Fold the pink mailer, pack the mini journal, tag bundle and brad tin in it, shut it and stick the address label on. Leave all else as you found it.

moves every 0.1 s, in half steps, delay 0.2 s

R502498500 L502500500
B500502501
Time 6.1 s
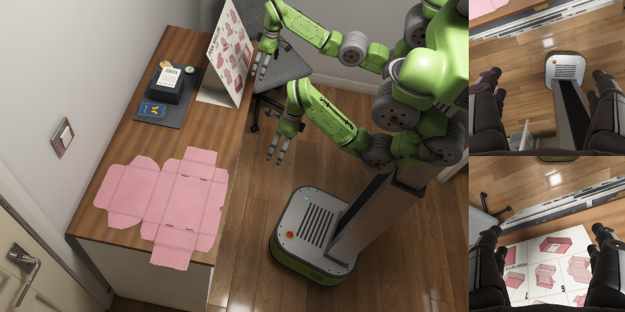C555 R555742532500600500452500412126t518426647i518574647m482574647r482426647e626695506 L564742431500600500548500588126t518574647i518426647m482426647r482574647e629707400

B499509504
L502498498 B497519508
B496528512
B494537516
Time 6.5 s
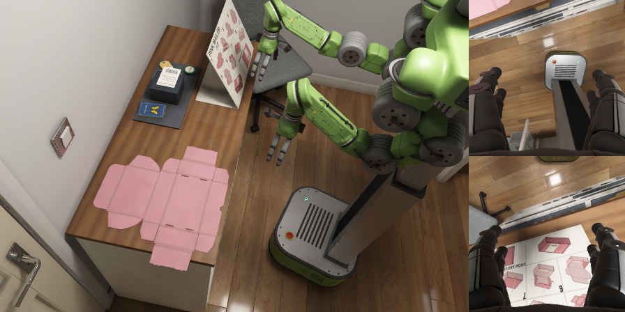C555 R554742530500600499453499412126t518426647i518574647m482574647r482426647e625695505 L564742429500600500547500588126t518574647i518426647m482426647r482574647e629707399

B493545520
B492551522
B491556524
B490560526
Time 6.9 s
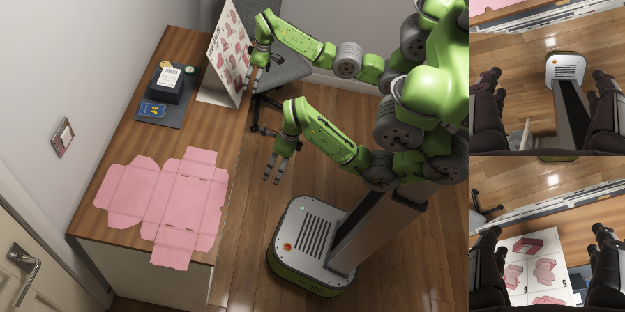C555 R544742508500600500458500409126t518426647i518574647m482574647r482426647e618695489 L559742408500600500543500590126t518574647i518426647m482426647r482574647e626707383

B490562528
B490563528
B490563528
B490561527
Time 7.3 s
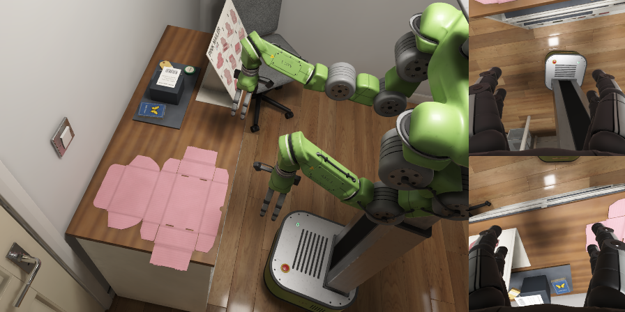C555 R531742475500600500465500406126t518426647i518574647m482574647r482426647e606695462 L553742376500600500535500593126t518574647i518426647m482426647r482574647e622707357

B491558525
B492553523
B493547520
B493540518
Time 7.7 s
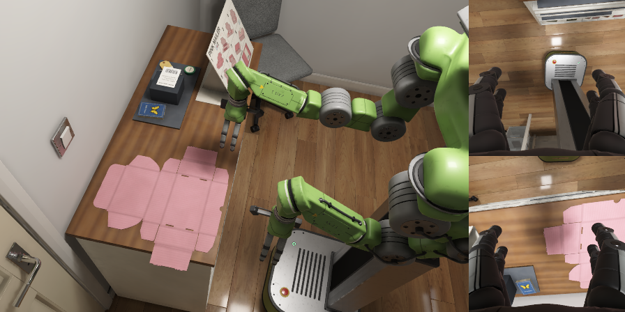C555 R519742436500600500473500404126t518426647i518574647m482574647r482426647e595695427 L550742340500600500528500596126t518574647i518426647m482426647r482574647e620707324

B495532514
B497522510
B498513506
hold
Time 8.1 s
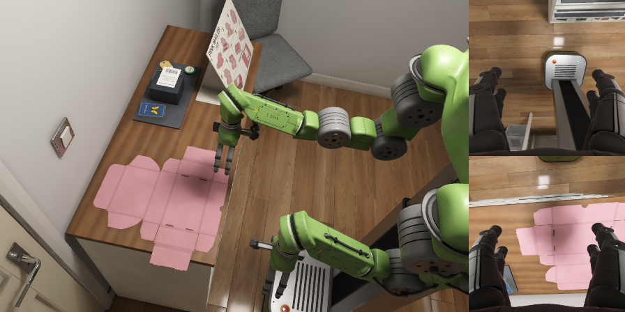C555 R515742418500600500476500403126t518426647i518574647m482574647r482426647e591695414 L550742323500600500524500597126t518574647i518426647m482426647r482574647e621707312

hold
hold
hold
hold
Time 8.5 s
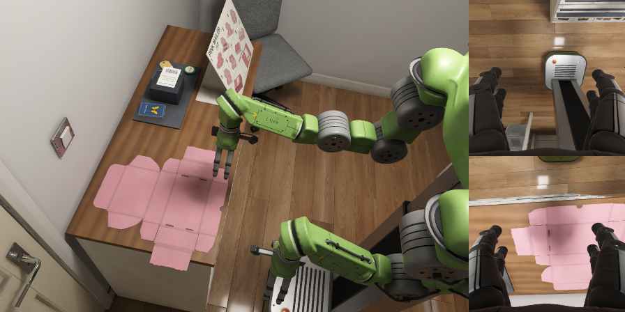C555 R515742416500600500477500403126t518426647i518574647m482574647r482426647e590695410 L550742322500600500523500597126t518574647i518426647m482426647r482574647e621707308

hold
R487498511506480506500t500504500i500496500m500496500r500504500 L500502494500512500500t500495500i500505500m500505500r500495500
R468498534511456515500t500510500i500490500m500490500r500510500 L500506494500526500500t500490500i500510500m500510500r500490500
R443494563519434523500t500512500i500488500m500488500r500511500 L496506500500534500500t500495501i500505502m500505502r500495502
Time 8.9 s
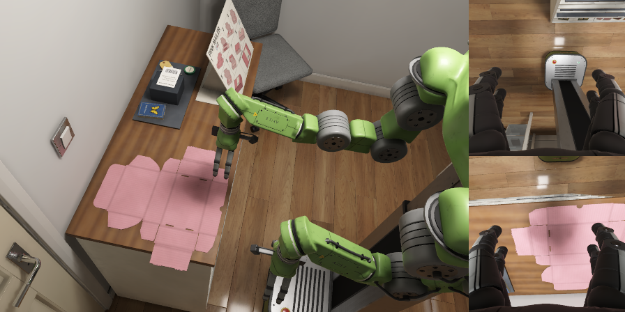C555 R514742417499600501482501402126t518427647i518573647m482573647r482427647e590695410 L550743321500600500526500597126t518573647i518427647m482427647r482573647e621707308

R424490586525418529500t500510500i500489500m500489500r500511500 L492506506502536502500t500488503i500519504m500519504r500481504
R413484598535414530500t500507500i500489500m500489500r500511500 L490508509500544502500t500499499i500503499m500503499r500497499
R415476604543418530500t500505500i500489500m500489500r500511500 L488510509500552500500t500500499i500499498m500499498r500501498
R419464606551426529500t500505500i500489500m500489500r500511500 L486510509500556500500t500502498i500495497m500495497r500505497
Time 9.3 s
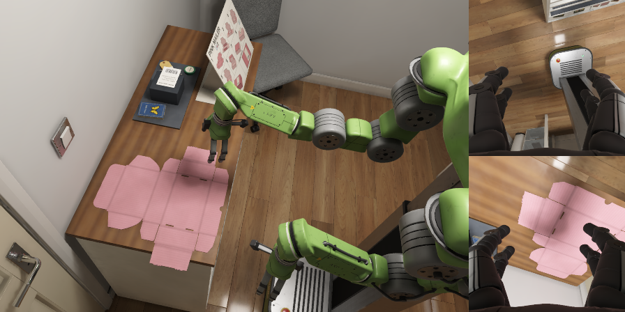C555 R501741430481598510527515405105t518440647i518560647m482560647r482440647e588696412 L548744321500600501547500588107t518562649i518440650m482440650r482560650e620709309

R426456608557434527500t500506500i500489500m500489500r500511500 L486510507500558502500t500494501i500509501m500509501r500491501
R436446609563444521500t500507500i500489500m500489500r500511500e495502520 L488510507500558502500t500481502i500528502m500528502r500472502
R446440611567452517500t500508500i500489500m500489500r500511500e497498520 L486508509500558502500t500501499i500498499m500498499r500502499
R454432612571460514500t500509500i500489500m500489500r500511500 L485508511500558500500i500490498m500490498r500510498
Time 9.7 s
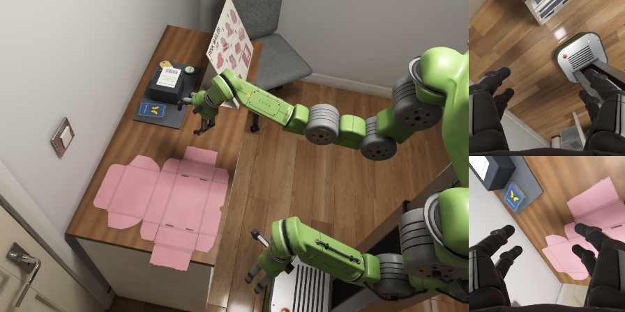C555 R483734453456585527562551441084t518447647i518547647m482547647r482453647e585698418 L545746323499600500578500562102t518560648i518442648m482442648r482558648e616712309

R462426610576466512500t500509500i500495500m500495500r500505500 L483508511500558500500
R471414607580472508500t500509500i500495500m500495500r500505500 L484508509502558502500
R479408601584478502500t500509500i500497500m500497500r500504500 L484508509502558502500
R487396593588482498500t500502499i500494499m500494499r500505499 L484508509500558502500e484500503
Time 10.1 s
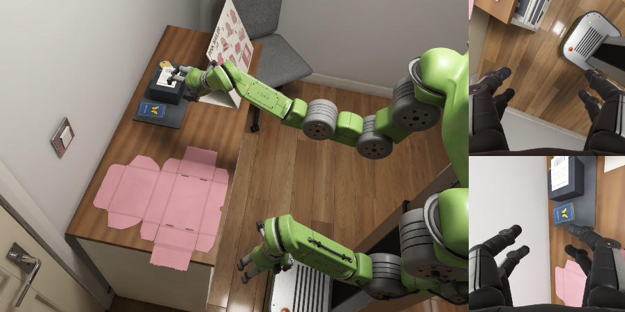C555 R473719476439562550568573492063t518457647i518536647m482536647r482463647e583697422 L541748325500600500597500525108t518563646i518439647m482439647r482561647e612714310

R492388582592484495500t500511498i500481496m500481496r500519496 L484508509500558502500e486494503
R497380566599486491500t500504500i500499500m500499500r500501500 L484506509500558502500e488494503
R500378548603488487500t500510499i500491498m500491498r500510498 L483506511500558502500e486498503
R497382524603490483500t500499501i500509502m500509502r500491502e500510508 L483506511500558502500e482502505
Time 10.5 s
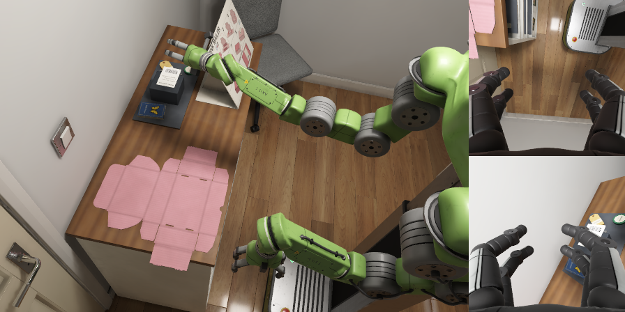C555 R470697496432526569568559544043t518467646i518525645m482525645r482474645e583698425 L537750327499600501598501483110t518563646i518438647m482438647r482562647e609714310

R494388504603492479500e500504506 L482506509500558504500e482504505
R489404477603490475500i500508501m500508501r500492501e500500506 L482504509500558504500e482502505
R484420457604490469500t500498500 L483504511498558502500e482500505
R479444441600488465500e500510506 L483504511500558502500e482500505
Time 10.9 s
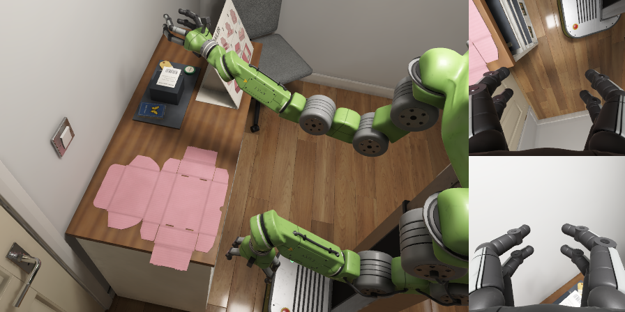C555 R468672500428485567568504573047t518468647i518531647m482531647r482469647e583699427 L533752330498600501583502444110t518563646i518438647m482438647r482562647e606714311

R475464431598488463500e502506506 L481504511500558502500e482504505
R470494420596488457500e502502504 L481504511500558504500e482502505
R465520408605486447500e504508502 L481504511498558504500e482496505
R463538394619482440500 L481502511498558504500e482500507
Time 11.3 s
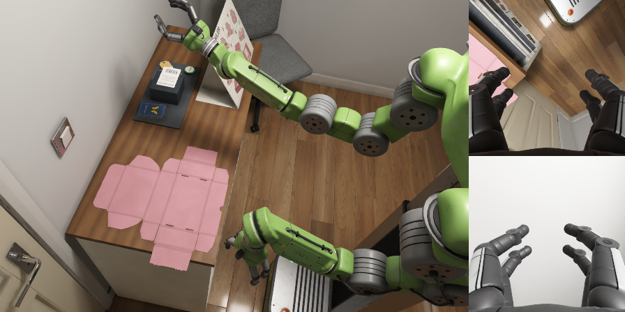C555 R463662489418466546557445561050t518467647i518533647m482533647r482467647e584699429 L529753332498600502553503415110t518563646i518438647m482438647r482562647e602714312

R471562408605484443500 L481502511498558502500
R482586429589486442500 L481502511498558502500
R489604437587484440500e506488498 L481502511498558504500e480504507
R503618448583484436500 L481502513500558504500
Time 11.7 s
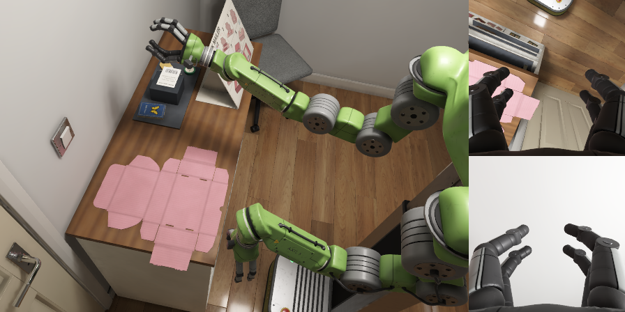C555 R455675468402484514516401499050t518467647i518533646m482533647r482467647e586697428 L524754335497600501508502400110t518563646i518438647m482438647r482562647e597715314

R514624457581484436500 L481500513498558504500
R530626463579480436500 L483500513498558502500
R542624470577476436500 L481500513498558502500
R555620475575472436500 L481500513498558504500
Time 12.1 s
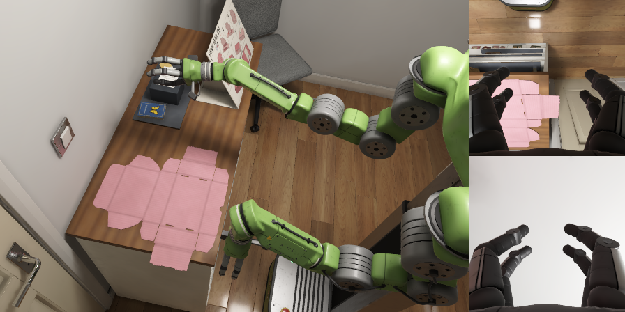C555 R456698459402519504482416448050t518467647i518533646m482533647r482467647e588696426 L520754338496600501471500404110t518563646i518438647m482438647r482562647e594716315

R565614473571466435500 L481498513498558504500
R578604468567456435500e502498492 L481498513498558504500e480500509
R588594462565448437500e511496483 L481498513498558504500e478502509
R592584457559438441500e513504481 L481498513496556504500
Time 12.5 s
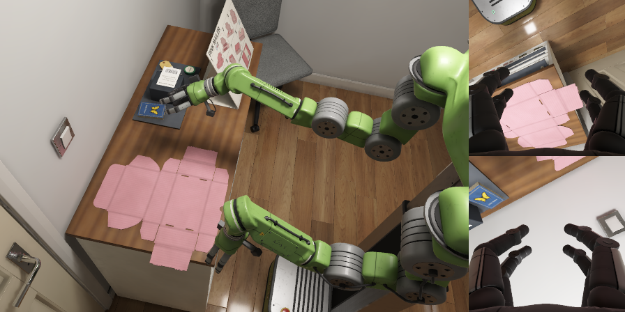C555 R468724453419558505471467410050t518467647i518533646m482533647r482467647e591696423 L516754341495600502434498425110t518563646i518438647m482438647r482562647e589718317

R595574451553430443500e511510481 L481496513496556504500e484508507
R595560447547424446500 L481496513496558504500
R595548443541418450500e511512481 L481496513498558504500e488498505
R593540443532412454500 L483498513496556504500
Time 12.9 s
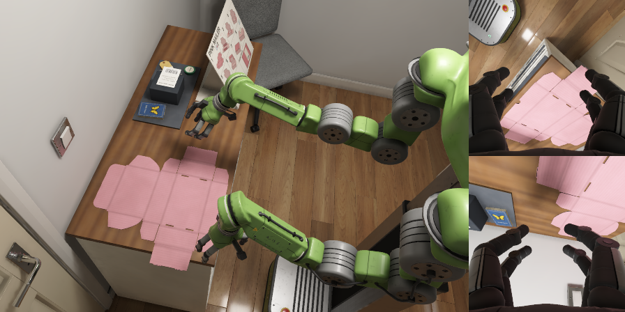C555 R491744443450586505519517403050t518467647i518533646m482533647r482467647e596698418 L511754344493600502407494463110t518563646i518438647m482438647r482562647e584718319

R591532444526408457500 L483496513496554504500
R587522448522406461500 L485494513496546502500
R581518452518408463500 L487496511498538502500
R564510463511424471500 L490496507498532502500
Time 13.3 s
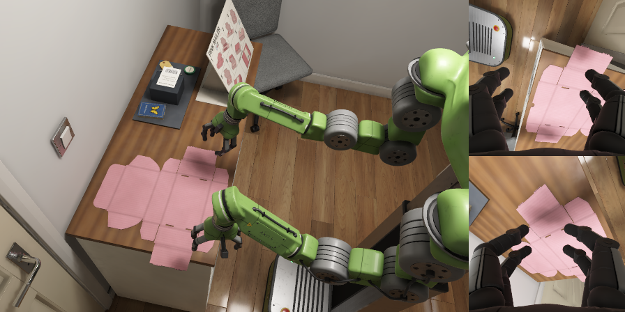C555 R511751433476597502578520441050t518467647i518533646m482533646r482467647e600700414 L507754347492600502400492500110t518563646i518438647m482438647r482562647e580718321

R547506472507444478500 L492496506498528502500
R525502483503470488500 L498498504500518502500
R510500493 L500498502500506502500
R502500498498498500500
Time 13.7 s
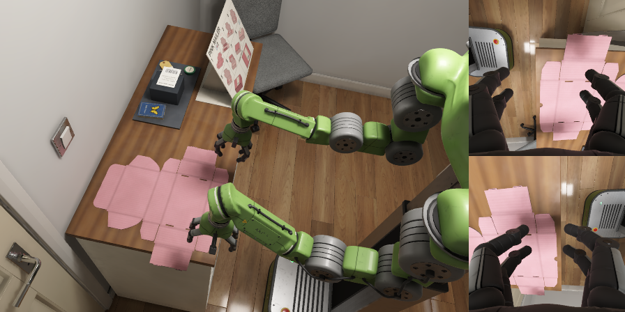C555 R521753427491600503597510478050t518467647i518533646m482533646r482467647e602699412 L505753348492600502402492519110t518563646i518438647m482438647r482562647e578718322

hold
hold
R502498498
hold
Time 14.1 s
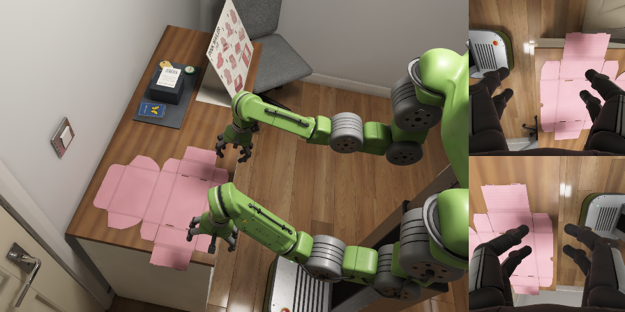C555 R521753427491600502598509480050t518467647i518533646m482533646r482467647e602699412 L505753349491600502402491520110t518563646i518438647m482438647r482562647e578718322

R504498498 L504498498
R504496498
L504498498
hold
R502500498
hold
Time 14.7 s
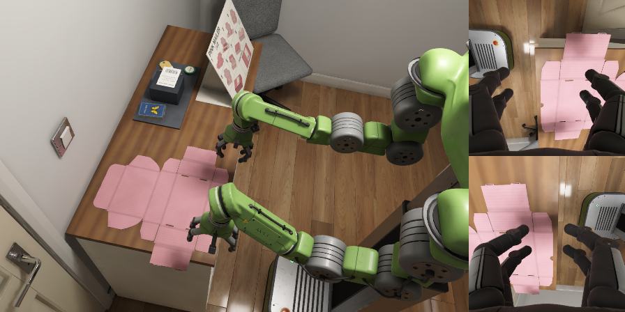C555 R521753427491600502598509480050t518467647i518533646m482533646r482467647e603699412 L505753348491600502402491520110t518563646i518438647m482438647r482562647e578718322

B503500500
B511499500
B522498500
B533497501
R494504504500500498500 B542497501
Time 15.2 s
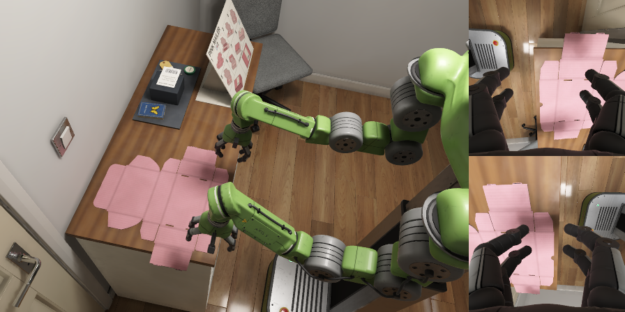C555 R520752427491600502598510480050t518467647i518533646m482533646r482467647e601699412 L504753349491600502402491520110t518563646i518438647m482438647r482562647e577718323

B547497501
B549497501
B547496501
B542497501
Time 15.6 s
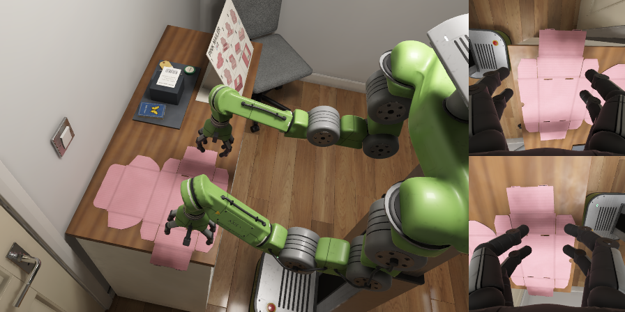C555 R499753433492600502598508480050t518467647i518533646m482533646r482467647e580699418 L483754355492600502402491520110t518563646i518438647m482438647r482562647e556718329

B534497501
B524498500
B513499500
R506496498
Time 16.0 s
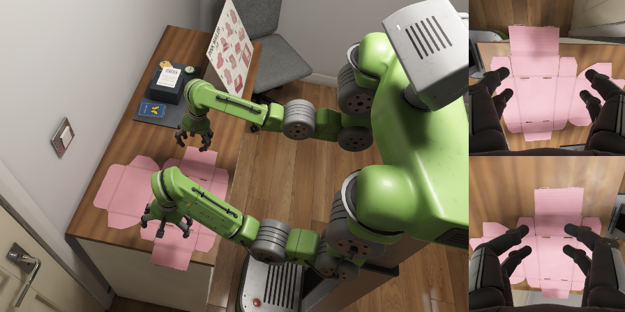C555 R485753438492600502598508480050t518467647i518533646m482533646r482467647e567699423 L469754359492600502402491520110t518563646i518438647m482438647r482562647e543718333

hold
hold
hold
hold
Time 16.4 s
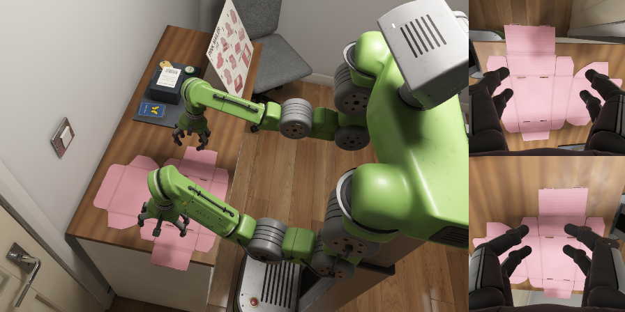C555 R485753437491600502598509481050t518467647i518533646m482533646r482467647e566699423 L469753359491600502402491520110t518563646i518438647m482438647r482562647e542719333

hold
hold
hold
hold
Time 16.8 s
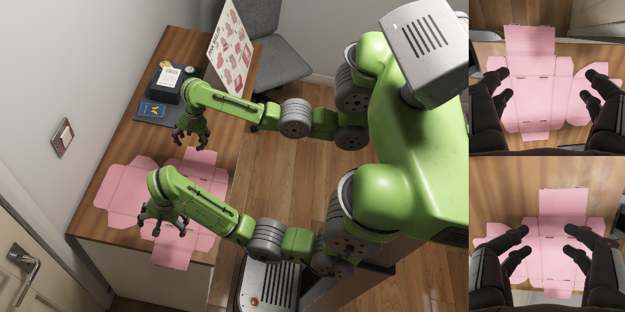C555 R484753438492600502598509480050t518467647i518533646m482533646r482467647e565699423 L468753359492600502402491519110t518563646i518438647m482438647r482562647e541718333

E496501
E476505
R500500500 E447512
E420518
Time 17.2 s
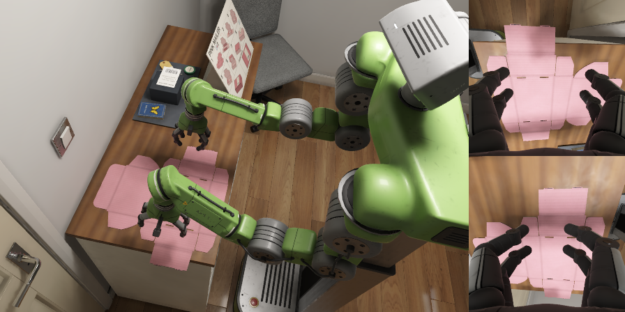C555 R484753437491600502598509480050t518467647i518533646m482533646r482467647e565699423 L469753359491600502402491519110t518563646i518438647m482438647r482562647e542718333

E411520
E424517
hold
hold
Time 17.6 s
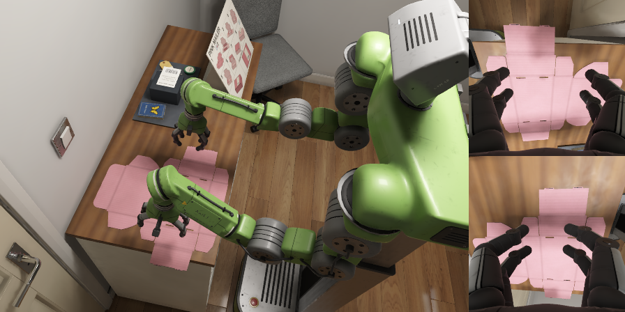C555 R484753438492600502598509480050t518467647i518533646m482533646r482467647e565699423 L468753359491600502402491519110t518563646i518438647m482438647r482562647e542718333

hold
hold
hold
hold
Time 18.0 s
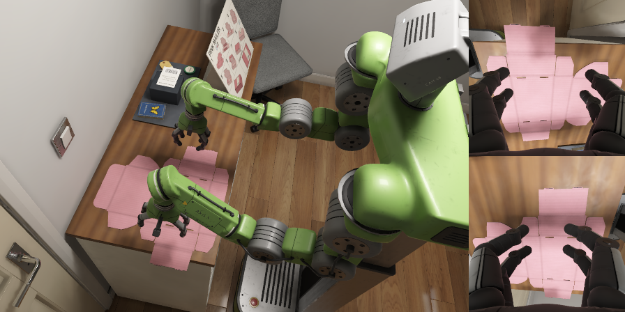C555 R484753438492600502598509480050t518467647i518533646m482533646r482467647e565699423 L468753359491600502402491519110t518563646i518438647m482438647r482562647e542718333

hold
R488516509499500498500e479516506 L481516495499500498500e498498501
R473536519499500496500 L455534490499500496500
R456556530500500494500 L431552484500500494500
R446568537500500494500 L415560482500500494500
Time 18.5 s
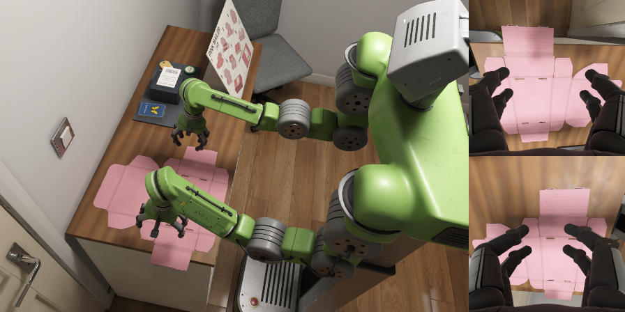C555 R483755439493600502598508481050t518467647i518533646m482533646r482467647e564700423 L466755359492600502402492520110t518563646i518438647m482438647r482562647e541718333

R442572538498500494500 L413568481498500494500
R447568536498500494500 L417564481499500496500
R463554527 L433554483499500498500
R479542517502500499500 L452544487500500500500
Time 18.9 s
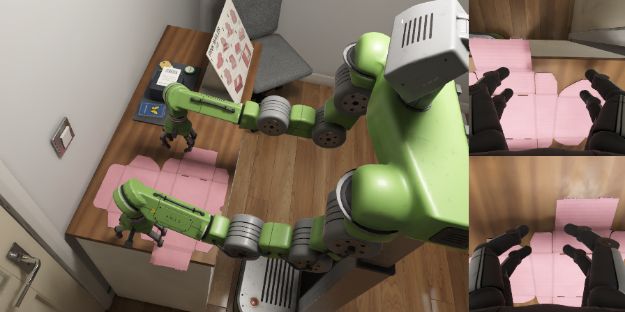C555 R471769446499600500598501481050t518467647i518533646m482533646r482467647e550703428 L449769355499600500402499520110t518563646i518437647m482437647r482562647e526716335

R490534508 L475538491
R498530505 L489534494
R503532501 L499534496
R502530499 L500532500
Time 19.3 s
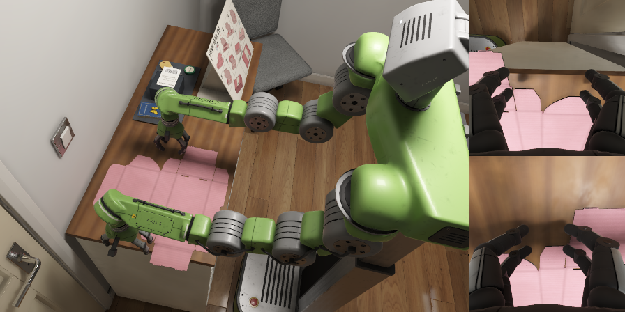C555 R466780450501600500598499481050t518467647i518533646m482533646r482467647e541703431 L439779353500600500402500520110t518563646i518437647m482437647r482562647e515713335

R500518500 L503522501
hold
L502498499500500500500
hold
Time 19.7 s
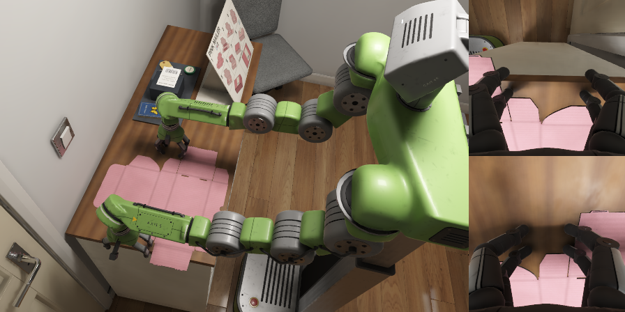C555 R466784450500600500598500481050t518467647i518533646m482533646r482467646e540705431 L439784353500600500402500520110t518563646i518437647m482437647r482562647e515713335

R504500499
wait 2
L504500499
L504502499
L502502499
hold
Rm500500501r500500501
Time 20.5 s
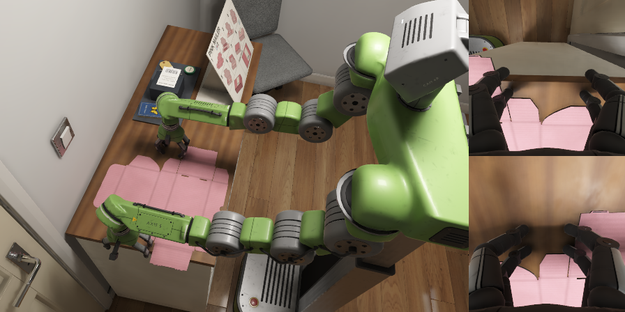C555 R466784450500600500598500481050t518467647i518533646m482533646r482467646e540705431 L439784353500600500402500520110t518563646i518437647m482437647r482562647e514713335

Lr500501500
R504500499 L504502500
R507500491 L512500504
R514500481 L520496503r500501500
R524500473m500501500 L529496491
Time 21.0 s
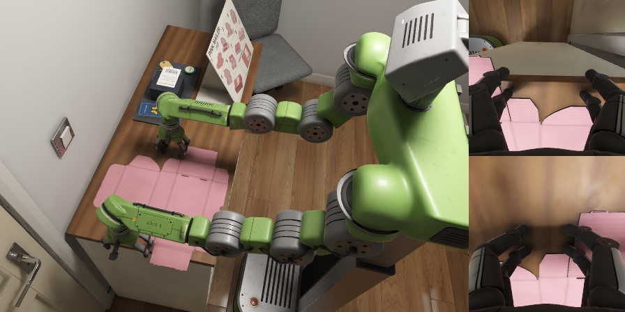C555 R466784450500600500598500481050t518467647i518533646m482532647r482467647e540705431 L439784353500600500402500520110t518563646i518437647m482437646r482563647e514713335

R534500465 L535496475
R538500461r500500499e517506489 L538498466e534534482
R538500461r500501499e534512482 L537498464r500499500
R537500462e536520482 L535500465
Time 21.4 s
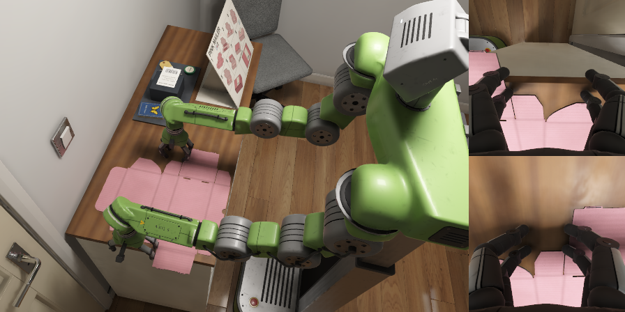C555 R471784444500600500598500481050t518467647i518533646m482532647r482466647e545707429 L445784350500600500402500520110t518564646i518437647m482437647r482564647e520717334

R534500465m500502500e533514485 L531500469e513506490
R522500479 L521500481e516512492
hold
hold
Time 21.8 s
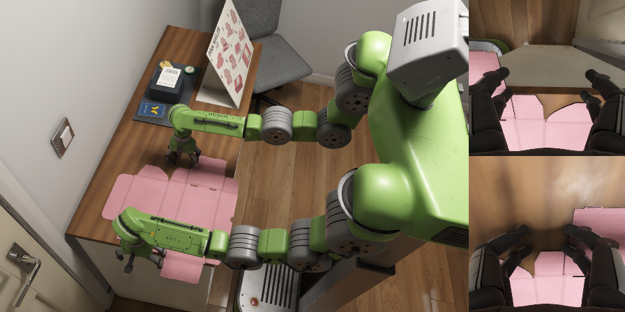C555 R478783437500600501598500481050t518467647i518533646m482533647r482467646e553710425 L451784343500600500402500520110t518564646i518437647m482437647r482563647e527722330

Rm500502500 L501498502m500499500
hold
R504494499 L503494501
R506472498 L503472501
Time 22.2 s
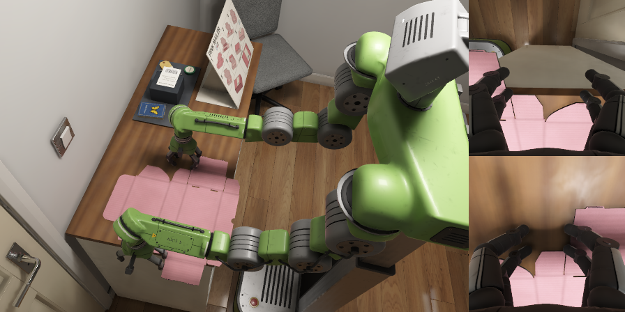C555 R478784437500600500598500481050t518467647i518533646m482534646r482467646e554711424 L452784343500600500402500520110t518564646i518437647m482437647r482563647e528724329

R510450492499502503500 L507452508
R535454469501502508500 L525454537
R563470441502500516500m500499500 L545472570
R585486426504500520500 L558486591
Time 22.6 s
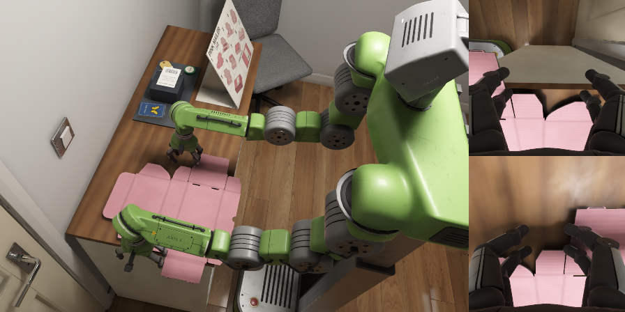C555 R480777436499600501598501480050t518467647i518533646m482534647r482467646e556709424 L452778343500600499402500521110t518564646i518437647m482437647r482563647e528723330

R589492426504502520500 L559494591
R589498426503502518500e623520484 L557502589
R585498428503500518500e620518494 L552506583
R585500428504500520500e616522506 L538510563e512500515
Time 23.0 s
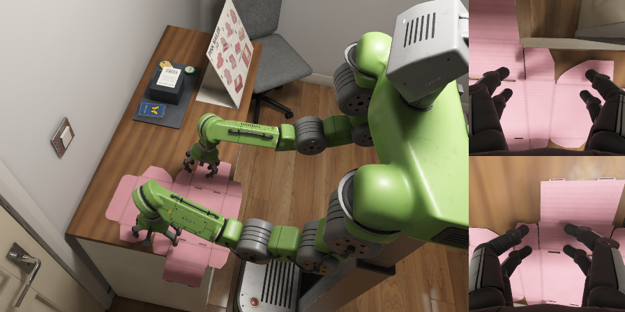C555 R496774421484599504597516480050t518467647i518533646m482534647r482467646e579713418 L464775362499600500402499520110t518564646i518437647m482436647r482563647e535723335

R585498426504500520500 L524516540
R588498424504500520500 L514524520
R587498427504500520500 L507530508
R582504431504498520500 L503534503
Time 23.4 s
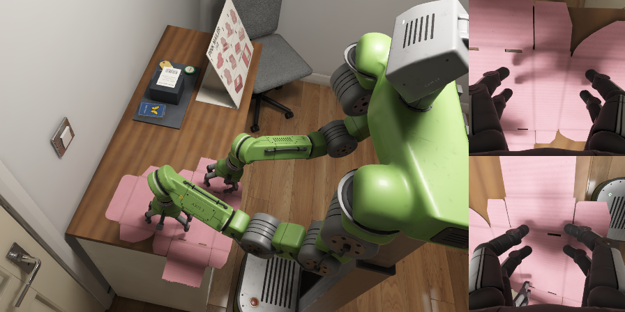C555 R512774406470595507593531481050t518467647i518533646m482534647r482467646e604716419 L470778374500600500402500520110t518564646i518437647m482436647r482563647e539724339

R571512440503498518500 L502530499
R545534461502500516500 L502520499
R514554481501500514500 Lm500501500
R486552497500500511500 Lm500502500
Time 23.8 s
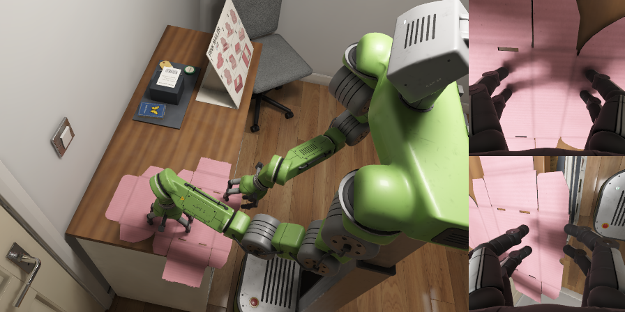C555 R528775393457590509588544482050t518467647i518533646m482534647r482467646e616716431 L471783374500600500402500520112t518564646i518436646m482435646r482563646e539726339

R467536504
R458518508499500503500 Lm500503501
R458504508 Li500502501r500501500
R472498507 Lm500503501
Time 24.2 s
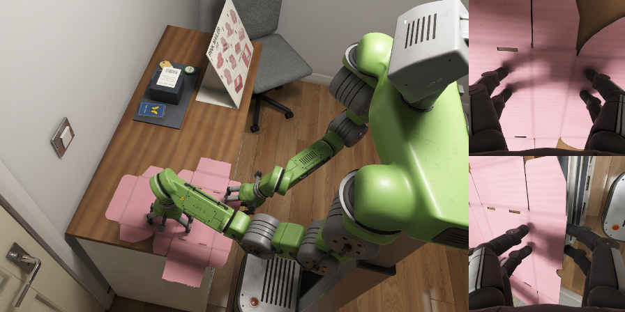C555 R524785393451587510585550482050t518467647i518533646m482534647r482467646e616720433 L471783374500600500402500520112t518564646i518436646m482436646r482562646e539726339

hold
R497498499i500498500m500498500 Li500502501m500503501r500500501
Li500503501
R499496496i500497500m500497500
R503492492 Lm500503501
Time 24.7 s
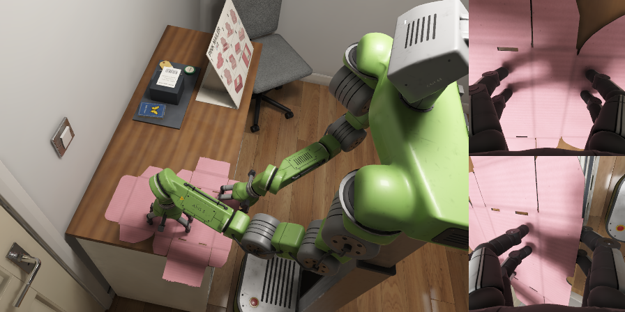C555 R519785394451587510585550482052t518467647i518535646m482535647r482467646e614721429 L471783374500600500402500520111t518564646i518436646m482436646r482564646e539725339

R508488488501502497500i500497500m500497500
R507486491500502496500i500497500m500497500e494506500
R502486495499500492500e495510493 Lr500499500e504508499
R497484499497500488500e493508488 Li500503501
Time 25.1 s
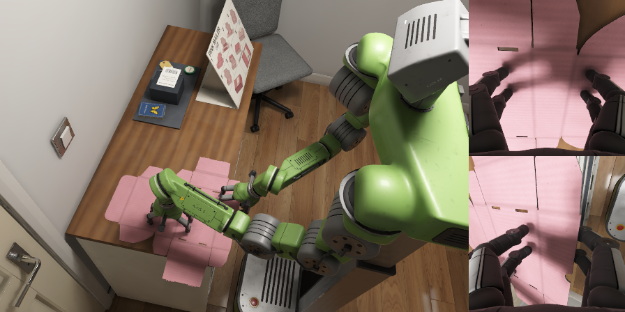C555 R520784393451587510585550482051t518467647i518533647m482533647r482467646e614721430 L471783374500600500402500520111t518564646i518437646m482437647r482564647e539726339

R494480500497502486500e486504482 Le506502498
R492478501496502484500e480502478
R487474501495500483500e475500475 Lr500499500
R484474502497498482500e466498473 Lm500504501
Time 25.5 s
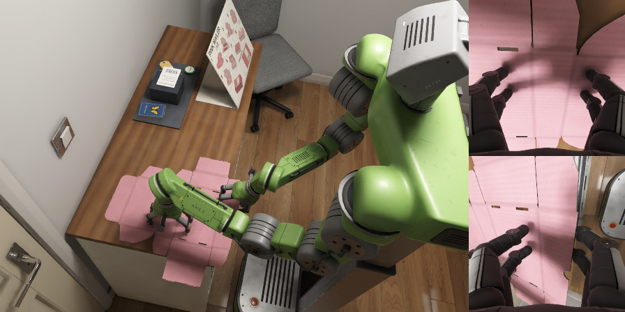C555 R520781392457590509588544481050t518467647i518533647m482533647r482467646e612723428 L471783374501600500402501520111t518564646i518436646m482436646r482563647e538726340

R477474502496500480500i500498500e458498469 Li500504502
R473476502496500478500
R469478504495500476500m500497499
R465482503495502476500m500496499 L505516496
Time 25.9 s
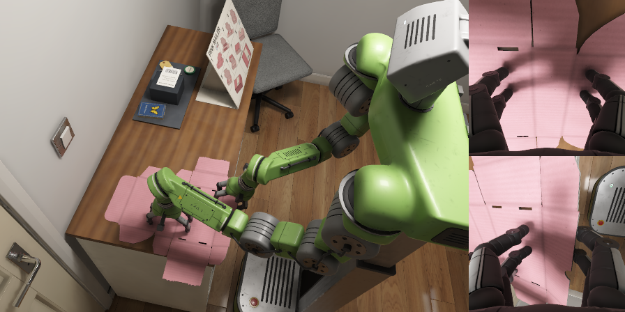C555 R518777393469595507593532480051t518467647i518534647m482534647r482467646e606723423 L471783375502600500402502520111t518564646i518437646m482437646r482563647e538724340

R463486504495502476500i500496499 Li500503501
R461490505495500476500i500495499m500494499
R461494505495500476500m500492499 Lm500501501
R460498503494502479500i500494499
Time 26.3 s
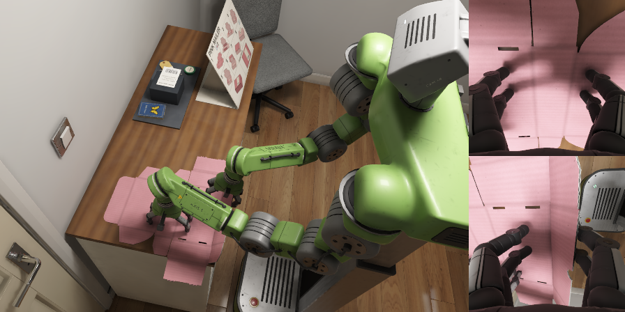C555 R512774395485599503597515479053t518467647i518536647m482537647r482467646e594721417 L470783375502600500402502520110t518564646i518438647m482439647r482563647e538724340

R463502504495502481500i500493498m500491498 Lm500499500
R467508504495502483500m500490498 Li500502500m500499500
R471510503497500482500i500493498 Li500501500m500498500
R477510502496500484500m500491499 Lm500497500
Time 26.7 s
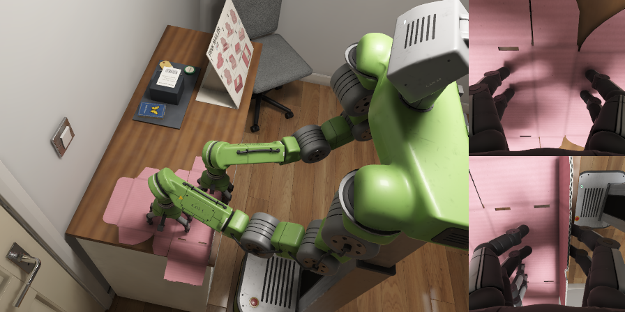C555 R506775396501600500598499479052t518467647i518535647m482536647r482467646e579717414 L470783375501600500402501519109t518563646i518438647m482440647r482563646e538725340

R481510501497502488500i500495500m500491499
R486510501i500496500 Lm500496500
R490508502 Li500500501
Ri500498500 Li500500501m500495500r500499501
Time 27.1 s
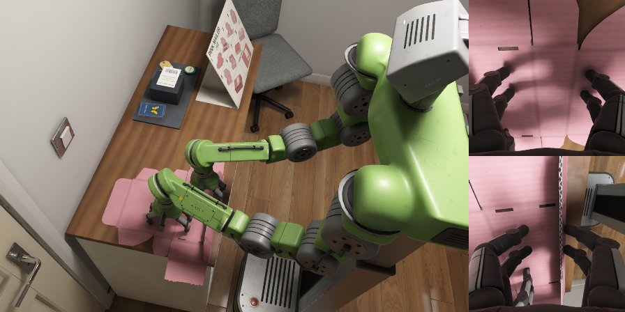C555 R501777397513599497597487479049t518467647i518531646m482533646r482467646e569715413 L470783375501600501402501519109t518563646i518438647m482440647r482563646e538725339

Rm500493500 Li500499500m500495499
Ri500499501 Lm500495499
R499502498500500500500 Lm500500499
Ri500500501m500494500 Lm500502500
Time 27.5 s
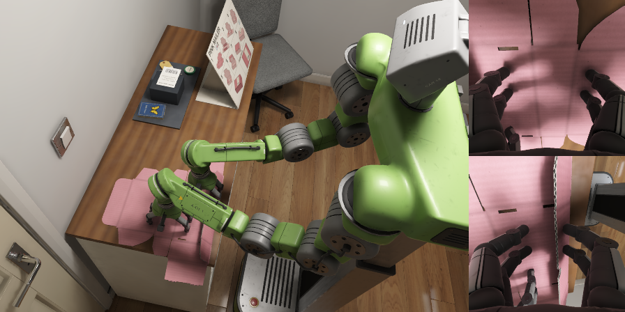C555 R500778397513599497597486479048t518467647i518531646m482532646r482467646e567715412 L470783375501600501402501519109t518563646i518438647m482436647r482563647e538725340

hold
Ri500501500m500494499
R504502499501500502500t500503500i500499500m500496499r500502500 Li500498500r500498500
R519496495504500511500t500505500m500498499r500505500
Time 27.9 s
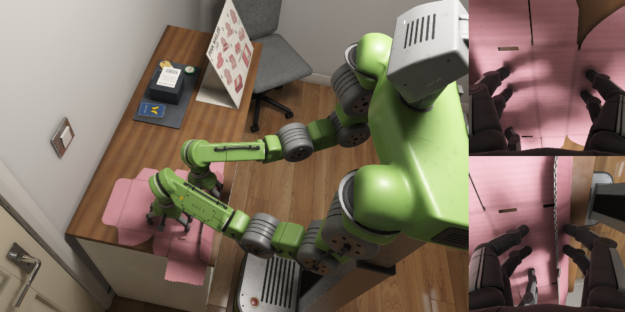C555 R500777397514599497597486479049t518467647i518531647m482532647r482467646e567715412 L470783375500600500402500519109t518563646i518438647m482437647r482563647e539725340

R535486491505500519500t500505500m500499500
R549484489506500526500t500505500r500505500
R553486488507500528500t500505500m500500501r500504500
R555494487507502528500t500505500m500499500r500504500 Li500498500
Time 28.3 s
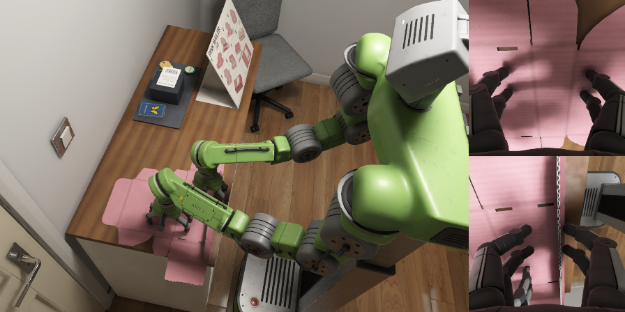C555 R504775396504600499598495479044t518472647i518531647m482533647r482471646e574716413 L470783375500600500402500519110t518564646i518437647m482437647r482563646e539725339

R555500487507502528500t500505500r500504500 L507508495
R554504489506500526500t500505500r500504500 L506490493
R548504490504500522500t500505500r500504500 L500472494501504502500r500498501
R529504493503500512500t500505500r500504500 L465466503i500499500
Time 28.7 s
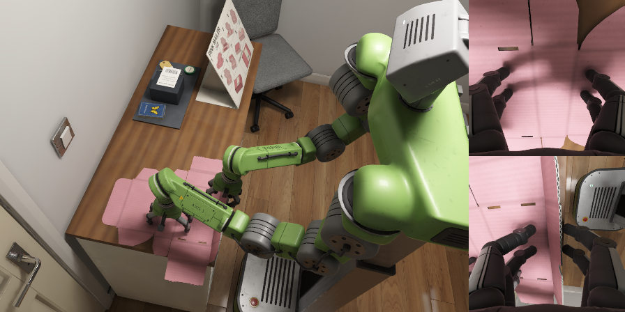C555 R514774394484599504596516479037t518478647i518530647m482532647r482476646e594720417 L471783375501600500402501520111t518564646i518437647m482437647r482564646e539725340

R512502497t500505500r500504500 L433478511i500501500r500501500
R502502499500500500500t500505500r500504500 L422492516
R500502500t500505500r500504500 L430500515
Rt500505500r500504500 L452508510
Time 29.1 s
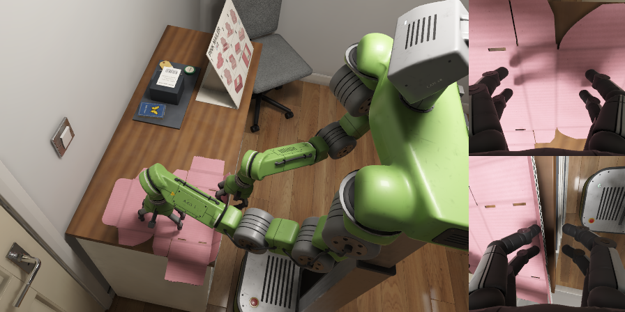C555 R519775393476597505595524479031t518484647i518530647m482532647r482481646e604721421 L462779376500600500402500521112t518564646i518436647m482437647r482562647e533721341

Rt500505500r500504500 L474516504
Rt500505500r500504500 L490524502
Rt500505500r500504501 L496526500
Rt500505500r500504501 L499518498
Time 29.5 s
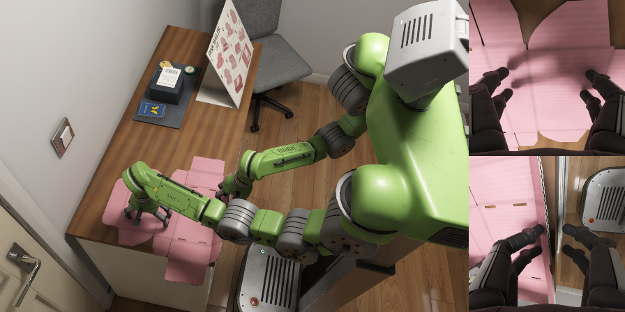C555 R519775393476597505595524479025t518490647i518530647m482532647r482485646e604721421 L452781378501600500402500521111t518564646i518437647m482437647r482563647e523716345

Rt500502500r500505500
Rt500499500r500506500
Rr500506500 Li500502500
Rt500502499i500497499m500497499r500502499 L504506499
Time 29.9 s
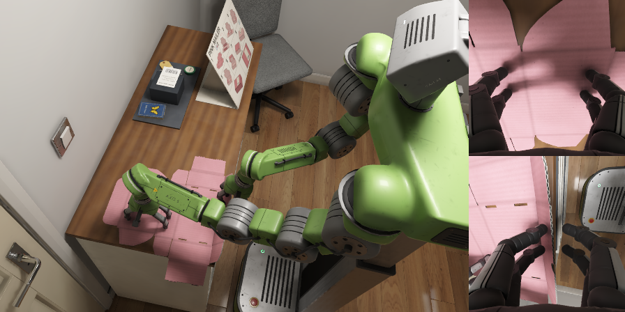C555 R519775393476597505595524479021t518494647i518530647m482532647r482490647e604721421 L452783378500600500402500521112t518564646i518435646m482436646r482563647e522716345

Rt500508497i500489498m500489498r500508496 Li500503501m500502501
Rt500503500i500497500m500498500r500502500 Li500503501
Rt500499501i500496501m500496501r500501501 Lm500503501
Rt500497501i500497501m500497501
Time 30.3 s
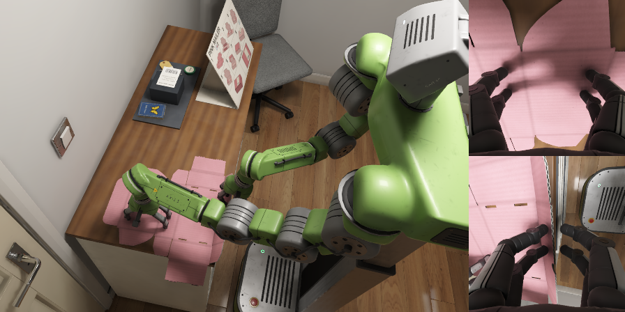C555 R519775393476597505595524479012t518497646i518525646m482526646r482496645e604721421 L452783378500600501402500521112t518564646i518436646m482436646r482563647e522716345

Ri500495500 Li500504501
Ri500494500m500494500
Ri500494500m500495500 Lm500504501
R500500500i500495500m500495500
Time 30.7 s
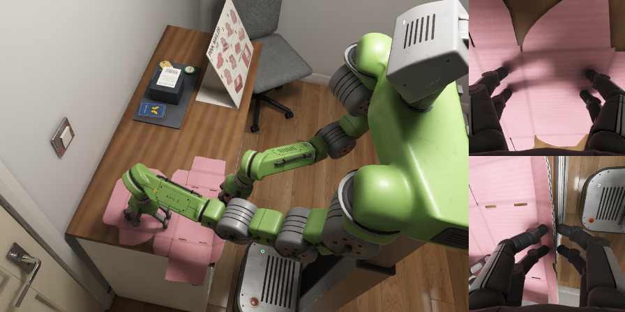C555 R519775393476597505595524479011t518494647i518521647m482523647r482496647e604721421 L452783378500600501402500521112t518564646i518436646m482436646r482563647e522716345

Ri500494500m500495500
R500500500i500494500m500495500 Li500505502
Ri500494500m500495500
Ri500494500m500494500 Lm500504501
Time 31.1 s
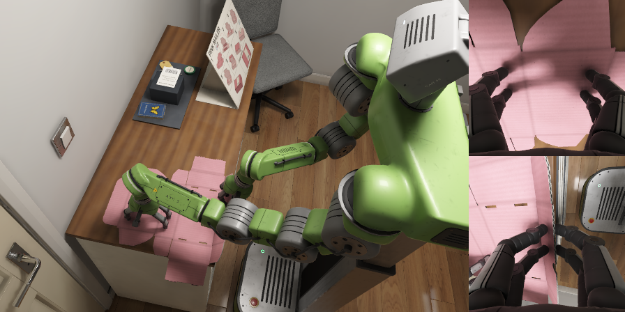C555 R519775393476597505595524479005t518494647i518515647m482518647r482496647e604721421 L452783378500600501402500521112t518564646i518436646m482436647r482563647e522716345

Ri500499500m500494500 Li500505501
Rt500503499i500495498m500496498r500504498
Rt500509496i500487494m500489495r500513494
Rt500515492i500479489m500481490r500521488 Li500505501m500504500
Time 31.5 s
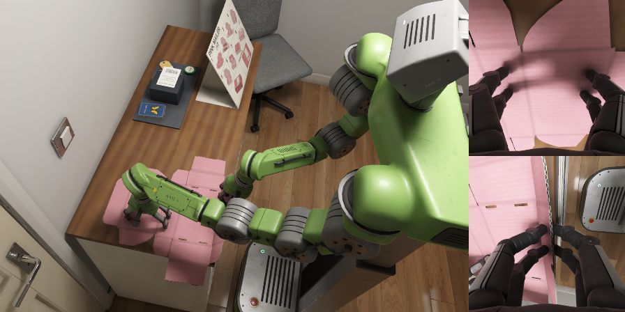C555 R519775393476597505595524479002t518494647i518512647m482513648r482495647e604721421 L452783378500600500402500521111t518564646i518436647m482437647r482563647e522716346

Rt500516491i500477488m500478489r500523487
Rt500515492r500521487
Rr500520488 Li500506501
Rt500514493 Lm500502501
Lm500501501
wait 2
R502498499
R496494501 Lm500501501
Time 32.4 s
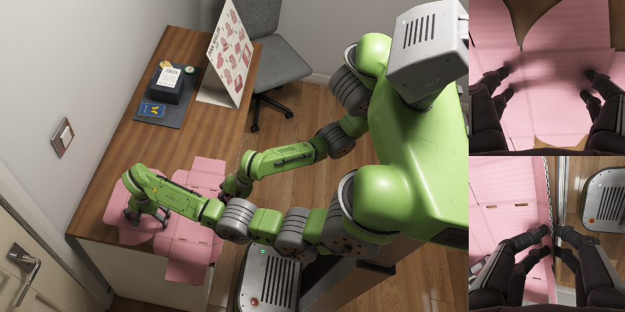C555 R519775393476597505595525479000t518496646i518510646m482512646r482498645e604721421 L452783378500600500402500521110t518564646i518437647m482438647r482563647e522716346

R492488501499500496500
R490478502498500494500 Lm500500501
R488466503499500492500 Lm500499500
R484458504498500490500
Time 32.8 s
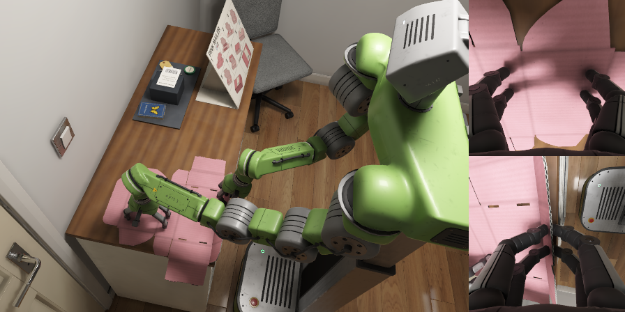C555 R518773393478597505595523479000t518496646i518510646m482512646r482498645e603720420 L452783378500600500402500521109t518563646i518438647m482438647r482563647e521715345

R480452504497500486500 Li500503500
R472444507496500484500
R464442508496500484500e432476480
R456442509497500482500e419480480 Li500502501m500499500
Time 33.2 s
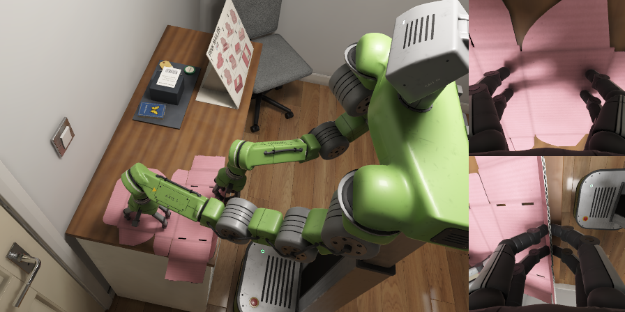C555 R514765394486599503597515479000t518496646i518510646m482512646r482498645e596717418 L452783378501600500402500521109t518563646i518439647m482438647r482563647e521715346

R448444510497500482500e411478481 Li500501501
R441446513495500483500e408466485 L506510498499500503500
R437452514496500484500e410454490 Li500500501e506512500
R435460515497500486500i500480490e415450493 Le507518497
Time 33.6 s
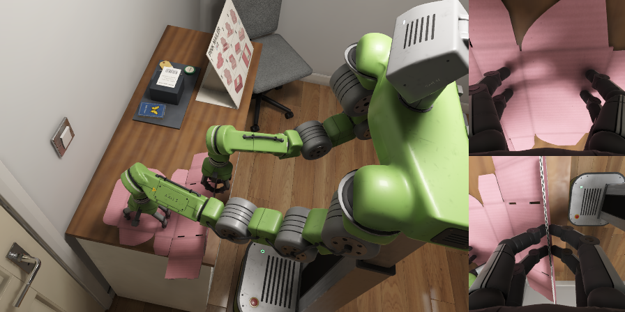C555 R505753396498600501598502479000t518496646i518509646m482512646r482498646e580712413 L451783378501600501402501521109t518563646i518439647m482437647r482563647e521715346

R435468515498500490500e421452497 Le509520496
R435476515497502493500e424458498 Lm500499499
R439482513497502493500t500516491i500482491e427460501 Li500499500e507510497
R442490512498502494500e434466500 Lm500499500
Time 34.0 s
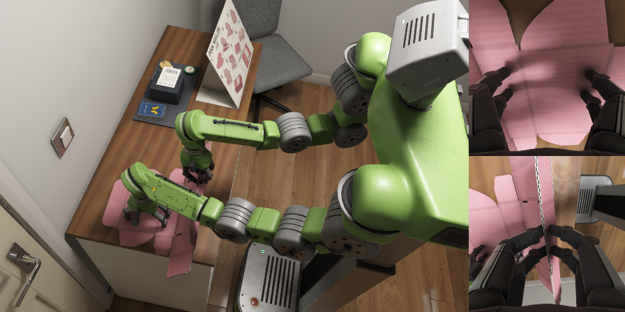C555 R491746399509600498598491480000t518495647i518508645m482512646r482498646e562702412 L451783378501600500402501521109t518563646i518439647m482438647r482563647e521716346

R446494511499500496500e440474500 Li500497499
R455498511499502498500e449484501
R464504512501502497500i500483492r500520488 Li500497499m500501500
R476506510
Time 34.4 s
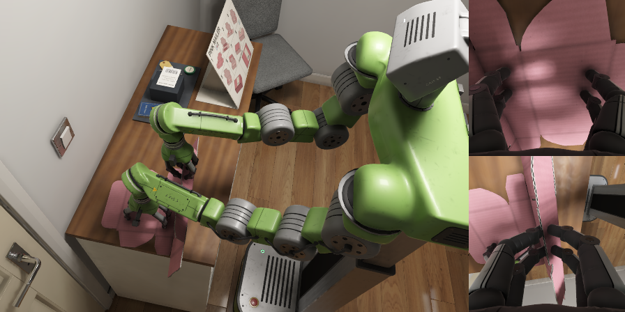C555 R480744401515599497597484480000t518494647i518508645m482513646r482498646e548694412 L452783378500600500402500521109t518563646i518439647m482436647r482563647e522716346

R486508508501502502500
R500508506 Li500498500
R517508504502502506500t501518490i500484493
R534508499504502509500 Lr500499500
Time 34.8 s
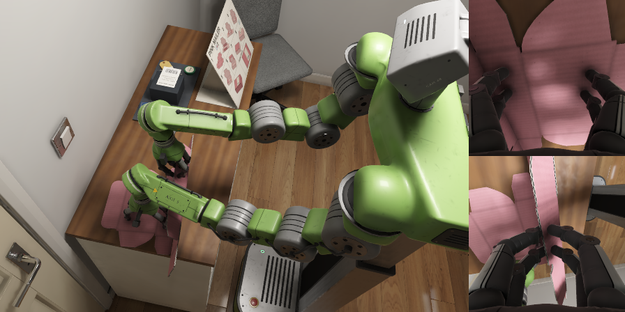C555 R475743401518598496596482480000t518493647i518508645m482513646r482497646e540691412 L452783378500600500402500521110t518563646i518437646m482436646r482563647e522717346

R552508495504502509500
R567512489503502512500 Lm500502501
R576514485503502512500 Li500499501
R583520480503502512500e592552500 Le500502500
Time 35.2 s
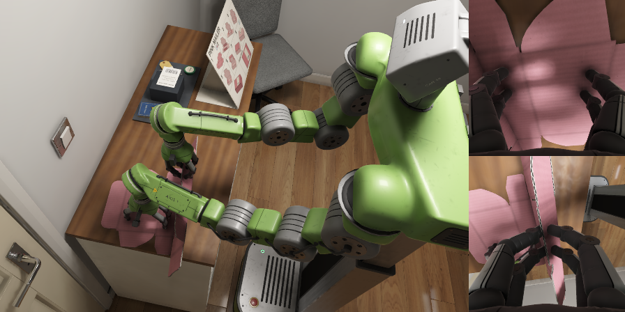C555 R482744401513599497597487480000t518494647i518508645m482513646r482498646e548694412 L452783378500600500402500521111t518563646i518437646m482436646r482563646e522717346

R582528478503502514500t500518489i500485494e591562503 Lm500503501e500500500
R578536480503502514500e590562505 Le502498499
R572540480503502514500 L506502498i500502500
R562546484504500516500t500517491i500483493 L514482497m500504501r500501500
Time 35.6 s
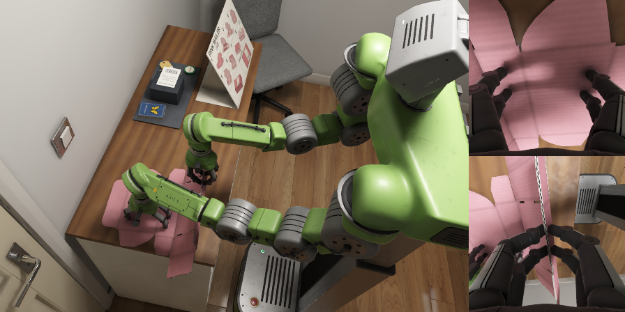C555 R498749398503600499598497479000t518495646i518509645m482512645r482499646e567704412 L452783378500600500402500522113t518564646i518434647m482436646r482562646e522717346

R555548487505500517500 L522456496i500503500
R553550488505500524500i500481492 L528426489i500501500m500501500
R554554489506500532500 L531410479m500499500
R552554490509500539500 L518404463m500498499
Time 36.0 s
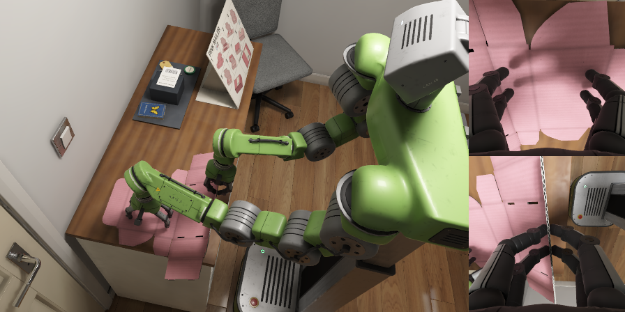C555 R509758395490600502597510479000t518496646i518510646m482512646r482499645e585715414 L454778377500600500402499521110t518564646i518437647m482439647r482563647e524717345

R546554491510502541500 L501408448
R536550492510500541500i499480490 L485412439
R526544494508500538500 L479420435
R520534496507500534500 L479434442
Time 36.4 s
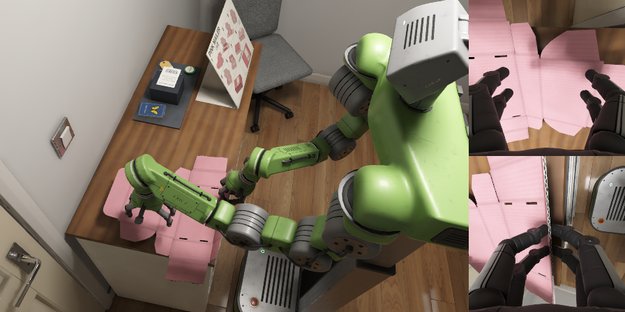C555 R518769393464593508591537480000t518497645i518510646m482512646r482499645e606725422 L457759369499600501402498521110t518563646i518437647m482437647r482563647e528714341

R516526496505500530500 L485450456
R512518497505498524500 L492470475
R507510497503498514500
R506506500502500506500
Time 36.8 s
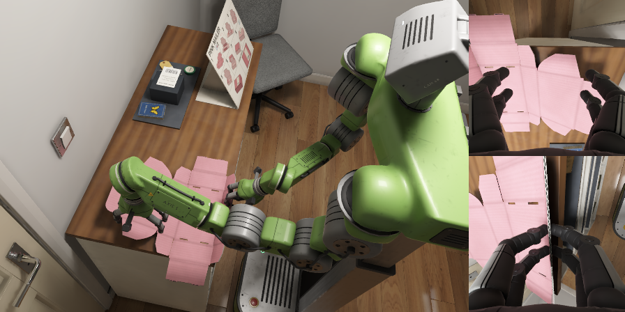C555 R521776392443581512580558482000t518497645i518510646m482512645r482498645e615727433 L453746359499600500402499521110t518563646i518437647m482437646r482563647e524706337

hold
L502500499
hold
Re499486498 L500504500
L489524500500498500500
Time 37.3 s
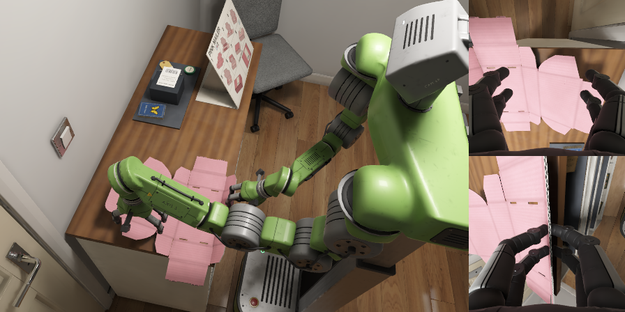C555 R522776392440579512577562483000t518497645i518510646m482511645r482498645e616727436 L453746358500600500402500521110t518563646i518437647m482437646r482563647e523705337

L479546502500496500500
R500502500 L470566501500494500500
L467570502
L470568501501496502500
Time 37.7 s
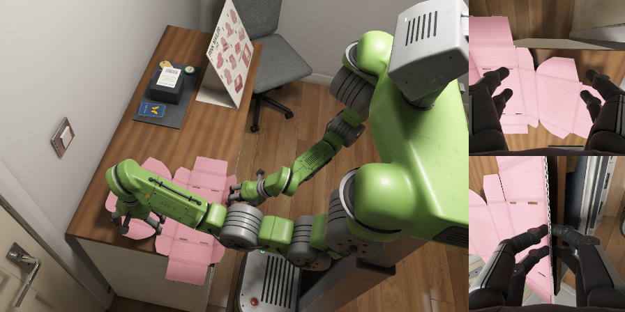C555 R522776392440579512577562483000t518497645i518510646m482511645r482498645e616725436 L450751358500600500402500520110t518563646i518437647m482437646r482563647e522707337

L479562502
L498552501
L516542498
L535528495
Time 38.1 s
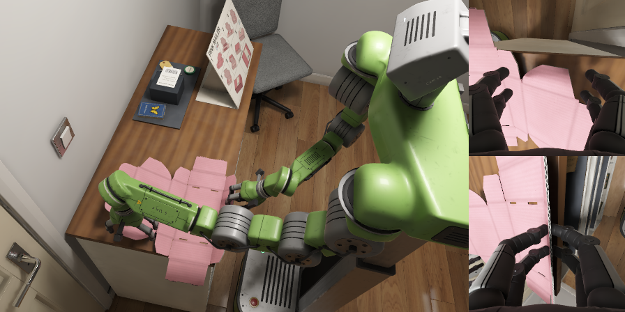C555 R522776392440579512577562483000t518497645i518510646m482512645r482498645e616725436 L444765359501600500401501517110t518563646i518437647m482437646r482563647e517710338

Ri499479490m499480491 L542516492
L536496494
L530482495r500495502
L526472496r500490503
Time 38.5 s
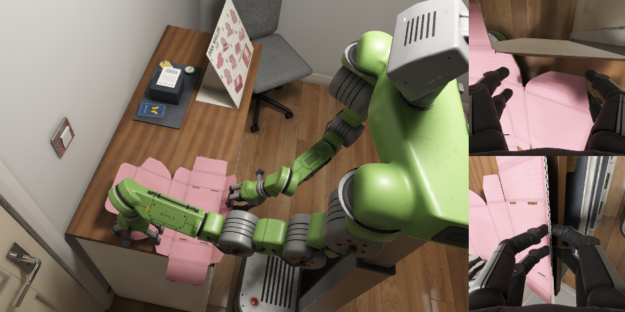C555 R522776392440579512577562483000t518497645i518510646m482512645r482498645e616725436 L449771358499600500401499517110t518563646i518437647m482437646r482567645e523715336

L530466495r500488504
L545452493r500486504
L560442489r500484504
L573442488r500483504
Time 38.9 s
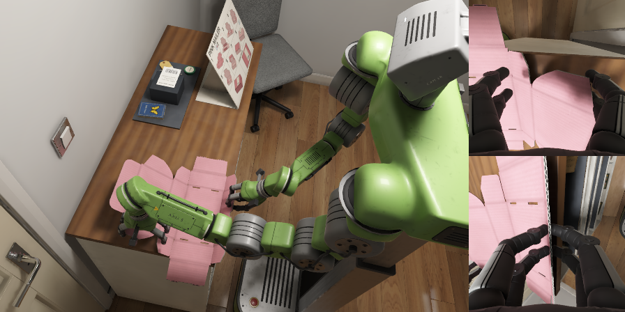C555 R522776392440579512577561483000t518497645i518510646m482512645r482499645e617725436 L454765357499600501401498516110t518564646i518437647m482437646r482571644e528716335

Re497504497 L578450486499502498500r500485504e561478487
Rr499519490 L584460484498502501500r500490503
L590470484499502503500
L595482484500502504500r500497501
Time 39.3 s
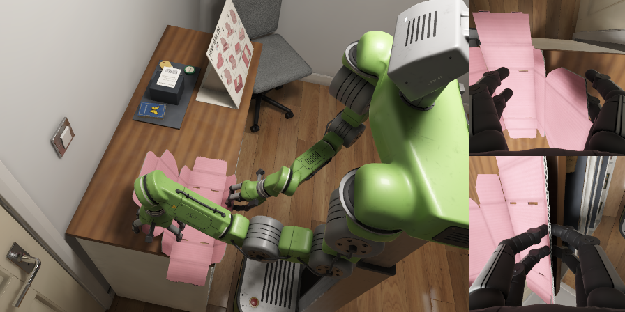C555 R522776392440579512577561483000t518497645i518510646m482512646r482499645e617725436 L468753355498600501401497516110t518564646i518437647m482437646r482559647e539714332

L594490482500500506500r500499500
L592504483502500506500r500502499
L590516484501500504500r500503499
L586526483500500504500r500502499
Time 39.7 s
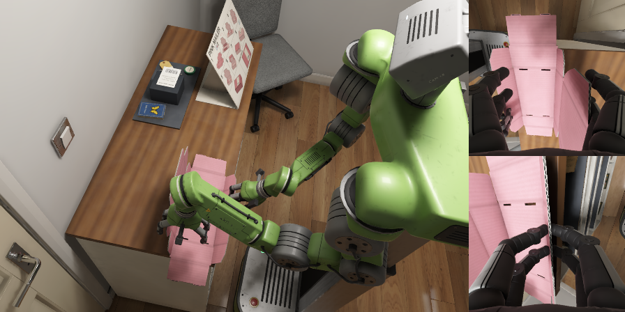C555 R522776392440579512577561483000t518497646i518510646m482512646r482499645e617725436 L486748352492600501402492517110t518563646i518437647m482437646r482555649e558715327

L580532484500500504500r500501500
Re497502499 L572540487501500504500e585506464
Rr499518491 L562542488501502504500
L551542488500502504500
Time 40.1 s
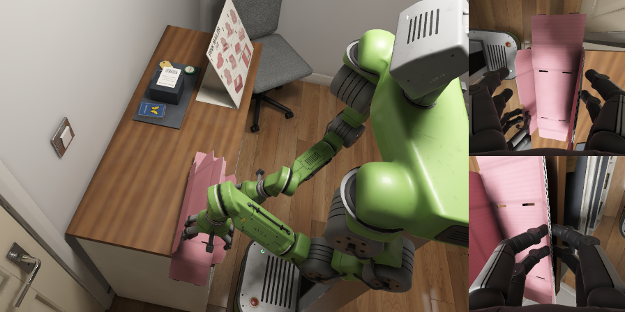C555 R522776392440579512577561484000t518497646i518510646m482512646r482499645e616725436 L505753348486599502402486517110t518563646i518437647m482437646r482563647e582720318

L539538491
L529532493500500500500e531516481
Re497500499 L520524496500500500500e521516487
L512514497e510510494
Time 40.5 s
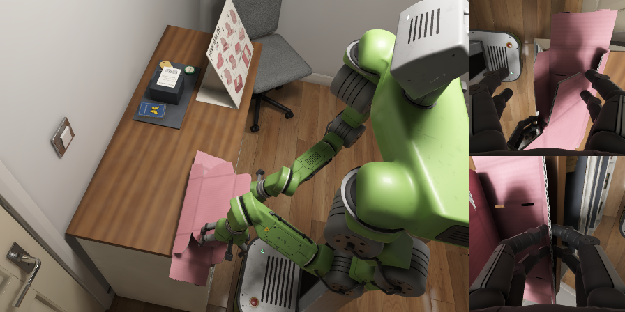C555 R522776392440579512577562484000t518497646i518510646m482512646r482499645e616725436 L514760347483598503403483517110t518563646i518437647m482437646r482564646e591721313

Lr500490502e502502499
L502504499499500498500r500489503
L502504499r500487503
Lr500486503
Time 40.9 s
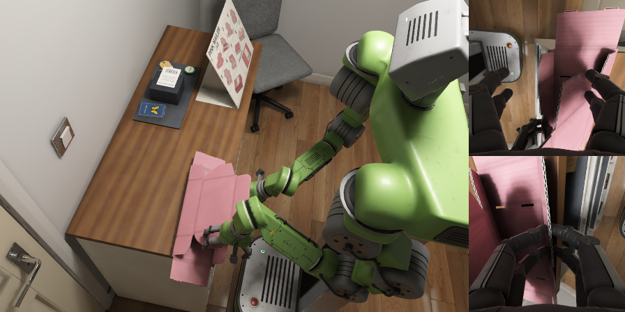C555 R522776392440579512577562484000t518497646i518510646m482512646r482499645e617725436 L517763346482598503403482517110t518563646i518437647m482437646r482570645e594723312

L500500500t500497501i500502500m500504501r500491503
Rt501516490i499479489m499479490r499517491 L482486503500500496500t500492501i500508500m500509501r500495502
L460468507499500492500t500489500i500512500m500513500r500496502
L432452512498500490500t500493500i500512500m500511500
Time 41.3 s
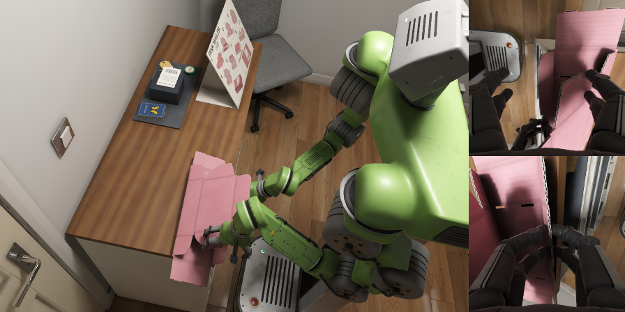C555 R522776392439579512577562484000t518497646i518510646m482512646r482499645e617725436 L516763346482598503403482517108t518562647i518438647m482438647r482568645e593723313

L412446516497502488500t500506500i500512500m500511500
L397452517497500488500i500512500m500512500
L392464515497500488500i500512500m500511500r500501500
L392484508497500488500i500512500m500511500
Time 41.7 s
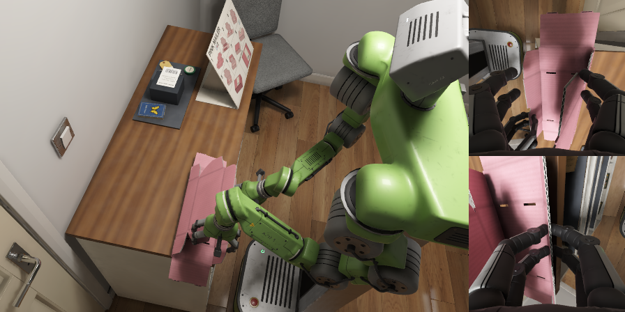C555 R522776392440579512577562484000t519497645i518510646m482512646r482499645e616725436 L504755348488599502402488517089t518556647i518451647m482451647r482565647e578720320

L394500499498500490500i500512500m500512500
L411508471498500494500i500512500m500512500
R500500500501500497500 L433508440499498498500t500490500i500504499m500504499r500495501
R496498501497498482500e498502494 L468508414503490497500t500481500i500511497m500511497r500483502e480486478
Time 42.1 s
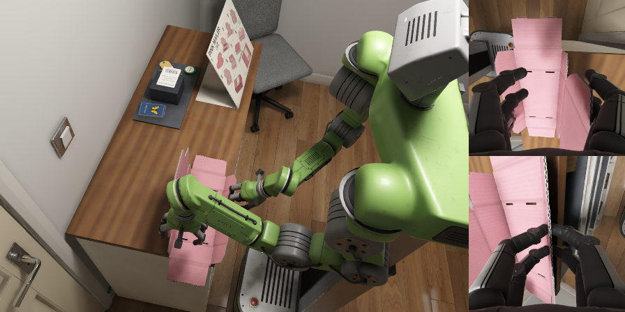C555 R522776392440579512577561483000t519497645i518510646m482512646r482499645e616725436 L482751350499600500402498517082t518563647i518465647m482464647r482566647e553712328

R492494501495494465500 L496508403506476493500t500475499i500519494m500519494r500472501
R487492501494494457500 L512514420510450487500t500478498i500522493m500522493r500471499
R486494501494498457500 L516520448513428480500t500501500i500497502m500497502r500507498
R482492503494500457500 L516520470516418476500t500502501r500512499
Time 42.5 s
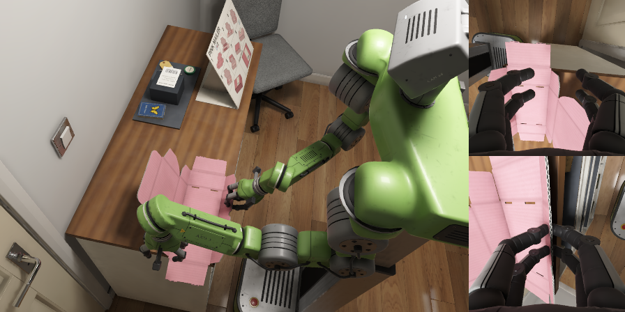C555 R521776392453588508586548484000t519498645i518511646m482512646r482498645e613726428 L474753332504600503400504505044t518542647i518482643m482482643r482546649e546708323

R480494504494500457500t499514492i500477488 L517520478518414474500t500498501r500508499
R480496504493500460500e450496472 L520520479519414473500t500488500i500494502r500492499e501490476
R482498503493500460500 L522520479519414473500t500488500
R482498503495500455500e444490479 L522520479518416474500t500494500r500489500e515510479
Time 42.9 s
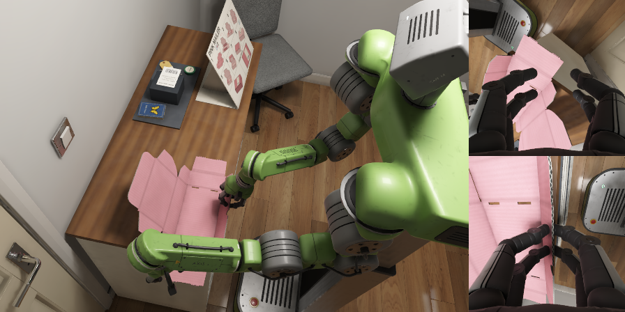C555 R518775393477597504596524483000t519498645i518511647m482512646r482499645e603725421 L477756327514597519412521457047t518540647i518477646m482477646r482551647e545704320

R480500504495500455500e447494485 L522520479518416474500t500494500r500488500e521520481
R478502504493500455500e448498488 L524522484517418467500r500488500e519518484
R480504504493500455500m500478489 L529524491516420459500r500488500
R488504503496500469500 L532528500512426448500t500494498i500507498m500507498r500494498e501500487
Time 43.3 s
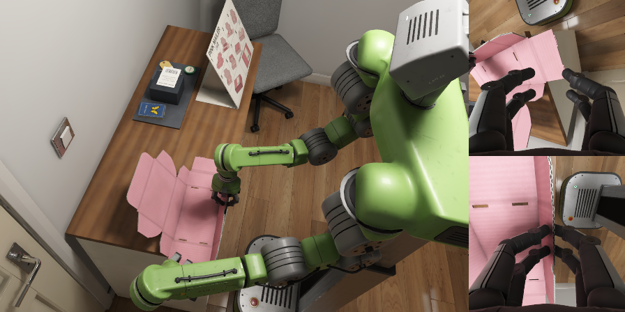C555 R515774393508600498598492483000t518498644i518511646m482513646r482499645e581722414 L482761322513589543465545418037t518527647i518475647m482475646r482536647e549706314

Re473454496 L533532508511434440500t500500499i500499500m500500501r500495500e490498487
R504504500501500497500e500502500 L537534511511438435500t500501500i500499500m500499501e483494485
L539534512513438435500e490500485
L540532514513436435500m500498500e499514486
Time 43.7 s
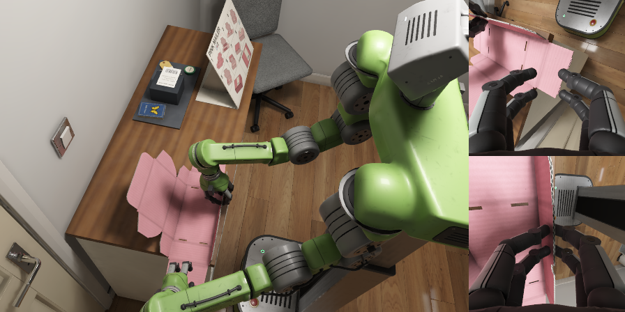C555 R512774393525597495595475483000t518498644i518512647m482513646r482499645e573718413 L487766323517580557521553418029t518523646i518478646m482478645r482527646e549706312

Rt500513493i500476488m500477489r500516492 L540532514513436435500e506524489
L540534514511438435500e516528492
L539532512512440437500e521528494
L535526512512450448500e523522498
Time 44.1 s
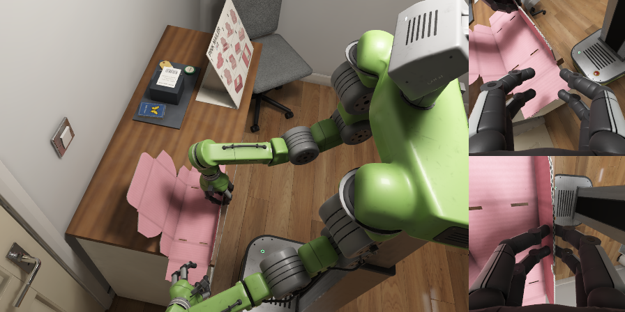C555 R513774393525597495595475483000t518498644i518512647m482513646r482499645e572719413 L496774326522562575581532450035t518526647i518475646m482475647r482526647e549710309

L525520509508462460500e520520501
Re500502500 L515512505505480479500e513514501
L505502502502492493500
Rt500512493i500475487m500477488
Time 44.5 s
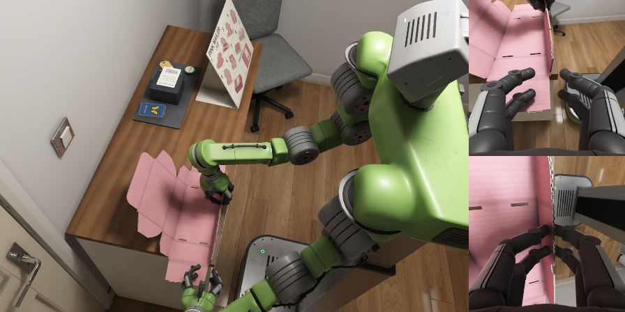C555 R513774393525597495595475483000t518498644i518511647m482513646r482499645e572719413 L501779328515551585598505480035t518526647i518475646m482475647r482526647e552713309

hold
L502500506
L507498523500498504500
L509498546500496506500
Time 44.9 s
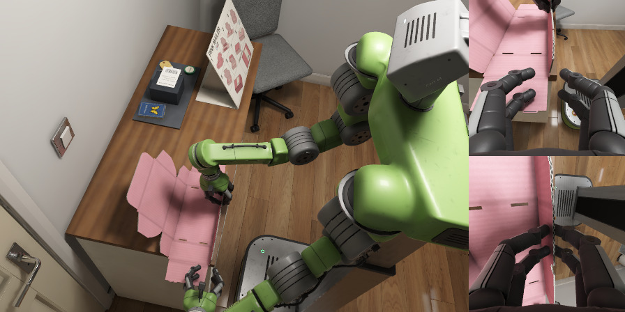C555 R513774393525597495595475483000t518498644i518511647m482512646r482499645e572719413 L502779329514550586599502483035t518526647i518475646m482475647r482526647e553714309

L508498564500498506500
L499498567
L479496551
L461496532
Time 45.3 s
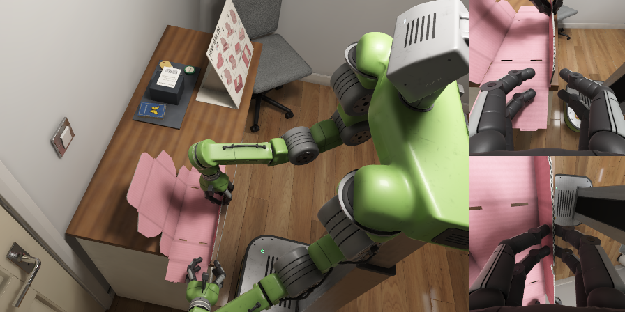C555 R513774393525597495595475483000t519498644i518511647m482512646r482499645e572719413 L503779337511550586599505485035t518526647i518475646m482475647r482526647e559715314

L452496525
L453496529
L463496538t500498500
L475496546t500497499
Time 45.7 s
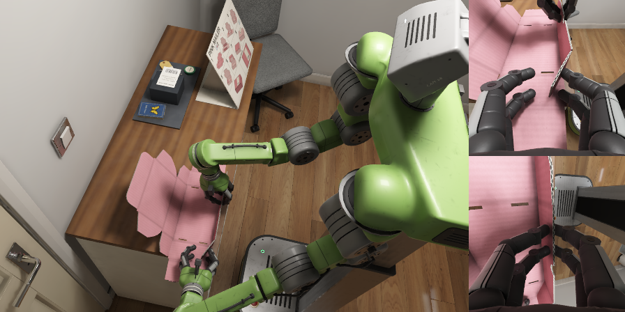C555 R513774394525597495595475483000t519498644i518511647m482512646r482499645e572719413 L496778345511550586599505484036t518527647i518475646m482475647r482526647e555716315

Rt500511494 L488498550
L495498543
L499498509t500499500
L497498471
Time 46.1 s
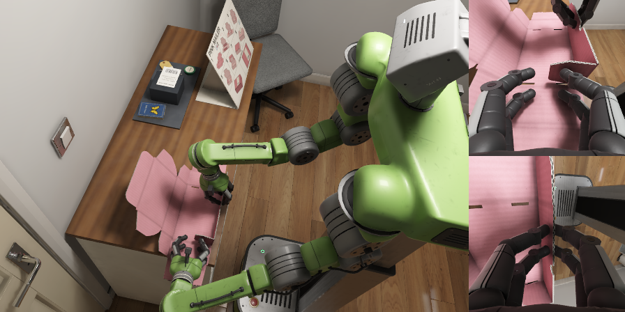C555 R513774393525597495595475483000t519498644i518511647m482512646r482498645e572719413 L490778355511550586599505484034t518525646i518475646m482475647r482526647e552717317

L497500443t500500501
L498500434501500497500
L499498432502500495500t500501500
L497498437501498491500t500501500
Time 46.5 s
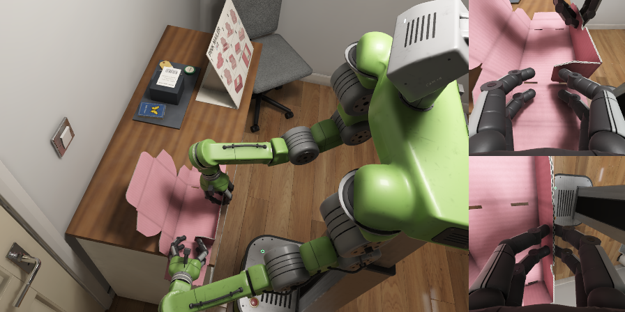C555 R513774394525597495595475483000t519498644i518511647m482512646r482498645e572719413 L489778350511550586599506485033t518524646i518475646m482475647r482526647e551716315

Re499500498 L480498461495492481500e469500480
L457496485489482466500
L439496498483476451500
L428496503480470443500
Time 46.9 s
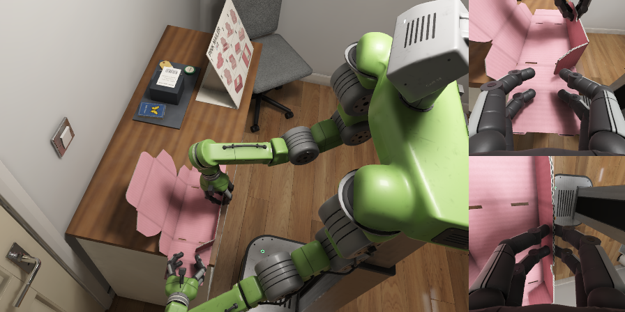C555 R513774394525597495595475483000t519498644i518511647m482512646r482498645e572719413 L487778338512549587599498488034t518525647i518475646m482474647r482526647e544715310

L426496510477468442500
L436496523479472448500
Rt500510495m500477487 L469494547488482468500
L504492565494492490500
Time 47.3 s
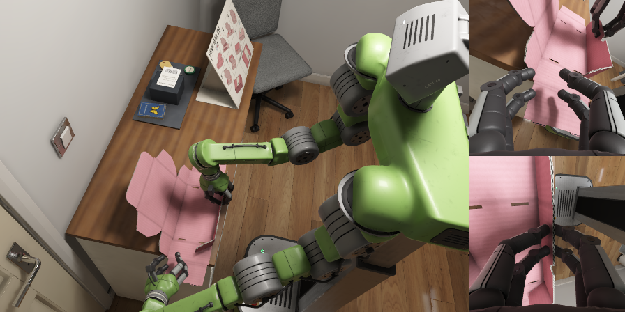C555 R513774394525597495595475483000t519498644i518511647m482512646r482498645e573719413 L473778338516554583591460509034t518525647i518475646m482474647r482526647e529710307

L534486553
Ri500474486 L546474529
L551468514
L549470515
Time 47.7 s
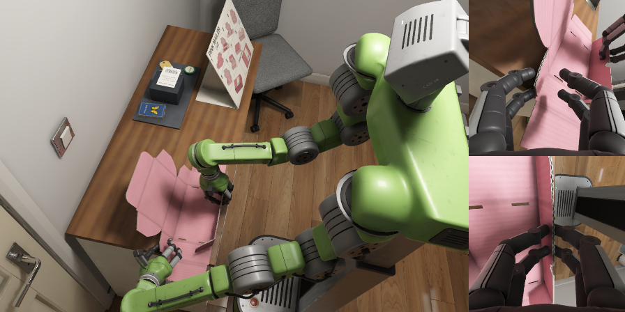C555 R513774394525597495595475483000t519498645i518511646m482512646r482498645e573719413 L472775349517557580584448519034t518525647i518475646m482474647r482526647e532707313

L545476527m500501500
L539480538
L531486546
L521490541i500504500
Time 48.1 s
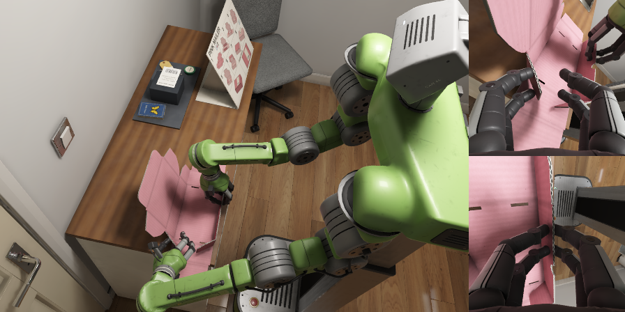C555 R513774394525597496595475483000t519498645i518511646m482512646r482498645e572719413 L480770352516557580584449520037t518525647i518473647m482474647r482526647e541706315

L508496510
L496500469
L492506441505504507500i500501500
L493510432506508515500
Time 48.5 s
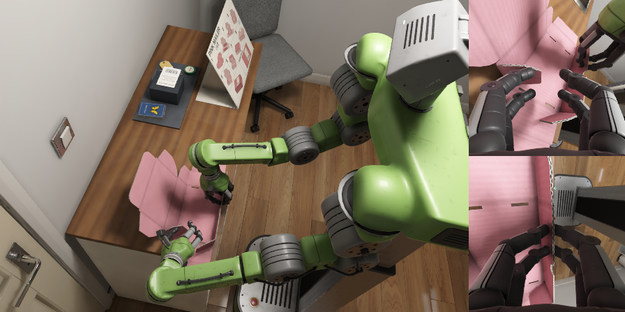C555 R513774394525597495595475483000t519498645i518511646m482512646r482498645e572719413 L485768358516557580584449519034t518525647i518475647m482475647r482526647e546705318

L505518436512516530500i500499500
L514524443515524544500
L518530448518528551500
L516528453517528549500i500499500
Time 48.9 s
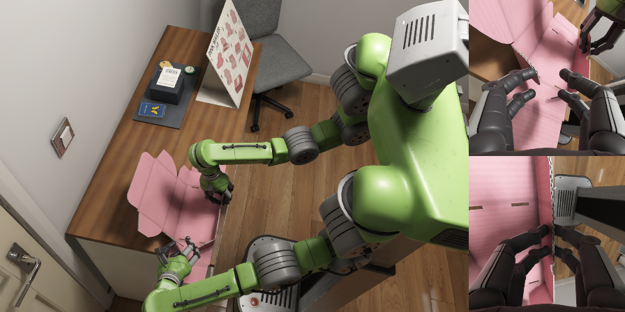C555 R513774394525597495595475483000t519498645i518511646m482512646r482498645e572719413 L483770346515554582590458512033t518525647i518476647m482475647r482526647e543706313

L511518472511518532500
hold
L503498501
hold
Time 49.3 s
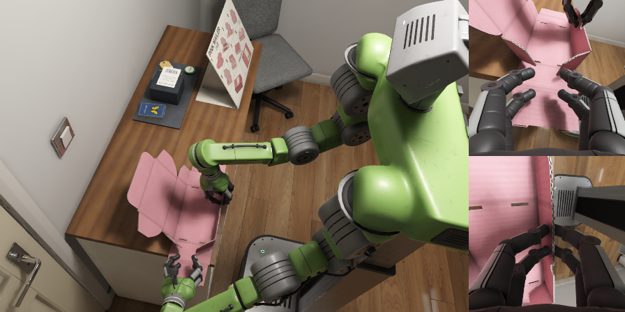C555 R513774394525597496595475483000t519498645i518511646m482512646r482498645e572719413 L486776336513549586599488492034t518525647i518475647m482475647r482526647e542712308

L503498501500500500500t500501500i500499500m500499500
L503500501t500512502i500488502m500488502r500511502
Lt500537501i500465501m500465501r500537501
Lt500559491i500447495m500445494r500555494
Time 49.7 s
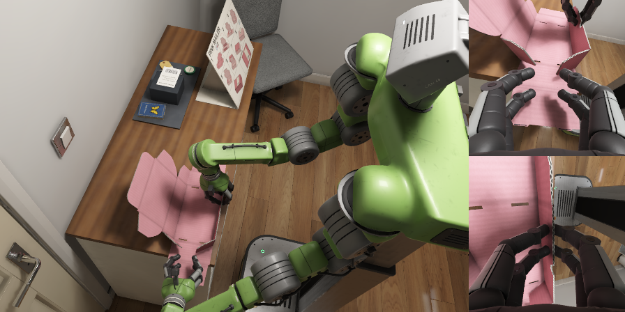C555 R513774394525597495595475483000t519498645i518511646m482512646r482498645e572719413 L486776336513549586599489491035t518525647i518475647m482475647r482526647e542712309

Rt500510496m500476487r500516493 Lt500556484i500439483m500441485r500558485
Lt500539481i500457482m500454480r500544480
Lt500520486i500473484m500474484r500526484
hold
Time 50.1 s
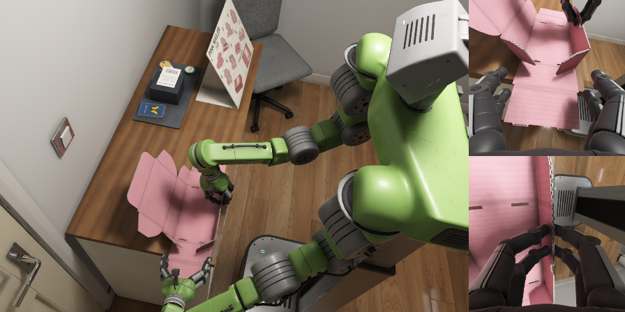C555 R513774394525597495595475483000t519498645i518511646m482512646r482498645e572719413 L486776336513549586599489491126t518581641i518425645m482424644r482576645e542712309

hold
hold
L499504509507506502500
L498510518514512503500
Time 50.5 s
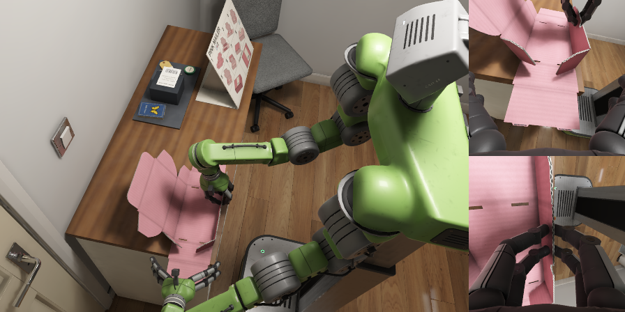C555 R513774394525597496595475483000t519498645i518511646m482512646r482498646e572719413 L486776336513549586599489491126t518601628i518398629m482400630r482602629e542712309

L497512520519516505500
L497514520519516505500
L498514522517516506500
L499512524517516504500
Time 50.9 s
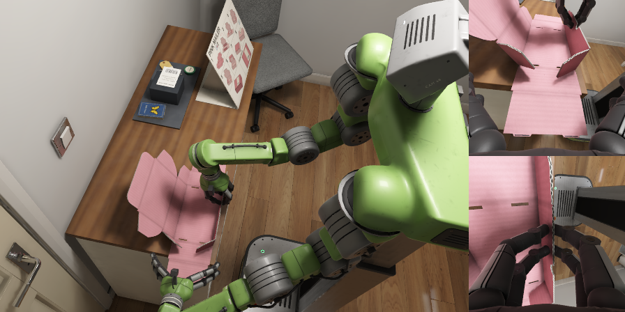C555 R513774394525597496595475483000t519498645i518511646m482512646r482498646e572719413 L486777339519542589598492483126t518601627i518398629m482400630r482602629e537713307

L501510530517516504500
L501510536515516505500
L506508547508514503500
L509502556503510501500
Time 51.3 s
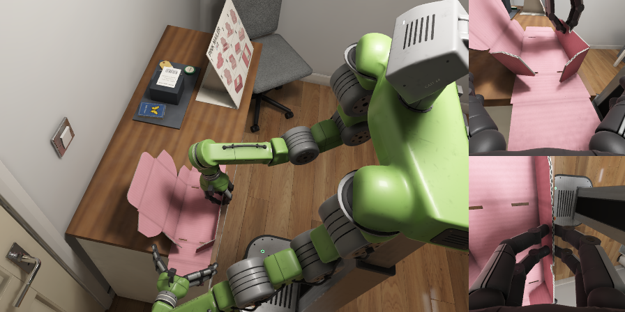C555 R513774394525597496595475483000t519498645i518511646m482512646r482498646e572719413 L486780344529531591596498471126t518601627i518398629m482400630r482602629e526714306

L514498557500506500500
L518498551
L525500537500496500500
L529500525500488500500
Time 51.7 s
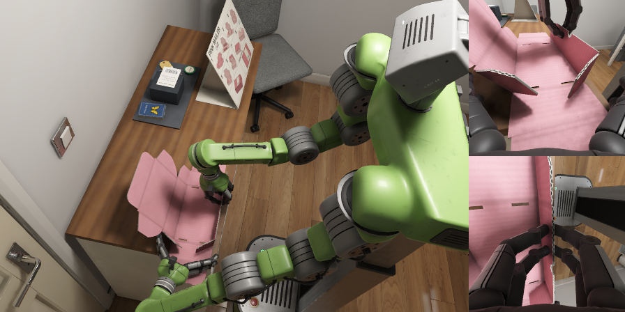C555 R513774394525597495595475483000t519498645i518511646m482512646r482498646e572719413 L487781356536527589593500463126t518601627i518398629m482400630r482602629e525716312

L523498521500480500500
L515498522500476500500
L510498524500476500500
L507500523501480502500
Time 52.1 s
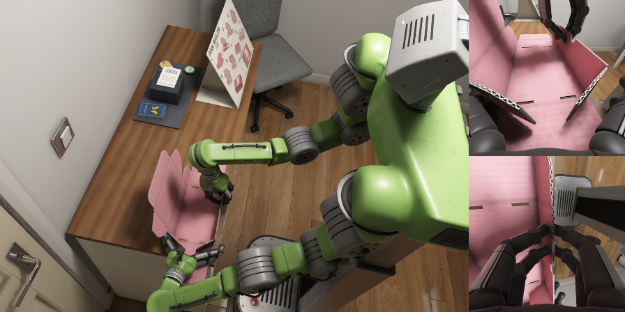C555 R513774394525597496595475483000t519498645i518511646m482512646r482498646e572719413 L491781361526528592596500473126t518601627i518397628m482400630r482602629e538718315

L506500515501488502500i500501501
hold
L501500504500500500500
L501500504i500502502
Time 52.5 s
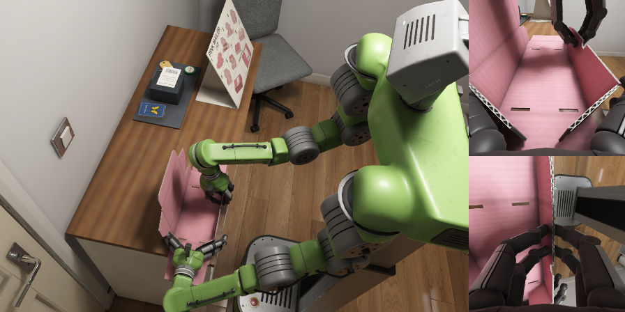C555 R513774394525597495595475483000t519498645i518511646m482512646r482498646e572719413 L492781365515528595599500485126t518601627i518397628m482400630r482602629e545719316

hold
Rt499509495i501473485r501516492 Lt500497502i500502501m500503502r500497502
L503500501t500492507m500510506r500490506
L502498499t500488510i500501501m500513509r500487509e500504500
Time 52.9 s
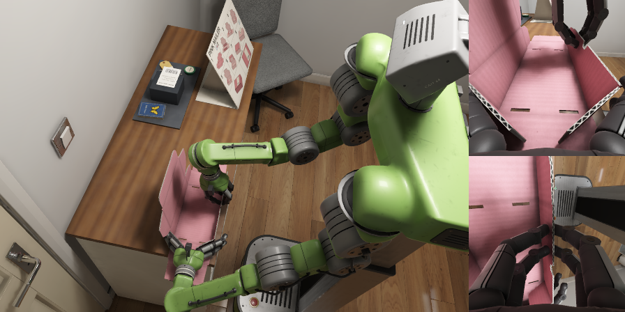C555 R513774394525597495595475483000t519498645i518511646m482512646r482498646e572718413 L492781365514528595599500485126t518601627i518396627m482400630r482602629e546719316

Lt500488509m500512508r500487508e504508500
L504498499t500492506m500510507r500489507
L501498497t500502498
L499498498t500499500i500506504m500506503
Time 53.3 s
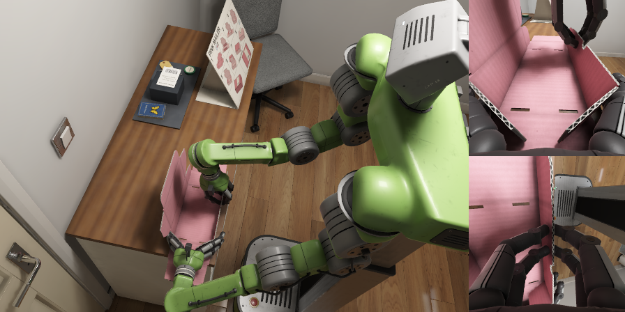C555 R513774394525597495595475483000t518497645i518511646m482512646r482498646e572719413 L492781365514528595599500485126t518590636i518397628m482412638r482588638e546720316

L501498497t500496502i500508506m500509504r500494503
L501496497m500509504
L501496497t500495503m500508503r500495502
L501496497r500496502
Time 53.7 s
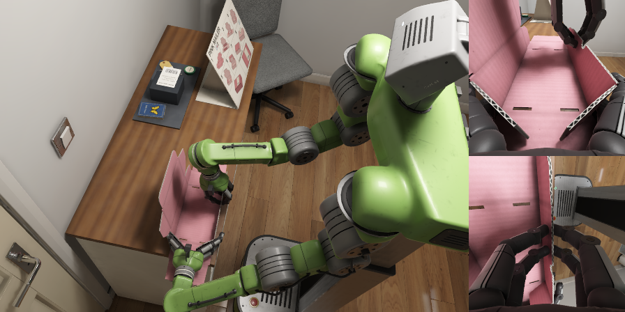C555 R513774394525597495595475483000t518497645i518511646m482511646r482498646e572719413 L492780364515528595599500485126t518589637i518401631m482417641r482583641e546720316

hold
L501496497r500496502
L501496497t500499501
L501496497i500503502m500503502
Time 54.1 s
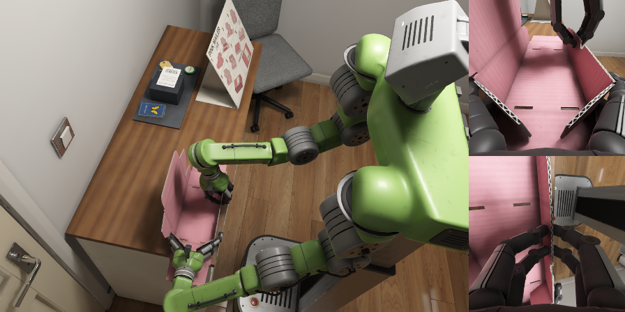C555 R512774394525597495595475483000t518497645i518510646m482511646r482498646e572719413 L492780363515528595599500485126t518585639i518404633m482421642r482580642e546720316

hold
hold
hold
R503498501500500500500
hold
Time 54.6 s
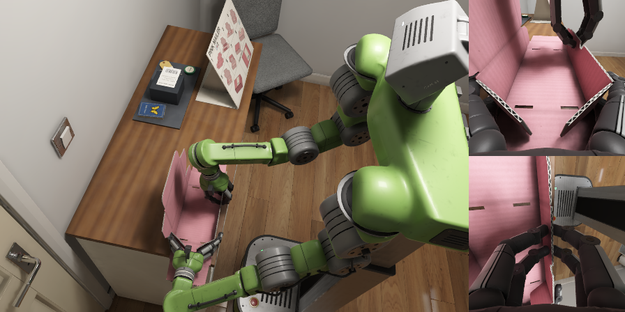C555 R513774394525597496595475483000t518497645i518510646m482511646r482498646e572719413 L492780363515528595599500485126t518585639i518406635m482421643r482579643e546720316

R502500499 Lt500499501m500504502
hold
hold
Lt500499500
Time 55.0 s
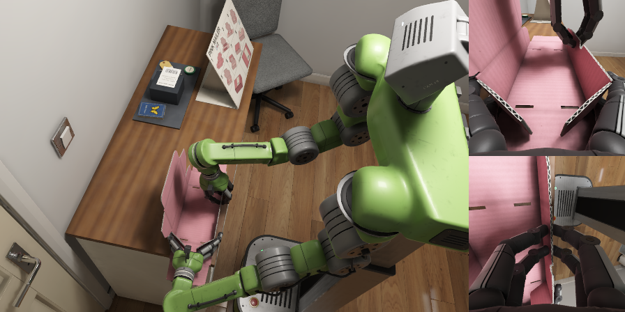C555 R512774394525597495595475483000t518497645i518510646m482511646r482498646e572719413 L492780363515528595599500485126t518585640i518407635m482421643r482579643e546720316

Rt500508496i500480489m500483491r500513494 Lm500503501
Rt500503499i500493497m500494497r500504498
Rt500499500i500501500m500501500r500499500
Rt500499500i500501500m500501500r500499500
Rt500498500i500501500m500501500r500498500 Lr500498501
R503500501t500497500i500501500m500502500r500498500
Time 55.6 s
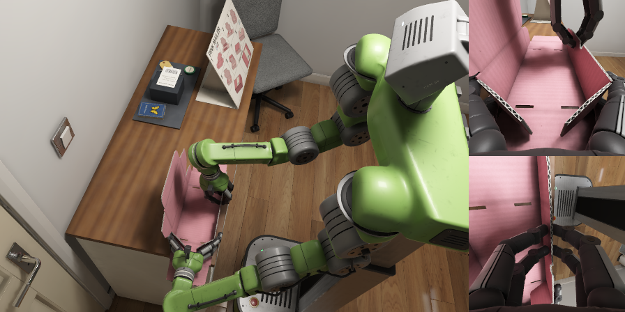C555 R512774394525597495595475483000t518496646i518512647m482513646r482497646e572719413 L492780363515528595599500485126t518584640i518407635m482422643r482579643e546720316

Rt500492500i500505500m500505500r500492500
Rt500486500i500511499m500511500r500484500
Rt500483501i500516500m500516501r500480501
Rt500485501m500514500r500483501
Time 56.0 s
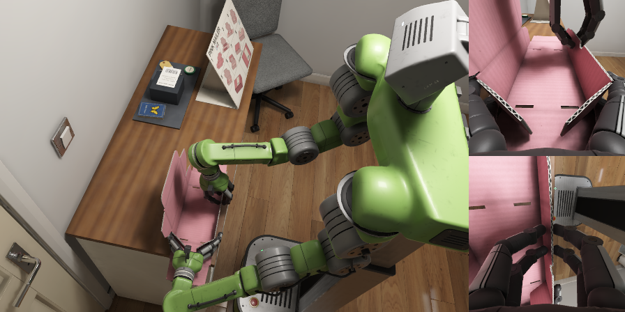C555 R513774394525597496595475483014t518487646i518517647m482518646r482489646e572719413 L492780363515528595599500484126t518584640i518407635m482422643r482579643e546720316

Ri500507500m500508500
Ri500501500m500502500r500495500
Rm500498500
hold
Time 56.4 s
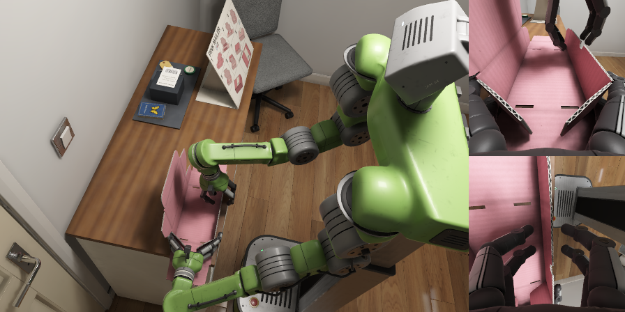C555 R513774394525597496595475483040t518473647i518529646m482531647r482473647e572719413 L492780363515528595599500485126t518584640i518407635m482422643r482579643e546720316

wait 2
R502498506
R504490526
R505482552500498500500
R504478580
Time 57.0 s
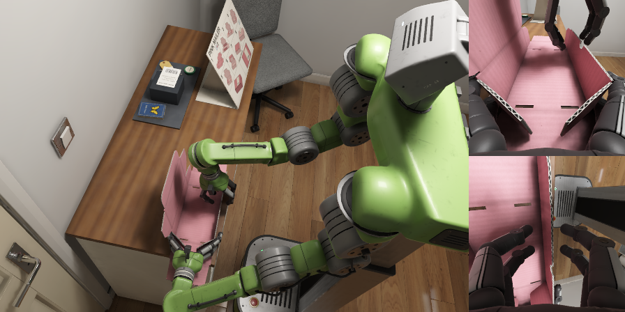C555 R513773394525597496595475483039t518472647i518528646m482529647r482472647e572719413 L492780363515528595599500485126t518584640i518407635m482422643r482579643e546720316

R504480602500496500500
R504492613
R502504613501504497500
R497508602502526495500
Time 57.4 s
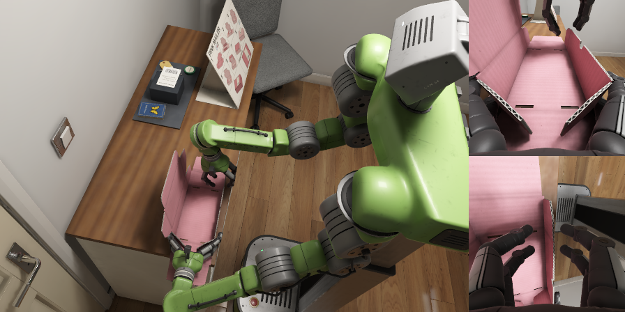C555 R513769412525597495596475485039t518472647i518528646m482529647r482472647e574717416 L492780363515528595599500485126t518584640i518407635m482422643r482579643e546720316

R493506585501550491500
R489504558501572487500
R488502535502586484500
R487500520502592484500 L502498499
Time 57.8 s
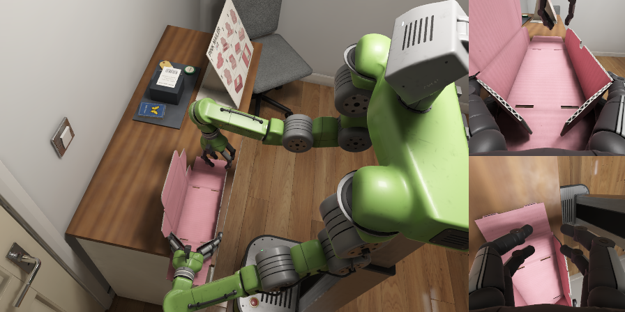C555 R512771431528595488588470463039t518472647i518528646m482529647r482472647e571716422 L492780363515528595599500485126t518584640i518407635m482422643r482579643e546720316

R488498518500592485500
R488498520500592485500
R488498520500592485500
R490500517500590483500e500476522 Le498502501
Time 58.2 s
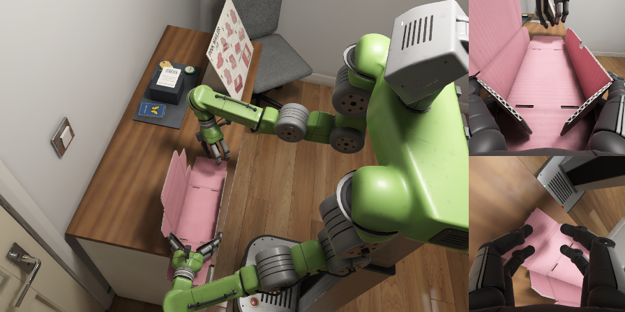C555 R509771435526592470543462418039t518472647i518528646m482529647r482472647e566710428 L492780363515528595599500485126t518584640i518407635m482422643r482579643e546720316

R490502513496590478500e499480520 Le498504501
R492506507489586468500e489494526
R493508503482580460500e478508530
R495510498476576456500e476514533 Le496498500
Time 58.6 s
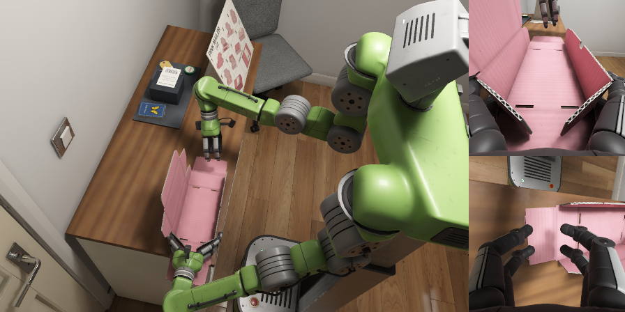C555 R506772438515588455478459412039t518472647i518528646m482529647r482472647e565705432 L492780363515528595599500484126t518584640i518407635m482422643r482579643e546720316

R496512495473576453500e483518533
R498514494472574451500
R500514496472574451500 Lt500497502i500503502m500505503r500495502
R498510494472574451500
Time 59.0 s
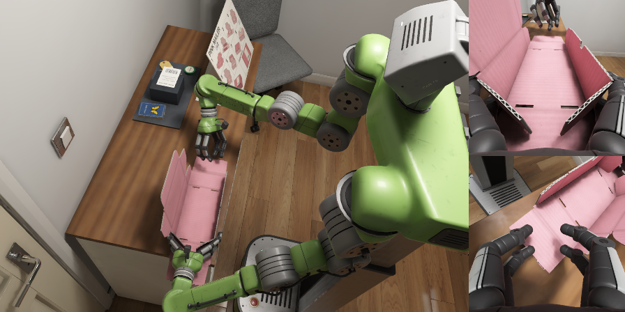C555 R504774437511574433424463447039t518472647i518528646m482529647r482472647e561707439 L492780363515528595599500485126t518584640i518407635m482422643r482579643e546720316

R499512492473572453500
R500510494476562462500 Lm500506503
R502508495482546471500 Li500501500m500506502
R501502497490526485500
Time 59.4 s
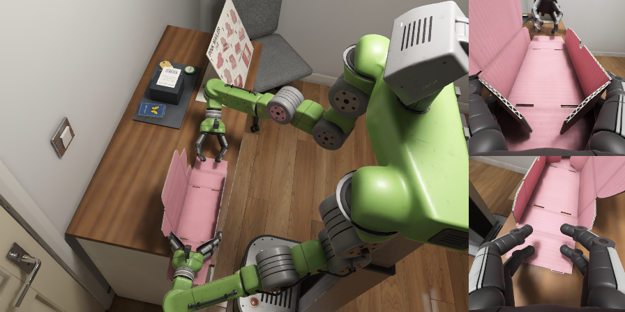C555 R503776435495557418401490499039t518472647i518528646m482529647r482472647e561707444 L492780363515528595599500485126t518582641i518409636m482422644r482578643e546720316

Li500501500m500505502
hold
hold
Rt500496501i500504501m500503501r500496501 Lm500504502
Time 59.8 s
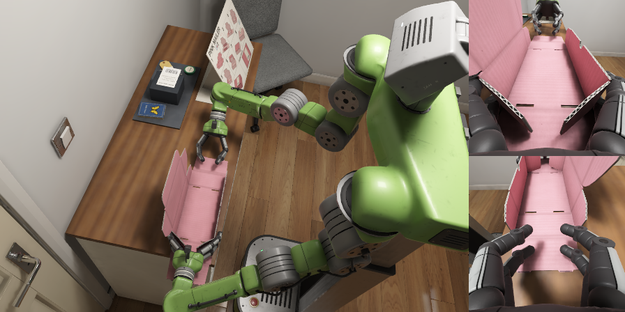C555 R503777435487553416401500516039t518472647i518528646m482529647r482472647e565709444 L492780363515528595599500485126t518582641i518410637m482423644r482578643e546720316

Rt500477502i500523502m500522502r500477502
Rt500452496i500547497m500547497r500450496 Lr500496502
Rt500440485i500563485m500562485r500440486 Lt500501500
Rt500451480i500554480m500554480r500449481
Rt500472484m500533483r500468483
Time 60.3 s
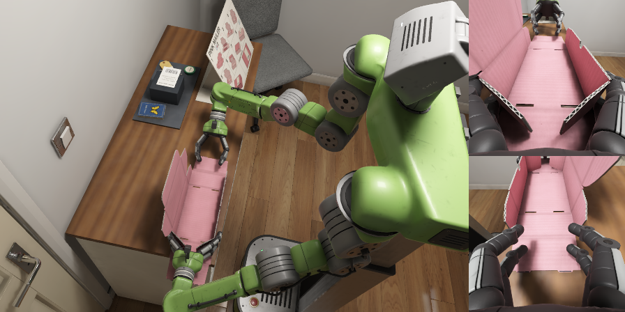C555 R503777435487553416401500516104t518439647i518558648m482559648r482440648e565709444 L492780363515528595599500485126t518582641i518410637m482422644r482578643e546720316

Rt500488491i500514490m500514490 Lt500499500
hold
hold
Rt500499498 Lt500499501
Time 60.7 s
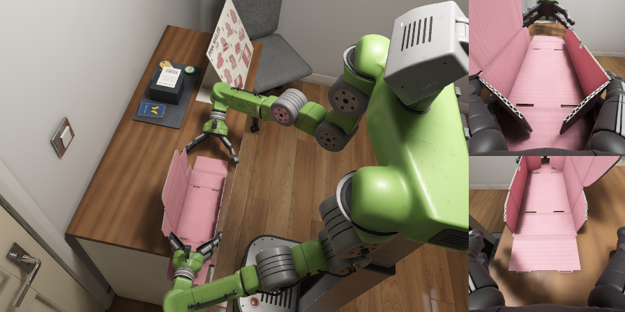C555 R503777435487553416401500515126t518405633i518601630m482601630r482399630e565709444 L492780363515528595599500485126t518583641i518410637m482422644r482578643e546720316

Le491490499
R501500487496500500500
R499504470488500503500 Lm500505502
R498508451478500504500 Lt500499500
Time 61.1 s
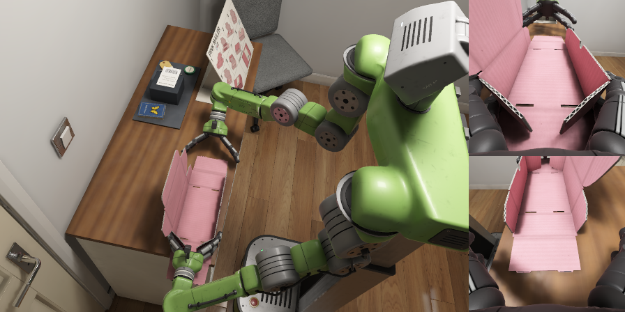C555 R503777435487553416401500515126t518399627i518601629m482602629r482397629e564709444 L492780363515528595599500485126t518582641i518410637m482422644r482578643e546720316

R497508439470502505500 Lr500497501
R497508439470502505500
R499508449474502504500
R499504466484500502500
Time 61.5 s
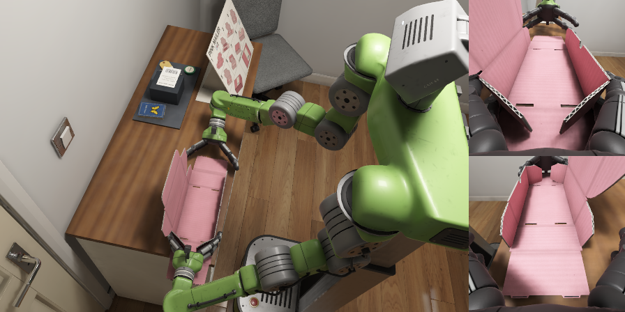C555 R502778426486540410401500516126t518399627i518601629m482602629r482397629e563712443 L492780363515528595599500485126t518582641i518410637m482423644r482578644e545719316

R500500485492500501500 Lt500499501i500501501m500506502r500495502
Lt500498501i500503502m500508503r500494503
Lt500497501i500504502m500509503r500492503
Lt500499500i500499500m500504502r500496502
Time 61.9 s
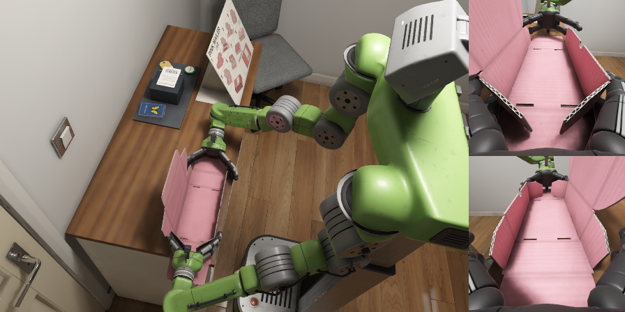C555 R501779418485528405401500516126t518399627i518601629m482602629r482397629e562715442 L492780363515528595599500485126t518582641i518410637m482423644r482578643e545719316

Lt500502499i500496498m500501501r500499501
Lt500505498i500494496m500498499r500502499
Lt500503499
Rm500497503r500506505 Lt500497501i500502501m500506502r500495502
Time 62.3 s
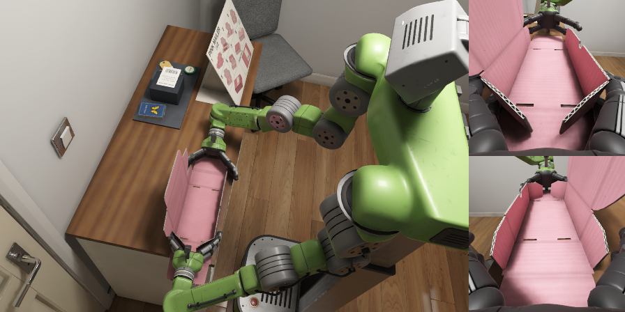C555 R501779418485527405401500516126t518399627i518601629m482602629r482397629e562716442 L492780363515528595599500485126t518581641i518410637m482423644r482578644e545719316

Rm500493506r500508507 Lt500492504i500507505m500511505r500490504
Rm500492506r500508506 Lt500489505i500513508m500517506r500484506
Rm500491506r500509506 Lt500491504i500512507m500518506r500483506
Rm500491506r500509506 Lt500489505i500517506m500523507r500479507
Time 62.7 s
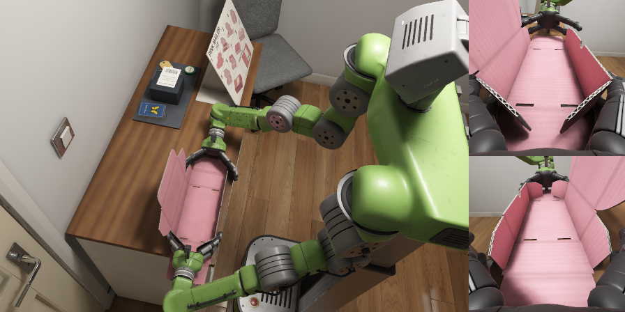C555 R501779418484527405401500516126t518399627i518601629m482599631r482401632e562716442 L492780363515528595599500485126t518581641i518409636m482423644r482578643e545719316

Rm500491505r500509505 Lt500496502i500507501m500515505r500487505
Rm500491505r500509505 Lt500501500i500499498m500510504r500492503
R502500499m500491505r500509505 Lt500504499i500490495m500507503r500495502
Rm500491504r500509504 Lt500504498m500505502r500497501
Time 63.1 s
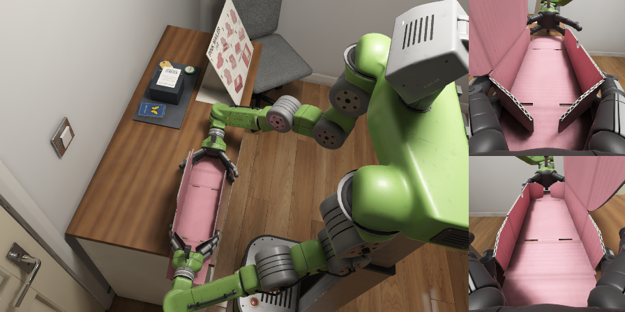C555 R501778418484527405401500516126t518399627i518601629m482589638r482412639e562716442 L492779363515528595599500484126t518573646i518425643m482426645r482574646e545719316

Rm500491504r500510504 Lt500503499i500492496m500504502r500499501
Rm500490504r500510504 Lt500502499i500495497m500503502r500499501
Rm500490504r500510504 Li500496498r500499501
Rm500490503r500510503 Lt500501499i500496498m500503501r500499500
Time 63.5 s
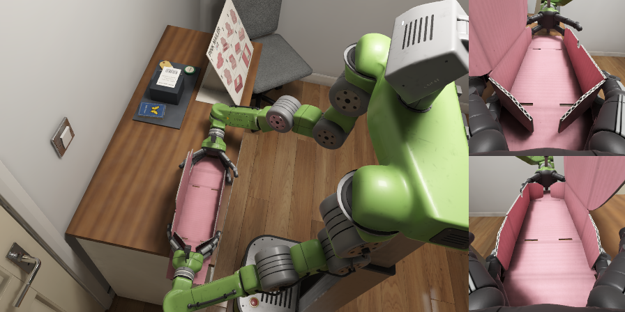C555 R501779418484527405401500516126t518399627i518601629m482577644r482424645e562716442 L492780363515528595599500485126t518579643i518415638m482424645r482576645e545719316

Rm500490503r500510503 Lt500501500m500503501
Rm500490503r500510503 Lm500502501r500499501
R503498497m500490503r500510503 Lm500501501r500499501
Rm500490502r500510502
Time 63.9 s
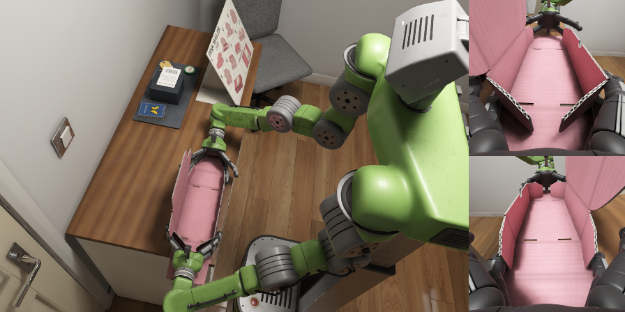C555 R501779418484527405401500516126t518399627i518601629m482570647r482432648e562716442 L492780363515528595599500485126t518580642i518411636m482424645r482578644e545719316

Rm500490502r500510502 Li500499499r500499500
Rm500490502r500510502
hold
hold
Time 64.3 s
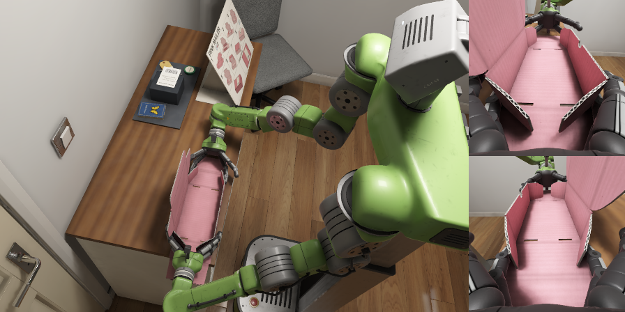C555 R501779418485527405401500516126t518399627i518601629m482564648r482438650e562716442 L492780363515528595599500484126t518581642i518410636m482422645r482578644e545719316

hold
hold
R501500497e505506496
R502500493e508510493
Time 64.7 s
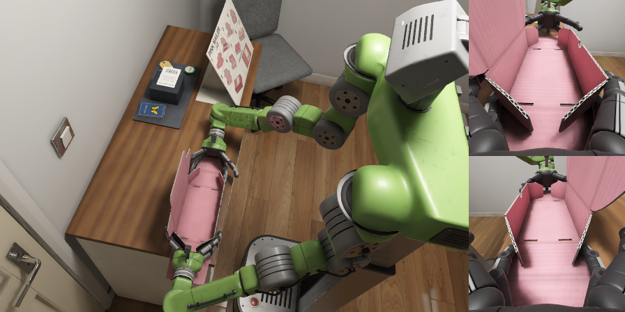C555 R501779418485527405401500516126t518399627i518601629m482561649r482441650e562716442 L492780363515528595599500485126t518582642i518410635m482422645r482578644e545719316

R500500489e509512490
R500500485
R498500479
R499500475
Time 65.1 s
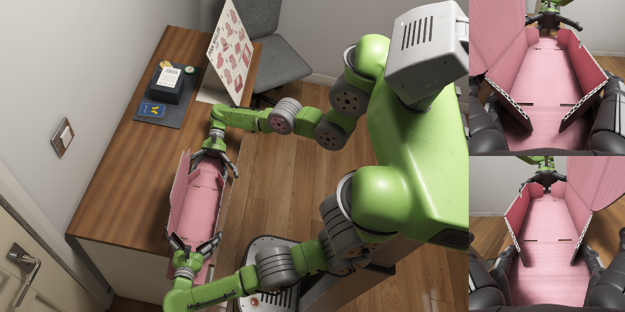C555 R501779417484528405401500516126t518399627i518601629m482560649r482442650e563717441 L492780363515528595599500484126t518582642i518410635m482422645r482578644e546719316

R498500473
R497502471
R496502467i500499500
R495502465
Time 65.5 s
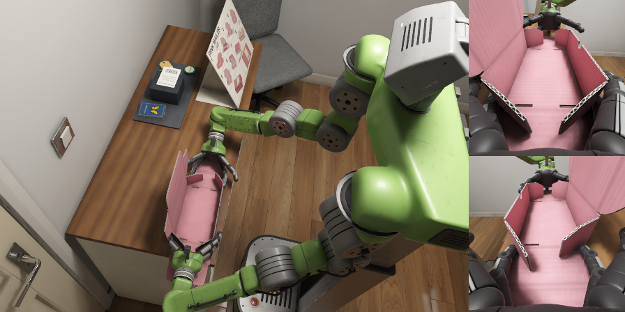C555 R501779414485528405401500516126t518399627i518601629m482558649r482441650e564718438 L491779362514528595599500485126t518582642i518410635m482419643r482578644e546719316

R496500467i500501500m500494501r500508502
R497498471m500496501r500506501
R500498478i500502499m500497501r500504501 Lm500505502
R499498487m500497500
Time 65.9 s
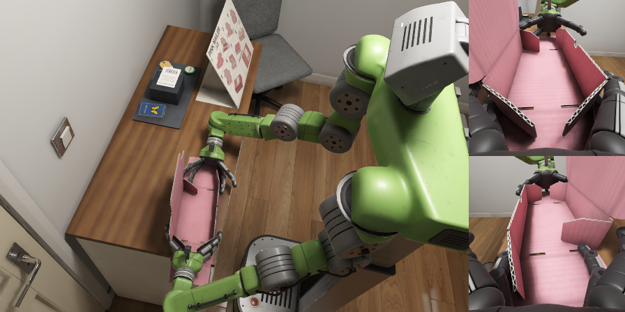C555 R500779408485528405401500516126t518399627i518599631m482557650r482444651e565719435 L492780363514528595599500485126t518582642i518410635m482419644r482579644e546719316

Ri500497502m500495501r500503501
R503500497m500495500r500505500
Rr500506500 Lr500497501
Ri500498501m500499500r500506500 Li500501501m500505503r500497502
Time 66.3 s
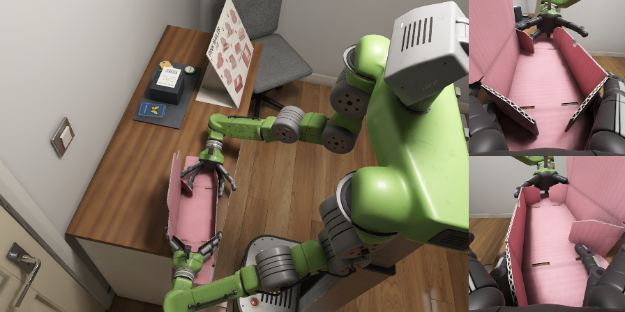C555 R499779405484528405401500517126t518399627i518603628m482553650r482446652e566719434 L492780363514528595599500485126t518582642i518410635m482421644r482579643e546719316

Rm500502500r500505501 Lr500497502
Rm500503500r500505501 Lm500506503r500497502
R503498501t500503502m500511496r500483495e491490506 Lm500505502e491490499
R505498519t500508507m500505496r500482495 Lr500497501
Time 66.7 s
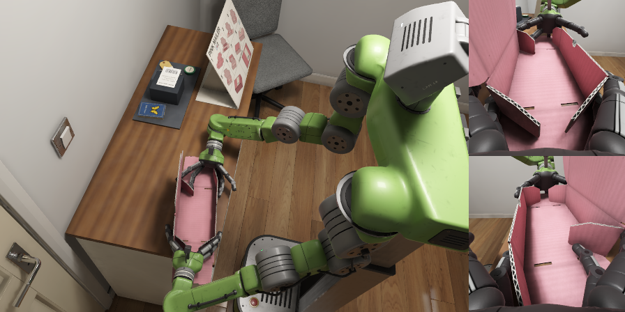C555 R499779405484527405401500517126t518399627i518601629m482550650r482450652e566719434 L492780363514528595599500485126t518582642i518410636m482421644r482579644e546719316

R509496544t500512510m500499497r500483495 Li500499500m500503501
R511496567504500500500t500511509i500502499m500492499
R513492581511500500500t500512509m500489500
R517490586520500496500t500514509m500489500
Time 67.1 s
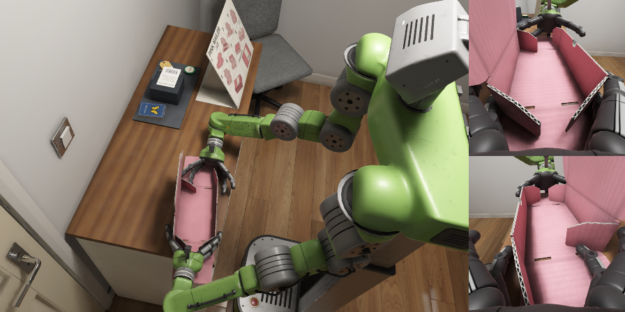C555 R500779409484527405401500516126t518406633i518599631m482554647r482434648e564718436 L492780363515528595599500485126t518581642i518410636m482422645r482579644e545718316

R518486583530498495500t500516508m500489500 Lr500498501
R515488570532498494500t500514505m500488500
R510490552528500495500t500510502m500488500
R505494528516500498500t500507500m500488499 Li500500499
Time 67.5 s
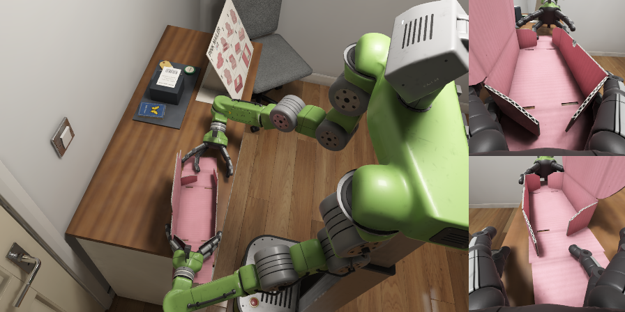C555 R503778426485539409401500517126t518423645i518602629m482542647r482431647e565714442 L492780363515528595599500485126t518581643i518409636m482422644r482579644e545718316

R504496509t500507500m500495500
Rt500509500m500495500
Rt500509500m500497500
Rt500507500
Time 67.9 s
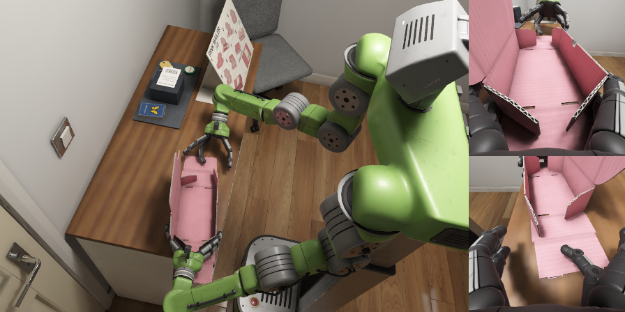C555 R504777434486551415401500517126t518435647i518602629m482529647r482431647e567712442 L492780363515528595599500485126t518581643i518410636m482422644r482580644e545718316

Rt500505500m500498500
Rt500504500
Rt500504500
Rt500504500
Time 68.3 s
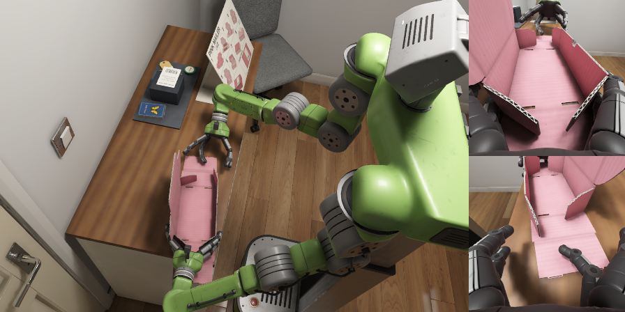C555 R504777434486551415401500516126t518445647i518602629m482526647r482431647e567712442 L492780363515528595599500485126t518581642i518409635m482422644r482580644e545718316

Rt500503500
Rt500503500
hold
Rt500502500
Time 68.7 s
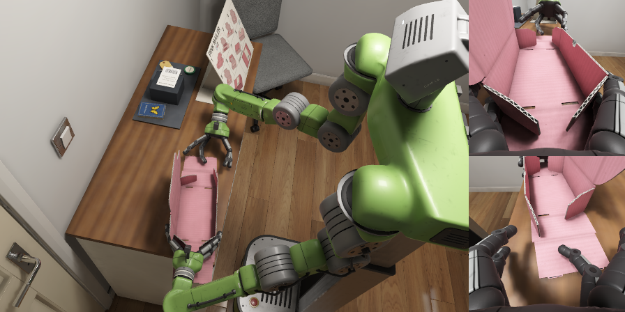C555 R504777434486551415401500516126t518450647i518602629m482525647r482431647e567712442 L492780363515528595599500485126t518581642i518409635m482422644r482580644e545718316

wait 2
Rt500501500
Rt500491500i500498501m500497499r500503501
Rt500497501i500492506m500489497r500512503
Rt500496500i500495503m500501500r500505500
Rt500505500i500491506m500503501r500508499
Ri500490506r500507498
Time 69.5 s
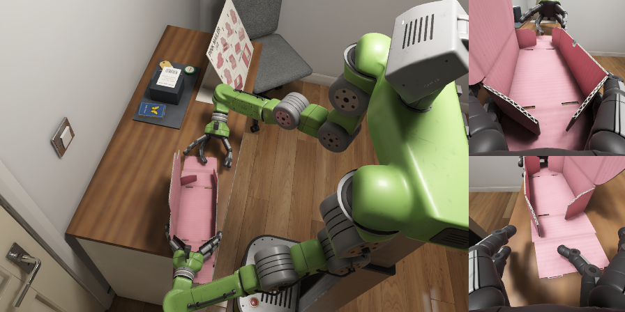C555 R504777434486551415401500516126t518447647i518598632m482520645r482437648e567712442 L492780363515528595599500485126t518581642i518409635m482422644r482580644e545718316

Rt500504499i500490506r500509499
Rt500503500i500492505r500511500
Rt500504500i500490506r500512500
Rt500504500i500488507r500512500
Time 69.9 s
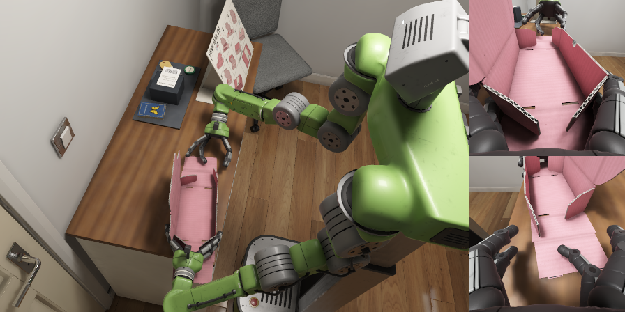C555 R504777434486551415401500516121t518452647i518588638m482525647r482445647e567712442 L492780363515528595599500485126t518581642i518409635m482422644r482580644e545718316

Rt500504500i500488506r500512500
Rt500504500i500489504r500512500
Rt500504500i500490502r500512500
Rt500505500i500488501r500512500
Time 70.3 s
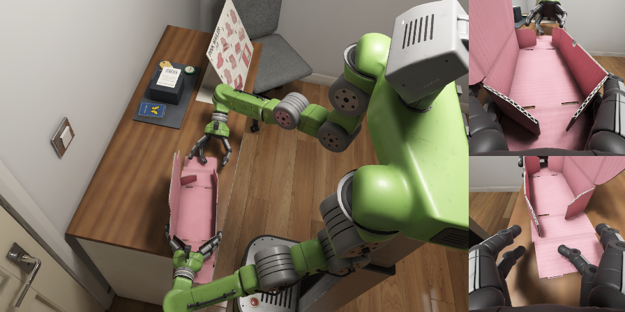C555 R504777434486551415401500516102t518457647i518575646m482525647r482460647e567712442 L492780363515528595599500485126t518581642i518409635m482422644r482580644e545718316

Rt500507500i500489500r500505500
Rt500511500i500490500r500505500
Rt500512500i500490499r500503500
Rt500505500i500490500
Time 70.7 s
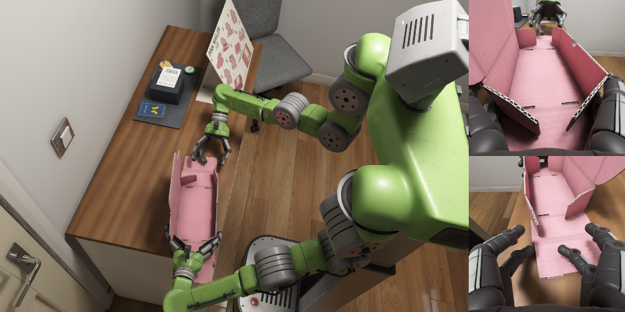C555 R504777434486551415401500516084t518462647i518562647m482525647r482471647e567712442 L492780363515528595599500485126t518581642i518409635m482422644r482580644e545718316

Rt500505500i500489500
Ri500488500
Ri500489500
Ri500488500
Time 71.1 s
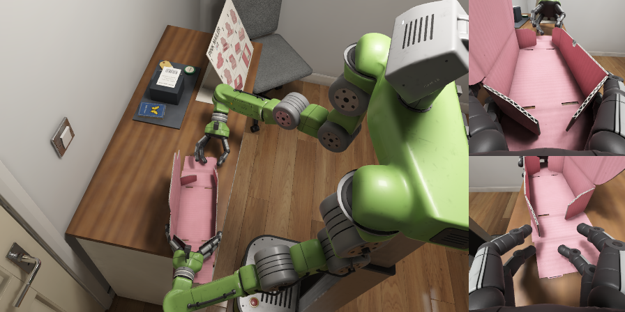C555 R504777434486551415401500516063t518472647i518550647m482525647r482474647e567712442 L492780363515528595599500485126t518581642i518409635m482422644r482580644e545718316

Ri500488500
Rt500489500i500510500m500501500r500493500
Rt500486501i500510500r500491501
Rt500485501i500510500r500491501
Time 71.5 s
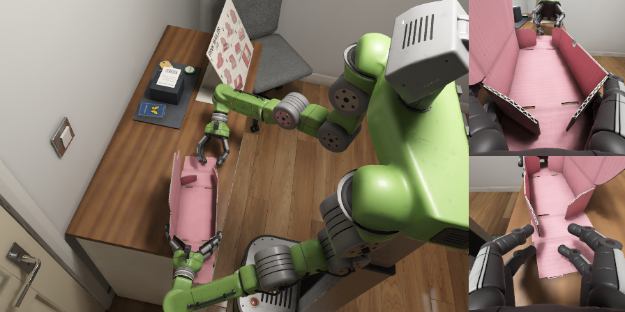C555 R504777434486551415401500516046t518474647i518536647m482525647r482474647e567712442 L492780363515528595599500485126t518581642i518409635m482422644r482580644e545718316

Rt500485500i500510500r500490501
Rt500485499i500510499r500490501
Rt500485499i500510499r500490500
Rt500485498i500510499r500490500
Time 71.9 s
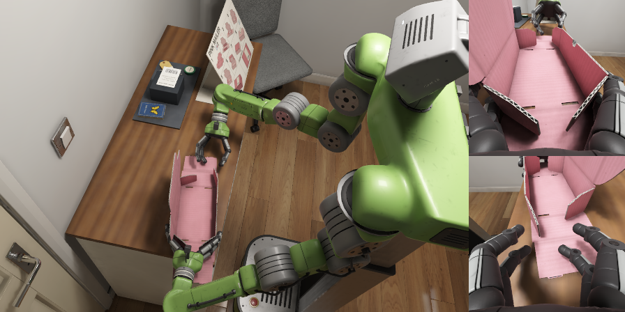C555 R504777434486551415401500516078t518455648i518549647m482526647r482463648e567712442 L492780363515528595599500485126t518581642i518409635m482422644r482580644e545718316

Rt500485497i500510498r500490500
Rt500486496i500510498r500490499
Rt500489497i500510498r500490499
Ri500510498r500490499
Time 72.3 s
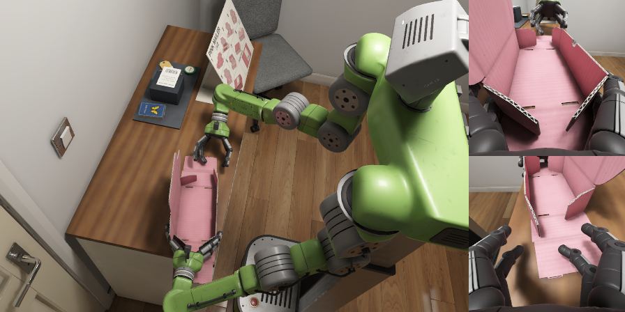C555 R504777434486551415401500516105t518438646i518560646m482526647r482453648e567712442 L492780363515528595599500485126t518581642i518409635m482422644r482580644e545718316

Rt500495499i500510497r500490498
Rt500496500i500509497r500490498
Rt500506504i500497502r500497500
Rt500506504i500500501r500496500
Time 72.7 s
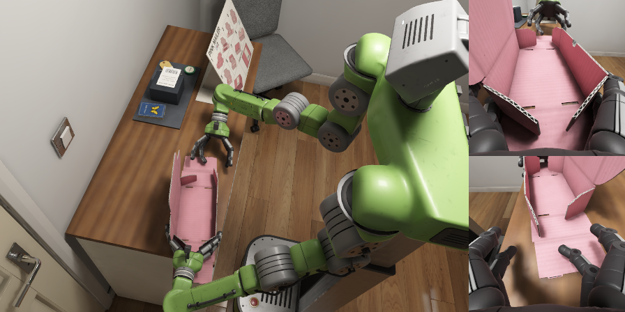C555 R504777434486551415401500516126t518427643i518573643m482526647r482439647e567712442 L492780363515528595599500485126t518581642i518409635m482422644r482580644e545718316

Rt500497500i500506498r500490497
Rt500490496i500509496
Rt500489496i500509497r500490497
Rt500492497i500506498r500491496
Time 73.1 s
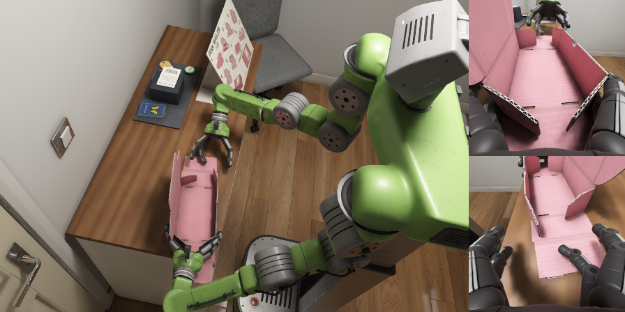C555 R504777434486551415401500516126t518430646i518574643m482526647r482434646e567712442 L492780363515528595599500485126t518581642i518409635m482422644r482580644e545718316

Rt500495498i500504498r500491496
Rt500495498i500505498r500492497
Rt500496498
Rt500496498r500496499
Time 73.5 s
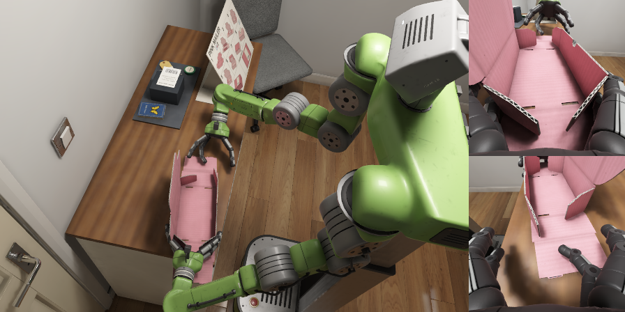C555 R504777434486551415401500516126t518418641i518584640m482526647r482422641e567712442 L492780363515528595599500485126t518581642i518409635m482422644r482580644e545718316

Rt500496498i500503499r500496499
Ri500503498r500496498
Rt500497498i500503498r500496498
R497498497499498498500t500497498i500503498r500496498 Le491490499
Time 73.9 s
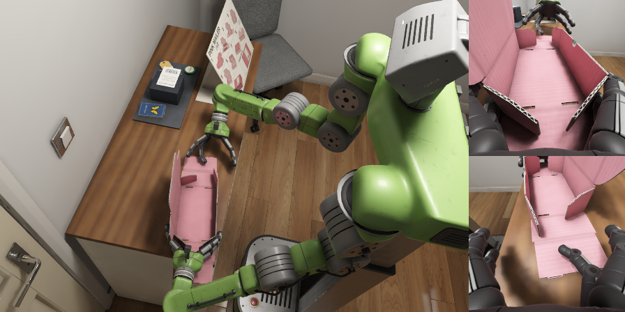C555 R504777434486551415401500516126t518412638i518589638m482526647r482414639e567712442 L492780363515528595599500485126t518581642i518409635m482422644r482580644e545718316

R483496490495492493500i500502499
R467494481492486490500r500497499
R456494476490482487500t500498499i500501500r500497499
R455494473490482487500i500501500r500497499
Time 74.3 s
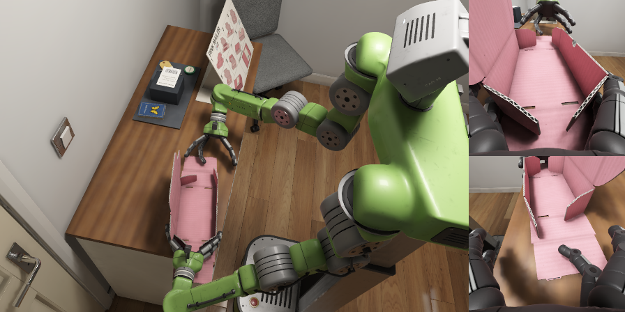C555 R503776433489550414401502514126t518409636i518592636m482526647r482410637e564711444 L492779363515528595599500485126t518581643i518409635m482422644r482580644e544717315

R468498463494488490500t500498499i500502500r500496498
R485504456496494495500t500497498i500502499r500496497
R497510460t500497498i500503498r500495497
R501510470t500498498i500505497r500496497
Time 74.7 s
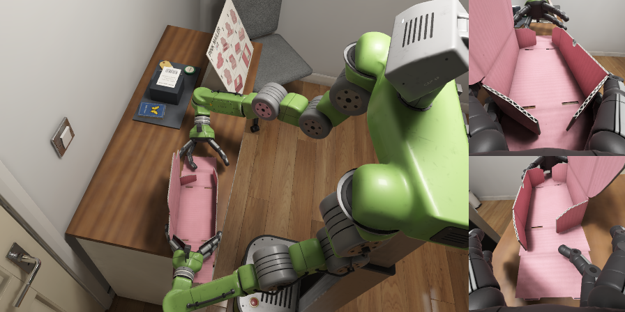C555 R494776427504544410401511502126t518406635i518594635m482526647r482406635e548708448 L492780363515528595599500485126t518582642i518409635m482422644r482580643e544717315

R502514484i500504498r500497498
R502516493i500503497r500497497
Ri500502498r500497497
Ri500502498r500497497
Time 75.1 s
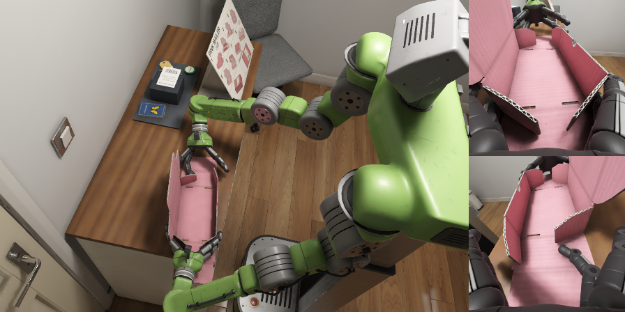C555 R494778420505543410401512501126t518404633i518599632m482526647r482402633e548710445 L492780363515528595599500485126t518582642i518409635m482422644r482580643e544717315

Ri500501499m500503501r500497497
Rm500505501r500497497
R506502500m500507501r500497497
R511504500502504499500m500508501
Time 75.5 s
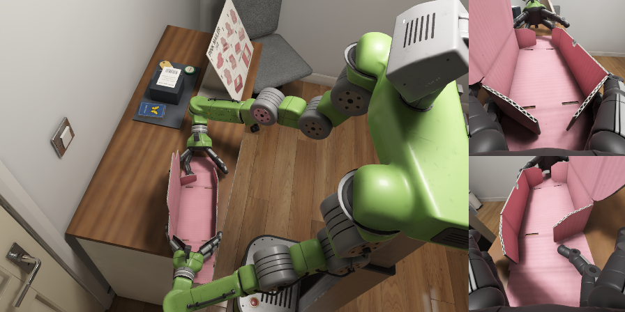C555 R493779420504543410401512501126t518403633i518600631m482524646r482403634e548711445 L492780363515528595599500485126t518582642i518409635m482422644r482580643e544717315

R516504498502506499500m500509501r500497497e528516489
R520504496499508498500r500497497e533522487 L503500501
R521504498499508498500e533520487 L503500503e505508502
R520504496499508498500m500501501r500497497e532518488 L502500506e510512503
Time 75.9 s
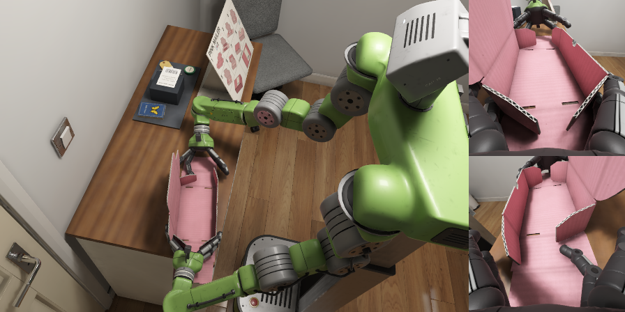C555 R495779420501544410401511504126t518403633i518600631m482529646r482404635e551712444 L492780363515528595599500485126t518582642i518409635m482422644r482580643e544717315

R520506496501508497500e532518488 L505498507e510512505
R522506496500508496500r500497497e529518486 L505498507e510510503
R522506496499508496500e529518486 L506500509t500499500e508508503
R524506495499506496500r500496497 Le508508503
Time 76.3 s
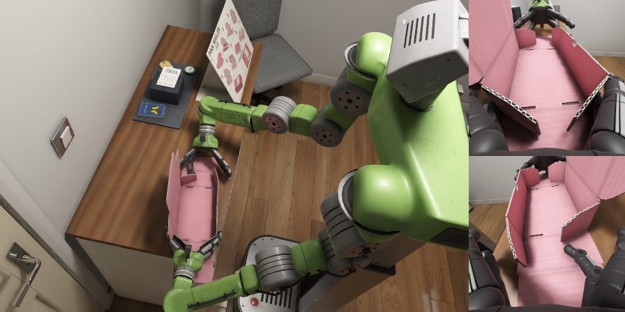C555 R497779420495544410401510510126t518403633i518600631m482535647r482406636e558716441 L492780363515528595599500485126t518582642i518409635m482421644r482580643e545719316

R522506496499506496500m500498500r500496497 L503500507
Lt500498501i500501501m500505502r500494503
Rr500497497 Lt500496502i500504503m500508503r500490504
Rr500497497 Lt500495503i500505504m500509504r500488505
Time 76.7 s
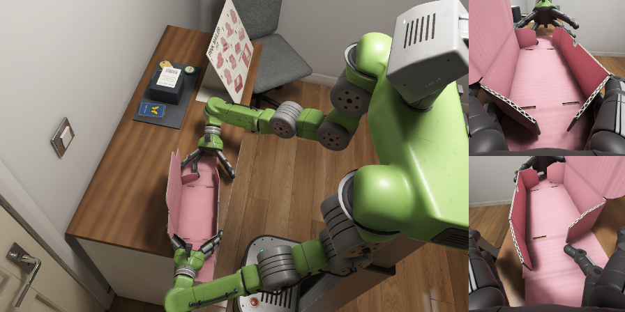C555 R500779419490544411402510516126t518403633i518600631m482535647r482404635e564718438 L493780364515528595599500484126t518582642i518409635m482421644r482581643e547720316

Rr500497497 Lr500489504
Rm500499500r500497497 Lt500498501i500501501m500506503r500492504
Lt500500499i500499499m500504502r500493503
Rr500497497 Li500498498
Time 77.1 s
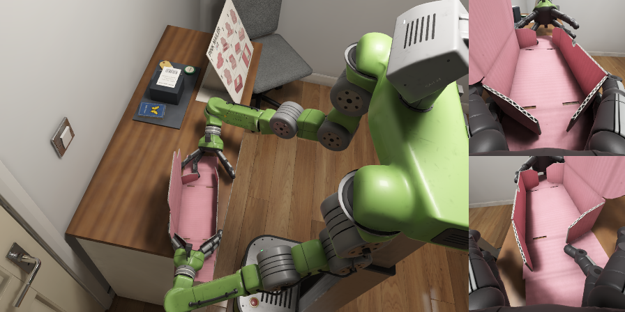C555 R500779419490544411402510516126t518403633i518600631m482535647r482405635e565718438 L493780364515528595599500484126t518579644i518414639m482424645r482579644e547720316

R506504498 Lt500501500i500497498m500503501r500495502
R498496501500496496500r500497497 Lt500501500m500503501
R490488506500490496500e469490514 Li500498499m500502501r500496502
R477488511499484498500r500496497
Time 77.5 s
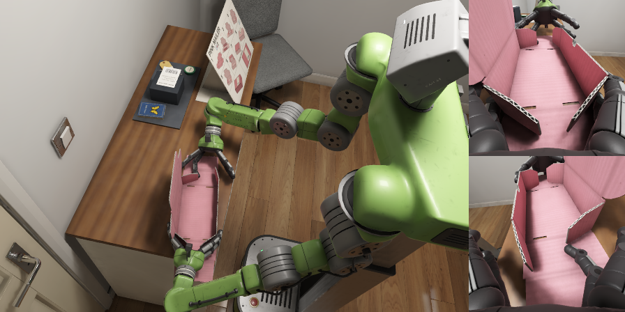C555 R500779419492544410402511515126t518403633i518600631m482535647r482406636e564718438 L493780364515528595599500484126t518581642i518411637m482423645r482580643e547720316

R469496514500482500500r500496497 Li500499499m500502501
R477506507500486500500 Li500499499
R491512499r500497497
R503510497r500497497 L504498499r500497501
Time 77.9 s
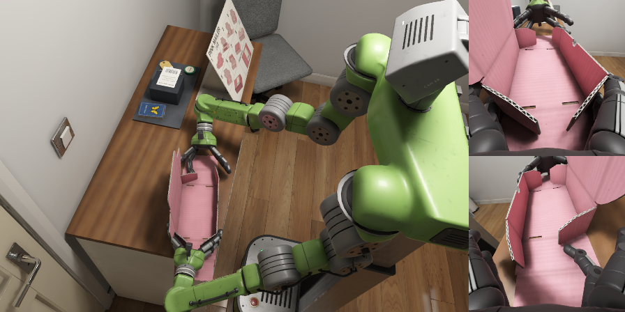C555 R495778421501543410401512504126t518404633i518600631m482534647r482404635e555715442 L492780365515528595599500485126t518581642i518410636m482422644r482580643e547721317

R506506498r500497497
Rr500497497
Lr500497502
Rr500497497 Li500501501m500505503r500495503
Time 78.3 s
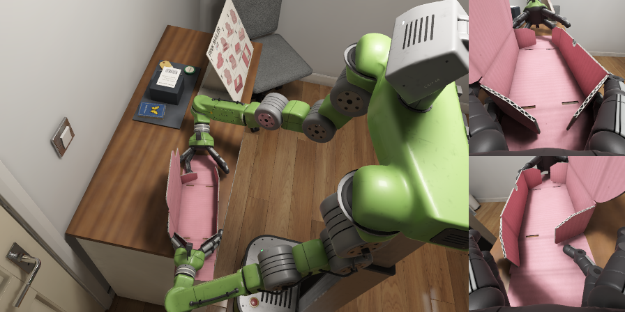C555 R495779421502543410401511503126t518403633i518600631m482533647r482405635e552715444 L493780365515528595599500485126t518581642i518410636m482421644r482580643e547721317

Rr500501501 Lt500499501
Rr500499500 Lm500505502r500495502
Rm500501500r500506504 Lm500505502
Rr500509506 Lt500499500i500499499m500504501
Rr500509506 Lr500496501
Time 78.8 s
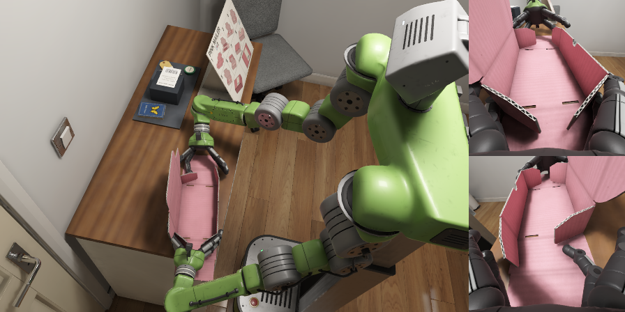C555 R494779421502543410401511503126t518403633i518600631m482533647r482407637e552715444 L493780364515528595599500485126t518582642i518411636m482421645r482580644e547721317

Rr500509505
Rr500509505
Rr500509505 Lt500498501i500502501m500505502r500493503
Rr500510504 Lt500496502i500505503m500509504r500490505
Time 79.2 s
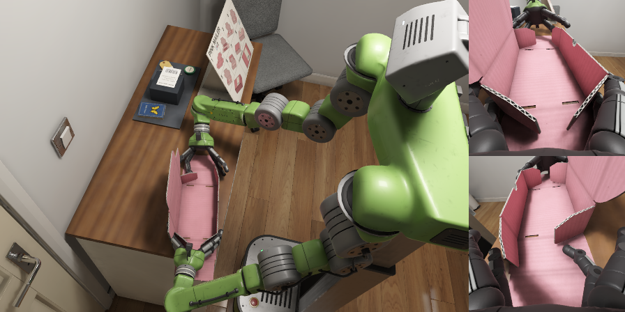C555 R494779421502543410401511503126t518404633i518600631m482533646r482419645e552715444 L493780365515528595599500484126t518581642i518410636m482422644r482580643e547721317

Rr500509504 Lt500495502i500506503m500510504r500488505
Rr500509503 Lt500496502r500490504
Rr500508503 Lt500499500i500501500m500506502r500492503
Rr500504501 Lt500501499i500498499m500503501r500494502
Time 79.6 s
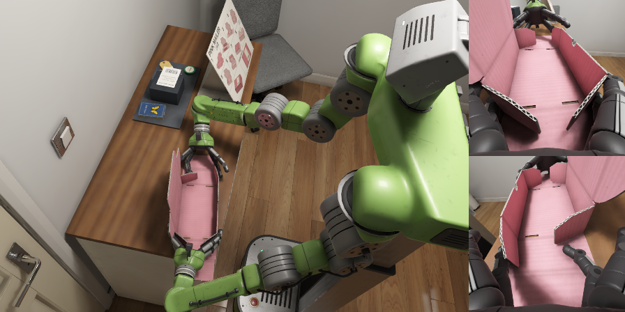C555 R494779421502543410401511503126t518404633i518600631m482533646r482430650e552715444 L493780364515528595599500484126t518578643i518414638m482425645r482579644e547721316

Rr500504501 Lt500502499i500496499m500501501r500495502
Rr500503501 Lt500501500i500496499r500497502
Rt500501501r500504501 Lt500502500m500499500r500499501
Rt500502501r500505501 Lt500506497i500498499m500493496r500505497
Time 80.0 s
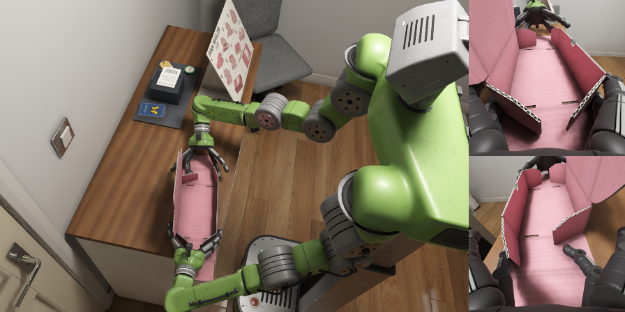C555 R494779421502543410401511503126t518404633i518600631m482533646r482436652e552715444 L493780365515528595599500484126t518580643i518412637m482424645r482579644e547721317

Rr500503500 Lt500509494m500488492r500510493
Rt500501501r500504501 Lt500509493m500488491r500510492
Rt500502501r500506501 Lt500507494i500499499m500491493
Rt500502502r500509502 Lt500503497
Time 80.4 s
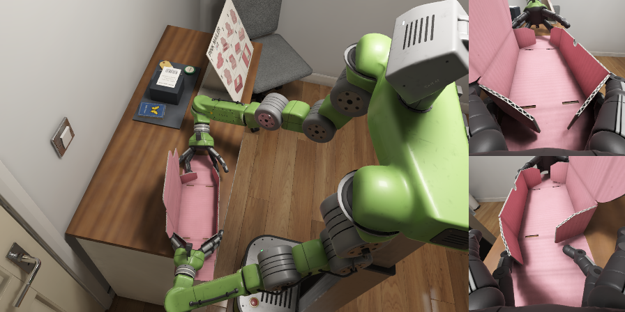C555 R494779421502543410401511503126t518405634i518600631m482533646r482439652e552715444 L493780365515528595599500484126t518586640i518410636m482418642r482583641e547721317

Rt500501501 Lt500501500m500498499
Rt500501501r500505501 Lt500499501
Rt500499500r500502500
hold
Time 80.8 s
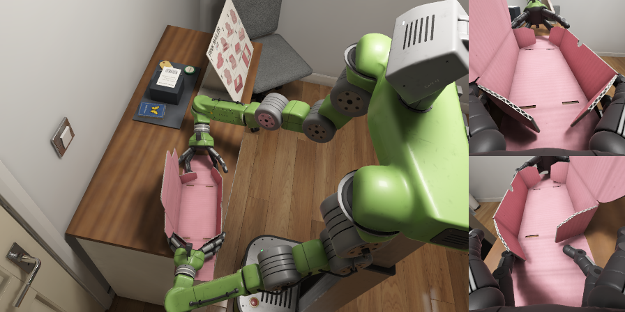C555 R494779421502543410401511503126t518407635i518600631m482533646r482442653e552715444 L493780365515528595599500485126t518592635i518408635m482409635r482591635e547721317

L503500501500498500500
L503500503500494500500i500501500
L503498503500494500500i500501501
L503498503500492500500i500502501
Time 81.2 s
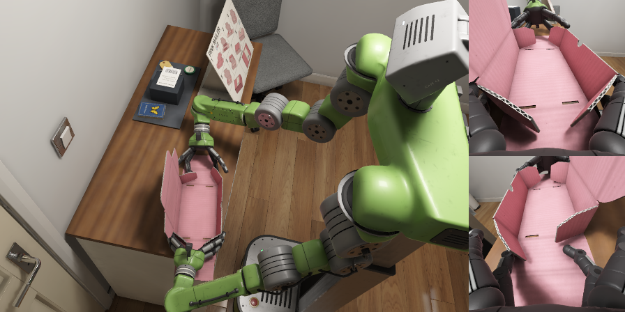C555 R494779421502543410401511503126t518406635i518600631m482533646r482442653e552715444 L493780365514528595599500485126t518591635i518408635m482409636r482591635e548721317

L503498503500492500500t500499501
L505500502500492500500
L503500503501494502500
L504500505500494500500t500498501i500501501
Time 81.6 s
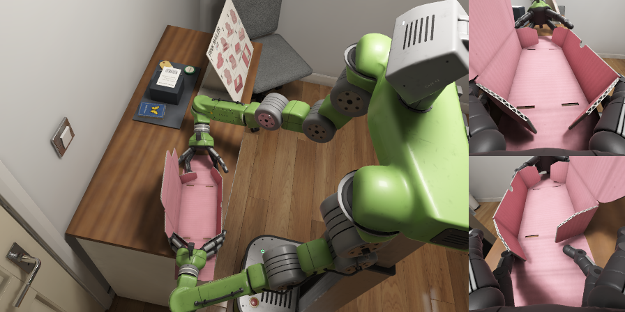C555 R494779421502543410401511503126t518406635i518600631m482533646r482442653e552715444 L493780365510528596600500490126t518592635i518409635m482409636r482591635e551721317

L504500505500492500500
L504500505500492500500
L503498503500494500500
L501498502500496500500t501497502
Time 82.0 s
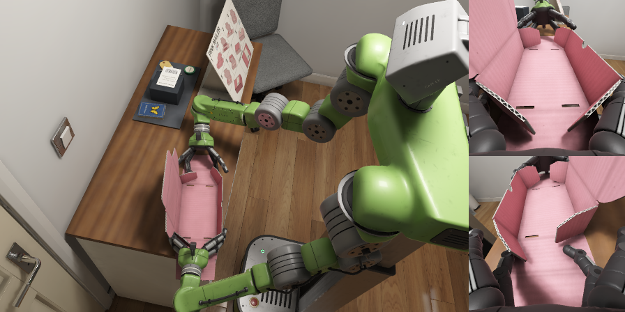C555 R494779421502543410401511503126t518406635i518600631m482533646r482442653e552715444 L494780366505528596600500494126t518592635i518409635m482409636r482591635e554721318

L501500502
Lt501496503
Lt500498501m500502501
Lt499500500m500506504r500496503
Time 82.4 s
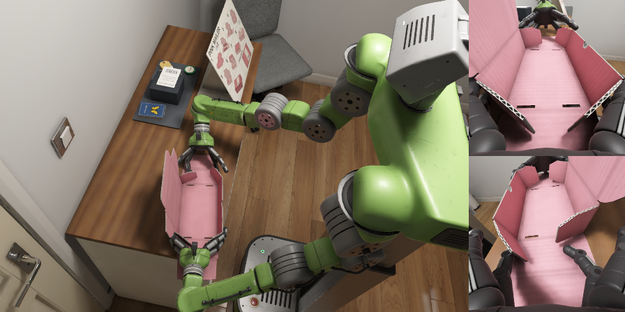C555 R494779421502543410401511503126t518406635i518600631m482533646r482442653e552715444 L494780366503528596600500497126t519592634i518409636m482409636r482591635e556721318

Li500499500
Lr500496503
Lm500504503r500496503
Li500499499r500496503
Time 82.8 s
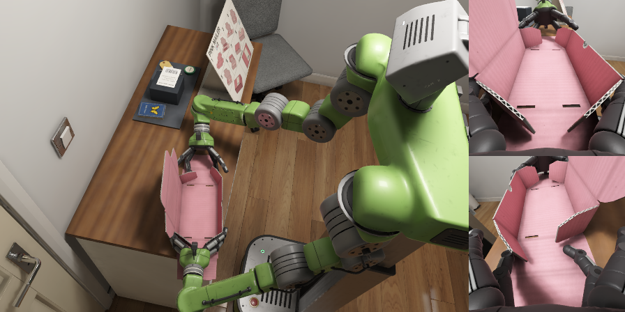C555 R494779421502544410401511503126t518406635i518600631m482533646r482442653e552715444 L494780366503528596600500497126t518593634i518408635m482414639r482588638e556721318

Li500498499r500496503
Lt500495503i500504502m500505502r500495502
Lt500494504i500508505m500507503r500494503
Lt500494504i500510506m500507503
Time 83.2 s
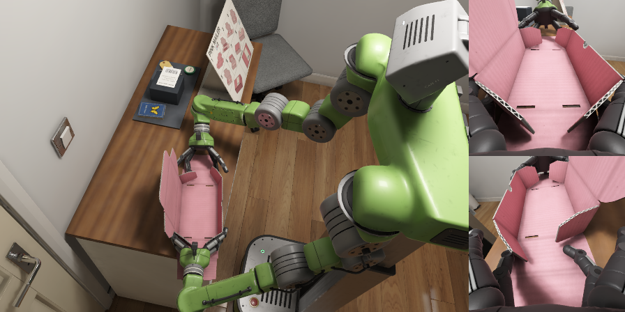C555 R494779421502543410401511503126t518406635i518600631m482533646r482442653e552715444 L494780366503528596600500497126t518593634i518406634m482417641r482585640e556721318

Lt500495503i500508504m500505502r500494502
Li500505503r500494503
Li500502501m500503502r500494503
Lm500504502r500494503
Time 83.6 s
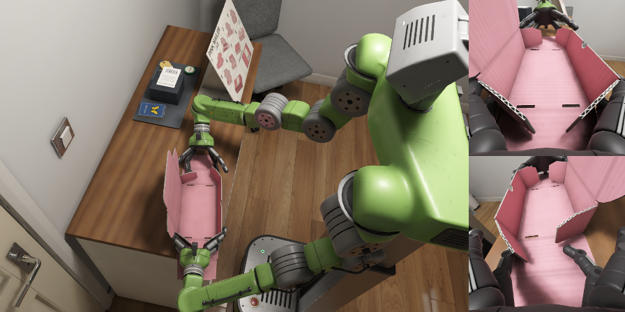C555 R494779421502544410401511503126t518406635i518600631m482533646r482442653e552715444 L494780366503527596600500497126t518589636i518413638m482423643r482582641e556721318

Lt500497502i500503502m500506503r500492504
Rt500496497 Li500504502m500508503r500490504
R506502498 Lt500496502i500506502m500509503r500489504
Lt500496502i500506503m500510503r500488505
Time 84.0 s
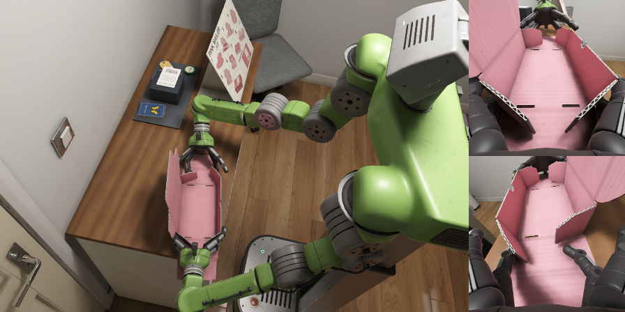C555 R494779421502544410401511503126t518406635i518600631m482533646r482442653e552715444 L494780366503528596600500497126t518587637i518413638m482423644r482581642e556721318

R504500499e501504497 Lt500496502i500505502m500511504r500487505
Re501504497 Lt500496502i500504502m500512504r500485506
Lt500494503i500508504
Li500509504m500513504r500484506
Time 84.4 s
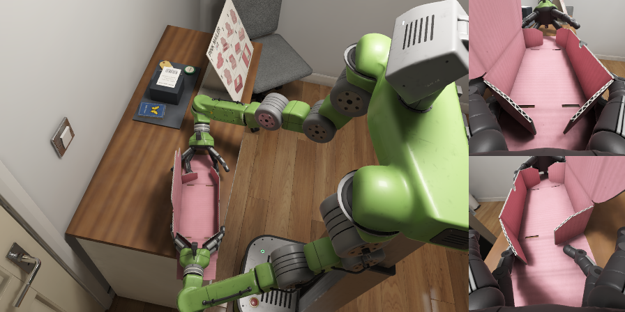C555 R495779421502544410401511503126t518402632i518600631m482534646r482442653e552716443 L494780366503528596600500497126t518583640i518420641m482427645r482579643e556721318

Lt500499501i500504502m500508503r500489504
Rr500497498 Lt500504498i500495498m500502501r500495502
Rr500495497 Lt500507496i500490495m500497499r500500501
Lt500507496i500489494m500495498r500502499
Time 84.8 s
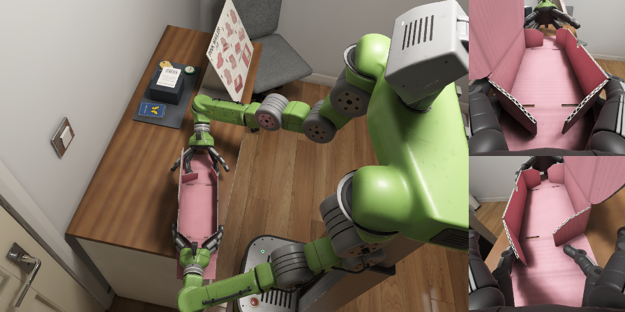C555 R495779421502544410401512503126t518402632i518600631m482534646r482442653e552716443 L494780366503528596600500497126t518578642i518426644m482428646r482577643e556721318

Rr500496498 Lt500496505i500501503m500496500r500499502
Lt500498503i500500502m500492497r500502499
Rr500498499 Lt501496503
Li500502502m500496498r500503499
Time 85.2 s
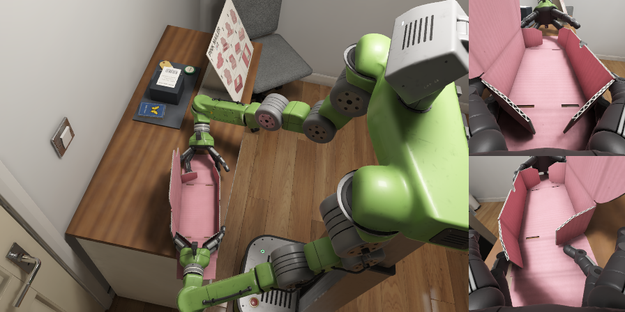C555 R495779421502544410401512503126t518402632i518600631m482534646r482437650e552716443 L494780366503528596600500497126t518585639i518415639m482422644r482581642e556721318

Rt500501500 Lm500499499r500502499
Lt500498501m500501500
Li500504501r500499500
hold
Li500504501
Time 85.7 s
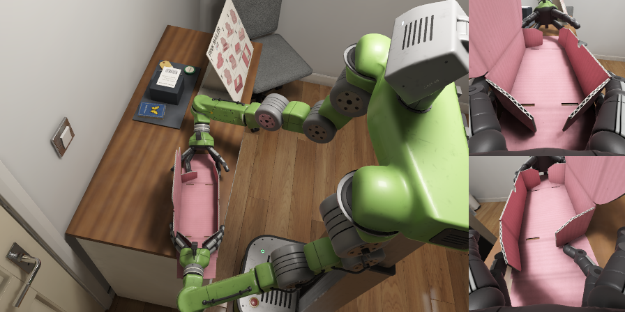C555 R495779421502544410401512503126t518403632i518600631m482534646r482435649e552716443 L494780366503528596600500497126t519583641i518416642m482418642r482583642e556721318

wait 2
R506496510499500503500e503504503
R511490522498500507500e509508507 Li500501501
R509490518e507506506
R505494507e501500504
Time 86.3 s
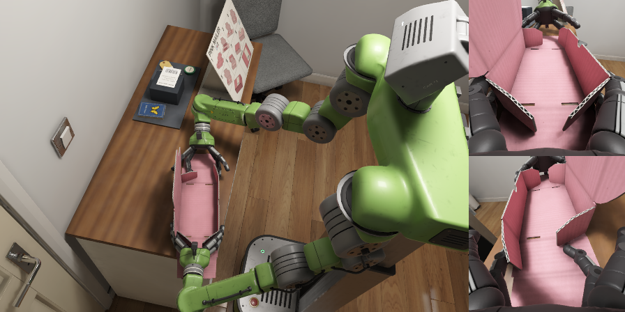C555 R495778423501543410400509503126t518403632i518600631m482534647r482435649e554716444 L494780366503528596600500497126t519582642i518418642m482418642r482582642e556722318

Re496498501
hold
R507498512500500504500e495488510 Le493488498
R516500541497500514500 Lt499499501
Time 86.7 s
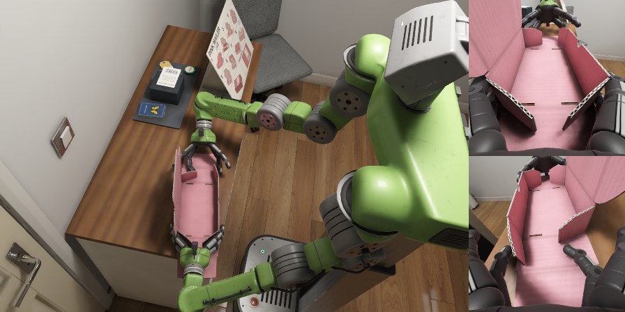C555 R496778424501543410400509503126t518403632i518600631m482534647r482435649e554717444 L494780366503528596600500497126t519582642i518418642m482418642r482582642e557722318

R528500555496500517500
R545502538e532520509 Li500501500e498500501
R543498515499500503500 Lt500499501
R527498502
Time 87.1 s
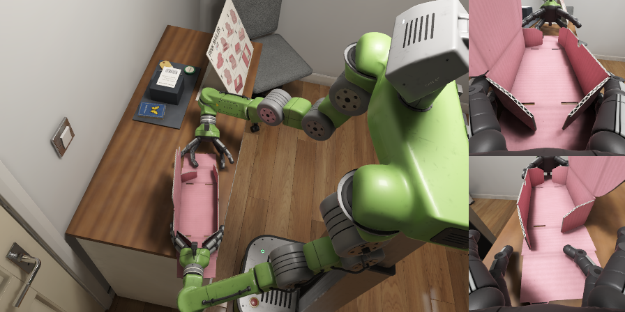C555 R499778432497541409400500503126t518403632i518600631m482534647r482435649e555715448 L494780366503528596600500497126t518582642i518418642m482418642r482582642e556720318

hold
R503500497
R501500497
Lt501499500
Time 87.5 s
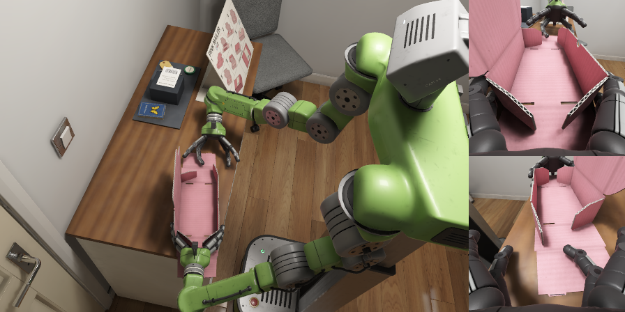C555 R504778433497541409400500503126t518403632i518600631m482534647r482435649e559717447 L494780366503528596600500497126t518582642i518418642m482418642r482582642e556720318

hold
Rr500503499
Rr500516503 Lt500499500i500501501
Rr500516503
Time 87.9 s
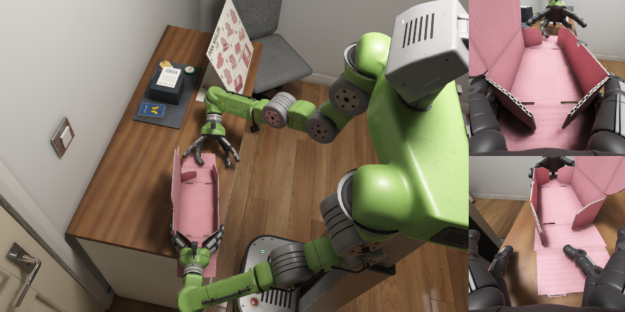C555 R504778433497541409400500503126t518403632i518600631m482534647r482436649e559717447 L494780366503528596600500497126t519582642i518418641m482418642r482582642e556720318

Rr500516502 Li500501501
Rr500516501
Rr500513500
Rr500511499
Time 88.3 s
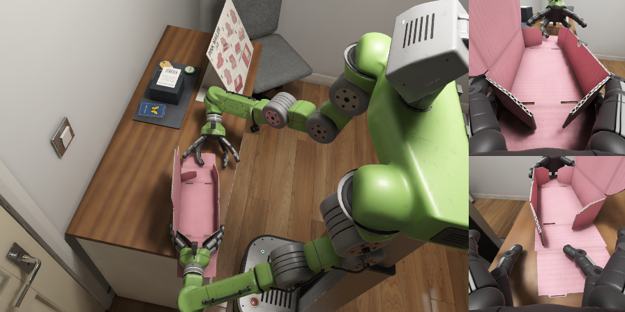C555 R504778433497541409400500503126t518403632i518600631m482534647r482453651e559717447 L494780366503528596600500497126t519582642i518417642m482418642r482582642e556720318

Rt500501501r500507499
Rr500506498
Rr500505498 Li500502501
Rr500505498
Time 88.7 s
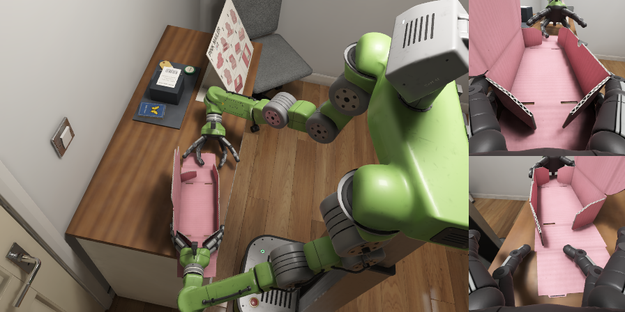C555 R504778433497541409400500503126t518403633i518600631m482534647r482465650e559717447 L494780366503528596600500497126t519582642i518417642m482418642r482582642e556720318

Rr500505498 Lt499500500
Rr500504498
R504500494496500501500 Lm500501501r500499501e493490498
R511502485490500502500 Lt500494503i500510504m500509504r500491504
R514504475486500501500 Lt501487505i500520507m500519507r500481507
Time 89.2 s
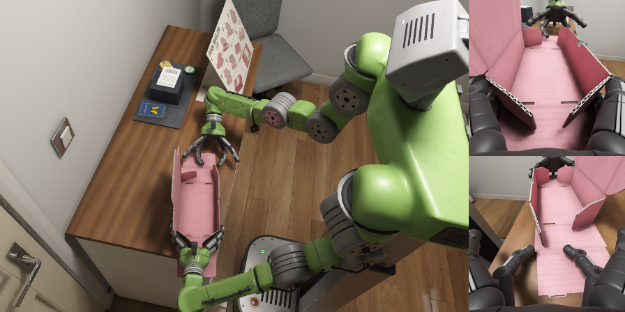C555 R504778433497541409400500503126t518404633i518600631m482534647r482473647e559717447 L494780366503528596600500497126t518583641i518417642m482418642r482582642e556720318

R511504472487500501500 Lt501482507i500527509m500526508r500474508
R504502473489500500500 Lt500487504i500519506m500520505r500480505
R502500473489500500500 Lt500497501i500507503m500510503r500488504
R499500477491500499500 Lt500501500i500501501m500504502r500493503
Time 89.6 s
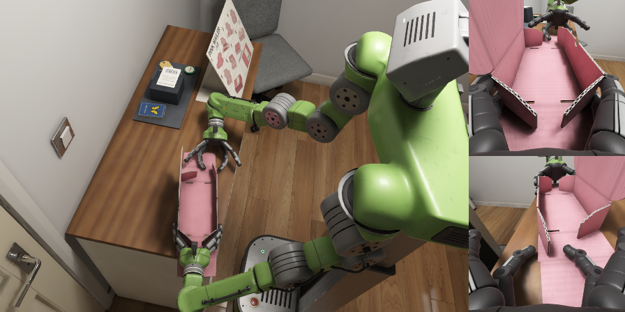C555 R506778429497532405400500503126t518404633i518600631m482534647r482474647e559718447 L494780366503528596600500497126t519574645i518428646m482428646r482576645e555719318

R492500486 Lt500503499i500497499m500501500r500496501
R486498493 Lt500504499i500496499m500499500r500498501
R481498495 Lt500504498i500496498m500498499r500500499
R478498494 Li500497499m500497499r500501500
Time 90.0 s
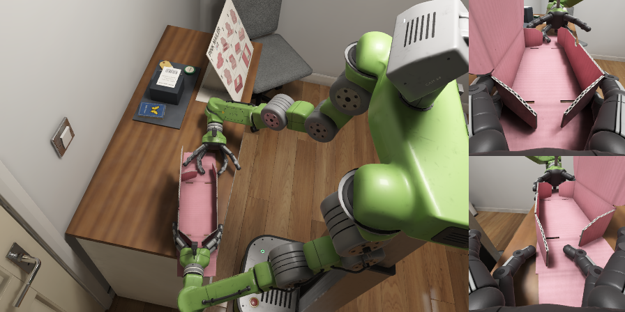C555 R504779425497528404400500503126t518404633i518600631m482534647r482474647e558719446 L494780366503528596600500497126t519577644i518425645m482427646r482576644e555719318

R477498492 Lt500502499i500498499m500496498r500502499
R479498489r500501499 Lt500502499i500498499r500503499
R479498485r500503499 Lt500501500m500497499
R481498479r500504499 Li500501500m500498499
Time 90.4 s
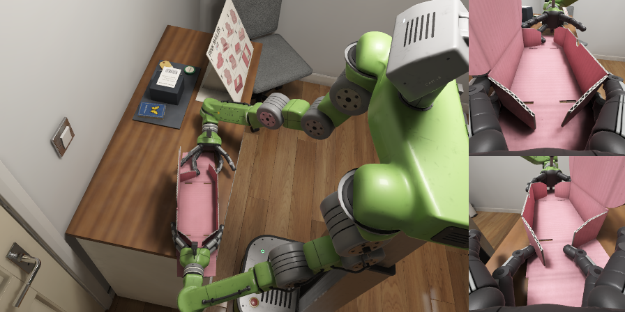C555 R500779423498528404400501503126t518404633i518600631m482534647r482473647e555718447 L494780366502528596600500497126t519581642i518420643m482422644r482578643e555719318

R485498478 Lt500496501i500507503m500503501r500496501
R490500476r500503500 Lt500492503i500513505m500510504r500490504
R496498474r500500501 Lt500488505i500517507m500516506r500485506
R500498472r500498501 Li500515506m500514505r500486505
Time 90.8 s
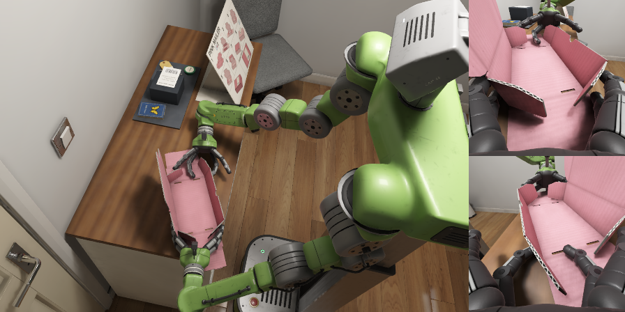C555 R496779419498528404400501503126t518404633i518600631m482534647r482476646e552718446 L494780366503528596600500497126t519580642i518421643m482422644r482578643e555719318

R501498470r500496501 Lt500488505i500516506m500515505r500486505
R501498470r500496501 Lt500495503i500507503m500505502r500495502
R500498472 Lm500500501r500500501
R500500474r500502500 Lt500499500i500501500m500496499r500503499
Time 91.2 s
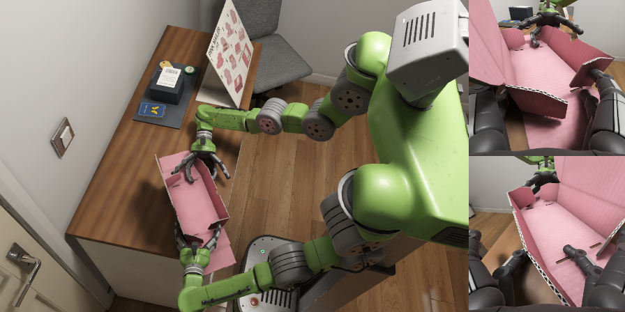C555 R495779414497528404400500503126t518404633i518600631m482534647r482472647e553720442 L494780366502528596600500497117t519568648i518435649m482439650r482562650e555719318

R502500478r500506498 Lt500500499i500499499m500496498r500504498
R502498482r500510497 Lt500501499i500499499m500496498r500504498
R501498487r500513496 Li500499499m500495498r500505498
Lt500501500i500499500r500504499
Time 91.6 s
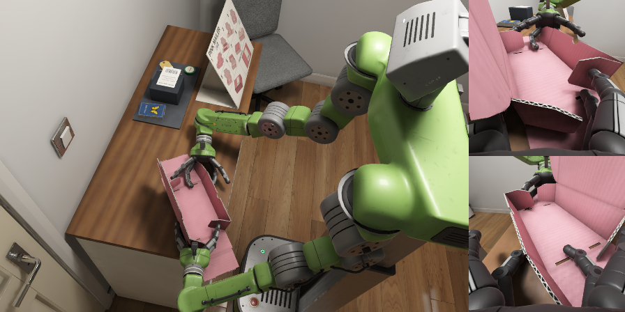C555 R495779409498528404400500503126t518404633i518600631m482534647r482471647e555721439 L494780366503528596600500497119t518568648i518433648m482436649r482564649e555719318

Lm500497499
Lt500501499i500501500m500498499r500502499
Lm500498499
Lr500502500
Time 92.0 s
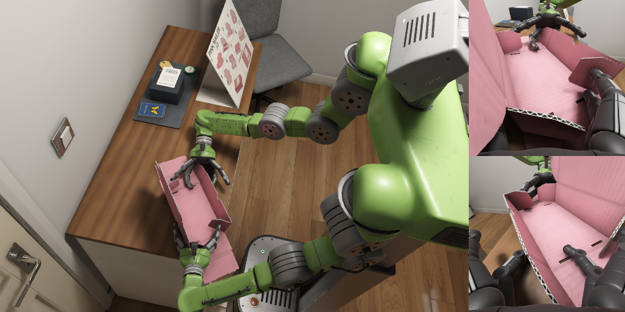C555 R495779408498528404400501503126t518404633i518600631m482534647r482476645e556721438 L494780366502528596600500497126t518570647i518429647m482432648r482569648e555719318

Li500502501
Lm500499500r500501500
L503496490t500501500i500501501m500498500r500501500
L502492473t500505499i500497499m500495498r500504498
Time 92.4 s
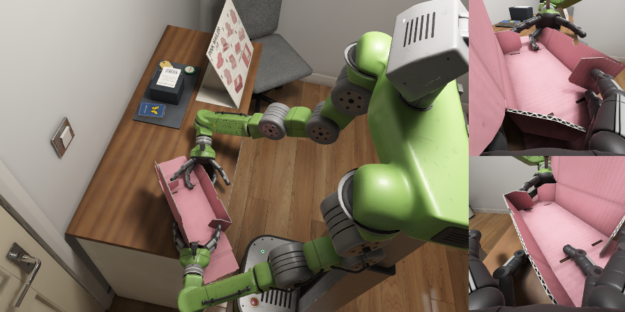C555 R495779408498528404400501503126t518404633i518600631m482534647r482476645e555721438 L494780366502528596600500497126t518571646i518428646m482431647r482571647e555719318

L500490451t500508497i500493497m500491496r500508496
Rr500492503 L499494432t500508497i500492497m500491496r500509496
Rr500489503 L499496421i500494497
Rr500486502 L500498418
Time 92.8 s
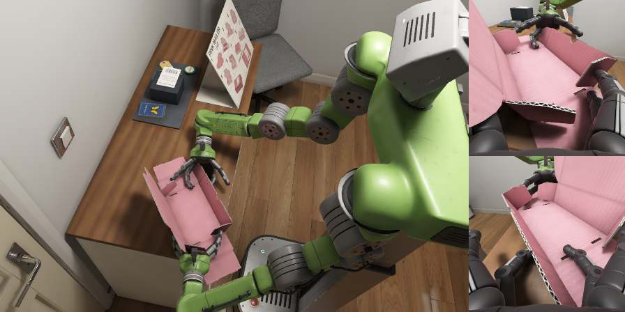C555 R495779408497528404400500503126t518404633i518600631m482534647r482480645e556721438 L493778357502528596600500498126t518578644i518422644m482423644r482577644e553718315

Rr500495501 L500498418
Rr500502500 L499500421
Rr500505500 L501500448
L501498480
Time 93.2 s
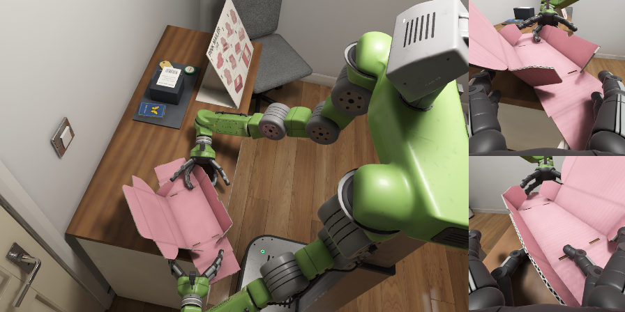C555 R495779408497528404400500503126t518404633i518600631m482534647r482468647e556721438 L493778342502527596600500498126t518581643i518419643m482420643r482580643e549717310

hold
hold
Re498498501 L502498461e493508483
R503500501 L500496425498502505500
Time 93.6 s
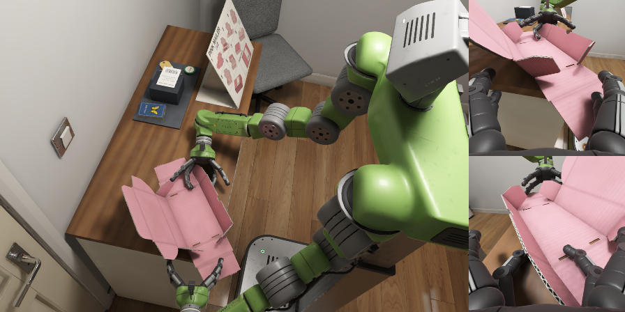C555 R495779408497528404400500503126t518404633i518600631m482534647r482473647e556721438 L493778337503527596600500497126t518581643i518419643m482420643r482580643e547716307

L494490420494512522500
R502498499 L492486443490526540500
L491482467486536557500
L492480486485536560500
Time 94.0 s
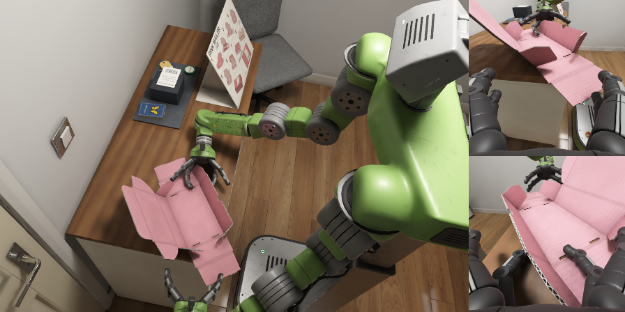C555 R495779408497528404400500503126t518404633i518600631m482534647r482473647e556721438 L492777325505531595599510492126t518581643i518419643m482420643r482580643e544716301

L497486499489524539500
L501494502495510515500
hold
hold
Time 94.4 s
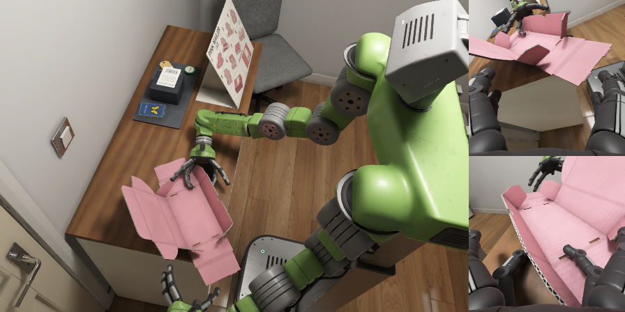C555 R495779408497528404400500503126t518404633i518600631m482534647r482473647e556721438 L491775322512541590587540470126t518581643i518419643m482420643r482580643e542715301

R506498498500502500500e498498501 Lt500493503i500502501m500501501r500497502e507520506
R509498501498506501500 L503498501t500488504i500508504m500507504r500491504
R516500502498512501500e536516488 Lt500486503i500511504m500511504r500487503
R518498502501516502500e549520483 L503496501499502503500t500492501i500510503m500512503r500488502
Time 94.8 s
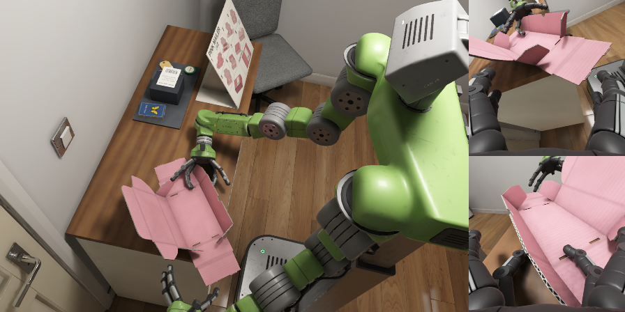C555 R495779408496528404400501504126t518404633i518600631m482534647r482473647e556721438 L491775321512541590587540470126t518577645i518420643m482420643r482579644e543716302

R523500499500518500500e558520477 L501492502494510517500t500498500i500510501m500510501r500489500
R523498499500520500500 L497484503491522536500i500512500m500511500r500488500
R525500499498522501500 L496478506486534551500t500499500i500512500m500511500r500488500
R525498499498524501500 L492474507481540561500t500495500i500512500m500511500r500488500
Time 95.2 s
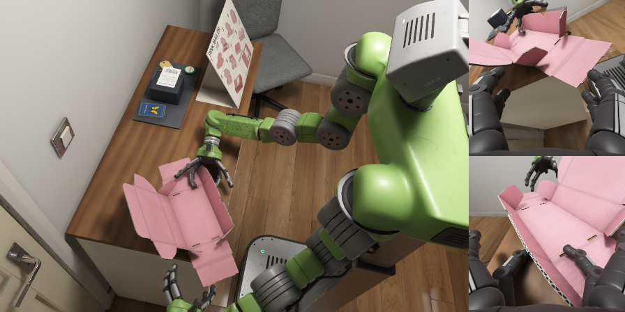C555 R499779408483528405402500517126t518404633i518600631m482534647r482473647e569725434 L491774322514546588578549462116t518568647i518435647m482436647r482562647e544717304

R525500499498524501500 L492472507479542566500t500490500i500512500m500511500r500488500
R525498497500524500500 L495472509481544568500t500489500i500512500m500511500r500488500
R525498497500524500500 L497472510482546563500t500490500i500512500m500511500r500488500
R524500495498524501500 L499474513482550559500t500491500i500512500m500512500r500488500
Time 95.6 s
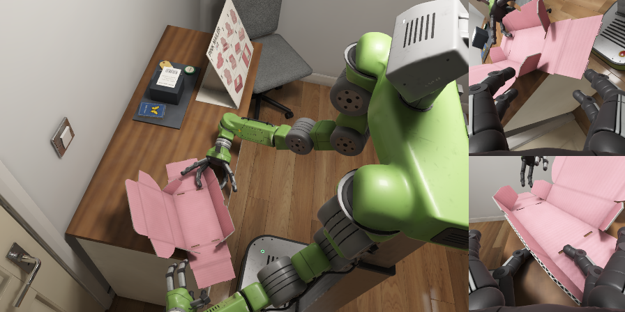C555 R503779408469528409405500532126t518404633i518600631m482534647r482473647e579727429 L489769323513562577541567439096t518560647i518448647m482448647r482549647e548719308

R519500495498520501500 L501478519482558552500t500491500i500512500m500512500r500488500
R517500493498518501500 L502480527482564546500t500491500i500512500m500512500r500488500
R511500496500514500500 L501482534479568539500t500490500i500512500m500512500r500489500
R509500496500508500500 L500484539478570530500t500490500i500511500m500512500r500495500
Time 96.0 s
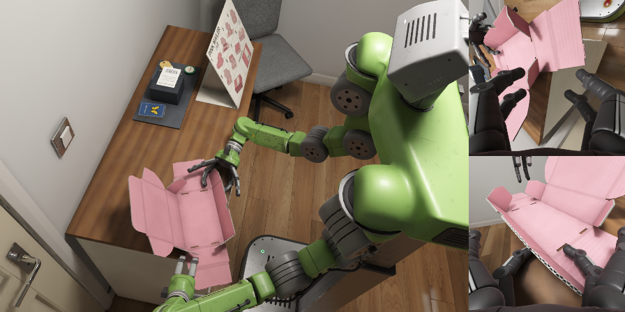C555 R506778407455528415411500546126t518404633i518600631m482534647r482473647e590728422 L489765325512577563486564425070t518548647i518462647m482461647r482535647e553721313

L499486541476572527500t500489500i500505500m500505500r500495500
R503498501498502501500 L500486543476574527500t500488500i500504500m500505500
L502486542476574527500i500501500m500501500r500499500
L504486543478574526500t500496499i500508498m500509498r500492498
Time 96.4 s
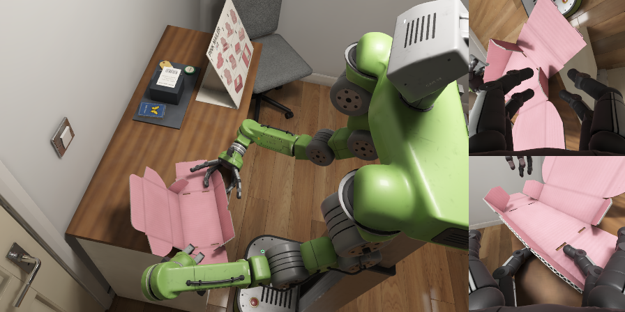C555 R508779407451528417414500551126t518404633i518600631m482534647r482473647e595727419 L488762333520589541436543436047t518535647i518473647m482472647r482527647e552718317

L509486544478574526500t500498500i500501500m500501500r500499500
L518486547476572527500t500497499i500503499m500503499r500497499
L539488560479564528500t500491498i500509498m500509498r500492498
L560490575482554524500t500499500i500499500m500499500r500502500
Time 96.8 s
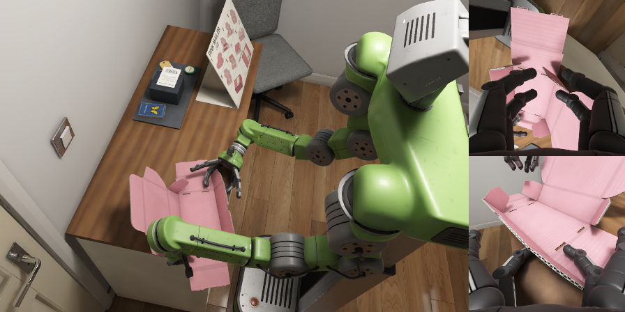C555 R507778407450527418414500552126t518404633i518600631m482534647r482473647e595727418 L489760341517598514405520475036t518529647i518477646m482477646r482523646e553716323

L579494585490534517500t500500501i500496501m500496501r500504501
L586498587496514512500
R502500499 L577502575500502506500
L558502559501498504500
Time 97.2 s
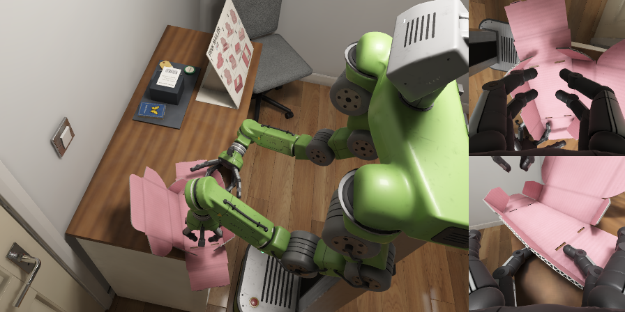C555 R508778407451527417414500552126t518404633i518600631m482534647r482473647e595727419 L504758359501600499400501506034t518526647i518476646m482476646r482524646e567722325

L530500533
hold
L503500501
hold
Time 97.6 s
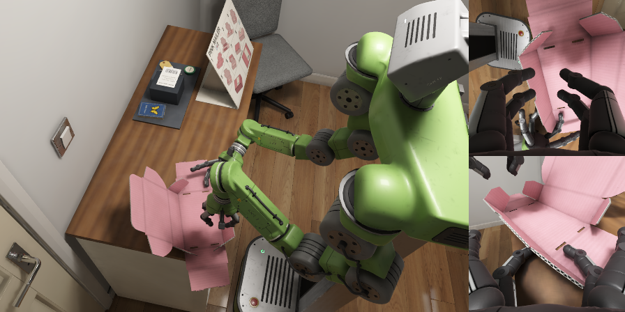C555 R508779407451527417414500552126t518404633i518600631m482534647r482473647e595727419 L511758367499600499400499506035t518526647i518475646m482475647r482525646e570722324

L506502500501498502500
L526510511501488513500e527512481
L546520523500478526500
L556530527499472535500
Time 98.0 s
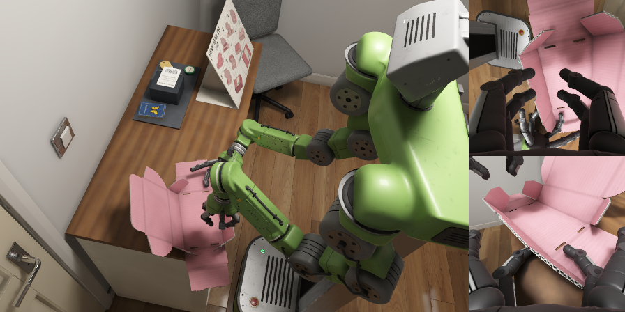C555 R508779407451527417414500552126t518404633i518600631m482534647r482473647e595727419 L512759367498600499400498504035t518526647i518475646m482475647r482525646e570722324

L551536527499472535500
L531544518499480524500
L507550508501490513500
L492550501
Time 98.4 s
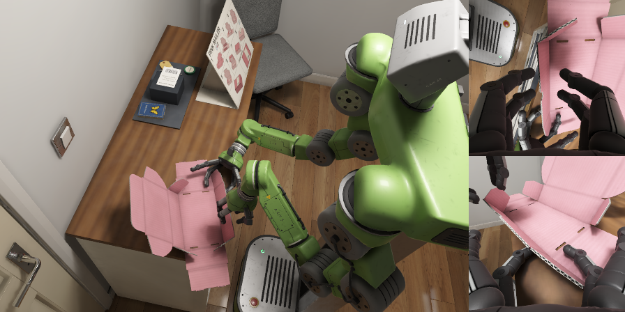C555 R508778407450527418414500552126t518404633i518600631m482534647r482473647e595728418 L522766373476597496404475486035t518526647i518475646m482475647r482525646e578728316

L488546498
L492526497
hold
L502500499
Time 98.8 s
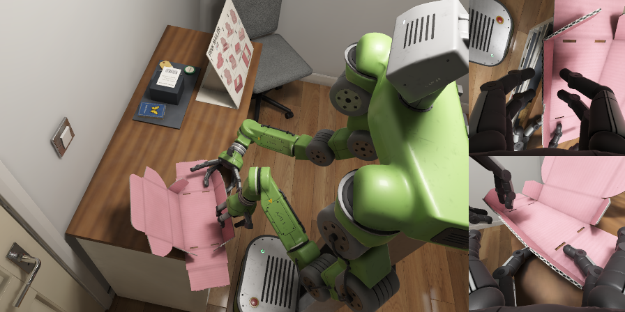C555 R508779407451527418414500552126t518404633i518600631m482534647r482473647e595728418 L520776373473596495405473483035t518526647i518475646m482475647r482525646e579732314

hold
Rt500516510i500499500m500497500r500501500 Lt500497500i500502500m500503500r500498500
Rt500533513i500492503m500495500 Lt500495500i500504500m500505500r500496500
Rt500534511i500489506 L502498499t500495500m500505500r500496500
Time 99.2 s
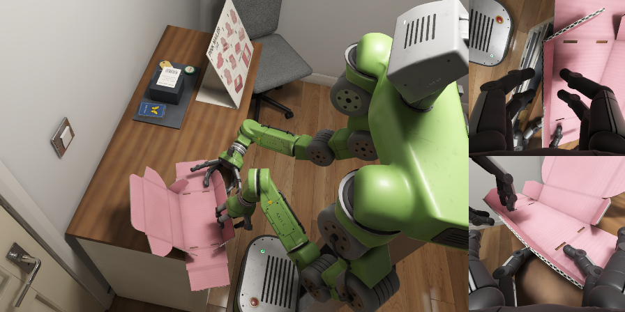C555 R508779407450527417414500552126t518407635i518600631m482533647r482473647e595728418 L520776373473596495405472483034t518525647i518475646m482475647r482525646e579732314

Rt500524505i500489507m500495500 Lt500495500i500504500m500505500r500496500
Rt500514501i500488508m500495500 Lt500495500i500504500m500505500r500496500
Rt500506501i500488509 Lt500495500i500504500m500505500r500496500
Rt500496500i500488508 Lt500495500i500504500m500505500r500496500
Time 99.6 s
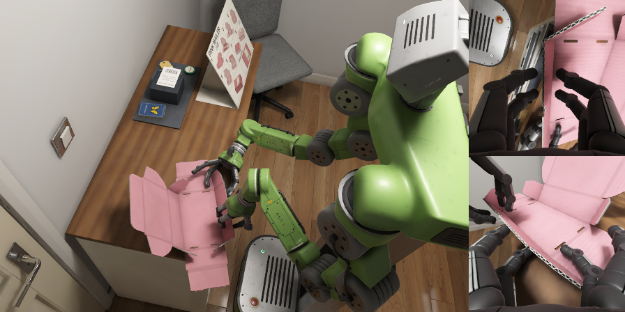C555 R508779407451527417414500551126t518442647i518587638m482528647r482474647e595728418 L520776373473596495405472483023t518518647i518480646m482481647r482520646e579732314

Ri500487506 Lt500495500i500504500m500505500r500496500
Ri500485503 Lt500495500i500504500m500505500r500496500
Ri500486501 Lt500495500i500504500m500505500r500496500
Ri500489500 Lt500495500i500504500m500505500r500496500
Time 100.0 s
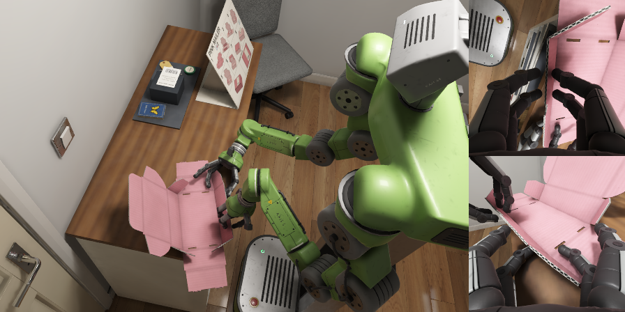C555 R508779407451527417414500552117t518438647i518571647m482525647r482474647e595728418 L520776373473596495405472483012t518512647i518484646m482487647r482516646e579732314

Ri500489500 Lt500495500i500504500m500505500r500496500
Ri500488500 Lt500500499i500504500m500505500r500496500
Ri500488500 Li500504500m500501499r500496500
Ri500489500 Lt500501499i500504500m500500499r500495500
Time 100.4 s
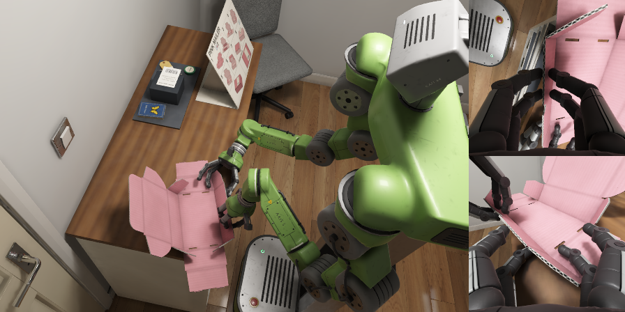C555 R508779407451527417414500552105t518438647i518558647m482525647r482474647e595728418 L520776373473596495405472483004t518508647i518488646m482491647r482512646e579732314

Ri500488500 Li500504500r500495500
Ri500488500 Lt500501500i500505500r500501500
Ri500488500 Lt500498499i500504498m500505498r500495498
Ri500488500 Lt500492496i500512493m500514494r500487493
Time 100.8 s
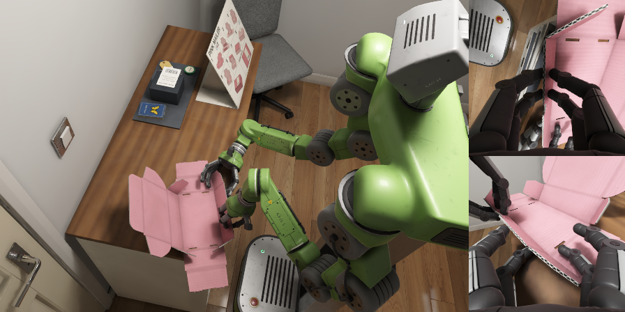C555 R508779407451527417414500552089t518438647i518542647m482525647r482474647e595728418 L520776373473596495405472483002t518510646i518492647m482490647r482509647e579732314

Ri500488500 Lt500486494i500520489m500521490r500478489
Rt500512500i500497499m500496499r500505498 Lt500486493i500521488m500521489r500477488
Rt500520500i500490497m500487496r500514496
Rt500509500i500496500m500501500r500500499 Li500520489
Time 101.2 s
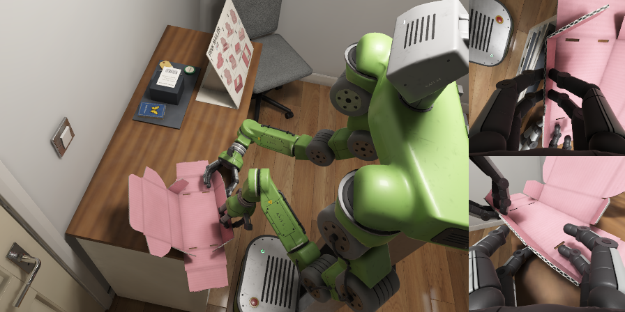C555 R508779407451527417414500552077t518438647i518530647m482525647r482474647e595728418 L520776373473596495405472483000t518508645i518494646m482493646r482507646e579732314

Rt500508500i500493499m500495499r500504499
R500498500t500511499i500488497m500490497r500509497
R498498512t500518499i500480493m500478492r500520493
R496498523m500482493r500517494
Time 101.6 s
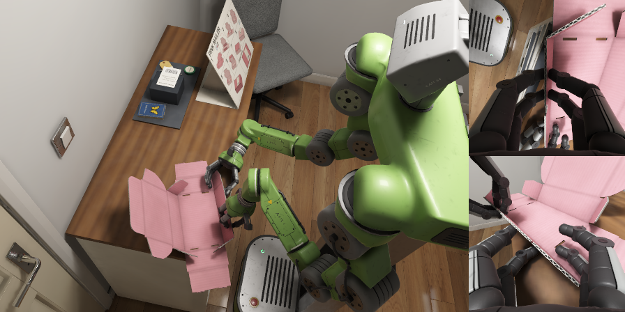C555 R508779407451527417414500551059t518449647i518524645m482520645r482480645e595728418 L520776373473596495405472483000t518507645i518494645m482494645r482508646e579732314

R494496533t501518498i500485495m500484495r500517494
R491496538i500491498m500485495r500517494
R490494547t501515498i500492499m500484495r500518494
R488494556t500509499i500497501r500516494 Lt500488494m500517490r500476487
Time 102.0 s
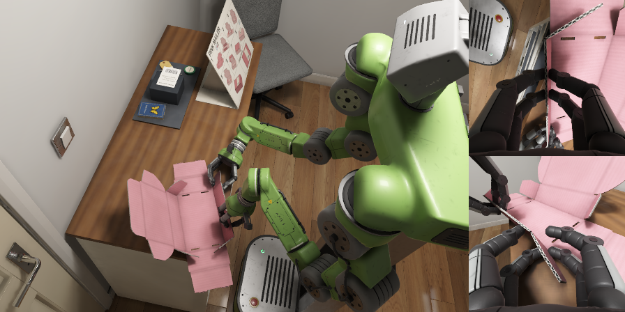C555 R507779412451527417414500551022t518465646i518503638m482507643r482490643e592728421 L519775373472596496406472483000t518507645i518494645m482496645r482509647e579732314

R486492563t500501500i500504503m500494498r500512496
R484492569t500498500i500509504m500499499r500510496
R486492572t500497500i500511505m500501500r500507497 Lm500516491
R487492570t500503500i500506504m500498500r500506499
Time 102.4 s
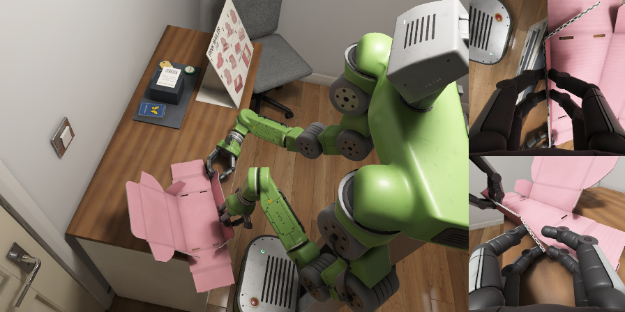C555 R505778422451527417414500551021t518465646i518502640m482508645r482488646e588728425 L519775374472596496406472482000t518507645i518494645m482496645r482510647e579732314

R490496558t500510501i500518504m500519502r500481503
R492496546502500499500i500516503
R496498527t500507500
hold
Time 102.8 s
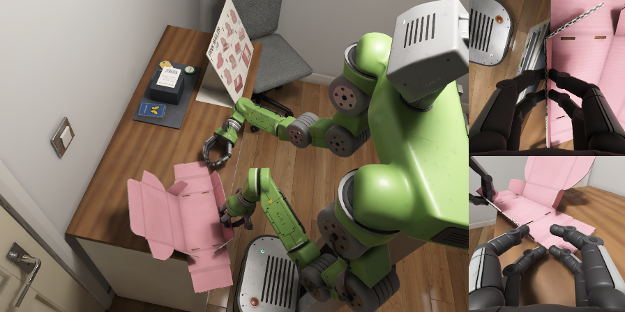C555 R503777435451527417414500551029t518471647i518516646m482515646r482486646e581727435 L520775373473596495405472483000t518507645i518494645m482495645r482509646e579732314

Rm500502500
hold
hold
R501498497
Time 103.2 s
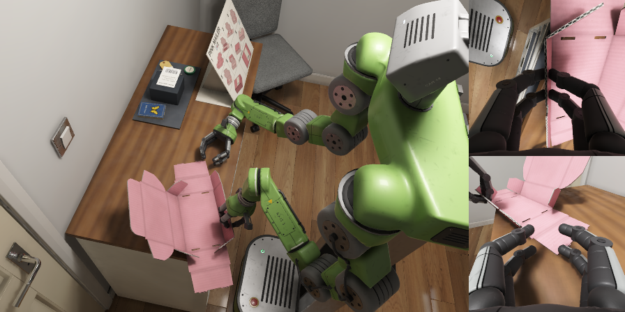C555 R502777438451527417414500551034t518475646i518525647m482525647r482475647e579726438 L520775373473596495405472483000t518507645i518494645m482495645r482509646e579732314

R504498499e499490503 Li500519490r500475487e502488499
R510498498504496499500 L500502500500500500500
R515498500508492499500 L500500500
R522500500507488497500 L498500501501504497500
R522498502507488497500 L495500498502512493500
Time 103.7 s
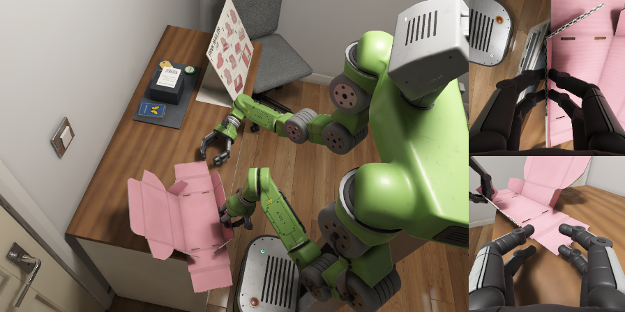C555 R503777438451528417414500551034t518475646i518525647m482525647r482475647e579724438 L520775373473596495405472483000t518507645i518494645m482495645r482508646e579730314

R522498500507488497500 L490500497502518488500
R522498500508488499500 L486500497501520487500
R523496499510486498500 L483498496502520482500
R526498500511484496500 L481498497500520478500
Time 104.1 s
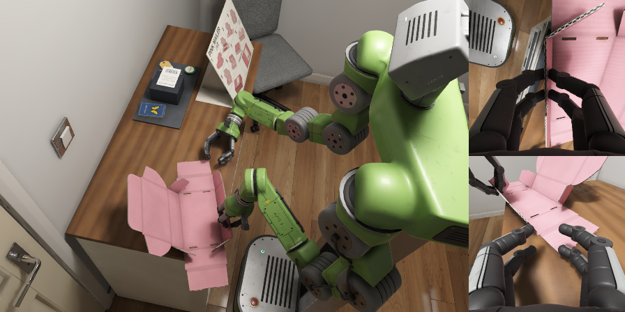C555 R507777438459534415410499543034t518475646i518525647m482525647r482475647e579723438 L519775373476597497403476489000t518507645i518494645m482495645r482508646e579730315

R529498502511484496500 L480498499499522475500
R530498501511484496500 L478500500498522473500
R530498499512482497500 L478500500498520473500
R525498499509484496500 L479500502498518473500m500519490
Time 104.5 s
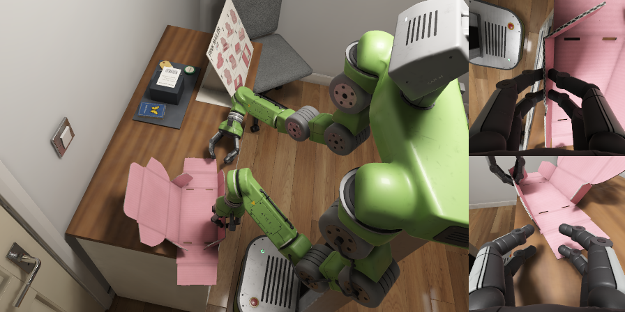C555 R513777438468541414406498534034t518475646i518525647m482525647r482475647e579722438 L515775373491600500400491503000t518507645i518493646m482494645r482508646e575729321

R519500493506488498500 L482500503496514474500
R510502487504492499500 L484500502495510476500
R505504485504494499500 L487502501496508478500
R504506483 L491502499497506482500t500490495i500521489m500521489r500477487
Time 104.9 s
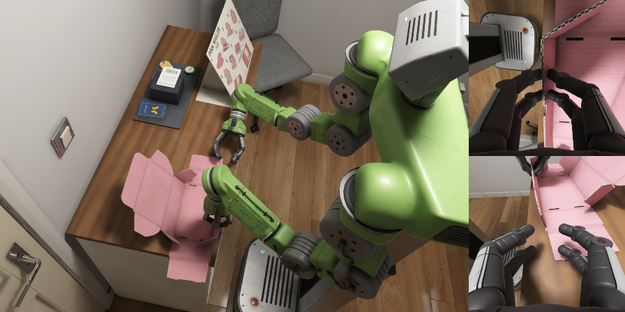C555 R518777438478547415403498524034t518475646i518525647m482525647r482475647e579720437 L511775374510600498402510516000t518506644i518492646m482494645r482508646e565726328

R506506483502496499500 L496502500497502486500
R504504483 L497502499496502491500
R503500490503498501500 L499502498498502494500
R502500495
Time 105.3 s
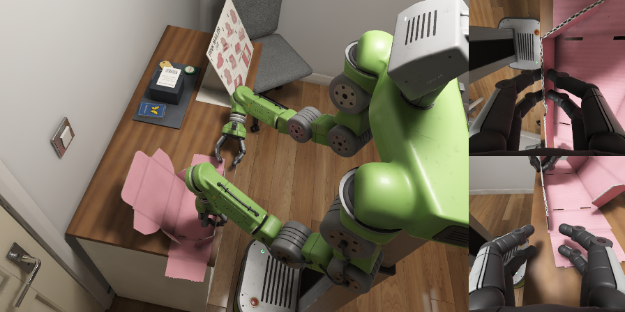C555 R519779435481549415402499521034t518475646i518525647m482525647r482475647e580720435 L509774374523597496405523519000t518506644i518492646m482494645r482507646e558721333

hold
L502502499500500500500
R500500496
R493498477501498502500
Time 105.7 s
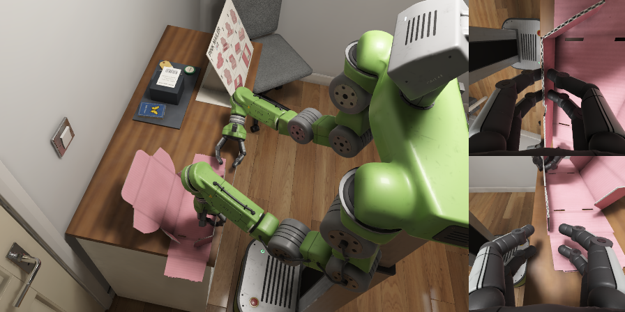C555 R519779434482550415402498520034t518475646i518525647m482525647r482475647e580721435 L509774374525597495405526519000t518506644i518492646m482494645r482507645e556720334

R483498457502496506500
R473498448501496508500
R468498450500498506500
R460496470
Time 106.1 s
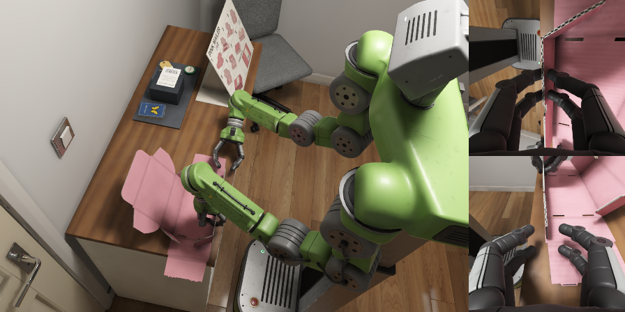C555 R516779427482550415402495518034t518475646i518525647m482525647r482475647e581722431 L509774374525597495405526519000t518506644i518492646m482494645r482507645e556720334

R454494488501500502500
R452496493
R454496486
R457496478 L504502499
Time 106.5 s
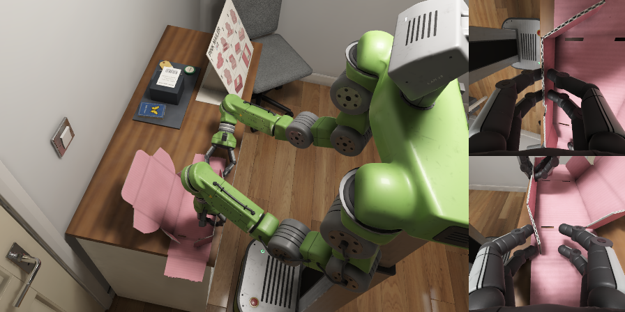C555 R508778423482550415402493517035t518474647i518525647m482525647r482475647e578722432 L509774374525597495405526519000t518506644i518492646m482494645r482507645e556720334

R463496472
R470496462
R477496458t500502500
R486498454t500502500
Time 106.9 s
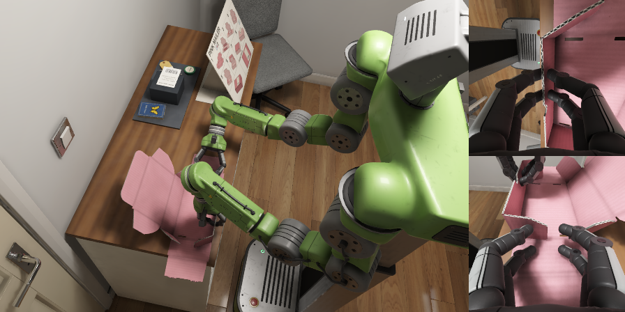C555 R499778419482550415402493517035t518474647i518525647m482525647r482475647e573722433 L509774374525597495405526519000t519506644i518492646m482494645r482508646e556720334

R493500460i500502500
R500502494i500505501
R504502531t500499500 Lt500491496i500522488r500476488
R512500558i500505501
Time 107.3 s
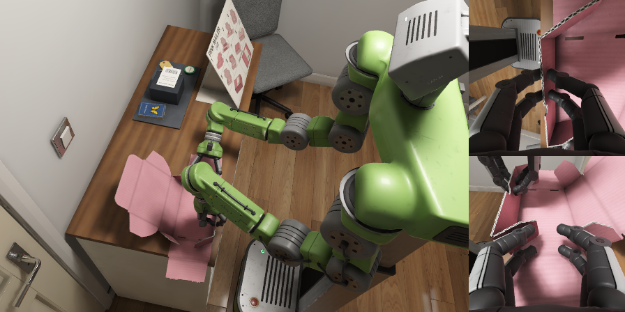C555 R497778411482550415402493517030t518476646i518522646m482525647r482475647e573723430 L509774374525597496405525518000t519506644i518492646m482494645r482509646e557721333

R519500570i500506501
R526498571500500496500t500499500
R526492567503500492500i500499500
R525490557505500490500 Li500523488
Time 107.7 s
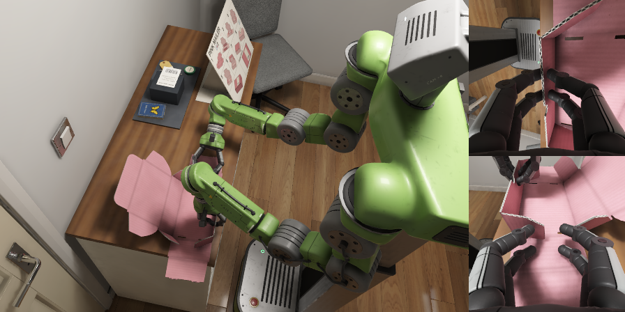C555 R500778425482550415402494517036t518475646i518527647m482525647r482475647e571721436 L509774374525597495405525519000t519506645i518492646m482494645r482508646e557720333

R520490546505500490500e490488523
R512494525e493494514
R506498509501498497500e496498506
Re496500501
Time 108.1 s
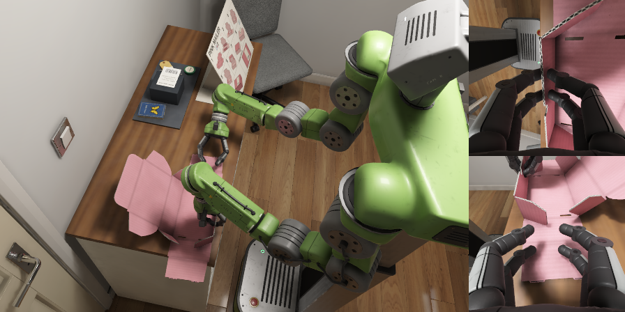C555 R504776434484553416402499518035t518475646i518526647m482525647r482475647e570719439 L509774374525597495405525519000t519506645i518492646m482494645r482508646e557720333

hold
R502496499503498501500
R501494502506484510500
R499490503513466523500
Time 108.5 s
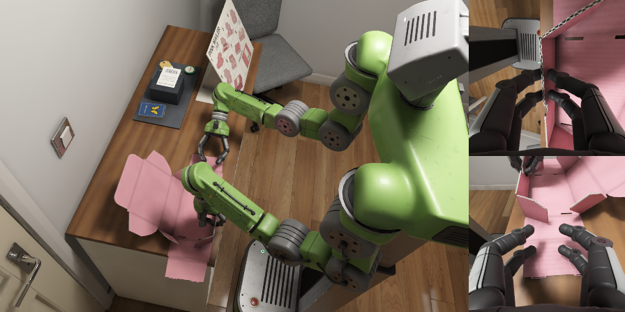C555 R504776435485553416401500517035t518475646i518526647m482525647r482475647e569719440 L509774374525597495405525519000t519506645i518492646m482494645r482508646e557721333

R498484505520446535500
R498480505525434542500
R498478507527428545500
R498478507529426547500e479476489
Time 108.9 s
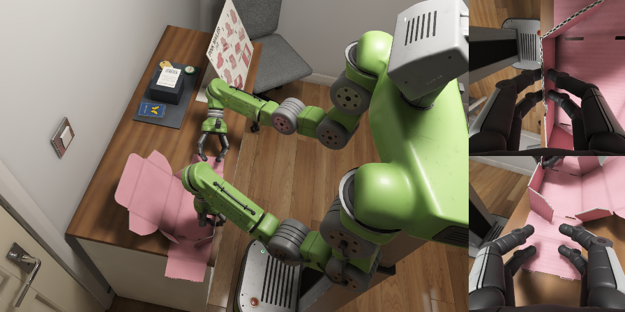C555 R504774436498560420403481488035t518475646i518526647m482525647r482475647e566717441 L509774374525597495405525519000t519506645i518492646m482494645r482508646e557721333

R498478507529426547500
R501478504527426547500
R503480503525426546500 Lt500491496i500523487m500521488r500477488
R503480501524426544500
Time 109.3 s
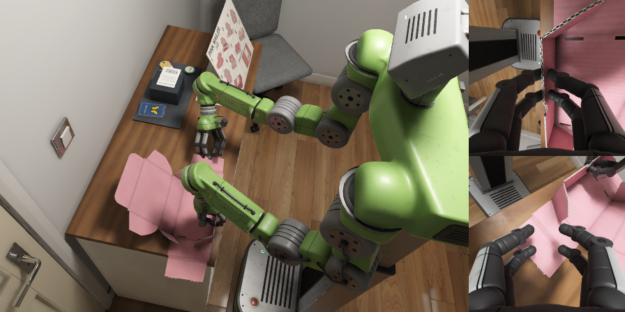C555 R504770438513577438434460437035t518475646i518526647m482525647r482475647e562713439 L509774374525597495405526519000t519506645i518492646m482494645r482508646e557720333

R504484494517422538500
R510488487510416531500
R512490482505412524500
R513492478503410518500
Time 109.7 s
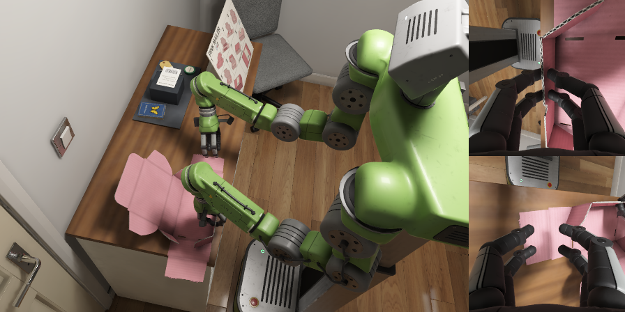C555 R505767438516590458491459409035t518475646i518526647m482525647r482475647e564716433 L509774374525597495405526519000t519506645i518492646m482494645r482508646e557720333

R514492475502410516500
R516492474502410516500
R516492476502410516500
R516492474502410516500
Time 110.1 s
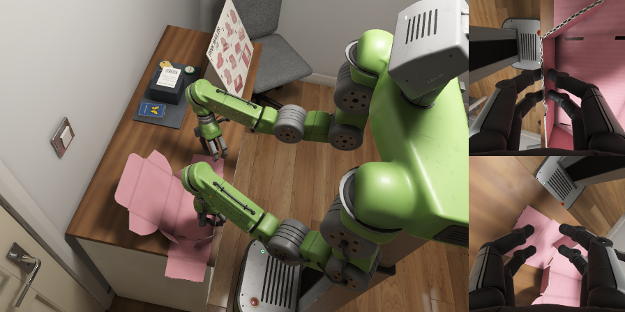C555 R507766434525593474553464423035t518475646i518526647m482525647r482475647e565712428 L509774374525597495405526519000t519506645i518492646m482494645r482508646e557720333

R516492464502412516500
R516492448501420514500
R512494422500448511500
R506496401500476504500
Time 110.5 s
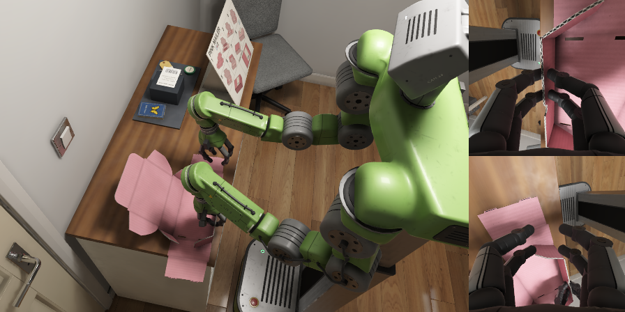C555 R510764429524597493592475471035t518475646i518526647m482525647r482475647e570713422 L509774374525597495405526519000t519506645i518492646m482494645r482508646e557720333

R503500398
R502508411
R503524437
R506538461
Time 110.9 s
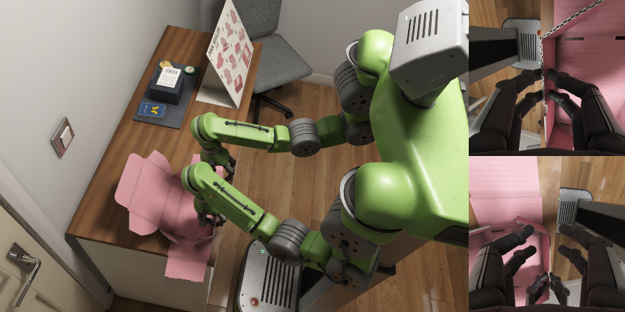C555 R511764410522598498597478488035t518475646i518526647m482525647r482475647e574714417 L509774374525597495405526519000t519506645i518492646m482494645r482508646e556720334

R507546480
R507544491
R505528496
hold
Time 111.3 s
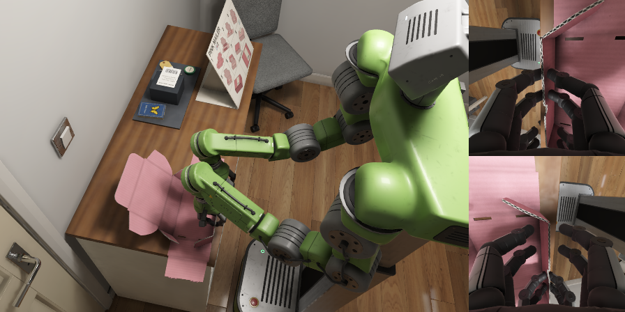C555 R512772402523597497597477487035t518475646i518526647m482525647r482475647e574718415 L509774374525597495405526519000t519506645i518492646m482494645r482508646e556720334

R502500499
hold
Rt500502500i500497500m500497500r500503500
Rt500504500i500494500m500495500r500505500
Rt500504500r500505500
Rt500504500i500494500m500495500r500505500
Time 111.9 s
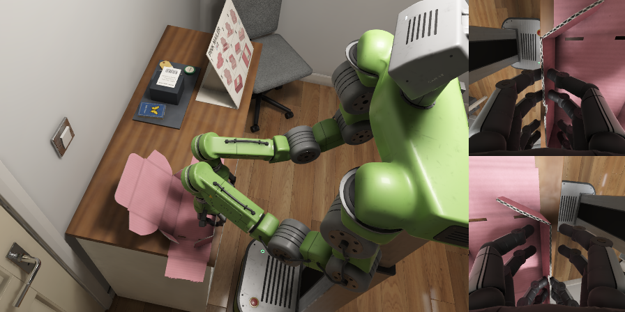C555 R512775402522597497597478487034t518475646i518525647m482525647r482475647e575720415 L509774374525597495405526519000t519506645i518492646m482494645r482508646e556720334

Rt500504500i500494500m500495500r500505500
Rt500504500i500494500m500495500r500505500
Rt500504500i500494500m500495500r500505500
Rt500504500i500494500m500495500r500505500
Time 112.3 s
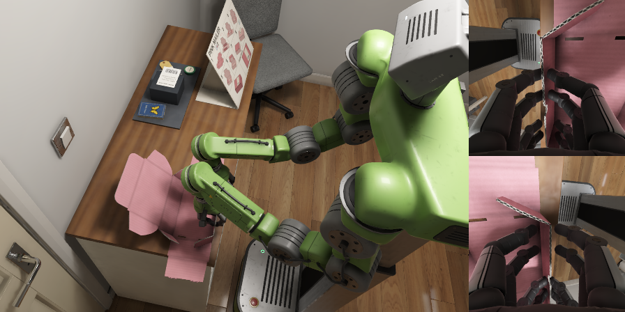C555 R513775402522597497597478487022t518480646i518518647m482519647r482481647e575720415 L509774374525597495405526519000t519506645i518492646m482494645r482508646e556720334

Rt500504500i500494500m500495500r500505500
Rt500504500i500494500m500495500r500505500 Lm500521487r500478489
Rt500504500i500494499m500495500r500505500
Rt500504500i500494499m500495500r500505500
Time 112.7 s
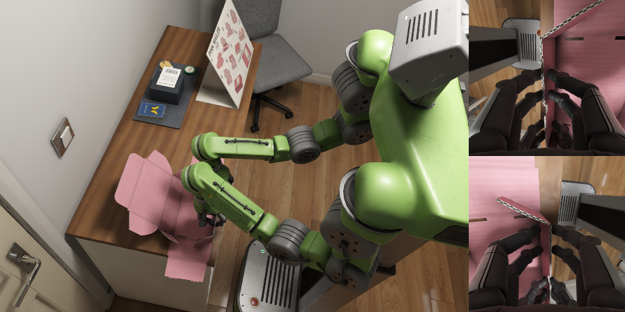C555 R513775402522597497597478487010t518485646i518511647m482514647r482487647e575720415 L509774374525597495405526519000t519506645i518492646m482494645r482508646e556720334

Rt500504500i500499499m500495500r500505500
Rt500504501m500495500r500501500
Rt500504500m500499499
Rt500502498i500493497m500494497r500507497
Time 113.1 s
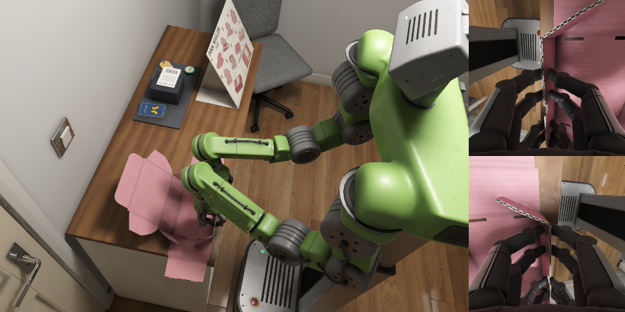C555 R513774402522597497597478487002t518490646i518508647m482508647r482491647e575720415 L509774374525597495405525519000t519506645i518493646m482494645r482508646e556720334

Rt500508495i500484493m500486493r500516493
Rt500513492i500477488m500477488r500523488
R502498499t500514493i500476487m500477487r500524487
Ri500477488
Rm500478488
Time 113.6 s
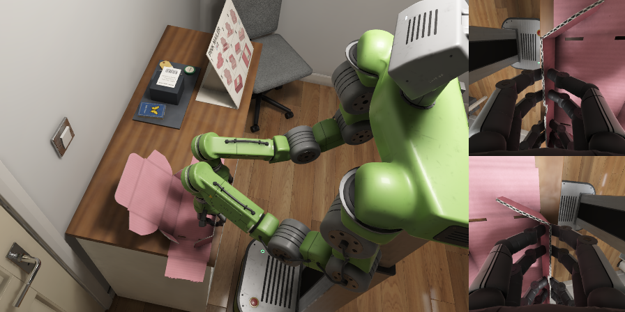C555 R513775402522597497597478487000t518493645i518507646m482507646r482492647e575720415 L509774374525597495405526519000t519506645i518493646m482494645r482508646e556720334

hold
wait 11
L502498499500500500500
hold
L502500499
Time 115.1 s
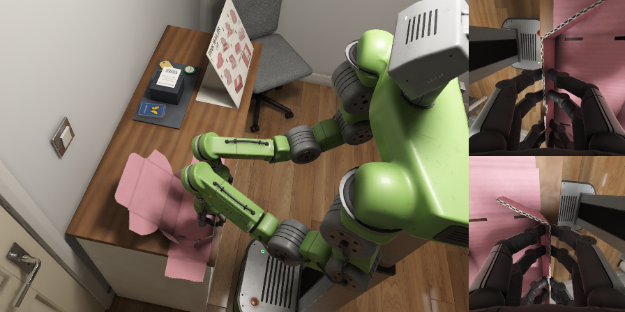C555 R513775402522598497597478487000t518493645i518506646m482506646r482493646e575720415 L509774374525597495405526519000t519506645i518493646m482494645r482508646e556720334

hold
Lt500492497i501520490m501518490r501481491
Lt500497499i500509496m500508496r500492497
Lt500501500i500499500m500499500r500500501
Lr500501500
Lt500502500i500499500m500499500r500502500
Lt500502500i500499500m500499500
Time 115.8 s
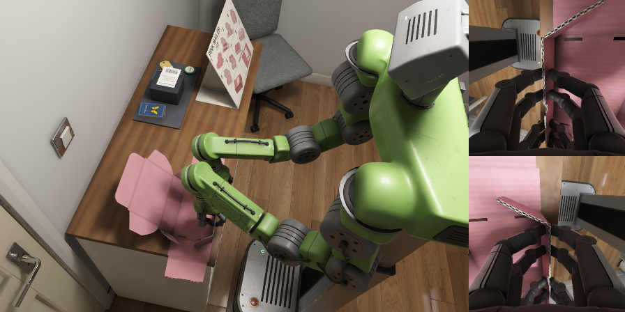C555 R513775402522597497597478487000t518493645i518506646m482506646r482492646e575720415 L509774374525597495405525519001t519508645i518491646m482493646r482509646e556720334

Lt500505500i500496500m500495500r500504500
Lt500511501i500489500m500488501r500511500
Lt500516501i500484500m500483501r500517500
Lt500519501i500481500m500480501r500519500
Li500485500m500485500
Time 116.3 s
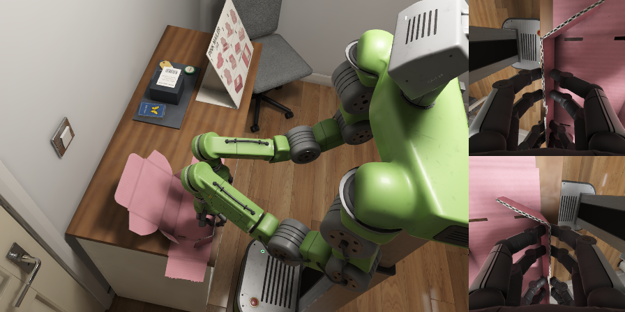C555 R512774402522598497597478487000t518493645i518506646m482506646r482493646e575720415 L509774374525597495405526519011t519513646i518487646m482488646r482514646e556720334

Li500491500
Lt500503500
hold
Lm500499500
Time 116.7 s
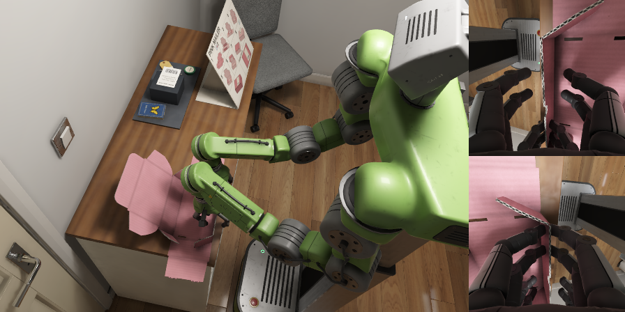C555 R513774402522598497597478487000t518493645i518506646m482506646r482493646e575720415 L509774374525597495405526519049t519532647i518468647m482468646r482533646e556720334

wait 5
L502498499
L499480496500498500500
L494458490500494500500
L482448464500490500500
L472454436501492502500
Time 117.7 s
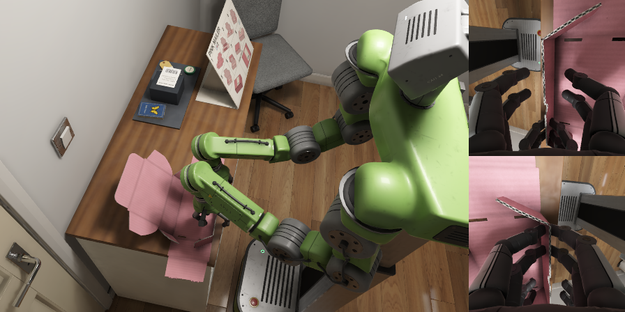C555 R512774402522597497597478487000t518493645i518506646m482506646r482493646e575720415 L508772373525597495405526518050t519533647i518467647m482467646r482533646e556719333

L466470413500494504500
L464488403500498504500
L466500397499496503500
L468502397499490503500
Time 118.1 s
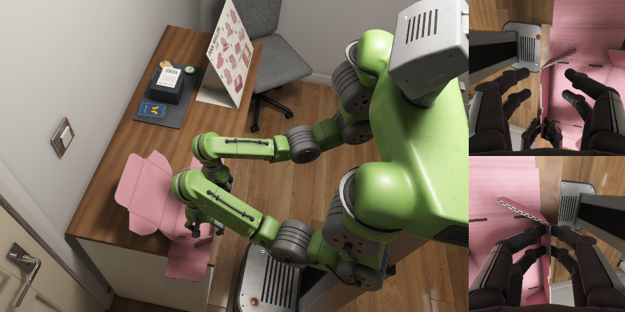C555 R513774402522597497597478487000t518493645i518506646m482506646r482493646e575720415 L502764360523597497404523513050t519533647i518467647m482467646r482533646e557714330

L470504417497464497500
L472506445496436489500
R504500499 L474508467496418484500
R506500500500502500500 L480508478496414484500
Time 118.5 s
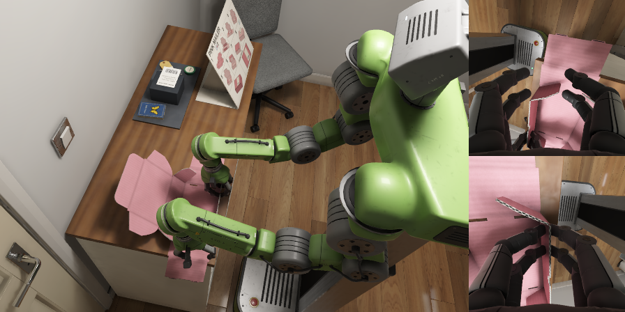C555 R513774402522598497597478487000t518493645i518506646m482506646r482493646e575720415 L495764341525597501403525496050t519533647i518467647m482467646r482533646e556714326

R508500499500504500500 L484508482496414484500
R508500499500506500500 L488506481496414484500
R508498499 L488506481498414484500
R510498498500504500500e500500500 L486506482497414482500e489478483
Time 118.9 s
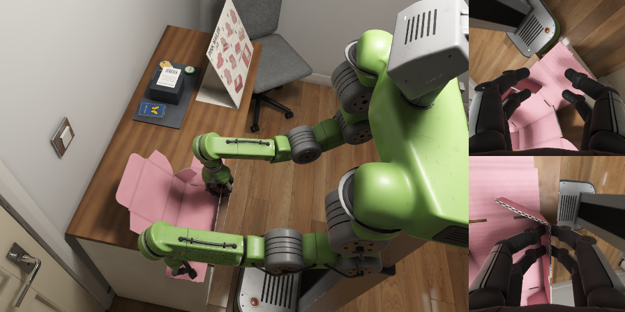C555 R513775401522598497596478485000t518493645i518506646m482506646r482493646e576720415 L491766337531593517428535441050t519533647i518467647m482467646r482533646e549709323

R508500499499504498500e502502499 L486508486498416477500e484482482
R508502499499504498500 L487510490500418472500
R506502500500504500500 L490516495502422463500
L491516499507428452500e456498476
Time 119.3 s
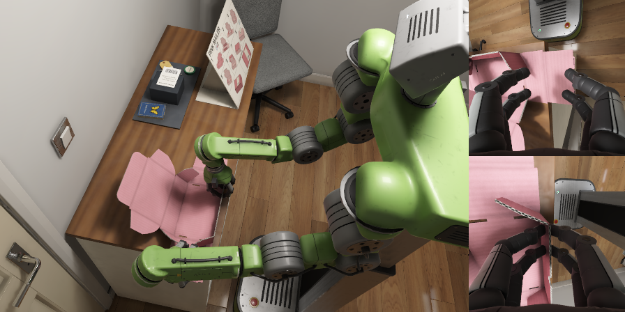C555 R515775401522597496596478482000t518493645i518506646m482507646r482493646e577721415 L487768334530588537489541410050t519533647i518467647m482467646r482533646e545704318

L494516502509430447500e456516475
Re498484501 L497518503511432446500e468530474
L500518504511432446500e476526473
Re498490501 L500518504511432446500e488528475
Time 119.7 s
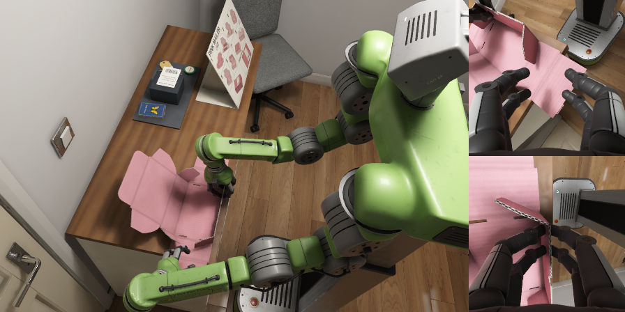C555 R515775401522598496596478481000t518493645i518506646m482507646r482493646e578720415 L486772334536573559549539422050t519533647i518467647m482467646r482533646e536706313

L501518504511432446500
L501516504511434446500
L502514506510442455500
L502512506508456467500
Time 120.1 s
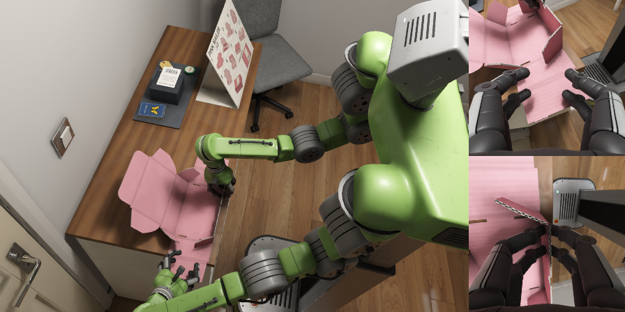C555 R515775401522598496596478481000t518493645i518506646m482507646r482493646e578719415 L485775335529556578587519454050t519533647i518467647m482467646r482533646e535710309

L501506504505474479500
hold
hold
L503500501
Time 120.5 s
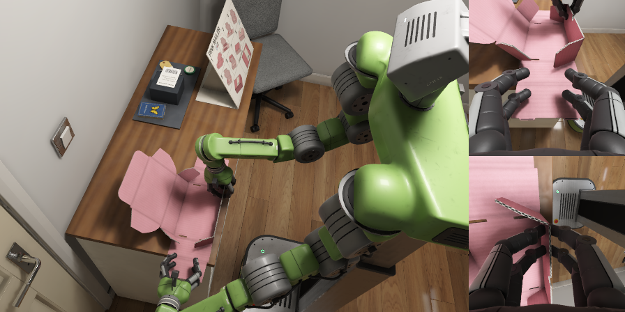C555 R515775401522598496596478481000t518493645i518506646m482507646r482493646e578719415 L484777336518547587598500480050t519533647i518467647m482467646r482533646e537711307

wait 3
R501500504
hold
L503498501
hold
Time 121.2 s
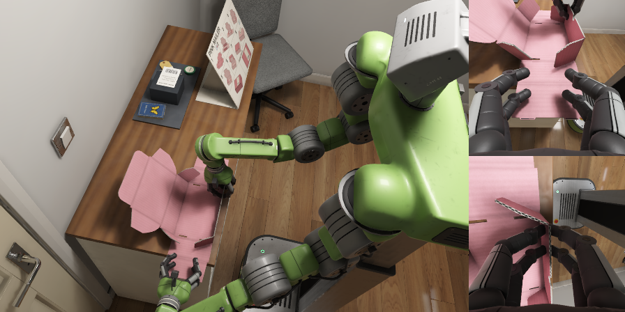C555 R515775401522598496596478481000t518493645i518506646m482507646r482493646e578719415 L484777336518547586598500480050t519533647i518467647m482467646r482533646e537711307

hold
Lt500504500i500495500m500495500r500505500
Rm500477487 Lt500510500i500490500m500490500r500510500
Lt500515500i500485500m500485500r500515500
Lt500517500i500482500m500482500r500518500
Lt500518500i500481500m500481500r500519500
Lt500517500i500481500m500481500r500519500
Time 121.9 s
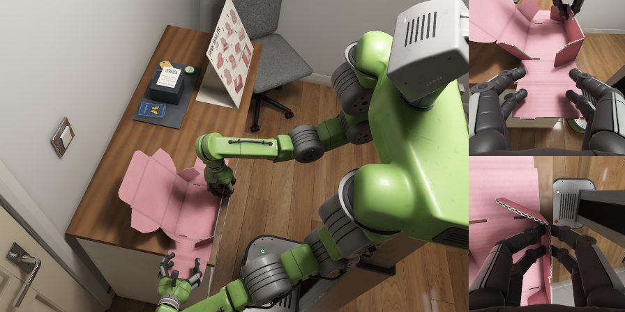C555 R515775401522598496596478481000t518493645i518506646m482507646r482493646e578719415 L484777336518547586598500480067t519542647i518459647m482459647r482541646e537711307

Lt500518500i500482500m500482500r500518500
Lt500517498i500482498m500482498r500518498
Lt500516496i500482495m500482495r500518495
Lt500517492i500483491m500482491r500518491
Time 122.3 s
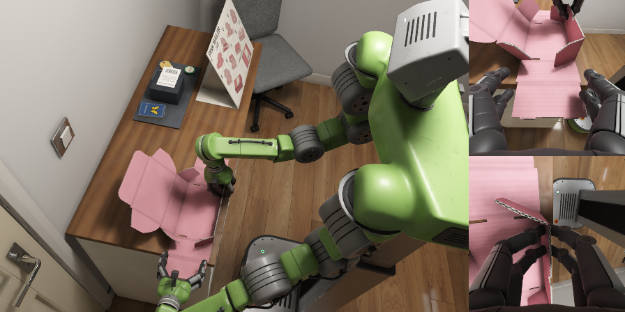C555 R515775401522598496596478481000t518493645i518506646m482507646r482493646e578719415 L484777336518547586598500480113t519565647i518435647m482435647r482565647e537711307

Lt500515490i500482488m500482488r500518488
Lt500517487i500480487m500481487r500519487
Lt500515487i500483489m500484489r500516489
Lm500489493r500511493
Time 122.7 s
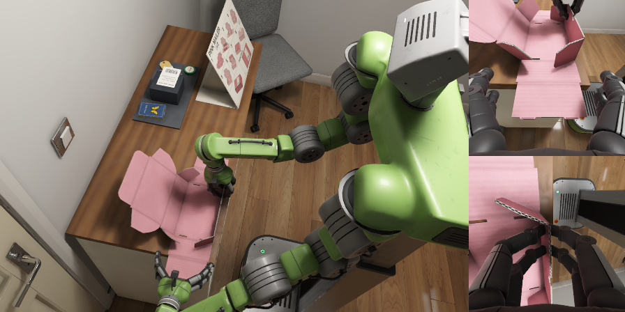C555 R515775401522598496596478481000t518493645i518506646m482507646r482493646e578719415 L484777336518547586598500480126t519588638i518412637m482411637r482589637e537711307

hold
hold
hold
L501500504
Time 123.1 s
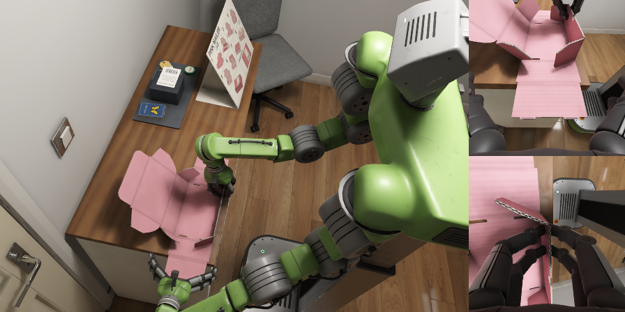C555 R515775401522598496596478481000t518493645i518506646m482507646r482493646e578719415 L484777336518547586598500480126t519600627i518398629m482398628r482601629e537711307

Re498498501 L497506520506504500500e481512501
L491512538514510497500
L487516548519516495500
L485516553517516495500
L490514558514514497500
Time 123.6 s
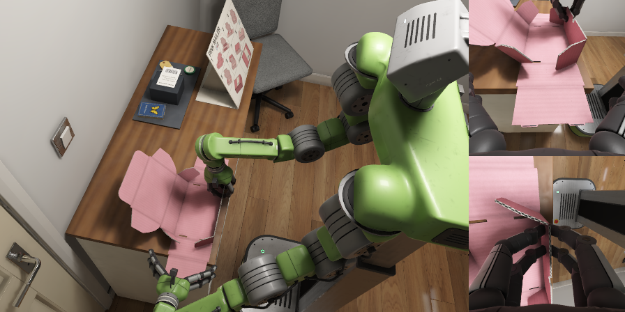C555 R515775401522598496596478481000t518493645i518506646m482507646r482493646e578719415 L484778340522543588597500476126t519600627i518398629m482398628r482602629e533712307

L500510560510512498500
L507504562506510500500
L513500561502508499500
L522498551500506500500
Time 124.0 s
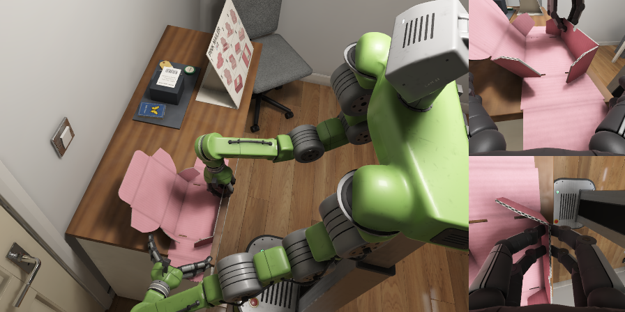C555 R515775401522598496596478481000t518493645i518506646m482507646r482493646e578719415 L481781352533532589594500465126t519600627i518398629m482398628r482602629e521713309

L530498538
L539500521502498499500
L541498512504492499500
L533498513504484499500
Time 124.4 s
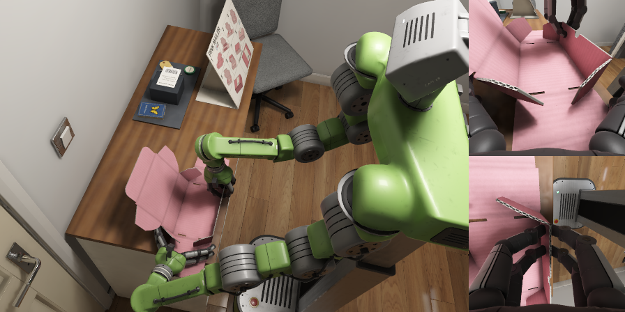C555 R515775401522598496596478480000t518493645i518506646m482506646r482493646e578719415 L485781362537531588592500461126t519600627i518398629m482398628r482602629e523714315

L523500521503478501500
Rr500522489 L514500525503476501500
L511498523502478499500
L506498515502486499500
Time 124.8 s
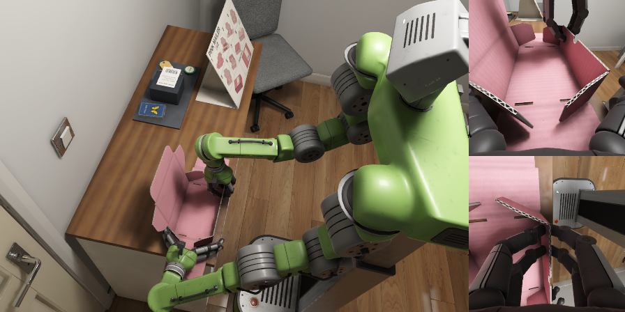C555 R515775401522598496596478481000t518493645i518506646m482506646r482493646e578719415 L491781365527529592596500471126t519600627i518397628m482398628r482602629e535716316

hold
hold
hold
hold
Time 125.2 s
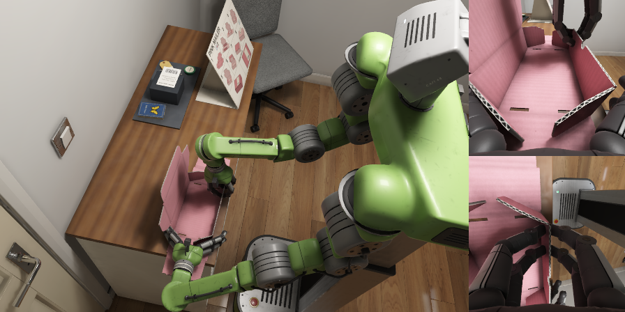C555 R515775401522598496596478480000t518493645i518507646m482506646r482493647e578719415 L492781368517528594598500482126t519600627i518397628m482398628r482602629e543718317

hold
Lt500496503m500503502r500497502
Lt500491508m500510506r500490506e503506501
L502498499t500487511m500513508r500487508
Re497500499 Lt500489509m500513508r500487508e506510500
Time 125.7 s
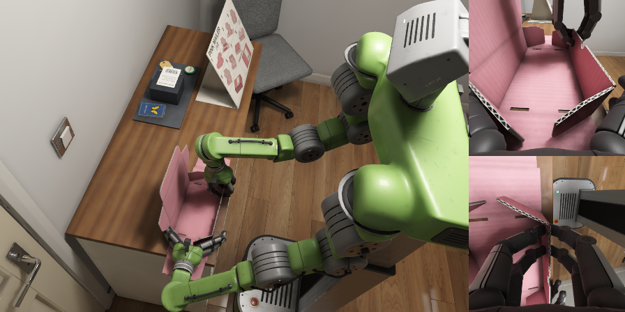C555 R515775401522598496596478480000t518493645i518506646m482506646r482493647e578719415 L492781368517528595598500482126t519598629i518397628m482399630r482600630e543718317

L501496497t500489508m500512508r500489508
Lt500501499m500505504r500495504
L501496497m500501501r500495503
Lt500498501i500504504m500504502r500495502
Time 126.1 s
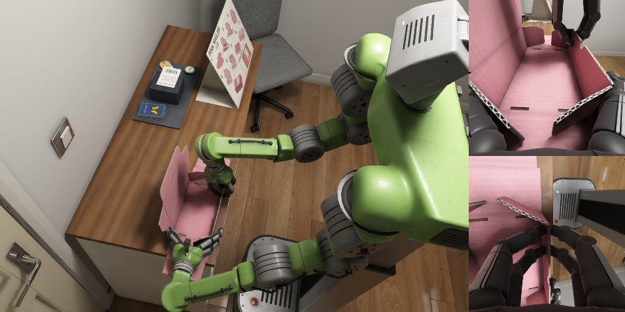C555 R515775401522598496596478480000t518493645i518506646m482506646r482492647e578719415 L492781368518528594598500482126t519585640i518398628m482414639r482586640e544719317

L501496497t500493504i500507506m500509504r500492503
R503500501
L502496499
L502496499i500503502r500497502
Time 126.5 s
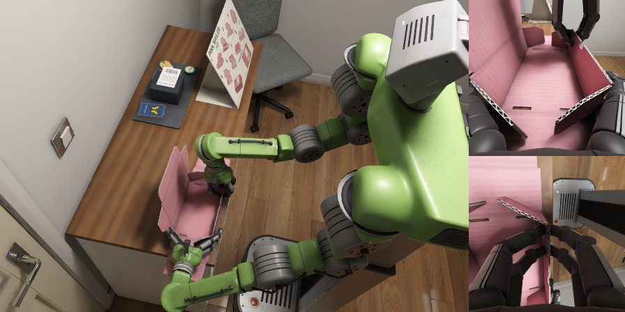C555 R515775401522598496596478481000t518493645i518506646m482506646r482493647e578719415 L492780367517528594598500482126t519584640i518400631m482418641r482579642e544719317

L501496497i500501501
Lr500497502
Li500500499m500504502
Lt500498501i500501500m500505502r500495502
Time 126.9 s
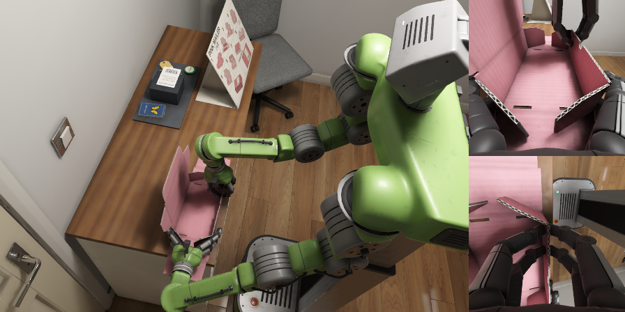C555 R515775401522598496596478481000t518493645i518506646m482506646r482493647e578719415 L492780367518528594598500482126t519581641i518403633m482419642r482578644e544719317

Lt500499501i500504502m500504502
hold
Rt500510496i500482491m500483491r500517492
Rt500503499i500494498m500494498r500506498 Lr500497501
Rt500499500i500501500m500501500r500499500
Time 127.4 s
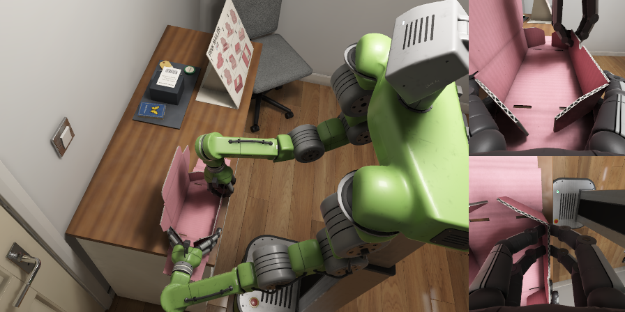C555 R515775401522598496596478481000t518493645i518506646m482506646r482493647e578719415 L492780367518528594598500482126t519581642i518405634m482420642r482577644e544719317

Ri500501500m500501500r500499500
Rt500498500i500502500m500502500r500499500
Rt500498500i500502500m500502500r500498500 Li500502501
Rt500494500i500507500m500507500r500493500
Rt500488500i500512500m500512500r500487499
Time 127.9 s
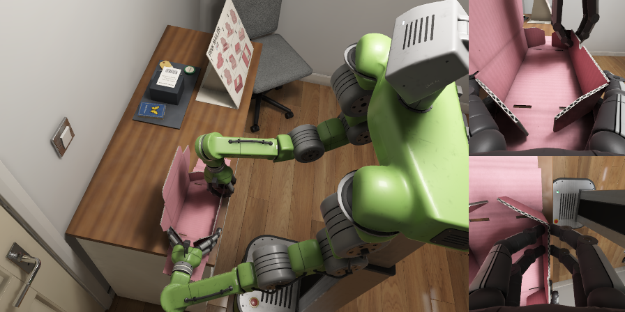C555 R515775401522598496596478481002t518491646i518509647m482508647r482490647e578719415 L491780367518528594598500482126t519581642i518406635m482420642r482576644e544719317

Rt500485501i500515500m500515500r500485500
Rt500490501r500489500
Rt500495500m500507500r500495500 Li500501501
Lr500497501
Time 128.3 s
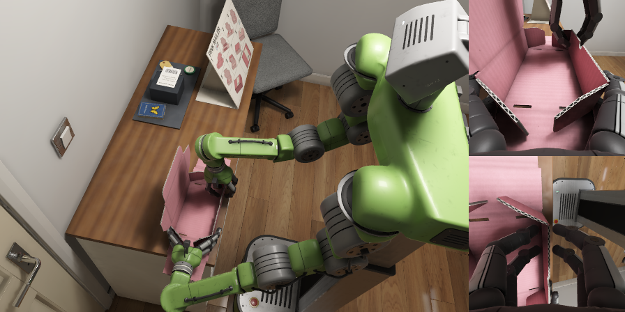C555 R515775401522597496596478481023t518479646i518519647m482518647r482480647e578719415 L491780367518528594598500482126t519581642i518407635m482420642r482576644e544719317

hold
hold
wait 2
Li500502502
hold
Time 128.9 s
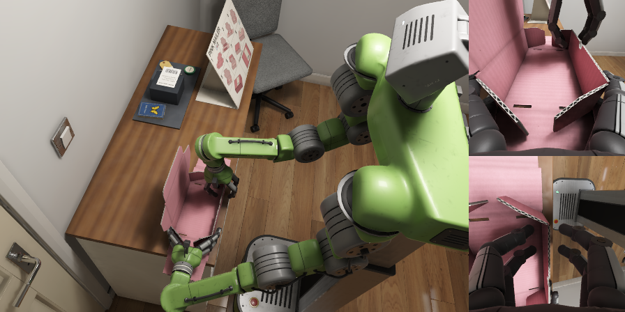C555 R515775401522597496596478481035t518475646i518525647m482525647r482475647e578719415 L491780367518528594598500482126t519581642i518407635m482420642r482576644e544719317

R503494501
R501474504499498498500e494472500 Lr500497502e509514501
R501452513499498496500
R500444539
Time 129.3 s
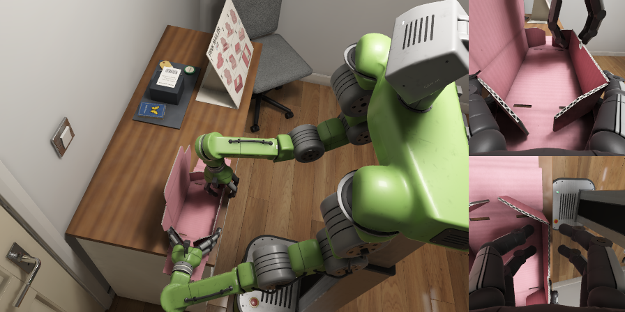C555 R515774401522597496596478481035t518475646i518525647m482525647r482475647e578719415 L491780367518528594598500482126t519581642i518408636m482420642r482576644e544719317

R500450565500498500500
R500468586502498506500 Li500502501m500504502r500494502
R498488598501504508500 Lt500499500i500504502m500506502r500492502
R497500596498524505500 Lt500498501i500505503m500508503r500491503
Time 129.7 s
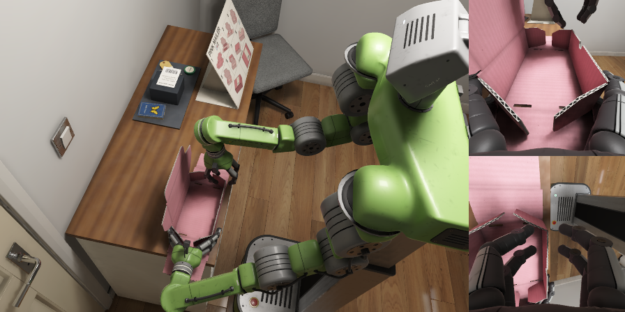C555 R515764411522597495596477482035t518474646i518525647m482525647r482475647e577711416 L491780367518528594598500482126t519581642i518408636m482420642r482576644e545721317

R493500587496546500500 Lt500494502m500509504r500494502
R491502564491566495500 Lt500494502i500504502m500510504r500493502
R489502543488576492500e480486525 Lt500497501i500501500m500507503r500496502
R489502532486582491500e484492526 Lt500502499i500496497m500503501r500500501
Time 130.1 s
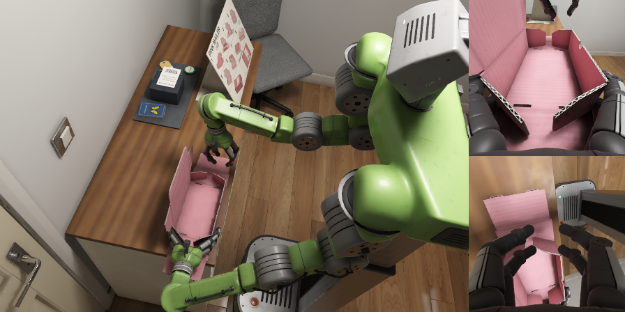C555 R513763429519598488590478462035t518474646i518525647m482525647r482475647e577711421 L492780367518528594598500482126t519578643i518412638m482422643r482574645e545721317

R490502530486582491500 Lt500505498i500493496m500500501r500503499
R491500532486584491500 Lt500505498i500492495m500498499r500503498
R493500531485582489500 Lt500504498i500494496m500497499r500503498
R492500529485582489500e507500517 Lt500501500i500498498m500501500r500499500
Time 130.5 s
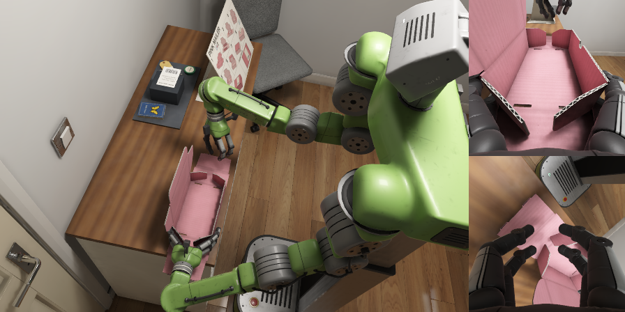C555 R510764436511593466546465418035t518474646i518525647m482525647r482475647e574708427 L491780367518528594598500482126t519581642i518407635m482420642r482577644e545720317

R491502527487578490500e511512513 Lt500495502i500504503m500507503r500495502
R494502522489566494500 Lt500490504i500511507m500515505r500487505
R496500517491548495500 Lt500486506i500517510m500521507r500481506
R499500509495526498500 Lt500489504i500515508m500520506r500481506
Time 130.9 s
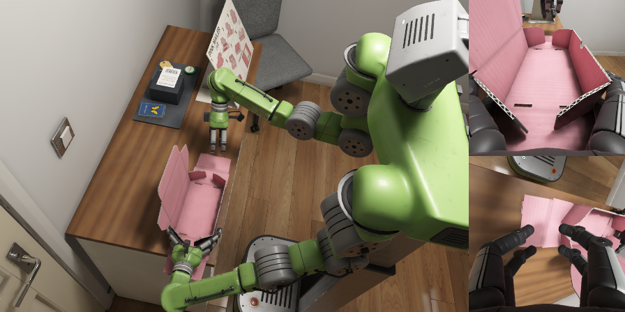C555 R508764441497590456499455410035t518474646i518525647m482525647r482475647e575708430 L492780367518528594598500482126t519581642i518406634m482420642r482576644e545721317

Lt500498501i500504502m500511504r500492503
Lt500504499i500494497m500505502r500499501
Lt500507498i500490495m500501501r500503499
Lt500506497i500490494m500499500r500504498
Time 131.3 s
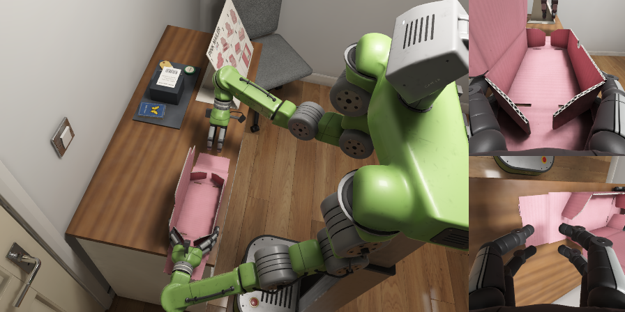C555 R507764443491588453484453413035t518474646i518525647m482525647r482475647e577709430 L492780367518528594598500482126t519573645i518417641m482424643r482572645e545721317

Lt500505498i500492495m500498500r500505498
Lt500503498i500494495m500497499r500505498
R503498497 Lt500502499i500495496r500504498
Lt500499501i500498499m500501500r500501500
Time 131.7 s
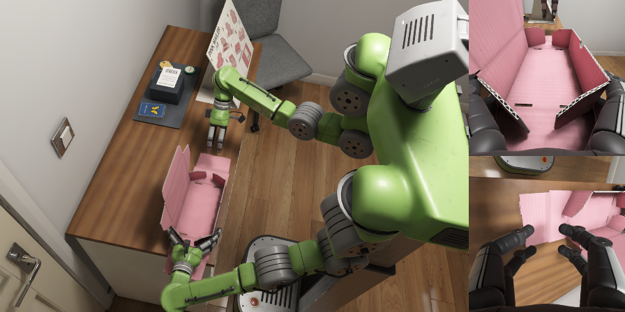C555 R507764443491588454484453413035t518474646i518525647m482525647r482475647e577709430 L491780367518528594598500482126t519582642i518406635m482420642r482578643e545721317

R502498499 Lt500493503i500506504m500509503r500491503
Lt500486506i500515510m500519507r500481507
Lt500485506i500518511m500522507r500478507
Lt500486505i500517508m500523507r500478506
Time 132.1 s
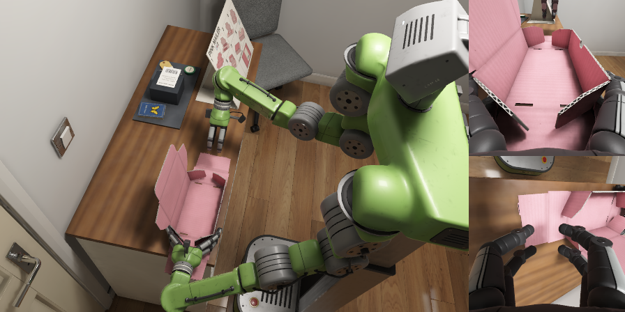C555 R507764443491588454484453413035t518474646i518525647m482525647r482475647e577709430 L492780367518528594598500482126t519580642i518405634m482421643r482577644e545721317

Lt500493503m500517506r500485505
Lt500498501i500501499m500512505r500492503
L502500499t500502500i500494496m500508504r500497502
Lt500495502i500502500m500521507r500487504
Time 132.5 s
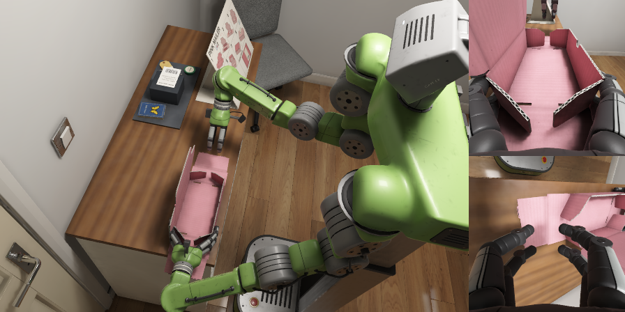C555 R507764443491588454484453413035t518474646i518525647m482525647r482475647e577709430 L492780367518528594598501481126t519571646i518421642m482424644r482571646e545721317

Lt500484505i500521507m500537508r500471506
Lt500474505i500534509m500550507r500457505
Lt500477505i500527507m500544507r500461505
Lt500483504i500516505m500537507r500468505
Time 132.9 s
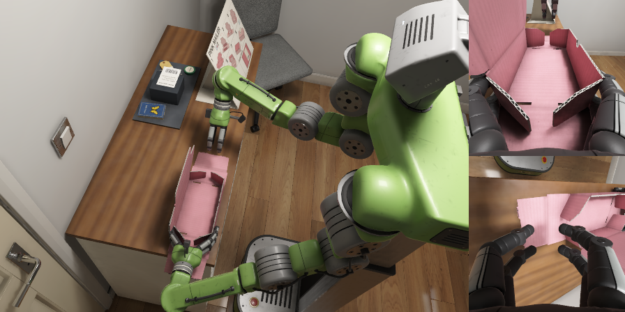C555 R507764443491588454484453413035t518474646i518525647m482525647r482475647e577709430 L491780367517528594598501482126t519571647i518424643m482424644r482571647e545721317

Lt500488503i500510504m500532507r500473505
Lt500491503i500506503m500528507r500478505
L503504503t500493502i500504502m500524507r500482505
L502504506t500495502i500502501m500522506r500485504
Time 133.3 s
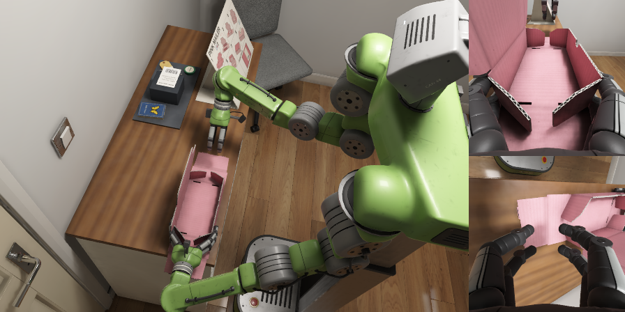C555 R507764443491588454484453413035t518474646i518525647m482525647r482475647e577709430 L491779367517527595598501482126t519569647i518426643m482425645r482571647e545721317

L503502507t500495502i500502501m500521507r500486504
L503502507t500495502i500502501r500486504
L503502507r500485504
R502504506 L502500506t500491503i500508504m500531508r500481505
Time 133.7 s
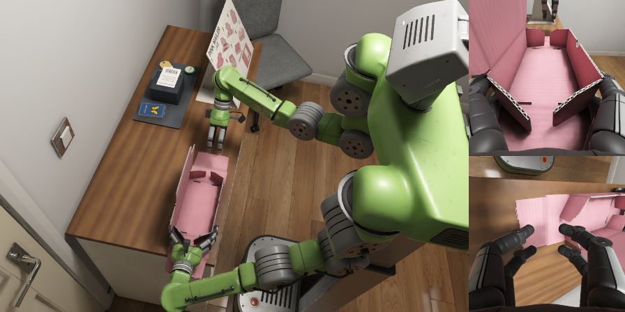C555 R507764443491588454484453413035t518474646i518525647m482525647r482475647e577709430 L491779367517528595598501482126t519572646i518423642m482424644r482571647e545721317

R502512521494500500500 Lt500482504i500522506m500545507r500466505
R502522532492502501500 Lt500480505i500525507m500547507r500464506
R501532534492502501500 Lt500482504i500521505m500541507r500467505
R502538527 Lt500487503i500513504m500534507r500472505
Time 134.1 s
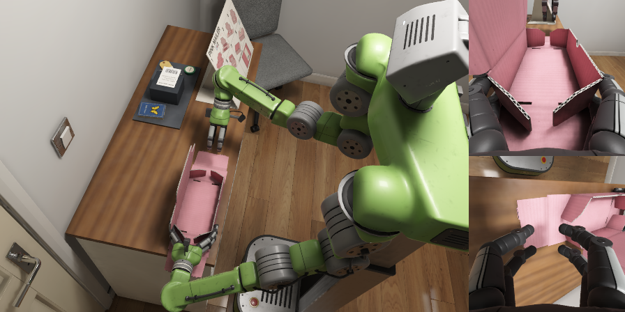C555 R507766445491587451484450415035t518474646i518525647m482525647r482475647e576709431 L491779368517528595598501482126t519570647i518426643m482425645r482571647e545721317

R501540514503500501500 Lt500490503i500508503m500530507r500477505
R501532504 Lt500493503i500505502m500526507r500481505
R502516499504500500500 L503504501499502498500t500494502i500502501m500523506r500484504
Lt500495502i500501501m500522506r500486504
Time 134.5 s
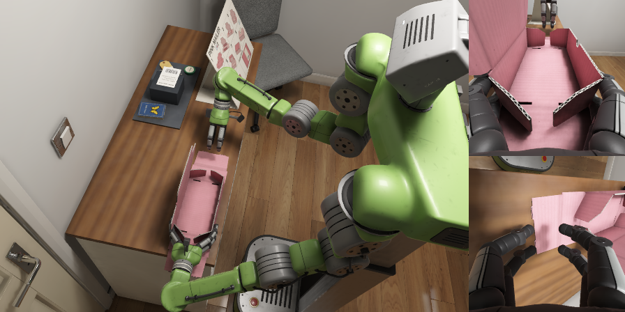C555 R507774450491586450484449416035t518474646i518525647m482525647r482475647e574712435 L491779368517528595598501482126t519570646i518426643m482425645r482571647e545721317

Lt500495502i500501501m500522506r500487504
Lr500486504
Li500505502r500484504
Lt500492503i500508503m500526507r500481505
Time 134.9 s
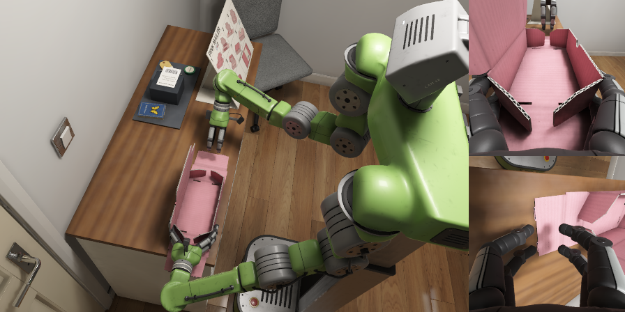C555 R507775450491587451484450415035t518474646i518525647m482525647r482475647e574713434 L491779368518527595598501481126t519572646i518423643m482424645r482572646e545721317

Re498490501 L504496500501500497500t500490503i500510504m500529507r500479505e491490499
R501500502e498488501 L504488499509500496500m500528507e488494496
L503482497514500497500e487500494
R501502504 L502480495516502496500
L500474496517502495500t500494502i500504501
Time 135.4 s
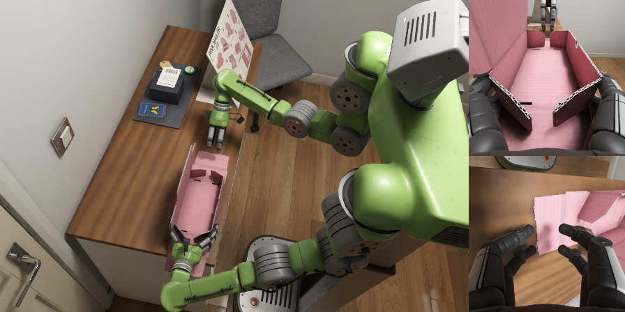C555 R507775450491587451484450415035t518474646i518525647m482525647r482475647e574712435 L491778368518523596598500482126t519570647i518427644m482425645r482572646e544720317

R501500504 L500474496517500495500t500496502i500502501m500525507r500481505
L500474496518500497500t500497501i500501500r500484504
R501500504 L500476496518500497500m500524506r500485504
R499508498 L500480496514500499500r500481505
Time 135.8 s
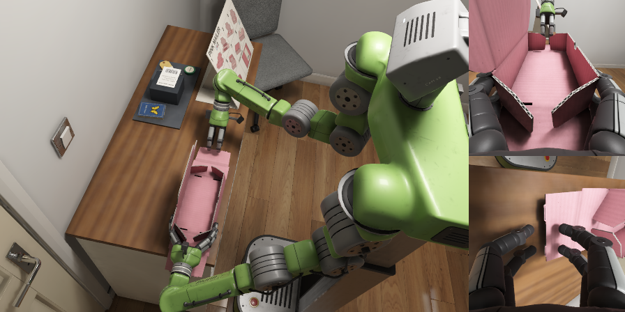C555 R507775451491587451484450415035t518474646i518525647m482525647r482475647e574712435 L491773367519513597598500481125t519569648i518428645m482426645r482572646e541720316

R497522488 L501488497508500499500i500499500
R499526475 Lt499498500i500501500m500523506r500485504
R496518463 Lt499499500i500499500m500522506r500486504
R493506455 Lm500521506
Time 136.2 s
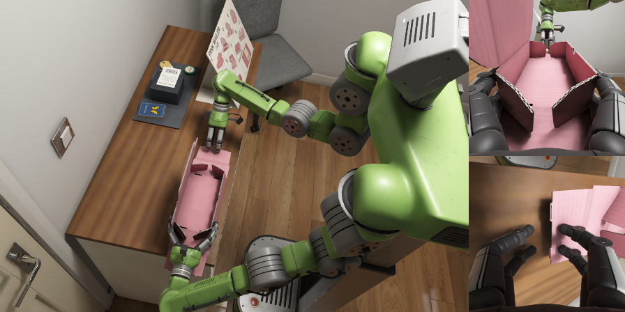C555 R506777450491587451484450415035t518474646i518525647m482525647r482475647e573713435 L491769367518504598598500481124t519569647i518429645m482427646r482572646e539719315

R493500455 Lt500500501i500497499m500519505r500487504
R497496465 L502504499498500501500t500501500i500497499m500518505r500487504
R498494479 L503518503488500503500t500499500r500485505
R499488492 L505528507480500504500t500496501i500503501m500523506r500480506
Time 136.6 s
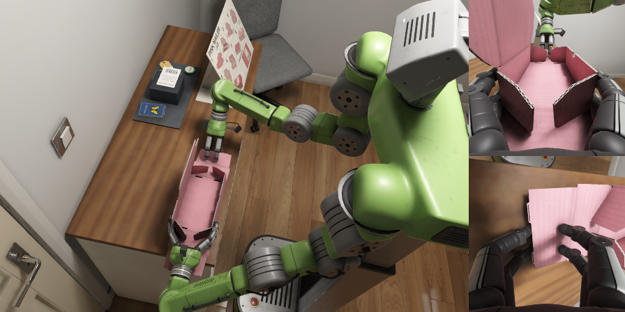C555 R505780442491587451484450415035t518474646i518525647m482525647r482474647e575715431 L491769367519504598598500481126t518570647i518428645m482427646r482574646e539719315

R500480496t500503500 L506532509478500504500t500494502i500505502m500524506r500478506
R502472495498500501500 L504532509478500504500
R501466491494500500500t500504500 L503534507478500504500i500504501r500480506
R499462487490500502500 L504528505480498504500t500493502i500505501m500525506r500478506
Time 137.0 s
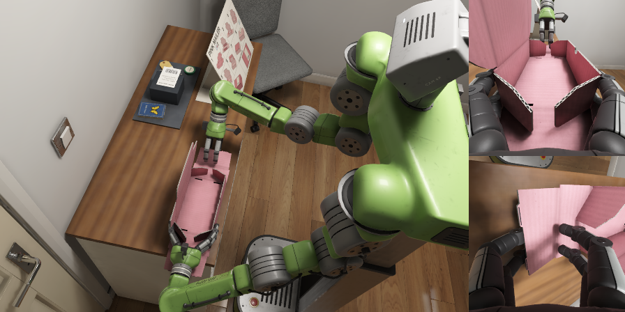C555 R504777439491587451484450415037t518472647i518525647m482525647r482475647e576713430 L491775367519517597598500481126t518572646i518428645m482427646r482574646e542720316

R499458486484500502500t500503500 L503516503t501491503i500507502m500526506r500477506
R499464487484500502500 Li500510504m500527507r500478506
R500478494t500503499 Li500510504r500479506
hold
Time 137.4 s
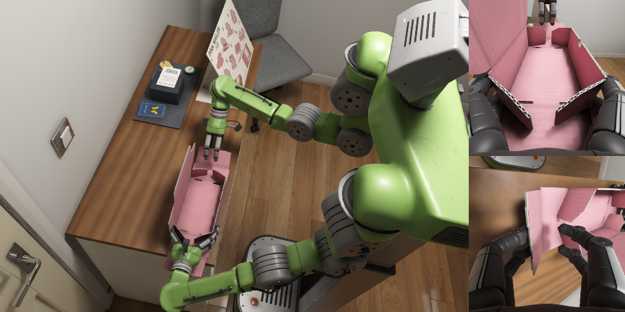C555 R504770437490583445485444418035t518474647i518525647m482525647r482473647e576711431 L491780368518526595598501481126t518575645i518425643m482426646r482574646e543721317

R501498497500500500500r500503499 L504504499497500499500t500491503i500510503m500527506r500477506
Lt500490503i500511503m500528506r500476506
Li500512504
Lr500478505
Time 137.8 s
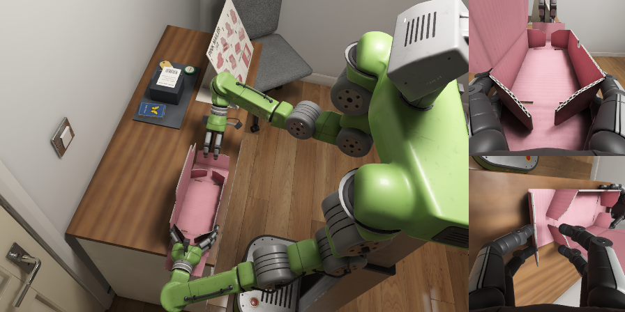C555 R504768436489581442485441421034t518475647i518525647m482525647r482474647e575709431 L491780368518526595598501481126t519574645i518426644m482426646r482574646e544721317

R502502499 Lt500491503i500510503m500526506r500479505
R501508497 L504502500t500492503m500525506r500481505
R500512496 L504500500t500493503i500509503m500524506e509504501
Lm500523506r500483505e507504502
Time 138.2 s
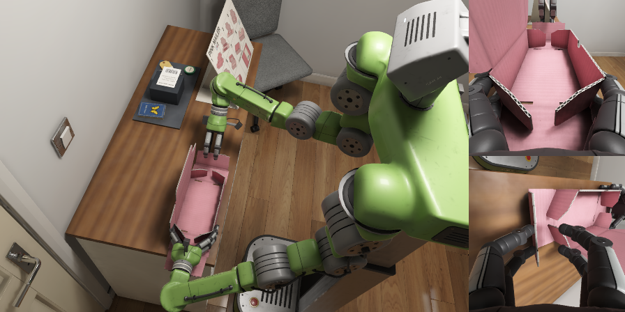C555 R504768436489581442485441421034t518476646i518525647m482525647r482475646e575710431 L491780368518527595598501481126t519573645i518427644m482426646r482574646e544721317

Rr500501500 Lt500493503i500508503m500522506
Rt501500500 Lm500521506r500484505
R502498499 Li500509504m500522506r500481506
Lt500512495i500490496m500494498r500506498
Lt500518490i500485493m500490495r500510495
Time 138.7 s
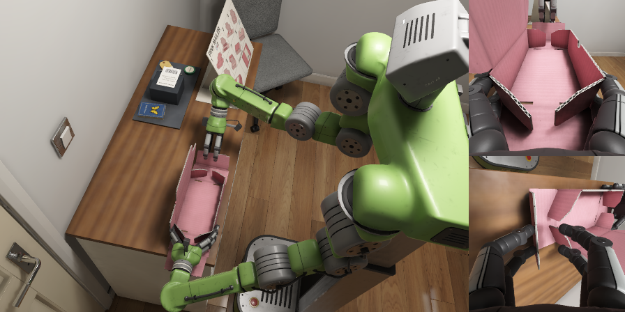C555 R504769436489581442485441420034t518476646i518525647m482525647r482475646e575711431 L491780368518527595598501481126t519574645i518427644m482426646r482574646e545721317

Lt500521486i500485493m500488494r500512494
Rt499500500r500501501 Lt500518486i500487492m500491495r500510494
L502498499t500509492i500492495m500501500r500499500
Lt500496503i500497498m500506503r500494503
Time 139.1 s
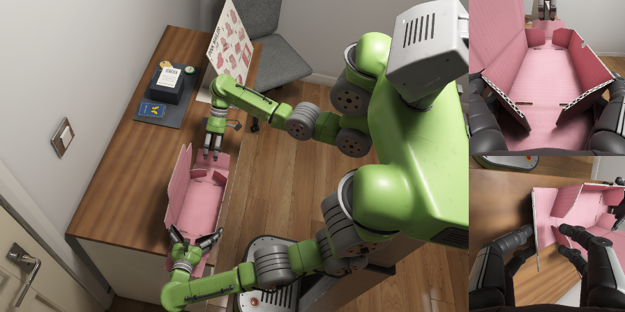C555 R504769436489581442485441420034t519475647i518525647m482525647r482475646e575711431 L491780368518527595598500481126t519591636i518413638m482418642r482582642e545721317

Rr500501500 L502498499498500501500t500492508i500501501m500507504r500491505
Lt500488510i500502501m500505503r500489506
Rt500499500r500501499 Lt500483512m500506503r500488505
Lt500480512m500509504r500487506
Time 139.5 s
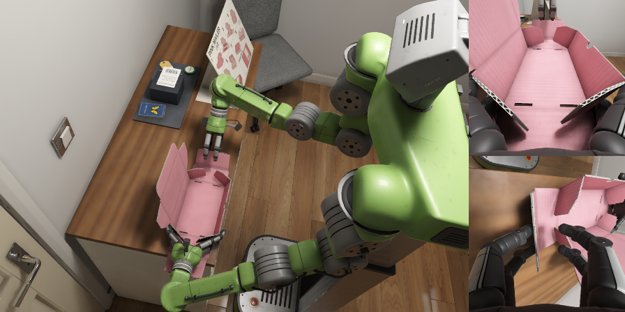C555 R504769436489581442485441420034t518475647i518525647m482525647r482475647e576711431 L491780368518528594598500481126t519596633i518406634m482418642r482582642e545721317

Lt500486508m500512505r500488504
Lm500515505r500492503
Rt500501500 Lm500516506r500497501
hold
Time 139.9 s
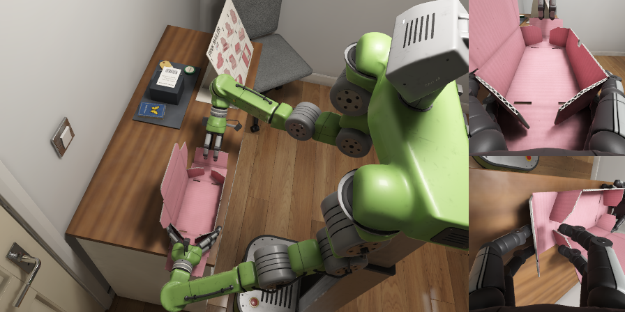C555 R504769436489581442485441420036t518474647i518525647m482525647r482474647e575711431 L491780368518528594598500481126t519580644i518408635m482419643r482574646e545721317

hold
hold
Rt500502499r500502499
Lt500505497m500491496r500509496
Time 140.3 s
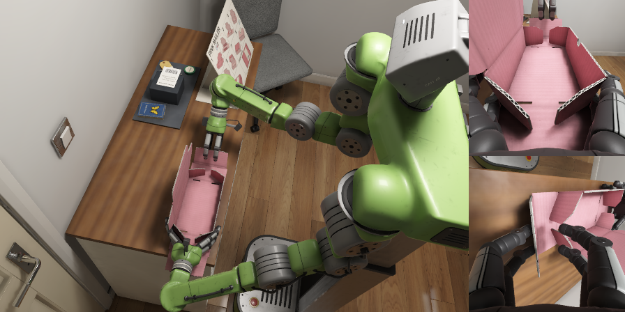C555 R504769436489581442485441420036t518474647i518525647m482525647r482474647e575711431 L491780368518528594598500481126t519579644i518408635m482423644r482575646e545721317

Lt500507496m500486493r500515493
Rt500501500 Lm500485492r500515492
Rr500501500 Lt500501499m500488492r500506497
Lt500495502m500501500r500497501
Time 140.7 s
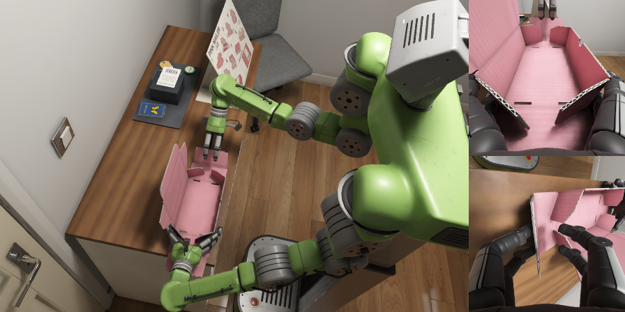C555 R504769436489581442485441420034t518475646i518525647m482525647r482475646e575711431 L491780368518528594598500481126t519585641i518408634m482414640r482585641e545721317

Lt500490505m500507504r500494503
hold
hold
Rt500500501r500500501
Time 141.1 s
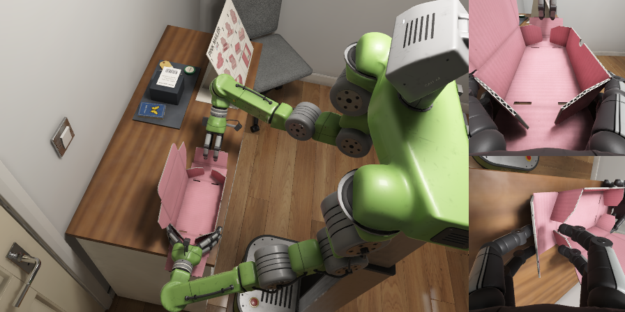C555 R504769436489581442485441420034t518475646i518525647m482525647r482475646e576711431 L491780368518528594598500481126t519581643i518408634m482412639r482584641e545721317

hold
hold
hold
L506500500
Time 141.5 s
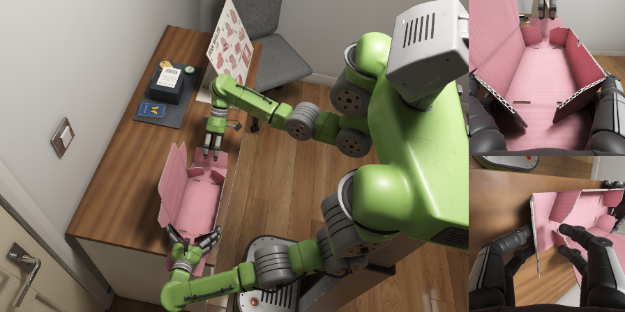C555 R504769436489581442485441420035t518474647i518525647m482525647r482474647e575711431 L491780368518528594598500481126t519578644i518408634m482415641r482583642e545721317

Rt501501499r500502499 L510500498
L508500499
hold
hold
Lt500507497m500495497r500499501
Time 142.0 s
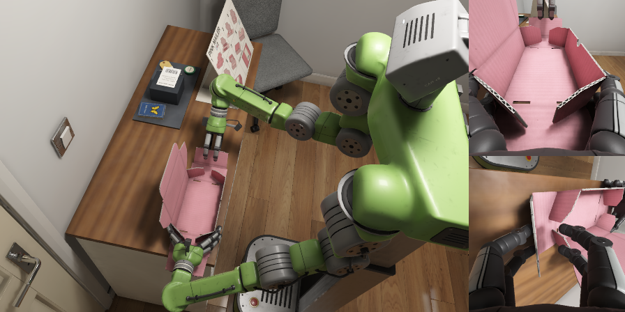C555 R504769436489581442485441420035t519474647i518525647m482525647r482475647e576711431 L492780368518528594598500481126t519578645i518408634m482415640r482583642e546721318

Rt499501500 Lt500510496m500490494
Lt500511495
Lm500497498
Lt500500499m500502501
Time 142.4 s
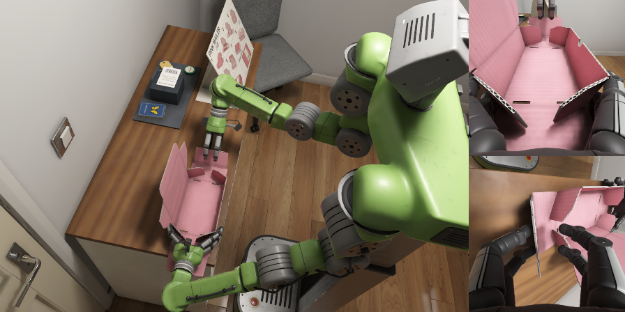C555 R504769436489581442485441420035t519475647i518525647m482525647r482475646e575711431 L492780368518528594598500481126t519586641i518408634m482409637r482583642e546721318

Lt500496502
Rr500501500 Lt500492504
Rr500499500
Rr500499500
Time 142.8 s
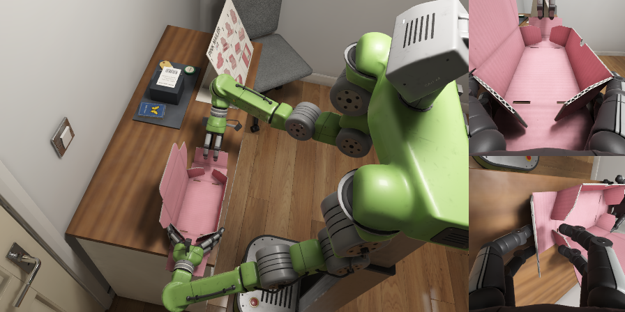C555 R504769436489581442485441420035t518475647i518525647m482525647r482475646e575711431 L492780368518528594598500481126t519588640i518408634m482408637r482582643e546721318

Rr500499500 Lt500496502m500501501
Lt500495502
Lt500494503
Rr500501500
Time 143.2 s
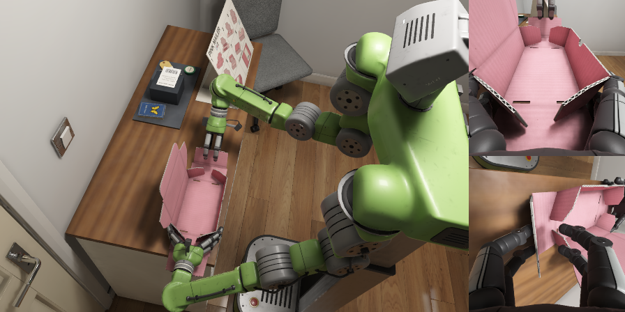C555 R504769436489581442485441420035t518475647i518525647m482525647r482474647e575711431 L492780368518528594598500481126t519583642i518408634m482409637r482582643e546721317

hold
Lt500499501
R505492496496500501500
R507486491492500501500
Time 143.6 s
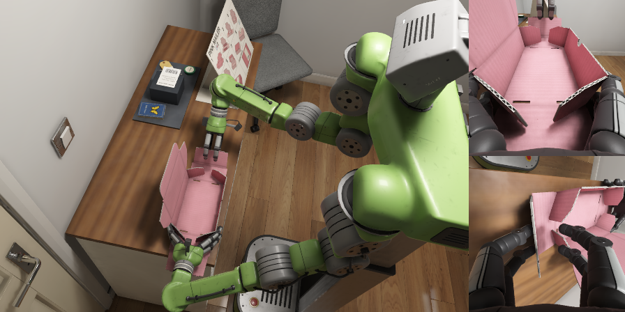C555 R504769436489581442485441420035t518475647i518525647m482525647r482474647e575711431 L492780368518528594598500481126t519580644i518408634m482410638r482582643e546721317

R505480485486500503500
R502476482480500504500
R498474479476500505500t501501500
R498476477476500505500
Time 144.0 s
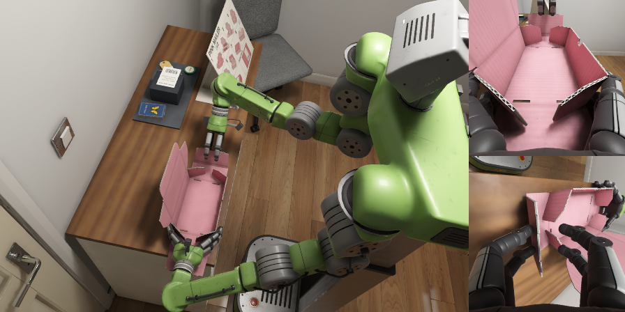C555 R504766434488577437486436425035t518475647i518525647m482525647r482474647e576710431 L493780368518528594598500481126t519581644i518408634m482410638r482582643e546721317

R499484481484500502500
hold
hold
hold
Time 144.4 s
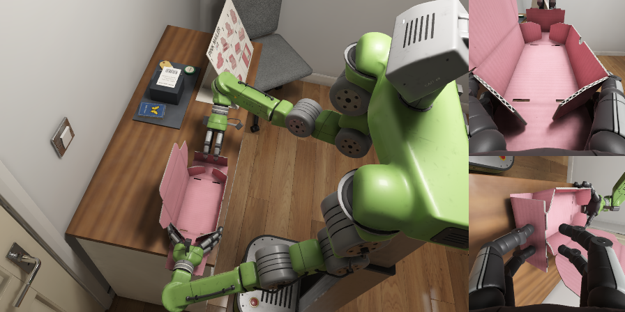C555 R504762430486567427487426434035t519475647i518525647m482525647r482473647e575708432 L493780368518528594598500481126t519582643i518408634m482410638r482582643e546721317

Rt499501499r500502500 Lt500503498i500505505
Lt500504497
Rr500503500 Lt500505497
Li500505505
Lt500498501i500505504
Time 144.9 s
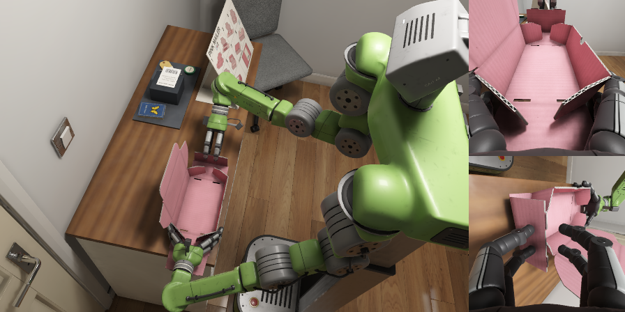C555 R504762430486567427487426434034t518475646i518525647m482525647r482473647e575708432 L492780368518528594598500481126t519585641i518408636m482410638r482582643e546721317

Rt500499501r500503499 Lt500494504
hold
hold
Rr500504499 Lt500498501i500497498
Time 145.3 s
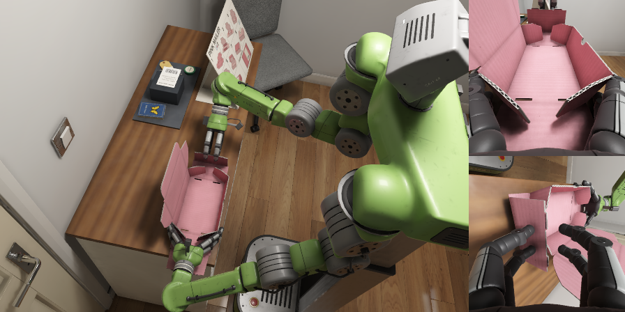C555 R504762430486567427487426434035t518475647i518525647m482525647r482474647e575708432 L492780368518528594598500481126t519585641i518409638m482410638r482582643e546721317

Lt500497501i500495497
Lt500496501
Lt500496501
Lt500496501i500503502
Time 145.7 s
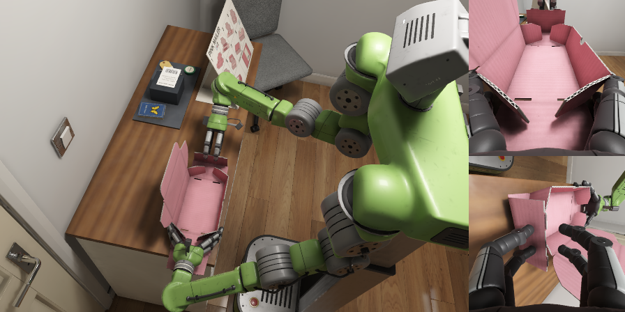C555 R504762430486567427487426434035t518474647i518525647m482525647r482474646e575708432 L493780368518528594598500481126t519584642i518404634m482410638r482582643e546721317

R501498497498500501500 Lt500496502i500506504
R500494494494500502500
R500490489488500503500
R500486485486500503500
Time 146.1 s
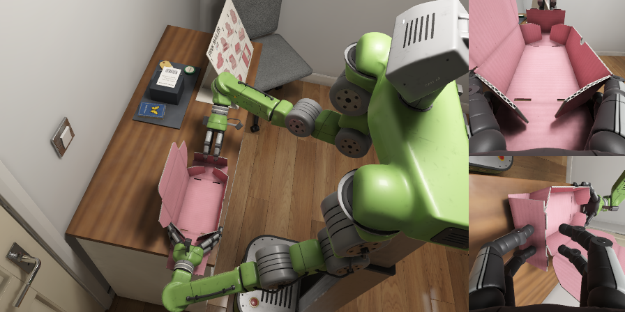C555 R503762430486567427487425435035t518474647i518525647m482525647r482475646e575708432 L492780368518528594598500481126t519581642i518405635m482410638r482582643e546721317

R499486481484500504500
R499486481486500503500
R500490483490500502500
R500494489494500500500r500502500
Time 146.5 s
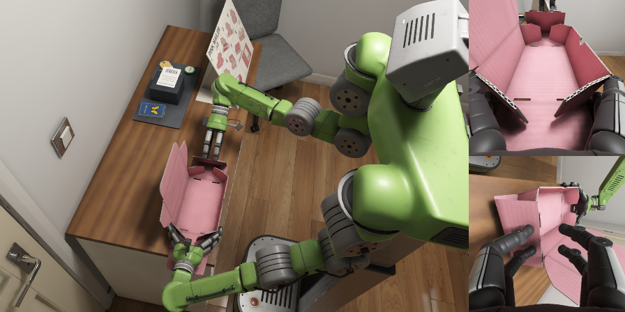C555 R503759427485559421489419442035t518474647i518525647m482525647r482475646e575707433 L492780368518528594598500481126t519581643i518406636m482410638r482582643e546721317

hold
Rr500498501
hold
Rt500501499 Lt500502500i500502502
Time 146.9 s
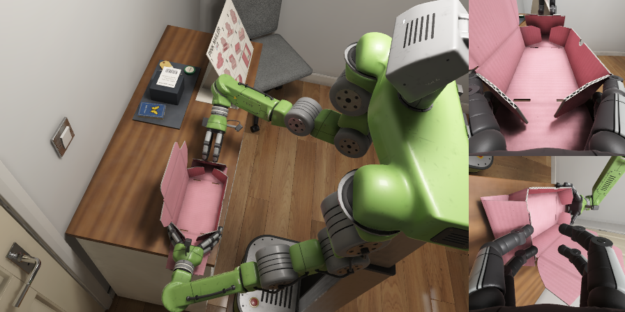C555 R502758425484556419489417445036t518474647i518525647m482525647r482476647e574707433 L492780368518528594598500481126t519581643i518406636m482410638r482582643e546721317

R505500507504500500500r500499500 Lt500501500i500501501
R506502515508500499500t501502499 Li500501500r500501500
R505508519512500497500 Lt500499499i500501500m500498499r500502499
R505516519516500498500 Lt500501499m500497498r500502498
R504524516518500497500t500501500r500499500 L503500503t500502498m500497497r500503498
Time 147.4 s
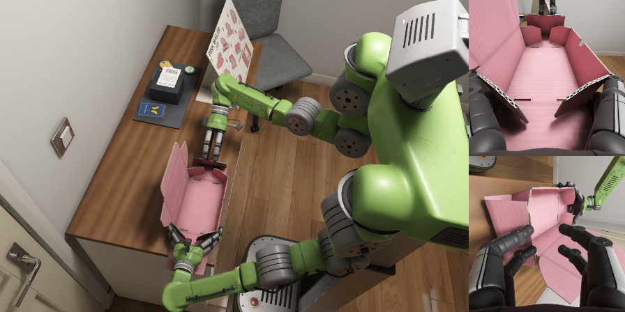C555 R503758426485558420489419443035t518474646i518525647m482525647r482475647e575707433 L492780368518528594598500481126t519583642i518406636m482410638r482583643e546721317

R504524509514500497500 L502498506t500508494i500499500m500494495r500507495
R503516501508500499500t499500501r500498500 L502498506t500514488i500496497m500492493r500515489
R502510495r500497501 L503500507t500515487i500494495m500494495r500512491
R502504493500500500500 L505500507t500508493i500494495m500498498
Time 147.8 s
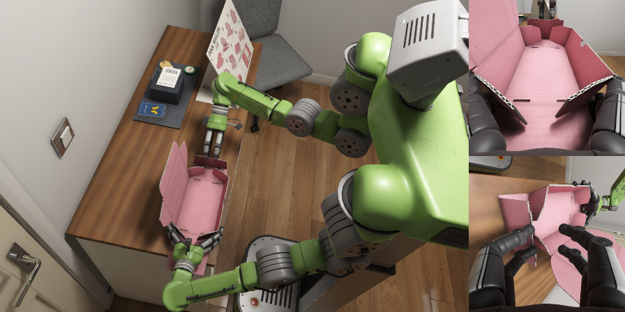C555 R503763430486567427487426434034t519476646i518525647m482525647r482477646e575709432 L492780369518528594598500481126t519588638i518403634m482405634r482588639e546721318

R500498496497500499500t500499501r500495501 L505500507t500501499i500495495
Rr500494501 Lt500498502i500497497m500501500
R502498499498500501500t500499500r500494501
Rt500499500 Lt500498502i500505504m500504503r500495503
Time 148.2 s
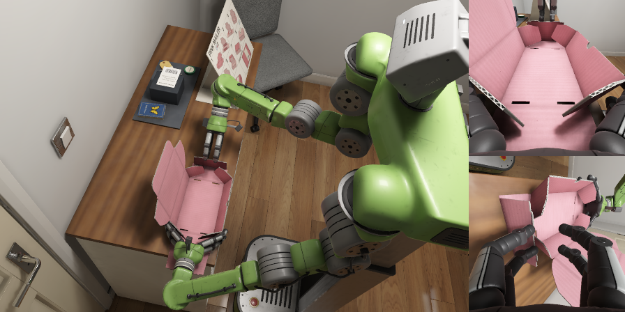C555 R503764429487568428488426434034t518476647i518525647m482525647r482477646e575709432 L493780370518528594598500481126t519599629i518396627m482402631r482598632e547722318

Rr500494502 Lt500496503i500509507m500506504r500492505
Rt500497500i500502500m500502500r500492502
Rt500491500i500508500m500508500r500485501 Lt500495503i500508506m500507504r500494504
Rt500483499i500513500m500513500r500477500 Lt500496503r500495502
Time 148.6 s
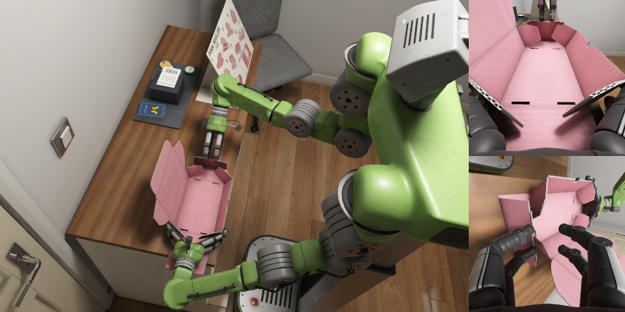C555 R503764429486567427488426434035t518475647i518525647m482525647r482476646e575709432 L493780370518528594598500481126t519597630i518398629m482406634r482594634e547722318

Rt500483499i500517500m500517500r500469499 Li500505503r500497501
Rt500484500i500518500m500518500r500461498 Li500503502m500499500r500500499
Rt500487500i500517500m500516500r500455497 Lt500499501i500502501m500498499r500503499
Rt500492500r500452495 Lm500497498r500503498
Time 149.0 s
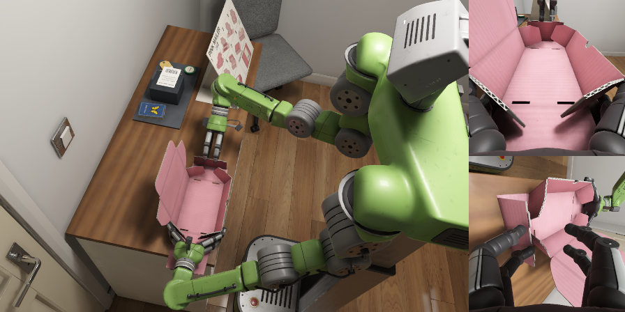C555 R503763429486567427488426434061t518459646i518536647m482537647r482471645e575709432 L493780370518528594598500482126t519593633i518402632m482412638r482587637e547722318

Rr500450494 Li500501501r500503499
Rr500448492 Lt500501500m500498498r500502499
Rr500447491
R501518497497500497500m500501500r500447490 Lt500501499
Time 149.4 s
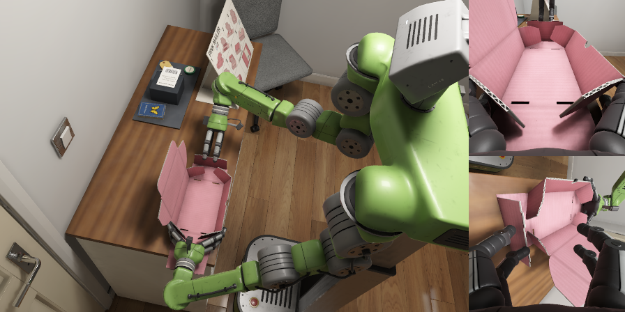C555 R503761430485568428488426433090t518447646i518553647m482552647r482463644e575708432 L493780370518528594598501481126t519593634i518402632m482409636r482591636e546722318

Rr500447489
Rr500447488 Lr500501499
Rr500448488 Lm500499500
Rr500449488
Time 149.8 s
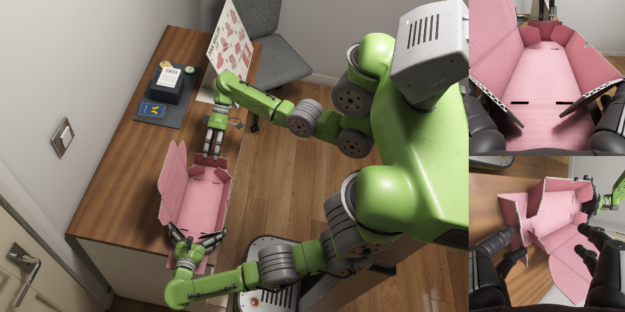C555 R504761430485568428488427433090t518447646i518553647m482553647r482459644e575708432 L493780370518528594598501481126t519594633i518401631m482408635r482592635e546722318

Li500502501
hold
Rr500455490
Rt500503501r500457491
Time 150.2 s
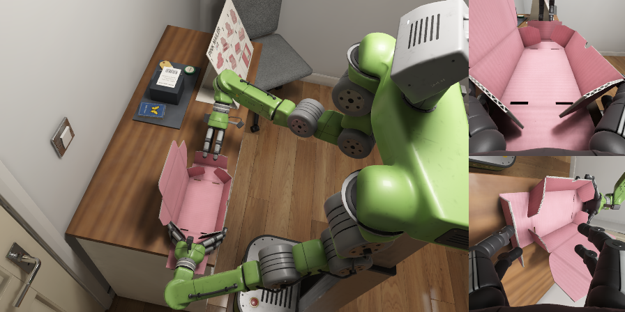C555 R504760431484569430488428432092t518446646i518553647m482553647r482452643e576708432 L494780370518528594598501482126t519594633i518402631m482407635r482592634e546722318

Rt500504501r500459492
Rt500505501r500460492
Rt500507501r500462493
Rr500463494
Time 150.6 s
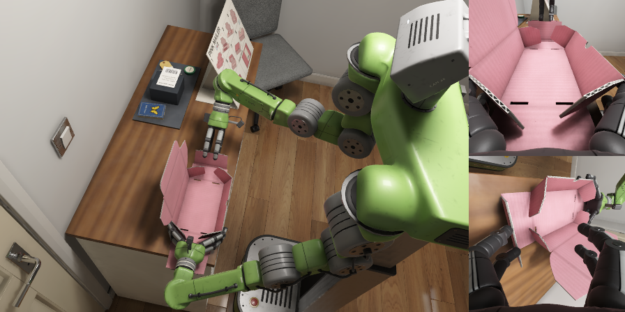C555 R504760431484570430488429431094t518443646i518553647m482553647r482450643e576707432 L494780370517528594598501482126t519594633i518403632m482407635r482593634e547722318

Rt501508501r500464494
Rt501508500r500464494
Rr500464495
Rt500506500
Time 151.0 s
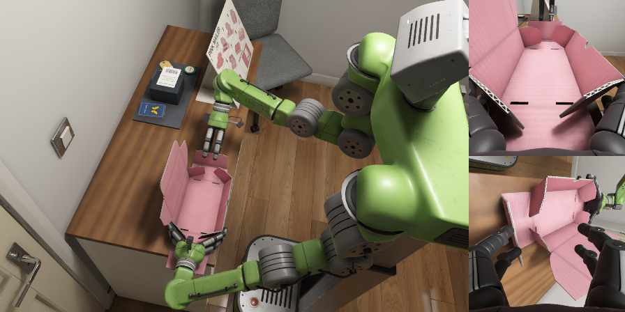C555 R504760431484570431488429431092t518445647i518553647m482553647r482452643e576707432 L494780370517528594598501482126t519594633i518403632m482407635r482593634e547722318

Rr500462495
R499528487492498497500
R499536486504498494500
R498544484518498491500t500498500
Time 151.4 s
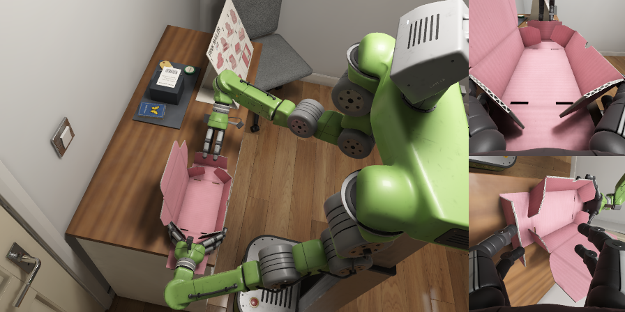C555 R504760431484569430488428432087t519450647i518553647m482553647r482457644e576708432 L494780370518528594598501482126t519594633i518403632m482407635r482593634e547722318

R495550483526496490500t500496500r500454493
R495556483528496489500t500496500r500450492
R496564484530498488500r500446492
R496572484530498488500r500442492
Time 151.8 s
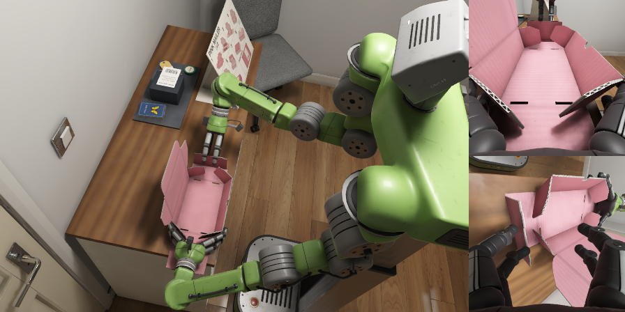C555 R503763429487581443486442420088t519449647i518553647m482553647r482467644e577709428 L494780369518528594598501481126t519594633i518403632m482407635r482593634e546722318

R498578484530498488500t500499500r500439493
R498582484529498486500r500437495
R489548489528500493500r500498500
R500528489526500496500r500526508
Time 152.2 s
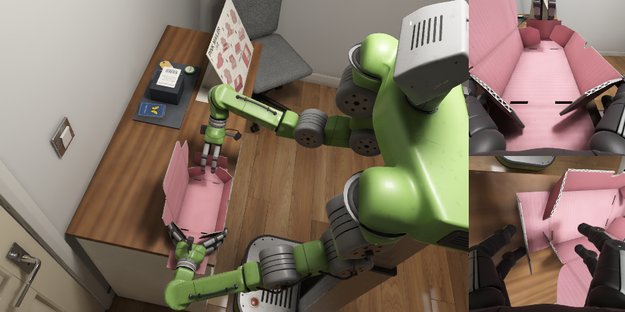C555 R504772427492592463484462409090t519447647i518553647m482553647r482434644e579712424 L494780369518528594598501481126t519594633i518404632m482407635r482593634e546722318

R506520483523500498500t499500500r500530509
R506514478520500496500r500520505
R500510478516500498500 Li500499500
R496508478513500499500t500499500i500496500m500495500r500506501
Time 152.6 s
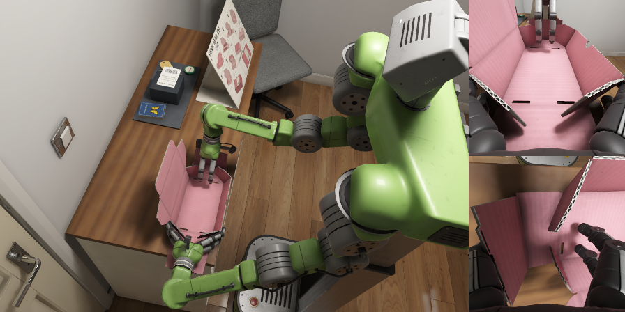C555 R502781426497598481483481403091t519447647i518553647m482553647r482437645e580715421 L493780370518528594598500481126t519595632i518404632m482407635r482593634e547722318

R495508476511500500500t500503501i500491500m500490500r500508501
R495506476512500497500t500507501i500488500m500488500r500510501
R497506475512500497500t500510500i500488499m500488499r500514500 Li500503502
R498504473513500499500t500511500i500488499m500489499r500517500
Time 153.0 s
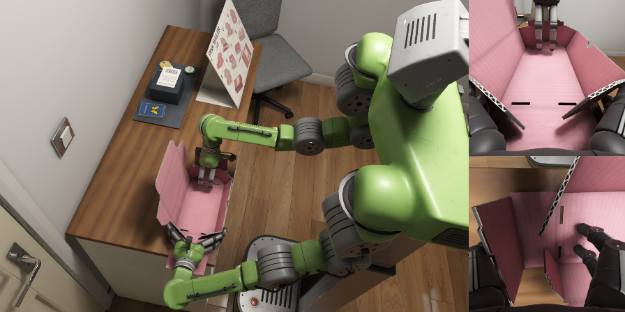C555 R501782421498600493482493402087t518445647i518548647m482547647r482445647e579715419 L493780370518528594598500481126t519595632i518400630m482407635r482593634e546722318

R500502478t500513499i500489499m500489499r500519499
Ri500493500r500517500
Rt501509500i500502501m500499500r500512500
Rt501506500i500507501m500505501r500508500 Li500501500
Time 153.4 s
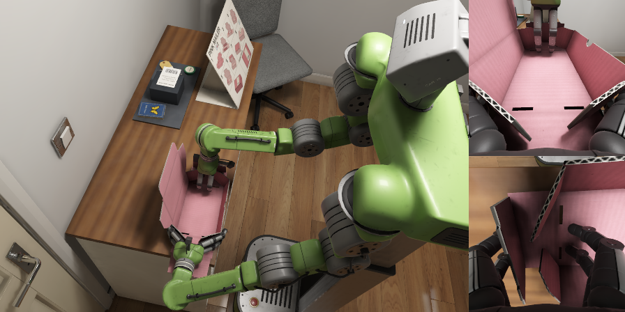C555 R501783418500600501482501402073t518448647i518537646m482535646r482449646e578715418 L493780369518528594598500481126t519597630i518402631m482407635r482593634e546721318

Rt501504500i500508501m500508501r500506500
R502502495t500507500i500506501m500504500r500508500
R503492503492498501500t500509500i500504500m500501500r500510500
R507480512486496501500i500502500m500499500
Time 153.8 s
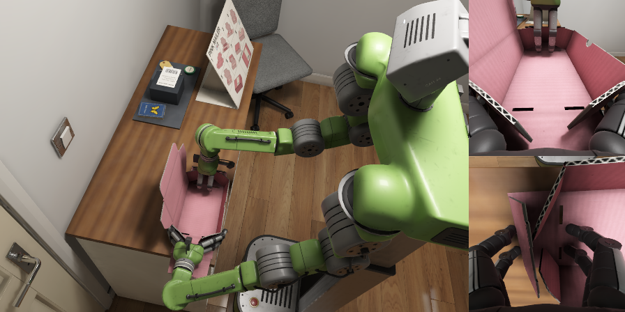C555 R501783418500600501483501402071t519449646i518536646m482535646r482450646e578715418 L493780369519528594598500481126t519597630i518404633m482407635r482593634e546721318

R507470519480496504500i500497500
R506468521475496503500t500510500i500492500m500494500r500512500e505496513
R506468521474498504500t500510500i500490499m500492499r500513499e501494514
R504466522474500504500t500511499i500490498m500490498r500514498e499490513 L501498504i500498499
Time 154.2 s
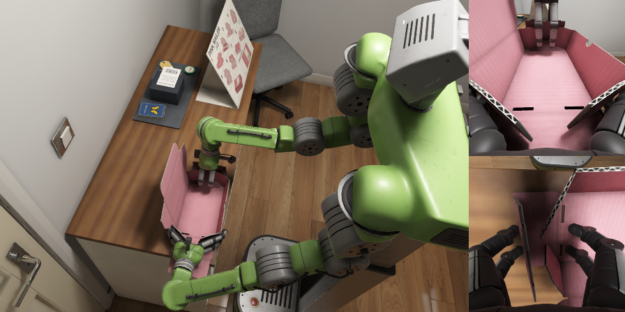C555 R501779420499600493485492401069t518454646i518539646m482536646r482454646e579714419 L493780369519527594598500481126t519597630i518405633m482407635r482593634e546722318

R505468524474500504500t500511499i500489498m500489498r500516498e497490514
R505470524474500504500t500512498i500488498m500488498r500516498
R506472526475500503500t500512498i500488498m500488498r500516498
R507472528479500502500t500511498i500488497m500488497r500517497
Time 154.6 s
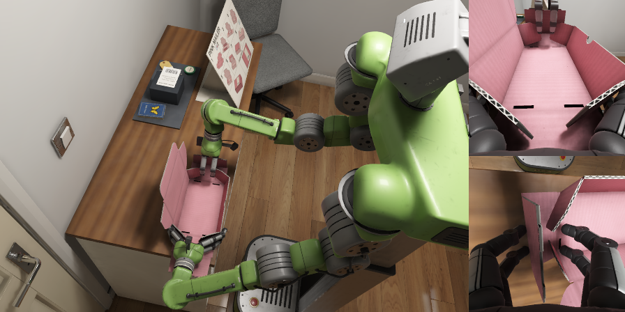C555 R502773424496597474486474404046t518465646i518527645m482526645r482466645e580713422 L493780370519528594598500481126t519596631i518403632m482407635r482593634e546721318

R507478529486500501500t500510498i500488497m500488497r500516496e489502515 Le503498501
R507486529t500509498i500488497m500488497r500517496
R505494519t500496503i500512504m500513504r500493503
Ri500515505m500516505r500487505
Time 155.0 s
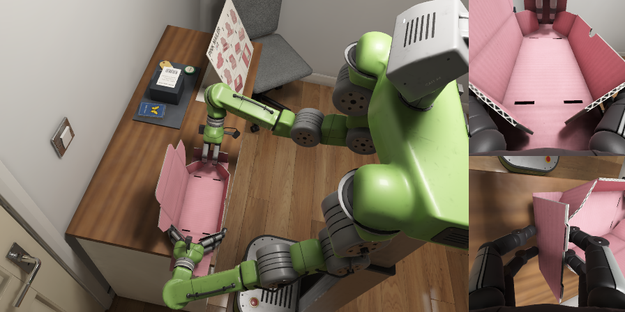C555 R503767429494592460487460409019t518479644i518513642m482512642r482482644e578711425 L493780370518528594598500481126t519596631i518403632m482407635r482593634e546721318

Rr500483505
hold
Rr500497500
Rr500502499
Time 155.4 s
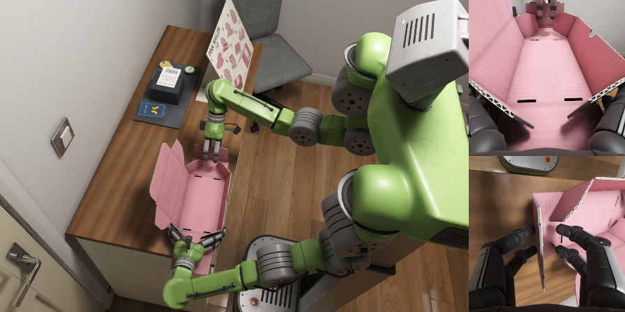C555 R503767432494591460487459410031t518476646i518523646m482523646r482474647e578712426 L493780370518528594598500481126t519595632i518403632m482407635r482593634e546721318

Rr500504499
R499498498
hold
hold
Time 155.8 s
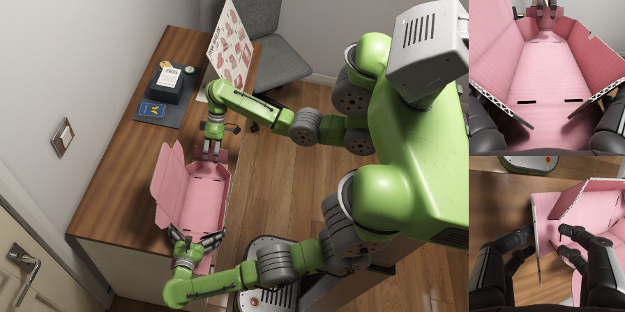C555 R503767432494591460487459410034t518474647i518524646m482525646r482473647e578712426 L493780370518528594598500481126t519595632i518403632m482407635r482593634e546721318

hold
R502502499504500500500i500497501m500497501r500504500
R502502499508500499500i500496500m500496500r500505500
R502502499510500498500i500495500m500495500r500502500
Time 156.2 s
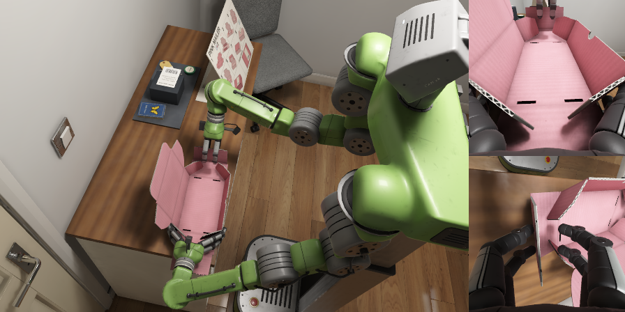C555 R503767432494592460487460409034t518475647i518525646m482525646r482474647e577711426 L493780370518528594598500481126t519595632i518403632m482407635r482593634e546721318

R503502501513500499500i500494500m500494500r500499500
R503504503514500499500i500495500m500495500
R503504503514500499500i500495500m500495500
R503502503514500499500i500495500m500495500
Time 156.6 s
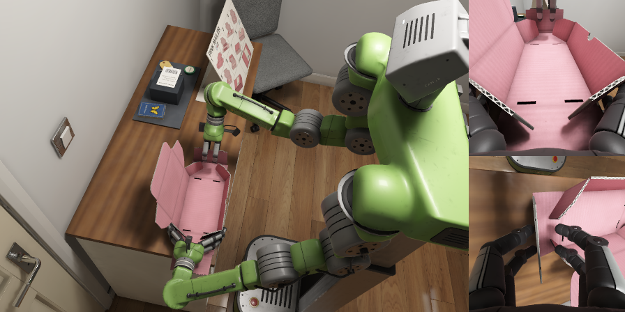C555 R503767432495595468486467406028t518475647i518519647m482519647r482476647e578712425 L493780370518528594598500481126t519595632i518403632m482407635r482593634e546721318

R503502503514500499500i500495500m500495500
R501502504514500499500i500495500m500495500
R503502503514500497500i500495500m500495500
R504502505512500497500i500495500m500495500
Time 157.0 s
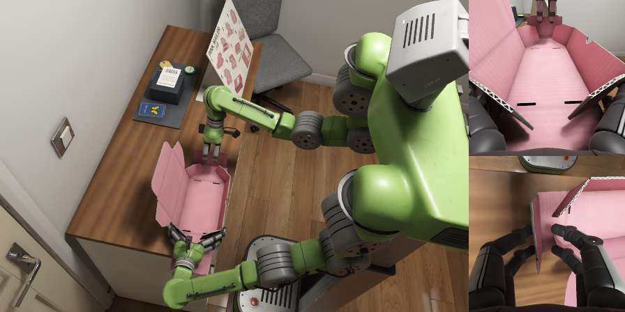C555 R503768433496597478486477404023t518475647i518513647m482514647r482475647e579713423 L493780370518528594598500481126t519594632i518403632m482407635r482593634e546721318

R502500506510500498500i500494500m500495500
R501500504506500500500i500494500m500495500
R503500501t500505499i500493497m500493497r500508498
Rt500516495i500482490m500481490r500522492
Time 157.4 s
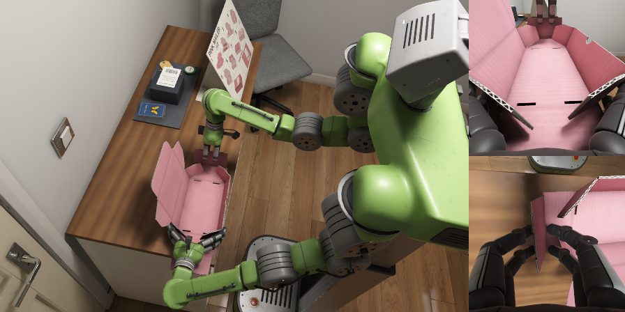C555 R503769434498599486486485402017t518475647i518507647m482508647r482475647e579713423 L493780370518528594598500481126t519594632i518403632m482407635r482593634e546721318

Rt500505500i500499500m500499500r500505500
Rt500502502i500504503m500503503r500496502
Rt500503500i500496499m500496499r500507499
Rt500516493i500480488m500480488r500523490
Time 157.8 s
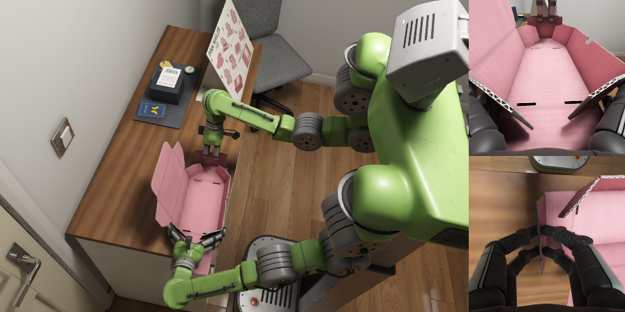C555 R503769434498599486486486402002t518482646i518500644m482500644r482483645e579713422 L493780370518528594598500481126t519594632i518403632m482407635r482593634e546721318

Rt500524487i500468477m500468477r500536481
Rt500522489i500471480m500472480r500532483
R502498499
Rm500473481
hold
R502498499502500499500
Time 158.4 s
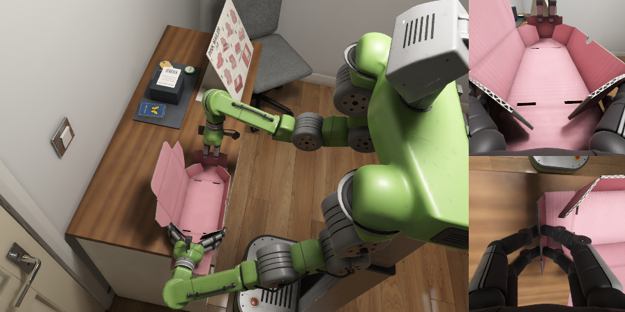C555 R503769434498599486485486402000t518486645i518498644m482498644r482486645e579713422 L493780370518528594598500481126t519594632i518403632m482407635r482593634e546721318

R503496490510500498500
R502496482521498498500
R500494474531498496500
R499494470539500495500
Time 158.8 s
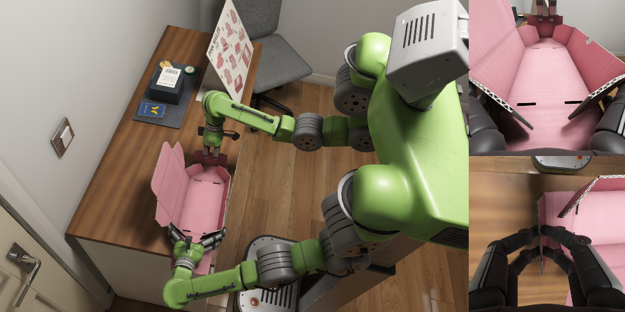C555 R503769433499600491485491402000t518486645i518498644m482498644r482486645e579713422 L493780370518528594598500481126t519594632i518403632m482407635r482593634e546721318

R498494468541500495500
R498496468538500493500
R497494471535500495500
R497496471533498496500
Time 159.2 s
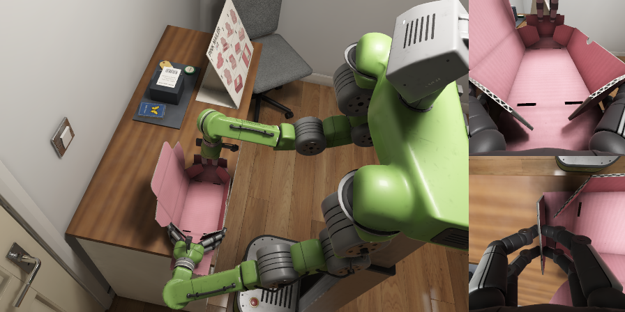C555 R503768428502598518486518403000t518486645i518498644m482498644r482486645e579713418 L493780370518528594598500481126t518595632i518403632m482407635r482593634e546721318

R499494475526498496500
R499492477521500498500
R500492478514500499500
R500492478510500498500
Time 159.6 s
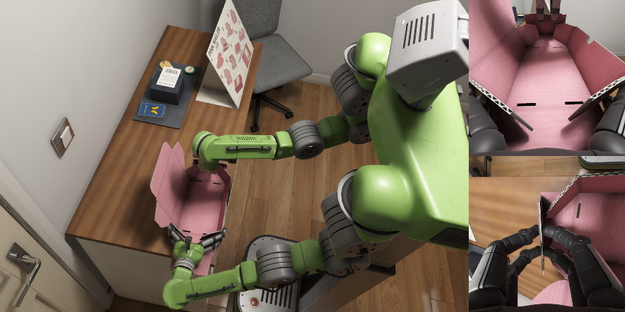C555 R502766423506591541487541410000t518486645i518498644m482499644r482486645e575712413 L493780370518528594598500481126t518595632i518402632m482407635r482593634e546721318

R498490479506500500500
R498490479504500500500
R499490481
R500490483
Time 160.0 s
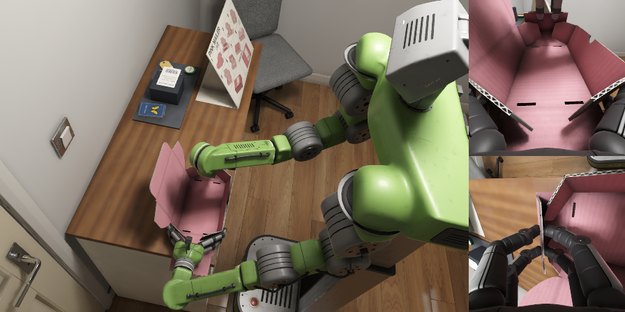C555 R502765419506588546488547413000t518486645i518499645m482499644r482486645e573711411 L493780370518528594598500481126t518595632i518402632m482407635r482593634e546721318

R500490485
R499490487t500520490i500471478m500471479
R501494491
hold
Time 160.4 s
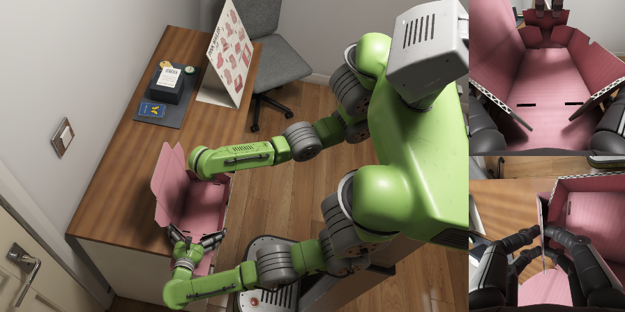C555 R501763416506588547488547413000t518486645i518499645m482499644r482486645e571710410 L493780370518528594598500481126t518595632i518402632m482407635r482593634e546721318

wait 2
L505500502
R504500500499500503500 L505502502500498500500
R506502500 L506502500500496500500
R506502500499500503500 L506502500500496500500
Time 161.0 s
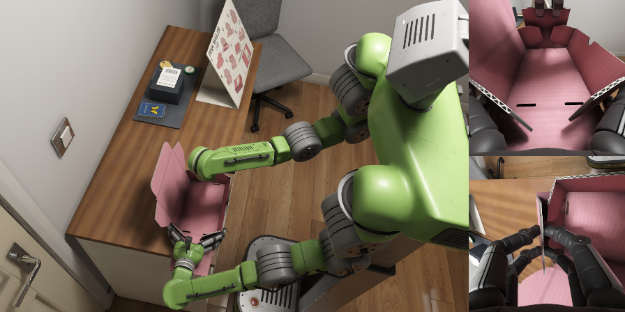C555 R501763415506588547488547413000t518486645i518499645m482499644r482486645e571709409 L493780370518528594598500481126t518595632i518402632m482407635r482593634e546721318

R506502500500500504500 L506502500500496500500
L505502502500496500500
hold
hold
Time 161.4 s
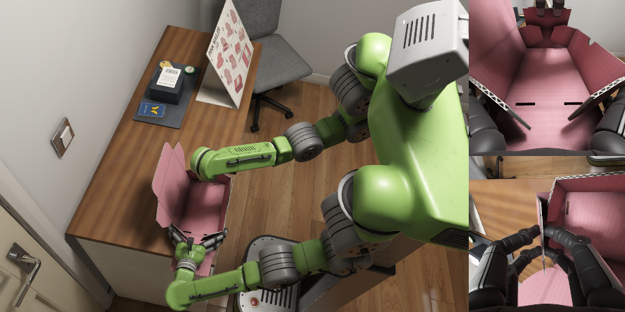C555 R502763415504588547487547413000t518486645i518499645m482499644r482486645e573710410 L494781369516527595599501483126t518595632i518402632m482407635r482593634e548722318

Lt500500502i500505505
Lt500495506
Lt500494506i500504504
Lt500493506
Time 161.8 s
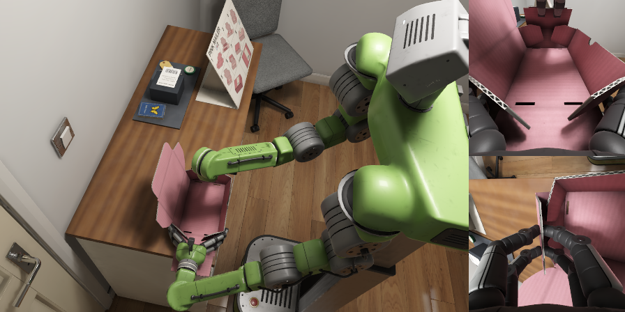C555 R502763415504588547487547413000t518486645i518499645m482499645r482486645e573710410 L494781369515527595599501484126t518597632i518403633m482407635r482593634e549722318

Lt500496503
hold
L503498501498498501500i501503502
hold
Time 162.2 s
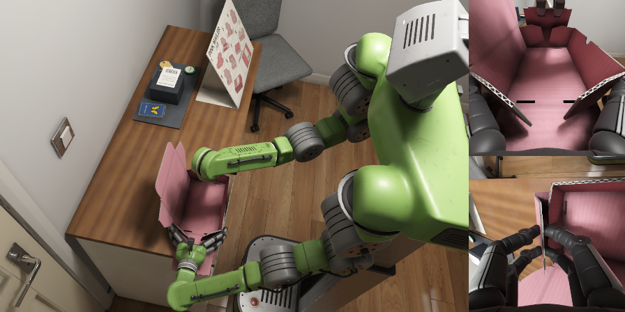C555 R502763415504588547487547413000t518486645i518499645m482499645r482486645e573710410 L494781369515527595599500484126t518593636i518405635m482407635r482593634e549722318

hold
Rt500519491m500470477r500529484 L501500504
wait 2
R503500492500502500500
R503500486503504501500
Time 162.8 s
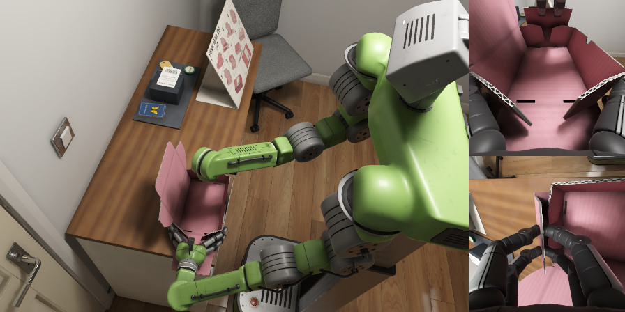C555 R502763415504588547487547413000t518486645i518499645m482499645r482486645e573710410 L494781369515528595599501484126t518593636i518406635m482407635r482593634e549722318

R501498480504502500500
R500496478504502499500
R499496477504502499500
R499498477
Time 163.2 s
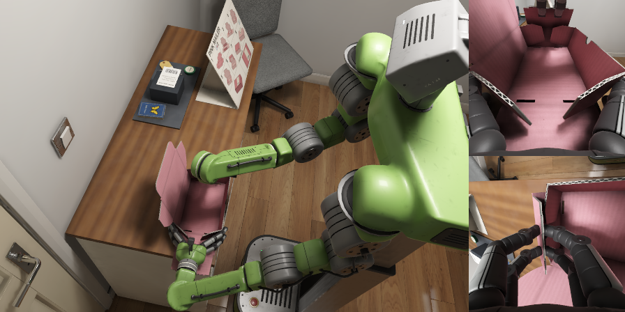C555 R502763413504587549485549414000t518486645i518499645m482499645r482487645e572710409 L494781369515528595599501484126t518593636i518406635m482407635r482593634e549722318

R500500478503500501500
R499500481504500500500i500470477r500528485
R499502481
R500502483502502499500
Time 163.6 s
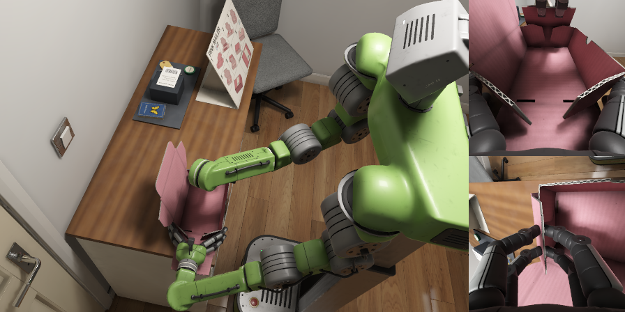C555 R501762408505585552485552416000t518486645i518499645m482500645r482487644e569708406 L494781369515528595599501484126t518593636i518406635m482407635r482593634e549722318

hold
R501500497500500500500
R502500499
hold
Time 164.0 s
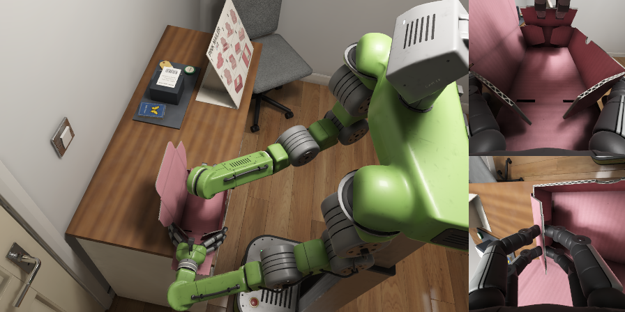C555 R501763405506583555486555418000t518485645i518499645m482500645r482487644e567707404 L494781369515528595599501484126t518593636i518406635m482407635r482593634e549722318

hold
Lt500496503i500505504
Lt500490506i500511507
R503500501
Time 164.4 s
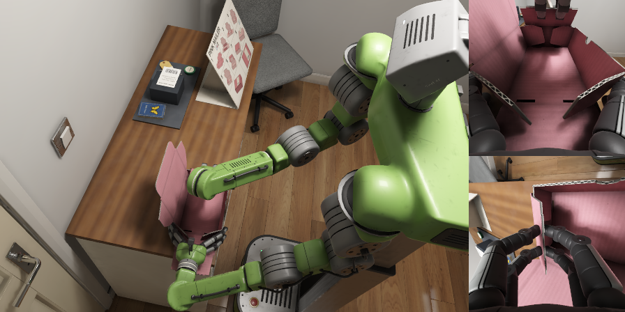C555 R501763405506583555486555418000t518486645i518499645m482500645r482487644e567707404 L494781369515528595599501484126t518593636i518406636m482407635r482593634e549722318

Ri500470476m500469476 Li500508505
Lt501495503i501504502
Li501502501
Li501502501
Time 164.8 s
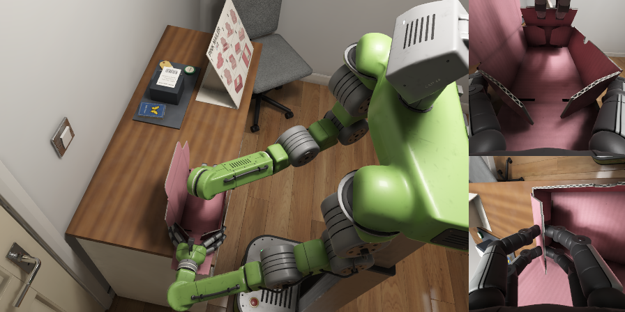C555 R501763405506583555486555418000t518486645i518499645m482500645r482486645e567707404 L494781369515528595599501484126t518587639i518413640m482407635r482593634e549722318

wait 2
R504500505494500502500t500510496i500483489m500483489r500515494
R504500511488500503500t500501500i500499500m500499500r500501500
R508496525482500503500t500499500i500501500m500501500r500499500
R509490535475500503500t500498500i500501500m500501500r500499500 Li500504502
R505478541468500502500t500498500i500501499m500501499r500498500e527506535 Lt500496502i500506503
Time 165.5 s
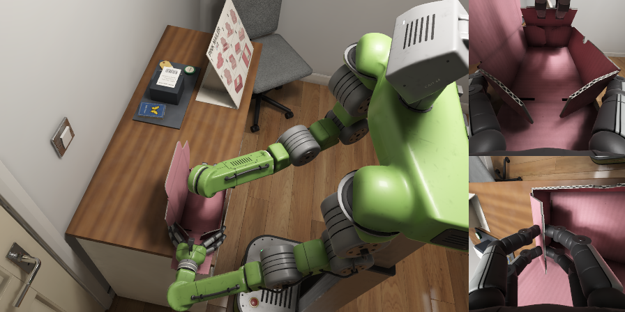C555 R501763406505585552485553416000t518485645i518500645m482501645r482486645e568708405 L494781369515528595599501484126t519586640i518413640m482407635r482593634e549722318

R502470544458500502500t500497500i500501499m500501499r500498500 Lt500495503i500507504
R503466552448500503500t500490501i500514500m500514500r500490501 Lt500494503
R506464560438500507500t500488501i500523501m500522501r500486501 Lt500495503
R510468563435500509500t500491501r500489501 Lt500495503i501504502
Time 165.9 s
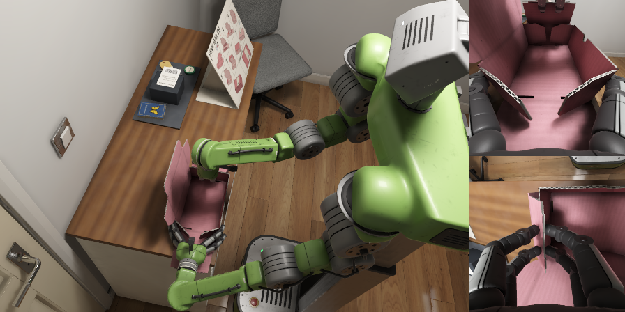C555 R502759413504595532485532406004t518482645i518502645m482503645r482483645e574709412 L494781370514528595599500485126t519583642i518416641m482407635r482593634e550722318

R512476562433500509500t500497501r500495501
R511488560433500509500t500502500r500500501
R509496556433500509500t500503500m500502500r500503500
R508506548433500511500r500504500
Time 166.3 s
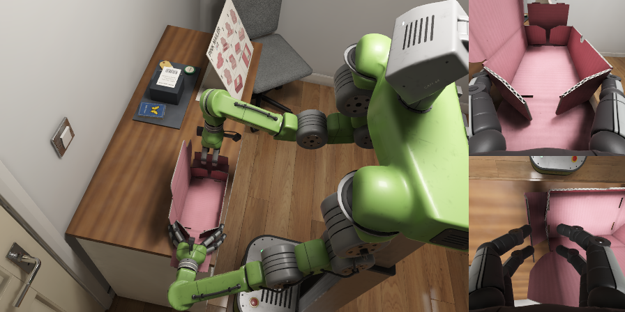C555 R503753424498599486485486402036t518471647i518523646m482523646r482471646e579706420 L494781370514528595599501485126t519580644i518418643m482407635r482593634e550722318

R508514542433500511500r500503500
R508526531433500511500
R505534524433500511500
R505550517437500510500
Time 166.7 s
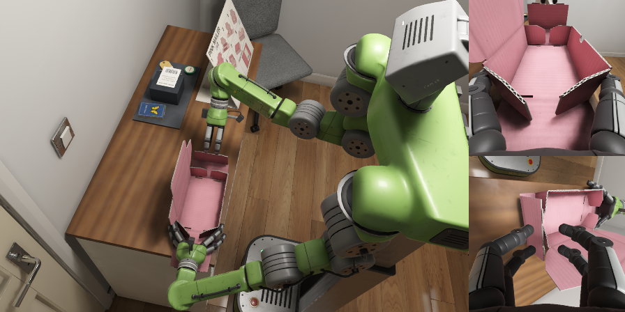C555 R504754433491581441488441420035t518474647i518525646m482525646r482474647e576705430 L494781370514528595599501485126t519580644i518418643m482407635r482593634e550722318

R503560514445500509500
R504562505457502506500
R503554501470502505500
R503532497484502504500
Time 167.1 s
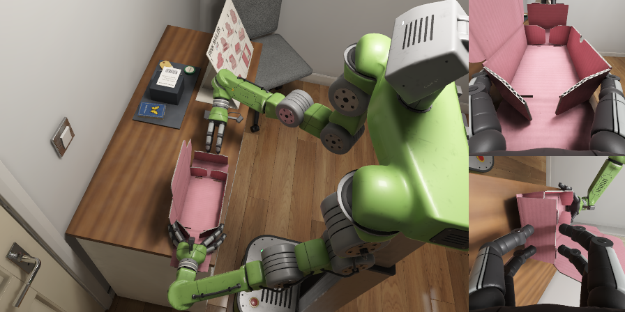C555 R505763437487546412493411455035t518474647i518525646m482525646r482475647e567709443 L494781370514528595599501485126t519579644i518418643m482407635r482593634e550722318

R503510497
L503498497
hold
R501500497 Le489488500
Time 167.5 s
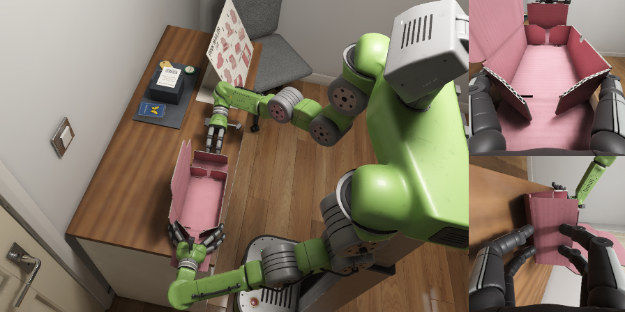C555 R505770437485532406496405469035t518474647i518525646m482525646r482475647e564713449 L494781370514528595599501485126t519579644i518418643m482407635r482593634e550722318

R497510497
R494518496
R494518485
R497510475
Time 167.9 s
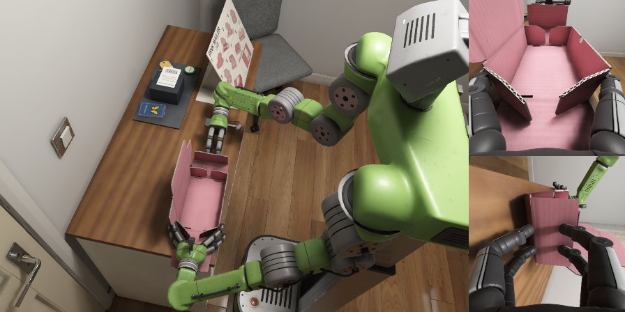C555 R504771436485532406496405468035t518474647i518525646m482525646r482475647e563714449 L494781370514528595599501485126t519579644i518418643m482407635r482593634e549721318

R499502466500500500500
R498494462498500501500
R495488461
R496484463
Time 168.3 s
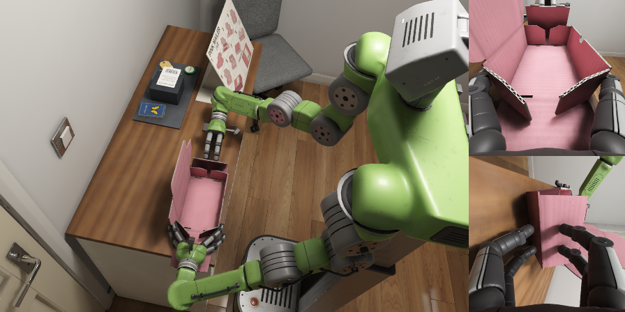C555 R503773432485532406495405468035t518474647i518525646m482525646r482475647e563715447 L494781370514528595599501485126t519579644i518417643m482407635r482593634e549721318

R497482465504500499500
R498486468510500498500
R498490473514500499500
R498494479516500498500
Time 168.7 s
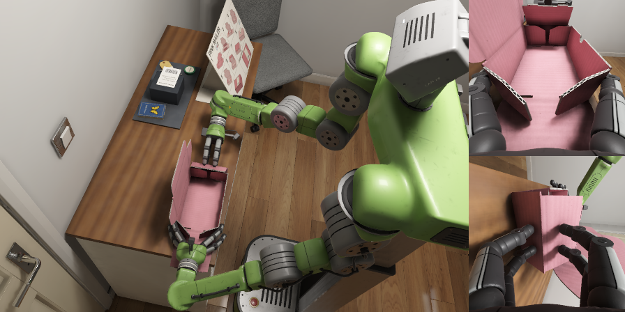C555 R502770425485533407495405468035t518474647i518525646m482525646r482474647e566715441 L494781370514528595599501485126t519579644i518418643m482407635r482593634e549721318

R499496487
Rr500502499
R502500499500500500500
hold
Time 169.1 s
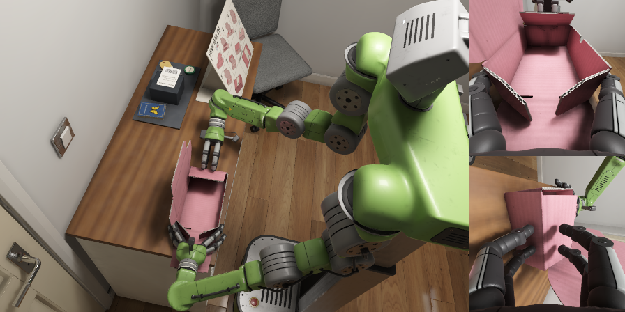C555 R502769421486542411494409458035t518474647i518525646m482525646r482473647e570715436 L494781369514528595599501485126t519579644i518418643m482407635r482593634e549721318

hold
R503496497503500501500r500503500
R503496497510500498500
R501498491528498495500
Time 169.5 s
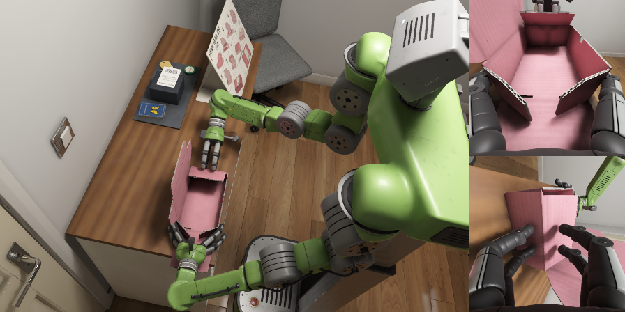C555 R502769421486543411493410458035t518474647i518525646m482525646r482473646e570715436 L494781370514528595599500485126t519579644i518418643m482407635r482593634e549721318

R500500485545498493500
R500500483553500492500
R500502483553500492500
R499504486551500493500
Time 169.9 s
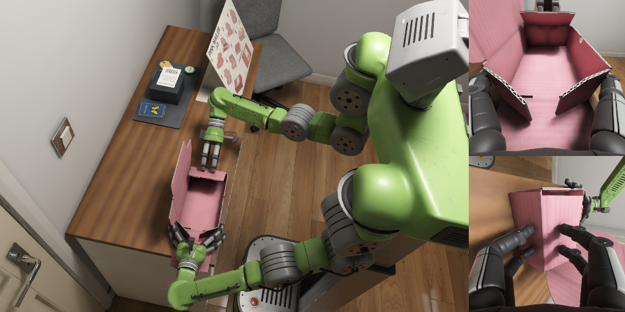C555 R501770420488559420491419442035t518474647i518525646m482525646r482474647e574714431 L494781370514528595599501485126t519579644i518418643m482407635r482593634e549721318

R499506487549500494500
R500508489548500492500m500501501 L501498504
R500510489548500492500 Le501504504
R500514489546500492500e502502488 L502498506e507510502
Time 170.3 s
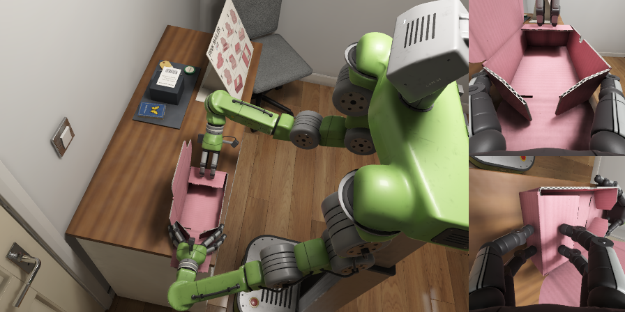C555 R501771418492584447487447416035t518474647i518525646m482525646r482476646e579714424 L494781369514528595599501485126t519579644i518418643m482407635r482593634e549721318

R502518488546500492500r500500501 L502498506
R501522491543500494500r500500501 L502498506
R501526491538500493500m500499500r500501500 L502498506
R502528493533500496500t500501500 L503498507
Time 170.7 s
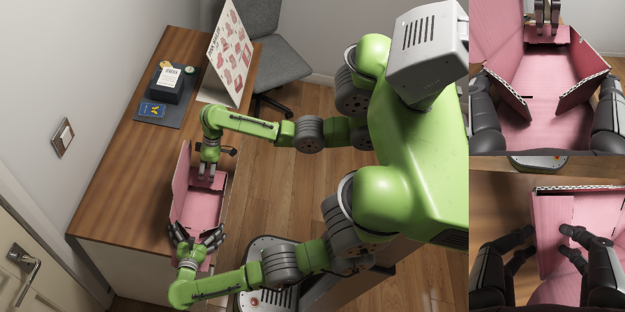C555 R501774417497598479485478404036t518474647i518526646m482526647r482475647e579714420 L494781370514528595599501485126t519579644i518418643m482407635r482593634e550722318

R502526495526500496500r500502499 L503498507
R503520497514500497500t500503500i500500501
Rr500504499
R504506500500500500500m500499499
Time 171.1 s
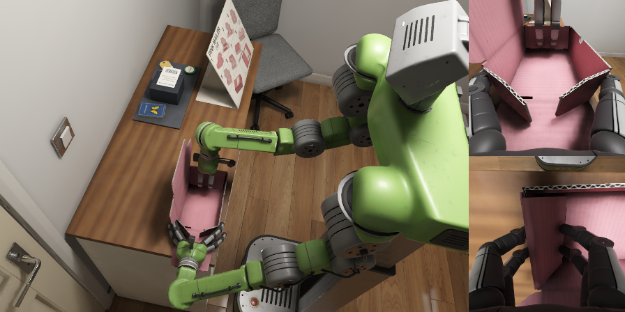C555 R501779416500600503484503401037t518472647i518526646m482526647r482473647e578715417 L494781371514528595599501485126t519579644i518417642m482407635r482593634e550722319

R504504500t500504499i500499500
Rm500498499r500505499
Rt500507498i500493498m500494499r500508498
R504508499499500498500t500515496i500481494m500482495r500519494
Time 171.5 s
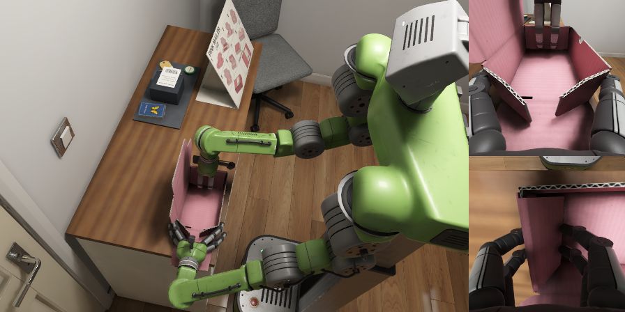C555 R501780416500600506484506401038t518473647i518526647m482526646r482473647e578716417 L494781371514528595599501485126t519579644i518417642m482407635r482593634e550722319

R503512501502500499500t500522492i500470488m500471489r500530488
R503510503497500499500t500524490i500471487m500472487r500533486
R503506503492500501500i500481491m500481491
R503504503486498501500t500519492i500483492m500484493r500527488
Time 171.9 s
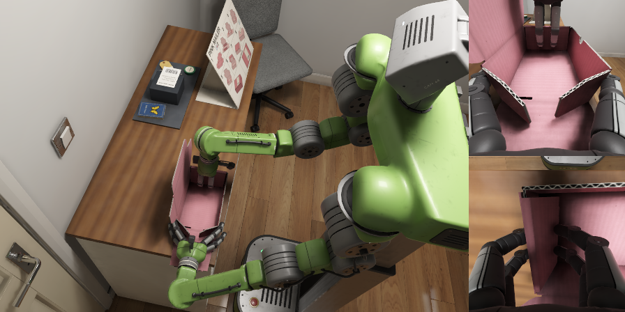C555 R501780417501600507484507402019t518479645i518514643m482514643r482479645e578716417 L494780371514528595599501485126t519580644i518416642m482407635r482593634e550722319

R503500503484498502500t500514494i500487494m500488495r500522490
R503498503484500502500t500514495i500485494m500486495r500523490 Li500506503
R502498506484500502500
R502498506484500502500
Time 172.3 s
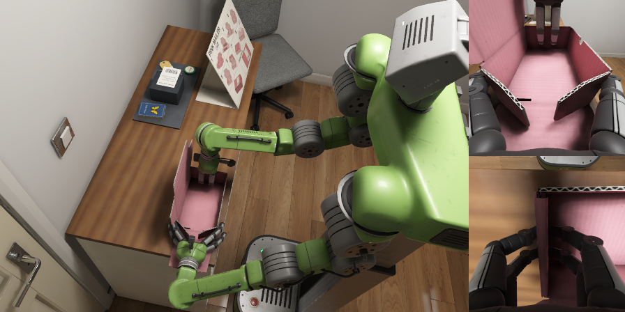C555 R501781419500600499485499401004t518488642i518508641m482507641r482487642e579716418 L494780371514527595599501485126t519580644i518415641m482407635r482593634e550722319

R502498506484500502500i500483491m500484492r500521490
R503500503486500501500i500482491m500483491
R503500503488498503500
hold
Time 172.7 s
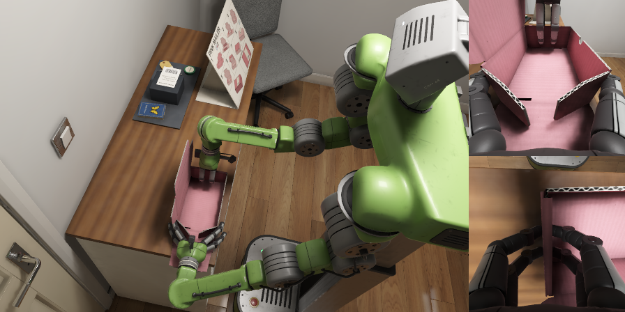C555 R501781419498599490484490402004t518489643i518509643m482509643r482489643e579716419 L494780371514528595599501485126t519580644i518416642m482407635r482593634e550722319

hold
hold
hold
R501502497506500498500
R501506497514500497500
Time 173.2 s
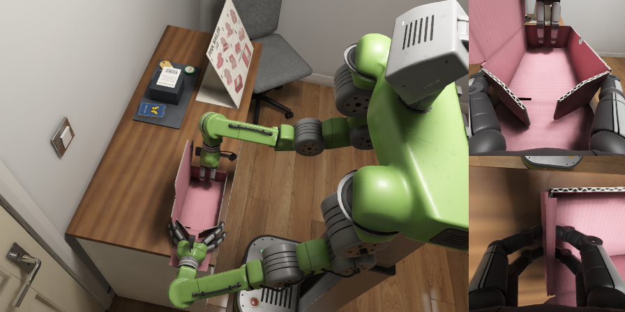C555 R501781420497599485485485402004t518489643i518509643m482509643r482489643e580716420 L494781371514528595599501485126t519580644i518416642m482407635r482593634e550722319

R503512497518500497500
R502514495518500497500 Lt500496502
R501514497512500497500 Lt500495502
Lt500495503
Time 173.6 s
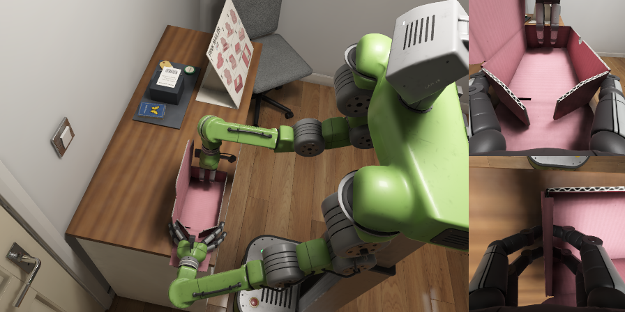C555 R501781420499600495485495401004t518489643i518509643m482509642r482489642e579716418 L494781371514528595599501485126t519579645i518416642m482407635r482593634e550722319

Lt500495502
Li500506503
hold
Rt500509496i500486494m500487494r500516493
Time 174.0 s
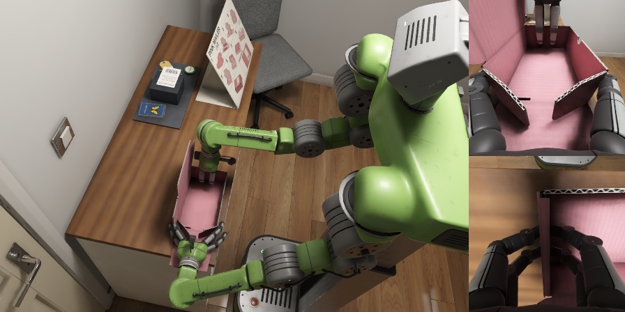C555 R501781420499600499485499401004t518489643i518509643m482508642r482489642e579716418 L495781371514528595599501485126t519577646i518416642m482407635r482593634e550722319

R502508499502500499500t500503499i500495498m500495498r500506498
R502504499t500499500i500501500m500501500r500500501
R502504499502500499500t500499500i500501500r500499500
Rt500499500i500502500m500502500r500499500
Rt500498500i500502500m500502500r500499499
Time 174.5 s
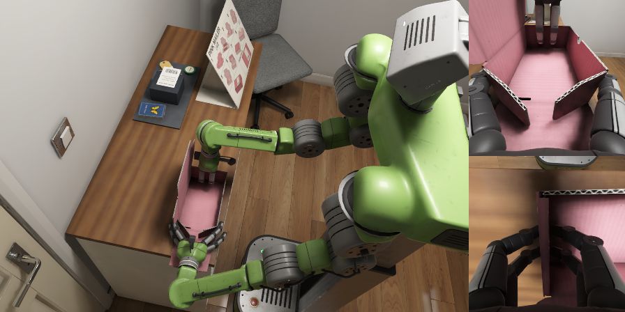C555 R501781419499600500485500401007t518487643i518510643m482510643r482487643e579716418 L494781371514528595599501485126t519576646i518418642m482407635r482593634e550722319

R504496500
R504474500r500499500
R503450501 L503498501
R500428500
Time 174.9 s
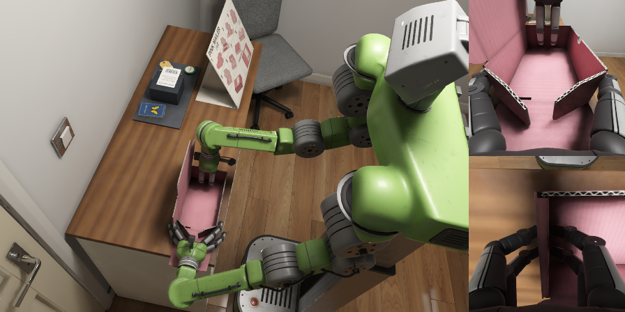C555 R502781419500600500485500401011t518485643i518512643m482512643r482485643e579716418 L494781371514528595599501485126t519575646i518418643m482407635r482593634e550722319

R501422504r500501499
R504440520
R507468534
R507488528t500498501i500505502m500505502r500498502 Lt500496502
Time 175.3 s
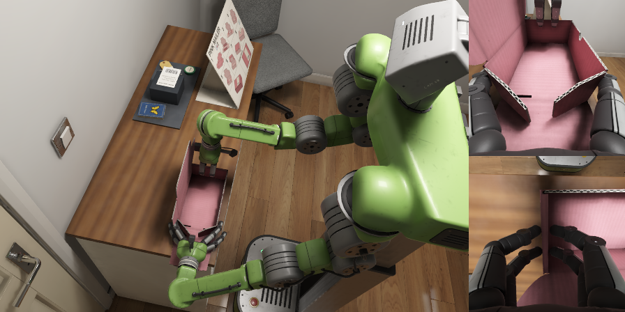C555 R501767420499600500485500401011t518485643i518512643m482512643r482485643e579711418 L494781371514528595599501485126t519575646i518419643m482407635r482593634e550722319

Rt500496502i500507503m500507503r500495503 Lt500494502
Rt500495503i500508503m500508503r500494503 Lt500493503
Rt500495502i500506502m500506502
R502500499r500497501e496490500 Lt500496502i500505502e491488499
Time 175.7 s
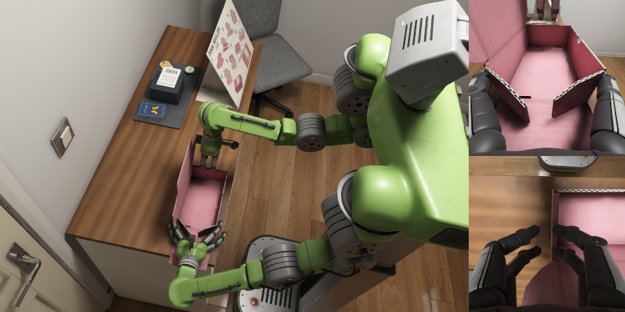C555 R502764425499600500485500401019t518482645i518517645m482517645r482482645e579710419 L494781371514528595599501485126t519573647i518419643m482407635r482593634e550722319

R497508503r500498501e492498501 Le491486499
R491516506500498500500
R493522505i500501500
R499518503m500501500
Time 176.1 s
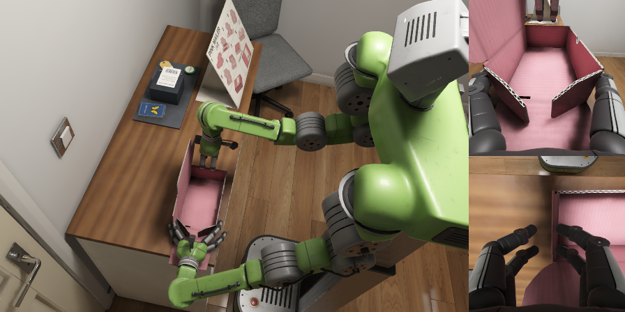C555 R501766425500600500485500401027t518478646i518521646m482521646r482479646e579709419 L494781371514528595599501485126t519572648i518418643m482407635r482593634e549720319

R503512501
hold
Rm500501501
Ri500501501
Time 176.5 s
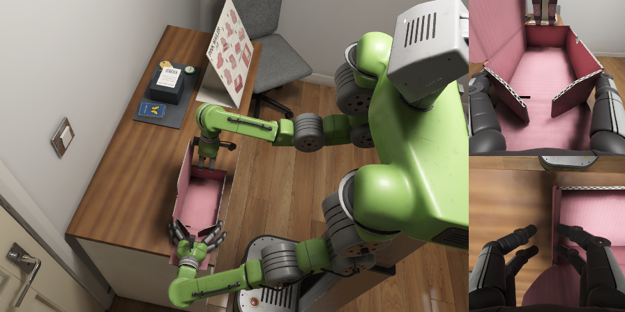C555 R501768425500600499486499401027t518478646i518521646m482521646r482478647e577710419 L494781371514528595599501485126t519572648i518419643m482407635r482593634e549720319

Lt500498501i500504502
Ri500501502 Lt500499500i500501500
Rm500501501 L501498497m500501501r500499501
L497496488m500503502r500497502
L495494476497500499500i500501501m500504503r500496503
Ri500502501 L494494468496500500500m500505503r500495503
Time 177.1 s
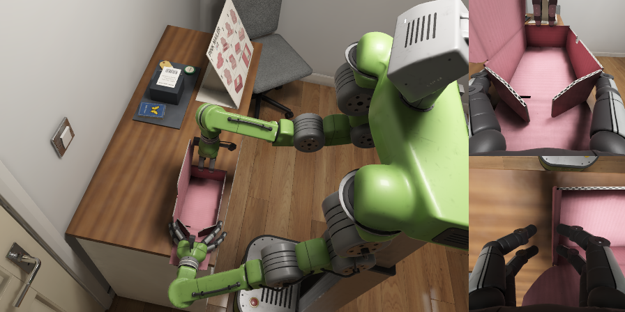C555 R500768425500600499486499401027t518478646i518522646m482522647r482478647e577710419 L494780371514528595599501485126t519571648i518419642m482408635r482592635e549720319

R504502500 L494492468m500505503r500495503
R505482496502496499500 L494492468496500501500m500505503r500495503
R506462489499486498500 L494492468496500501500t500504499i500499499m500505503r500496503
R514464475495456498500i500499500 L496492467496500501500t500510495i500496497m500503502
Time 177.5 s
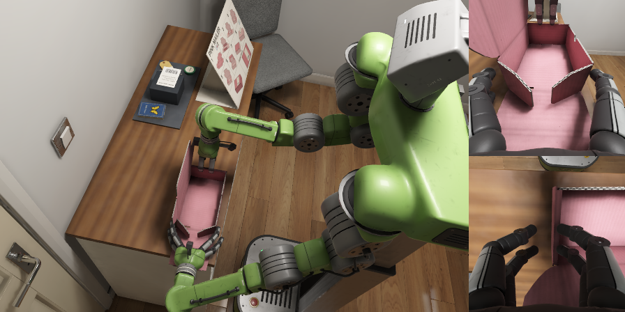C555 R501768425500600499486499401028t518478646i518522647m482523647r482478647e577710419 L493779364514530594599500485126t519571648i518419643m482413639r482587638e548719317

R524480463491426495500m500499499 L496492469t500511494
R528494457490410491500i500499499 L497494482498500501500t500508495i500498498
R528498457489406489500 L500498494t500504497
R529500459487406490500 Lt500502498
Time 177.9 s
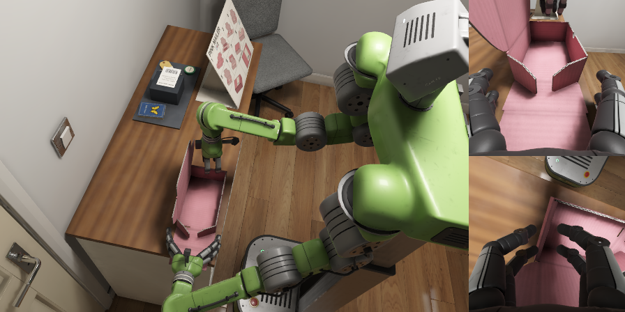C555 R504762419503600496523496403028t518478646i518523647m482522647r482478647e578708419 L491778358514532594599501485126t519580643i518416641m482417641r482584640e547718315

R529500459488406492500
R528500457488406492500
R526502457488410492500 Lt500501500m500499500
R523514465491426493500
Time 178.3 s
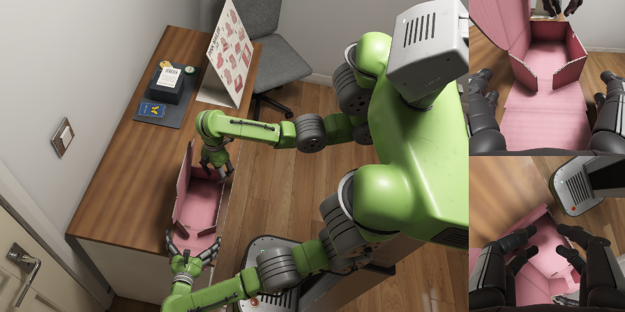C555 R510762410513599494579486440028t518478646i518522646m482522646r482478647e578709417 L491778358514532594599501485126t519583641i518416640m482417641r482584640e546718315

R518530476493446494500
R510546487497470497500
R505554496
R503556501
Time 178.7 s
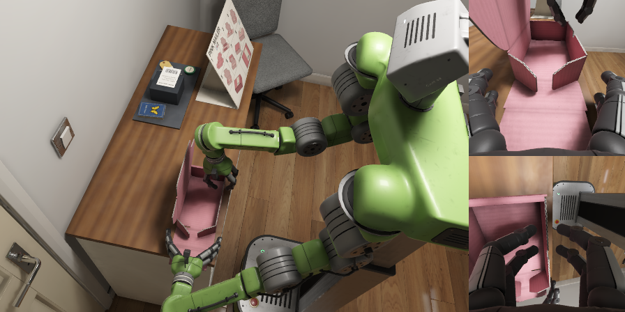C555 R514766403521598497597479484028t518478646i518522646m482522646r482478647e577711415 L491778357514532594599501485126t519584641i518416640m482415641r482584640e546718315

R503548501
R503528501
hold
hold
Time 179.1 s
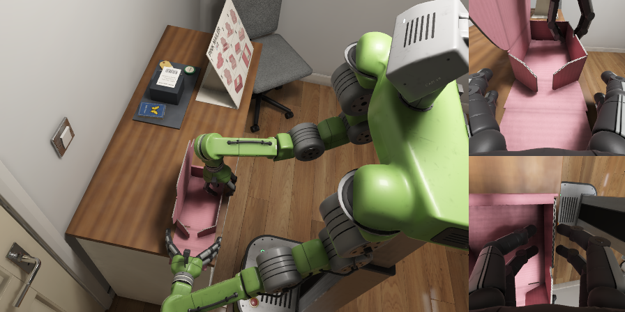C555 R514777403521598497597479486028t518478646i518522646m482522646r482478647e577717415 L491778358514532594599501485126t519584641i518416640m482416641r482584640e546718315

hold
R504500500500502500500t500504500i500495500m500496500r500505500 L502500510504502499500t500494504i500503503m500508504r500496503
R506500500 L503500518507506497500t500488506i500509506m500513506r500490506
R506500500500504500500t500504500m500496500r500505500 L503500514t500488505i500510506m500513505r500489506
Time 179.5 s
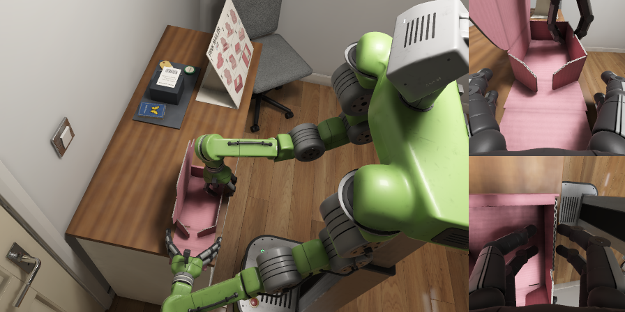C555 R514777403520598497597480486028t518478646i518522646m482522646r482478647e578718415 L491778358514532594599501485126t519584641i518416640m482416641r482584640e546718315

R506500500t500504500i500495500m500496500r500505500 L502500506t500491503i500513504m500510503r500488504
Rt500504500i500495500m500496500r500505500 L503500503501498502500t500495501i500512502m500510501r500489502
Rt500504500m500496500r500505500 L504500505503498501500i500511500m500512500r500488500
Rt500504500i500495500m500496500r500505500 Lt500497500i500512500m500512500r500489500
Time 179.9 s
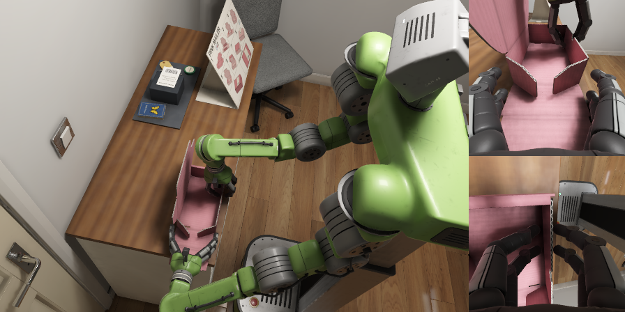C555 R515778403520598497596479484016t518484646i518516646m482517646r482484647e579718415 L491778360516529594599500483126t519571647i518429647m482430646r482571647e544718315

Rt500504500i500495500m500496500r500505500 Lt500494500i500511500m500512500r500489500
R502498499500502500500t500504500i500495500m500496500r500505500 Lt500490500i500512500m500512500r500488500
Rt500504500i500495500m500496500r500505500 Lt500490500i500512500m500512500r500488500
Rt500504500i500495500m500496500r500506500 Lt500491500i500512500m500512500r500489500
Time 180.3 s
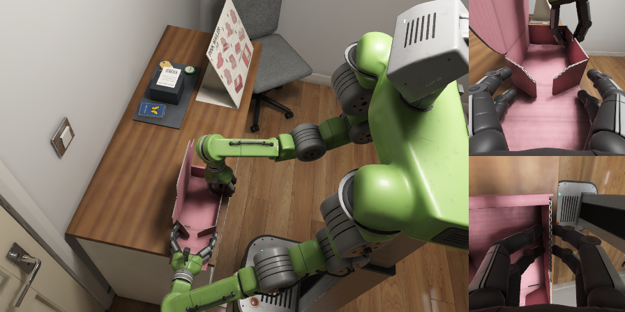C555 R515778403520598497596479483005t518490646i518510647m482512646r482490647e579717415 L491779360516528595599500484102t519563647i518445647m482447647r482555647e544718315

R503500501t500504500i500499500m500496500r500501499 Lt500492500i500512500m500512500r500488500
Rt500499500m500495500r500500499 L503498501500498500500t500491500i500512500m500512500r500488500
Rt500504498i500491496m500493497r500509496 L503498503t500491500i500512500m500512500r500488500
Rt500511494i500480490m500483491r500520491 L503498503500496500500t500490500i500499500m500512500r500488500
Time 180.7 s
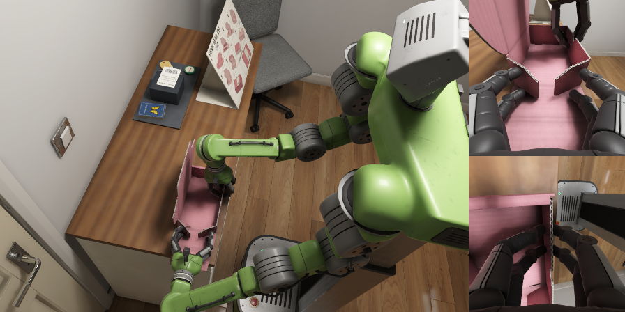C555 R515778403520598497596479483001t518492647i518509647m482509647r482492647e579717415 L491778360516528595599500484080t519553647i518457647m482459647r482543647e544718315

Rt500519490i500472484m500474484r500529484 L503500503t500490500i500496500m500510500r500488500
Rt500519489i500471482m500473483r500530482 L504500505500496500500t500490500m500505500r500495500
Rt500518490i500471483r500529483 L504498505500494500500t500489500m500504500r500495500
Rr500528483 L505498507500492500500t500488500
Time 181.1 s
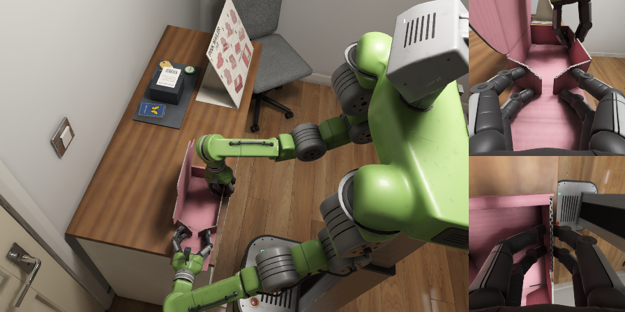C555 R515778403520598497596479483000t518494645i518507646m482508646r482494646e579718415 L491779361513528595599500486066t519541647i518459647m482472647r482529647e546718315

L505500507500490500500t500496499i500506500m500505499r500494499
L506500510501488502500t500495498i500513498m500510497r500489497
L507500512501488502500t500495498i500515498m500510497r500489497
L508500514500490500500t500493499i500513499m500509498r500491498
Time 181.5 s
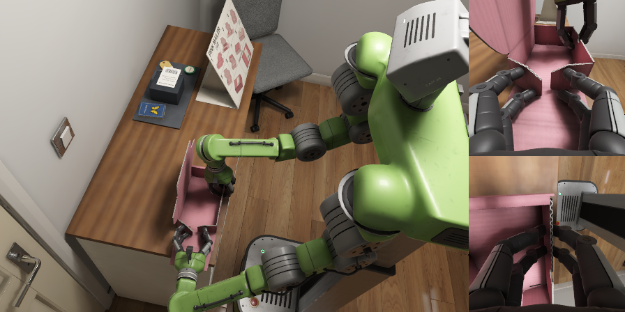C555 R515778403520598497596479483000t518494645i518507646m482507646r482494646e579718415 L492778362506528596600500494053t519531646i518462647m482478646r482523646e551719316

L505500517500494500500t500493499i500511499m500506499r500494499
L505500519t500493499i500510499m500505499r500495499
L505500524t500494499i500508498m500502499r500497499
L506500526t500499500i500501500m500496501r500504501
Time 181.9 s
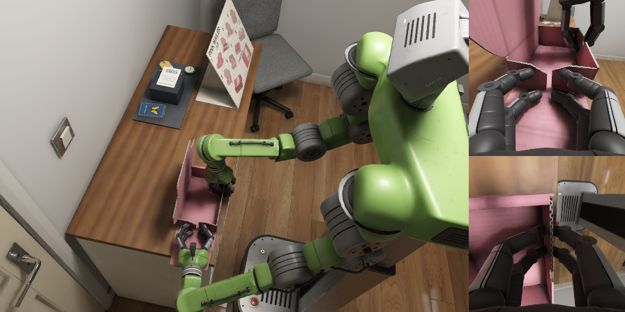C555 R515778403520598497596479483000t518494645i518507646m482507646r482494646e579718415 L492779365502528596600500498032t519523645i518475645m482486644r482514644e555719317

L507502529t500502501i500497501m500493502r500507502
L508502531m500493502r500508502
L509500533
L507498534500506500500
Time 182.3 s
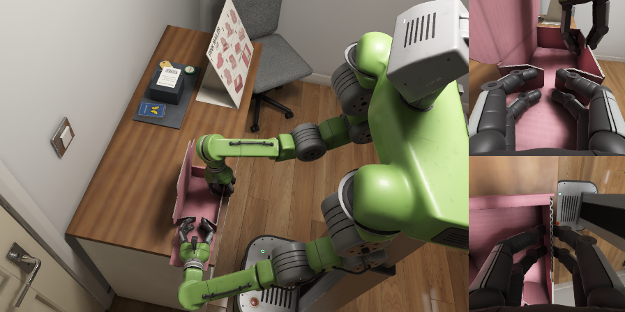C555 R515778403520598497596479483000t518494645i518507646m482507646r482494646e579718415 L493779372502528596600500498027t519521645i518477645m482482645r482518645e557720319

L507498534500512500500t500502501i500497501m500498501
L504500533500514500500m500497501r500502501
L506502532500514500500t500502501i500496501r500503501
L505500528498512501500t500502501m500497501
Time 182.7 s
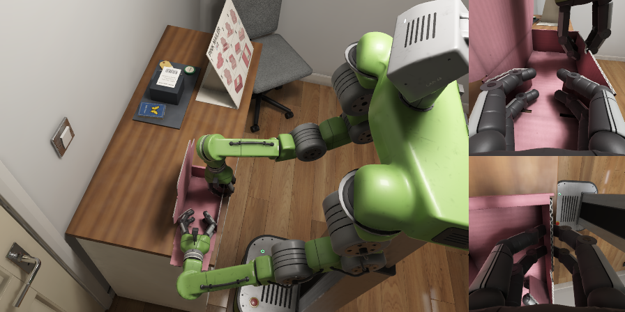C555 R515778403520598497596479483000t518494645i518507646m482508646r482495646e579718415 L494779377507528596600500493030t519522645i518476645m482480645r482520645e556720320

L506498526498510501500
L505498519500506500500i500497500r500502500
L504498511500504500500t500501500
L499498487m500499500
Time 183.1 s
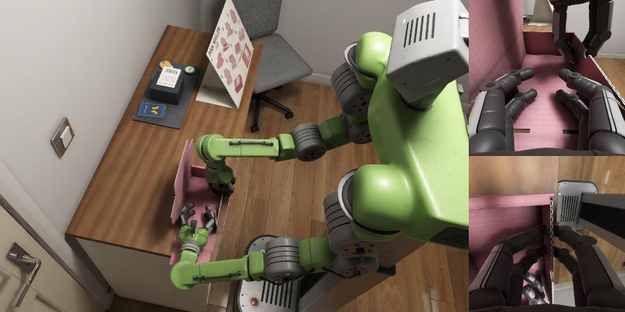C555 R515778403520598497596480483000t518494645i518507646m482508646r482495646e579718415 L495779383515528595599500484034t519524647i518474646m482477647r482523646e551720322

L493498460
Rt500517491m500472483r500527485 L489498433
L487496417
L486494411496500501500t500501500i500503501m500499500r500501500
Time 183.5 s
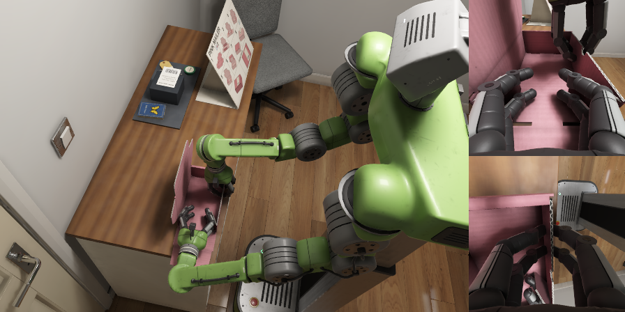C555 R515778403520598497596480483000t518494645i518507646m482508646r482495646e579718415 L494779378516528595599500483036t519524646i518472646m482476647r482524646e550720321

L488492415492500501500i500503501
L491494445492502501500t500501500m500499500
Li500501500
hold
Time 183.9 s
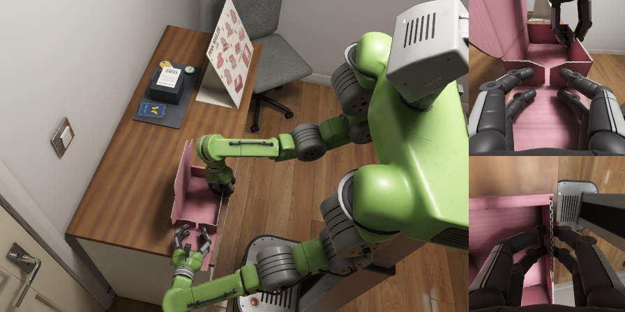C555 R515778403520598497596480483000t518494645i518507646m482508646r482494646e579718415 L491778361516531594599500484035t519525646i518474647m482475647r482525646e546718316

hold
hold
L502498499
L496494469488500503500e509500496
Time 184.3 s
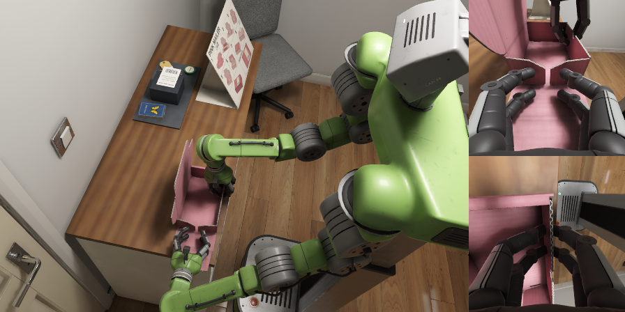C555 R515778403520598497596480483000t518494645i518507646m482508646r482494646e579718415 L491778360517532593598500483035t519525647i518475647m482475647r482525646e545718315

L487488419466500507500e520492490
R503498501 L486484409460500507500
L492490447475500503500
hold
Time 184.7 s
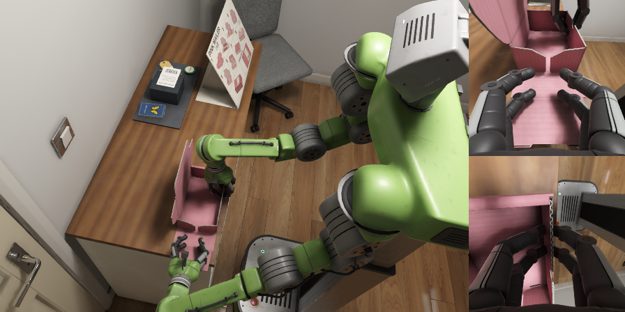C555 R515778403520598497596479483000t518494645i518507646m482508646r482494646e579718415 L489777350515546588599501483035t519525647i518475647m482475647r482525646e547717314

hold
hold
L503498501
hold
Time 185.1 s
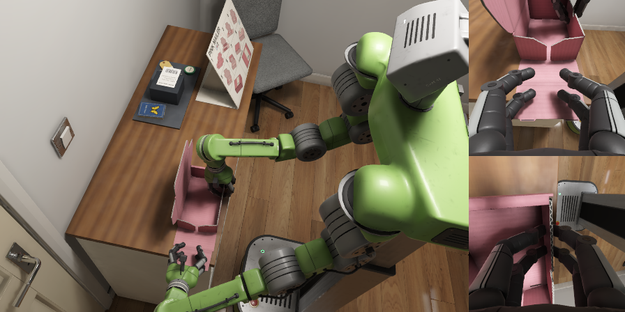C555 R515778403520598497596479483000t518494645i518507646m482508646r482495646e579718415 L489777346515551585599500483035t519525647i518475647m482475647r482525646e548716313

R503500501
hold
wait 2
Rm500471482 L500496496499510513500
L501490491498524529500
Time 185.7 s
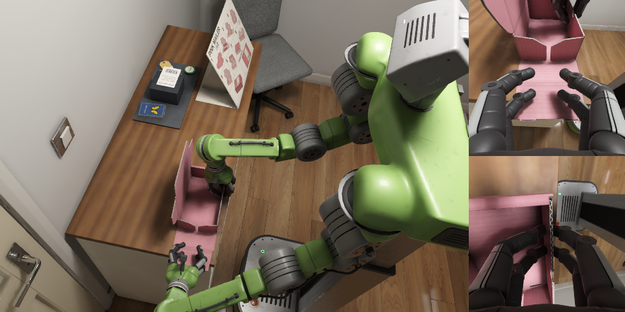C555 R515778403520598497596480483000t518494645i518507646m482508646r482495646e579718415 L489777346515551585599500483035t519525647i518475647m482475647r482525646e548716313

L501486487497536542500
L502484484496542551500
L502482482494546556500
R501498502498500501500 L502482482495548558500
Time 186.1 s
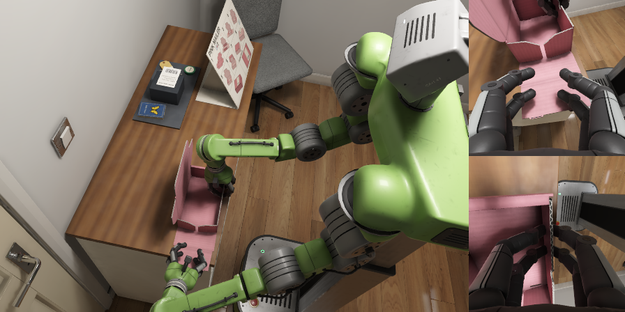C555 R515778403520598497596480483000t518494645i518507646m482508646r482495646e579718415 L489775343518556581591521465035t519525647i518475647m482475647r482525646e547716313

R501498504496500500500 L502482482495550558500
R502496506492500501500 L502482482495550558500
R503494507488500503500 L502482482495550558500
R505494507488500503500 L502484482494550556500
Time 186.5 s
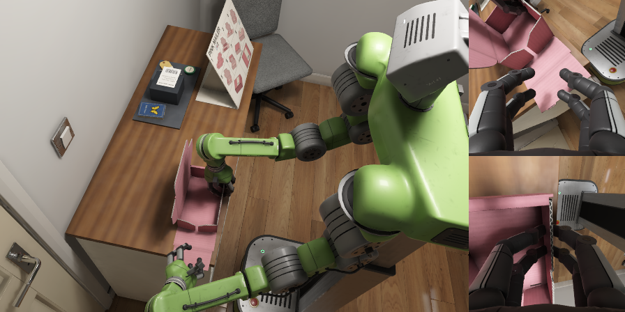C555 R515778404520598495596479483000t518494645i518507646m482508646r482495646e579718416 L489772339519567572558551437035t519525647i518475647m482475647r482525646e550716314

R505496507487500501500 L502490482491546553500
R502496506487500501500 L503502486487542548500
R502496506490500502500 L503520490483534539500
R501498504492500501500 L504534499481526529500
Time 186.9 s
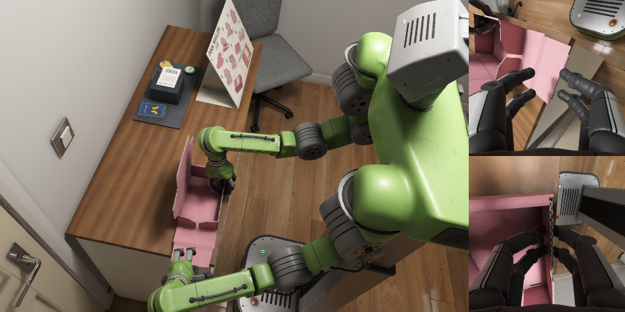C555 R515776405519597486597479485000t518494645i518507646m482508646r482494646e581718417 L488770334512579560505560420035t519525647i518475647m482475647r482525646e555720316

L504540509483514517500
R503500501 L505538519488504507500
L505526530
R503500501 L507512540
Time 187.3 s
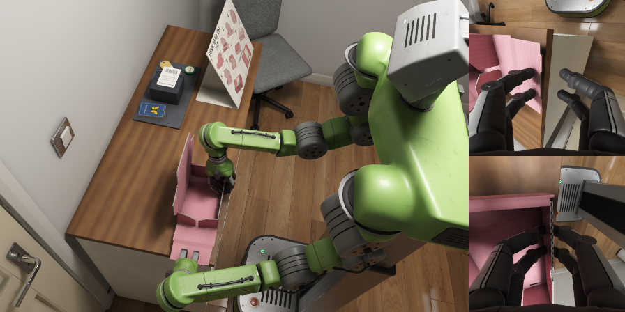C555 R515776405518597483597479486000t518494645i518507646m482508646r482494647e581718417 L489777335507586551487551415035t519525647i518475647m482475647r482525646e559725318

L508504542
L509500539
R501502497504500499500 L508494527e506506504
R500504496508500499500 L504490511e503504501
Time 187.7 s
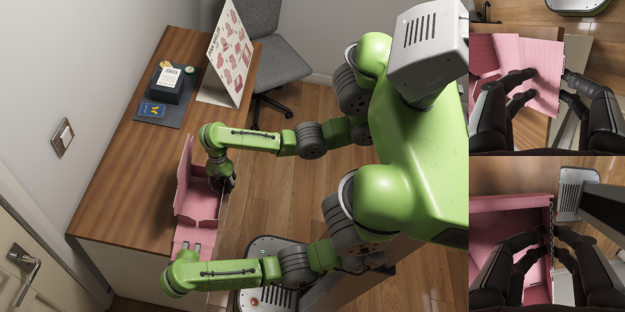C555 R515776405518597483597479486000t518494645i518507646m482508646r482494647e581718417 L490780343507587549487550414035t519525647i518475647m482475647r482525646e561727320

R502504493512500497500 L501484504e498498501
R502506493512500497500 L501476504e498492501
R502508493512500497500 L502468506504500499500e497490499
R502506493513500499500m500471481r500526485 L504464509508500499500
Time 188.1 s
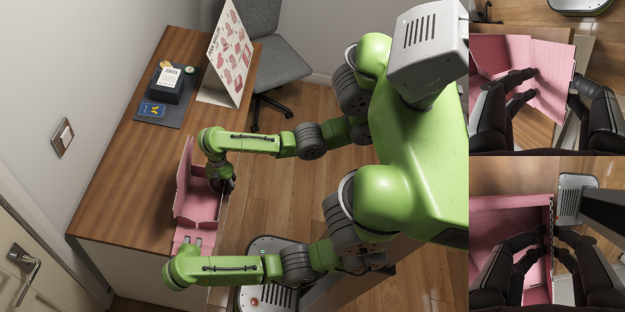C555 R515777404520598491597479484000t518494645i518507646m482508646r482495647e580718416 L490777345507587549487550414035t519526647i518475647m482475647r482525646e562727321

L503458512514500499500
L503460514516500498500
L502472510
L502490506504500499500
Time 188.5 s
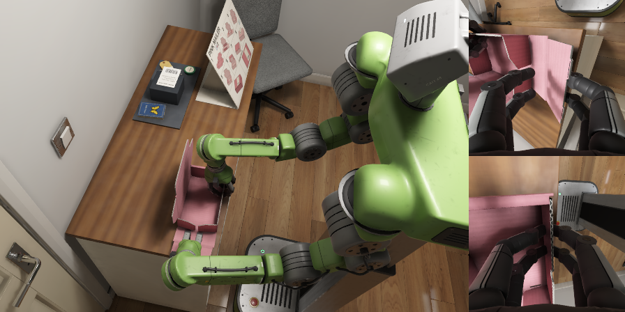C555 R515778403520598497596480483000t518494645i518507646m482508646r482495646e579717415 L490769348508582556488557419035t519526647i518475647m482475647r482526646e562724320

L503498501t500499500r500499500
hold
L503496501502500499500
L504480511512500497500t499498500
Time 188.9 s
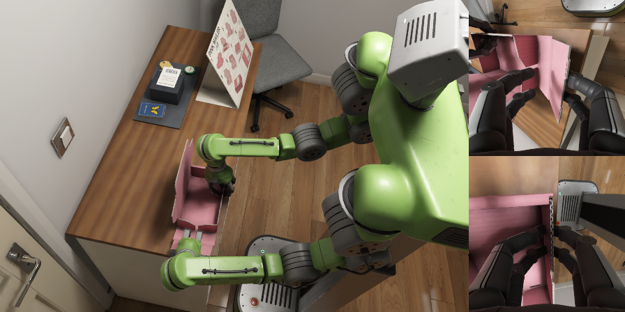C555 R515778403520598496597480483000t518494645i518507646m482508646r482495646e579718415 L491768348508581558488558420035t519526647i518475647m482475647r482526646e562724320

L504464522523500498500
L505456530533500496500
L507456534536500494500
L507462540538500493500
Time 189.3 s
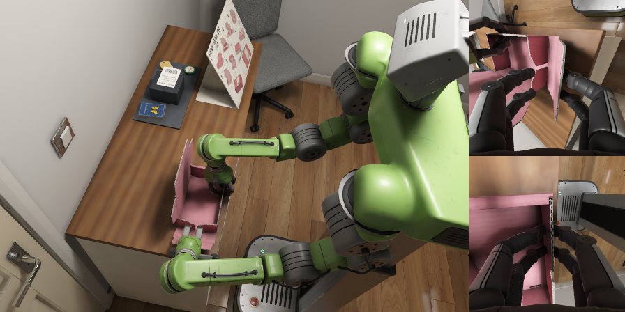C555 R515778403520598496597480483000t518494645i518507646m482508646r482495646e579718415 L491763352509574566489567426035t518526647i518475647m482475647r482526647e561723320

L507468545539500495500t501498499
L509474546535500495500
L509480546531500496500
L509492544526500496500
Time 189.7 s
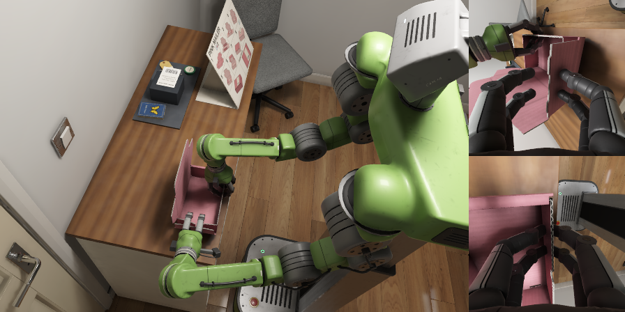C555 R515778403520598496597480483000t518494645i518507646m482508646r482495646e579718415 L492755360512554583492584447034t518525647i518475647m482475647r482526647e561721319

L508504538523500498500t500501500
L507512534518500497500
L508516531516500498500
L508518531513500499500
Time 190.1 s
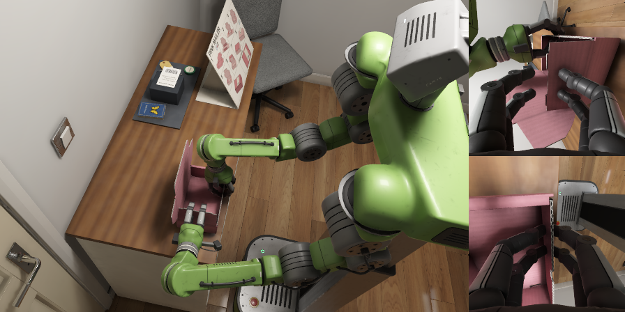C555 R515778403520598497596480483000t518494645i518507646m482507646r482494646e579718415 L494754370514537592495593464034t519525646i518475647m482475647r482525646e562724320

L507520529510500498500
L507522528508500499500t500501501
L506520526
L504512516503498501500t500502501
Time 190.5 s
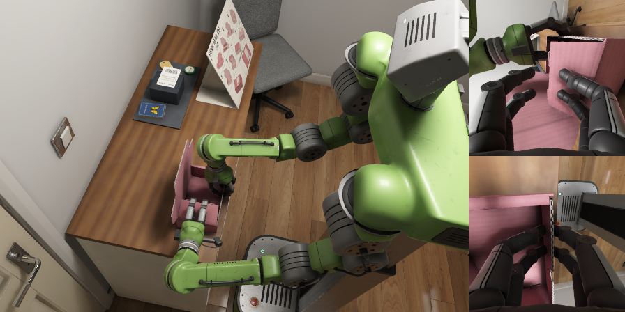C555 R515778404520598497596480483000t518494645i518507646m482507646r482494646e579718415 L494757375515530594496596471033t519524646i518475647m482475647r482525646e561726321

Lr500503501
L503504503r500505501
hold
Lr500506502
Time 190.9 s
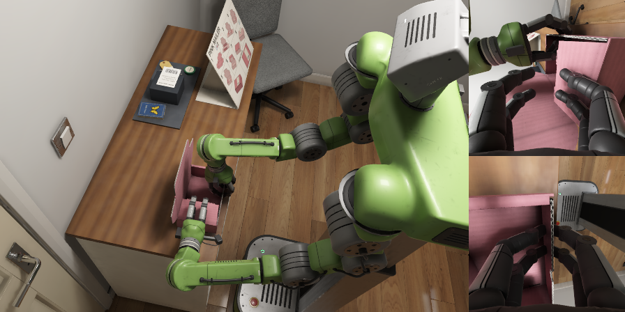C555 R515778404520598497596480483000t518494645i518507646m482507646r482494646e579718416 L495759377513528595495596472035t519526647i518475647m482475647r482522646e562727321

Lr500507502
hold
L503504503r500507501
L503502503r500507501
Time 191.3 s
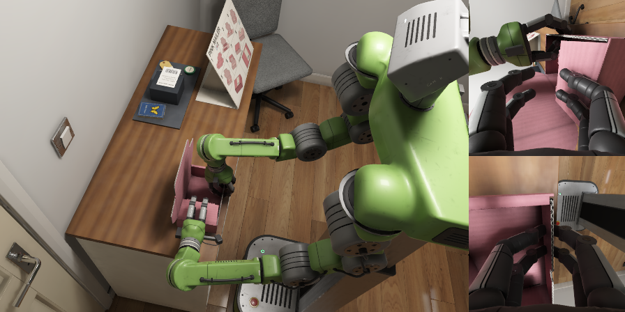C555 R515778404520598497596480483000t518494645i518507646m482507646r482494646e579718415 L495759378513528595495596472035t519526647i518475647m482475647r482523647e562727321

L501486487499502498500r500508501
Rt500516491i500471482m500470480 L499468464496502500500
L495464438492500501500r500507500
L489470418490500502500r500504500
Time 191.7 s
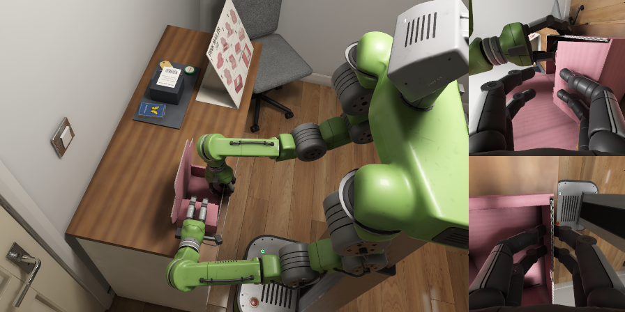C555 R515778404520598496596480483000t518494645i518507646m482507646r482494646e579718415 L495757376514529595496596472035t519526647i518475647m482475647r482527647e562727321

R502500499 L488482404489500500500r500502500
L486496398r500499500
L486520398r500496500
L489542406502502499500r500495499
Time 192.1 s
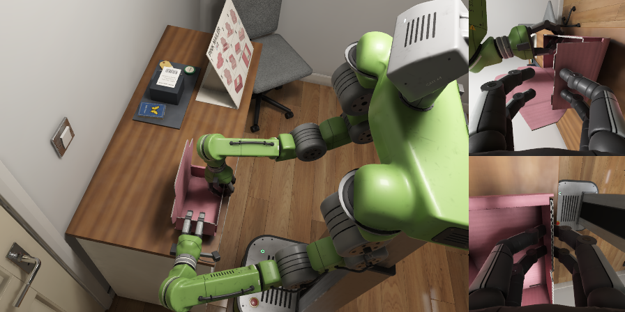C555 R515778403520598496596480483000t518494645i518507646m482507646r482494646e579718415 L492753359513535593495594465035t519526647i518475647m482475647r482531647e559723318

L492566430504502500500
L495578461506500500500
L503572501508500499500r500499500
L508554531506500500500
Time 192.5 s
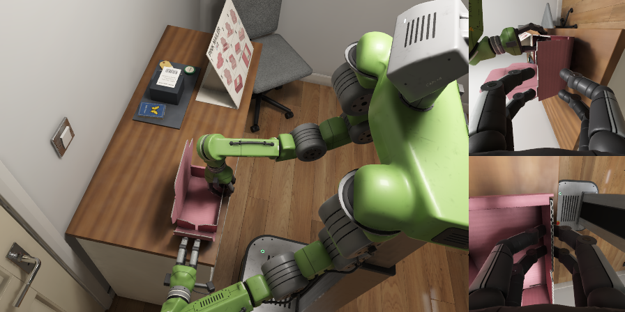C555 R515778403520598496597480483000t518494645i518507646m482507646r482494646e579718415 L490763342514532594495595469035t519526647i518475647m482475647r482526646e551721312

L512530558
L515510570
L515496571500498500500
L513486566500498500500
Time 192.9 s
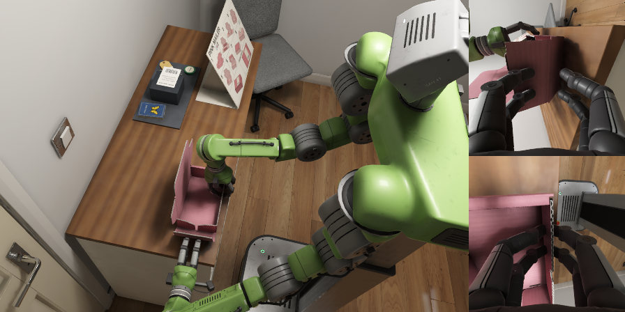C555 R515778403520598497596480483000t518494645i518507646m482507646r482494646e579718415 L491772350515528595496596473035t519526647i518475647m482475647r482526647e549727312

L510482558492500501500
L509482550484500502500
L506486536477500501500
L506492526468500500500
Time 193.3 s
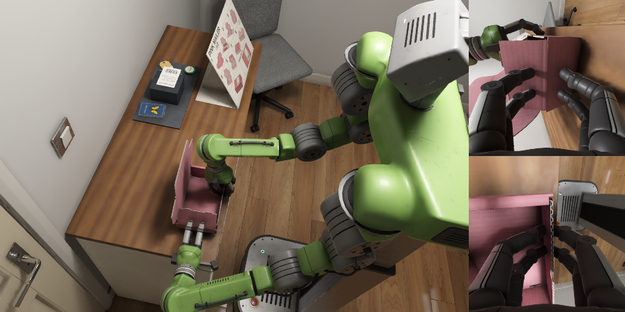C555 R515778403520598497597480483000t518494645i518507646m482507646r482494646e579718415 L493770363514532594495595469035t519526647i518475647m482475647r482526647e556729318

L504496520458500502500m500499500
L505500517447502502500
L504502516445502502500
L504502516446502504500
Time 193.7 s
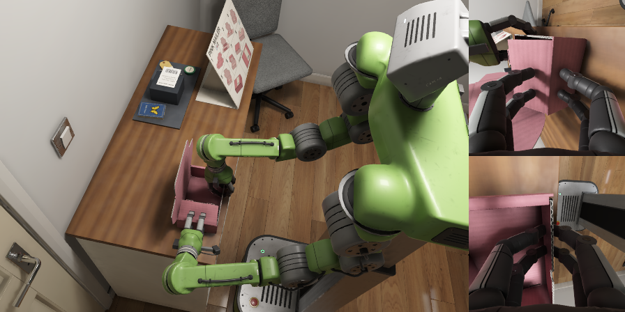C555 R515778403520598497596480483000t518494645i518507646m482507646r482494646e579718415 L493769368514555582495584445035t519526647i518475647m482475646r482526647e561728320

L503504514448502505500
L503506514450504505500m500500501
L503508512451504506500
L503510512452504508500
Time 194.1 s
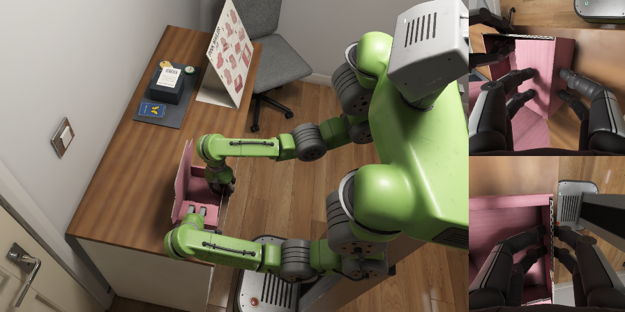C555 R515778403520598497597480483000t518494645i518507646m482507646r482494646e579718415 L494771370513582556492557418035t519526647i518475647m482474646r482526647e562725323

L504514511453502512500
L504518511453502512500
L506522509458502512500m500502500
L505524507461502511500
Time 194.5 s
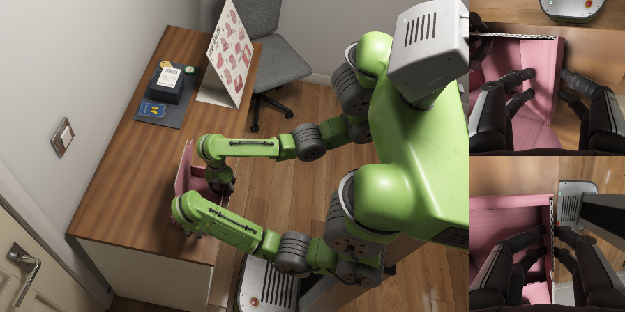C555 R515778403520598497597480483000t518494645i518507646m482507646r482494646e579718415 L494774371507598520487521403035t519526647i518475647m482473647r482526647e560724328

L504526505468500511500
L503524503475500508500
L500514500487500505500m500502500
L502506499
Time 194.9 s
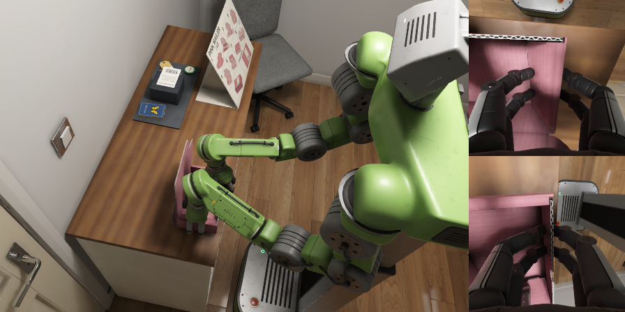C555 R515778403520598496597480483000t518494645i518507646m482507646r482494646e579718415 L494779372500600499486499401036t519526647i518474647m482474647r482526647e559724331

hold
L502500499
Lt500496500r500497500
Rt500516492m500470479r500525486 L501506497497500499500t500494500r500495500
L501510497496500500500
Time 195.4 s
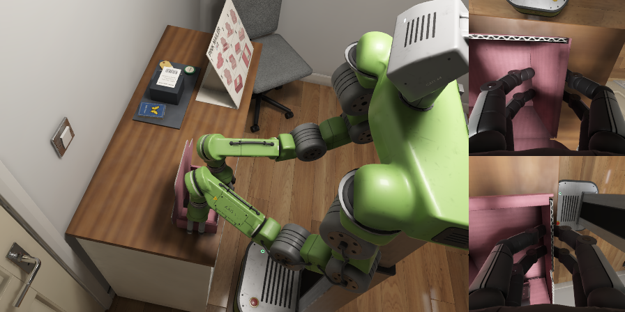C555 R515778403520598496597480483000t518494645i518507646m482507646r482494646e579718415 L494780372499600495486495401036t519526647i518474647m482475647r482526647e558724332

L500506496500500500500t500494500r500495500
L502500493506500500500t500500499r500495500
L500498489510500498500r500495500e508510488
L500498489513500499500r500495500
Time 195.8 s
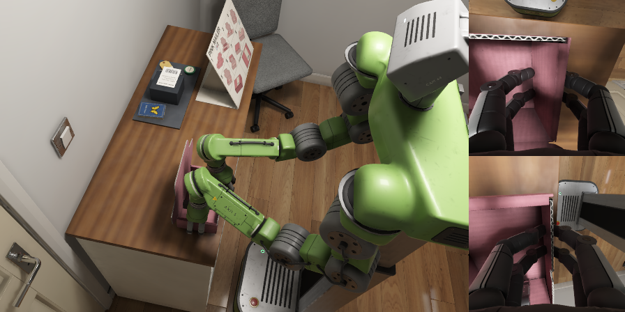C555 R515778403520598497597480483000t518494645i518507646m482507646r482494646e579718415 L494781371499600495486495401030t519520647i518474647m482474647r482521647e558725332

L500498489514500499500t500494499i500508498m500509497r500494498
L500496489514500499500t500484495i500521493m500522492r500483492
L499496492514500499500t500477491i500532487m500533486r500473486
L499498492514500499500t500481491i500531486m500531486r500473485
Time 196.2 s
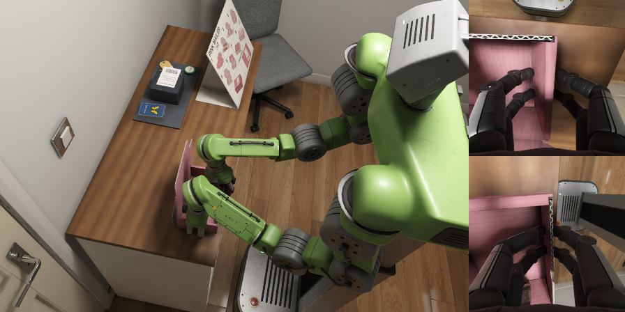C555 R515778403520598497597480483000t518494646i518507646m482508646r482495646e579718415 L494781370501600506485506401022t519515645i518477646m482477646r482514645e561726329

L500498494512500497500t500484492
L501496497510500498500t500488494i500519491m500520491r500479489
L502496499506500500500i500516493m500517492
hold
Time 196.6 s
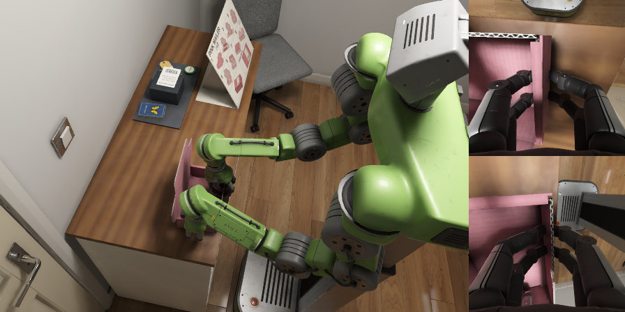C555 R515778404520598496597480483000t518494646i518507646m482508646r482495646e579718415 L493781368502599513486514402004t518508642i518488643m482488643r482508642e562727327

Li500517492r500481490
Lt500490495
L503502501492500501500
L501506504486500501500
L501508504482500503500
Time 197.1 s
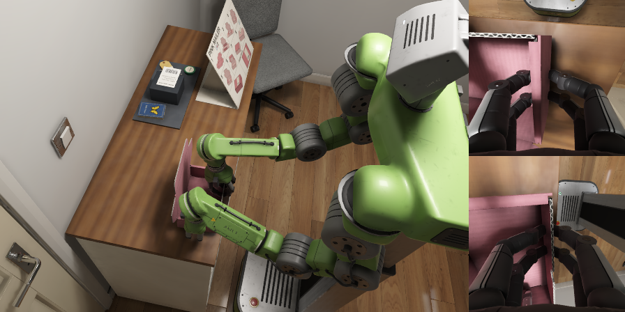C555 R515778404520598496597480483000t518494646i518507646m482508646r482495646e579718416 L493781368502599515486515402004t518508642i518488643m482488643r482507642e562727327

L501508504482500503500
L503506503488500503500
hold
hold
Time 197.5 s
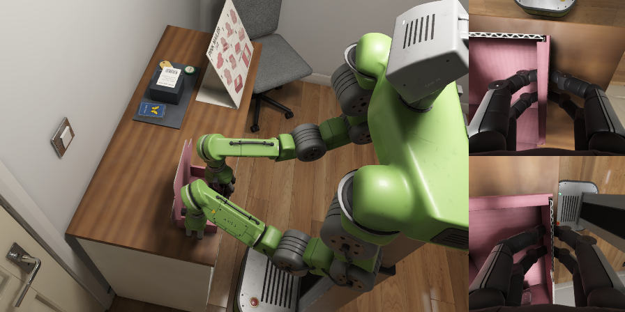C555 R515778404520598497597480483000t518494646i518507646m482507646r482494646e579718415 L493782369501600503486503401004t518508642i518488643m482488643r482508642e560727329

L504500499498500501500t500492496i500512495m500513494r500485493
L504496499496500500500t500497499i500504499m500505499r500495498
L502494499t500501500i500499500m500499500r500501500
Lt500501500i500499500m500499500
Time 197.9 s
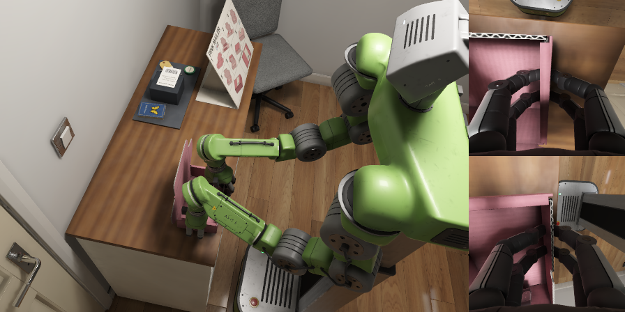C555 R515778404520598497597480483000t518494646i518507646m482508646r482494646e579718415 L493782369500600501486501401004t518508643i518488643m482488643r482508643e560726330

L502498499t500502500i500499500m500498500r500501500
L502494499t500502500i500498500m500498500r500501500
L502474499t500502500i500498500m500498500r500502500
L502450499r500502499
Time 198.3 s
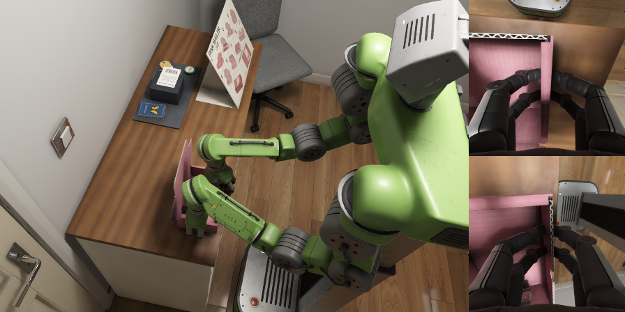C555 R515778403520598497597480483000t518494646i518507646m482508646r482494646e579718415 L494781369500600500486500401010t518511643i518485644m482485644r482511644e560726330

L502430499t500503500i500498500r500504500
L500422496t500506502i500497502m500497502r500507502
L499440481t500507502i500496502m500496502r500508503
L498468467t500506502i500496502m500495502
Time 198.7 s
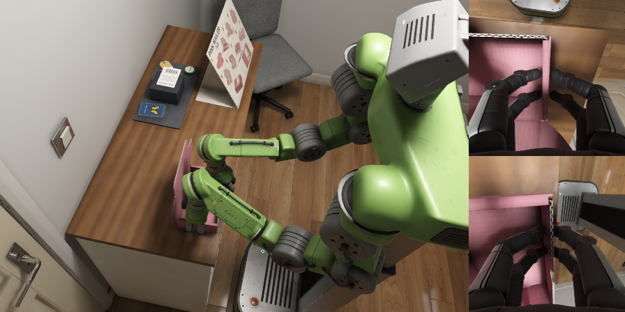C555 R515778403520598497597480483000t518494646i518507646m482507646r482494646e579718415 L493770369500600500486500401014t518514643i518484643m482484644r482513643e559723330

L498488473t500504502i500497502r500504502
L499496487r500503501
Li500498501
Lt500501500m500499501
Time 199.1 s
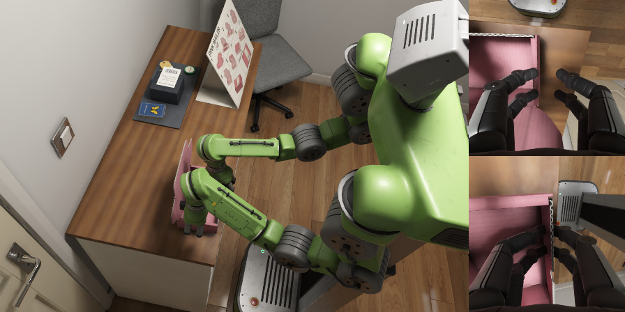C555 R515778403520598497597480483000t518494646i518507646m482507646r482494646e579718415 L493764364500600500486500401026t518521646i518479646m482479646r482520646e559719329

hold
L501508504
L500516506
L501520504500502500500
L503518501
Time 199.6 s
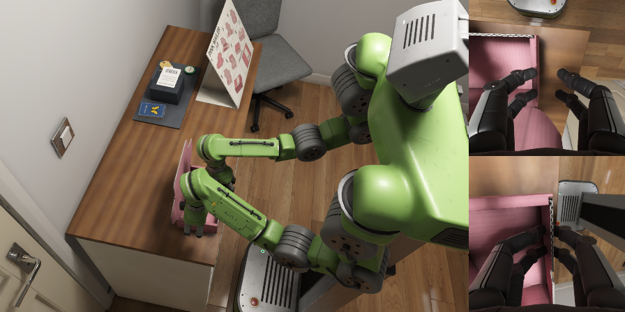C555 R515778403520598497597480483000t518494646i518507646m482507646r482494646e579718415 L493765364500600500486500401028t518522646i518478647m482478647r482522647e559719329

L502512499
L503512497
Li500498501m500498501
Lm500497501
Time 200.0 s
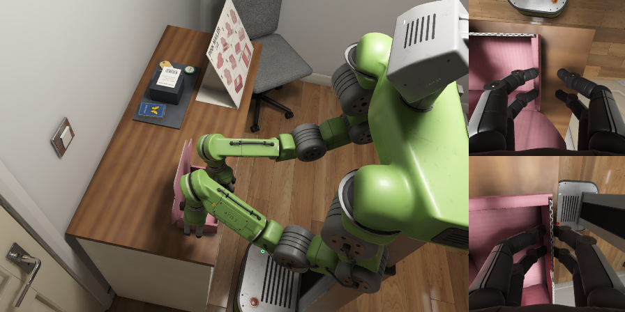C555 R515778403520598497597480483000t518494646i518506646m482507646r482494646e579718415 L493767365500600500485500401027t518522646i518479646m482480646r482522647e559721329

L503506497t500503500i500494501m500494501r500503500
L500486494500500500500t500506500i500490501m500490501r500506500
L494462490508500499500i500489501m500489501
Rr500524487 L466446473532504494500i500494501m500494501
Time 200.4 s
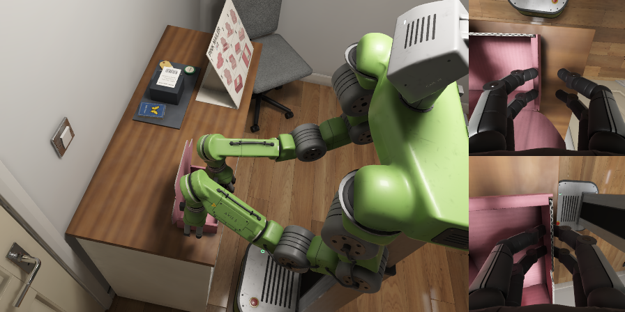C555 R515778403520598497597480483000t518494646i518507646m482507646r482494646e579718415 L493767364500600500485500401030t518524646i518478646m482478646r482523647e559721329

L439448453557506486500i500499500m500499500
R499500498500502500500 L422456443572504480500i500502500m500502500
L420462444573496473500
R497500497499504498500 L440476461556478456500i500502500
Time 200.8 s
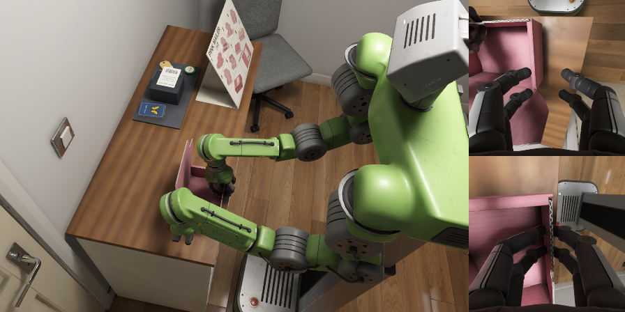C555 R515778404520598497597480483000t518494646i518506646m482508646r482494646e579718415 L484757359507596528483529406042t518528646i518470647m482470647r482528647e555716327

R499500496 L463488482533462437500
L483498500516454427500m500501500
R502500499500502500500 L491502506509452424500e430470480
R500500500500504500500 L494504507507452420500
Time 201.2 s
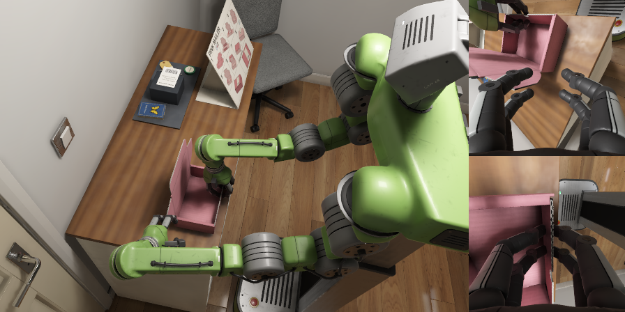C555 R514778403520598496596479481000t518494646i518507646m482507645r482494647e578718415 L472753353530570564524560423040t518528646i518472647m482472647r482528647e531703318

R499500498 L493506505507452420500
R499500498498502501500 L493504505508452422500
R499500498500504500500 L493508503508452422500
R499500498 L493506505508454422500
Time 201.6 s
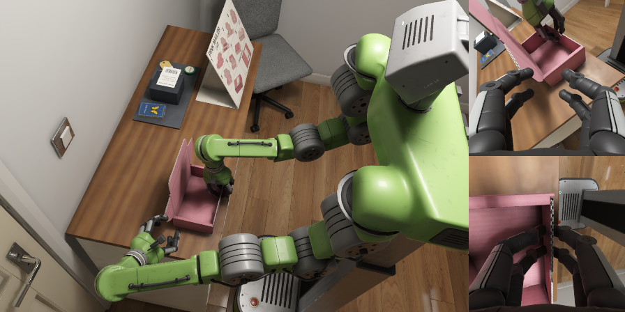C555 R513778402520598496596480479000t518494645i518507646m482507645r482494647e578718415 L471753354539545580576533444039t518528646i518473647m482472647r482528647e519700314

R499500498499502498500 L495504504507456426500
R499500498497502499500 L498502505506462439500
R499500498 L501502504504472455500
R500500500500502500500 L501500504503486475500
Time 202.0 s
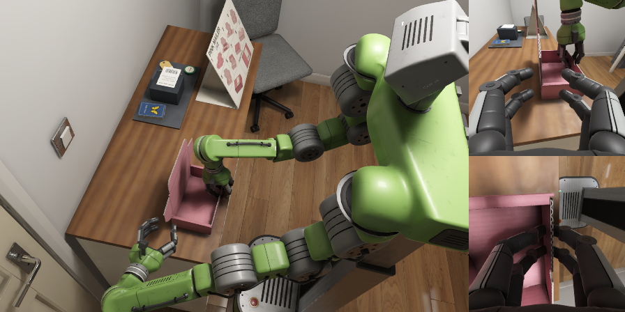C555 R513778402520598496595479477000t518494646i518507646m482507645r482494647e577718415 L469754355532523592595493469040t518528646i518472647m482472647r482528647e517704311

hold
L500498500500498500500
L503500501
Le519548503
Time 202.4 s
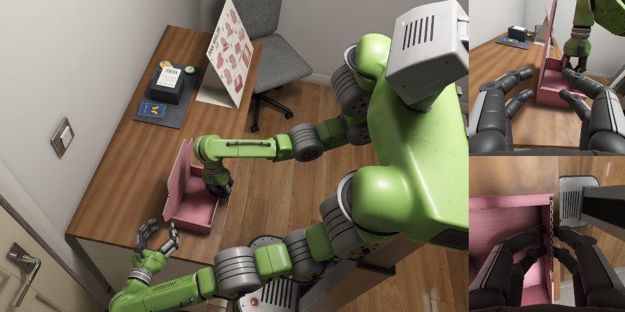C555 R513778402520598495595479476000t518494646i518507646m482507645r482494646e577718415 L468754356526517595595479477040t518528646i518472647m482472647r482528647e519707310

hold
hold
Re498490501 L509498522500502500500
L516498541
L525498537500502500500
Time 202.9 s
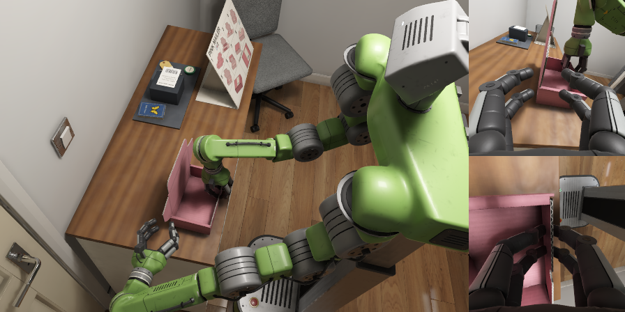C555 R513778402520598495595479476000t518494646i518507646m482507645r482494647e577718415 L468754356526517595595479478040t518528646i518472647m482472647r482528647e520707310

L532500522500502500500
L538498509
L541498501
L540498499
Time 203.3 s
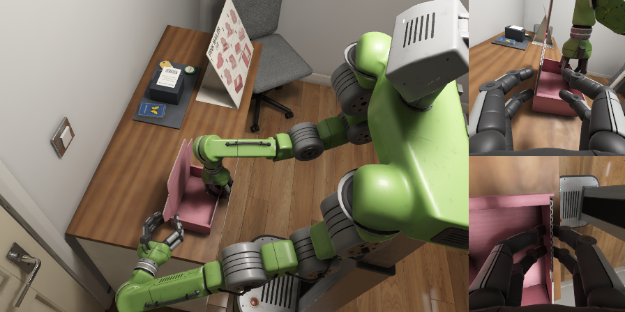C555 R513778402520598495595479476000t518494646i518507646m482507645r482494647e577716415 L473754362527517595595479477040t518528646i518472647m482472647r482528647e524708313

L541500505
L537500513
L536500520m500504499
L534500527
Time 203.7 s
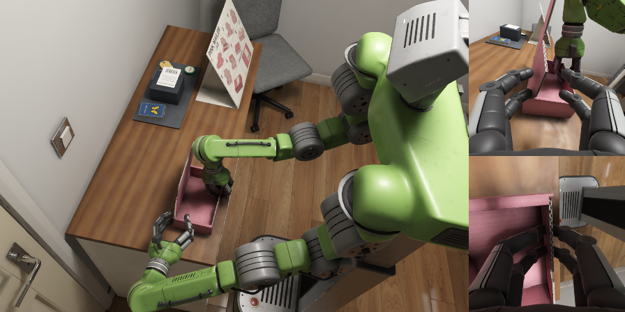C555 R513778402520598496595479476000t518494646i518506646m482508645r482495646e577716415 L480754362527518595595479477040t518528646i518472647m482469647r482528647e532709314

L530500533m500505499
L525500535m500506499
L519502531
L503502501m500500501
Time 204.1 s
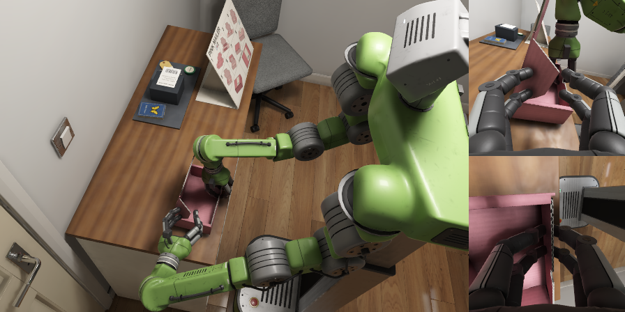C555 R513778402520598496595479476000t518494646i518507646m482507645r482494646e577716415 L487753367527517595595479477041t518528646i518471647m482472646r482528647e540710317

L486500465500502500500i500503500m500498501
Ri500470481m500471481 L467498433i500502500
L454498426i500502500
L431498456i500501500
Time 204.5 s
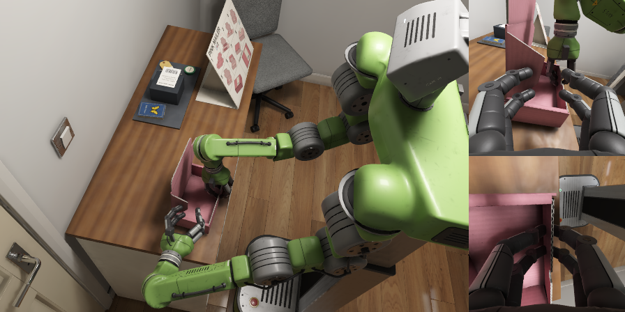C555 R513778402520598495595479475000t518494645i518507646m482507645r482494646e577716415 L487754366527517595595479477041t518528646i518472647m482473647r482528647e539710316

R502500499 L418498498
L426498529i500499500
L450496543
L491498549501498504500
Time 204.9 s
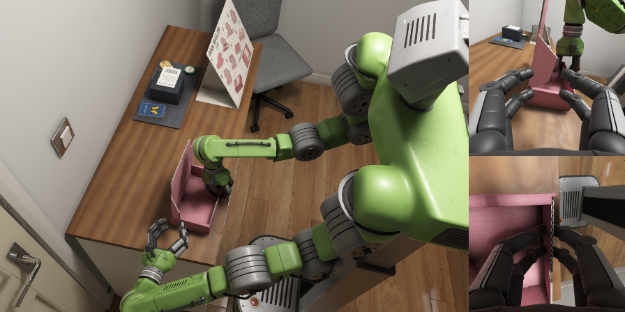C555 R513778401520598496595479475000t518494646i518507646m482507645r482494646e577716415 L473754357528516595595479476039t518528646i518473647m482472647r482528647e523707311

L527498547507496506500
L545496544509498512500
L545492543508498520500
L535492544500500526500
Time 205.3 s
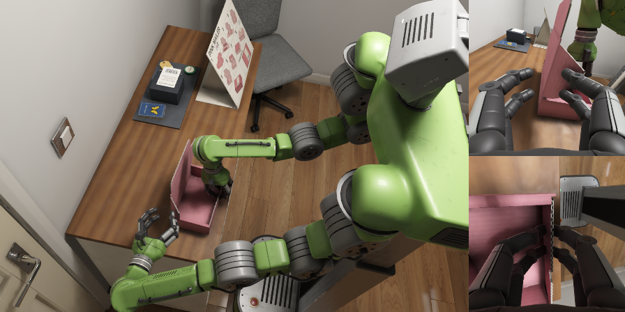C555 R512778401520598495595479476000t518494646i518507646m482507645r482494646e577716415 L469754366527515595595481476040t518528646i518472647m482472647r482528647e521709315

L525492546491502527500
L512492532492502518500t500502501
L505496513498500507500
hold
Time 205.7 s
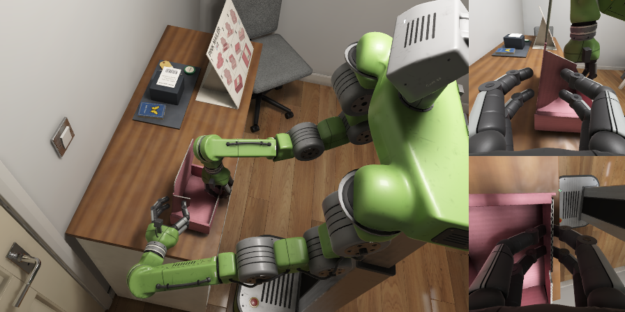C555 R513778402520598495595479476000t518494646i518507646m482507645r482494646e577716415 L476752376524521595597499475039t518527646i518472647m482472647r482528647e534713320

Rt501517491m500472482 L503500501
hold
L501498504498500501500t500497500i500503500m500503500r500497500
L494488513494500502500t500495500i500505500m500505500r500495500
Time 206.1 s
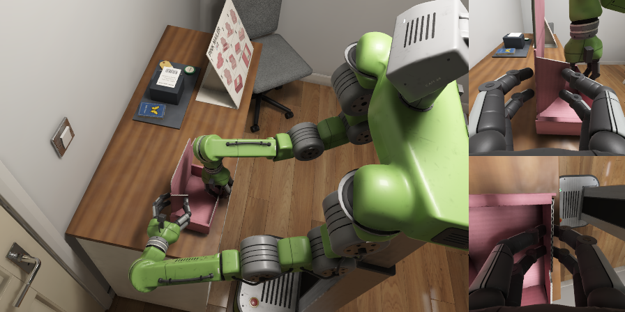C555 R513778402520598495595479475000t519494646i518507646m482507645r482494646e577716415 L477752376524521595597500476040t518528647i518472647m482472647r482528647e534713320

L489478521491500504500t500495500i500505500m500505500
L494482522492500501500t500498500i500505500m500505500r500495500
L500492517t500501500i500499500m500506500r500495500
L503498512498498501500t500501500i500499500r500495500
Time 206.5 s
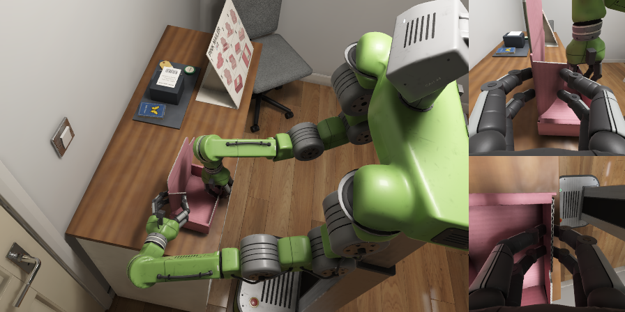C555 R513778402520598495595479475000t519494646i518507646m482507645r482494646e577716415 L475750378524524594597500475034t518525647i518475647m482476647r482524647e534712321

L501498508m500501500r500495500
L500498506r500495500
Lt500497499i500504499m500505498r500497499
L499498503t500493498i500510497m500511496r500492497
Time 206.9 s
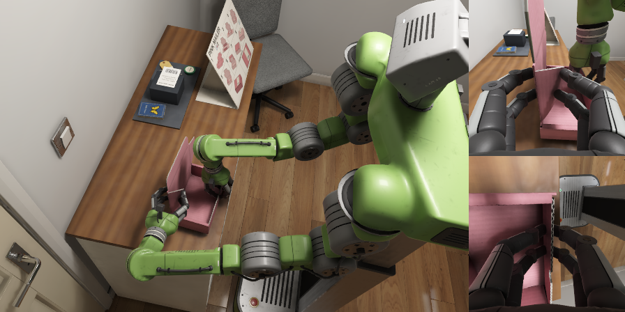C555 R512778402520598495595479475000t519494646i518507646m482507645r482494646e577716415 L475749381523526594597500476034t518525647i518475647m482480647r482519647e535712322

L497498503m500510497
Lt500494499i500508498m500510497r500491497
Lt500495499i500506499m500509498r500491497
L500500500t500495499i500506499m500509498r500489497
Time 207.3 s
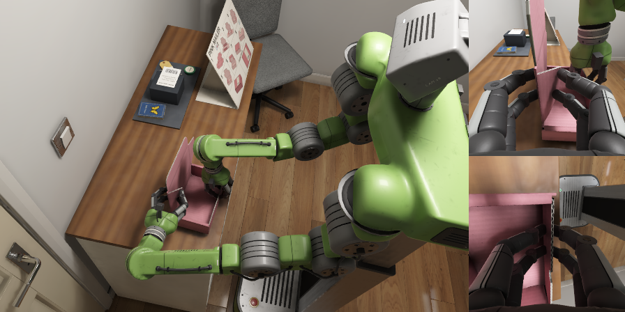C555 R513778402520598495595479475000t519494646i518507646m482507645r482494646e577716415 L474749381523526594597500476022t518520645i518482645m482484645r482515646e534712322

Lt500494498i500507498m500511497r500488496
L502498499t500494498i500508497m500512496r500488496
Lt500494498i500509497m500512495r500488495
Lt500495499m500512495r500488495
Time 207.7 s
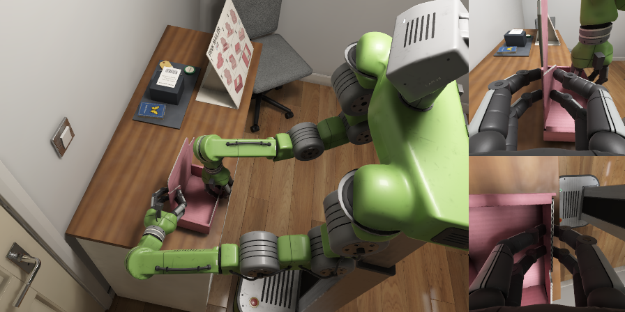C555 R513778402520598495595479476000t519494646i518507646m482507645r482494646e577716415 L474750382523526594597500476011t518515644i518488644m482489645r482511645e533711322

Li500507498m500512495r500486494
Lt500495498i500508497m500513494r500485493
Lt500494497i500509496m500515493r500484492
Lt500493497i500510495m500516492r500483491
Li500511495r500482491
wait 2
Lt500497498i500505497m500508496r500491496
L504498500t500499500i500500501m500501500r500499500
Lt500501500i500499500m500499500r500501500
Lt500502500i500498500m500499500r500502500
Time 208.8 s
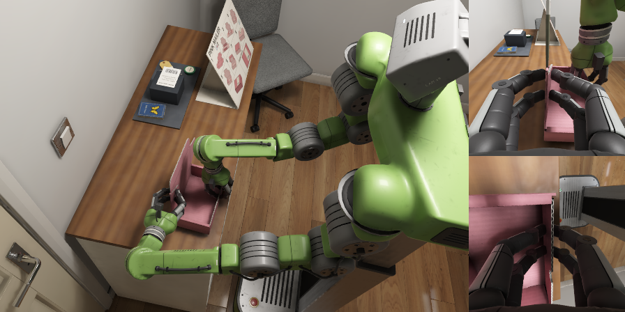C555 R513778402520598495595479476000t519494646i518507646m482507645r482494646e577716415 L474749381523526594597500476003t518511643i518492643m482492644r482509645e534711322

L504500499t500502500m500498500r500502500
L505498496t500502500i500498500m500498500r500502500
Rt499517490i500470480m500472483 L505498491t500511501i500488501m500487500r500513500
L506498487t500520502i500478502m500478501r500519501
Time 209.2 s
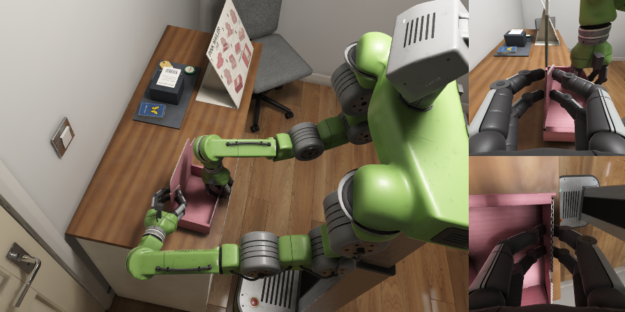C555 R513778402520598495595479476000t519494646i518507646m482507645r482494646e577716415 L474749381523526594597500476009t518514644i518489643m482489645r482512645e534712322

L505498481t500528501i500471501m500473500r500522501
L504498477t500532500i500477502m500478501r500521501
L503500471t500530498i500481501m500481501r500520501
L499500464t500516500i500484501m500483501r500520500
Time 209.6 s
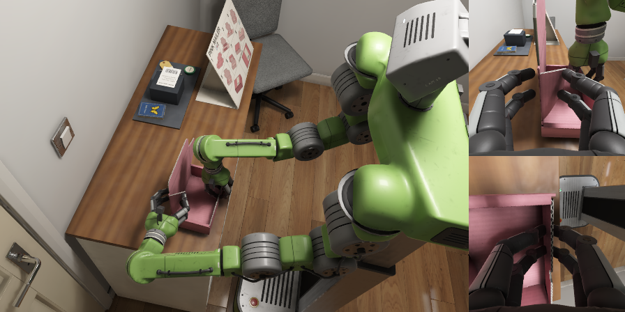C555 R513778402520598495595479476000t518494645i518507646m482507645r482494646e577716415 L475749378523526594597500476047t518533646i518470645m482470646r482528646e535711321

L492498454t500509501i500483500m500483500r500519500e484502482
L486498448t500506502i500482500m500482500r500519500
L486500443t500513501i500482500m500482500r500519500
L488496447t500514498i500482498m500481498r500518498
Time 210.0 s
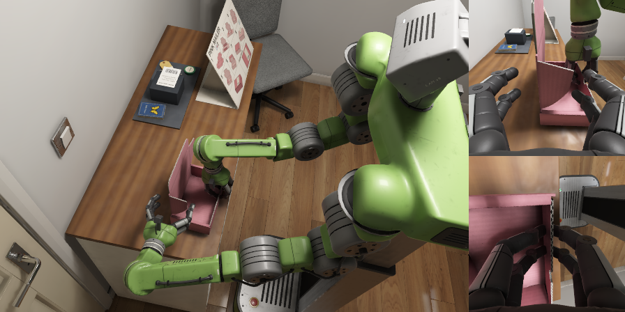C555 R513778402520598495595479476000t518494645i518507646m482507645r482494646e577717415 L474749371523526594597500476097t518561646i518448647m482448647r482552647e534711318

L494498468t500516495i500482495m500482495r500518495
L500498489t500512494i500486494m500486494r500514494
Lt500506496
L503498501t500503498
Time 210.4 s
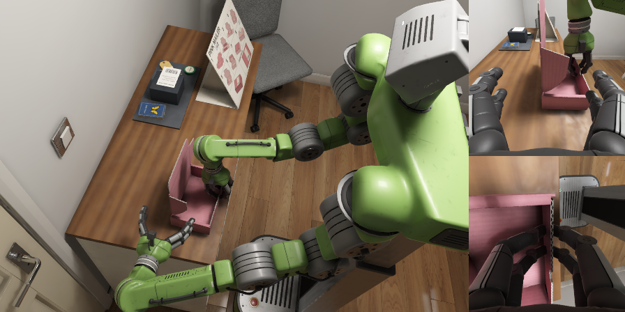C555 R513778402520598495595479476000t518494645i518507646m482507645r482494646e577717415 L471749361523526594597500476126t518577645i518425645m482425645r482575645e529709314

Li500498499
hold
hold
Rt500513493i500476486m500479488r500519491 L518504484493500503500
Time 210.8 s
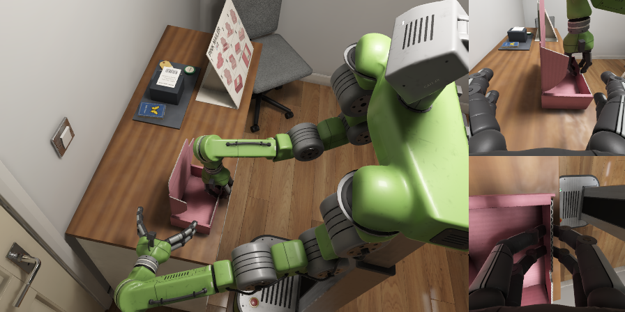C555 R513778402520598495595479476000t518494645i518507646m482507645r482494646e577717415 L471749360523526594597500476126t518584640i518417641m482416641r482584641e529709314

Rt500505498i500491496m500492496r500507497 L532510466483500505500
Rt500499500i500501500m500501500r500499500 L542514453476500505500
Rt500499500i500501500m500501500r500499500 L545516450476502505500
Rt500498500i500501500m500501500r500498500 L547516449476502505500
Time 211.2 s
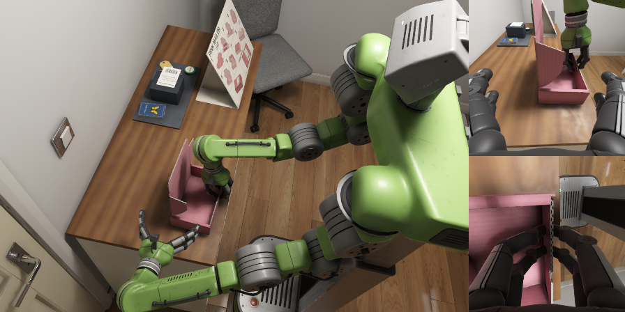C555 R513778402520598495595479476000t518494645i518507646m482507645r482494647e577717415 L474751357522532592597500476126t518584641i518416641m482416641r482584641e533709313

Rt500498500i500501500m500502500r500498500 L547516449474502506500
Rt500494500i500506500m500505500r500493500 L547516449474502506500
R503494501t500488500i500513499m500512500r500487499 L545518450474502506500
R503470501t500483501i500517500m500517501r500483500 L542516453476502505500
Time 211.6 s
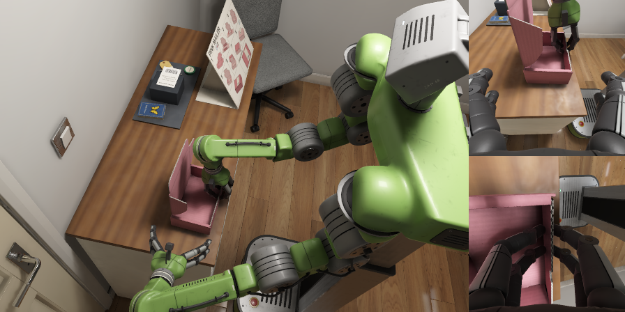C555 R513778401520598495595479476003t518491646i518509647m482510646r482491647e577717415 L483755346521548585597500476126t518584641i518416641m482416641r482584641e543709313

R501442502500502500500t500481501i500519500m500519501r500481500 L538512459478500504500
R501418513503516501500t500481500i500519500m500520500r500481500 L525506475
R503410529504536500500t500482500i500519500m500520500r500481500e505454507
R505434550506564500500t500482500i500519500m500520500r500481500e507480512 L503500501
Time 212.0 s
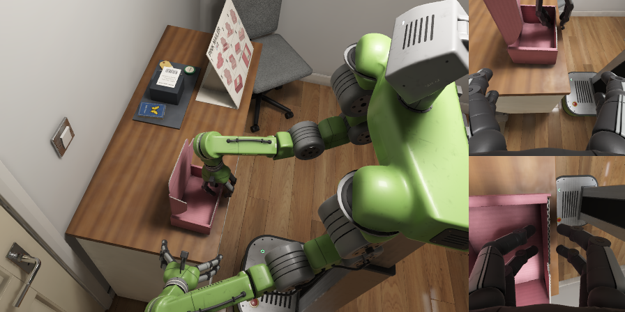C555 R513772402520598495595479475035t518474647i518525647m482525647r482475647e577714415 L491758336518563576597500476126t518584641i518416641m482416641r482584641e552708314

R502468566510584498500t500482500i500519500m500519500r500481500 L501500504498502501500
R503492574512594493500t500482500i500518500m500519500r500481500
R504494576513596490500t500484500i500518500m500519500r500482500 Le500520500
R503498574513598490500t500482500i500518500m500519500r500482500
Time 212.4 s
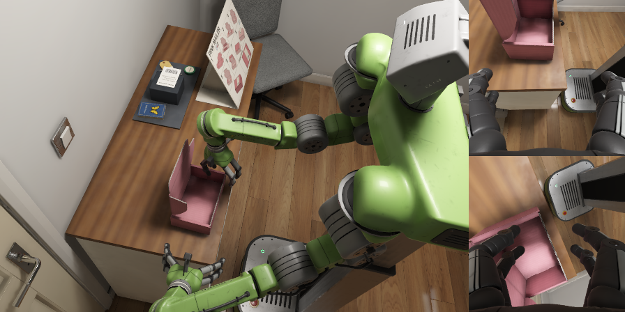C555 R513759410517598492577482439081t518451647i518548647m482549647r482452647e579708417 L492759335518564574597500476126t518584641i518416641m482416641r482584641e553708314

R503498574517596489500t500488500i500515499m500514499r500485499
R503496574519594488500
R503496574521594487500t500495500 L502500499
R499496578524594490500t500498500r500499500
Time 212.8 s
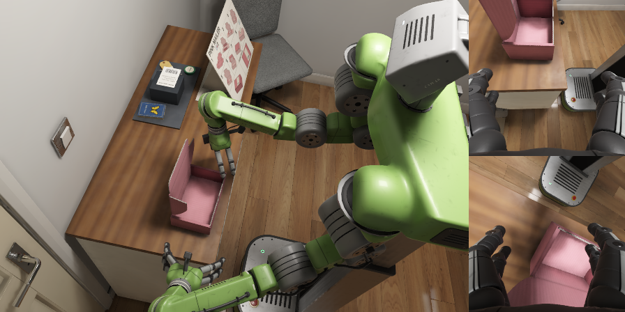C555 R513758426517598489518486403125t518429647i518570647m482572647r482430647e578706421 L492759335519565574597500476126t518584641i518416641m482416641r482584641e553710314

R492496583526592494500
R474496592523582499500
R458498600519568505500
R439500601515548511500
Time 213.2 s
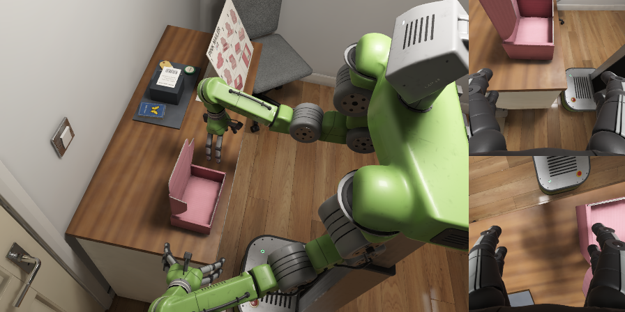C555 R512758442518598493452502412126t518426647i518574646m482574646r482426646e575704424 L492759335519565574597500476126t518584641i518416641m482416641r482584641e553710314

R429502599510532515500
R425502594509522518500
R428500591507520519500
R441500575507516517500
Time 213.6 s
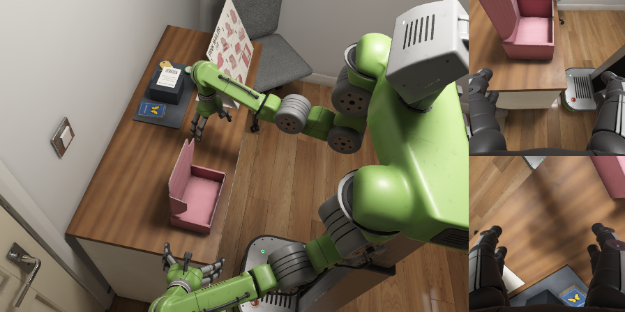C555 R501758463511599496422507438126t518426647i518574646m482574646r482426646e563703433 L492759335518565574597500476126t518584641i518416641m482416641r482584641e553710314

R456498556505512513500
R477498528
R490498508
hold
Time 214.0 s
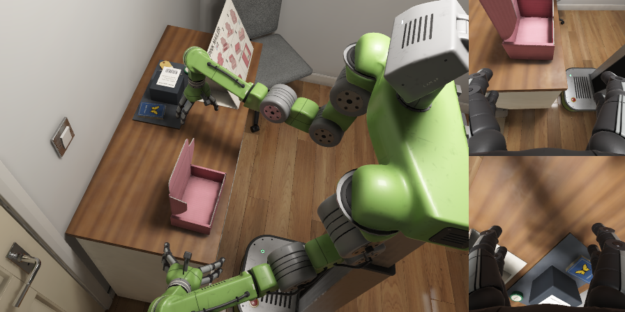C555 R487759480501600499414501450126t518426647i518574646m482574646r482426646e553702443 L492759335518565574597500476126t518584641i518416641m482416641r482584641e553710314

R501498497
hold
hold
R502494499 L502494499
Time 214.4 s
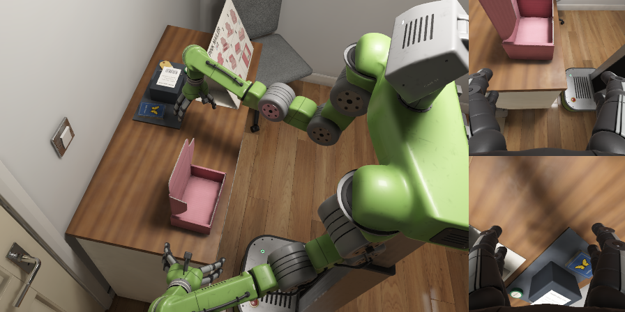C555 R486759480500600500414500449126t518426647i518574646m482574646r482426646e553703442 L492759335519565574597500476126t518584641i518416641m482416641r482584641e553710314

R502482499e497502499 L502480499e497484499
R502474499e497498499 L502474499e497478499
R502478499e497492499 L502480499e497482499
R502484499e497486499 L503486501e496488500
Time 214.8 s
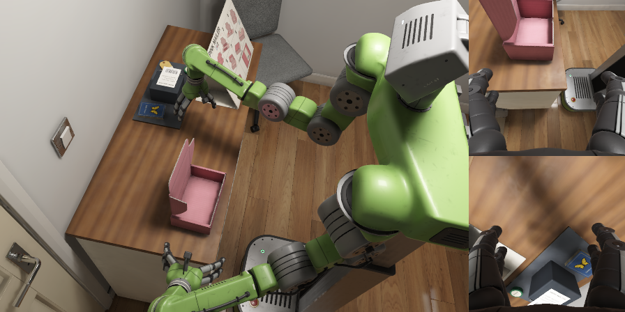C555 R486757481500600500414500449126t518426647i518574646m482574646r482426646e553703442 L492757335519565574597500476126t518584641i518416641m482416641r482584641e553709314

R502488499e497486499 L503488501e497490499
R502486499e497486499 L502486499e497488499
R502486499e499488498 L502486499e497488499
R502486499e499488498 L502486499e497488499
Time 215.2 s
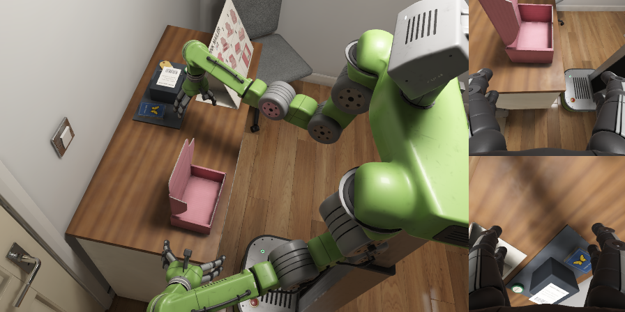C555 R486754480500600500414500449126t518426647i518574646m482574646r482426646e553701442 L492754335519565574597500476126t518584641i518416641m482416641r482584641e553706314

R502486499e499488498 L504488499e497488499
R502486499e497486499 L504486499e497488499
R502486499e497486499 L502486499e497488499
R502484499e499486498 L502486499e496488500
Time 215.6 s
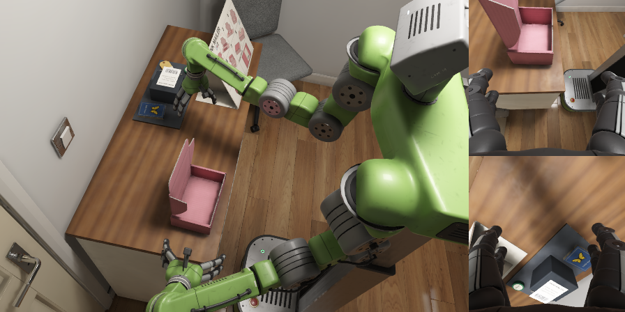C555 R486751480500600500414500449126t518426647i518574646m482574646r482426646e553698442 L492751335519565574597500476126t518584641i518416641m482416641r482584641e553703314

R502484499e499488498 L502486499e497488499
R502488499e499488498 L502486499e497490499
R502492499e499490498 L503490501e497490499
Re499492498 Le497494499
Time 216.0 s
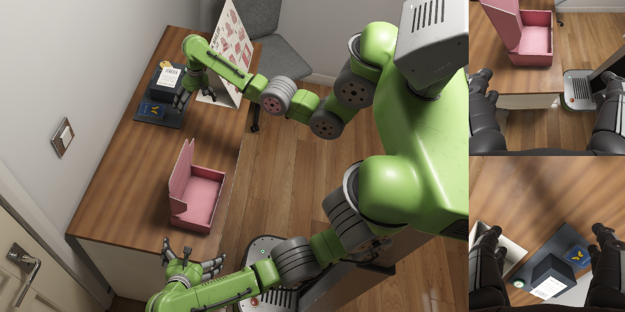C555 R486748480500600500414500449126t518426647i518574646m482574646r482426646e553695442 L492749335519565574597500476126t518584641i518416641m482416641r482584641e553700314

hold
Re499498498 Le497500499
hold
hold
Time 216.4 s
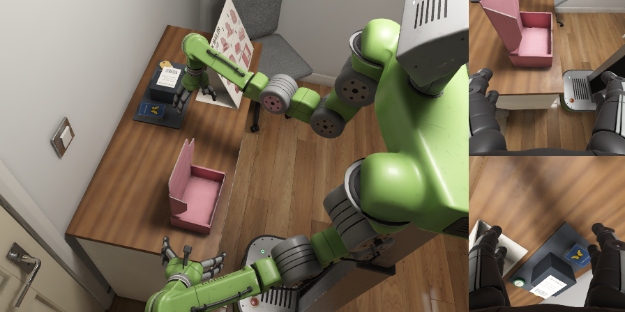C555 R486747480500600500414500449126t518426647i518574646m482574646r482426646e553694442 L492748335519565574597500476126t518584641i518416641m482416641r482584641e553699314

B500497502
B499491508
R503498501 B497482517
B496473525
B495464532
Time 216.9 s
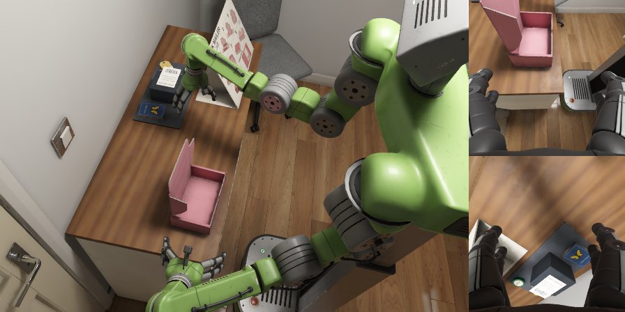C555 R485747480500600500415500448126t518426647i518574646m482574646r482426646e553693443 L493748335518564574597500476126t518584641i518416641m482416641r482584641e554699315

B495457538
B494450544
B494445549
B493441553
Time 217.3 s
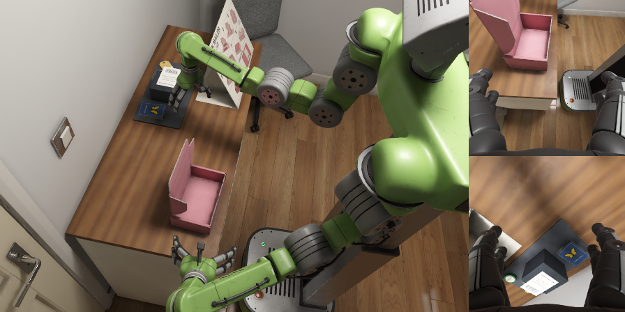C555 R481747483500600500419500441126t518426647i518574646m482574646r482426646e551693452 L501747339511565575599500485126t518584641i518416641m482416641r482584641e564699324

B493437557
B493435559
B494434559
B494434559
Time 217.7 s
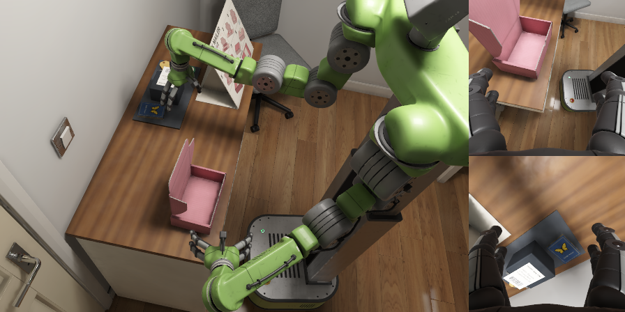C555 R472747486500600500429500429126t518426647i518574646m482574646r482426646e546693466 L513748346500565576600500500126t518584641i518416641m482416641r482584641e577699341

B493436557
B493439555
B494443551
B495448547
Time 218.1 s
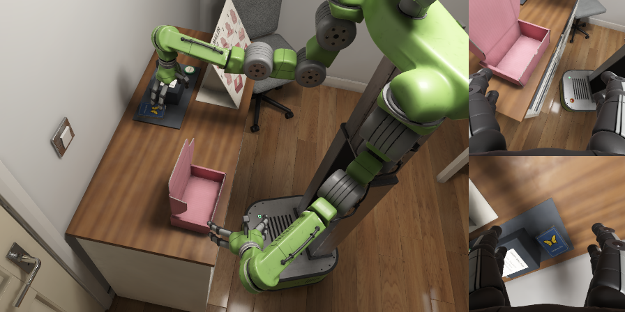C555 R461747488500600500442500418126t518426647i518574646m482574646r482426646e537693481 L526747358487565575598500517126t518584641i518416641m482416641r482584641e590699363

B495455541
B495462534
B496469527
R505496497 B497478520
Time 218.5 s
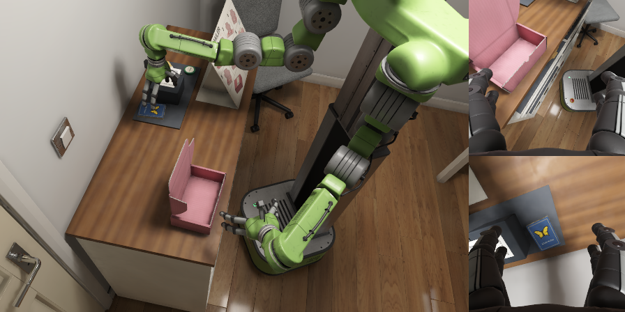C555 R452747489500600500454500411126t518426647i518574646m482574646r482426646e529693491 L534747368477565572595500531126t518584641i518416641m482416641r482584641e597699382

B498487512
hold
hold
hold
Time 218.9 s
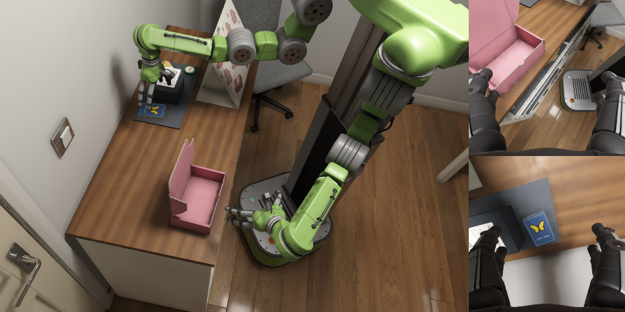C555 R448747489500600500460500408126t518426647i518574646m482574646r482426646e525693496 L537747374472565571593500537126t518584641i518416641m482416641r482584641e599699391

hold
hold
hold
R498506510500520500500
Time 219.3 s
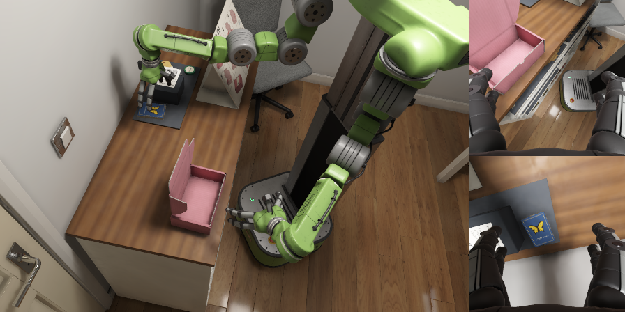C555 R448747488500600500460500408126t518426647i518574646m482574646r482426646e525693496 L537748373472565571593500536126t518584641i518416641m482416641r482584641e599699391

R492514515500544500500
R486522521500568500500
R483524527500582500500
R483528529500588500500
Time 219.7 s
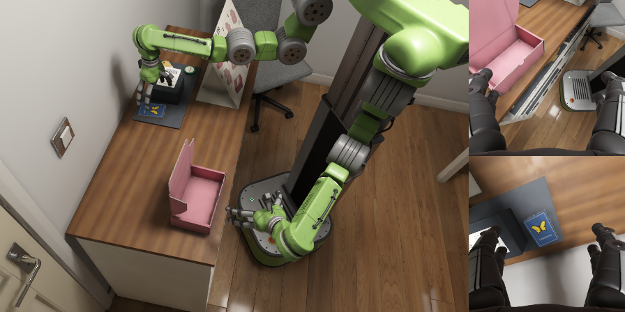C555 R447749490500600500447500415126t518426647i518574646m482574646r482426646e524693496 L537747373472565571593500536126t518584641i518416641m482416641r482584641e599699391

R480528530500590502500
R483534529500588502500
R485538525501580502500
R491552518501558502500
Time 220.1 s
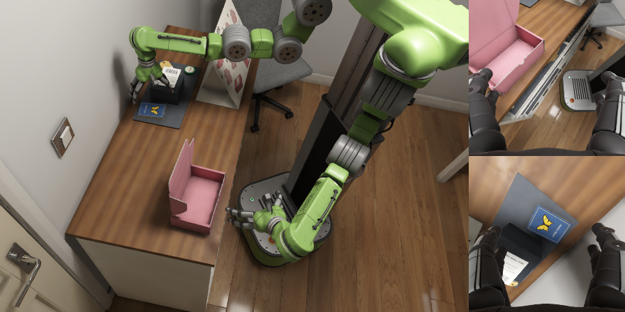C555 R443755496501600499405500469126t518426647i518574646m482574646r482426646e519691499 L537747373472565571593500536126t518584641i518416641m482416641r482584641e599699391

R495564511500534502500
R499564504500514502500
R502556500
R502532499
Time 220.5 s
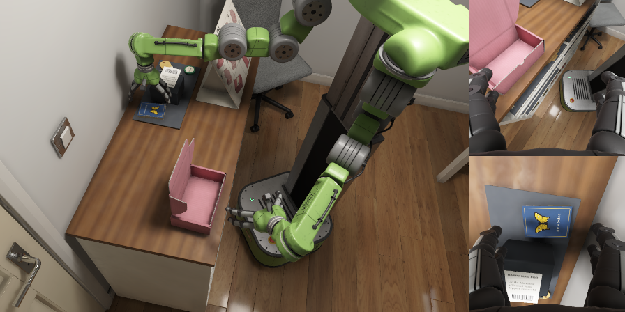C555 R440765499500600499400500505126t518426647i518574646m482574646r482426646e517693500 L537747373472565571593500537126t518584641i518416641m482416641r482584641e599699391

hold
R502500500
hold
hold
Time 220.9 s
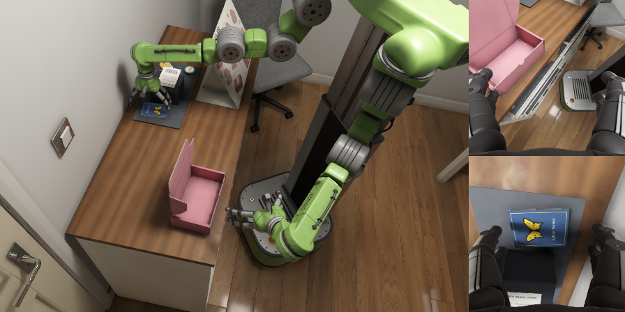C555 R440773499500600500400500507126t518426647i518574646m482574646r482426646e516695500 L537747373472565571593500536126t518584641i518416641m482416641r482584641e599699391

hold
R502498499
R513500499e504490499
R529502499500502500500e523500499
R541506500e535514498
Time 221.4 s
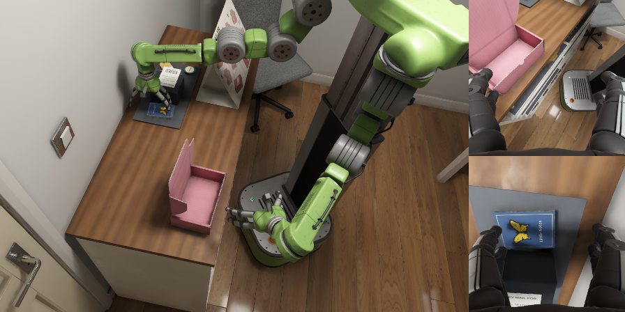C555 R440773499500600500400500506126t518426647i518574646m482574646r482426646e517695500 L537747373472565571593500536126t518584641i518416641m482416641r482584641e599699391

R546514499500502500500
R533516498500502500500
R519524499
R506528500
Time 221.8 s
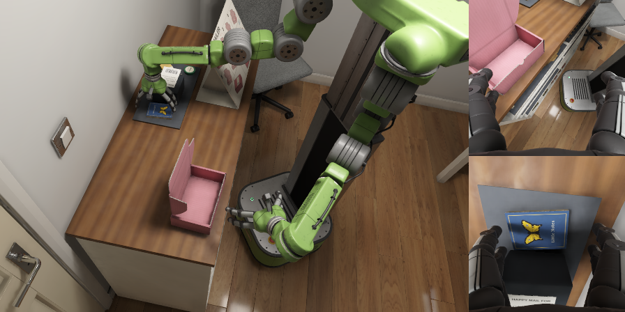C555 R447775499499600500400499507126t518426647i518574646m482574646r482426646e523697500 L537747373472565571593500536126t518584641i518416641m482416641r482584641e599698391

R502530500
R502522500
hold
hold
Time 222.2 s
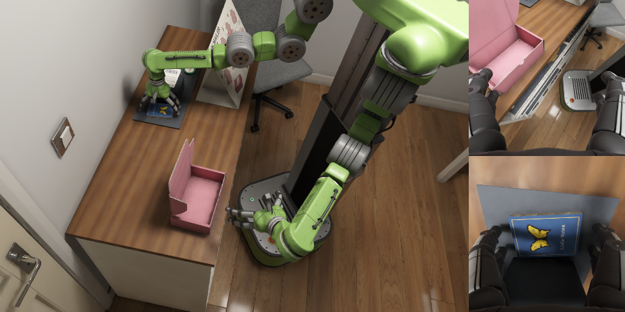C555 R449781499500600500400500508126t518426647i518574646m482574646r482426646e524700500 L537748373472565571593500536126t518584641i518416641m482416641r482584641e599698391

R504498501
hold
hold
hold
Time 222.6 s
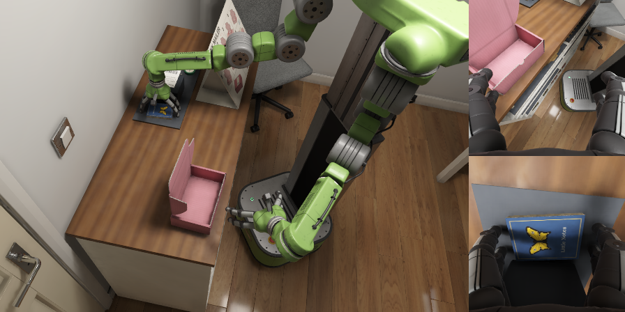C555 R449782499500600500400500508126t518426647i518574646m482574646r482426646e525700500 L537747373472565571593500536126t518584641i518416641m482416641r482584641e599698391

R500498498
hold
hold
hold
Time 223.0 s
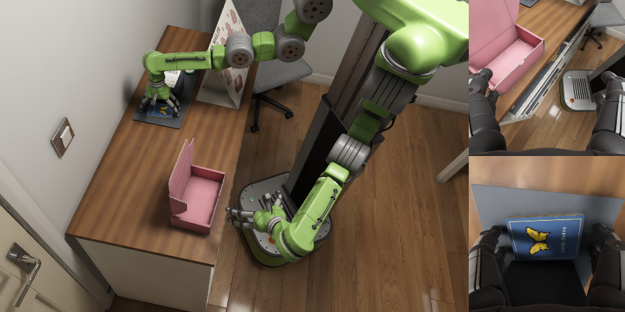C555 R449782499500600500400500508126t518426647i518574646m482574646r482426646e524700500 L537747373472565571593500536126t518584641i518416641m482416641r482584641e599698391

Rt500506500i500493500m500494500r500506500
Rt500511500i500488500m500488500r500512500
Rt500511500i500488500m500488500r500512500
Rt500509500i500488500m500489500r500512500
Rt500507500i500495500m500490500r500510500
Rt500506500i500495500m500495500r500505500
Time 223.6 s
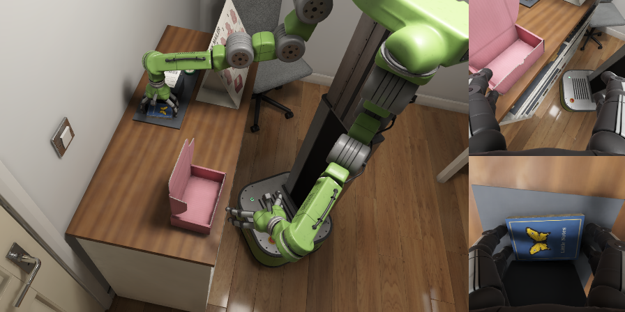C555 R449782499500600500400500508111t518436647i518563647m482563647r482437647e524700500 L537747373472565571593500536126t518584641i518416641m482416641r482584641e599698391

Rt501500500i500497500m500498500r500502500
Rt500498501i500490501m500491501r500508501
Rt500503502i500484502m500484502r500515502
Rt500508502i500482502m500482502r500519502
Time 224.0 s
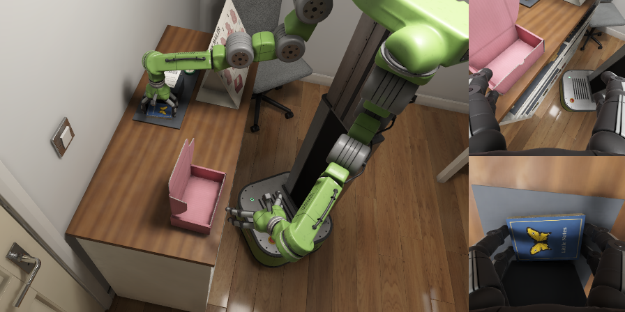C555 R449782499500600500400500508103t518438647i518557646m482558646r482441646e524700500 L537747373472565571593500536126t518584641i518416641m482416641r482584641e599698391

Ri500484501m500485501
Rm500486501r500520501
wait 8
R502490499
R501470496
R500452494
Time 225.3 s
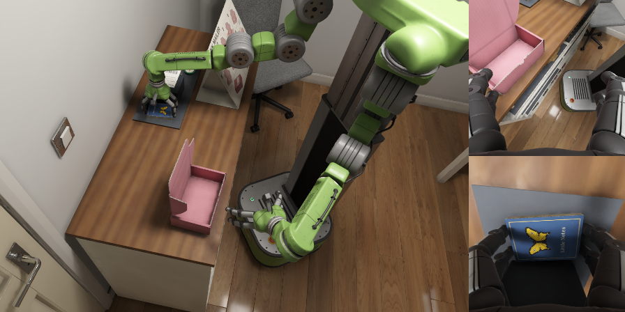C555 R449782499500600500400500508101t518439648i518556647m482557647r482441646e524700500 L537747373472565571593500536126t518584641i518416641m482416641r482584641e599698391

R501448494
R501460494
hold
hold
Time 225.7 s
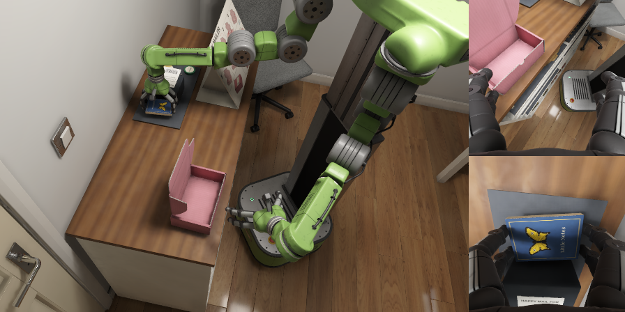C555 R449773497499600500400499508101t518439648i518556647m482557647r482441646e526698500 L537747373472565571593500536126t518584641i518416641m482416641r482584641e599698391

R501498502
hold
R505484495
R510462484
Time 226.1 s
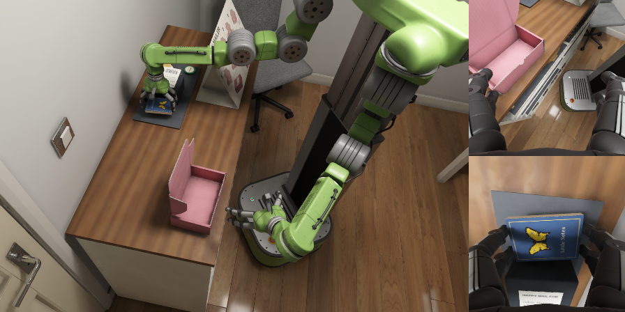C555 R449772497500600500400500508101t518439648i518556647m482557647r482441646e525697499 L537747373472565571593500536126t518584641i518416641m482416641r482584641e599698391

R526442469500490500500
R548434456501470496500
R568446451502448492500
R579468456502432490500
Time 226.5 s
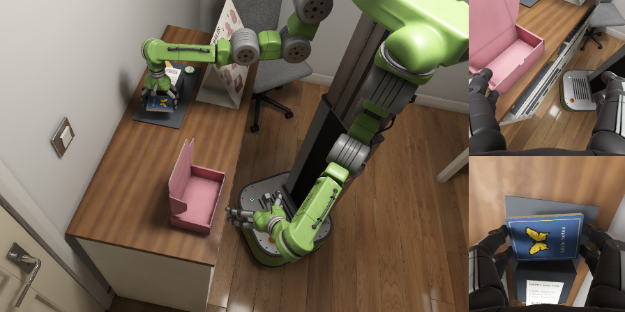C555 R452764493500600500400500503101t518439648i518556647m482557647r482441646e528695498 L537747373472565571593500536126t518584641i518416641m482416641r482584641e599698391

R586486460501422486500
R588492460500420484500
R589494456499420481500
R593494451497422481500e546512491
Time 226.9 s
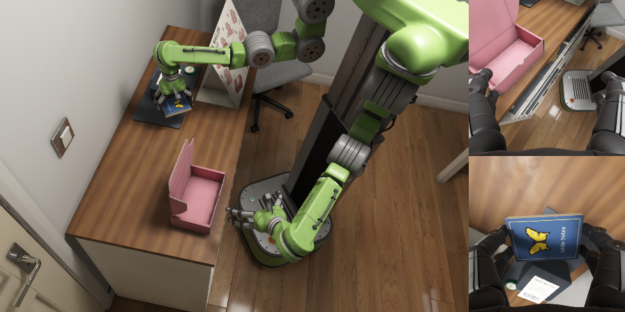C555 R469757484506600503411506455101t518439648i518556647m482557647r482441646e540695495 L538747373472565571593500536126t518584641i518416641m482416641r482584641e599698391

R595494441494430484500e548522491 Le500500500
R595496431495442488500
R593496422496454491500
R591498417495464495500
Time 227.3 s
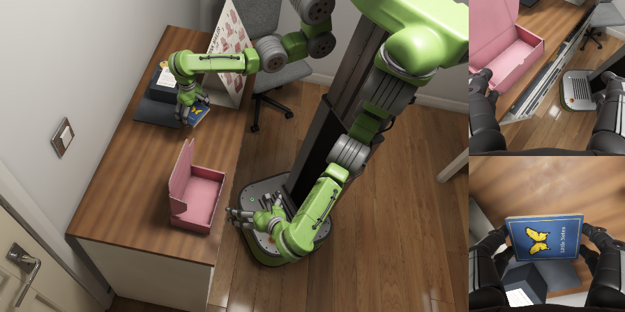C555 R487756473513599506446512417101t518439648i518556647m482557647r482441646e551697494 L537747373472565571593500536126t518584641i518416641m482416641r482584641e599698391

R581500413492472500500
R571504404491476504500
R544506398492482508500
R509508391493488511500
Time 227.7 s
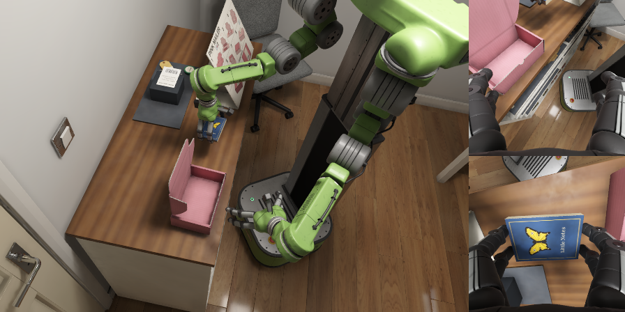C555 R505756455512599506468509406101t518439648i518556647m482557647r482441646e561697493 L538747373472565571593500536126t518584641i518416641m482416641r482584641e599698391

R479508386493494511500
R467508385493498511500
R462508386493500511500
R462508388494502509500
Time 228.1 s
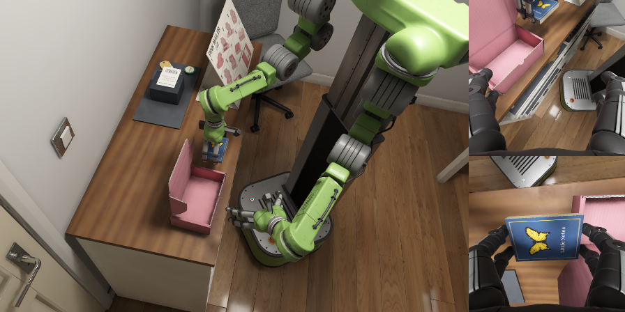C555 R505758432505600503475504403101t518439648i518556647m482557647r482441646e558699486 L537747373472565571593500536126t518584641i518416641m482416641r482584641e599698391

R461508389t499507501i501485501m501485501r501520502
R461508389495500503500
R468520405
R476538432
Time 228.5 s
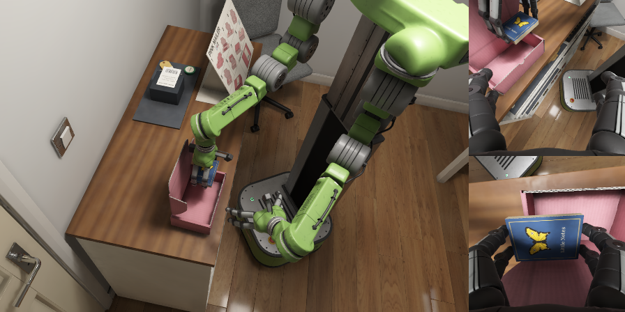C555 R497760409501600501474502403101t518439648i518556647m482557647r482441647e548697469 L537747373472565571593500537126t518584641i518416641m482416641r482584641e599698391

R487558462
R496570484497500503500
R500568500
R501556502
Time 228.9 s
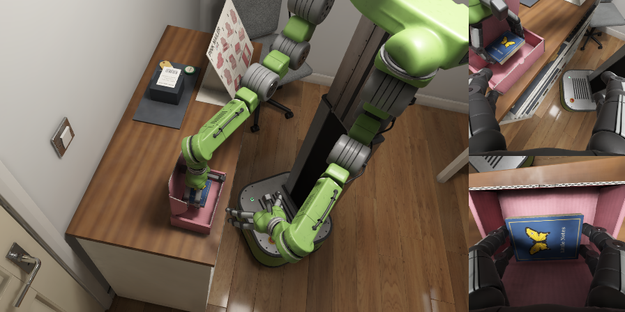C555 R492769396501600501474501403101t518439648i518556647m482557647r482441647e539694456 L537748373472565571593500537126t518584641i518416641m482416641r482584641e599698391

R501542502
R500532502
R501520502
R501508502
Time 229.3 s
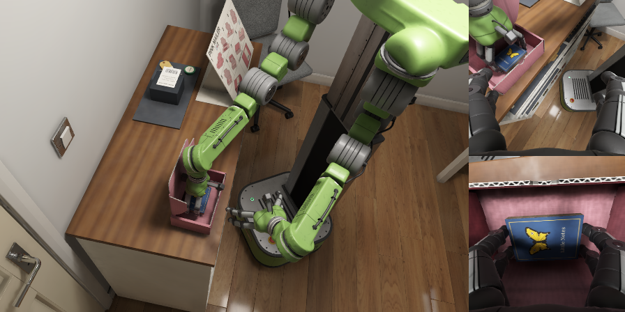C555 R492781396500600500474500403101t518439648i518556647m482557647r482441647e538698455 L538747373472565571593500536126t518584641i518416641m482416641r482584641e599698391

hold
R501498504
hold
hold
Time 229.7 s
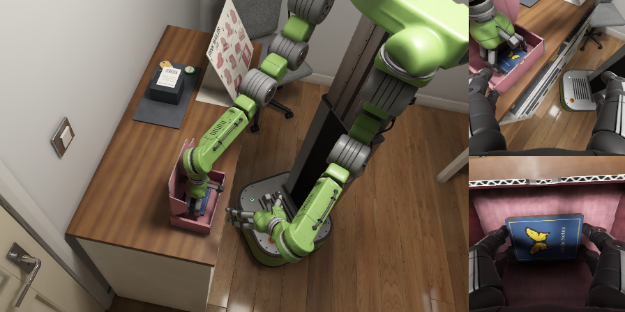C555 R492783396500600500474500403101t518439648i518556647m482557647r482441647e538699454 L537748373472565571593500536126t518584641i518416641m482416641r482584641e599698391

hold
hold
R501498504
hold
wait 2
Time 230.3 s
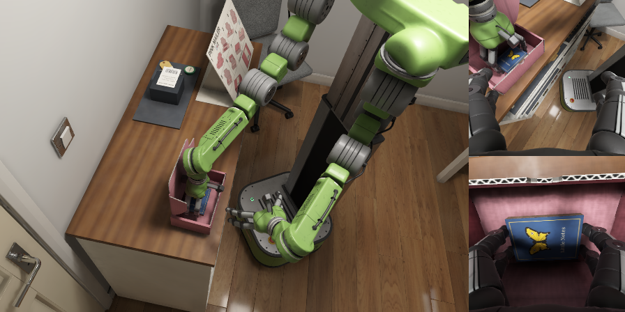C555 R492783396500600500474500403101t518439648i518556647m482557647r482441647e538699455 L537748373472565571593500536126t518584641i518416641m482416641r482584641e599698391

Rt500503501i500493501m500492501r500510502
Rt500499500i500500501m500500501r500500501
Ri500501500m500501500r500499500
Rt500499500i500501500m500502500r500499500
Rt500498500i500502500m500502500r500498500
Rt500497500i500503500m500503500r500498500
Rt500496500i500508500m500506500r500495500
Rt500498499r500497499
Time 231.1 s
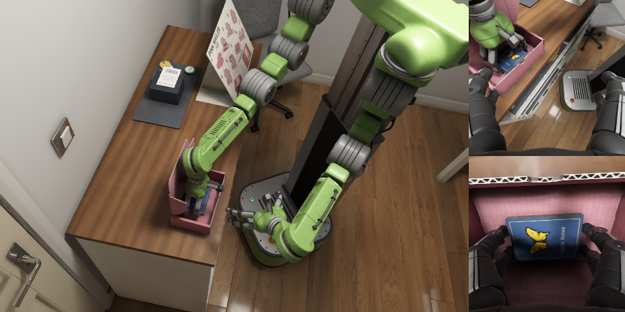C555 R492783396500600500474500403106t518436648i518558647m482560647r482438647e538699455 L537748373472565571593500536126t518584641i518416641m482416641r482584641e599698391

Rt501499499i500505499m500504499
hold
Rr500499500
Rm500501500
hold
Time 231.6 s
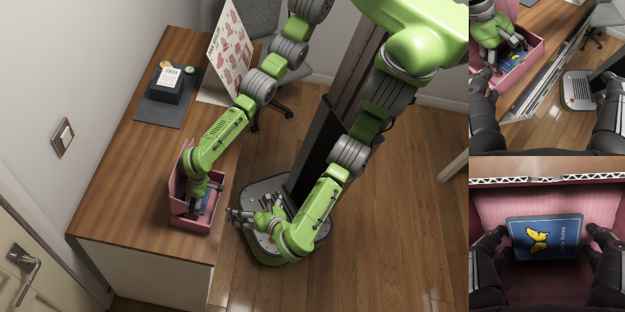C555 R492783396500600500474500403116t519434647i518566647m482565646r482434646e538699455 L537748373472565571593500536126t518584641i518416641m482416641r482584641e599698391

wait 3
R503484503
R503458503
R505426505
R508398508
R517398533
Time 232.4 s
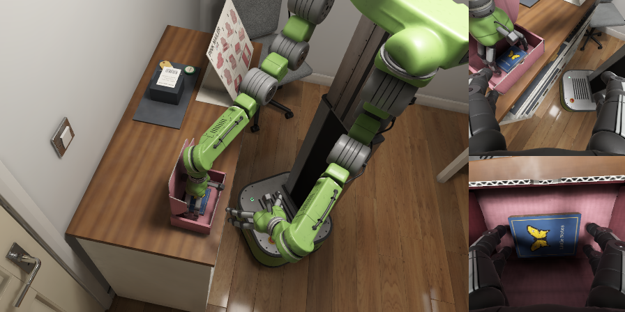C555 R492779396500600500474500403117t519433647i518566646m482566647r482434646e539698456 L537748373472565571593500536126t518584641i518416641m482416641r482584641e599698391

R528424571
R538458606
R542478622503500495500
R543486626504500493500
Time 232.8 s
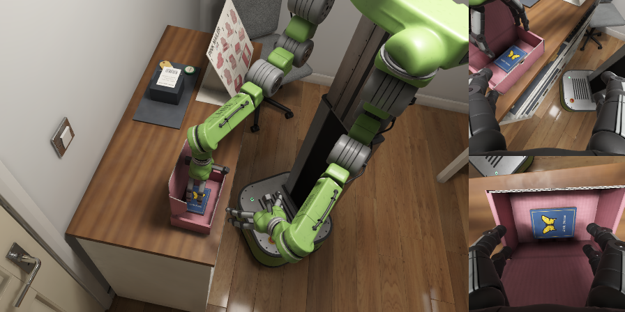C555 R495761402499600499474499403117t519433647i518566646m482566647r482434646e545695464 L537748373472564571593500536126t518584641i518416641m482416641r482584641e599698391

R541490624507500489500
R539490623507500487500
R538492623508500485500
R521492623508502483500
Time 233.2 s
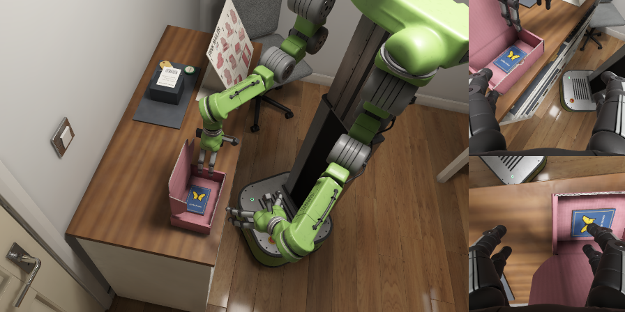C555 R504757427502600500474501403117t519433647i518566646m482566647r482434646e556697482 L538747373472565571593500536126t518584641i518416641m482416641r482584641e599698391

R490490621508504485500
R455490615507508487500
R428492606508510492500
R414492598507512498500
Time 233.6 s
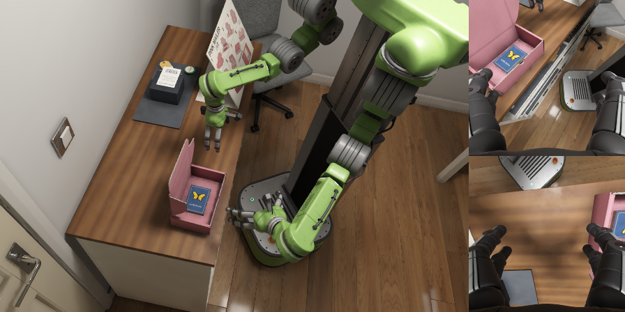C555 R506754455512599504473507404117t519433647i518566646m482566647r482434646e563697494 L538747373472565571593500536126t518584641i518416641m482416641r482584641e599698391

R410492595504514501500
R413492594502516507500
R412490596501516511500
R412490596499518514500
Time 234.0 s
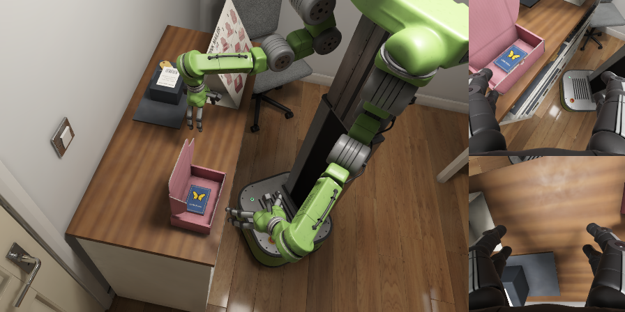C555 R491753473516599505466511407117t519433647i518566646m482566647r482434646e554696494 L537748373472565571593500537126t518584641i518416641m482416641r482584641e599698391

R413492594498520516500
R414494596498522516500
R417494601498524516500
R430494608497524514500
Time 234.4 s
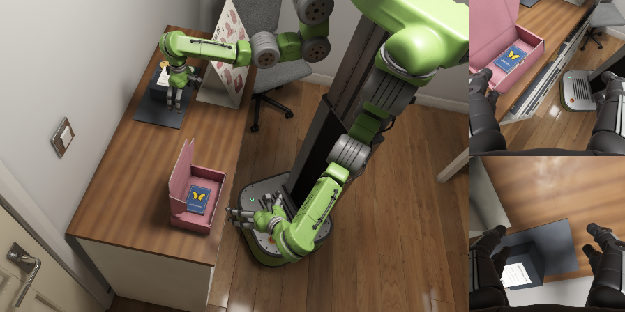C555 R470751494508600502451506413117t519433647i518566646m482566647r482434646e541696499 L538747373472565571593500537126t518584641i518416641m482416641r482584641e599698391

R444496616500526510500
R461498622500526506500
R478502629501526504500
R492504630501526502500
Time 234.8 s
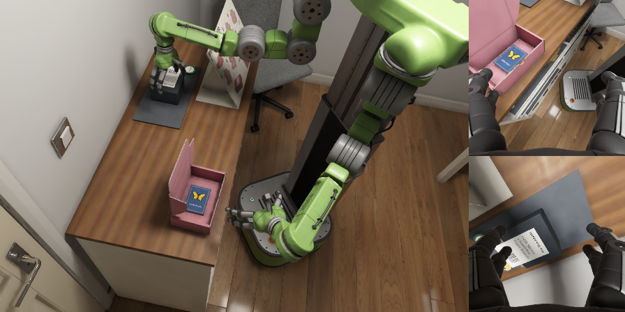C555 R458751513502600499438501421117t519433647i518566646m482566647r482434646e533695505 L537747373472565571593500537126t518584641i518416641m482416641r482584641e599698391

R498504631501526502500
R501504630501526502500
R501504628501526502500
R501504614502522500500
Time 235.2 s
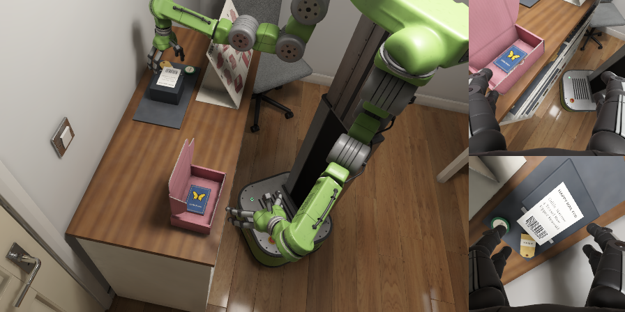C555 R454751543500600499423500436117t519433647i518566646m482566647r482434646e526692519 L537747373472565571593500537126t518584641i518416641m482416641r482584641e599698391

R503502589502516500500
R503502556502510500500
R504500526501506502500
hold
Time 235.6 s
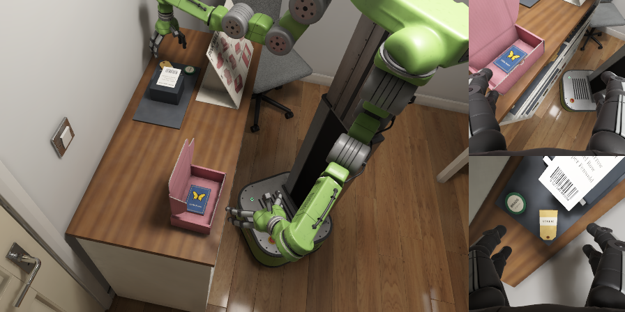C555 R454752563501600499416500446117t519433647i518566646m482566647r482434646e522690528 L537747373472565571593500537126t518584641i518416641m482416641r482584641e599698391

hold
R502496499502500500500
R499508498500500498500t500506500i500494500m500494500r500506500
R491528496497500497500t500512500i500488500m500489500r500512500
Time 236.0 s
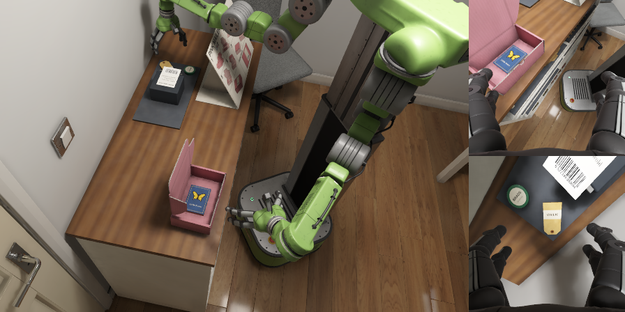C555 R454753566500600499414499448117t519433647i518566646m482566647r482434646e522689529 L537747373472565571593500536126t518584641i518416641m482416641r482584641e599698391

R487544495495500497500t500512500i500488500m500488500r500512500
R485548494495500497500t500508500i500488500m500488500r500512500
R489550493t500504500i500489500m500488500r500511500
R495546497t500504500i500494500m500495500r500506500
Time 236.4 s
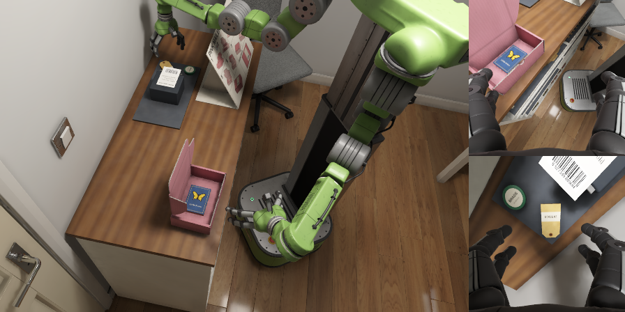C555 R452758565502600497414500448096t519444647i518556646m482557647r482444646e519689531 L537747373472565571593500536126t518584641i518416641m482416641r482584641e599698391

R500546498t500505500i500495500m500495500r500505500
R502542499t500505500i500499500m500499500r500501500
R502532499500500500500t499500500i500492500m500492500r500508500
Rt500499500i500499500m500498500r500502500
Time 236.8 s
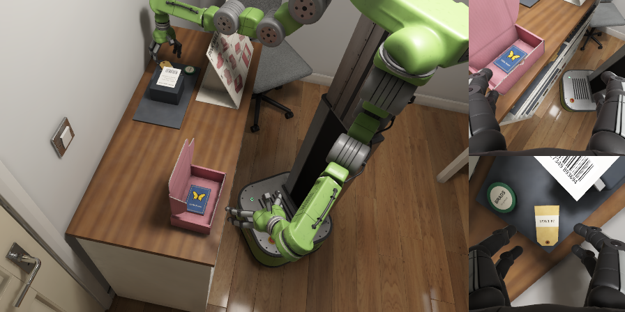C555 R450768565503600496414501448082t519450647i518547646m482548647r482453646e516690532 L537747373472565571593500536126t518584641i518416641m482416641r482584641e599698391

Rt500499500i500499500
Rt500506500i500496500m500495500r500505500
R504498499t500505500i500502500m500501500r500498500
R504506499t500505500i500499500m500499500r500501500
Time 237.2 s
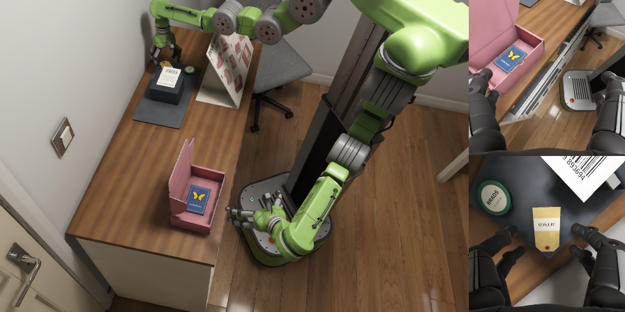C555 R450773565504600496414501448077t518450647i518543646m482544647r482457646e514691532 L537747373472565571593500536126t518584641i518416641m482416641r482584641e599698391

R502518499t500501500i500497500m500498500r500502500
R502524500498500500500t500505499i500490499m500490499r500510499
R502526500t500501500i500498500m500498500r500502500
R502524500t500501500i500503500m500503500r500498500
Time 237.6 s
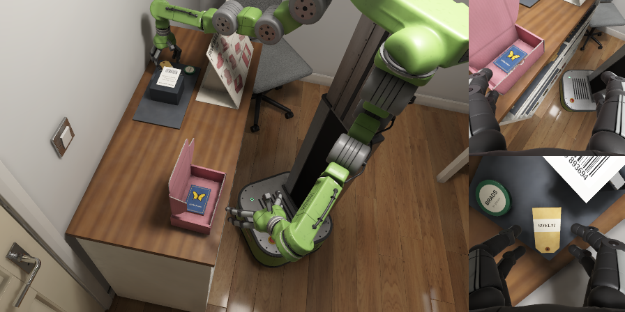C555 R451776564504600495414501448069t518456647i518541646m482541647r482459646e513691533 L537747373472565571593500536126t518584641i518416641m482416641r482584641e599698391

R502524499
R502516499
Rm500501500
hold
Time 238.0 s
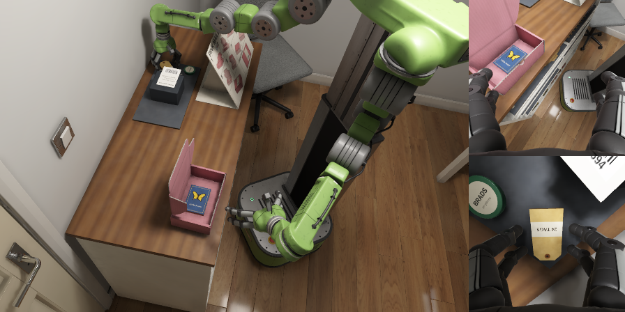C555 R450781565504600495414501448068t518458647i518541646m482541646r482459646e512691534 L537747373472565571593500536126t518584641i518416641m482416641r482584641e599698391

hold
hold
Rt500506500i500494500m500494500r500506500
Rt500511500i500489500m500489500r500511500
Rt500512500i500488500m500488500r500512500
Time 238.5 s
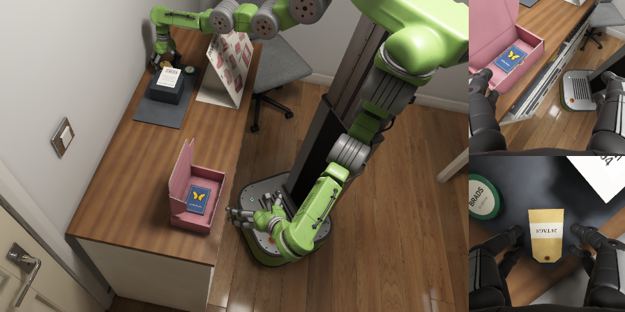C555 R450781565504600495414500448068t518458647i518542646m482541646r482459646e512691534 L537747373472565571593500536126t518584641i518416641m482416641r482584641e599698391

Rt500512500i500488500m500488500r500512500
Rt500502500i500498500m500498500r500502500
Rt500505499i500493499m500493499r500507499
Rt500508497i500487497m500487497r500512497
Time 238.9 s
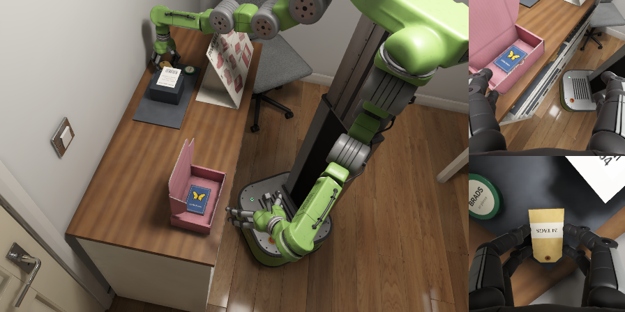C555 R450781565504600495414500448045t518470647i518531647m482532646r482470647e512691534 L537747373472565571593500536126t518584641i518416641m482416641r482584641e599698391

Rt500510497i500484496m500485496r500515496
hold
Rm500486497
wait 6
R504488499
R504470499
R502454499
R503448497
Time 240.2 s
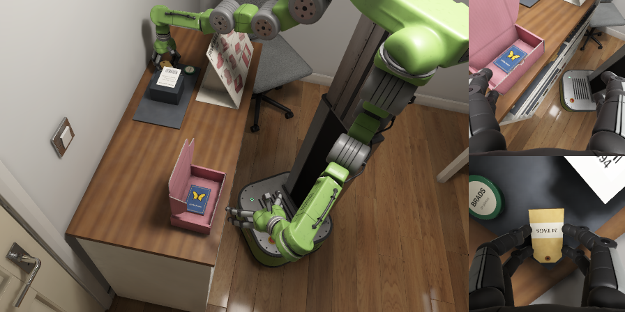C555 R450780565504600495414501448043t518471646i518530646m482530646r482471646e512691534 L537747373472565571593500536126t518584641i518416641m482416641r482584641e599698391

R503458497
R502478499i500491498
hold
hold
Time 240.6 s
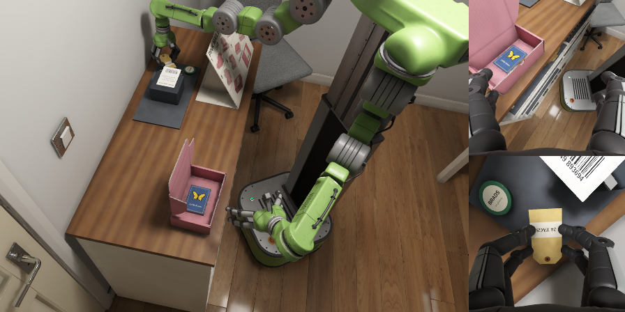C555 R450772565503600495414500448031t518477645i518524645m482529646r482470646e515690533 L537747373472565571593500536126t518584641i518416641m482416641r482584641e599698391

hold
hold
R505496497
R505496495
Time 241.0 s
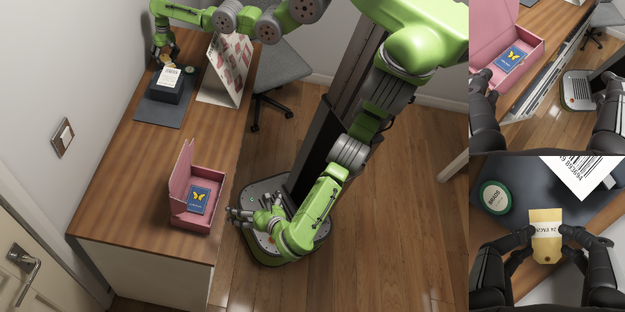C555 R450772565504600495414501448032t518477645i518524645m482529646r482470646e514690533 L537747373472565571593500536126t518584641i518416641m482416641r482584641e599698391

hold
hold
hold
R504470499
R507440498
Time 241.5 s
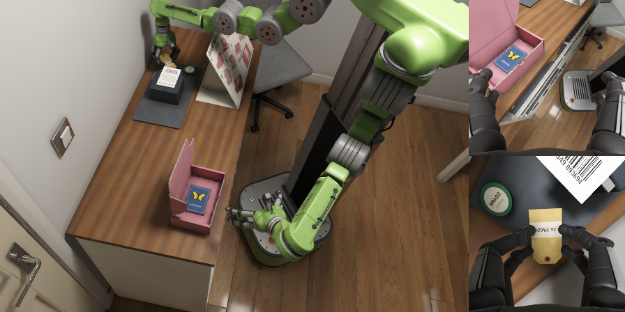C555 R451772564504600495414501448032t518477645i518524645m482529646r482470646e515690532 L537747373472565571593500536126t518584641i518416641m482416641r482584641e599698391

R510412484502498500500
R514408460502492500500
R512434425501486502500i500491497e530506454
R512470394501482502500
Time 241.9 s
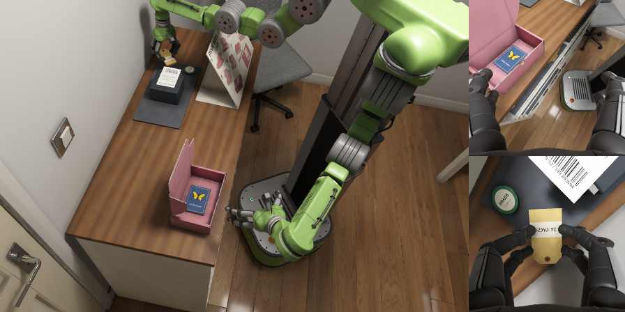C555 R451762563503600495415501448031t518477645i518524645m482529646r482470646e517688531 L537747373472565571593500536126t518584641i518416641m482416641r482584641e599698391

R512494377502480500500
R510498375502478500500
R510498375502478500500
R516498376502478500500
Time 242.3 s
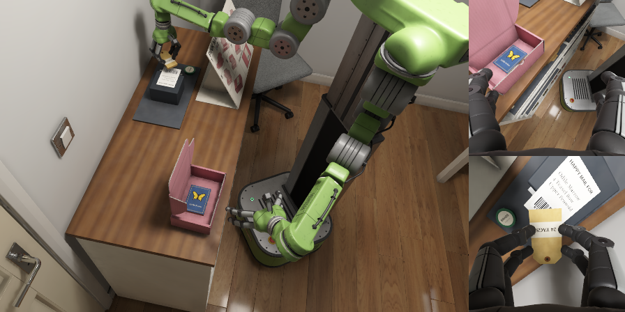C555 R453753544502600498421500438032t518477645i518524645m482529646r482470646e525691519 L537747373472565571593500536126t518584641i518416641m482416641r482584641e599698391

R526498379502476500500
R536500381500476500500
R549502384500476498500
R560504389501476496500
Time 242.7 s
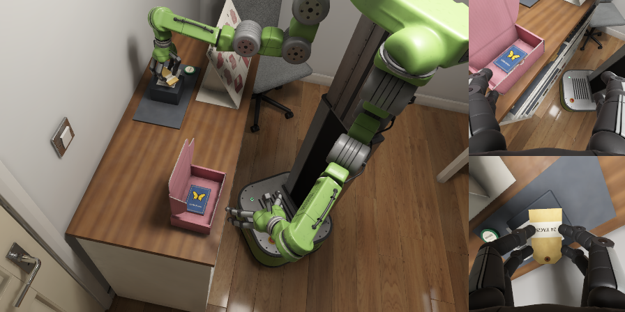C555 R456753519501600501432501426032t518477645i518524645m482529646r482470646e532694507 L537747373472565571593500536126t518584641i518416641m482416641r482584641e599698391

R569506396501476494500
R574506401500478492500e550510473
R579506404500478492500e549518477
R581506405500478494500
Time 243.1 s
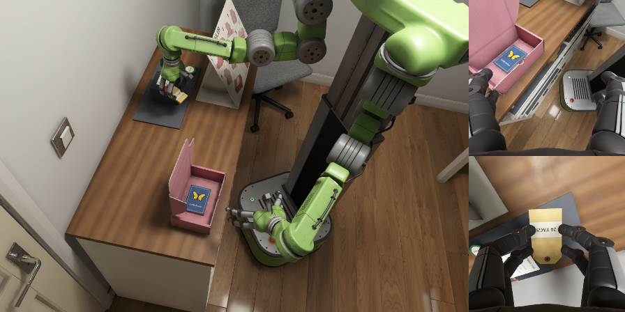C555 R467754496502600503446503416032t518477645i518524645m482529646r482470646e543696499 L537747373472565571593500536126t518584641i518416641m482416641r482584641e599698391

R583508407500478494500
R583506407497482495500
R585506408497484497500
R584504410498486500500
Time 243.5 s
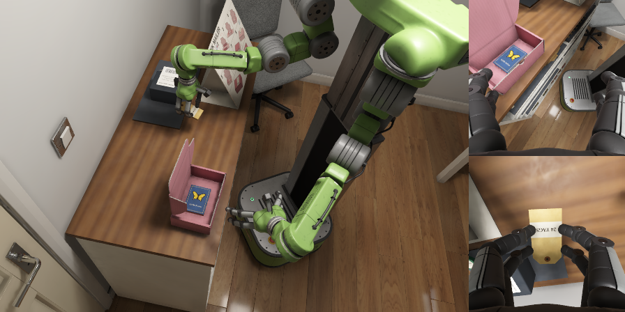C555 R483755476505600504460506409032t518477645i518524645m482529646r482470646e554699495 L537747373472565571593500536126t518584641i518416641m482416641r482584641e599698391

R584504410498488500500
R580504409496490501500
R562506400495492503500
R536506389495494503500
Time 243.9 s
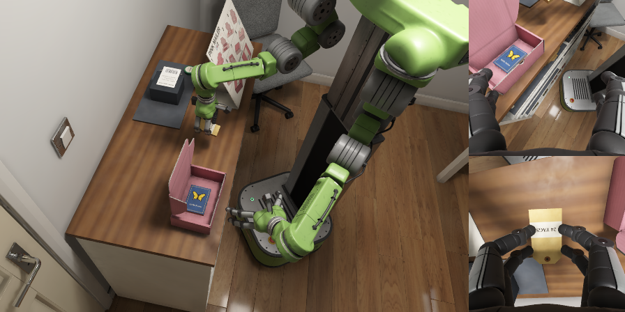C555 R502756455504600504470505405032t518477645i518524645m482529646r482470646e565698494 L538747373472565571593500536126t518584641i518416641m482416641r482584641e599698391

R504506384495496503500
R479508384495498503500
R465506382
R463506382497500503500
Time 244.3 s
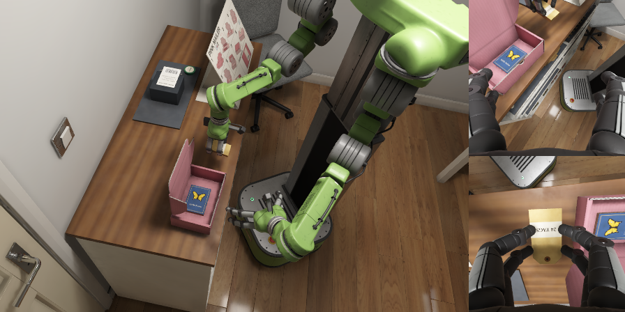C555 R508758435502600503474503403032t518477645i518524645m482529646r482470646e561698488 L538747373472565571593500536126t518584641i518416641m482416641r482584641e599698391

R463504382
R466506387
R470518404496500501500
R475534428496500499500
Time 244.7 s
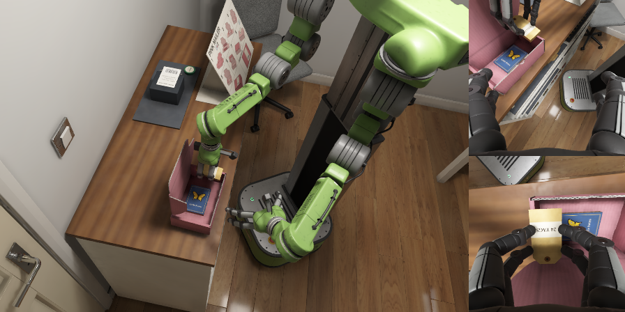C555 R501760411501600502474502403032t518477645i518524645m482529646r482470646e549696469 L537748373472565571593500537126t518584641i518416641m482416641r482584641e599698391

R481556458495500497500
R489566485495500497500
R496564501495500497500
R497550503497500497500
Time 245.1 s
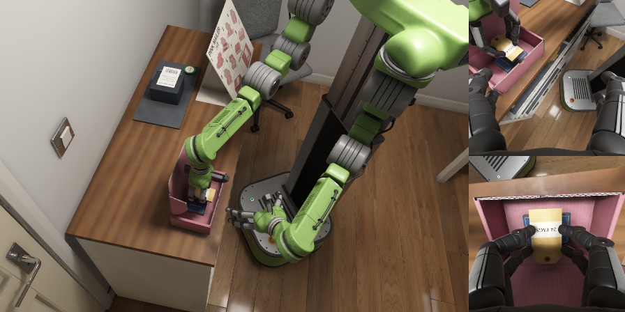C555 R495769394503600502474502403031t518477645i518524645m482529646r482470646e539693454 L537748373472565571593500537126t518584641i518416641m482416641r482584641e599698391

R499538504
R501528502
R501516504i500492498m500488497
Ri500493499m500490497
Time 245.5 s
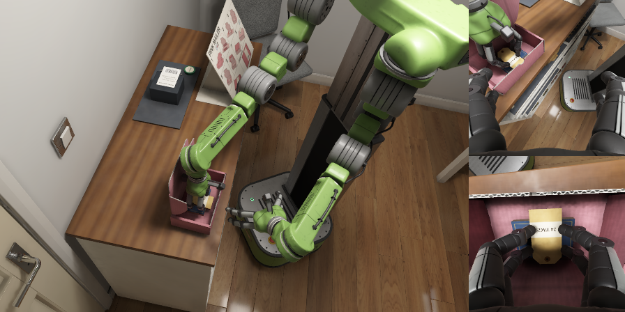C555 R494778394506600500474502403032t518477645i518524645m482529646r482470646e537695453 L537747373472565571593500536126t518584641i518416641m482416641r482584641e599698391

R503514505r500517496
hold
R500500502500500500500
hold
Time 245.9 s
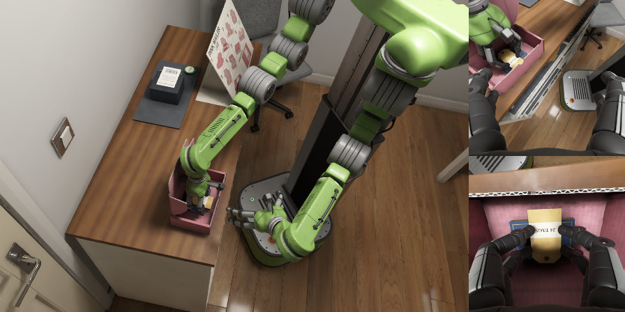C555 R494778394506600499475501403032t518476645i518524644m482528646r482469646e536695453 L538747373472565571593500536126t518584641i518416641m482416641r482584641e599698391

hold
Rm500489497r500516496
hold
R501498502500500500500
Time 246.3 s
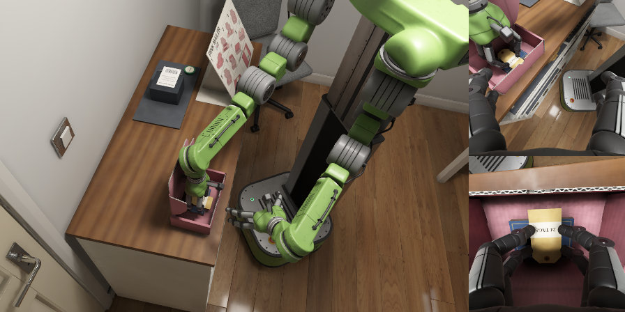C555 R494778394506600499475501403032t518476645i518524644m482529646r482469646e536695453 L537748373472565571593500536126t518584641i518416641m482416641r482584641e599698391

hold
hold
hold
hold
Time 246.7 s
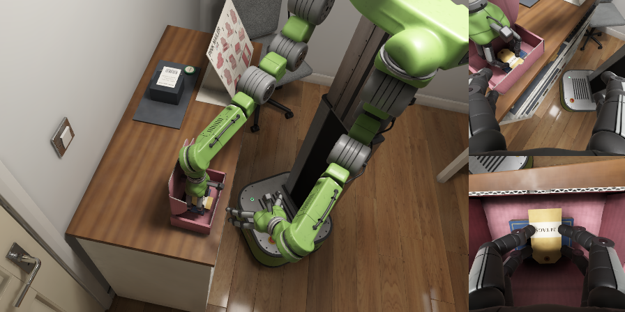C555 R494778394506600499475501403032t518476645i518524645m482529646r482470646e536695453 L537747373472565571593500536126t518584641i518416641m482416641r482584641e599698391

R501498502
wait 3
Rt500502500i500495499m500492499r500511498
Rt500501500i500499500m500498500r500503500
Rt500499500i500501500m500501500r500499500
Rt500498500i500502500m500501500r500499500
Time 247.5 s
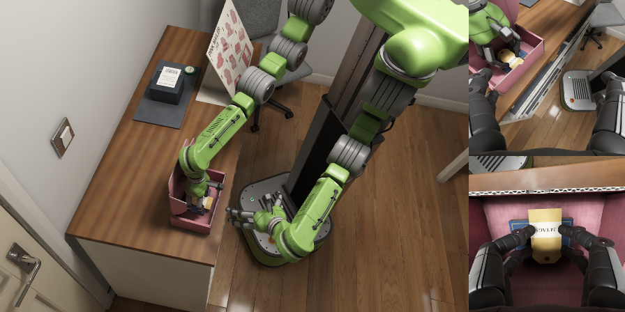C555 R494778394506600499475501403032t518476645i518524645m482529646r482470646e536695453 L537747373472565571593500536126t518584641i518416641m482416641r482584641e599698391

Rt500497500i500503500m500502500r500498500
Rt500497500i500504500m500502500r500498500
Rt500491501i500509501m500507500r500493500
Rt500485501i500514501m500512500r500488500
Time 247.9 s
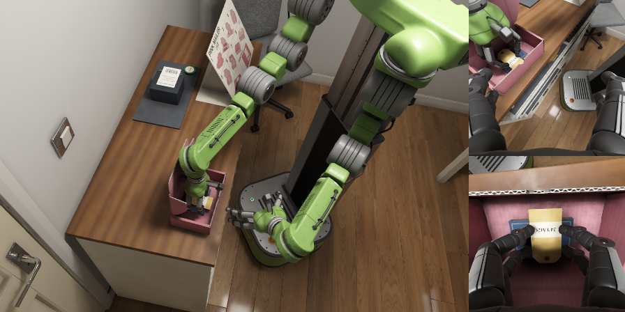C555 R494778394506600499475501403035t518475645i518525645m482531646r482468647e536695453 L537747373472565571593500536126t518584641i518416641m482416641r482584641e599698391

Rt500486501i500514501m500510500r500491500
hold
hold
Rt500498500
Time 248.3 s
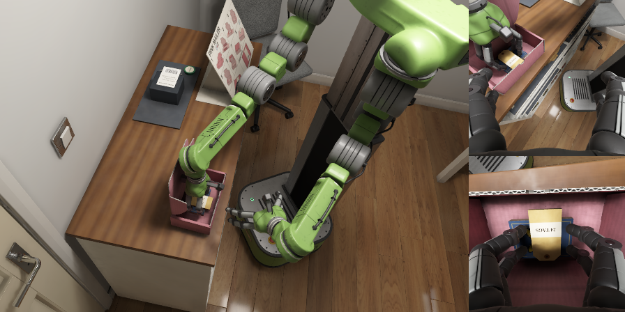C555 R494778394506600499475501403061t518461646i518538646m482540646r482458647e536695453 L537747373472565571593500536126t518584641i518416641m482416641r482584641e599698391

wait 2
R501500504
R505506505500500502500
R504512507501500502500e505512503
R505508505e502510500
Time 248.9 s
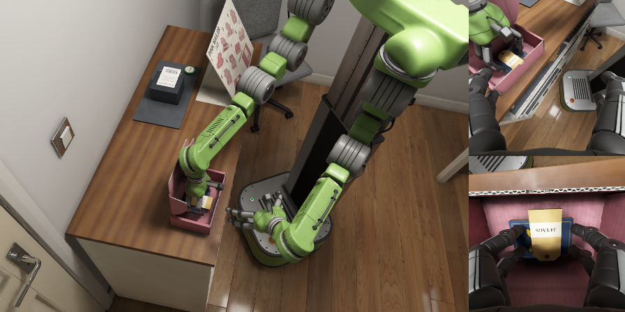C555 R494778394506600499475501403069t518457646i518542646m482542646r482457647e536695453 L537748373472565571593500536126t518584641i518416641m482416641r482584641e599698391

R503494503e502506500
R503468503501500502500m500501501e507502506
R504438507501500504500
R508408516500500506500
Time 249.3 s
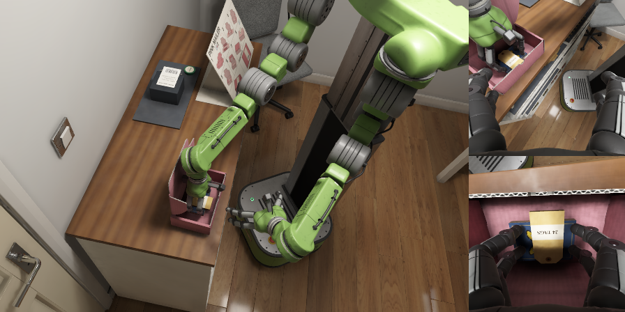C555 R495779394505600500475501403069t518457646i518542646m482543646r482457647e538697454 L538748373472565571593500536126t518584641i518416641m482416641r482584641e599699391

R517404539502500507500
R528430577
R537468610
R539488627
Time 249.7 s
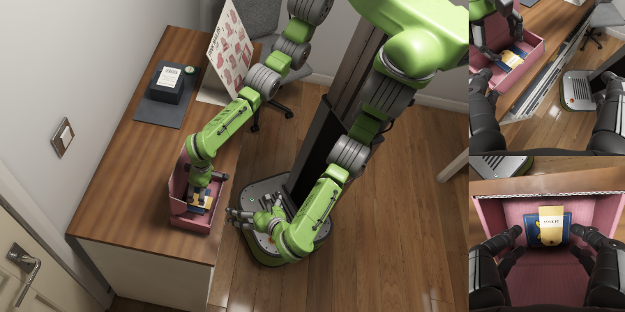C555 R496761399500600500475500403069t518457646i518542646m482543647r482457647e545696463 L537748373472564571593500536126t518584641i518416641m482416641r482584641e599698391

R538490629e559520593
R538492629503500497500e558524589
R534492628
R520492629505500495500
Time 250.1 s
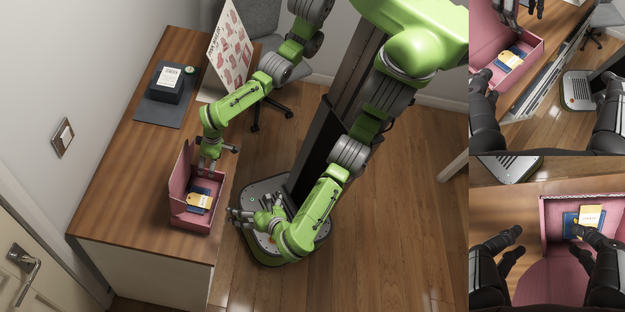C555 R504758424499600500475500403069t518457646i518542646m482543647r482457647e558701484 L537747373472565571593500536126t518584641i518416641m482416641r482584641e599699391

R498490625505502495500
R463492616
R432494609503504497500
R417494603503504497500
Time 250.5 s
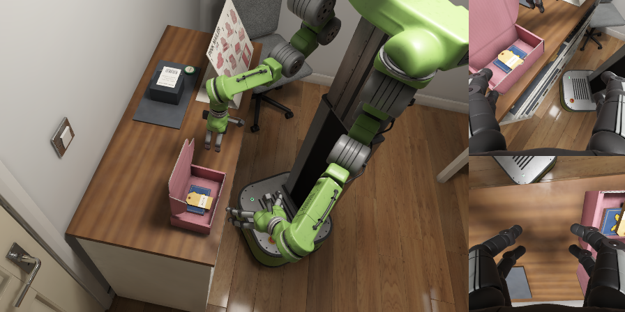C555 R507756447501600501474501403069t518457646i518542646m482543647r482457647e566701494 L538747373472565571593500536126t518584641i518416641m482416641r482584641e599699391

R413492600502504499500
R411492600502506500500
R413490600501506502500
R413490600501506504500
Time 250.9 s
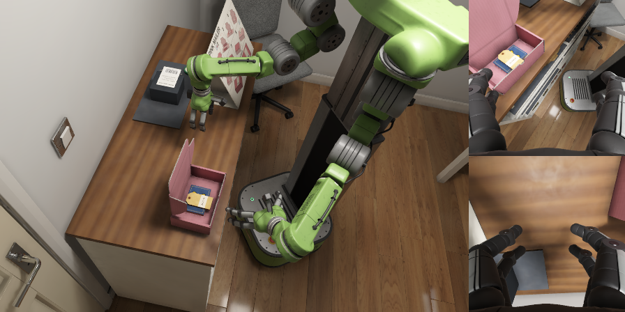C555 R491755468504600501472502404069t518457646i518542646m482543647r482457647e561701495 L537747373472565571593500537126t518584641i518416641m482416641r482584641e599699391

R415490601501508504500
R417490603501508504500
R426490607501508504500
R446492617501508502500
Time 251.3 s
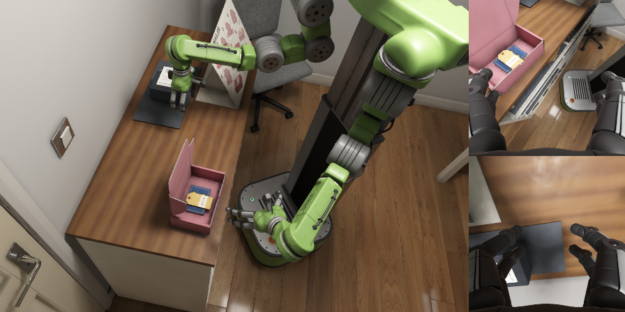C555 R473753488503600501467502406069t518457646i518542646m482543647r482457647e547700497 L538747373472565571593500537126t518584641i518416641m482416641r482584641e599699391

R471494627500508502500
R498494631500508502500
R519496632500506500500
R530496629499506498500
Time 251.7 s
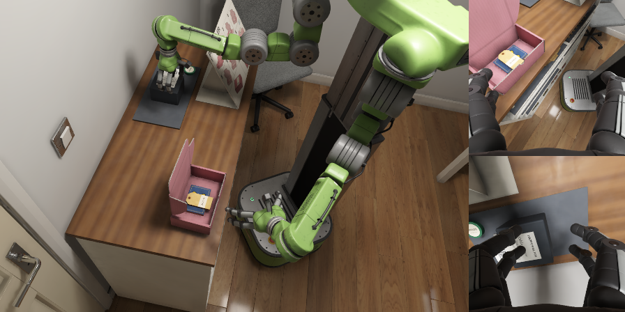C555 R461751512503600500462501407069t518457646i518542646m482543647r482457647e536698504 L537748373472565571593500537126t518584641i518416641m482416641r482584641e599699391

R530498627499506496500
R531498625501506496500
R528498618501506496500
R524498595
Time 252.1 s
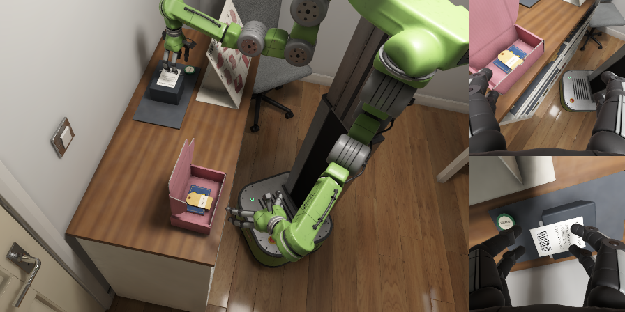C555 R466751538504600498458500409069t518457646i518542646m482543647r482457647e536697514 L538747373472565571593500537126t518584641i518416641m482416641r482584641e599699391

R517496564500502498500
R511498532
R506498510
hold
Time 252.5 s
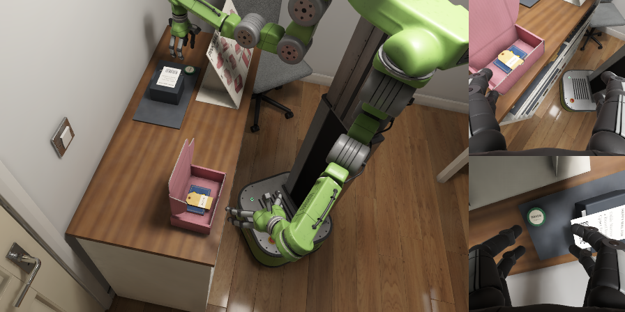C555 R471751558506600497455500411069t518457646i518542646m482543647r482457647e534696523 L537747373472565571593500536126t518584641i518416641m482416641r482584641e599699391

hold
hold
R501498502 B500501500
R503498505 B501502500
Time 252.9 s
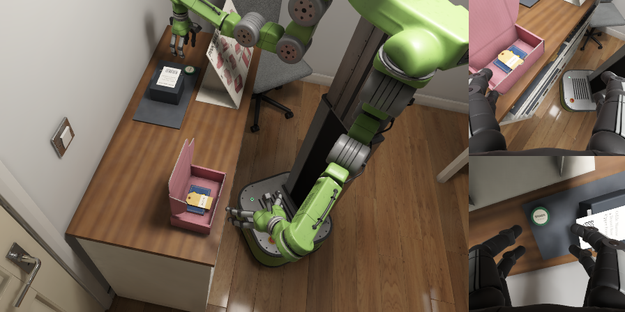C555 R471751560507600498455501411069t518457646i518542646m482543647r482457647e534696523 L537747373472565571593500536126t518584641i518416641m482416641r482584641e599699391

R504498507 B502503500
R504498509 B503504500
R503498511 B504506500
R505498514 B505507500
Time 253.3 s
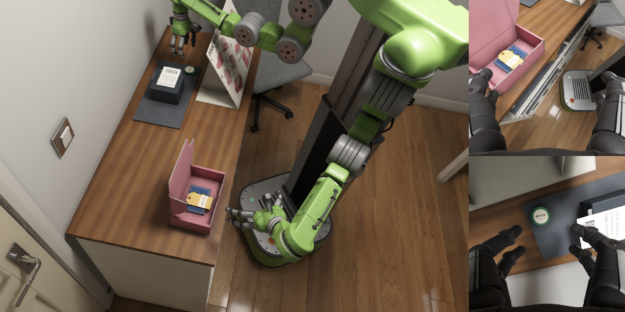C555 R471751560507600498455501411069t518457646i518542646m482543647r482457647e534696523 L537747373472565571593500536126t518584641i518416641m482416641r482584641e599699390

R506496516 B505508500
R507496520 B505509500
R508498525 B506510500
R508498525 B507511500
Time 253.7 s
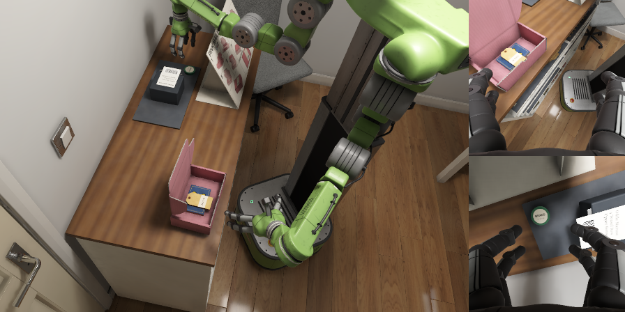C555 R471751560507600498455501411069t518457646i518542646m482543647r482457647e532695521 L536747369472565571593500536126t518584641i518416641m482416641r482584641e598699386

R506498526 B507512500
R508498527 B508513500
R507498529 B508513500
R509496531 B509514500
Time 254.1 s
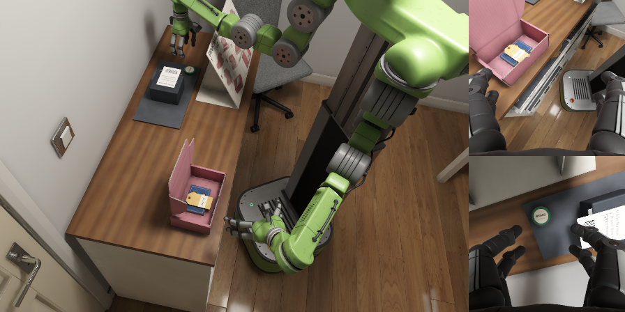C555 R471751560507600498455501411069t518457646i518542646m482543647r482457647e531695519 L536747364472565571593500536126t518584641i518416641m482416641r482584641e598699382

R509498531 B509514500
R508498533 B509515500
R508498533 B509515500
R510496533 B509515500
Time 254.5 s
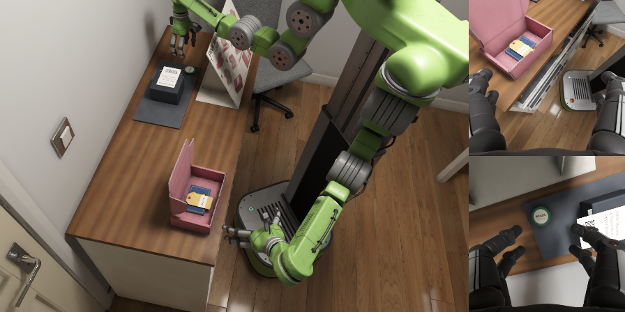C555 R471751560507600498455501411069t518457646i518542646m482543647r482457647e529694516 L535747357472565571593500536126t518584641i518416641m482416641r482584641e597699375

R508496533 B509514501
R508498533 B509515501
R508498533 B509515500
R509498531 B509514499
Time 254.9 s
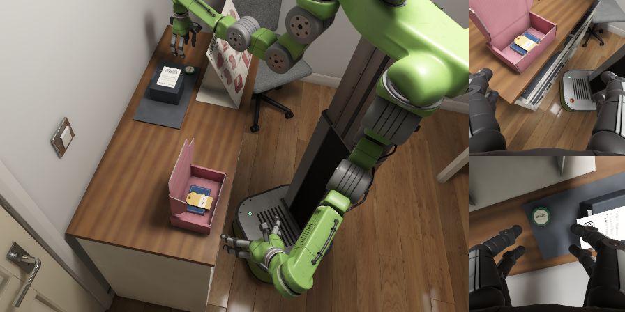C555 R471751560507600498455501411069t518457646i518542646m482543647r482457647e527693513 L534747350472565571593500537126t518584641i518416641m482416641r482584641e596699368

R507496531 B509513500
R507498531 B509514500
R507498529 B508513500
R508498525 B507512500
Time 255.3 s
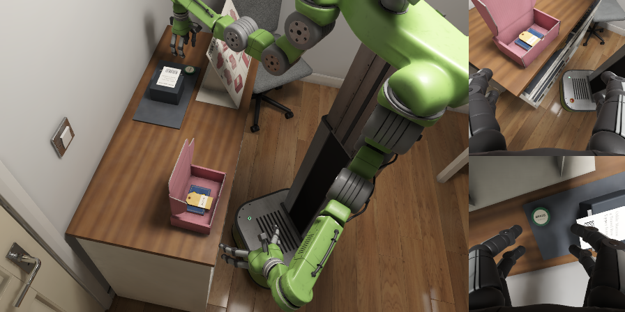C555 R471751560507600498455501411069t518457646i518542646m482543647r482457647e525691510 L532747343472565571593500537126t518584641i518416641m482416641r482584641e594699361

R508496525 B507511501
R508498525 B507511500
R507498522 B506509500
R506500518 B505508500
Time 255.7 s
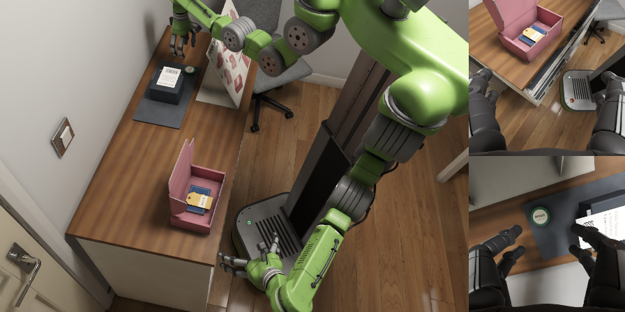C555 R471751559507600498455501410069t518457646i518542646m482543647r482457647e523690508 L532747337472565571593500537126t518584641i518416641m482416641r482584641e594699355

R504498516 B504507500
R505498514 B504506500
R506496510 B503505500
R504498507 B502504500
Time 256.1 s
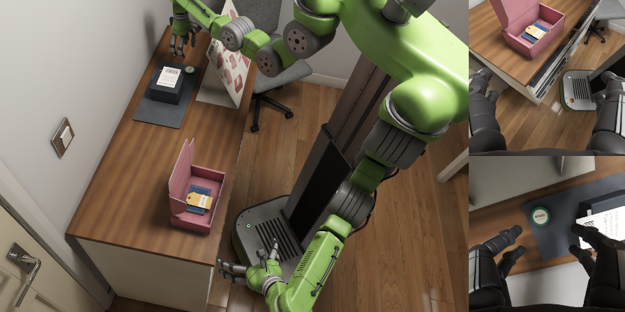C555 R471751560507600498455501411069t518457646i518542646m482543647r482457647e522689507 L531747333472565571593500537126t518584641i518416641m482416641r482584641e593699351

B501503500
R504498501
hold
hold
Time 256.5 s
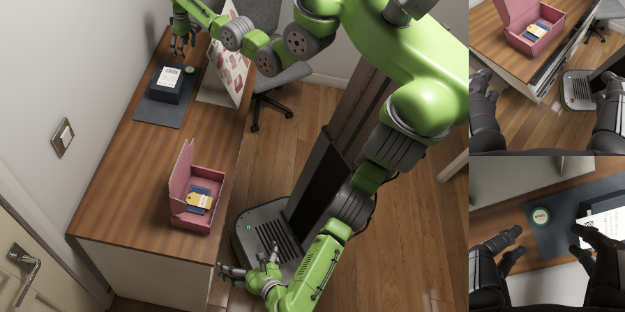C555 R471751559507600498455501411069t518457646i518542646m482543647r482457647e521688506 L531747331472565571593500537126t518584641i518416641m482416641r482584641e593699349

hold
hold
hold
R511516505499500498500t500501501i500499501m500499500r500501500e500494506
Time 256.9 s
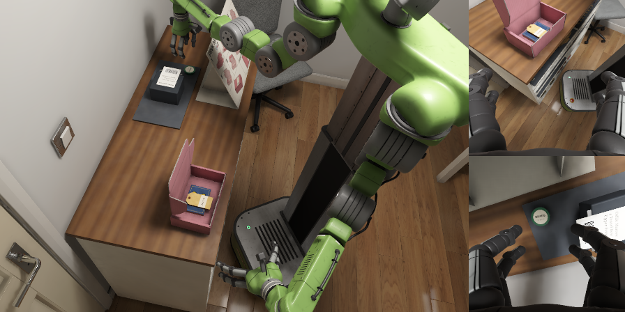C555 R471751560507600498455501411069t518457646i518542646m482543647r482457647e521688506 L531747331472565571593500537126t518584641i518416641m482416641r482584641e593699349

R522538512497500497500t500505500i500493500m500493499r500507499
R525554515497500497500t500502501i500499501m500498500r500502500
R521558514497500497500t500504500i500495500m500496500r500505500
R514558510t500499500i500502500m500502500r500498500
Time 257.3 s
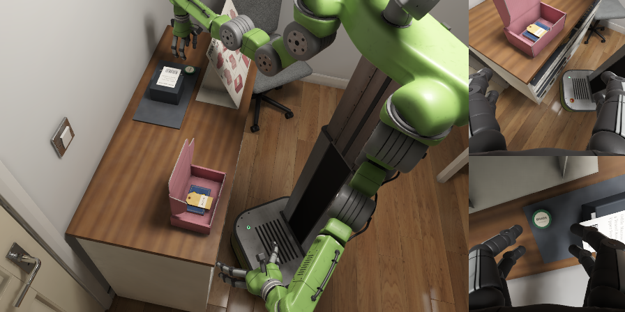C555 R473755561508600497455501411067t518458647i518541647m482542647r482458647e521688507 L531747331472565571593500537126t518584641i518416641m482416641r482584641e593699349

R508556502m500501500
R505552497r500498500
R502544499
R502526499502500500500i500501500
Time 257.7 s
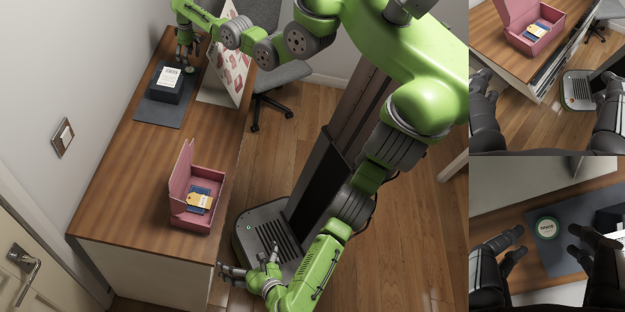C555 R476767563510599494455499411064t518460647i518539647m482540647r482460646e521690510 L531747331472565571593500537126t518584641i518416641m482416641r482584641e593699349

hold
hold
hold
R500512498t500503500i500497500m500498500r500503500e492482506
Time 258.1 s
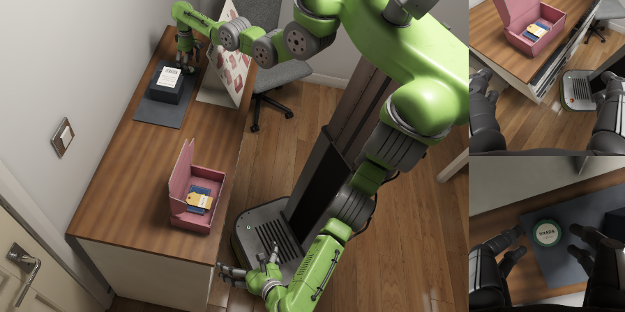C555 R476774563510599495455500411065t518459647i518541647m482541647r482459646e520692510 L531747331472565571593500537126t518584641i518416641m482416641r482584641e593699349

R500528498t500504500i500494500m500494500r500506500
R500534498t500502500i500498500m500498500r500502500
R502532499t500504499i500494499m500494499r500506499
R500516500t500499500i500501500m500501500r500499500
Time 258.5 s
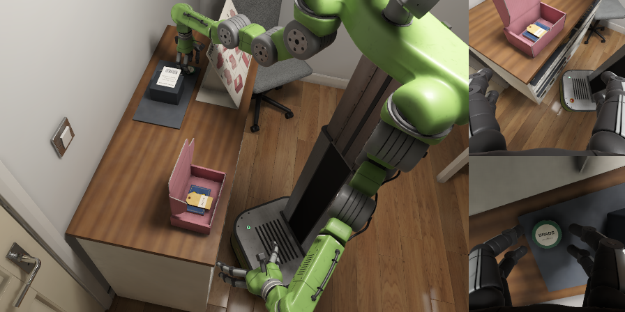C555 R476777562510599495455500411061t518461647i518539647m482539647r482461646e519690512 L531747331472565571593500537126t518584641i518416641m482416641r482584641e593698349

Rt500499500
hold
Rm500503500
Rt500503500i500497500m500498500r500503500
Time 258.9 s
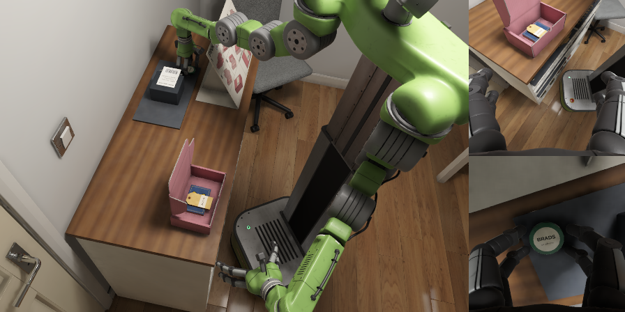C555 R475781563510599495455500411058t518462646i518537646m482536646r482463646e518689513 L531747331472565571593500537126t518584641i518416641m482416641r482584641e593698349

Rt500508500i500491500m500491500r500509500
Rt500512500i500488500m500488500r500512500
Rt500512500i500488500m500488500r500512500
hold
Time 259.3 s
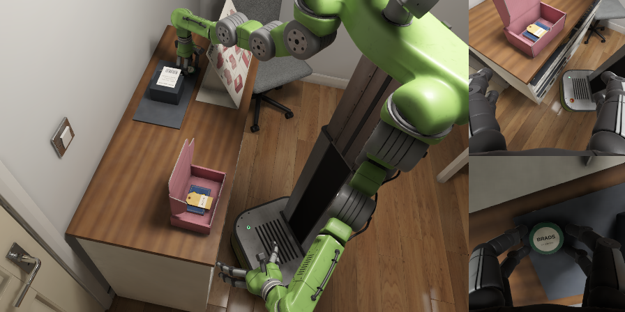C555 R475781562510599495455500411050t518467647i518533647m482533647r482467647e518689513 L531747331472565571593500537126t518584641i518416641m482416641r482584641e593698349

Rt500504499i500494499m500494499r500506499
Rt500507498i500489497m500489497r500511497
Rt500510497i500484495m500484495r500515495
Rt500509497i500485495m500485495
Rm500486496
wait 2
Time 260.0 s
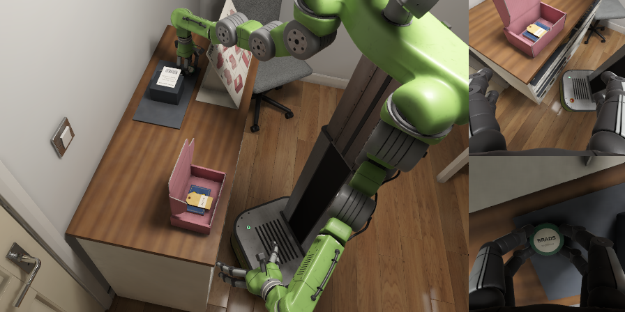C555 R475781562510599495455500411034t519475646i518525646m482525646r482475646e518689513 L531747331472565571593500537126t518584641i518416641m482416641r482584641e593698349

Ri500487496
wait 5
R504494499
R502478499e509514490
R502460499e514524485
R503450497
R505454497
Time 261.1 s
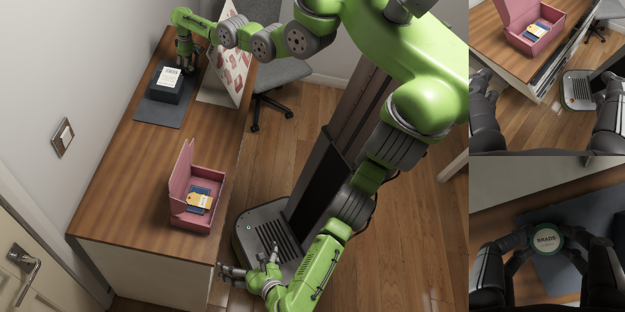C555 R475779563510599495455500411034t519475646i518525646m482525646r482475646e519691512 L531747331472565571593500537126t518584641i518416641m482416641r482584641e593698349

R504470499
hold
hold
R502498499
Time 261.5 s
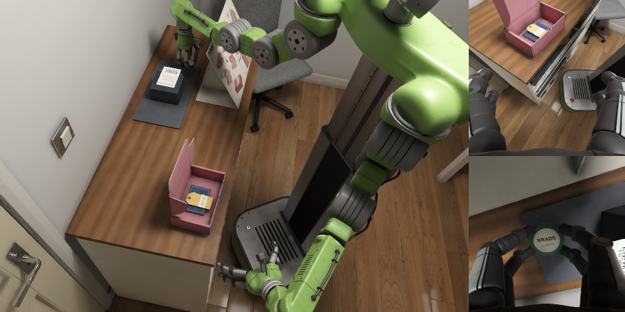C555 R476771562509599496455500411034t519475646i518525646m482525646r482475646e521693510 L531747331472565571593500537126t518584641i518416641m482416641r482584641e593698349

hold
hold
R502470499
R499442498
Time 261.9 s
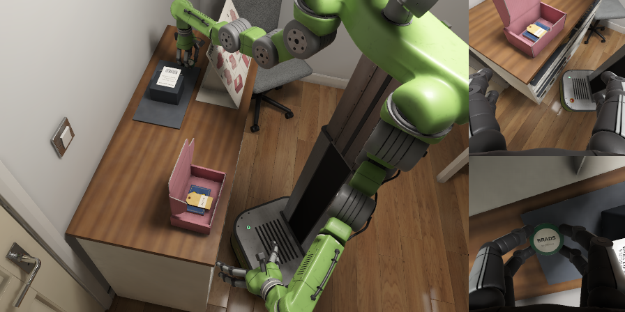C555 R476771563510599495455500411034t519475646i518525646m482525646r482475646e521693510 L531747331472565571593500537126t518584641i518416641m482416641r482584641e593698349

R490422481501498502500
R484420455501494504500
R477444420501490504500
R469474393501486504500
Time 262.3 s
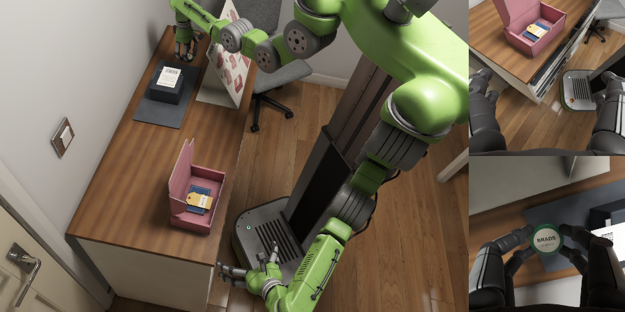C555 R474760560508600496456500410034t519475646i518525646m482525646r482475646e522691508 L531747331472565571593500537126t518584641i518416641m482416641r482584641e593698349

R466492380501484504500
R466494380500482506500
R468496379499482506500
R470498379499484506500
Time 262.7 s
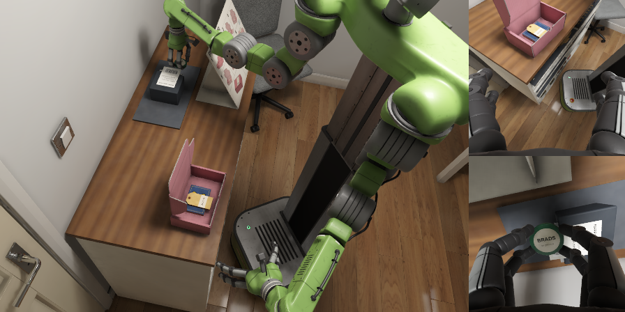C555 R467754539505600499465501406034t519475646i518525646m482525646r482475646e524696494 L531747331472565571593500537126t518584641i518416641m482416641r482584641e593698349

R473498378499484504500
R475498376499482504500
R479498377500480502500
R482500376500482502500
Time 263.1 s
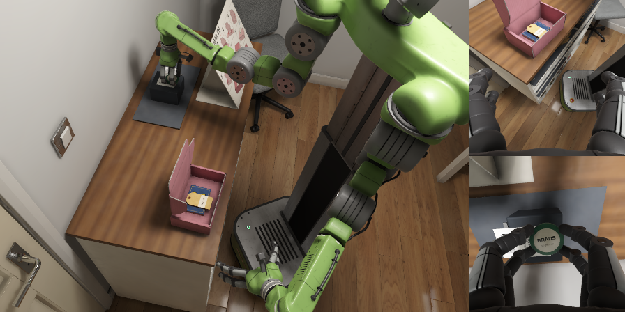C555 R461754514501600500477501403034t519475646i518525646m482525646r482475646e528700481 L531747331472565571593500537126t518584641i518416641m482416641r482584641e593698349

R483502376498482500500
R485502377498480500500
R487500377498480500500
R487502377498482500500
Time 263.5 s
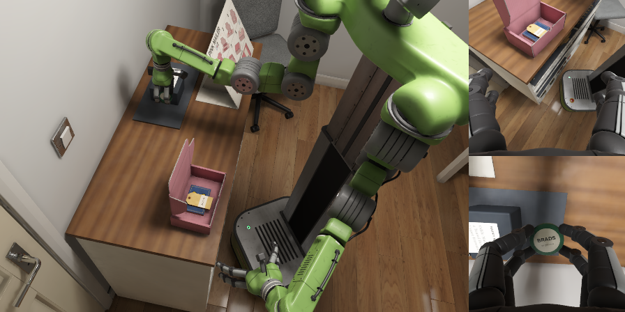C555 R456754486500600501492501400034t519475646i518525646m482525646r482475646e530702468 L531747331472565571593500537126t518584641i518416641m482416641r482584641e593698349

R487502379498482500500
R486502383498482500500
R489500403498484501500
R493498430498488501500
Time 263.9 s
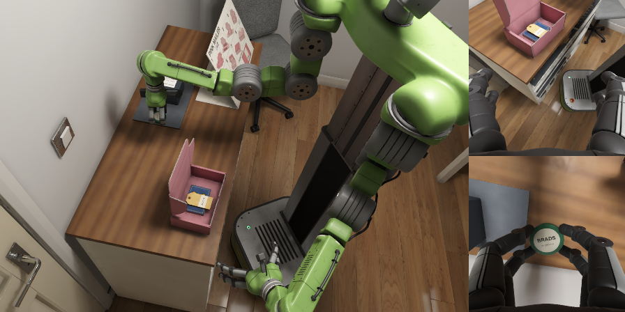C555 R453754463500600501504501400034t519475646i518525646m482525646r482475646e530701461 L531747331472565571593500537126t518584641i518416641m482416641r482584641e593698349

R499498465
R501500488
R502500500
hold
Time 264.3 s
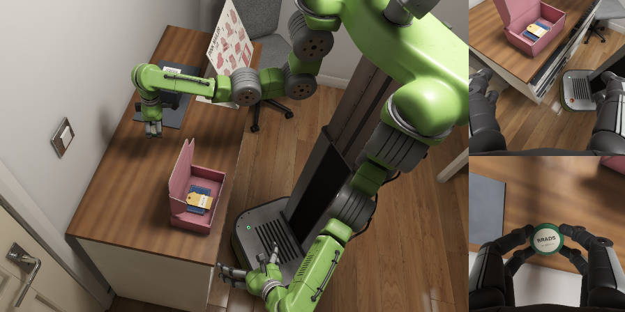C555 R451755451500600501511501401034t519475646i518525646m482525646r482475646e528701456 L531748331472565571593500537126t518584641i518416641m482416641r482584641e593698349

hold
hold
hold
R501498502
hold
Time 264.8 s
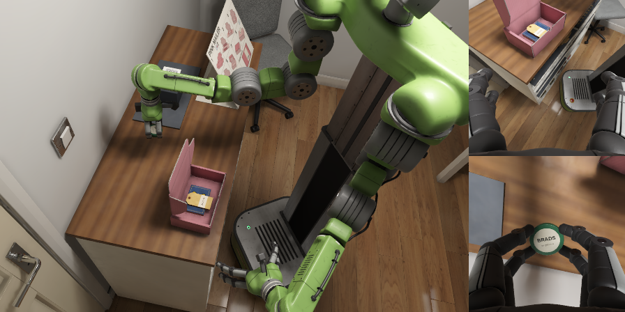C555 R451755451500600500511500401034t519475646i518525646m482525646r482475646e528701456 L531747331472565571593500537126t518584641i518416641m482416641r482584641e593698349

hold
hold
B500502497
B501507488
B502514475
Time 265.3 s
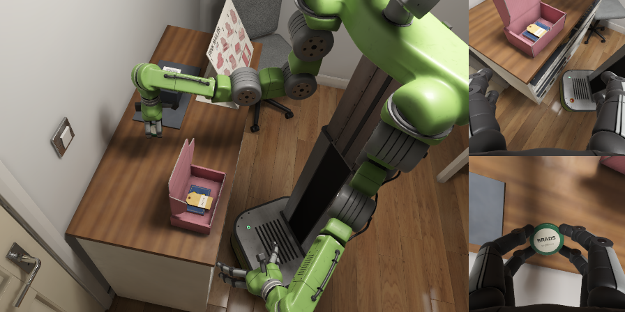C555 R451755451500600500511500401034t519475646i518525646m482525646r482475646e528701456 L531747331472565571593500537126t518584641i518416641m482416641r482584641e593698349

R502498499 B502522462
B503529450
B505535439
B506540431
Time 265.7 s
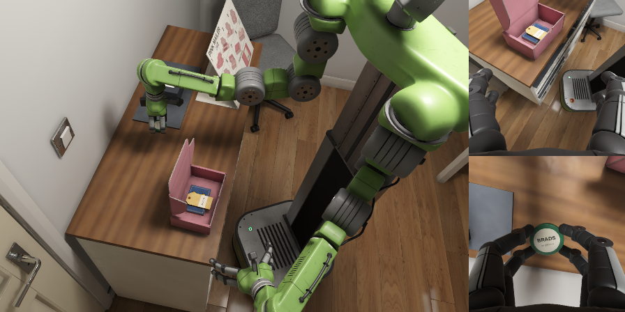C555 R457755459500600500500500400034t519475646i518525646m482525646r482475646e534701456 L524747332480565573596500527126t518584641i518416641m482416641r482584641e588698343

B506543426
B507545422
B507545420
B507545421
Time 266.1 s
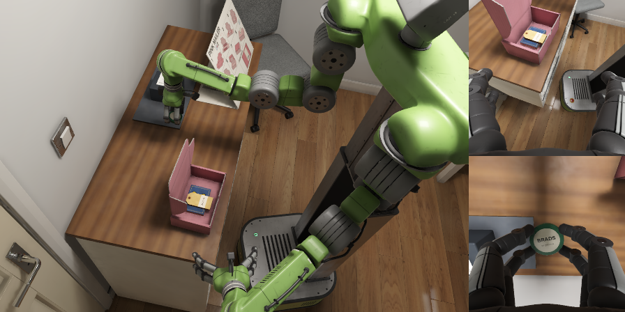C555 R470755470500600500482500402034t519475646i518525646m482525646r482475646e543701454 L513747332493565576600500509126t518584641i518416641m482416641r482584641e579698334

B506543426
B506539432
B505534440
B504528451
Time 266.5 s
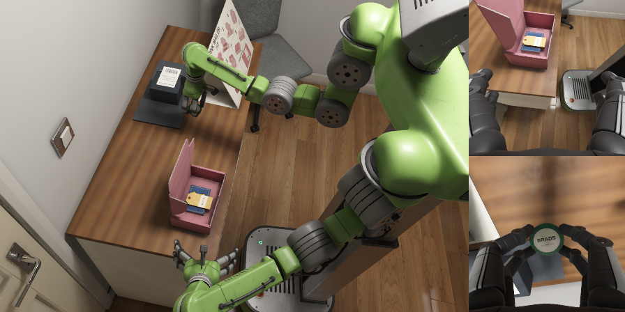C555 R488755480500600500461500408034t519475646i518525646m482525646r482475646e556701448 L499747336510565576599500487126t518584641i518416641m482416641r482584641e564698323

B502522462
B501514475
B501506488
Ri501487496m501487496r501513496
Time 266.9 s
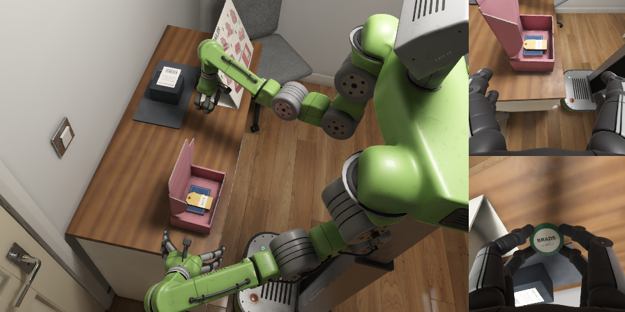C555 R499755484500600500449500414034t519475646i518525646m482525646r482475646e564701443 L491748340520565574596500474126t518584641i518416641m482416641r482584641e553698319

Ri501487496m501487496r501513496
Ri501487496m501487496r501513496
Ri501487496m501487496r501514496
Ri501487496m501487496r501514496
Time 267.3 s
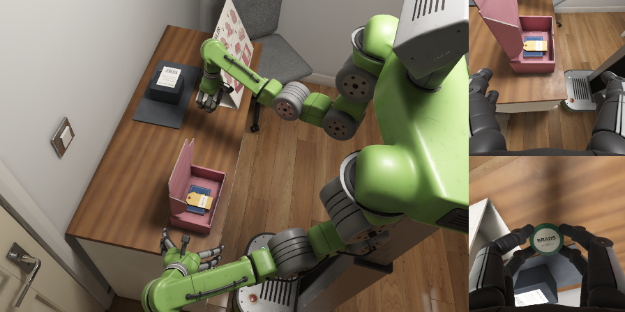C555 R501755485500600500448500415034t519475646i518525646m482525646r482475646e565701443 L491747342521565573596500473126t518584641i518416641m482416641r482584641e551698318

Ri501487496m501487496r501513496
Ri501487496m501487496r501513496
Ri501487496m501487496r501513496
Ri501487496m501487496r501514496
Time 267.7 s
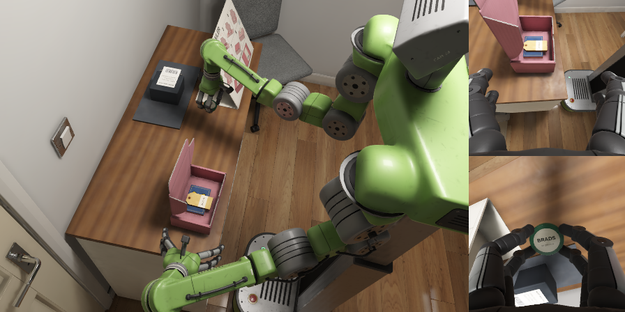C555 R501755485500600500448500415034t519475646i518525646m482525646r482475646e565701443 L491747341521565573596500473126t518584641i518416641m482416641r482584641e551698318

Ri501487496m501487496r501514496
R505498487500498500500i501487496m501487496r501514496 L501504502502500499500
R511500460499492498500i501487496m501487496r501513496 L496516506508500499500
R520502430498486496500i501487496m501487496r501513496 L492528512512498497500
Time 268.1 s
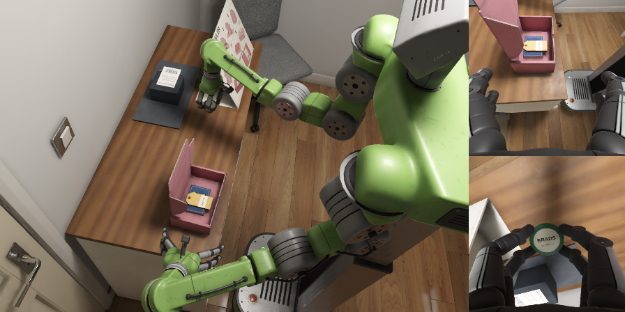C555 R501755485500600500448500414034t519475646i518525646m482525646r482475646e565701442 L491748342521564574596500473126t518584641i518416641m482416641r482584641e551698318

R528502403498480494500i501487496m501487496r501514496 L488532514514498496500
R531502386498476494500i501487496m501487496r501514496 L489536516514498496500
R533504379497476493500t499509497i501487496m501487496r501514496 L488540518516498497500
R528506379497476493500i502487496m502487496r502513496 L487546521518496497500
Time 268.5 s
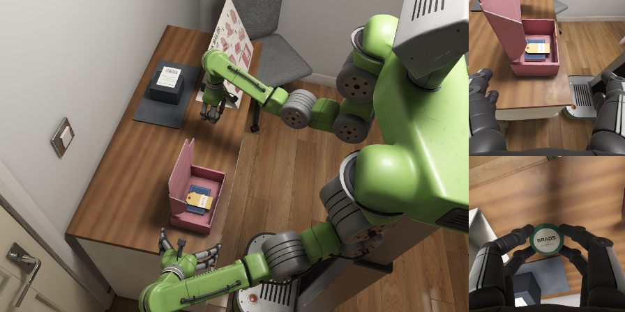C555 R505755470502600499458501409034t519475646i518525646m482525646r482475646e570702436 L489753344522558579596499473126t518584641i518416641m482416641r482584641e548702317

R520506380496480495500i502487496m502487496r502513496 L486548523518496497500
R507504379497484497500i502487496m502487496r502513496 L490548526516496497500
R490504380497490499500i502487496m502487496r502513496 L495546528514498498500
R476504380498494501500i502487496m502487496r502513496 L499546529514498496500
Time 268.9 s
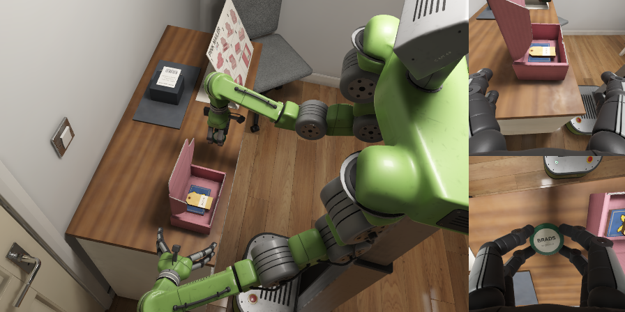C555 R510756441506600499473501404034t518475646i518525646m482525646r482475646e581702424 L485764350523545586597500474126t518584641i518416641m482416641r482584641e540708316

R470504380i502487496m502487496r502513496 L501544528512498497500
R468502381498500505500i501487496m502487496r501513496 L504540529510498498500
R466502382499500507500i501487496m501487496r501513496e472504475 L506536530510498498500e494510502
R469506387i501487496m501487496r501513496 L509530531508498499500
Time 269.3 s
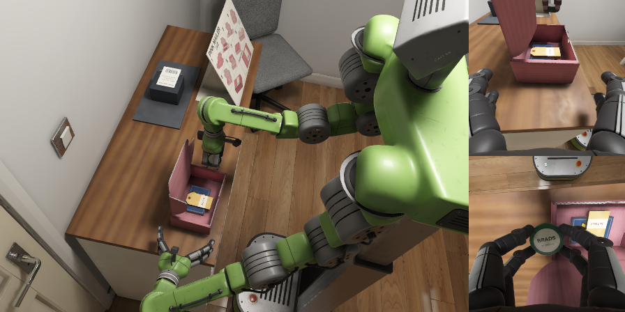C555 R504757420505600500476501403034t518475646i518525646m482525646r482475646e579701421 L485772355524536590597500475126t518584641i518416641m482416641r482584641e537712316

R470516400499500503500i501487496m501487496r501513496 L512522532506498499500
R474532424i501487496m501487496r501513496 L510514533504500500500
R481554456497500497500i501487496m501487496r501513496 L512510534504500500500
R488564481496500495500i501487496m501487496r501513496e481508495 L510506533e510514513
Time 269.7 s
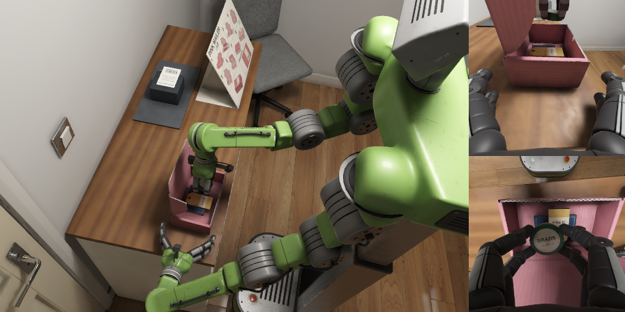C555 R498760398503600500476501403034t518475646i518525646m482525646r482475646e572702415 L486778362523531592597500475126t518584641i518416641m482416641r482584641e534715317

R491558495496500495500i501487496m501487496r501513496e488500498 L512504532502500499500e512514512
R496544500i501487496m501487496r501513496 L509500531502500499500
R497532499i501487496m501487496r501513496 L510500528
R500524500500500500500i501487496m501487496r501513496 L508500523502498499500
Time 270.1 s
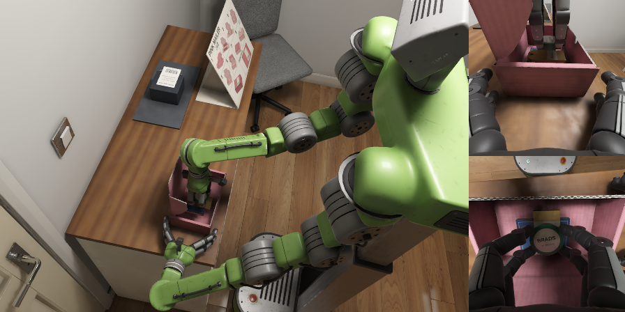C555 R495772394506600498476500403034t518475646i518525646m482525646r482475646e567703413 L488779368524529593597500475126t518584641i518416641m482416641r482584641e536717319

Ri501487496m501487496r501513496 L506498513
R503502501i501487496m501487496r501513496
Ri501487496m501487496r501513496
Ri501487496m501487496r501513496
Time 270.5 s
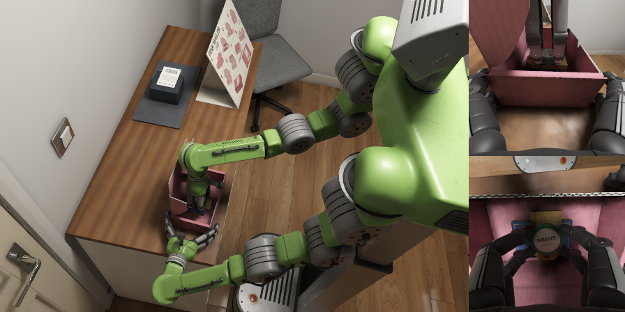C555 R495776393507600498476500403034t518475646i518525646m482525646r482475646e565704413 L489779372523528593597500476126t518584641i518416641m482416641r482584641e538718321

Rt500505499i501492498m501493498r501508498 Lt500494504i500505504m500505504r500494504
Rt500501500i500499500m500499500r500501500 L501498502t500488506i500511506m500511506r500488506
Rt500499500i500501500m500501500r500499500 L498498501t500487505i500501500m500513505r500486505
Rt500498500i500501500m500501500r500499500 L498500501501502502500t500499500i500506502m500505502r500496501
Rt500498500i500502500m500502500r500498500 L499500503t500498501i500512505m500508503r500494502
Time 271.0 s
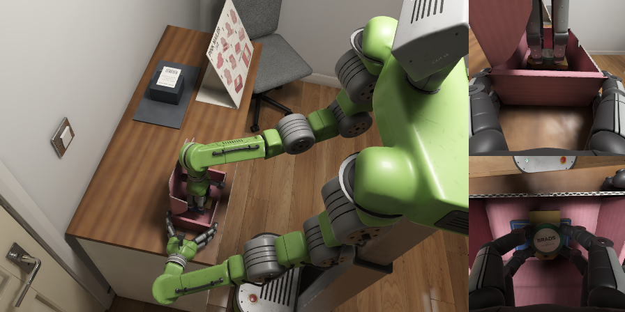C555 R495776393507600498476500403036t518474646i518526646m482526646r482474646e565704413 L489779372523528593597500476126t518579644i518419643m482422645r482577645e538718321

Rt500497500i500502500m500502500r500498500 L501498502500500500500t500499501i500516506m500511504r500494503
Rt500492500i500509500m500508500r500492500 Lt500495502i500513505m500511504r500491504
Lt500493502m500510503r500488504
R504486500501500502500 Lt500491503i500510504m500511504r500486505
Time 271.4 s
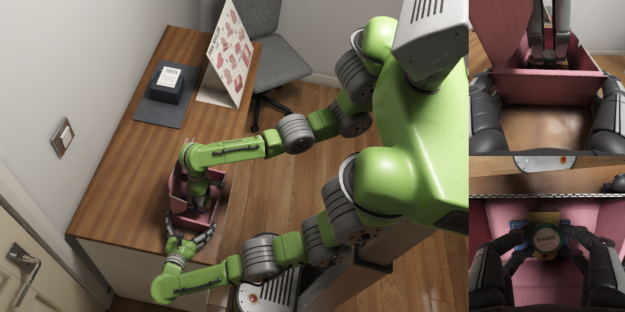C555 R494776393507600498476500403041t518471646i518528647m482528646r482471646e565704413 L488779372524527593597500475126t518579644i518423644m482425646r482576645e536718321

R505460502500500504500m500503500r500497500 Li500512504m500513504r500484505
R509430511497502508500 Lt500491503i500514505m500515504r500483505
R513406529492502512500 Li500516505m500517505r500481505
R517406556481502512500 Lt500490504i500517506m500519506r500480506
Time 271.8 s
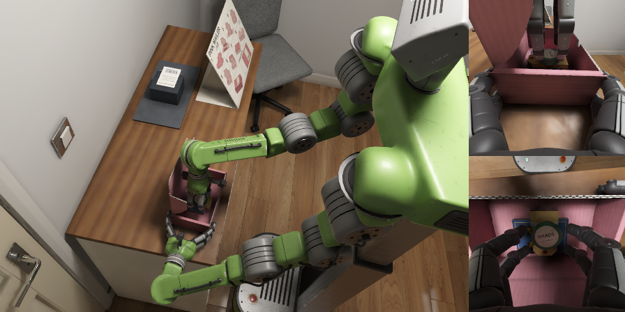C555 R495769394503600498476499403055t518465646i518536647m482535646r482465646e568702414 L488779372524527593597500475126t518576644i518424644m482426646r482575645e537718321

R522426586466500512500
R523446610455500513500
R526454620451500512500
R520456618446504506500
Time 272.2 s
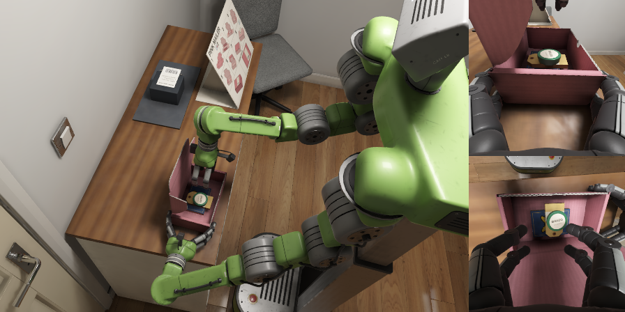C555 R498754406495598481476480405055t518465646i518536647m482535646r482464646e577700419 L488779372524527593597500475126t518576644i518424645m482426646r482574646e536718321

R512458608440514493500
R499460588436526478500 L500500500m500520505r500479505
R486468554439538459500
R476472526442544442500
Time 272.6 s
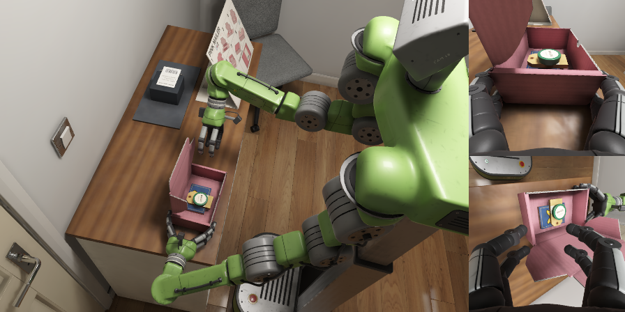C555 R501744428491583444470444422055t518465646i518536647m482535646r482464646e578696428 L488779372524527593597500476126t518576644i518424645m482426646r482574646e536718321

R471476508444544435500
R471478504443544433500
R473480503445546432500
R474478500445546432500 Lt501489504i500515505r500479506
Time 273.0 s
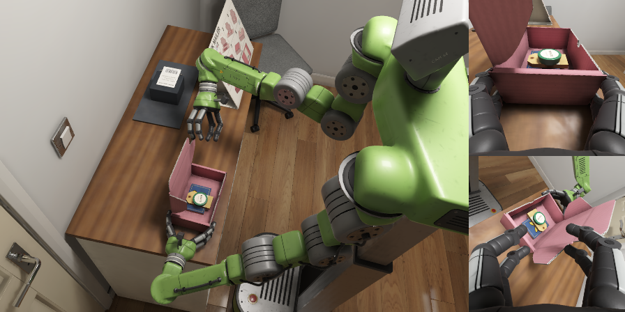C555 R495738433497550413423444470055t518465646i518536647m482535646r482464646e560688445 L488779372524527593597500475126t518576644i518425645m482426646r482574645e536718321

R474478500445546434500
R477482501449542442500
R483484501458534453500
R491490500473522468500
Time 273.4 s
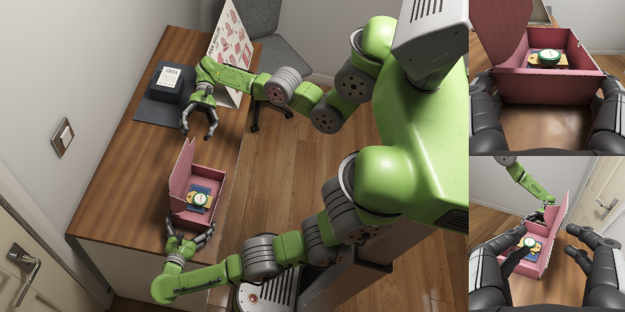C555 R489733433486521403403478509055t518465646i518536647m482535646r482464646e557692450 L488779372524527593597500475126t519576644i518424645m482426646r482574645e536718321

R497494499487510486500
R500498500497504497500
R502498499
hold
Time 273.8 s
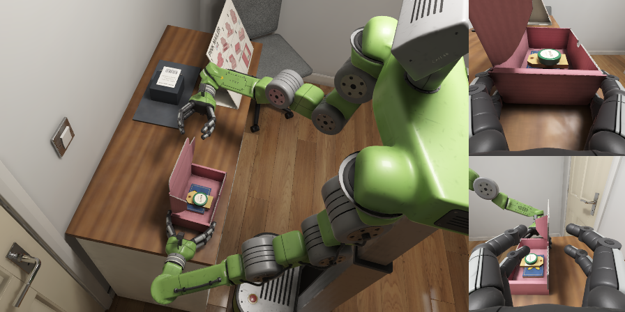C555 R487731433476509403403500524055t518465646i518536647m482535646r482464646e559695450 L488779372524527593597500475126t519576644i518424645m482426646r482574645e536718321

hold
Lt499490504i500514505m500520506r500478506
R501500497t500502500i500498500m500498500r500502500 Le487484499
R497500484t500508500i500492500m500493500r500508500 L498498490
R491498469500502500500t500505500i500495500m500496500r500505500 L495498478
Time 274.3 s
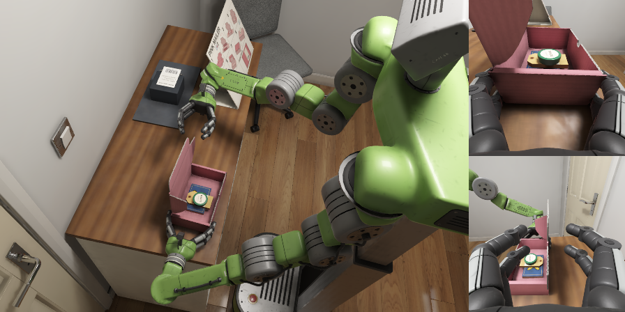C555 R487731433476509403403500525055t518465646i518536647m482535646r482464646e559696450 L488779372524527593597500475126t519576644i518424645m482426646r482574645e536718321

R489500459t500504499i500493499m500493499r500507499 L492500471
R488498457t500501500i500499500m500499500r500501500 L492498471
R490498456500502500500t500504500i500495500m500496500r500505500 L492498471
R490498456m500496501 L493498475
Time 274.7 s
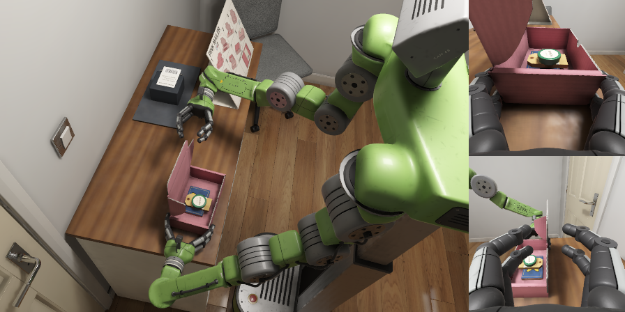C555 R485731428475509404403500525044t518470646i518530646m482531646r482470646e559696447 L487779369524527593597500475126t518576645i518424645m482425646r482574646e533715319

R491500458t500504500i500496500r500504500 L495498483
R491498460t500501500m500498500
R491498460t500506499i500490498m500491498r500510498 Li500513505m500522506r500478506
R492498462t500501500i500498500m500497499r500502500
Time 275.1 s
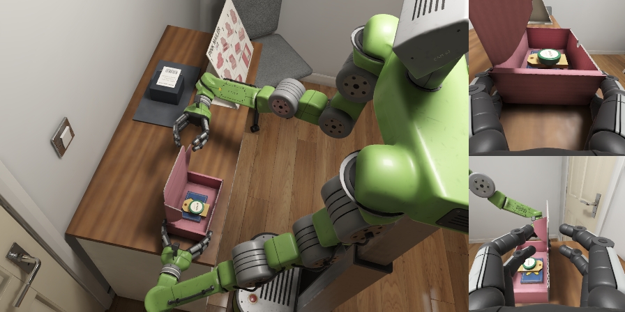C555 R482731419474509404403500526036t518474646i518526646m482526647r482474646e561698443 L485779364524527593597500475126t518576645i518424644m482425646r482574646e530714317

R496500476t500506499i500491498m500490498r500508498
Rt500498501i500504501m500503501r500496501
hold
R503498501
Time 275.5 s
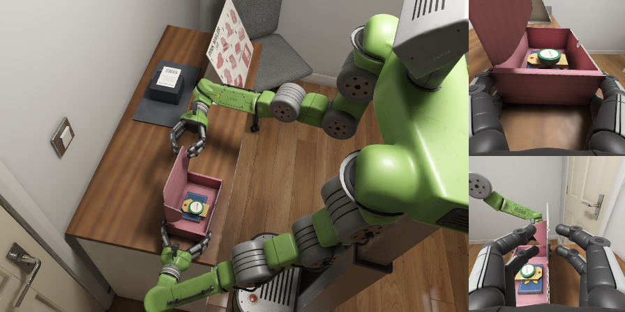C555 R480731412474509404403500526027t518478646i518520646m482521645r482480646e561699439 L485779364524527593597500475126t518576645i518423644m482425646r482574646e530714317

hold
hold
R502498499t500505500i500495500m500495500r500504500
Ri500495500m500495500e498506501
Rt500505500r500504500
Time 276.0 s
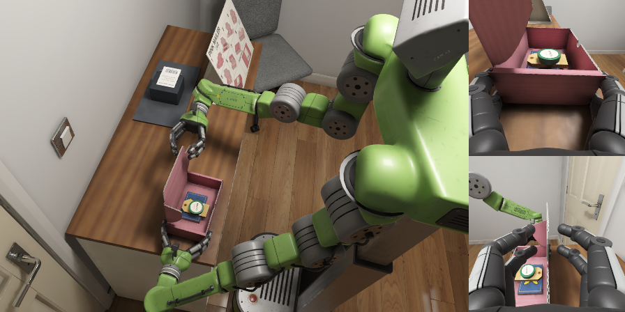C555 R480731412474509404403500526032t518476647i518524646m482524646r482476646e561699439 L485779364524527593597500475126t518576645i518423644m482425646r482574646e530714317

R502500499t500505500i500495500m500495500r500504500
Rt500505500i500495500m500495500r500504500
Rt500505500m500495500r500504500
Rt500505500i500495500m500495500r500504500 Lt501491503m500523506r500477506
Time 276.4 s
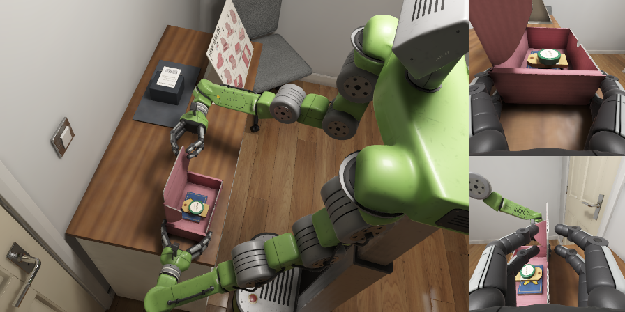C555 R480731412474509404403500526019t518483647i518518646m482518647r482481646e561700439 L485779364524527593597500475126t518576645i518423644m482425646r482574646e530714317

Rt500505500i500495500m500495500r500504500
Rt500505500i500495500m500495500r500504500
Rt500505500i500495500m500495500r500504500
Rt500505500i500495500m500495500r500504500
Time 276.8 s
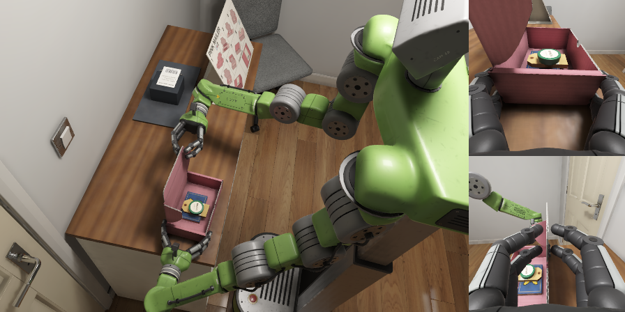C555 R480731412474509404403500526007t518489647i518512647m482512647r482486646e561700439 L485779364524527593597500475126t518576645i518423644m482425646r482574646e530714317

R504498500501500502500t500504500i500495500m500495500r500504500
R506498499503500512500t500500499i500500499m500498500r500505500e507514497
R510498498506500524500t500500499i500500499m500500499r500505500
R514500496510500539500t500502499i500497499m500498499r500501500
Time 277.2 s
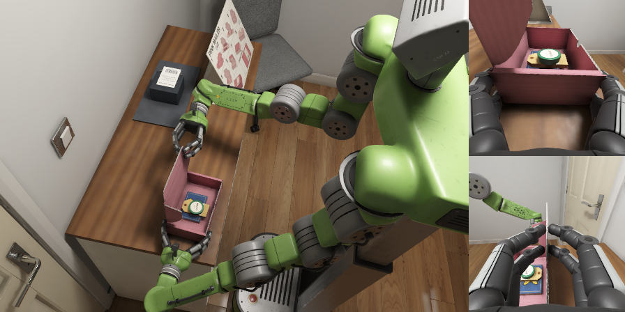C555 R480731412474509404403499526000t518493647i518509647m482508647r482490646e562701439 L485779364524527593597500475126t518576645i518423644m482425646r482574646e530714317

R515502495513500551500t500508497i500488495m500489495r500509495
R517504495516500563500t500514494i500479491m500481491r500517491
R519508494519500570500t500516492i500473486m500477488r500524487
R522512495520500576500t500514493m500480489r500525487 Lm500524506r500476506
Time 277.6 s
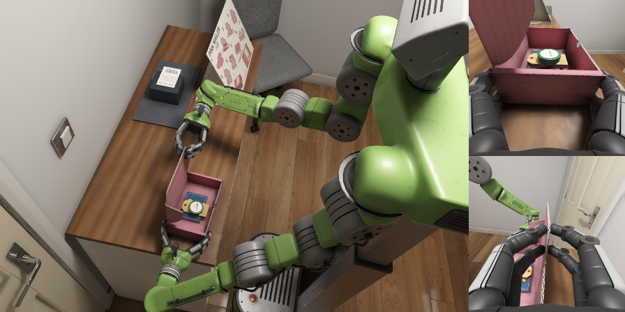C555 R482731411471508405408468525000t518495646i518510647m482505646r482490647e567705436 L485779364524527593597500475126t518576645i518423644m482425646r482574646e530715317

R520518496522500580500r500524487
R515522495522500582500
R514524496523500579500
R510526498521500574500r500524487
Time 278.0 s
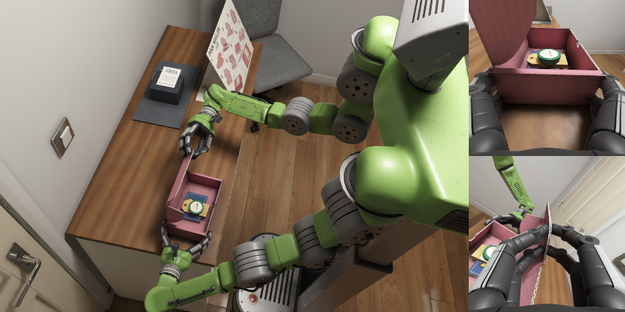C555 R486733410467505406439422517000t519497645i518511647m482504645r482490646e573711434 L485779364523527593597500476126t518575645i518423644m482426646r482574646e530715317

R508524499519500568500
R504522500516500558500
R502520499514500548500r500522488
R502514499510500528500
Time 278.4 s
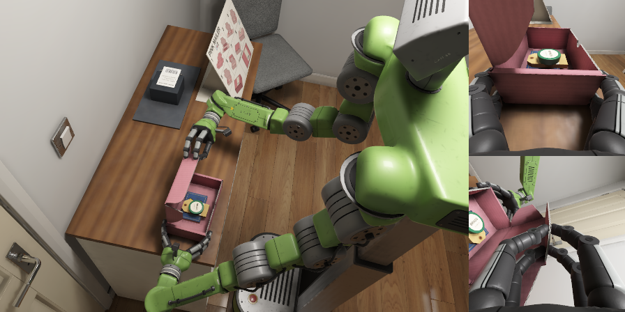C555 R487737410466501406481402506000t519497645i518510647m482505646r482492646e574715433 L485779364523527593597500476126t518575645i518423644m482426646r482574646e530715317

hold
Rm500478488r500521489
hold
R503504501500500496500t500510495i500479490m500483491r500516492
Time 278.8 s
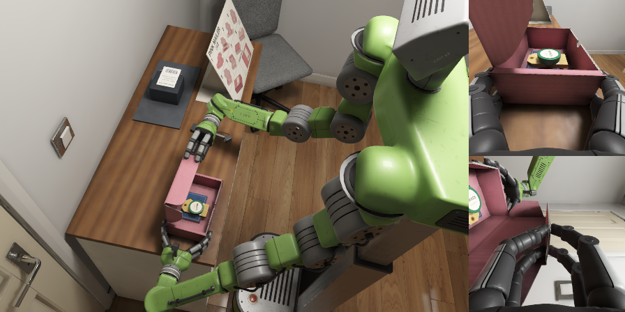C555 R487739410466499406504400499000t519497646i518510647m482506646r482492646e574717433 L485779364523527593597500476126t518575645i518423644m482426646r482574646e530715317

R503500501497500484500t500503499i500493498m500494498r500506498
R502496499493500468500t500499500i500501500m500501500r500499500
R502492499489500459500t500499500i500501500m500501500r500499500
R500490500486500454500t500498499i500501499m500501499r500498499e496482502
R498488501488500453500t500497499i500501499m500501499r500497499
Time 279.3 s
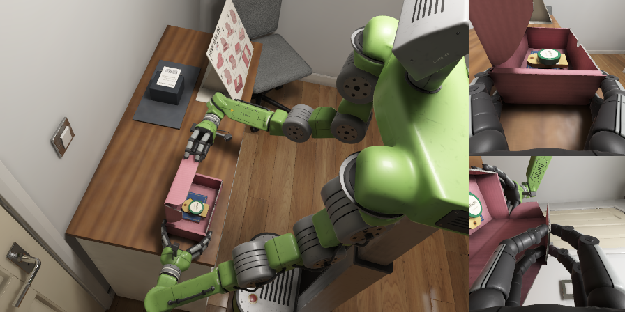C555 R487738410466501406494400501000t519496646i518512648m482507647r482492647e574716433 L485779364524527593597500476126t518575645i518423644m482426646r482574646e530715317

R498490501489500455500t500493500i500503499m500505499r500494500
R500490504490500461500t500487501i500509499m500511500r500489501
R501490513490500467500t500483502i500515499m500516501r500484501
R503490523491500469500t500484501i500517499m500515501r500485501
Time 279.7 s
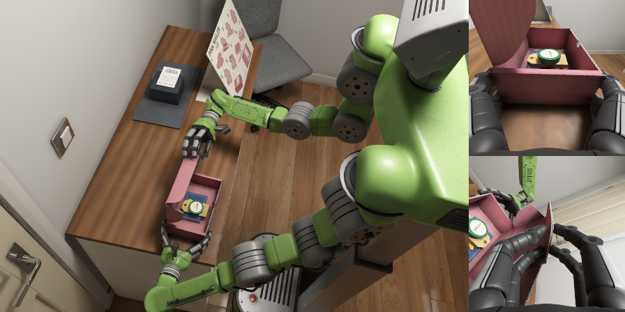C555 R487736410466504406463408510007t519493645i518516647m482510646r482489646e574713433 L485779364524527593597500476126t518575645i518423644m482426646r482574646e530714317

R505490533492500471500i500508499r500491500
R509492542494500476500i500501500
R510494552494500476500t500498500i500497500 Lt499492503m501525506r500475506
R505498563498502464500
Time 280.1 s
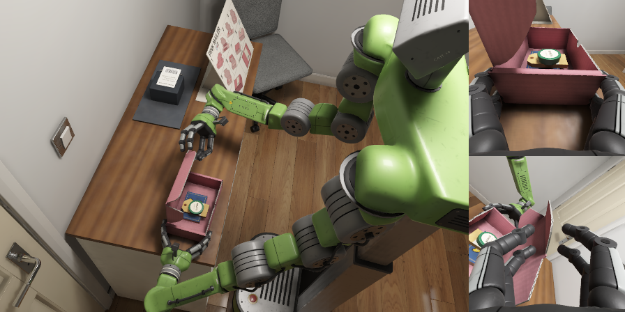C555 R487734414467505406442420516041t519474647i518531646m482526647r482473647e572711435 L485779364524527593597500475126t518575645i518423644m482426646r482574646e530714317

R500502570499506448500
R492504567501510436500
R488510558503512431500
R488518547500510430500
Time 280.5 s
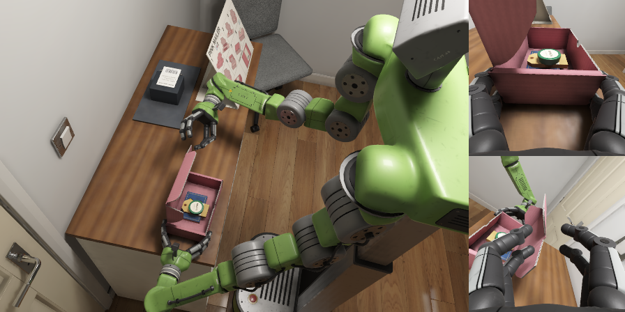C555 R488734427467511406424438519040t519472647i518528646m482528647r482472647e569706442 L485779364524527593597500476126t518576645i518423644m482426646r482574646e530714317

R491530534495508433500e461480532
R498554512484504437500
R507572491474502446500
R510570483475500456500
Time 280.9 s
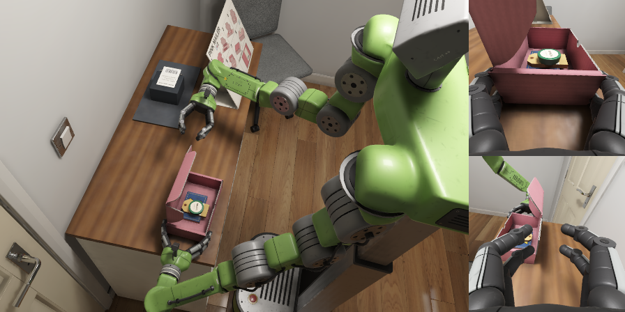C555 R485739437470526408405482525040t519472647i518528646m482528647r482472647e562700449 L485779364524527593597500476126t517576645i518423644m482426646r482574646e530714317

R509554485480500469500
R505530491490500482500
R505510496
hold
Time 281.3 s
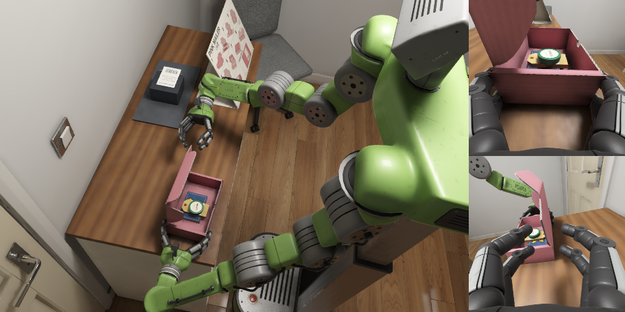C555 R486752435478517404405518525040t519472647i518528646m482528647r482472647e553701455 L485779364524527593597500475126t517576644i518423644m482426646r482574646e530715317

hold
hold
hold
R499498478 Le486484497
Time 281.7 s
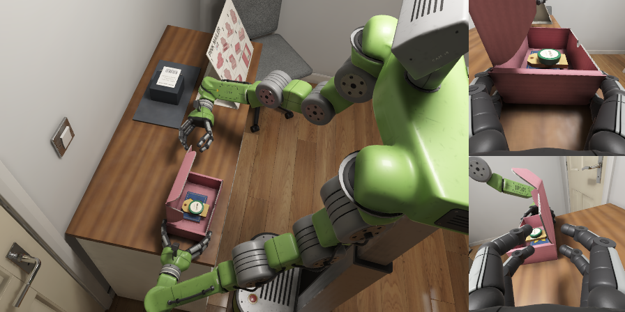C555 R487754434478517404405521525040t519472647i518528646m482528647r482472647e552701455 L485779364524527593597500475126t517576645i518423644m482426646r482574646e530715317

R501498458e519518468
R511498456e533532460
R523500468e540534465
R533498479e536522473 L504498498
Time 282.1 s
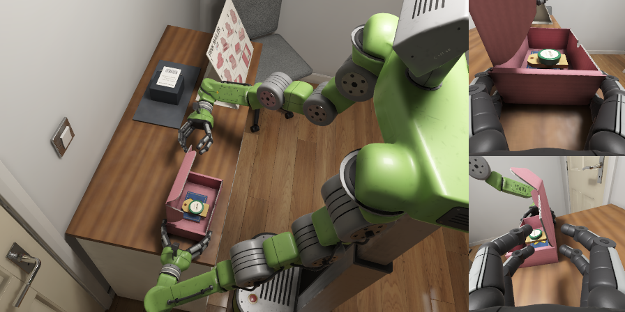C555 R487754429478517404405521525040t519472647i518528646m482528647r482472647e556704450 L485779364524527593597500475126t517576644i518423644m482426646r482574646e529713316

R536498482e534516479
R535498480 Le500504500
R532500478
R527500471
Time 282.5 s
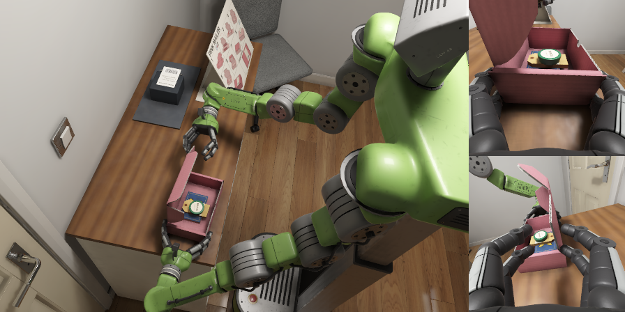C555 R493754425478518404406521526040t519472647i518528646m482529647r482472647e564708444 L485779364524527593597500475126t517576644i518424645m482426646r482574646e528712316

R522498466
R518500462m500496499 Lt501492503i500513504m500525506
R513500460m500495499
R504500459
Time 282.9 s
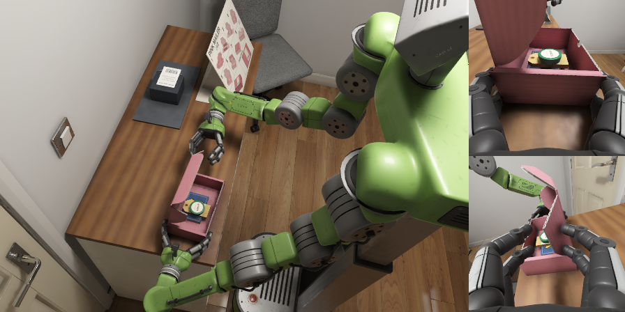C555 R497754420478518404406521526040t519472647i518528646m482531647r482472647e569710440 L485779364525527593597500474126t517576644i518424645m482426646r482574646e528713316

R501500467m500496500
R503502501m500500501
R507502541i500501502
R504498575m500502500
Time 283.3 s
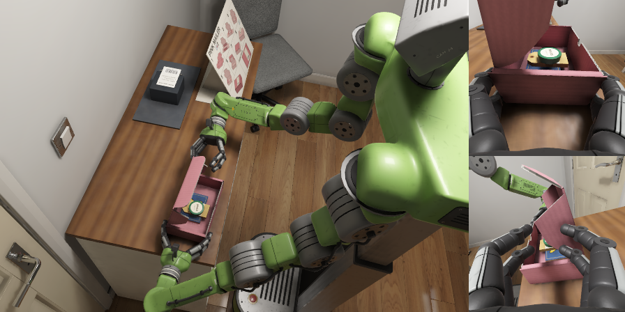C555 R498754413478517404406521526040t519472647i518528646m482526646r482472647e572711437 L485779363524527593597500475126t518576644i518424644m482426646r482574646e529713316

R496498587
R462498573
R428498546
R420496513i500499499
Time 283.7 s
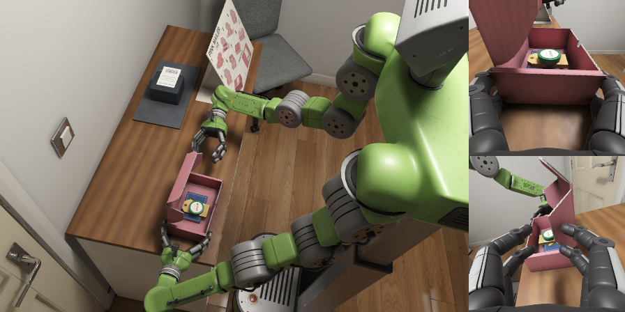C555 R498754425478517404405521525041t519472647i518529647m482527647r482472647e567709444 L485779364524527593597500475126t518576644i518425644m482426646r482574646e529713316

R434496489e452500510 Le498498501
R471498463499502503500
R503498446497504508500
R520494441498504516500
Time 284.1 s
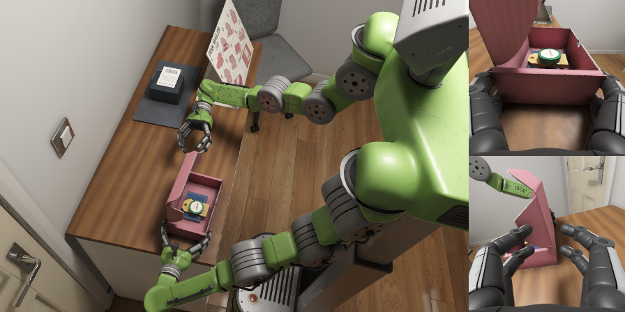C555 R484754430479516404405521524040t519472647i518528647m482528646r482472647e552705452 L485779364524528593597500475126t518576644i518425644m482426646r482574646e529713317

R518492442503502523500
R508490444512500523500
R500492450519498520500
R497494468514498513500t500498500
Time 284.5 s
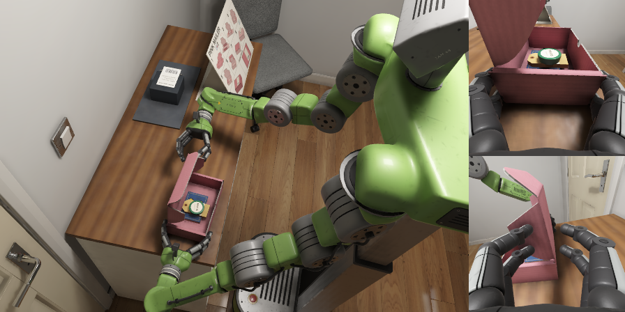C555 R485753419476514404404512526038t519473646i518527646m482528646r482472647e560711443 L485779364524527593597500475126t518576644i518425644m482426646r482574646e529713316

hold
hold
R503498501500502500500
hold
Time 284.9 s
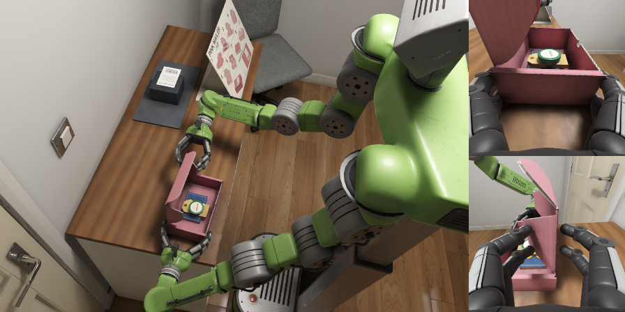C555 R485752413475521405403500525040t519472646i518527646m482528646r482472647e565713438 L485779363524527593597500475126t518576644i518425644m482426646r482574646e529713316

Rt500499501
R499498498i500498500m500498500r500503500
R490488491506500498500t500499500i500496500m500495500r500505500
R481480486510500498500i500496500
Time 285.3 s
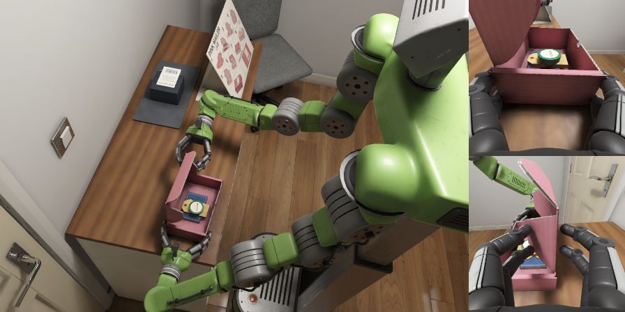C555 R485752413475521406403500526040t519472646i518527646m482528646r482472647e565714438 L485779364523527593597500476126t518576644i518425644m482426646r482574646e529713316

R483482486508500499500i500496500m500495500r500505500
R493492488504500498500i500496500m500495500r500505500
R498498490i500496500m500495500r500500501
R499498494i500496500m500495500r500499500
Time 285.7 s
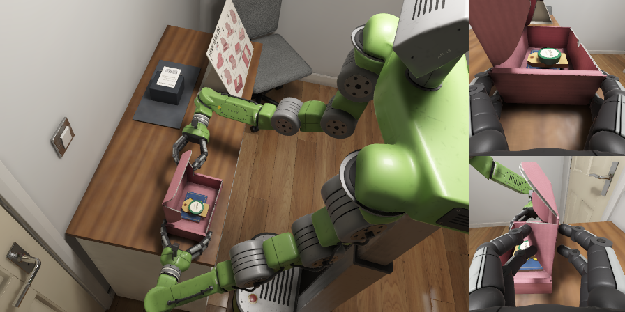C555 R482750411475525407403500526037t518470646i518524646m482523646r482477647e564712437 L485779364523527593597500476126t518576644i518425644m482426646r482574646e529713316

R498498496i500496500m500495500
Ri500496500m500495500
R497498499i500495500m500495500
Ri500499500m500499500r500502500
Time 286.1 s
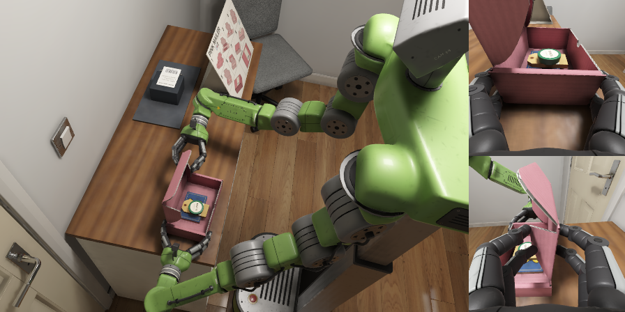C555 R481749409475526407403500525033t518470646i518519646m482517647r482476647e564712436 L485779364523527593597500476126t518576644i518425644m482426646r482574646e529713316

R498498501t500507499i500493497m500492497r500511497
R498500501t500514496i500485493m500485493r500520493
Rt500517495i500480491m500479490r500525490
Rt500511496i500483492r500519492
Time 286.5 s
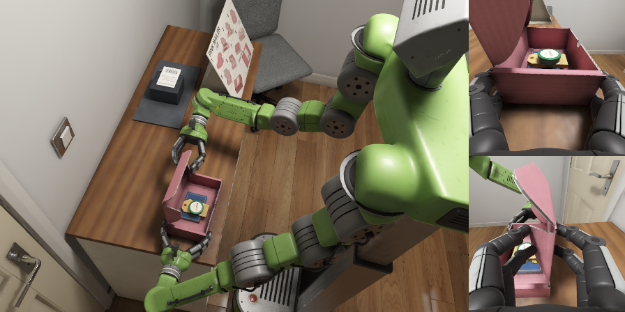C555 R480749410475526407403500525026t518473646i518515646m482513646r482479646e563712437 L485779364523527593597500476126t518576644i518425644m482426646r482574646e529713317

Rt500509498i500486495m500484493r500518494
Rt500506499r500517494
hold
Rt500506498r500518492
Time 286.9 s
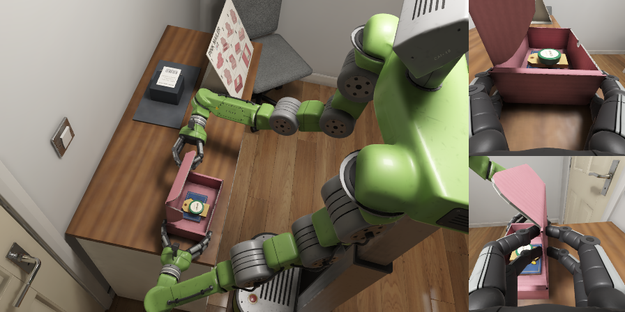C555 R480750409475526407403500526004t518485643i518504641m482505642r482487643e563712437 L485779364524527593597500476126t518576644i518425644m482426646r482574646e529713317

Ri500488494m500485492
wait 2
R504498500t500503499i500494497m500492496r500509496
R506498499t500501500i500500501m500500501r500501500
Rt500499500i500501500m500501500r500499500
Rt500498500i500502500m500501500r500498500
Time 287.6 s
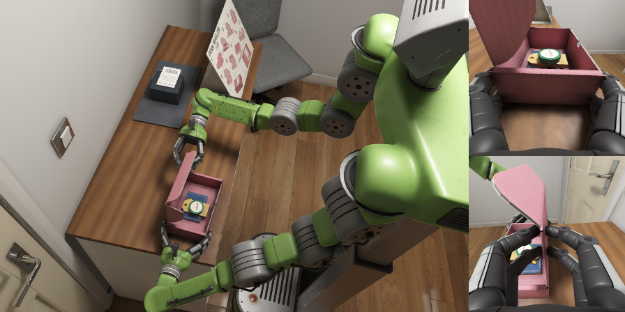C555 R480749409475526407403500526004t518484644i518504643m482505644r482487645e563712437 L485779364524527593597500476126t518576644i518425644m482426646r482574646e529713317

R504498500t500498500i500502499m500502499r500498500
R506498504t500498500i500502500r500498500
R509498507t500489501i500516502m500515501r500489501
R511498510t500486502i500522503m500522502r500486501
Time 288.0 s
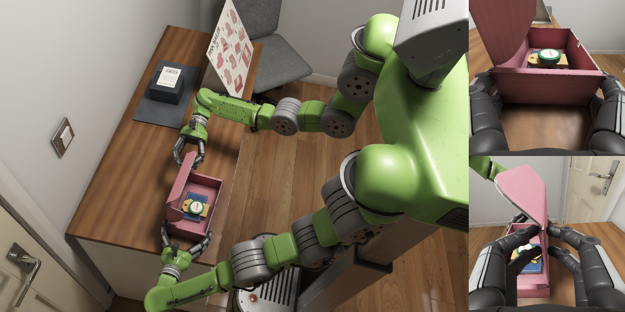C555 R481749410475526407403500526010t518481644i518507643m482508644r482484645e564712436 L485779364524527593597500475126t518576644i518425644m482426646r482574646e529713317

R513498516t500485502i500522502m500522502r500489501
R515500520t500489501i500510501m500510501r500495500
R517500525t500493501r500499501
R519500533t500497500m500498500
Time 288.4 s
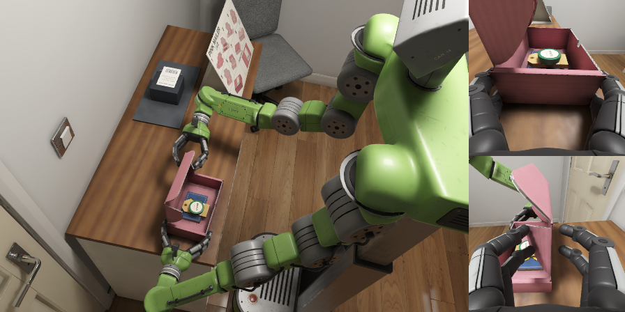C555 R483749413475526407403500526049t518465646i518529646m482530646r482472646e565712437 L485779364524527593597500475126t518576644i518425644m482426646r482574646e529713317

R516498543t500504500
R514498553t500506500i500499501
R515498559t500507500
R515494555t500506500
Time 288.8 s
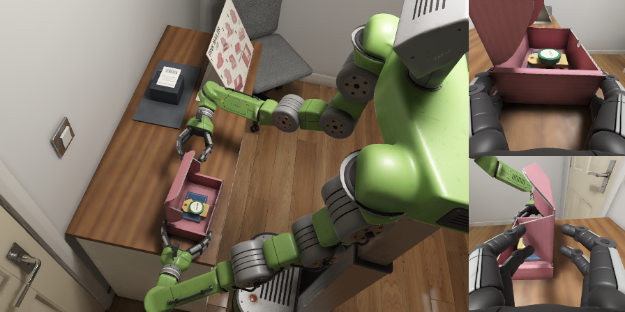C555 R486750422475526407403500526047t518465647i518529646m482528646r482472647e565711441 L485779364524527593597500476126t518576644i518425644m482426646r482574646e529713316

R512474534t500505500
R508446514
R505418502502500499500
R506402499e510474493
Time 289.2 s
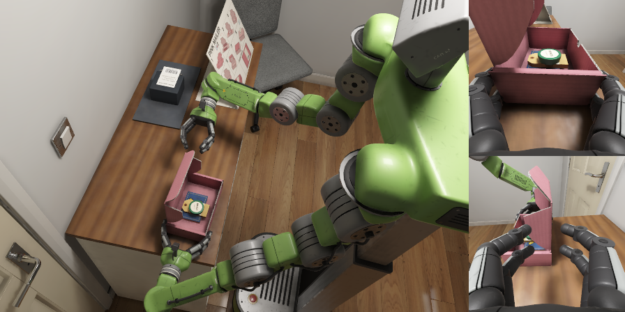C555 R488746429475526407403500526041t518471647i518528647m482528646r482472647e564709445 L485779364524527593597500475126t518576644i518425644m482426646r482574646e529713316

R504396494500498500500e506474493
R497404484498494501500
R480436454496490502500
R463470424492484501500
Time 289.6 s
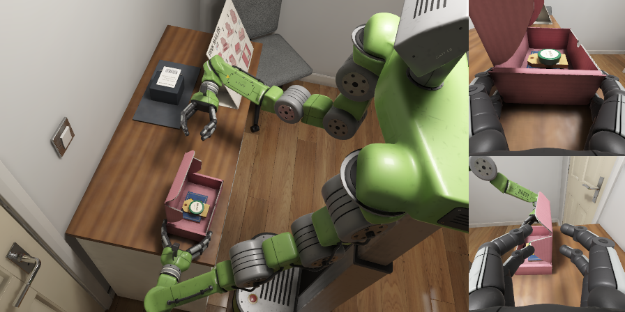C555 R488726429475527407403500526040t518472647i518528647m482528646r482472647e567704443 L485779364524527593597500475126t518576644i518425644m482426646r482574646e529712316

R454494409487482501500
R456502408488482503500
R463506420490486502500
R474504439494490502500
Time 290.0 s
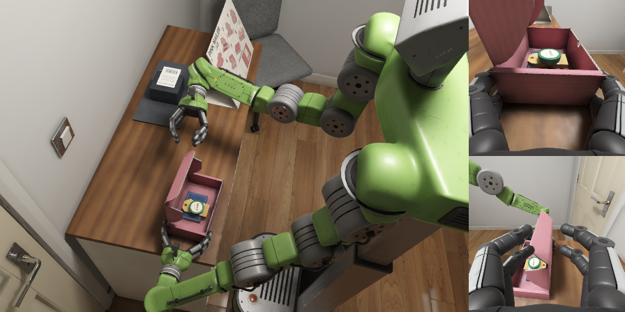C555 R481721414486521403401501515040t518472647i518528647m482528646r482472647e560701440 L485779364524527593597500475126t518576644i518425644m482426646r482574646e529712316

R487502469496496502500
R497500488
hold
hold
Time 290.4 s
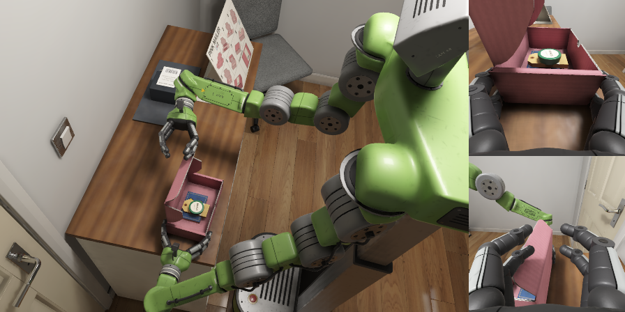C555 R476721403492517402400500508040t518472647i518528647m482528646r482472647e553701437 L485779364524527593597500475126t518576644i518425644m482426646r482574646e529712316

hold
R503498501
hold
R503498503
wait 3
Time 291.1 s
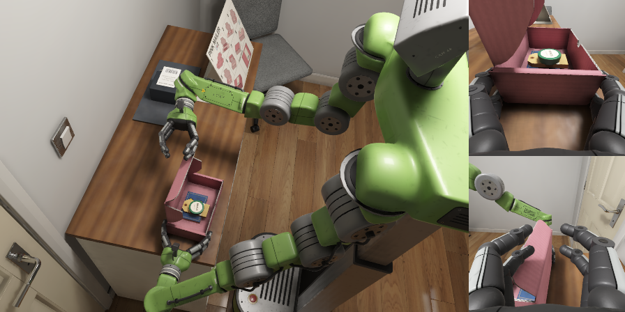C555 R476721403492517402400500509040t518472647i518528647m482528646r482472647e553701437 L485779364524527593597500475126t518576644i518425644m482426646r482574646e529712316

R545524483
R586550467
R600560465500498500500
R587552475
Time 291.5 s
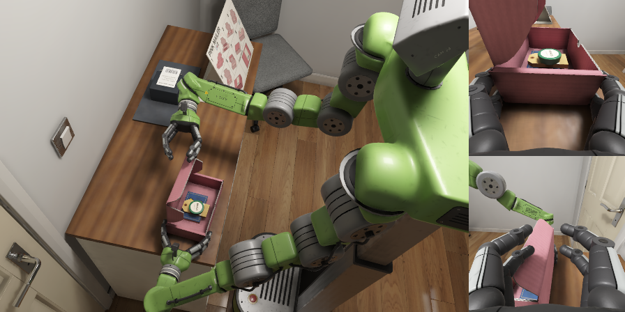C555 R481725401491518402400500509040t518472647i518528647m482528646r482472647e556702436 L485779364524527593597500475126t518576644i518425644m482426646r482574646e529712316

R575556481499498503500
R565562485499498509500
R558560488502498530500r500499500
R550552489504500555500r500499499
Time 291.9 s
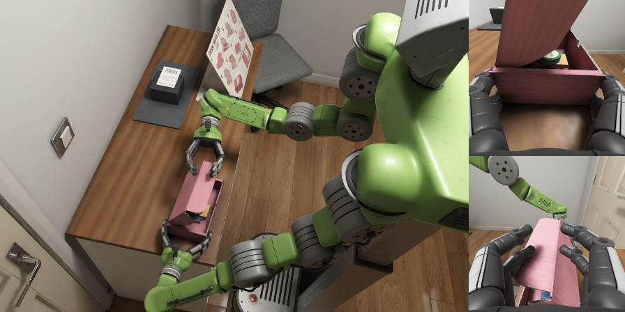C555 R498736396491518402400498508040t518472647i518528647m482528646r482473647e573710430 L485779364524527593597500475126t518576644i518425644m482426646r482574646e528712316

R543548493505500572500
R532542497507498576500
R513534501506500559500
R495528504502500536500
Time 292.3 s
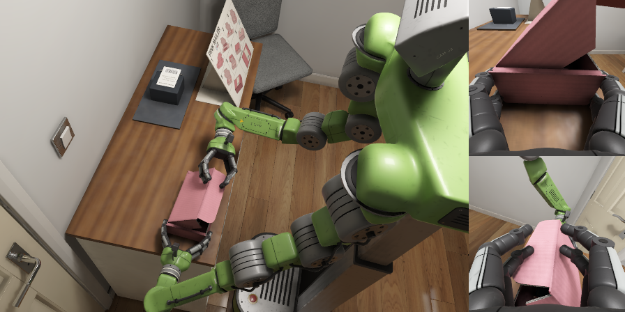C555 R508747394485516402409459508040t518472647i518528647m482528646r482471646e585717426 L485779364524527593597500475126t518576644i518425644m482426646r482574646e528712316

R481522506500500511500r500502500
R475520507500500491500r500503500
R472518506499500477500 Lm501527506
R475516507499500472500r500505500
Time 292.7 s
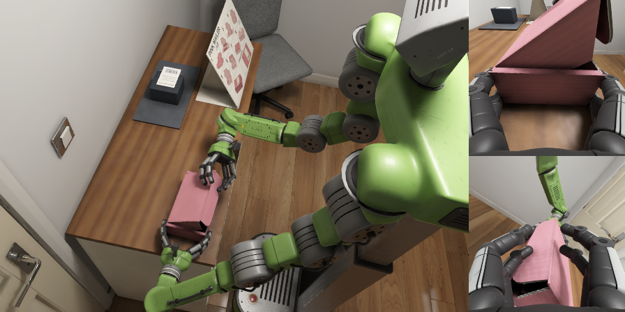C555 R506753395482514403419442507040t518472647i518528647m482528646r482469646e585720426 L485779364523527593597500476126t518575645i518424644m482426646r482573646e528712316

R483514505500500480500
R492514501500500489500r500506500
R500516500r500507499
R504514500501502497500r500507499
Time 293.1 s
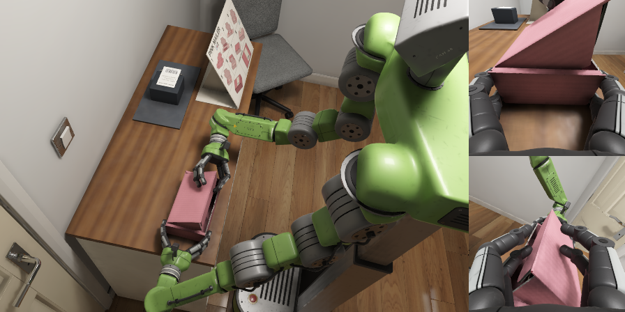C555 R502757396485515402411456507040t518472647i518528647m482528646r482469647e578719429 L485779364523527594597500477126t518575645i518424644m482426646r482573646e529712316

R506512499
R508510499m500499500r500508498
R506506499m500498500
Rm500497500r500508498
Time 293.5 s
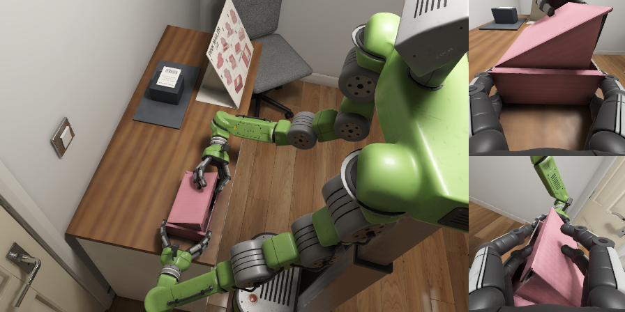C555 R503759395484516402410456507040t518472647i518528647m482530647r482470647e578719429 L485779364523527594597500477126t518575645i518424644m482426646r482573646e529712316

Rm500495500r500508498
R502500499r500509498
R506502499500500504500m500494500
R527510502504500529500m500493500r500509498
R547516504508502549500m500492499r500509498
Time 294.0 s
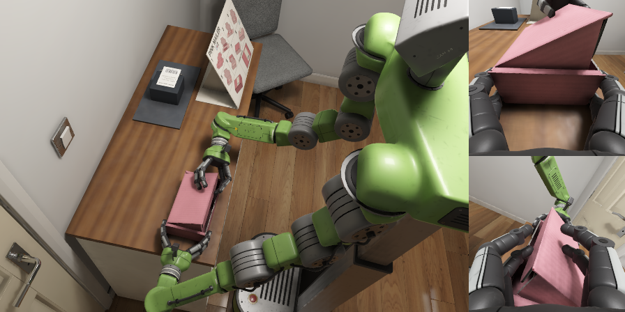C555 R503760395484516403411456507040t518472647i518528647m482531647r482470647e579720429 L485779364523527594597500477126t518575645i518424644m482426646r482573646e529712316

R544512501507502517500
R525504498505504467500m500490498
R507502497506506439500r500499500
R503506497509506435500r500495501
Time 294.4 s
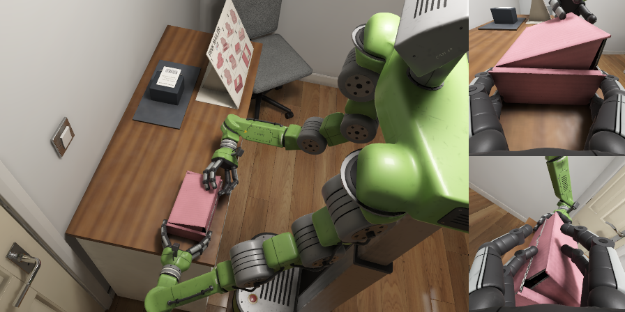C555 R510762395480517404418443507040t518472647i518528647m482529647r482478645e587722426 L485779364523527593597500476126t518575645i518425644m482426646r482574646e529712316

R501508497511504445500r500494502
R501508497511504456500r500495501
R501508497511502469500
R501508497509502481500m500497499 Lt499493502m501526506r501475506
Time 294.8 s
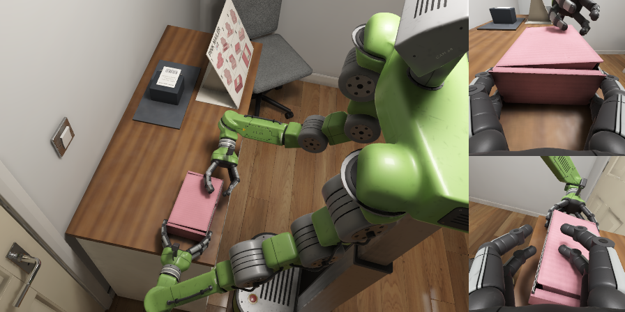C555 R511764395487532406402484508040t518472647i518528647m482525647r482474647e586718425 L485779364524527593597500475126t518575645i518425644m482426646r482574646e528712316

R502506499507500491500m500499499
R504506498m500500499
Rm500501500
R503502501m500501500
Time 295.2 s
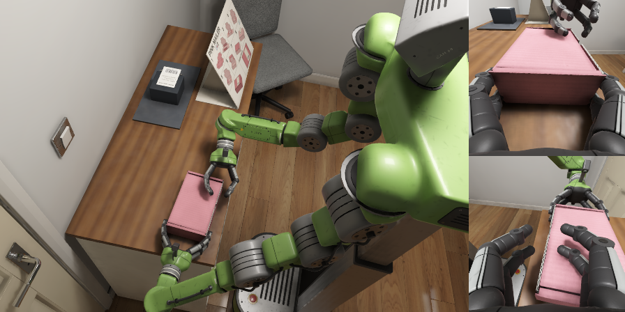C555 R511766394490538408401493508040t518472647i518528647m482524646r482472646e585718425 L485779364524527593597500475126t518575644i518425644m482426646r482574646e528712316

Rm500502501
Rm500503501
R501498502t500503500i500497500m500499501r500502500 Lt500495502i500509503m500519505r500481505
R497478508501504497500t500505500i500494500m500497501r500505500 Lt500498500i500503501m500506502r500494502
R486456519507508495500t500505500 Lt500501500i500499500m500499500r500501500
R467448545517516493500t500504500i500495500m500497500r500505500 Lt500501500i500499500m500499500
R452454566526520491500t500503499i500496499m500496499r500503499 Lt500502500i500499500m500498500r500501500
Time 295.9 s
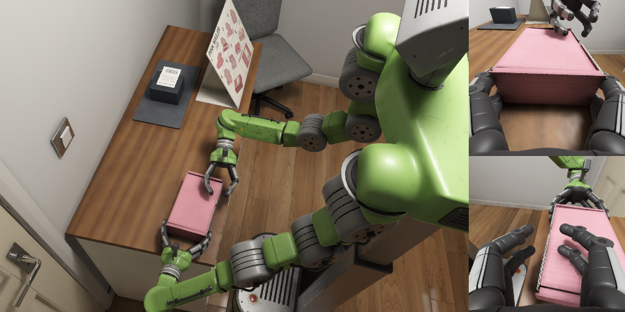C555 R510764395490538408401494509035t518475647i518526647m482524646r482474646e585717425 L485779364524527593597500475126t517576644i518425644m482426645r482574645e528712316

R451462584532516497500t500508498i500489496m500489497r500510497 Lt500502500i500499501m500499500r500501500
R456466595534506507500t500501500i500500499m500500501r500501500 Lt500504498i500495498m500496498r500504498
R468474603536492517500i500502501m500502501r500499501 Lt501508495i500491495m500492495r500510494
R480480605537480525500 L503496501498500501500t501511493i500487491m500488492r500512492e508504503
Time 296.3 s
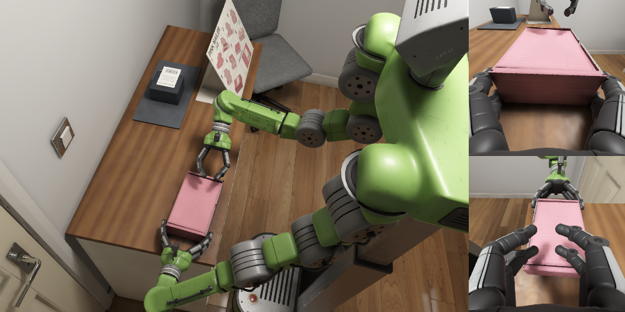C555 R501756408481553417402496519023t518480646i518519646m482519646r482480645e583713427 L485779364524527593597500475126t517579643i518421643m482422645r482577645e528712316

R487484606539474531500 L503482507485502505500t501508495i500492494m500491494r500509494e539504516
R487484606540472533500m500501500 L506468515466502508500t500503498i500497497
R488484608540470533500 L512456528449502513500i500501500
R492486608539470531500e473506533 L517458539439502515500
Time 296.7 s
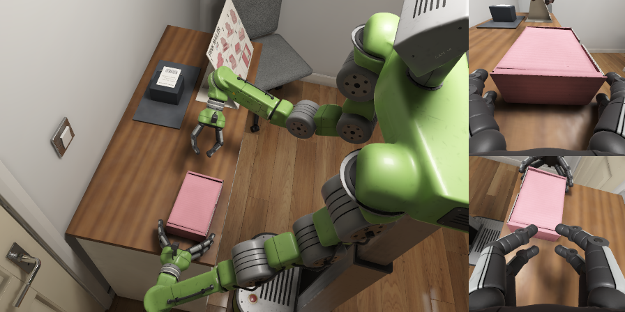C555 R496752430479569431403476505025t518480646i518520647m482520647r482479646e576710433 L485778364524532592597500475126t518589637i518410637m482413639r482588638e532713318

R490486607539472531500 L516466547435502517500
R487486606540472533500 L517480554435502517500
R485486607540470533500 L516488556436502519500
R485486602539472531500 L516496556434500520500
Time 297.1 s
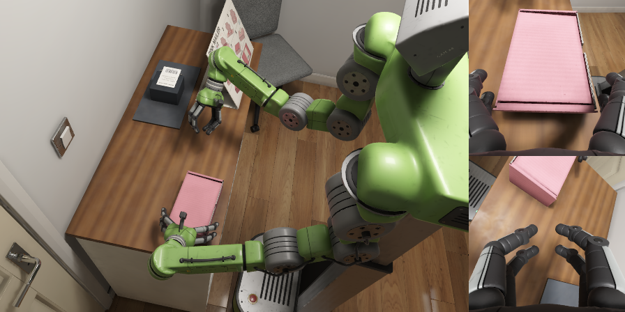C555 R493749453474581447412457477025t518480646i518521647m482521647r482479646e571709440 L487771371519569570597499474126t518589637i518411637m482411637r482589637e550711325

R489488585533476527500 L515504555434500518500
R495492563527482521500 L516510552436500519500
R498494536516490513500 L515514544446500517500
R500498511506496504500 L512512532460500513500
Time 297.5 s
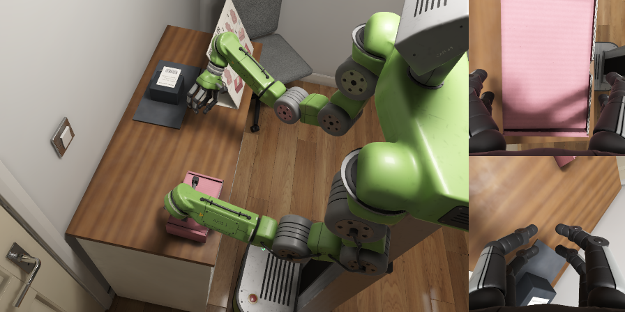C555 R490746474465586463430450450025t518480646i518521647m482521647r482479646e568710447 L490771382509595530597499474126t518589637i518411637m482411637r482589637e556708332

L506508515476500506500
L503502503
hold
hold
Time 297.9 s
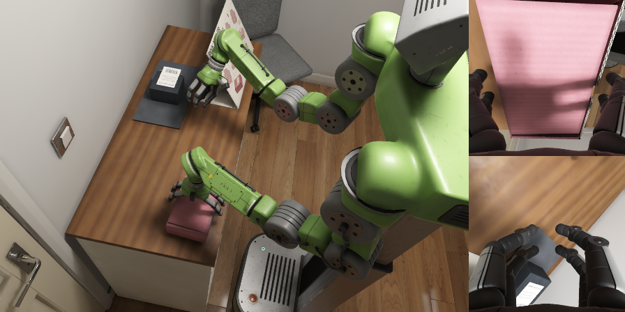C555 R489746479462587467435450443025t518480646i518521647m482521647r482479646e568710448 L492774388500600500597500474126t518589637i518411637m482411637r482589637e553706341

hold
hold
R501498497
R500498496 L499500498
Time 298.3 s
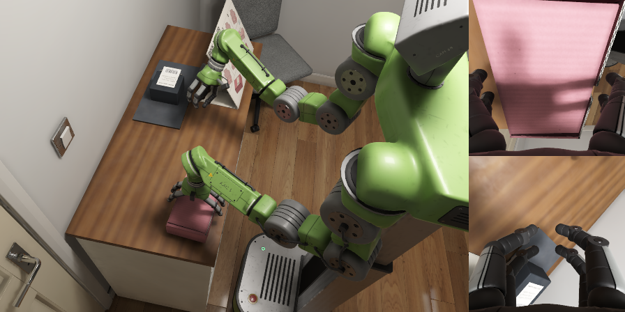C555 R489746479462587467435450443025t518480646i518521647m482521647r482479646e568710448 L492774388500600500597500474126t518589637i518411637m482411637r482589637e553706341

hold
hold
L503500497
hold
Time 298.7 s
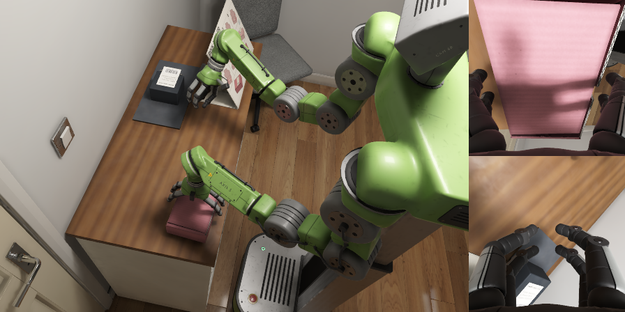C555 R489746479462587467435450443025t518480646i518521647m482521647r482479646e568710448 L492774388500600500597500474126t518589637i518411637m482411637r482589637e552706341

Lt500495504i500505504m500508505r500493505
L503500497t500489507i500510507m500513508r500488508
Lt500488508i500511508m500514508r500487508
L504502498t500489506i500512507m500512506r500486506
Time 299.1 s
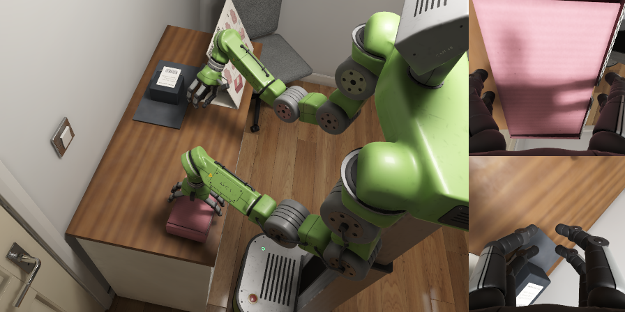C555 R489746479462587467435450443025t518480646i518521647m482521647r482479646e568710448 L492774388500600500597500474126t518586639i518413638m482414639r482587639e553706340

L504500498t500492503i500513504m500510503r500494503
Li500502500m500499499r500499500
Lt500501499i500508503m500507503r500493503
Lt500495501i500514505m500516505r500481506
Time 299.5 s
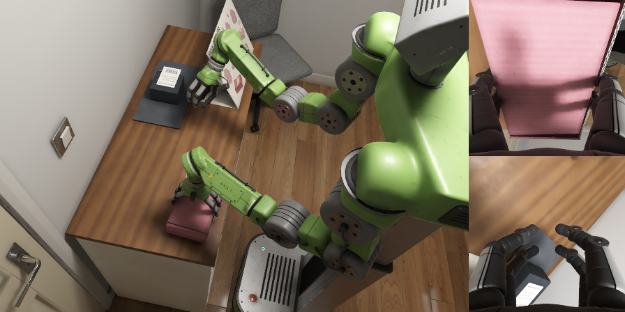C555 R489746479462587467435450443025t518480646i518521647m482521647r482479646e568710448 L492775388500600500597500474126t518575645i518424645m482424645r482577645e553706340

Lt500490503i500523507m500525507r500475507
Li500521506m500522506
hold
Li500519506
L501498497500498500500
L501490497500494500500t500490503
L498488496500484500500
L494488496500468500500
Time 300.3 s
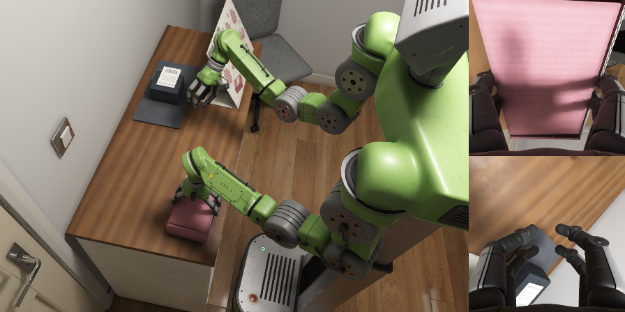C555 R489746479462587467435450443025t518480646i518521647m482521647r482479646e568710448 L492775388500600500597500474126t518575645i518426646m482426645r482575645e553706340

L489494496500446500500
L485496496501426502500
L482494495501412502500
L482494493501402502500
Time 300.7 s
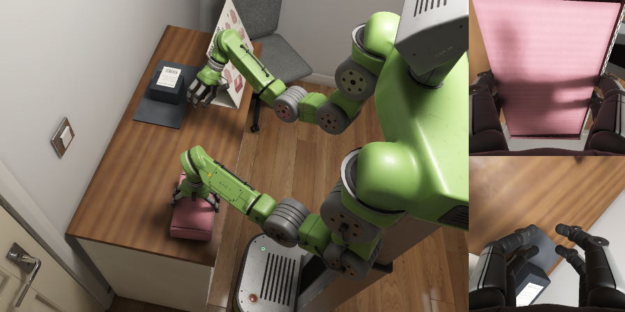C555 R489746479462587467435450443025t518480646i518521647m482521647r482479646e568710448 L491773387500600500600500504126t518575645i518426646m482426645r482575645e551704341

L481496491500398500500
L482498493500400500500
L482498495501408502500
L484498494501418502500
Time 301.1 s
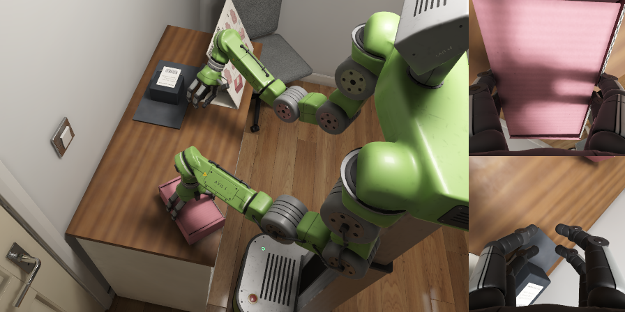C555 R489746479462587467435450443025t518480646i518521647m482521647r482479646e568710448 L487773386500600500579500561126t518575645i518426646m482426645r482575645e549702342

L487498495500434500500
L492502497500456500500t500489504i500518506m500520506
L498506496500476500500
L500508496501490502500
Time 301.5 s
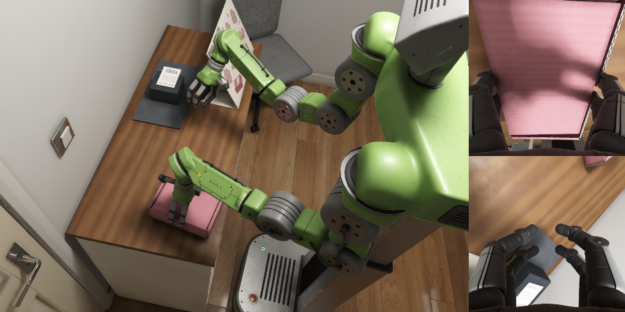C555 R489746479462587467435450443025t518480646i518521647m482521647r482479646e568710448 L483773386500600500531500595126t518575645i518426646m482426645r482575645e547699343

L501506497
hold
hold
hold
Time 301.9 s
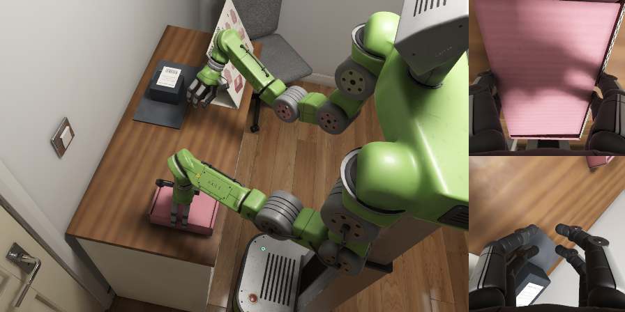C555 R489746479462587467435450443025t518480646i518521647m482521647r482479646e568710448 L482775386499600500520500598126t518575645i518425646m482426645r482575645e546699343

L501498497
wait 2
Li500517505
Lt500490503i500515505m500517505r500481506
Lt500496501i500506502m500507502r500492503
L502500499t500501500i500499500m500499500r500500501
Lt500501500i500499500r500501500
Lt500502500i500499500m500499501r500501500
Lt500502500i500499500m500499501r500501500
Lt500504498i500497498m500497498r500503498
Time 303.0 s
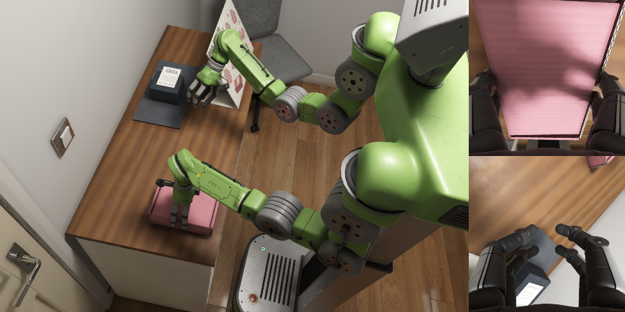C555 R489746479462587467435450443025t518480646i518521647m482521647r482479646e568710448 L482775386500600500520500598126t518577645i518422644m482422644r482578645e546699343

Lt500509495i500492495m500493495r500508495
Lt500508494i500490493m500491493r500509493
L501498497t500505496i500494496m500493495r500506496
Li500498498m500497498
Li500501500
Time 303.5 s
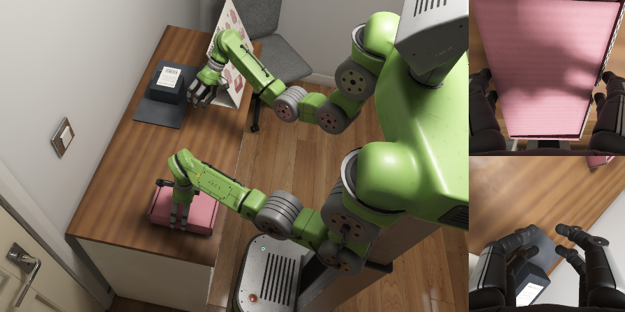C555 R489746479462587467435450443025t518480646i518521647m482521647r482479646e568710448 L482775386500600500520500598126t518586639i518414639m482415640r482585640e546699343

Lm500501501
hold
Lr500499500
hold
Lt500500501
hold
L501496497
L501478497
L501452497
L482436495499508498500
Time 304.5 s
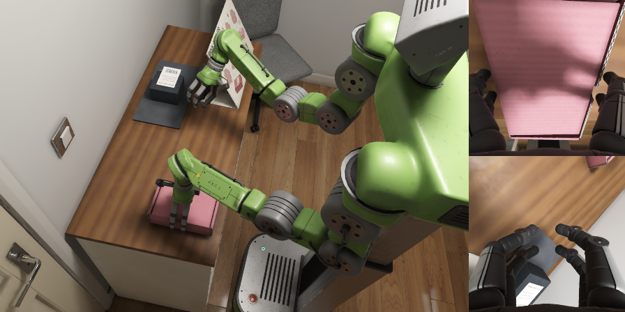C555 R489746479462587467435450443025t518480646i518521647m482521647r482479646e568710448 L482774386500600500520500598126t518587639i518414639m482414639r482586639e546699343

L457434490499520498500
L427444488500532500500
L410462484500540500500
L401472484500544500500
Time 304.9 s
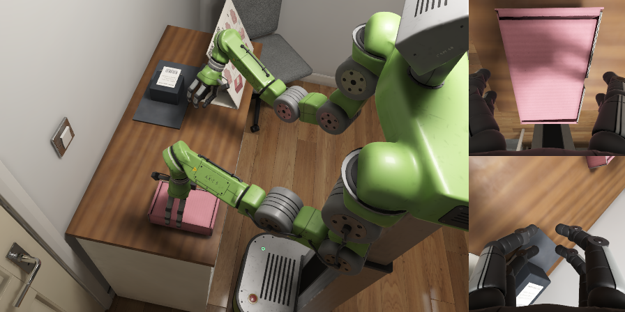C555 R489746479462587467435450443025t518480646i518521647m482521647r482479646e568710448 L478763385500600500527500596126t518586640i518414639m482414639r482586639e543695343

L401474484500544500500
L403472483501544502500
L406470484501542502500
L416474486501538502500
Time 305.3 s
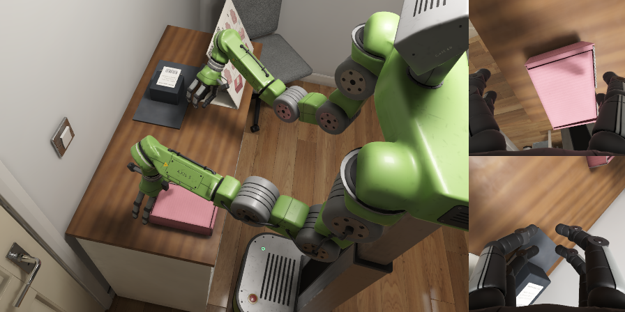C555 R489746479462587467435450443025t518480646i518521647m482521647r482479646e568710448 L458757382501600500554500584126t518586640i518414639m482414639r482586639e527689347

Re496496502 L431478486501532502500e439486509
L459488491502520504500
L485494496
hold
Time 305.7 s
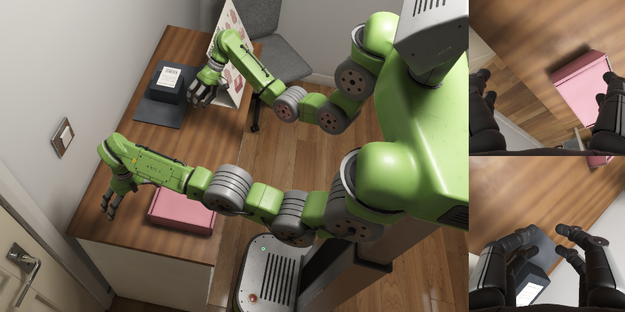C555 R489746479462587467435450443025t518480646i518521647m482521647r482479646e568710448 L441752379501600500575499566126t518586640i518414639m482414639r482586639e511683350

hold
hold
hold
B500499501
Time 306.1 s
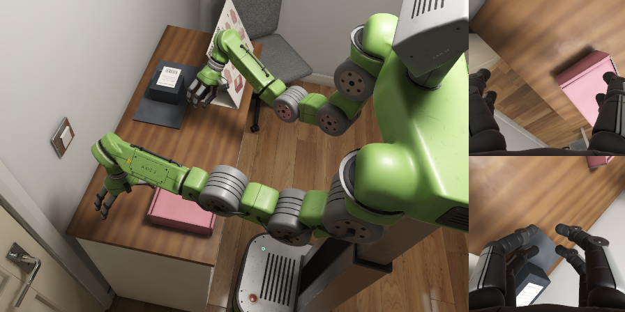C555 R489746479462587467435450443025t518480646i518521647m482521647r482479646e568710448 L438751379500600500577500563126t518586640i518414639m482414639r482586639e510683350

B499494507
B498486515
B497477525
B497468533
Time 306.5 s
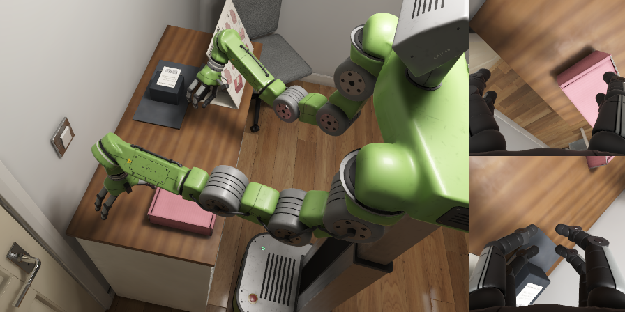C555 R488746478463587467435450442025t518480646i518521647m482521647r482479646e567710450 L438751378500600501576500565126t518586640i518414639m482414639r482586639e512684350

B496460542
B496454548
B495449554
B495444559
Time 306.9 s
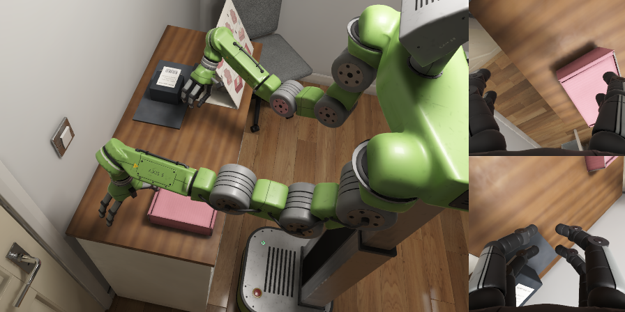C555 R483746478466587464441450437025t518480646i518521647m482521647r482479646e565710457 L442751375500600501571500571126t518586640i518414639m482414639r482586639e517684353

L501500498 B495441564
B495439566
B495438566
B495438566
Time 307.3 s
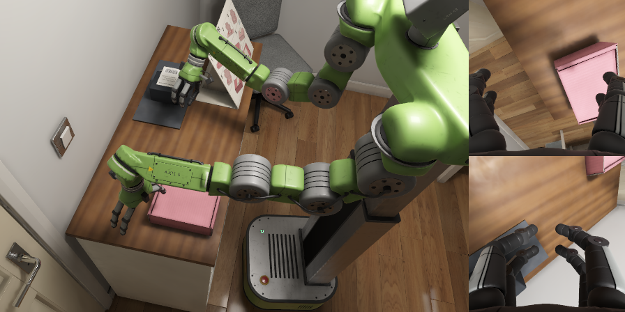C555 R473746479472587459452450428025t518480646i518521647m482521647r482479646e557710470 L451751369500600500558500582126t518586640i518414639m482414639r482586639e528684360

B496440564
B496443561
B495447556
B495453551
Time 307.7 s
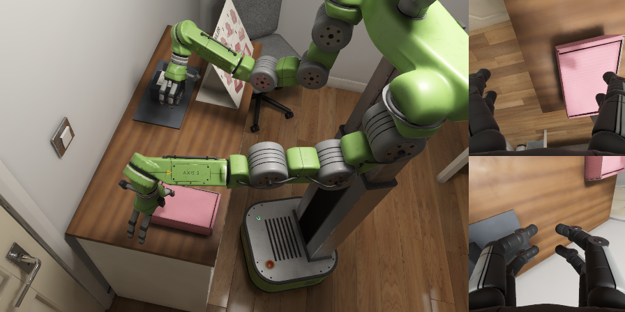C555 R462746477481587454467450420025t518480646i518521647m482521647r482479646e546710484 L461751365500600500541500591126t518586640i518414639m482414639r482586639e538684370

L504498497500500500500 B496459544
B497466536
B497474528
B498483519
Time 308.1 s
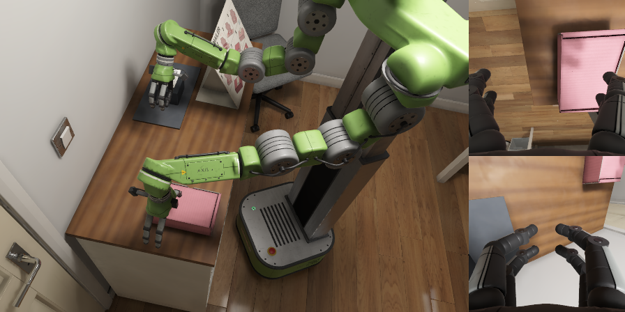C555 R453746473489587451480450416025t518480646i518521647m482521647r482479646e534710494 L470751363500600500526500597126t518586640i518414639m482414639r482586639e546684381

B499491509
hold
hold
hold
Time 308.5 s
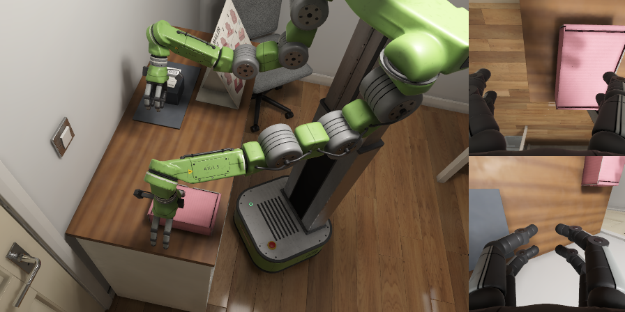C555 R450746472491587451484450415025t518480646i518521647m482521647r482479646e531710496 L472751363500600500521500598126t518586640i518414639m482414639r482586639e547684384

hold
hold
hold
hold
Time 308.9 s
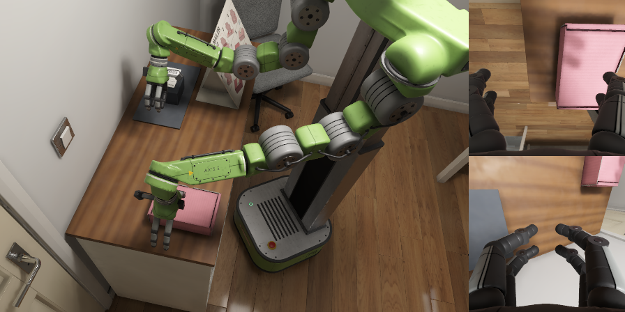C555 R451746471491587451484450415025t518480646i518521647m482521647r482479646e531710496 L472751362500600500521500598126t518586640i518414639m482414639r482586639e547684384

hold
hold
R506498524498500501500 Lt500494503i500502502m500505503r500498502
R508500556 Lt500488506i500508505m500510506r500492505
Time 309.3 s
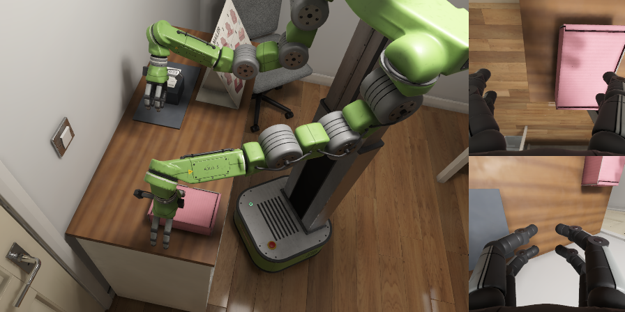C555 R450746472491587451484450415025t518480646i518521647m482521647r482479646e531710497 L472751363500600500521500598126t518586640i518414639m482414639r482586639e547684384

R512502588496500501500 Lt500487507i500511507m500513507r500490507
R515502609491500502500 Lt500491504i500512506m500512505r500489506
R516502620491500502500 Lt500494502i500511504m500511503r500489504
R515502622493502502500 Lt500496501i500511502m500511501r500488502
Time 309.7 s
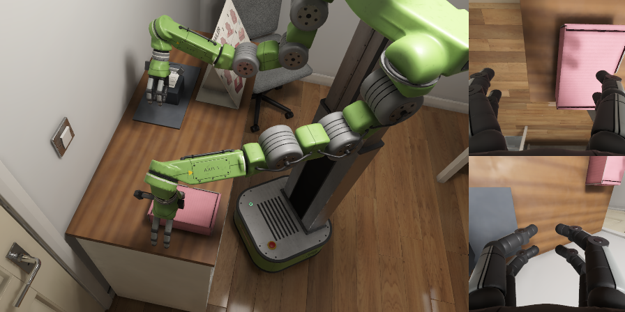C555 R451746482490586449484448416025t518480646i518521647m482521647r482479646e532710500 L472751362500600500521500598126t518576645i518420643m482422644r482580643e547684384

R514504620494502500500 Lt500496500i500511501m500512500r500489501
R514504618494500500500 Lt500496500i500512500m500511500r500489500
R516502618493500502500 Lt500493500i500511500m500511500r500489500
R516502620493500502500 Lt500491500i500510500m500511500r500490500
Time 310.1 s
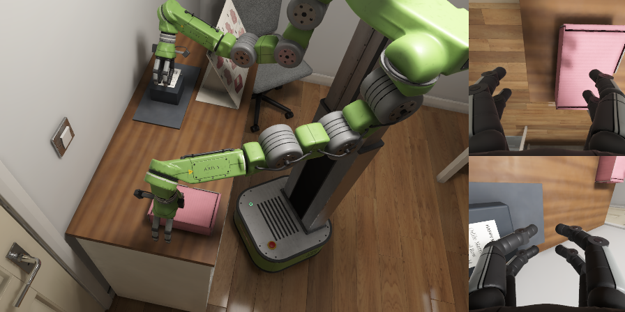C555 R454748510489582443484442420025t518480646i518521647m482521647r482479646e530706515 L472751362500600500521500598117t518568647i518436647m482439647r482564647e547684384

R514502618493502502500 Lt500491500i500511500m500511500r500489500
R514504611493502502500 Lt500491500i500511500m500511500r500489500
R513512590493502502500 Lt500492500i500511500m500511500r500489500
R513522568493500502500 Lt500491500i500511500m500512500r500489500
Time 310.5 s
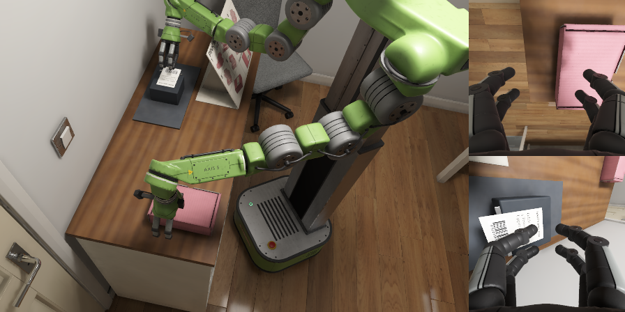C555 R456748532488578439485437423025t518480646i518521647m482521647r482479646e527701525 L472751362500600500521500598096t518559647i518447647m482450647r482553647e547684384

R511532546493500502500 Lt500491500i500511500m500512500r500489500
R508532533493500502500 Lt500491500i500512500m500512500r500488500
R506520518496500501500 Lt500491500i500512500m500512500r500488500
R505506505 Lt500491500i500513500m500513500r500488500
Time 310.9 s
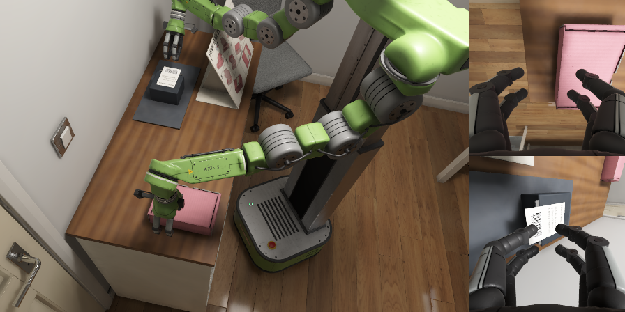C555 R459753548487573433486432428025t518480646i518521647m482521647r482479646e524696538 L472751362500600500521500598072t518548647i518460647m482463647r482540647e547684384

R504500499502502501500 Lt500489500i500513500m500513500r500487500
Lt500488499i500513499m500513499r500487499
Lt500487499i500513499m500506499r500487499
Lt500487500i500506500m500506500r500494500
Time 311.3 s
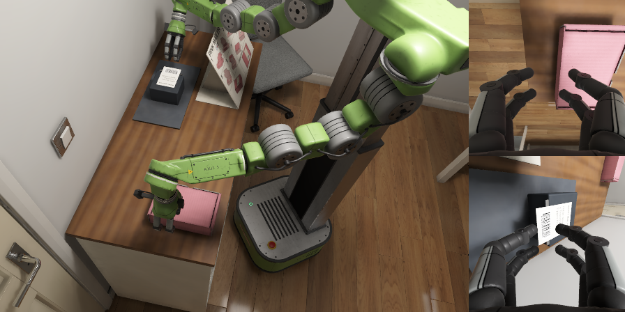C555 R459756550486572432486430430025t518480646i518521647m482521647r482479646e523695541 L472751362500600500521500598042t518535647i518477647m482480647r482524647e547684384

Lt500488500i500505500m500504500r500495500
R503496497 Lt500488500i500503500r500496500
Lt500498499i500505499m500504499r500495499
Lt500495498i500511496m500511496r500488496
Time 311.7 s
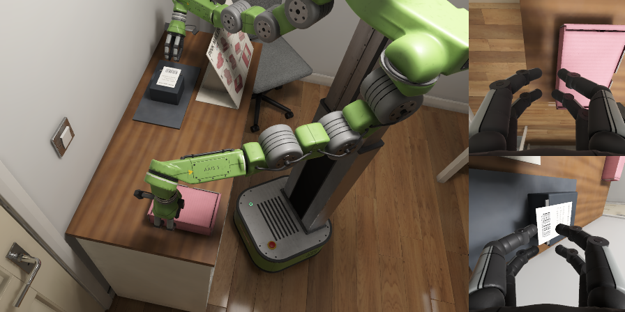C555 R459756550486572432486431429025t518480646i518521647m482521647r482479646e523695540 L472751362500600500521500598020t518521647i518485647m482486647r482515647e547684384

Lt500497500i500501500m500500501r500499500
Lt500494499i500504498m500504498r500496498
Lt500501501i500495502m500495502r500505502
R501504496500498500500 Lt500500501
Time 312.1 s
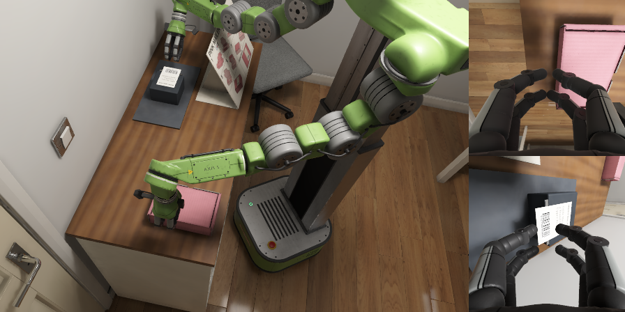C555 R459756550486572432486431429025t518480646i518521647m482521647r482479646e523695540 L472751362500600500521500598005t518514645i518493645m482493645r482507645e547684384

R496516491502494501500 Lt500500501r500504502
R493526486502492501500
R491528485502492499500
R493526488502494499500
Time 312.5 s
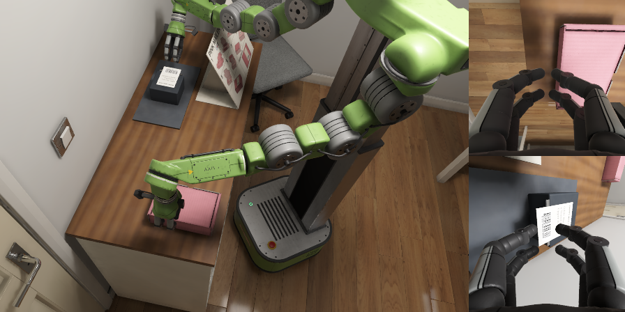C555 R458758549488572432488431429025t518480646i518521647m482521647r482479646e521694541 L472751362500600500521500598008t518512647i518489646m482488647r482512647e547684384

R497522489504496501500
R500516485
R501508482
R502502478
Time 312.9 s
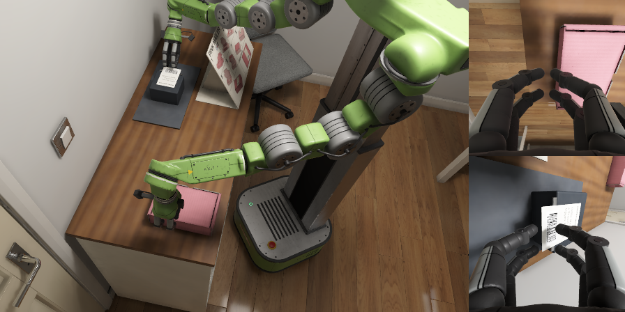C555 R456764547491573432490432428025t518480646i518521647m482521647r482479646e517691541 L472751362500600500521500598008t518512647i518488646m482488647r482512647e547684384

R500498477
R501498482
hold
hold
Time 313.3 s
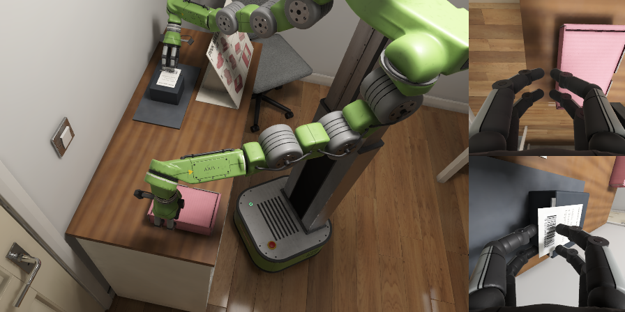C555 R456765543491574433490432427025t518480646i518521647m482521647r482479646e518696538 L472751362500600500521500598008t518512647i518488646m482488647r482512647e547684384

R505496497
hold
hold
R504494499t500505500i500495500m500495500r500504500
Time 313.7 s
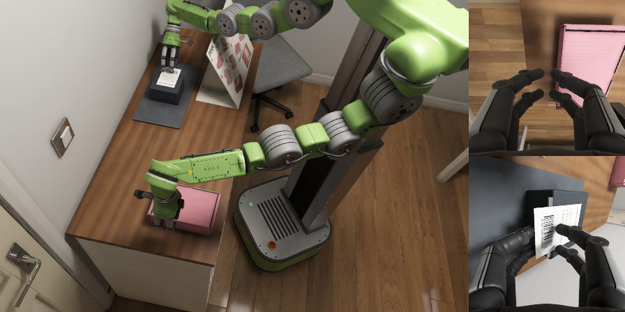C555 R455765542491574433490432427025t518480646i518521647m482521647r482479646e519697537 L472751362500600500521500598008t518512647i518488646m482488647r482512647e547684384

R504494501
R503494503i500495500m500495500r500504500
R503492503t500505500i500495500m500495500r500504500
R505494503i500495500m500495500r500504500
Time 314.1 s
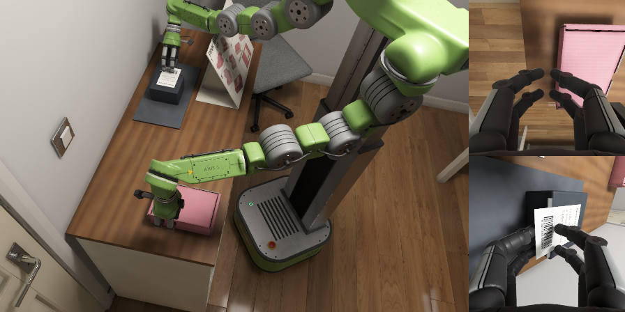C555 R456765542491574433490432427019t518483646i518518647m482518647r482481646e519697537 L472751362500600500521500598008t518512647i518488646m482488647r482512647e547684384

R505494503t500504500i500495500m500495500r500504500
R505494503t500505500i500494500m500495500r500505500
R506492502i500494500m500495500r500505500
Rt500505500i500494500m500495500r500505500
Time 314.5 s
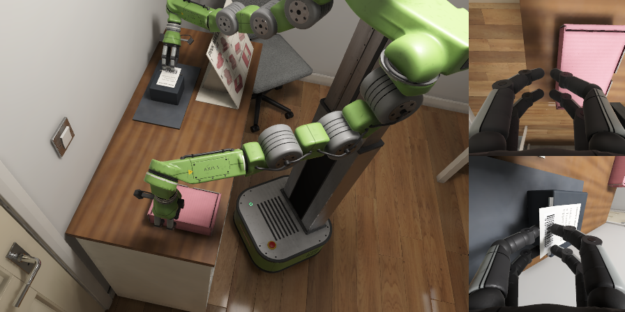C555 R456764544491573433490432427007t519488646i518512647m482512647r482486646e519695538 L472751362500600500521500598008t518512647i518488646m482488647r482512647e547684384

R504496499t500505500i500499499m500495500r500505500
Rt500499500m500496500r500505500
R505496497m500499500r500505500
R503490495t500504498i500491497m500493497r500505498
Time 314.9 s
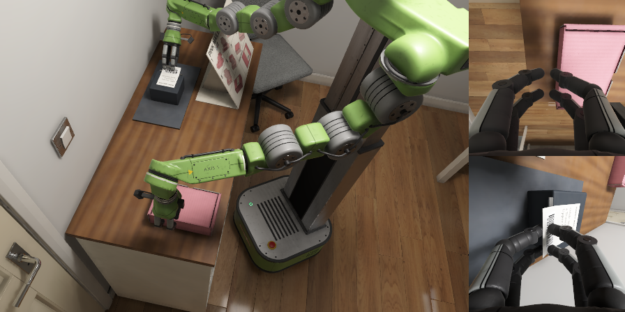C555 R456764544491573433490432427001t519492647i518510648m482508647r482491647e519695539 L472751362500600500521500598008t518512647i518488646m482488647r482512647e547684384

R503482490t500509496i500487495m500489494r500511494
R503476488t500511496i500484494m500485493r500514493
R503474488i500486494m500486493e503508490
R502468486r500512494e503510490
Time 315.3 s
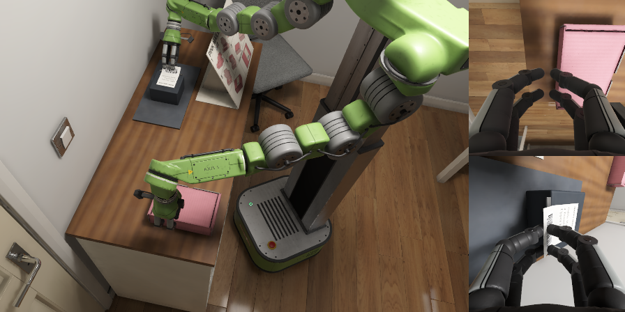C555 R456762544491574433490432427000t519493646i518507646m482507647r482492647e519696538 L472751362500600500521500598008t518512647i518488646m482488647r482512647e547684384

R500462484
R501458482t500508496
R501458480
R501458480r500510496
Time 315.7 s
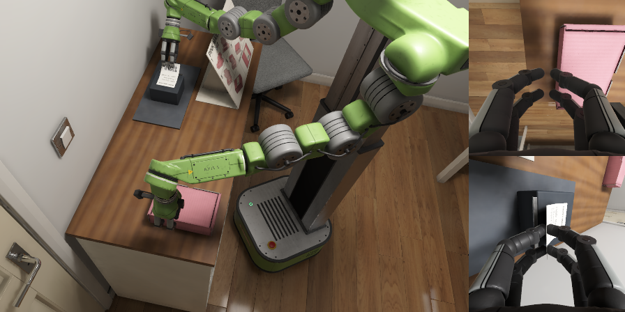C555 R455756541491574433490433427000t519494646i518506646m482506646r482494646e521698535 L472751362500600500521500598008t518512647i518488646m482488647r482512647e547683384

R499456479
R499452479
R500448477
R500448477
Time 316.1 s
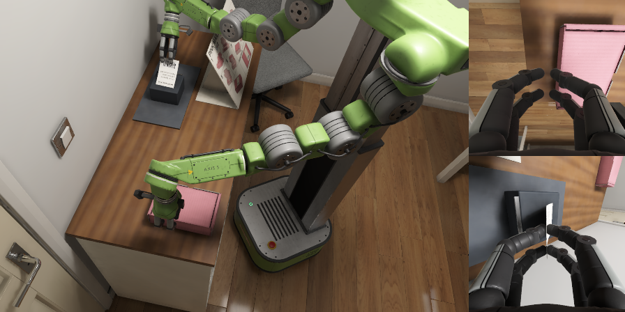C555 R455748537490574433490433427000t519494646i518506646m482505646r482494646e522698532 L472751362500600500521500598008t518512647i518488646m482488647r482512647e547683384

R499454479
R500470485
hold
R502496499i500486493m500488494e495488503 Le496500499
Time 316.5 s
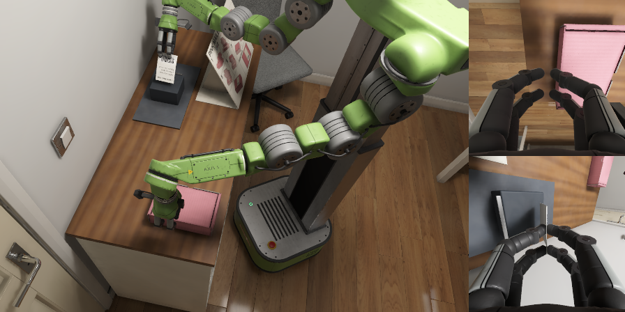C555 R454737533490574433490433427000t519494646i518506646m482505646r482494646e523693529 L472751362500600500521500598008t518512647i518488646m482488647r482512647e547683384

R504498501498500499500
hold
hold
R506498470
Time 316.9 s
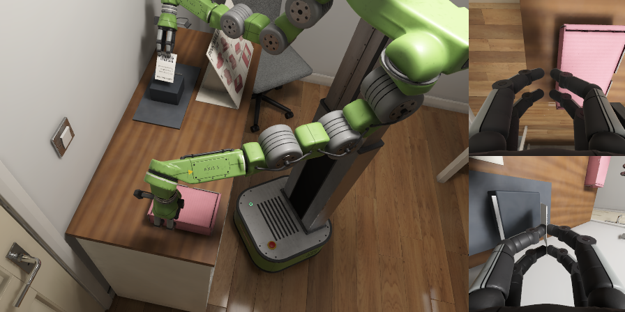C555 R454736533491573433490432427000t519494646i518506646m482505646r482494646e522692529 L472751362500600500521500598008t518512647i518488646m482488647r482512647e547684384

R508498440498500501500
R512498408494500500500
R514500392491500502500
R515502382491500502500
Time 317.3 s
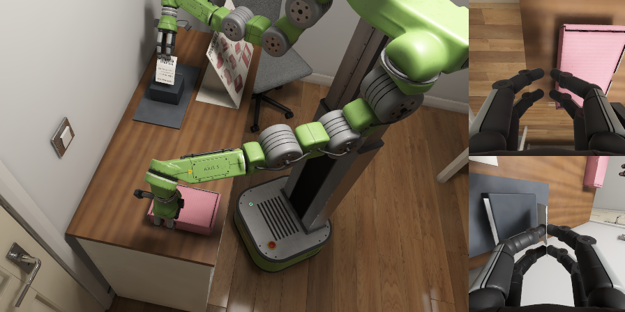C555 R454737527491573432490431428000t519494646i518506646m482505646r482494646e524694526 L472751363500600500521500598008t518512647i518488646m482488647r482512647e547684384

R513502381491500502500
R515502382492500500500
R517502382492500500500t500509495i500485492r500509496
R519504381489500501500
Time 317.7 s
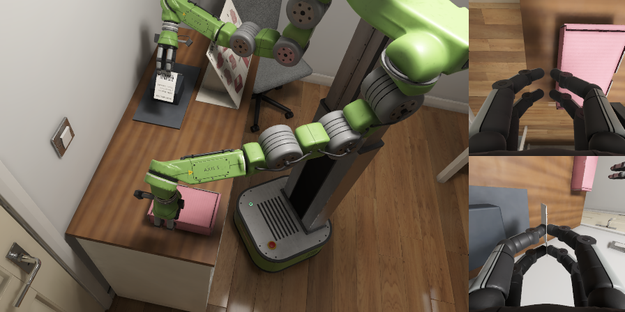C555 R456737503489569429491428431000t519494646i518506646m482505646r482494646e532701514 L472751362500600500521500598008t518512647i518488646m482488647r482512647e547684384

R521506381487500503500
R525508382487500503500
R529510383487500501500
R530512386487500501500
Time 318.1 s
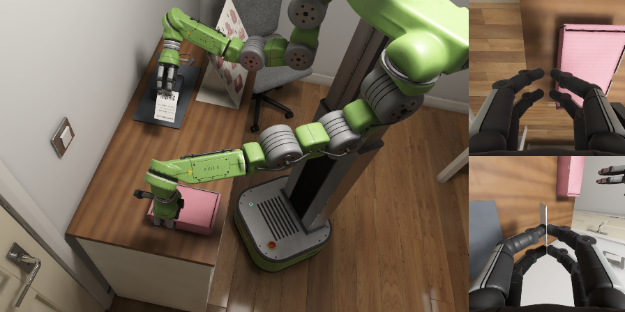C555 R459738479489565425491424436000t519494646i518505646m482505646r482494646e540707503 L472751362500600500521500598008t518512647i518488646m482488647r482512647e547684384

R534514387485500502500
R536516387484500504500
R538518388484500504500
R538518388485500502500
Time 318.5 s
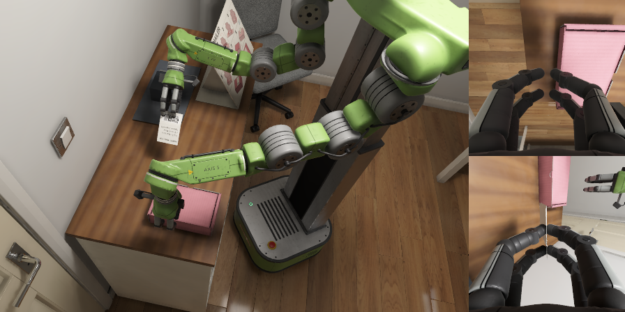C555 R465740455488558419491419443000t519494646i518505646m482505646r482494646e549713496 L472751362500600500521500598008t518512647i518488646m482488647r482512647e547684384

R538518388483500502500
R535518389483502502500
R534518393485502502500
R527518406489500503500
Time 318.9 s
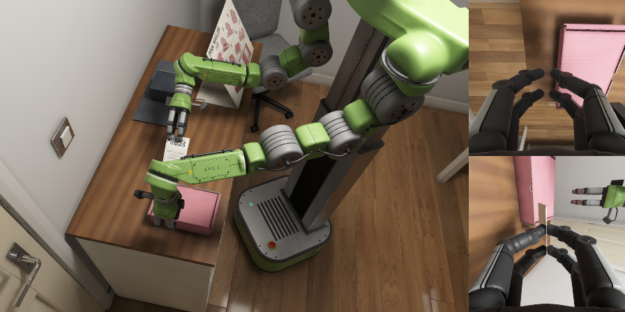C555 R472744431488549414493413451000t519494646i518505646m482505646r482494646e557717492 L472751362500600500521500598008t518512647i518488646m482488647r482512647e547684384

R520520418491500504500i500485492m500489495r500508497
R509522428491500502500
R503526433494500500500
R497524439496500501500
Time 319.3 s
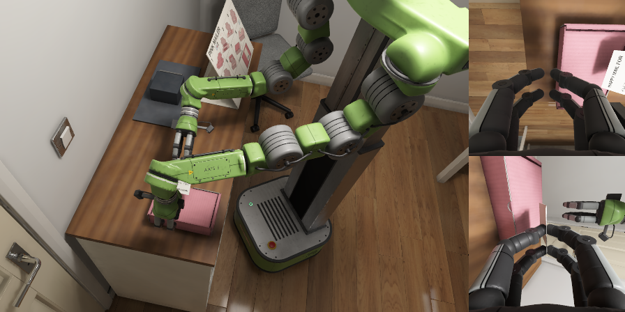C555 R478747411487542410494409459000t519494646i518505646m482505646r482494646e560720490 L472751362500600500521500598008t518512647i518488646m482488647r482512647e547684384

R497522448496502501500
R500514469498502501500
hold
hold
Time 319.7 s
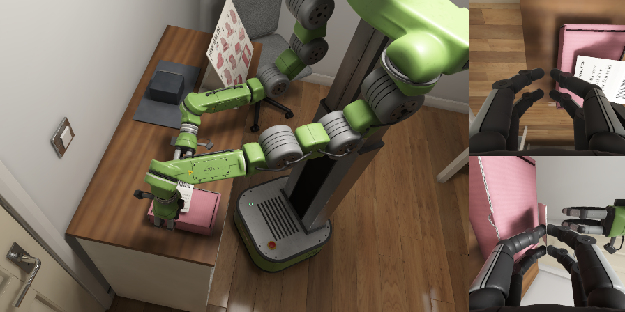C555 R478752398487538408494407463000t519494646i518505646m482505646r482493646e557721486 L472751362500600500521500598008t518512647i518488646m482488647r482512647e547684384

hold
R500498500
R500500500
R497508495502500501500
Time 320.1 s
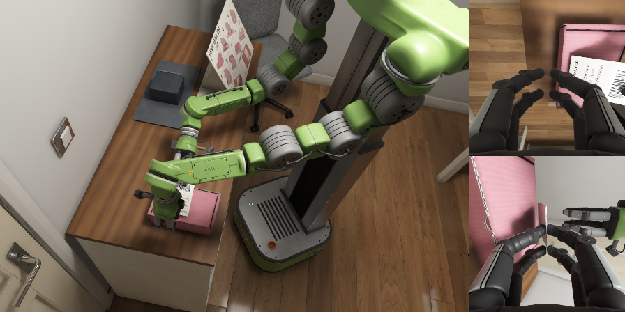C555 R478753396486538408494407463000t519494646i518505646m482505646r482493646e556721486 L472751362500600500521500598008t518512647i518488646m482488647r482512647e547684384

R496516493 L503500505
R495520495502500499500 L508506523
R498522499 L513512543498500501500
R501522502 L518518557496500501500
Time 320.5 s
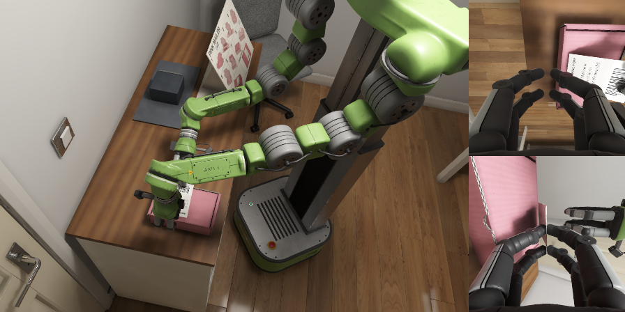C555 R477755395486538409495408462000t519494646i518505646m482505646r482493646e555721485 L472751362500600500521500598008t518512647i518488646m482488647r482512647e547684384

R503522503 L520522559496500501500
R502512501 L517534546496500499500
R502504501 L509544529
L505546514
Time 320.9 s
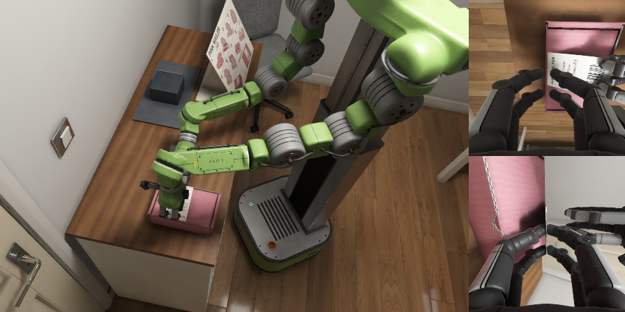C555 R477760395486539409494408461000t519494646i518505646m482505646r482493646e554722485 L475755373499600498521502598008t518512647i518488646m482488647r482512647e552689390

L501540502
L502532499499500502500
L504526499
L506524502
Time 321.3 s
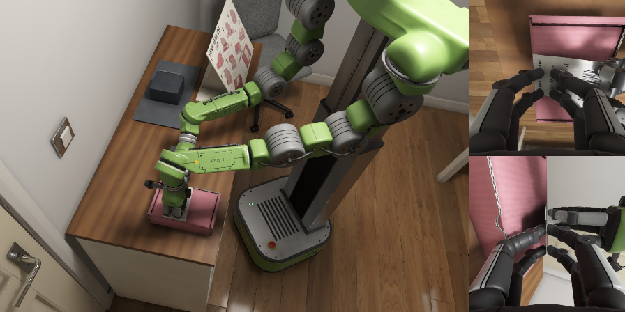C555 R476761395486539409494408461000t519494646i518505646m482505646r482493646e554722485 L476764376500600497521503598008t518512647i518488646m482488647r482512647e552692392

L504522501
L504522501
hold
hold
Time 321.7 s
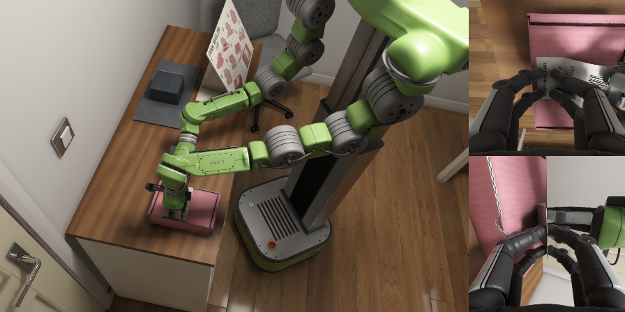C555 R477760395486539409494408461000t518494646i518505646m482505646r482493646e554722485 L476767376499600496521504598007t518511646i518488646m482488646r482511646e552694392

R499498498t500508497i500488495m500492497r500506498 Lt501501501
R499498496t500502499i500496498m500497499r500502499 Li500499501
R499496496t500499500i500501500m500501500r500499500 Lr500502501
R499494496t500498500m500501500
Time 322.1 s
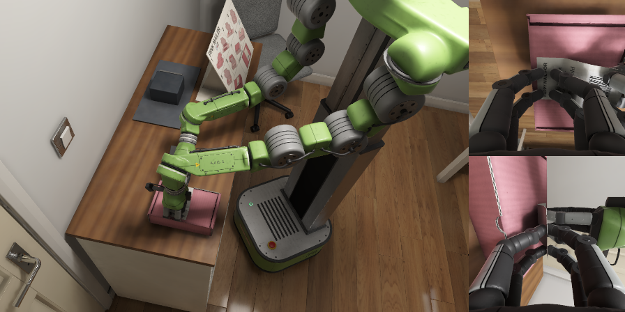C555 R477760395486539409494408461000t518494646i518505646m482505646r482493646e554722485 L476768376499600496522504598007t518511646i518489646m482488646r482511646e551693392

Rt500498500i500502500m500502500r500498500 Li500498501
Rt500497500i500502500m500503500r500497500 Lt501502501m500499501
R500500500t500494500i500506500m500507500r500493500 Lr500502502
Rt500492500i500507500m500507500r500492500
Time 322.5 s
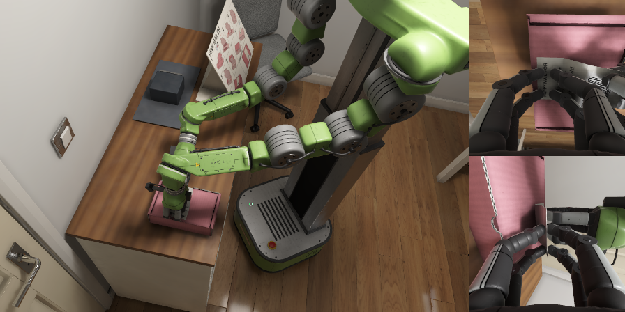C555 R477759395486539409494408461000t518492646i518507646m482507647r482492646e553721484 L476768376499600496522504598007t518511646i518489646m482488646r482511646e551693392

R500500500t500493500r500492500 Lr500503502
R499498502t500495501m500503500
R502498509t500497501
R504500516t500501499i500497499m500495498r500503499 Li500497501
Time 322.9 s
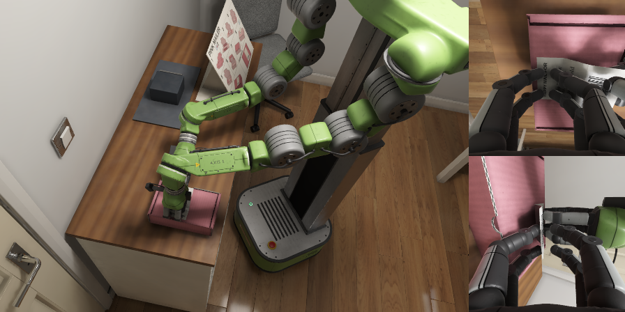C555 R477759395486539409494408461014t518483646i518514646m482514647r482484646e554721485 L476768376499600496521504598007t519511646i518489646m482488646r482511646e551693392

R506502524t500506498i500491497m500490496r500510497 Lt500503501m500499501
R506500533t500513495i500487495m500486494r500516495 Lm500498502
R506498539m500489496 Lr500503502
R508498539t500500501i500508503m500509504r500496503 Lt500501501
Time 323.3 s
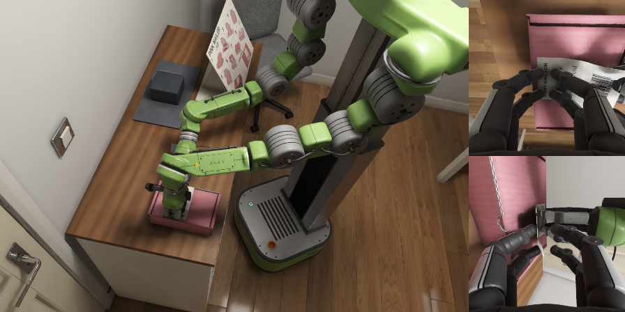C555 R477760397486539409494408461017t518479648i518511645m482510645r482485645e555722486 L476768376499600497522503598008t519512646i518489646m482489646r482512646e551693392

R508500533m500512504
R505498526r500493503
R504500516 Li500498501r500504502
hold
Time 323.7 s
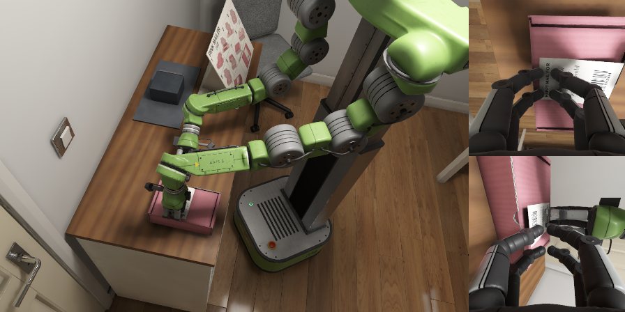C555 R479759405486539409494408462008t518487646i518511645m482510646r482488646e559722488 L475767376499600496521504598009t519512646i518488646m482489646r482511646e551693392

Lm500497501
Lr500505502
hold
Lt500501502m500496502
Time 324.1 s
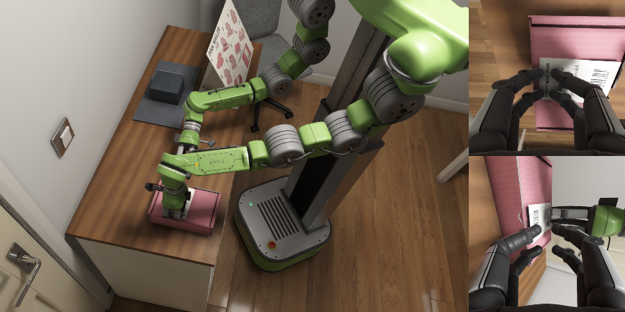C555 R479759407486539409494408461014t518485647i518515647m482515646r482485647e560722489 L475767376498600496521504598009t519512646i518488647m482489646r482511646e551693392

R498500499
R496502499 Li500499501
Lt500502501
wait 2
R500490523504500501500t500497500i500503500m500502500r500497500
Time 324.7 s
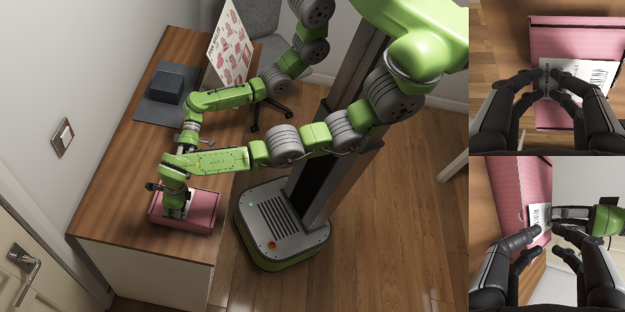C555 R479759407486539409494408461014t518485647i518515647m482515646r482485647e559722489 L476767376498600497522504598008t518511647i518487647m482488647r482512647e551693392

R498480547508500500500t500492500i500508500m500508500r500492500 L506520500r500505503
R485468564515500498500t500487500i500513500m500513501r500487500 L508504500502500499500
R469462570519500497500t500483500i500517500m500517500r500483500 L509488506505500497500r500505502
R452460570524500496500t500484500i500517500m500517500r500483500 L512484532509500496500t500501500i500501500
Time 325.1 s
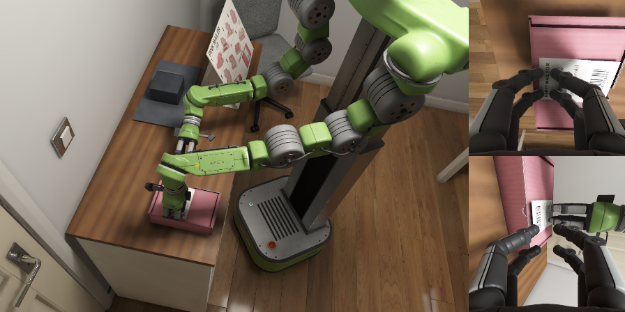C555 R479757414486542411494409458023t518480647i518519647m482519646r482481647e561722490 L476767376498600497521504598009t518512647i518487647m482488647r482512647e551693392

R445458566526498496500 L516486558513500497500t500499499i500501499m500501499r500501499
R452462558523498498500 L515508552513500497500m500502499r500497498
R463470546517500498500 L509524527r500496498
R481484526511500499500 L506526510500500500500m500502499
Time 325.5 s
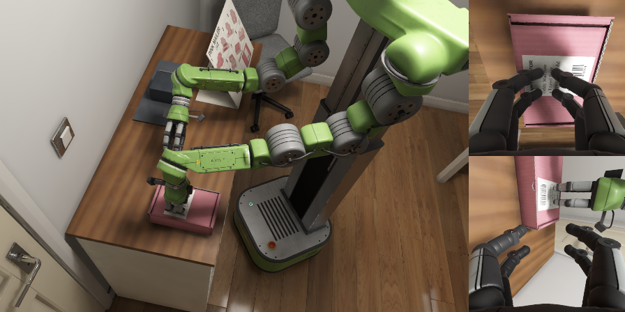C555 R468749428488557419492418444058t518463647i518537647m482537647r482463647e554718490 L478766384501600504522496598009t518513647i518488647m482486648r482516648e553693393

R494494509504500499500 L505520503491500502500
L505520505478500505500
L506516508472500505500
L505498505489500501500i500499501m500499501
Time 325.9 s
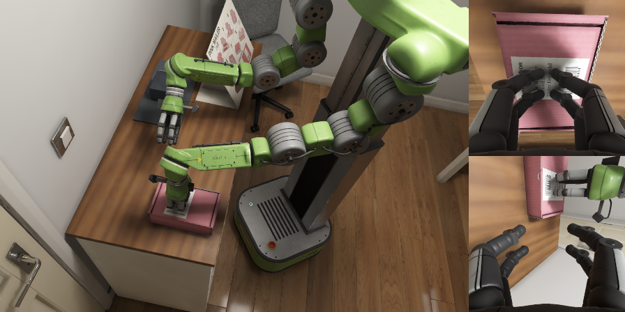C555 R465746433488561422491421439060t518462647i518538647m482538646r482462647e549715491 L478768386500600501521499598007t518512647i518489646m482489645r482513646e553694395

L505482505511498497500m500499501
L508478525522498495500t500503501r500502501
R503498497 L515486545520500495500t500501500
L516508541514500495500m500501500
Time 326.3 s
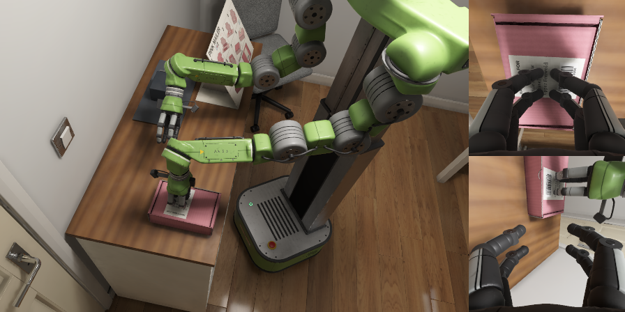C555 R464747433488561422491421439060t518462647i518538647m482538646r482462647e549715491 L478766388499600498521503598008t518512647i518488647m482488647r482512646e556695397

L510524523507500498500
L504528509499500502500
L501522502491500504500e504520509
Re496500499 L505522503478500505500m500498501
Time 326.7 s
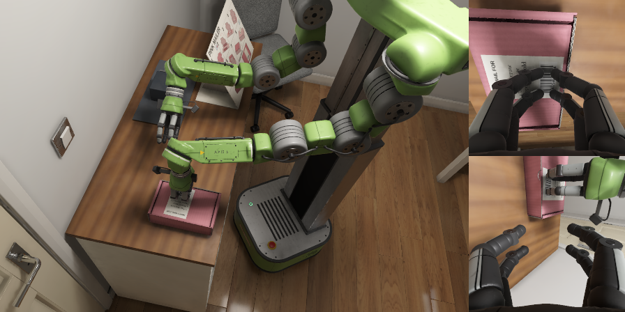C555 R465746433488561422491421439060t518462647i518538647m482538646r482462647e549715491 L480768395501600505521494598008t518512647i518488646m482489646r482512647e556694398

L507520506470500504500
L505520503479500503500i500498501m500497501r500500501
Lt500501501
L503520495498500499500m500498501
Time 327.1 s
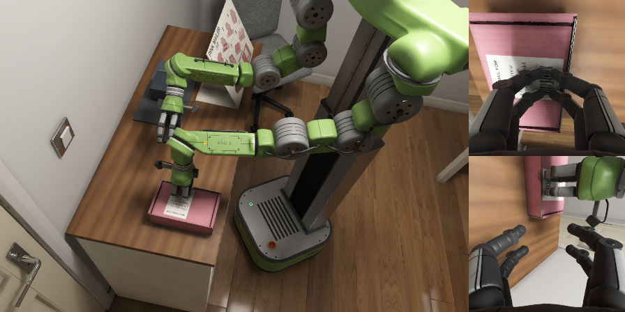C555 R465746433488561422491421439060t518462647i518538647m482538646r482462647e548715491 L480768396497599490521510597006t518510645i518488647m482489646r482510645e558697402

Lt500503502r500503502
Lt500504503r500504503
hold
R499500496 Lt500505503r500505503
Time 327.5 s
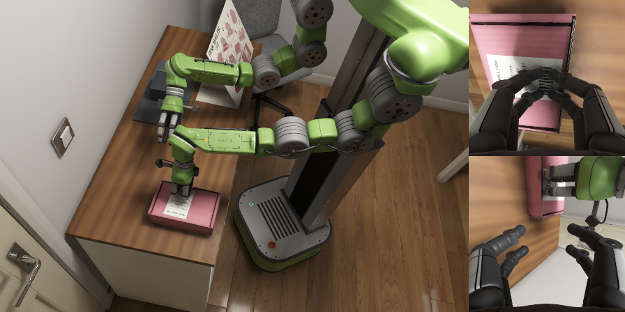C555 R465746433488561422491421439060t518462647i518538647m482538646r482462647e548715491 L480768396497599489521512597006t518510645i518488647m482488647r482510645e558697403

Lt501505503
Lt501506503r500506503
Lm500499500r500507503
R497502497 Lt501506503
Lt501507503m500501500r500507503
L503508495t501513503i500495500m500496500r500513503
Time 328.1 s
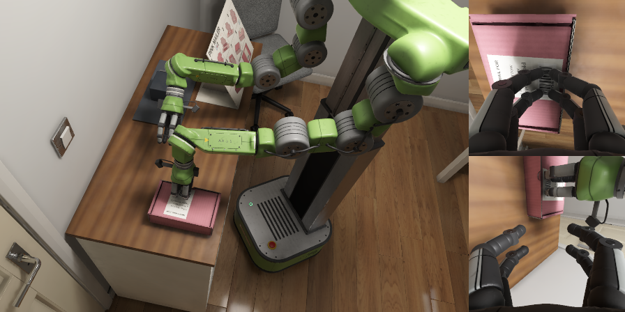C555 R465746433488561422491421439060t518462647i518538647m482538646r482462647e548715490 L480768396496599489521512597007t518510646i518487647m482487647r482510646e558697403

L504486493503500497500t501520503i500490500m500490500r500521503
L504456486507500498500t501528501i500485500m500485500r500528501
L500424477509500498500t500525498i500482500m500482500r500524499
L501418457509500498500t500512498i500483500m500483500r500513498
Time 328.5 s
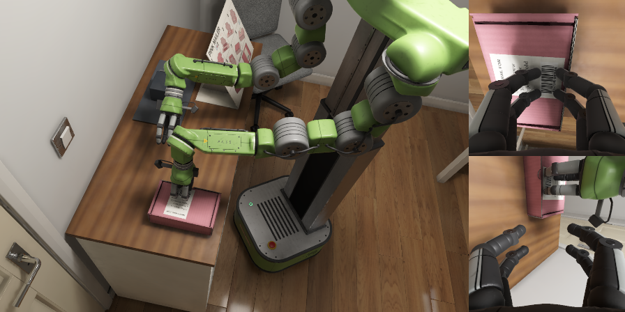C555 R464747432488562422491421439060t518462647i518538647m482538646r482462647e548715490 L480765395498600491521509597034t519529649i518479647m482479647r482528649e559696402

L500438430507500498500t499502499r500504499
L497460408505500497500t499497500r500499500e477478455
L492472398504500499500t500497500r500498500e473480452
L492478398504500499500t500498500e474478450
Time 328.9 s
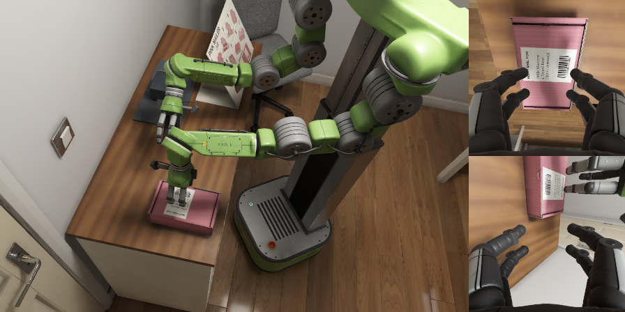C555 R465746433488561422491421439060t518462647i518538647m482538646r482462647e548715490 L479753385499600496521504598061t519540647i518464647m482464647r482540647e557691397

Re498490499 L493476401i500499500e474476450
L496478412502500499500e479476455
R506498502 L498480429e481478462
L502488455
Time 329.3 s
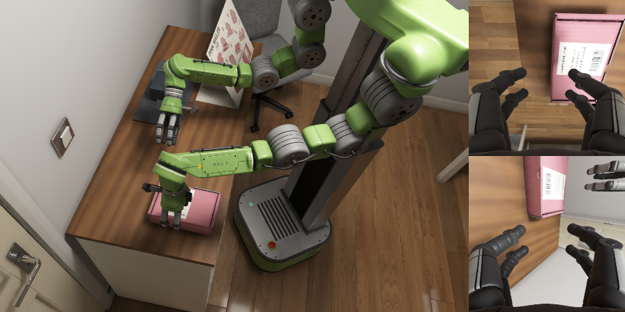C555 R464747432488562422491421439060t518462647i518538647m482538646r482462647e548715490 L477747362500600500522500598060t518538647i518462647m482462647r482538647e551685385

hold
hold
hold
L502498501
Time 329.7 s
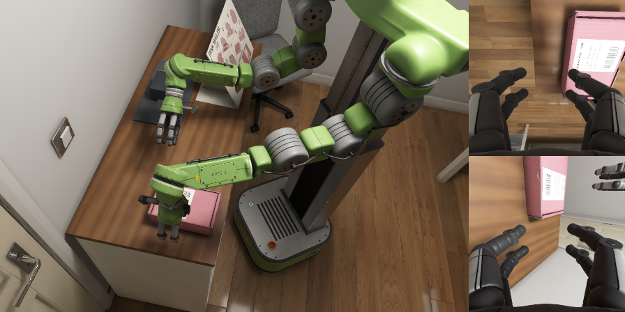C555 R465747432488562422491421439060t518462647i518538647m482538646r482462647e549715491 L477746356500600500522500598060t518538647i518462647m482462647r482538647e550683381

hold
hold
hold
hold
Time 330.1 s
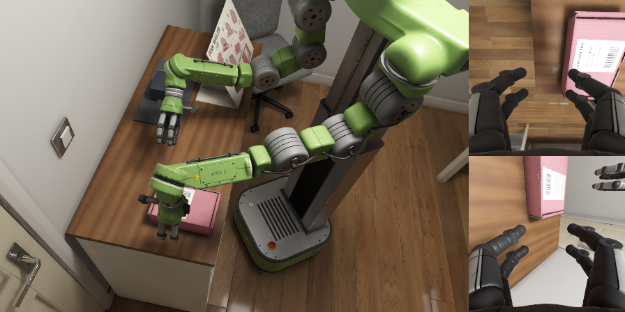C555 R464747432488562422491421439060t518462647i518538647m482538646r482462647e549715491 L477746356500600500522500598060t518538647i518462647m482462647r482538647e550683381

hold
hold
hold
hold
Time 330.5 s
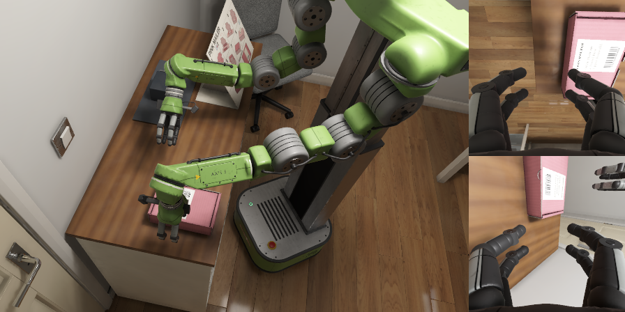C555 R464747432488562422491421439060t518462647i518538647m482538646r482462647e549715491 L477746356500600500522500598060t518538647i518462647m482462647r482538647e550683381

done
